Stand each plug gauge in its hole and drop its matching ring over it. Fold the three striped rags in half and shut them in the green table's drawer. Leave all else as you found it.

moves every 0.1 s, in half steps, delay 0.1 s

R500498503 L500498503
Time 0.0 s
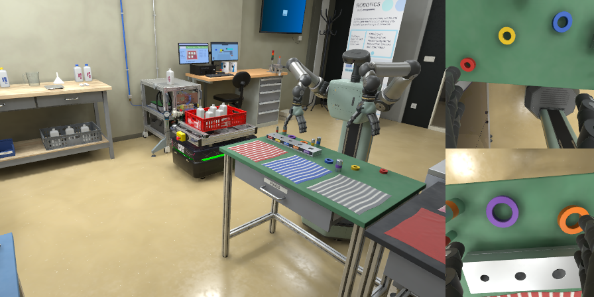C521 R620637706500600500559500420126t500425645i523574647m500574647r477574647e625545780 L682607612500600500441500581126t500576645i523426647m500426647r477426647e748535648

R500494503 L500494503
R500484503e500488497 L502484504e494488500
R503470503e498472496 L502468504e496472499
R503456503e500460497 L502454504e493460499
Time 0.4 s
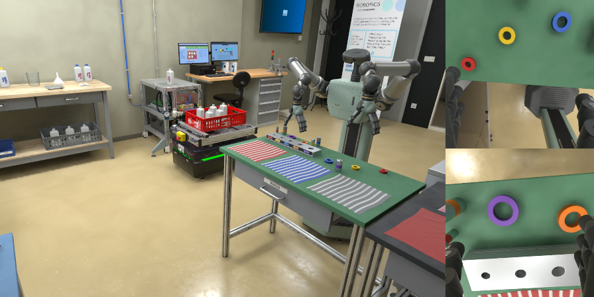C521 R620635706500600500559500419126t500425645i523574647m500574647r477574647e625543780 L682605612500600500441500581126t500576645i523426647m500426647r477426647e748534648

R502450504e503458497 L503448503e489456504
R500450503e503460497 L500450503e488458505
R500456503e501462496 L500456503e490460502
R500460503e500462494 L500460503e493462499
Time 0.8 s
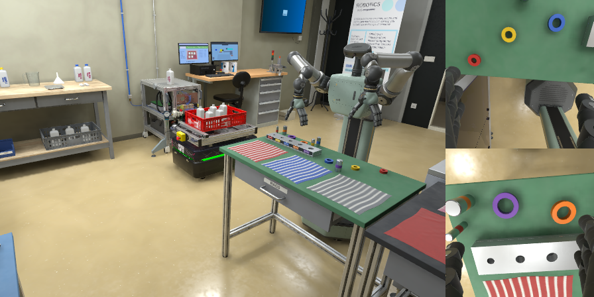C521 R620625706500600500559500420126t500425645i523574647m500574647r477574647e625534780 L682595612500600500441500581126t500576645i523426647m500426647r477426647e748524648

R500458503e500460497 L500456503e492460501
R500458503e500462497 L502456504e492460501
R500460503e498464496 L502458504e493462499
R500458503e500462494 L500458503e493460499
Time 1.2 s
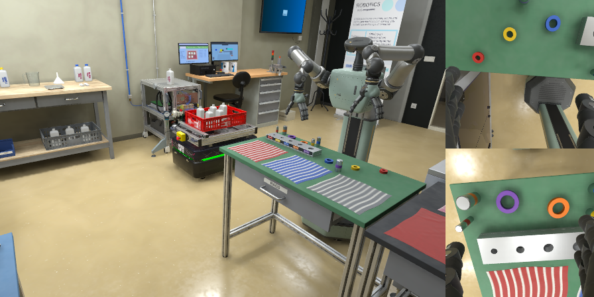C521 R620615706500600500559500420126t500425645i523574647m500574647r477574647e625525780 L682585612500600500441500581126t500576645i523426647m500426647r477426647e748515648

R500458503e501460496 L500458503e493460499
R500458503e501460496 L502458504e493462499
R502464504e498464496 L502464504e494464498
R503476503e497474495 L500476503e494474495
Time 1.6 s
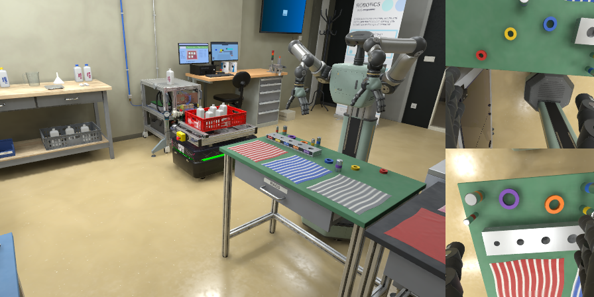C521 R620606706500600500559500419126t500425645i523574647m500574647r477574647e625516780 L682576612500600500441500581126t500576645i523426647m500426647r477426647e748506648

L500490503
R500500503
hold
hold
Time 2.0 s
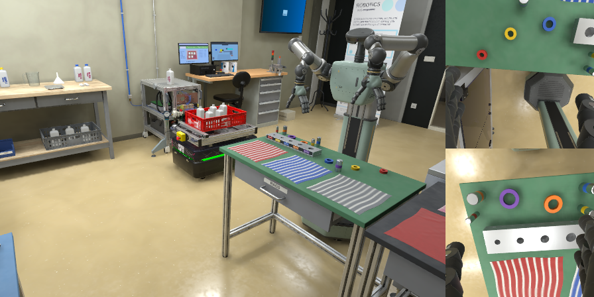C521 R620605706500600500559500419126t500425645i523574647m500574647r477574647e625512779 L682575612500600500441500581126t500576645i523426647m500426647r477426647e748502647

hold
B501500500
B508499500
B519498500
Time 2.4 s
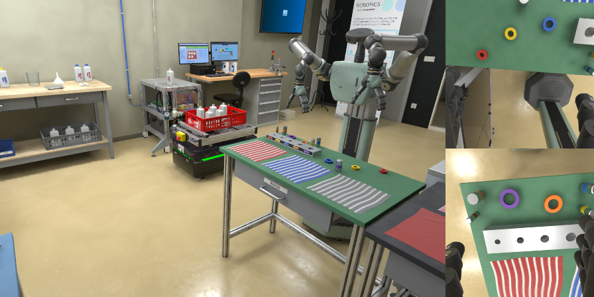C521 R620604706500600500559500419126t500425645i523574647m500574647r477574647e625512779 L682574612500600500441500581126t500576645i523426647m500426647r477426647e748502647

B531497500
B538497500
B544496500
B544496500
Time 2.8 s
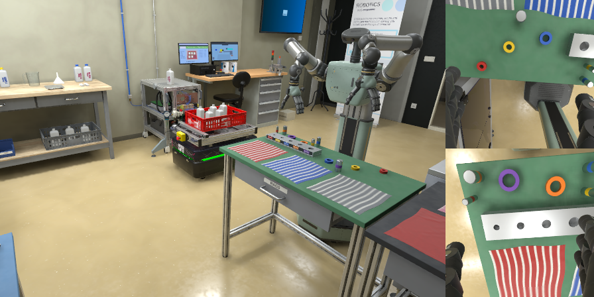C521 R610605700500600500559500420126t500425645i523574647m500574647r477574647e615513773 L672574606500600500441500581126t500576645i523426647m500426647r477426647e737503641

B540496500
B533497500
B523498500
B512499500
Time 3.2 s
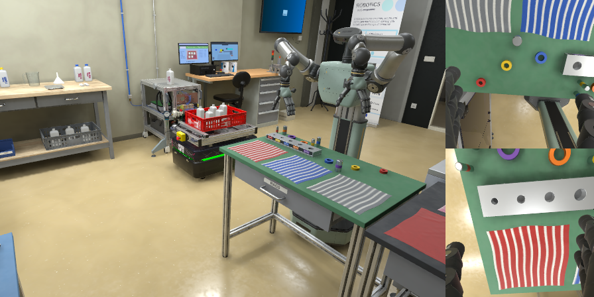C521 R593605690501600500559500419126t500425645i523574647m500574647r477574647e600512765 L655575596500600500441500581126t500576645i523426647m500426647r477426647e723502632

hold
hold
hold
hold
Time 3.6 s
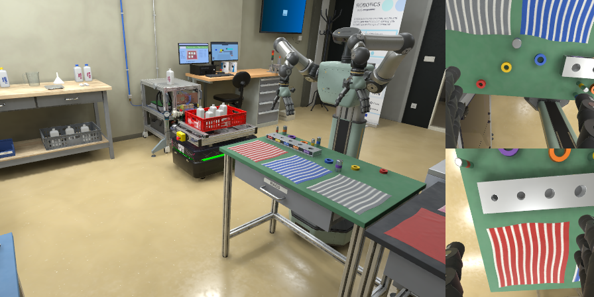C521 R593604690500600500559500420126t500425645i523574647m500574647r477574647e597512763 L655574596500600500441500581126t500576645i523426647m500426647r477426647e721502631

hold
hold
hold
hold
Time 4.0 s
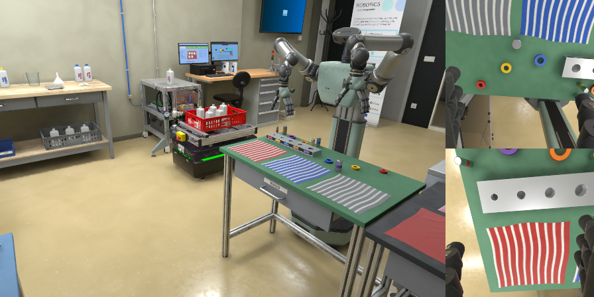C521 R592605689500600500559500419126t500425645i523574647m500574647r477574647e597512763 L653575595500600500441500581126t500576645i523426647m500426647r477426647e720502631

hold
hold
Ri500503499r500503499
Ri500511495r500511495
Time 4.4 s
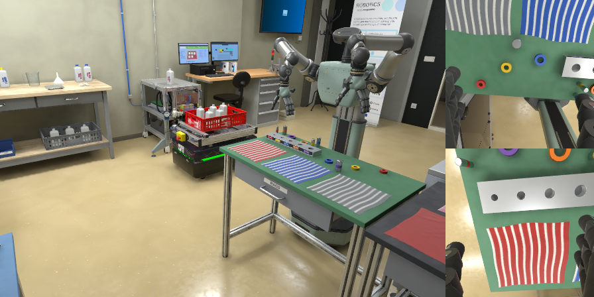C521 R592604689500600500559500419126t500425645i523574647m500574647r477574647e597512763 L654574596500600500441500581126t500576645i523426647m500426647r477426647e720502631

Ri500517491r500517491
Ri500521487r500521487
Ri500516489r500516489
Ri500511492r500511492
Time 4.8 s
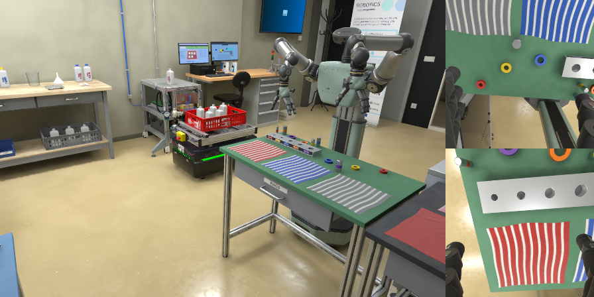C521 R592605689500600500559500420126t500425645i523590639m500574647r477590639e597512763 L654574596500600500441500581126t500576645i523426647m500426647r477426647e720502631

Ri500507495r500507495
Ri500505496r500505496
hold
R502500507t500504500m500496500
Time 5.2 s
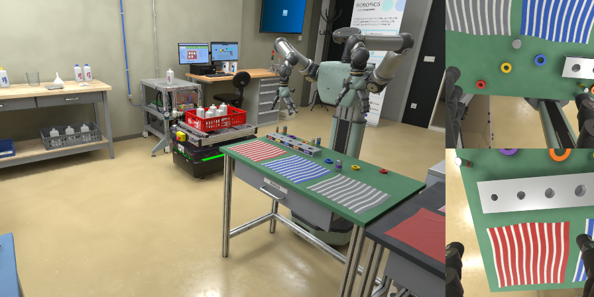C521 R592605689500600500559500419126t500424645i523602630m500574647r477602630e597512763 L654574596500600500441500581126t500576645i523426647m500426647r477426647e720502631

R505502512t500507500m500493500
R509506521t500510500m500491500
R514508530t500511500m500490500
R517514541t500509500m500490500
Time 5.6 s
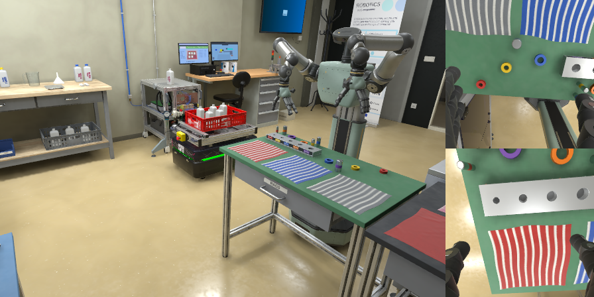C521 R593606692500600500559500420114t500433645i523600632m500565647r477600632e596512765 L654574595500600500441500581126t500576645i523426647m500426647r477426647e720502631

R522518551t500508499m500489499
R526520559t500506499m500489499
R529522562t500506500m500489500
R531522566t500507500m500490500e487508546
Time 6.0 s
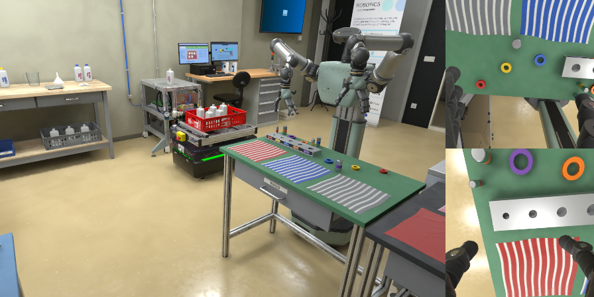C521 R598610703500600500559500419092t500442645i523600632m500551646r477600632e592514773 L654574596500600500441500581126t500576645i523426647m500426647r477426647e720502631

R529524567t500508500m500489500e488506548
R529524567t500509500m500489500
R531524566501502498500t500509500m500495500
R529528562t500509500m500495500
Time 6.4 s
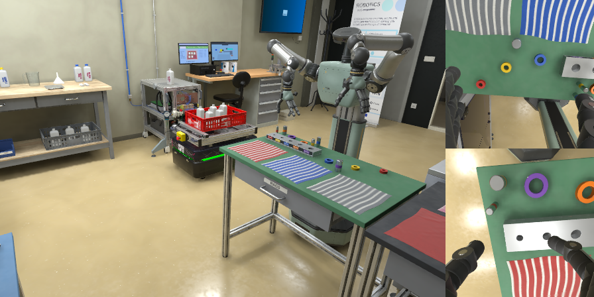C521 R604615717500600500559500419071t500450645i523600632m500539646r477600632e590516785 L654574596500600500441500581126t500576645i523426647m500426647r477426647e720502631

R527534560t500509500
R525540553500500500500t500508499
R520544544t500502499i500502498m500493499r500502498e490522518
R515544531t500512498i500500499m500478495r500500499e489518509
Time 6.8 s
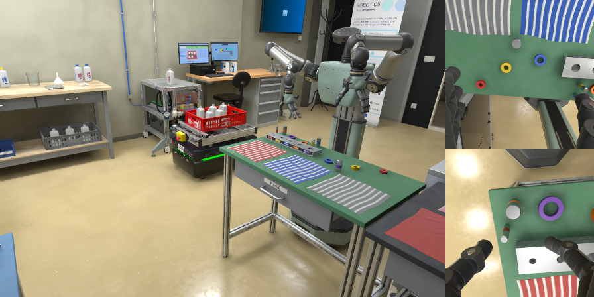C521 R609623729500600500559500419059t500459645i523600632m500536646r477600632e587520793 L654574596500600500441500581126t500576645i523426647m500426647r477426647e720502631

R512538523t500502500i500503497m500501500r500503497
R508528515t500502500i500503498r500503498
R505518510i500502498r500505496
R502508507i500504496
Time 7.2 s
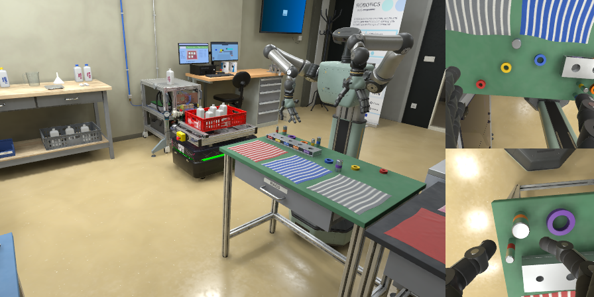C521 R611631733500600500559500419052t500463644i523599632m500532646r477600632e585524794 L654574596500600500441500581126t500576645i523426647m500426647r477426647e720502631

R502502504
hold
Rr500501499
hold
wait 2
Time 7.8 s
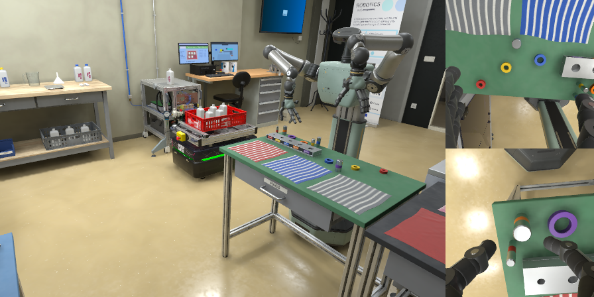C521 R611632734500600500559500419054t500463644i523603629m500535646r477601631e585525794 L654574596500600500441500581126t500576645i523426647m500426647r477426647e720502631

Rr500502498
R502496501
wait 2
R503500503r500502498
R502504501t500503500m500497500
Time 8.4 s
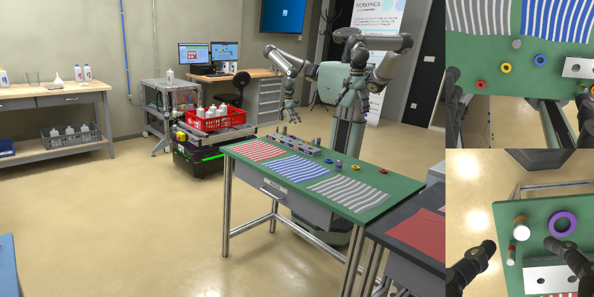C521 R611632734500600500559500419054t500463644i523603629m500535646r477601631e585525794 L654574596500600500441500581126t500576645i523426647m500426647r477426647e720502631

R500508500t500504500m500495500
R500514500t500504500r500502498
R500522500t500504500m500496500
R500530497t500507499i500498502m500489498r500501499
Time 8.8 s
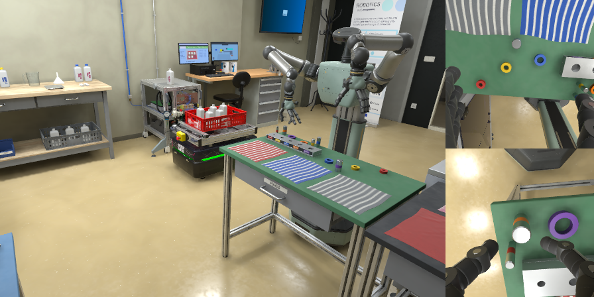C521 R611634733500600500559500419047t500466644i523603629m500531646r477600631e584526793 L654574596500600500441500581126t500576645i523426647m500426647r477426647e720502631

R500534497t500501500i500500501m500499500r500502498
R500532500t500502500m500496500
R502526501t500500501m500504501r500504496
R502516501
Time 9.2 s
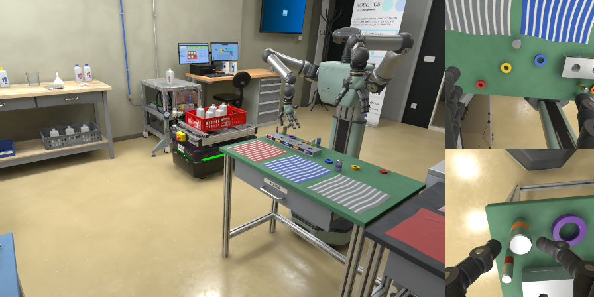C521 R611641733500600500559500419039t500469644i523602630m500526646r477600632e582531790 L654574596500600500441500581126t500576645i523426647m500426647r477426647e720502631

R502510501i500502498
hold
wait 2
Rt500504500i500502498m500497500r500503498
Rt500505500m500496500
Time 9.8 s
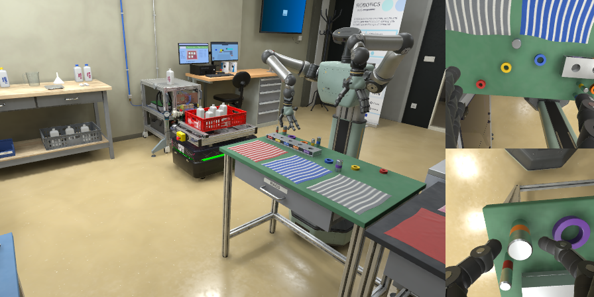C521 R611644733500600500559500419042t500470645i523601631m500529646r477600632e582533789 L654574596500600500441500581126t500576645i523426647m500426647r477426647e720502631

Rt500505500m500496500
Rt500505500i500502498m500496500
Rt500505500m500496500
Rt500505500m500496500
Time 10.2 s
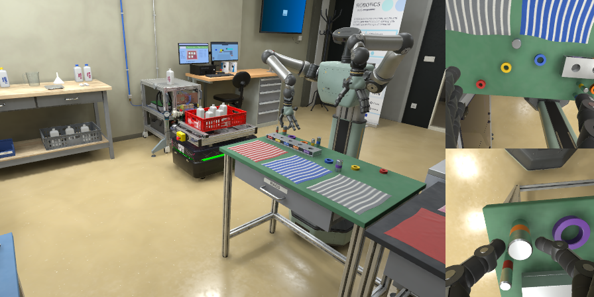C521 R611643733500600500559500419033t500475645i523600631m500525646r477602629e582533789 L654574596500600500441500581126t500576645i523426647m500426647r477426647e720502631

Rt500505500m500496500
Rt500502500m500496500
Rm500500501
Rt500506498i500501499m500492498r500498502
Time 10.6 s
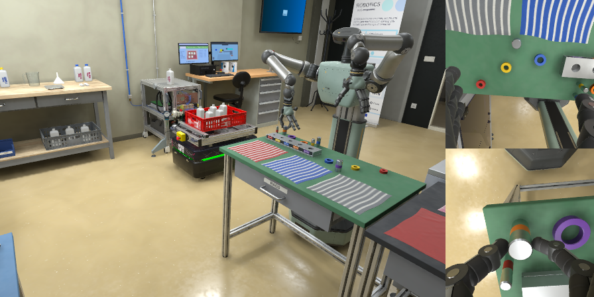C521 R611643733500600500559500419026t500478645i523600631m500522646r477602629e582533789 L654574596500600500441500581126t500576645i523426647m500426647r477426647e720502631

Rt500512496i500498501m500483494r500494505
Rt500516494i500495504m500478491
Ri500494505r500494505
Rt500516494i500495503m500478491r500494505
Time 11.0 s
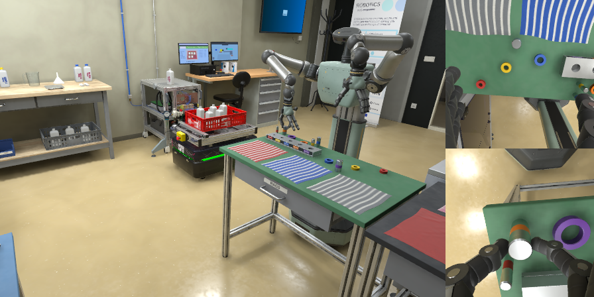C521 R611644733500600500559500419022t500480645i523595635m500520646r477598633e582533789 L654574596500600500441500581126t500576645i523426647m500426647r477426647e720502631

Ri500497502r500493505
Ri500498502r500493505
Ri500495503
R503496503i500497502r500495503
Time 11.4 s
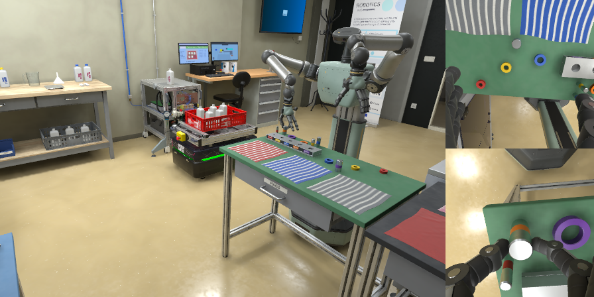C521 R611644733500600500559500419022t500480645i523591639m500520646r477591639e582533789 L654574596500600500441500581126t500576645i523426647m500426647r477426647e720502631

R503490503
R502480501e505484504
R502468501i500504497r500497502e507474511
R503456500
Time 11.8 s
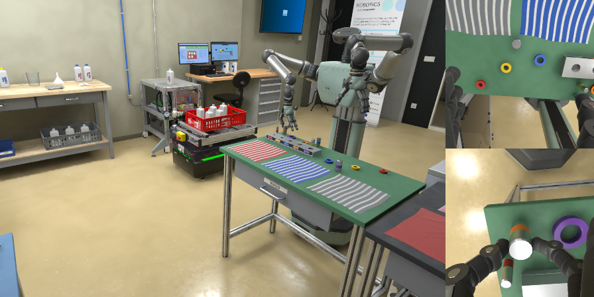C521 R611642733500600500559500419022t500480645i523585643m500520646r477586642e582531790 L654574596500600500441500581126t500576645i523426647m500426647r477426647e720502631

R501446496
R503446481
R506450463r500501499
R507464446
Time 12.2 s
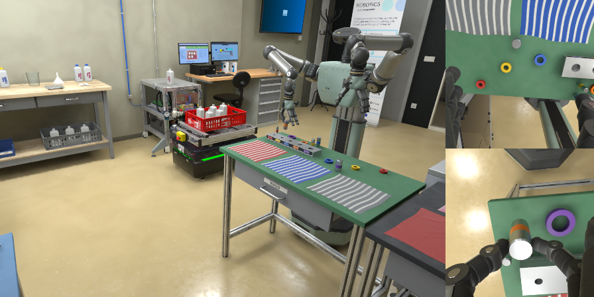C521 R611633732500600500559500419022t500480645i523584643m500520646r477584643e585525791 L654574596500600500441500581126t500576645i523426647m500426647r477426647e720502631

R511480435e512486437
R510492430r500498501e511492428
R510496430e513496429
R510496433
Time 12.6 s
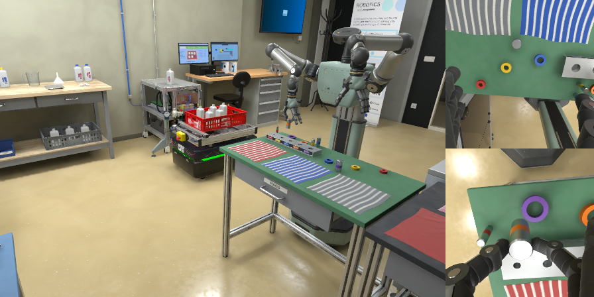C521 R613627717500600500559500419022t500480645i523584643m500520646r477584642e587522779 L654574596500600500441500581126t500576645i523426647m500426647r477426647e720502631

R510494433
R510494433
R510496433
R509496431499500502500
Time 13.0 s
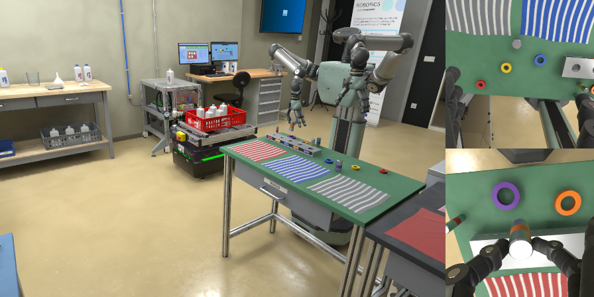C521 R615627702500600500559500419022t500480645i523584643m500520646r477583643e591522765 L654574596500600500441500581126t500576645i523426647m500426647r477426647e720502631

R509496431e528502437
R510496433e531502439
R510494433e531506442
R509494431e534510442
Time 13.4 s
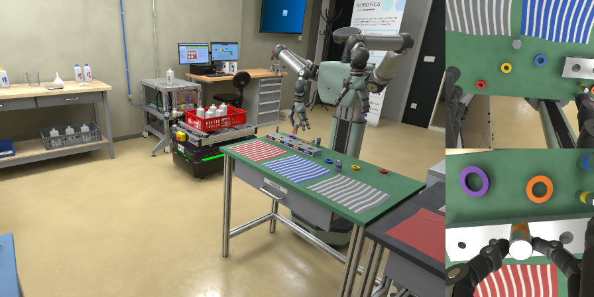C521 R618627686500600501559500419022t500480645i523584643m500520646r477583643e596523751 L654574595500600500441500581126t500576645i523426647m500426647r477426647e720502631

R508494433e535510443
R508496436e536512446
R508498441e536514449
R506508456
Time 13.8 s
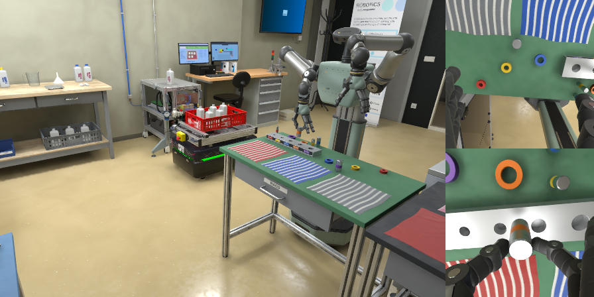C521 R620626671500600501559500419022t500480645i523584643m500520646r477583643e604525739 L654574595500600500441500581126t500576645i523426647m500426647r477426647e720502631

R505518473
R502520489
R501516498
R499508502499500502500
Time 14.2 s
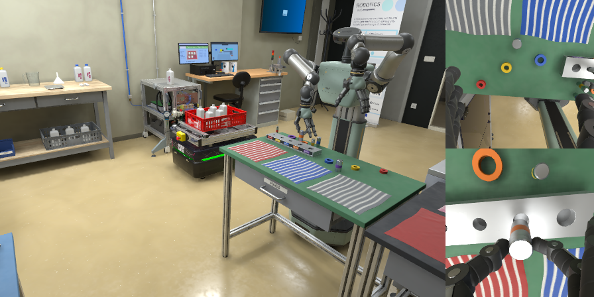C521 R621629663500600501559500419022t500480645i523584643m500520646r477583643e608529732 L654574595500600500441500581126t500576645i523426647m500426647r477426647e720502631

hold
hold
hold
R502496504
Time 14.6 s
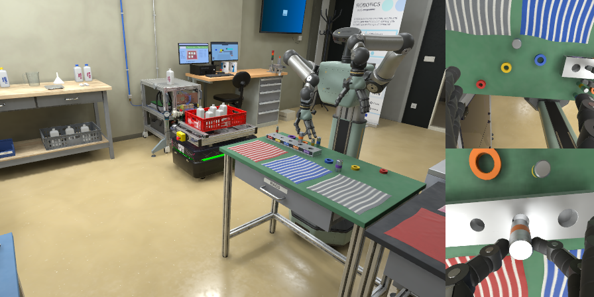C521 R621632663500600500559500419022t500480645i523584643m500520646r477583643e608529732 L654574596500600500441500581126t500576645i523426647m500426647r477426647e720502631

hold
hold
R502500504498500499500
R502502504
R502504504497500500500
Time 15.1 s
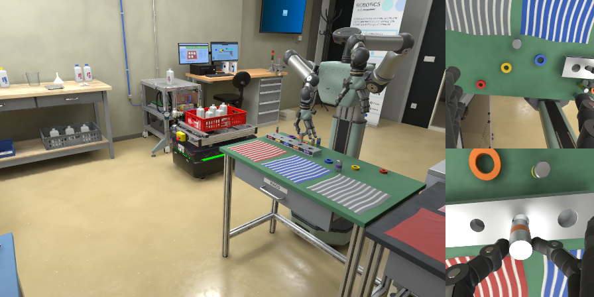C521 R621632663500600500559500419022t500480645i523584643m500520646r477583643e608530732 L654574596500600500441500581126t500576645i523426647m500426647r477426647e720502631

R502506504496500499500
R502508504
R502508504
R502508504
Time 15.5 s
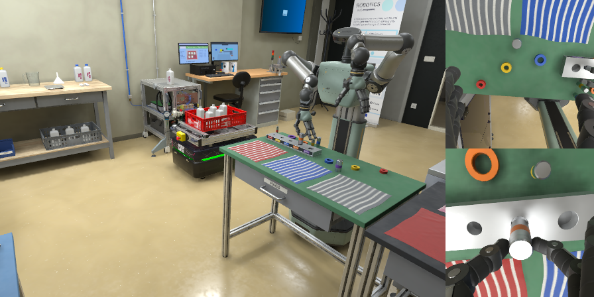C521 R621634663501600498559498419022t500480645i523584643m500520646r477583643e606531733 L654574596500600500441500581126t500576645i523426647m500426647r477426647e720502631

R500510503
R500508503
R500504503t500515495m500477490r500498500
R502502504
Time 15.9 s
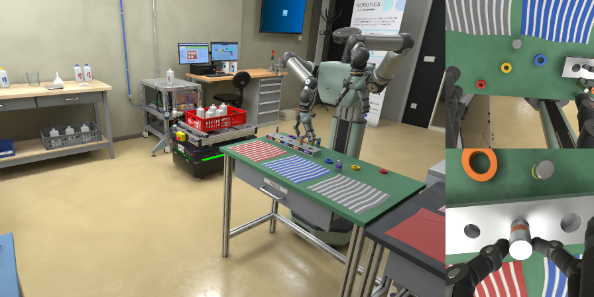C521 R621636663501600498559498419022t500480645i523584643m500520646r477582643e606533733 L654574595500600500441500581126t500576645i523426647m500426647r477426647e720502631

Rr500498501
Rr500497501
hold
hold
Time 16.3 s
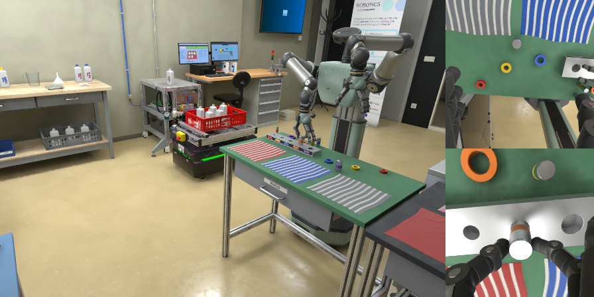C521 R621637663501600498559498419022t500480645i523584643m500520646r477580644e606533732 L654574596500600500441500581126t500576645i523426647m500426647r477426647e720502631

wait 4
R502498504
R502500504
R500504503
R500506503
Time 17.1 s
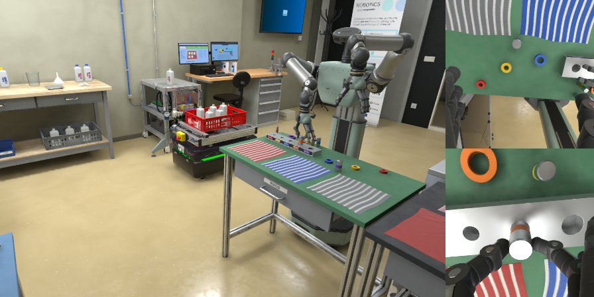C521 R621638663501600498559498419022t500480645i523584643m500520646r477577645e606533732 L654574596500600500441500581126t500576645i523426647m500426647r477426647e720502631

R500508503
R500508503
R500506503
hold
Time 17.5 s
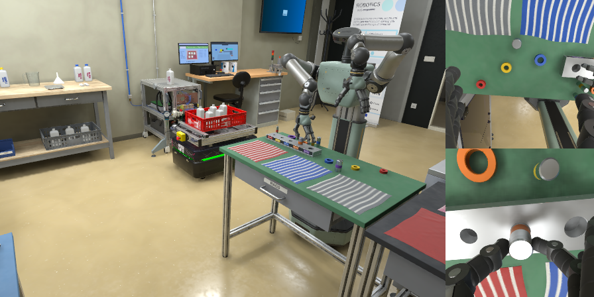C521 R621640663501600498559498419022t500480645i523584643m500520646r477577645e606535732 L654574595500600500441500581126t500576645i523426647m500426647r477426647e720502631

R500498503
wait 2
R502498504t500511496i500504498m500482493
Rt500504499i500501499m500494498
Rt500499500i500499500m500501500
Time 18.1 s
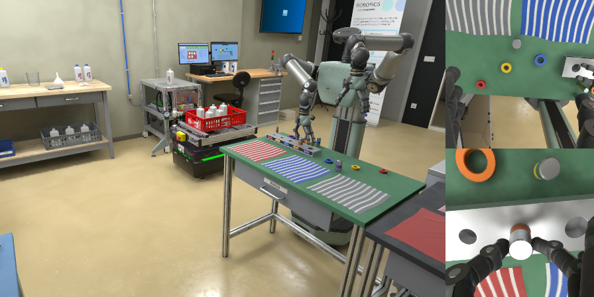C521 R621641663501600498559498419022t500480645i523584643m500520646r477577645e606535732 L654574596500600500441500581126t500576645i523426647m500426647r477426647e720502631

Ri500499501
Rt500499500
Rt500499500m500500499
Rt500495500i500502499m500502500r500505498
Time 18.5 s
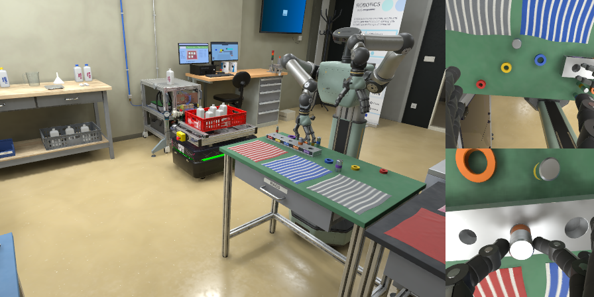C521 R621641663501600498559498419026t500479645i523584643m500523647r477577645e606535732 L654574596500600500441500581126t500576645i523426647m500426647r477426647e720502631

Rt500492500i500508495m500506500r500511495
Rt500490500i500512491m500510500r500514492
Ri500509494m500507500r500514492
Ri500511491m500503500r500513491
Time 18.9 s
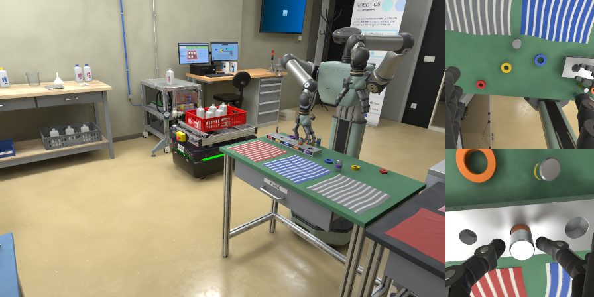C521 R621641663501600498559498419038t500472645i523590639m500528647r477587641e605535732 L654574596500600500441500581126t500576645i523426647m500426647r477426647e720502631

Rr500510492
Rm500499500
Ri500504497r500503498
Rr500505495
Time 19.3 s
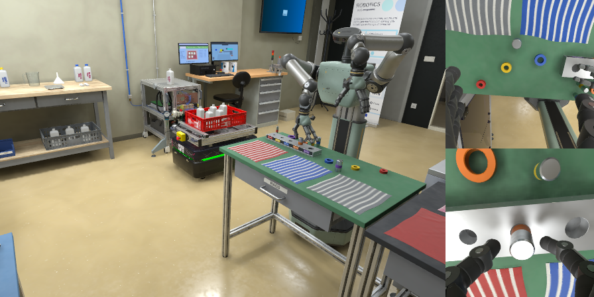C521 R621641663501600498559498419045t500468645i523600631m500531647r477597634e605535732 L654574596500600500441500581126t500576645i523426647m500426647r477426647e720502631

Rr500504496
Rr500504497
Rt500503500i500501499m500498500
R500494503
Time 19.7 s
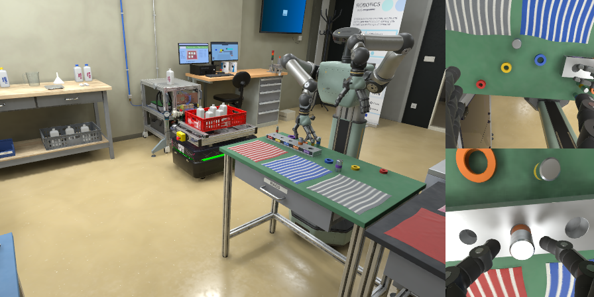C521 R621641663501600498559498419045t500468645i523601630m500531647r477601630e605535732 L654574596500600500441500581126t500576645i523426647m500426647r477426647e720502631

R500488503t500507498i500500499m500490498r500498502
R500478503t500502500i500502498m500498500r500499500
R503468503t500505499i500501499m500494499r500499501e507480501
R505458504t500499501m500502501r500501499e509474502
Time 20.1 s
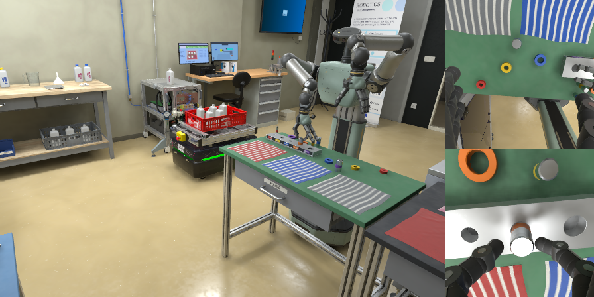C521 R621638663501600498559498419035t500472645i523599632m500525646r477601630e606534732 L654574596500600500441500581126t500576645i523426647m500426647r477426647e720502631

R512454505t500499500i500504496e510472503
R529462509
R549476513503500500500
R559488517t500499500i500503498m500501500
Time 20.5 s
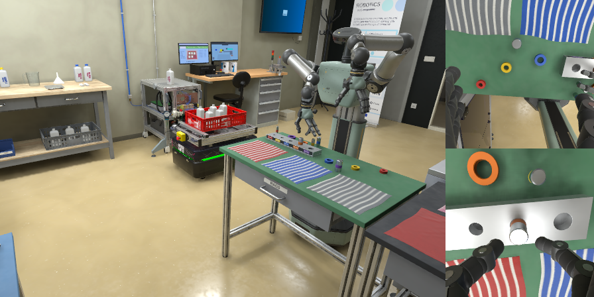C521 R624630664501600498559498419036t500472645i523600632m500526647r477602629e607528734 L654574596500600500441500581126t500576645i523426647m500426647r477426647e720502631

R562498516502500501500
R557506517i500503497
R549510513
R533518510i500501499
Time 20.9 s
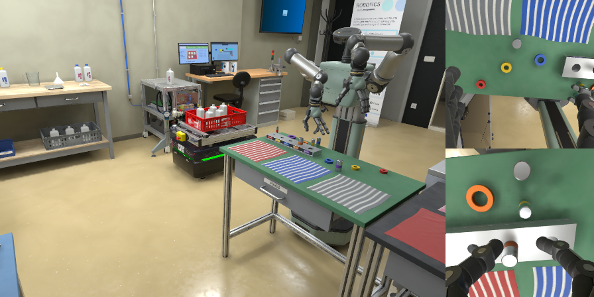C521 R636629667500600499559499419037t500472645i523601630m500527647r477602629e610527732 L654574596500600500441500581126t500576645i523426647m500426647r477426647e720502631

R519522506
R507520504502500501500
R502514504
R502506504500500500500
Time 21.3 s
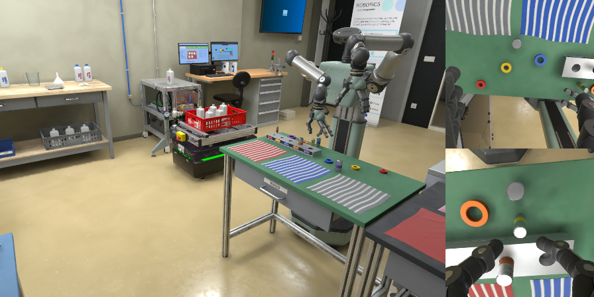C521 R642633668500600500559500419038t500472645i523603629m500527647r477602629e611530729 L654574596500600500441500581126t500576645i523426647m500426647r477426647e720502631

hold
hold
hold
R499502502t500503500m500497500
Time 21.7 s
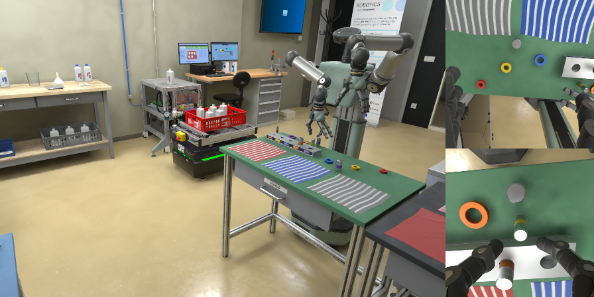C521 R642634668500600500559500419038t500472645i523603629m500527647r477602629e611531729 L654574596500600500441500581126t500576645i523426647m500426647r477426647e720502631

R499508502i500499501m500494499r500499501
R500518500t500501500i500500501m500499500r500501500e504508493
R502526501t500501500m500498500e503516490
R500530503t500507498i500497502m500490497r500498502e503518490
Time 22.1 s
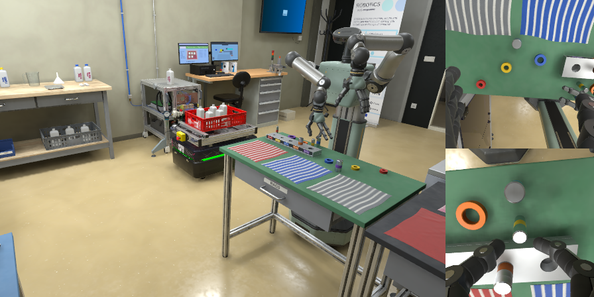C521 R642637668500600500559500419032t500474645i523603629m500524646r477603629e611532728 L654574596500600500441500581126t500576645i523426647m500426647r477426647e720502631

R500530503t500501500i500499500m500499500r500499500
R499522504i500502498m500502501r500501499
R500512503i500504496
R500504503r500504496
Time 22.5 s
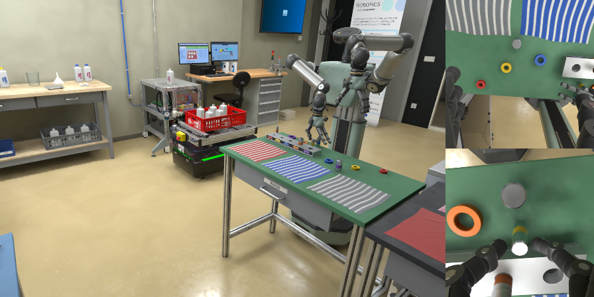C521 R642643668500600500559500419027t500476644i523598633m500521646r477600632e611535727 L654574595500600500441500581126t500576645i523426647m500426647r477426647e720502631

Rr500503497
hold
Rr500503497
Rt500501500m500498500r500502498
Rt500504500m500495500
Rm500494500
Rt500504500m500494500
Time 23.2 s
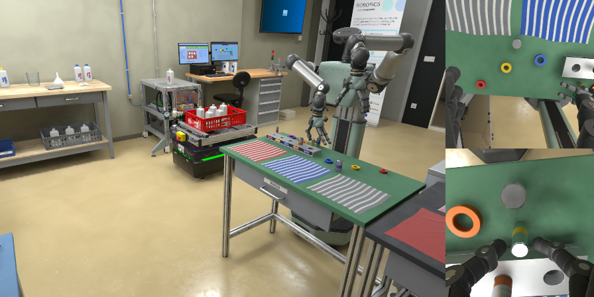C521 R642644668500600500559500419029t500475645i523598633m500522647r477600631e611536727 L654574596500600500441500581126t500576645i523426647m500426647r477426647e720502631

Rt500504501m500494500
Rt500504501m500494500
Rt500505500m500494500
Rt500503499m500495498
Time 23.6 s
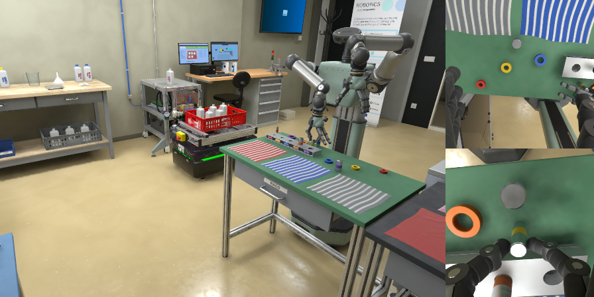C521 R642644668500600500559500419018t500480645i523598633m500515647r477600632e611536727 L654574596500600500441500581126t500576645i523426647m500426647r477426647e720502631

Rt500507497i500502498m500487494r500500499
Rt500512494i500499501m500480490r500497502
Rt500514494i500496503m500479490r500495504
Rt500514494i500495504m500479490r500495504
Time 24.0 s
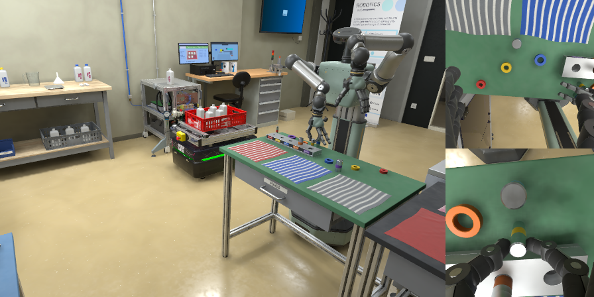C521 R642644668500600500559500419015t500481645i523597634m500514647r477597634e611536727 L654574596500600500441500581126t500576645i523426647m500426647r477426647e720502631

Rt500514495i500495504r500497502
Ri500495504r500498502
Rr500498501
hold
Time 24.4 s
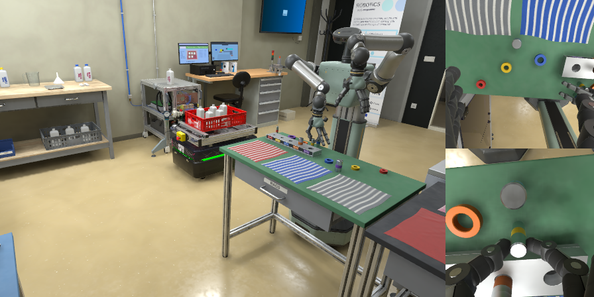C521 R642644668500600500559500419014t500482645i523591638m500514647r477591639e611536727 L654574596500600500441500581126t500576645i523426647m500426647r477426647e720502631

R500492503
R500486503
R502476504
R502468504
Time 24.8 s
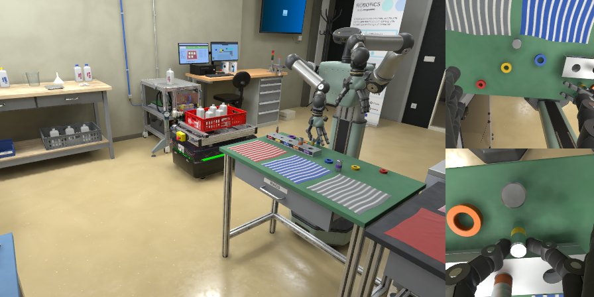C521 R642642668500600500559500419014t500482645i523588641m500514647r477585642e611535727 L654574595500600500441500581126t500576645i523426647m500426647r477426647e720502631

R500456503
R496450505
R484448513
R468452522
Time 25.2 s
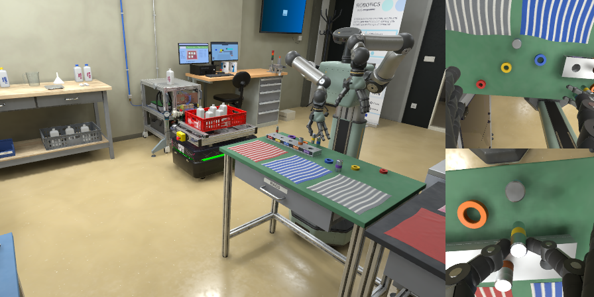C521 R642635668500600500559500419014t500482645i523587641m500514647r477585643e611530729 L654574596500600500441500581126t500576645i523426647m500426647r477426647e720502631

R456468530
R448486537e472484539
R443494538
R442496537
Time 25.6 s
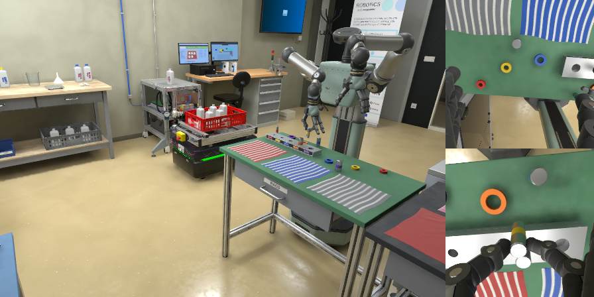C521 R632627674500600500559500419014t500482645i523587641m500514647r477585643e605525737 L654574596500600500441500581126t500576645i523426647m500426647r477426647e720502631

R443498538
R443498538
R442498540
R442498537
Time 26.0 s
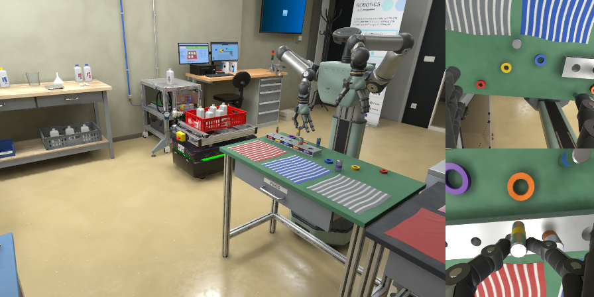C521 R619627681500600500559500419014t500482645i523587641m500514647r477585643e598524747 L654574595500600500441500581126t500576645i523426647m500426647r477426647e720502631

R445498537e480496538
R445498537e482494540
R450500534e484498534
R460504529
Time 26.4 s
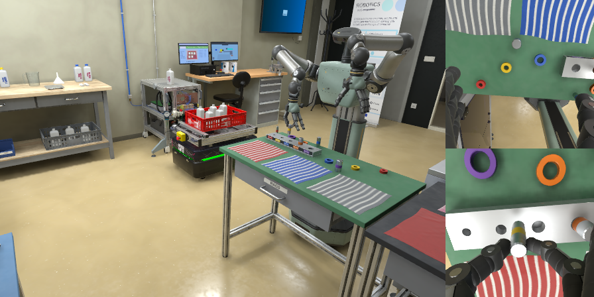C521 R607627689499600500559500419014t500482645i523587641m500514647r477585643e593524756 L654574596500600500441500581126t500576645i523426647m500426647r477426647e720502631

R471512522
R484518513
R492518506500500500500
R497512503
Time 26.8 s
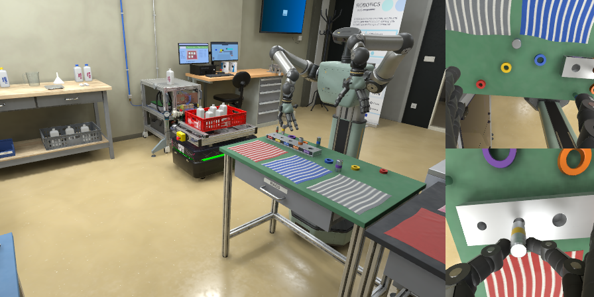C521 R600630693500600500559500419014t500482645i523587641m500514647r477585643e591525761 L654574596500600500441500581126t500576645i523426647m500426647r477426647e720502631

hold
R503500503
hold
hold
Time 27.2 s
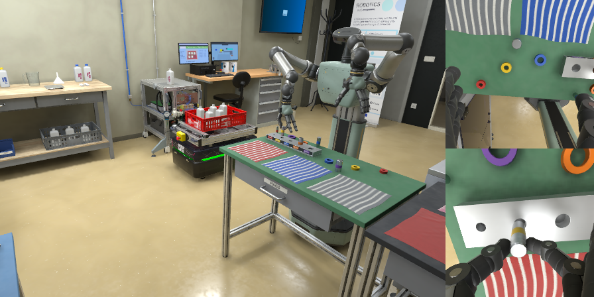C521 R599632693499600500559500419014t500482645i523587641m500514647r477585643e590526760 L654574596500600500441500581126t500576645i523426647m500426647r477426647e720502631

R500500503
R499502502498500499500
R500504500
R500504500
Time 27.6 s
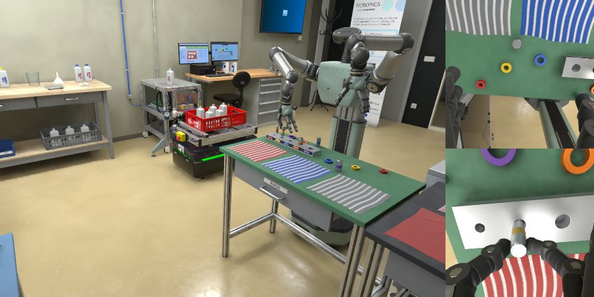C521 R599633693500600500559500419014t500482645i523587641m500514647r477585643e590527760 L654574596500600500441500581126t500576645i523426647m500426647r477426647e720502631

R500508500
R499510502
R500510503
R500508503497500500500
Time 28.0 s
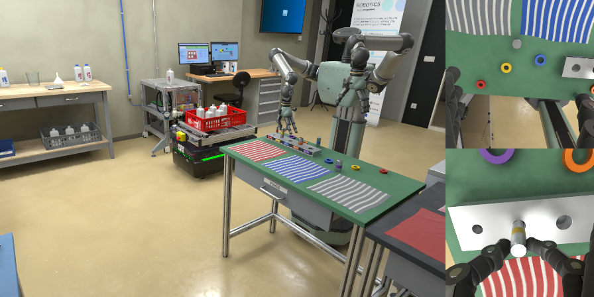C521 R599635692500600500559500419014t500482645i523587641m500514647r477585643e590528760 L654574596500600500441500581126t500576645i523426647m500426647r477426647e720502631

R502508501
R502510501
R500510503
R500510503
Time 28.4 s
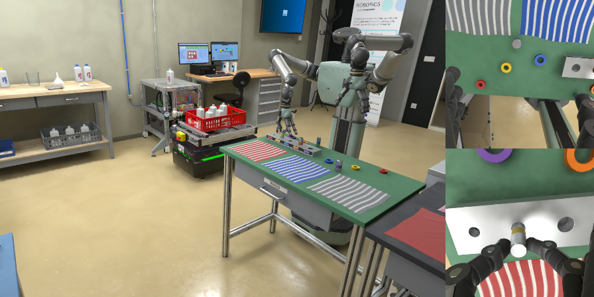C521 R599638692500600499559499419014t500482645i523587641m500514647r477585643e589530760 L654574596500600500441500581126t500576645i523426647m500426647r477426647e720502631

R502508504
R502508504
R500506503
R500504503
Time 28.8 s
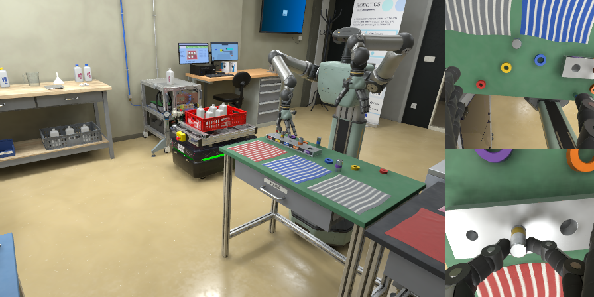C521 R599640692500600499559499419014t500482645i523587641m500514647r477585643e589532759 L654574596500600500441500581126t500576645i523426647m500426647r477426647e720502631

hold
hold
Rt500510496i500501499m500484493r500503498
Rt500504499i500501500m500494498r500501499
Rt500499500m500501500r500501500
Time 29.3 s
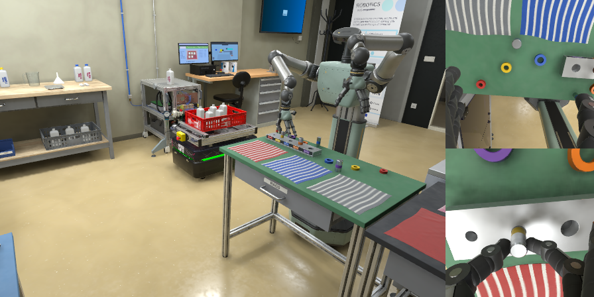C521 R599641692500600498559499419014t500482645i523586642m500514647r477585643e588532759 L654574596500600500441500581126t500576645i523426647m500426647r477426647e720502631

Ri500501499
Rt500499500r500502499
Rt500499500m500500499
Rt500497500i500502499m500503500r500502499
Rt500492500i500506496m500509500r500507495
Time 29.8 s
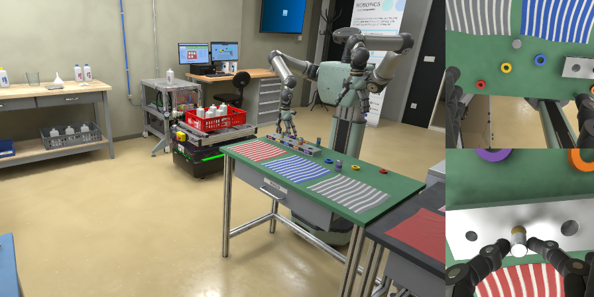C521 R599641692500600498559499419018t500480645i523587641m500516647r477585642e588532759 L654574596500600500441500581126t500576645i523426647m500426647r477426647e720502631

Rt500492500i500510493m500510500r500511493
Rt500495500m500506500r500508494
Rt500499500i500508494r500511491
Ri500505495r500509493
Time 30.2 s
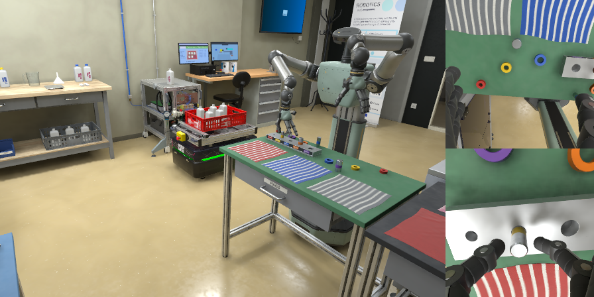C521 R599641692500600498559499419034t500473645i523596635m500525647r477593637e588532759 L654574596500600500441500581126t500576645i523426647m500426647r477426647e720502631

Ri500504496r500507494
Ri500504496r500504497
Ri500504496
Ri500507494r500503497
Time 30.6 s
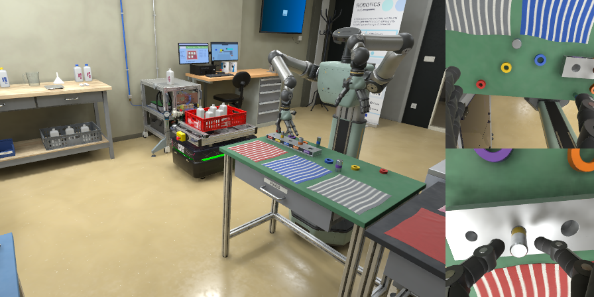C521 R599641692500600498559499419034t500473645i523598634m500525647r477600631e588532759 L654574596500600500441500581126t500576645i523426647m500426647r477426647e720502631

Rr500502498
Ri500504496r500502498
R502494501r500503497
R502486501
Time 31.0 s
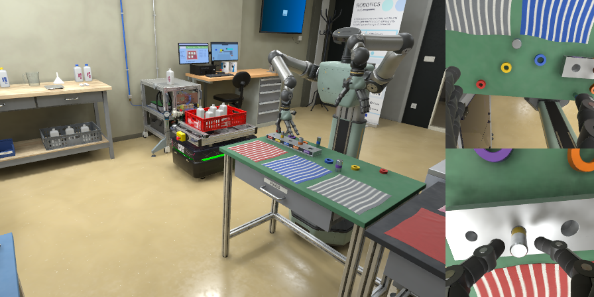C521 R599641692500600498559499419034t500473645i523603629m500525647r477600631e588532759 L654574596500600500441500581126t500576645i523426647m500426647r477426647e720502631

R500476503e507482498
R500468503
R500456506
R502450513
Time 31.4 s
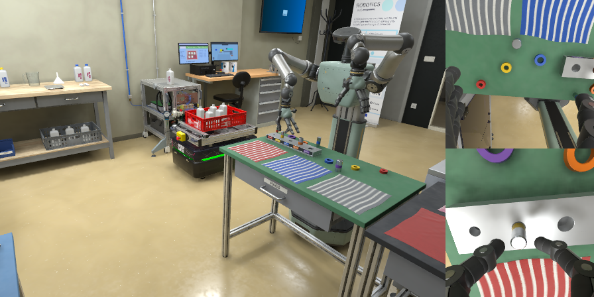C521 R599636692500600498559499419034t500473645i523602629m500525647r477600631e589528760 L654574596500600500441500581126t500576645i523426647m500426647r477426647e720502631

R501458533
R500472555
R496484570501500498500
R497494574
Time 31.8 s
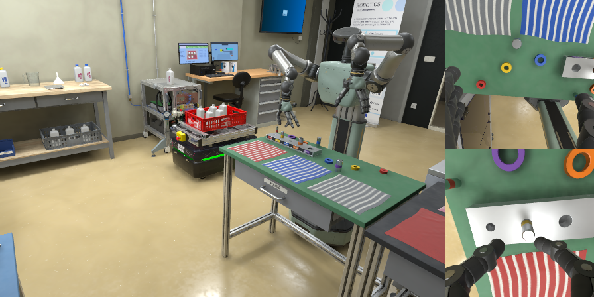C521 R599628699500600498559499419034t500473645i523602629m500525647r477600631e589524768 L654575595500600500441500581126t500576645i523426647m500426647r477426647e720502631

R499500575e492494559
R499500572
R499498572
R500500571503500500500
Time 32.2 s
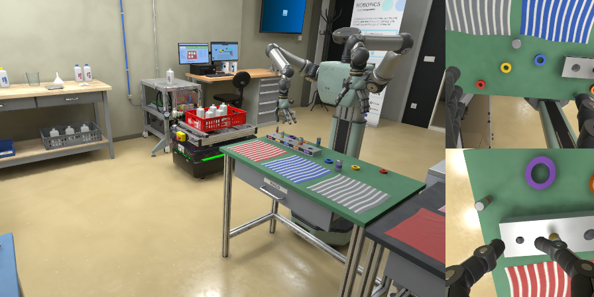C521 R598627714500600499559499419034t500473645i523602629m500525647r477600631e586522782 L654574596500600500441500581126t500576645i523426647m500426647r477426647e720502631

R498506564
R499514554
R500522534
R501526514
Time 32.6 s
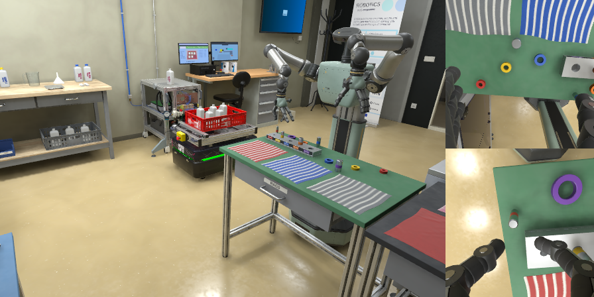C521 R597629728500600500559500419034t500473645i523602629m500525647r477600631e585524795 L654574596500600500441500581126t500576645i523426647m500426647r477426647e720502631

R502524504
R502514501
R502506501
hold
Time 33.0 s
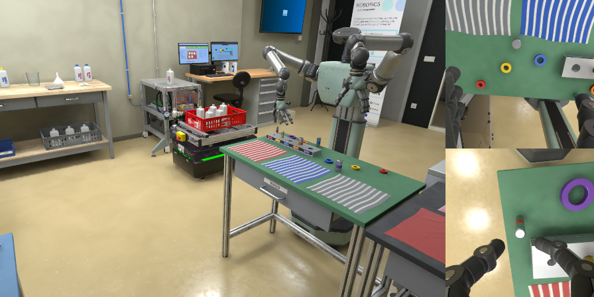C521 R597634730500600500559500419034t500473645i523602629m500525647r477600631e584527795 L654574596500600500441500581126t500576645i523426647m500426647r477426647e720502631

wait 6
R502500501
hold
hold
R502498501
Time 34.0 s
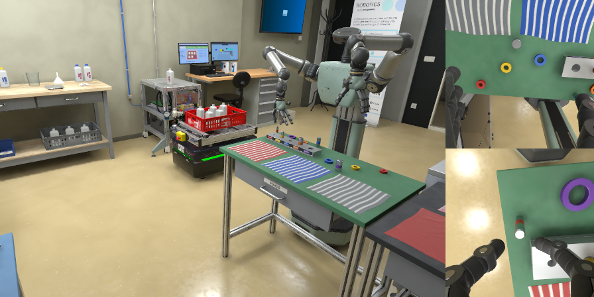C521 R597634730500600500559500419034t500473645i523602629m500525647r477600631e584527795 L654574596500600500441500581126t500576645i523426647m500426647r477426647e720502631

R502500501t500503500m500497500r500502498
R502502501t500504499i500499501m500494498
R502508501t500501500i500501500m500498500
R502514501t500503499i500500501m500496499
R502522501t500507498i500496503m500490497r500500499e490526497
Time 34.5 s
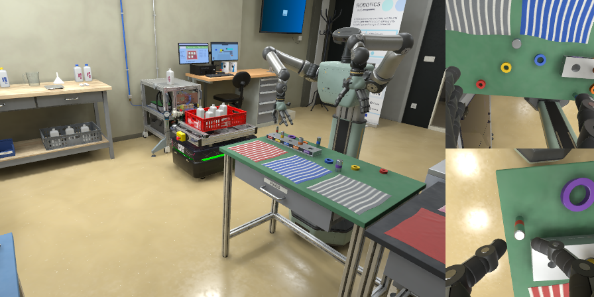C521 R597635730500600500559500419028t500476645i523603629m500521646r477600632e584528794 L654574596500600500441500581126t500576645i523426647m500426647r477426647e720502631

R502526501t500501500i500499501m500499500r500503497e488534495
R502526501i500502498m500503501
R502522501i500504496m500506502r500506494
R502516501i500503497r500504496
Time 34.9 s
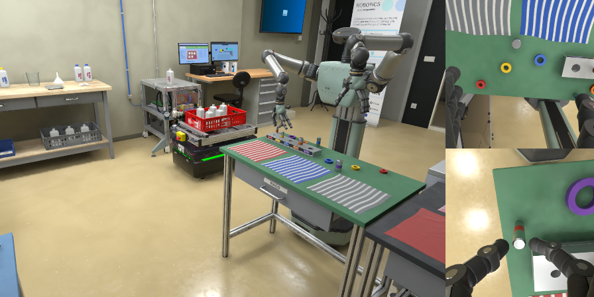C521 R597640729500600500559500419022t500478644i523600632m500518646r477598633e582533793 L654574596500600500441500581126t500576645i523426647m500426647r477426647e720502631

R502510501i500503497
R502506501r500504496
Rr500504496
hold
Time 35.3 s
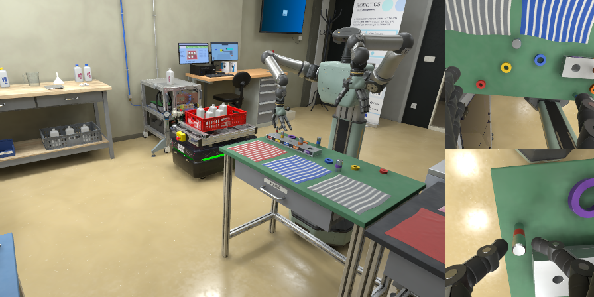C521 R597643729500600500559500419026t500477645i523600632m500521646r477598633e581535792 L654574596500600500441500581126t500576645i523426647m500426647r477426647e720502631

hold
Rt500503500i500502498m500497500
Rt500504500m500495500
hold
Rt500504500i500503497m500495500
Rt500504500m500495500
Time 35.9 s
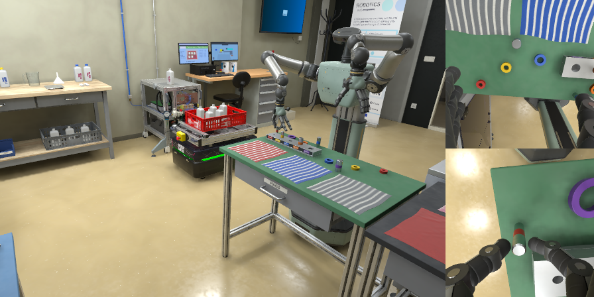C521 R597643729500600500559500419019t500481644i523599632m500517646r477598633e581535792 L654574596500600500441500581126t500576645i523426647m500426647r477426647e720502631

Rt500504500m500495500
Rt500504500m500495500
Rt500501500m500497499
Rt500505498i500501499m500491496r500502498
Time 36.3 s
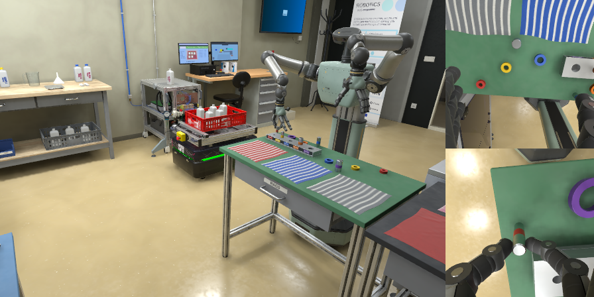C521 R597643729500600500559500419013t500483645i523599632m500514647r477598633e581535792 L654574596500600500441500581126t500576645i523426647m500426647r477426647e720502631

Rt500509496i500498502m500485493r500499501
Rt500510496i500495504m500485493r500496503
Rt500511496i500494504m500484493r500495504
Rt500510496i500494504r500495504
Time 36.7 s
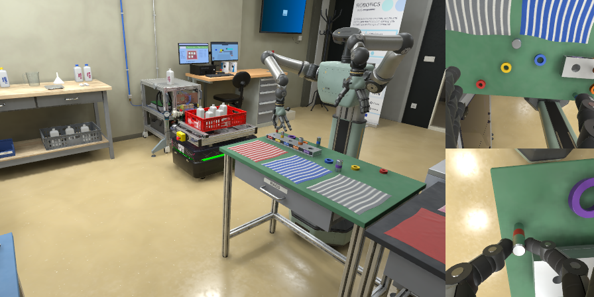C521 R597644729500600500559500419011t500484644i523595636m500512646r477595636e581535792 L654574596500600500441500581126t500576645i523426647m500426647r477426647e720502631

Ri500494504r500495504
Ri500493504
R502496501i500493504
R502490501
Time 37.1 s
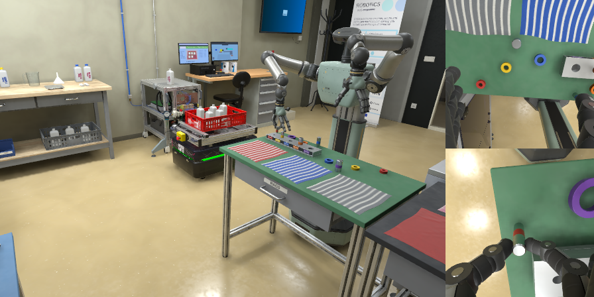C521 R597644729500600500559500419010t500484644i523588640m500512646r477590640e581535792 L654574596500600500441500581126t500576645i523426647m500426647r477426647e720502631

R502482501i500495503
R502476501
R502466501
R502456501
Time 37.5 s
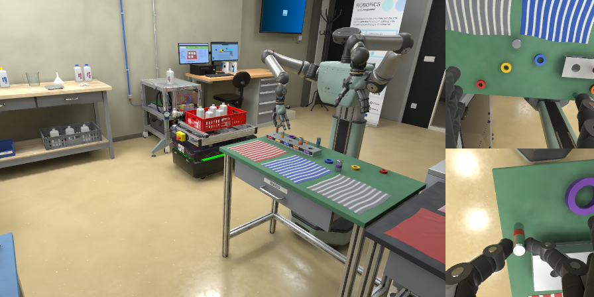C521 R597640729500600500559500419010t500484644i523582644m500512646r477588641e582533793 L654574596500600500441500581126t500576645i523426647m500426647r477426647e720502631

R500450494
R494448482
R487458466e509474471
R482474450e508482451
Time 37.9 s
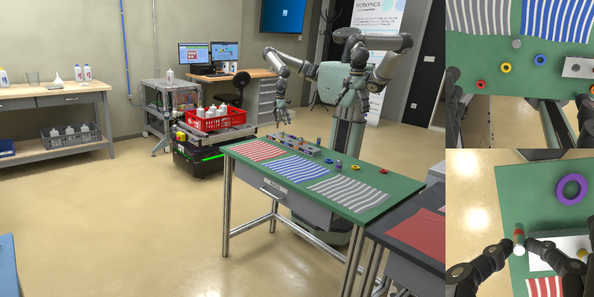C521 R596630728500600500559500419010t500484644i523581644m500512646r477588641e583528795 L654574596500600500441500581126t500576645i523426647m500426647r477426647e720502631

R481490442e504492443
R480496441
R482500445499500502500
R485504453
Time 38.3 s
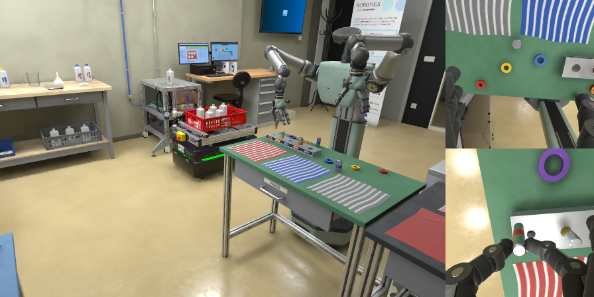C521 R592627714500600500559500419010t500484644i523581644m500512646r477588641e585526784 L654574595500600500441500581126t500576645i523426647m500426647r477426647e720502631

R487510466
R491518479
R497518492
R500514500
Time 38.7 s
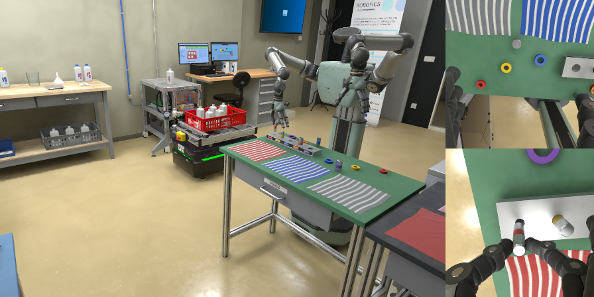C521 R589630707500600500559500419010t500484644i523581644m500512646r477588641e585528776 L654574596500600500441500581126t500576645i523426647m500426647r477426647e720502631

R500508503
hold
hold
hold
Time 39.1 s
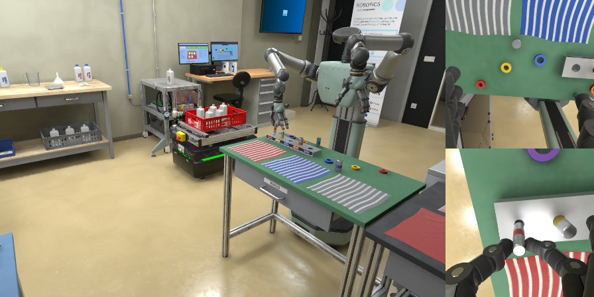C521 R589632706500600500559500419010t500484644i523581644m500512646r477588641e585529775 L654574596500600500441500581126t500576645i523426647m500426647r477426647e720502631

R502500501
R502502501
R500504503
R500506503498500499500
R500510503
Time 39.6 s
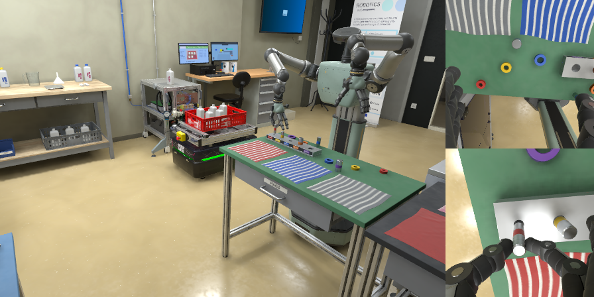C521 R589633706500600500559500419010t500484644i523581644m500512646r477588641e584530775 L654574596500600500441500581126t500576645i523426647m500426647r477426647e720502631

R502510501
R502510501
R502510501
R502510501
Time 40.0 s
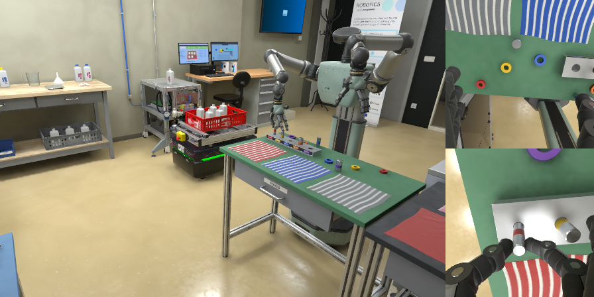C521 R589636706501600499559499419010t500484644i523581644m500512646r477588641e584531775 L654574596500600500441500581126t500576645i523426647m500426647r477426647e720502631

R502508501
R500508503
R500510503e502502491
R500510503
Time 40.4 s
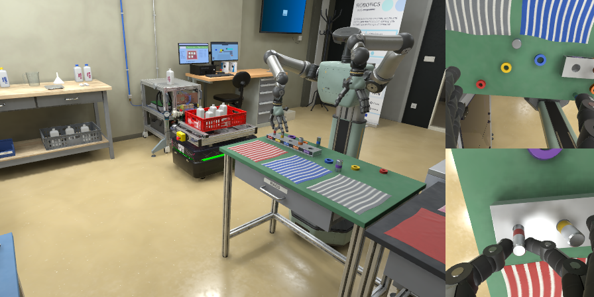C521 R589638706501600499559499419010t500484644i523581644m500512646r477588641e583533774 L654574596500600500441500581126t500576645i523426647m500426647r477426647e720502631

R502508501
R502506501
hold
R503500503
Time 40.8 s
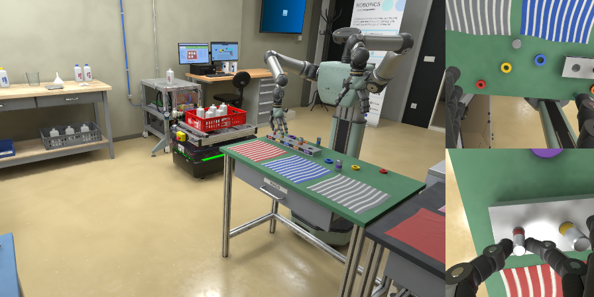C521 R589640706501600499559499419010t500484644i523581644m500512646r477588641e584533773 L654574596500600500441500581126t500576645i523426647m500426647r477426647e720502631

hold
hold
R500498503
hold
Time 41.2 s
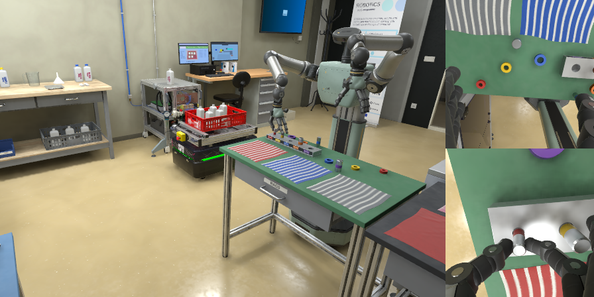C521 R589641706501600499559499419010t500484644i523581644m500512646r477588641e584534773 L654574596500600500441500581126t500576645i523426647m500426647r477426647e720502631

hold
hold
R500498503
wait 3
Rt500505498m500492497r500501500
Rt500501500m500499500
Rt500499500m500501500
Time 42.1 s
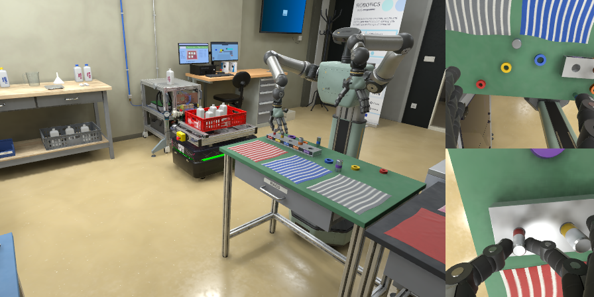C521 R589641706501600499559499419011t500484644i523581644m500513646r477588641e583534774 L654574596500600500441500581126t500576645i523426647m500426647r477426647e720502631

hold
Rt500499500m500500499r500498501
Rt500499500m500501500
Rt500495500i500501499m500505500r500499501
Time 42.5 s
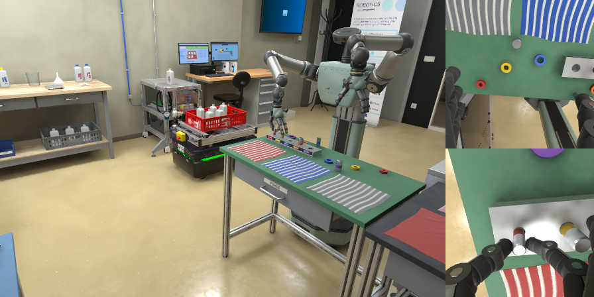C521 R589641706501600499559499419014t500483645i523581644m500514647r477587641e583533774 L654574596500600500441500581126t500576645i523426647m500426647r477426647e720502631

Rt500492500i500511493m500509500r500508495
Ri500516490m500507500r500512492
Rt500496500r500511492
Rt500499500i500511491r500508494
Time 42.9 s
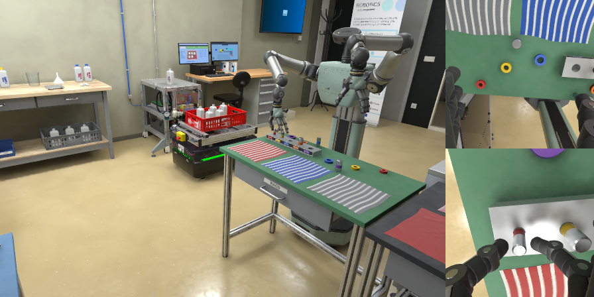C521 R589641706501600499559499419025t500478645i523586641m500520646r477591639e583534774 L654574596500600500441500581126t500576645i523426647m500426647r477426647e720502631

Ri500507494r500506494
Ri500506495r500504496
Rr500504496
Rr500504496
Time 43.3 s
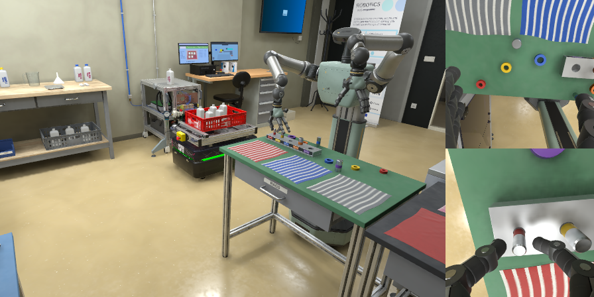C521 R589641706501600499559499419030t500475645i523602630m500523647r477598633e583534774 L654574596500600500441500581126t500576645i523426647m500426647r477426647e720502631

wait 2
R500494503t500497500m500504500
R500486503t500494500m500506500r500504496
R503474503
R503466503
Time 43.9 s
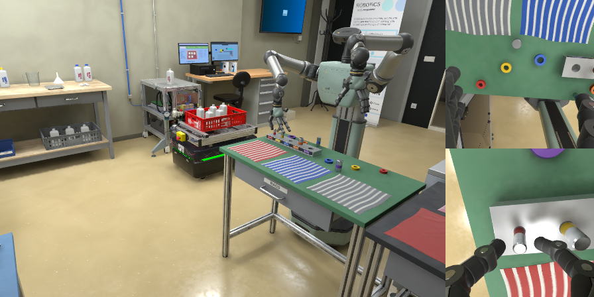C521 R589639706501600499559499419035t500473645i523603629m500526647r477598633e584533774 L654574596500600500441500581126t500576645i523426647m500426647r477426647e720502631

R503456500
R506450500500496500500r500504496
R517458496500488500500
R526472491500482500500
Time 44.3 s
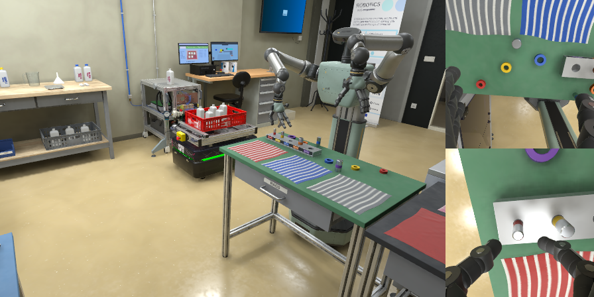C521 R589631706500600499560499420041t500470645i523603629m500529647r477598633e585528776 L654574596500600500441500581126t500576645i523426647m500426647r477426647e720502631

R532488488500480500500
R533496486500478500500r500504496
R533500486500476500500e511490472
R533500486500476500500
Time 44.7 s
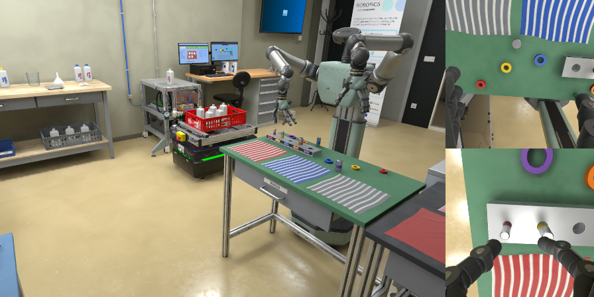C521 R596627703501600499571499429041t500469645i523603629m500529647r477597634e586526773 L654574596500600500441500581126t500576645i523426647m500426647r477426647e720502631

R534498487500476500500
R534498487500478500500r500504497
R534500487500478500500
R534500487500476500500
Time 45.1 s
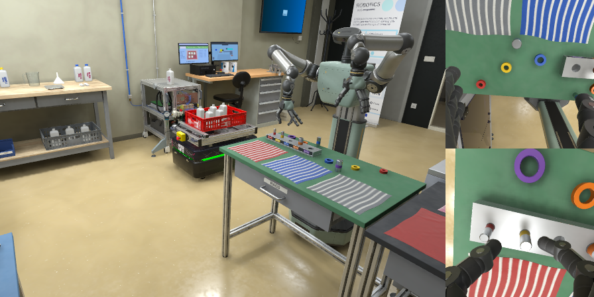C521 R603627700500600499582499443041t500469645i523603629m500529647r477597634e589524768 L654574596500600500441500581126t500576645i523426647m500426647r477426647e720502631

R534498487500478500500r500504496
R533498486500478500500
R532500488500476500500r500504497
R533500489500476500500r500503498
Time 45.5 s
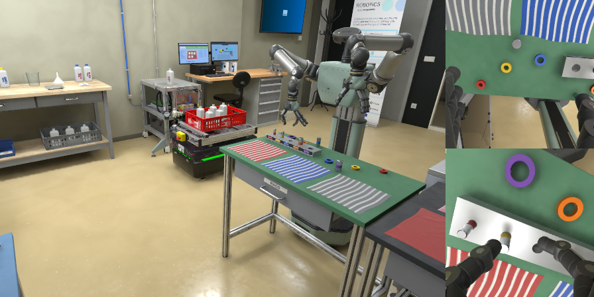C521 R610627696500600500591499458041t500469645i523603629m500529647r477599632e591523762 L654574596500600500441500581126t500576645i523426647m500426647r477426647e720502631

R533498489500478500500r500503497
R533498486500478500500
R533498486498478499500r500502498e516492475
R533500486498478499500e516492475
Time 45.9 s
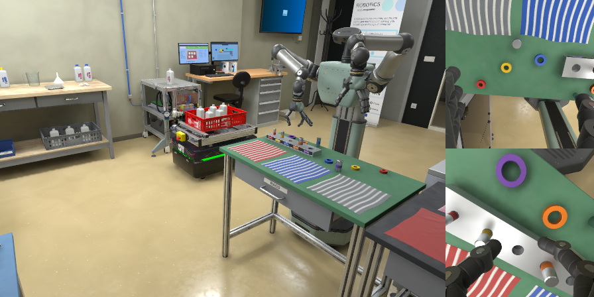C521 R616627694500600500596500473041t500469645i523603629m500529647r477601631e593522757 L654574596500600500441500581126t500576645i523426647m500426647r477426647e720502631

R533498489499476502500e516496475
R533498489499476502500
R532498488500478500500
R532500488500478500500
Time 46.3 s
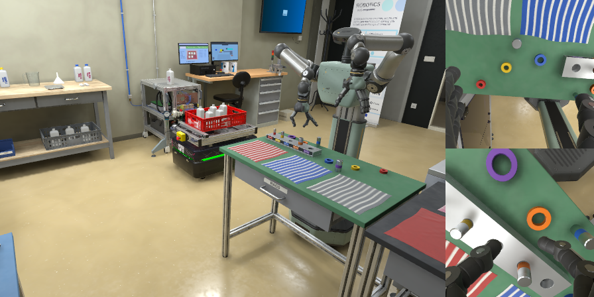C521 R625627690500600500600500493041t500469645i523603629m500529647r477601631e597521752 L654575596500600500441500581126t500576645i523426647m500426647r477426647e720502631

R533500486500476500500
R533498486500478500500
R532498488500478500500
R533498489500478500500
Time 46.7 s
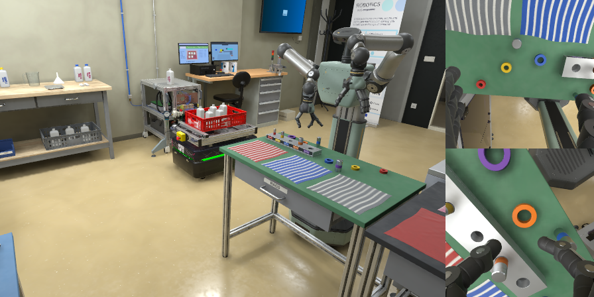C521 R631627687500600500600500508041t500469645i523603629m500529647r477601631e601520746 L654574596500600500441500581126t500576645i523426647m500426647r477426647e720502631

R533498489500478500500
R532500488498476499500
R532500488498476499500
R533498489500478500500e525496474
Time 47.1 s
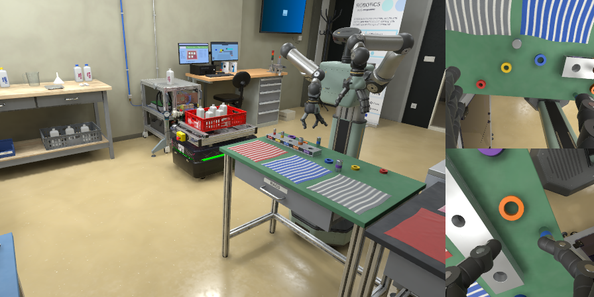C521 R638627684500600500597500525041t500469645i523603629m500529647r477601631e605520741 L654574596500600500441500581126t500576645i523426647m500426647r477426647e720502631

R534498487500478500500e528492474
R533500486500478500500
R532500488499476502500
R532498488499478502500
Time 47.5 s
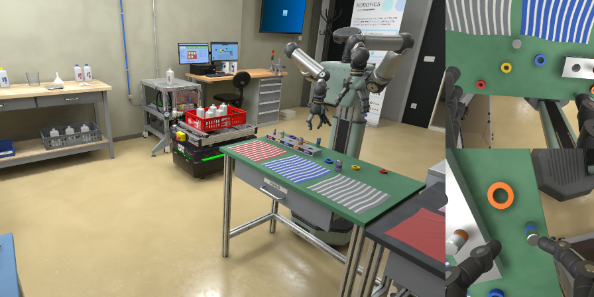C521 R645627680500600500591500541041t500469645i523603629m500529647r477601631e610519736 L654574596500600500441500581126t500576645i523426647m500426647r477426647e720502631

R528504489500480500500
R523510491500482500500
R515520497498490499500
R508528499498496499500
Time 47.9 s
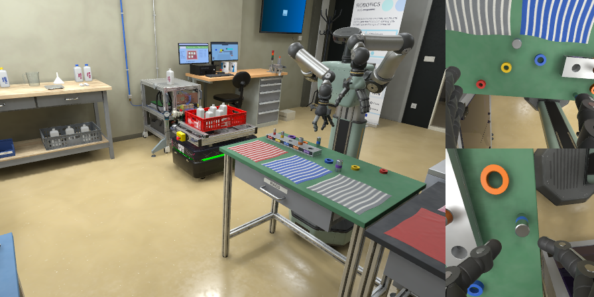C521 R652629677500600500582500557041t500469645i523603629m500529647r477601631e615519732 L654574596500600500441500581126t500576645i523426647m500426647r477426647e720502631

R502524501500498500500
R500516503
hold
hold
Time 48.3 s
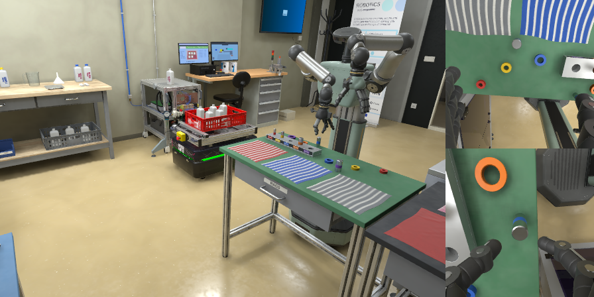C521 R653634676500600500581500559041t500469645i523603629m500529647r477601631e615522729 L654574596500600500441500581126t500576645i523426647m500426647r477426647e720502631

hold
R500504503t500503500m500497500r500502498
R500510503m500495499r500501499
R500520503t500501500m500499500
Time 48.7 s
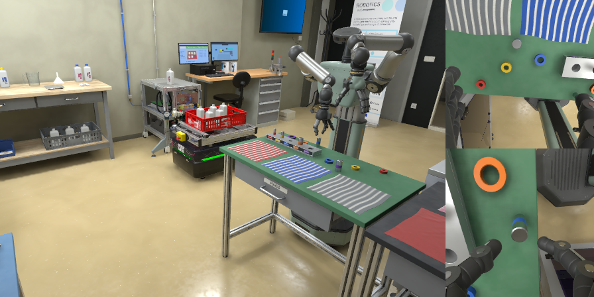C521 R653635677500600500581500559039t500470645i523603629m500527647r477601631e615523729 L654574596500600500441500581126t500576645i523426647m500426647r477426647e720502631

R499526502t500502500m500498500r500502498
R500528503t500506498i500498501m500492498r500501499
R500528503t500502500i500499500m500498500r500502498
R500522503i500501499m500502500r500504497
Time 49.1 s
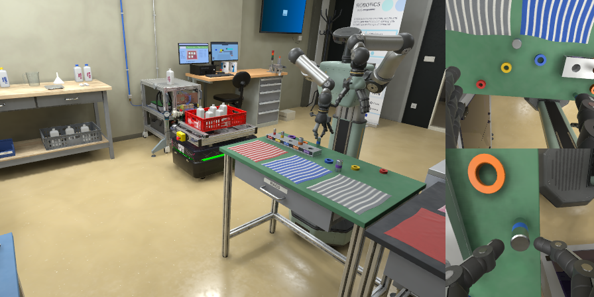C521 R653641676500600500581500559030t500474644i523601631m500522646r477600632e615526727 L654574595500600500441500581126t500576645i523426647m500426647r477426647e720502631

R500512503t500498501m500504501
Rr500502498
Rr500501499
hold
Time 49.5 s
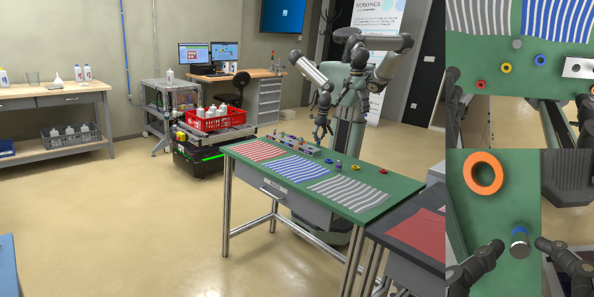C521 R653643676500600500581500559034t500473645i523603629m500525646r477603629e615529726 L654574596500600500441500581126t500576645i523426647m500426647r477426647e720502631

hold
Rt500504500m500497500
Rt500505500m500496500
Rt500505500m500496500
Rt500505500m500496500
Rt500505500m500496500
Rt500505500m500496500
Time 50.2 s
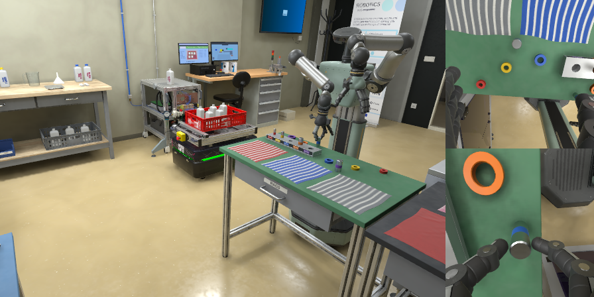C521 R653643676500600500581500559025t500478645i523603629m500521646r477603629e615529726 L654574596500600500441500581126t500576645i523426647m500426647r477426647e720502631

Rt500505500m500499500
Rt500503499i500499501m500496499r500499501
Rt500508497i500495504m500487496r500495504
Rt500512495i500494505m500479492r500494505
Rt500513494i500494505m500479491r500494505
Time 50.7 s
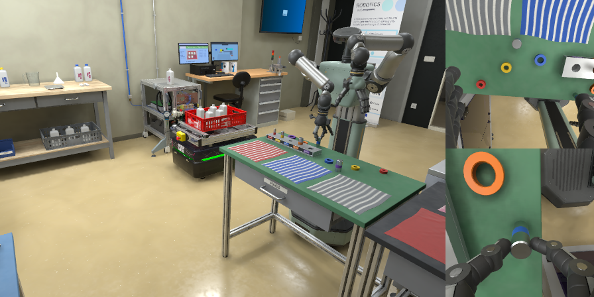C521 R653643676500600500581500559020t500481645i523602630m500519647r477601630e615529726 L654574596500600500441500581126t500576645i523426647m500426647r477426647e720502631

Rt500514494i500494505m500479491r500494505
Ri500494505m500479491r500494505
Ri500493505r500493505
Ri500493504r500493504
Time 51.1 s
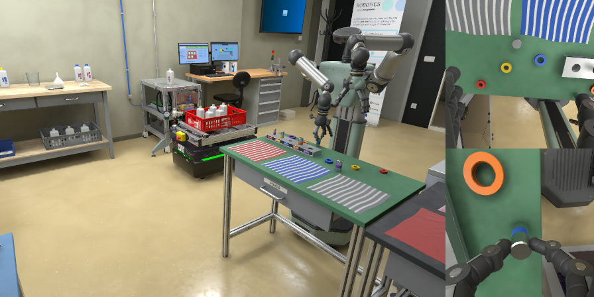C521 R653643676500600500581500559018t500482644i523594636m500518646r477594636e615529726 L654574596500600500441500581126t500576645i523426647m500426647r477426647e720502631

R500496503
R500490503i500495503r500495503
R500480503i500493504r500493504e505484504
R500472503
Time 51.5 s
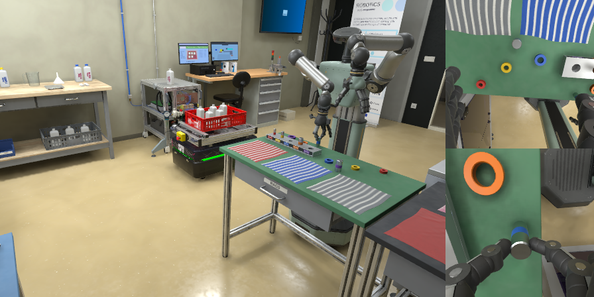C521 R653643676500600500581500559018t500482644i523587641m500518646r477587641e615528727 L654574595500600500441500581126t500576645i523426647m500426647r477426647e720502631

R502460504
R500450503
R487446502
R471448504i500498501r500499500
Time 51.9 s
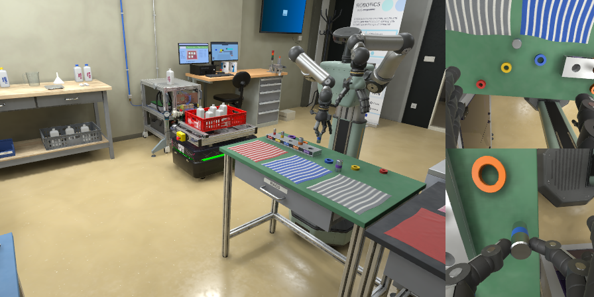C521 R653635677500600500581500559018t500482644i523581644m500518646r477581644e615523729 L654574596500600500441500581126t500576645i523426647m500426647r477426647e720502631

R452462507
R439478506r500498500
R432490505
R431496507
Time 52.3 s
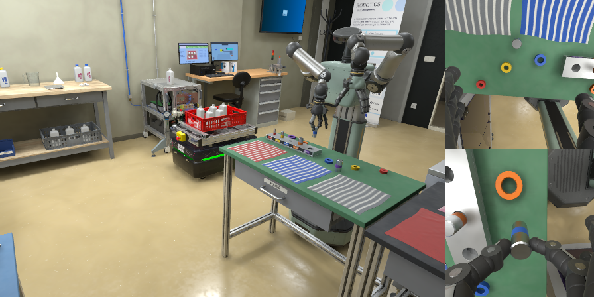C521 R643627677500600500581500559018t500482644i523580645m500518646r477579644e611518736 L654574596500600500441500581126t500576645i523426647m500426647r477426647e720502631

R433498508e480498523
R431498507e485498521
R432498505e484502518
R434498507e483504517
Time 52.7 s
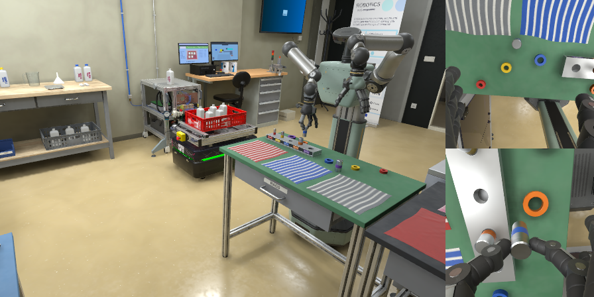C521 R628627678500600500581500559018t500482644i523579645m500518646r477578644e607517741 L654574596500600500441500581126t500576645i523426647m500426647r477426647e720502631

R437498506e484504515
R444500507e488506511
R456508505e490510505
R473516503e491514498
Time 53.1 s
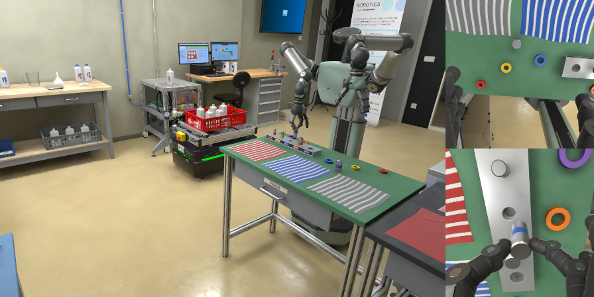C521 R614628678500600500581500559018t500482644i523579645m500518646r477578644e603518745 L654574596500600500441500581126t500576645i523426647m500426647r477426647e720502631

R486520504e494516495
R495516503e497512495
R500508503
hold
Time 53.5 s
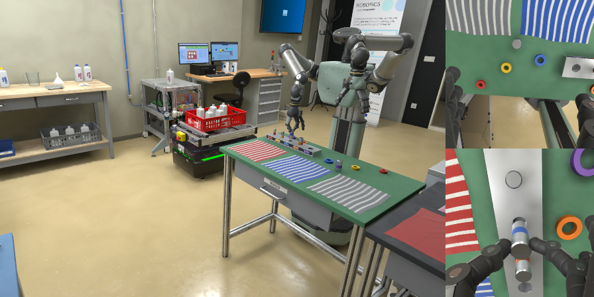C521 R610632678500600500581500559018t500482644i523579645m500518646r477578644e602521745 L654575595500600500441500581126t500576645i523426647m500426647r477426647e720502631

hold
hold
R500498503
R500500503498500499500
R499502504500500497500
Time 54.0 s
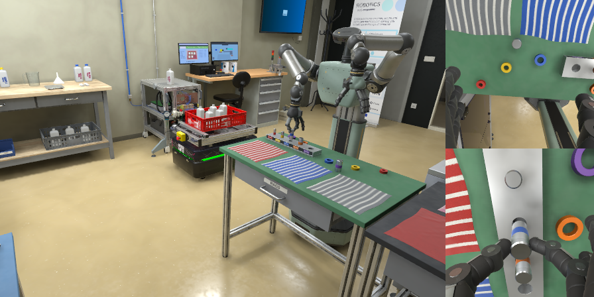C521 R610632678500600500581500559018t500482644i523579645m500518646r477578644e602521744 L654574596500600500441500581126t500576645i523426647m500426647r477426647e720502631

R497504503500500497500
R497506503
R500508503
R502510504
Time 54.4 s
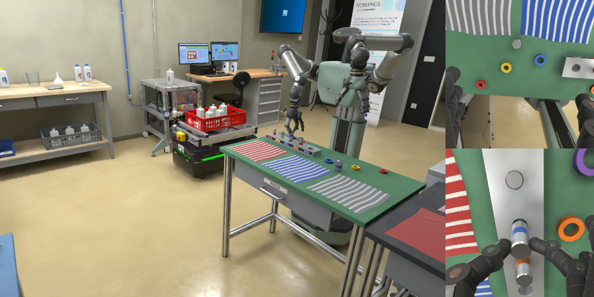C521 R609634678502600500581499559018t500482644i523579645m500518646r477578644e601522745 L654574596500600500441500581126t500576645i523426647m500426647r477426647e720502631

R502510504
R500508503
R502508501
R502508501
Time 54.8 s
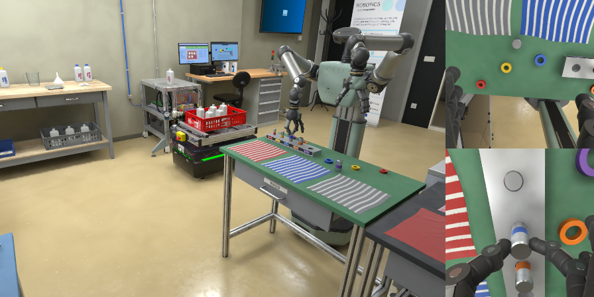C521 R609637679502600500581499559018t500482644i523579645m500518646r477578644e600524744 L654574596500600500441500581126t500576645i523426647m500426647r477426647e720502631

R500510503
R500510503
R502508504
R502504504
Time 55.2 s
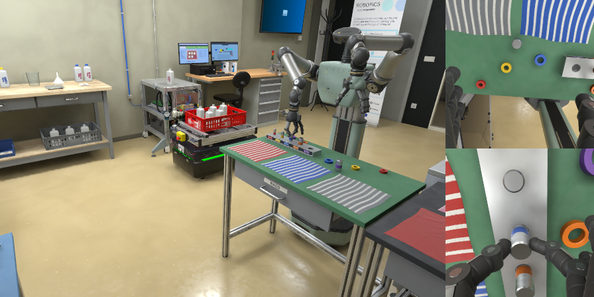C521 R609639678502600500581499559018t500482644i523579645m500518646r477578644e600526743 L654574596500600500441500581126t500576645i523426647m500426647r477426647e720502631

R500502503
R500500503
hold
hold
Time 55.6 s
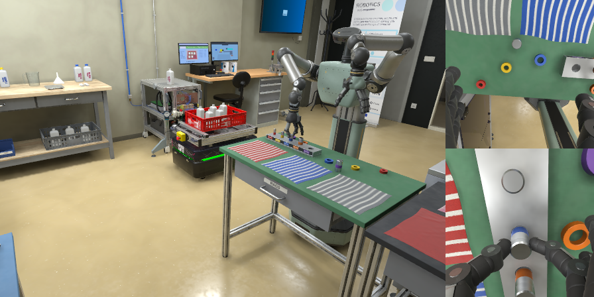C521 R610641678502600500581499559018t500482644i523579645m500518646r477578644e600527743 L654574596500600500441500581126t500576645i523426647m500426647r477426647e720502631

R500498503t500510497m500483494
Rt500503499m500494498
Rt500499500m500501500
hold
Rm500501500
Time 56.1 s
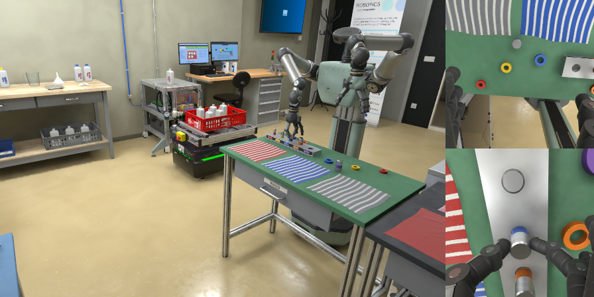C521 R610641678502600500581499559022t500480645i523579645m500520647r477578644e600527743 L654574596500600500441500581126t500576645i523426647m500426647r477426647e720502631

Rt500499500
Rt500497500i500502499m500503500r500502499
Rt500492500i500509495m500507500r500509496
Rt500491500i500514492r500513493
Rt500494500i500514492r500517490
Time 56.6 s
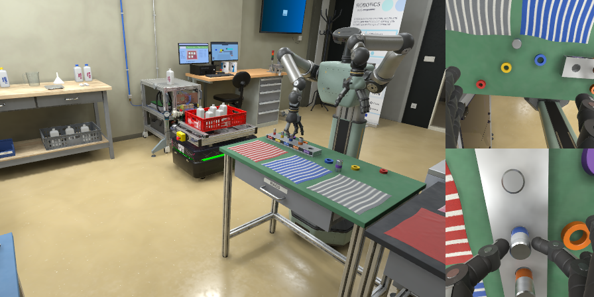C521 R609641678502600500581499559027t500477645i523582644m500523647r477581643e600527743 L654574596500600500441500581126t500576645i523426647m500426647r477426647e720502631

Ri500512492r500515490
Rr500511492
Ri500507494
Rr500503497
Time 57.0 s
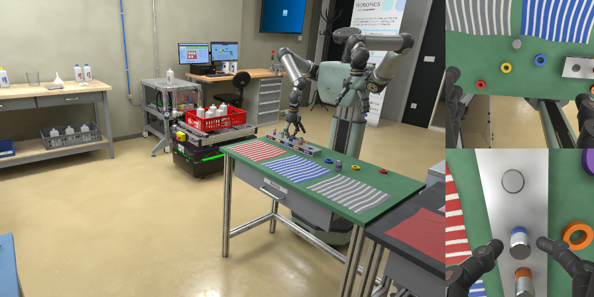C521 R610641678502600500581499559037t500472645i523596635m500527647r477598633e600527743 L654574596500600500441500581126t500576645i523426647m500426647r477426647e720502631

hold
hold
R500492503t500497500i500501499m500503500r500503497
R500486503t500493500m500506500r500503497
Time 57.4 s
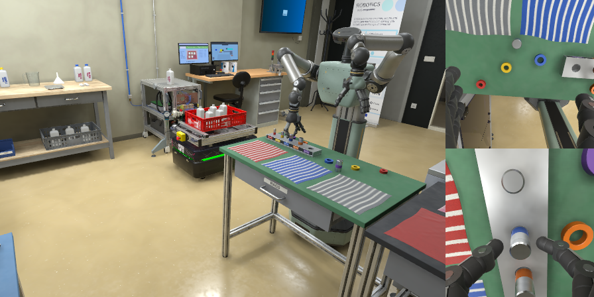C521 R610641678502600500581499559038t500472645i523602630m500527647r477600632e600527743 L654574596500600500441500581126t500576645i523426647m500426647r477426647e720502631

R502476501t500490500m500509500
R503468503501500498500t500489500m500511500
R503456505t500488500m500512500r500503498
R502452513
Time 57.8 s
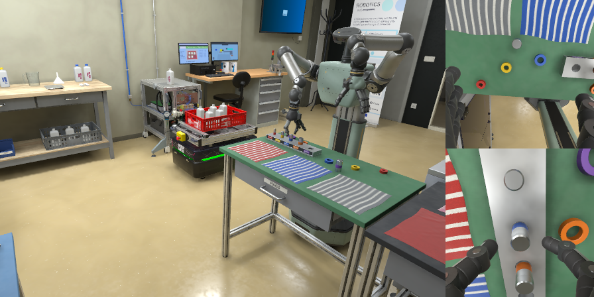C521 R610636678502600500581498559054t500463645i523602629m500535647r477599632e600524744 L654574596500600500441500581126t500576645i523426647m500426647r477426647e720502631

R508462533r500503497e499468528
R515474553
R519490567499500502500
R523502572
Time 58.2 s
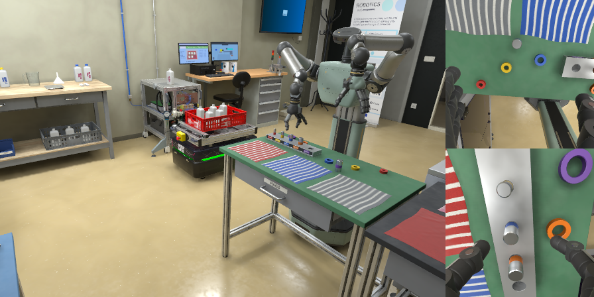C521 R611628684502600500581498559070t500455645i523603629m500543647r477602630e600517751 L654574595500600500441500581126t500576645i523426647m500426647r477426647e720502631

R523506572
R521506571
R521508571
R520510569
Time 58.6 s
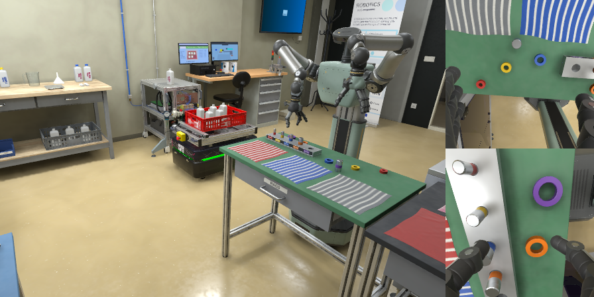C521 R615629698501600500581500559071t500455645i523603629m500544647r477603629e595516761 L654574596500600500441500581126t500576645i523426647m500426647r477426647e720502631

R519522564e488504526
R515536553502500501500
R511546536
R504550520
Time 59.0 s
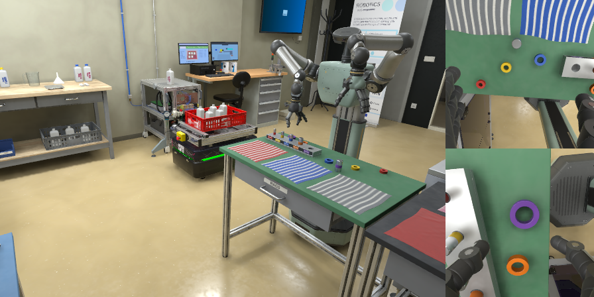C521 R619633712501600500581500559071t500455645i523603629m500544647r477603629e592517767 L654574596500600500441500581126t500576645i523426647m500426647r477426647e720502631

R502544507
R502534504
R502524504
R500514503e491522498
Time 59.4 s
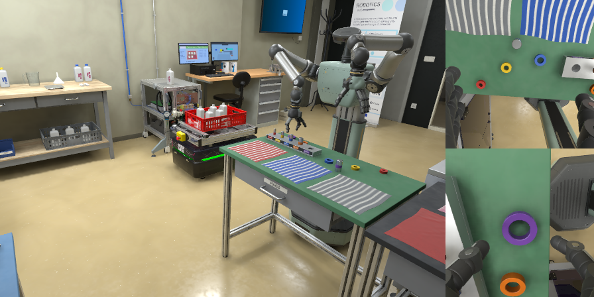C521 R620644715500600500581500559071t500455645i523603629m500544647r477603629e590523764 L654575595500600500441500581126t500576645i523426647m500426647r477426647e720502631

R502506501
hold
hold
hold
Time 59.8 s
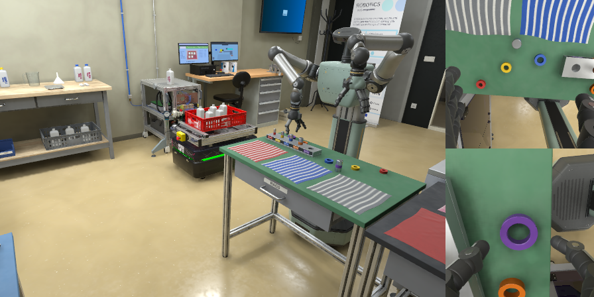C521 R620646715500600500581500559071t500455645i523603629m500544647r477603629e589526764 L654574596500600500441500581126t500576645i523426647m500426647r477426647e720502631

R500498503 L503498503
L506496500500498500500
L511492496500496503500
L518488494502492504500
L525486492502490504500
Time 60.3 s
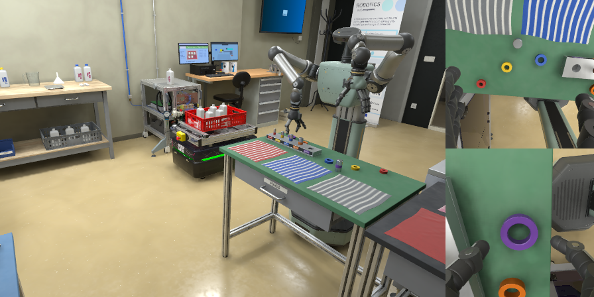C521 R620646715500600500581500559071t500455645i523603629m500544647r477603629e589526764 L655574595499600500440499580126t500576645i523426647m500426647r477426647e721502631

L530484489502488504500e519494503
L536482486503486505500e523492504
L539482486505484507500e530494502
L544482485505482507500e535498499
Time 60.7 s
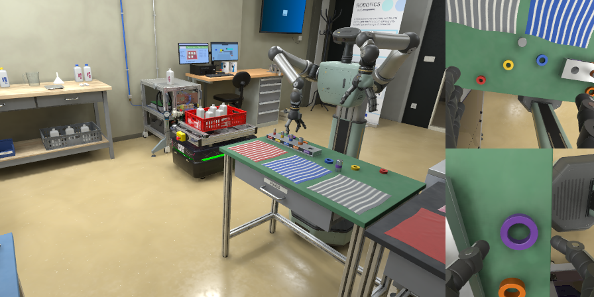C521 R620646715500600500581500559071t500455645i523603629m500544647r477603629e589526764 L661571592495600502433495574126t500576645i523426647m500426647r477426647e728501631

L550482485506480508500e541500498
L556482484508480509500e547500501
L558482484509478511500e551502502
L560484488512476513500e555508500
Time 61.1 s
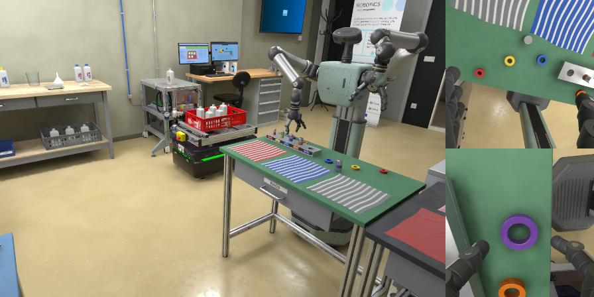C521 R620646715500600500581500559071t500455645i523603629m500544647r477603629e589526764 L671567588488599506424487564126t500576645i523426647m500426647r477426647e738501631

L560488491514476515500e558512500
L561494494514476515500e561516500
L561498497517476514500e561520500
L560504501521476515500e561526500
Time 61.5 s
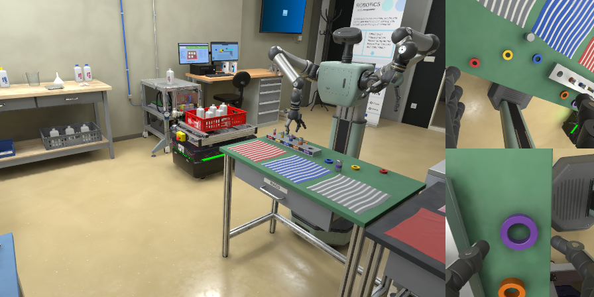C521 R620646715500600500581500559071t500455645i523603629m500544647r477603629e589526764 L684565585476596512416473547126t500576645i523426647m500426647r477426647e753504631

L554508504524476518500e561532500
L549514510526478519500e561540500
L542518515527480521500e559546498
L533522520530482520500e554552496
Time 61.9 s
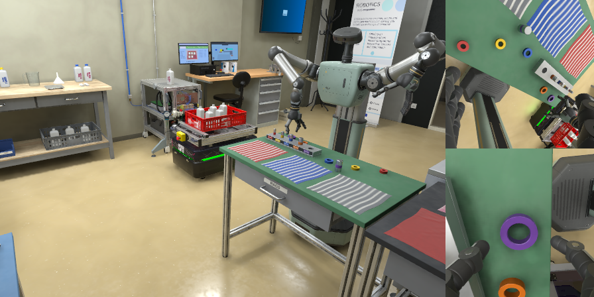C521 R620646715500600500581500559071t500455645i523603629m500544647r477603629e589526764 L696567585460588523414454525126t500576645i523426647m500426647r477426647e768511631

L523526525533484520500e548558493
L514528530534488521500e542564491
L502526538537494524500e536570489
L489522546542500528500e526574485
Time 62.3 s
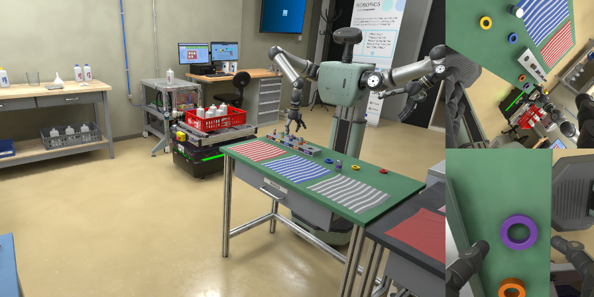C521 R620646715500600500581500559071t500455645i523603629m500544647r477603629e589526764 L701573590443573537422438501126t500576645i523426647m500426647r477426647e780525630

L477514551545506531500e516576482
L469508555545510531500e504576480
L464510551543512526500e495578475
L462524538538508517500e484576476
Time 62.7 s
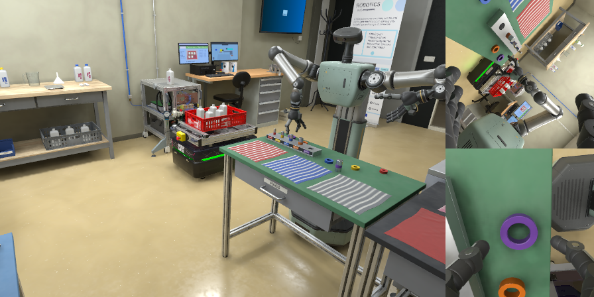C521 R620646715500600500581500559071t500455645i523603629m500544647r477603629e589526764 L696576600431542559437425480126t500576645i523426647m500426647r477426647e785542627

L458542527531504503500e477568475
L452554522526500491500
Re501502498 L446560520523500483500e461556475
L438560523521502479500e450552473
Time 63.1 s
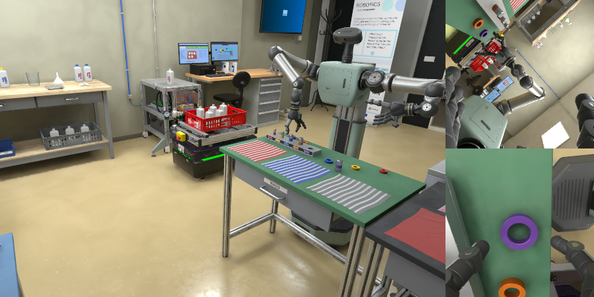C521 R620646715500600500581500559071t500455645i523603629m500544647r477603629e589526764 L687584606432523570439430464126t500576645i523426647m500426647r477426647e780557621

L433554527517504477500e442538472
L422552533513506472500e431530473
L422544536509506471500e431520470
L426540537506506471500e430514477
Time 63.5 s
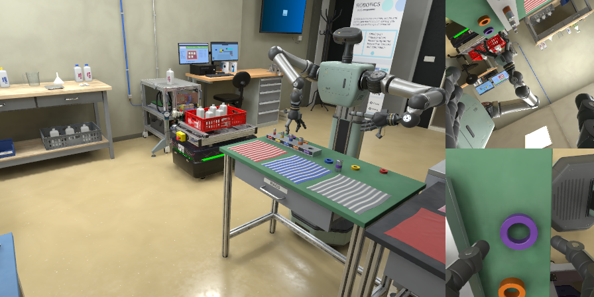C521 R620646715500600500581500559071t500455645i523603629m500544647r477603629e589526764 L672596611438524575427447457126t500576645i523426647m500426647r477426647e768566616

L432532536502508473500e426500476
L433528535498508469500e420492479
L437522533493506468500e424482485
L441518529489504470500e427476487
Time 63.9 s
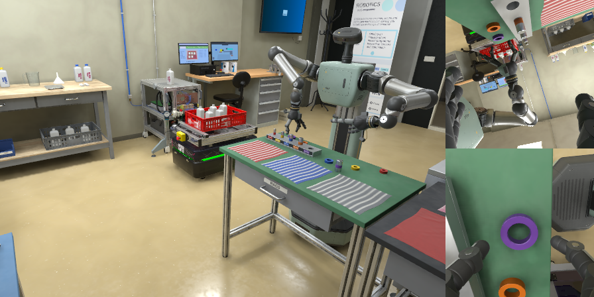C521 R620646715500600500581500559071t500455645i523603629m500544647r477603629e589526765 L657604618449535579415465460126t500576645i523426647m500426647r477426647e753566611

L448514524486502470500e431466491
L453514518483502470500e429460494
L460508510479500472500e433454501
L465502504477498472500e438450502
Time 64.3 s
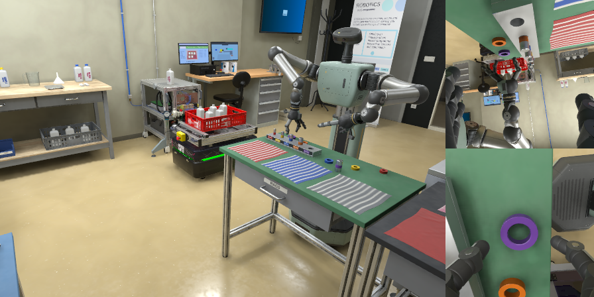C521 R620646715500600500581500559071t500455645i523603629m500544647r477603629e589526764 L645609623461552576408483465126t500576645i523426647m500426647r477426647e738559609

L471498497475496474500e442446506
L476496488474494475500e444444510
L480490480473492477500e450442512
L485486477471490478500e459444515
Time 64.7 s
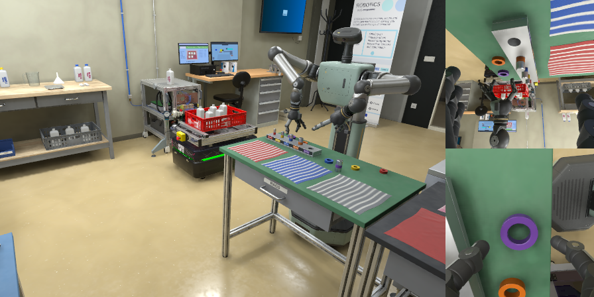C521 R620646715500600500581500559071t500455645i523603629m500544647r477603629e589526764 L638610621472572564407496464126t500576645i523426647m500426647r477426647e726548610

L491484471470488480500e462444517
L499484467470490482500e467444520
L507482461470490482500e472446521
L515482458470488482500e477450520
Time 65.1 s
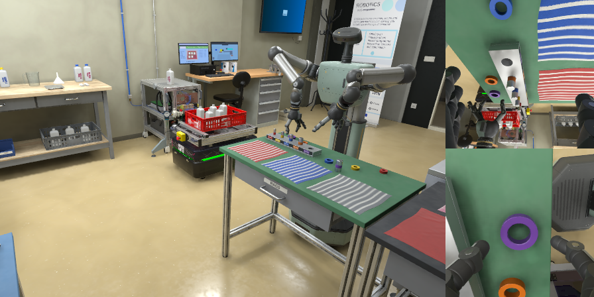C521 R620646715500600500581500559071t500455645i523603629m500544647r477603629e589526764 L636607614480587545410501457126t500576645i523426647m500426647r477426647e720535613

L521484457472490484500e483456520
L526484457472490484500e486460520
L529482457473490485500e487464518
L529482459476492488500e491468516
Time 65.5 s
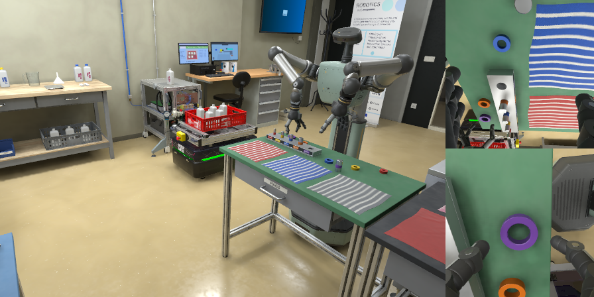C521 R620646715500600500581500559071t500455645i523603629m500544647r477603629e589526764 L641604603489596524414503449126t500576645i523426647m500426647r477426647e717525617

L528482464479492490500e491470516
L526482470482494490500
L524482475484494491500
L520484480487494494500
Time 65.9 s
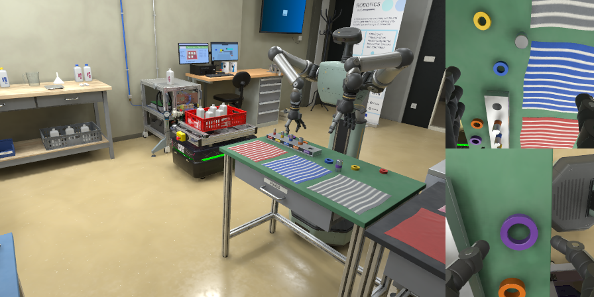C521 R620646715500600500581500559071t500455645i523603629m500544647r477603629e589526764 L646601595495599510417501444126t500576645i523426647m500426647r477426647e717519620

L516488485491496495500
L511492491493498496500
L505494497e489492507
L503496500498500499500
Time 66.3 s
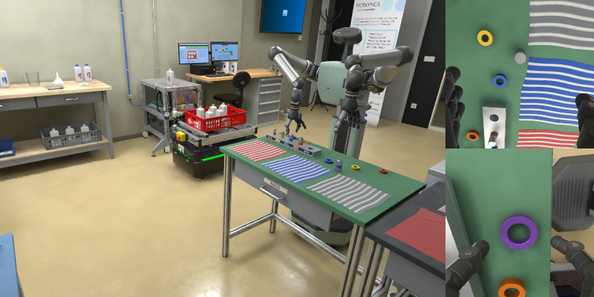C521 R620646715500600500581500559071t500455645i523603629m500544647r477603629e589526764 L650599589499600501419500441126t500576645i523426647m500426647r477426647e717517621

hold
L500498506
hold
hold
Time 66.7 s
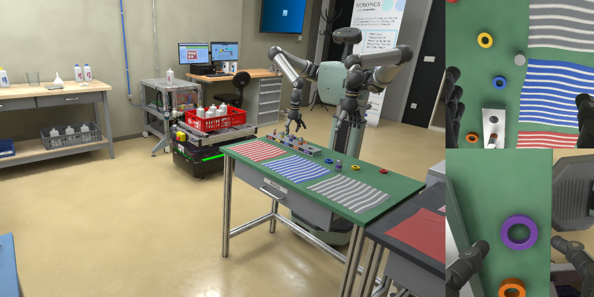C521 R620646715500600500581500559071t500455645i523603629m500544647r477603629e589526764 L651598589500600500419500441126t500576645i523426647m500426647r477426647e717516622

Li500495498r500495498
Li500485492r500485492
Li500483491r500483491
Li500478486r500478486
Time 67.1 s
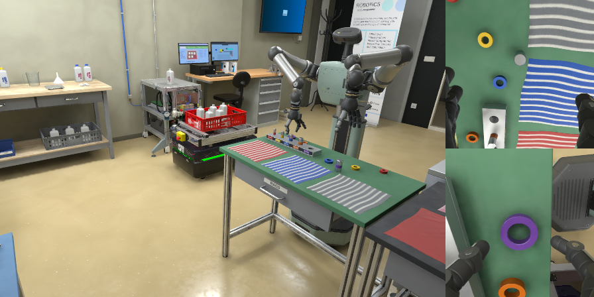C521 R620646715500600500581500559071t500455645i523603629m500544647r477603629e589526764 L651598589500600500419500441126t500576645i523421644m500426647r477421644e717516622

Li500484489r500484489
Li500490492r500490492
hold
Li500498498r500498498
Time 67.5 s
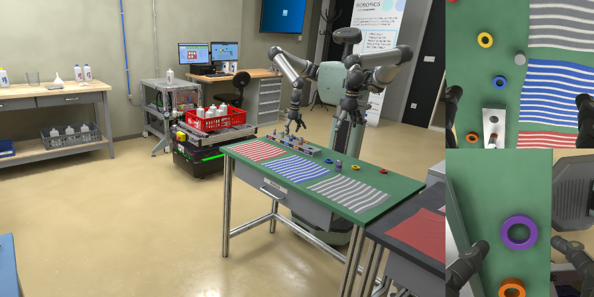C521 R620646715500600500581500559071t500455645i523603629m500544647r477603629e589526764 L651598589500600500419500441126t500576645i523399630m500426647r477399630e717516622

Lt500498500m500502500
L500504503t500494500m500506500
L500510503t500491500m500509500
L502518504t500490500m500510500
L502524504t500490500m500510500
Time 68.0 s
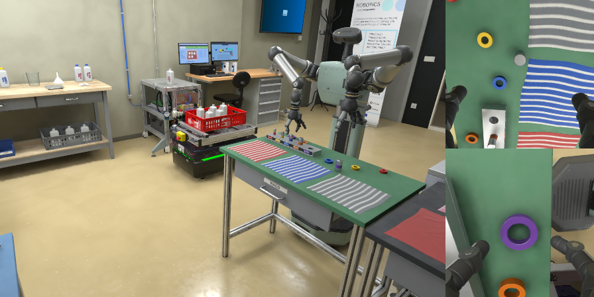C521 R620646715500600500581500559071t500455645i523603629m500544647r477603629e589526764 L651600589500600500419500441120t500570645i523398629m500432647r477398629e717516622

L500534503t500492500m500510500
L500542503t500493500m500511500
L500546503t500494500m500511500
L502546504t500494499m500511500
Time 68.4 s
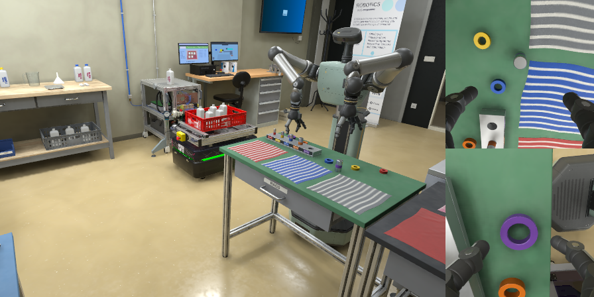C521 R620646715500600500581500559071t500455645i523603629m500544647r477603629e589526764 L650607589500600500419500441097t500560646i523398629m500445647r477398629e717520620

L502548504t500493499m500511500
L502548504t500492499m500511500
L500548503t500492500m500511500
L499546504t500491500m500505500e493538486
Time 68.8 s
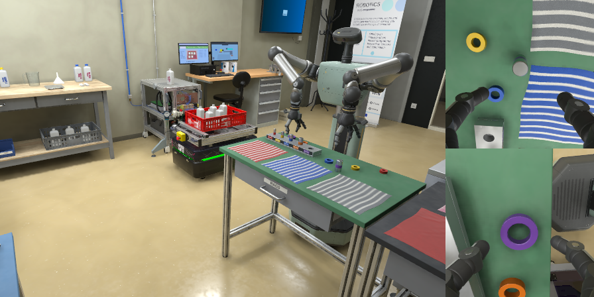C521 R620646715500600500581500559071t500455645i523603629m500544647r477603629e589526764 L650618589500600500419500441077t500552645i523398629m500458647r477398629e717525617

L499544504t500491500m500505500e495536488
L502544504t500491500
L502536504t500491500e492528493
L502528504t500497500m500507499e497532492
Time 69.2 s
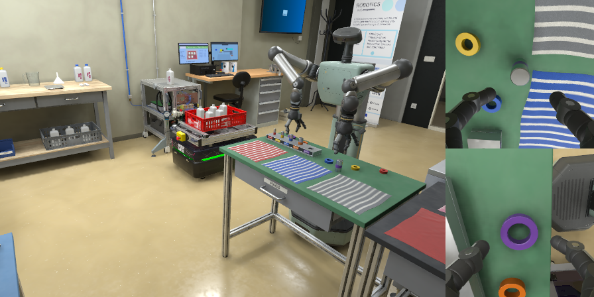C521 R620646715500600500581500559071t500455645i523603629m500544647r477603629e589526764 L650629590500600500419500441060t500543645i523398629m500465647r477398629e716532615

L500518503t500487498i500503503m500521495r500503503
L500508503t500498500i500499500m500499500r500499500
L500502503t500495499m500499500
Lt500501501m500489502
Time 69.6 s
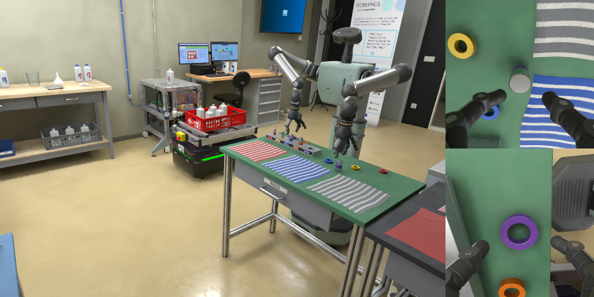C521 R620646715500600500581500559071t500455645i523603629m500544647r477603629e589526764 L650634590500600500419500441039t500534644i523398630m500477645r477398630e716536614

hold
L502498504
Lt500498500m500502500
L500500503t500496499i500499499m500505499r500499499
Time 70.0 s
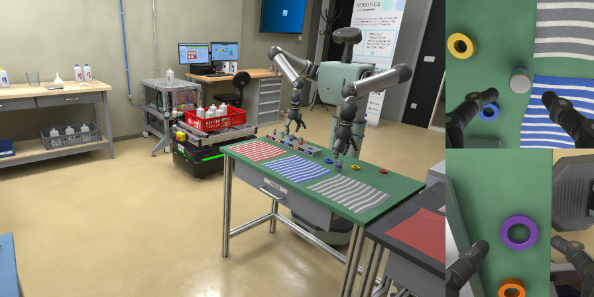C521 R620646715500600500581500559071t500455645i523603629m500544647r477603629e589526764 L650634590500600500419500441050t500535645i523399630m500468647r477399630e716537613

L500504503t500486497i500501501m500520495r500501501
L503512503t500497500i500498498m500501500r500498498
L503518503t500491499i500500499m500511498r500500499
L503524503t500504501i500498498m500492502r500498498
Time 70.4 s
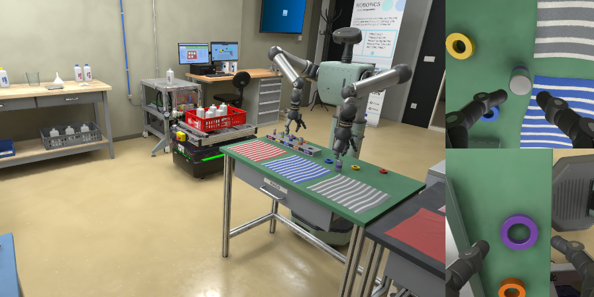C521 R620646715500600500581500559071t500455645i523603629m500544647r477603629e589526764 L650636590500600500419500441031t500527644i523399631m500479644r477399631e716537613

L502526501i500497497r500497497
L502524501i500496496r500496496e497528495
L502518504m500496501e500528494
L502512504i500496496r500496496
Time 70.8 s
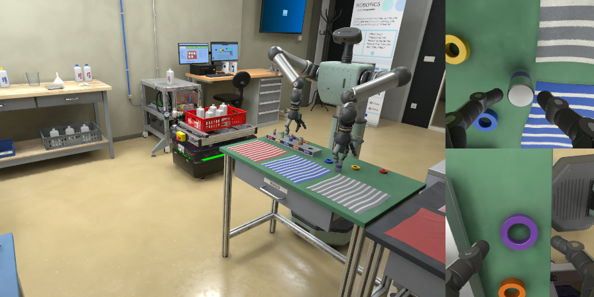C521 R620646715500600500581500559071t500455645i523603629m500544647r477603629e589526764 L650641590500600500419500441040t500530645i523401632m500472646r477401632e716541612

L500506503i500496496r500496496
hold
hold
hold
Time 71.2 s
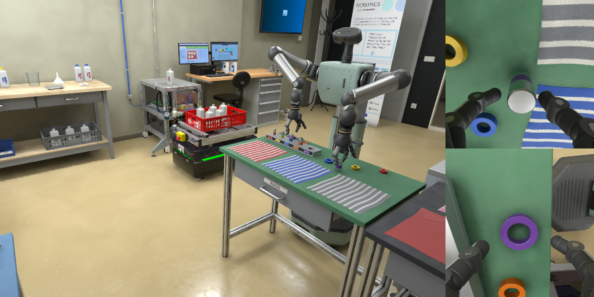C521 R620646715500600500581500559071t500455645i523603629m500544647r477603629e589526764 L651643590500600500419500441042t500531645i523401632m500471647r477401632e716544612

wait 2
L500494506
hold
Li500496496r500496496
hold
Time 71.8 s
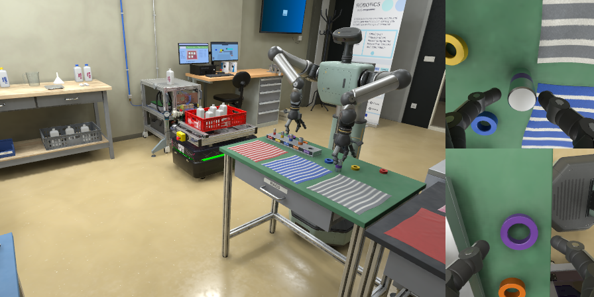C521 R620646715500600500581500559071t500455645i523603629m500544647r477603629e589526764 L651643590500600500419500441042t500531645i523401633m500471647r477401633e716543612

hold
Lt500498500m500502500
Lt500495500i500496496m500505500r500496496
Lm500505500
Lt500495500m500505500
Lt500495500i500496496m500505500r500496496
Lt500501500m500505500
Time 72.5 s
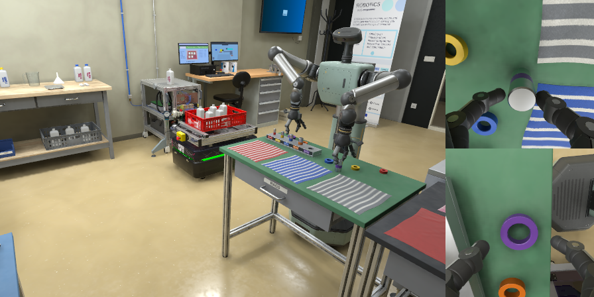C521 R620646715500600500581500559071t500455645i523603629m500544647r477603629e589526764 L651643590500600500419500441034t500527645i523402633m500476647r477402633e716543612

Lt500501500m500505500
Lm500505500
Lt500498500m500502500
Lt500492498i500497498m500510496r500497498
Lt500489497i500501501m500514494r500501501
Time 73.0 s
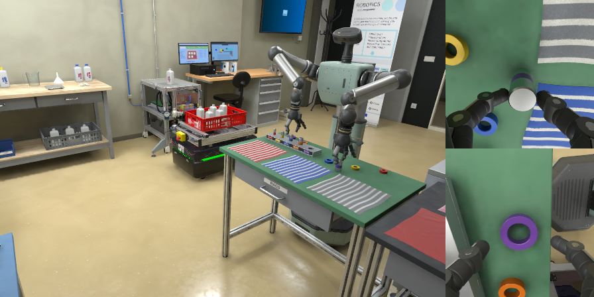C521 R620646715500600500581500559071t500455645i523603629m500544647r477603629e589526764 L651643590500600500419500441029t500527645i523402633m500481647r477402633e716543612

Lt500489497i500505504r500505504
Lt500489497i500507506m500514495r500507506
Lt500489497i500507505m500515495r500507505
Lt500489497i500505504r500505504
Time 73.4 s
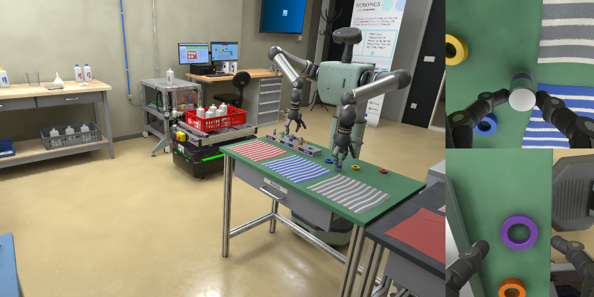C521 R620646715500600500581500559071t500455645i523603629m500544647r477603629e589526764 L651643590500600500419500441026t500525645i523406637m500481646r477406637e716543612

Lt500488497m500516494
Lm500517494
Lt500488496i500501500m500518493r500501500
L502492504
L502484504t500487496i500502501r500502501
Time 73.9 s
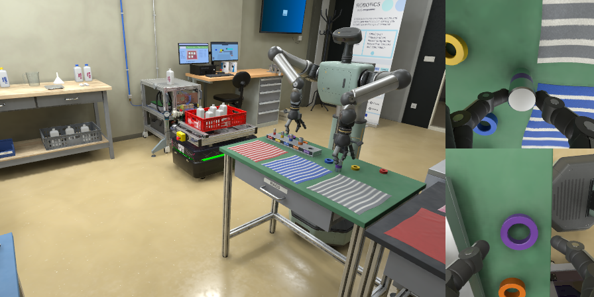C521 R620646715500600500581500559071t500455645i523603629m500544647r477603629e589526764 L651643590500600500419500441026t500525645i523411640m500481646r477411640e716543612

L500470503t500486496i500505503m500520492r500505503
L500460503t500485495i500506503m500523491r500506503
L499448507t500483494i500504502m500525489r500504502
L497440513i500503501r500503501
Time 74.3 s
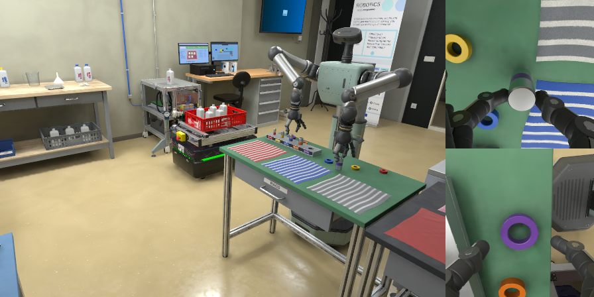C521 R620646715500600500581500559071t500455645i523603629m500544647r477603629e589526764 L651639590500600500419500441026t500525645i523416642m500481646r477416642e717541612

L491444529i500503501r500503501
L485454545i500504502r500504502
L481472560
L480486567
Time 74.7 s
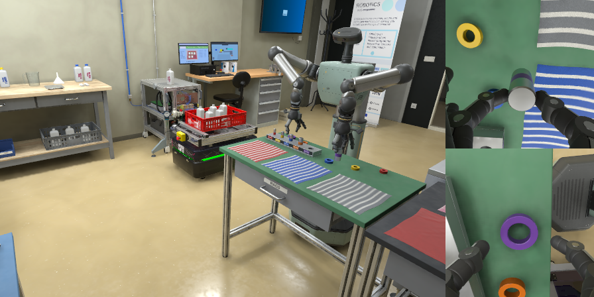C521 R620646715500600500581500559071t500455645i523603629m500544647r477603629e589526764 L649628595500600500419500441025t500525645i523420644m500482646r477420644e718536613

L480496570e479496506
L479496571e478494507
L479496571e475494508
L478496568e471492509
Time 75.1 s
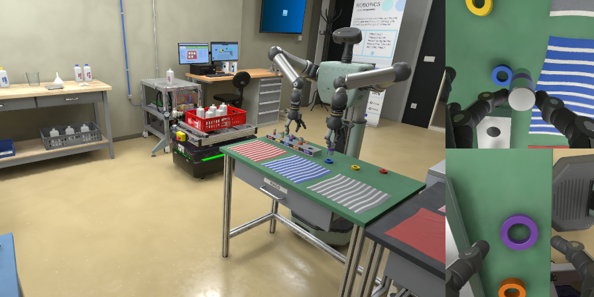C521 R620646715500600500581500559071t500455645i523603629m500544647r477603629e589526764 L644627610500600500419500441025t500525645i523422645m500482646r477422645e715535614

L477496570e466482515
L477496570e467480517
L479494571e466488515
L481494568e464496514
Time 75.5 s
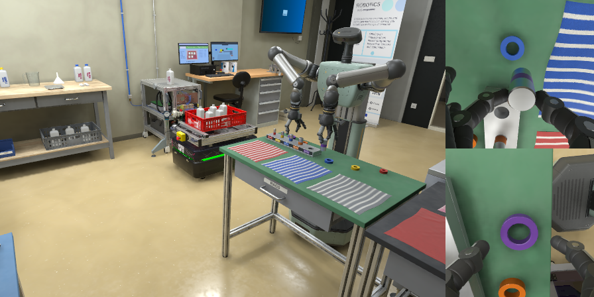C521 R620646715500600500581500559071t500455645i523603629m500544647r477603629e589526764 L639627624500600500419500441025t500525645i523422645m500482646r477422645e708532617

L480496570e463498516
L478496568e462498517
L481498562e463500516
L483502554e467502514
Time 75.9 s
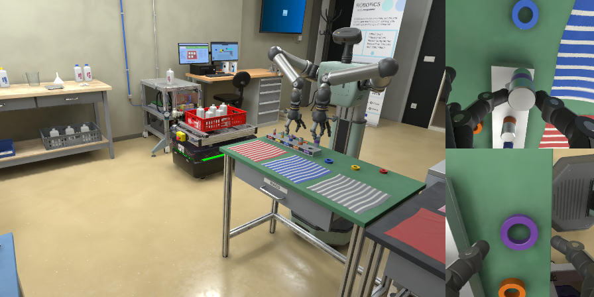C521 R620646715500600500581500559071t500455645i523603629m500544647r477603629e589526764 L634627639500600500419500441025t500525645i523422645m500482646r477422645e701531620

L489512538e474508509
L495518522e482512506
L499516510
L502510504
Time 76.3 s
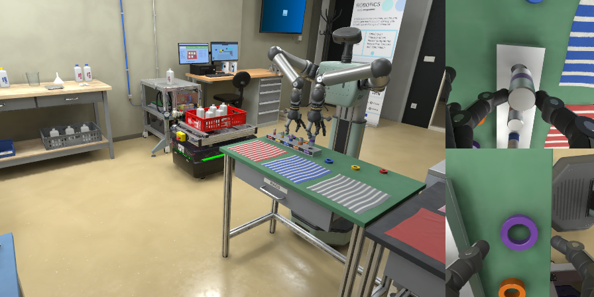C521 R620646715500600500581500559071t500455645i523603629m500544647r477603629e589526764 L631630647500600500419500441025t500525645i523422645m500482646r477422645e695532622

L503502503
hold
L502496501
hold
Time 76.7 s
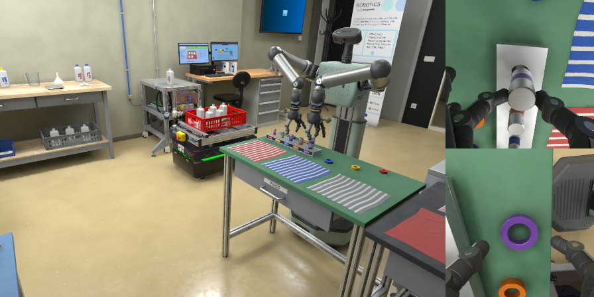C521 R620646715500600500581500559071t500455645i523603629m500544647r477603629e589526764 L631632648500600500419500441025t500525645i523422645m500482646r477422645e695533622

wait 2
L503496503
L503498503
L503502505
L503504505
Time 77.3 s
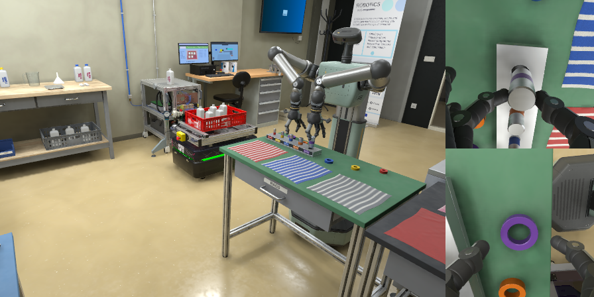C521 R620646715500600500581500559071t500455645i523603629m500544647r477603629e589526764 L631632648500600500419500441025t500525645i523422645m500482646r477422645e695533622

L503506503
L502508501
L502508501
L503508503
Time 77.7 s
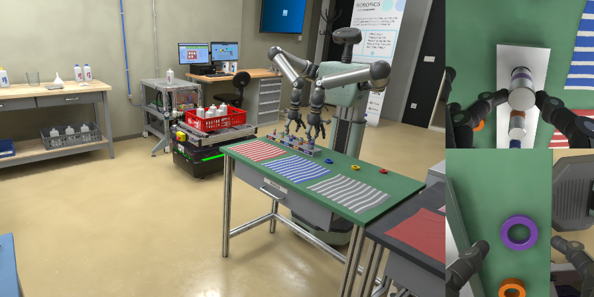C521 R620646715500600500581500559071t500455645i523603629m500544647r477603629e589526764 L631634648500600500419500441025t500525645i523422645m500482646r477422645e695535622

L503508503
L502508501
L502506501
L502506501
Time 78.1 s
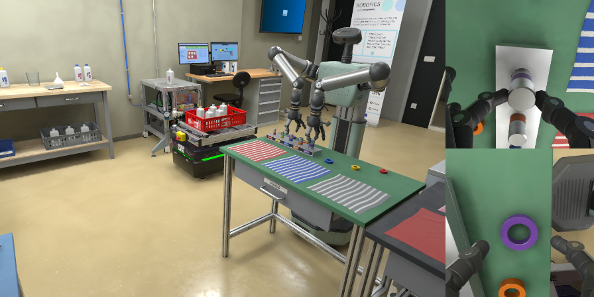C521 R620646715500600500581500559071t500455645i523603629m500544647r477603629e589526764 L632637648500600500419500441025t500525645i523422645m500482646r477422645e694536622

L502508501
L502508501
L500504503
L500500503
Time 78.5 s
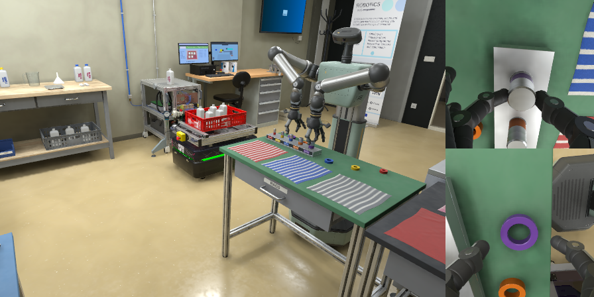C521 R620646715500600500581500559071t500455645i523603629m500544647r477603629e589526764 L632639648500600500419500441025t500525645i523422645m500482646r477422645e694538622

hold
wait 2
L502498501t500491497m500513495
Lt500499500m500501500
L503498503t500501500m500499500
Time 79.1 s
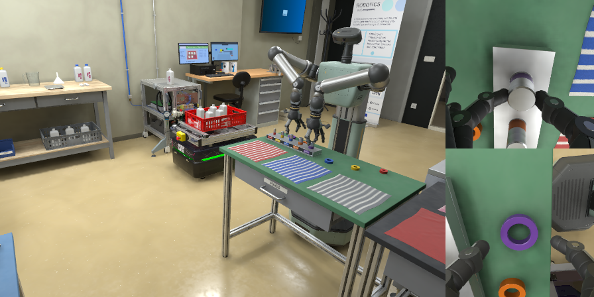C521 R620646715500600500581500559071t500455645i523603629m500544647r477603629e589526764 L631640648500600500419500441026t500525645i523422645m500481646r477422645e693538622

hold
L503498503500500497500t500501500m500499500
hold
L502500501500500500500t500504500i500498499m500495500r500498499
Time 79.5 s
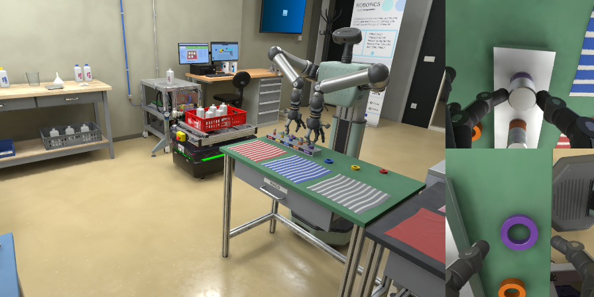C521 R620646715500600500581500559071t500455645i523603629m500544647r477603629e589526764 L632640648501600500419501441030t500527645i523422645m500479647r477422645e693538622

Lt500509500i500487493m500490500r500487493
Li500486492r500486492
Lt500504500i500486492r500486492
Li500488492r500488492
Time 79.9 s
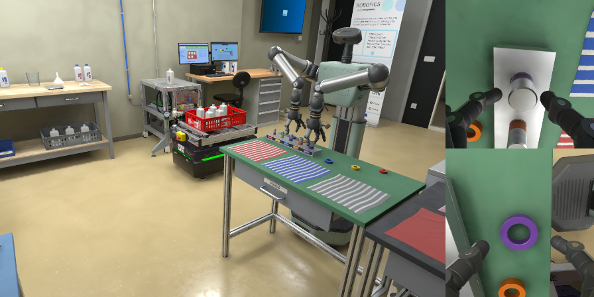C521 R620646715500600500581500559071t500455645i523603629m500544647r477603629e589526764 L632640648501600500419501441044t500533645i523412640m500472647r477412640e693538622

Lt500498500i500490492r500490492
hold
Li500496496r500496496
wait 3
L502492501t500501500m500498500
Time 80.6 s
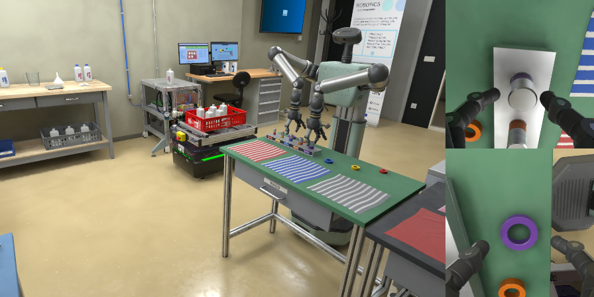C521 R620646715500600500581500559071t500455645i523603629m500544647r477603629e589526764 L632640648501600500419501441046t500533645i523402633m500470647r477402633e693538622

L502484501t500504500m500495500
L502476501t500507500m500493500
L502470501t500506500
L503458500
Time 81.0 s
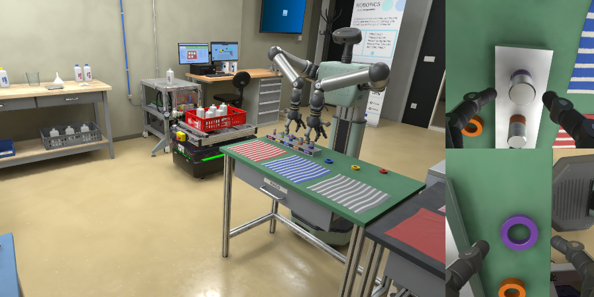C521 R620646715500600500581500559071t500455645i523603629m500544647r477603629e589526764 L632637648501600500419501441055t500537645i523402633m500465647r477402633e694537622

L505450497
L521458481e525474495
L536472465
L542488454
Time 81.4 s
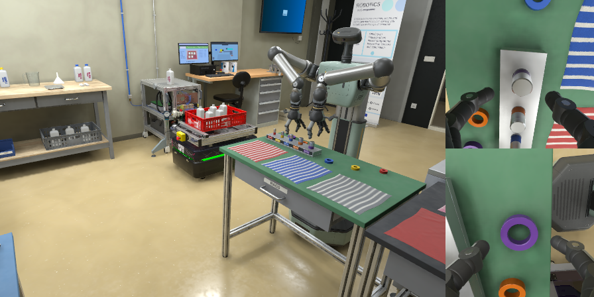C521 R620646715500600500581500559071t500455645i523603629m500544647r477603629e589526764 L633628646501600500419501441059t500539645i523402633m500463647r477402633e698531621

L547498448
L548502447
L549502449
L547502451
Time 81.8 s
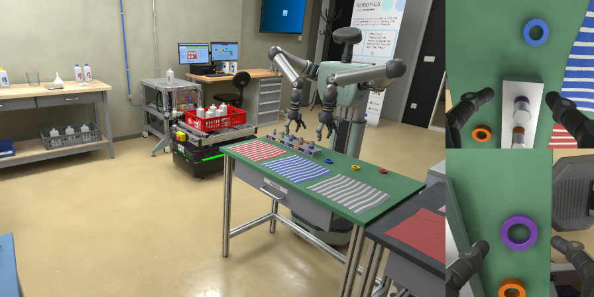C521 R620646715500600500581500559071t500455645i523603629m500544647r477603629e589526764 L644627633501600500419501441059t500539645i523402633m500463647r477402633e710532617

L547502451e550504488
L547502451e549506489
L546502450499498502500e550506490
L547502448
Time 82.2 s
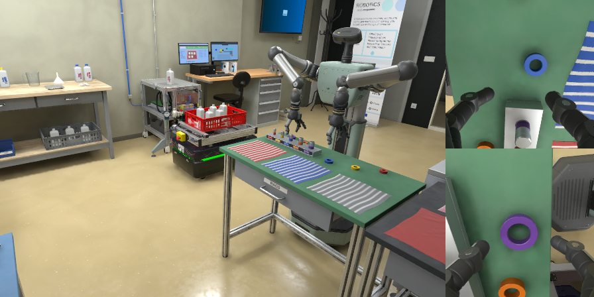C521 R620646715500600500581500559071t500455645i523603629m500544647r477603629e589526764 L655628622501600500419501441059t500539645i523402633m500463647r477402633e722533613

L547502451
L547502451
L546502450
L546502450
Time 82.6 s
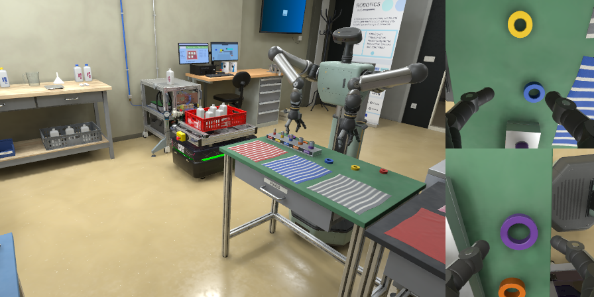C521 R620646715500600500581500559071t500455645i523603629m500544647r477603629e589526764 L665629610500600500419500441059t500539645i523402633m500463647r477402633e734536612

L546506452
L542520457
L533534465
L521544479e505516497
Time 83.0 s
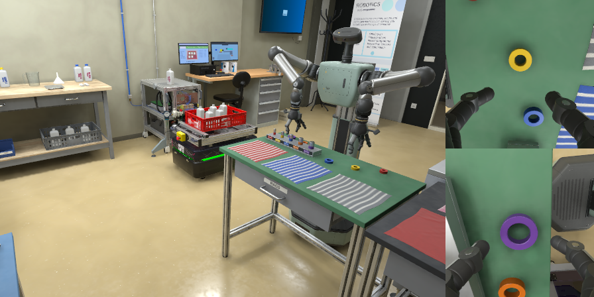C521 R620646715500600500581500559071t500455645i523603629m500544647r477603629e589526764 L674633600500600500419500441059t500539645i523402633m500463647r477402633e743539611

L511548491e495514496
L503542500e490512497
L502532504
L502522504
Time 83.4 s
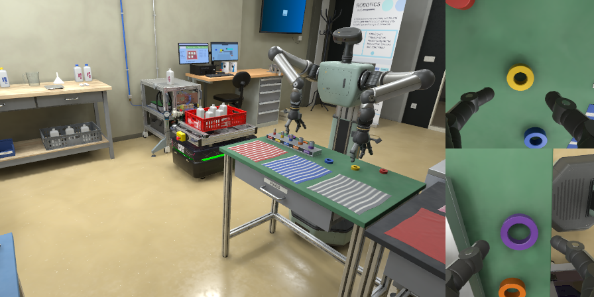C521 R620646715500600500581500559071t500455645i523603629m500544647r477603629e589526764 L676643597500600500419500441059t500539645i523402633m500463647r477402633e743543611

L500512503
hold
L500500503
hold
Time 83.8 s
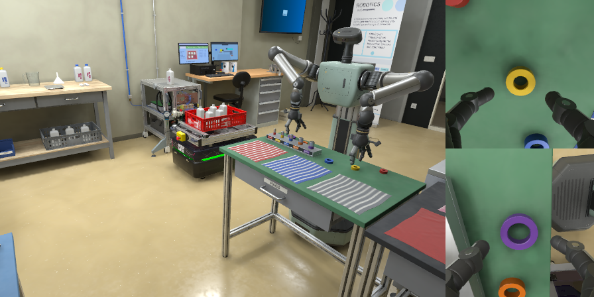C521 R620646715500600500581500559071t500455645i523603629m500544647r477603629e589526764 L676646597500600500419500441059t500539645i523402633m500463647r477402633e742544610

hold
R500502503t500502500m500498500
R500506503t500501500
R500510503t500506499i500498502m500491499r500498502
R500514500t500502500i500500499m500498500r500500501
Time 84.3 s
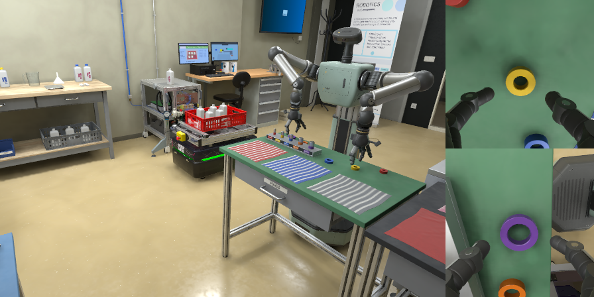C521 R620647715500600500581500559069t500456645i523603629m500543647r477603629e589527764 L676646597500600500419500441059t500539645i523402633m500463647r477402633e742544610

R500520500t500505500i500499501m500493500r500499501
R500524503t500500501i500501499m500502500r500500499e490530497
R500522503t500499500i500503497e486536501
R500518503i500502498r500503497e489530501
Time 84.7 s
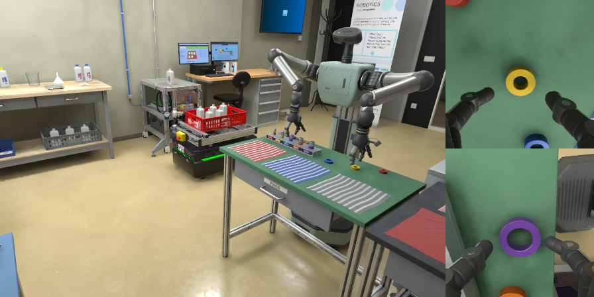C521 R620651715500600500581500559060t500459645i523601631m500537647r477600631e588531763 L676646597500600500419500441059t500539645i523402633m500463647r477402633e742544610

R500512503i500502498r500502498e493522499
R500508503e498510499 Le498508496
Ri500503497
hold
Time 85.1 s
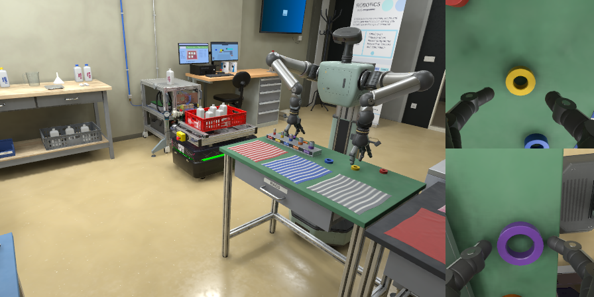C521 R620654715500600500581500559064t500458645i523601631m500540646r477598633e586535763 L676646597500600500419500441059t500539645i523402633m500463647r477402633e743545610

Rr500502498
Rr500505496
Rt500502500i500502498m500498500
Rt500505500m500495500
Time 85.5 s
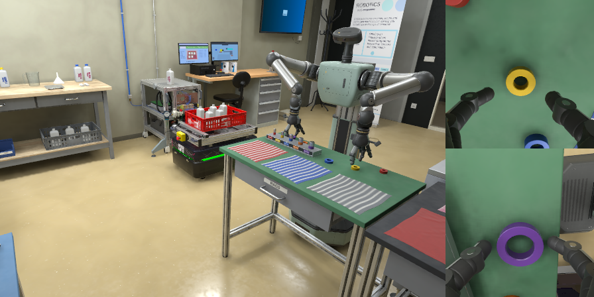C521 R620654715500600500581500559065t500458645i523601631m500540646r477597634e586535763 L676646597500600500419500441059t500539645i523402633m500463647r477402633e743545610

hold
Rt500505500m500495500
Rt500505500m500495500
Rt500505500m500495500
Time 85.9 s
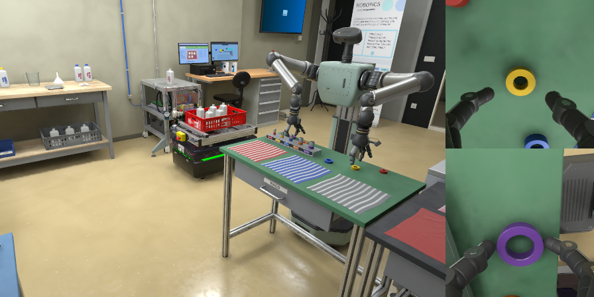C521 R620654715500600500581500559055t500462645i523600632m500535646r477601630e586535763 L676646597500600500419500441059t500539645i523402633m500463647r477402633e743545610

Rt500505500m500500501
Rt500501500m500501500
Rt500503499i500502498m500494499
Rt500507498i500499500m500487497r500498502
Rt500510498i500496503m500483496r500494505
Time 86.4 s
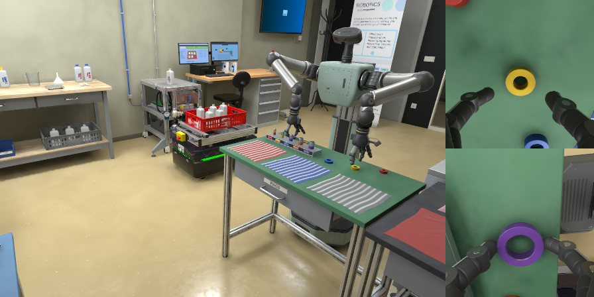C521 R619654715500600500581500559050t500466645i523599632m500534647r477601630e586535763 L676646597500600500419500441059t500539645i523402633m500463647r477402633e743545610

Ri500494504r500492507
Rt500510498i500495503m500484496r500492506
Ri500498502m500484497r500493505
hold
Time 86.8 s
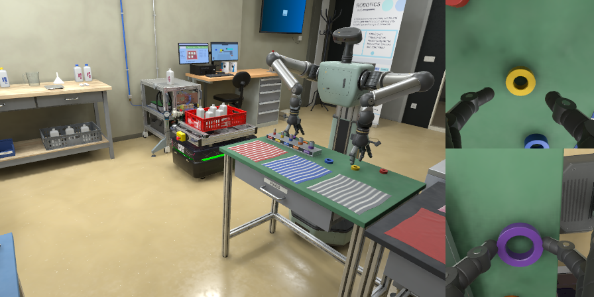C521 R620654715500600500581500559048t500466645i523589640m500532646r477594637e586535763 L676646597500600500419500441059t500539645i523402633m500463647r477402633e743545610

Ri500501499r500499500
R502492501
R502484501i500498501
R500474503i500496502
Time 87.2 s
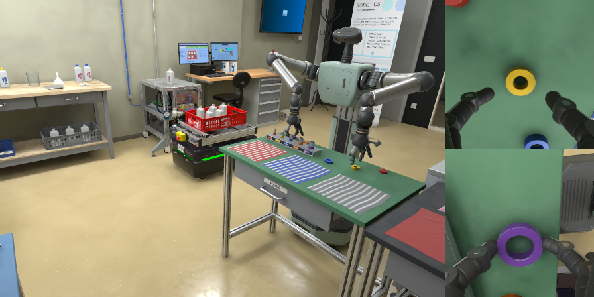C521 R620653715500600500581500559048t500466645i523589640m500532647r477585643e586535763 L676646597500600500419500441059t500539645i523402633m500463647r477402633e743545610

R500464503
R500450503i500496502
R502442501i500495502
R502434501
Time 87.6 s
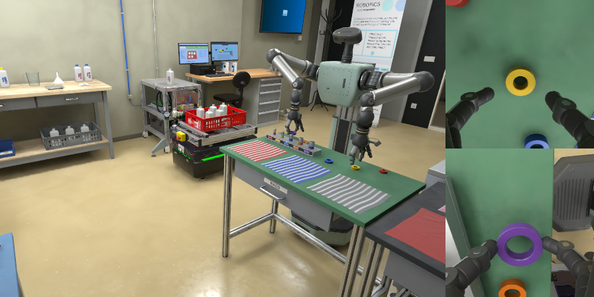C521 R620645715500600500581500559048t500466645i523584642m500532647r477584643e587530766 L676646597500600500419500441059t500539645i523402633m500463647r477402633e743545610

R503430500i500495502
R505432485e519456508
R506442468e522464490
R509464450e520482464
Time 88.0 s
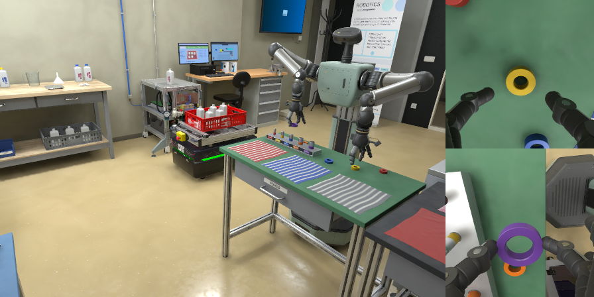C521 R620630712500600500581500559048t500466645i523579644m500532647r477584643e590521770 L676646598500600500419500441059t500539645i523402633m500463647r477402633e743545610

R512484437e520496446
R513496429e522504437
R514500431e524508439
R513500432e525508440
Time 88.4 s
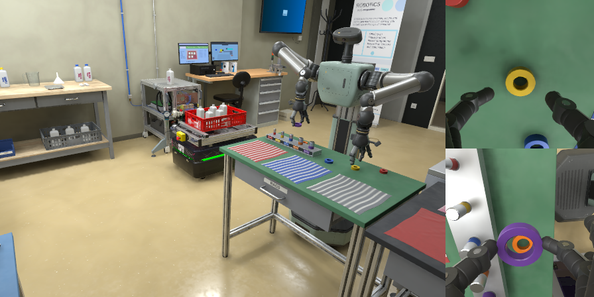C521 R623627698500600501581499559048t500466645i523579645m500532647r477584643e594518760 L676646597500600500419500441059t500539645i523402633m500463647r477402633e743545610

R513498432
R513498432
R513500432499500502500
R513498432
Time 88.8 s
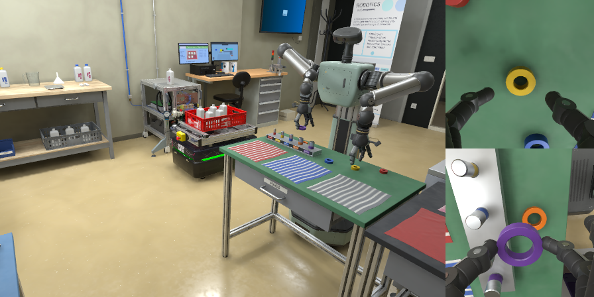C521 R626628682501600501581499559048t500466645i523579645m500532647r477584643e600520747 L676646597500600500419500441059t500539645i523402633m500463647r477402633e743545610

R513496432
R513498432
R513498432
R513498432
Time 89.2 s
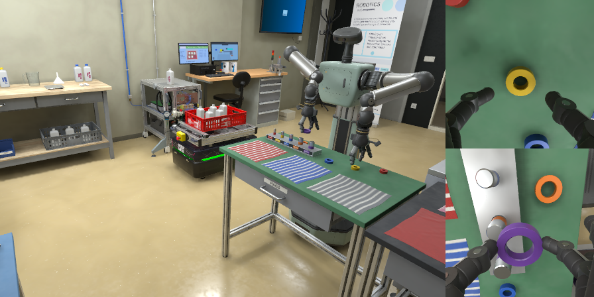C521 R629628667500600501581499558048t500466645i523579645m500532647r477584643e609524735 L676646597500600500419500441059t500539645i523402633m500463647r477402633e743545610

R513498432
R512498437
R509502447
R508510462
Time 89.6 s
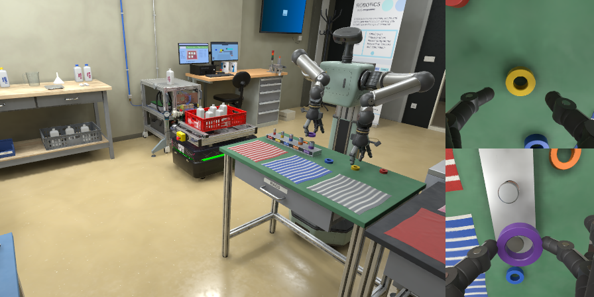C521 R632628652501600501581499558048t500466645i523579645m500532647r477584643e619528724 L676646597500600500419500441059t500539645i523402633m500463647r477402633e743545610

R505520478497500500500
R501520493
R500512500
R500504503499500502500
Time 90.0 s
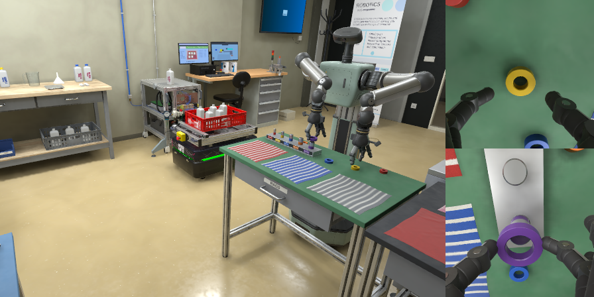C521 R633632647501600500581499558048t500466645i523579645m500532647r477584643e624532719 L676646597500600500419500441059t500539645i523402633m500463647r477402633e743545610

hold
R502498504
hold
hold
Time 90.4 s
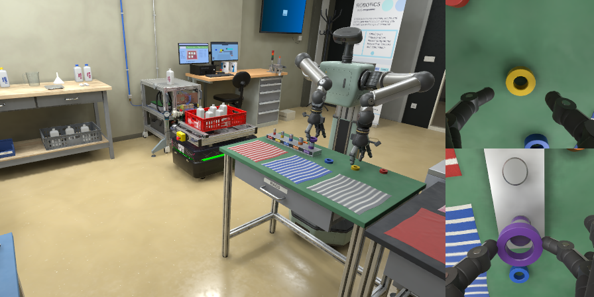C521 R633633647500600500581500558048t500466645i523579645m500532647r477584643e624533719 L676646597500600500419500441059t500539645i523402633m500463647r477402633e743545610

hold
R500500506
R502504507e504502498
R502508507e503506497
R500510506e503506497
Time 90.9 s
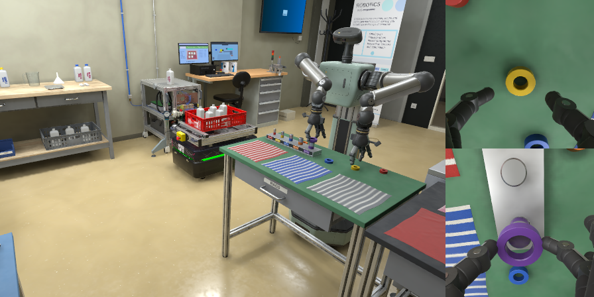C521 R633634647500600500581500558048t500466645i523579645m500532647r477584643e624533719 L676646597500600500419500441059t500539645i523402633m500463647r477402633e743545610

R499510504
R500510503498498499500
R500510503e497520495
R500510503500500500500e497524495
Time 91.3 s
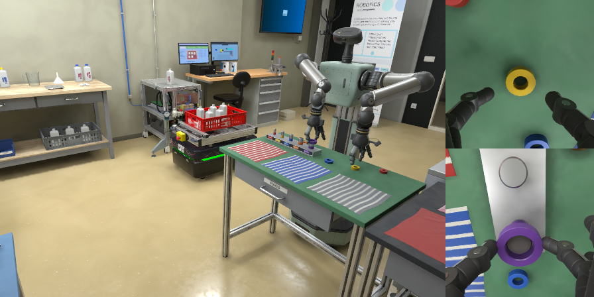C521 R633637647501600499581500559048t500466645i523579645m500532647r477584643e623534719 L676646597500600500419500441059t500539645i523402633m500463647r477402633e743545610

R502512504e498526493
R502512504e502516494
R502510504e504510495
R502510504e504510495
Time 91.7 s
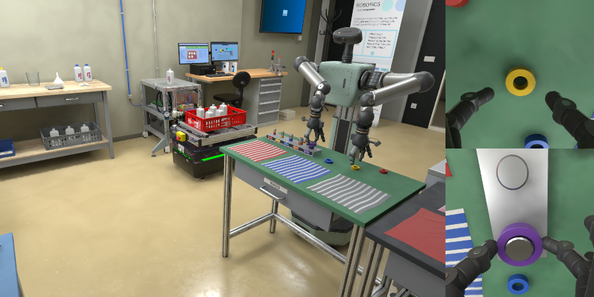C521 R633640648501600500581500559048t500466645i523579645m500532647r477584643e622538718 L676646597500600500419500441059t500539645i523402633m500463647r477402633e743545610

R500510503e502516494
R500512503e505512494
R500510503e505512494
R502510504e505512494
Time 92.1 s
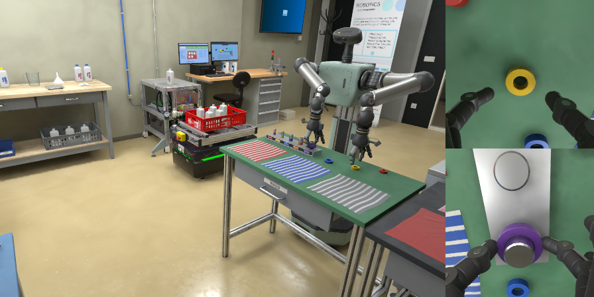C521 R633643648501600500581500559048t500466645i523579645m500532647r477584643e622540717 L676646597500600500419500441059t500539645i523402633m500463647r477402633e743545610

R502508504e504510495
R502506504e501514496
R500502503e500514497
hold
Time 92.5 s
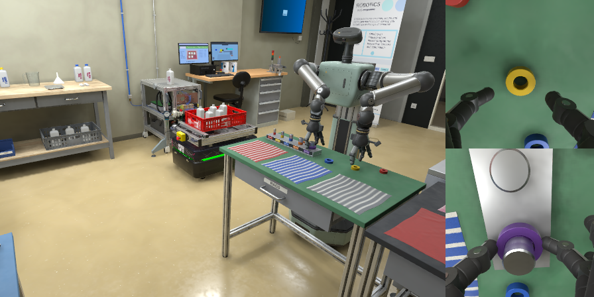C521 R633645648501600500581500559048t500466645i523579645m500532647r477584643e622542717 L676646597500600500419500441059t500539645i523402633m500463647r477402633e743545610

hold
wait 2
Rt500505499m500492498r500503499
Rt500499500m500499500r500501500
Rm500501500
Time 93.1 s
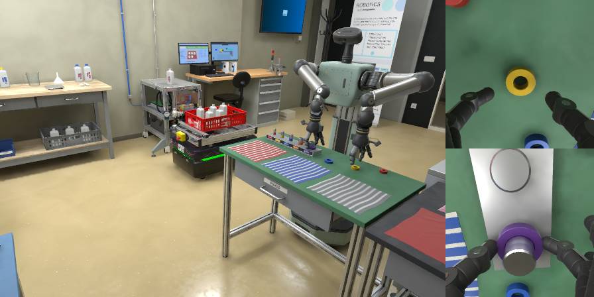C521 R633645647501600500581500559048t500466645i523579645m500532647r477584643e622542717 L676646597500600500419500441059t500539645i523402633m500463647r477402633e743545610

R502498504r500498501
Rt500499500m500501500
Ri500502499m500501500r500499500
R500500503t500495500i500506497m500505500r500504498
Rt500491500i500514492m500507500r500512492
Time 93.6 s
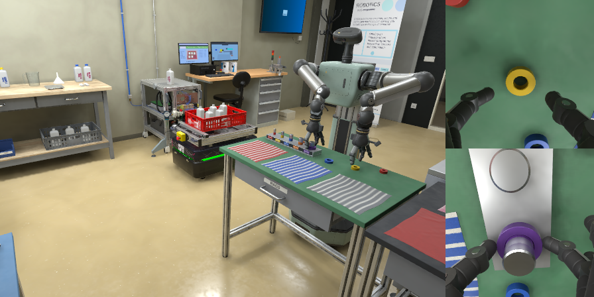C521 R633645648501600500581500559052t500464645i523579644m500534647r477583644e622542717 L676646597500600500419500441059t500539645i523402633m500463647r477402633e743545610

Rt500494500i500516490r500512492
Ri500515490r500507495
Ri500511492r500510492
hold
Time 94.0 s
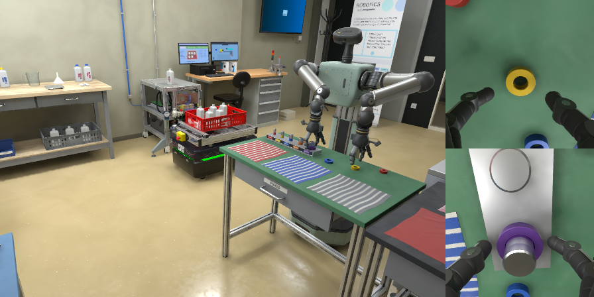C521 R633646647501600500581500559065t500458645i523595635m500540647r477593637e622543717 L676646597500600500419500441059t500539645i523402633m500463647r477402633e743545610

Ri500504497r500507494
hold
Ri500501499
hold
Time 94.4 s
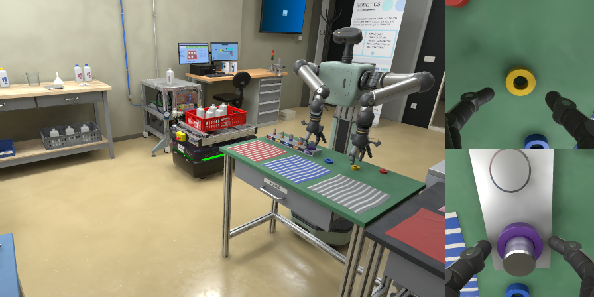C521 R633646647501600500581500559065t500458645i523602629m500541647r477601631e622543717 L676646597500600500419500441059t500539645i523402633m500463647r477402633e743545610

hold
R500492503t500499500m500501500
R502484504
R500474506
R499464504
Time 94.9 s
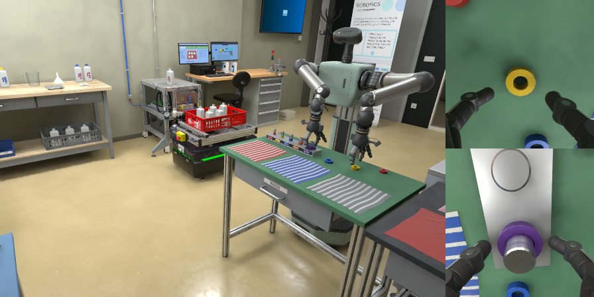C521 R633644648501600500581500559066t500457645i523602629m500541647r477602630e622542717 L676646597500600500419500441059t500539645i523402633m500463647r477402633e743545610

R500452503
R502444504500502500500
R501444511500506500500
R503452521500512500500
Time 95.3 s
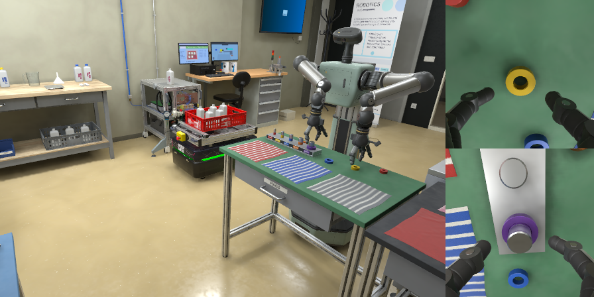C521 R633635648500600499581500558067t500457645i523602629m500541647r477602630e622536719 L676646597500600500419500441059t500539645i523402633m500463647r477402633e743545610

R501470530500518500500
R501490535500522500500
R500500537500524500500
R500502537501524498500
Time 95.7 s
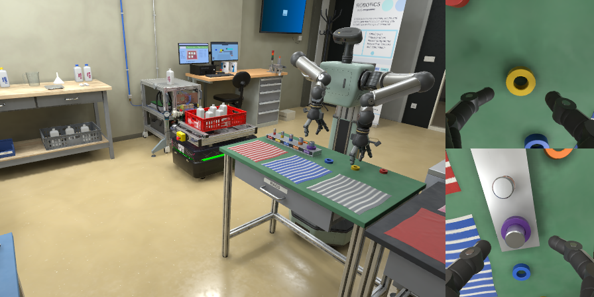C521 R633628653500600499588500548067t500457645i523602629m500541647r477602630e617532724 L676646597500600500419500441059t500539645i523402633m500463647r477402633e743545610

R503502537501524498500
R503502537500524500500
R502502538500522500500
R500502540500522500500
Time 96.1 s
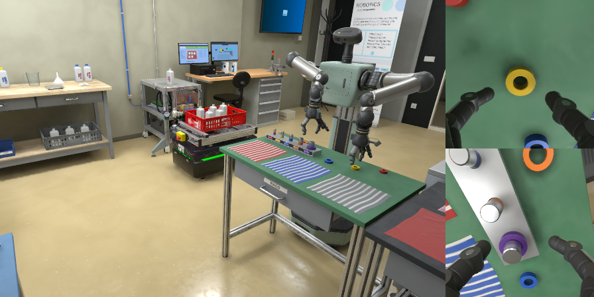C521 R633629660500600500595500531067t500457645i523602629m500541647r477602630e611532728 L676646597500600500419500441059t500539645i523402633m500463647r477402633e743545610

R502500538500524500500
R503500537500524500500
R501502535500524500500e487490518
R500502537500524500500e490484518
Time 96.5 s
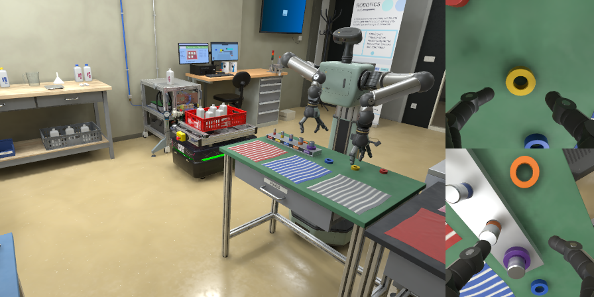C521 R633629668500600499599500513067t500457645i523602629m500541647r477602630e605533733 L676646597500600500419500441059t500539645i523402633m500463647r477402633e743545610

R502500538500524500500e487490518
R502500538501522498500e484500518
R500502537501522498500
R501502535500524500500
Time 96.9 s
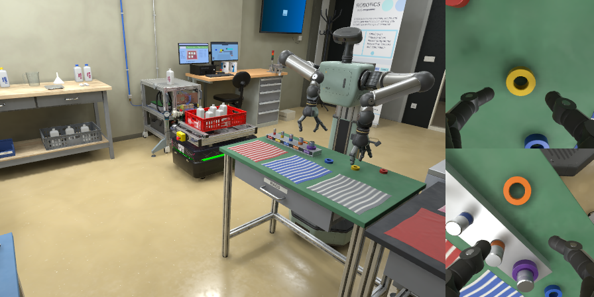C521 R633630675500600500600500495067t500457645i523602629m500541647r477602630e602531738 L676646597500600500419500441059t500539645i523402633m500463647r477402633e743545610

R503502537500524500500
R503504537500522500500
R501516535500522500500
R500530531500520500500
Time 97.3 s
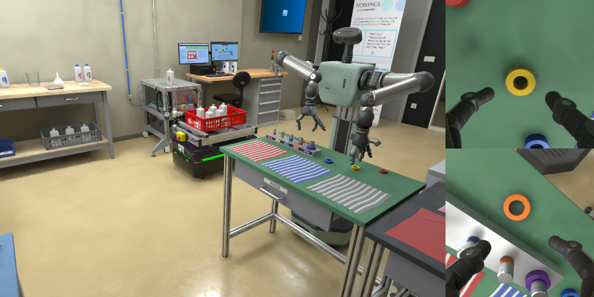C521 R633631683500600500597500478067t500457645i523602629m500541647r477602630e597532743 L676646597500600500419500441059t500539645i523402633m500463647r477402633e743545610

R500542521500512500500
R502550513500506500500
R502546507
R500536503
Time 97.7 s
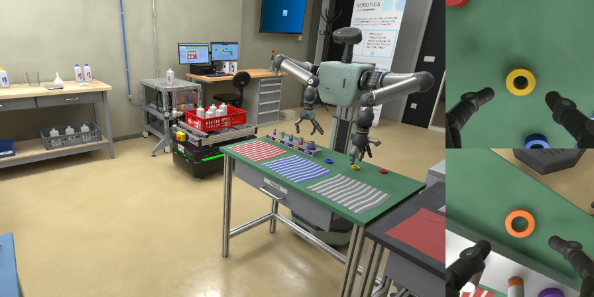C521 R633639687500600500595500468067t500457645i523602629m500541647r477602630e595539744 L676646597500600500419500441059t500539645i523402633m500463647r477402633e743545610

R500524503
R500516503e502506494
hold
R500500503
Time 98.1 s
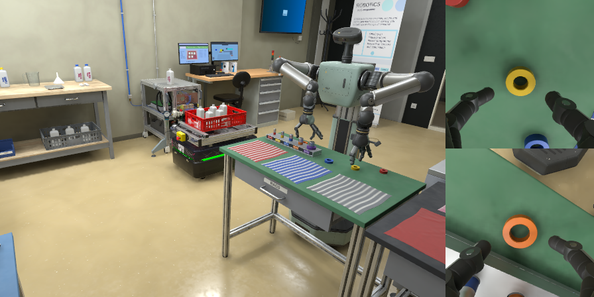C521 R633646687500600500595500468067t500457645i523602629m500541647r477602630e595542742 L676646597500600500419500441059t500539645i523402633m500463647r477402633e743545610

hold
hold
R500500503t500503500m500497500
R500504503t500504500i500499501m500495500
R500510503t500501500i500501500m500499500
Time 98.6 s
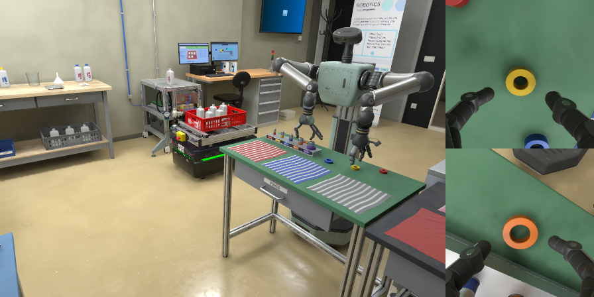C521 R633646687500600500595500468066t500457645i523602629m500541647r477602630e595542742 L676646597500600500419500441059t500539645i523402633m500463647r477402633e743545610

R502516501t500502500m500498500
R502520501t500501500m500500499
R500522503m500500499
R500522503m500501500
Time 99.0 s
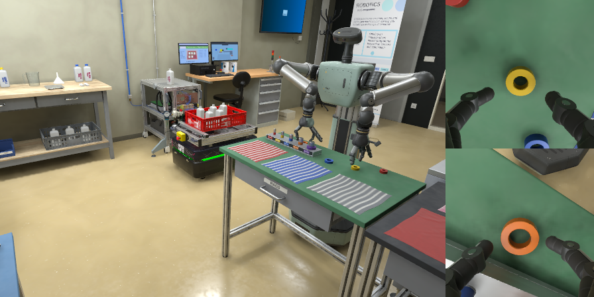C521 R633650687500600500595500468061t500460645i523602630m500538646r477602630e595545741 L676646597500600500419500441059t500539645i523402633m500463647r477402633e743545610

R500518503
R500510503m500500501
R500506503
hold
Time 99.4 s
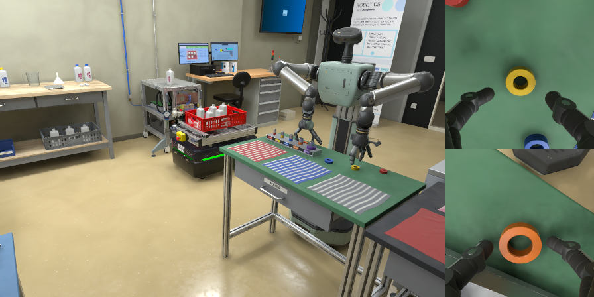C521 R633654687500600500595500468061t500460645i523601630m500539647r477602630e595547741 L676646597500600500419500441059t500539645i523402633m500463647r477402633e743545610

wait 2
Rt500503500m500496500
Rt500505500m500495500
Rm500495500
Rt500505500m500495500
Rt500505500m500495500
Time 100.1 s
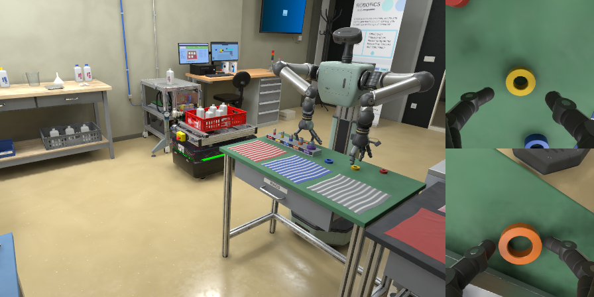C521 R633654687500600500595500468053t500464645i523601630m500534647r477602630e595548741 L676646597500600500419500441059t500539645i523402633m500463647r477402633e743545610

Rt500505500m500494500
Rt500505500m500494500
Rt500505500m500499499
Rt500503499i500501499m500494498
Rt500506499i500498501m500488497r500497502
Rt500509498i500495504m500482496r500494505
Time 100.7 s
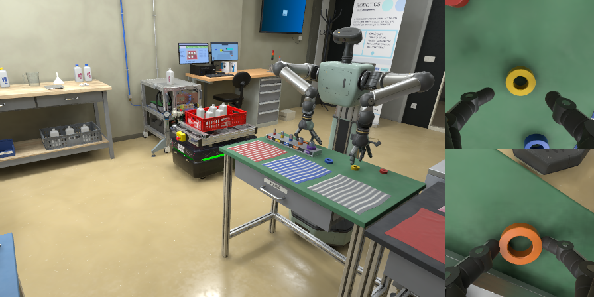C521 R633654687500600500595500468046t500468645i523601630m500532647r477602630e595548741 L676646597500600500419500441059t500539645i523402633m500463647r477402633e743545610

Ri500493506m500483496r500492507
Rt500510498i500495504r500494505
Ri500496503r500495503
hold
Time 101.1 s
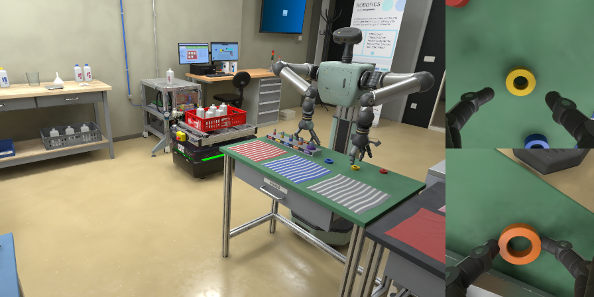C521 R633654687500600500595500468044t500468645i523593637m500530647r477594636e595548741 L676646597500600500419500441059t500539645i523402633m500463647r477402633e743545610

hold
R500492503i500498501r500501499
R500486503
R502476501
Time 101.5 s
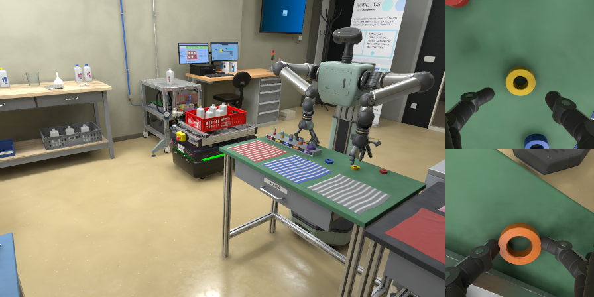C521 R633654687500600500595500468044t500468645i523590640m500530647r477585642e595547741 L676646597500600500419500441059t500539645i523402633m500463647r477402633e743545610

R502464501i500497502
R502452501i500496503
R500444503
R500436503i500499500e504458511
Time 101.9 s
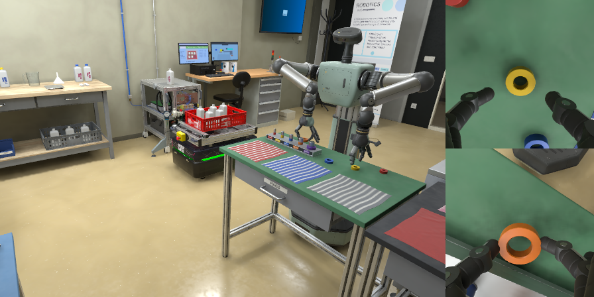C521 R633647687500600500595500468044t500468645i523587641m500530647r477584643e595543742 L676646597500600500419500441059t500539645i523402633m500463647r477402633e743545610

R500432503i500503498e507454511
R500432497500496500500e508456509
R497442495500492500500e513454506
R493460489500484500500e520452498
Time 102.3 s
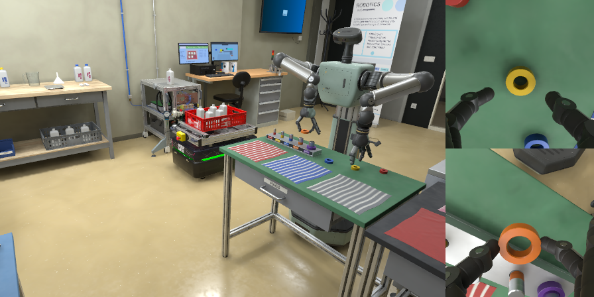C521 R633635687500600500595500468044t500468645i523585643m500530647r477584643e595534745 L676646597500600500419500441059t500539645i523402633m500463647r477402633e743545610

R492478485500478500500e519466493
R490490481500476500500
R490496481500476500500
R490498481500476500500
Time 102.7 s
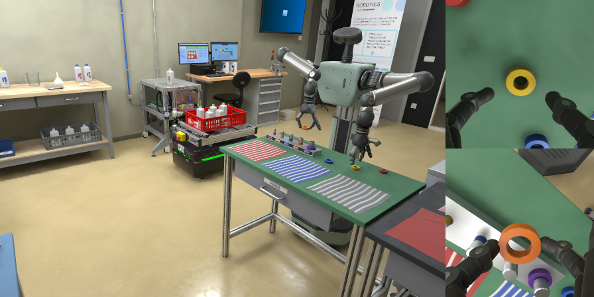C521 R631627683500600500599500483044t500468645i523587641m500530647r477584643e599526744 L676646597500600500419500441059t500539645i523402633m500463647r477402633e743545610

R490500484500476500500
R490498484500476500500
R490498481500478500500
R490498481499476502500
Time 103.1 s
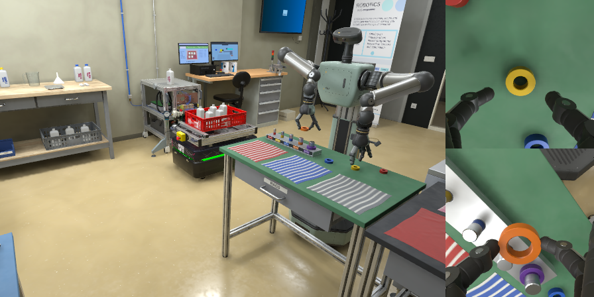C521 R629628679500600500600500499044t500468645i523587641m500530647r477584643e601526742 L676646597500600500419500441059t500539645i523402633m500463647r477402633e743545610

R489498482499476502500
R489498482498476499500e506508487
R492498482498476499500
R492498482500476500500
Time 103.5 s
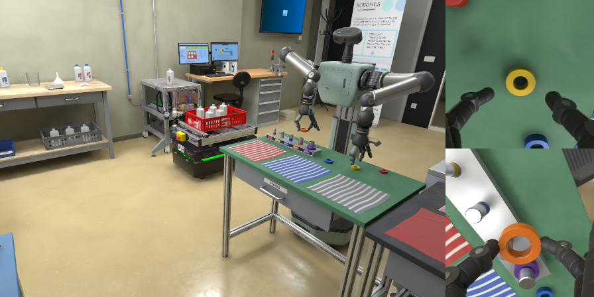C521 R627628674500600500598500519044t500468645i523587641m500530647r477584643e603526739 L676646597500600500419500441059t500539645i523402633m500463647r477402633e743545610

R492498482499476502500
R492498482499476502500
R489498482500476500500
R489498482500478500500
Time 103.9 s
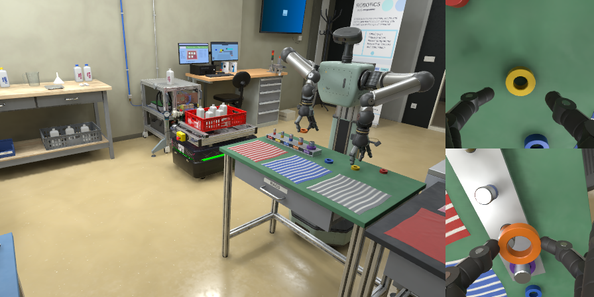C521 R625628669500600500593500537044t500468645i523587641m500530647r477584643e605526737 L676646597500600500419500441059t500539645i523402633m500463647r477402633e743545610

R490498484500478500500
R492500485499478502500
R492502488499480502500
R494512492500488500500
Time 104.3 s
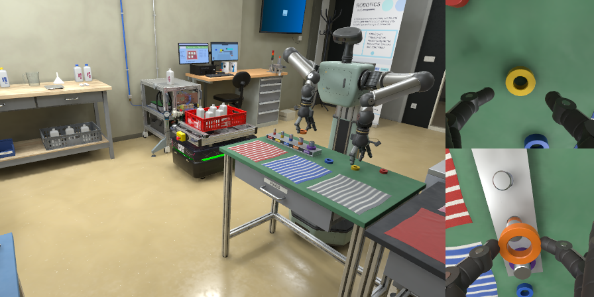C521 R623628665500600500585500553044t500468645i523587641m500530647r477584643e608526734 L676646597500600500419500441059t500539645i523402633m500463647r477402633e743545610

R495520496500492500500
R498518499
R500514503
R502506504
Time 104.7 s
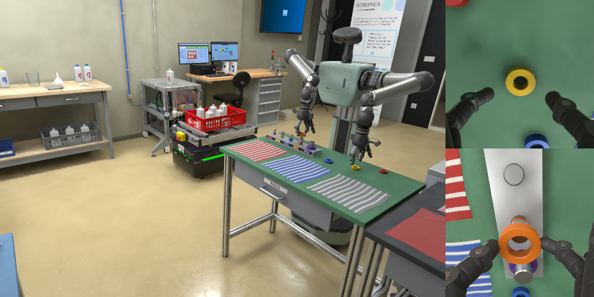C521 R621632663500600500581500559044t500468645i523587641m500530647r477584643e609528732 L676646597500600500419500441059t500539645i523402633m500463647r477402633e743545610

hold
hold
hold
R500498503
R500500503
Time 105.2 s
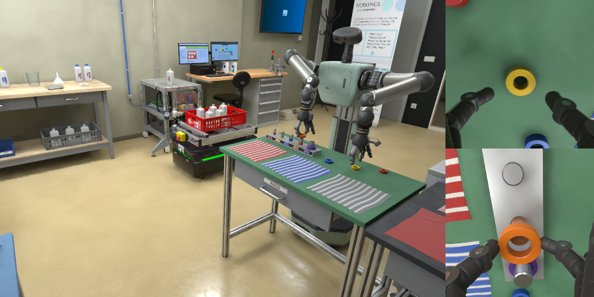C521 R622633663500600500581500559044t500468645i523587641m500530647r477584643e609529731 L676646597500600500419500441059t500539645i523402633m500463647r477402633e743545610

R502504504497500500500
R500506506
R499508504
R500510503
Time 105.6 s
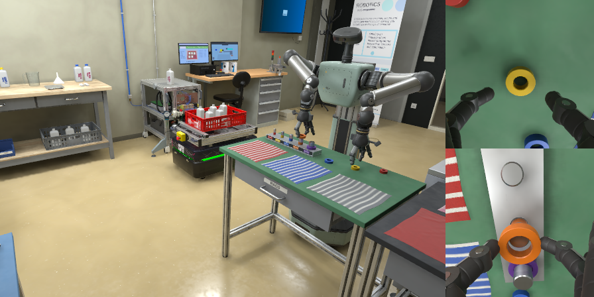C521 R621635663500600499581501558044t500468645i523587641m500530647r477584643e608529732 L676646597500600500419500441059t500539645i523402633m500463647r477402633e743545610

R502512501
R500512503
R502510504
R502510504
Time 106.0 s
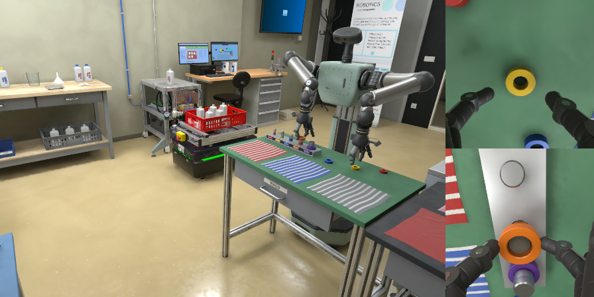C521 R621638663500600499581501558044t500468645i523587641m500530647r477584643e608531731 L676646597500600500419500441059t500539645i523402633m500463647r477402633e743545610

R500510503
R500510503
R500512503
R500512503
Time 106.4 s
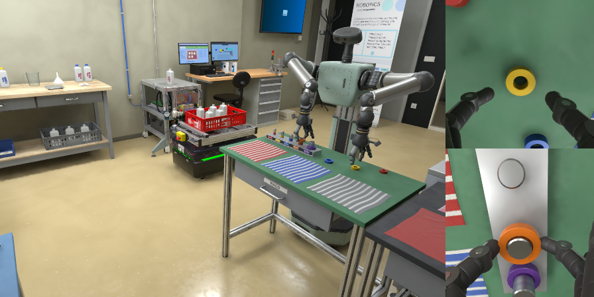C521 R621641663500600499581501558044t500468645i523587641m500530647r477584643e608533731 L676646597500600500419500441059t500539645i523402633m500463647r477402633e743545610

R500510503
R500510503
R500510503
R500510503
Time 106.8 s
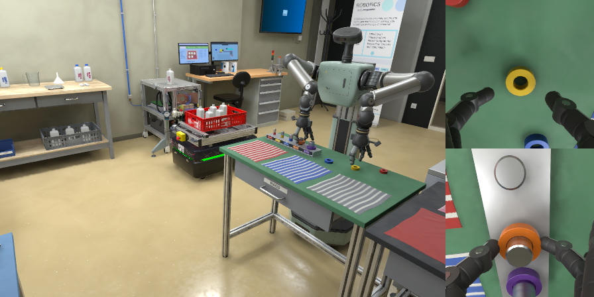C521 R621644663500600499581501559044t500468645i523587641m500530647r477584643e608535730 L676646597500600500419500441059t500539645i523402633m500463647r477402633e743545610

R502506504
R502502504
R500500503
hold
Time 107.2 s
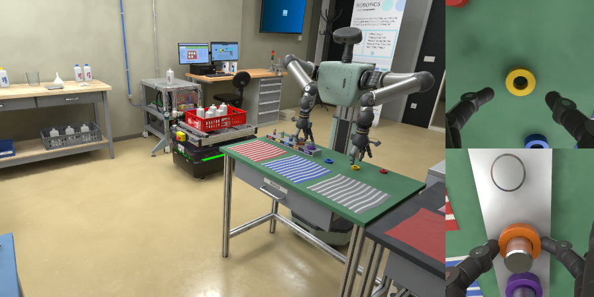C521 R622645663500600499581501558044t500468645i523587641m500530647r477584643e607536730 L676646597500600500419500441059t500539645i523402633m500463647r477402633e743545610

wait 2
Rt500506499i500501499m500492499r500503499
Rt500501500i500501500m500499500r500501500
Rt500499500m500501500
Rt500499500i500501499r500498501
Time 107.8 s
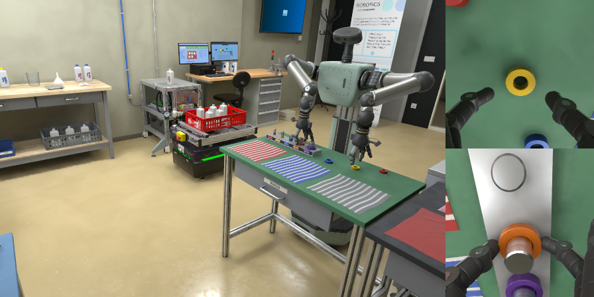C521 R621645663500600499581501558045t500468645i523586642m500531647r477585643e607537730 L676646597500600500419500441059t500539645i523402633m500463647r477402633e743545610

Rt500499500m500500499
Rt500498500m500501500r500499500
Rt500495500i500503499m500505500r500505497
Rt500492500i500510493m500507500r500512492
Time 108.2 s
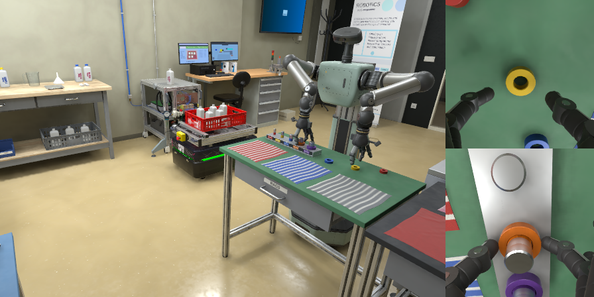C521 R621645663500600499581501558048t500466645i523587641m500532647r477583644e607536730 L676646597500600500419500441059t500539645i523402633m500463647r477402633e743545610

Ri500510493r500513491
Rt500496500i500505496r500513490
Ri500504497r500509493
Ri500505495r500506495
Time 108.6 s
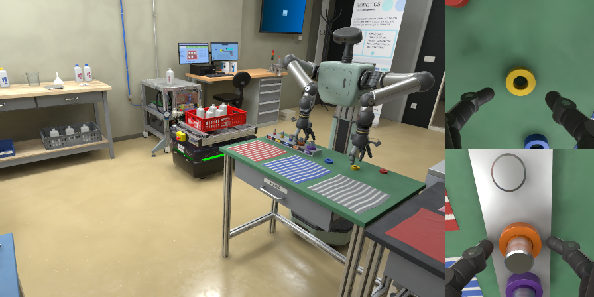C521 R621645663500600499581501558061t500460645i523595636m500539647r477598633e607536730 L676646597500600500419500441059t500539645i523402633m500463647r477402633e743545610

Ri500507494r500503497
Ri500504496
hold
Ri500504496r500501499
Ri500502498
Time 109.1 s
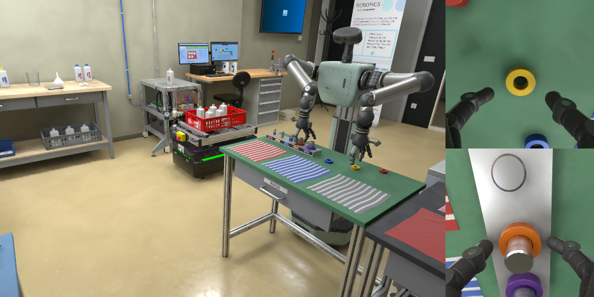C521 R621645663500600499581501558062t500459645i523598633m500539647r477602629e607536730 L676646597500600500419500441059t500539645i523402633m500463647r477402633e743545610

R500494503i500505496
R500488503
R500478503i500503497
R502466504i500503497e507476504
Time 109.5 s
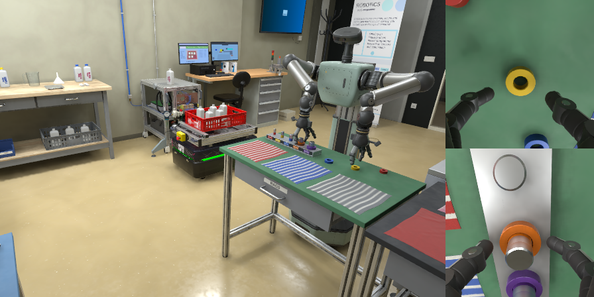C521 R621644663500600499581501558062t500459645i523600631m500539647r477602629e607536730 L676646597500600500419500441059t500539645i523402633m500463647r477402633e743545610

R502454504i500503497
R502442504i500503498
R497430510
R490426523i500503497
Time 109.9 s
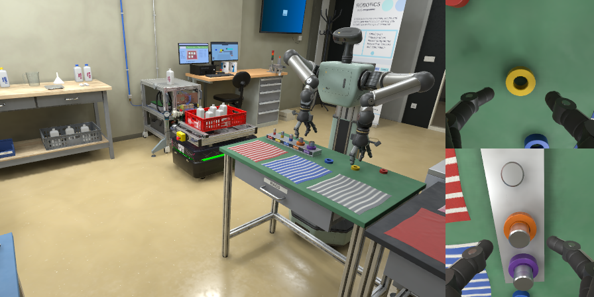C521 R622633663500600499581501558062t500459645i523600631m500539647r477602629e608529732 L676646597500600500419500441059t500539645i523402633m500463647r477402633e743545610

R479438546
R470462569
R463480584
R459488588e462480572
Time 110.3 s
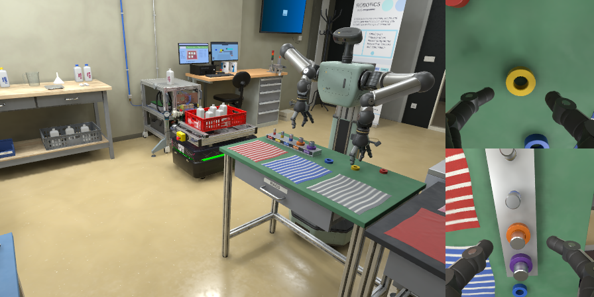C521 R616622674499600498581501559062t500459645i523603629m500539647r477602629e604521742 L676646597500600500419500441059t500539645i523402633m500463647r477402633e743545610

R459490588
R460490590501500498500
R463492587
R461490588
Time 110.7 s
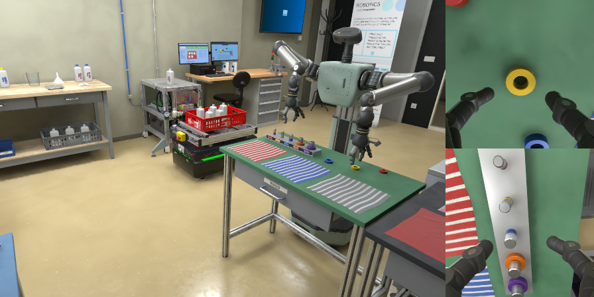C521 R608620691500600498581501559062t500459645i523603629m500539647r477602629e595517760 L676646597500600500419500441059t500539645i523402633m500463647r477402633e743545610

R459490588e482490579
R460490587e488492579
R460492587e489498580
R460492587e492502583
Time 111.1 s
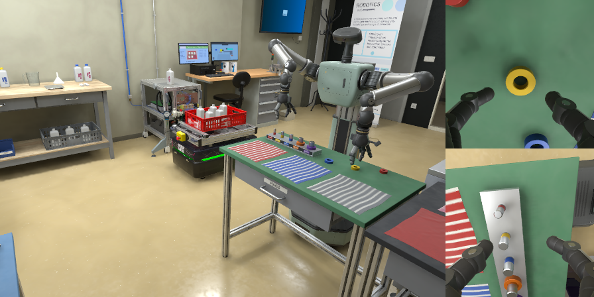C521 R597618712500600499581501559062t500459645i523603629m500539647r477602629e590515779 L676646597500600500419500441059t500539645i523402633m500463647r477402633e743545610

R460490587501500498500e497504584
R461490588e499506584
R460490587e502508581
R460492587e506512579
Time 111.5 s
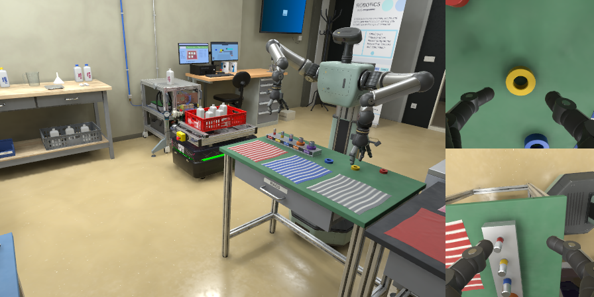C521 R588616730500600499581500559062t500459645i523603629m500539647r477602629e590516799 L676646597500600500419500441059t500539645i523402633m500463647r477402633e743545610

R461492585e510516577
R461492582e513518571
R465492575e514516564
R470492566
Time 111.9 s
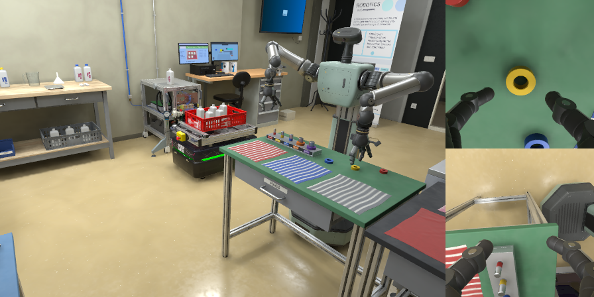C521 R579614749500600499581500559062t500459645i523603629m500539647r477602629e592519817 L676646598500600500419500441059t500539645i523402633m500463647r477402633e743545610

R474494554 L502498501
R481496544
R484496534
R490496523
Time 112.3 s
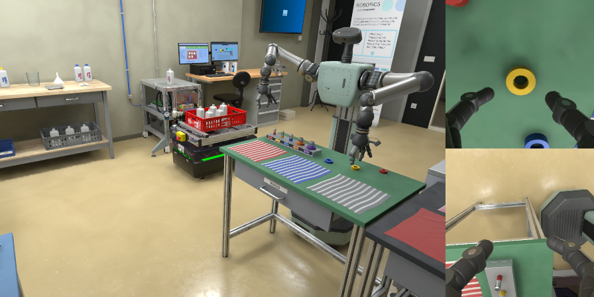C521 R573613760500600499581500559062t500459645i523603629m500539647r477602629e595523828 L676645598500600500419500441059t500539645i523402633m500463647r477402633e743545610

R497496513
R500498506
hold
hold
R502498501
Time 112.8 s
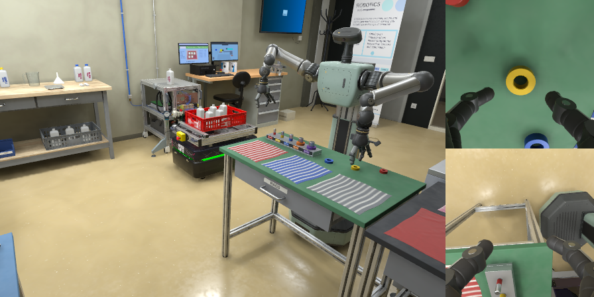C521 R572613762500600500581500558062t500459645i523603629m500539647r477602629e595525831 L676645597500600500419500441059t500539645i523402633m500463647r477402633e743545610

hold
Lt500498500m500502500
L502502501m500503500
L503506500t500492499i500497498m500512498r500497498
L503510500t500498500i500495496m500502500r500495496
L503514500t500499500i500496496r500496496
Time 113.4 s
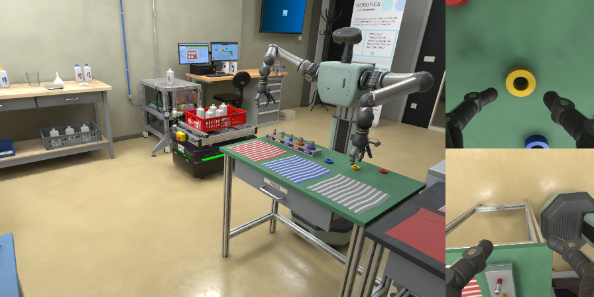C521 R572613762500600500581500558062t500459645i523603629m500539647r477602629e595525831 L676647597500600500419500441049t500536645i523401632m500469646r477401632e742545610

L504520501
L504524501i500498498r500498498
L503524500i500498498r500498498e497518497
L502518501e497520497
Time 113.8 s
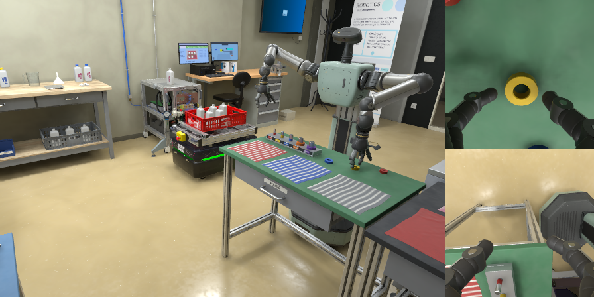C521 R572613762500600500581500558062t500459645i523603629m500539647r477602629e595525831 L677651597500600500419500441052t500535645i523401632m500466647r477401632e742547610

L502512501
L502506501
Li500497498r500497498
hold
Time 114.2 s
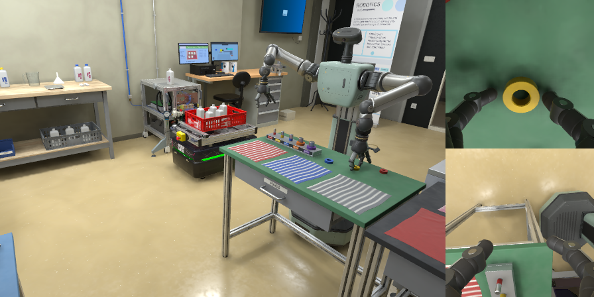C521 R572613762500600500581500558062t500459645i523603629m500539647r477602629e595525831 L677654597500600500419500441052t500536645i523402633m500466647r477402633e742550609

L502500501i500496496r500496496
Lm500499500
Lt500498500i500498498m500502500r500498498
Lt500495500m500505500
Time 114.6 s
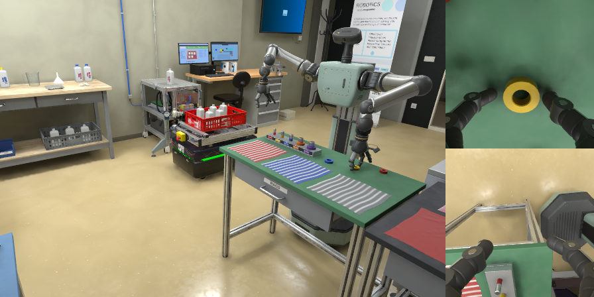C521 R572613762500600500581500558062t500459645i523603629m500539647r477602629e595525831 L677654597500600500419500441052t500536645i523398630m500466647r477398630e742550609

hold
Lt500495500m500505500
Lt500495500m500505500
Lt500499500m500505500
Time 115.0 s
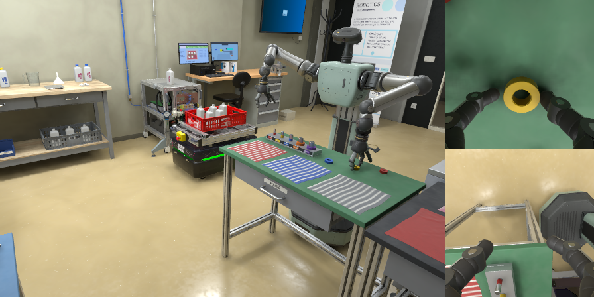C521 R572613762500600500581500558062t500459645i523603629m500539647r477602629e595525831 L677654597500600500419500441045t500532645i523397629m500469647r477397629e742550609

Lt500501500m500505500
Lm500506500
hold
Lm500506500
Lm500506500
Lm500506500
Lm500507499
Lm500507499
Lt500498500m500505499
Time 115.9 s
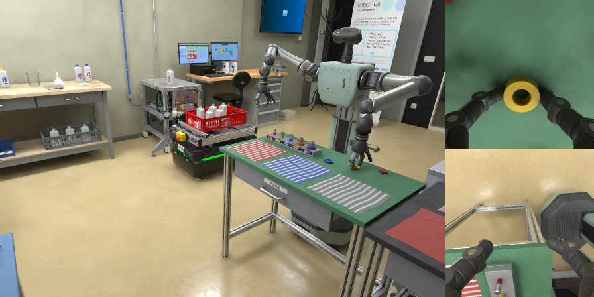C521 R572613762500600500581500558062t500459645i523603629m500539647r477602629e595525831 L677654597501600500419501441040t500532645i523397629m500474647r477397629e742550609

Lt500494499i500503502m500510497r500503502
Lt500490498i500506505m500515495r500506505
Lt500489497i500506505m500517494r500506505
Li500506505r500506505
Li500506505m500516495r500506505
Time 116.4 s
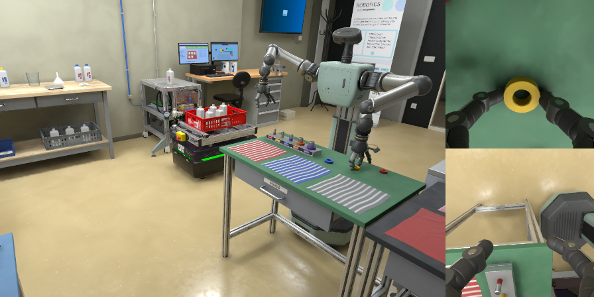C521 R572613762500600500581500558062t500459645i523603629m500539647r477602629e595525831 L677654597500600500419500441037t500530645i523403633m500476646r477403633e742550609

Lt500493498i500507505m500511497r500507505
Lt500496499i500507504m500507498r500507504
Li500507504r500507504
Li500506503r500506503
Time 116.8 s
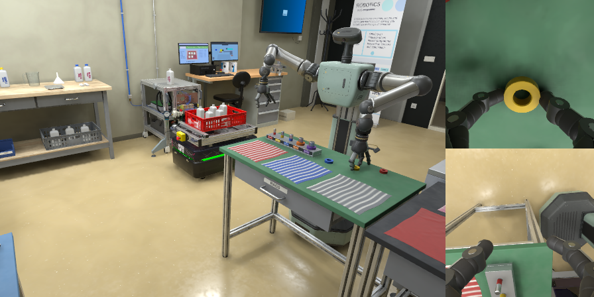C521 R572613762500600500581500558062t500459645i523603629m500539647r477602629e595525831 L677654597500600500419500441037t500531645i523411639m500476646r477411639e742550609

Li500503502r500503502
hold
L503500500
Li500499500m500507499r500499500
Lt500495499m500508498
Li500501500m500507499r500501500
Lt500494499i500501500m500509498
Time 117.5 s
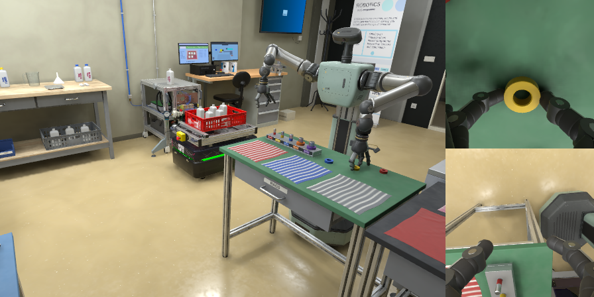C521 R572613762500600500581500558062t500459645i523603629m500539647r477602629e595525831 L677654597500600500419500441037t500531645i523415642m500476646r477416642e742550609

L502498501t500492499i500503501m500511498r500503501
L502492501t500491498i500504502m500512497r500504502
L502480501t500492498i500505503m500511497r500505503
L502466501t500495499i500502501m500507498r500502501
L502454501i500499499r500498499
L502446501i500497498m500508498
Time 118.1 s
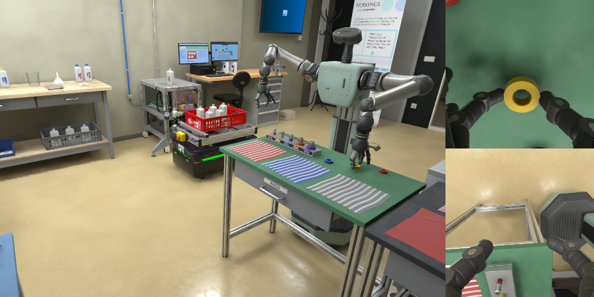C521 R572613762500600500581500558062t500459645i523603629m500539647r477602629e595525831 L677651597500600500419500441037t500531645i523419644m500476647r477420644e743549610

L499436502t500494499i500498499m500510497
L500430503t500493499i500501501m500512497r500501501
L495430509t500492498i500503502m500513496r500503502
L485434521t500491498i500504502m500515496r500504502e486468504
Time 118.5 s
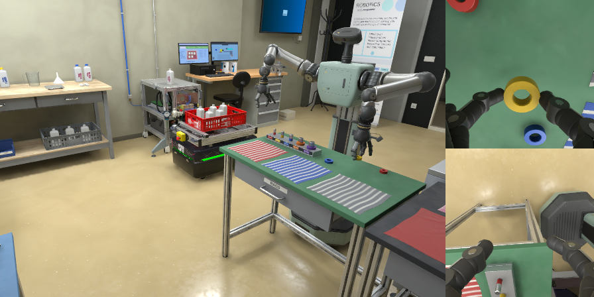C521 R572613762500600500581500558062t500459645i523603629m500539647r477602629e595525831 L677640597500600500419500441037t500531645i523417642m500476647r477417643e746545610

L472454536500502500500t500490497m500516495e472458505
L463474550i500502501r500502501e462464504
L458490556e453478502
L456496557t500490498i500501501r500501500
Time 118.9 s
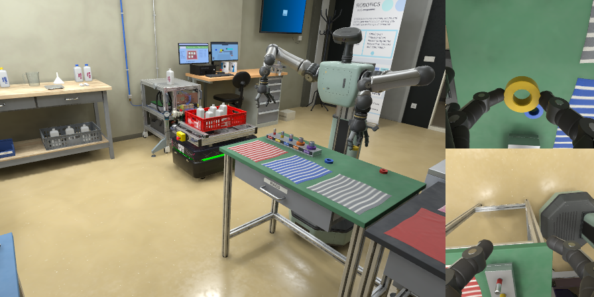C521 R572613762500600500581500558062t500459645i523603629m500539647r477602629e595524831 L671628604500600500419500441037t500531645i523421644m500476647r477421645e741538611

L455498559
L456498557
L456500557
L458498559
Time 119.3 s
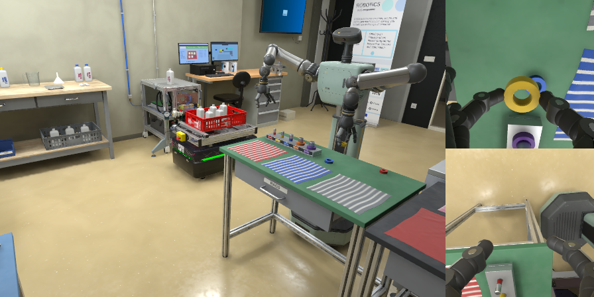C521 R572613762500600500581500558062t500459645i523603629m500539647r477602629e595524831 L661627616500600500419500441037t500531645i523422645m500476647r477422645e731536612

L458498559e441488510
L456498557e439488513
L455498559e440492515
L456498557e443496514
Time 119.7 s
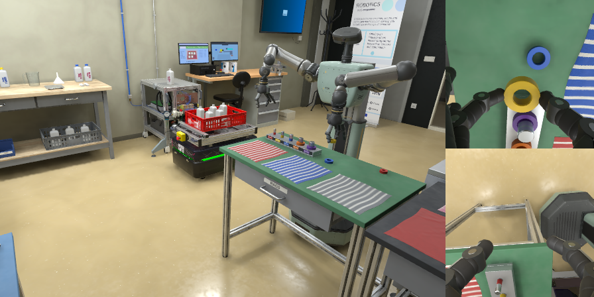C521 R572613762500600500581500558062t500459645i523603629m500539647r477602629e595524831 L652628627500600499419500441037t500531645i523422645m500476647r477422645e719533614

L458498556e440496517
L456498557e438498520
L458498556e441498523
L458498556e442498524
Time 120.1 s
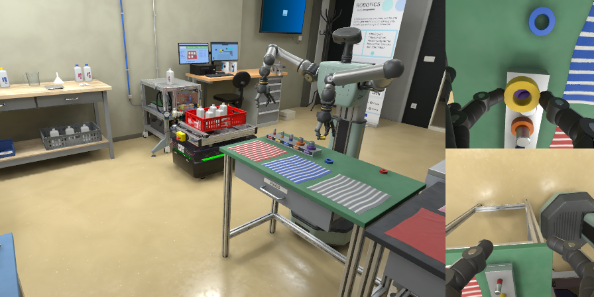C521 R572613762500600500581500558062t500459645i523603629m500539647r477602629e595524831 L641628641500600499419500441037t500531645i523422645m500476647r477422645e706532618

L456498557502500501500e439490532
L458498556e441480539
L458498556e442484540
L458498556
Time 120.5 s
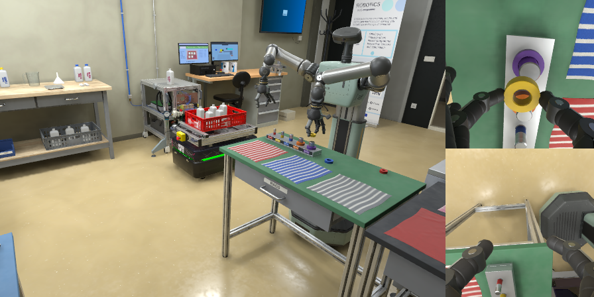C521 R572613762500600500581500558062t500459645i523603629m500539647r477602629e595524831 L631628654500600500419500441037t500531645i523422645m500476647r477422645e694530624

L459498557
L458498556
L456498554
L458498556
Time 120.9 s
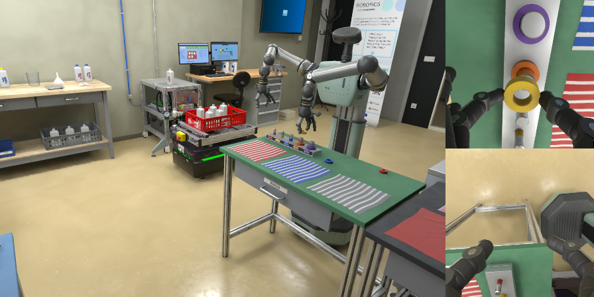C521 R572613762500600500581500558062t500459645i523603629m500539647r477602629e595524831 L621628666500600500419500441037t500531645i523422645m500476647r477422645e682529633

L459498557
L458498556
L459498554e455500556
L459498554e455502559
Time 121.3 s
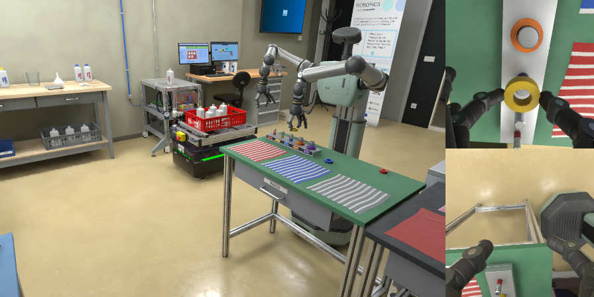C521 R572613762500600500581500558062t500459645i523603629m500539647r477602629e595524831 L611628678500600500419500441037t500531645i523422645m500476647r477422645e671531643

L460498553
L464500548
L472506539
L481516528
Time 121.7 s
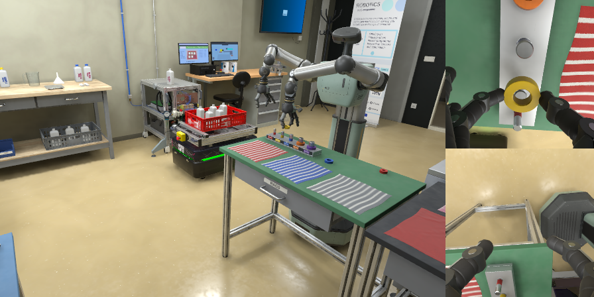C521 R572613762500600500581500558062t500459645i523603629m500539647r477602629e595524831 L602628689500600500419500441037t500531645i523422645m500476647r477422645e662532654

L490520515
L499518504
L503510500
L504504498
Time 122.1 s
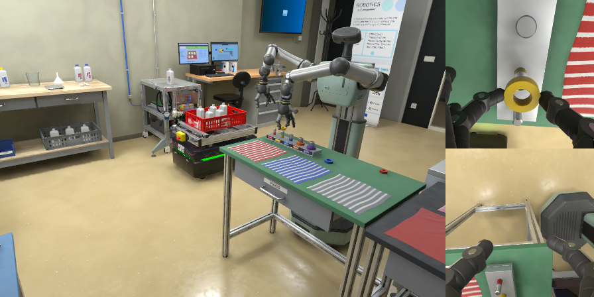C521 R572613762500600500581500558062t500459645i523603629m500539647r477602629e595524831 L598632694500600500419500441037t500531645i523422645m500476647r477422645e659535659

hold
hold
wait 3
L504496498
hold
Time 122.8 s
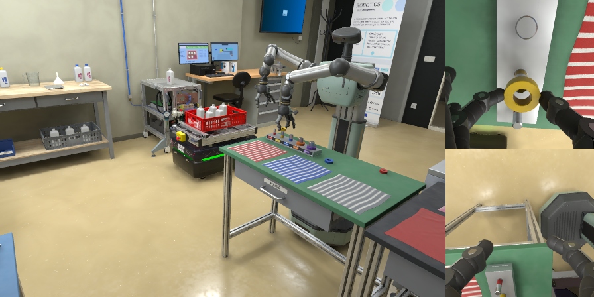C521 R572613762500600500581500558062t500459645i523603629m500539647r477602629e595524831 L598633694500600500419500441037t500531645i523422645m500476647r477422645e659536658

L504496498
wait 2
L503500500
hold
L504504501
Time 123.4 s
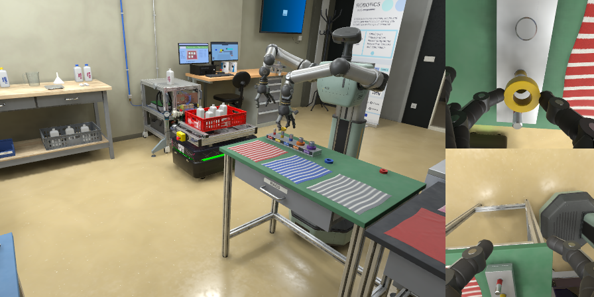C521 R572613762500600500581500558062t500459645i523603629m500539647r477602629e595524831 L598633694500600500419500441037t500531645i523422645m500476647r477422645e659536658

L504508501500500503500
L504510501
L506510500
L503512500
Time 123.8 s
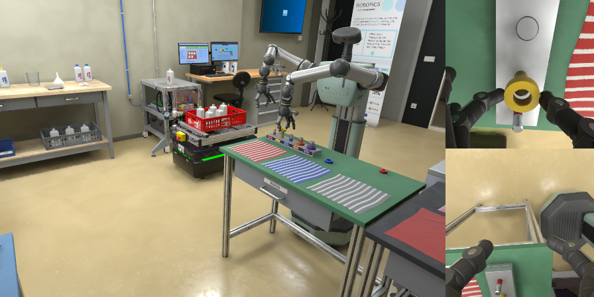C521 R572613762500600500581500558062t500459645i523603629m500539647r477602629e595524831 L598634694499600500419499441037t500531645i523422645m500476647r477422645e659537657

L503512500
L503510500
L503510500
L503512500
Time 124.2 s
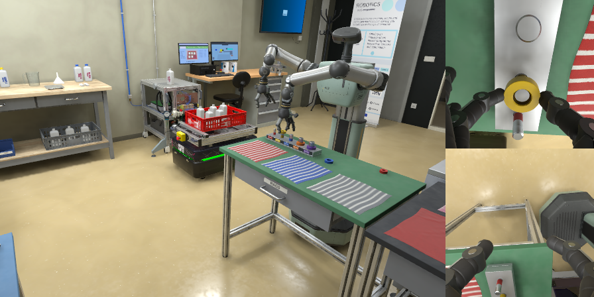C521 R572613762500600500581500558062t500459645i523603629m500539647r477602629e595524831 L598638694499600500419499441037t500531645i523422645m500476647r477422645e659538657

L504512498
L504510498
L503510500
L503512500
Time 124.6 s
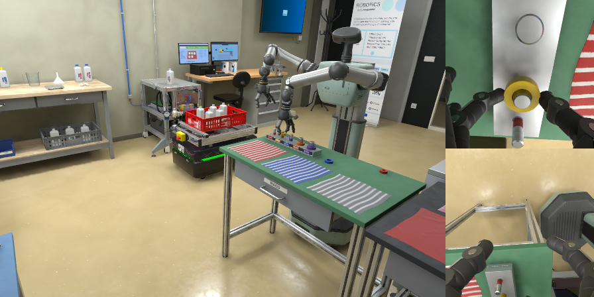C521 R572613762500600500581500558062t500459645i523603629m500539647r477602629e595524831 L598640694499600500419499441037t500531645i523422645m500476647r477422645e658540657

L503512500
L503510500
L504508501
L504506501
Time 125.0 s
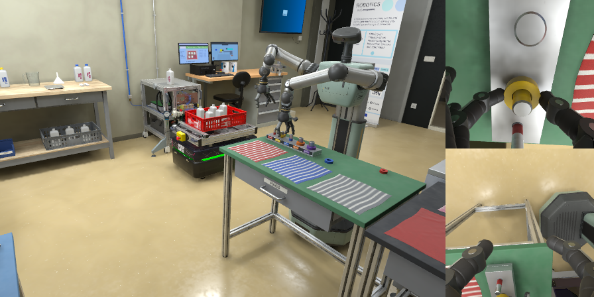C521 R572613762500600500581500558062t500459645i523603629m500539647r477602629e595524831 L598644694499600500419499441037t500531645i523422645m500476647r477422645e658542658

L503504500
hold
hold
hold
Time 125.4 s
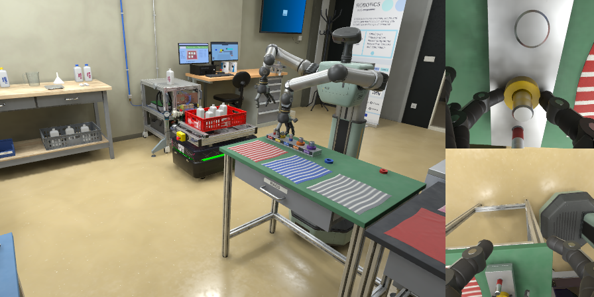C521 R572613762500600500581500558062t500459645i523603629m500539647r477602629e595524831 L598645694499600500419499441037t500531645i523422645m500476647r477422645e657543658

Lt500495499m500508498
Lt500501500m500501500
Lm500499500
hold
Lt500501500m500499500
hold
Lt500505500i500498499m500495500r500498499
Lt500508500i500487493m500490499r500488494
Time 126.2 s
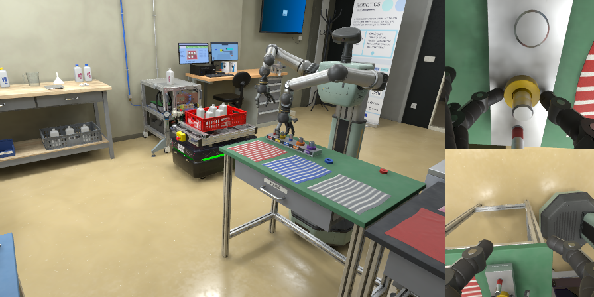C521 R572613762500600500581500558062t500459645i523603629m500539647r477602629e595524831 L598645694499600500419499441041t500533645i523422645m500474647r477422645e657543658

Lt500506500i500486492r500483491
Lt500503500i500486492
Lt500500501i500489492m500498500r500488491
Lt500499500i500490492
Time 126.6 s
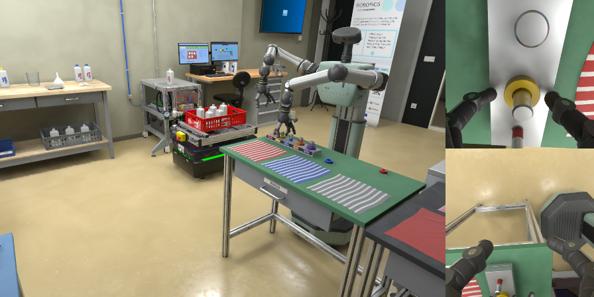C521 R572613762500600500581500558062t500459645i523603629m500539647r477602629e595524831 L598645694499600500419499441056t500538645i523409638m500465646r477406637e657543658

Li500492494r500494495
Lt500499500r500496496
Lt500499500i500498498
Li500499499
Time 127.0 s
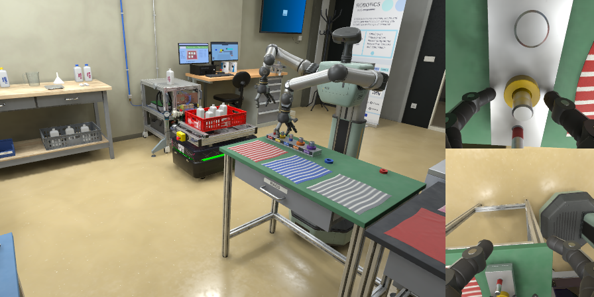C521 R572613762500600500581500558062t500459645i523603629m500539647r477602629e595524831 L598645694499600500419499441056t500538645i523398630m500464646r477399631e657543658

Lr500496496
L503496500t500501500i500497497m500499500r500496496
L503488500
L503478500
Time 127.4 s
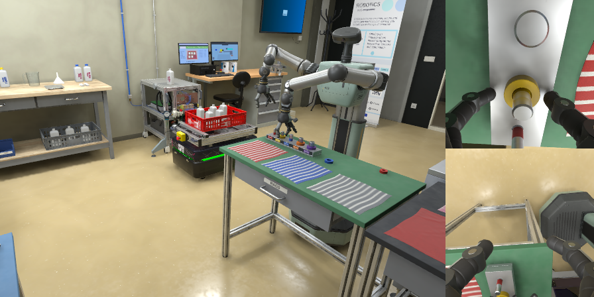C521 R572613762500600500581500558062t500459645i523603629m500539647r477602629e595524831 L598645694499600500419499441055t500537645i523399631m500464646r477401633e657543658

L504468501i500497497
L504456501
L504446498r500496496
L509442492
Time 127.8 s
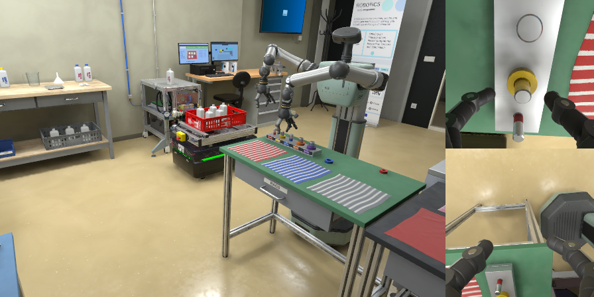C521 R572613762500600500581500558062t500459645i523603629m500539647r477602629e595524831 L599637694499600500419499441056t500538645i523400631m500464646r477402633e659539657

L520442483e521462484
L536456467e529468469
L549478455r500496496e536480455
L554496449
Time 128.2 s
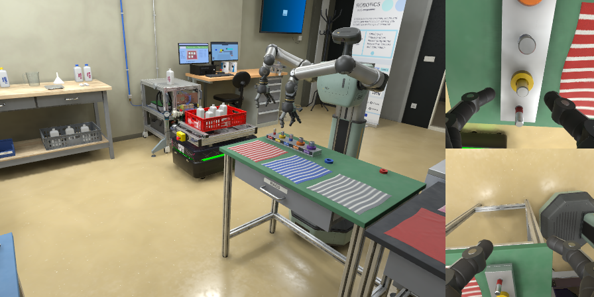C521 R572613763500600500581500558062t500459645i523603629m500539647r477602629e595524831 L602627690498600500419499441056t500538645i523400631m500464646r477402633e664531653

L557500446
L557500449
L557500449r500496496
L556500450
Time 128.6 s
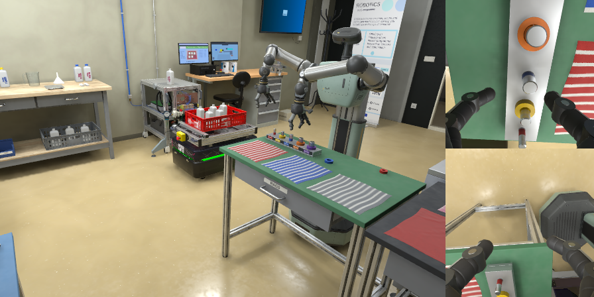C521 R572613762500600500581500559062t500459645i523603629m500539647r477602629e595525831 L616627677498600500419499441056t500538645i523400631m500464646r477402633e674530640

L557500449
L558502447e549496461
L555502447r500496496
L554500449
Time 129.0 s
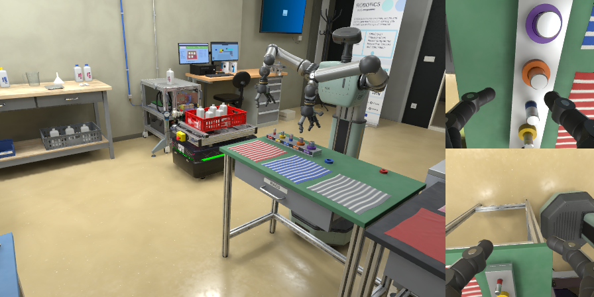C521 R572613762500600500581500558062t500459645i523603629m500539647r477602629e595524831 L627627666498600500419499441056t500538645i523400631m500464646r477403634e685529630

L557500449500500497500
L558500447
L557500449r500496497
L557502449e562502474
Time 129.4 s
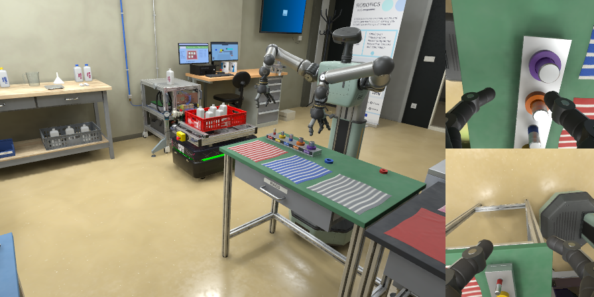C521 R572613762500600500581500558062t500459645i523603629m500539647r477602629e595524831 L638627656499600500419500441056t500538645i523400631m500464646r477403634e698530622

L555502447e561500478
L555500447r500496496
L555498447
L556500450r500496497
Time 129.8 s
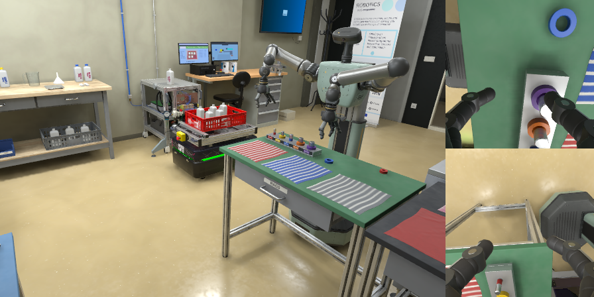C521 R572613762500600500581500558062t500459645i523603629m500539647r477602629e595524831 L651628643499600500419500441056t500538645i523400631m500464646r477400632e713530616

L556502450r500497498
L557502449r500497497
L557500449
L554500449r500498498e562510495
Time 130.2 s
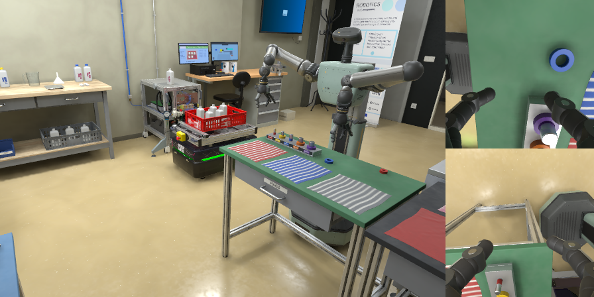C521 R572613762500600500581500558062t500459645i523603629m500539647r477602629e595525831 L663628632499600500419500441056t500538645i523400631m500464646r477399631e729533613

L554500449e559510498
L554500449e558516500
L556500450e558518503
L556500450
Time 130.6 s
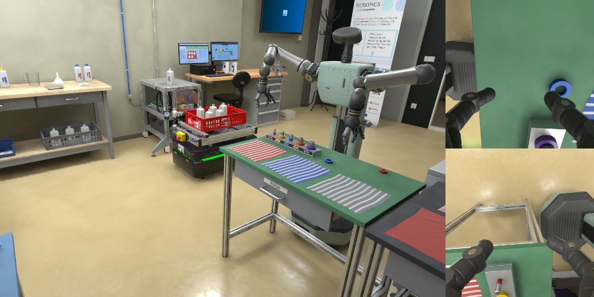C521 R572613762500600500581500558062t500459645i523603629m500539647r477602629e595524831 L675629621499600501419500441056t500538645i523400631m500464646r477399631e744537612

L554500449
L557500449
L556500450
L554500449
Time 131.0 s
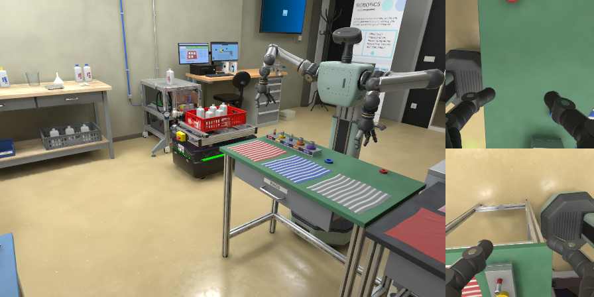C521 R572613762500600500581500558062t500459645i523603629m500539647r477602629e595525831 L687629609499600501419500441056t500538645i523400631m500464646r477399631e757542613

L553500450e538508511
L556500450e531498513
L553500450e531496513
L541502461e519500508
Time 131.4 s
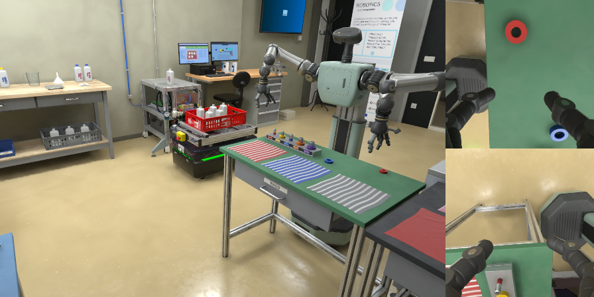C521 R572613762500600500581500558062t500459645i523603629m500539647r477602629e595524831 L699630598499600501419500441056t500538645i523400631m500464646r477399631e767546616

L518500482
L505500497
hold
L500496503498500499500
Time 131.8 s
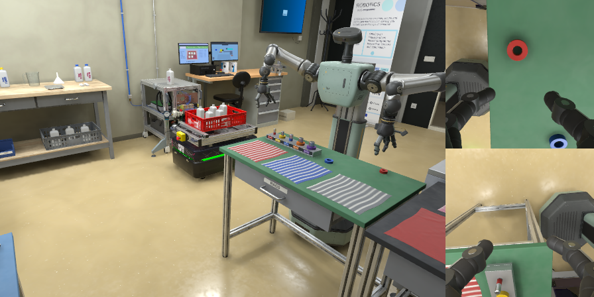C521 R572613762500600500581500558062t500459645i523603629m500539647r477602629e595524831 L703630594499600501419500441056t500538645i523400631m500464646r477399631e770546617

hold
hold
hold
L500500503
L499500504
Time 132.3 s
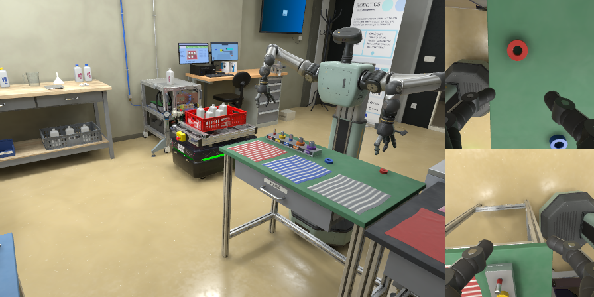C521 R572613762500600500581500558062t500459645i523603629m500539647r477602629e595524831 L702630594500600500419500441056t500538645i523400631m500464646r477399631e770546617

hold
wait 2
L503500503
L504504501
L507510498
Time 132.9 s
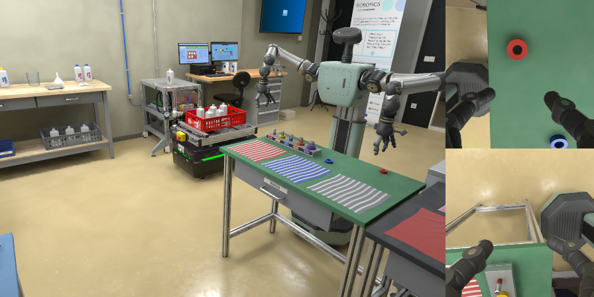C521 R572613762500600500581500558062t500459645i523603629m500539647r477602629e595524831 L702630594500600500419500441056t500538645i523400631m500464646r477399631e770546617

L510516495
L512524492e501516498
L513530490e504524498
L515532489e501522498
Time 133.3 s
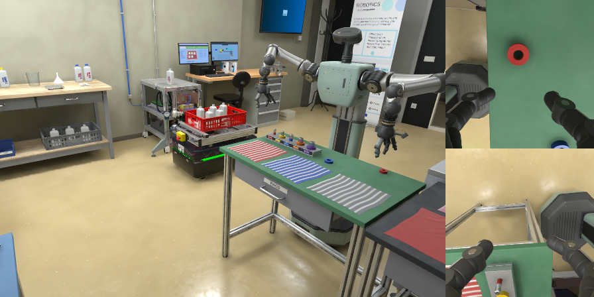C521 R572613762500600500581500558062t500459645i523603629m500539647r477602629e595524831 L704634593500600500419500441056t500538645i523400631m500464646r477399631e770548617

L516534487e503516500
L516534490e503518500
L515530492e503516500
L512524492e498510499
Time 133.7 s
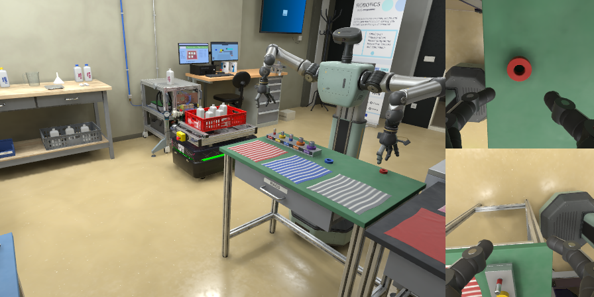C521 R572613762500600500581500558062t500459645i523603629m500539647r477602629e595525831 L707641590500600500419500441056t500538645i523400631m500464646r477399631e772553617

L510518495e501510498
L508512497
L504506498
hold
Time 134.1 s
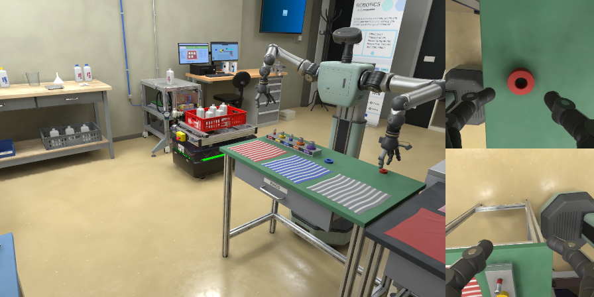C521 R572613762500600500581500558062t500459645i523603629m500539647r477602629e595524831 L709646589500600500419500441056t500538645i523400631m500464646r477399631e773556618

L502500501
hold
hold
L500502503t500498500i500498498m500502500r500498498
L500506503t500499500
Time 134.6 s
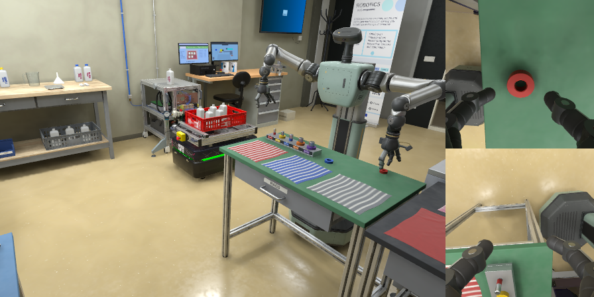C521 R572613762500600500581500558062t500459645i523603629m500539647r477602629e595524831 L709647588500600500419500441056t500538645i523400631m500464646r477399631e773556618

L502512501t500495499i500499499m500507499r500500499
L503518503t500499500i500497497m500501500r500498498
L503522503t500498500i500497497m500502500
L502522501t500495499i500498498m500507499r500498498e494508495
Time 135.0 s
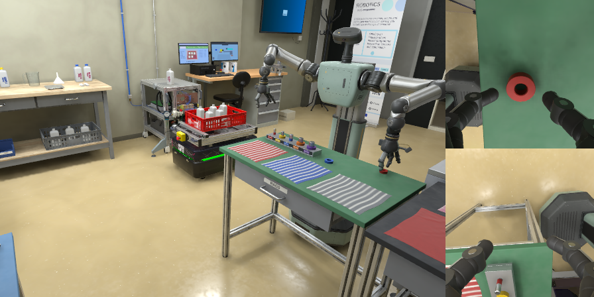C521 R572613762500600500581500558062t500459645i523603629m500539647r477602629e595524831 L709650588500600500419500441050t500535645i523401632m500468646r477401632e772556617

L500516503t500499500i500497497m500501500r500497497e494510495
L500510503i500497498m500498500
Lm500496501r500497498
Li500496496
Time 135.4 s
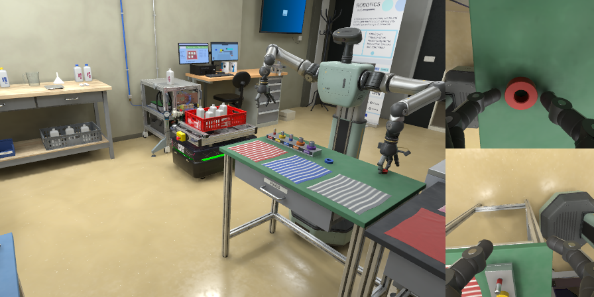C521 R572613762500600500581500558062t500459645i523603629m500539647r477602629e595525831 L709654588500600500419500441046t500534645i523401633m500470646r477401633e771557617

Lr500496496
hold
Lt500499500m500501500r500498498
Lt500495500m500505500
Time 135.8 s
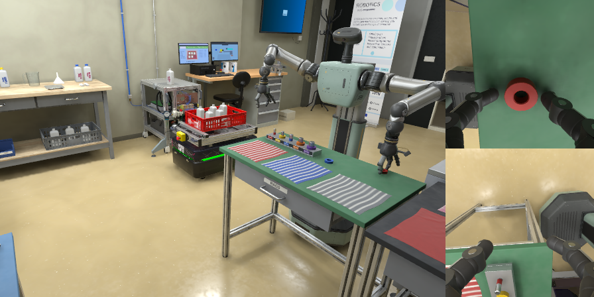C521 R572613762500600500581500558062t500459645i523603629m500539647r477602629e595525831 L709654588500600500419500441048t500534645i523398629m500468646r477398630e771557617

hold
Lt500495500m500505500
Lt500495500m500505500
Lt500495500m500505500
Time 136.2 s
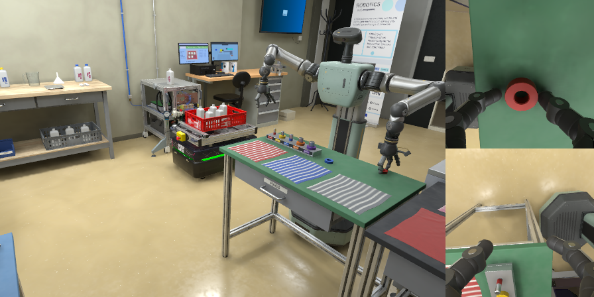C521 R572613762500600500581500558062t500459645i523603629m500539647r477602629e595525831 L709654588500600500419500441040t500530645i523397629m500472646r477397629e771557617

Lt500500501m500505500
Lt500501500m500501500
Lt500496499i500501501m500505499r500501501
Lt500492498i500504504m500510497r500505504
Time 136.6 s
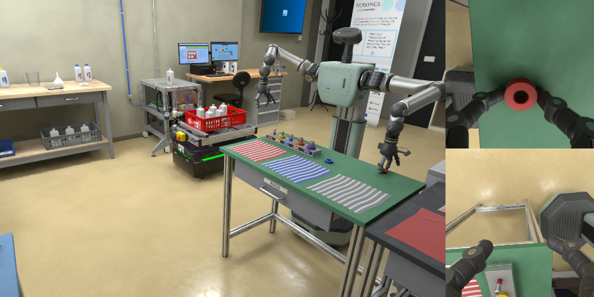C521 R572613762500600500581500558062t500459645i523603629m500539647r477602629e595525831 L709654588500600500419500441035t500528645i523397629m500475647r477397629e772557617

Lt500489497i500506505m500514495r500506505
Li500506505r500506505
Lt500489497i500506505m500514496r500506505
Li500506505r500506505
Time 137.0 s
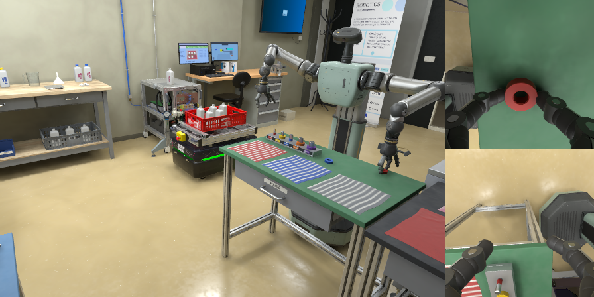C521 R572613762500600500581500558062t500459645i523603629m500539647r477602629e595525831 L709654588500600500419500441033t500527645i523403634m500477646r477403634e771557617

Li500507505r500507505
Li500506504r500507504
L502492501r500507504
L500484503i500505503r500507504
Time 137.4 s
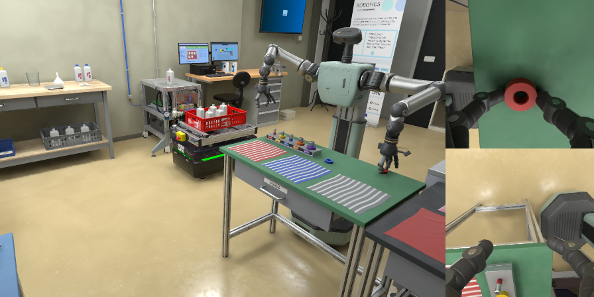C521 R572613762500600500581500558062t500459645i523603629m500539647r477602629e595525831 L709654588500600500419500441032t500527645i523411639m500477646r477412640e772558617

L497472503i500505503r500507504
L493464505
L485458514
L474458528i500502501r500503501
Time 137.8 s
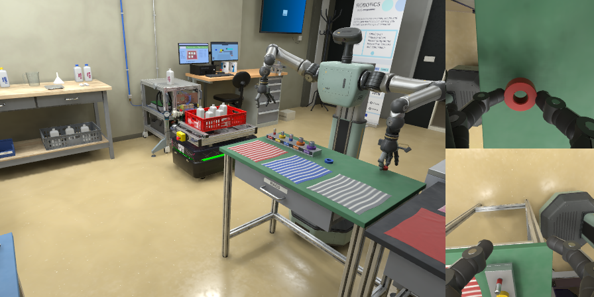C521 R572613762500600500581500558062t500459645i523603629m500539647r477602629e595525831 L708648589500600500419500441032t500526645i523415642m500476646r477419644e772557617

L459464541
L447472550
L443474554i500502501r500501501
L443472557
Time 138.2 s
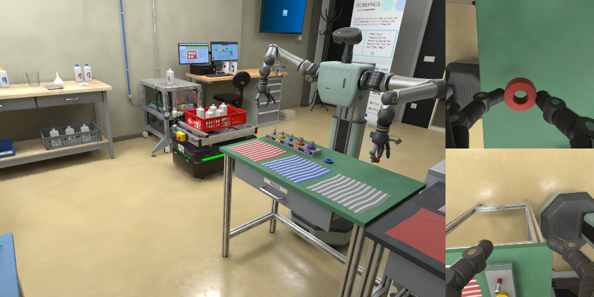C521 R572613762500600500581500558062t500459645i523603629m500539647r477602629e595525831 L699641598500600500419500441032t500526645i523417643m500476646r477421645e768554616

L442472558
L441474560
L442474558e439464488
L442472558e436452492
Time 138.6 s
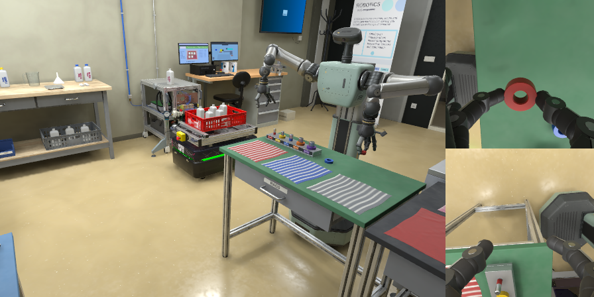C521 R572613762500600500581500558062t500459645i523603629m500539647r477602629e595525831 L686636610500600500419500441032t500526645i523418644m500476646r477422646e758550612

L442472558e430454496
L443474557e430460498
L441476557e426456503
L442480558e427460506
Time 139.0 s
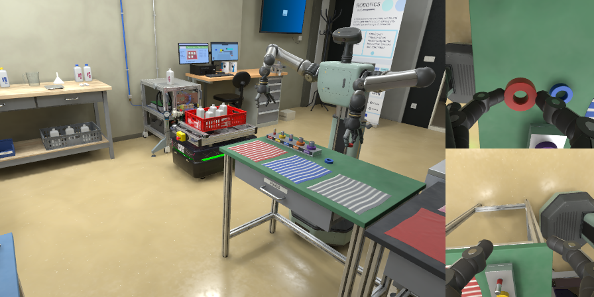C521 R572613762500600500581500558062t500459645i523603629m500539647r477602629e595524831 L672630622500600500419500441032t500526645i523418644m500476646r477422646e743540611

L444484560
L441488560
L441492563
L444494560
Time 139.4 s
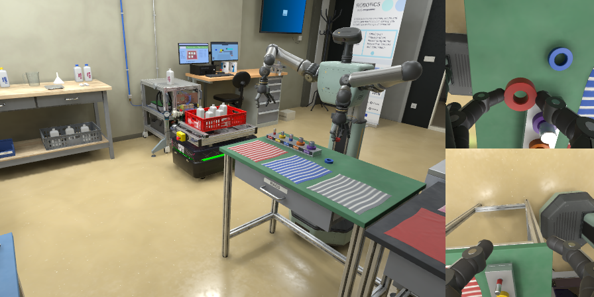C521 R572613762500600500581500558062t500459645i523603629m500539647r477602629e595524831 L659628635500600500419500441032t500526645i523418644m500476646r477422646e727533613

L444496560
L441498563e418488525
L442500561e419490530
L442498561e423494532
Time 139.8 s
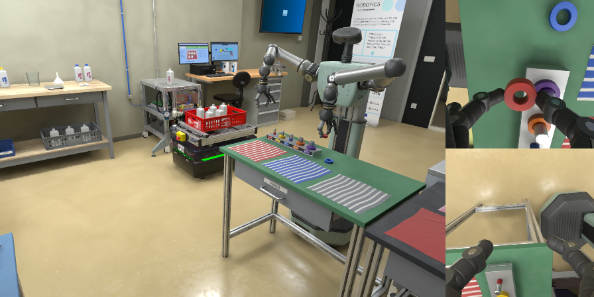C521 R572613762500600500581500558062t500459645i523603629m500539647r477602629e595524831 L646627649500600500419500441032t500526645i523418644m500476646r477422646e710531617

L442498561e426498534
L444498560
L445498561
L445498558
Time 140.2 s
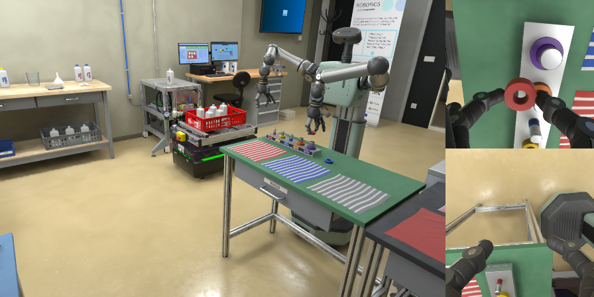C521 R572613762500600500581500558062t500459645i523603629m500539647r477602629e595525831 L633628662500600500419500441032t500526645i523418644m500476646r477422646e693530625

L442498561
L444500560
L442498561
L442498561e440502561
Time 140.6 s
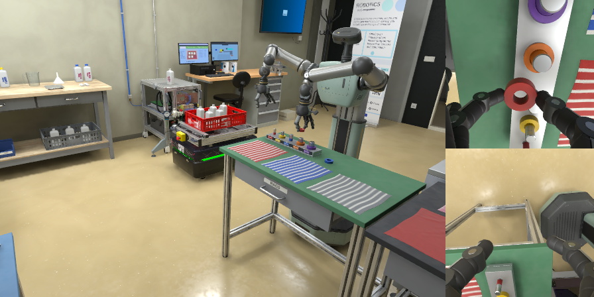C521 R572613762500600500581500558062t500459645i523603629m500539647r477602629e595525831 L620628675500600500419500441032t500526645i523418644m500476646r477422646e679531635

L444498560e443504564
L445498558e447506565
L445498561e449508569
L444498560e452508575
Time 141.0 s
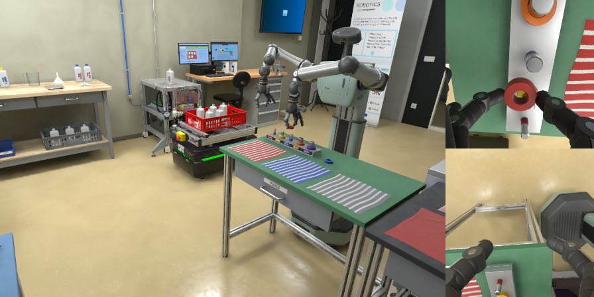C521 R572613762500600500581500558062t500459645i523603629m500539647r477602629e595524831 L607628689501600500419500441032t500526645i523418644m500476646r477422646e666532648

R503498500 L445498558
L448498555
L453498549
L461502543
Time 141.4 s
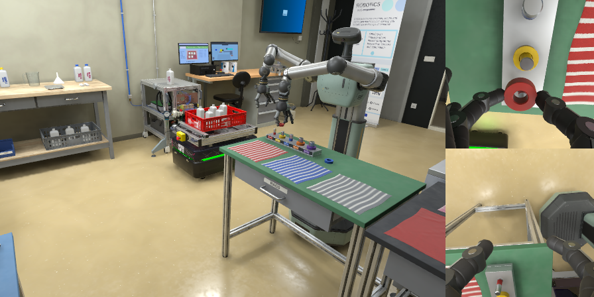C521 R572613762500600500581500558062t500459645i523603629m500539647r477602629e595524831 L594628701501600500419500441032t500526645i523418644m500476646r477422646e657534664

L474512530
L486520520
L493520508
L500514500
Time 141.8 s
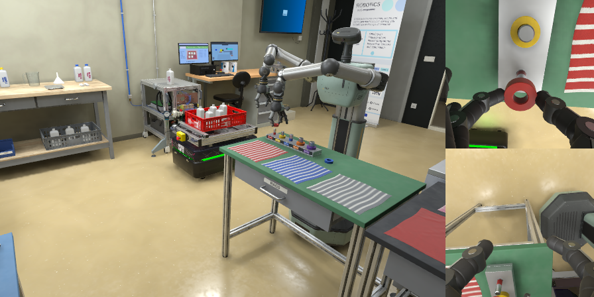C521 R572613762500600500581500558062t500459645i523603629m500539647r477602629e595524831 L588631707500600500419500441032t500526645i523418644m500476646r477422646e652538675

hold
hold
L504498501
hold
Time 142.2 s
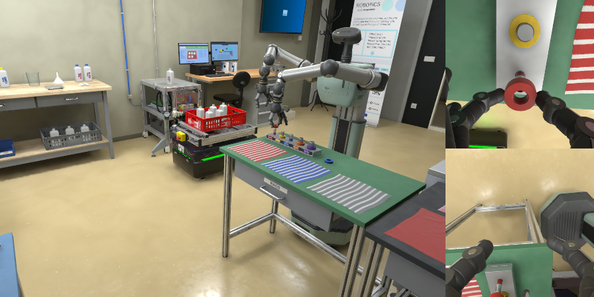C521 R572613762500600500581500559062t500459645i523603629m500539647r477602629e595524831 L588633707500600500419500441032t500526645i523418644m500476646r477422646e652539675

L503498500
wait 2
L504500498
L504502498500500503500
L504504498
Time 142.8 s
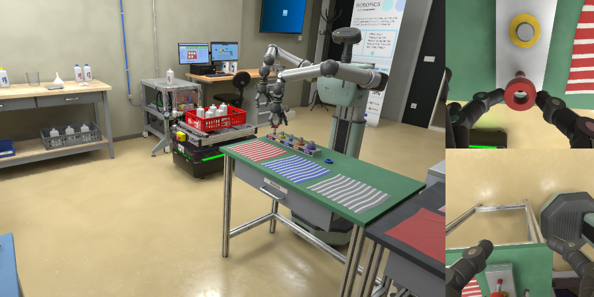C521 R572613762500600500581500558062t500459645i523603629m500539647r477602629e595524831 L588633707500600500419500441032t500526645i523418644m500476646r477422646e652539675

L503506500
L503510500
L504512501
L504512501
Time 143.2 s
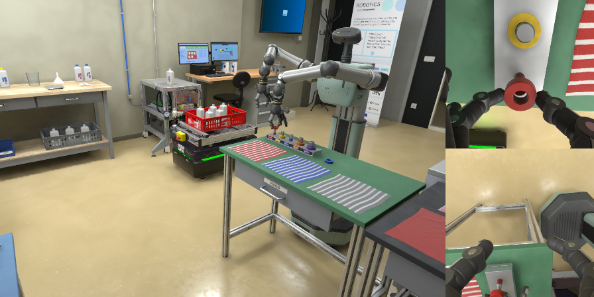C521 R572613762500600500581500558062t500459645i523603629m500539647r477602629e595524831 L588635707499600500419499441032t500526645i523418644m500476646r477422646e652540674

L504512498
L504512498
L504510498
L503510500
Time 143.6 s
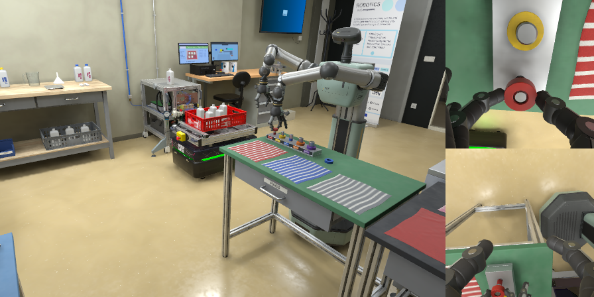C521 R572613762500600500581500558062t500459645i523603629m500539647r477602629e595524831 L588639707499600500419499441032t500526645i523418644m500476646r477422646e652542674

L503512500
L503512500
L503510500
L504510501
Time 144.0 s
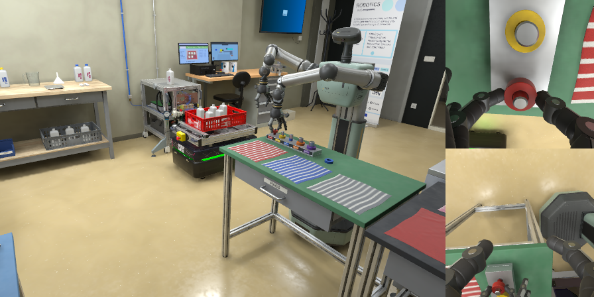C521 R572613762500600500581500558062t500459645i523603629m500539647r477602629e595524831 L588642707499600500419499441032t500526645i523418644m500476646r477422646e651544674

L504510501
L504510498
L504508498
L503504500
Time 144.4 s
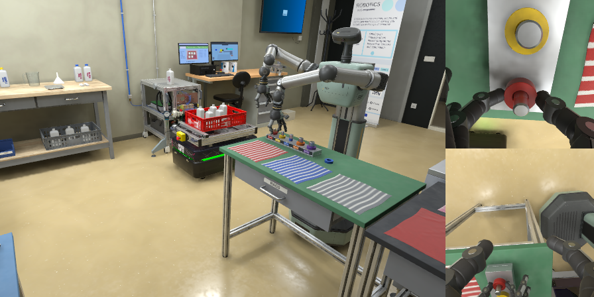C521 R572613762500600500581500558062t500459645i523603629m500539647r477602629e595524831 L588644707499600500419499441032t500526645i523418644m500476646r477422646e651546674

L503502500
hold
hold
hold
hold
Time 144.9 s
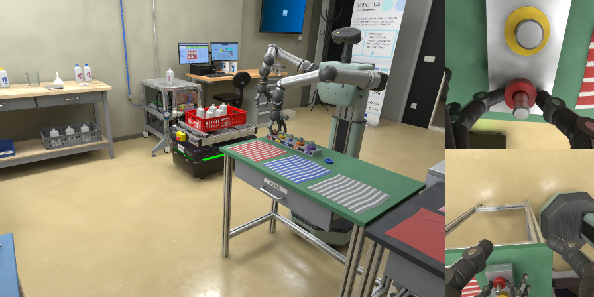C521 R572613762500600500581500558062t500459645i523603629m500539647r477602629e595524831 L588645707499600500419499441032t500526645i523418644m500476646r477422646e651546674

hold
L505496497
hold
hold
hold
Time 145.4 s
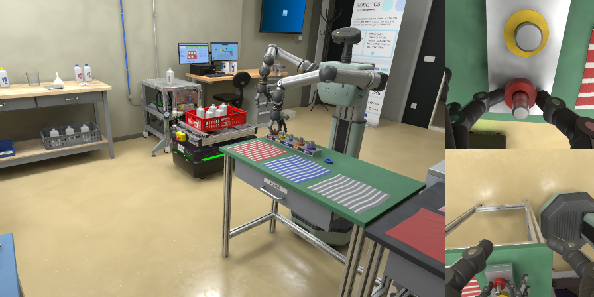C521 R572613762500600500581500558062t500459645i523603629m500539647r477602629e595524831 L588645707499600500419499441032t500526645i523418644m500476646r477422646e651546674

Lt500493498i500501500m500511497r500499499
Lt500498499m500504499r500500499
Lt500501500i500499500m500499500r500500501
Li500499500r500500501
Lt500501500m500499500
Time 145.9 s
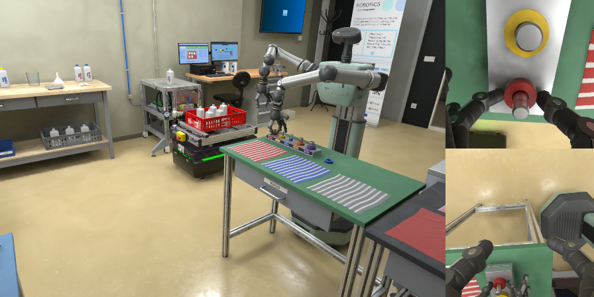C521 R572613762500600500581500558062t500459645i523603629m500539647r477602629e595524831 L588645707499600500419499441034t500527645i523419644m500475647r477421645e651546674

Lt500501500r500501500
Lt500503500m500497500
Lt500507500i500493496m500493500r500492495
Li500489493m500493500r500488493
Li500489493r500486492
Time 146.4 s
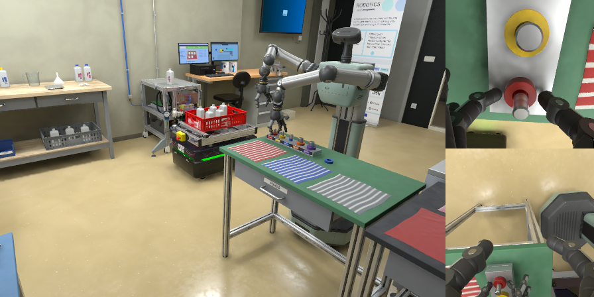C521 R572613762500600500581500558062t500459645i523603629m500539647r477602629e595524831 L588645707499600500419499441044t500532645i523415642m500470647r477418644e651546674

Lt500502500i500490493r500487491
Li500490492r500489492
Lr500495496
Li500494495r500495496
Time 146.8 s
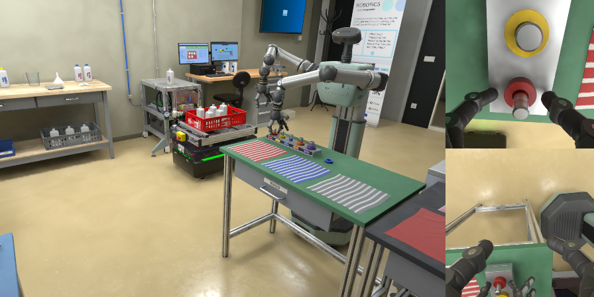C521 R572613762500600500581500558062t500459645i523603629m500539647r477602629e595524831 L588645707499600500419499441050t500535645i523403634m500467647r477405636e651546674

Lr500496497
Lr500496496
Lr500496496
Lt500502500m500498500
L504494498t500505500m500495500
L504486498t500507500m500494500
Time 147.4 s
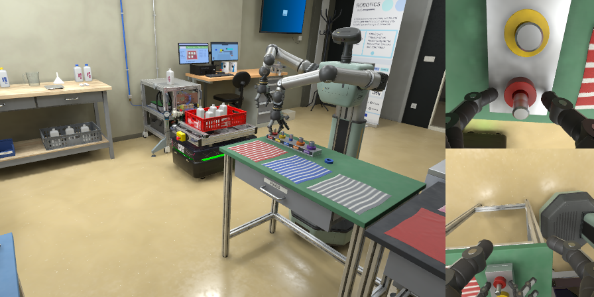C521 R572613762500600500581500558062t500459645i523603629m500539647r477602629e595524831 L588645707499600500419499441050t500535645i523397629m500467647r477401633e651546674

L503474500m500495500
L503464500
L503452500
L504444498
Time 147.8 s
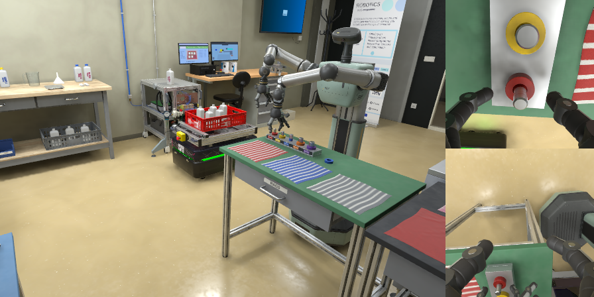C521 R572613762500600500581500558062t500459645i523603629m500539647r477602629e595524831 L588640707499600500419499441062t500541645i523397629m500461647r477401633e651543673

L510440488
L519444474
L532464456
L540486444
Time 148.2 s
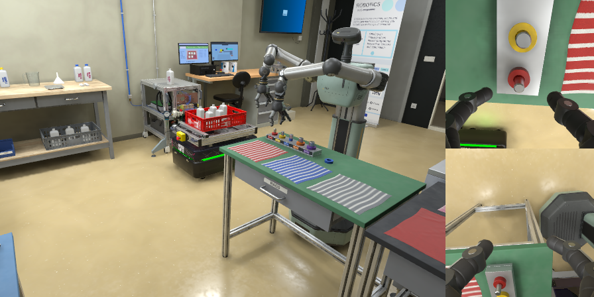C521 R572613762500600500581500558062t500459645i523603629m500539647r477602629e595524831 L590628704499600500419499441063t500541645i523397629m500461647r477401633e654536670

L544500440e529488441
L545502438
L545502438
L545500438
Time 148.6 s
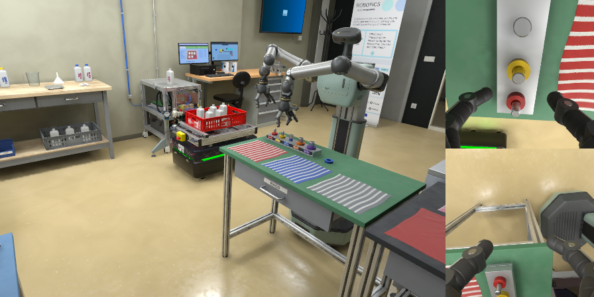C521 R572613762500600500581500559062t500459645i523603629m500539647r477602629e595524831 L597627693499600500419499441063t500541645i523397629m500461647r477401633e661533656

L544500440
L542502439
L542502439
L544500440
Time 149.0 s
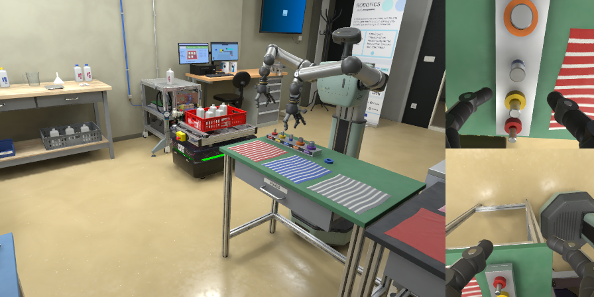C521 R572613762500600500581500558062t500459645i523603629m500539647r477602629e595525831 L608627678499600500419499441063t500541645i523397629m500461647r477401633e670532644

L544500440
L545502438e541494464
L542502439
L542500439
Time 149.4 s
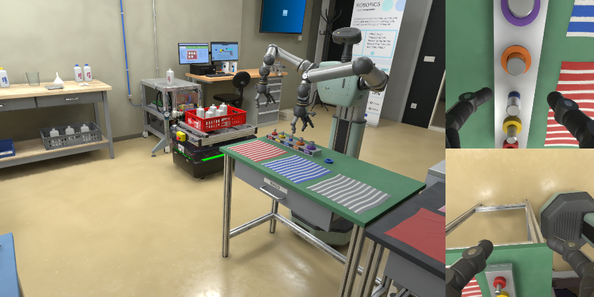C521 R572613762500600500581500558062t500459645i523603629m500539647r477602629e595525831 L617628665499600500419499441063t500541645i523397629m500461647r477401633e680531634

L544500440
L545502438
L545502438
L542500439498500499500
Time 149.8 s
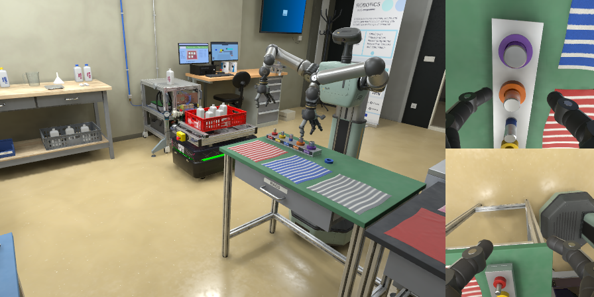C521 R572613762500600500581500558062t500459645i523603629m500539647r477602629e595525831 L626629651499600500419499441063t500541645i523397629m500461647r477401633e691531625

L542500439
L544502440e544498480
L544502440
L542500439
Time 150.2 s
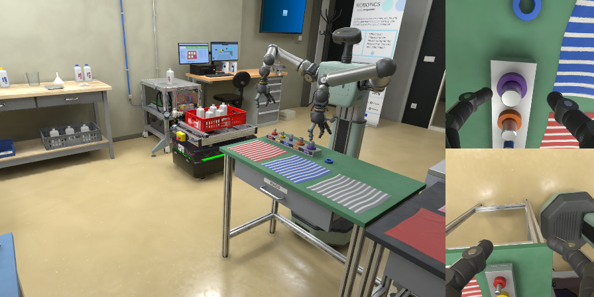C521 R572613762500600500581500558062t500459645i523603629m500539647r477602629e595525831 L634629638499600500419499441063t500541645i523397629m500461647r477401633e702531620

L542502439
L542504441
L540516444
L536532452
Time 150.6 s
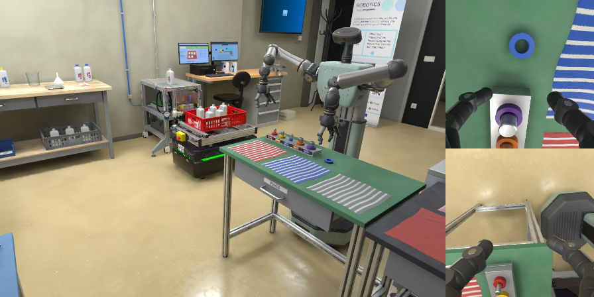C521 R572613762500600500581500558062t500459645i523603629m500539647r477602629e595525831 L643630625499600500419499441063t500541645i523397629m500461647r477401633e713532616

L523544470
L513550485e493520496
L507546495
L501536498
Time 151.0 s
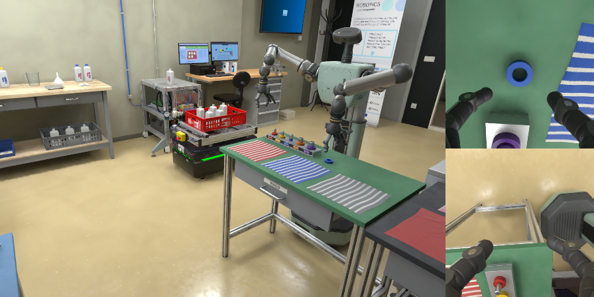C521 R572613762500600500581500558062t500459645i523603629m500539647r477602629e595525831 L649639617500600500419500441063t500541645i523397629m500461647r477401633e716537613

L502526501500498500500
L503516503
L502506501500500500500
hold
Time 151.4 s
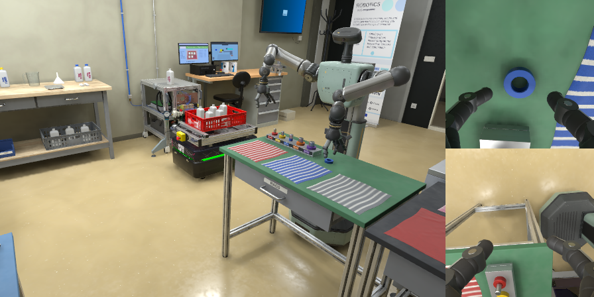C521 R572613762500600500581500558062t500459645i523603629m500539647r477602629e595525831 L649645617500600500419500441063t500541645i523397629m500461647r477401633e715540613

hold
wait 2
L500500503
hold
hold
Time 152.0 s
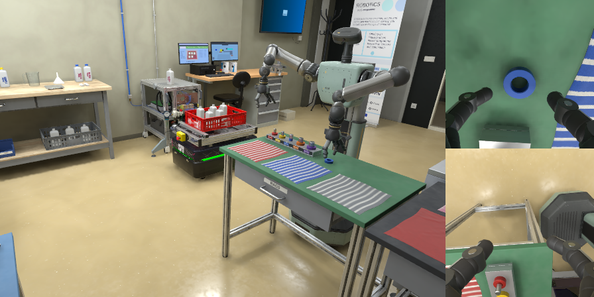C521 R572613762500600500581500558062t500459645i523603629m500539647r477602629e595525831 L648646617500600500419500441063t500541645i523397629m500461647r477401633e715540613

hold
L502500501t500497500m500503500
L502504501m500505500r500497497
L503510503t500499500m500501500r500496496
L504514501t500498500m500502500
L504520501m500501500r500498498
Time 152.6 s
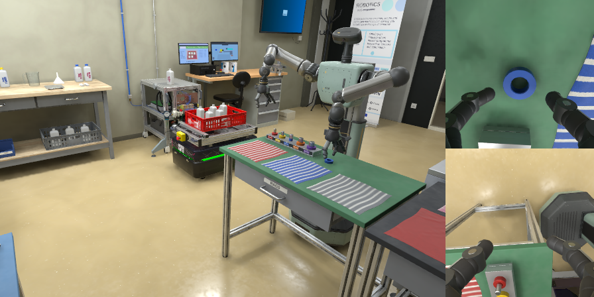C521 R572613762500600500581500558062t500459645i523603629m500539647r477602629e595525831 L648647618500600500419500441058t500540645i523397629m500464647r477402633e714541613

L503524503m500501500e494520498
L503522503e491526498
L503516500r500498498e494524498
L503512500e496514499
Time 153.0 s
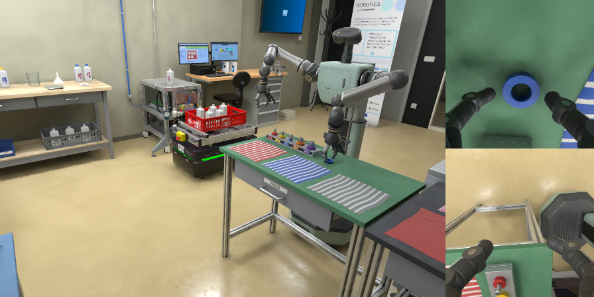C521 R572613762500600500581500558062t500459645i523603629m500539647r477602629e595525831 L648652618500600500419500441057t500538645i523397629m500464647r477403634e713545612

L502508501r500497497e494510500
hold
Lr500495496
hold
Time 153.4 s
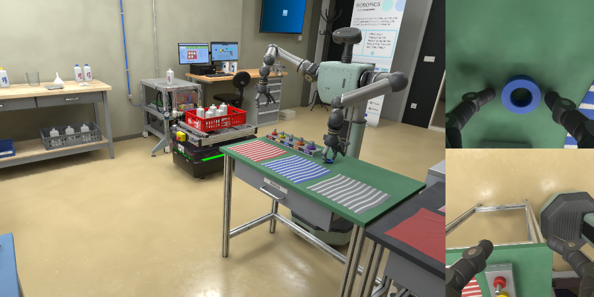C521 R572613762500600500581500558062t500459645i523603629m500539647r477602629e595525831 L649654618500600500419500441056t500538645i523397629m500464647r477405636e713547612

Lr500496497
Lt500498500m500502500r500495496
Lt500495500m500505500
Lm500505500
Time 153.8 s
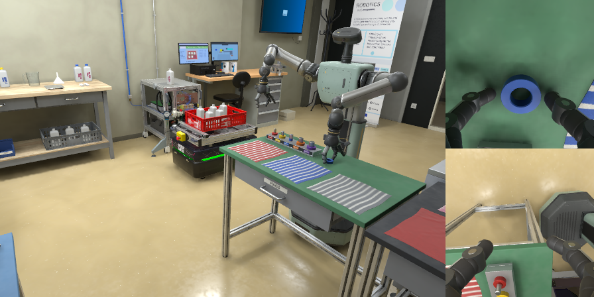C521 R572613762500600500581500558062t500459645i523603629m500539647r477602629e595525831 L649654618500600500419500441055t500538645i523397629m500465647r477400631e713547612

Lt500495500m500505500
Lt500495500m500505500
Lt500495500m500505500
Lt500501500m500505500
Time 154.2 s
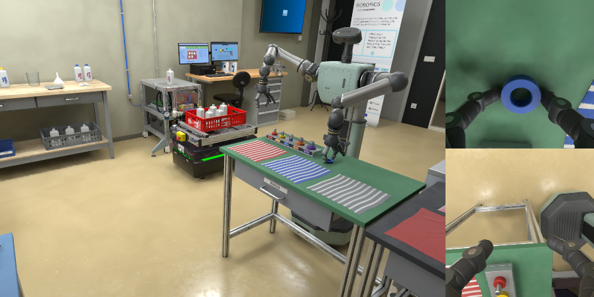C521 R572613762500600500581500558062t500459645i523603629m500539647r477602629e595525831 L649654618500600500419500441044t500533645i523397629m500471647r477399631e713547612

Lt500499500m500503500
Lt500495499i500502501m500508498r500500499
Lt500490498i500505504m500513496r500503502
Lt500489498i500506505m500515496r500506505
Lt500489498i500506505m500515496r500506504
Li500506505r500504503
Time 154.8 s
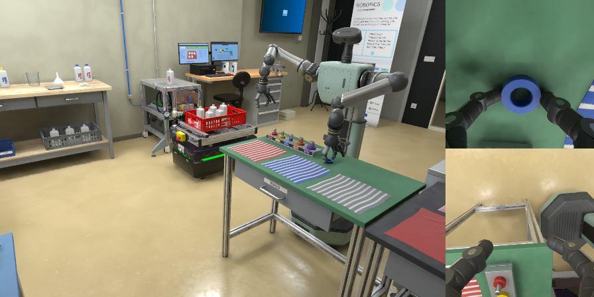C521 R572613762500600500581500558062t500459645i523603629m500539647r477602629e595525831 L649654618500600500419500441041t500532645i523401632m500473646r477405636e713547612

Li500507505r500503502
Li500507505r500501501
Li500507504
L503492500i500506504
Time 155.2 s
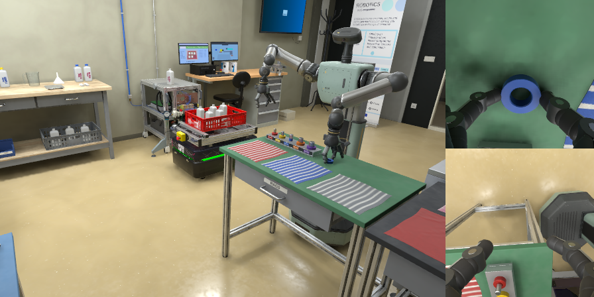C521 R572613762500600500581500558062t500459645i523603629m500539647r477602629e595525831 L649654618500600500419500441041t500531645i523408638m500473646r477411640e713547612

L503486500i500505503
L502476501i500505503
L502466501i500502501
L502452501
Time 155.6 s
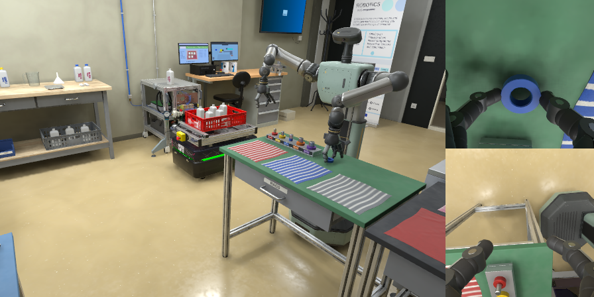C521 R572613762500600500581500558062t500459645i523603629m500539647r477602629e595525831 L649652618500600500419500441041t500531645i523415642m500473647r477411640e714546612

L502444501i500501500
L502436501
L500432503i500502501
L494432513i500503501
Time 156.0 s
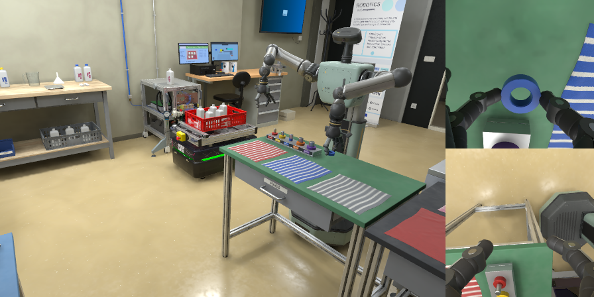C521 R572613762500600500581500558062t500459645i523603629m500539647r477602629e595525831 L649640618500600500419500441041t500531645i523418643m500473647r477411640e717540612

L486440525
L476460540e466474515
L467480554i500502501
L463492558
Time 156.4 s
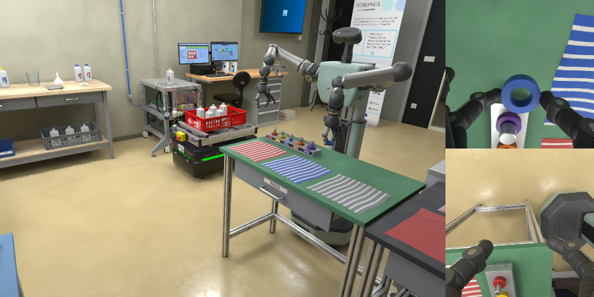C521 R572613762500600500581500558062t500459645i523603629m500539647r477602629e595525831 L645628623500600500419500441041t500531645i523421644m500473647r477411640e715534614

L462498560
L465500559e447482525
L465498559e446476530
L465496559e447486528
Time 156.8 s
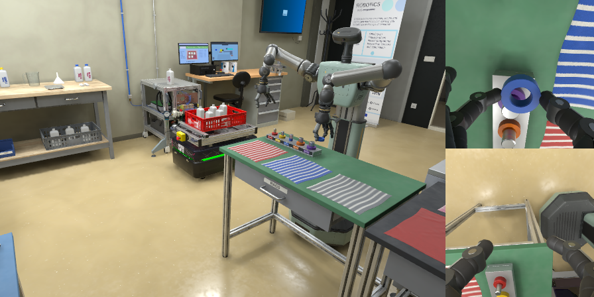C521 R572613762500600500581500558062t500459645i523603629m500539647r477602629e595525831 L637628636500600500419500441041t500531645i523422645m500473647r477411640e704532619

L465498559
L466500558
L465498559
L465498559
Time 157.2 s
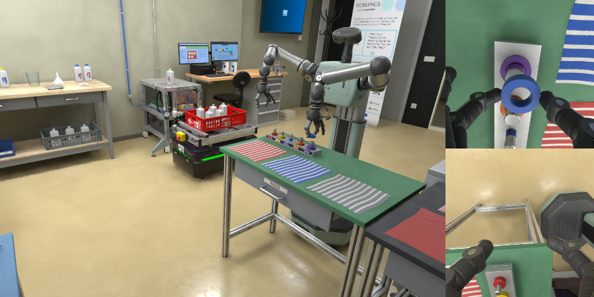C521 R572613762500600500581500558062t500459645i523603629m500539647r477602629e595524831 L630627647500600499419500441041t500531645i523422645m500473647r477411640e693530624

L465498557
L465498557
L466498558
L465498559e454498542
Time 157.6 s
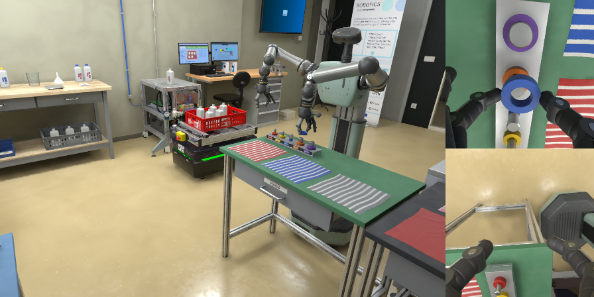C521 R572613762500600500581500558062t500459645i523603629m500539647r477602629e595524831 L621628660500600500419500441041t500531645i523422645m500473647r477411640e683531631

L466498558
L470500551
L474504546
L483512533
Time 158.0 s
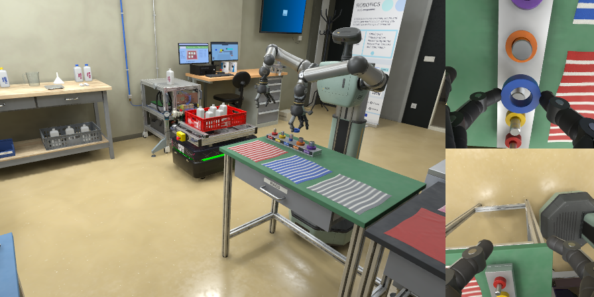C521 R572613762500600500581500558062t500459645i523603629m500539647r477602629e595524831 L612628674500600500419500441041t500531645i523422645m500473647r477411640e673531640

L490520518
L496520507
L502512501
L504504501
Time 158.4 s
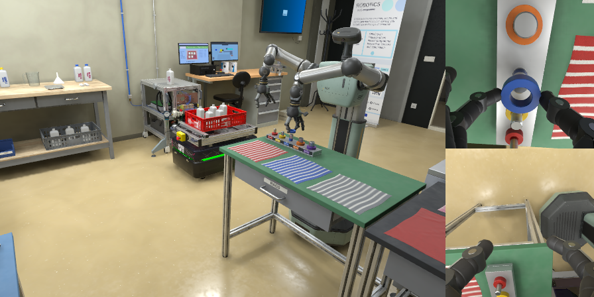C521 R572613762500600500581500558062t500459645i523603629m500539647r477602629e595524831 L609632679500600500419500441041t500531645i523422645m500473647r477411640e669534644

L504500501
L503498500
hold
hold
hold
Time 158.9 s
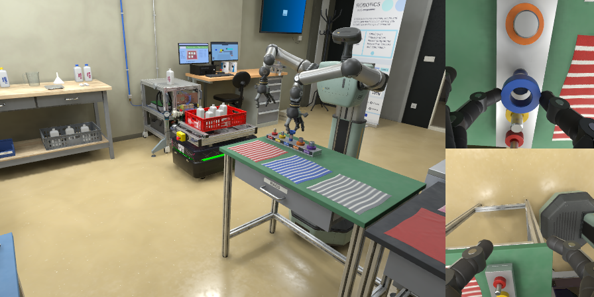C521 R572613762500600500581500558062t500459645i523603629m500539647r477602629e595524831 L609633679500600500419500441041t500531645i523422645m500473647r477411640e669535644

L504498498
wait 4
L504500501
L504502501
L503506503500500503500
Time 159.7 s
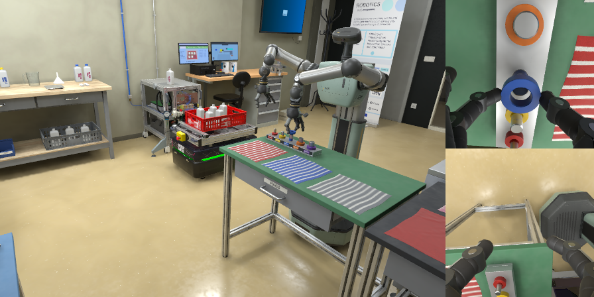C521 R572613762500600500581500558062t500459645i523603629m500539647r477602629e595524831 L609633679500600500419500441041t500531645i523422645m500473647r477411640e669535644

L502508501
L503508500
L503510500
L503510500
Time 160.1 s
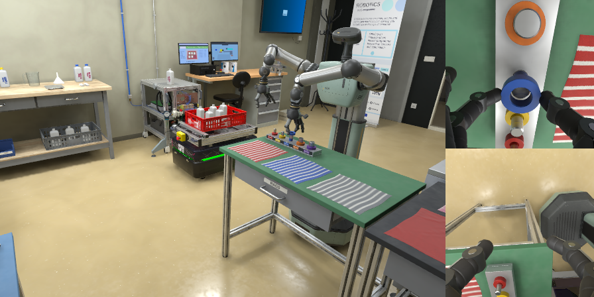C521 R572613762500600500581500558062t500459645i523603629m500539647r477602629e595524831 L609635679499600500419499441041t500531645i523422645m500473647r477411640e669536643

L503510500
L503510500
L504510501
L503510500
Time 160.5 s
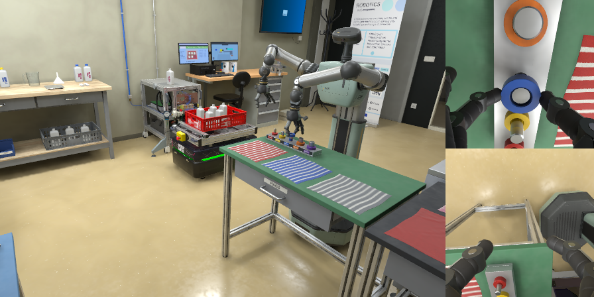C521 R572613762500600500581500558062t500459645i523603629m500539647r477602629e595524831 L609638679499600500419499441041t500531645i523422645m500473647r477411640e668538643

L503510500
L504510498
L504510498
L503510500
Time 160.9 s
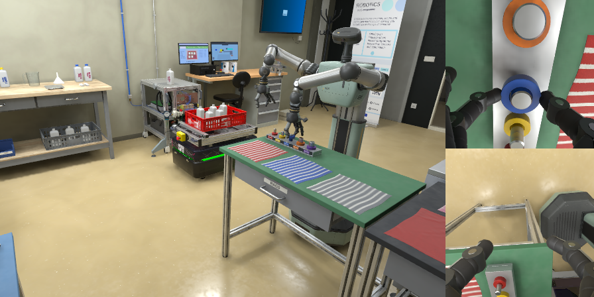C521 R572613762500600500581500558062t500459645i523603629m500539647r477602629e595524831 L609641679499600500419499441041t500531645i523422645m500473647r477411640e668539643

L503510500
L503510500
L503508500
L503508500
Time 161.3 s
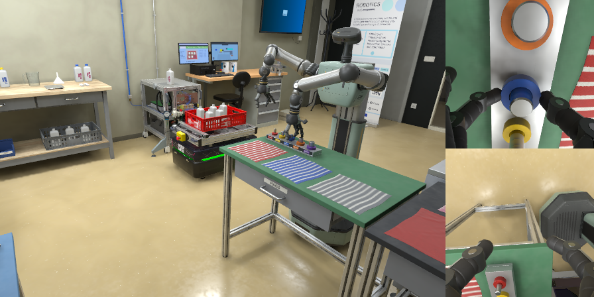C521 R572613762500600500581500558062t500459645i523603629m500539647r477602629e595524831 L609643679499600500419499441041t500531645i523422645m500473647r477411640e667541643

L503506500
hold
hold
L503498500
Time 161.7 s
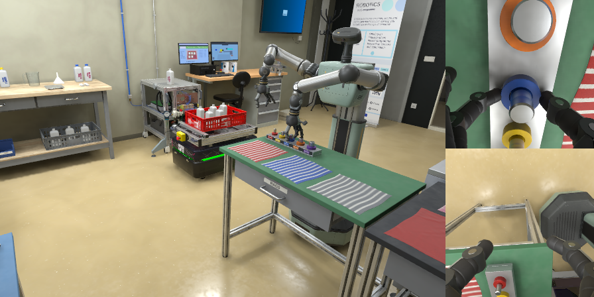C521 R572613762500600500581500558062t500459645i523603629m500539647r477602629e595524831 L609645679499600500419499441041t500531645i523422645m500473647r477411640e667542643

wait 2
L503498500t500495499m500508498
Lt500501500m500501500
Lm500499500
hold
Lt500501500m500499500
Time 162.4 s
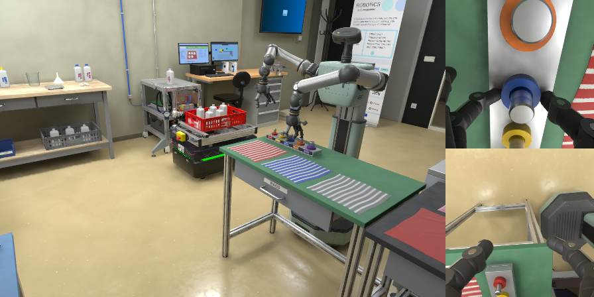C521 R572613762500600500581500558062t500459645i523603629m500539647r477602629e595524831 L609645679499600500419499441044t500533645i523422645m500471647r477411640e667542643

hold
Lt500505500i500498499m500495500r500499499
Lt500507500i500487493m500492500r500493495
Lt500506500i500486492r500490492
Lt500503500i500486492
Li500487491r500493494
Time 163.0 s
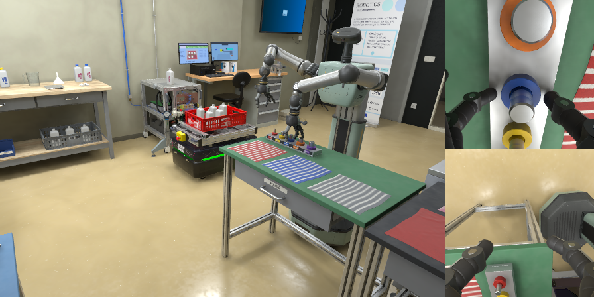C521 R572613762500600500581500558062t500459645i523603629m500539647r477602629e595524831 L609645679499600500419499441054t500537645i523416642m500466647r477407637e667542643

Li500490492r500492493
Li500493494r500493494
hold
hold
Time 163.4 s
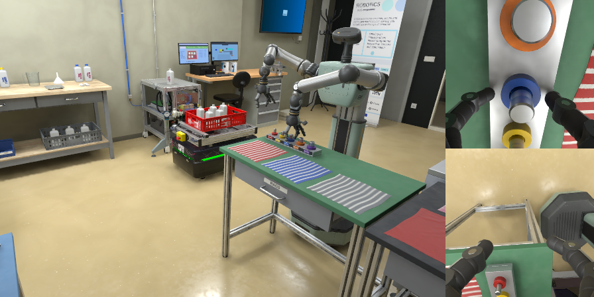C521 R572613762500600500581500558062t500459645i523603629m500539647r477602629e595524831 L609645679499600500419499441058t500539645i523401632m500463647r477400632e667542643

L503492500
L503484500
L503474500
L503462500
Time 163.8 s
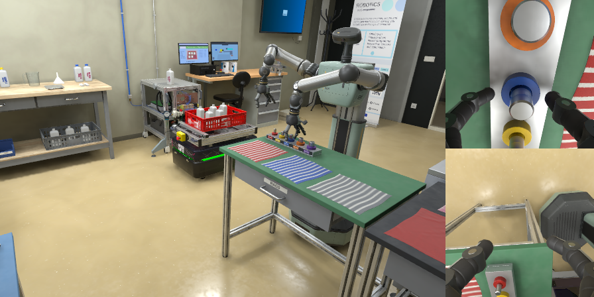C521 R572613762500600500581500558062t500459645i523603629m500539647r477602629e595524831 L609644679499600500419499441058t500539645i523398630m500463647r477398630e667541643

L504450498
L504440498e509460505
L508428497
L518424489
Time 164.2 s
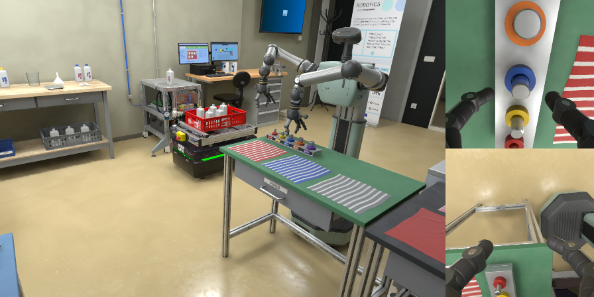C521 R572613762500600500581500558062t500459645i523603629m500539647r477602629e595524831 L609634679499600500419499441058t500539645i523398630m500463647r477398629e669535643

L538440472e540446484
L556456456e554452470
L570472446e562470458
L572484443
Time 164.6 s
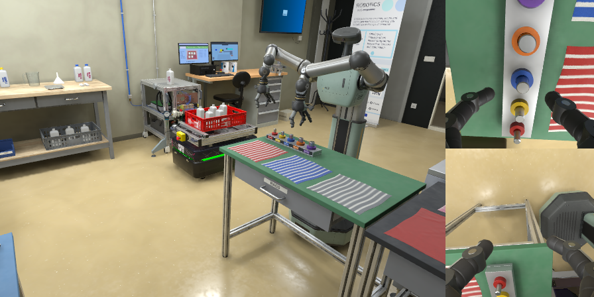C521 R572613762500600500581500558062t500459645i523603629m500539647r477602629e595524831 L616620674499600500419499441058t500539645i523398630m500463647r477398629e678524639

L572488443
L571488445500500497500
L570486446
L570486446
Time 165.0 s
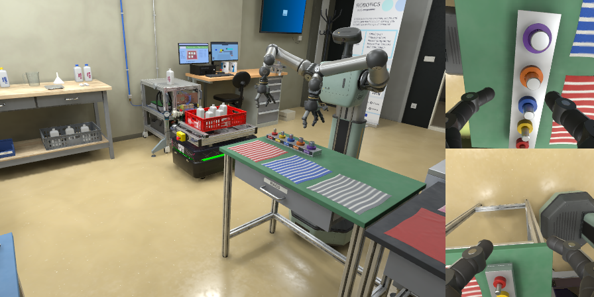C521 R572613762500600500581500559062t500459645i523603629m500539647r477602629e595524831 L631617661499600500419499441058t500539645i523398630m500463647r477398629e694522628

L570488446e573494470
L568488448
L560488454
L552490460
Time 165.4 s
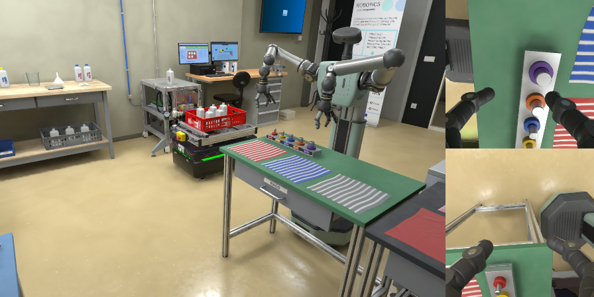C521 R572613762500600500581500558062t500459645i523603629m500539647r477602629e595524831 L646615650499600500419499441058t500539645i523398630m500463647r477398629e711521621

L541492467
L533494473
L523496483
L516496490
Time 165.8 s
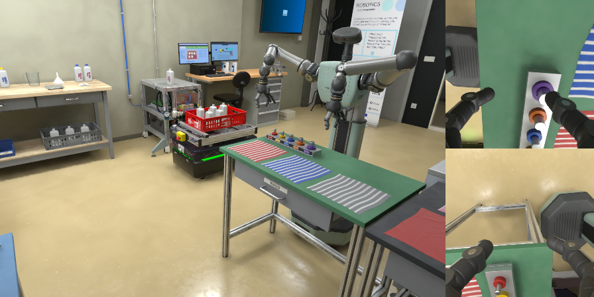C521 R572613762500600500581500558062t500459645i523603629m500539647r477602629e595524831 L655613642499600500419499441058t500539645i523398630m500463647r477398629e722522617

L508498497
hold
L503498500
hold
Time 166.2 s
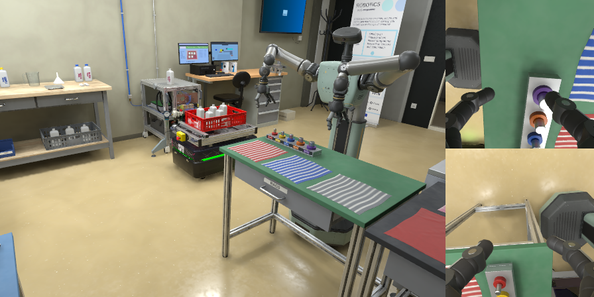C521 R572613762500600500581500558062t500459645i523603629m500539647r477602629e595524831 L657613641500600500419500441058t500539645i523398630m500463647r477398629e724523617

E498500
E484501
E458502
E426504
E394506
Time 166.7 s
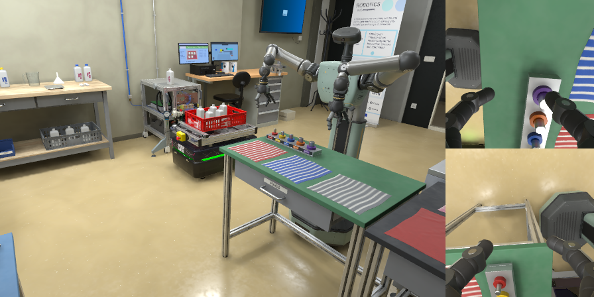C521 R572613762500600500581500558062t500459645i523603629m500539647r477602629e595524831 L657613641500600500419500441058t500539645i523398630m500463647r477398629e724523617

E370507
E356508
E355508
E367508
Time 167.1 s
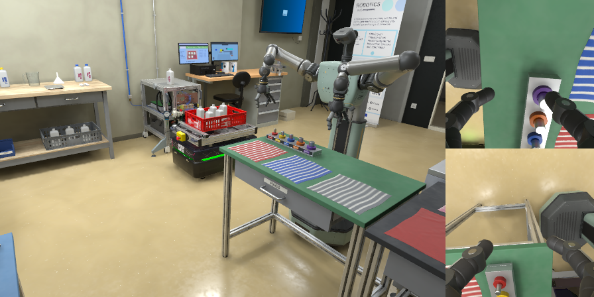C521 R572613762500600500581500558062t500459645i523603629m500539647r477602629e595524831 L657613641500600500419500441058t500539645i523398630m500463647r477398629e724523617

E388507
E419505
hold
hold
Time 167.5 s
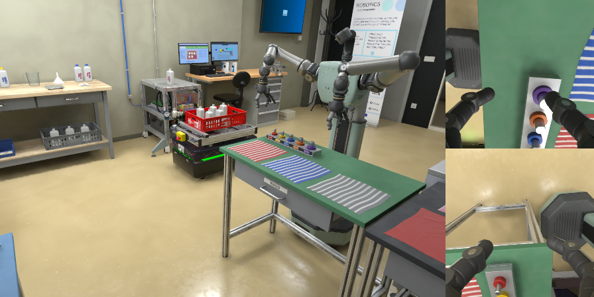C521 R572613762500600500581500558062t500459645i523603629m500539647r477602629e595524831 L657613641500600500419500441058t500539645i523398630m500463647r477398629e724523617

hold
hold
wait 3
E502500
E516500
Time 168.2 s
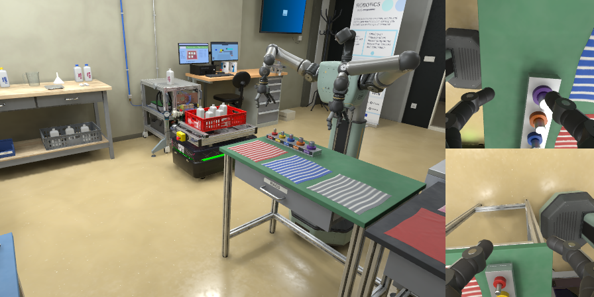C521 R572613762500600500581500558062t500459645i523603629m500539647r477602629e595524831 L657613641500600500419500441058t500539645i523398630m500463647r477398629e724523617

E541501
E571501
E600502
E626502
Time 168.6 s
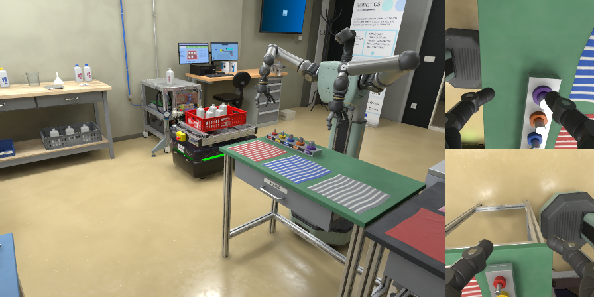C521 R572613762500600500581500558062t500459645i523603629m500539647r477602629e595524831 L657613641500600500419500441058t500539645i523398630m500463647r477398629e724523617

E645503
E659503
E664504
E662504
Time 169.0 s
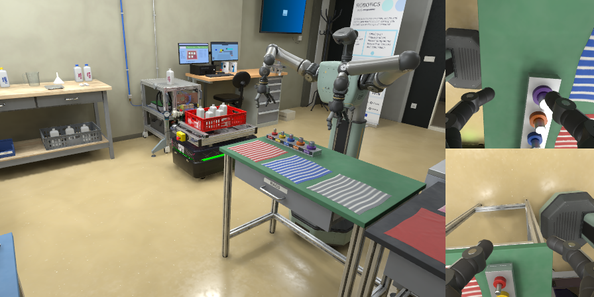C521 R572613762500600500581500558062t500459645i523603629m500539647r477602629e595524831 L657613641500600500419500441058t500539645i523398630m500463647r477398629e724523617

E651503
E633503
E610502
E580502
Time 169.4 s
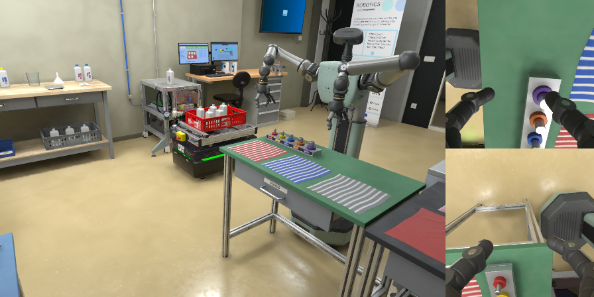C521 R572613762500600500581500558062t500459645i523603629m500539647r477602629e595524831 L657613641500600500419500441058t500539645i523398630m500463647r477398629e724523617

E548501
hold
hold
hold
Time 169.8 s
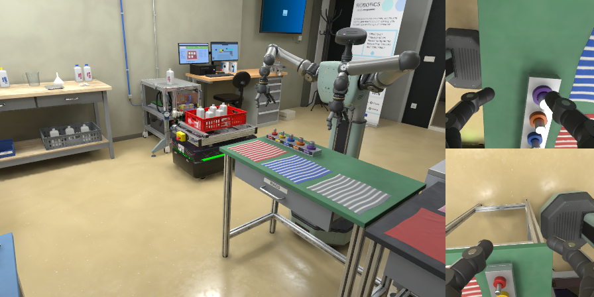C521 R572613762500600500581500558062t500459645i523603629m500539647r477602629e595524831 L657613641500600500419500441058t500539645i523398630m500463647r477398629e724523617

hold
hold
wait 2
B500497500
B500492500
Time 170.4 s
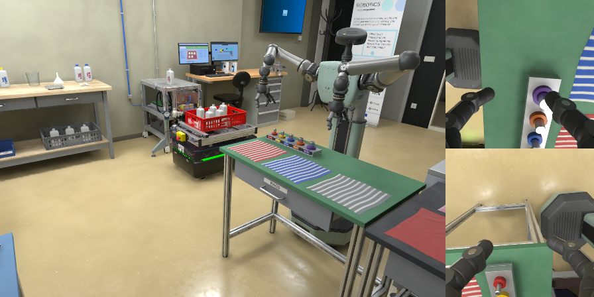C521 R572613762500600500581500558062t500459645i523603629m500539647r477602629e595524831 L657613641500600500419500441058t500539645i523398630m500463647r477398629e724523617

B500486500
B500479500
B500473500
B500467500
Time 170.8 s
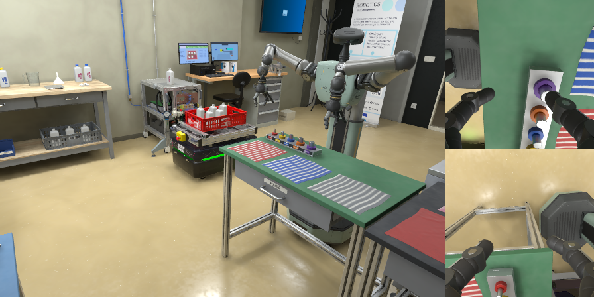C521 R569613766500600500581500558062t500459645i523603629m500539647r477602629e592524835 L654613645499600500419500441058t500539645i523398630m500463647r477398629e721523622

B500462500
B500456500
B500451500
B500447500
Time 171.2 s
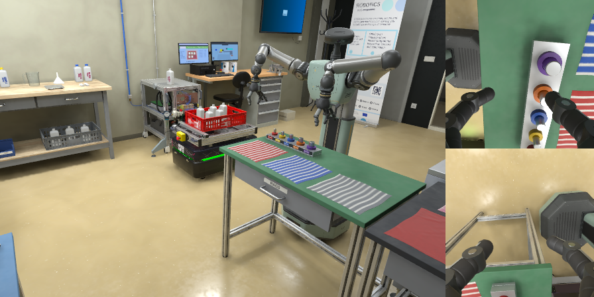C521 R558613782500600500581500558062t500459645i523603629m500539647r477602629e582524848 L643613660499600500419500441058t500539645i523398630m500463647r477398629e712523635

B500443500
B500440500
B500438500
B500435500
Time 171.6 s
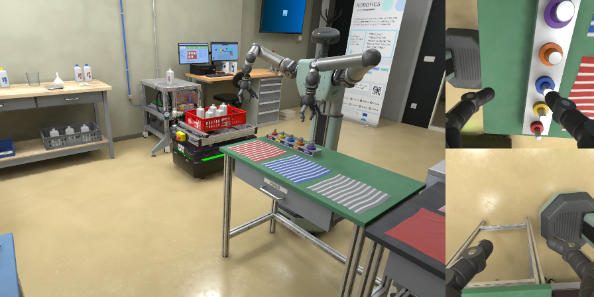C521 R543613803500600500581500559062t500459645i523603629m500539647r477602629e568524869 L628613681500600500419500441058t500539645i523398630m500463647r477398629e697523655

L503500501 B500432500
B500430500
B500429500
B500428500
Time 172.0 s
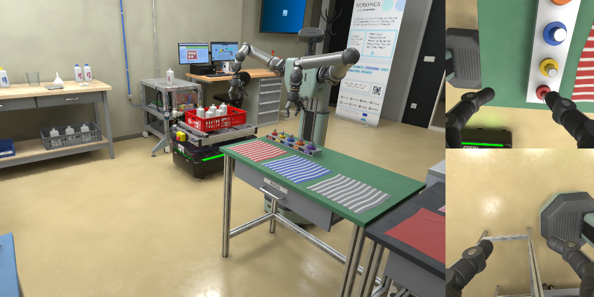C521 R525613827500600500581500558062t500459645i523603629m500539647r477602629e550524893 L610613706500600500419500441058t500539645i523398630m500463647r477398629e679523679

B500428500
B500429500
B500430500
B500433499
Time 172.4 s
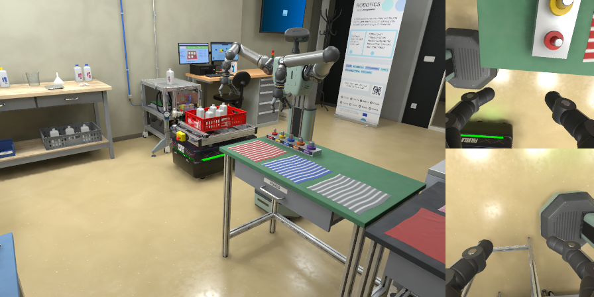C521 R509613849500600500581500559062t500459645i523603629m500539647r477602629e532524918 L594613728500600500419500441058t500539645i523398630m500463647r477398629e661523704

B500434499
B500437500
B500441501
B500444500
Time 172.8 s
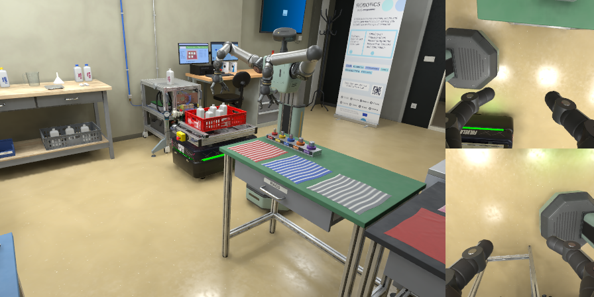C521 R489613876500600500581500558062t500459645i523603629m500539647r477602629e515524942 L574613754500600500419500441058t500539645i523398630m500463647r477398629e644523728

B500449500
B500452500
B500458500
B500462500
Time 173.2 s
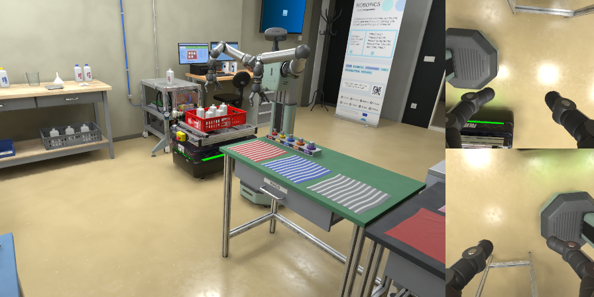C521 R476613894500600500581500558062t500459645i523603629m500539647r477602629e501524960 L561613772500600500419500441058t500539645i523398630m500463647r477398629e630523746

B500469500
B500474500
B500480500
B500487500
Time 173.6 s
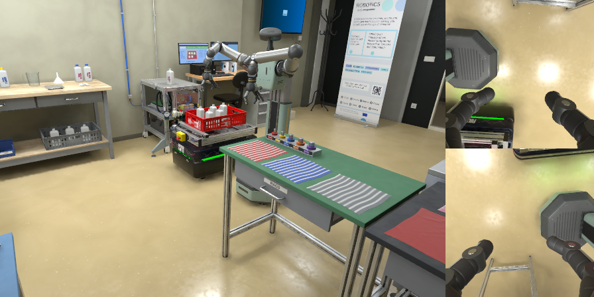C521 R469613905500600500581500558062t500459645i523603629m500539647r477602629e493524972 L554613783500600500419500441058t500539645i523398630m500463647r477398629e622523758

B500493500
hold
B503500500
B506500500
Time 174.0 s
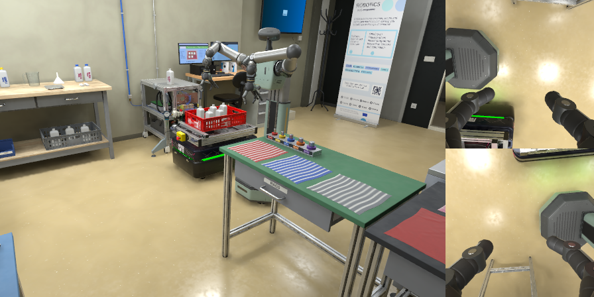C521 R467613907500600500581500558062t500459645i523603629m500539647r477602629e490524975 L552613785500600500419499441058t500539645i523398630m500463647r477398629e620523761

B509500500
B513500500
B516500500
B519500500
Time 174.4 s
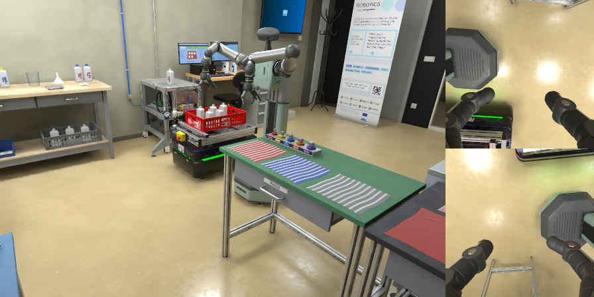C521 R464613904500600500581500558062t500459645i523603629m500539647r477602629e487524973 L549613783500600500419499441058t500539645i523398630m500463647r477398629e616523759

B522500500
B526500500
B528500500
B531500500
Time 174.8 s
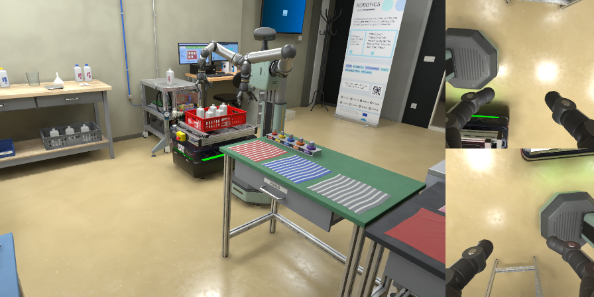C521 R455613898500600500581500558062t500459645i523603629m500539647r477602629e480524967 L540613776500600500419499441058t500539645i523398630m500463647r477398629e608523753

B534500500
B537500500
B540500500
B543500501
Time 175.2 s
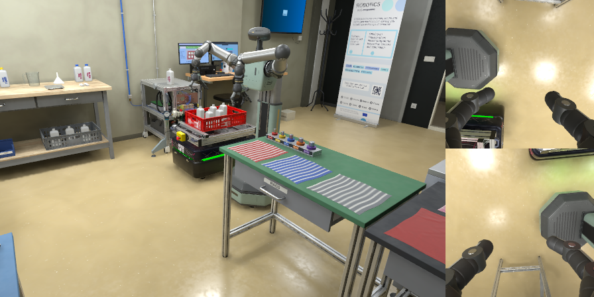C521 R443613889500600500581500558062t500459645i523603629m500539647r477602629e468524959 L528613767500600500419499441058t500539645i523398630m500463647r477398629e597523745

B545500501
B546500500
L503498501 B548500500
B551500500
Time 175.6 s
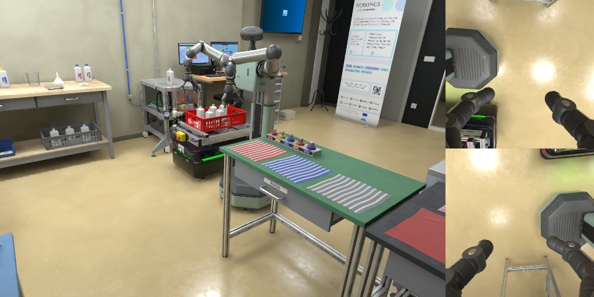C521 R427613877500600500581500559062t500459645i523603629m500539647r477602629e452524947 L512613755500600500419500441058t500539645i523398630m500463647r477398629e581523733

B553500500
B555500500
B556500500
B557500500
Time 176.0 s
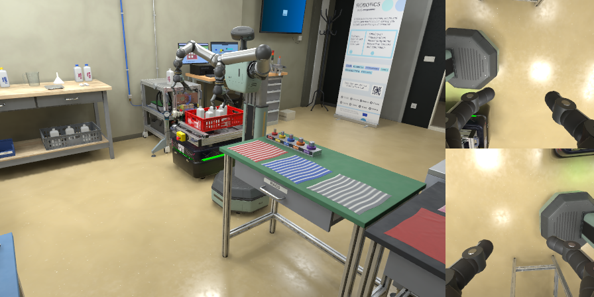C521 R408613863500600500581500559062t500459645i523603629m500539647r477602629e433524933 L493613742500600500419500441058t500539645i523398630m500463647r477398629e563523720

B559500500
B559500501
B560500501
B561500500
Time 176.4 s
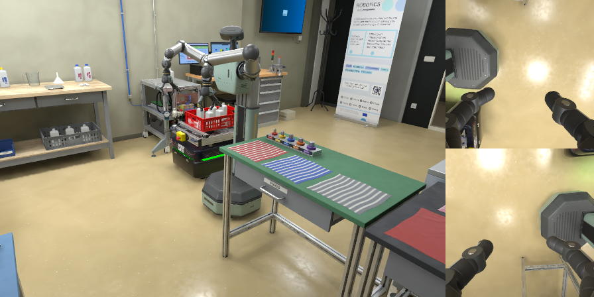C521 R387613848500600500581500559062t500459645i523603629m500539647r477602629e412524918 L472613726500600500419499441058t500539645i523398630m500463647r477398629e542523705

B561500500
B562500500
B562500500
B563500500
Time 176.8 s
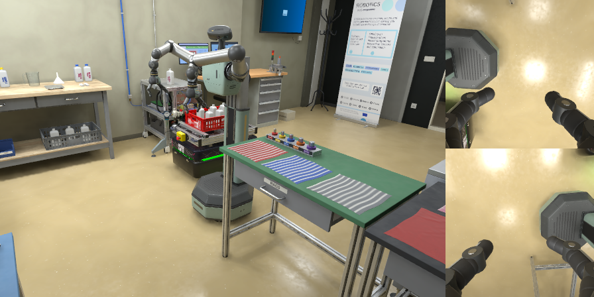C521 R368613834500600500581500559062t500459645i523603629m500539647r477602629e391524902 L453613712500600500419500441058t500539645i523398630m500463647r477398629e520523689

B564500501
B562500501
B561500500
B561500500
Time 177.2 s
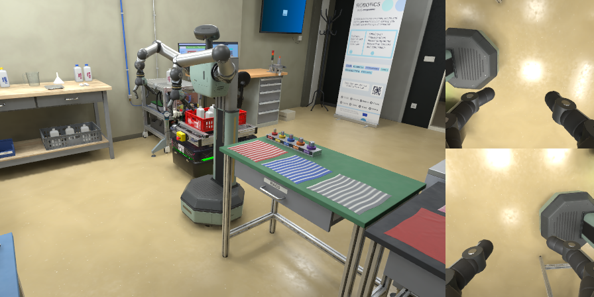C521 R345613817500600500581500559062t500459645i523603629m500539647r477602629e368524886 L431613696500600500420500441058t500539645i523398630m500463647r477398629e498523673

B560500500
B559500500
B558500500
B556500500
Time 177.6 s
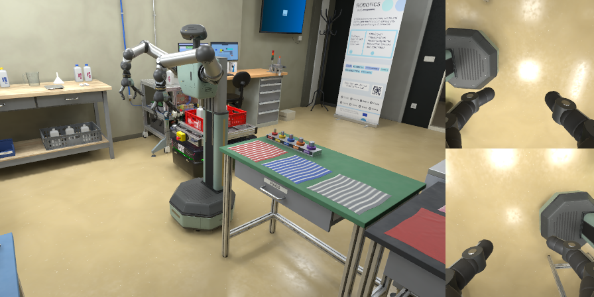C521 R321613800500600500581500559062t500459645i523603629m500539647r477602629e347524870 L407613678500600500420499441058t500539645i523398630m500463647r477398629e477523657

B554500500
B554500500
B552500501
B550500501
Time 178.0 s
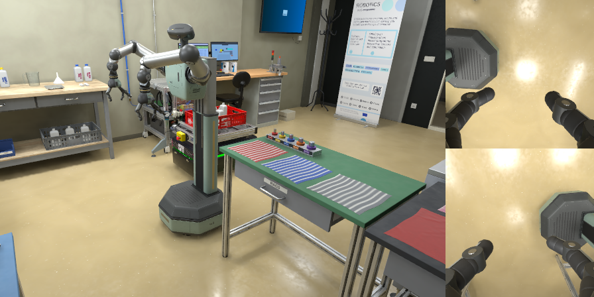C521 R302613786500600500581500559062t500459645i523603629m500539647r477602629e327524856 L388613664500600500420499441058t500539645i523398630m500463647r477398629e457523643

B548500500
B545500500
B543500500
B540500500
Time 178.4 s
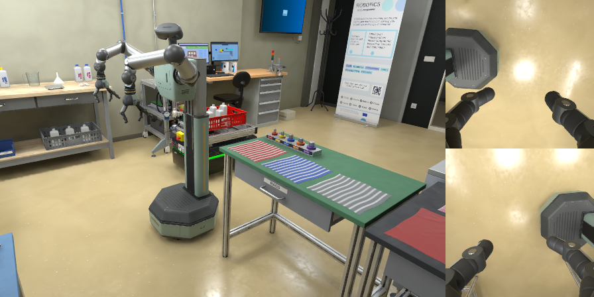C521 R285613773500600500581500559062t500459645i523603629m500539647r477602629e310524843 L371613652500600500420500440058t500539645i523398630m500463647r477398629e440523630

B539500500
B536500500
B533500500
B529500500
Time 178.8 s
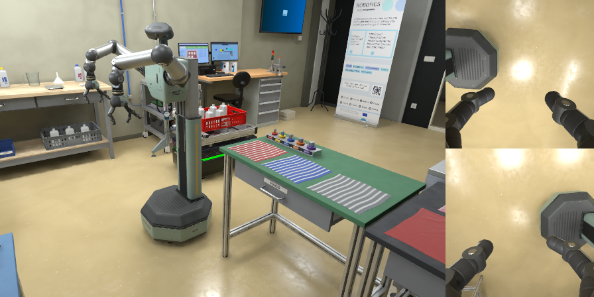C521 R273613764500600500581500559062t500459645i523603629m500539647r477602629e296524833 L359613643500600500420499441058t500539645i523398630m500463647r477398629e427523620

B526500500
L505498503500500500500 B524500500
B521500500
B517500500
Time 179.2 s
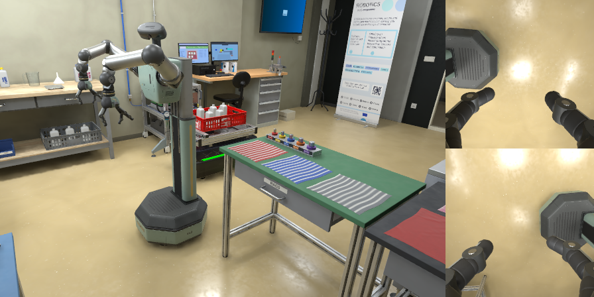C521 R264613757500600500581500559062t500459645i523603629m500539647r477602629e287524826 L350613636500600500420500441058t500539645i523398630m500463647r477398629e417523613

B514500500
B511500500
B507500500
B504500500
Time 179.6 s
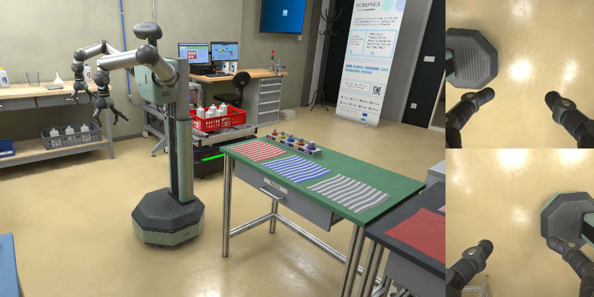C521 R258613753500600500581500559062t500459645i523603629m500539647r477602629e282524822 L344613632500600500420500441058t500539645i523398630m500463647r477398629e412523609

B502500501
B503500505
B507500512
B512500519
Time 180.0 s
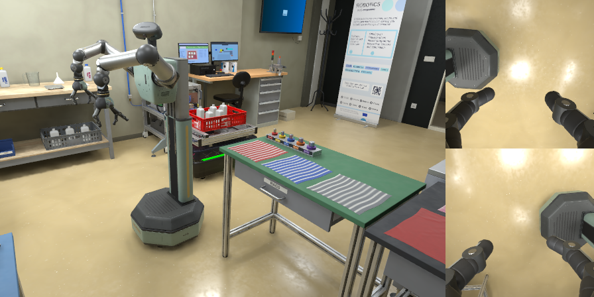C521 R257613751500600500580500560062t500459645i523603629m500539647r477602629e280524821 L344613631500600500420500440058t500539645i523398630m500463647r477398629e411523608

B516500525
B520501531
B523501538
B527501544
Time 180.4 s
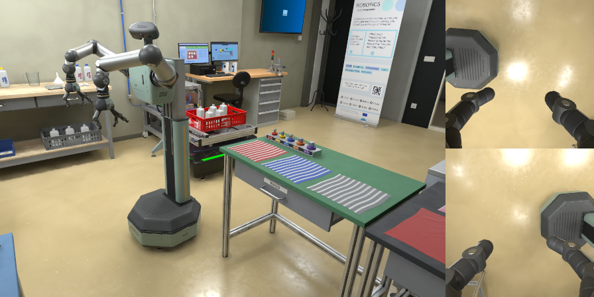C521 R252613737500600500576500565062t500459645i523603629m500539647r477602629e269524807 L347613623500600500425500434058t500539645i523398630m500463647r477398629e416523605

B530501550
L502498500 B534502555
B537502560
B540502564
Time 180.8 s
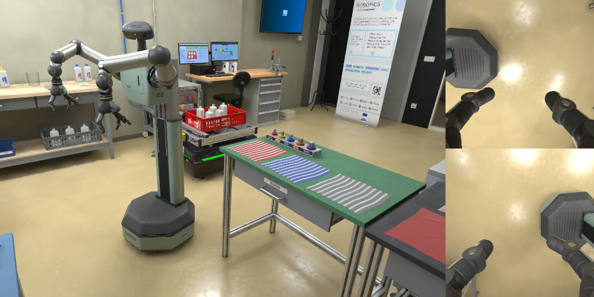C521 R244613702500600500563500577062t500459645i523603629m500539647r477602629e252524779 L357613606500600500437500422058t500539645i523398630m500463647r477398629e427523601

B542503568
B545504573
B547504576
B548503579
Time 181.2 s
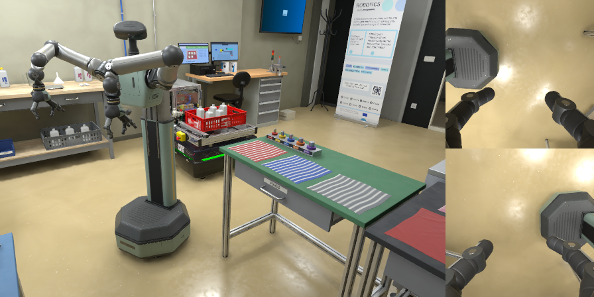C521 R243613658500600500546500589062t500459645i523603629m500539647r477602629e234524735 L374613588500600500455500411058t500539645i523398630m500463647r477398629e442523597

B549503581
B550504581
B551504583
B551504583
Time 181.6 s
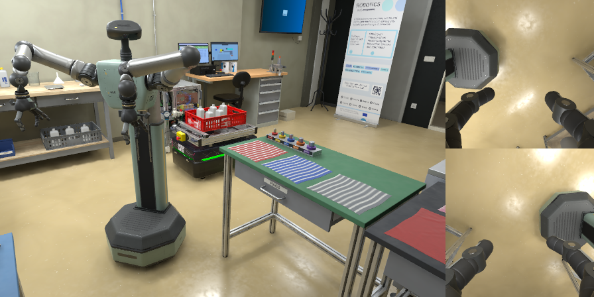C521 R253613606500600500522500597062t500459645i523603629m500539647r477602629e226524680 L397613571500600500478500402058t500539645i523398630m500463647r477398629e461523597

B551504584
B552504584
B551504583
B549504581
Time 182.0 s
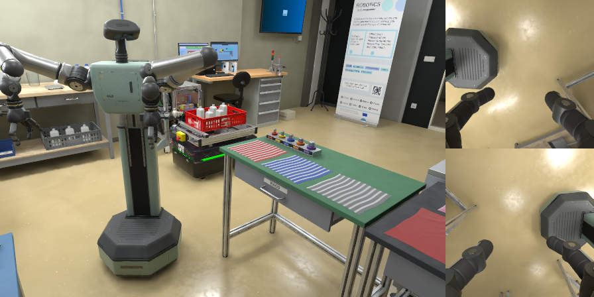C521 R277613558500600500497500600062t500459645i523603629m500539647r477602629e232524623 L425613561500600500504500400058t500539645i523398630m500463647r477398629e481523602

B548504579
B547503576
B543503571
B542503569
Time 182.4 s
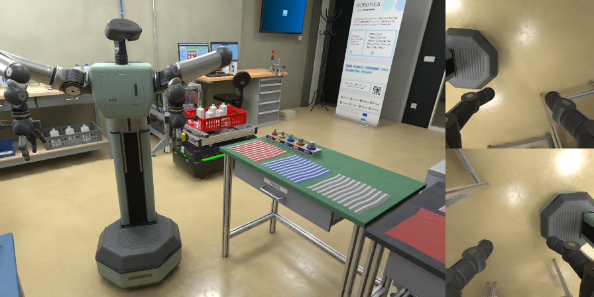C521 R305613524500600500476500597062t500459645i523603629m500539647r477602629e250524572 L450613557500600500524500403058t500539645i523398630m500463647r477398629e497523611

B539502564
B537502560
B533502554
B530501549
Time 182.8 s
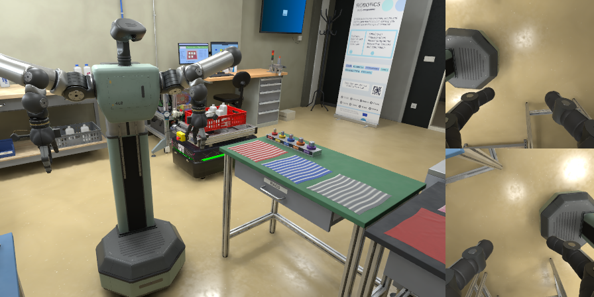C521 R342613496500600500456500590062t500459645i523603629m500539647r477602629e275524534 L475613560500600500545500411058t500539645i523398630m500463647r477398629e509523622

B526501543
B523501537
B519501531
B515500524
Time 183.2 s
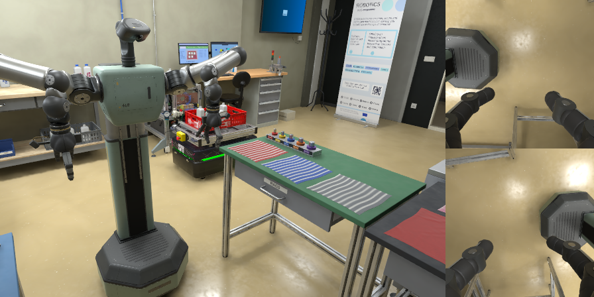C521 R365613484500600500445500583062t500459645i523603629m500539647r477602629e295524511 L490613564500600500556500417058t500539645i523398630m500463647r477398629e515523630

B511500518
B507500511
hold
hold
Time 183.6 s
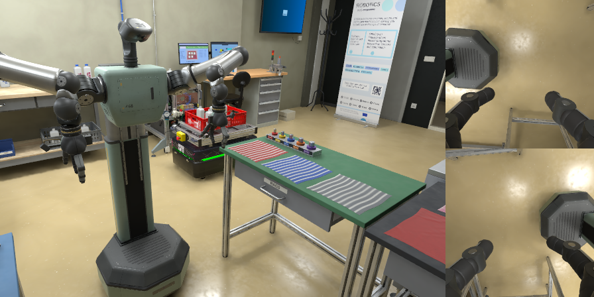C521 R374613480500600500441500580062t500459645i523603629m500539647r477602629e305524502 L495613566500600500560500420058t500539645i523398630m500463647r477398629e518523633

hold
B501500502
B502498507
B503496513
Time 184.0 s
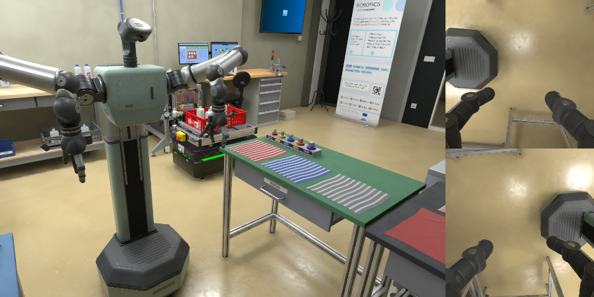C521 R375613480500600500440500580062t500459645i523603629m500539647r477602629e305524502 L495613566500600500560500420058t500539645i523398630m500463647r477398629e518522633

B504494520
B506492526
B508490533
B509488540
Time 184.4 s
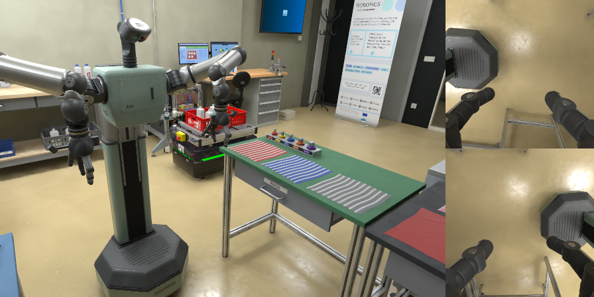C521 R383613476500600500435500576062t500459645i523603629m500539647r477602629e312524495 L497613571500600500565500424058t500539645i523398630m500463647r477398629e516523638

B510487545
B512486551
B514484557
B514482561
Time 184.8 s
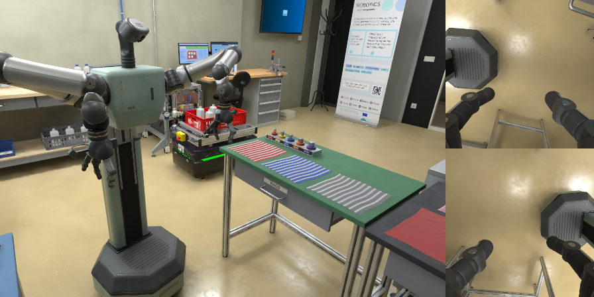C521 R403613470500600500425500566062t500459645i523603629m500539647r477602629e328524480 L502613580500600500576500435058t500539645i523398630m500463647r477398629e511523649

B515481565
B517480571
B518480574
B518479576
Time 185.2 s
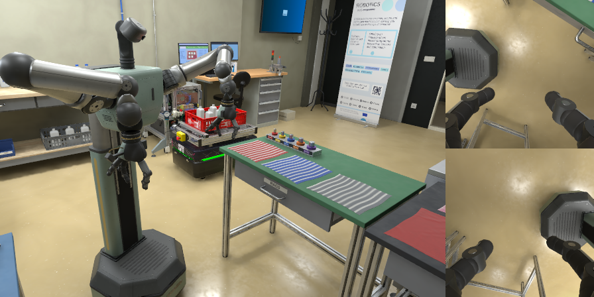C521 R427613467500600500414500551062t500459645i523603629m500539647r477602629e355524462 L505613593500600500586500449058t500539645i523398630m500463647r477398629e501523664

B519478580
B519477581
B520477583
B520477583
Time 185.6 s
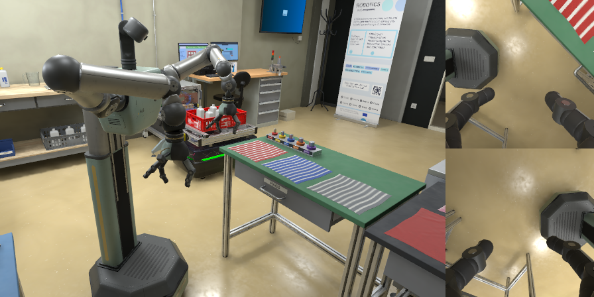C521 R464613471500600500404500527062t500459645i523603629m500539647r477602629e392524448 L506613613500600500597500474058t500539645i523398630m500463647r477398629e485523679

B520476585
B520476584
B520477583
B520478581
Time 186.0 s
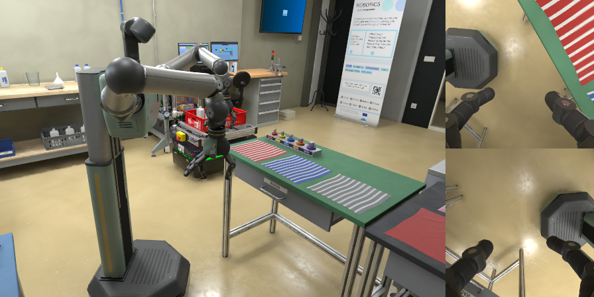C521 R498613484500600500400500501062t500459645i523603629m500539647r477602629e433524443 L502613632500600500600500500058t500539645i523398630m500463647r477398629e464523690

B519478579
B518478578
B517480573
B517480571
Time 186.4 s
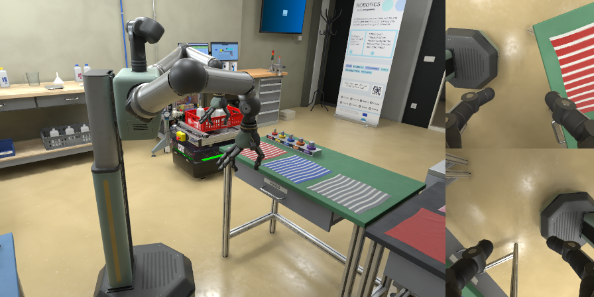C521 R522613501500600500402500480062t500459645i523603629m500539647r477602629e472524448 L495613646500600500598500520058t500539645i523398630m500463647r477398629e443523696

B516481567
B515482563
B513484556
B512485552
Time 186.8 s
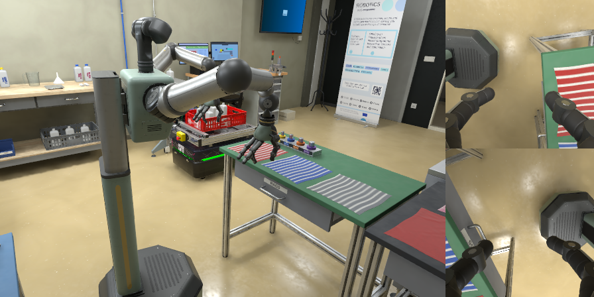C521 R544613524500600500409500459062t500459645i523603629m500539647r477602629e504524460 L484613660500600500591500542058t500539645i523398630m500463647r477398629e425523696

B510487546
B509489540
B508490533
B506492527
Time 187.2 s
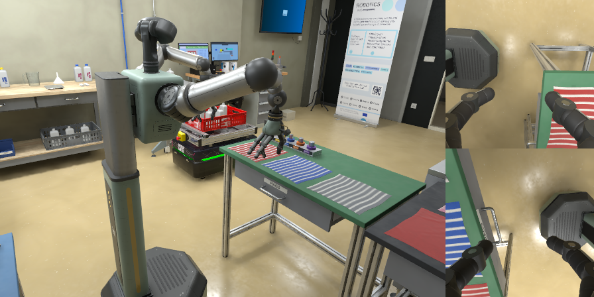C521 R553613540500600500415500447062t500459645i523603629m500539647r477602629e524524472 L476613666500600500584500554058t500539645i523398630m500463647r477398629e411523694

B504494521
B503496514
B502498507
hold
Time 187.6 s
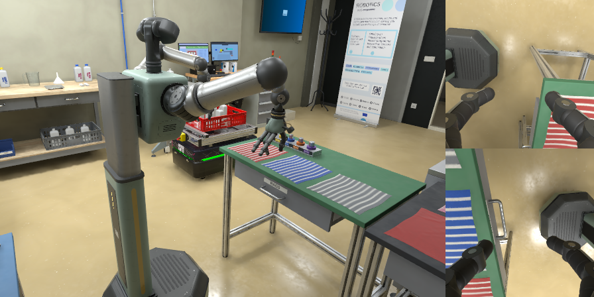C521 R557613546500600500419500442062t500459645i523603629m500539647r477602629e533524478 L473613669500600500581500559058t500539645i523398630m500463647r477398629e406523693

hold
hold
E490502
E465506
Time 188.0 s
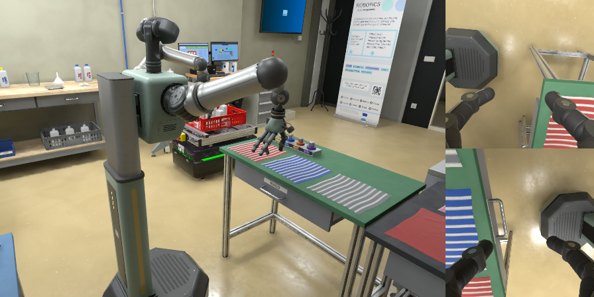C521 R557613547500600500419500442062t500459645i523603629m500539647r477602629e533524478 L473613669500600500581500559058t500539645i523398630m500463647r477398629e405523693

E432512
E401518
E382522
E380522
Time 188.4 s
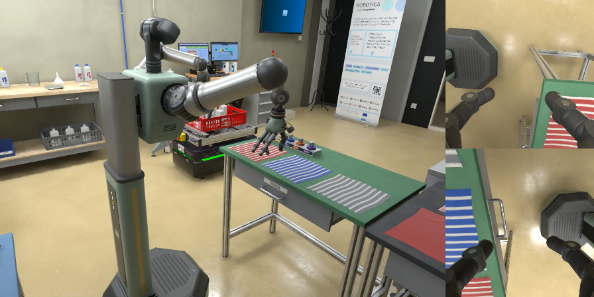C521 R557613547500600500419500442062t500459645i523603629m500539647r477602629e533524478 L473613669500600500581500559058t500539645i523398630m500463647r477398629e406523693

E397519
E429513
hold
hold
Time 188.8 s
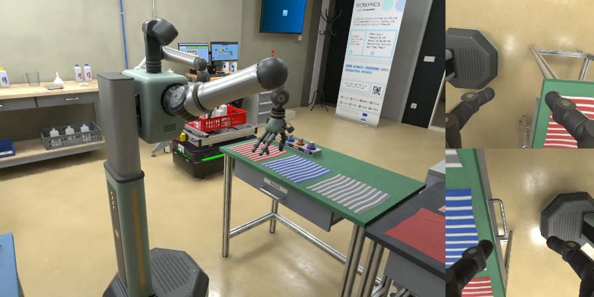C521 R557613547500600500419500442062t500459645i523603629m500539647r477602629e533524478 L473613669500600500581500559058t500539645i523398630m500463647r477398629e406523693

hold
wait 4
Rt500497501i500498502m500503501r500499502
Rt500488503i500491507m500512502r500492507
Rt500480503i500481513m500523502r500481513
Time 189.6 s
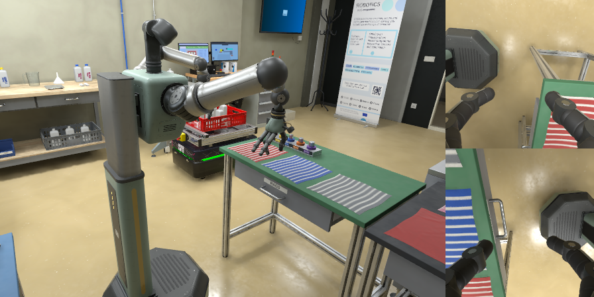C521 R557613547500600500419500442063t500459645i523602629m500540647r477602629e533524478 L473613669500600500581500559058t500539645i523398630m500463647r477398629e406523693

Rt500472500i500476515m500525500r500476515
Rt500475497i500480511m500523498r500479511
Rt500482497
Rt500490497
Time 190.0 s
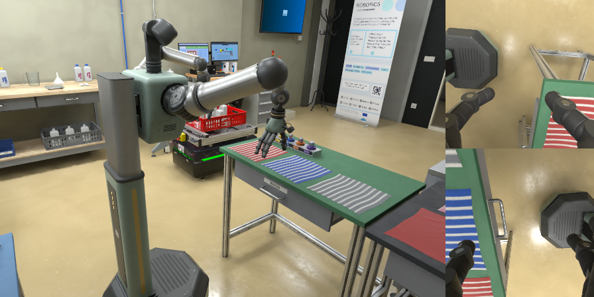C521 R557613547500600500419500442109t500437648i523583643m500563649r477583643e533524478 L473613669500600500581500559058t500539645i523398630m500463647r477398629e406523693

Rt500496499
Rt500500499
R496502500t500504499i500495500m500497499r500496500
R494506499t500507500i500492500m500493500r500492500
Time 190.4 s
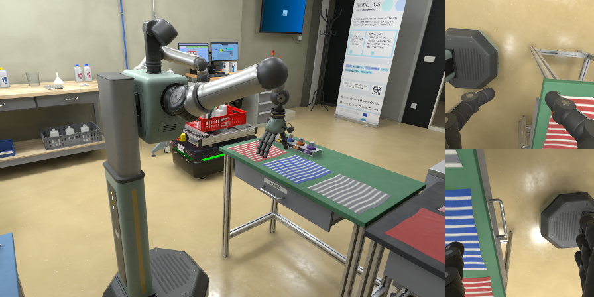C521 R557613547500600500419500442126t500424645i523575646m500574647r477574646e533524478 L473613669500600500581500559058t500539645i523398630m500463647r477398629e406523693

R491516500501500498500t500509500i500490500m500491500r500490500
R487524500502500496500t500510500i500490500m500490500r500490500
R484534501503500495500t500509500i500490500m500490500r500490500
R481542501505500496500t500507500i500490500m500489500r500490500e509534491
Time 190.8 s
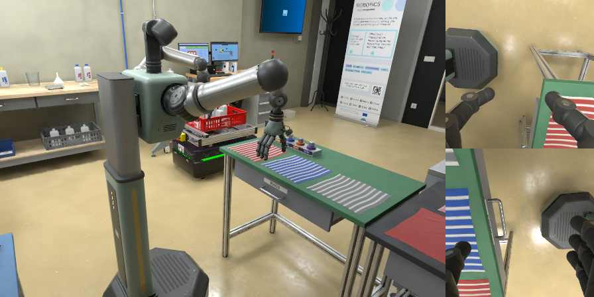C521 R555617547501600501419501442111t500434646i523563647m500563647r477563647e534526478 L473613669500600500581500559058t500539645i523398630m500463647r477398629e406523693

R477552501505500496500t500506500i500489500m500489500r500489500e512544490
R473560499505500494500t500506500i500489500m500489500r500489500e511550492
R470564500505500494500t500507499i500489500m500489500r500489500e511554492
R470568500506500492500t500508499i500489500m500489500r500489500e509560491
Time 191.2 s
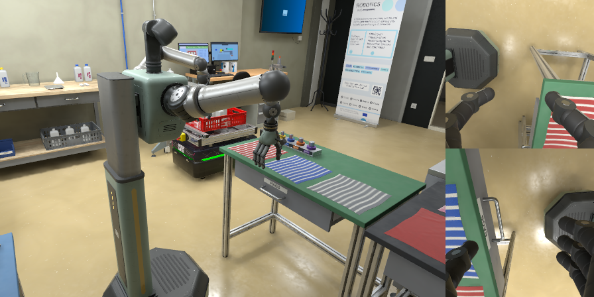C521 R552626547504600503419505442093t500441646i523552647m500552647r477552647e536535475 L473613669500600500581500559058t500539645i523398630m500463647r477398629e406523693

R470568500505498491500t500509499i500489500m500489500r500488500e509554491
R470566500505500491500t500509500i500488500m500489500r500488500e509550500
R474564502507500490500t500510500i500488500m500488500r500488500e504548493
R479560505511500488500t500510500i500495500m500495500r500495500e498550487
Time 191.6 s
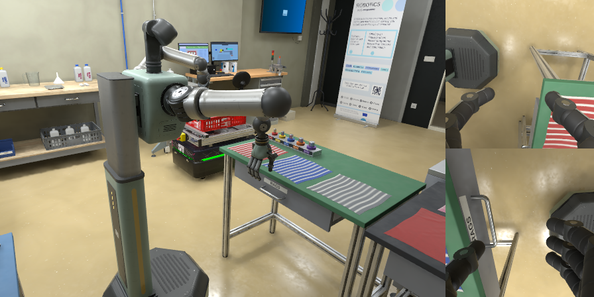C521 R546642548510599507420512442071t500450645i523539647m500539647r477538647e538547473 L473613669500600500581500559058t500539645i523398630m500463647r477398629e406522693

R483556507512500486500t500510500i500495500m500495500r500495500e498550487
R486548509514500482500t500510500m500497500e493544483
R493540510515500481500t500511500e490534481
R497534510516500479500t500502499i500497499m500497499r500497499e484530478
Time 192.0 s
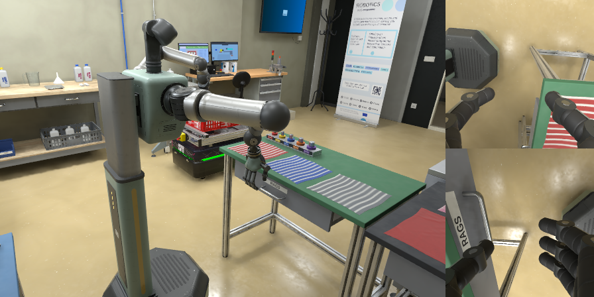C521 R542656549521596516422526443050t500462645i523530647m500530647r477529647e537557471 L473613669500600500581500559058t500539645i523398630m500463647r477398629e406522693

R501530512516500479500t500505499i500496499m500496499r500496499e481532476
R501530512516500479500t500502500i500499500m500499500r500500499e478534473
R501530512516500479500t500502500r500501500
R501528512516500479500t500505499i500499500m500499500r500499500
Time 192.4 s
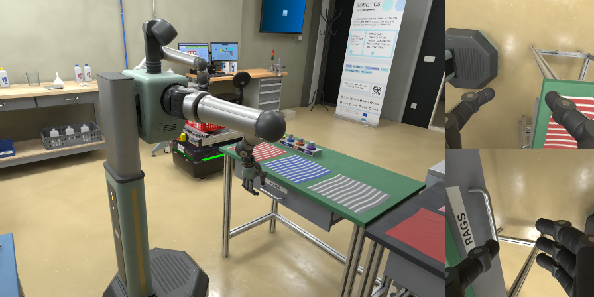C521 R543664552536590526427544447041t500468645i523526646m500527646r477526646e533564466 L473613669500600500581500559058t500539645i523398630m500463647r477398629e406523693

R501528512516500479500t500502500i500501500m500501500r500501501
R503524511516500479500e486534488
R506520510516498479500e491544500
R511518508517498477500e498552512
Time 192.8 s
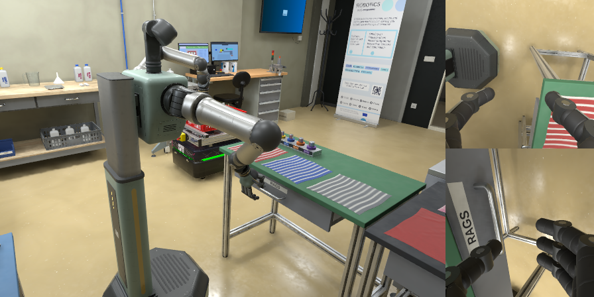C521 R543670555548580535435560453040t500470644i523527647m500527647r477527647e530571463 L473613669500600500581500559058t500539645i523398630m500463647r477398629e406523693

R512516511518500475500e503562524
R513514514518500475500e504566531
R515512515518498475500
R515512515518498474500
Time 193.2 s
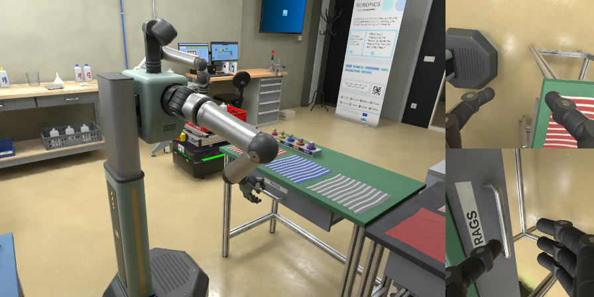C521 R546674557560567543445574461040t500470645i523528647m500528647r477528647e530583466 L473613669500600500581500559058t500539645i523398630m500463647r477398629e406523693

R513510514518500475500
R513510514518500475500e489562530
R513510514515500476500e482558522
R508510511513500480500e478552516
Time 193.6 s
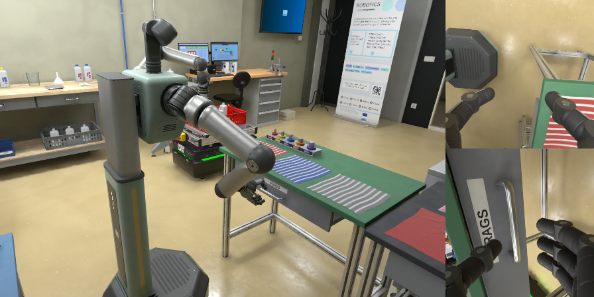C521 R549677561570550551460587471040t500470645i523528647m500528647r477528647e529595473 L473613669500600500581500559058t500539645i523398630m500463647r477398629e406523693

R508506511513500484500e478544511
R507506508510500485500e480536508
R506504505508500489500e485526508
R503502504505500494500e488518505
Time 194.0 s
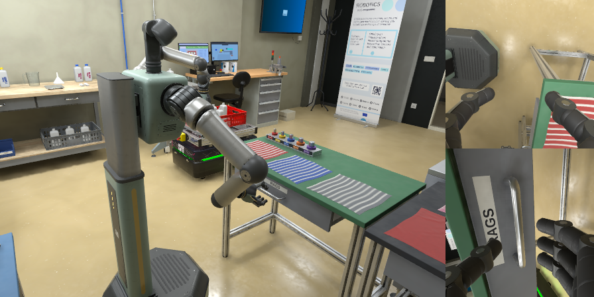C521 R552679563576535555472594479040t500470645i523528647m500528647r477528647e524605476 L473613669500600500581500559058t500539645i523398630m500463647r477398629e406523693

R500500504503500495500e490512502
hold
hold
hold
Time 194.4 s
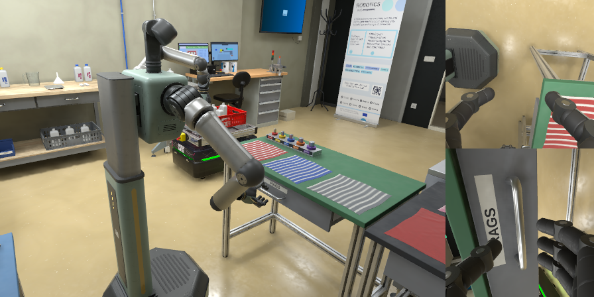C521 R552679563577531556475595481040t500470645i523528647m500528647r477528647e522608476 L473613669500600500581500559058t500539645i523398630m500463647r477398629e406522693

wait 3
R497500501
hold
hold
R502498501i500499500m500499500r500499500
R504500505t500504500i500496500m500496500r500496500e497502496
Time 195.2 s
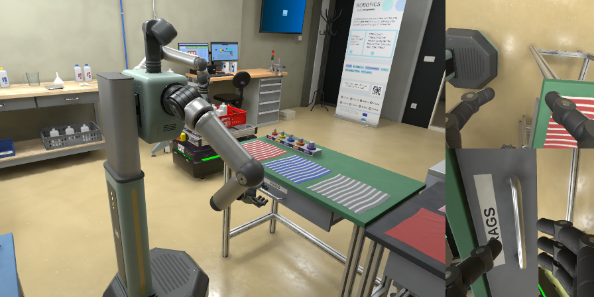C521 R552679564577531556475595481040t500470645i523528647m500528647r477528647e522608476 L473613669500600500581500559058t500539645i523398630m500463647r477398629e406522693

R508502506t500502500i500499500m500499500r500498500e494504495
R511504508t500505499i500497499m500497499r500497499e496504498
R517504511t500502500i500498500m500498500r500499500
R519508515i500499500m500499500r500498500
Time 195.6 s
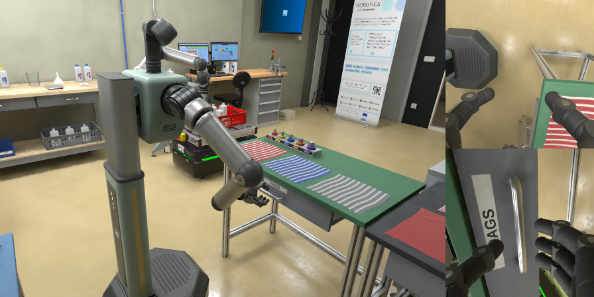C521 R554680565577531556475595481035t500472645i523525646m500526646r477525647e521608476 L473613669500600500581500559058t500539645i523398630m500463647r477398629e406523693

R521506516t500504499i500498500m500497500r500497500
R521506516t500499500i500501500m500500501r500499500
R518506514t500500501i500500501m500500501r500501500
R513506509t500499501m500501500
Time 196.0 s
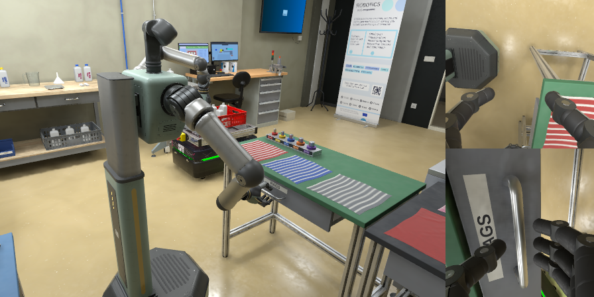C521 R559682568577531556475595481031t500475644i523524646m500523647r477523647e522609478 L473613669500600500581500559058t500539645i523398630m500463647r477398629e406523693

R508502506r500501500
R504500505
hold
R500498500i500500499
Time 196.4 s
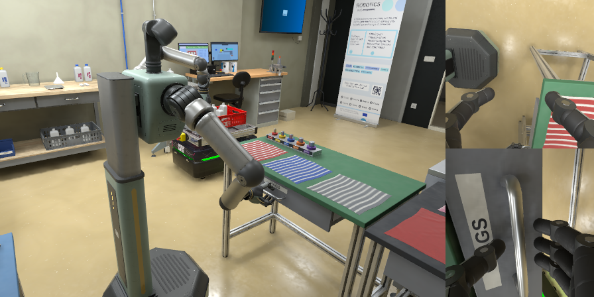C521 R562683570577531556475595481032t500474645i523524647m500524647r477524647e523610479 L473613669500600500581500559058t500539645i523398630m500463647r477398629e406523693

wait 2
Rt500502500i500498500m500498500r500498500
Rt500505500i500496500m500495500r500495500
Rt500505500i500496500
Rt500505500i500496500m500495500r500495500
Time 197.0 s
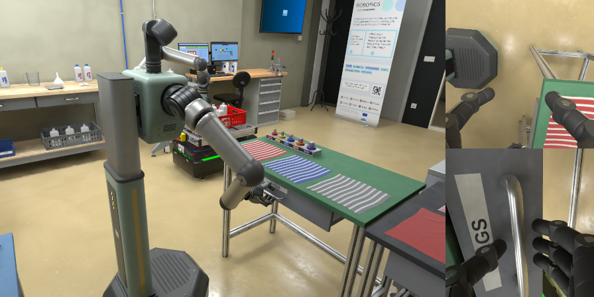C521 R562683570577531556475595481029t500476645i523522646m500522647r477522647e523610479 L473613669500600500581500559058t500539645i523398630m500463647r477398629e406523693

Rt500505500i500496500m500495500r500495500
Rt500505500i500496500m500495500r500495500
Rt500505500i500496500m500495500r500495500
Rt500505500i500496500m500495500r500495500
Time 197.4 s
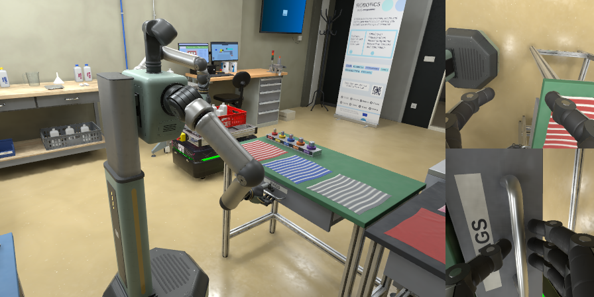C521 R562683570577531556475595481016t500482645i523517646m500516647r477516647e523610479 L473613669500600500581500559058t500539645i523398630m500463647r477398629e406523693

Rt500505500i500496500m500495500r500495500
Rt500505500i500496500m500495500r500495500
Rt500505500i500496500m500495500r500495500
Rt500505500i500496500m500495500r500495500
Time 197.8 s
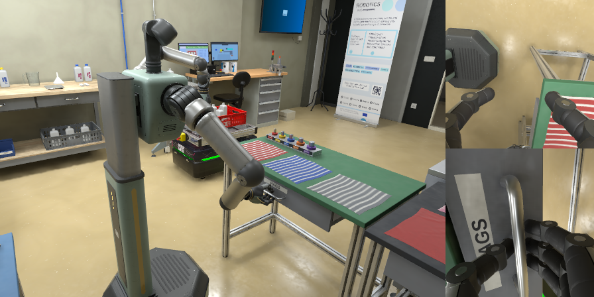C521 R562683570577531556475595481006t500487645i523513646m500511647r477511647e523610479 L473613669500600500581500559058t500539645i523398630m500463647r477398629e406523693

Rt500505500i500495500m500495500r500495500
Rt500505500i500495500m500496500
Ri500495500
Rt500502499i500499500
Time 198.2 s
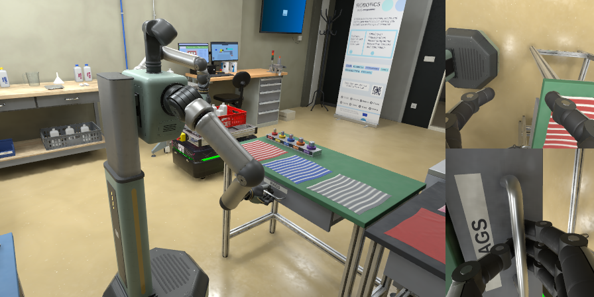C521 R562683570577531556475595481000t500492645i523507647m500507648r477505647e523610479 L473613669500600500581500559058t500539645i523398630m500463647r477398629e406523693

Rt500504498i500499499m500496498r500497499
Rr500498499
Rt500504498m500495498r500498499
hold
R496500498t500514493i500495498m500490496r500494497
Rt500524486i500489495m500485493r500488494
R493498496t500528482i500487494m500481491r500486493
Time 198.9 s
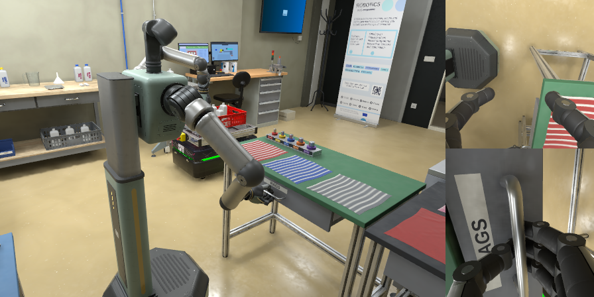C521 R562683570577531556475595481000t500493645i523503645m500506647r477501645e523610479 L473613669500600500581500559058t500539645i523398630m500463647r477398629e406523693

R490498493i500490495
R485500490
R481500488i500492496
R476500485
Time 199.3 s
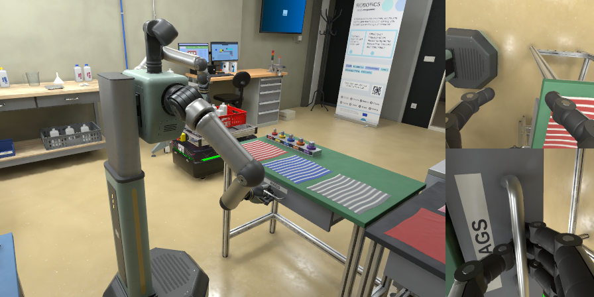C521 R562683570577531556476595482000t500495644i523501644m500507648r477499645e523610479 L473613669500600500581500559058t500539645i523398630m500463647r477398629e405523693

R472500481
R466500478i500491495
R464500474
R462500473
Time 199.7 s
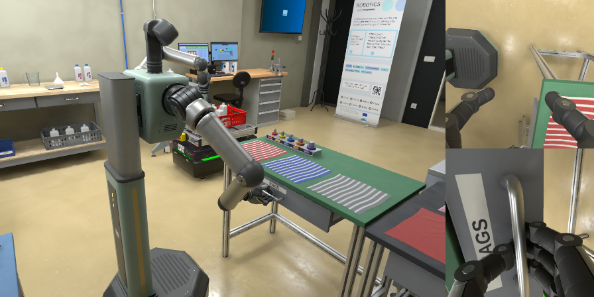C521 R560683569577530556476595482000t500495644i523501644m500507648r477500645e522610478 L473613669500600500581500559058t500539645i523398630m500463647r477398629e405523693

R462500473
R460500472e482504482
R459500471e478504477
R455500470e475504475
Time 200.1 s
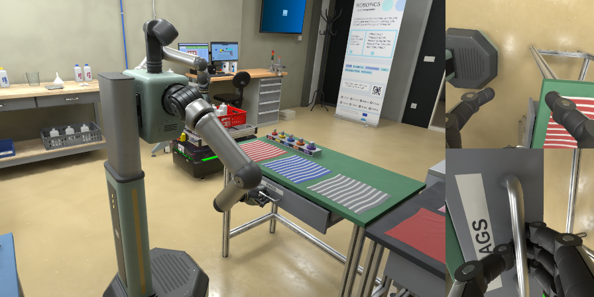C521 R556683566577530556476595482000t500495644i523501644m500507648r477500645e520610476 L473613669500600500581500559058t500539645i523398630m500463647r477398629e405522693

R453500469e472504472
R453500469e470506471
R452500466e468504470
R449500464e467502472
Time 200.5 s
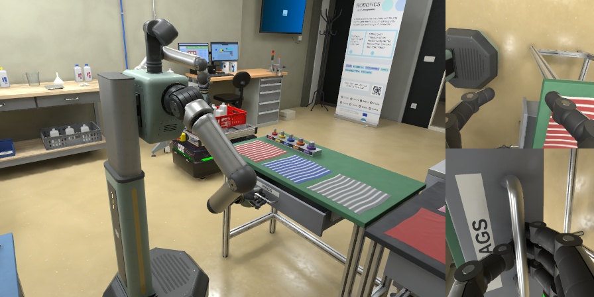C521 R550683561577531556476595482000t500495644i523501644m500507648r477500645e515612471 L473613669500600500581500559058t500539645i523398630m500463647r477398629e405523693

R449500464e467502472
R449500464e467502472
R448500466e466502471
R446500465e465500472
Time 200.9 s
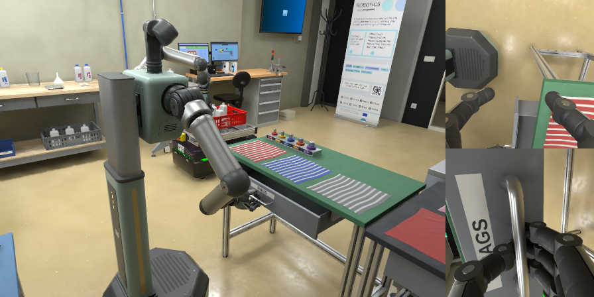C521 R543683556577531556476595482000t500495644i523501644m500507648r477500645e509612466 L473613669500600500581500559058t500539645i523398630m500463647r477398629e405523693

R446500465e465498472
R448500466e464498474
R448500466e466498475
R448500466e466496475
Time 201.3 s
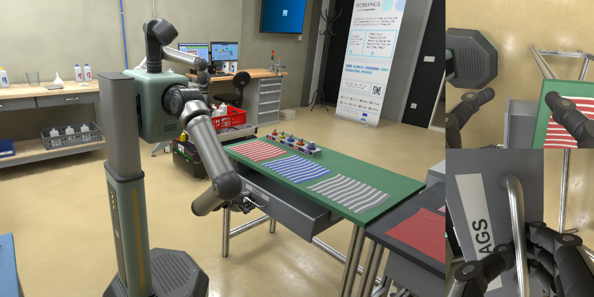C521 R536683551577531556476595482000t500495644i523501644m500507648r477500645e502613461 L473613669500600500581500559058t500539645i523398630m500463647r477398629e405522693

R448500466e462496473
R448500466e461494475
R448500466e463494476
R448500466e463492476
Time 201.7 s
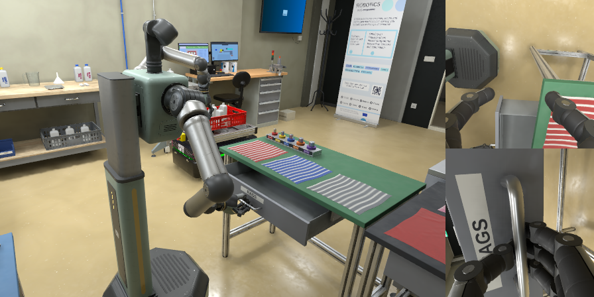C521 R529683546577531556476595481000t500495644i523501644m500507648r477500645e495612457 L473613669500600500581500559058t500539645i523398630m500463647r477398629e405522693

R449500469e462492478
R451500469e467492481
R454498471e473492483
R459498474501500503500e476492485
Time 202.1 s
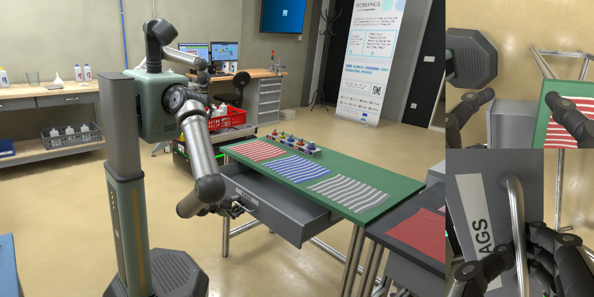C521 R523683542577531556476595481000t500495644i523501644m500507648r477500645e488611453 L473613669500600500581500559058t500539645i523398630m500463647r477398629e405522693

R466500480e477494488
R470500484e479494489
R472500485e482494491
hold
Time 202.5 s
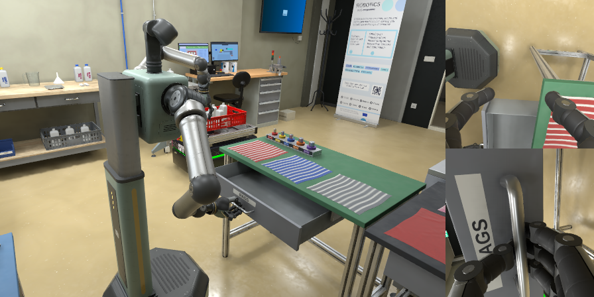C521 R520683539577531555475595482000t500495644i523501644m500507648r477500645e484610451 L473613669500600500581500559058t500539645i523398630m500463647r477398629e405522693

hold
hold
hold
R479500489e484496492
R475500487e479494489
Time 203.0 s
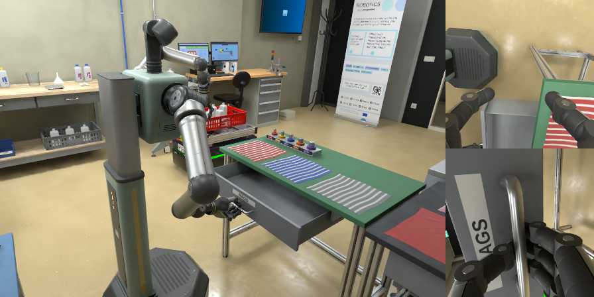C521 R520683539577531556475595482000t500495644i523501644m500507648r477500645e483610451 L473613669500600500581500559058t500539645i523398630m500463647r477398629e406522693

R473500486e481494490
R473500486
R473500486
hold
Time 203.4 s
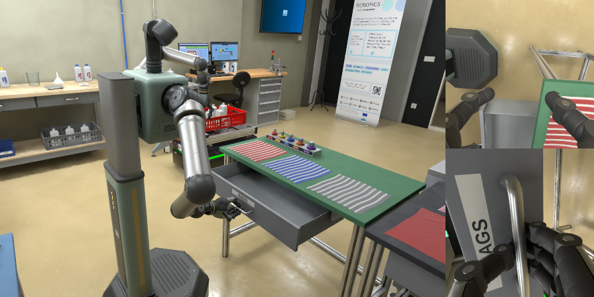C521 R519683538577531555475595482000t500495644i523501644m500507648r477500645e480610450 L473613669500600500581500559058t500539645i523398630m500463647r477398629e405523693

R477500488
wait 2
R477500488
R475500487
R473500486
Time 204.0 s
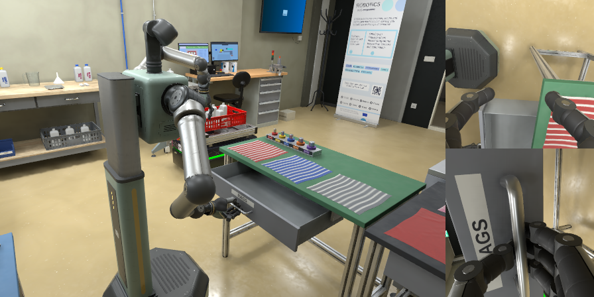C521 R518683538577531555475595482000t500495644i523501644m500507648r477500645e480610449 L473613669500600500581500559058t500539645i523398630m500463647r477398629e405523693

R472500485e481492492
R468500483e476490490
R466500482e478492491
R466500482e482494491
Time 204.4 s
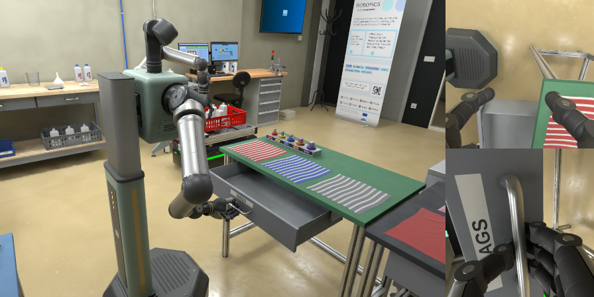C521 R517683537577531555475595482000t500495644i523501644m500507648r477500645e478609449 L473613669500600500581500559058t500539645i523398630m500463647r477398629e406522693

R466498482
R466498482
R466500482
R466500482
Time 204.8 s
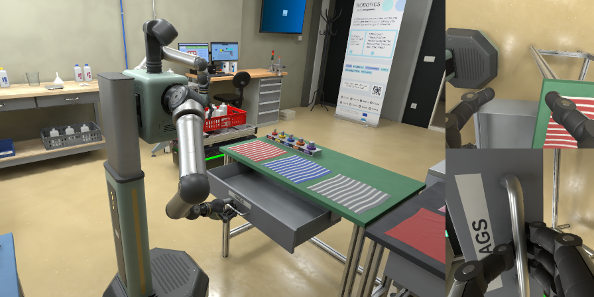C521 R514683535577531555475595482000t500495644i523501644m500507648r477500645e476608447 L473613669500600500581500559058t500539645i523398630m500463647r477398629e406523693

R466498482e480490492
R466500482e474488489
R466500482e478490491
R468498483e483492493
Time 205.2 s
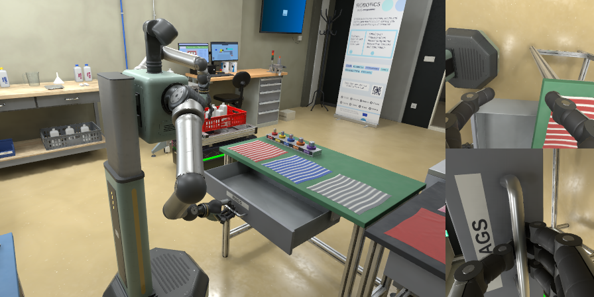C521 R512683533577531555475595482000t500495644i523501644m500507648r477500645e473607447 L473613669500600500581500559058t500539645i523398630m500463647r477398629e406522693

R470498484
R473500486
R474500489
hold
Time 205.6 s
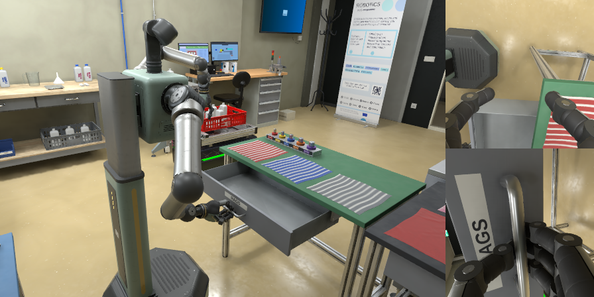C521 R510683532577531555475595482000t500495644i523501644m500507648r477500645e471606446 L473613669500600500581500559058t500539645i523398630m500463647r477398629e406522693

hold
hold
R476498490
R475498487
R472500485
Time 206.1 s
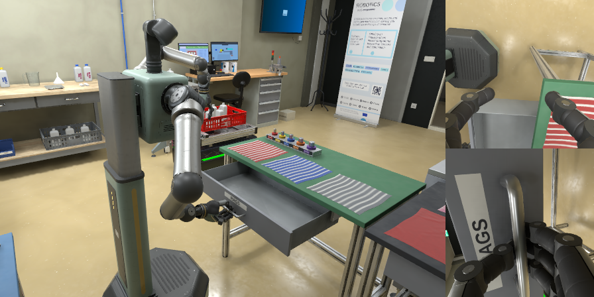C521 R510683532577531555475595482000t500495644i523501644m500507648r477500645e471606446 L473613669500600500581500559058t500539645i523398630m500463647r477398629e406522693

R468500483
R468498483
R468498483
R472500485
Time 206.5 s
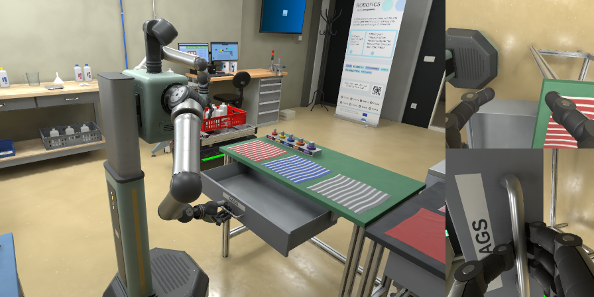C521 R508683530577531555475595482000t500495644i523501644m500507648r477500645e470606445 L473613669500600500581500559058t500539645i523398630m500463647r477398629e406522693

R473500486
hold
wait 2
R476498490
R474498489
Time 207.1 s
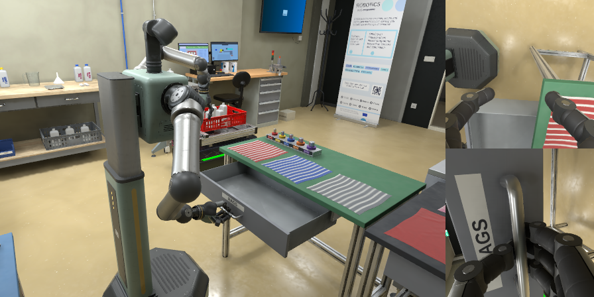C521 R507683530577531555475595482000t500495644i523501644m500507648r477500645e469606445 L473613669500600500581500559058t500539645i523398630m500463647r477398629e406522693

R472500485
R468500483
R466498482
R468498483
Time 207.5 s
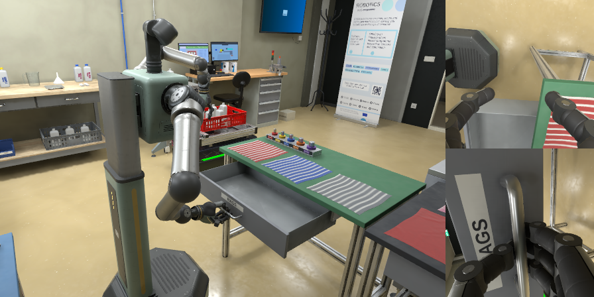C521 R506683529577531555475595482000t500495644i523501644m500507648r477500645e469605445 L473613669500600500581500559058t500539645i523398630m500463647r477398629e406522693

R472500485
R473500486
hold
hold
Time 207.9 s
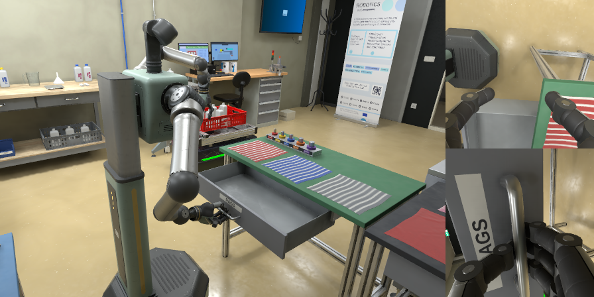C521 R504683527577531555475595482000t500495644i523501644m500507648r477500645e468605445 L473613669500600500581500559058t500539645i523398630m500463647r477398629e406522693

hold
R476498490
R475498487
R472500485
R470500484
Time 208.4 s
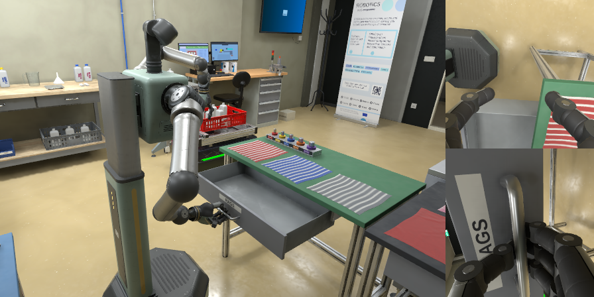C521 R503683527577531555475595482000t500495644i523501644m500507648r477500645e468605445 L473613669500600500581500559058t500539645i523398630m500463647r477398629e406522693

R468498483
R468498483
R470500484
hold
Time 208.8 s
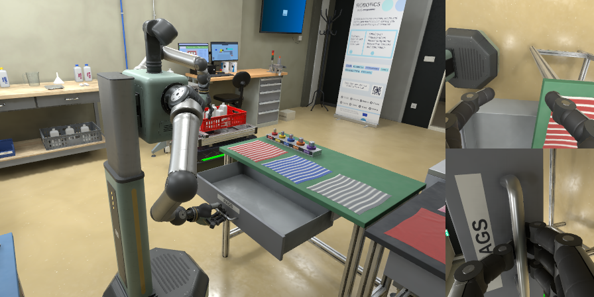C521 R501683526577531555475595482000t500495644i523501644m500507648r477500645e467605444 L473613669500600500581500559058t500539645i523398630m500463647r477398629e406522693

hold
R478498491t500520488i500493496m500485493r500491495
R481498492t500507497i500498499m500495498r500497499
R487500495t500499500i500501500m500501500r500501500
R491498500
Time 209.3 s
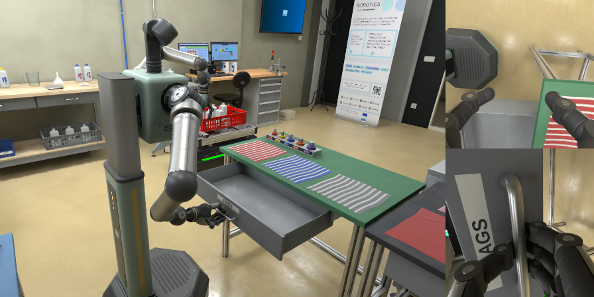C521 R501683526577531555475595482000t500494645i523502645m500507648r477501646e467604444 L473613669500600500581500559058t500539645i523398630m500463647r477398629e406522693

R495498502t500500499r500500499
R499498502t500500499i500500499m500501500r500500499
Rt500498499i500502499m500503500r500502499
Rt500493499i500508500m500506499r500509499
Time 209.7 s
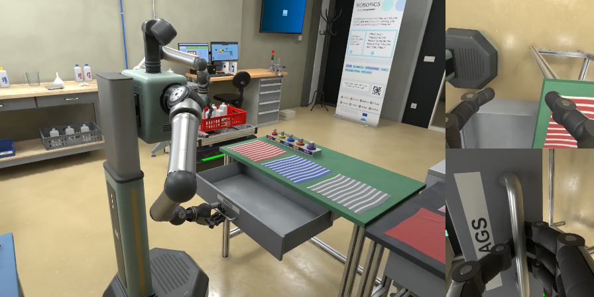C521 R501683526577531555475595482000t500492644i523504645m500509648r477503646e467604444 L473613669500600500581500559058t500539645i523398630m500463647r477398629e406522693

Rt500489500i500514501m500508499r500515500
R498500499t500487501i500515502m500510499r500516501
Rt500487501i500514502m500511500r500514502
Rt500490501i500510501m500509500r500510501
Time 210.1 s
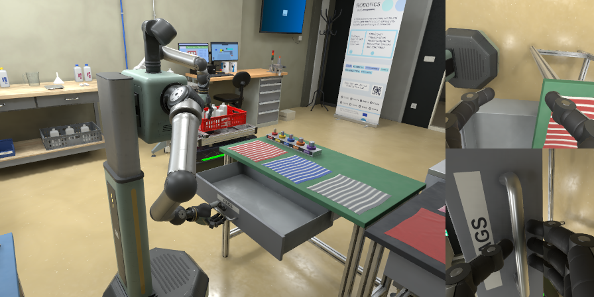C521 R501683526577531556475595482019t500481645i523518646m500518647r477518646e467604444 L472613669500600500581500559058t500539645i523398630m500463647r477398629e406522693

Ri500505500
hold
Ri500501500r500501500
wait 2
Lt500506502i500503503m500494501r500504503
Lt500518503i500512509m500482502r500511508
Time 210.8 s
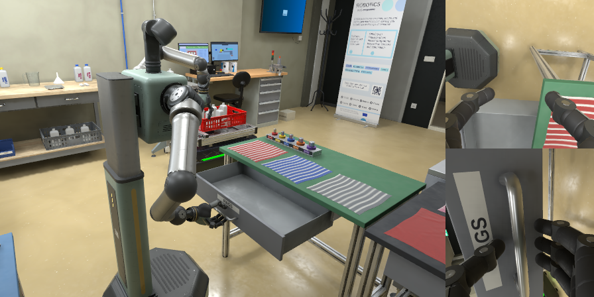C521 R501683526577531556475595482034t500474645i523525646m500525647r477525647e467604444 L473613669500600500581500559058t500539645i523398630m500463647r477398629e406522693

Lt500526502i500521513m500476501r500521513
Lt500529499i500521513m500470499r500517510
Lt500520498i500517509m500479498
Lm500488498r500509503
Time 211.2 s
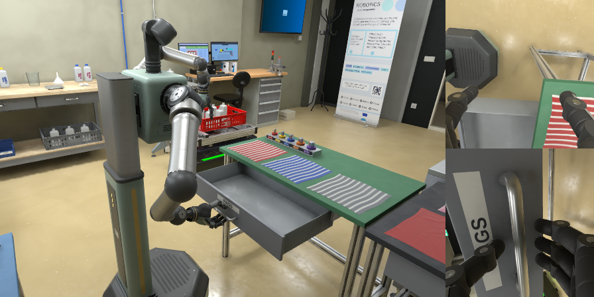C521 R501683526577531556475595482034t500474645i523525646m500525647r477525647e467604444 L473613669500600500581500559106t500562648i523416642m500438649r477417643e406522693

Lt500507498
hold
R498498499t500499500i500501500m500501500r500501500 Lt500501499i500503500m500501500r500503501
R491496495t500495500i500505500m500505500r500505500 Lt500496500i500506500m500505500r500505501
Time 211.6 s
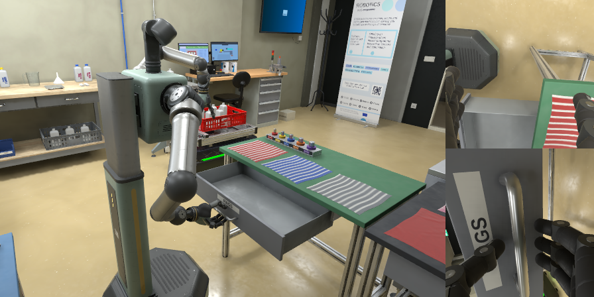C521 R501683526577531556475595482034t500474645i523525646m500525647r477525647e467604444 L473613669500600500581500559126t500573646i523425647m500427647r477426646e406522693

R483494489t500492500i500508500m500508500r500508500 L500498500t500492500i500508500m500508500r500508501e503490495
R474490482 L503500499t500490500i500509500m500509500r500510500e505484491
R466484475501500498500 L506500501t500491499i500510499m500510499r500510499e507484490
R467470473503500495500e478476486 L509498500t500492499i500510499m500510499r500510499
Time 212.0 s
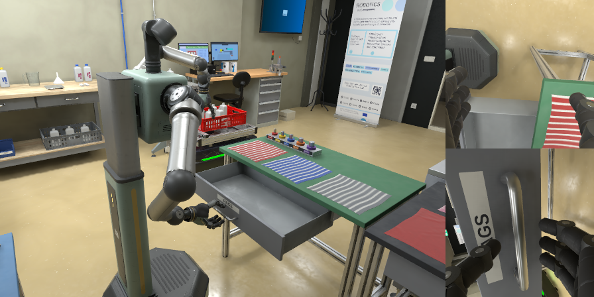C521 R498682524577532556474595481046t500468645i523531646m500531647r477531647e466603443 L473613669500600500581500559114t500567646i523435647m500435647r477435647e406521692

R474456473505500494500e475468482 L509498500t500494499i500510499m500510499r500510499
R488442480508500489500e482468484 L509500500t500494500i500510500m500510500r500510500
R500430487511500483500e485468485 L512502502t500493500i500511500m500510500r500511500
R507426490513500484500e491470486 L515502501t500492499i500512500m500511500r500511500
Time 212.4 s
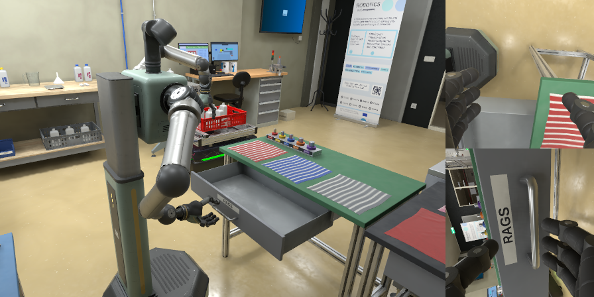C521 R493675519578527556478596484049t500466645i523533646m500533647r477533647e462597440 L475613669500600500581500559096t500560645i523446646m500446646r477446646e409520691

R508426489513500484500e491468486 L518502500t500491499i500512500m500511500r500512500
R510426489512500481500e488470489 L520500501t500491500i500512500m500512500r500512500
R513426493512500481500 L520500501t500491500i500505500m500505500r500505500
R527436512509500487500 L521502502t500490500i500505500m500505500r500505500
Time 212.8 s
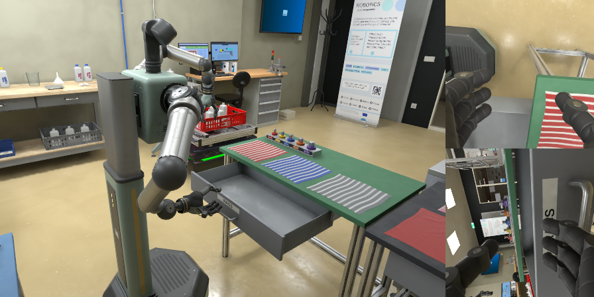C521 R495656516580511559492599494050t500466645i523533646m500533647r477533647e460590437 L480614670500600500581500559072t500550645i523461646m500461647r477461646e413519690

R549450532506500492500 L524502501t500490500i500503500m500504500r500504500
R562468549 L528502503t500490500
R569486559499500502500 L529502504t500498500i500502500m500502500r500502500
R569492561 L530502502t500495500i500504500m500504500r500504500
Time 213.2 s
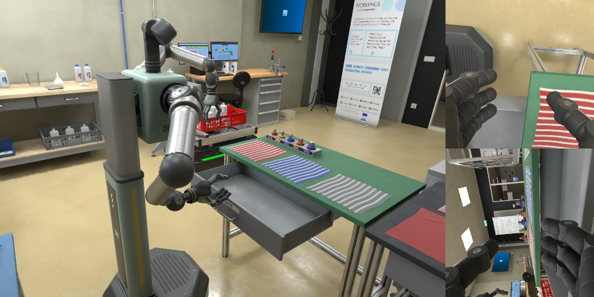C521 R504645523581502559498600499050t500466645i523533646m500533647r477533647e467588436 L485615670500600500581500559056t500540645i523466646m500466647r477466646e418520689

R568494560496500503500e543526513 L530504502t500498500i500501500m500501500r500501500
R568494560495500504500e545528517 L532504503m500501500
R568492563497500505500e540528519 L534502504t500498500m500499500r500499500
R567492562497500505500 L534502504
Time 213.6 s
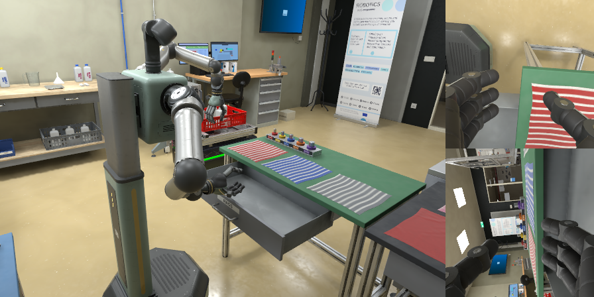C521 R520644536581506559496600496050t500466645i523533646m500533647r477533647e476593439 L493616671500600500581500559051t500537645i523468646m500468647r477468646e424520687

R568492560 L532504503
R568492560497500505500 L532504503
R568492563497500505500 L532502503
R564492563495498504500 L532504503
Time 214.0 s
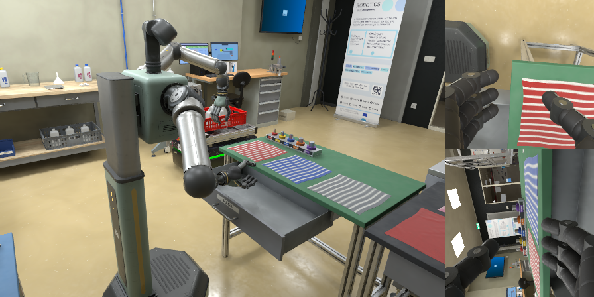C521 R536643550581509558492600495050t500466645i523533646m500533647r477533647e482601444 L501616672500600500581500559050t500535645i523467646m500467647r477467646e431521684

R564492563495498506500 L531504505
R557490564493500510500 L534502504
R547488565492500511500 L532502503
R534486565489498517500 L532504503
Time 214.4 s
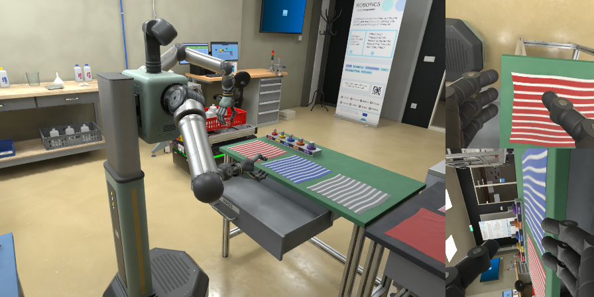C521 R550642564580515558488599491050t500466645i523533646m500533647r477533647e487609452 L509617673500600500581500559050t500535645i523467646m500467647r477467646e438523681

R524484562485498519500 L531506505
R516484560484500521500 L529512504
R509484559483500523500 L528516503
R505484559483498523500 L526520502
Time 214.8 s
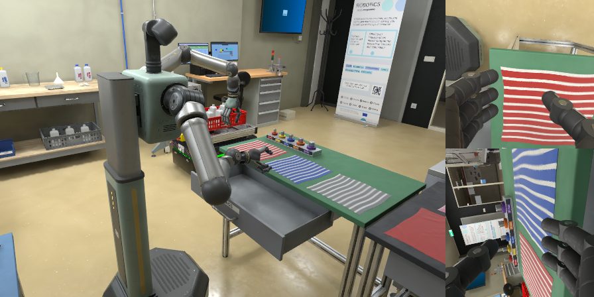C521 R557639578577532555474595482050t500466645i523533646m500533647r477533647e494618462 L516619674500600500581500559050t500535645i523467646m500467647r477467646e445525677

R504484556483498523500 L523522503
R505486550485500519500 L519520503
R504486548486500518500 L517518502
R502486544487498516500 L515516501
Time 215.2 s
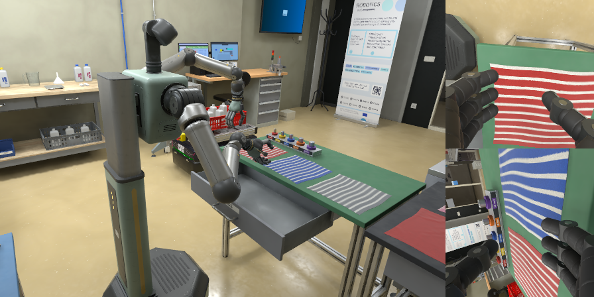C521 R559636590570550551460587471050t500466645i523533646m500533647r477533647e503623475 L522624675500600500581500559050t500535645i523467646m500467647r477467646e450529675

R502486539490498515500e443580612 L513514500
R503490538490500515500e426582644 L513514500
R504488543488500514500e423570672 L515516501
R504488552486498518500e442542682 L519520503
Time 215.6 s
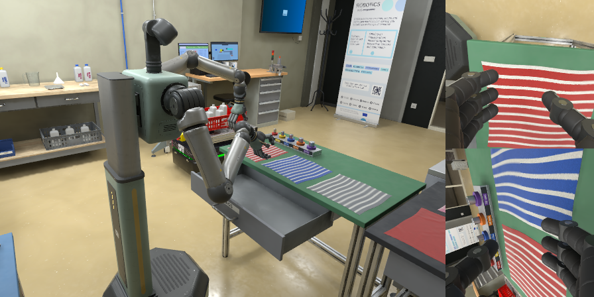C521 R561634598564562546449579464050t500466645i523533646m500533647r477533647e494637498 L526628675500600500581500559050t500535645i523467646m500467647r477467646e454532672

R506486557484498521500 L520522504
R508486558483500523500 L521520502
R509488557482500522500 L521518500
R510492550482500522500 L519518499
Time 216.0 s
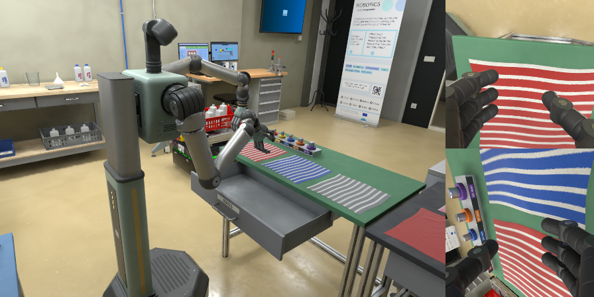C521 R562633610552576538438565455050t500466645i523533646m500533647r477533647e486641534 L531633676500600500581500559050t500535645i523467646m500467647r477467646e459536669

R512500547483500523500 L518516500
R511508544482502525500 L516516499
R513512541481502524500 L515514501
R514514539481500524500 L513512500
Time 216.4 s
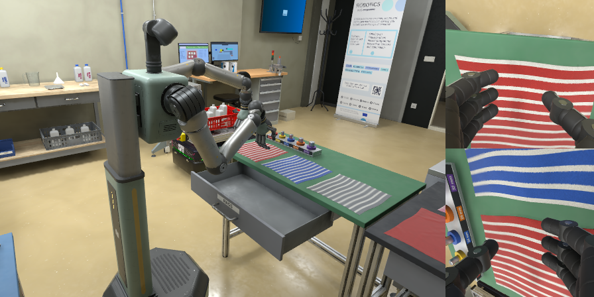C521 R564634621537589527428546448050t500466645i523533646m500533647r477533647e493633553 L535637676500600500581500559050t500535645i523467646m500467647r477467646e464541665

R512516538482500525500 L512512499
R513516536483502523500 L510510498
R513514536483500523500 L507508499
R512514533484500521500 L505506498
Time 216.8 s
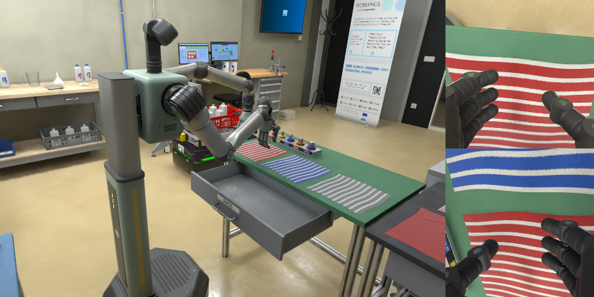C521 R567638629520597514421524443050t500466645i523533646m500533647r477533647e501622564 L538640676500600500581500559050t500535645i523467646m500467647r477467646e467544661

R509514530485502519500 L504506500
R507510522490502515500 L503504499
R505506516492500511500 L501502498
R503504511494500508500 L499500497
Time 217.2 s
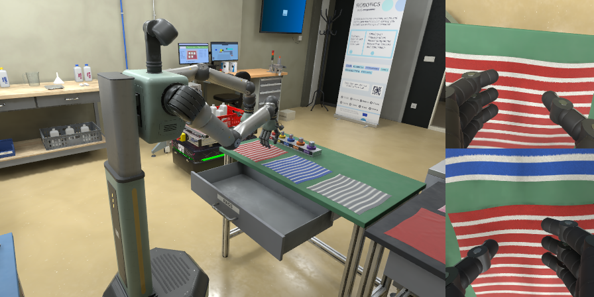C521 R569641636504600503419505442050t500466645i523533646m500533647r477533647e509611572 L540642677500600500581500559050t500535645i523467646m500467647r477467646e469546659

R502502505497500505500 L499500497
hold
R498498499
hold
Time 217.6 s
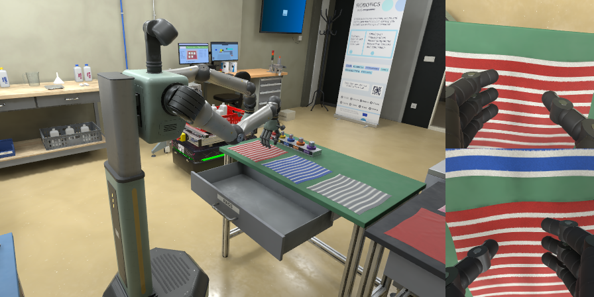C521 R569642638500600500419500441050t500466645i523533646m500533647r477533647e511606574 L541642677500600500581500559050t500535645i523467646m500467647r477467646e469547658

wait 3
L495500497
hold
L495498497
hold
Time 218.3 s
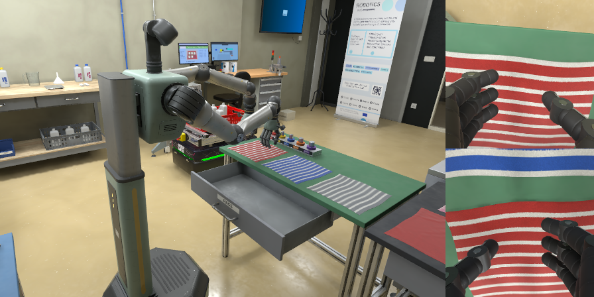C521 R569642638500600500419500441050t500466645i523533646m500533647r477533647e511606574 L541642677500600500581500559050t500535645i523467646m500467647r477467646e469547659

hold
R501496498501500498500
R502494501503500495500
R505492503507500490500
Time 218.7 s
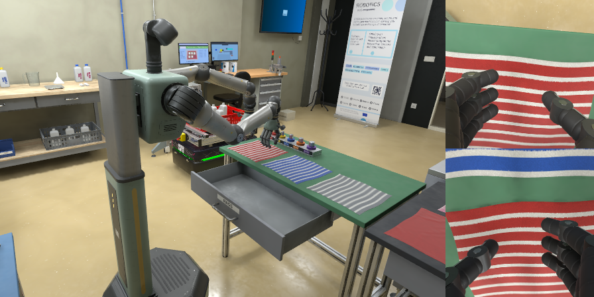C521 R570642638501600501419501441050t500466645i523533646m500533647r477533647e511606574 L541642677500600500581500559050t500535645i523467646m500467647r477467646e469547659

R508490502509500487500
R512484504511500483500
R514482507515498481500
R516480508518498478500
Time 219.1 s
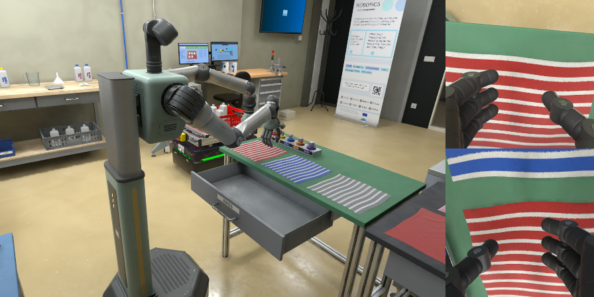C521 R573639640512599508420514442050t500466645i523533646m500533647r477533647e510610572 L541642677500600500581500559050t500535645i523467646m500467647r477467646e469547659

R519480508518500475500
R519480508518500475500
R518480509518500475500
R518480509518500475500
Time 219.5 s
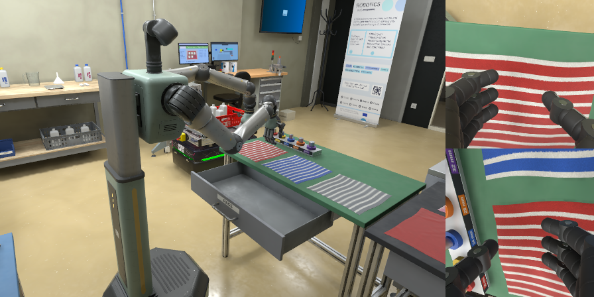C521 R577636641527594519424533444050t500466645i523533646m500533647r477533647e510615566 L541642677500600500581500559050t500535645i523467646m500467647r477467646e469547659

R517482507517500477500
R512484507514498482500
R509488505512498486500
R505492503509500491500
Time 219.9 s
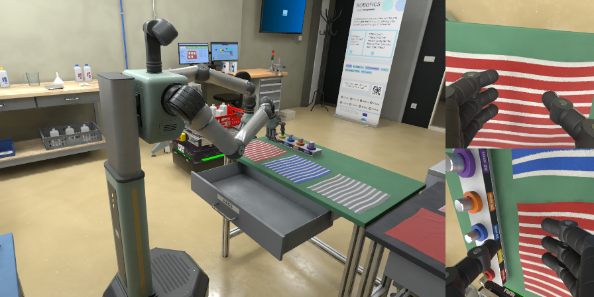C521 R581632644542586530431551449050t500466645i523533646m500533647r477533647e512619559 L541642676500600500581500559050t500535645i523467646m500467647r477467646e469547659

R504494502505500494500
hold
hold
hold
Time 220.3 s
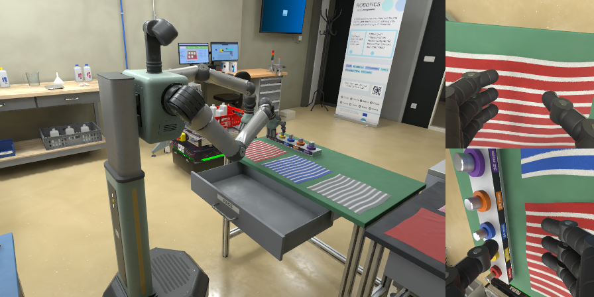C521 R583631644546582534434557452050t500466645i523533646m500533647r477533647e513620556 L541642677500600500581500559050t500535645i523467646m500467647r477467646e469547659

hold
Re509492500
Re518486500
R499498497e522480500
Re524478501
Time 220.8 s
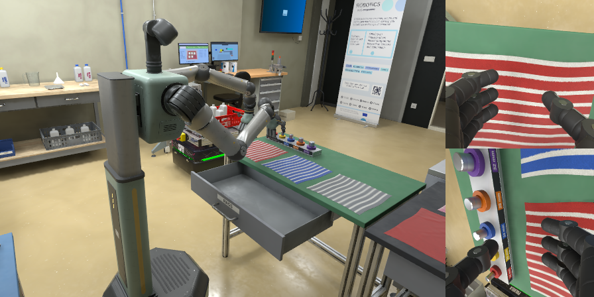C521 R583631645546582534434557452050t500466645i523533646m500533647r477533647e514619556 L540642677500600500581500559050t500535645i523467646m500467647r477467646e469547659

Re526476502
Re529474501
R498498499e531470501
Re535464498
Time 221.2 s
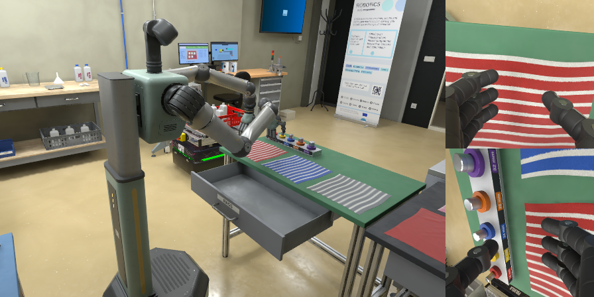C521 R583631645547582534434558452050t500466645i523533646m500533647r477533647e519615556 L541642677500600500581500559050t500535645i523467646m500467647r477467646e469547659

R499498497e538462493
Re541458490
R497500496e543454487
Re544450485
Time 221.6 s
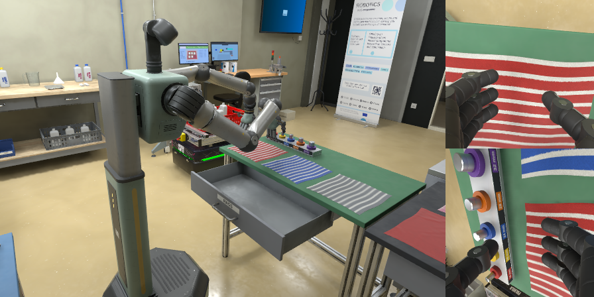C521 R583631645547582534434558452050t500466645i523533646m500533647r477533647e526607555 L541642676500600500581500559050t500535645i523467646m500467647r477467646e469547659

Re542448484
Re541446483
R498498499e538442484
Re533444484
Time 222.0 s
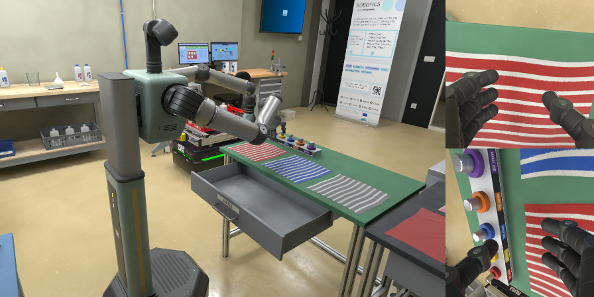C521 R583631645547582534434558452050t500466645i523533646m500533647r477533647e535597551 L541642676500600500581500559050t500535645i523467646m500467647r477467646e469547659

R496498498e530442486
R496498498e528436490
R499498497e523440492
Re519438494
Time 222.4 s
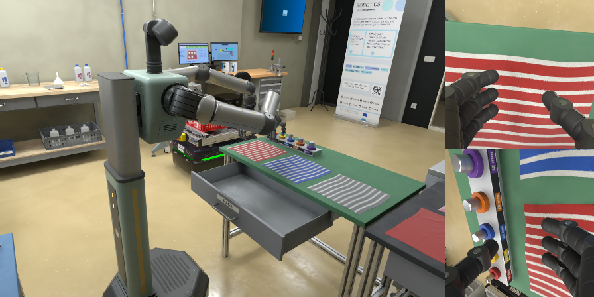C521 R583631645547582534434558452050t500466645i523533646m500533647r477533647e542584547 L541642676500600500581500559050t500535645i523467646m500467647r477467646e469547659

R496498498e514438499
R497498496e513434500
Re506442505
R499498497499500502500e501466507 Le506514492
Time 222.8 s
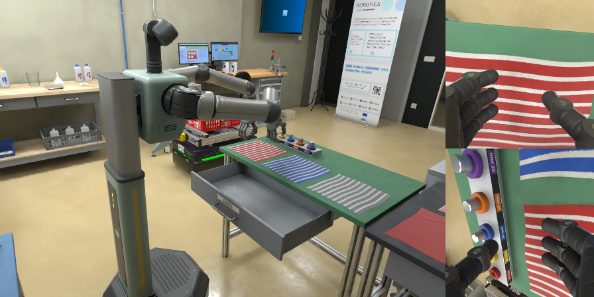C521 R583631645547582534434558452050t500466645i523533646m500533647r477533647e546570546 L541642676500600500581500559050t500535645i523467646m500467647r477467646e469547659

Re498488508
R496502498
hold
hold
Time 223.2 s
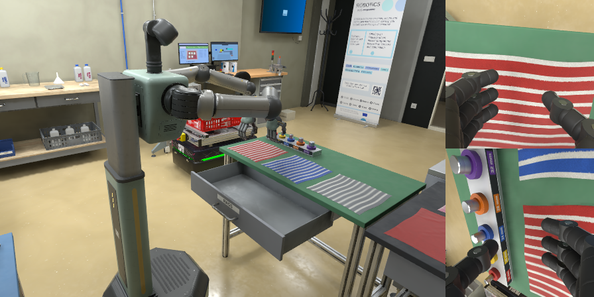C521 R583631644546582534434557452050t500466645i523533646m500533647r477533647e546566546 L541642676500600500581500559050t500535645i523467646m500467647r477467646e469548659

R495500497499500502500
R493502496495500504500
R491504495494500508500
R488504496492500511500
R483510493487500516500
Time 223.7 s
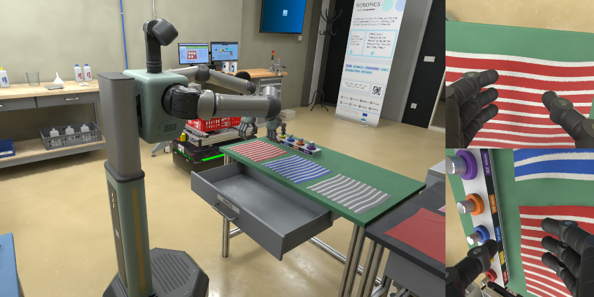C521 R582632644543584531432554450050t500466645i523533646m500533647r477533647e546566547 L541642676500600500581500559050t500535645i523467646m500467647r477467646e469548659

R480512492485500519500
R478516491483500523500e481480549
R478516491482500525500e477476553
R479512489482500525500e473474560
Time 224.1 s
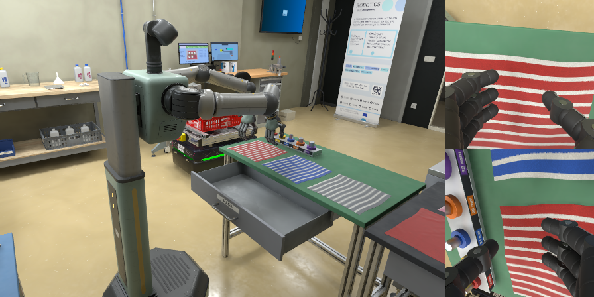C521 R578635642530593522425537445050t500466645i523533646m500533647r477533647e543563554 L541642676500600500581500559050t500535645i523467646m500467647r477467646e469548659

R477514488481500524500e463476566
R479516489482500522500e455488573
R481514490484500521500e448494577
R481516488485500519500e435500585
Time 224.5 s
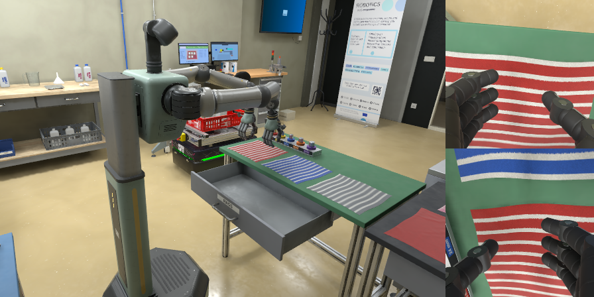C521 R573639640512599509420515442050t500466645i523533646m500533647r477533647e537559566 L541642676500600500581500559050t500535645i523467646m500467647r477467646e469548659

R486508493489500512500e428506582
R488500493494500508500e436512566
R490496493497502505500e452514547
hold
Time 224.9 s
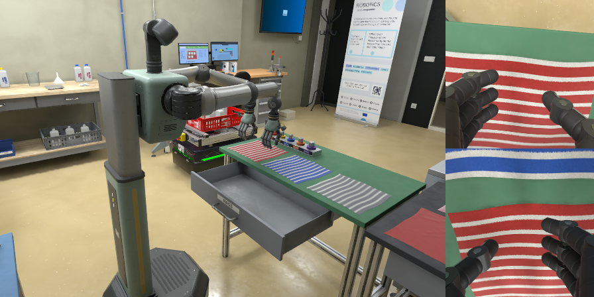C521 R570642639501600501420501441050t500466645i523533646m500533647r477533647e524559581 L541642677500600500581500559050t500535645i523467646m500467647r477467646e469548659

hold
hold
hold
hold
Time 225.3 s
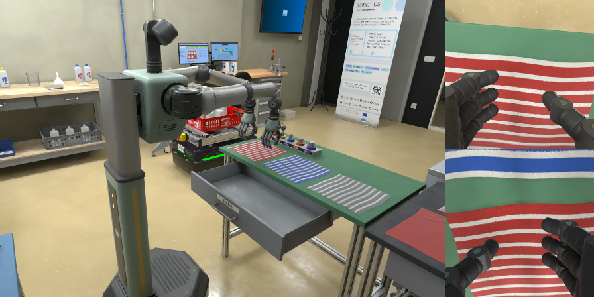C521 R570642639500600500419500441050t500466645i523533646m500533647r477533647e521560584 L540642677500600500581500559050t500535645i523467646m500467647r477467646e469548659

hold
Re508498493
Re519488481
Re526478476
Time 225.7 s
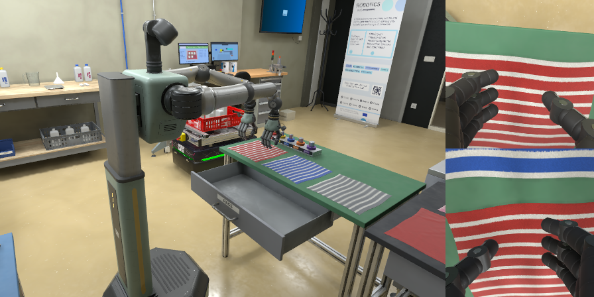C521 R570642639500600500419500441050t500466645i523533646m500533647r477533647e522559583 L540642677500600500581500559050t500535645i523467646m500467647r477467646e469548659

Re519472476
Re512474486
R495498493e503474490
R494500495e498474495
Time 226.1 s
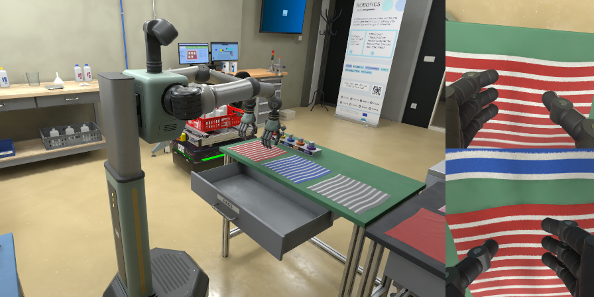C521 R570642639500600500419500441050t500466645i523533646m500533647r477533647e527553578 L541642677500600500581500559050t500535645i523467646m500467647r477467646e469548659

Re496476498
R496498495500500500500e494482503
Re492494507
hold
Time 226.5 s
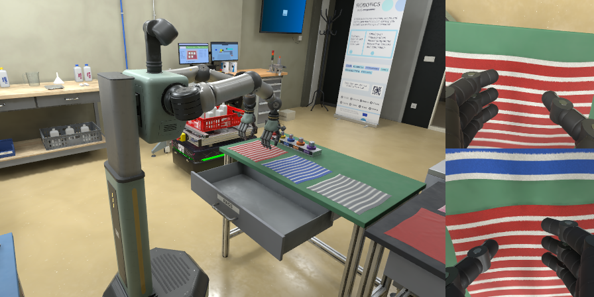C521 R569642638500600500419500441050t500466645i523533646m500533647r477533647e528546576 L541642677500600500581500559050t500535645i523467646m500467647r477467646e469548659

R497498496
hold
hold
R497502496 L496502498
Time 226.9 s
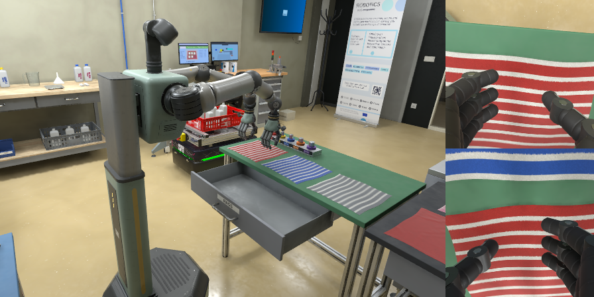C521 R569642638500600500419500441050t500466645i523533646m500533647r477533647e528545576 L541642677500600500581500559050t500535645i523467646m500467647r477467646e469548659

R496506495 L496506498
R494514495 L495512497
R494520495e500530504 L495518497e509528496
R493522492e502534505 L495522497e507534495
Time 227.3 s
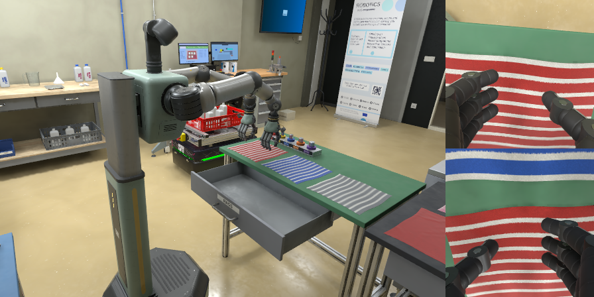C521 R569644638500600500419500441050t500466645i523533646m500533647r477533647e529546575 L541644677500600500581500559050t500535645i523467646m500467647r477467646e469549659

R493522492 L494524499
R495522493 L495520497
R495522493 L493520496
R497518494e498530508 L495516497
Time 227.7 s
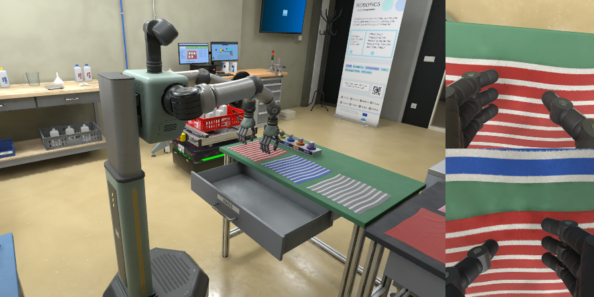C521 R568650637500600500419500441050t500466645i523533646m500533647r477533647e530550575 L540649676500600500581500559050t500535645i523467646m500467647r477467646e470554659

R497514496e493534510 L494514499
R497514496 L496512498
R496512498 L496510498
R497508496 L496508498
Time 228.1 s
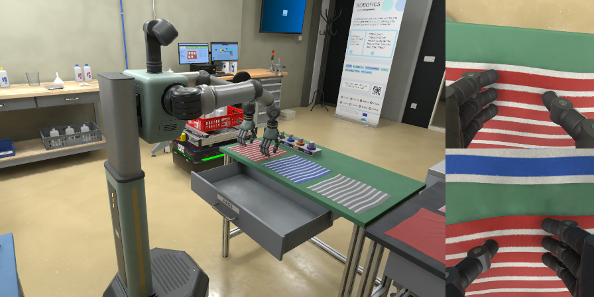C521 R568653637500600500419500441050t500466645i523533646m500533647r477533647e530555575 L540653677500600500581500559050t500535645i523467646m500467647r477467646e470556659

R496506495 L495506497
hold
R497502496 L495502497
hold
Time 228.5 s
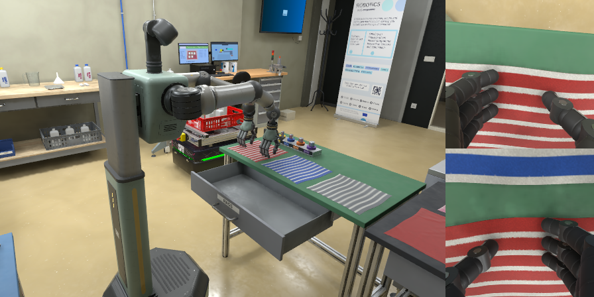C521 R568655637500600500419500441050t500466645i523533646m500533647r477533647e530556575 L540654677500600500581500559050t500535645i523468646m500468647r477467646e470557658

Li500499501
hold
Lm500499500
hold
R496500498m500500499 Li500498500
R496502498 Lm500499500
Li500497500
R497504496 Li500497501
hold
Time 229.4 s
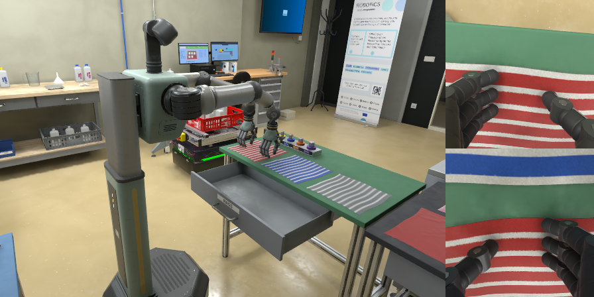C521 R568655637500600500419500442050t500466645i523533646m500533646r477533646e530556576 L540654676500600500581500559050t500535645i523468646m500467646r477468646e470557658

Rm500500501
hold
Li500496501
Rt500502499i500499500m500499500r500499500 Lt500498500i500500501m500501500r500501500
Rt500505499i500496500m500495500r500495500 Lt500495500i500504500m500505500r500505500
Rt500505500 Lt500495500i500505500
Rt500505500i500496500 Lt500495500i500505500m500505500r500505500
Rt500504500i500496500m500495500r500496500 Lt500495500i500505500m500505500r500505500
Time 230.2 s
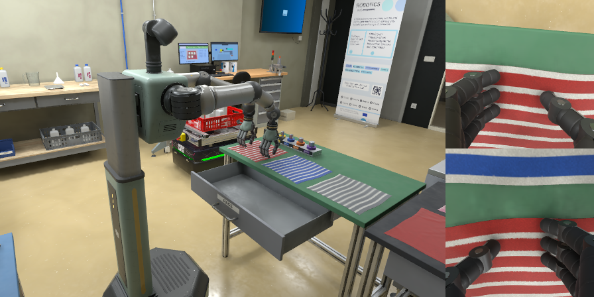C521 R568655636500600500419500442045t500469645i523531646m500531646r477531646e530557576 L540654676500600500581500559044t500532645i523470647m500470646r477471646e470557658

Rt500505500i500496500m500495500r500495500 Lt500495500i500505500m500505500r500505500
Rt500505500i500495500 Lt500494500m500505500r500504500
R500504500t500505500m500495500r500495500 Lt500495500i500506500m500505500r500504500
Rt500504500i500496500m500499500r500495500 Lt500494500i500501500m500504500r500504500
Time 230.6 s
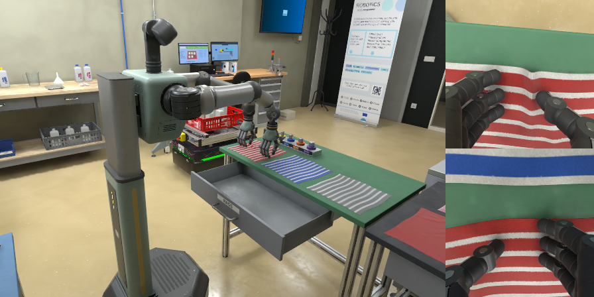C521 R568655636500600500419499442039t500474645i523527646m500531647r477529646e529557576 L540654676500600500581500559034t500527645i523470647m500476646r477476646e470557658

Rt500504500i500496500 Lt500494499m500504500r500504500
Rt500504500i500496500r500495500 Lt500494499m500504500r500504500
Rt500504500i500496500r500499500 Lt500495500m500504500r500504500
Rt500504500i500496500m500499500 Lt500496500i500501500m500504500r500504500
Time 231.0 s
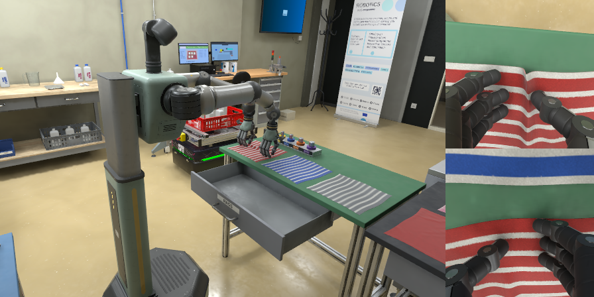C521 R568655636499600500419499441034t500479645i523523646m500531647r477529647e529557576 L540654676500600500581500559023t500521645i523470647m500481646r477481646e470557658

Rt500504500i500496500 Lt500496500m500504500r500504500
Rt500504500i500496500m500499500r500499500 Lt500495500m500504500r500504500
Rt500504500i500496500m500499500r500499500 Lt500495500i500501500m500504500r500504500
Rt500504500i500495500 Lt500495500m500504500r500504500
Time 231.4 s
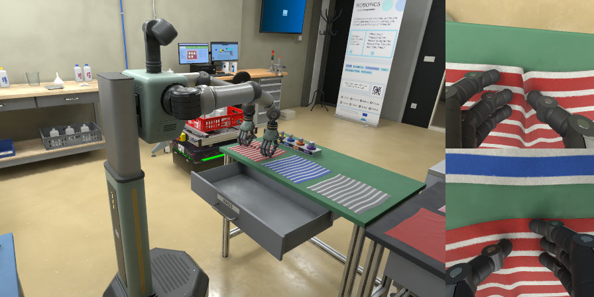C521 R568655636499600500419499441031t500483645i523519646m500531647r477530647e529557576 L540654676500600500581500559014t500517645i523469647m500485646r477485646e470557658

Rt500504500i500495500m500499500r500499500 Lt500495500i500501500m500505500r500505500
Rt500504500i500495500 Lt500494500i500501500m500505500r500505500
Rt500504500i500495500m500499500r500499500 Lt500494500m500505500r500505500
Rt500504500i500495500 Lt500498499m500505500r500505500
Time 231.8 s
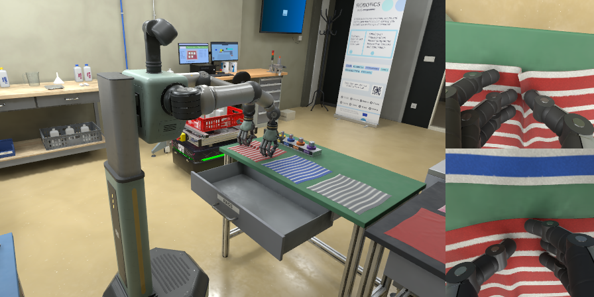C521 R568655636500600500419499442027t500487645i523514647m500532647r477530647e529557576 L540654677500600500581500559006t500514646i523469647m500490647r477490646e470557658

Rt500504500i500495500 Lm500505500r500505500
Rt500504500i500494500 Lm500505500r500505500
Rt500504500i500499499 Lm500505500r500505500
Rt500504500i500499499 Lt500497499i500501500m500501499r500500499
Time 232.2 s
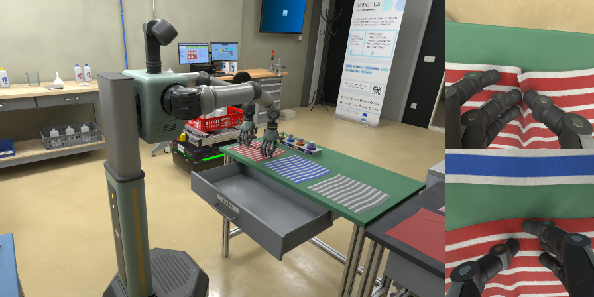C521 R568655636500600499419499442023t500491645i523512647m500531647r477530647e529557576 L540654677500600500581500559001t500513645i523469647m500495647r477495647e470557658

Rt500504500 Lt500493498i500503500m500503499r500501499
Rt500504500 Lt500490496i500505499m500504497r500502498
Rt500501500i500498500m500498500r500498500 Lt500490496m500505498
Rt500504498i500496499m500496500r500496500
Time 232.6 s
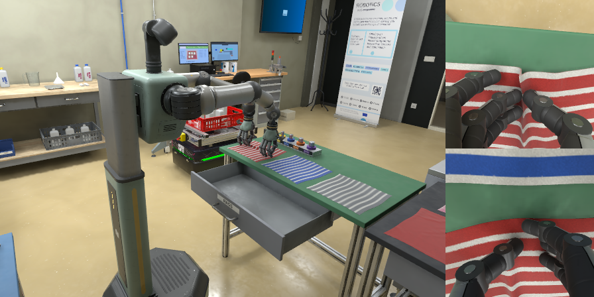C521 R568655636500600500419500442018t500496645i523511647m500532647r477530647e529557576 L540654676500600500581500559000t500512645i523470647m500495647r477498646e470557658

Rt500506496i500494498m500494499r500494499
hold
Rt500504498
Rt500496503i500501501m500500501r500501500
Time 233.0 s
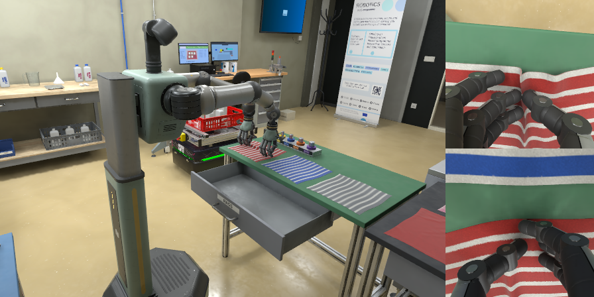C521 R568655636500600500419499441010t500500642i523507645m500528646r477529646e529557576 L540654676500600500581500559000t500512645i523475646m500495647r477499645e470557658

Rt500497504i500499502m500498501
Rt500497503i500498501m500496500
Ri500496500m500495500
Ri500495500
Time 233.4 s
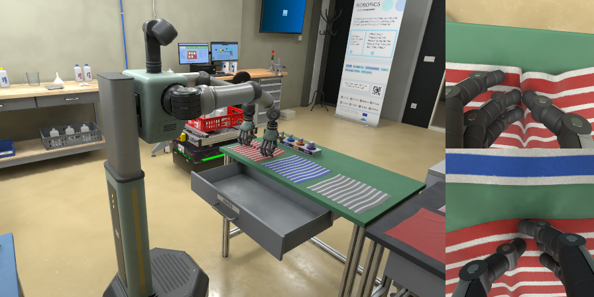C521 R568655636500600500419500441011t500498645i523506647m500527647r477530646e529557576 L540654676500600500581500559000t500512645i523475646m500495647r477499645e470557658

Rt500489500i500508500m500484500r500482500 Lt500492497m500505498
Rt500484500i500514500m500485500r500481500 Lt500499498i500498500m500497499r500493501
Rt500482500i500518500m500488499r500487500 Lt500513500i500495500m500483500r500481502
Rt500484500i500514500m500492498r500503500 Lt500522500i500493501m500477500r500476502
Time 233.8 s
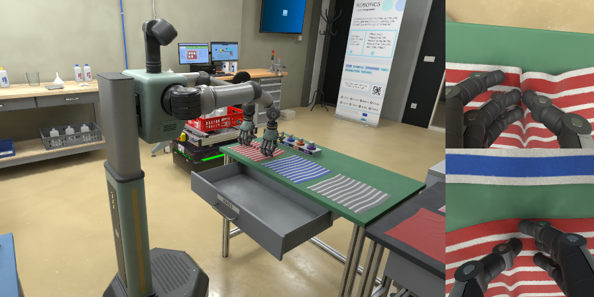C521 R568655636500600499419499442016t500491645i523510646m500525648r477518647e529557576 L540654676500600500581500559000t500512645i523475646m500494647r477498645e470557658

Rt500486500i500511500m500497498r500512500 Lt500522501i500493501m500479501r500475501
Rt500487500i500510500m500501498r500515500 Lt500519500i500493501m500478500r500478500
Rt500488500i500510500m500505498r500514500 Lt500511500i500493501m500482500r500482500
Rm500505499r500510500 Lm500485499r500486499
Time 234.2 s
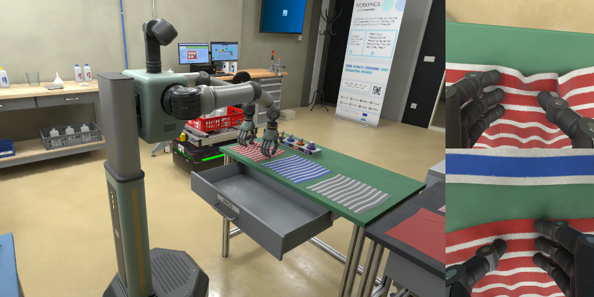C521 R568655636500600499419499442034t500474645i523526647m500526647r477524647e529557576 L540654676500600500581500559041t500531645i523470646m500473646r477473646e470557658

Rt500493500i500507500m500505499r500509500 Lt500505500i500494501m500490499
Rt500494500m500505500r500509501 Lt500501500i500498501m500496500r500497500
Ri500506501r500508501 Lt500491499i500503500m500507500r500507500
Ri500506501r500508501 Lt500480496i500509499m500514500r500514500
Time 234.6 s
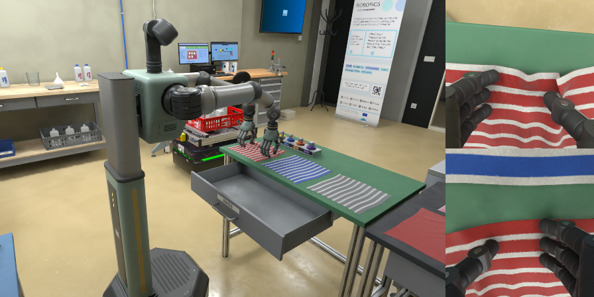C521 R569655637500600500419500442047t500466645i523531646m500531646r477530646e529557576 L540654677500600500581500559061t500537645i523469646m500458646r477460646e470557658

Rt500499500i500506501 L496502498t500471491i500514497m500519498r500518498
Rt500501500i500506501m500501501r500507501 Lt500476492i500515497m500516498r500515498
Ri500506501 Lt500514503i500492501m500497501r500495501
Rt500503500i500500501m500499501r500501501 Li500486503m500491502r500489502
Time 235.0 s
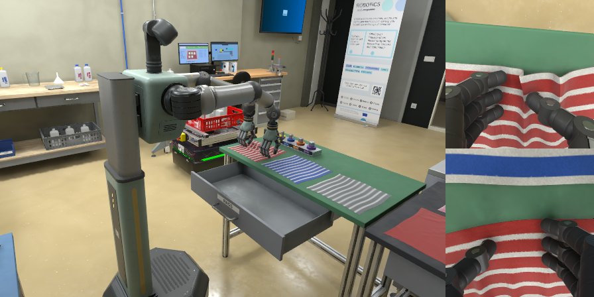C521 R569655637500600500419500442052t500464645i523532646m500533646r477533646e530557576 L540654676500600500581500559020t500513639i523480644m500475645r477477645e470557658

Rt500507499i500497500m500497500r500497500 Lm500488503r500486503
Rt500510498i500495499m500496499r500495499 Li500490502m500490502r500490502
Rt500507499i500496500r500496500 Li500491501r500492501
Rt500496501i500503501m500503501r500502501 Lm500494500
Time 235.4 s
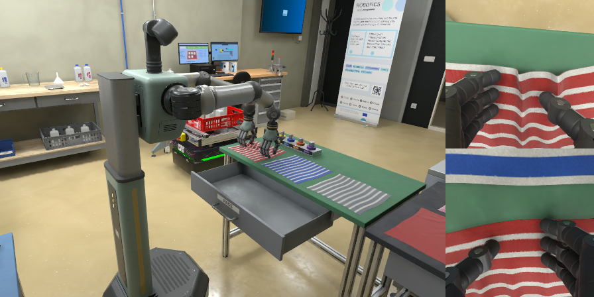C521 R568655636500600500419500442044t500469644i523530646m500531646r477531646e529557576 L540654677500600500581500559047t500533645i523469647m500468647r477467647e470557658

Ri500504501 Li500494500m500495500
Rt500494501i500505501m500503501r500503501
Lm500498500r500497500
Rr500502501 Li500498500r500498500
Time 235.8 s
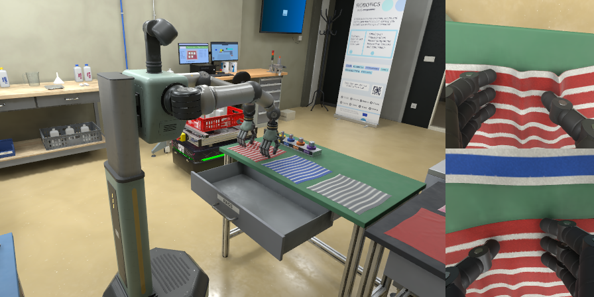C521 R568655637500600500419500442046t500467645i523531646m500532647r477532646e529557576 L540654677500600500581500559052t500534645i523465647m500464647r477464647e470557658

Ri500504501m500502501 Lm500499500r500499500
Rm500503501
Ri500504500m500503500 Li500499500m500500501
Ri500504500r500502500 Li500499501r500500501
Ri500504500 Li500500501m500501500
Lr500501500
Lm500501500
Lr500501500
Rr500503501 Li500500501m500501500
Lr500501500
Lm500501500
Ri500503501 Lr500501500
Li500501500r500502500
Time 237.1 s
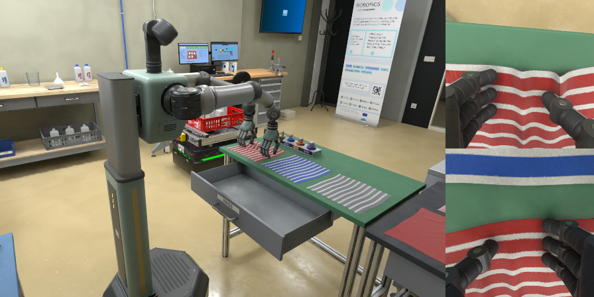C521 R569655637500600500419500442050t500466645i523534646m500533646r477533646e529557576 L540654676500600500581501559051t500535645i523466647m500466647r477466647e471557658

R495504497499498502500
L496504498
Lm500501500
R495506497m500500501
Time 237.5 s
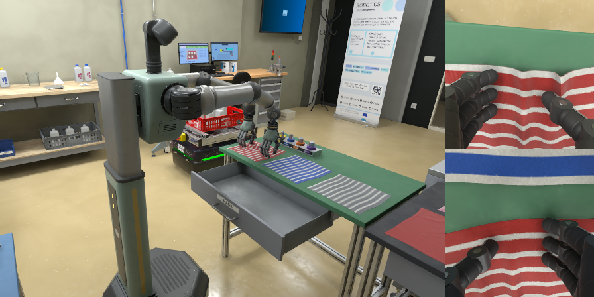C521 R569655637499600499419499441051t500466645i523533647m500534647r477533647e529557577 L540654676499600500581501559050t500535645i523467647m500466647r477466647e471557658

R496506495499500502500m500499500
Ri500502501 L498506499
Lr500502500
Ri500502500
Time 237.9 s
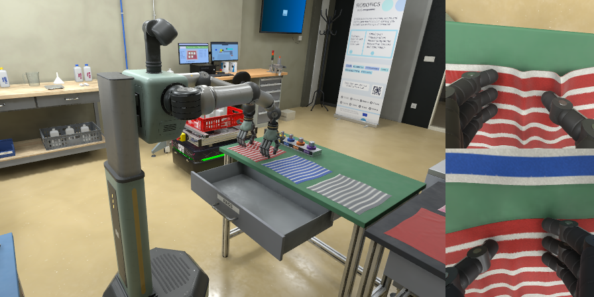C521 R569655637499600499419498441050t500466645i523533647m500533647r477533647e528558577 L540654676499600500581501559050t500535645i523467647m500467647r477467647e471557657

hold
Rt500502500i500499500m500498500r500499500 Lt500499500i500502500m500502500r500503500
Rt500505500i500495500m500495500r500495500 Lt500495500i500505500m500505500r500506500
Lr500505500
Ri500495500m500495500r500495500 Lt500495500i500505500m500505500r500505500
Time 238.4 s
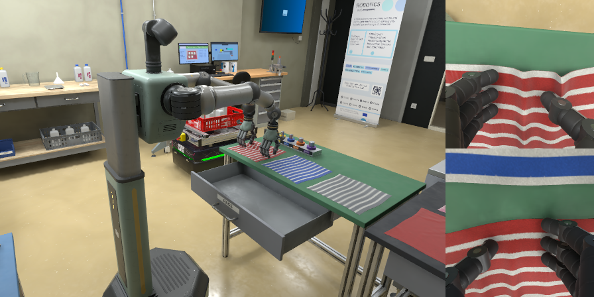C521 R568655637499600499419498441047t500466645i523532647m500531647r477532647e528558577 L540654676499600499581501559047t500533645i523468647m500468647r477468647e471558657

R496506498t500506500i500495500m500495500r500494500 Lt500495500i500505500m500505500r500506500
Ri500495500m500495500 Lt500495500i500505500m500505500
Rt500506500i500495500m500495500r500494500 Lt500495500i500506500m500506500
Rt500506500i500494500m500495500r500494500 Lt500495500m500506499r500501499
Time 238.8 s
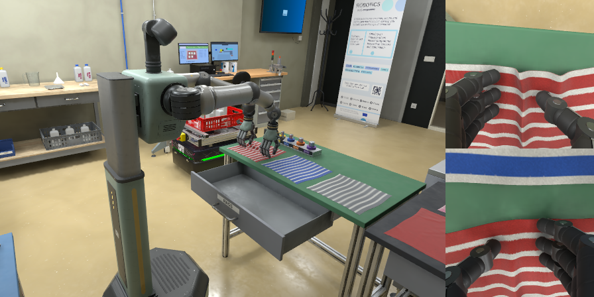C521 R568655637499600499419499441039t500469645i523527647m500525647r477530647e528558577 L540654676499600499581501559038t500527645i523469647m500471647r477469647e471558657

Rt500501500i500494500m500495500 Lt500495500i500501499m500506499
Rt500500499i500494500m500495500r500498499 Lt500495500m500506499
Ri500494500m500495500 Lt500495500m500504500
Ri500494500m500495500 L498504499t500495500i500501500m500504500
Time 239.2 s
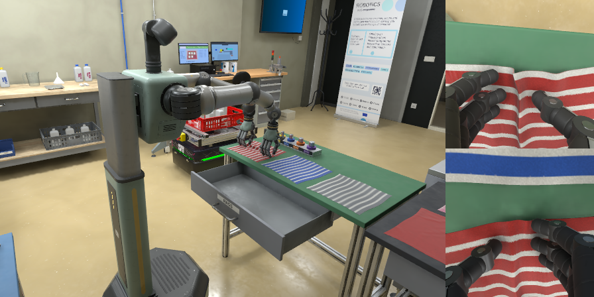C521 R568655637498600499419498441032t500470645i523522647m500520647r477529647e528558577 L540654676499600500581501559028t500523645i523467646m500477646r477469646e471558657

Ri500498500m500495500 Lt500495500i500500501m500504500r500500501
Rm500495500 Lt500495500m500504500
Rm500495500 Lt500494500m500504500
Rm500494500 Lt500494500m500504501
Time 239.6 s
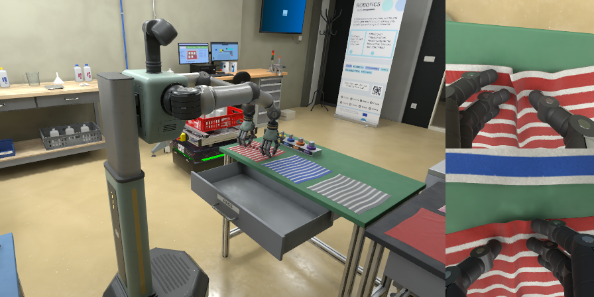C521 R568655636498600499419498441028t500470645i523522647m500515647r477528647e528558578 L540654676500600500581500559019t500519645i523467647m500482646r477469647e471558658

Lt500494500m500504501
Rt500506499i500496499m500496499r500497500 Lt500494500m500505500r500499500
Rt500518495i500490497m500490496r500490498 Lt500494500m500506500
Rt500528489i500484494m500484493r500485496 Lt500494500i500499500m500507500
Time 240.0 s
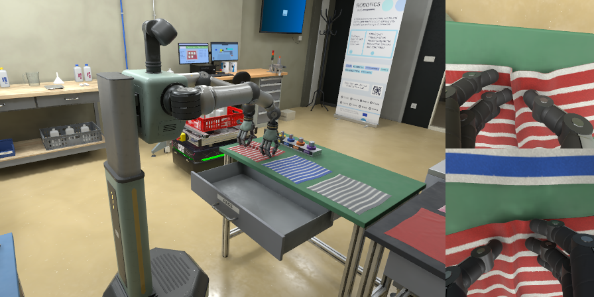C521 R568655636498600499419498441024t500472644i523519647m500514647r477527646e528558578 L540654676500600500581500559011t500513645i523468647m500484647r477469647e471558657

Rt500527488i500484494m500482492r500484495 Lt500494500m500502500
R498502499501500498500t500520491i500487496m500487495r500486496 Lt500494500m500501499
Rt500515494i500492498m500487495r500491498 Lt500494500
Rt500514494i500495499m500485495r500494499 Lt500494497i500503499m500506498r500503499
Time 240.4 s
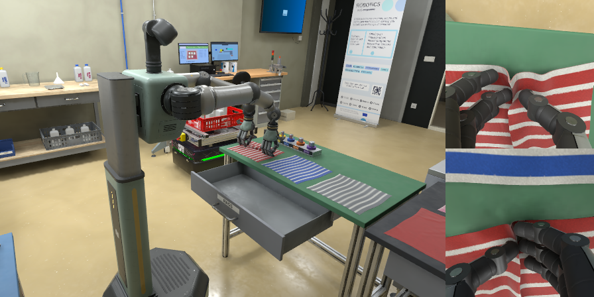C521 R568656637499600499419499441000t500491639i523502641m500506644r477510642e528558577 L540654676500600500581500559006t500507646i523467647m500483648r477469647e471557658

Rt500514494i500496500m500483494r500496500 Lt500484491i500511498m500513496r500510498
Rt500514493i500496500m500482493r500497500 Lt500475483i500517496m500517493r500516496
Rt500513494m500481493r500497500 Lt500474482i500517496m500518493r500515496
Rt500513494i500496499m500480491r500497499 Lm500520493r500510497
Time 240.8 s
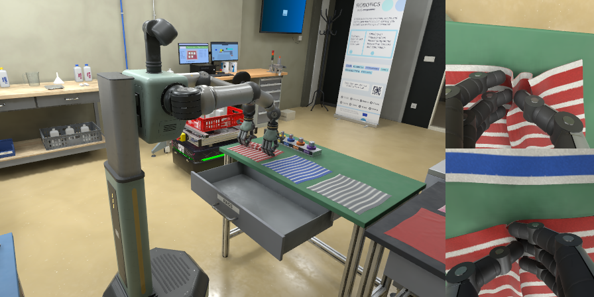C521 R569655637499600499419499441000t500495638i523497641m500507646r477505641e528558577 L540654677500600500581500559000t500502643i523479644m500485646r477480644e470557658

Rm500479491r500497499 Lt500476484
Rr500497500 Li500503500m500522493r500503500
Rt500514493i500498500m500478491
Ri500498500r500498500 Lt500476484i500502500
Rt500515492i500498500m500478490r500498500 Lr500502500
Ri500498500r500498500 Li500502499m500523492
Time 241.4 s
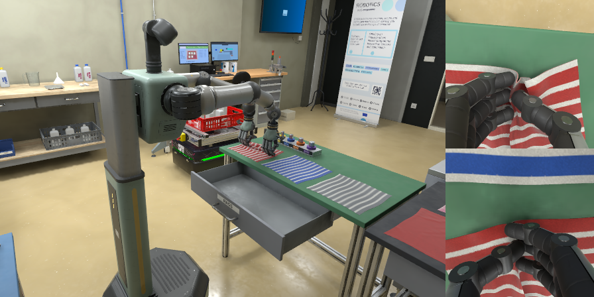C521 R569655637499600499419499441000t500496639i523494640m500506648r477501641e528557577 L540654677500600500581500559000t500500642i523486643m500484647r477487643e470557658

Rt500515492i500498500r500498500 Lt500475483i500503499m500524492
Ri500498499r500498499
R496506495t500515491i500498499m500478489 L493502496
R494502495t500515491i500498499r500498499 L493500496m500525492r500501500
R496498495r500499500 L495496497
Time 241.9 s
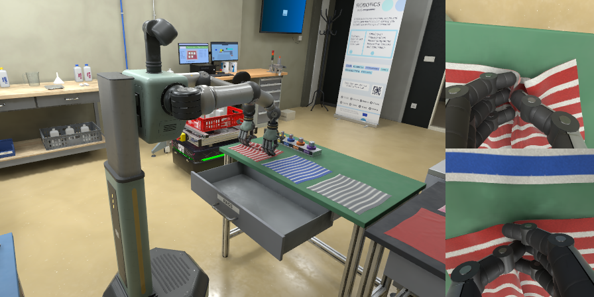C521 R568655637499600499419499441000t500498639i523491640m500507648r477498640e528557577 L540654677500600500581500559000t500499643i523487643m500483647r477489643e470557658

R498492495t500515491 L495490497
R497486494 L495486497i500502499m500527490r500502499
R497480494t500515491i500499500r500499500 L496480498t500480485i500502499m500529489
R496476495501500498500 L496478498i500502500
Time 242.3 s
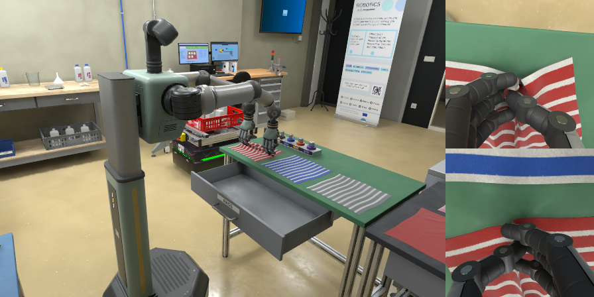C521 R568653637499600499419499441000t500498639i523490639m500507649r477498641e529556576 L540652676500600500581500559000t500493640i523488642m500480650r477490642e470556659

R495478497i500499500 L495478497
R497478496t500515490 L494480499
R497480496i500499500r500499499 L496480500t500482487
R497482496 L496482498m500531488
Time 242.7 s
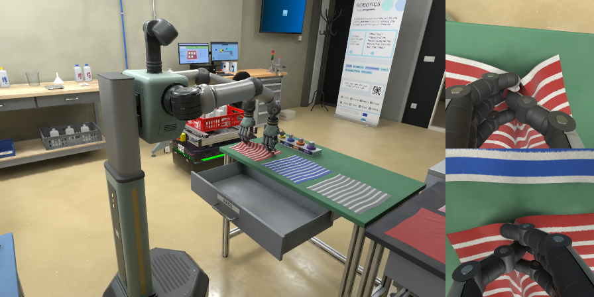C521 R568648637500600500419499441000t500499640i523489639m500507649r477497641e530552575 L540647677500600500581500559000t500493640i523489642m500480650r477490642e469553659

R496484495 L496484498
R496486495t500516490r500499500 L495488497i500501500r500501500
R497490496 L495490497
R497492496
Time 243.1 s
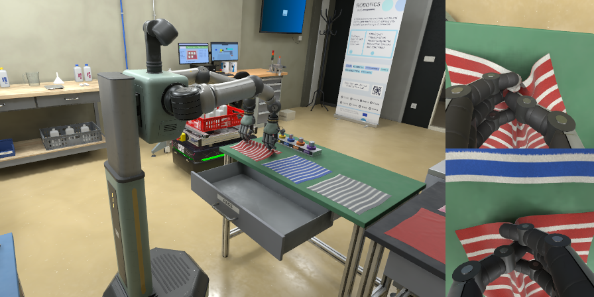C521 R568645636500600499419499441000t500499640i523488639m500507649r477497640e530550574 L540645676500600500581500559000t500493640i523490642m500480650r477490642e469551660

L496496498
Lr500501500
hold
hold
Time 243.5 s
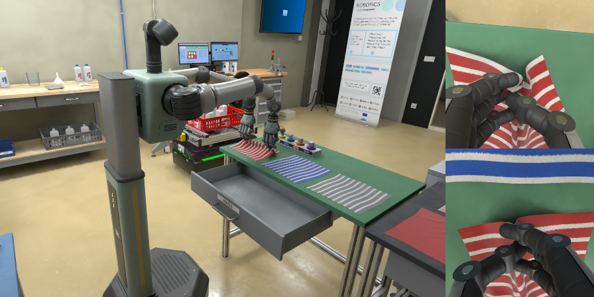C521 R568645636500600499419499441000t500499640i523488639m500507649r477497641e530550574 L540644676500600500581500559000t500493640i523490642m500480650r477491642e469550659

hold
hold
R494500495
hold
hold
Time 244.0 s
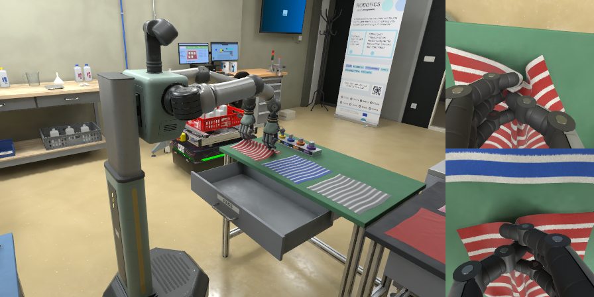C521 R568645636500600499419499441000t500499640i523488639m500507649r477497641e530549574 L540644676500600500581500559000t500493640i523490642m500480650r477491642e469550659

hold
R495496497t500514491m500478489 L494496499t500484488m500530489r500499500
R495494497t500511494i500502502m500479491r500501501 L494494499t500487491i500498501m500528490r500498501
R496490495t500509495i500503502m500481491r500503501 L495490497t500489493i500496501m500527491r500497501
R495486493t500507496i500504502m500482492r500503502 L494486495t500491494i500496501m500526491r500496501
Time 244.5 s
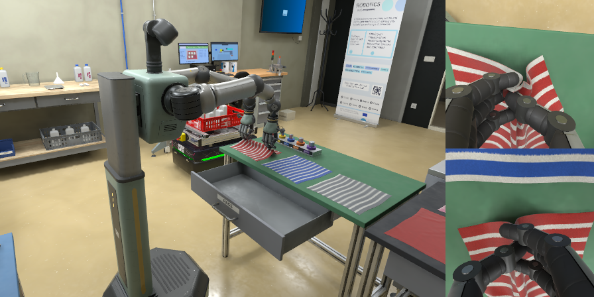C521 R568644636500600499419499441000t500499640i523488639m500507649r477497641e531549573 L540644677500600500581500559000t500493640i523490642m500480650r477491642e469550660

R493482492t500507497m500483492 L492482494t500492494i500496501m500525491r500497501
R490478493t500506497i500502501r500502501 L491478495t500492495m500524492r500497501
R489474492t500505497m500484493 L491474495t500492495i500498501
R489472492i500501501 L491472495t500493496i500498501m500523492
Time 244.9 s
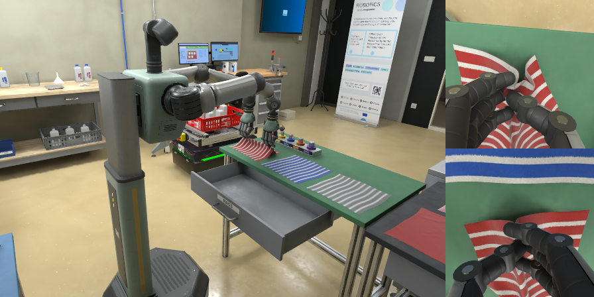C521 R567641635500600500419499441000t500498640i523492642m500507649r477500643e532546572 L539640676500600500581500559000t500494641i523486644m500481650r477487644e468547661

R491472491t500505498r500501501 L491472495
R489474490t500505498 L489472494
R489472492 L490470493
R489470492m500485493 L489472494m500522492r500499500
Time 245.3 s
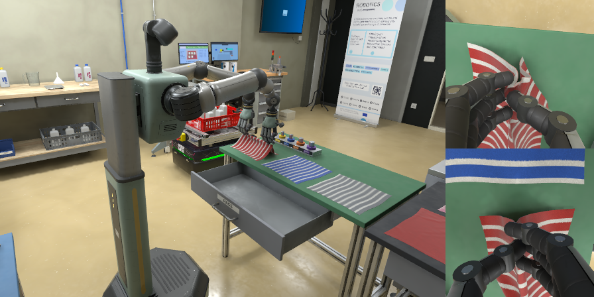C521 R565635634500600500419500441000t500498641i523493643m500507649r477501643e533542569 L538634675500600500581500559000t500494641i523484645m500481650r477486644e466543662

R489472492 L489472494t500493496
R490472493 L490472493
R489472492 L490472493
R489474492 L489472494
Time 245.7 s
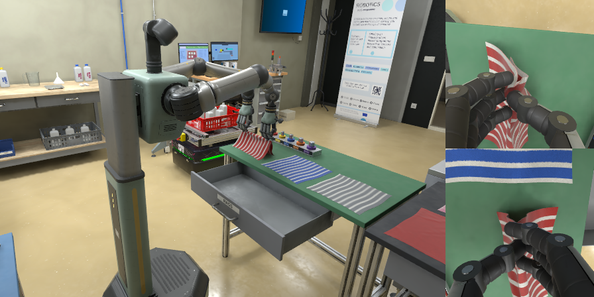C521 R564630633500600500419500441000t500498641i523493643m500507649r477501644e534537566 L537629674500600500581500559000t500494641i523484645m500481650r477485644e464539664

R490474493 L489474494
R492478494 L490478493
R492482494 L492482494
R492486494 L493486496
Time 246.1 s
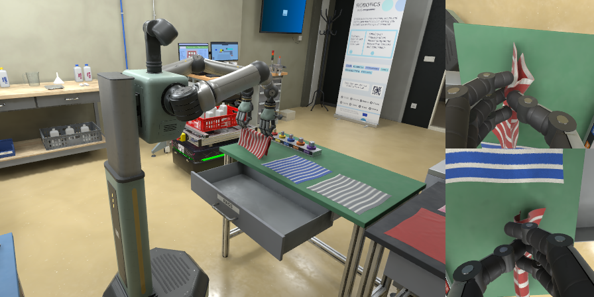C521 R562624632500600500419500441000t500498641i523493643m500507649r477501644e534534564 L535623673500600500581500559000t500494641i523484645m500481650r477485644e462535665

R496488495 L495490497
R496492498 L495492497
R496496498
hold
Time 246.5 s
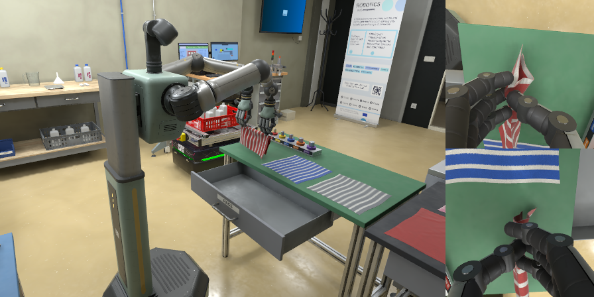C521 R561622631500600499419500441000t500498641i523493643m500507649r477501644e534532563 L535621672500600500581500559000t500494641i523484645m500481650r477485644e461534665

hold
hold
hold
hold
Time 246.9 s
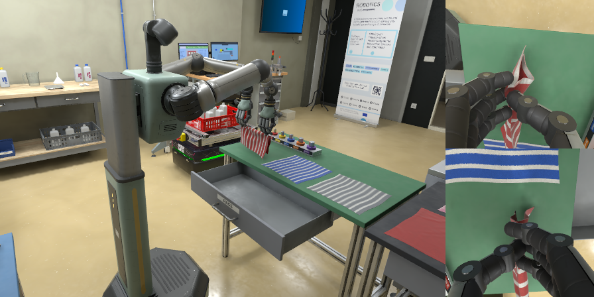C521 R561621631500600499419500441000t500498641i523493643m500507649r477501644e534532563 L535621673500600500581500559000t500494641i523484645m500481650r477485644e461534665

hold
hold
hold
hold
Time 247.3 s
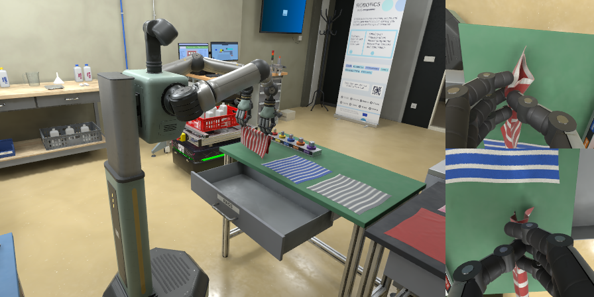C521 R561621631500600499419500441000t500498641i523493643m500507649r477501644e534532563 L535621673500600500581500559000t500494641i523484645m500481650r477485644e461534665

hold
hold
R496498495 L496498495
R495498493 L495498493
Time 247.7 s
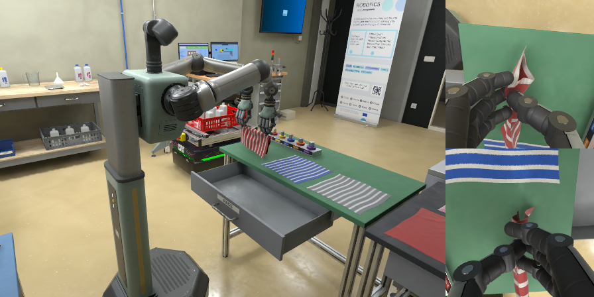C521 R561621631500600499419499441000t500498641i523493643m500507649r477501644e534532563 L535621673500600500581500559000t500494641i523484645m500481650r477485644e461534665

R493498487 L495498488
R493498483 L492498485
R493498478 L491498479e499494497
R490498477 L490498477e500490496
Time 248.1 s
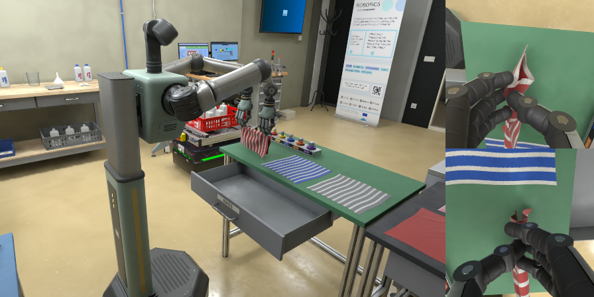C521 R560621629500600499419500441000t500498641i523493643m500507649r477501644e535532560 L534621671500600500581500559000t500494641i523484645m500481650r477485644e461533666

R488498471502502501500e509486475 L488498471e498488495
R486498466 L485498467e499490497
R484498462500500500500 L486498463
R485498460 L486498459
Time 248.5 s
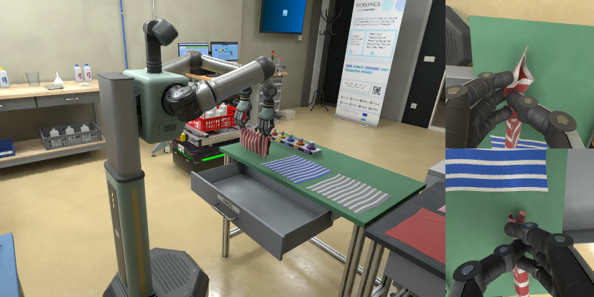C521 R559621624500600500419500441000t500498641i523493643m500507649r477501644e538529553 L532621666500600500581500559000t500494641i523484645m500481650r477485644e459530666

R483498455 L483500455
R482498452 L481498454
R480498451499500502500 L482498452
R480498451 L483498450
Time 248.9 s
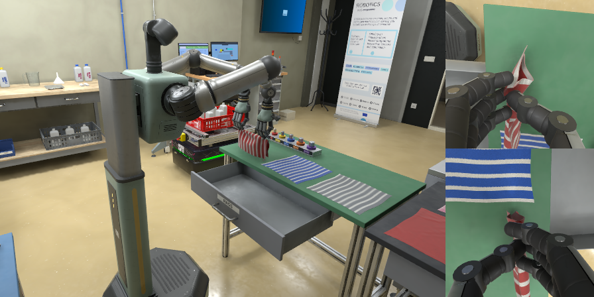C521 R556621614500600500419500441000t500498641i523493643m500507649r477501644e541527543 L529621655500600500581500559000t500494641i523484645m500481650r477485644e458529667

R482500452 L482500452
R483502450 L480502451e506492489
R482504452 L482504452e507484483
R484504453 L485504451e508490484
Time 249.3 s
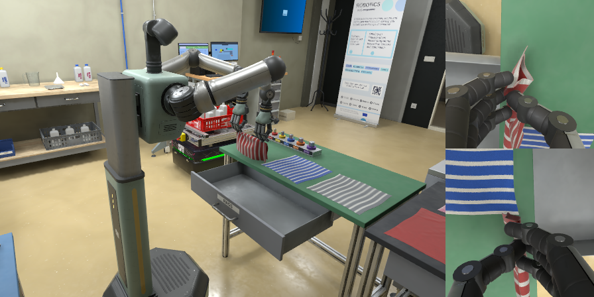C521 R552621603500600500419500441000t500498641i523493643m500507649r477501644e544527533 L526621645500600500581500559000t500494641i523484645m500481650r477485644e457528666

R485504451 L485506451
R484506453 L485508451
R484510453 L484510453
R486514454 L486512454
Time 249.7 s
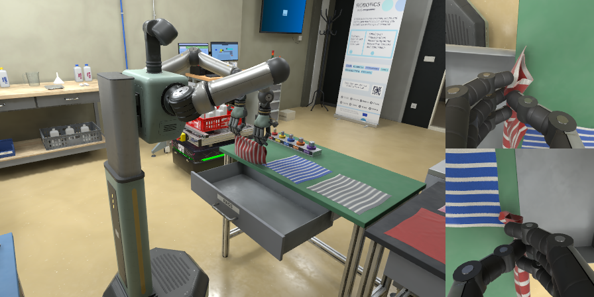C521 R550623593500600500419500441000t500498641i523493643m500507649r477501644e545527522 L523623634500600500581500559000t500494641i523484645m500481650r477485644e459526664

R487518457 L487518457
R487524459 L487524459
R489532465e503514477 L491532466
R492538473 L494538472
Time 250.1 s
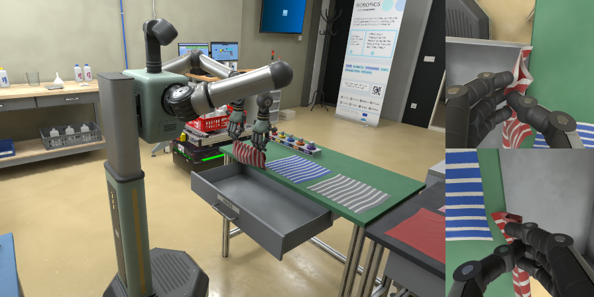C521 R547627583500600500419500441000t500498641i523493643m500507649r477501644e546530514 L521627625500600500581500559000t500494641i523484645m500481650r477485644e462529662

R494542481 L495542479
R498544487 L496544486
R497544492e510534498 L497544494
R498540495 L496542495
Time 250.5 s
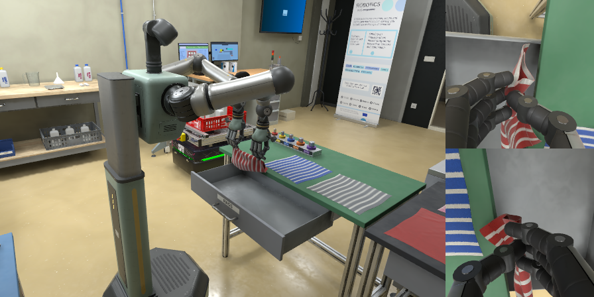C521 R547635579500600500419500441000t500498641i523493643m500507649r477501644e547535511 L520635620500600500581500559000t500494641i523484645m500481650r477485644e465535660

R498536495 L497536496
R499532497 L499532497
R499528497 L499528497
R497524496 L497524496
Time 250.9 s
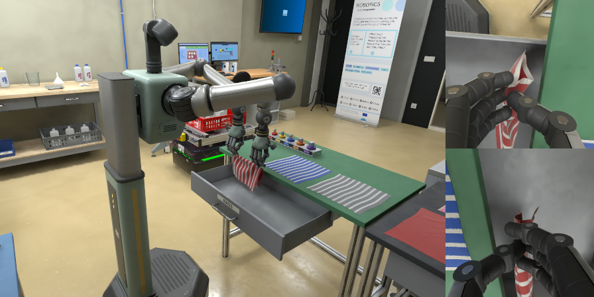C521 R547645578500600500419500441000t500498641i523493643m500507649r477501644e549540511 L520645619500600500581500559000t500494641i523484645m500481650r477485644e467541659

R496516498 L496518498
R498512499 L498514499
R498508499 L498510499
R498506499 L497506501
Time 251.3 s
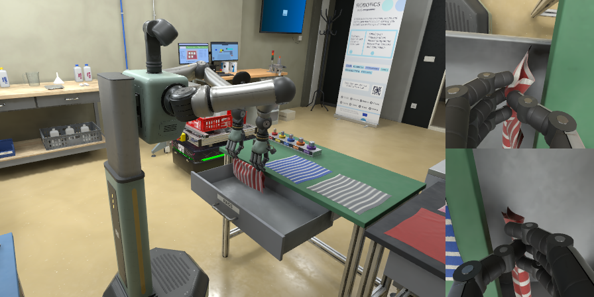C521 R547650577500600500419500441000t500498641i523493643m500507649r477501644e549543512 L520650618500600500581500559000t500494641i523484645m500481650r477485644e468544659

hold
hold
hold
hold
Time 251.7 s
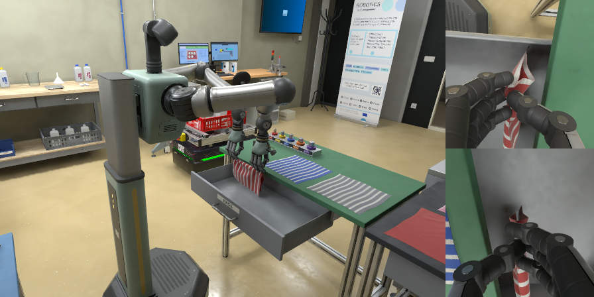C521 R547651577500600500419500441000t500498641i523493643m500507649r477501644e549544512 L520651618500600500581500559000t500494641i523484645m500481650r477485644e469544659

R497498501
R498496504
L499498502
hold
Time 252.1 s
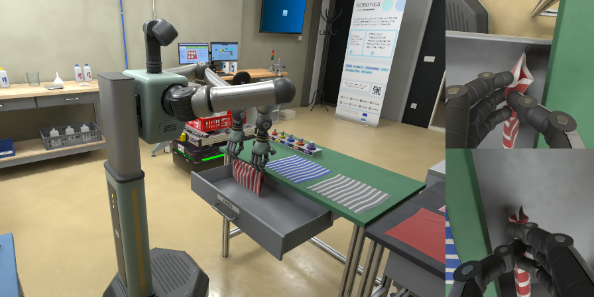C521 R547651577500600500419500441000t500498641i523493643m500507649r477501644e549544512 L520651618500600500581500559000t500494641i523484645m500481650r477485644e469544659

R497498501
hold
hold
hold
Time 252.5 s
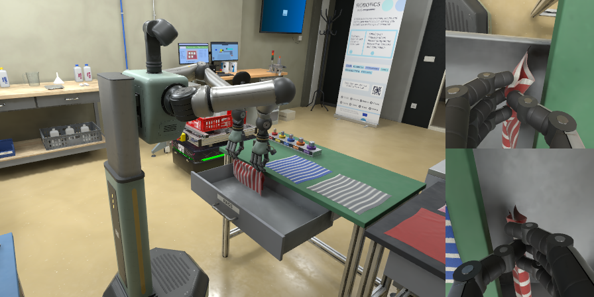C521 R547651577500600500419500441000t500498641i523493643m500507649r477501644e549543512 L521651619500600500581500559000t500494641i523484645m500481650r477485644e469544659

hold
hold
hold
hold
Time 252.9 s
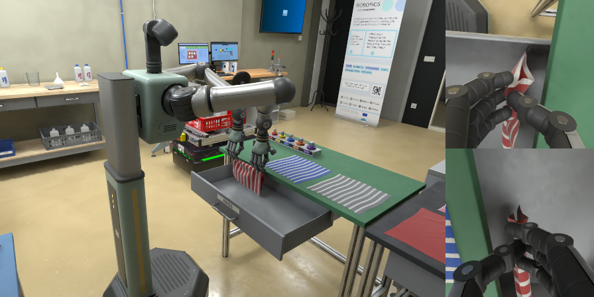C521 R547651577500600500419500441000t500498641i523493643m500507649r477501644e549543512 L521651619500600500581500559000t500494641i523484645m500481650r477485644e469544659

hold
hold
hold
hold
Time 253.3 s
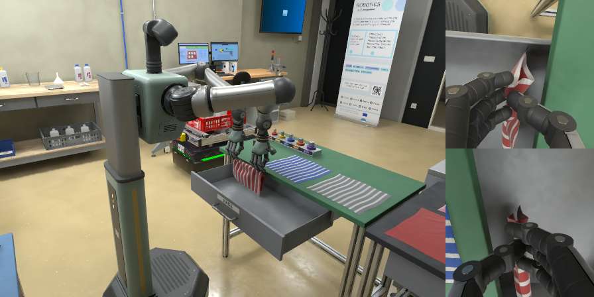C521 R547651577500600500419500441000t500498641i523493643m500507649r477501644e549543512 L521651618500600500581500559000t500494641i523484645m500481650r477485644e469544659

hold
hold
hold
R496500500 L496500498
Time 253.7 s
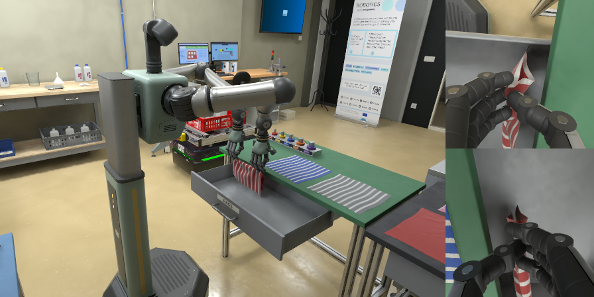C521 R547651577500600500419500441000t500498641i523493643m500507649r477501644e549543512 L521651619500600500581500559000t500494641i523484645m500481650r477485644e469544659

R496502498 L496502498
R497506496 L496506495
R496508495 L494508495
R495510493 L495512493
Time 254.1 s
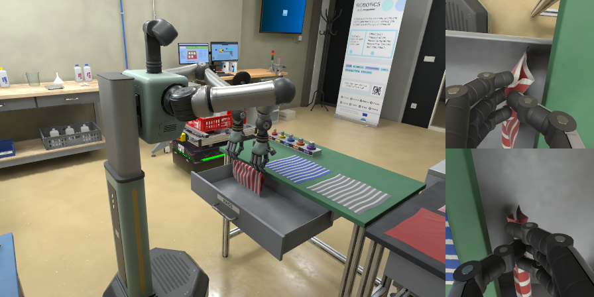C521 R547651577500600500419500441000t500498641i523493643m500507649r477501644e550544512 L521651618500600500581500559000t500494641i523484645m500481650r477485644e469545658

R494514490 L494514490
R490514488 L490514488
R486514488 L486514488
R482514486 L483514489
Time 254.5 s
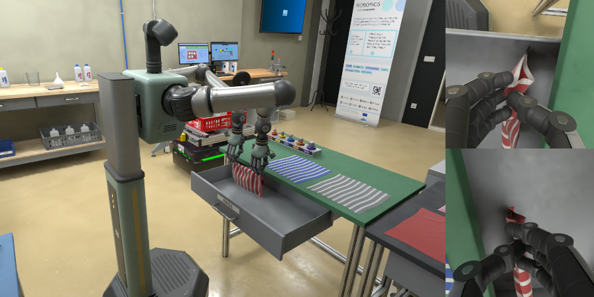C521 R546655575500600500419500441000t500498641i523493643m500507649r477501644e550546511 L520654616500600500581500559000t500494641i523484645m500481650r477485644e470547658

R481512488 L481512488
R481510488e502520488 L481512488
R481510488e501524489 L481510488
R480512487 L481510488
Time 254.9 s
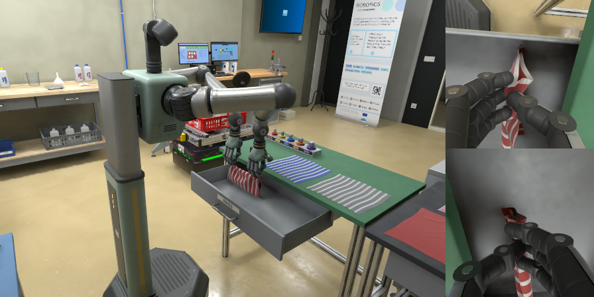C521 R544657573500600500419500441000t500498641i523493643m500507649r477501644e550549509 L517657613500600500581500559000t500494641i523484645m500481650r477485644e470549658

R481512490 L481512488
R481512490 L481514490
R483514489 L482514491
R485514490 L484514492
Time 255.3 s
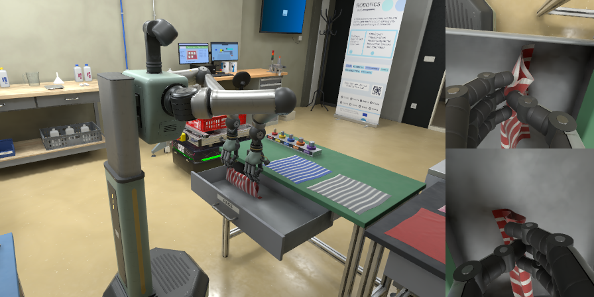C521 R540660570500600500419500441000t500498641i523493643m500507649r477501644e550552507 L513660611500600500581500559000t500494641i523484645m500481650r477485644e470551658

R485514490 L483516489
R482514491 L483516489
R482514491 L484514492
R484516492 L482516491
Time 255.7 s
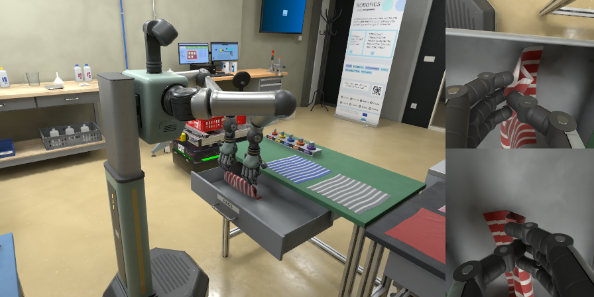C521 R537664568500600500419500441000t500498641i523493643m500507649r477501644e550554506 L510664608500600500581500559000t500494641i523484645m500481650r477485644e471554657

R484516492 L482516491
R483514489 L485514490
R483514489 L483514489
R483516489 L483516489
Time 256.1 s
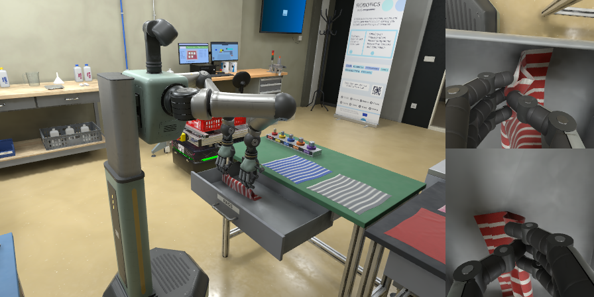C521 R533668565500600500419500441000t500498641i523493643m500507649r477501644e550556505 L507668606500600500581500559000t500494641i523484645m500481650r477485644e471557657

R483516489 L484516492
R482514491 L484516492
R484514492 L483514489
R484516492e498526490 L483514489
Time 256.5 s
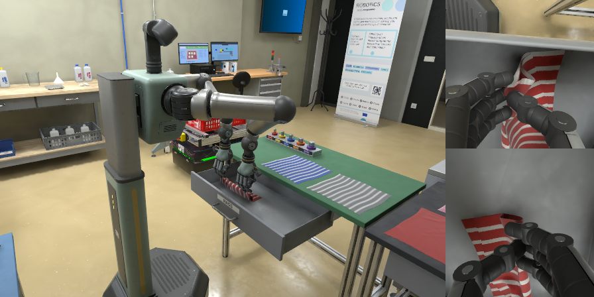C521 R530672563500600500419500441000t500498641i523493643m500507649r477501644e550559505 L504672604500600500581500559000t500494641i523484645m500481650r477485644e471560656

R483514489e497530485 L484516492
R483514489e498520490 L482516491
R484516492e500514496 L483516489
R484514492e499510502 L484514492
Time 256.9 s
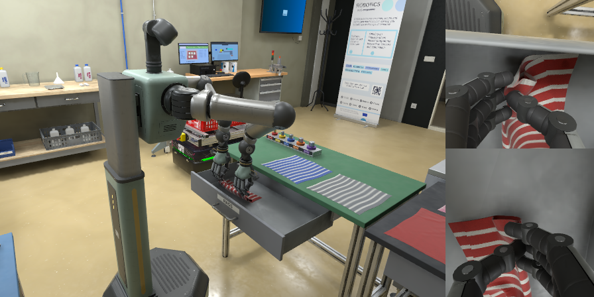C521 R527676561500600500419500441000t500498641i523493643m500507649r477501644e549564502 L500676602500600500581500559000t500494641i523484645m500481650r477485644e472563655

R482516491 L484516492
R485516490 L484516492
R485514490 L483516489
R485514490 L483514489
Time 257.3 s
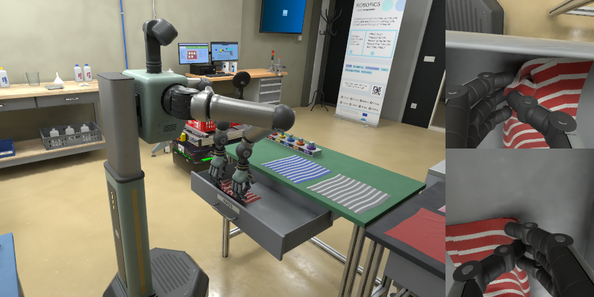C521 R524680559500600500419500441000t500498641i523493643m500507649r477501644e549566502 L497679600500600500581500559000t500494641i523484645m500481650r477485644e472566654

R483514489 L483514489
R482512491 L485512490
R484510492 L486510493
R486510493 L488508493
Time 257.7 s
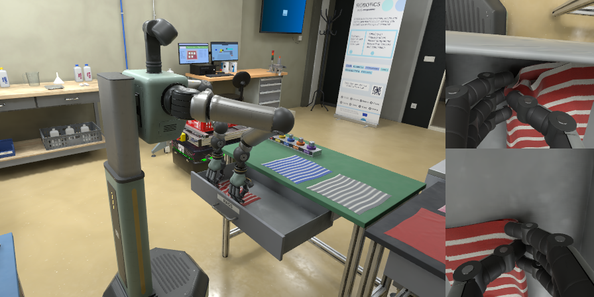C521 R522682557500600500419500441000t500498641i523493643m500507649r477501644e549569502 L495682597500600500581500559000t500494641i523484645m500481650r477485644e472569653

R489506494 L489506494
R493502496 L491504495
R495500497 L493502496
Re498508490
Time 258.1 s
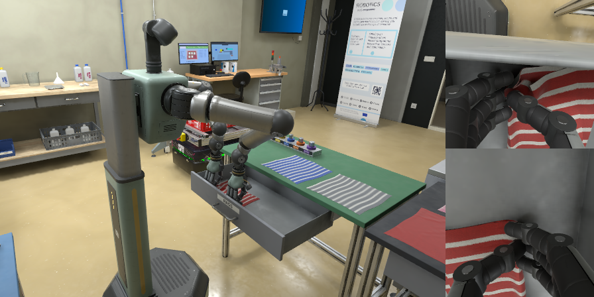C521 R519685555500600500419500441000t500498641i523493643m500507649r477501644e549570501 L493684596500600500581500559000t500494641i523484645m500481650r477485644e472570652

L496500500
hold
hold
R497500501t500504498i500501501 Lt500494496i500499500
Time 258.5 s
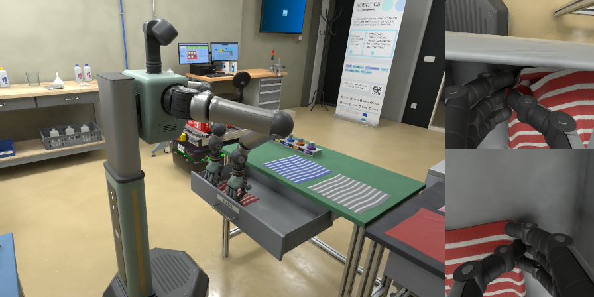C521 R519685555500600500419500441000t500498641i523493643m500507649r477501644e548571500 L492685596500600500581500559000t500494641i523484645m500481650r477485644e472570652

Rt500498500i500508502m500493495r500505501 Lt500502500i500498501m500516494r500498501
R497498501t500486503i500518503m500506497r500515502 Lt500518503i500495501m500505496r500495502
Rt500479504i500521502m500512498r500519502 Lt500528504i500494502m500496496r500493502
Rt500480504i500523502m500516499r500517502 Lt500529504m500494497r500494502
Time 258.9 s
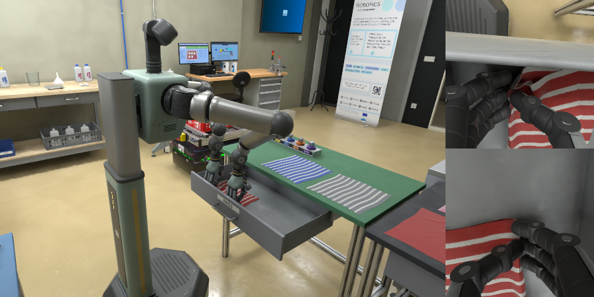C521 R519685555500600500419500441000t500492642i523504645m500509647r477510645e548571500 L492685596500600500581500559000t500502642i523481645m500484648r477482645e472570652

Rm500512499 Li500497501
Rm500507500 Lt500509500
hold
Rm500501500
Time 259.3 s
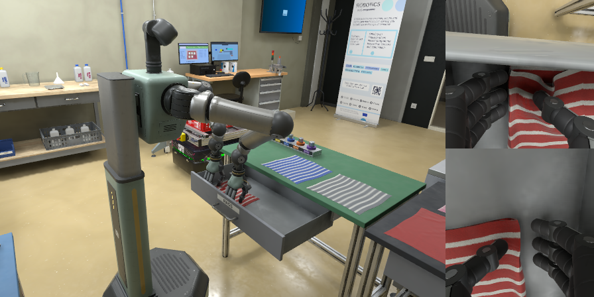C521 R519685555500600500419500441029t500476645i523523646m500523647r477523646e548571500 L492685596500600500581500559030t500525645i523477647m500477647r477477647e472570652

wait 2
R498496499 L497496501
R498492499 L497492501
R497488501 L498488499
R496482500 L498484499
R496478500 L497478501
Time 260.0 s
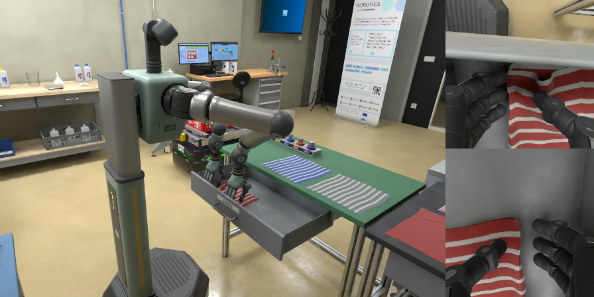C521 R519684555500600500419500441030t500476645i523523646m500523647r477523647e548571500 L492683596500600500581500559030t500525645i523477647m500477647r477477647e472570653

R497474501 L497472501
R501470503 L501468503
R506466505 L506468505
R509468509 L509470509e500472504
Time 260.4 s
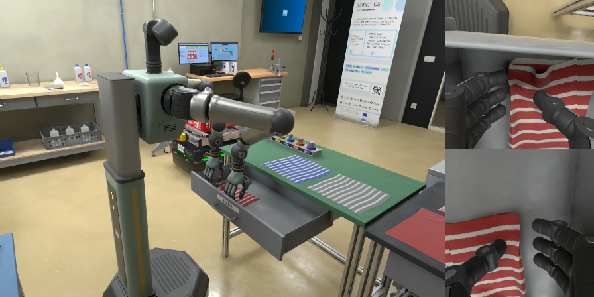C521 R519678555500600500419500441030t500476645i523523646m500523647r477523647e548568499 L492678596500600500581500559030t500525645i523477647m500477647r477477647e472566654

R511470510 L511470510
R511474510 L511472510
R510476507 L509476509
R508480506 L507480508
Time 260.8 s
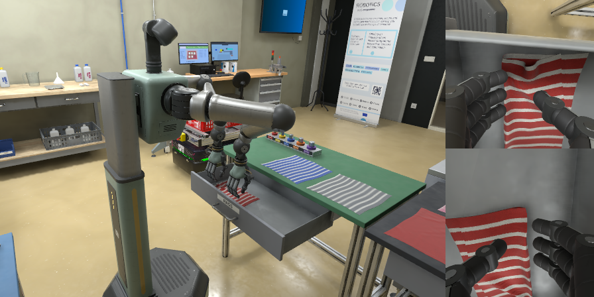C521 R522672557500600500419500441030t500476645i523523646m500523647r477523647e549564498 L495672598500600500581500559030t500525645i523477647m500477647r477477647e472560655

R506482505 L506484505
R504488505 L503488504
R500492504 L501492503
hold
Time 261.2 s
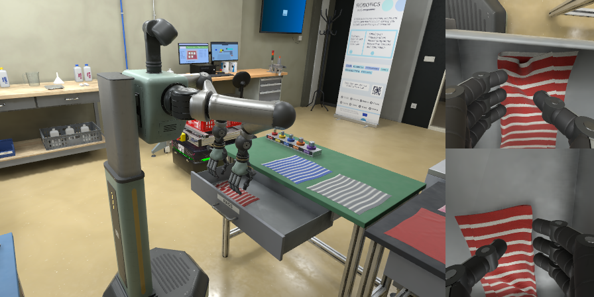C521 R524668558500600500419500441030t500476645i523523646m500523647r477523647e549562498 L497668599500600500581500559030t500525645i523477647m500477647r477477647e471558656

hold
hold
R498500499t500496500i500504500m500504500r500504500 L497500501500498500500t500503500i500496500m500496500r500496500
R500502500499500502500t500493500i500507500m500507500r500507500 L497502501499498502500t500507500i500492500m500493500r500492500
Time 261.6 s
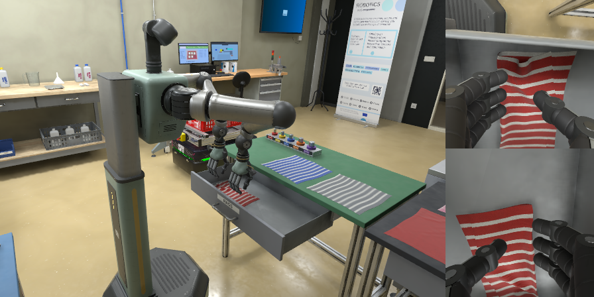C521 R524668558500600500419500441030t500476645i523523646m500523647r477523647e549562498 L497668599500600500581500559030t500525645i523477647m500477647r477477647e471558656

R501504503t500490500i500510500m500510500r500510500 L497504501497498501500t500510500i500490500m500490500r500490500
R500504504498500504500t500488500i500511500m500511500r500511500 L496506500496496503500t500512500i500489500m500489500r500489500
R502506505497500505500t500488500i500511500m500511500r500512500e502498513 L493510501495494504500t500512500i500489500m500488500r500489500
R504510505497500505500t500487500i500512500m500512500r500512500e502496517 L493512501495494504500t500512500i500488500m500488500r500488500
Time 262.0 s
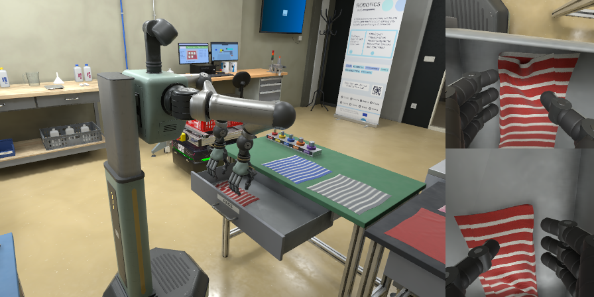C521 R524669559498600499419497441051t500465645i523534646m500534647r477534647e549562499 L497669599498600498579503561052t500535645i523466647m500466647r477466647e471559657

R504512505495500504500t500487500i500512500m500512500r500512500e504500518 L493512501497494505500t500513500i500488500m500488500r500488500
R505512507495500504500t500488500i500511500m500511500r500511500e503508520 L493512501497494505500t500512500i500489500m500489500r500489500
R505512507495500504500i500508500 L494512499495494504500
R506512505496500507500t500495500m500504500 L493512501495494504500
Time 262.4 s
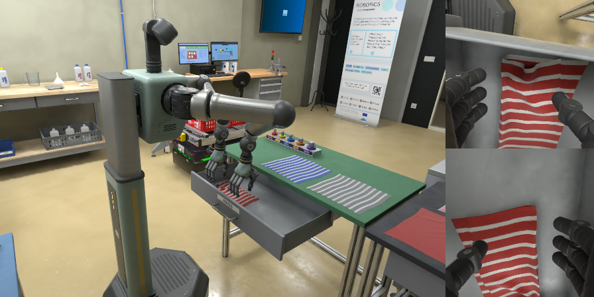C521 R526672560494600495419492441078t500452645i523548647m500548647r477548647e550562503 L495672599494600495576507564079t500549645i523452647m500452647r477452647e470562658

R506510505496500507500i500502500 L495510502495494504500
R505512507495500504500 L493512501495494504500
R503512506495500504500 L493512501495494504500i500499500
R503512506495500504500 L493512501495492504500
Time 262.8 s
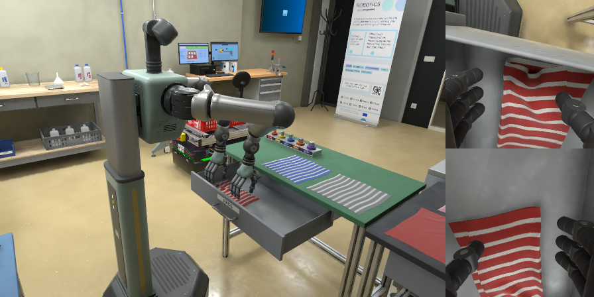C521 R527675561489599492420487442083t500449645i523550647m500550647r477550647e550564506 L494675599491599492573512567084t500552645i523450647m500450647r477450647e469565659

R503514504498500504500 L495512502496494503500
R503514504499500502500 L496514500496496503500
R502514501499500502500 L496516500498496504500
R500514500 L496516500499496502500
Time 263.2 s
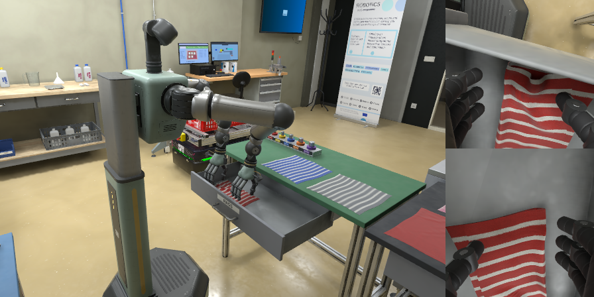C521 R528679562486599490420483442084t500448645i523550647m500550647r477550647e550566509 L494678599488599488569516570084t500552645i523450647m500450647r477450647e468568660

R497514501 L497516501
R497512501 L497516501
R498508499 L496514500
R498508499 L497510501
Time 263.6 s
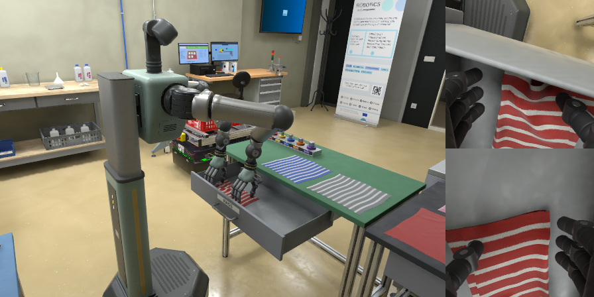C521 R528682562486598490420483442084t500448645i523550647m500550647r477550647e550568510 L493682599488599488568517571084t500552645i523450647m500450647r477450647e468571660

R497506501 L497508501
R497504501 L498506499
R497502501 L498504499
L497502501
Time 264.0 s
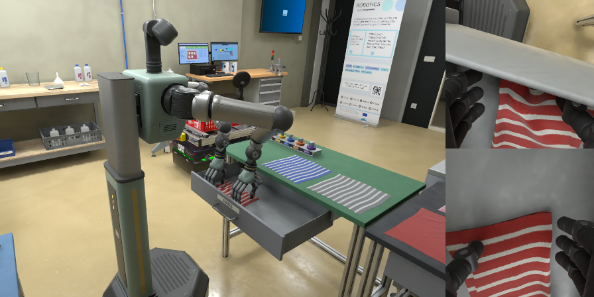C521 R528683562486599490420483442084t500448645i523550647m500550647r477550647e550569510 L493684599488599488568517571084t500552645i523450647m500450647r477450647e468572659

hold
hold
R499500502 Lt500501500
L499500502
R501498503 L501500503
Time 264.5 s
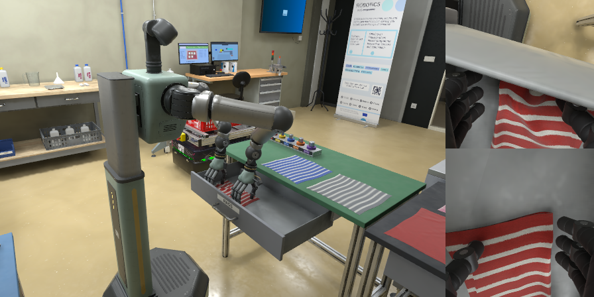C521 R528684562486599490420483442084t500448645i523550647m500550647r477550647e550569510 L493684599488599488568517571084t500552645i523450647m500450647r477450647e468572659

R503498504 L503500504
R503498504 L504500505
R503498504 L503500506
R504498505 L503500506
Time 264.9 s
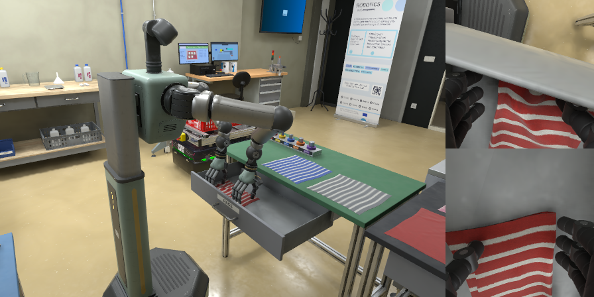C521 R529684563486599490420483442084t500448645i523550647m500550647r477550647e550569511 L495684600488599488569517571084t500552645i523450647m500450647r477450647e468572659

R504498505 L503500506
R503498504 L504500505t500502501
R501498503 L504500505t500502501
R501498503 Lt500502500
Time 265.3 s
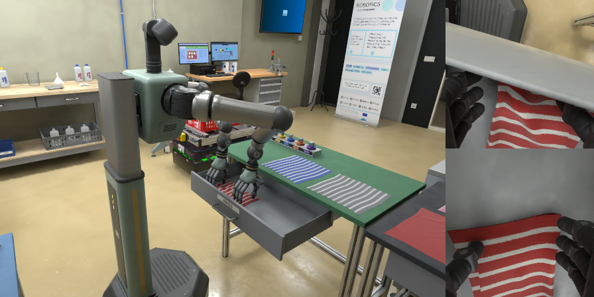C521 R530684564486599490420483442084t500448645i523550647m500550647r477550647e550569511 L496684601488599488568517571084t500552645i523450647m500450647r477450647e468572659

L499502502
L499502502
hold
hold
L497496501
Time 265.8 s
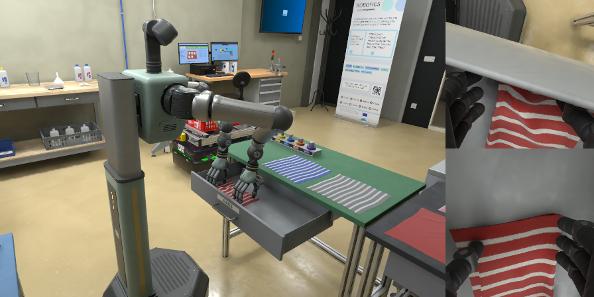C521 R531684564486599490420483442084t500448645i523550647m500550647r477550647e550569512 L496684602489599488568516571085t500552645i523450647m500450647r477450647e468572659

L499492502
L499490502500500500500
L499488502501500498500t500500499
Lt500499500
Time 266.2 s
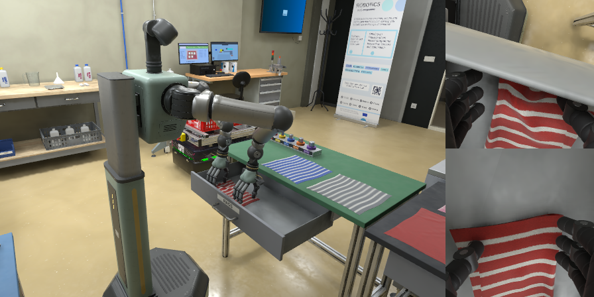C521 R531684564486599490420483442084t500448645i523550647m500550647r477550647e550569512 L496683602488599488568516571086t500553645i523450647m500450647r477450647e468571660

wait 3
Lt500498500i500501500m500501500r500501500
L499498502501500498500t500495500i500504500m500504500r500504500
L499498502504500497500t500491500i500508500m500508500r500507500
L501498503505500496500t500489500i500510500m500510500r500510500
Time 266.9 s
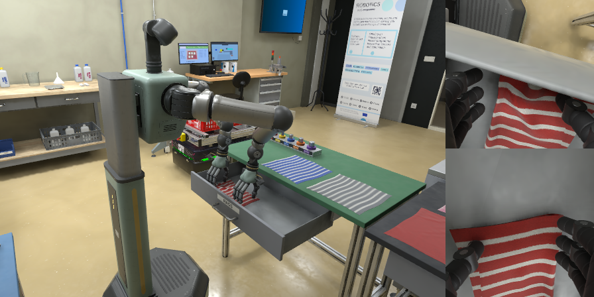C521 R531684564486599490420483442084t500448645i523550647m500550647r477550647e550569512 L497683602489599489569515571082t500551645i523451647m500451647r477451647e468571660

L501500503505500494500t500491500i500511500m500511500r500511500
L503500504506500492500t500494500i500510500m500510500r500510500
L503500504506500492500i500505500m500505500r500505500
L503500504508500493500t500496500i500504500m500504500r500504500
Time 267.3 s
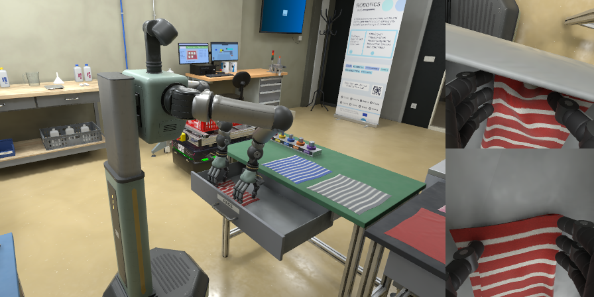C521 R531684564486599490420483442084t500448645i523550647m500550647r477550647e550569512 L498683603493600493569509572060t500541645i523463647m500463647r477463647e469570659

L501500503507500495500t500495500
L499498502505500496500t500499500i500501500m500501500r500501500
L498498504502500496500t500493499i500504499m500504499r500504499
L498500504502500496500t500499500i500501500m500501500r500501500
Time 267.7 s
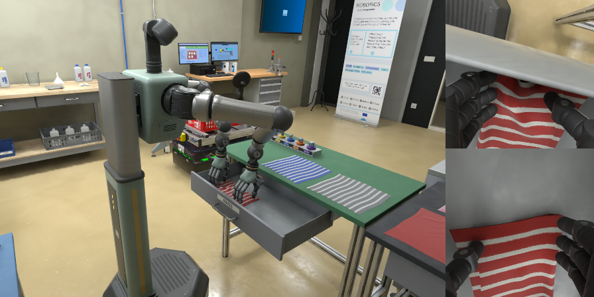C521 R531684564486599490420483442084t500448645i523550647m500550647r477550647e550569512 L498683603498600498569503572054t500537645i523466647m500466647r477466647e470570658

Lt500496500i500502500m500502500r500502500
Lt500500501i500499500m500499500r500499500
hold
hold
L497502501
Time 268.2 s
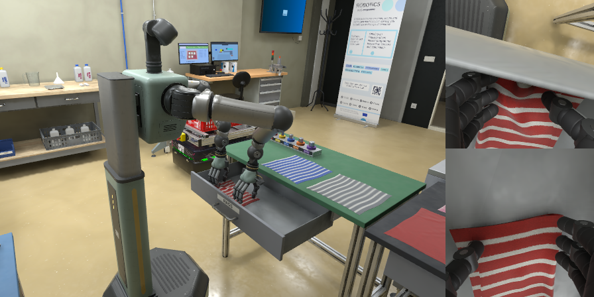C521 R531684564486599490420483442084t500448645i523550647m500550647r477550647e550569512 L499683604499600499569502572050t500535645i523467647m500467647r477467647e470570658

L497506501t500500499
L498508499e503502495
L498508499e503502495
L500508500e503504495
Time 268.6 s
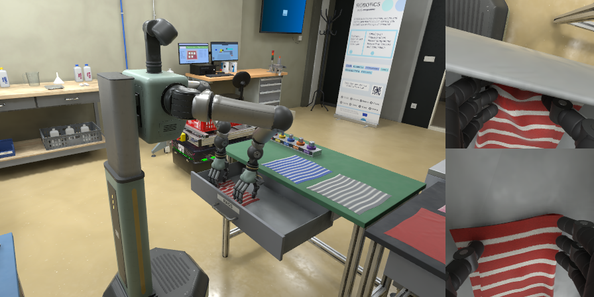C521 R531684564486599490420483442084t500448645i523550647m500550647r477550647e550569512 L499685604499600499569502572050t500535645i523467647m500467647r477467647e470570657

L497508501
L497508501
L497506501
L497504501
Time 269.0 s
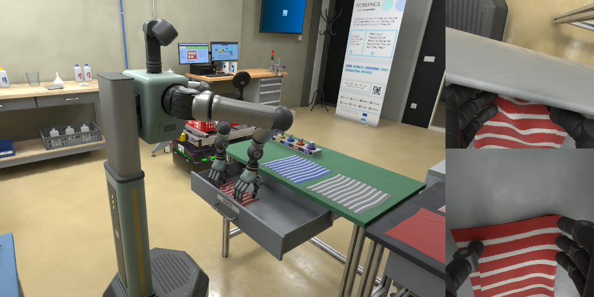C521 R531684564486599490420483442084t500448645i523550647m500550647r477550647e550569512 L499686604499600499569502572050t500535644i523467646m500467647r477467647e470571657

Lt500500501
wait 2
Lt500521500
hold
Lt500520500
Lt500514500
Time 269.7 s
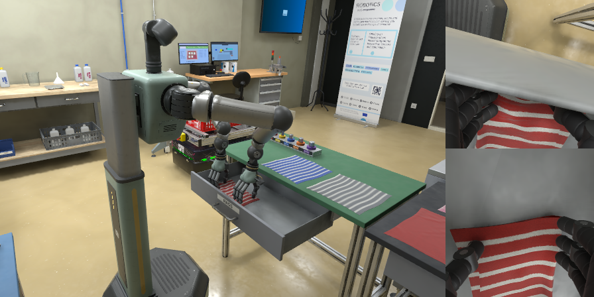C521 R530684564486599490420483442084t500448645i523550647m500550647r477550647e550569512 L499686604499600499569501572060t500545645i523467646m500467646r477467647e470571657

L497502501499500502500t500511500
Lt500510500
Lt500509499
hold
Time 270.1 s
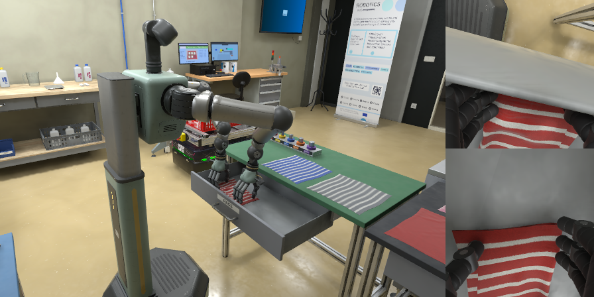C521 R531684564486599490420483442084t500448645i523550647m500550647r477550647e550569512 L499686604499600499569501572073t500558645i523467646m500467646r477468646e470571656

hold
Lt500502500
Lt500483500i500488500m500488500r500486500
Li500485500m500485500r500479500
Lt500486500i500483500m500483500r500475499
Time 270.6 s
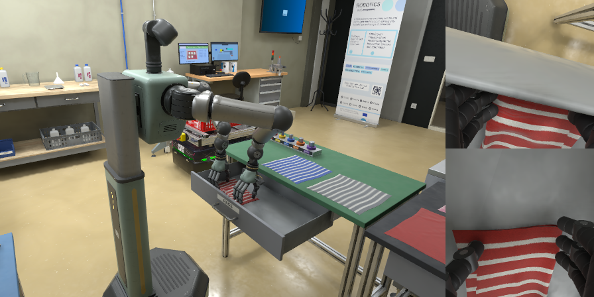C521 R531684564486599490420483442084t500448645i523550647m500550647r477550647e550569512 L499687604499600499569501572078t500560645i523465647m500465647r477466647e470571656

Lt500496500i500486500m500486500r500477498
Lt500505500i500488500m500488500r500489499
Lt500508500i500491500m500491500r500497500
Lt500510500r500502501
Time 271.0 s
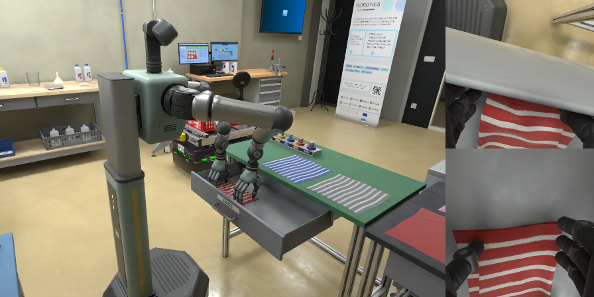C521 R531684564486599490420483442084t500448645i523550647m500550647r477550647e550569512 L499687604499600499569501572087t500550645i523446647m500446647r477439646e470571656

Lt500510500
Lt500509500
Lt500508500
Lt500506500
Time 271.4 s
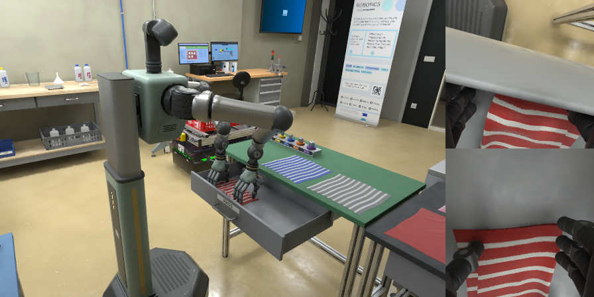C521 R531684564486599490420483442084t500448645i523550647m500550647r477550647e550569512 L499687604499600499569501572102t500560645i523441647m500441647r477440647e470571656

L497500501
hold
L497498501
Lt500499500
L497498501t500498500
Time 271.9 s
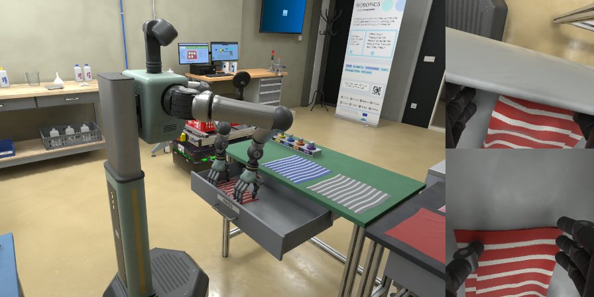C521 R531684564486599490420483442084t500448645i523550647m500550647r477550647e550569512 L499686604499600499569501572108t500566645i523441647m500441647r477441647e470571656

Lt500497500
L497498501t500497500
Lt500497500
Lt500497500
L498498499t500497500
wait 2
L499498502
L502498505t500500501
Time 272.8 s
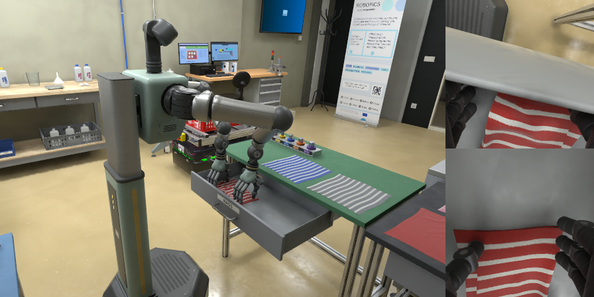C521 R531684564486599490420483442084t500448645i523550647m500550647r477550647e550569512 L499686604499600499569502572102t500561645i523441647m500441647r477441647e470571657

L503498506
L502500505t500501500
L502500505
L503500506
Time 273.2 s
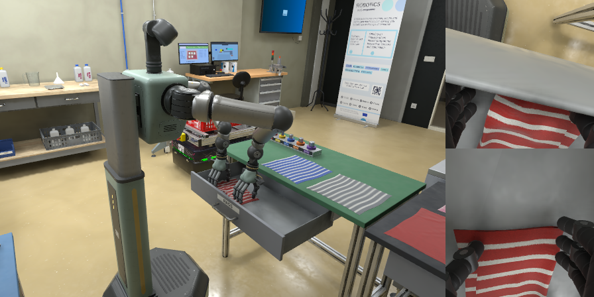C521 R531684564486599490420483442084t500448645i523550647m500550647r477550647e550569512 L500686605499600499569502572102t500561645i523441647m500441647r477441647e470571657

L503498506
L502498505
hold
hold
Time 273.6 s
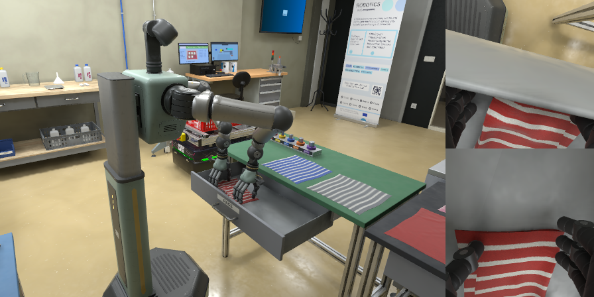C521 R531684564486599490420483442084t500448645i523550647m500550647r477550647e550569512 L501686606499600499569502572103t500561645i523441647m500441647r477441647e470571657

hold
L498496499
hold
L499496502
L500496504
L502496505
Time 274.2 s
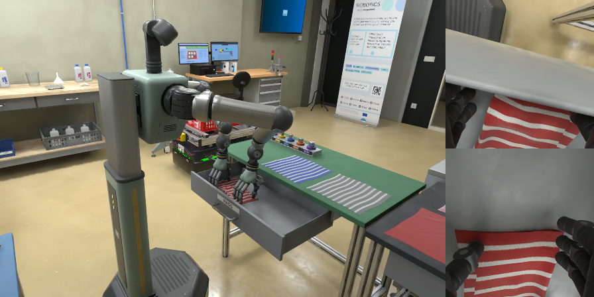C521 R531684564486599490420483442084t500448645i523550647m500550647r477550647e550569512 L501686606499600499569502572103t500561645i523441647m500441647r477441647e470570657

L502498505
L503498504
L503498504
L503498504
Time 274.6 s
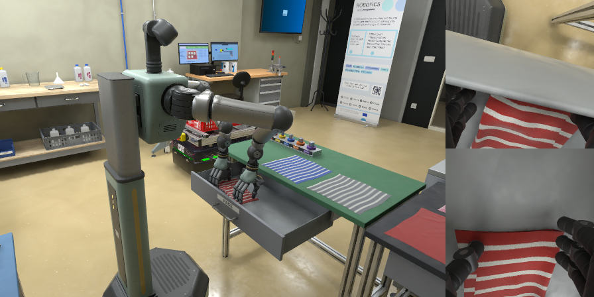C521 R531684564486599490420483442084t500448645i523550647m500550647r477550647e550569512 L502685607499600499569502572103t500561645i523441647m500441647r477441647e470570658

L502500505
hold
hold
hold
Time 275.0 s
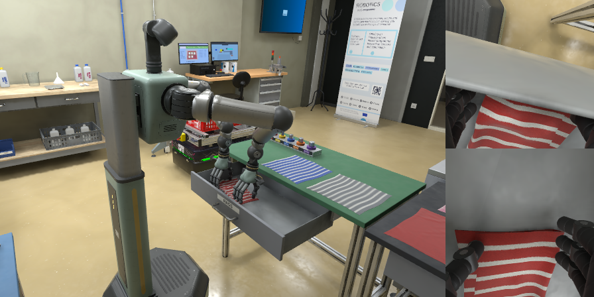C521 R531684564486599490420483442084t500448645i523550647m500550647r477550647e550569512 L503685608499600499569502572103t500561645i523441647m500441647r477441647e470570658

L496494498
L496490498496500503500
L498488499495500504500
L498484499495500504500
L496482498495500506500
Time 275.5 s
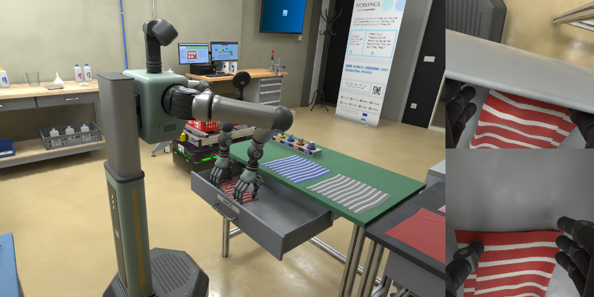C521 R531684564486599490420483442084t500448645i523550647m500550647r477550647e550569512 L502684607497600497569504572103t500561645i523441647m500441647r477441647e469569658

L495484497495500506500
L487488491495500504500
L482492484
L479494480
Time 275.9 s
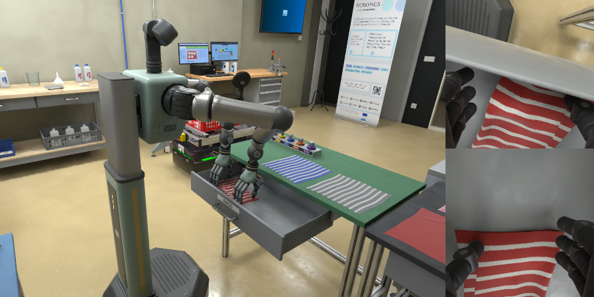C521 R531684564486599490420483442084t500448645i523550647m500550647r477550647e550569512 L501681606493600493569510572103t500561645i523441647m500441647r477441647e469568660

L477496479
L476498481
L478500482
L481506485
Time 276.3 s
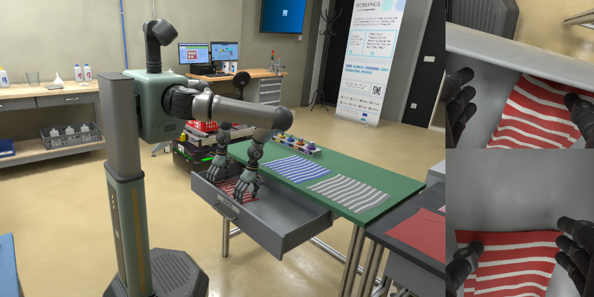C521 R531684564486599490420483442084t500448645i523550647m500550647r477550647e550569512 L497680602493599493569510572103t500561645i523441647m500441647r477441647e469569659

L484512487
L489514492
L495512497
L497506501
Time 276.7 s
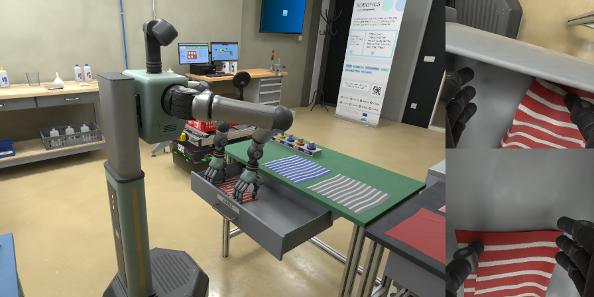C521 R531684564486599490420483442084t500448645i523550647m500550647r477550647e550569512 L494683599493599493569510572103t500561645i523441647m500441647r477441647e469571658

hold
hold
L499502502
L501504503
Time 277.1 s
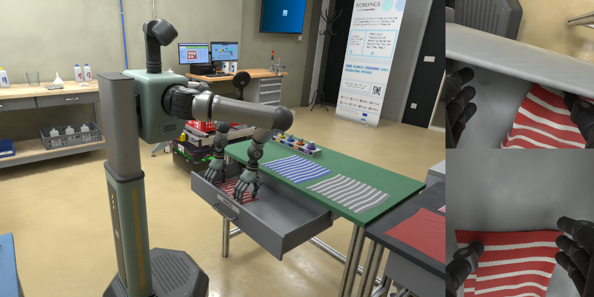C521 R531684564486599490420483442084t500448645i523550647m500550647r477550647e550569512 L494684599493599493569510572103t500561645i523441647m500441647r477441647e469572658

L503502504
L503500506
L503500506
L503498506
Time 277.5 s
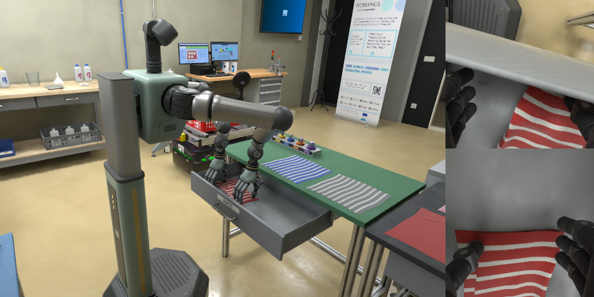C521 R531684564486599490420483442084t500448645i523550647m500550647r477550647e550569512 L495685600493599493569510572103t500561645i523441647m500441647r477441647e469572658

L503498506e499494502
L505498507e500494500
L503500506e499496502
L503500506e499500502
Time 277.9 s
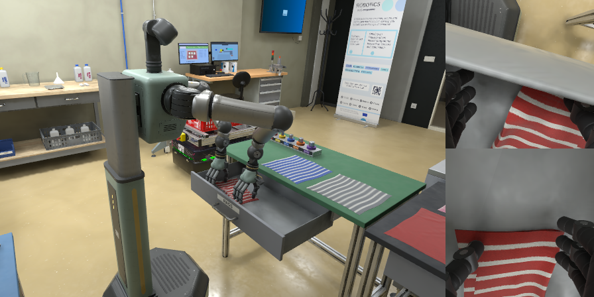C521 R531684564486599490420483442084t500448645i523550647m500550647r477550647e550569512 L496684601493599493569510572103t500561645i523441647m500441647r477441647e469571658

L503498506e499498502
L503498506e500496500
hold
hold
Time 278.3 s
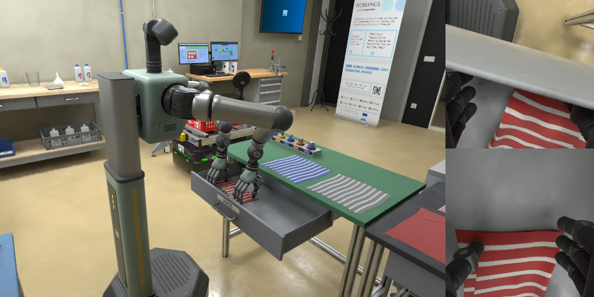C521 R531684564486599490420483442084t500448645i523550647m500550647r477550647e550569512 L497685603493599493569510572103t500561645i523441647m500441647r477441647e469571658

hold
L501498503
L503498504
L504500505
L504500505
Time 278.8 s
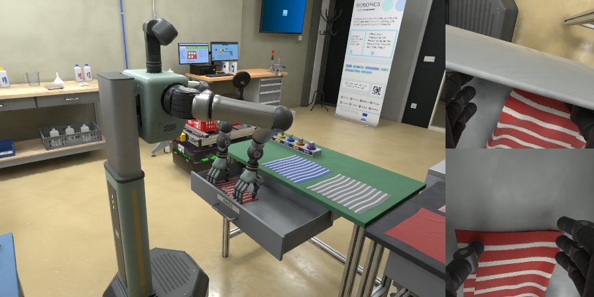C521 R531684564486599490420483442084t500448645i523550647m500550647r477550647e550569512 L498685603493599493569510572103t500561645i523441647m500441647r477441647e469571658

L504498505
L506498505
L506498505
L503498506
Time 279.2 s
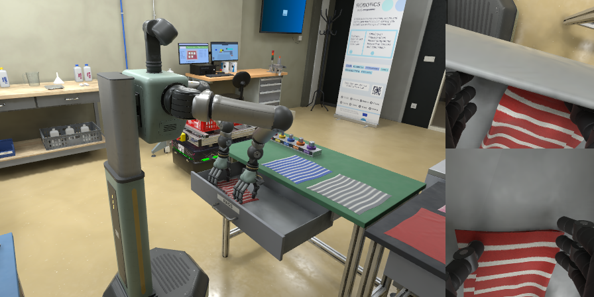C521 R531684564486599490420483442084t500448645i523550647m500550647r477550647e550569512 L499685604493599493569510572103t500561645i523441647m500441647r477441647e469571658

L503498506
L504500505
hold
hold
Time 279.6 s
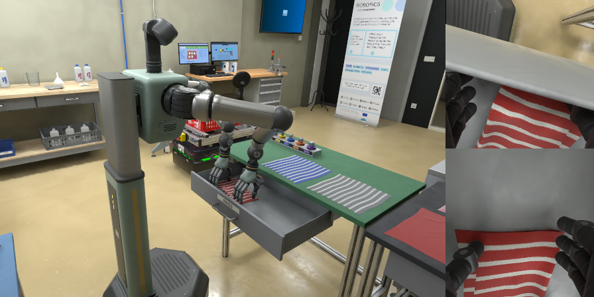C521 R531684564486599490420483442084t500448645i523550647m500550647r477550647e550569512 L501685605493599493569510572103t500561645i523441647m500441647r477441647e469570658

L497498501
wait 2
L496492498
L493486496
L488480493
L482476491
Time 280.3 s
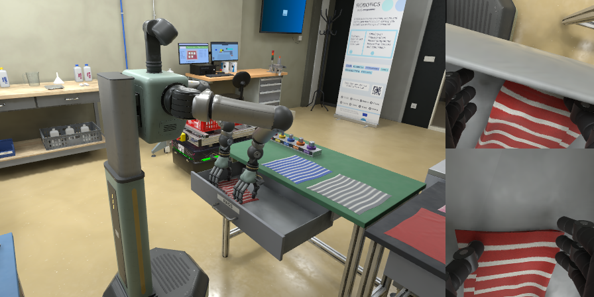C521 R531684564486599490420483442084t500448645i523550647m500550647r477550647e550569512 L501684605493599493569510572103t500561645i523441647m500441647r477441647e469570658

L475480487
L471488482
L467494481
L466496480
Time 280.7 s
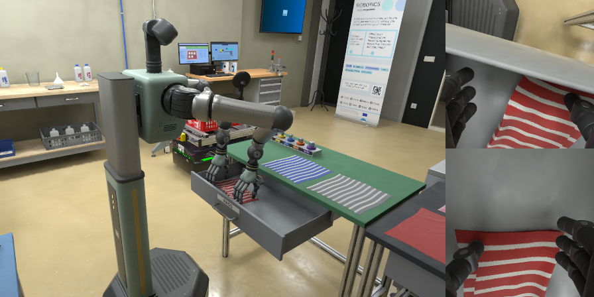C521 R531684564486599490420483442084t500448645i523550647m500550647r477550647e550569512 L496680602493599493569510572103t500561645i523441647m500441647r477441647e469568660

L467498481
L467500481
L473508483
L478516486
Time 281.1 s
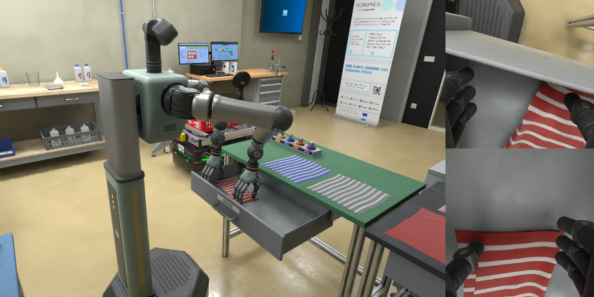C521 R531684564486599490420483442084t500448645i523550647m500550647r477550647e550569512 L490679598493599493569510572103t500561645i523441647m500441647r477441647e469569660

L488518493
L491514495
L493508496i500494498
Li500493498
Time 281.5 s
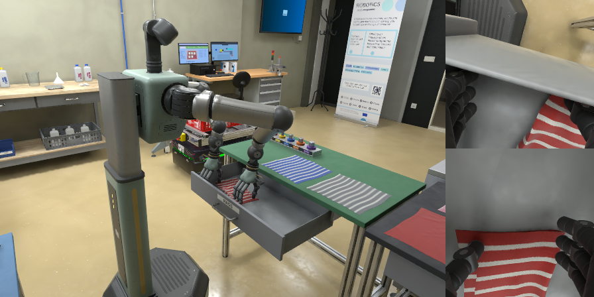C521 R531684564486598490420483442084t500448645i523550647m500550647r477550647e550569512 L487682596492599493569510572103t500561645i523445648m500441647r477441647e469572659

Li500492498
Li500490498
Li500489498
L496504500i500489497
L499508502i500488497
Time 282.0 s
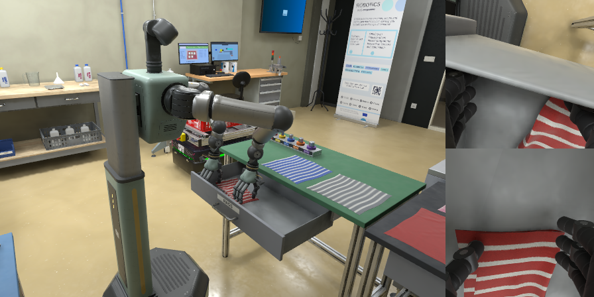C521 R531684564486599490420483442084t500448645i523550647m500550647r477550647e550569512 L487683596492599493569510572103t500561645i523444648m500441647r477441647e469572659

L503506504i500489497e500500500
L506504505e504494497
L510502507
L511498510
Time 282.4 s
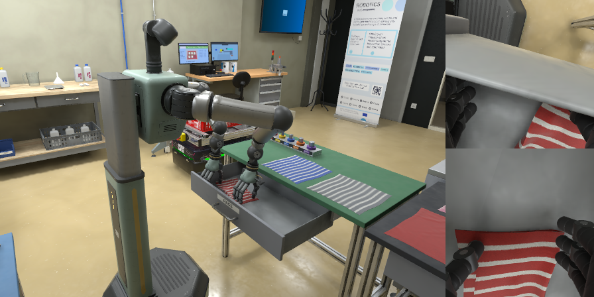C521 R531684564486599490420483442084t500448645i523550647m500550647r477550647e550569512 L489685598492599493569511572103t500561645i523435645m500441647r477441647e469572658

L511498513i500503501
L511500513i500506502
L512498511i500507502
L512498511
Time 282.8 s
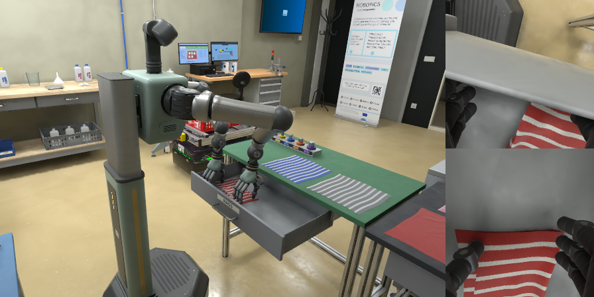C521 R531684564486599490420483442084t500448645i523550647m500550647r477550647e550569512 L492685600492599493569510572103t500561645i523437646m500441647r477441647e469572659

L512498511
L511500513
L511498510
L511498510
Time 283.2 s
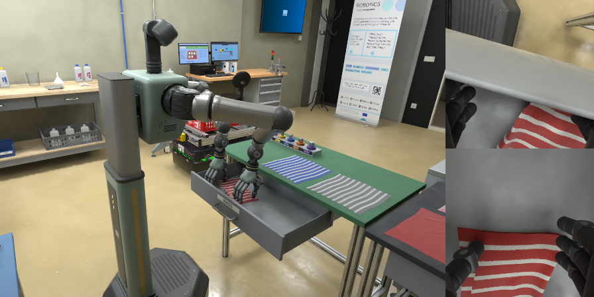C521 R531684564486599490420483442084t500448645i523550647m500550647r477550647e550569512 L495685602493599493569510572103t500561645i523440647m500441647r477441647e469571659

L512498511
L511500513
L510500512
L511498510
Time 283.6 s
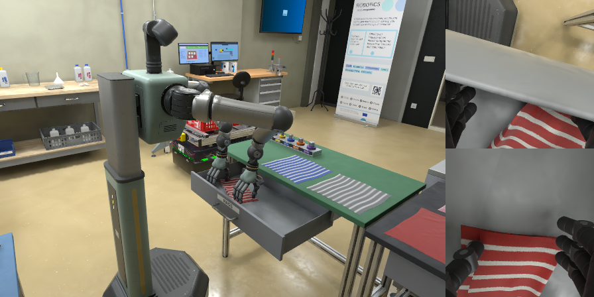C521 R531684564486599490420483442084t500448645i523550647m500550647r477550647e550569512 L498685605493599493569510572103t500561645i523440647m500441647r477441647e469571659

L511498510
L511498510
L510500512
L507500508
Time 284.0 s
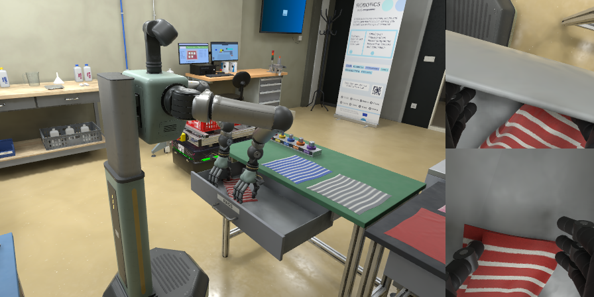C521 R531684564486599490420483442084t500448645i523550647m500550647r477550647e550569512 L501685607493599493569510572103t500561645i523440647m500441647r477441647e469570660

L503498504
hold
hold
hold
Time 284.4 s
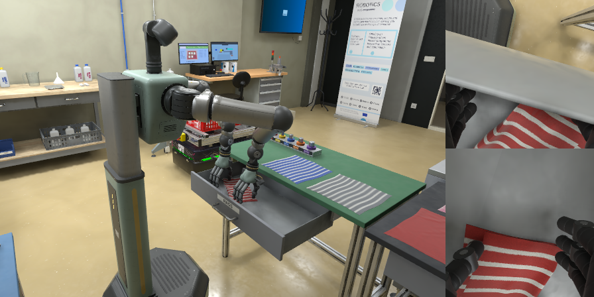C521 R531684564486599490420483442084t500448645i523550647m500550647r477550647e550569512 L502685608493599493569510572103t500561645i523440647m500441647r477441647e469570660

R496492500
R491486500
R482480500 L497500501
R476478499
R470482498e501492507
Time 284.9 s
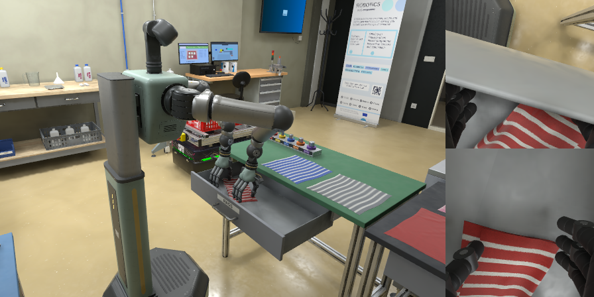C521 R530682564486599490420483442084t500448645i523550647m500550647r477550647e550568511 L502685608493599493569510572103t500561645i523440647m500441647r477441647e469570660

R465490497
R462496498 L497500501
R461498497
R462498498 L498500499
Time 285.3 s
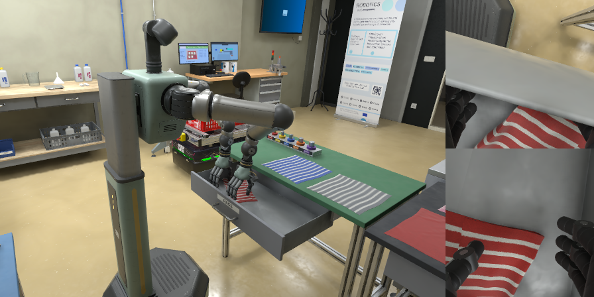C521 R522679563486599490420483442084t500448645i523550647m500550647r477550647e550567511 L502685608493599493569510572103t500561645i523440647m500441647r477441647e468570659

R464498499
R467504498
R471510499 L497500501
R480516499
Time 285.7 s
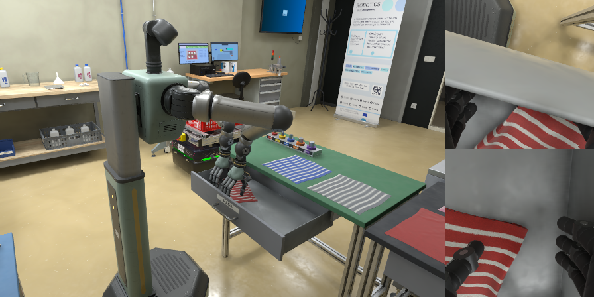C521 R515680563486599490420483442084t500448645i523550647m500550647r477550647e550569513 L502685608493599493569510572103t500561645i523440647m500441647r477441647e469570659

R491518500
R496516500 Lt500499501
R497512501
R500508500
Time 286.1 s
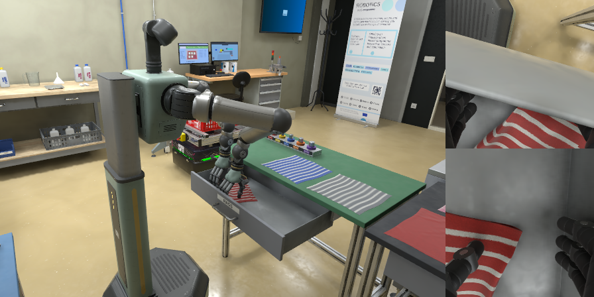C521 R512683563486599490420483442084t500448645i523550647m500550647r477550647e550572514 L502685608493599493569510572103t500561645i523440647m500441647r477441647e469570659

R500506500
hold
hold
R502500501t500499500
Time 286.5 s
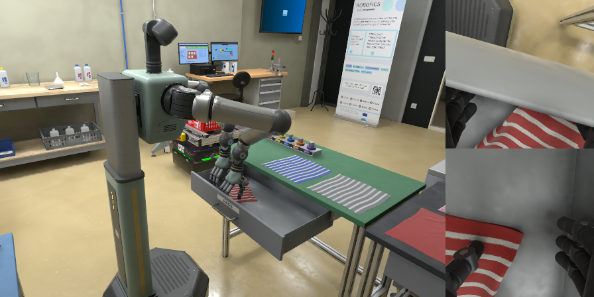C521 R513685563486599490420483442083t500449645i523550647m500550647r477550647e550573514 L502685608493600493569510572103t500561645i523440647m500441647r477441647e469570659

R508500502 Lt500500499
R513500505t500498500
R518500505 L496500498
R518500505
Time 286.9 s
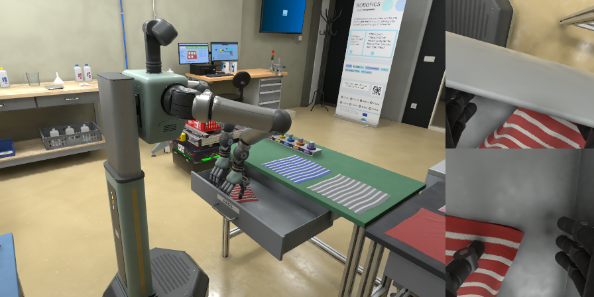C521 R514685563486599491420483442083t500449645i523550647m500550647r477550647e550573514 L502685608493600493569510572103t500561645i523440647m500441647r477441647e469570659

R518500505t500497500 L496500498
R517500507 L495500497
R517500507
R519500508e502492510 L496498500t500499501
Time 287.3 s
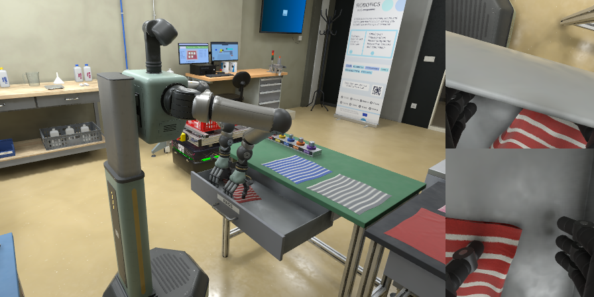C521 R519685564486599491420483442084t500448645i523550647m500550647r477550647e550572514 L501685607493600493569510572103t500562644i523440647m500441647r477441647e469571659

R519500508 L494498499
R516500508497500501500
R516500508t500498499 L495500497
R516500508 L495500497
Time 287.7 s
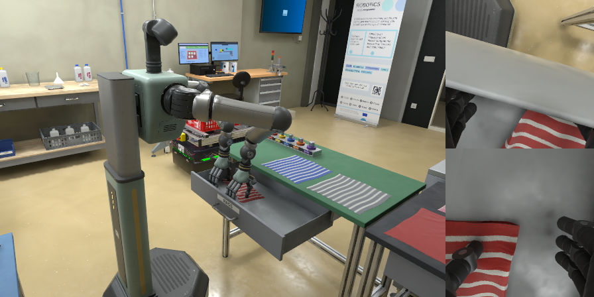C521 R523685566486599490420483442085t500448645i523550647m500550647r477550647e550571515 L500685607493599493569510572103t500561645i523440647m500441647r477441647e468571659

R516500508 L495500497
R515500510t500499500
R515500510 L496500500
R515500510 L496500500
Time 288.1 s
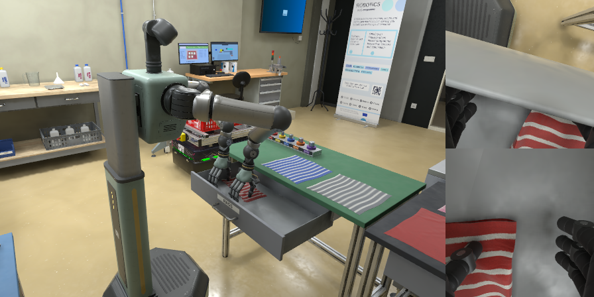C521 R526685568486598490420483442085t500447644i523550647m500550647r477550647e550570517 L500685607493600493569510572103t500562645i523440647m500441647r477441647e468571659

R515500510 L496500500
R515500510 Lt500498500
R511500508
R504500505t500500501 L498500499
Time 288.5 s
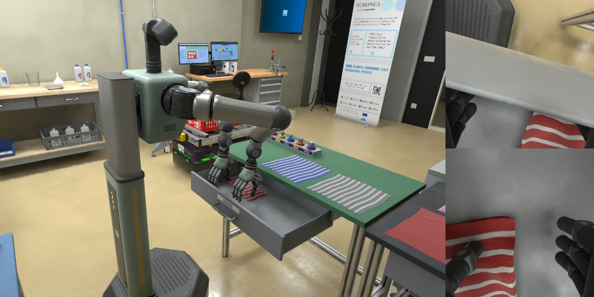C521 R530685570486598490420483442085t500447644i523550647m500550647r477550647e550570518 L500685607493600493569510572103t500561645i523440647m500441647r477441647e468571659

hold
hold
hold
R497494501t500503500i500497500m500497500r500497500 L497492501t500497500i500504500m500503500r500503500
R496486500t500507500i500493500m500494500r500493500 L496484498t500494500i500507500m500506500r500507500
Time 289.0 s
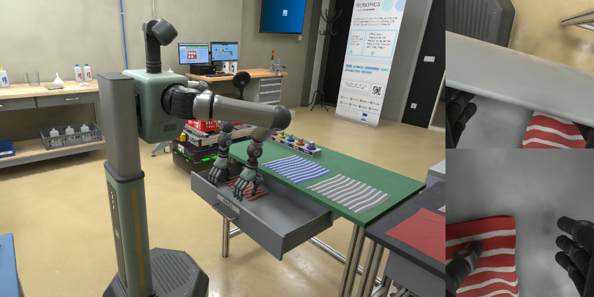C521 R531685571486599490420483442084t500448645i523550647m500550647r477550647e550570519 L500685606493600493569510572102t500560645i523440647m500441647r477441647e468571659

R495472497500500500500t500510500i500490500m500490500r500490500 L497472496t500491500i500510500m500509500r500510500
R493460496501500498500t500510500i500489500m500489500r500489500 L497460496500502500500t500490500i500511500m500511500r500511500
R494448495502500496500t500508500i500489500m500489500r500489500 L499448497501506498500t500492500i500511500m500511500r500511500
R497442494503500495500t500506500i500495500m500495500r500495500 L500440496501506498500t500494500i500511500m500511500r500511500
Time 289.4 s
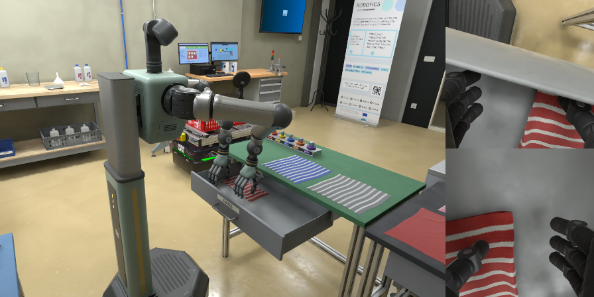C521 R530681570486599490420483442070t500455645i523543647m500543647r477543647e551567517 L499681606493599493569510572089t500554645i523448647m500448647r477448647e468567660

R499440493505500496500i500495500m500495500r500495500e501464476 L502440496501508498500t500494500i500511500m500511500r500512500e503452499
R499442493505500494500t500505500 L506442497502508496500t500493500i500510500m500511500r500510500
R504442493504500493500t500501500i500499500m500499500r500499500 L512442499504508497500t500492500i500505500m500505500r500505500
R508440497504500493500t500508498i500496499m500496499r500496499 L514440503504508497500t500491500i500504500m500504500r500504500
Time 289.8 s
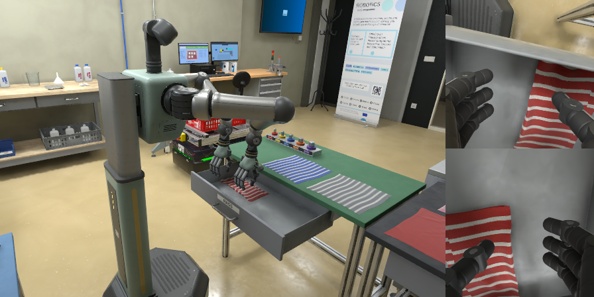C521 R531669569490599493420488442056t500461645i523535647m500535647r477535647e551560510 L500669605494600494573508568069t500547645i523461647m500461647r477462647e469557661

R513442500505500494500t500502500i500499500m500499500r500499500 L515442506502508496500t500495500
R518442500505500496500t500504500i500498500m500497500r500497500 L518444509503508495500t500494499i500505499m500506499r500505499
R518444500503500495500t500500501i500501500m500501500r500501500 L522444509505506496500t500499500i500501500m500501500r500501500
R520444501503500495500e494458490 L520446508504506497500t500496500
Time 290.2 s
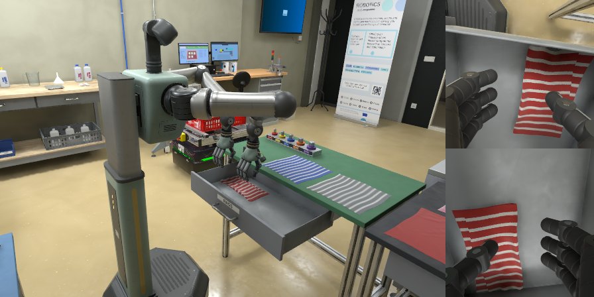C521 R534654568495600497419495441049t500466645i523532646m500532647r477532647e550553504 L505654606497600497578504563054t500539645i523467646m500467647r477467646e468549661

R518452500503500495500t500499500e493454496 L519454508502506496500t500492499i500503500m500503500r500503500
R512460502e495464493 L514462507502504496500t500483497i500508499m500508499r500508499
R508472502501500498500 L508472506t500499500i500499500m500499500r500499500
R504482500501500498500 L505482503501502498500
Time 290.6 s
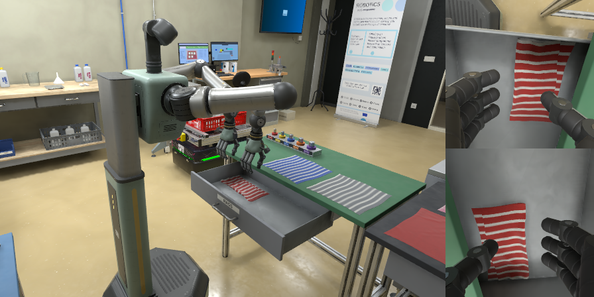C521 R538644568499600499419499441050t500465645i523533646m500533646r477533646e548545501 L509644608500600499580501560043t500531644i523470646m500470646r477471646e467541660

hold
R500496500 L500496500
L497498501
R497498501
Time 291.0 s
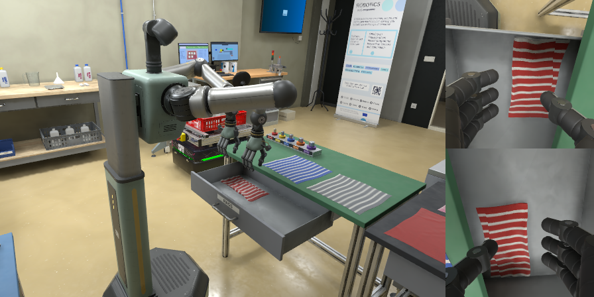C521 R539642568500600500419500441050t500465645i523533646m500533646r477533646e548544500 L510642608500600500581500559048t500533645i523467646m500468647r477468646e467540660

hold
hold
B500497500
B500489501
B500478501
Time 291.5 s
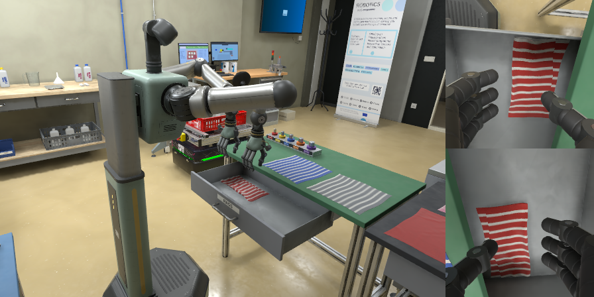C521 R540642568500600500419500441050t500465645i523533646m500533646r477533646e548544500 L510642608500600500581500559049t500534645i523467646m500467647r477467646e467540659

B500467501
B500457500
B501450500
B501444501
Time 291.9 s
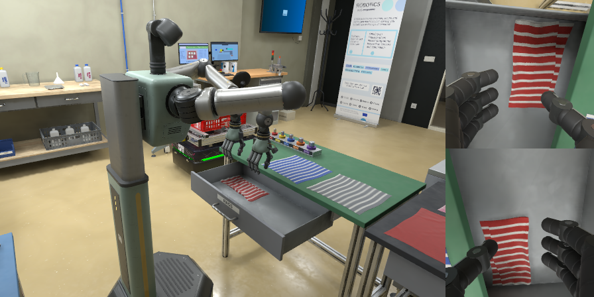C521 R547642558500600500419500441050t500465645i523533646m500533646r477533646e556544490 L518642598500600499581500559049t500534645i523467646m500467647r477467646e475540649

B500441501
B500439501
B501441501
B501445501
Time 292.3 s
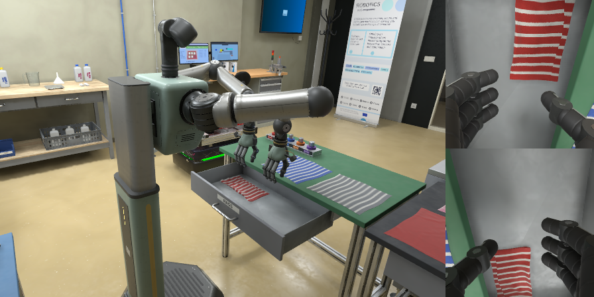C521 R563642537500600500419500441050t500465645i523533646m500533646r477533646e571544469 L533642577500600500580500559049t500534645i523467646m500467647r477467646e489540628

B500452501
L494498506500500500500 B500459501
B500469500
B500479500
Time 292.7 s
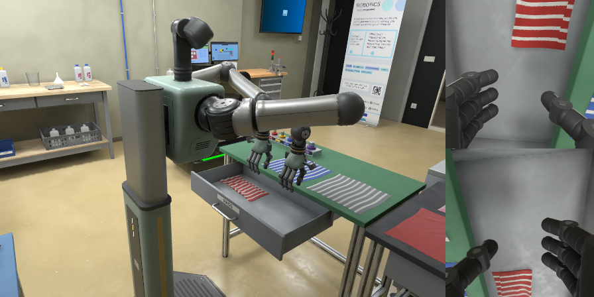C521 R576642520499600500420500440050t500465645i523533646m500533646r477533646e584544453 L546642560500600500580500560049t500534645i523467646m500467647r477467646e502540611

B500491500
hold
hold
R499498506 L499498506 B500500500
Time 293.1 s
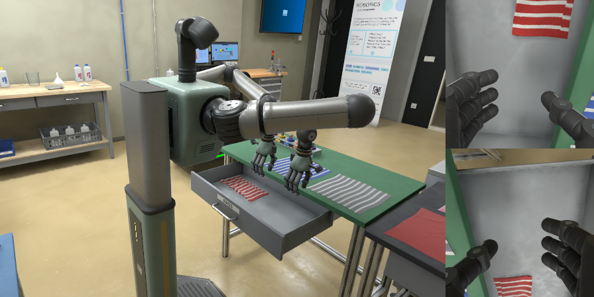C521 R579642516499600500420500440050t500465645i523533646m500533646r477533646e588544448 L549642556500600500580500560049t500534645i523467646m500467647r477467646e505540607

R507500508 L507498508
R513500518 L513500518
R515498531 L517500532
R518496546 L520498547
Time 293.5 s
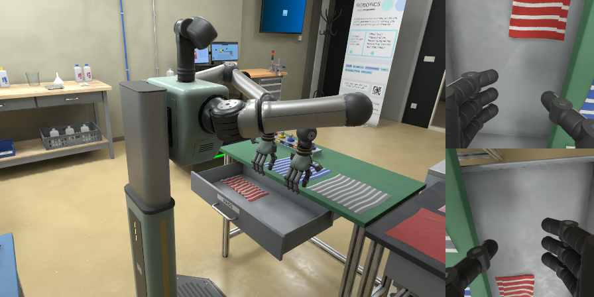C521 R580642518500600500420500441050t500465645i523533646m500533646r477533646e588544450 L550642558500600500580500560049t500534645i523467646m500467647r477467646e505540607

R523498555 L526498557
R527498560 L530498562
R530498562 L532498563
R534498564501500498500 L533498565
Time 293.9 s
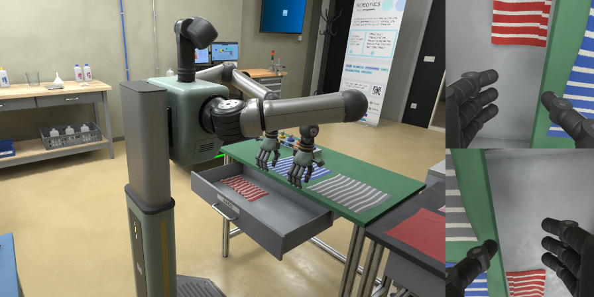C521 R586642530499600500420499441050t500465645i523533646m500533646r477533646e589544461 L557642570500600500580500560049t500534645i523467646m500467647r477467646e503540610

R533498565e496496571 L532500567
R532496567 L532498567
R532496567501502498500 L533498565501502498500
R531498564 L533498565
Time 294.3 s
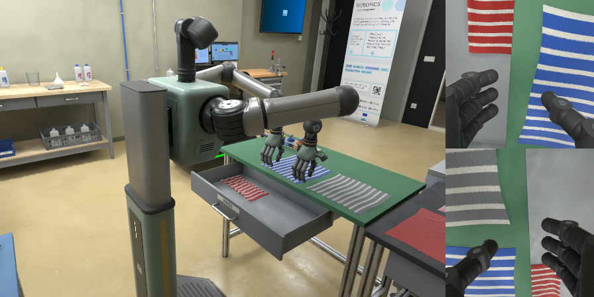C521 R592642542499600500420499441050t500465645i523533646m500533646r477533646e589543475 L564642582500600500580501560049t500534645i523467646m500467647r477467646e502540612

R531496564 L533498565
R531496564499500497500 L534498564
R531498564 L533498565
R530498562 L532498563
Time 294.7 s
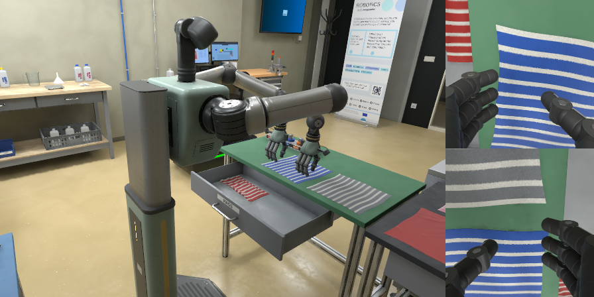C521 R600642558499600499419499441050t500465645i523533646m500533646r477533646e586544490 L573642599500600500581500559049t500534645i523467646m500467647r477467646e504542610

R527496555 L529500556
R522496544 L522498544
R518496535502500496500 L517496536
R512496524 L512496524
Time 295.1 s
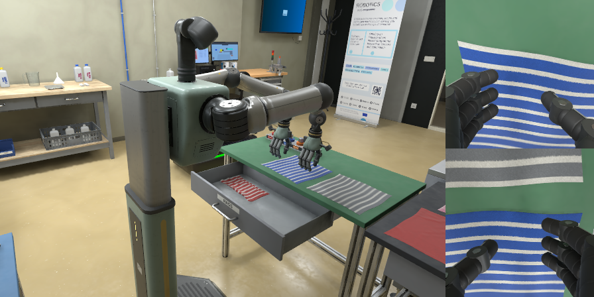C521 R606642571499600499419499441050t500465645i523533646m500533646r477533646e580546505 L579642611500600499581500559049t500534645i523467646m500467647r477467646e507546605

R506496514 L506498514
R501498507
hold
hold
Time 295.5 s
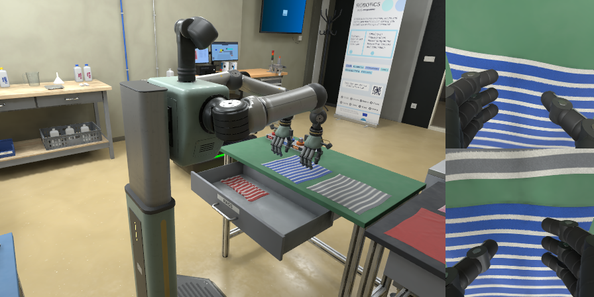C521 R609642575500600500419500441050t500465645i523533646m500533646r477533646e577548510 L582642615500600500581500559049t500534645i523467646m500467647r477467646e509547602

hold
hold
R497498496
R497500494 L495500497
hold
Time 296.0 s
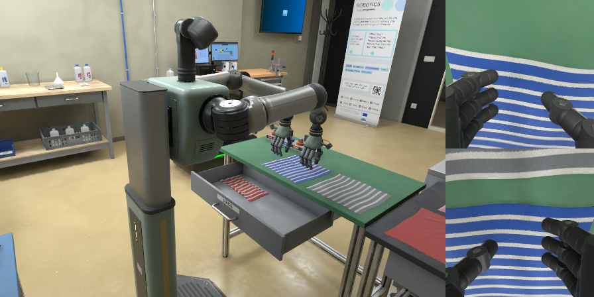C521 R609642575500600500419500441050t500465645i523533646m500533646r477533646e578548510 L582642615500600500581500559049t500534645i523467646m500467647r477467646e509547603

hold
hold
R496502498 L496504500500502500500
R496508498499502502500 L497508501
R497518496499506502500 L497516501500504500500
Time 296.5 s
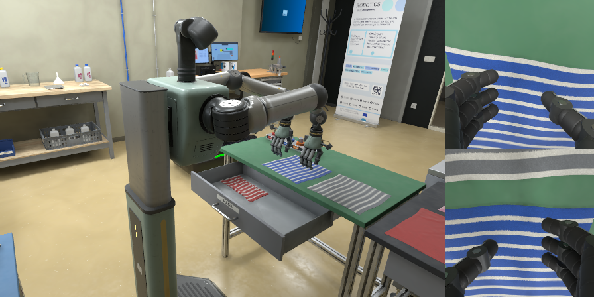C521 R608642574500600500419500441050t500465645i523533646m500533646r477533646e578548509 L582642615500600500581500559049t500534645i523467646m500467647r477467646e509548603

R497524496500506500500 L499522502500506500500
R497528496500506500500 L499524502500508500500
R496526495500506500500 L498522499500508500500e511534488
R495524497500506500500 L497522501e511534488
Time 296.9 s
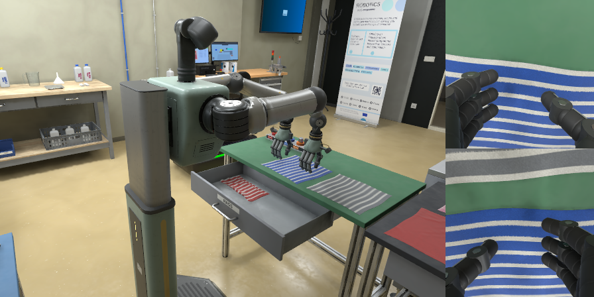C521 R609647574499600499417499445050t500465645i523533646m500533646r477533646e578551510 L582647616500600500584500555049t500534645i523467646m500467647r477467646e511551601

R495522497499504502500 L497522501500504500500e511528488
R496518498e492512519 L497516501e508522489
R496518498500502500500 L494514499e506520489
R496512498 L494512499e506516489
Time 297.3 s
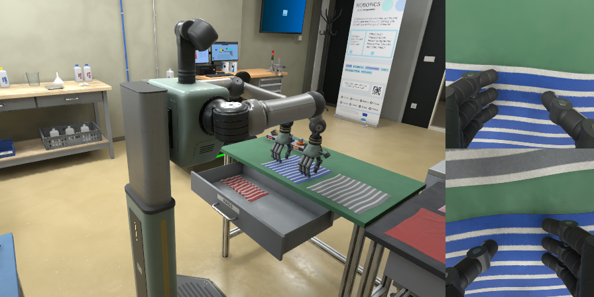C521 R608653574498600499415498447050t500465645i523533646m500533646r477533646e577555511 L583652616500600500585500552049t500534645i523467646m500467647r477467646e511556600

R496512498 L495512497e506516489
R498508499 L496506498e506514489
R496506498 L496504498e505512491
Le504512493
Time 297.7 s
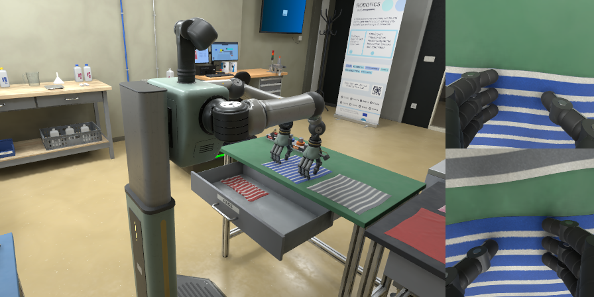C521 R608655574499600499414499448050t500466645i523533646m500533646r477533646e577556512 L582654616500600500585500552049t500534645i523467646m500467647r477467646e512557599

hold
hold
Ri500499501r500500501
Rt500501500m500499500r500499500 Lt500499500i500501500m500501500r500501500
Rt500505500i500495500m500495500r500495500 Lt500495500i500505500m500505500r500505500
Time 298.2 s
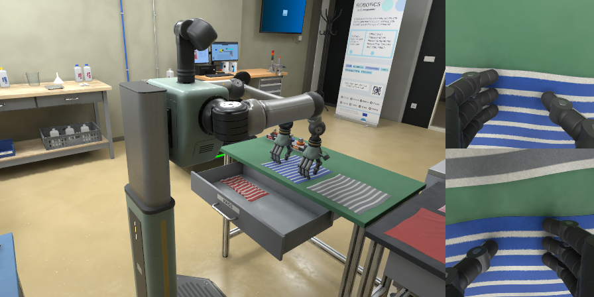C521 R608655574499600499414499448050t500465645i523533646m500533646r477533646e577556512 L582654616499600500585501552049t500534645i523467646m500467646r477468646e512558599

Rt500508500i500492500m500492500r500492500 Lt500492500i500508500m500509500r500508500
Rt500511500i500489500m500489500r500489500 Lt500489500i500511500m500511500r500511500
Rt500506499i500496500m500498500r500497500 Lt500489498i500505499m500506499r500505499
Rt500517495i500489498m500492498r500489498 Lt500478492i500510497m500514496r500510497
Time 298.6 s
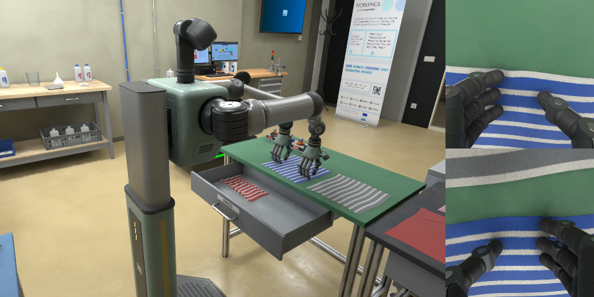C521 R607655573498600499415498448034t500473645i523530647m500525646r477529647e577556512 L582654616499600500585501552039t500528645i523475646m500471647r477476646e512558599

Rt500527489i500482495m500487496r500483495 Lt500470487i500515495m500520494r500515495
Rt500527488i500480495m500485496r500481495 Lt500476489m500519495r500514496
Rt500519491i500480495m500488497r500485496 Lt500485494i500511498m500512498r500511498
Rt500508498i500487498m500493499r500492499 Lt500519509i500492504m500492504r500491504
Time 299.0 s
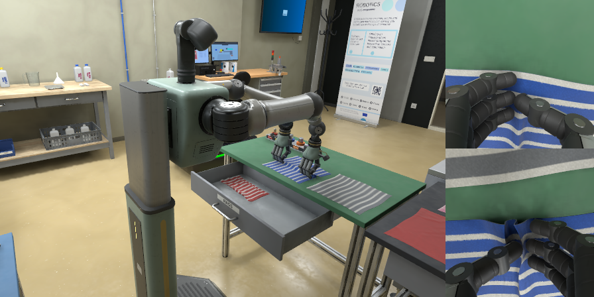C521 R608656574498600498414497448000t500497636i523518644m500513643r477513643e577556512 L583655616499600500585501552000t500501635i523489642m500489642r477489642e512558599

Rt500499503i500494500m500495500r500498501 Lt500526512i500489505m500489505
Rt500494505i500501503m500497501r500502503
Rt500493506i500503503m500498501r500503503 Lt500511503i500493502m500492502r500493502
R498498499 L496498498i500494502m500493502r500495502
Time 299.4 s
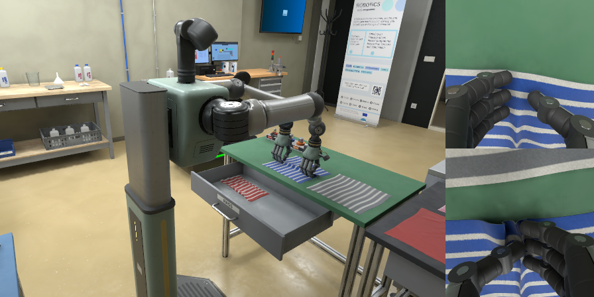C521 R608655574499600499415498448000t500496639i523510644m500513645r477510644e577556512 L583654616500600500585500552020t500519644i523482646m500481646r477481646e512558599

Ri500501501m500498501r500500501 L497500501t500505501r500497501
Rt500500501i500500501m500497500 Lt500503501i500496501m500496501
Ri500499500r500499500 Lt500500501
Rt500502500m500496500r500498500 Lt500499500
Rt500501500m500497500r500499500
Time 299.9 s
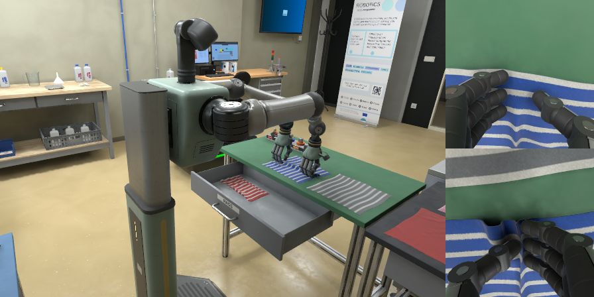C521 R608655574498600499415498448001t500493642i523510645m500512646r477510645e577556512 L583654616500600500585500552028t500523645i523478647m500477647r477478647e512558599

Ri500499500r500499500 Li500498500
Rt500499501i500500501 Li500499500m500499500
Rt500497502i500501501m500499500r500501501
Rt500496502 Lr500499500
L495506497m500500501r500501500
L495508497t500499499i500500501
Ri500501501 Lm500501500
Rt500498501 L496510498
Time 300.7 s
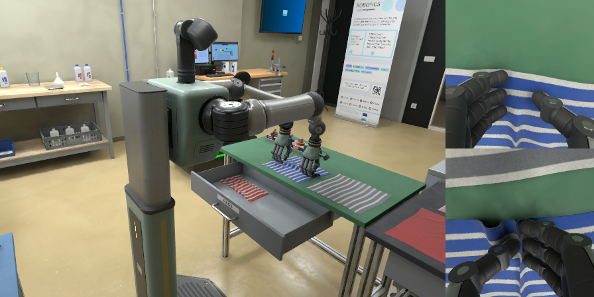C521 R608655574499600499415498448003t500491644i523510646m500512646r477510646e577556512 L583654616500600500585500552028t500523645i523478647m500478647r477479647e512558599

L496510500
Rr500501501 Lt500500501
Li500499500
Rt500499500 Li500501500m500501500r500501500
Rt500507497i500497499m500495499r500497499 Lt500497500i500505500m500505500r500505500
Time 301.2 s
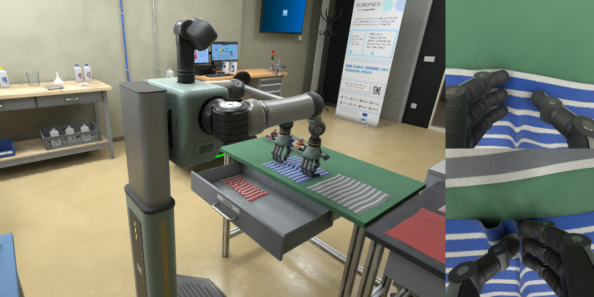C521 R608655574499600499415498448003t500490644i523510646m500511646r477510646e577556512 L583654616499600500585501552026t500522645i523479647m500478647r477479647e512558598

Rt500517491i500491496m500490496r500491496 Lt500495500
Rt500525485i500486494m500485494r500486494 Li500506500
Lt500495500i500506500m500506500r500506500
Rm500484494 Lt500500499i500502500m500506500r500506500
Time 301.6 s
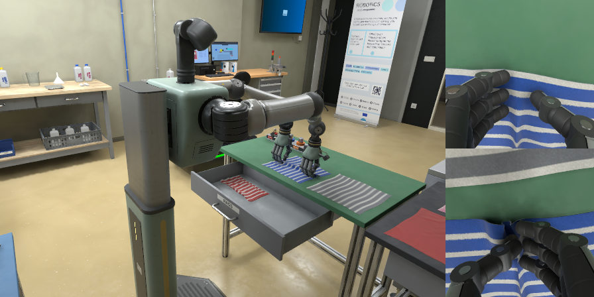C521 R608655574499600499415498448000t500494642i523503643m500510645r477503643e577556512 L583654616500600500585500552022t500521645i523480647m500481647r477482647e512558599

Rt500522486 Li500502499m500506500r500506500
Rm500483494r500494498 Lm500506500r500506500
Lm500506499r500506499
Lm500506500r500501500
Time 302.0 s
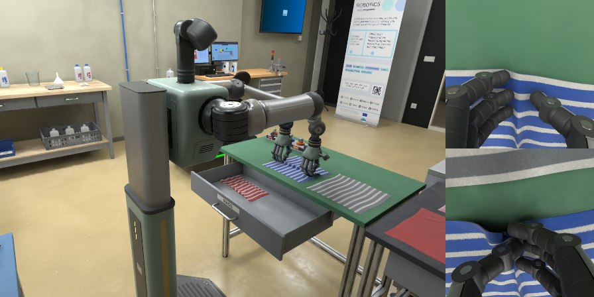C521 R608655574499600499415498448000t500495642i523497640m500511646r477500642e577556512 L582654616499600500585501552017t500521645i523480647m500486647r477487647e512558599

Rt500522486r500495497 Lt500492498i500505499m500506498r500505498
Ri500498500 Lt500481492i500511496m500511495r500511495
Lt500472486i500516494m500517492r500516493
Lt500477488i500513495m500517493r500513494
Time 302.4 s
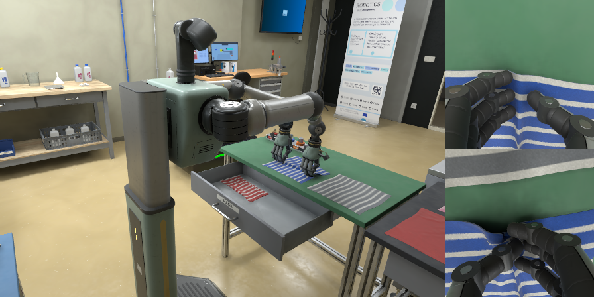C521 R608655574499600499415498448000t500495642i523496640m500511646r477499642e577556512 L582654616499600499585501552009t500514642i523485645m500488646r477492645e512558599

Lt500484492i500509497m500515495r500509497
Rr500495498 Lt500489495m500515495r500506498
Rt500523486 Li500504499m500516494r500506498
Rm500482494 Lt500489495m500517494r500506498
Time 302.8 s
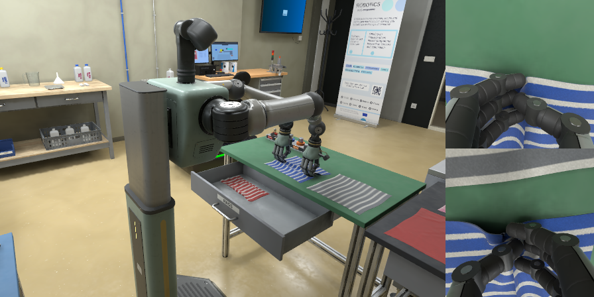C521 R608655574499600499415498448000t500495642i523495641m500511646r477499642e577556512 L583654616500600500585501552000t500501637i523497641m500491646r477502642e512558599

Rm500482493 Lt500488494i500504499r500506498
Rt500523485m500481493 Lm500518493
Ri500499499r500494497 Lt500487492i500504499m500519492r500507497
L496506500i500503500
L496502500r500507497
Ri500499500 L496500500t500486492m500520492r500507497
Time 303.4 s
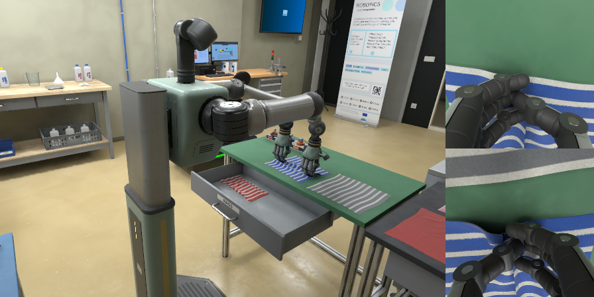C521 R608655574499600499415498448000t500495643i523495640m500511646r477499643e577556512 L583654616500600500585500552000t500501639i523501641m500492647r477503642e512558599

L496496498501500498500i500502499r500507497
L498494499
Lt500485491i500502499m500521491r500507497
L496498500
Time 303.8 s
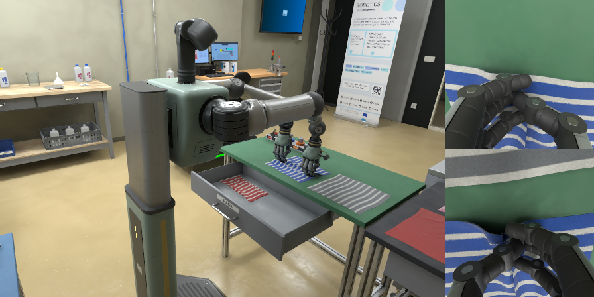C521 R608655574499600499415498448000t500495643i523495640m500512646r477499642e577556512 L583653616500600500585500552000t500501639i523503640m500492647r477507642e512557600

Lt500484490i500502500
Lm500522490
Lt500485491i500500501m500520491r500503499
Lt500499498i500488504m500507495r500490503
L496498500t500521504i500472506m500486499r500471505
Lt500527505i500467505m500480499r500466505
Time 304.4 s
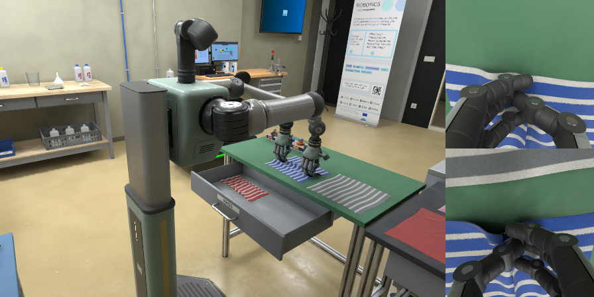C521 R608655574499600499415498448000t500495643i523495640m500512646r477499642e577556512 L583653616500600500585500552000t500501640i523503641m500491648r477507642e512557600

Lt500531506m500482500
Rm500480493 Lt500521503i500484501m500485500r500481501
Rt500523485 Lr500489500
Lt500506500i500496500
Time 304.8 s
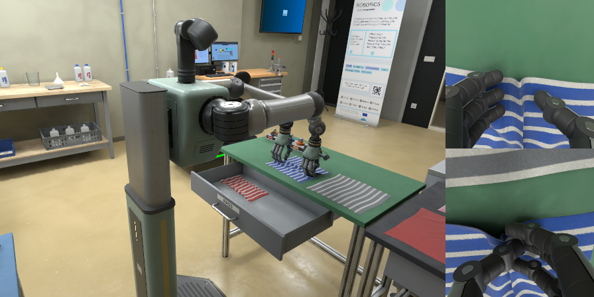C521 R608655574499600499415498448000t500496643i523494640m500512646r477495641e577556512 L583653616500600500585500552039t500529645i523471647m500472647r477474647e512557600

hold
hold
hold
L496496498
L496494498
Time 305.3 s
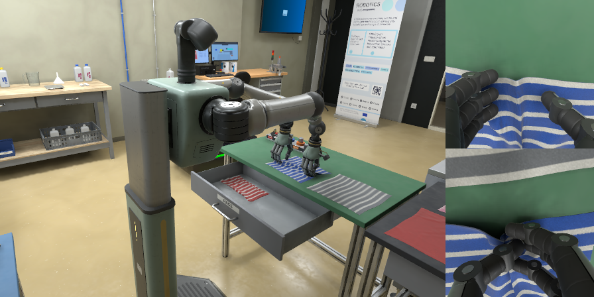C521 R608655574499600499415498448000t500496643i523494640m500512646r477495641e577556512 L583653616500600500585500552049t500534645i523467647m500468647r477467647e512557600

L496494498
L496492498499500502500
L498490499
L498490499
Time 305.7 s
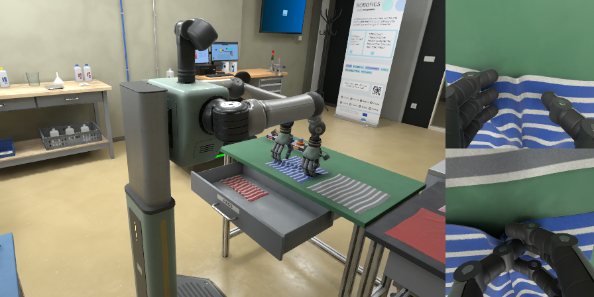C521 R608655574499600499415498448000t500496643i523494640m500512646r477495641e577556512 L583652616500600500585500552049t500535645i523467647m500468647r477467647e512556599

L498490499499500502500
L498490499
L499490497499500502500
L498490499
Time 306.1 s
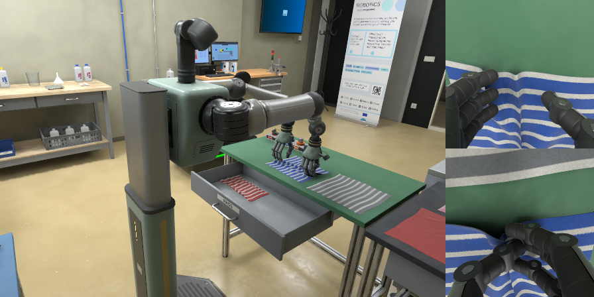C521 R608655574499600499415498448000t500496643i523494640m500512646r477495641e577556512 L584650616499600499585502552049t500535645i523467647m500468647r477467647e513557596

L496492498499500502500
L496492498
hold
L496496500
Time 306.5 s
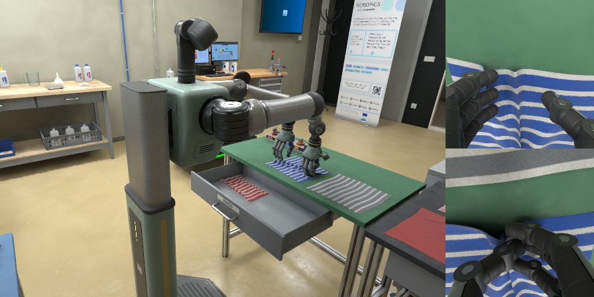C521 R608655574499600499415498448000t500496643i523494640m500512646r477495641e577556512 L585648616497600498585503552049t500535645i523467647m500468647r477467647e514557594

L496496500
L495496497499500502500
hold
hold
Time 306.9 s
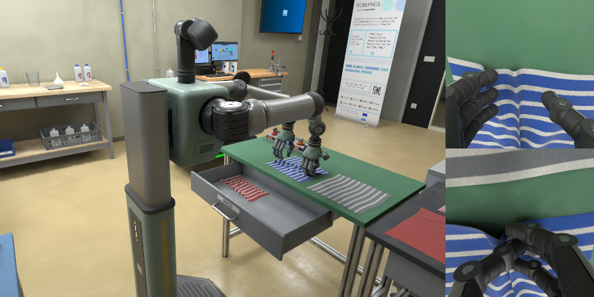C521 R608655574499600499415498448000t500496643i523494640m500512646r477495641e577556512 L585648616497600498585504552049t500535645i523467647m500468647r477467647e515558593

hold
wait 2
L493498501
hold
hold
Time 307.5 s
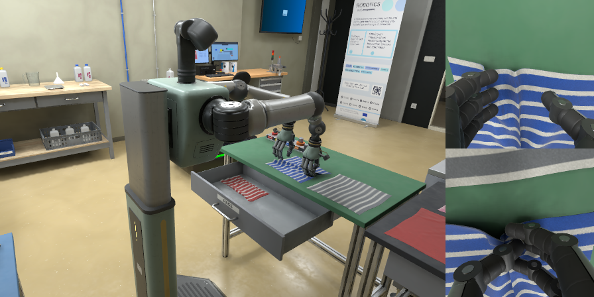C521 R608655574499600499415498448000t500496643i523494640m500512646r477495641e577556512 L585648616496600498585504552049t500535645i523467647m500468647r477467647e515558592

hold
L496502495t500497500i500503500m500503500r500503500
L499504493t500495500i500505500m500505500r500505500
L502508492500498500500i500505500
L501512494t500492498i500504499m500505499r500504499
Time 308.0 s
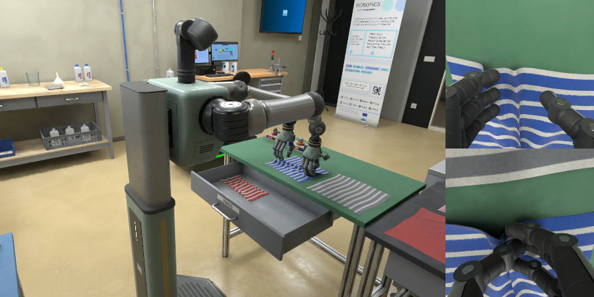C521 R608655574499600499415498448000t500496643i523494640m500512646r477495641e577556512 L585649616496600498585504552044t500532645i523470647m500471647r477470647e515559591

L499514493t500498500i500501500m500501500r500501500
L498514495i500501500
L496514495m500499500
L493516496
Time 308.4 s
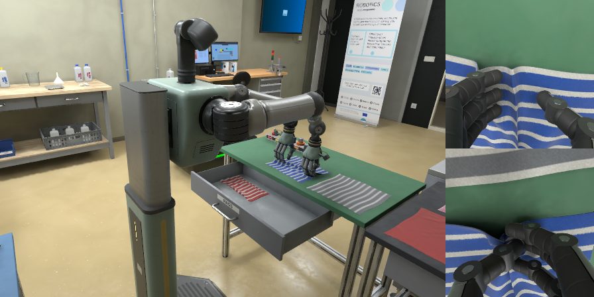C521 R608655574499600499415498448000t500496643i523494640m500512646r477495641e577556512 L586652615496600498585504553039t500529645i523472646m500473647r477472647e516562589

L494512499
L494508499
L492508498
L490510497t500501500
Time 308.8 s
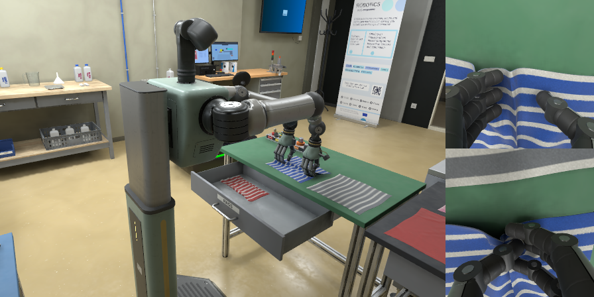C521 R608655574499600499415498448000t500496643i523494640m500512646r477495641e577556512 L586654615497600498585504553038t500528645i523473646m500472647r477472647e516564588

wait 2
Lt500502501
Lr500501500
Lt500500501i500502500m500502500r500502500
L489508494t500497501i500505500m500505500r500505500
L488508493t500496501r500505500
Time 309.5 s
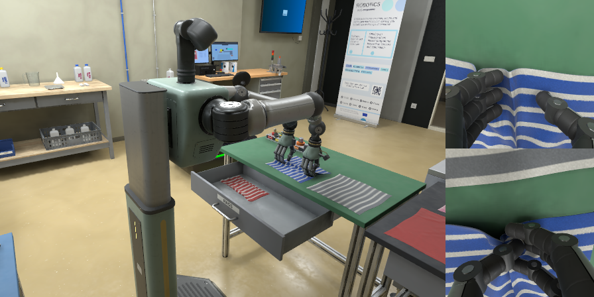C521 R608655574499600499415498448000t500496643i523494640m500512646r477495641e577556512 L587654615497600499585503553037t500528644i523473647m500473647r477473647e516564589

L484508491i500505500m500505500r500505500
L482508491t500495500i500505500m500505500r500505500
L482510491i500505500m500505500r500505500
L481510490t500493499i500505500m500505500r500505500
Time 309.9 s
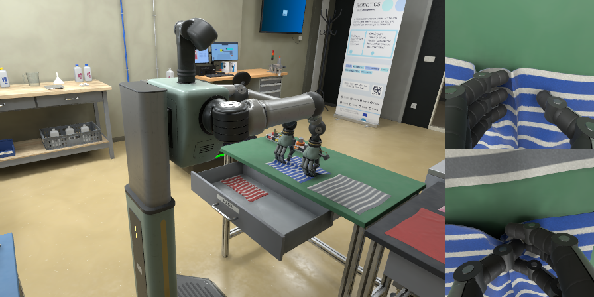C521 R608655574499600499415498448000t500496643i523494640m500512646r477495641e577556512 L586654614498600499585502553033t500529646i523479647m500478647r477478647e516563590

L479510489i500505500m500505500r500505500
L481510490i500505500m500505500r500505500
L481510490i500505500m500505500r500505500
L481510490i500505500m500505500r500505500
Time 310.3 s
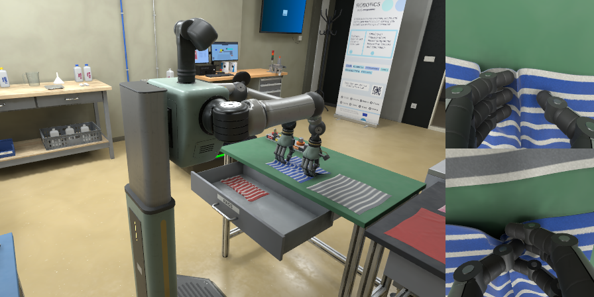C521 R608655574499600499415498448000t500496643i523494640m500512646r477495641e577556512 L585654614498600499585502553026t500529646i523485647m500485647r477485647e515561593

L481510490t500498499i500505500m500505500r500506500
L481510490i500505500m500505500r500506500
L480510491t500498499i500505500m500506500r500506500
L480510491t500498500i500505500m500506500r500506500
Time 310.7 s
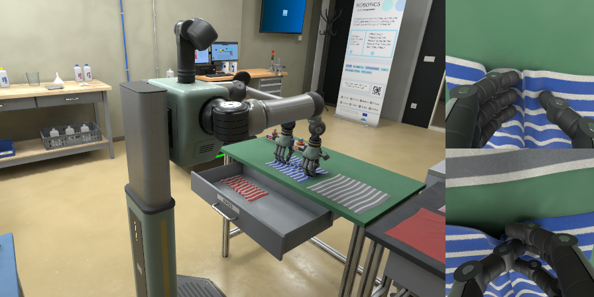C521 R608655574499600499415498448000t500496643i523494640m500512646r477495641e577556512 L584654613498600499585502553024t500531646i523490647m500490647r477490647e514559595

Lt500499500i500505500m500506500r500506500
Li500505500m500506500r500506500
Lt500498499i500505500r500506499
Lt500492498i500503499m500503498r500504498
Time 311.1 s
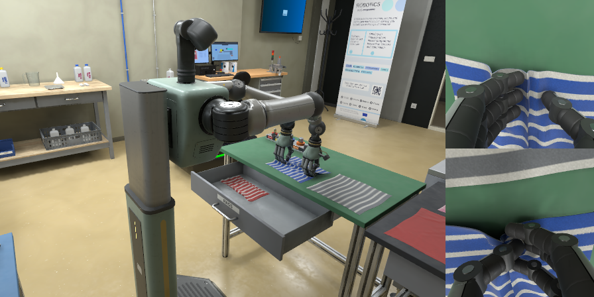C521 R608655574499600499415498448000t500496643i523494640m500512646r477495641e577556512 L583654612498600499585502553020t500535646i523496647m500497647r477496647e513558596

Lt500479494i500507496m500508495r500509495
Lt500468489i500512492m500513492r500514492
R496502498 Lt500468488i500512493m500512493r500513493
Li500510496m500510496r500510496
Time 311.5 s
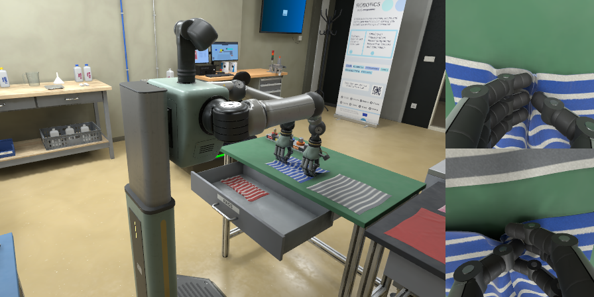C521 R608655574499600499415498448000t500496643i523494640m500512646r477495641e577556512 L583655612497600498585503553000t500520642i523506642m500503643r477507642e513559596

Lt500479491m500513495
Li500504499
Lt500479491i500503499
hold
Lt500478490
hold
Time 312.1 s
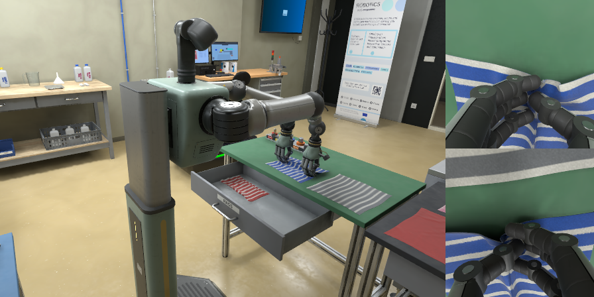C521 R608655574499600499415498448000t500496643i523494640m500512646r477495641e577556512 L583654612497600498585503553000t500519642i523513640m500502645r477512641e514559596

hold
R496498498 L490500497
R496492498 L490494497500498500500
R499484497500498500500i500499500 L492484498
R499476497 L491476500t500479490
R497472496t500522485m500478492 L491472500501500498500m500515492
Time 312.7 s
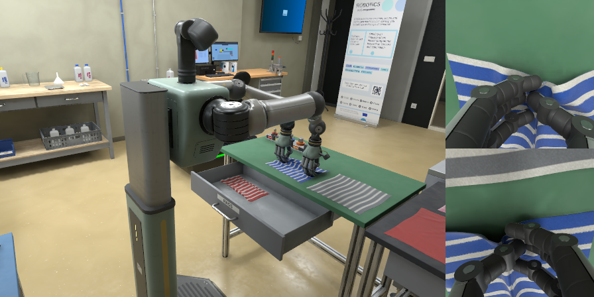C521 R608654574498600499415498447000t500497642i523494640m500513647r477495641e577555511 L582653612497600498584503553000t500517642i523513639m500501646r477512641e513557597

R497472496500498500500 L493472501501498498500
R497474496r500497499 L493472501501498498500t500480490
R497478496500498500500 L494476499
R499482497 L495482502
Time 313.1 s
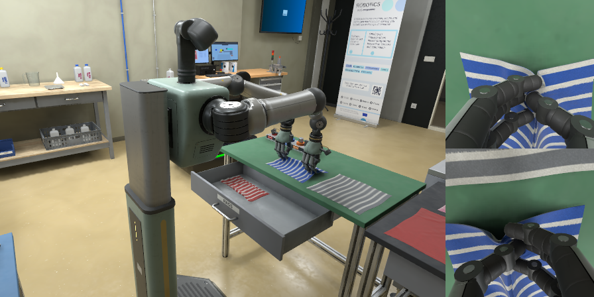C521 R608648574498600499416498446000t500497642i523493640m500513647r477496641e578551510 L582647612498600499584502554000t500516642i523514639m500500646r477511641e511552600

R499486497 L495486502500498500500
hold
L494496499
hold
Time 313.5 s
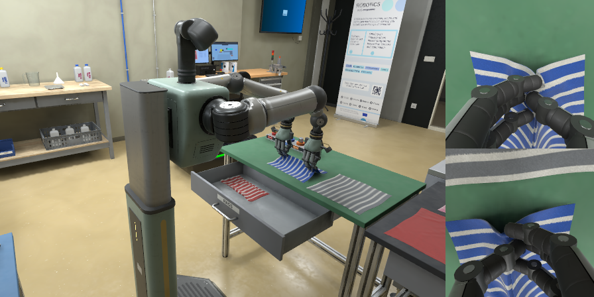C521 R608645574498600499416498446000t500497642i523493640m500513647r477495641e578550510 L582644612499600499584502554000t500516642i523514639m500500646r477511641e511550601

hold
R497498496
R497494496t500519489i500501501m500480493r500499500 L493494501t500484493i500499501m500514493r500502499
R497486496t500516490i500503501m500482493r500501500 L493488501t500487494i500497502m500512494r500500499
R497478496498498499500t500515492i500503502m500483494r500501501 L493478501501498498500t500489495i500496502m500511495r500499500
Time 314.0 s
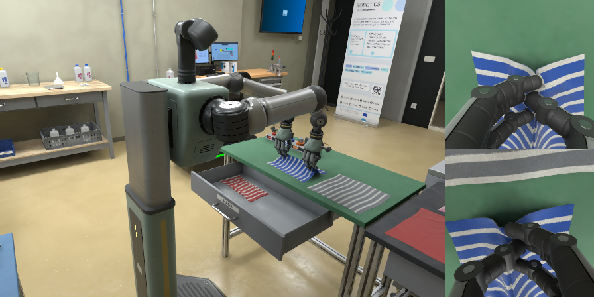C521 R608645574498600499416498446000t500497643i523494641m500513647r477496642e578549510 L582644612498600499584502554000t500516642i523514639m500500646r477511641e511550601

R497470496t500514492 L491470500t500490496i500496502r500499500
R496464498501498498500t500513493i500502502m500484495r500500501 L489464499501498498500t500491497m500510496r500499501
R496464498t500512493i500502501 L490464497t500492497
R497464496500498500500t500512494 L492464498500496500500i500498501m500509496
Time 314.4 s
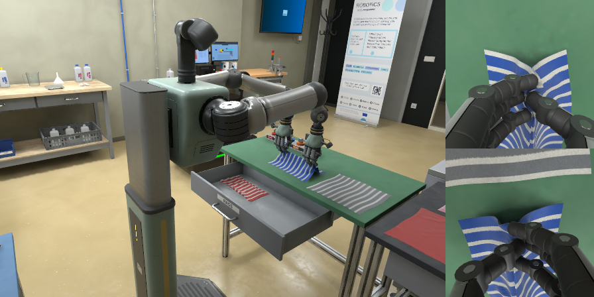C521 R608639574499600499417499444000t500497643i523497643m500513648r477498643e578546509 L581638612499600499583501555000t500516642i523510641m500499647r477508642e509546603

R496464498500498500500 L492464498t500492497
R496464498r500499499 L492464498500498500500t500493497
R497462496501498498500e492476507 L490464497500498500500
R497464496e488468505 L490464497500498500500
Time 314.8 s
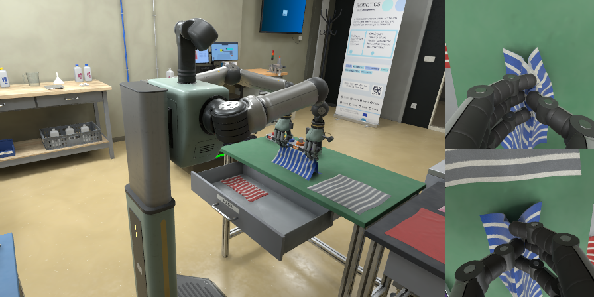C521 R608631574499600499418499443000t500496644i523498643m500512648r477499644e577541508 L580630612500600500582501557000t500516643i523508642m500499647r477507643e507541604

R496464498500498500500t500512494 L491464500501498498500
R496464498500498500500r500499500 L489466499
R499468497 L491468500500498500500
R499474497501498498500 L494474499e501484489
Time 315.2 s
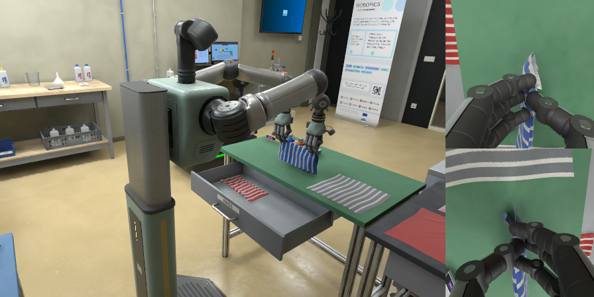C521 R608624574500600500419500442000t500496644i523498643m500512648r477499644e575535508 L579623611500600500582500558000t500516643i523508642m500499647r477507643e505536605

R497484496 L495484497500498500500
R497492496 L495492497
hold
Lr500500499
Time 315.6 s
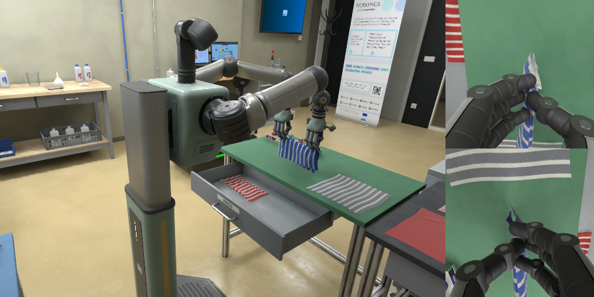C521 R608620573500600500419500441000t500496644i523498643m500512648r477500644e575532507 L578619611500600500581500559000t500516643i523508642m500499647r477507643e504533605

Lt500494498
L496498500
Lr500501500
hold
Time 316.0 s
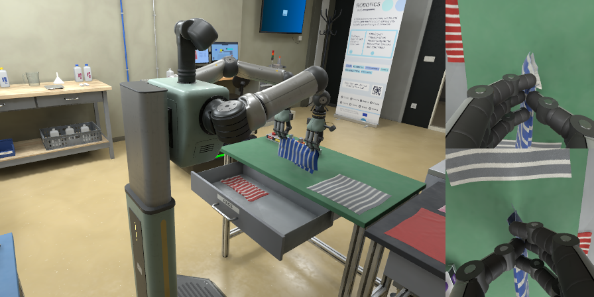C521 R608620574500600500419500441000t500496644i523498643m500512648r477500644e575533507 L578619611500600500581500559000t500516643i523508642m500499647r477506643e504533605

hold
hold
Lt500493497
hold
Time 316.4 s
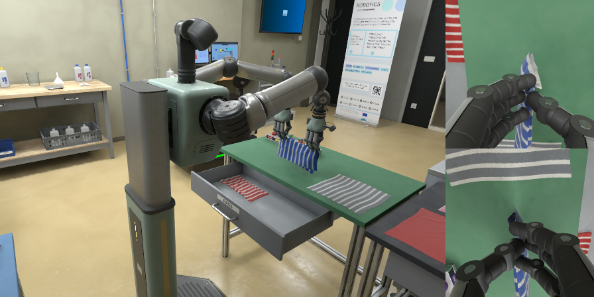C521 R608620574500600500419500441000t500496644i523498643m500512648r477500644e575533507 L578619611500600500581500559000t500517643i523508642m500499647r477506643e504533605

hold
hold
hold
hold
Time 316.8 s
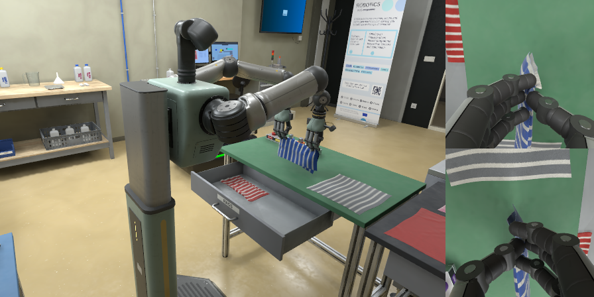C521 R608620574500600500419500441000t500496644i523498643m500512648r477500644e575533507 L578619611500600500581500559000t500516643i523508642m500499647r477506644e504533605

hold
hold
hold
hold
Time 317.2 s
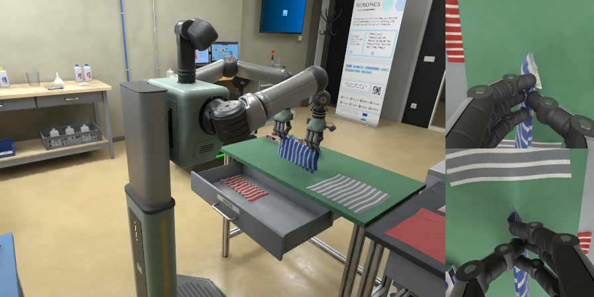C521 R608620574500600500419500441000t500496644i523498643m500512648r477500644e575533507 L578619611500600500581500559000t500516643i523508642m500499647r477506644e504533605

hold
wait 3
R489498494 L488498496
R480498494499500502500 L480498494
R469496490 L466496491499500502500
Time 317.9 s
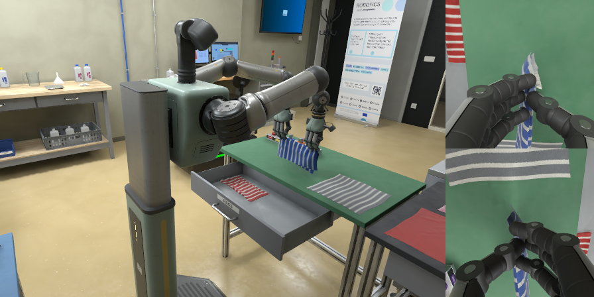C521 R608620573500600500419500441000t500496644i523498643m500512648r477500644e575532506 L577619611500600500581500559000t500516643i523508642m500499647r477506644e503532605

R456496488499500502500e499482488 L456496490
R449496484498500504500 L449494489499500502500
R445496484 L446496487498500504500e467482528
R445498484496500503500 L444496486e467476523
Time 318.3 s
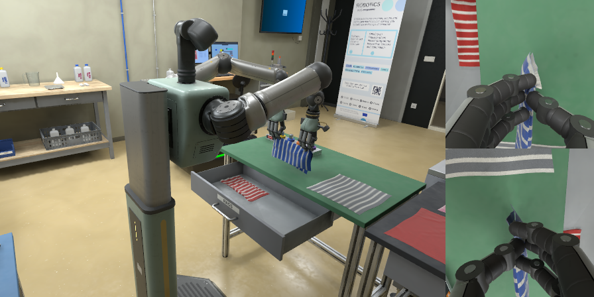C521 R600620571499600499419499441000t500496644i523498643m500512648r477500644e576529502 L570619609499600500581501558000t500516643i523508642m500499647r477506643e497530612

R446498482e498488490 L445496484498500504500e469482524
R447496485498500504500e496480491 L447496485e471490525
R445496484498502504500e498484492 L446496487498498504500
R445496484498502504500 L446496487496498503500
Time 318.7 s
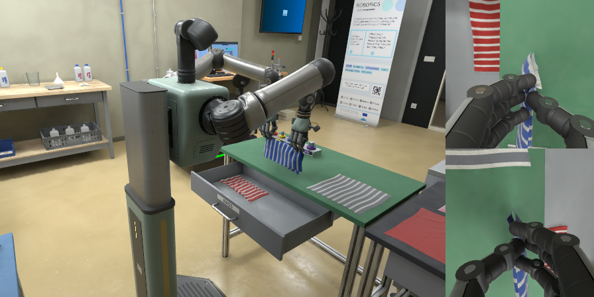C521 R587619568497600497419496441000t500496644i523498643m500512648r477500644e577525498 L557618605497600498581503558000t500516643i523508642m500499647r477506644e489525619

R447496485498500504500 L447496485496500503500
R447498485498500504500 L447496485498500504500
R447498485498500504500 L447498485498500504500
R447500485498500504500 L447498485498500504500
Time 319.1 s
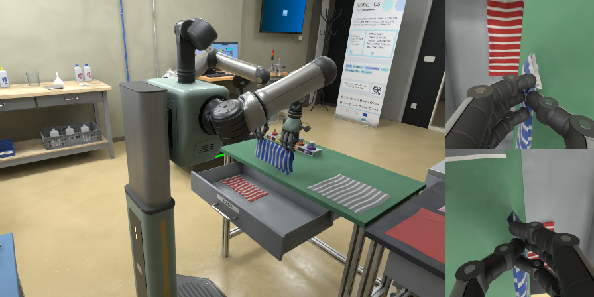C521 R576618565495600496419494441000t500496644i523498643m500512648r477500644e577524495 L545618602495600497581506559000t500516643i523508642m500499647r477506644e481524624

R447500485497500505500 L447498485497500505500e474488511
R447502485495500504500 L448500488497500505500e473478504
R447502485496500503500e492488507 L449502486496500503500e473486508
R449502486498500504500e487480507 L448502488495500504500
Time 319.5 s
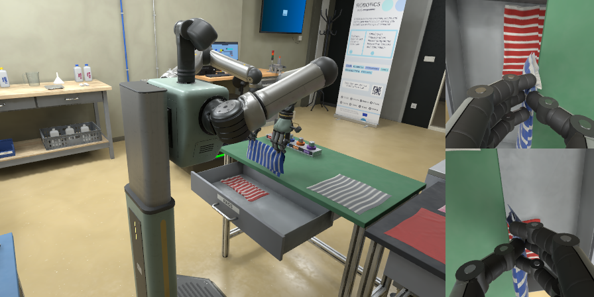C521 R565619562492600494419490442000t500496644i523498643m500512648r477500644e578524495 L534618600492600495581509559000t500516643i523508642m500499647r477506643e474521627

R448504488497500505500e492490507 L447504490497500505500
R448506488497500505500 L448506488497500505500
R450508487497500505500 L449506486497500505500
R450506487497500505500 L450506487497500505500
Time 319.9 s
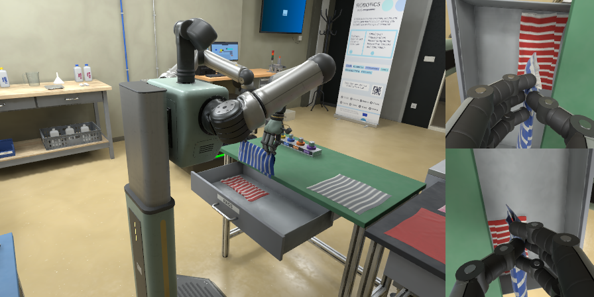C521 R553620559490599492420487442000t500496644i523498643m500512648r477500644e576522495 L523619597489599492580513558000t500516643i523508642m500499647r477506643e468521631

R450506487495500504500 L449506489497500505500
R450508487495500504500 L449506489495500504500
R449508489497500505500 L449506489495500504500
R448508488497500505500 L449508489497500505500
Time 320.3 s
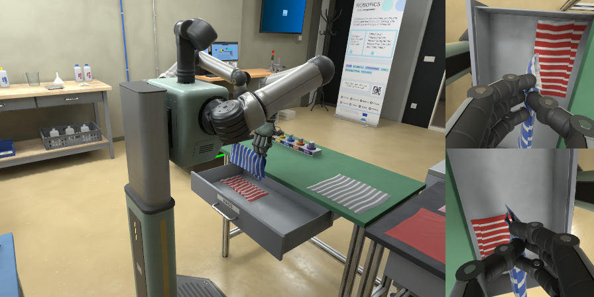C521 R543622557486598489420483442000t500496644i523498643m500512648r477500644e576524498 L512621595486598490580517558000t500516643i523508642m500499647r477506643e462523634

R450510487497500505500 L450510487497500505500e479504509
R451512485497500505500 L449512484497500505500
R452514483495500504500 L451512485497500505500
R454518484495500504500e497512519 L451516485497500505500
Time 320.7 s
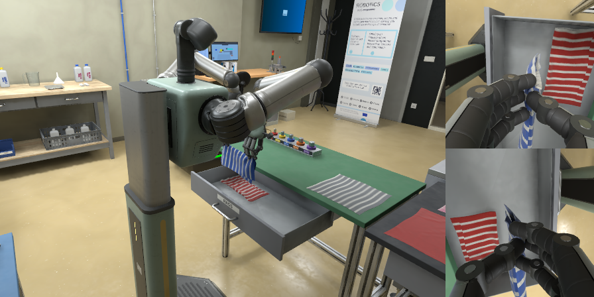C521 R532624554483598487421479443000t500496644i523498643m500512648r477499644e576526500 L501624592483598488579521557000t500516643i523508642m500499647r477506643e456524637

R454520484497500505500 L453520486497500505500
R458524484497500505500 L456524485497500505500
R459528483 L459528483
R464534483498500504500e505538516 L464532483496500503500
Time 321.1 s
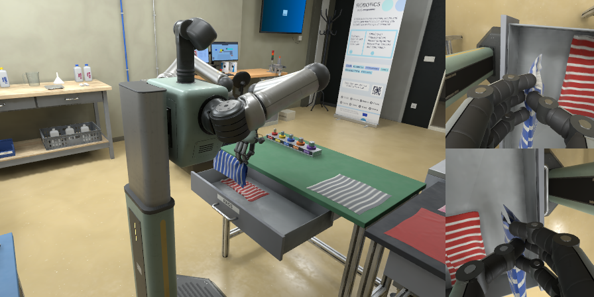C521 R522630552479597485422474443000t500496644i523498643m500512648r477499644e576530504 L491629589479597485578525557000t500516643i523508642m500499647r477506643e452528640

R467536480498500504500e506544514 L467536482
R471540482498500504500e503538515 L471538482498500504500
R475542484 L475542484e510536510
R479546484499500502500 L476546485
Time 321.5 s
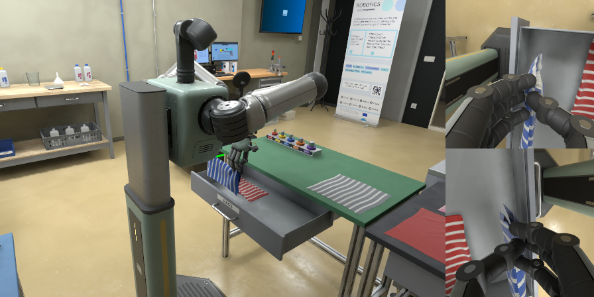C521 R515638548477596483423472444000t500496644i523498643m500512648r477499644e576538508 L485637586477596484578528556000t500516643i523508642m500499647r477506643e452534642

R481548485 L478548486499500502500
R484546487 L483544489
R488542489 L487540491
R491530491 L490530493
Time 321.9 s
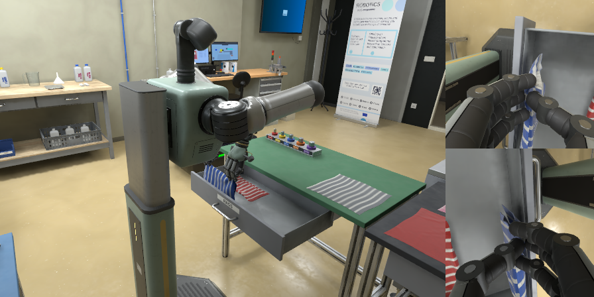C521 R511648546477596483423471444000t500496644i523498643m500512648r477499644e576546511 L481648584476596483578529556000t500516643i523508642m500499647r477506643e455542643

R495520493 L494520494
L497510496
hold
R501498498
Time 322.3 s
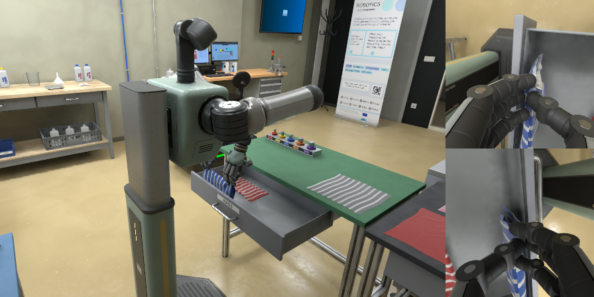C521 R510652545477596483423471444000t500496644i523498643m500512648r477499644e576550513 L479652583476596483578529556000t500516643i523508642m500499647r477506643e456546644

hold
hold
hold
R498506495 L497504496
R498512495 L497510496
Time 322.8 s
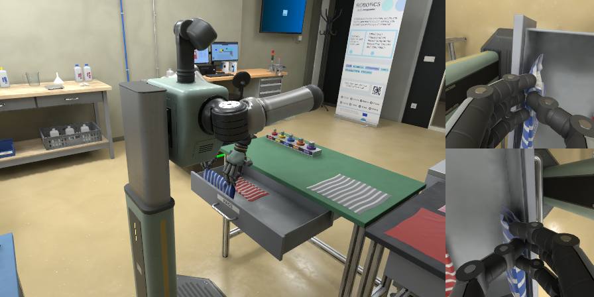C521 R510652545477596483423471444000t500496644i523498643m500512648r477499644e576549513 L480652583476596483578529556000t500516643i523508642m500499647r477506643e456546644

R499516497 L501516498
R504518500 L504518502
R510518503 L507518504e500524504
R514516508 L512514507e497528505
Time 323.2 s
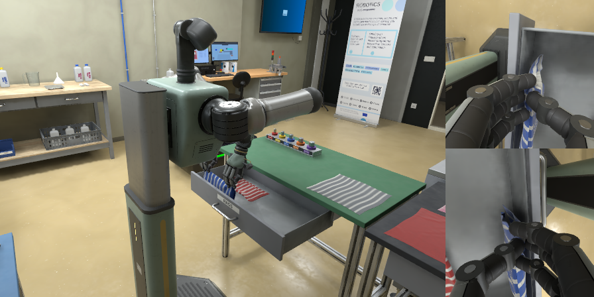C521 R511656545477596483423471444000t500496644i523498643m500512648r477499644e576552513 L480656583476596483578529556000t500516643i523508642m500499647r477506643e457548644

R515514510 L515512510e502520501
R516512509 L515512510e507506499
R516512509 L516512509
R515514506 L516514509
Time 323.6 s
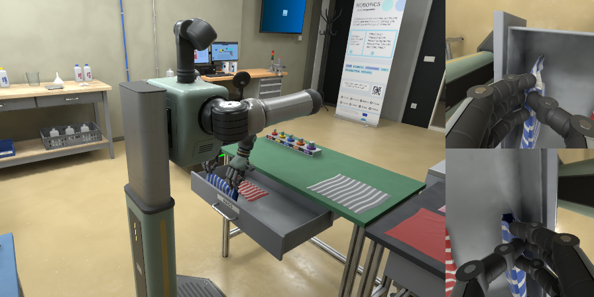C521 R514660548476596483423471444000t500496644i523498643m500512648r477499644e576554513 L483659586476596483578529556000t500516643i523508642m500499647r477506643e457552644

R514514508 L511514508
R514514508 L511514508
R512516507 L511516508
R512516507 L511516508
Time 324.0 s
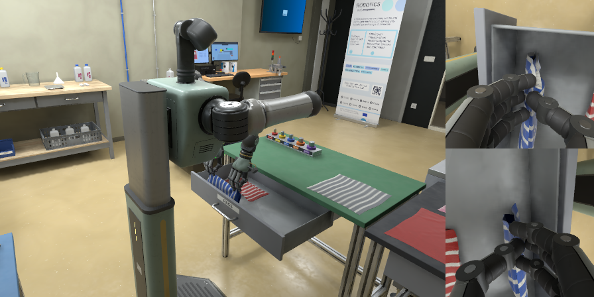C521 R517663550476596483423471444000t500496644i523498643m500512648r477499644e576555514 L487662588476596483578529556000t500516643i523508642m500499647r477506643e459554644

R514516508 L512516507
R513516505 L512516507
R512516507 L513516509
R512514507 L511514508
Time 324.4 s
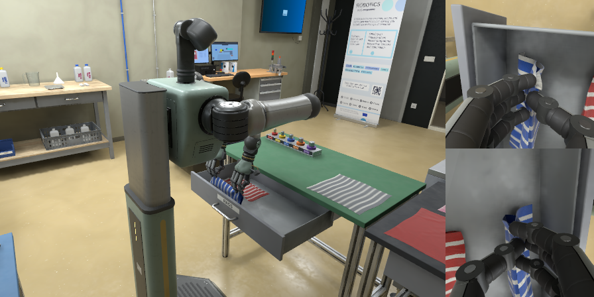C521 R520667552476596483423471444000t500496644i523498643m500512648r477500644e575558514 L489666590476596483578529556000t500516643i523508642m500499647r477506643e461556643

R514514508 L512514507
R514516508 L512516507
R513516505 L511516508
R512516507 L513514509
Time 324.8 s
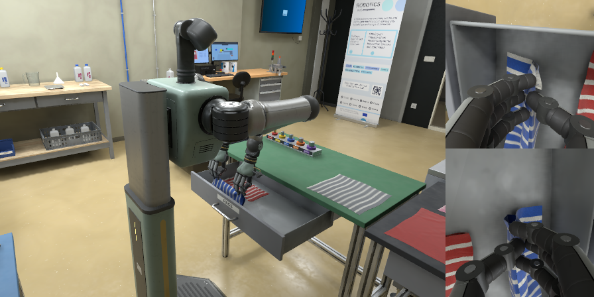C521 R523671555476596482423471444000t500496644i523498643m500512648r477500644e575560515 L492670592476596483578529556000t500516643i523508642m500499647r477506643e463558643

R512516507e495506509 L512514507
R514516508e494504508 L512516507
R514516508 L511516508
R514516508 L511516508
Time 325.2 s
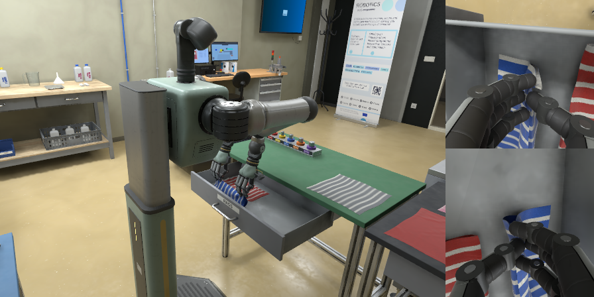C521 R526674557476596482423471444000t500496644i523498643m500512648r477500644e574561516 L495674594476596483578529556000t500516643i523508642m500499647r477506643e465560642

R515514506 L511516508
R513514505 L512516507
R512516507 L514514508
R512516507 L513514509
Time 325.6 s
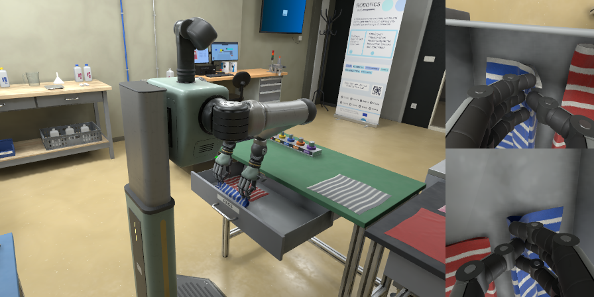C521 R529678559476596482423471444000t500496644i523498643m500512648r477500644e573563517 L498677596476596483578529556000t500516643i523508642m500499647r477506643e467562641

R514516508 L511516508
R514516508 L511516508
R514514508 L511514508
R514514508 L512514507
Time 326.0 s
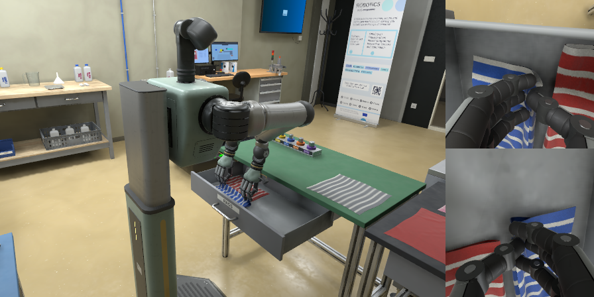C521 R532682561476596482423470444000t500496644i523498643m500512648r477500644e572566519 L501681599476596483578530556000t500516643i523508642m500499647r477506643e469565640

R511512506 L511512506
R508510502 L509508505
R506504501 L505504503
L500500500
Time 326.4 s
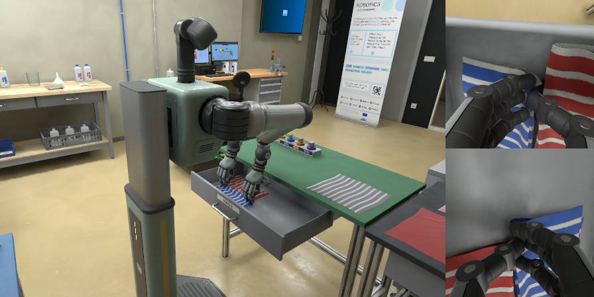C521 R534685562476596482423470444000t500496644i523498643m500512648r477500644e571568520 L503684600476596483578529556000t500516643i523508642m500499647r477506643e471566639

hold
R499498497
Li500499501m500508496
Rt500504497i500506502m500490496r500504501 Lt500496499i500492503m500501498r500494502
Rt500491500i500515503m500501498r500514502 Lt500502501i500482504m500489500r500483503
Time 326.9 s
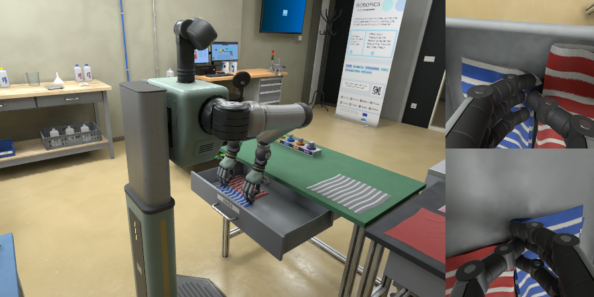C521 R534685563476596483423471444000t500496644i523498643m500512648r477500644e571568520 L503684600476596483578529556000t500516643i523507643m500499647r477506644e471566639

Rt500482501i500519503m500508498r500518502 Lt500506502i500480502m500486499r500475502
Rt500481502i500518502m500510499r500518502 Lt500507502i500478502m500483500
Rt500486501i500511501m500508500r500511501 Lm500487501r500486501
Rt500493500 Lm500492501
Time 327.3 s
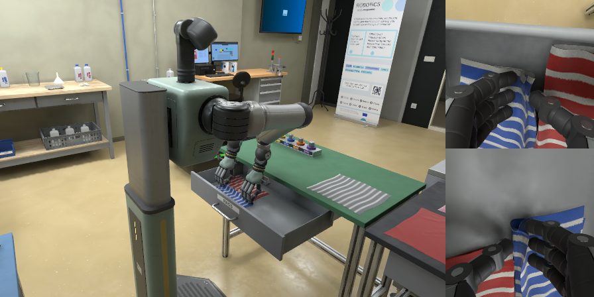C521 R534685562476596482423471444020t500481645i523517646m500519647r477518647e571568520 L503684600476596483578529556018t500521644i523485646m500485646r477484646e471566639

Rt500498500
hold
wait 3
L504498497
R501498498 L506498497
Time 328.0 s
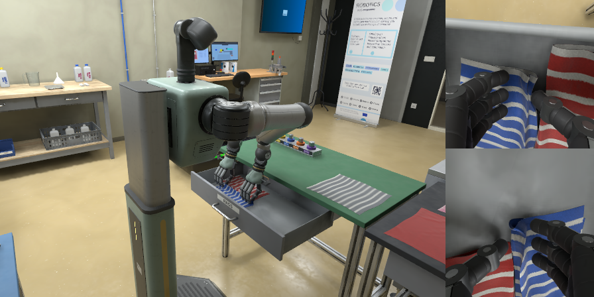C521 R534685563476596482423471444026t500477645i523521647m500521647r477521647e571568520 L503684600476596483578529556026t500523645i523479647m500479647r477479647e471566639

hold
hold
hold
R501494498501500498500 L498494499501500498500
R501488498 L498486499
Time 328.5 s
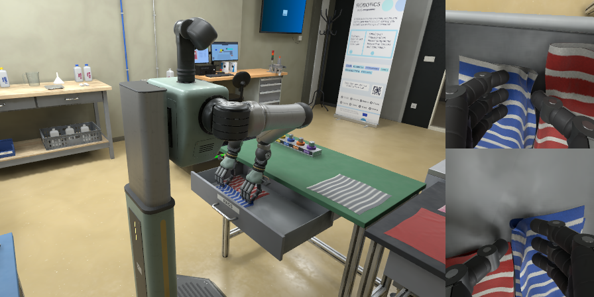C521 R534685563476596482423471444026t500477645i523521647m500521647r477521647e571568520 L504684600476596483578529556026t500523645i523479647m500479647r477479647e472566638

R500480500501500498500 L501478498501500498500
R500474500504500497500 L503474499504500497500
R501472498504500497500 L503472499
R500472496502500496500 L501472498502498496500e495478504
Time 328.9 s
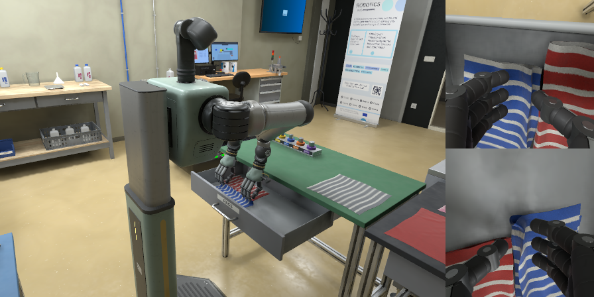C521 R535681563478596484422473444026t500477645i523521647m500521647r477521647e572565519 L504680600478596484578527556026t500523645i523479647m500479647r477479647e470564639

R499472497503500495500 L497472496503500495500
R497474496503500495500 L497474496505500496500
R496474495505500496500e504476497 L497476496505500496500
R494476494505500496500 L496476495503500495500e488484505
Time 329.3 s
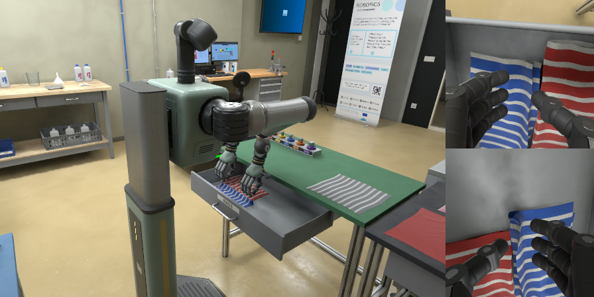C521 R535675563481597486421477443026t500477645i523521647m500521647r477521647e573561517 L505674600481597486579523557026t500523645i523479647m500479647r477479647e468559640

R496478495503500495500 L494476494503500495500e482492508
R494480494503500495500 L494478494505500496500e485496508
R496478498 L499478497505500496500e494486503
R497486494501500498500 L497486496
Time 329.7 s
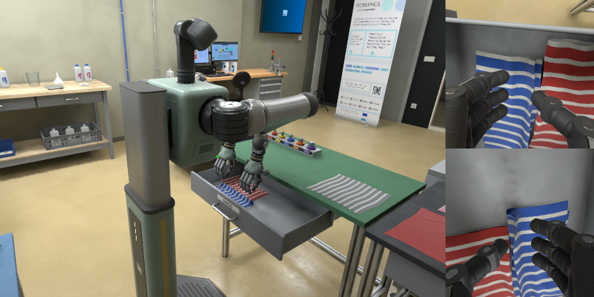C521 R534670562485598489421481442026t500477645i523521647m500521647r477521647e574557516 L504669600485598489580519558026t500523645i523479647m500479647r477479647e465556642

R498492495501500498500 L497492496501500498500
hold
hold
hold
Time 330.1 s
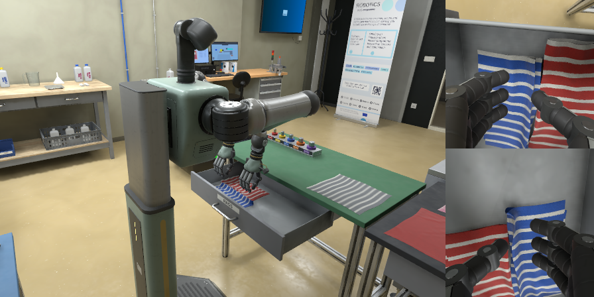C521 R534668562486598490420483442026t500477645i523521647m500521647r477521647e575555516 L503668600486599490580517558026t500523645i523479647m500479647r477479647e464555642

R502494496t500497500i500503500m500503500r500503500 L505494496t500504500i500496500m500496500r500496500
R506488494501500498500t500493500i500507500m500506500r500507500 L508488493t500507500i500493500m500493500r500493500
R513480489t500490500i500510500m500509500r500510500 L514480491501500498500t500510500i500490500m500490500r500490500
R517472484504500497500t500490500i500510500m500509500r500509500 L518472487502500496500t500509500i500491500m500491500r500491500
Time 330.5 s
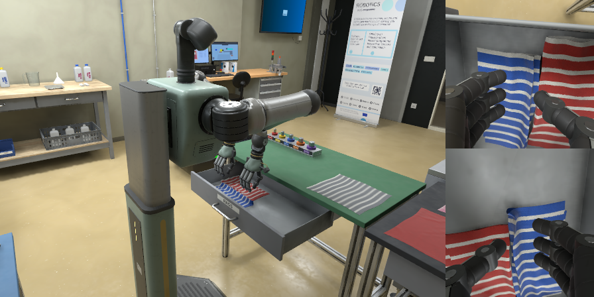C521 R534667561487599490420483442033t500474645i523525647m500525647r477525647e575554515 L505666599487599490580517558034t500527645i523475647m500475647r477475647e465555642

R526462482504500497500e511464474 L526462485504500497500
R527454478503500495500e514460469 L533456481505500496500
R533448477503500495500e515460463 L538450480505500496500
R537446474505500496500e517460455 L542448477503500495500
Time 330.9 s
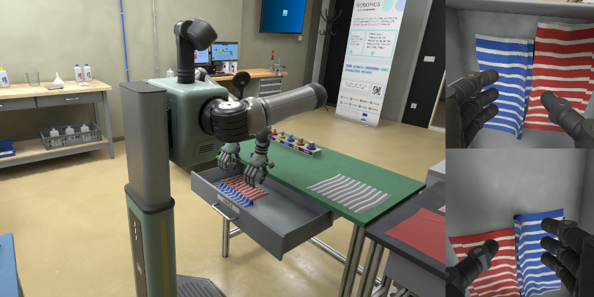C521 R540658558490599492420487442049t500466645i523533647m500532647r477532647e578547509 L511658596490599493580513558048t500534645i523467647m500468647r477467647e468550640

R542450473505500496500e514458453 L545452474504500493500
R546456470504500493500e515466451 L550456475506500494500
R551462468504500493500e514472449 L554462472506500494500
R553466469506500494500e512474448 L555468470506500494500
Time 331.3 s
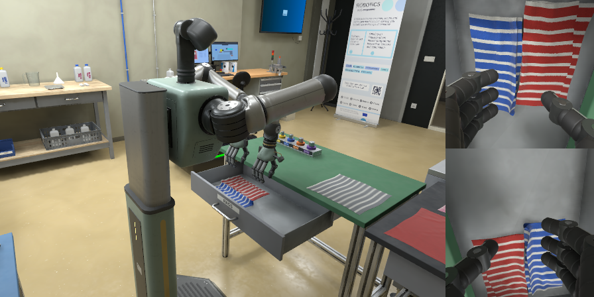C521 R550648552494600496419493441049t500466645i523533647m500532647r477533647e581539499 L522648591494600496581507559049t500534645i523467647m500467647r477467647e474544636

R552472471505500496500 L553474469504500493500
R548478474503500495500 L549478472503500495500
R540482476503500495500 L541482479503500495500
R530486482 L529486484
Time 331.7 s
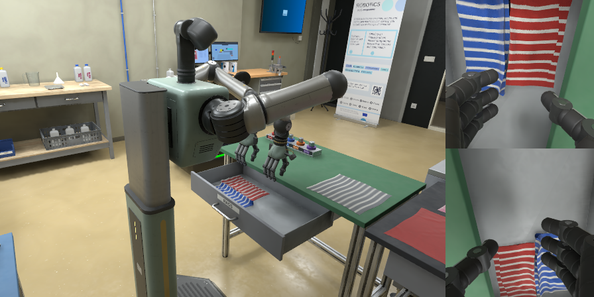C521 R561643547498600498419497441049t500466645i523533647m500532647r477533647e584534487 L532643586498600498581503559049t500534645i523467647m500467647r477467647e483541630

R520490488502500496500 L520488488502500496500
R513492493 L513492493
L506496497501500498500
hold
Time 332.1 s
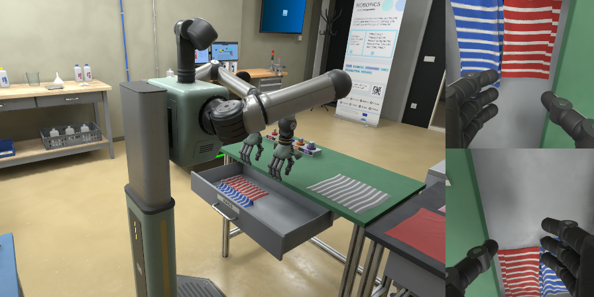C521 R567641544500600500419500441049t500465645i523533647m500532647r477533647e585532482 L538641583500600500581500559049t500534645i523467647m500467647r477467647e487540627

hold
hold
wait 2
L495500502
hold
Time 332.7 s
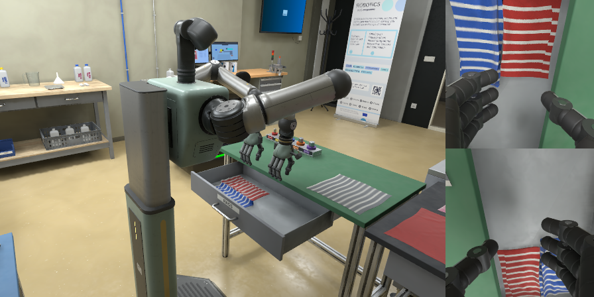C521 R567641544500600500419500441049t500465645i523533647m500532647r477533647e585532482 L538641583500600500581500559049t500534645i523467647m500467647r477467647e487540627

R497498501
L498498499
hold
hold
B500494500
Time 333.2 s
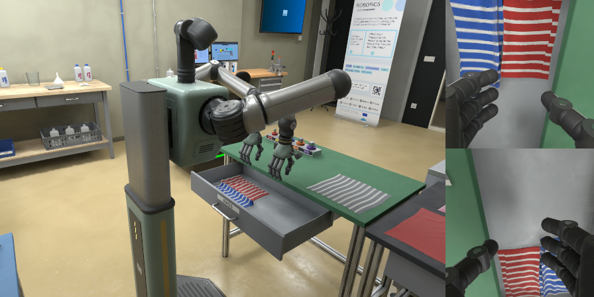C521 R566641544500600500419500441049t500465645i523533647m500532647r477533647e585532482 L538641583500600500581500559049t500534645i523467647m500467647r477467647e486540627

B500483500
R500500496 B500471500
B500460499
B500451499
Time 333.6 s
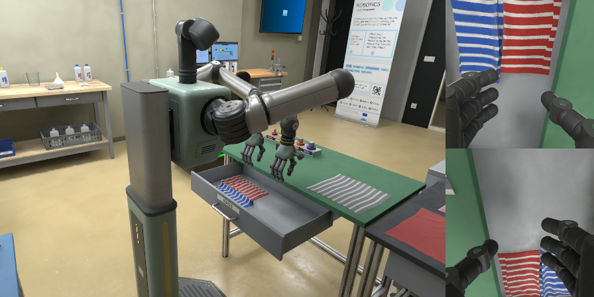C521 R570641540501600499419500441049t500465645i523533647m500532647r477533647e589532476 L541641579501600499581500559049t500534645i523467647m500467647r477467647e490540622

B500443499
B500439500
B500437499
B500436499
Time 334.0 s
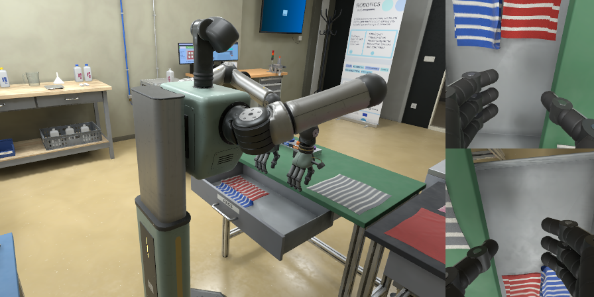C521 R585641519500600500419500441049t500465645i523533647m500532647r477533647e603532457 L556641558500600500581500559049t500534645i523467647m500467647r477467647e505540602

B500438499
L498498499 B500441499
B501445499
B501455500
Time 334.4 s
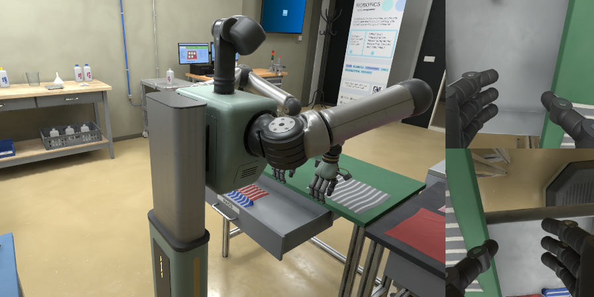C521 R601641497500600500419500442049t500465645i523533647m500532647r477533647e619532434 L572641536500600500581500558049t500534645i523467647m500467647r477467647e521540580

B500464500
B500476500
B500487500
hold
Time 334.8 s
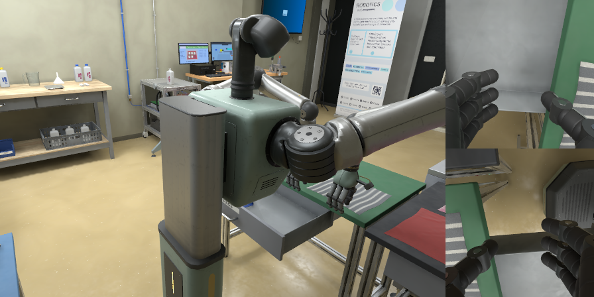C521 R611641484500600500419500442049t500465645i523533647m500532647r477533647e629532421 L582641523500600500581500558049t500534645i523467647m500467647r477467647e531540567

hold
hold
hold
hold
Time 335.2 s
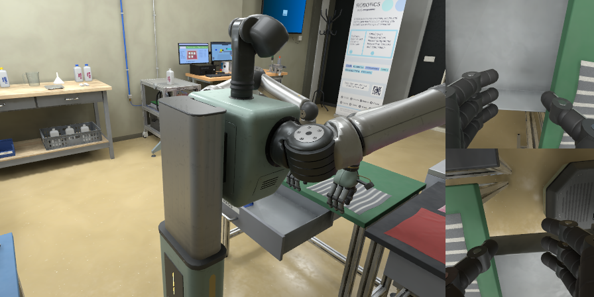C521 R611641483500600500419500442049t500465645i523533647m500532647r477533647e629532420 L582641523500600500581500558049t500534645i523467647m500467647r477467647e531540566

hold
hold
hold
R503498504 L503498504
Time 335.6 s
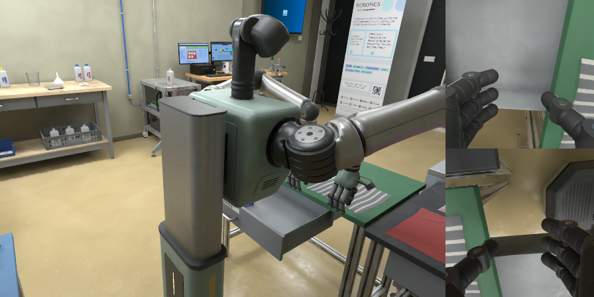C521 R611641483500600500419500442049t500465645i523533647m500532647r477533647e629532420 L583641522500600500581500558049t500534645i523467647m500467647r477467647e532540566

R511498508 L511498510
R523500517 L522500518
R532500526 L533500524
R543500534 L544500532
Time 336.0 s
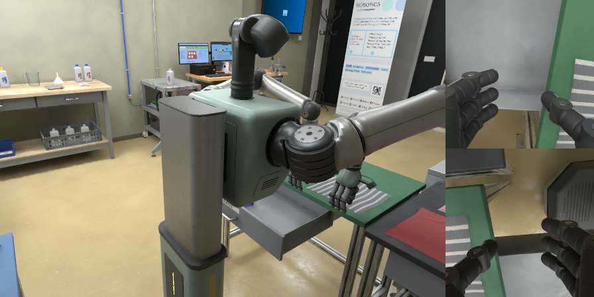C521 R614641485500600500419500442049t500465645i523533647m500532647r477533647e629533421 L585641524500600500581500558049t500534645i523467647m500467647r477467647e532540566

R552500539 L551500541
R560500545 L557500546
R562498549 L561500548
R562498546e486506547 L561500548
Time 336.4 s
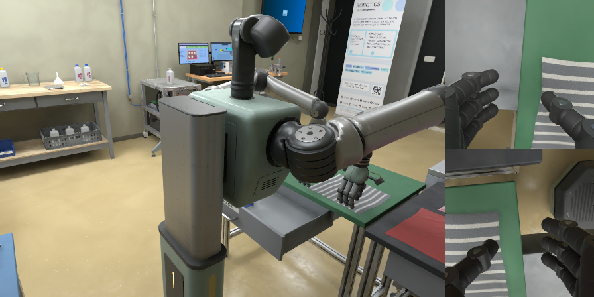C521 R625642493500600500419499442049t500465645i523533647m500532647r477533647e628534427 L597641533500600500581500558049t500534645i523467647m500467647r477467647e536541563

R563498547501498498500 L561500548
R562498546 L559500547
R561498548501500498500 L562498546
R560496545e482532556 L558500544
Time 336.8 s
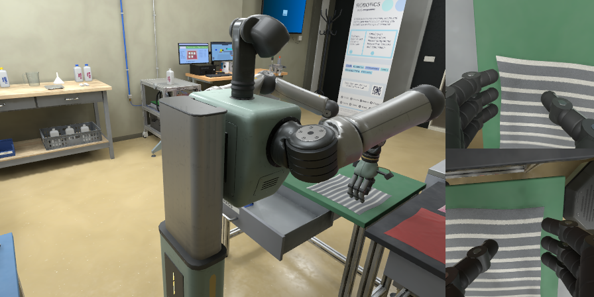C521 R639642504499600500419499441049t500465645i523533647m500532647r477533647e625536437 L611642544500600499581501558049t500534645i523467647m500467647r477467647e542543557

R556498543e479542561 L555500542
R547500536501500498500 L546500538
R537498529 L537498529
R524496519e478528541 L522498518
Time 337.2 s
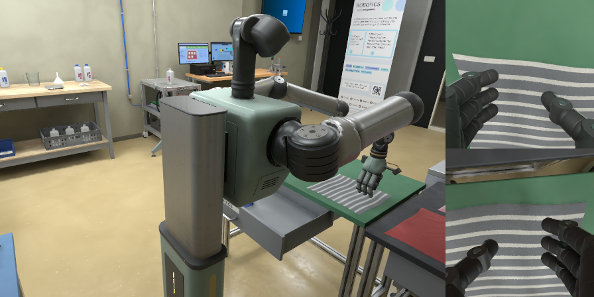C521 R652642514499600500419499441049t500465645i523533647m500532647r477533647e621543449 L623642553500600499581501558049t500534645i523467647m500467647r477467647e551547547

R512496511e485526528 L512496511
R504498505e490520519 L504498505
Re494510511
R497498496
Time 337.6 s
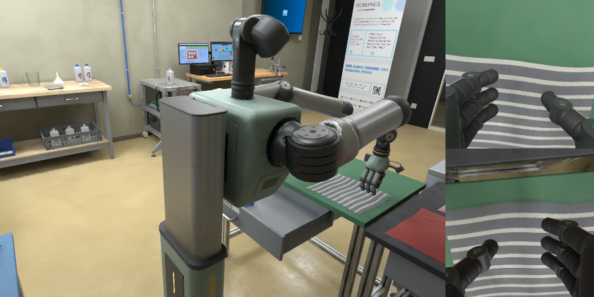C521 R656642517500600500419500441049t500465645i523533647m500532647r477533647e618547454 L627642556500600499581500558049t500534645i523467647m500467647r477467647e555550541

hold
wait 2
L494498499
R496498495 L492498498
hold
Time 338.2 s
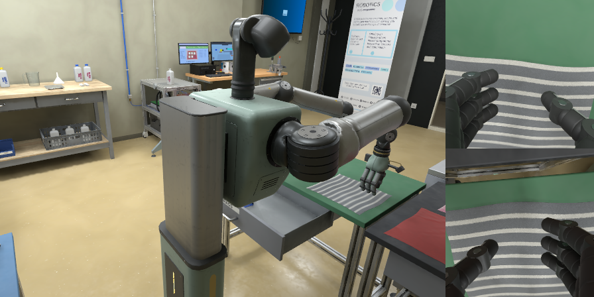C521 R656642517500600500419500441049t500465645i523533647m500532647r477533647e618547454 L627642556500600500581500558049t500534645i523467647m500467647r477467647e555550541

L495498497
hold
hold
R497504496 L495504497
R496510495 L495508497
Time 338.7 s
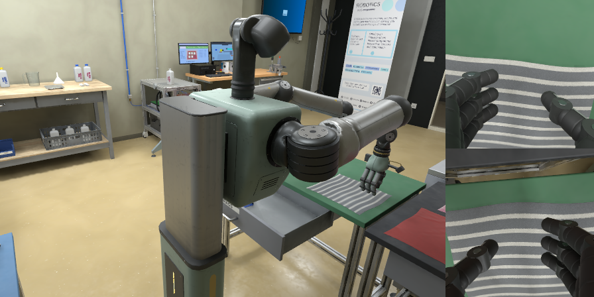C521 R656642517500600500419500441049t500465645i523533647m500532647r477533647e618546454 L627642556500600500581500558049t500534645i523467647m500467647r477467647e555550541

R494518494500502500500 L496516498499502502500
R494524494499504502500 L497522496
R495530493 L498526495499504502500
R495528493499502502500 L496526498
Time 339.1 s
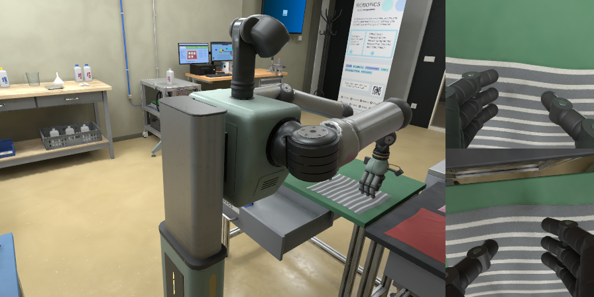C521 R655646516499600500418499443049t500465645i523533647m500532647r477533647e619549454 L627646556499600499582501558049t500534645i523467647m500467647r477467647e556553540

R495524493 L495522497499502502500
R496522495499502502500 L495518497
R496518495 L495516497
R495516497 L495516497
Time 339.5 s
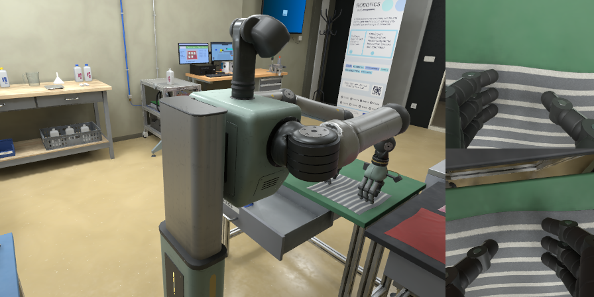C521 R655652515498600499417498444049t500465645i523533647m500532647r477533647e618553455 L627651556498600498583503556049t500534645i523467647m500467647r477467647e558558536

R496512498 L495512497
R496510498 L495510497
R496506498 L494506499500500500500
R496506498
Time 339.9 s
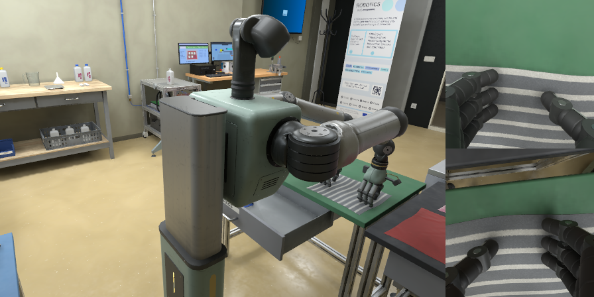C521 R655655515498600499417498444049t500466645i523533647m500532647r477533647e618555455 L628654555498600498583503556049t500534644i523467647m500467647r477467647e558560536

L494506499t500501501
hold
Rt500499500 Lt500502501
Ri500499500m500501500
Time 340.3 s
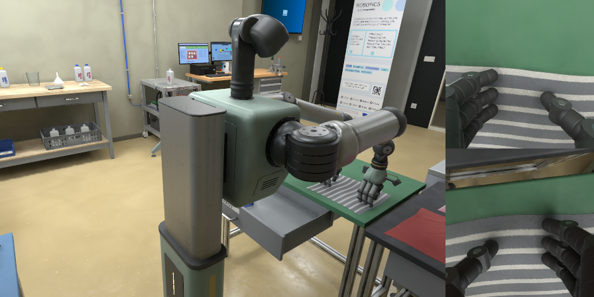C521 R655655515498600499417498444049t500466645i523534647m500533647r477533647e618555455 L628654556498600499583502556048t500533645i523467647m500467647r477467647e558560535

Rt500501500i500498500m500498500r500498500 L492506498t500499501i500502500m500502500r500502500
R493506496t500505500i500495500m500495500r500495500 L490506497t500496501i500505500m500506500r500505500
R492506494 L489506494
R490506493t500500501i500495500m500495500r500495500 L486506493t500495500i500505500m500506500r500505500
R490506493i500495500m500494500r500494500 L484506492t500499500i500506500m500506500r500505500
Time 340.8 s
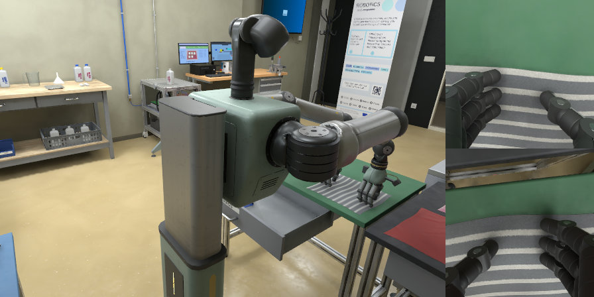C521 R654655515498600499417498444046t500466645i523531647m500529647r477530647e619555455 L628654555499600499583501556043t500533645i523471647m500472647r477471647e558560536

R490506493t500501500i500495500m500494500r500494500 L484506492m500506500r500505500
R490508493t500501500i500495500m500494500r500494500 L484506492i500505500m500506500r500505500
R489508492i500494500m500494500r500494500 L484506492t500499500i500506500m500506500r500505500
R489508492t500501500m500494500r500494500 L484506492i500506500m500506500r500505500
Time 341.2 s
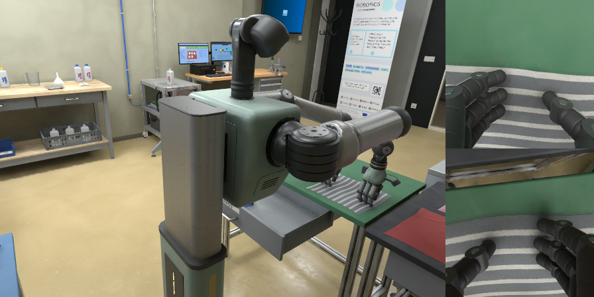C521 R653655514498600499417498444043t500462646i523527647m500523647r477525647e620554453 L627654555499600499583501556039t500536646i523476647m500479647r477477647e557558539

R489508492t500501500i500494500m500494500r500494500 L484506492t500499500i500506500m500506500r500505500
R490508493i500494500m500494500r500494500 L484506492t500499500i500506500m500506500r500505500
R490508493t500501500i500495500m500494500r500494500 L485508494t500499500i500506500m500506500r500505500
R490508493t500500499i500494500m500494500r500494500 L485506494t500499500i500506500m500506500r500505500
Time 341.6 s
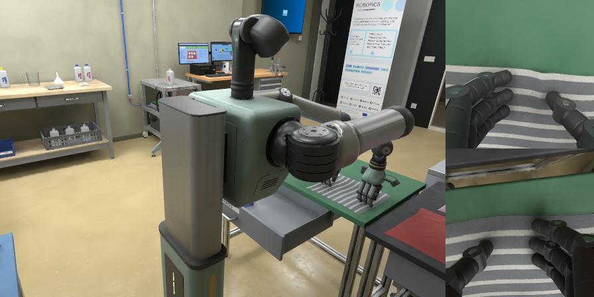C521 R652655513498600499417498444040t500459646i523522647m500517647r477520647e621554452 L625654554499600499583501556037t500540646i523483647m500486647r477483647e556557541

R490508493i500494500m500494500r500494500 L486506493t500500499i500506500m500506500r500505500
R490508493t500500499i500495500m500494500r500494500 L486506493t500500499i500506500m500506500r500506500
R492508494i500495500m500494500r500494500 L487506495t500500499i500506500m500506500r500506500
R493508496i500495500m500494500r500494500 L488506496i500505500m500506500r500505500
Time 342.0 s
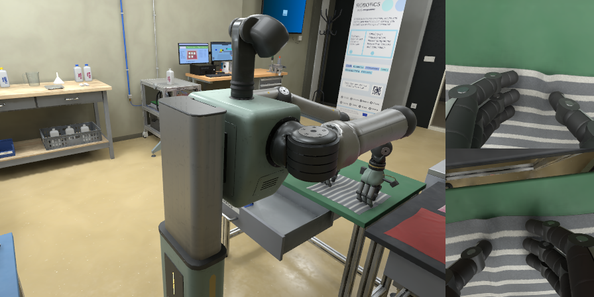C521 R651655512498600499417498444034t500458645i523515646m500510647r477513647e621553450 L624654553498600499583502556033t500544645i523490647m500493647r477489647e555556542

R493508496i500495500m500495500r500495500 L488506496i500505500m500506500r500505500
R493508496i500495500m500495500r500495500 L490506497t500499500i500505500r500505500
Ri500496500m500495500r500495500 L492506498i500505500r500505500
Ri500496500m500495500r500495500 Lt500499500i500505500r500505500
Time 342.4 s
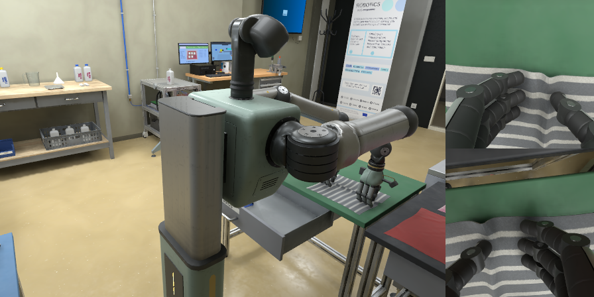C521 R650655512498600499417497444029t500458645i523509646m500505647r477507647e622553449 L623654552498600499583502556028t500545645i523496647m500500647r477495647e554556544

Ri500495500r500495500 Lt500487499i500505497m500505497r500505497
R500508500i500495500m500499499r500499499 Lt500475496i500510494m500510494r500510494
Ri500495500r500500499 Lt500465492i500514492m500514492r500514492
Rt500501500i500499499m500499499r500498499 Lt500469491i500512494r500512494
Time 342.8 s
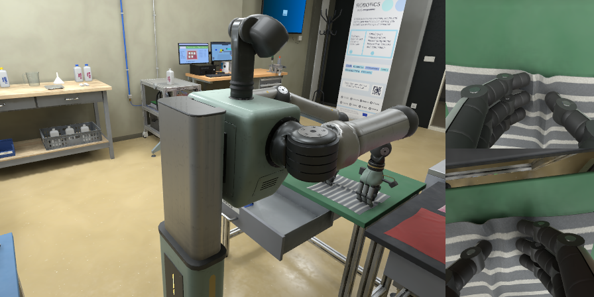C521 R649655511497600499417497444027t500458644i523506647m500503647r477505647e622553449 L623654552498600499583502556010t500534644i523504643m500507643r477504643e554556544

Rt500512499i500493497m500494498r500493498 Lt500477493i500509497m500506497r500509497
R500508500t500524495i500487494m500488495r500488495 Lt500480493i500504499
Rt500532492i500482492m500485493r500485493 Lr500502500
Rt500527492i500482493m500487494r500486494 Lt500481493
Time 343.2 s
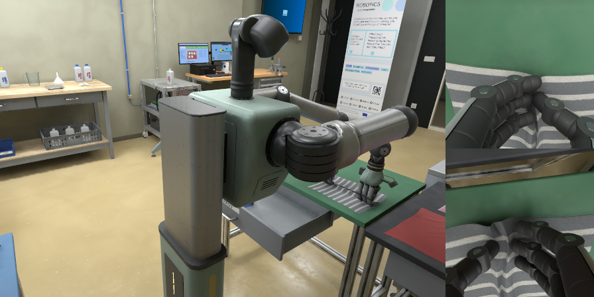C521 R650655512498600499417497444005t500472643i523500644m500495643r477497643e622553450 L623654552498600499583502556000t500523642i523513639m500506643r477514639e554556544

R496502498500500500500t500521493i500488496m500491496 Lt500481492
Rm500490495 Lt500481492
Rt500520492i500497499
Rr500499500
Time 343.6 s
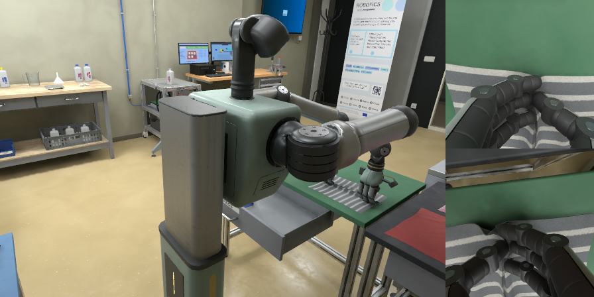C521 R650655512498600499417498444000t500479642i523487639m500496644r477487639e622553450 L623654552498600499583502556000t500523642i523513639m500506643r477513639e554556544

R497506496
Rt500518492
R497502496t500518492 L495500497
R497498496 L495496497
R499490497 L495488497
R499480497 L494480499
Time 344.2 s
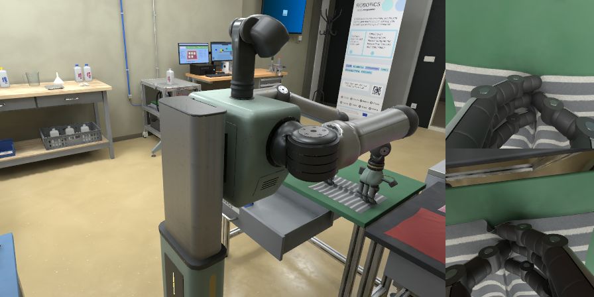C521 R650655512498600499417498444000t500481642i523486639m500497644r477487640e622552449 L623654552498600498583503556000t500522642i523513639m500506643r477513639e554556544

R499474497 L495474502t500483493
R496470498 L496472500
R496470498r500499499 L496472498m500512493
R496474498500498500500 L496474498t500509505i500486507m500497501r500486507
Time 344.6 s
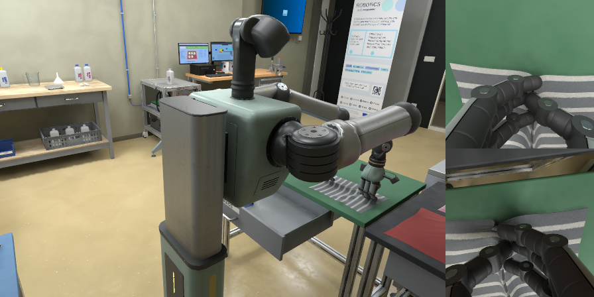C521 R650650512498600499417498444000t500482642i523486639m500498645r477487640e622549448 L622649552498600498583503556000t500514639i523514639m500503645r477514639e553552545

R498478499 L496478500t500505505
R498482499 L496484500500498500500i500485506m500494501r500485506
R498490499 L496492498
L496496498t500498501r500495501
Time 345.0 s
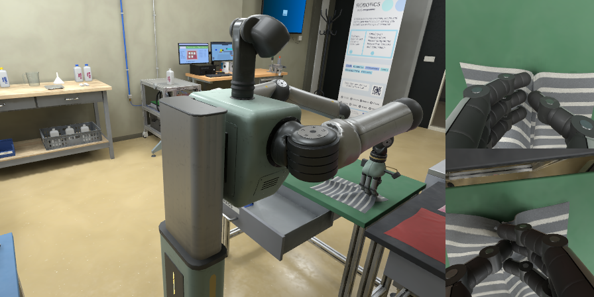C521 R650645512498600499418498443000t500482642i523486639m500498645r477486639e622547448 L622645552498600498582503557001t500519644i523501645m500499646r477501646e552550545

Lt500497500
Lt500496500
Lt500496500
R496496498t500514494i500501501m500488494r500501501 L496496498t500496501
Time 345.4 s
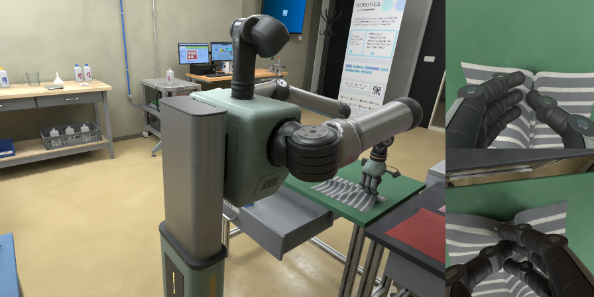C521 R650645512498600499418498443000t500482642i523486639m500498645r477486639e622546448 L622644552498600498582503557002t500516644i523496646m500496647r477496647e552549545

R496490498t500511496i500502502m500490495r500503502 L496490498t500496501
R498484499t500509497i500504503m500491496 L496484498t500496500
R498472499t500507497m500492496r500504502 L495474497t500495500
R496462498501498498500t500506498i500503502m500492497 L496464498501498498500t500494500
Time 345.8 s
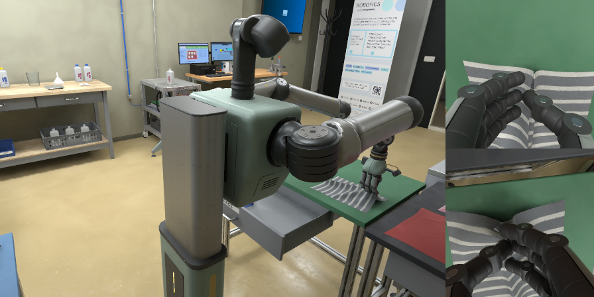C521 R650643512498600499418498443000t500482642i523489641m500498645r477488641e622545448 L622642552498600498582503557000t500512645i523496647m500496647r477496647e552548545

R496458498t500505498i500502501m500493497 L496458500
R496458498t500504498i500502501r500502501 L494458499t500491496i500504498m500506498r500504498
R496460498 L494458499501500498500t500496497i500502499m500504498r500502499
R496460500501498498500m500494497 L495460497t500498499i500501500m500503499r500501500
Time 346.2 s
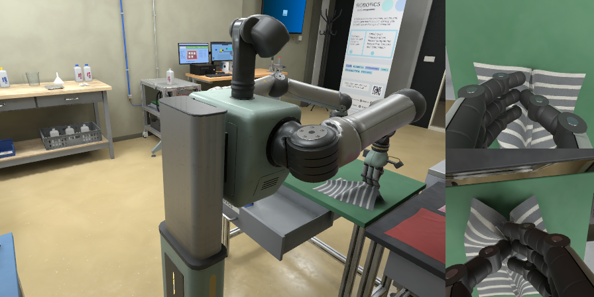C521 R650634512499600499418498442000t500481642i523491643m500498646r477491642e622540446 L622633552499600499582502558000t500508645i523498646m500494647r477498646e551543546

R496458498t500504499i500501500r500501501 L496460498501498498500t500498499
R496458498 L496460498m500504498
R496460500 L495458497e499474488
R496462500500498500500 L495462497e501474485
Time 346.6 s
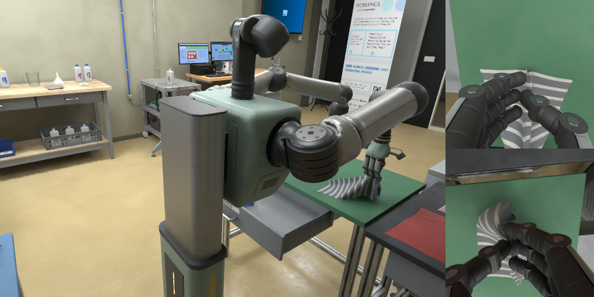C521 R650626512500600500419499442000t500481642i523492643m500498645r477492643e621535445 L622626552500600500581500558000t500508645i523498646m500494647r477498646e549538547

R496470498 L496470500501498498500e501482489
R498478499 L496480498
R498488499 L496490498500500500500
hold
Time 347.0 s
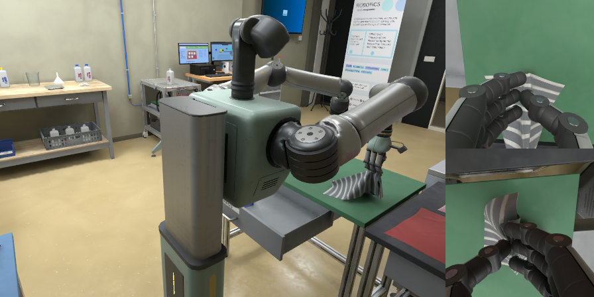C521 R650619513500600500419499441000t500481642i523492643m500498645r477492643e619532445 L622619552500600500581500559000t500508645i523498646m500494647r477498646e547533546

Lm500503499
R497500496501500498500
Lt500498499
R496498498
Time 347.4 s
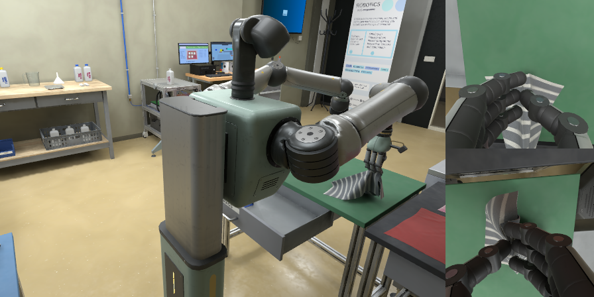C521 R650620512500600500419500441000t500481642i523492643m500498645r477492643e620532445 L622619552500600500581500559000t500508645i523498646m500494647r477498646e548532545

hold
Rt500503499
hold
R496498500
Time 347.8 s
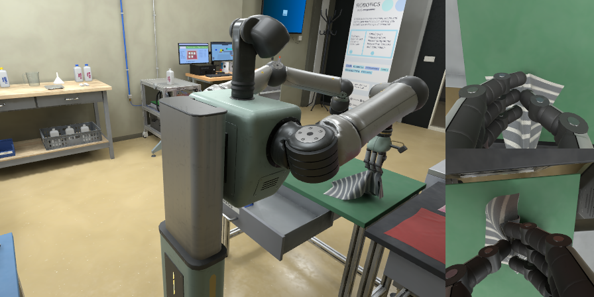C521 R650620512500600500419500441000t500481642i523492643m500498645r477492643e620532445 L622619552500600500581500559000t500509645i523498646m500494647r477498646e548532545

hold
hold
hold
L497500501
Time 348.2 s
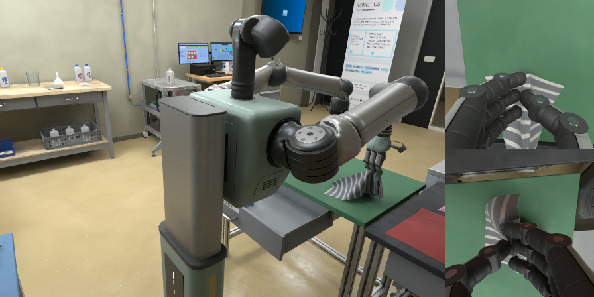C521 R650620513500600500419500441000t500481642i523492643m500498645r477492643e620532445 L622619552500600500581500559000t500509645i523498646m500494647r477498646e548532545

R498500499 Li500499500m500503499
R499502497 L500504496t500504500i500492501m500496500r500492501
L502508492t500517500i500479501m500489499r500479501
R501504494 L507516490t500524500i500475500m500475499r500475500
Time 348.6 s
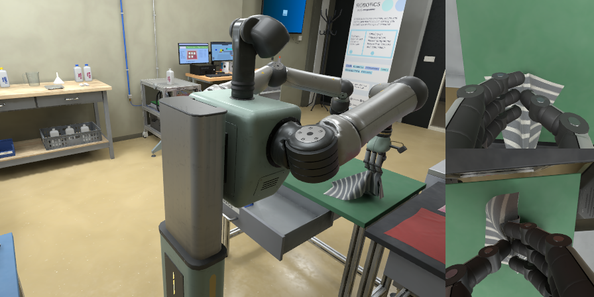C521 R650620513500600500419500441000t500481642i523492643m500498645r477492643e620532445 L622619552500600500581500559000t500509645i523496646m500493647r477496646e548533545

R501508494 L510522489t500522500i500481500m500479500
R502512492 L511524488i500485500m500483500r500485500
R502512492 L510522489
R502512492 L508524489r500495500
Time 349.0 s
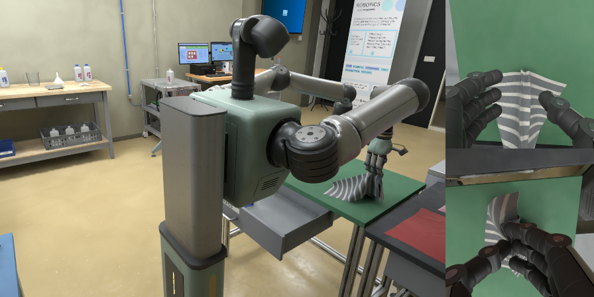C521 R651622512500600500419500441000t500481642i523492643m500498645r477492643e620533444 L625624550500600500581500559043t500531645i523472647m500471647r477472647e551536542

R502512492 L508522489
R502512492 L508524489
R502512492 L508524489
R502512492 L508524489
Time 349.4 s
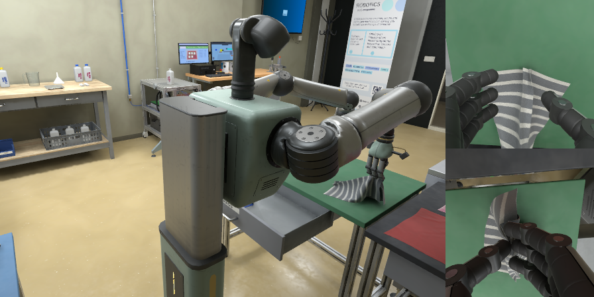C521 R652625510500600500419500441000t500481642i523492643m500498645r477492643e622534443 L628630547500600500581500559050t500534645i523467647m500467647r477467647e554541539

R502512492 L507524490
R503512495 L505526491
R503512495 L502526492
R500512496 L501526494
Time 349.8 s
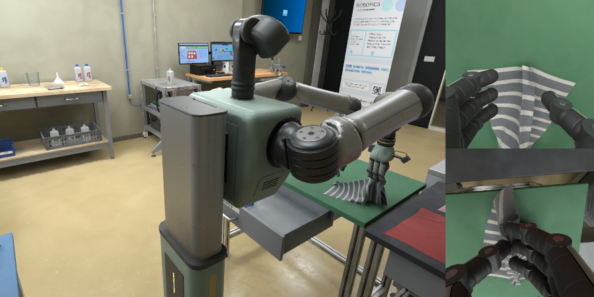C521 R653628509500600500419500441000t500481642i523492643m500498645r477492643e622536442 L630635546500600500581500559050t500535645i523467647m500467647r477467647e557545536

R498510495 L502526492
R498506495 L501522494
R500502496 L499514497
L496506498
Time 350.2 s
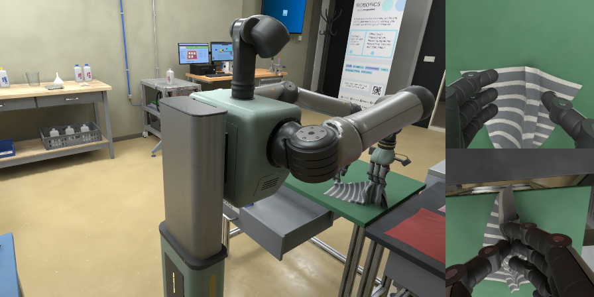C521 R654631508500600500419500441000t500481642i523492643m500498645r477492643e623537442 L632641544500600500581500559050t500535645i523467647m500467647r477467647e558550534

hold
R496498500
hold
hold
hold
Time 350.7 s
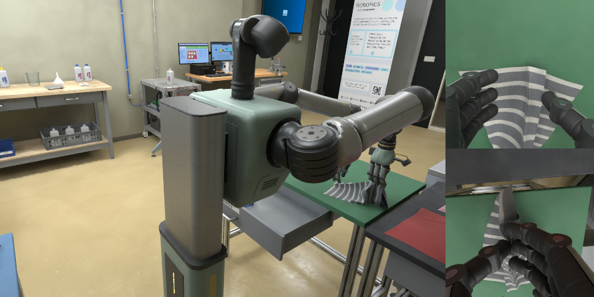C521 R654631508500600500419500441000t500481642i523492643m500498645r477492643e623538442 L632642544500600500581500559050t500535645i523467647m500467647r477467647e558550534

hold
L494496499
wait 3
R496492498
R495488497
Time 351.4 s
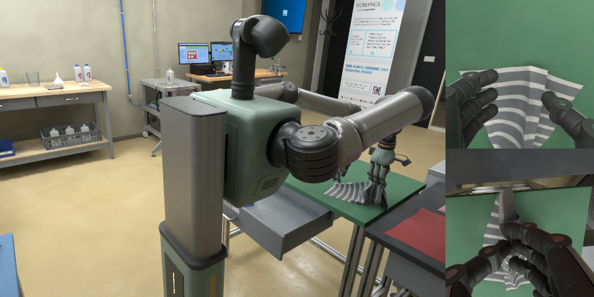C521 R654631508500600500419500441000t500481642i523492643m500498645r477492643e623538442 L632642544500600500581500559050t500535645i523467647m500467647r477467647e558550534

R492482498
R492480498
R494478499
R494478499
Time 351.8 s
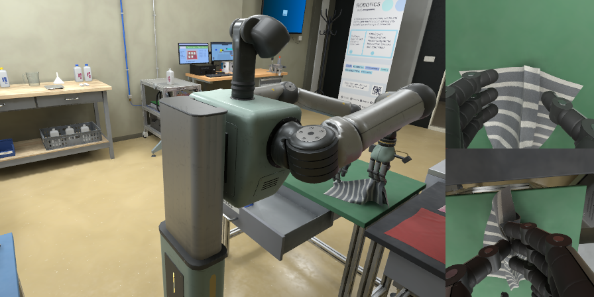C521 R653627508500600500419500441000t500481642i523492643m500498645r477492643e623536441 L632642544500600500581500559050t500535645i523467647m500467647r477467647e558550534

R492476498
R492478498
R494482499
R494486499
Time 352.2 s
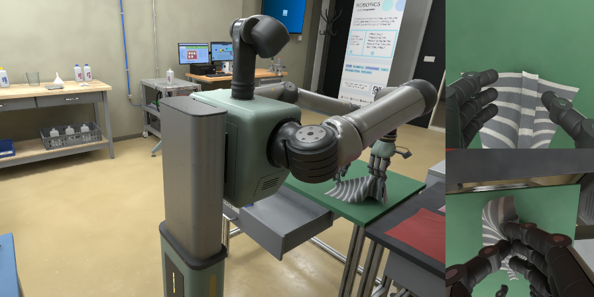C521 R652623508500600500419500441000t500481642i523492643m500498645r477492643e623533440 L632642544500600500581500559050t500535645i523467647m500467647r477467647e558550534

R496490498
hold
R496498498
hold
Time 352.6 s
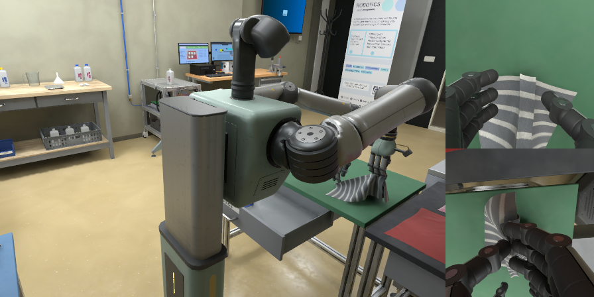C521 R652621508500600500419500441000t500481642i523492643m500498645r477492643e622532440 L632642544500600500581500559050t500535645i523467647m500467647r477467647e558550534

hold
hold
L498502499
L504508497
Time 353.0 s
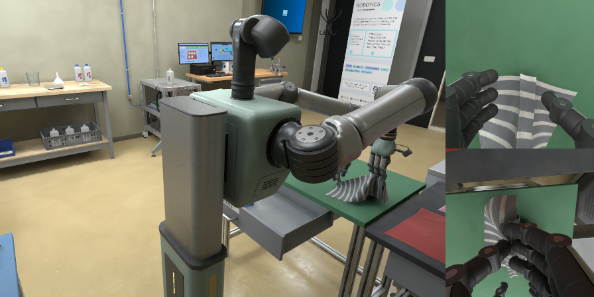C521 R652621508500600500419500441000t500481642i523492643m500498645r477492643e622532440 L632642544500600500581500559050t500535645i523467647m500467647r477467647e558550534

L508514493
L512518490
L511520492
L508524493
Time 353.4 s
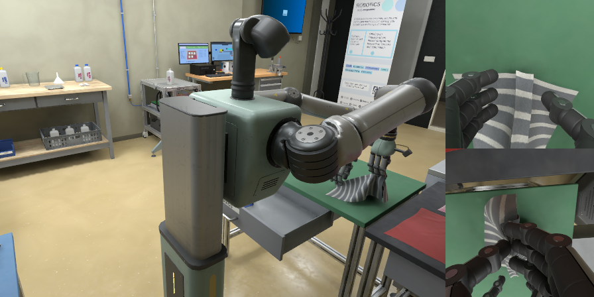C521 R652621508500600500419500441000t500481642i523492643m500498645r477492643e622532440 L635646543500600500581500559050t500535645i523467647m500467647r477467647e561555528

L502524496
L496522498
L494518499
L494514499
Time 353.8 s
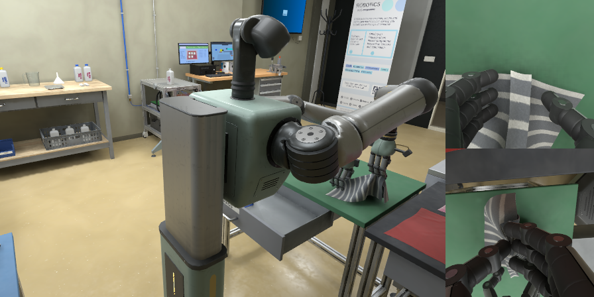C521 R652621507500600500419500441000t500481642i523492643m500498645r477492643e622532440 L636651542500600500581500559050t500535645i523467647m500467647r477467647e563561523

L496508500
L494506499
hold
hold
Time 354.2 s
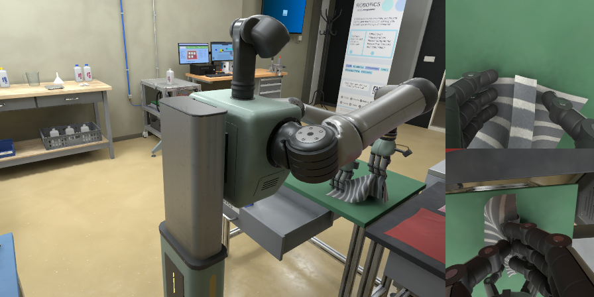C521 R652621507500600500419500441000t500481642i523492643m500498645r477492643e622532440 L637653542500600500581500559050t500535645i523467647m500467647r477467647e563563522

hold
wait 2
L491496500
hold
hold
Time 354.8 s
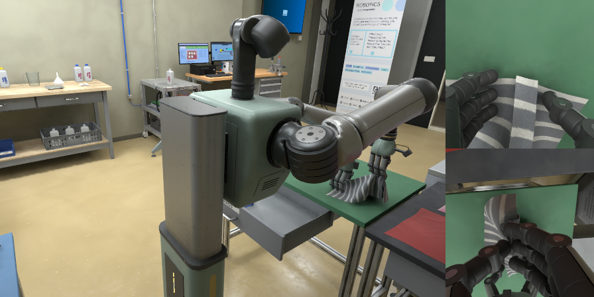C521 R652621507500600500419500441000t500481642i523492643m500498645r477492643e622532440 L636653542500600500581500559050t500535645i523467647m500467647r477467647e563563523

hold
Lt500497500i500503500m500502500r500503500
Lt500495500i500505500m500505500r500505500
Lt500495500i500505500r500505500
Lt500495500i500506500m500505500r500505500
Lt500495500i500506500m500505500r500505500
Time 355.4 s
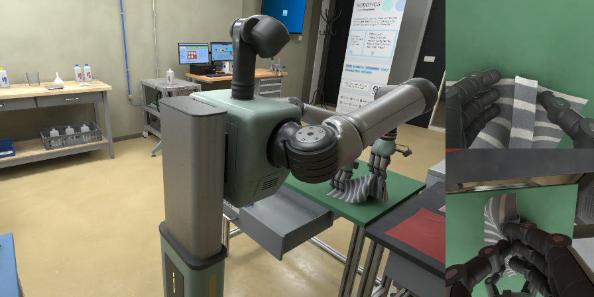C521 R652621508500600500419500441000t500481642i523492643m500498645r477492643e622532440 L636653543500600500581500559043t500531645i523471647m500470647r477471647e563563523

Lt500495500i500506500m500505500r500505500
Lt500495500i500506500m500505500r500505500
Lt500495500i500506500m500505500r500505500
Lt500495500i500506500m500505500r500505500
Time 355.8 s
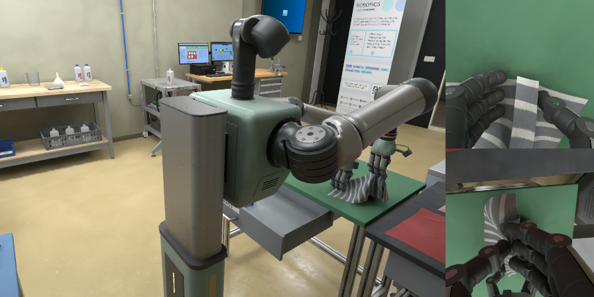C521 R652621508500600500419500441000t500481642i523492643m500498645r477492643e622532440 L636653543500600500581500559032t500526645i523478647m500476647r477477647e563563523

Lt500495500i500506500m500505500r500505500
Lt500495500i500506500m500505500r500505500
Lt500495500i500506500m500505500r500506500
Lt500495500i500506500m500505500r500506500
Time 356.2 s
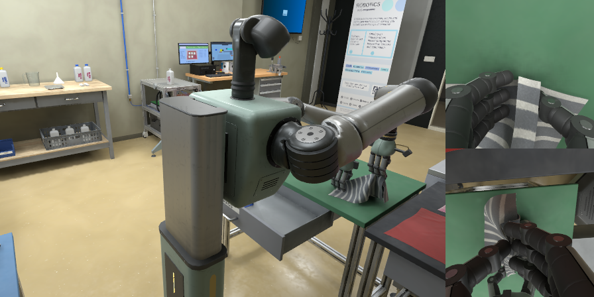C521 R652621508500600500419500441000t500481642i523492643m500498645r477492643e622532440 L636653542500600500581500559021t500521645i523485647m500482647r477482647e563563523

Lt500495500i500506500m500505500r500506500
Lt500495500i500506500m500505500r500506500
Lt500495500i500506500m500505500r500506500
Lt500495500i500506500m500505500r500506500
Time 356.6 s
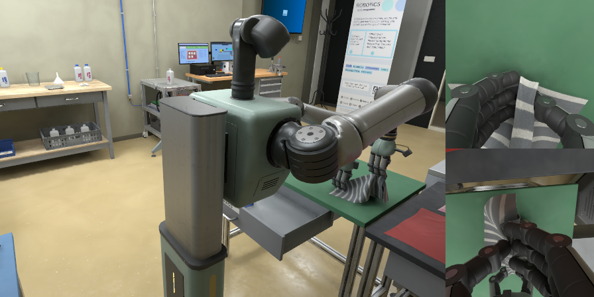C521 R652621508500600500419500441000t500481642i523492643m500498645r477492643e622532440 L636653542500600500581500559010t500515645i523491647m500487647r477489647e563563523

Lt500495500i500506500m500505500r500506500
Lt500495500i500505500m500505500r500506500
Lt500495500i500504499m500506500r500506499
Lt500494499m500506499
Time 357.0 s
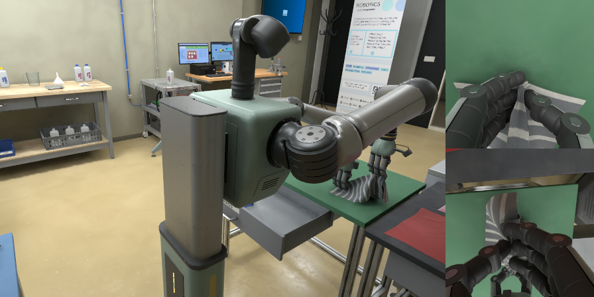C521 R652621508500600500419500441000t500481642i523492643m500498645r477492643e622532440 L636653542500600500581500559001t500511645i523498647m500492647r477495647e563563523

Lt500493499m500508499
Lt500490495i500504498m500507497r500505498
Lt500479488i500510495m500514493r500511495
Lt500469480i500515492m500520490r500516492
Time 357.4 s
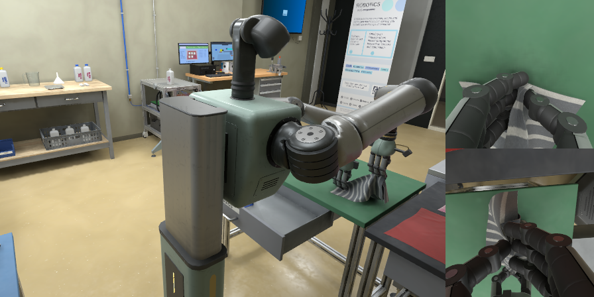C521 R652621508500600500419500441000t500481642i523492643m500498645r477492643e622532440 L636653543500600500581500559000t500509646i523501646m500492648r477500646e563563523

Lm500521490
hold
Li500502499
hold
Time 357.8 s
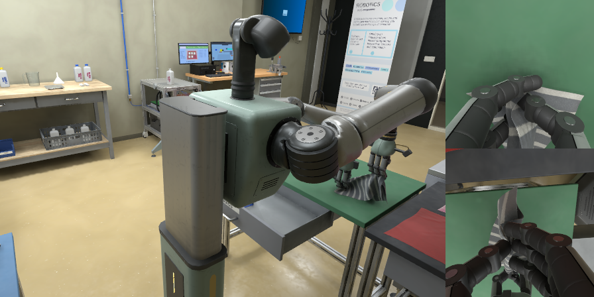C521 R652621508500600500419500441000t500481642i523492643m500498646r477492643e622532440 L636653542500600500581500559000t500504644i523514639m500489649r477511641e563563523

Lr500503498
hold
hold
hold
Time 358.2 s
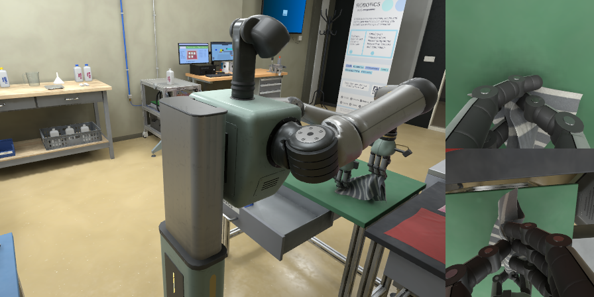C521 R652621508500600500419500441000t500481642i523492643m500498646r477492643e622532440 L636653542500600500581500559000t500503643i523514639m500488649r477512641e563563523

L491494500
L490490502
L489484503
L489480503
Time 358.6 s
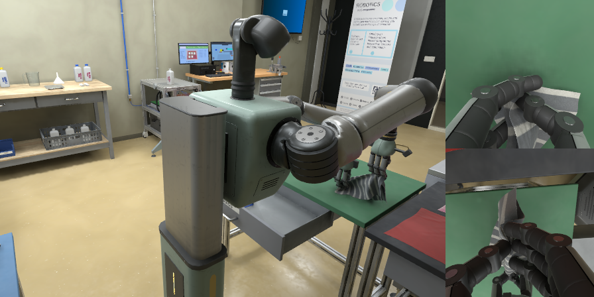C521 R652621507500600500419500441000t500481642i523492643m500498646r477492643e622532440 L636652543500600500581500559000t500502643i523514639m500488649r477512640e562562524

L489476503
L488476505t500477484
L486478504
L489478503
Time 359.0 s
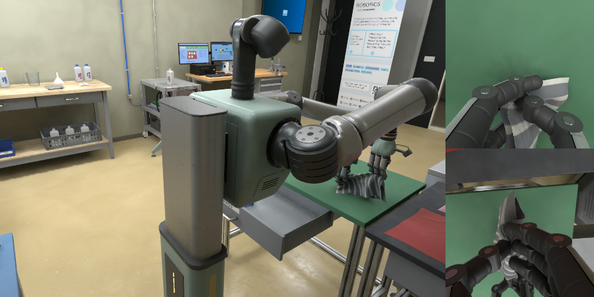C521 R652621507500600500419500441000t500481642i523492643m500498646r477492643e622532440 L635647544500600500581500559000t500502643i523514639m500488649r477513640e562558527

L489484503
L490488502
hold
hold
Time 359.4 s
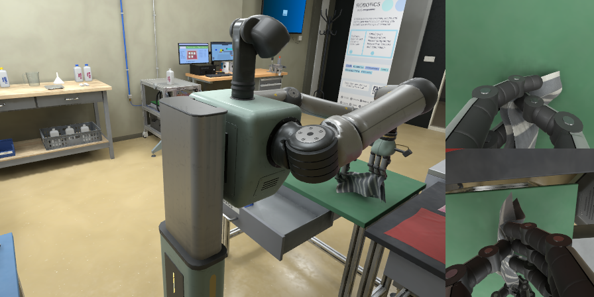C521 R652621508500600500419500441000t500481642i523492643m500498646r477492643e622532440 L634644545500600500581500559000t500501643i523514639m500487649r477514639e561554529

hold
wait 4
Rt500504498 L493494501t500479486i500499500m500525489r500499500
Rt500505498m500494497 L490488502t500482488i500498501m500523490r500498501
R497496501 L486478504t500484490i500497502m500522491r500497502
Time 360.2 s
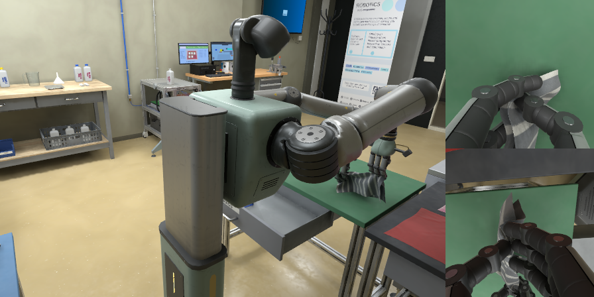C521 R652621508500600500419500441000t500481642i523492643m500498645r477492643e622532440 L634644545500600500581500559000t500501643i523514639m500487649r477513639e561554529

R496494500 L484470505t500485491i500497502m500521491r500497502
R496492500 L484464509t500486492i500497502m500520492
R496492498 L483464507t500487492r500498501
R496492498 L483464507i500498501
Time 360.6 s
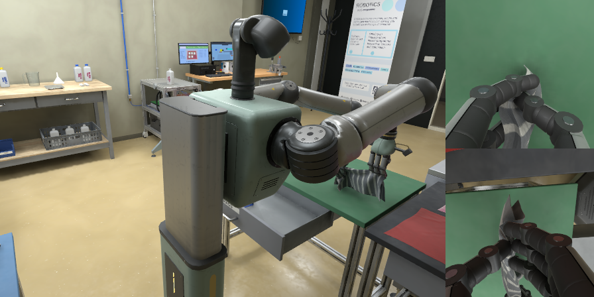C521 R652620508500600500419500441000t500481642i523492643m500498645r477492643e622532440 L632637546500600500581500559000t500502643i523511641m500487649r477510641e559549533

R496492498 L484464505t500488493
R497492501 L486464506
R497492501 L486464506m500519493
R496492498 L485464503
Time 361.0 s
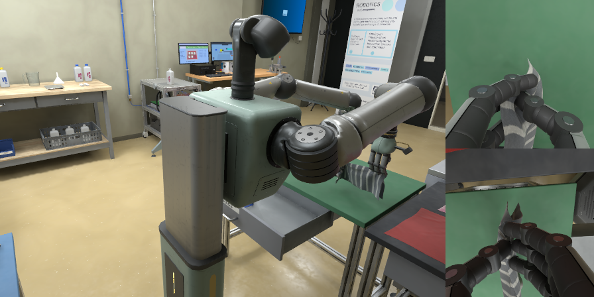C521 R652619508500600500419500441000t500481642i523492643m500498645r477492643e622531440 L630630548500600500581500559000t500502643i523510642m500487649r477509642e556543536

R496492498 L485464503
R496492498 L487464502
L487466502
R498496499 L490474502
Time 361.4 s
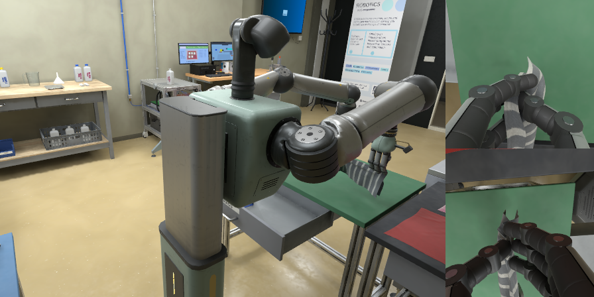C521 R652618508500600500419500441000t500481642i523492643m500498645r477492643e622530440 L628622548500600500581500559000t500502643i523509642m500487650r477509642e554538538

L493484501
L494492499
hold
L496498500
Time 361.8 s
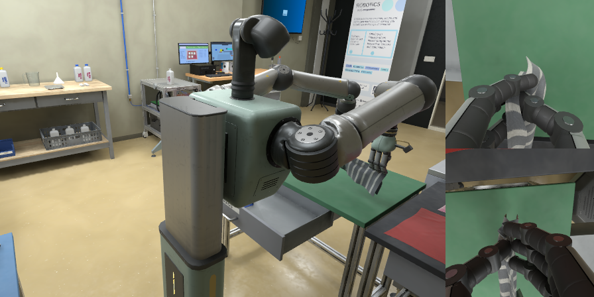C521 R652617508500600500419500441000t500481642i523492643m500498645r477492643e621530440 L627619549500600500581500559000t500502643i523509642m500487650r477508642e553535539

hold
hold
Li500497500r500498500
Li500496500r500496500
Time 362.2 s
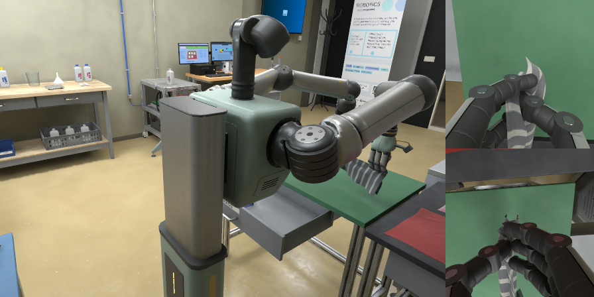C521 R652617508500600500419500441000t500481642i523492643m500498645r477492643e621530440 L627619549500600500581500559000t500502643i523509642m500487650r477508642e553535539

Li500496500r500496500
Li500496500r500496500
Rr500499499 Li500496500r500496500
Li500496500r500496500
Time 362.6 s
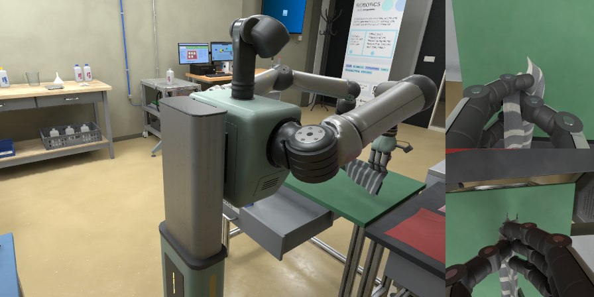C521 R652617508500600500419500441000t500481642i523492643m500498645r477492643e621530440 L627619549500600500581500559000t500502643i523505641m500487650r477503643e553535539

Li500495501r500496500
Li500494501r500495500
Li500494501r500495500
Li500494501r500494501
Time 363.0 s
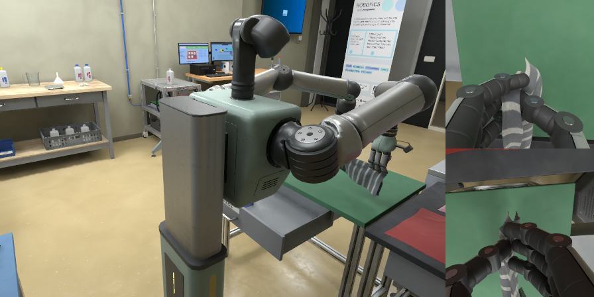C521 R652618508500600500419500441000t500481642i523492643m500498645r477492642e621530440 L627619549500600500581500559000t500502643i523500642m500487650r477498643e553535539

Li500493502r500493502
Li500492502r500493502
Li500492502r500493502
Li500492502r500493501
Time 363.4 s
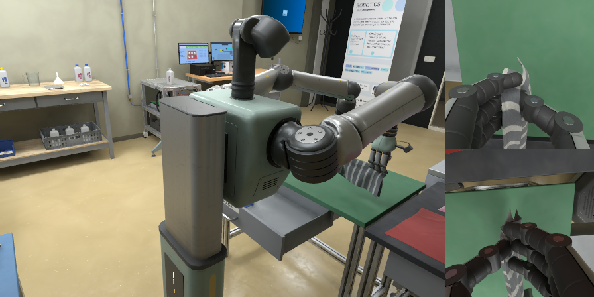C521 R652618508500600500419500441000t500481642i523492643m500498645r477492642e621530440 L627619549500600500581500559000t500502643i523494643m500487650r477492644e553535539

Li500492502r500493501
Li500492501r500493501
L496498498i500493501r500493501
Li500493501r500493501
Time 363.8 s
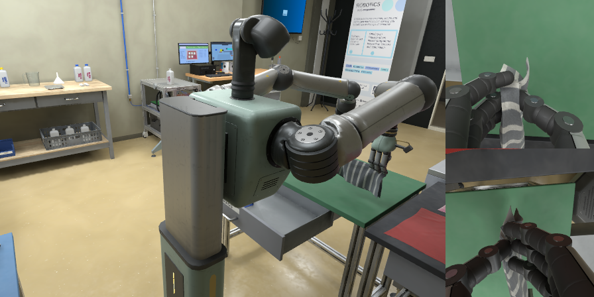C521 R652618508500600500419500441000t500481642i523492643m500498645r477492642e621530440 L627619549500600500581500559000t500502643i523483645m500487650r477483646e553535539

Li500492501r500493500
Li500492501r500493501
Li500492500r500493500
Li500493500r500493500
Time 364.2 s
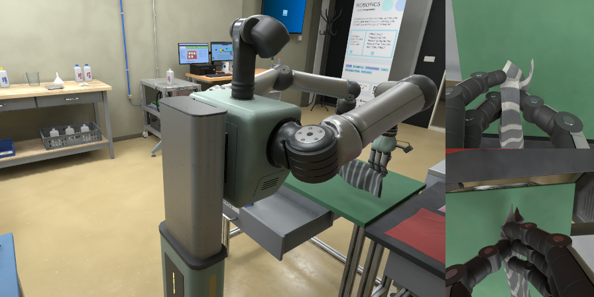C521 R652618508500600500419500441000t500481642i523492643m500498645r477492642e621530440 L627619549500600500581500559000t500502643i523475646m500487650r477474646e553535538

hold
R490498497 L489498499
R484498496 L481498497
R472496494499500502500e496488498 L469498495499500502500
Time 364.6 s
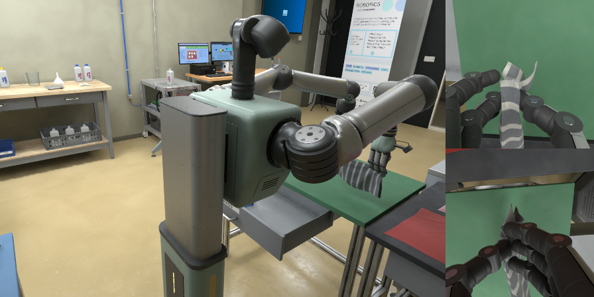C521 R651618508500600500419500441000t500481642i523492643m500498645r477492642e622530440 L627619549500600500581500559000t500502643i523469646m500487650r477469646e552535539

R458496494e493480496 L456498493e476480533
R450498492498500504500e497484494 L448498491499500502500e467476537
R445498489 L444496491
R447498490498500504500 L447496490496500503500
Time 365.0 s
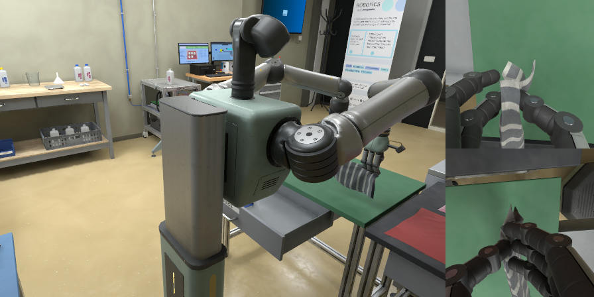C521 R642617506499600499419498441000t500481642i523492643m500498645r477492642e621526437 L618619547499600500581501559000t500502643i523469646m500487650r477469646e546530547

R447500490 L447496490
R447500490498500504500e497492496 L447498490498500504500
R447498488e492482498 L445496489498500504500e470486523
R447496490498500504500e494484499 L445496489e467478519
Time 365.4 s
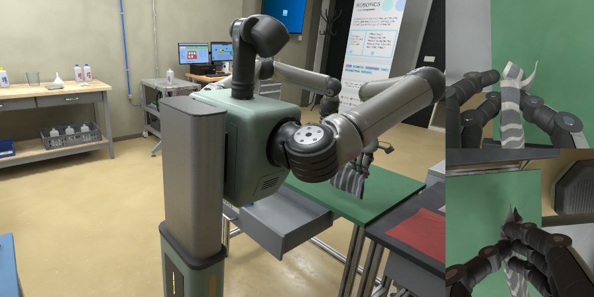C521 R631617504497600498419496441000t500481642i523492643m500498645r477492642e622525434 L606619545497600498581503559000t500502643i523469646m500487650r477469646e538527555

R447496490 L447496490498500504500e470482518
R447498490498500504500 L447498490e471492521
R449500489 L447498490496500503500e470496523
R448500491498500504500 L447498490496500503500e470498523
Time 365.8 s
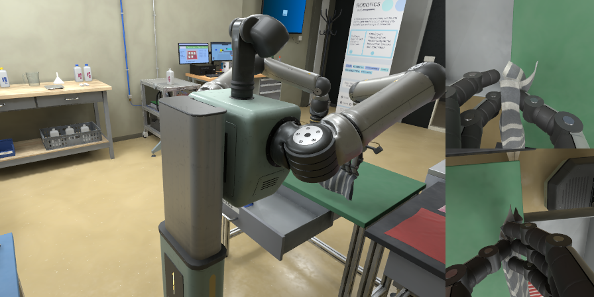C521 R620617502495600497419494441000t500481642i523492643m500498645r477492642e621522432 L595618543496600497581505558000t500502643i523469646m500487650r477469646e530523561

R447500490496500503500 L447498490498500504500
R447502490495500504500 L447500490498500504500
R448502491 L447500490498500504500
R448504491498500504500 L448502491497500505500
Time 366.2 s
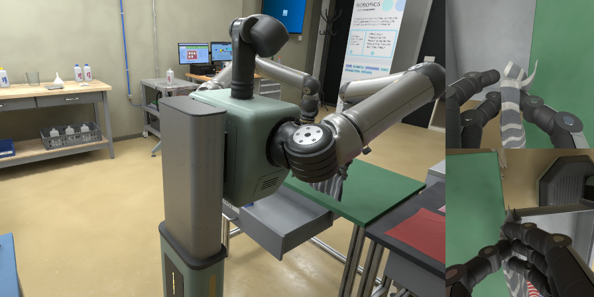C521 R609617500493600494420491441000t500481642i523492643m500498645r477492642e621522433 L583618541494600495581508558000t500502643i523469646m500487650r477469646e522523566

R448504491497500505500 L447504490495500504500
R448506491497500505500 L448504491495500504500
R448506491497500505500 L448504491
R450506492497500505500 L448506491497500505500
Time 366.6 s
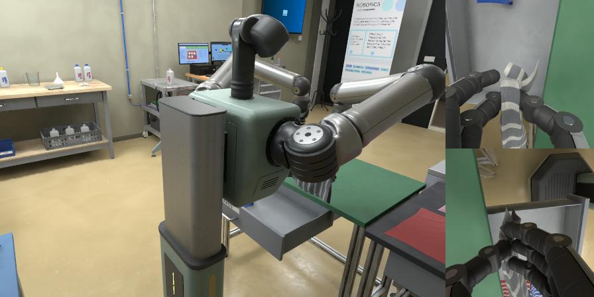C521 R598619498490599493420487441000t500481642i523492643m500498645r477492642e621523434 L572619539491599493580512558000t500502643i523469646m500487650r477469646e515523571

R450508492497500505500 L450508492497500505500
R452508493 L450508492497500505500
R452508493496500503500e493504517 L450508492497500505500e474502511
R450508492495500504500e492502519 L450506492497500505500
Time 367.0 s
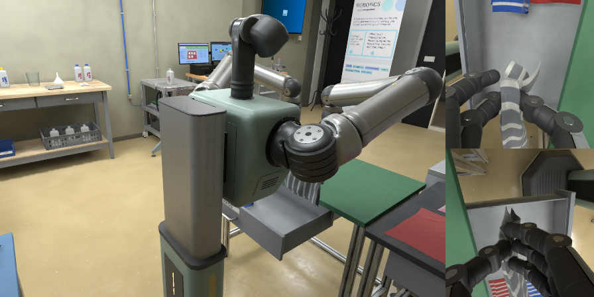C521 R587620497487599491420484442000t500481642i523492643m500498645r477492642e621525436 L561621538487599491580516558000t500502643i523469646m500487650r477469646e508525574

R450508492497500505500 L448506491495500504500
R449510489497500505500 L448508491495500504500
R451510490497500505500 L450510492497500505500
R451512490497500505500 L451512490497500505500
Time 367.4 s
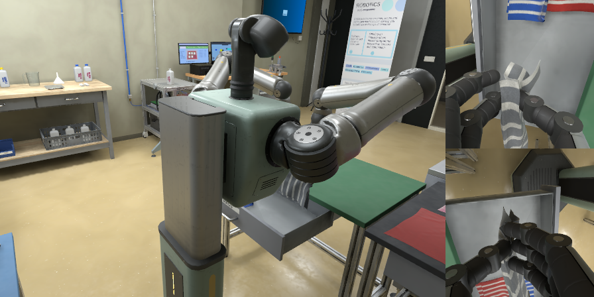C521 R576623495484598488421480442000t500481642i523492643m500498645r477492642e620527440 L550623536484598488579520558000t500502643i523469646m500487650r477469646e501526577

R454516489497500505500 L452514488497500505500
R455518487498500504500 L455516487497500505500
R456522486498500504500 L456520486
R458524485497500505500 L457524484498500504500
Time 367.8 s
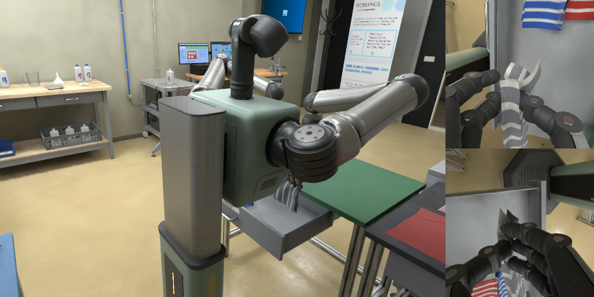C521 R566627493481597486422476443000t500481642i523492643m500498645r477492642e620530444 L540627534481597486579524557000t500502643i523469646m500487650r477469646e496529580

R461528484495500504500 L459528483495500504500
R465532484 L465532484e494518506
R468538483499500502500 L468536483498500504500
R473540483499500502500 L470540484
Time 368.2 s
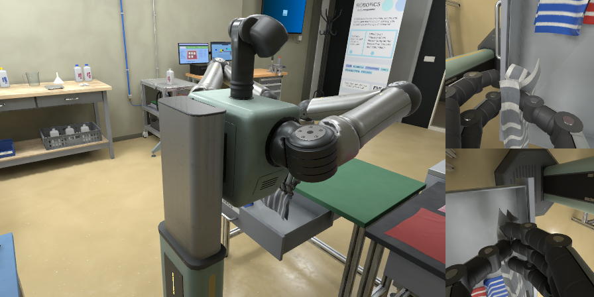C521 R558633491478596484422473443000t500481642i523492643m500498645r477492642e619536448 L531634531479596484578527556000t500502643i523469646m500487650r477469646e493534582

R477542483498500504500 L474542484499500502500e504540509
R479546484 L476546485499500502500
R482546486e497528514 L480546487499500502500
R486544488 L484544487
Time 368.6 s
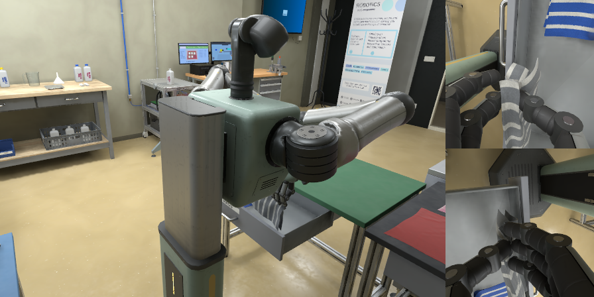C521 R553643488476596483423471443000t500481642i523492643m500498645r477492642e619544452 L526644528477596483578529556000t500502643i523469646m500487650r477469646e494541583

R488542489 L486542488
R491532491 L489532490
R495520493 L494520494
R497510496 L497510496
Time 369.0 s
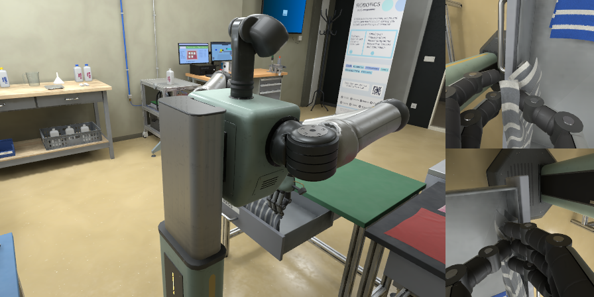C521 R550651486476596483423471443000t500481642i523492643m500498645r477492642e618549455 L524652526476596483577529556000t500502643i523469646m500487650r477469646e496547584

hold
hold
hold
hold
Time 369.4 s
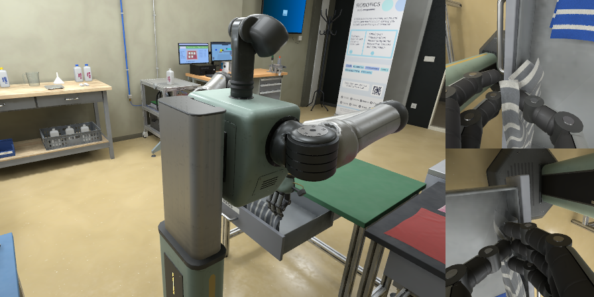C521 R550652486476596483423471443000t500481642i523492643m500498645r477492642e618550455 L523653526477596483577529556000t500502643i523469646m500487650r477469646e496548584

R500498496
R503498495 L504498497
L505498496
hold
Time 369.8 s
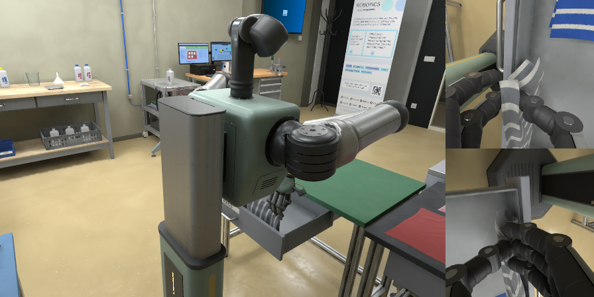C521 R550652486476596483423471443000t500481642i523492643m500498645r477492642e618550455 L524653526477596483577529556000t500502643i523469646m500487650r477469646e497548584

hold
hold
hold
hold
hold
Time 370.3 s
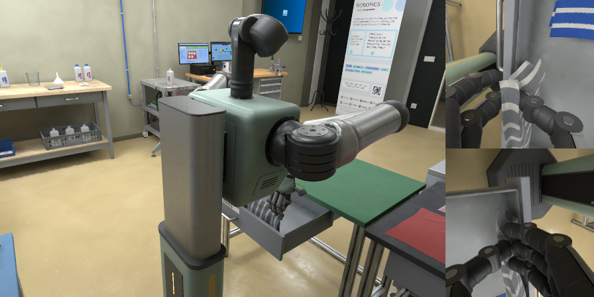C521 R551652486476596483423471443000t500481642i523492643m500498645r477492642e618550454 L524653526477596483577529556000t500502643i523469646m500487650r477469646e497548584

hold
hold
hold
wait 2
R499506497 L501504498
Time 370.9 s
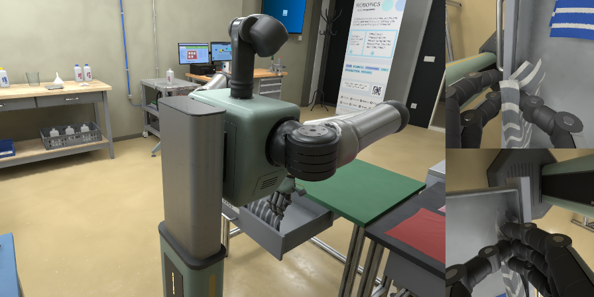C521 R551652486476596483423471443000t500481642i523492643m500498645r477492642e618550454 L524653526477596483577529556000t500502643i523469646m500487650r477469646e497548584

R501512498 L502512501
R504518500 L505516503
R507520504 L509516505
R511518506 L512516507
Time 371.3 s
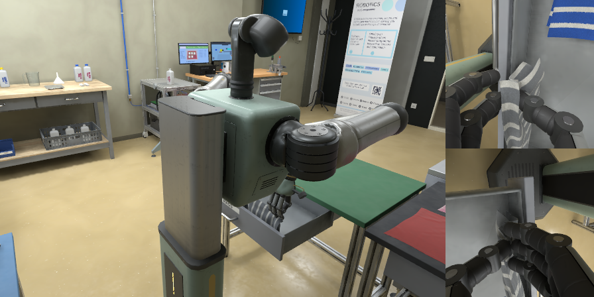C521 R551656486476596483423471443000t500481642i523492643m500498645r477492642e618552455 L525656527477596483577529556000t500502643i523469646m500487650r477469646e498550584

R514516507 L514514507
R516516508 L513514509
R516514508 L513512509
R513512509 L514512507
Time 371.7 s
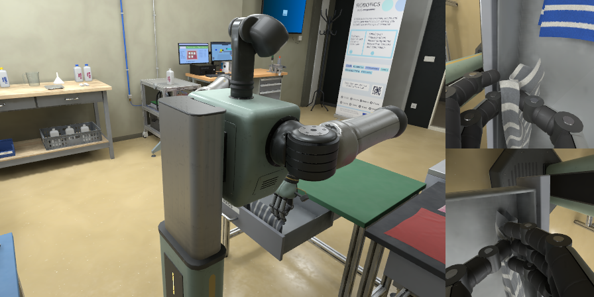C521 R554659488476596483423471443000t500481642i523492643m500498645r477492642e618554455 L528660529476596483577529556000t500502643i523469646m500487650r477469646e500551584

R514514507 L514514507
R514516507 L513516509
R516516508 L512514507
R514514507 L512514507
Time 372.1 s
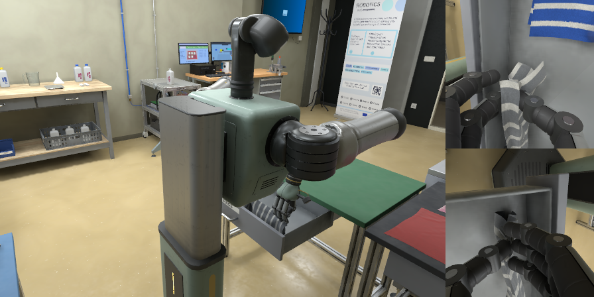C521 R557663491476596483423471443000t500481642i523492643m500498645r477492642e618556455 L531663532476596483577529556000t500502643i523469646m500487650r477469646e502553583

R514514507 L514514507
R514516507 L514514507e513504498
R514516507 L513514509e514504496
R514514507 L514514507e510512498
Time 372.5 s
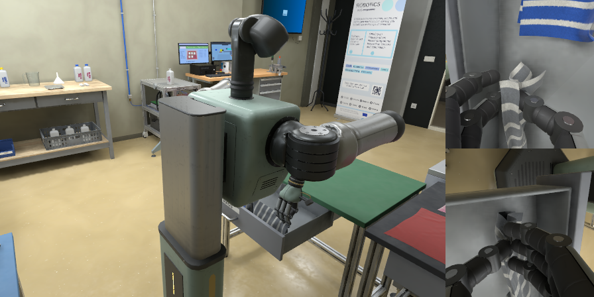C521 R561667493476596483423471444000t500481642i523492643m500498645r477492642e618558456 L534667534476596483577529556000t500502643i523469646m500487650r477469646e504555583

R513514509 L512516507e507518499
R513516509 L512516507e504524500
R512516507 L512514507e507518499
R512516507 L513514509e508516498
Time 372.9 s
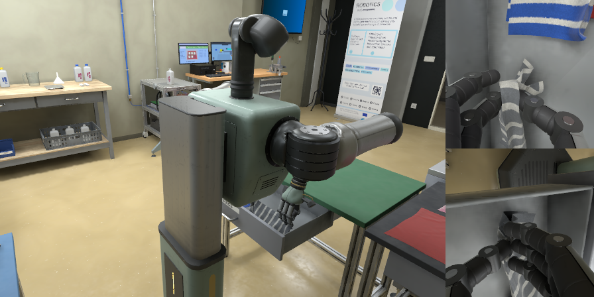C521 R564670495476596483423471444000t500481642i523492643m500498645r477492642e617560456 L537670536476596483577529556000t500502643i523469646m500487650r477469646e505558583

R514516507 L513514509
R516514508 L514516507
R514516507 L512516507
R514516507 L514514507
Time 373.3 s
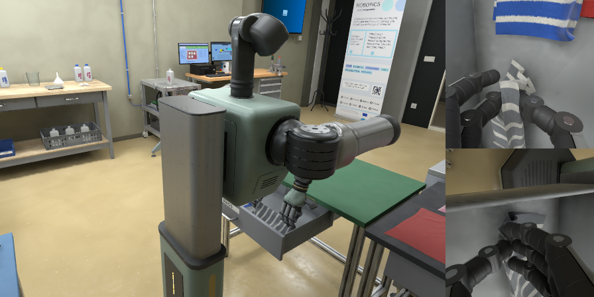C521 R567674498476596482423470444000t500481642i523492643m500498645r477492642e617562457 L540674538476596483577529556000t500502643i523469646m500487650r477469646e507561582

R514516507 L513514509
R514514507 L511514508
R514514507 L512514507
R513516509 L514514507
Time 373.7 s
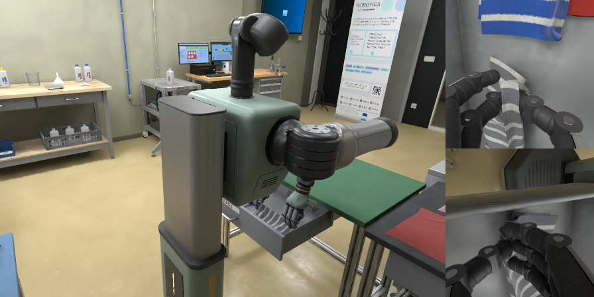C521 R570678500476596483423470444000t500481642i523492643m500498645r477492642e616564458 L543678540476596483577529556000t500502643i523469646m500487650r477469646e509563581

R513514509 L515514510
R516512508 L515512510
R518512509 L514512507
R518512509 L516510508
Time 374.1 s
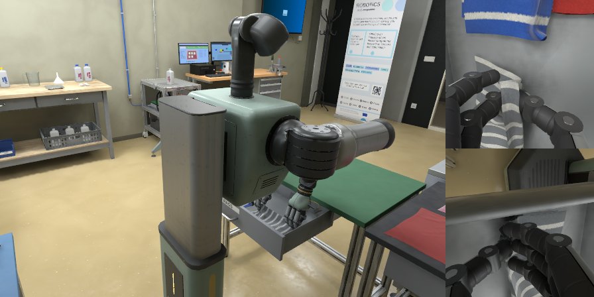C521 R573681502476596482423470444000t500481642i523492643m500498645r477492642e615566459 L547681543476596483577529556000t500502643i523469646m500487650r477469646e512565580

R516510508 L515508510
R514506507 L514506507
R512504507 L512506507
R507502504
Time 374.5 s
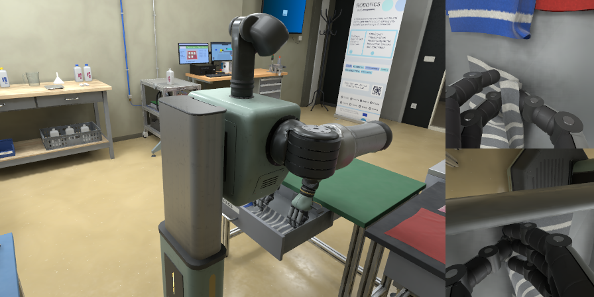C521 R577683505476595482423470444000t500481642i523492643m500498645r477492642e614567460 L550683545476596482577529556000t500502643i523469646m500487650r477469646e514566579

hold
hold
hold
hold
Lt500520502i500514500m500495496r500514500
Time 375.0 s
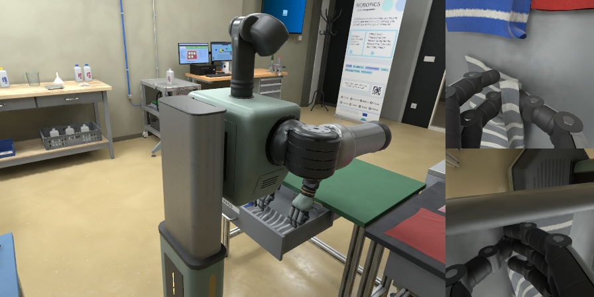C521 R577684505476596483423470444000t500481642i523492643m500498645r477492642e613568461 L551683545477596483577529556000t500502643i523469646m500487650r477469646e515567578

Lt500528502i500510500m500491495r500511500
Lt500534501i500504500m500486495r500505500
Lt500519500i500498500m500488499r500498500
Lt500505500i500497500m500494501
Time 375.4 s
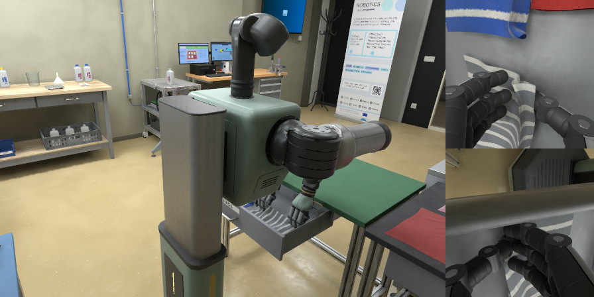C521 R577684505476596483423470444000t500481642i523492643m500498645r477492642e613568461 L551683545477596483577529556025t500523645i523478646m500480645r477478646e515567578

Lt500497500
hold
Lm500501501
hold
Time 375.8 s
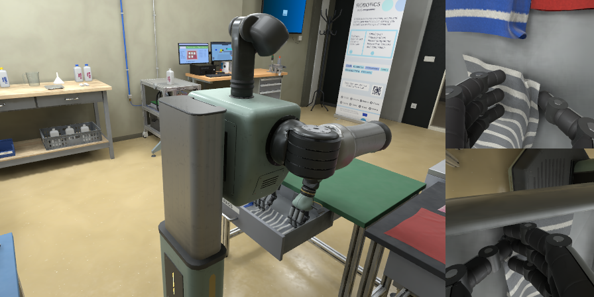C521 R577684505476596483423470444000t500481642i523492643m500498645r477492642e613568461 L551683545477596483577529556036t500528644i523475647m500474646r477475647e515567578

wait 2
L501500498
L504500497
L505502496
hold
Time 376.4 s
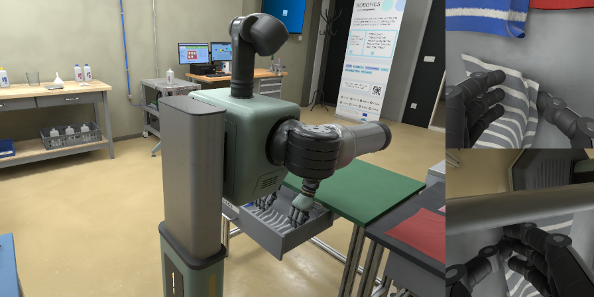C521 R577684505476596483423470444000t500481642i523492643m500498645r477492642e613568461 L551684545477596483577529556034t500527644i523475647m500475647r477475647e515567578

hold
hold
Lt500485501m500509501
Lt500480497m500516495
Lt500479495m500516494
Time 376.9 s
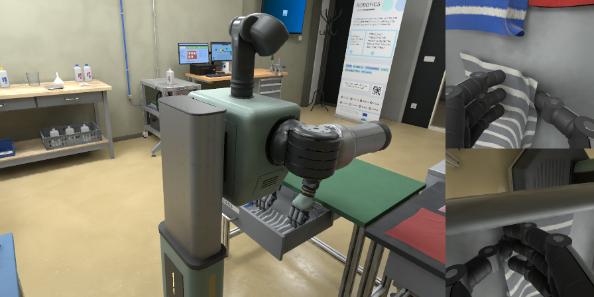C521 R577684505476596483423470444000t500481642i523492643m500498645r477492642e613568461 L551684545477596483577529556031t500525645i523475647m500477647r477475647e516567578

Lt500480493m500516493
Lm500513495
Lm500512496
hold
Lm500513495
hold
Lm500514495
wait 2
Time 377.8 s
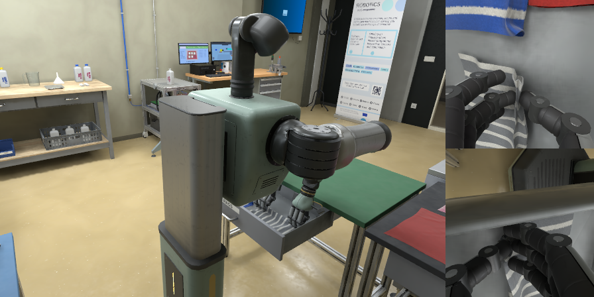C521 R577684505476596483423470444000t500481642i523492643m500498645r477492642e613568461 L551684545477596483577529556000t500508643i523475647m500490644r477475647e516567578

Lm500514494
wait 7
R497492496 L499492497
R496484495 L497484496
R493476492 L494476494
R489472490e505476496 L490470493
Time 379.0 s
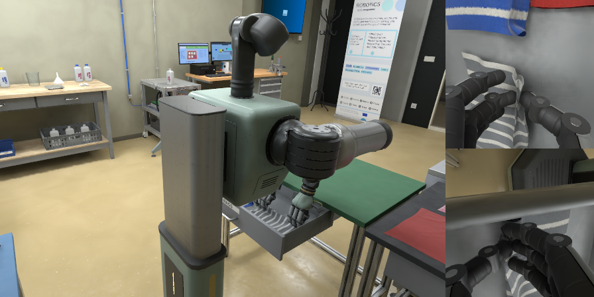C521 R577682505476596483423470444000t500481642i523492643m500498645r477492642e614567460 L551683545477596483577529556000t500508643i523475647m500490644r477475647e515566578

R488470489 L489468490e493480505
R486470488 L486468488e495476504
R484472487 L484468487
R482474483 L482472486
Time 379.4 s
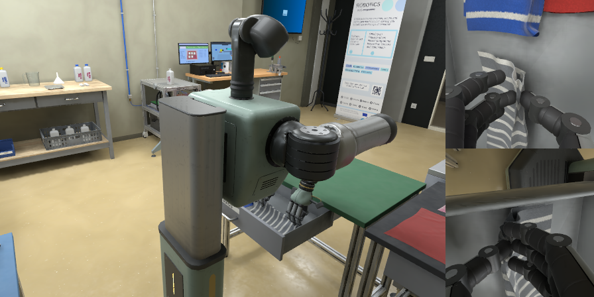C521 R574675503476596483423471444000t500481642i523492643m500498645r477492642e615562459 L548676543477596483578529556000t500508643i523475647m500490644r477475647e513562580

R479474484 L481474485
R479476484 L479476484
R481476485 L480476483
R482476483 L482476483
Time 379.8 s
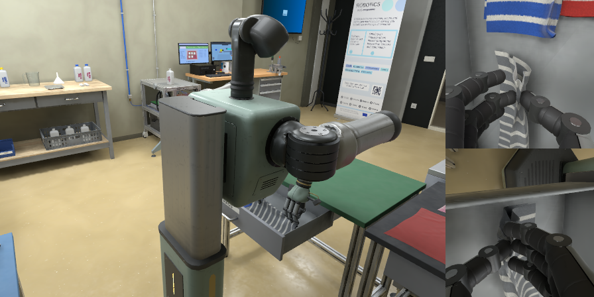C521 R570670500476596483423471443000t500481642i523492643m500498645r477492642e617559458 L544670540477596483578529556000t500508643i523475647m500490644r477475647e509559581

R480478483 L482476483
R478476482 L480476483
R480476483 L480476483
R479476484 L479474484
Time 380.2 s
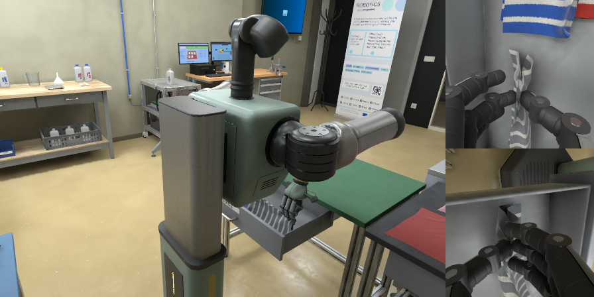C521 R566665497476596483423471443000t500481642i523492643m500498645r477492642e618556456 L540665537477596483578529556000t500508643i523475647m500490644r477475647e505557582

R479478484 L479476484
R480478483 L480476483
R480478483 L480476483
R480476483 L480476483
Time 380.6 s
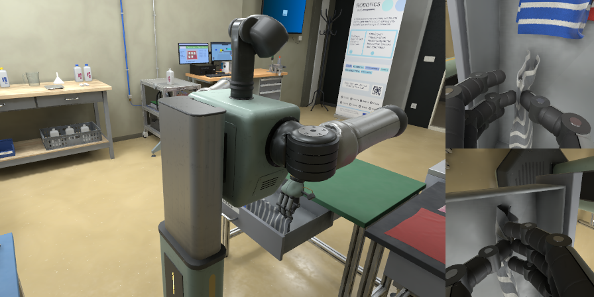C521 R561660493477596483423471443000t500481642i523492643m500498645r477492642e618554455 L536660534477596483578529556000t500508643i523475647m500490644r477475647e502554583

R480476483 L480478483
R479478484 L480478483
R477480483 L477478483
R480480483 L479478484
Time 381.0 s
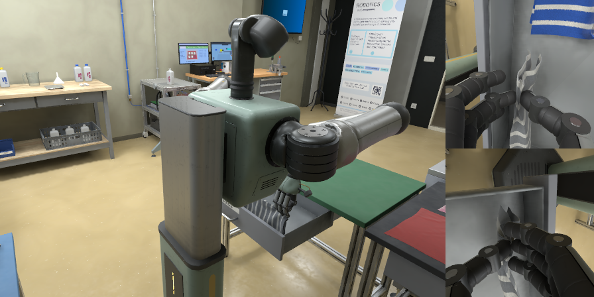C521 R557655490477596483423471443000t500481642i523492643m500498645r477492642e619552454 L531656531477596483578529556000t500508643i523475647m500490644r477475647e499553584

R483482484 L483482484
R488488489 L489486487
R494494494
hold
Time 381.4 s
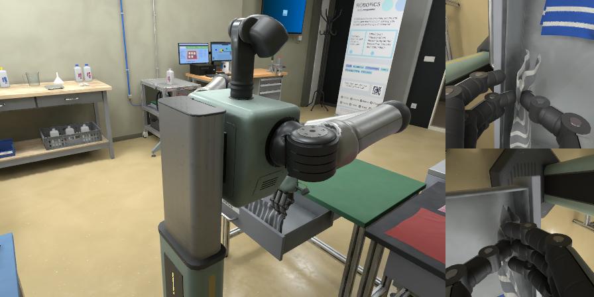C521 R554652488477596483423471443000t500481642i523492643m500498645r477492642e619550454 L528652528477596483577529556000t500508643i523475647m500490644r477475647e497551584

hold
hold
hold
hold
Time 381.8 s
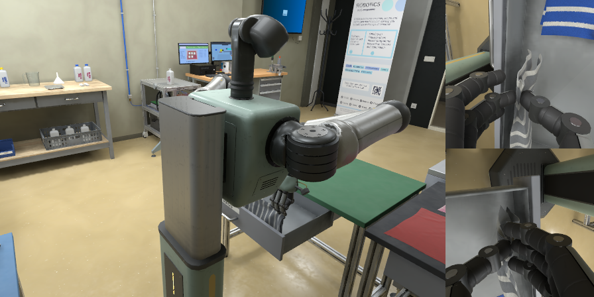C521 R554652488476596483423471443000t500481642i523492643m500498645r477492642e619550454 L528652528477596483577529556000t500508643i523475647m500490644r477475647e497551584

R497504496 L497504496e505498498
R497512496 L497512496e507500499
R500518496 L499516497
R501520498 L501520498
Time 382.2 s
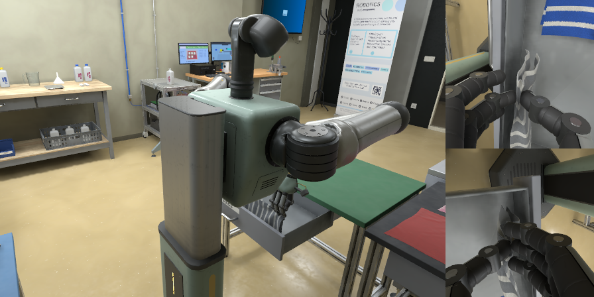C521 R553654488477596483423471443000t500481642i523492643m500498645r477492642e619551454 L528654528477596483578529556000t500508643i523475647m500490644r477475647e497551584

R505518503 L505520503
R509518505 L511518506
R512516507 L512514507
R514514507 L514512507
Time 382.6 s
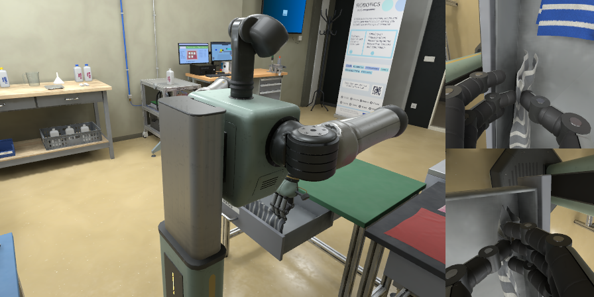C521 R555659489476596483423471443000t500481642i523492643m500498645r477492642e618554455 L529659529476596483577529556000t500508643i523475647m500490644r477475647e499554584

R514514507 L514512507
R514514507 L514514507
R514514507 L513516509
R514514507 L511514508
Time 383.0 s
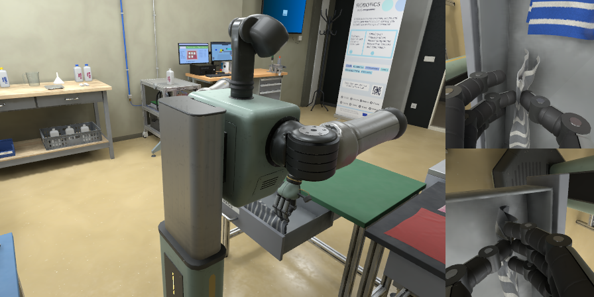C521 R558662491476596483423471443000t500481642i523492643m500498645r477492642e618556455 L533662532476596483577529556000t500508643i523475647m500490644r477475647e501555584

R514514507 L512514507
R514516507e497502505 L512514507
R512516507 L512516507
R513514509 L514516507
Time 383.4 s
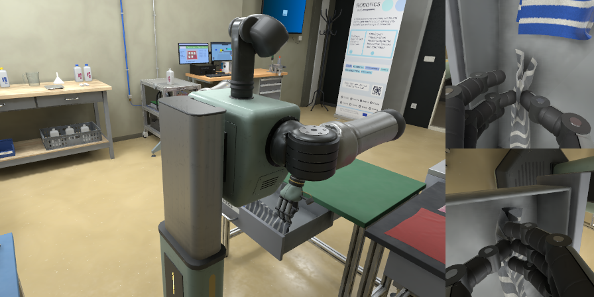C521 R561666493476596483423471444000t500481642i523492643m500498645r477492642e618557456 L535666534476596483577529556000t500508643i523475647m500490644r477475647e503557583

R511516508 L514514507
R512516507 L512514507
R513514505 L512514507
R514514507 L511514508
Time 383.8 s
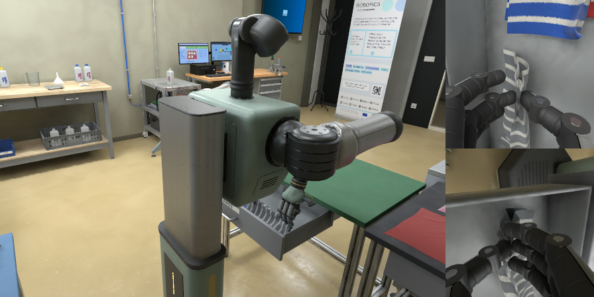C521 R564669495476596483423470444000t500481642i523492643m500498645r477492642e617559457 L538669536476596483577529556000t500508643i523475647m500490644r477475647e505559583

R513516509 L513514509
R514516507 L514516507
R514514507 L512516507
R514514507 L512514507
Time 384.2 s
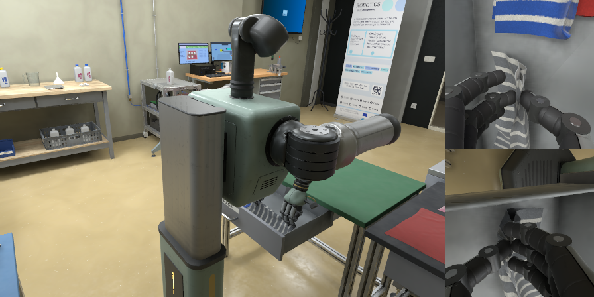C521 R567673498476596482423471443000t500481642i523492643m500498645r477492642e617561457 L541673538476596483577529556000t500508643i523475647m500490644r477475647e507561582

R512516507 L512514507
R512516507 L514514507
R511514508 L514514507
R514514507 L511514508
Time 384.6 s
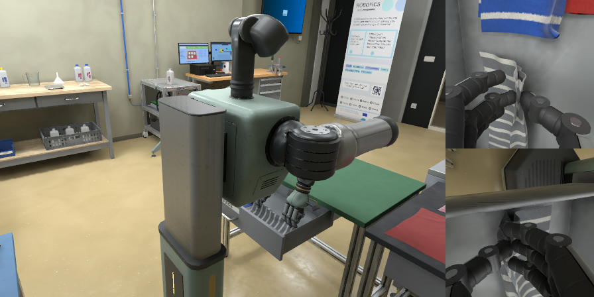C521 R570677500476596483423470444000t500481642i523492643m500498645r477492642e616563458 L545676540476596483577529556000t500508643i523475647m500490644r477475647e510563581

R514516507 L511516508
R514514507 L514514507
R514512507 L514512507
R516512508 L514512507
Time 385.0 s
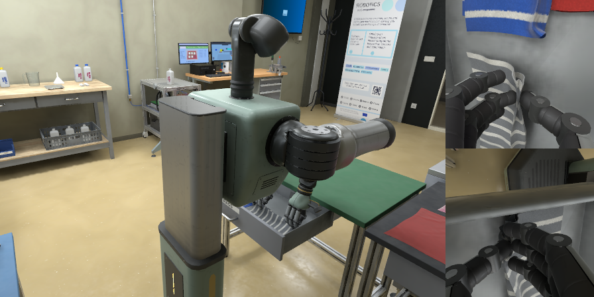C521 R573680502476596482423470444000t500481642i523492643m500498645r477492642e615565459 L548680543476596483577529556000t500508643i523475647m500490644r477475647e512565580

R515512510 L515512510
R515512510 L515510510
R514510507 L514508507
R511506506 L511506506
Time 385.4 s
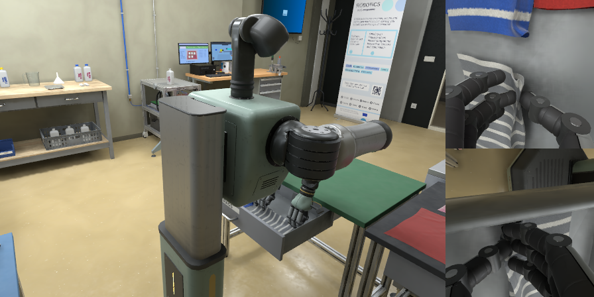C521 R576683504476595482423470444000t500481642i523492643m500498645r477492642e614567461 L550683545476596482577529556000t500508643i523475647m500490644r477475647e514567579

hold
R501498498
L499498497
Le511496497
hold
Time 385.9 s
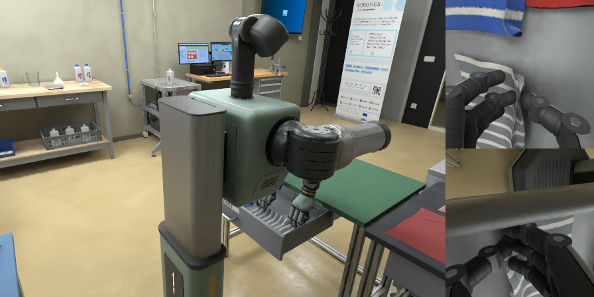C521 R578684505476596482423470444000t500481642i523492643m500498645r477492642e613568461 L552684546477596483577529556000t500508643i523475647m500490644r477475647e516567578

hold
hold
Ri500501500m500495497r500501501 Lt500514502i500506500m500490503r500506500
Rt500501500i500510503m500504500r500511503 Lt500520502i500503500m500484504r500503500
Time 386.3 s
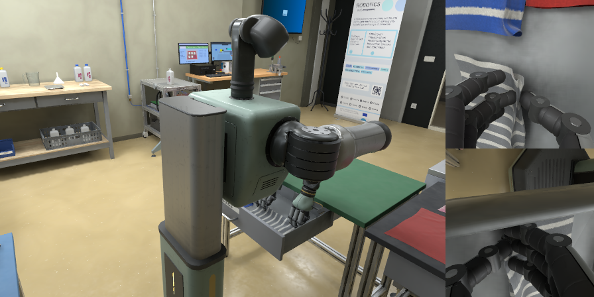C521 R578684505476596483423470444000t500481642i523492643m500498645r477492642e613568461 L552684546476596483577529556001t500508643i523475647m500490644r477475647e516566578

Rt500495502i500524504m500519501r500525504 Lt500525501i500499500m500479503r500499500
Rt500492503i500528503m500524501r500528503 Lt500513501m500489501
Lt500504500m500497500
Ri500514501m500513501r500514501 Lt500498500m500502500
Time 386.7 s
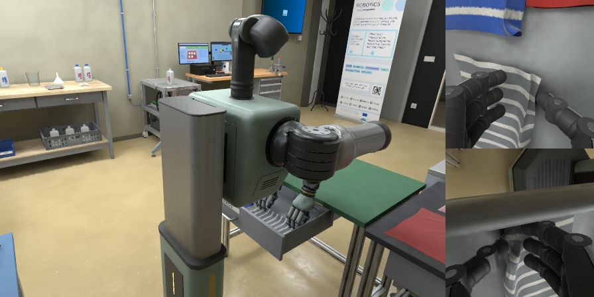C521 R578684505476596483423470444021t500477644i523515646m500515646r477515646e613568461 L552684546476596483577529556039t500529645i523476647m500473647r477476647e516566578

Rm500507500
hold
Ri500502500
hold
hold
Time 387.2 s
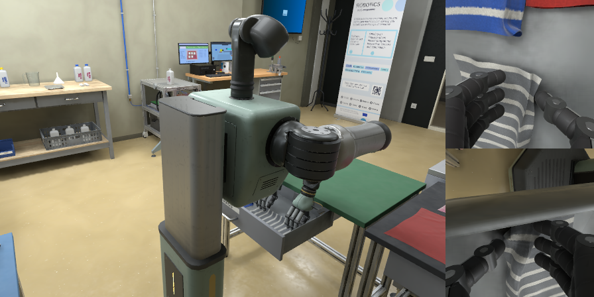C521 R578684505476596483423470444033t500474645i523524647m500525646r477524647e613568461 L552684546476596483577529556035t500527645i523475647m500475647r477475647e516567578

R501492498501500498500 L501492498
R501484498 L500484500501500498500
R501474498504500497500 L500474500502500496500
R499468497 L499468497504500497500
R499466497502500496500 L499464497504500497500
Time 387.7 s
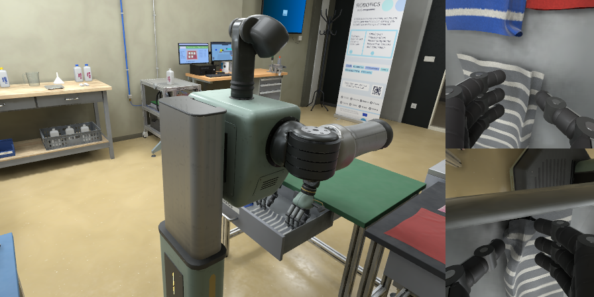C521 R578682506477596483423472443034t500474645i523525647m500525646r477525647e614565460 L552682546477596483578528556034t500527645i523475647m500475647r477475647e515565579

R497466496503500495500e503470499 L497464496503500495500
R494466494503500495500 L496466495503500495500
R492466494505500496500 L492466494505500496500
R490466493505500496500 L491466491505500496500
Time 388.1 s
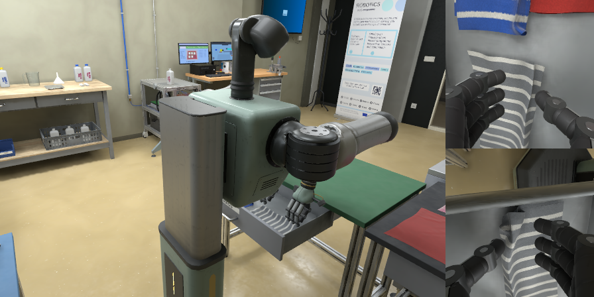C521 R578674505481597486422476443034t500474645i523525647m500525646r477525647e615559459 L552674546481597485579524557034t500527645i523475647m500475647r477475647e511560581

R491468491503500495500 L491466491503500495500
R491468491502500496500 L491468491502500496500
R491470491502500496500 L490470493504500497500
R492476494504500497500 L493476492504500497500
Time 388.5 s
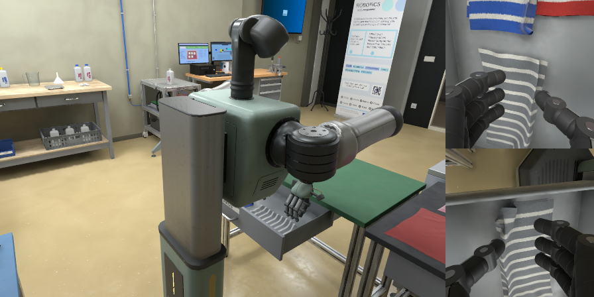C521 R576667504484598488421480442034t500474645i523525647m500525646r477525647e617554457 L550667545484598488579520558034t500527645i523475647m500475647r477475647e507556582

R494482494504500497500 L497482494502500496500
L497490496
hold
hold
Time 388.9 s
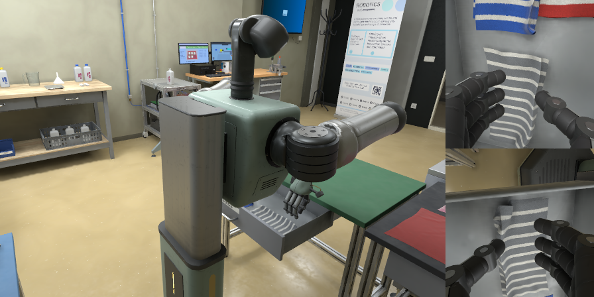C521 R575663503486599490421483442034t500474645i523525647m500525646r477525647e617552456 L549663544487599490580517558034t500527645i523475647m500475647r477475647e504554583

hold
R499496497 L500496496
R499488497e498490504 L499488497e506484497
R499476497e498478504 L499476497e506472497
R499468497e498468504 L499466497e504466497
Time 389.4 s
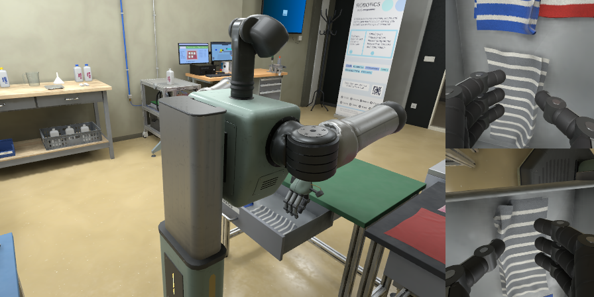C521 R575662503486598490421483442034t500474645i523525647m500525646r477525647e617551456 L549662544486598489580517558034t500527645i523475647m500475647r477475647e505553583

R499460497e499462502 L499458497e503464499
R499450497e500456500 L499450497e503456499
R499444497e501452498 L499444497e501452498
R499450497e500456500 L499450497e501456498
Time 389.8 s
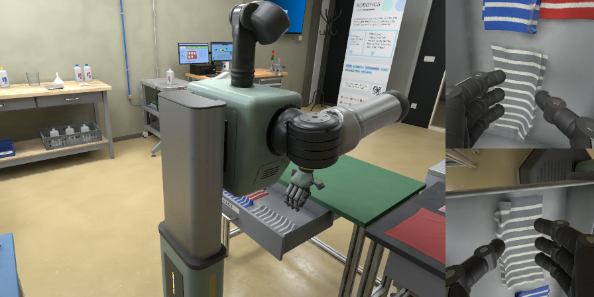C521 R575653503486598490421483442034t500474645i523525647m500525646r477525647e617542456 L549653544486598489580517558034t500527645i523475647m500475647r477475647e505544583

R499458497e499462502 L499458497e503462499
R501458498e499460502 L501458498e505460498
R501454498e499456502 L501454498e504456500
R499452497e499456502 L499452497e503456499
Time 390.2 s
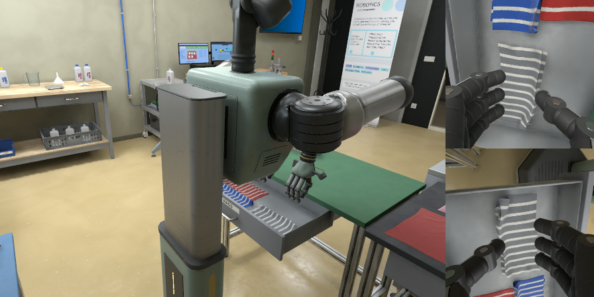C521 R575643503486598490421483442034t500474645i523525647m500525646r477525647e617532456 L549643544486598489580517558034t500527645i523475647m500475647r477475647e504534583

R497454496e499458502 L499454497e503458499
R499454497e499456502 L499454497e503456499
R499454497e499456502 L499454497e505456498
R499454497e500456500 L499452497e505456498
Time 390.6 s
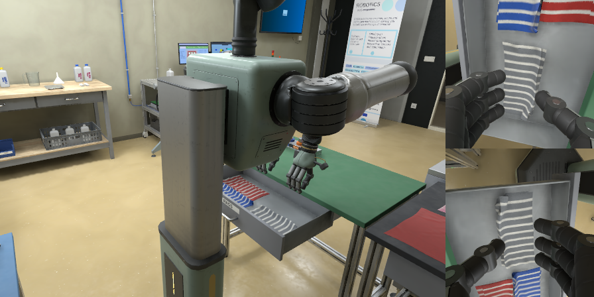C521 R575633503486598490421483442034t500474645i523525647m500525646r477525647e617522456 L549633544486598489580517558034t500527645i523475647m500475647r477475647e504524583

R500454496e500458500 L499454497e503456499
R500454496e500458500 L499454497e503458499
R499456497e499458502 L499456497e505458498
R499456497e499458502 L499454497e505456498
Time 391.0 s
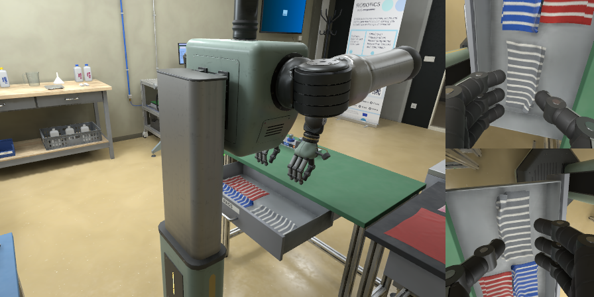C521 R575623503486598490421483442034t500474645i523525647m500525646r477525647e618512456 L549623544486598489580517558034t500527645i523475647m500475647r477475647e504514583

R499458497e499460502 L499456497e505458498
R499464497e498464504 L499464497e507462499
R499476497e498474504 L499478497e508474498
R499488497 L499488497
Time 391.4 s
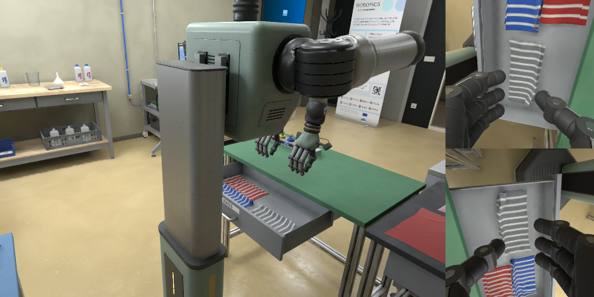C521 R575614503486598490421483442034t500474645i523525647m500525646r477525647e617503456 L549614544486598489580517558034t500527645i523475647m500475647r477475647e505505583

hold
hold
hold
hold
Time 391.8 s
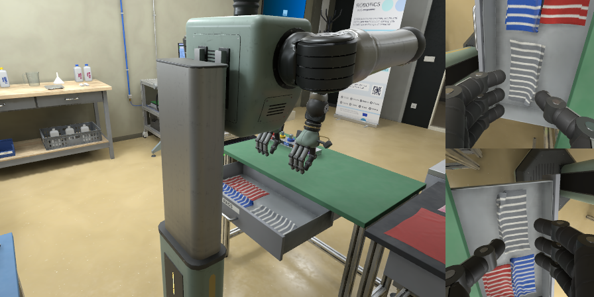C521 R575613503486598490421483442034t500474645i523525647m500525646r477525647e617502456 L549613544486598489580517558034t500527645i523475647m500475647r477475647e505504583

L494500494
L489504492504500497500
L479512489505500496500
L471518487506500494500
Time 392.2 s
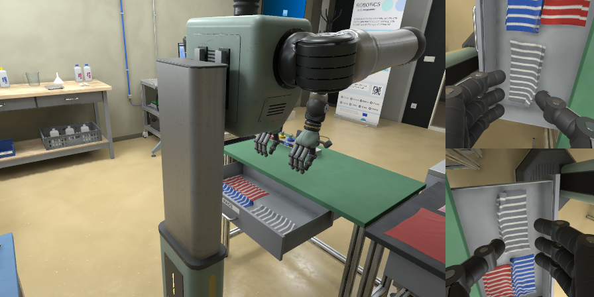C521 R575613503486598490421483442034t500474645i523525647m500525646r477525647e617502456 L548614543488599491580515558034t500527645i523475647m500475647r477475647e504504583

L459524483506500492500
L452528479506500489500
L447534476508500489500
L441538475508500489500e454546510
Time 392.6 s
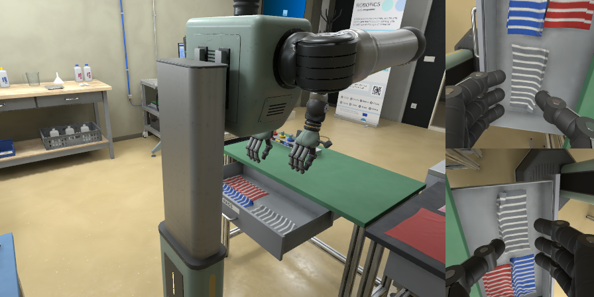C521 R575613503486598490421483442034t500474645i523525647m500525646r477525647e617502456 L538620540494600495581508559034t500527645i523475647m500475647r477475647e498508585

L439540474509500487500e445560505
L437542474509500487500e438566501
L439540474509500487500e442554499
L439540474509500487500e435552495
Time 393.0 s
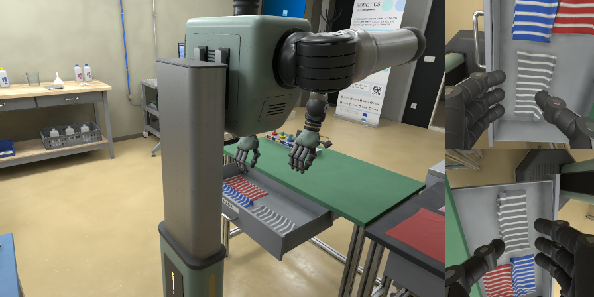C521 R575613503486598490421483442034t500474645i523525647m500525646r477525647e617502456 L525630535503600502581496559034t500527645i523475647m500475647r477475647e487520586

L442540474509500487500e426552490
L443538475509500487500e413546485
L447534476508500489500e404538481
L452530479508500489500e401524477
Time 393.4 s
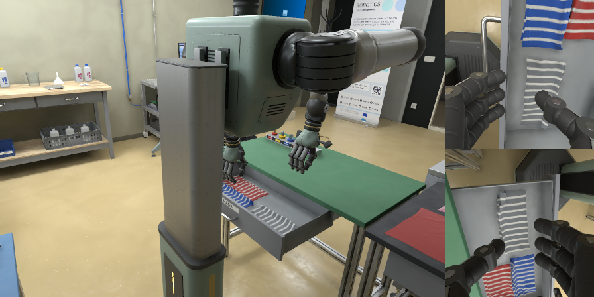C521 R575613503486598490421483442034t500474645i523525647m500525646r477525647e617502456 L513639530513599509580485558034t500527645i523475647m500475647r477475647e471531584

L458528480507500490500e408516476
L467522485507500490500e427512475
L475520487506500489500e446514478
R502498496 L479520489506500489500e464522479
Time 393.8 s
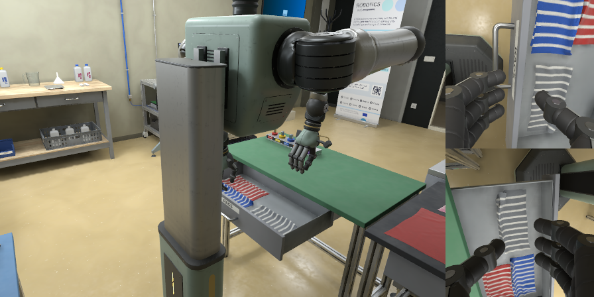C521 R574613503486598490421483442034t500474645i523525647m500525646r477525647e617502456 L504645527519597514579477557034t500527645i523475647m500475647r477475647e453536579

L481520488507500488500e480536478
L483520489510500485500e493552476
L483524489511500483500e500562470
L484526487512500481500e499568463
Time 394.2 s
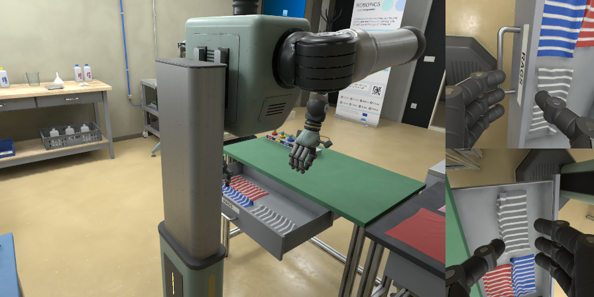C521 R575613503486598490421483442034t500474645i523525647m500525646r477525647e617502456 L500650525526595520576467556034t500527645i523475647m500475647r477475647e448543574

L483530484516502479500e494576452
L483532482518502475500e487574443
L483532482518500474500e483568439
L481534481518500474500e478562434
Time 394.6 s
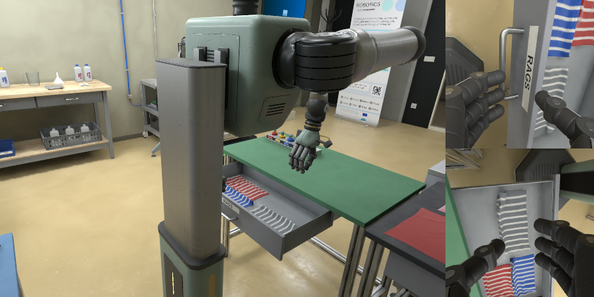C521 R575613503486598490421483442034t500474645i523525647m500525646r477525647e617502456 L496656523538588528572453552034t500527645i523475647m500475647r477475647e446558564

L483534480518500475500e476552433
L485536481517500477500e471546430
L487538486517498477500e467540426
L491542491517498477500e471534426
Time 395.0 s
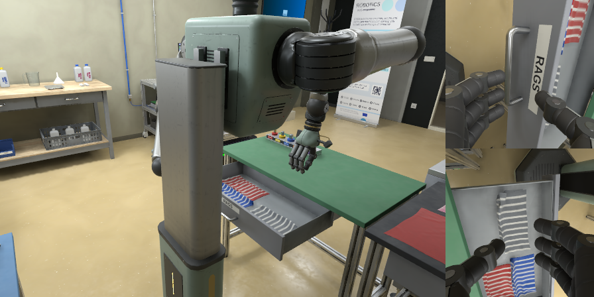C521 R575613503486598490421483442034t500474645i523525647m500525646r477525647e617502456 L492665519555574540560433543034t500527645i523475647m500475647r477475647e440570550

L498542495515500481500e483530434
L504542500513500484500e490528443
L509534505508500489500e493520453
L507528504506500492500e495514463
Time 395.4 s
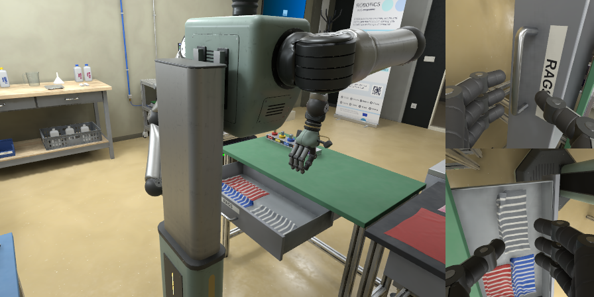C521 R575613503486598490421483442034t500474645i523525647m500525646r477525647e617502456 L492674519564561547549421536034t500527645i523475647m500475647r477475647e436577534

L506518501505500496500e496510473
L503510499502500496500e498506483
L500504500501500498500
hold
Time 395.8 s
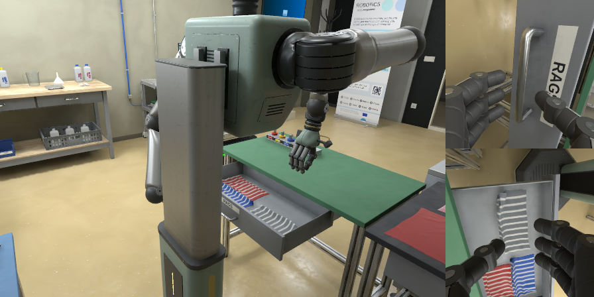C521 R575613503486598490421483442034t500474645i523525647m500525646r477525647e617502456 L494677520566557548546418534034t500527645i523475647m500475647r477475647e435579528

hold
hold
L504502500
L510506503e497500496
L516510508e494498494
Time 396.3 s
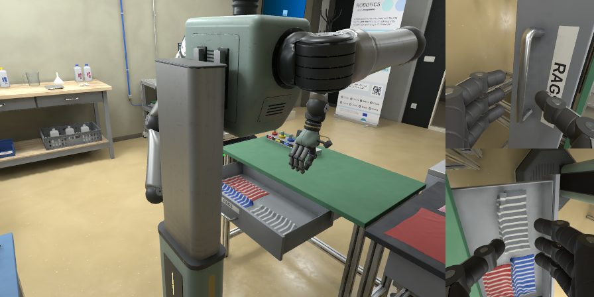C521 R575613503486598490421483442034t500474645i523525647m500525646r477525647e617502456 L494678521566557548546418534034t500527645i523475647m500475647r477475647e435580528

L517512511e495498493
L520512513e497500494
L519512512e502502496
L516510508
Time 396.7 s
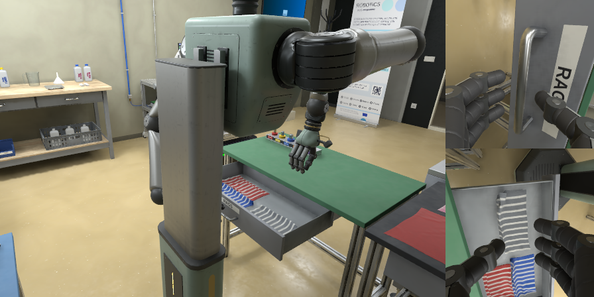C521 R575613503486598490421483442034t500474645i523525647m500525646r477525647e617502456 L498680523566557548546418534034t500527645i523475647m500475647r477475647e434580526

L512508507
L507504504
hold
hold
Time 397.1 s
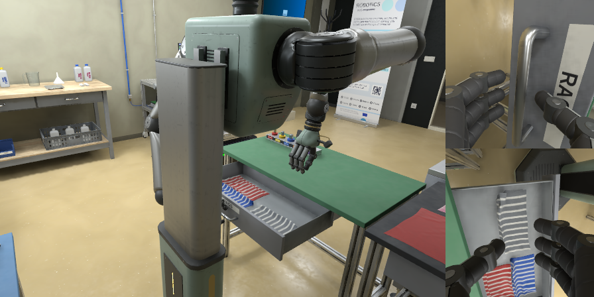C521 R575613503486598490421483442034t500474645i523525647m500525646r477525647e617502456 L500682525566557548546418534034t500527645i523475647m500475647r477475647e436580526

hold
Lt500496500i500503500m500504500r500504500
Lt500495500i500505500m500506500r500505500
Lt500495500i500505500m500506500r500505500
Lt500495500i500505500m500506500r500505500
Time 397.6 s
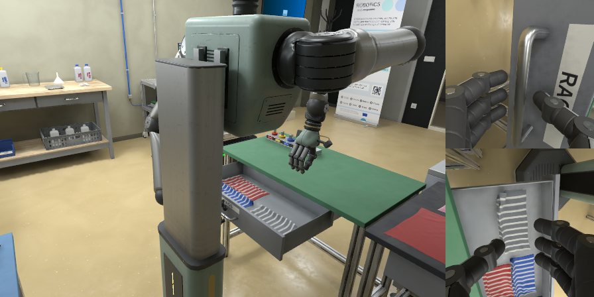C521 R575613503486598490421483442034t500474645i523525647m500525646r477525647e617502456 L500682525566557548546418534029t500524645i523477647m500478647r477478647e436580526

Lt500495500i500505500m500506500r500505500
Lt500495500i500505500m500506500r500505500
Lt500495500i500505500m500506500r500505500
Lt500495500i500505500m500506500r500505500
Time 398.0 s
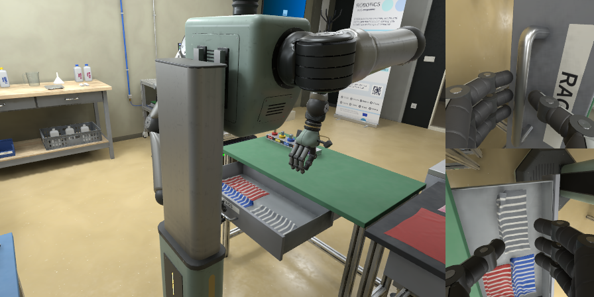C521 R575613503486598490421483442034t500474645i523525647m500525646r477525647e617502456 L500682525566557548546418534017t500519645i523483647m500485647r477483647e436580526

Lt500495500i500505500m500506500r500505500
Lt500495500i500505500m500506500r500505500
Lt500495500i500505500m500506500r500505500
Lt500495500i500505500r500505500
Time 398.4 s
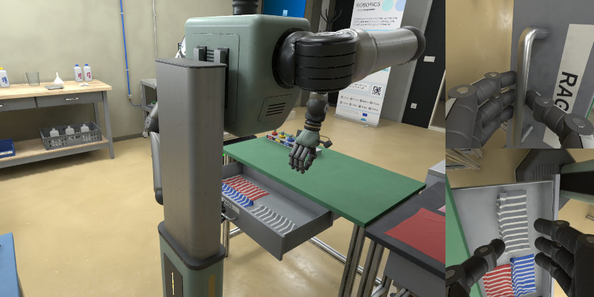C521 R575613503486598490421483442034t500474645i523525647m500525646r477525647e617502456 L500682525566557548546418534003t500513645i523490647m500492647r477490647e436580526

Lt500499500i500505500m500502499r500505500
Lt500494498i500502499m500505498r500503499
Lt500484492i500507496m500510495r500507496
Lt500474484i500512493m500516492r500512493
Lt500473483i500513493m500517491r500513493
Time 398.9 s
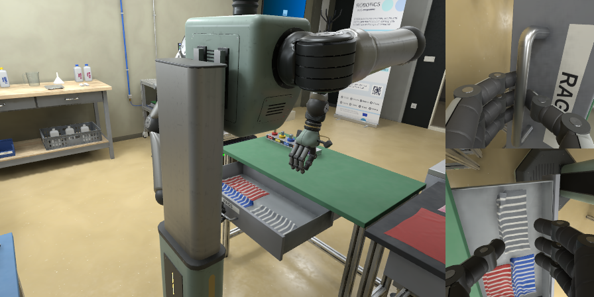C521 R575613503486598490421483442034t500474645i523525647m500525646r477525647e617502456 L501682526566557548546418534000t500511645i523493647m500494647r477494647e436580526

Li500513494m500517492r500513494
Lt500478486m500516492
R497498496 Lt500479487
hold
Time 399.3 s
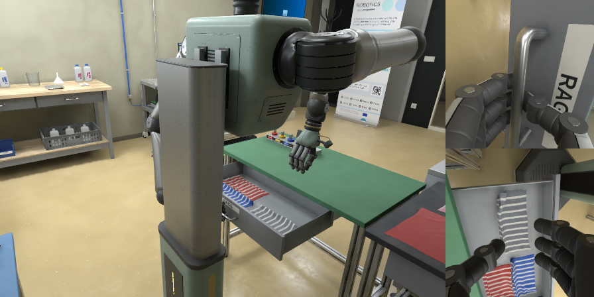C521 R575613503486598490421483442034t500474645i523525647m500525646r477525647e617501456 L502683526566557549546418534000t500505642i523497645m500495647r477497645e436581526

L493496492
L497496494r500511494
L501496498t500478486
L509496505
L519496510
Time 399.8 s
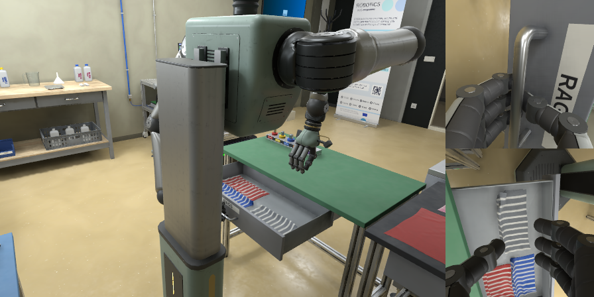C521 R575613503486598490421483442034t500474645i523525647m500525646r477525647e617502456 L502683527566557548546418534000t500504642i523498644m500493648r477498644e436581526

L527494517t500481488i500507497m500521490r500508497
L535494523i500506497r500507497
L541494529
L557492542t500486491i500505498m500522490r500505498
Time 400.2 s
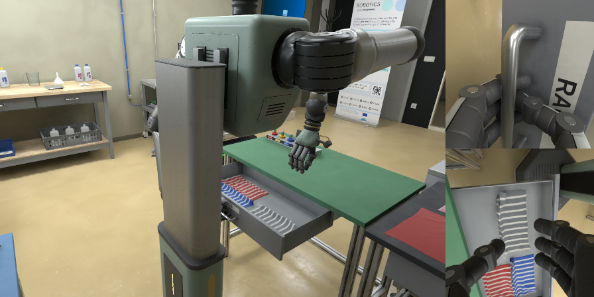C521 R574613503486599490421483442034t500474645i523525647m500525646r477525647e617502456 L505683529566558548547419534000t500499640i523502642m500490648r477502642e437580528

L565494548t500490493i500503499m500520491r500503499
L565494548t500493496i500501500m500518492r500502500
L564494545t500497499i500499502m500515494r500500502
L562494544t500501501i500496503m500512496r500497503
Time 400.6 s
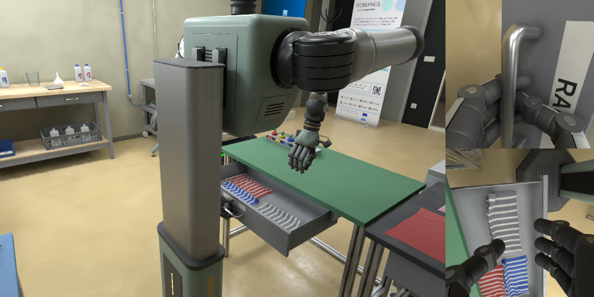C521 R574613503486599490421483442034t500474645i523525647m500525646r477525647e617502456 L513683535566558548547419534000t500499640i523501642m500490649r477502642e440581532

L562494544t500507502i500494504m500508497r500494504
L561496543t500505502i500496503m500509497r500495504
L563496544t500504502r500497503
L563496544
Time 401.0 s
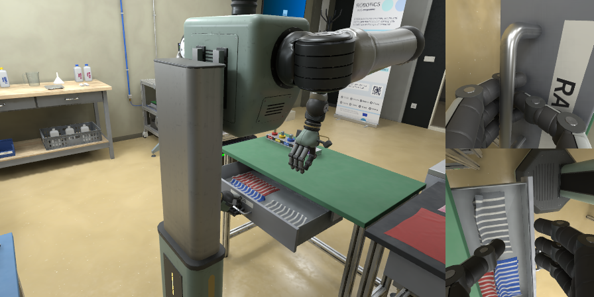C521 R574613503486599490421483442034t500474645i523525647m500525646r477525647e617502456 L521683540566558548547419534000t500501641i523498644m500490649r477499643e444581536

L563496544
L563496544
L563496544
L563496544
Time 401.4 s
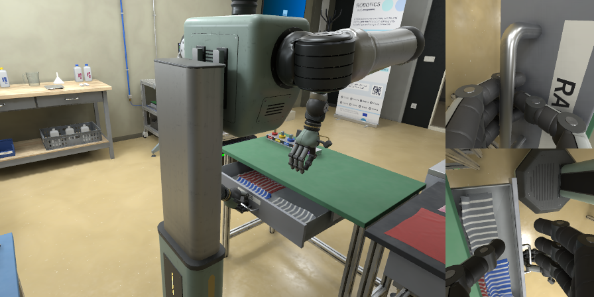C521 R574613503486599490421483442034t500474645i523525647m500525646r477525647e617502456 L531683548566558548547419534000t500501641i523497645m500491649r477498644e448581538

L563496544e536504517
L561496543e536504517
L561496543
L561496543
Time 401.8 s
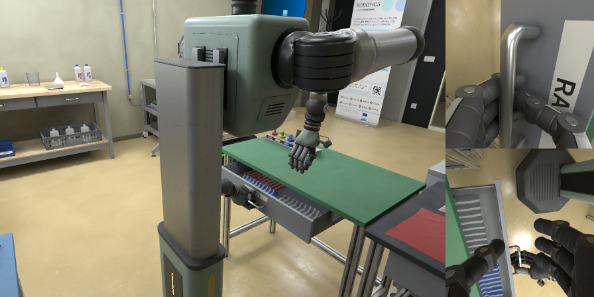C521 R574613503486599490421483442034t500474645i523525647m500525646r477525647e617502456 L540683554566558547547419534000t500501641i523497645m500491649r477498644e453581542

L561496543
L559496543
L555496541
L551496536
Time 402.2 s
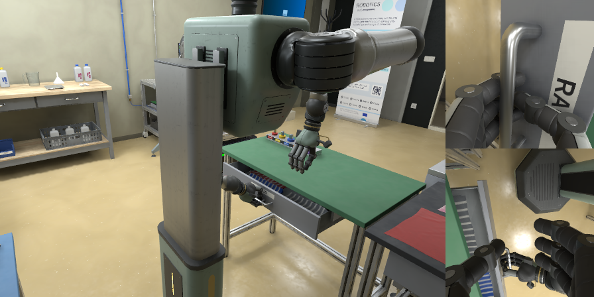C521 R574613503486599490421483442034t500474645i523525647m500525646r477525647e617502456 L549682560566558547547419534000t500501641i523496645m500491649r477498644e458582543

L544496532
L538496527
L531496523
L525498518
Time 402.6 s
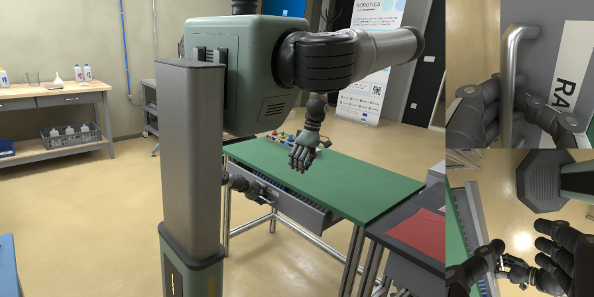C521 R575613503486599490421483442034t500474645i523525647m500525646r477525647e617502456 L555682565566558547547419534000t500502641i523496645m500491649r477498644e462582544

hold
L518496514
hold
hold
L519496515
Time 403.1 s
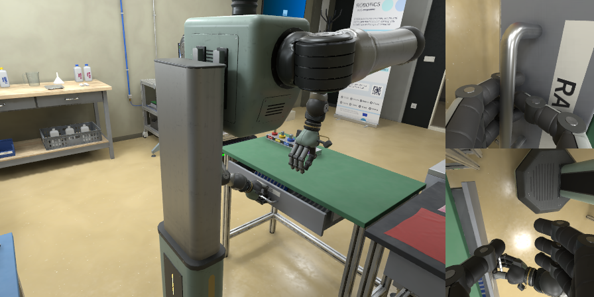C521 R574613503486599490421483442034t500474645i523525647m500525646r477525647e617502456 L556682565566558547547419534000t500502641i523496645m500491649r477498644e462582544

L521498516502498496500
L525498518503498495500
L528498519505498496500
L529496522505498496500
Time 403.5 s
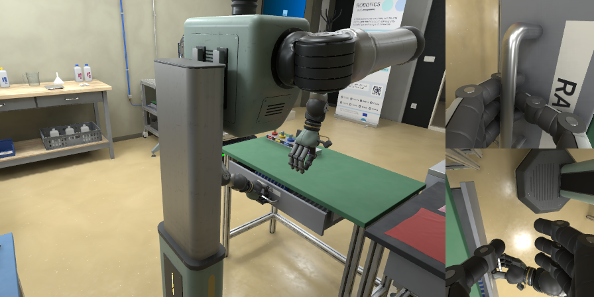C521 R574613503486599490421483442034t500474645i523525647m500525646r477525647e617502456 L557683566567557548546418533000t500502641i523496645m500491649r477498644e463583544

L531496523506498494500
L531496523506498494500
L531496523504498493500
L529496522504498493500
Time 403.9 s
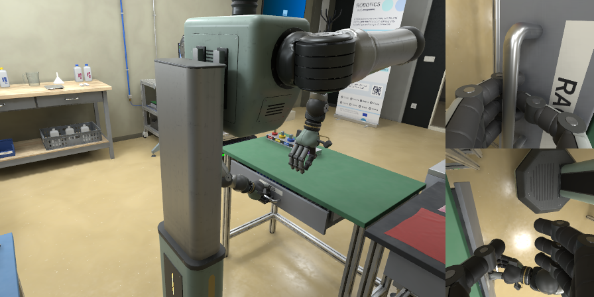C521 R575613503486599490421483442034t500474645i523525647m500525646r477525647e617502456 L560683568569554549544416531000t500502641i523496645m500491649r477498644e466584542

L529496522506498494500
L531496523506498494500
L531496523506498494500
L531496523506498494500
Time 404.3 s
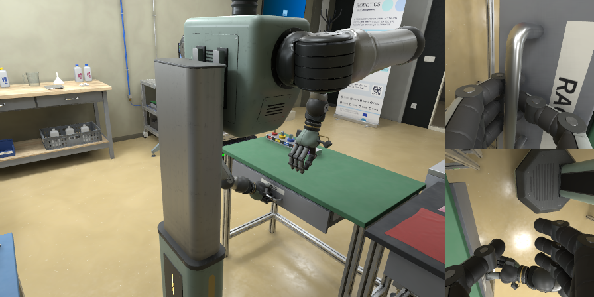C521 R574613503486599490421483442034t500474645i523525647m500525646r477525647e617502456 L562683570570550550541413529000t500502641i523496645m500491649r477499644e468586541

L531496523504498493500
L531496523504498493500t500502501
L529496522t500501501m500509496
L526494518505498496500t500500501i500501500r500499501
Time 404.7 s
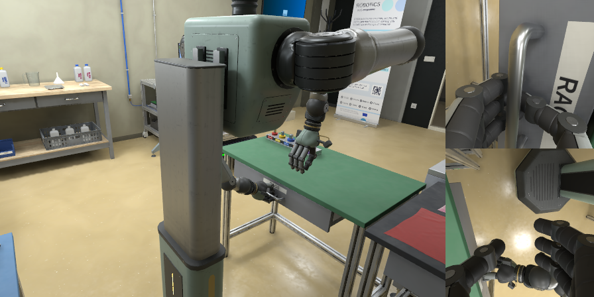C521 R574613503486599490421483442034t500474645i523525647m500525646r477525647e617502456 L565683572572547552538412528000t500502641i523496645m500491649r477499644e472587539

L525494518t500499501m500510496
L525494518503498495500t500498500i500502499
Lm500511496r500500501
Lt500497499
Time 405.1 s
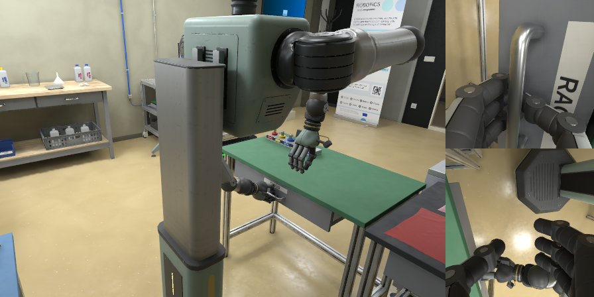C521 R574613503486599490421483442034t500474645i523525647m500525646r477525647e617502456 L566683573572545552537411527000t500502641i523497645m500491648r477499644e473588537

Li500503499m500512495r500501500
Lt500496498
Lt500495498
Li500503499
L519492515t500503500i500496500m500505497r500494502
L513494509t500517503i500487501m500491498r500482503
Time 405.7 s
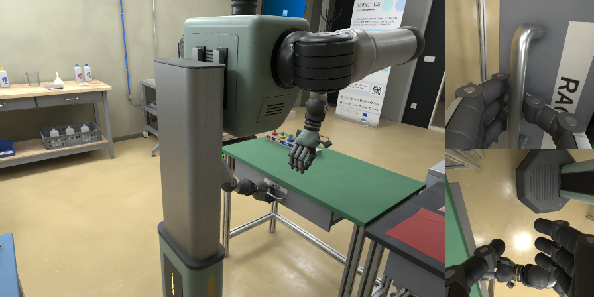C521 R574613503486599490421483442034t500474645i523525647m500525646r477525647e617502456 L566683573572546552537411527000t500502641i523497645m500491648r477499643e474588537

L502494501504500497500t500523504i500481502m500488499r500477503
L489496490t500528506i500480502m500483500r500480503
L484494487t500532506i500485501m500487500r500485501
L488494489t500531504r500492500
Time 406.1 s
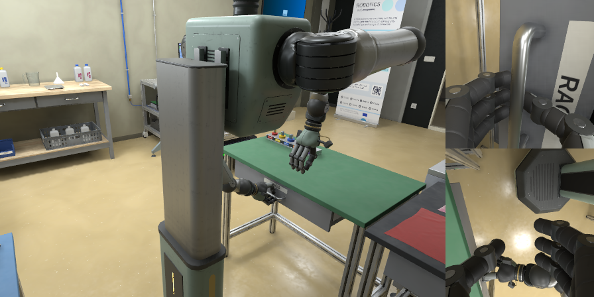C521 R575613504486598490421483442034t500474645i523525647m500525646r477525647e617502456 L565683572573545552536410526013t500511641i523480646m500480647r477480646e473588537

L494496494t500526502r500496500
Lt500521501
Lt500516501
hold
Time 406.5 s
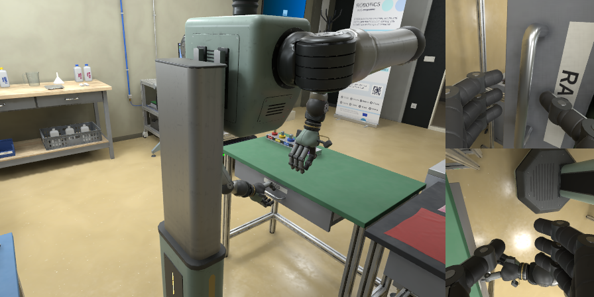C521 R575613503486599490421483442034t500474645i523525647m500525646r477525647e617502456 L562683570573544553536410526043t500533644i523472647m500472646r477472646e471588536

L506494506t500510502
Lt500509502
Lt500508502
Lt500507502
Lt500506502
Lt500506502
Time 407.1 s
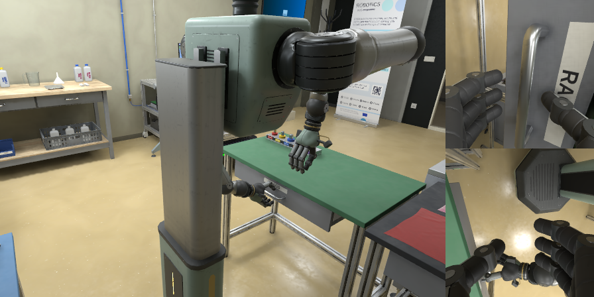C521 R575613503486599490421483442034t500474645i523525647m500525646r477525647e617502456 L562683570573544553535410525044t500534645i523472647m500472646r477472646e471588536

Lt500505502
Lt500505502
Lt500504502
Lt500504502
Lt500503502
Lt500503501
Lt500503501
L504496502t500502501
L498494499t500502500
L489490492t500502500
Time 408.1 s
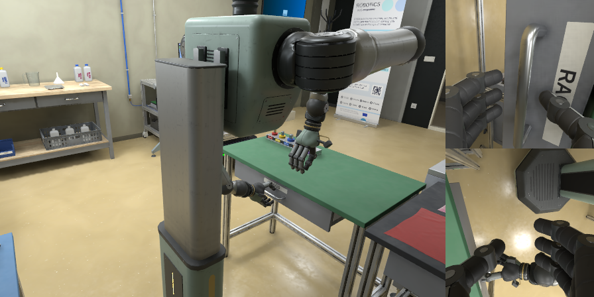C521 R575613503486598490421483442034t500474645i523525647m500525646r477525647e617502456 L562683570573543553535410525042t500532646i523472647m500472646r477472646e471588536

L479484484
L475484480t500498499
L475484480t500497499
L475484480t500497499
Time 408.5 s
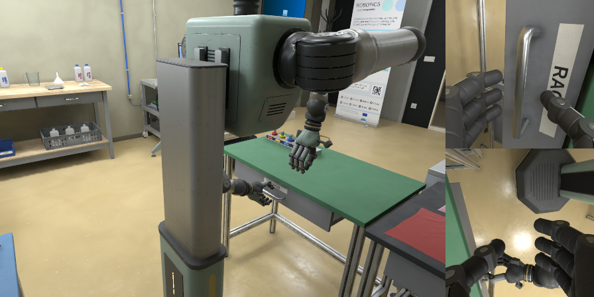C521 R575613503486598490421483442034t500474645i523525647m500525646r477525647e617502456 L559680568573544553535410526043t500533646i523472647m500472646r477472646e466587538

L475484482
L476484481
L476484481
L482486483
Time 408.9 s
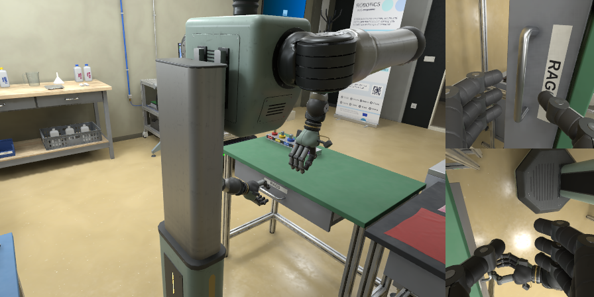C521 R575613503486598490421483442034t500474645i523525647m500525646r477525647e617502456 L553677564573544553536410526041t500530645i523472647m500472646r477472646e460585539

L488490489
L492494494
L497498496
hold
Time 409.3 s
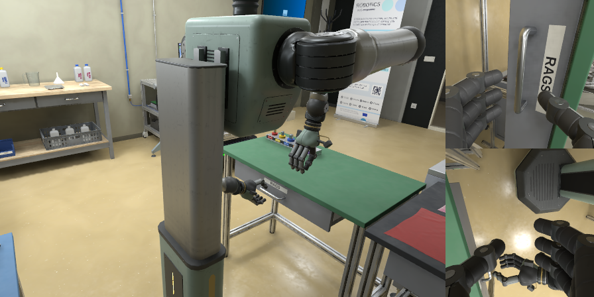C521 R575613503486598490421483442034t500474645i523525647m500525646r477525647e617502456 L550675561573544553536410526040t500530645i523472647m500472646r477472646e457584540

hold
Rt500498500i500501500m500501500r500502500 L499496497t500501500i500498500m500498500r500498500
R498498495t500495500i500505500m500505500r500505500 L496494495t500505500i500495500m500494500r500494500
R499496493t500492500i500508500m500508500r500508500 L490492493499500502500t500508500i500491500m500491500r500491500
R501496494t500489500i500511500m500510500r500510500 L489488490496500503500t500511500i500489500m500489500r500489500
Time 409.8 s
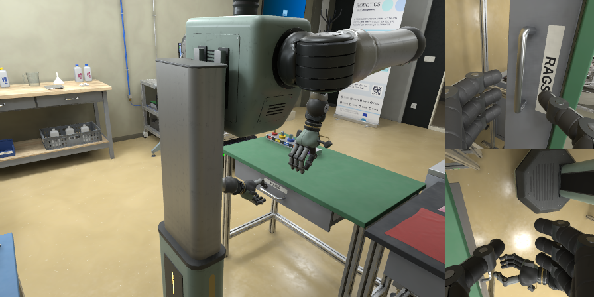C521 R575613503486598490421483442037t500472645i523526647m500526646r477526647e617502456 L550675561573544553536410526043t500531645i523470647m500470647r477470646e457584540

R502496492501500498500t500488500i500511500m500511500r500511500 L486484488495500504500t500512500i500488500m500489500r500488500
R501496489t500488500i500512500m500512500r500512500 L482482486497500505500t500513500i500488500m500488500r500488500
R499494488501502498500t500487500i500512500m500512500r500512500 L482480483497500505500t500513500i500489500m500488500r500488500
R499494488t500487500i500512500m500512500r500512500 L480478483497500505500t500513500i500489500m500488500r500489500
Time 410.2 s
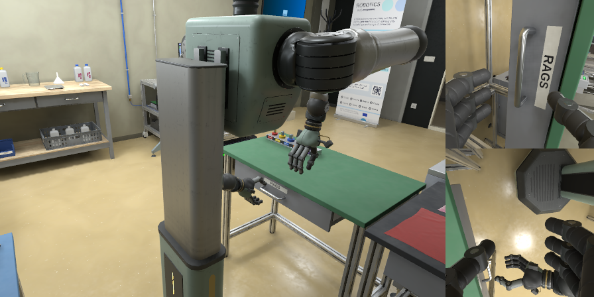C521 R575613502487599490420483442061t500460645i523539647m500539647r477539647e618501455 L547672559571547552538412528069t500544645i523457647m500457647r477457647e453581542

R500494487502500496500t500487500i500512500m500512500r500512500 L479478484497500505500t500512500i500489500m500488500r500489500
R501494485t500487500i500511500m500512500r500512500 L479480484495500504500t500513500i500488500m500489500r500489500e485482519
R500492482504500497500t500487500i500511500m500512500r500512500 L481478485495500504500t500513500i500488500m500489500r500488500
R500492482t500486500i500511500m500511500r500511500 L482478486497500505500t500512500i500488500m500489500r500488500
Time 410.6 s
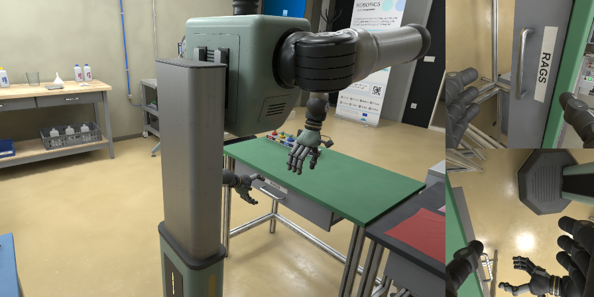C521 R575611500489599491420486442090t500446646i523553647m500553647r477553647e619500454 L542668556569552550542415531097t500558645i523443647m500443647r477443647e449577546

R500492482501500498500t500489500i500512500m500511500r500511500 L480478483497500505500t500513500i500489500m500490500r500490500
R500492482502500496500t500489499i500512499m500510499r500511499 L480478483497500505500t500508500i500491500m500492500r500492500
R500492482t500490499i500509499m500510499r500509499 L479480484497500505500t500506500m500494500r500494500
R501492485501500498500i500506500m500506500r500506500 L479480484495500504500i500498500
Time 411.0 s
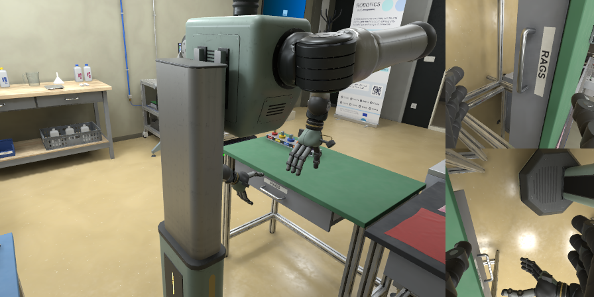C521 R576610497490599493420488442118t500432646i523568647m500568647r477568647e620498451 L538664553567556549545417533125t500572646i523428647m500429647r477429647e445573549

R502492488501500498500i500503500 L480478483494500506500
R500494487501500498500r500501500 L481478485497500505500
R500496487501500498500 L481480485497500505500
R501496489501500498500 L482482483497500505500
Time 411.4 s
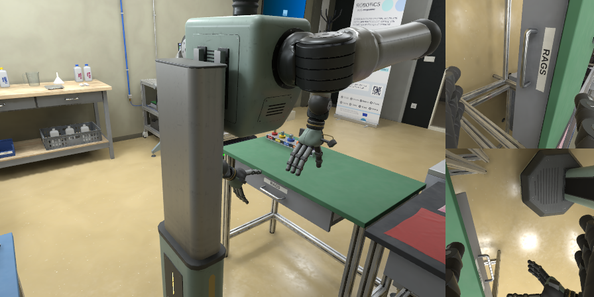C521 R576609494492599494419490442126t500425645i523574647m500574647r477574647e621497449 L534659550564561547549420536126t500575646i523426647m500426647r477426647e441569551

R500496491501500498500 L484484487498500504500
R499496493 L487486491498500504500
L493490492
R500498496 L497494494
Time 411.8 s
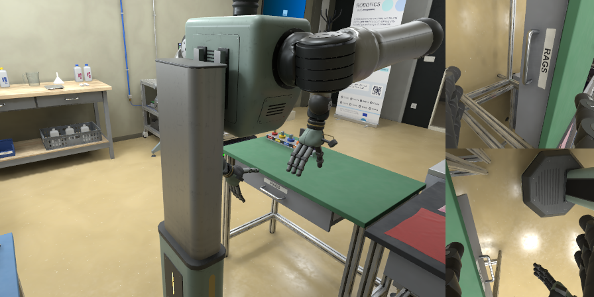C521 R576608493493600494419491442126t500424645i523574647m500574647r477574646e622497448 L530656547562564545552423537126t500575646i523426647m500426647r477426647e439566552

hold
L499498497500500500500
hold
hold
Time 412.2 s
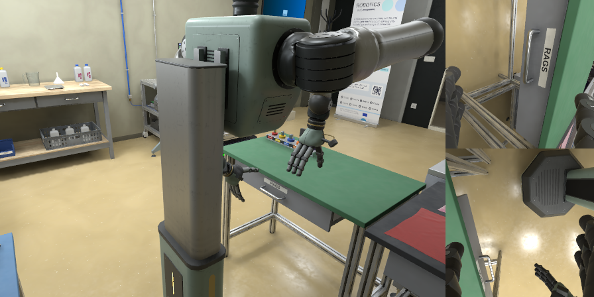C521 R576608492493600494419491442126t500424645i523574647m500574647r477574646e622497448 L530656547562564545552423538126t500575646i523426647m500426647r477426647e439566552

hold
hold
hold
L499498497
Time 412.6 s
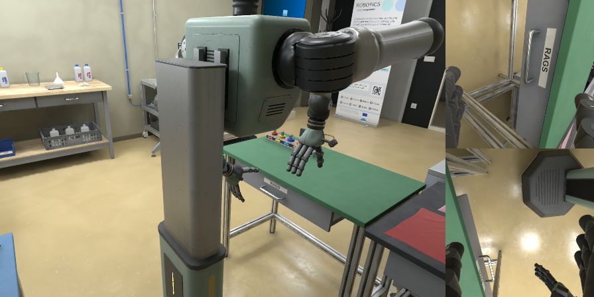C521 R576608493493600494419491442126t500424645i523574647m500574647r477574646e622497448 L530656547562564545552423538126t500575646i523426647m500426647r477426647e439566553

hold
hold
hold
hold
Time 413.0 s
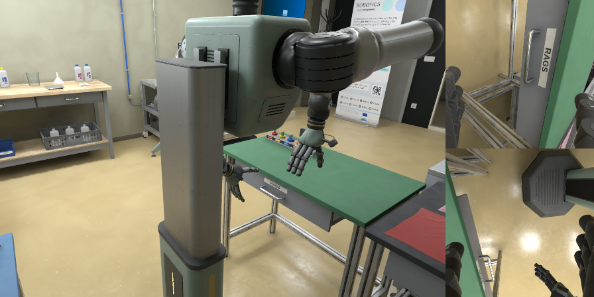C521 R576608493493600494419491442126t500424645i523574647m500574647r477574646e622497448 L530656547562564545552423538126t500575646i523426647m500426647r477426647e439566553

done
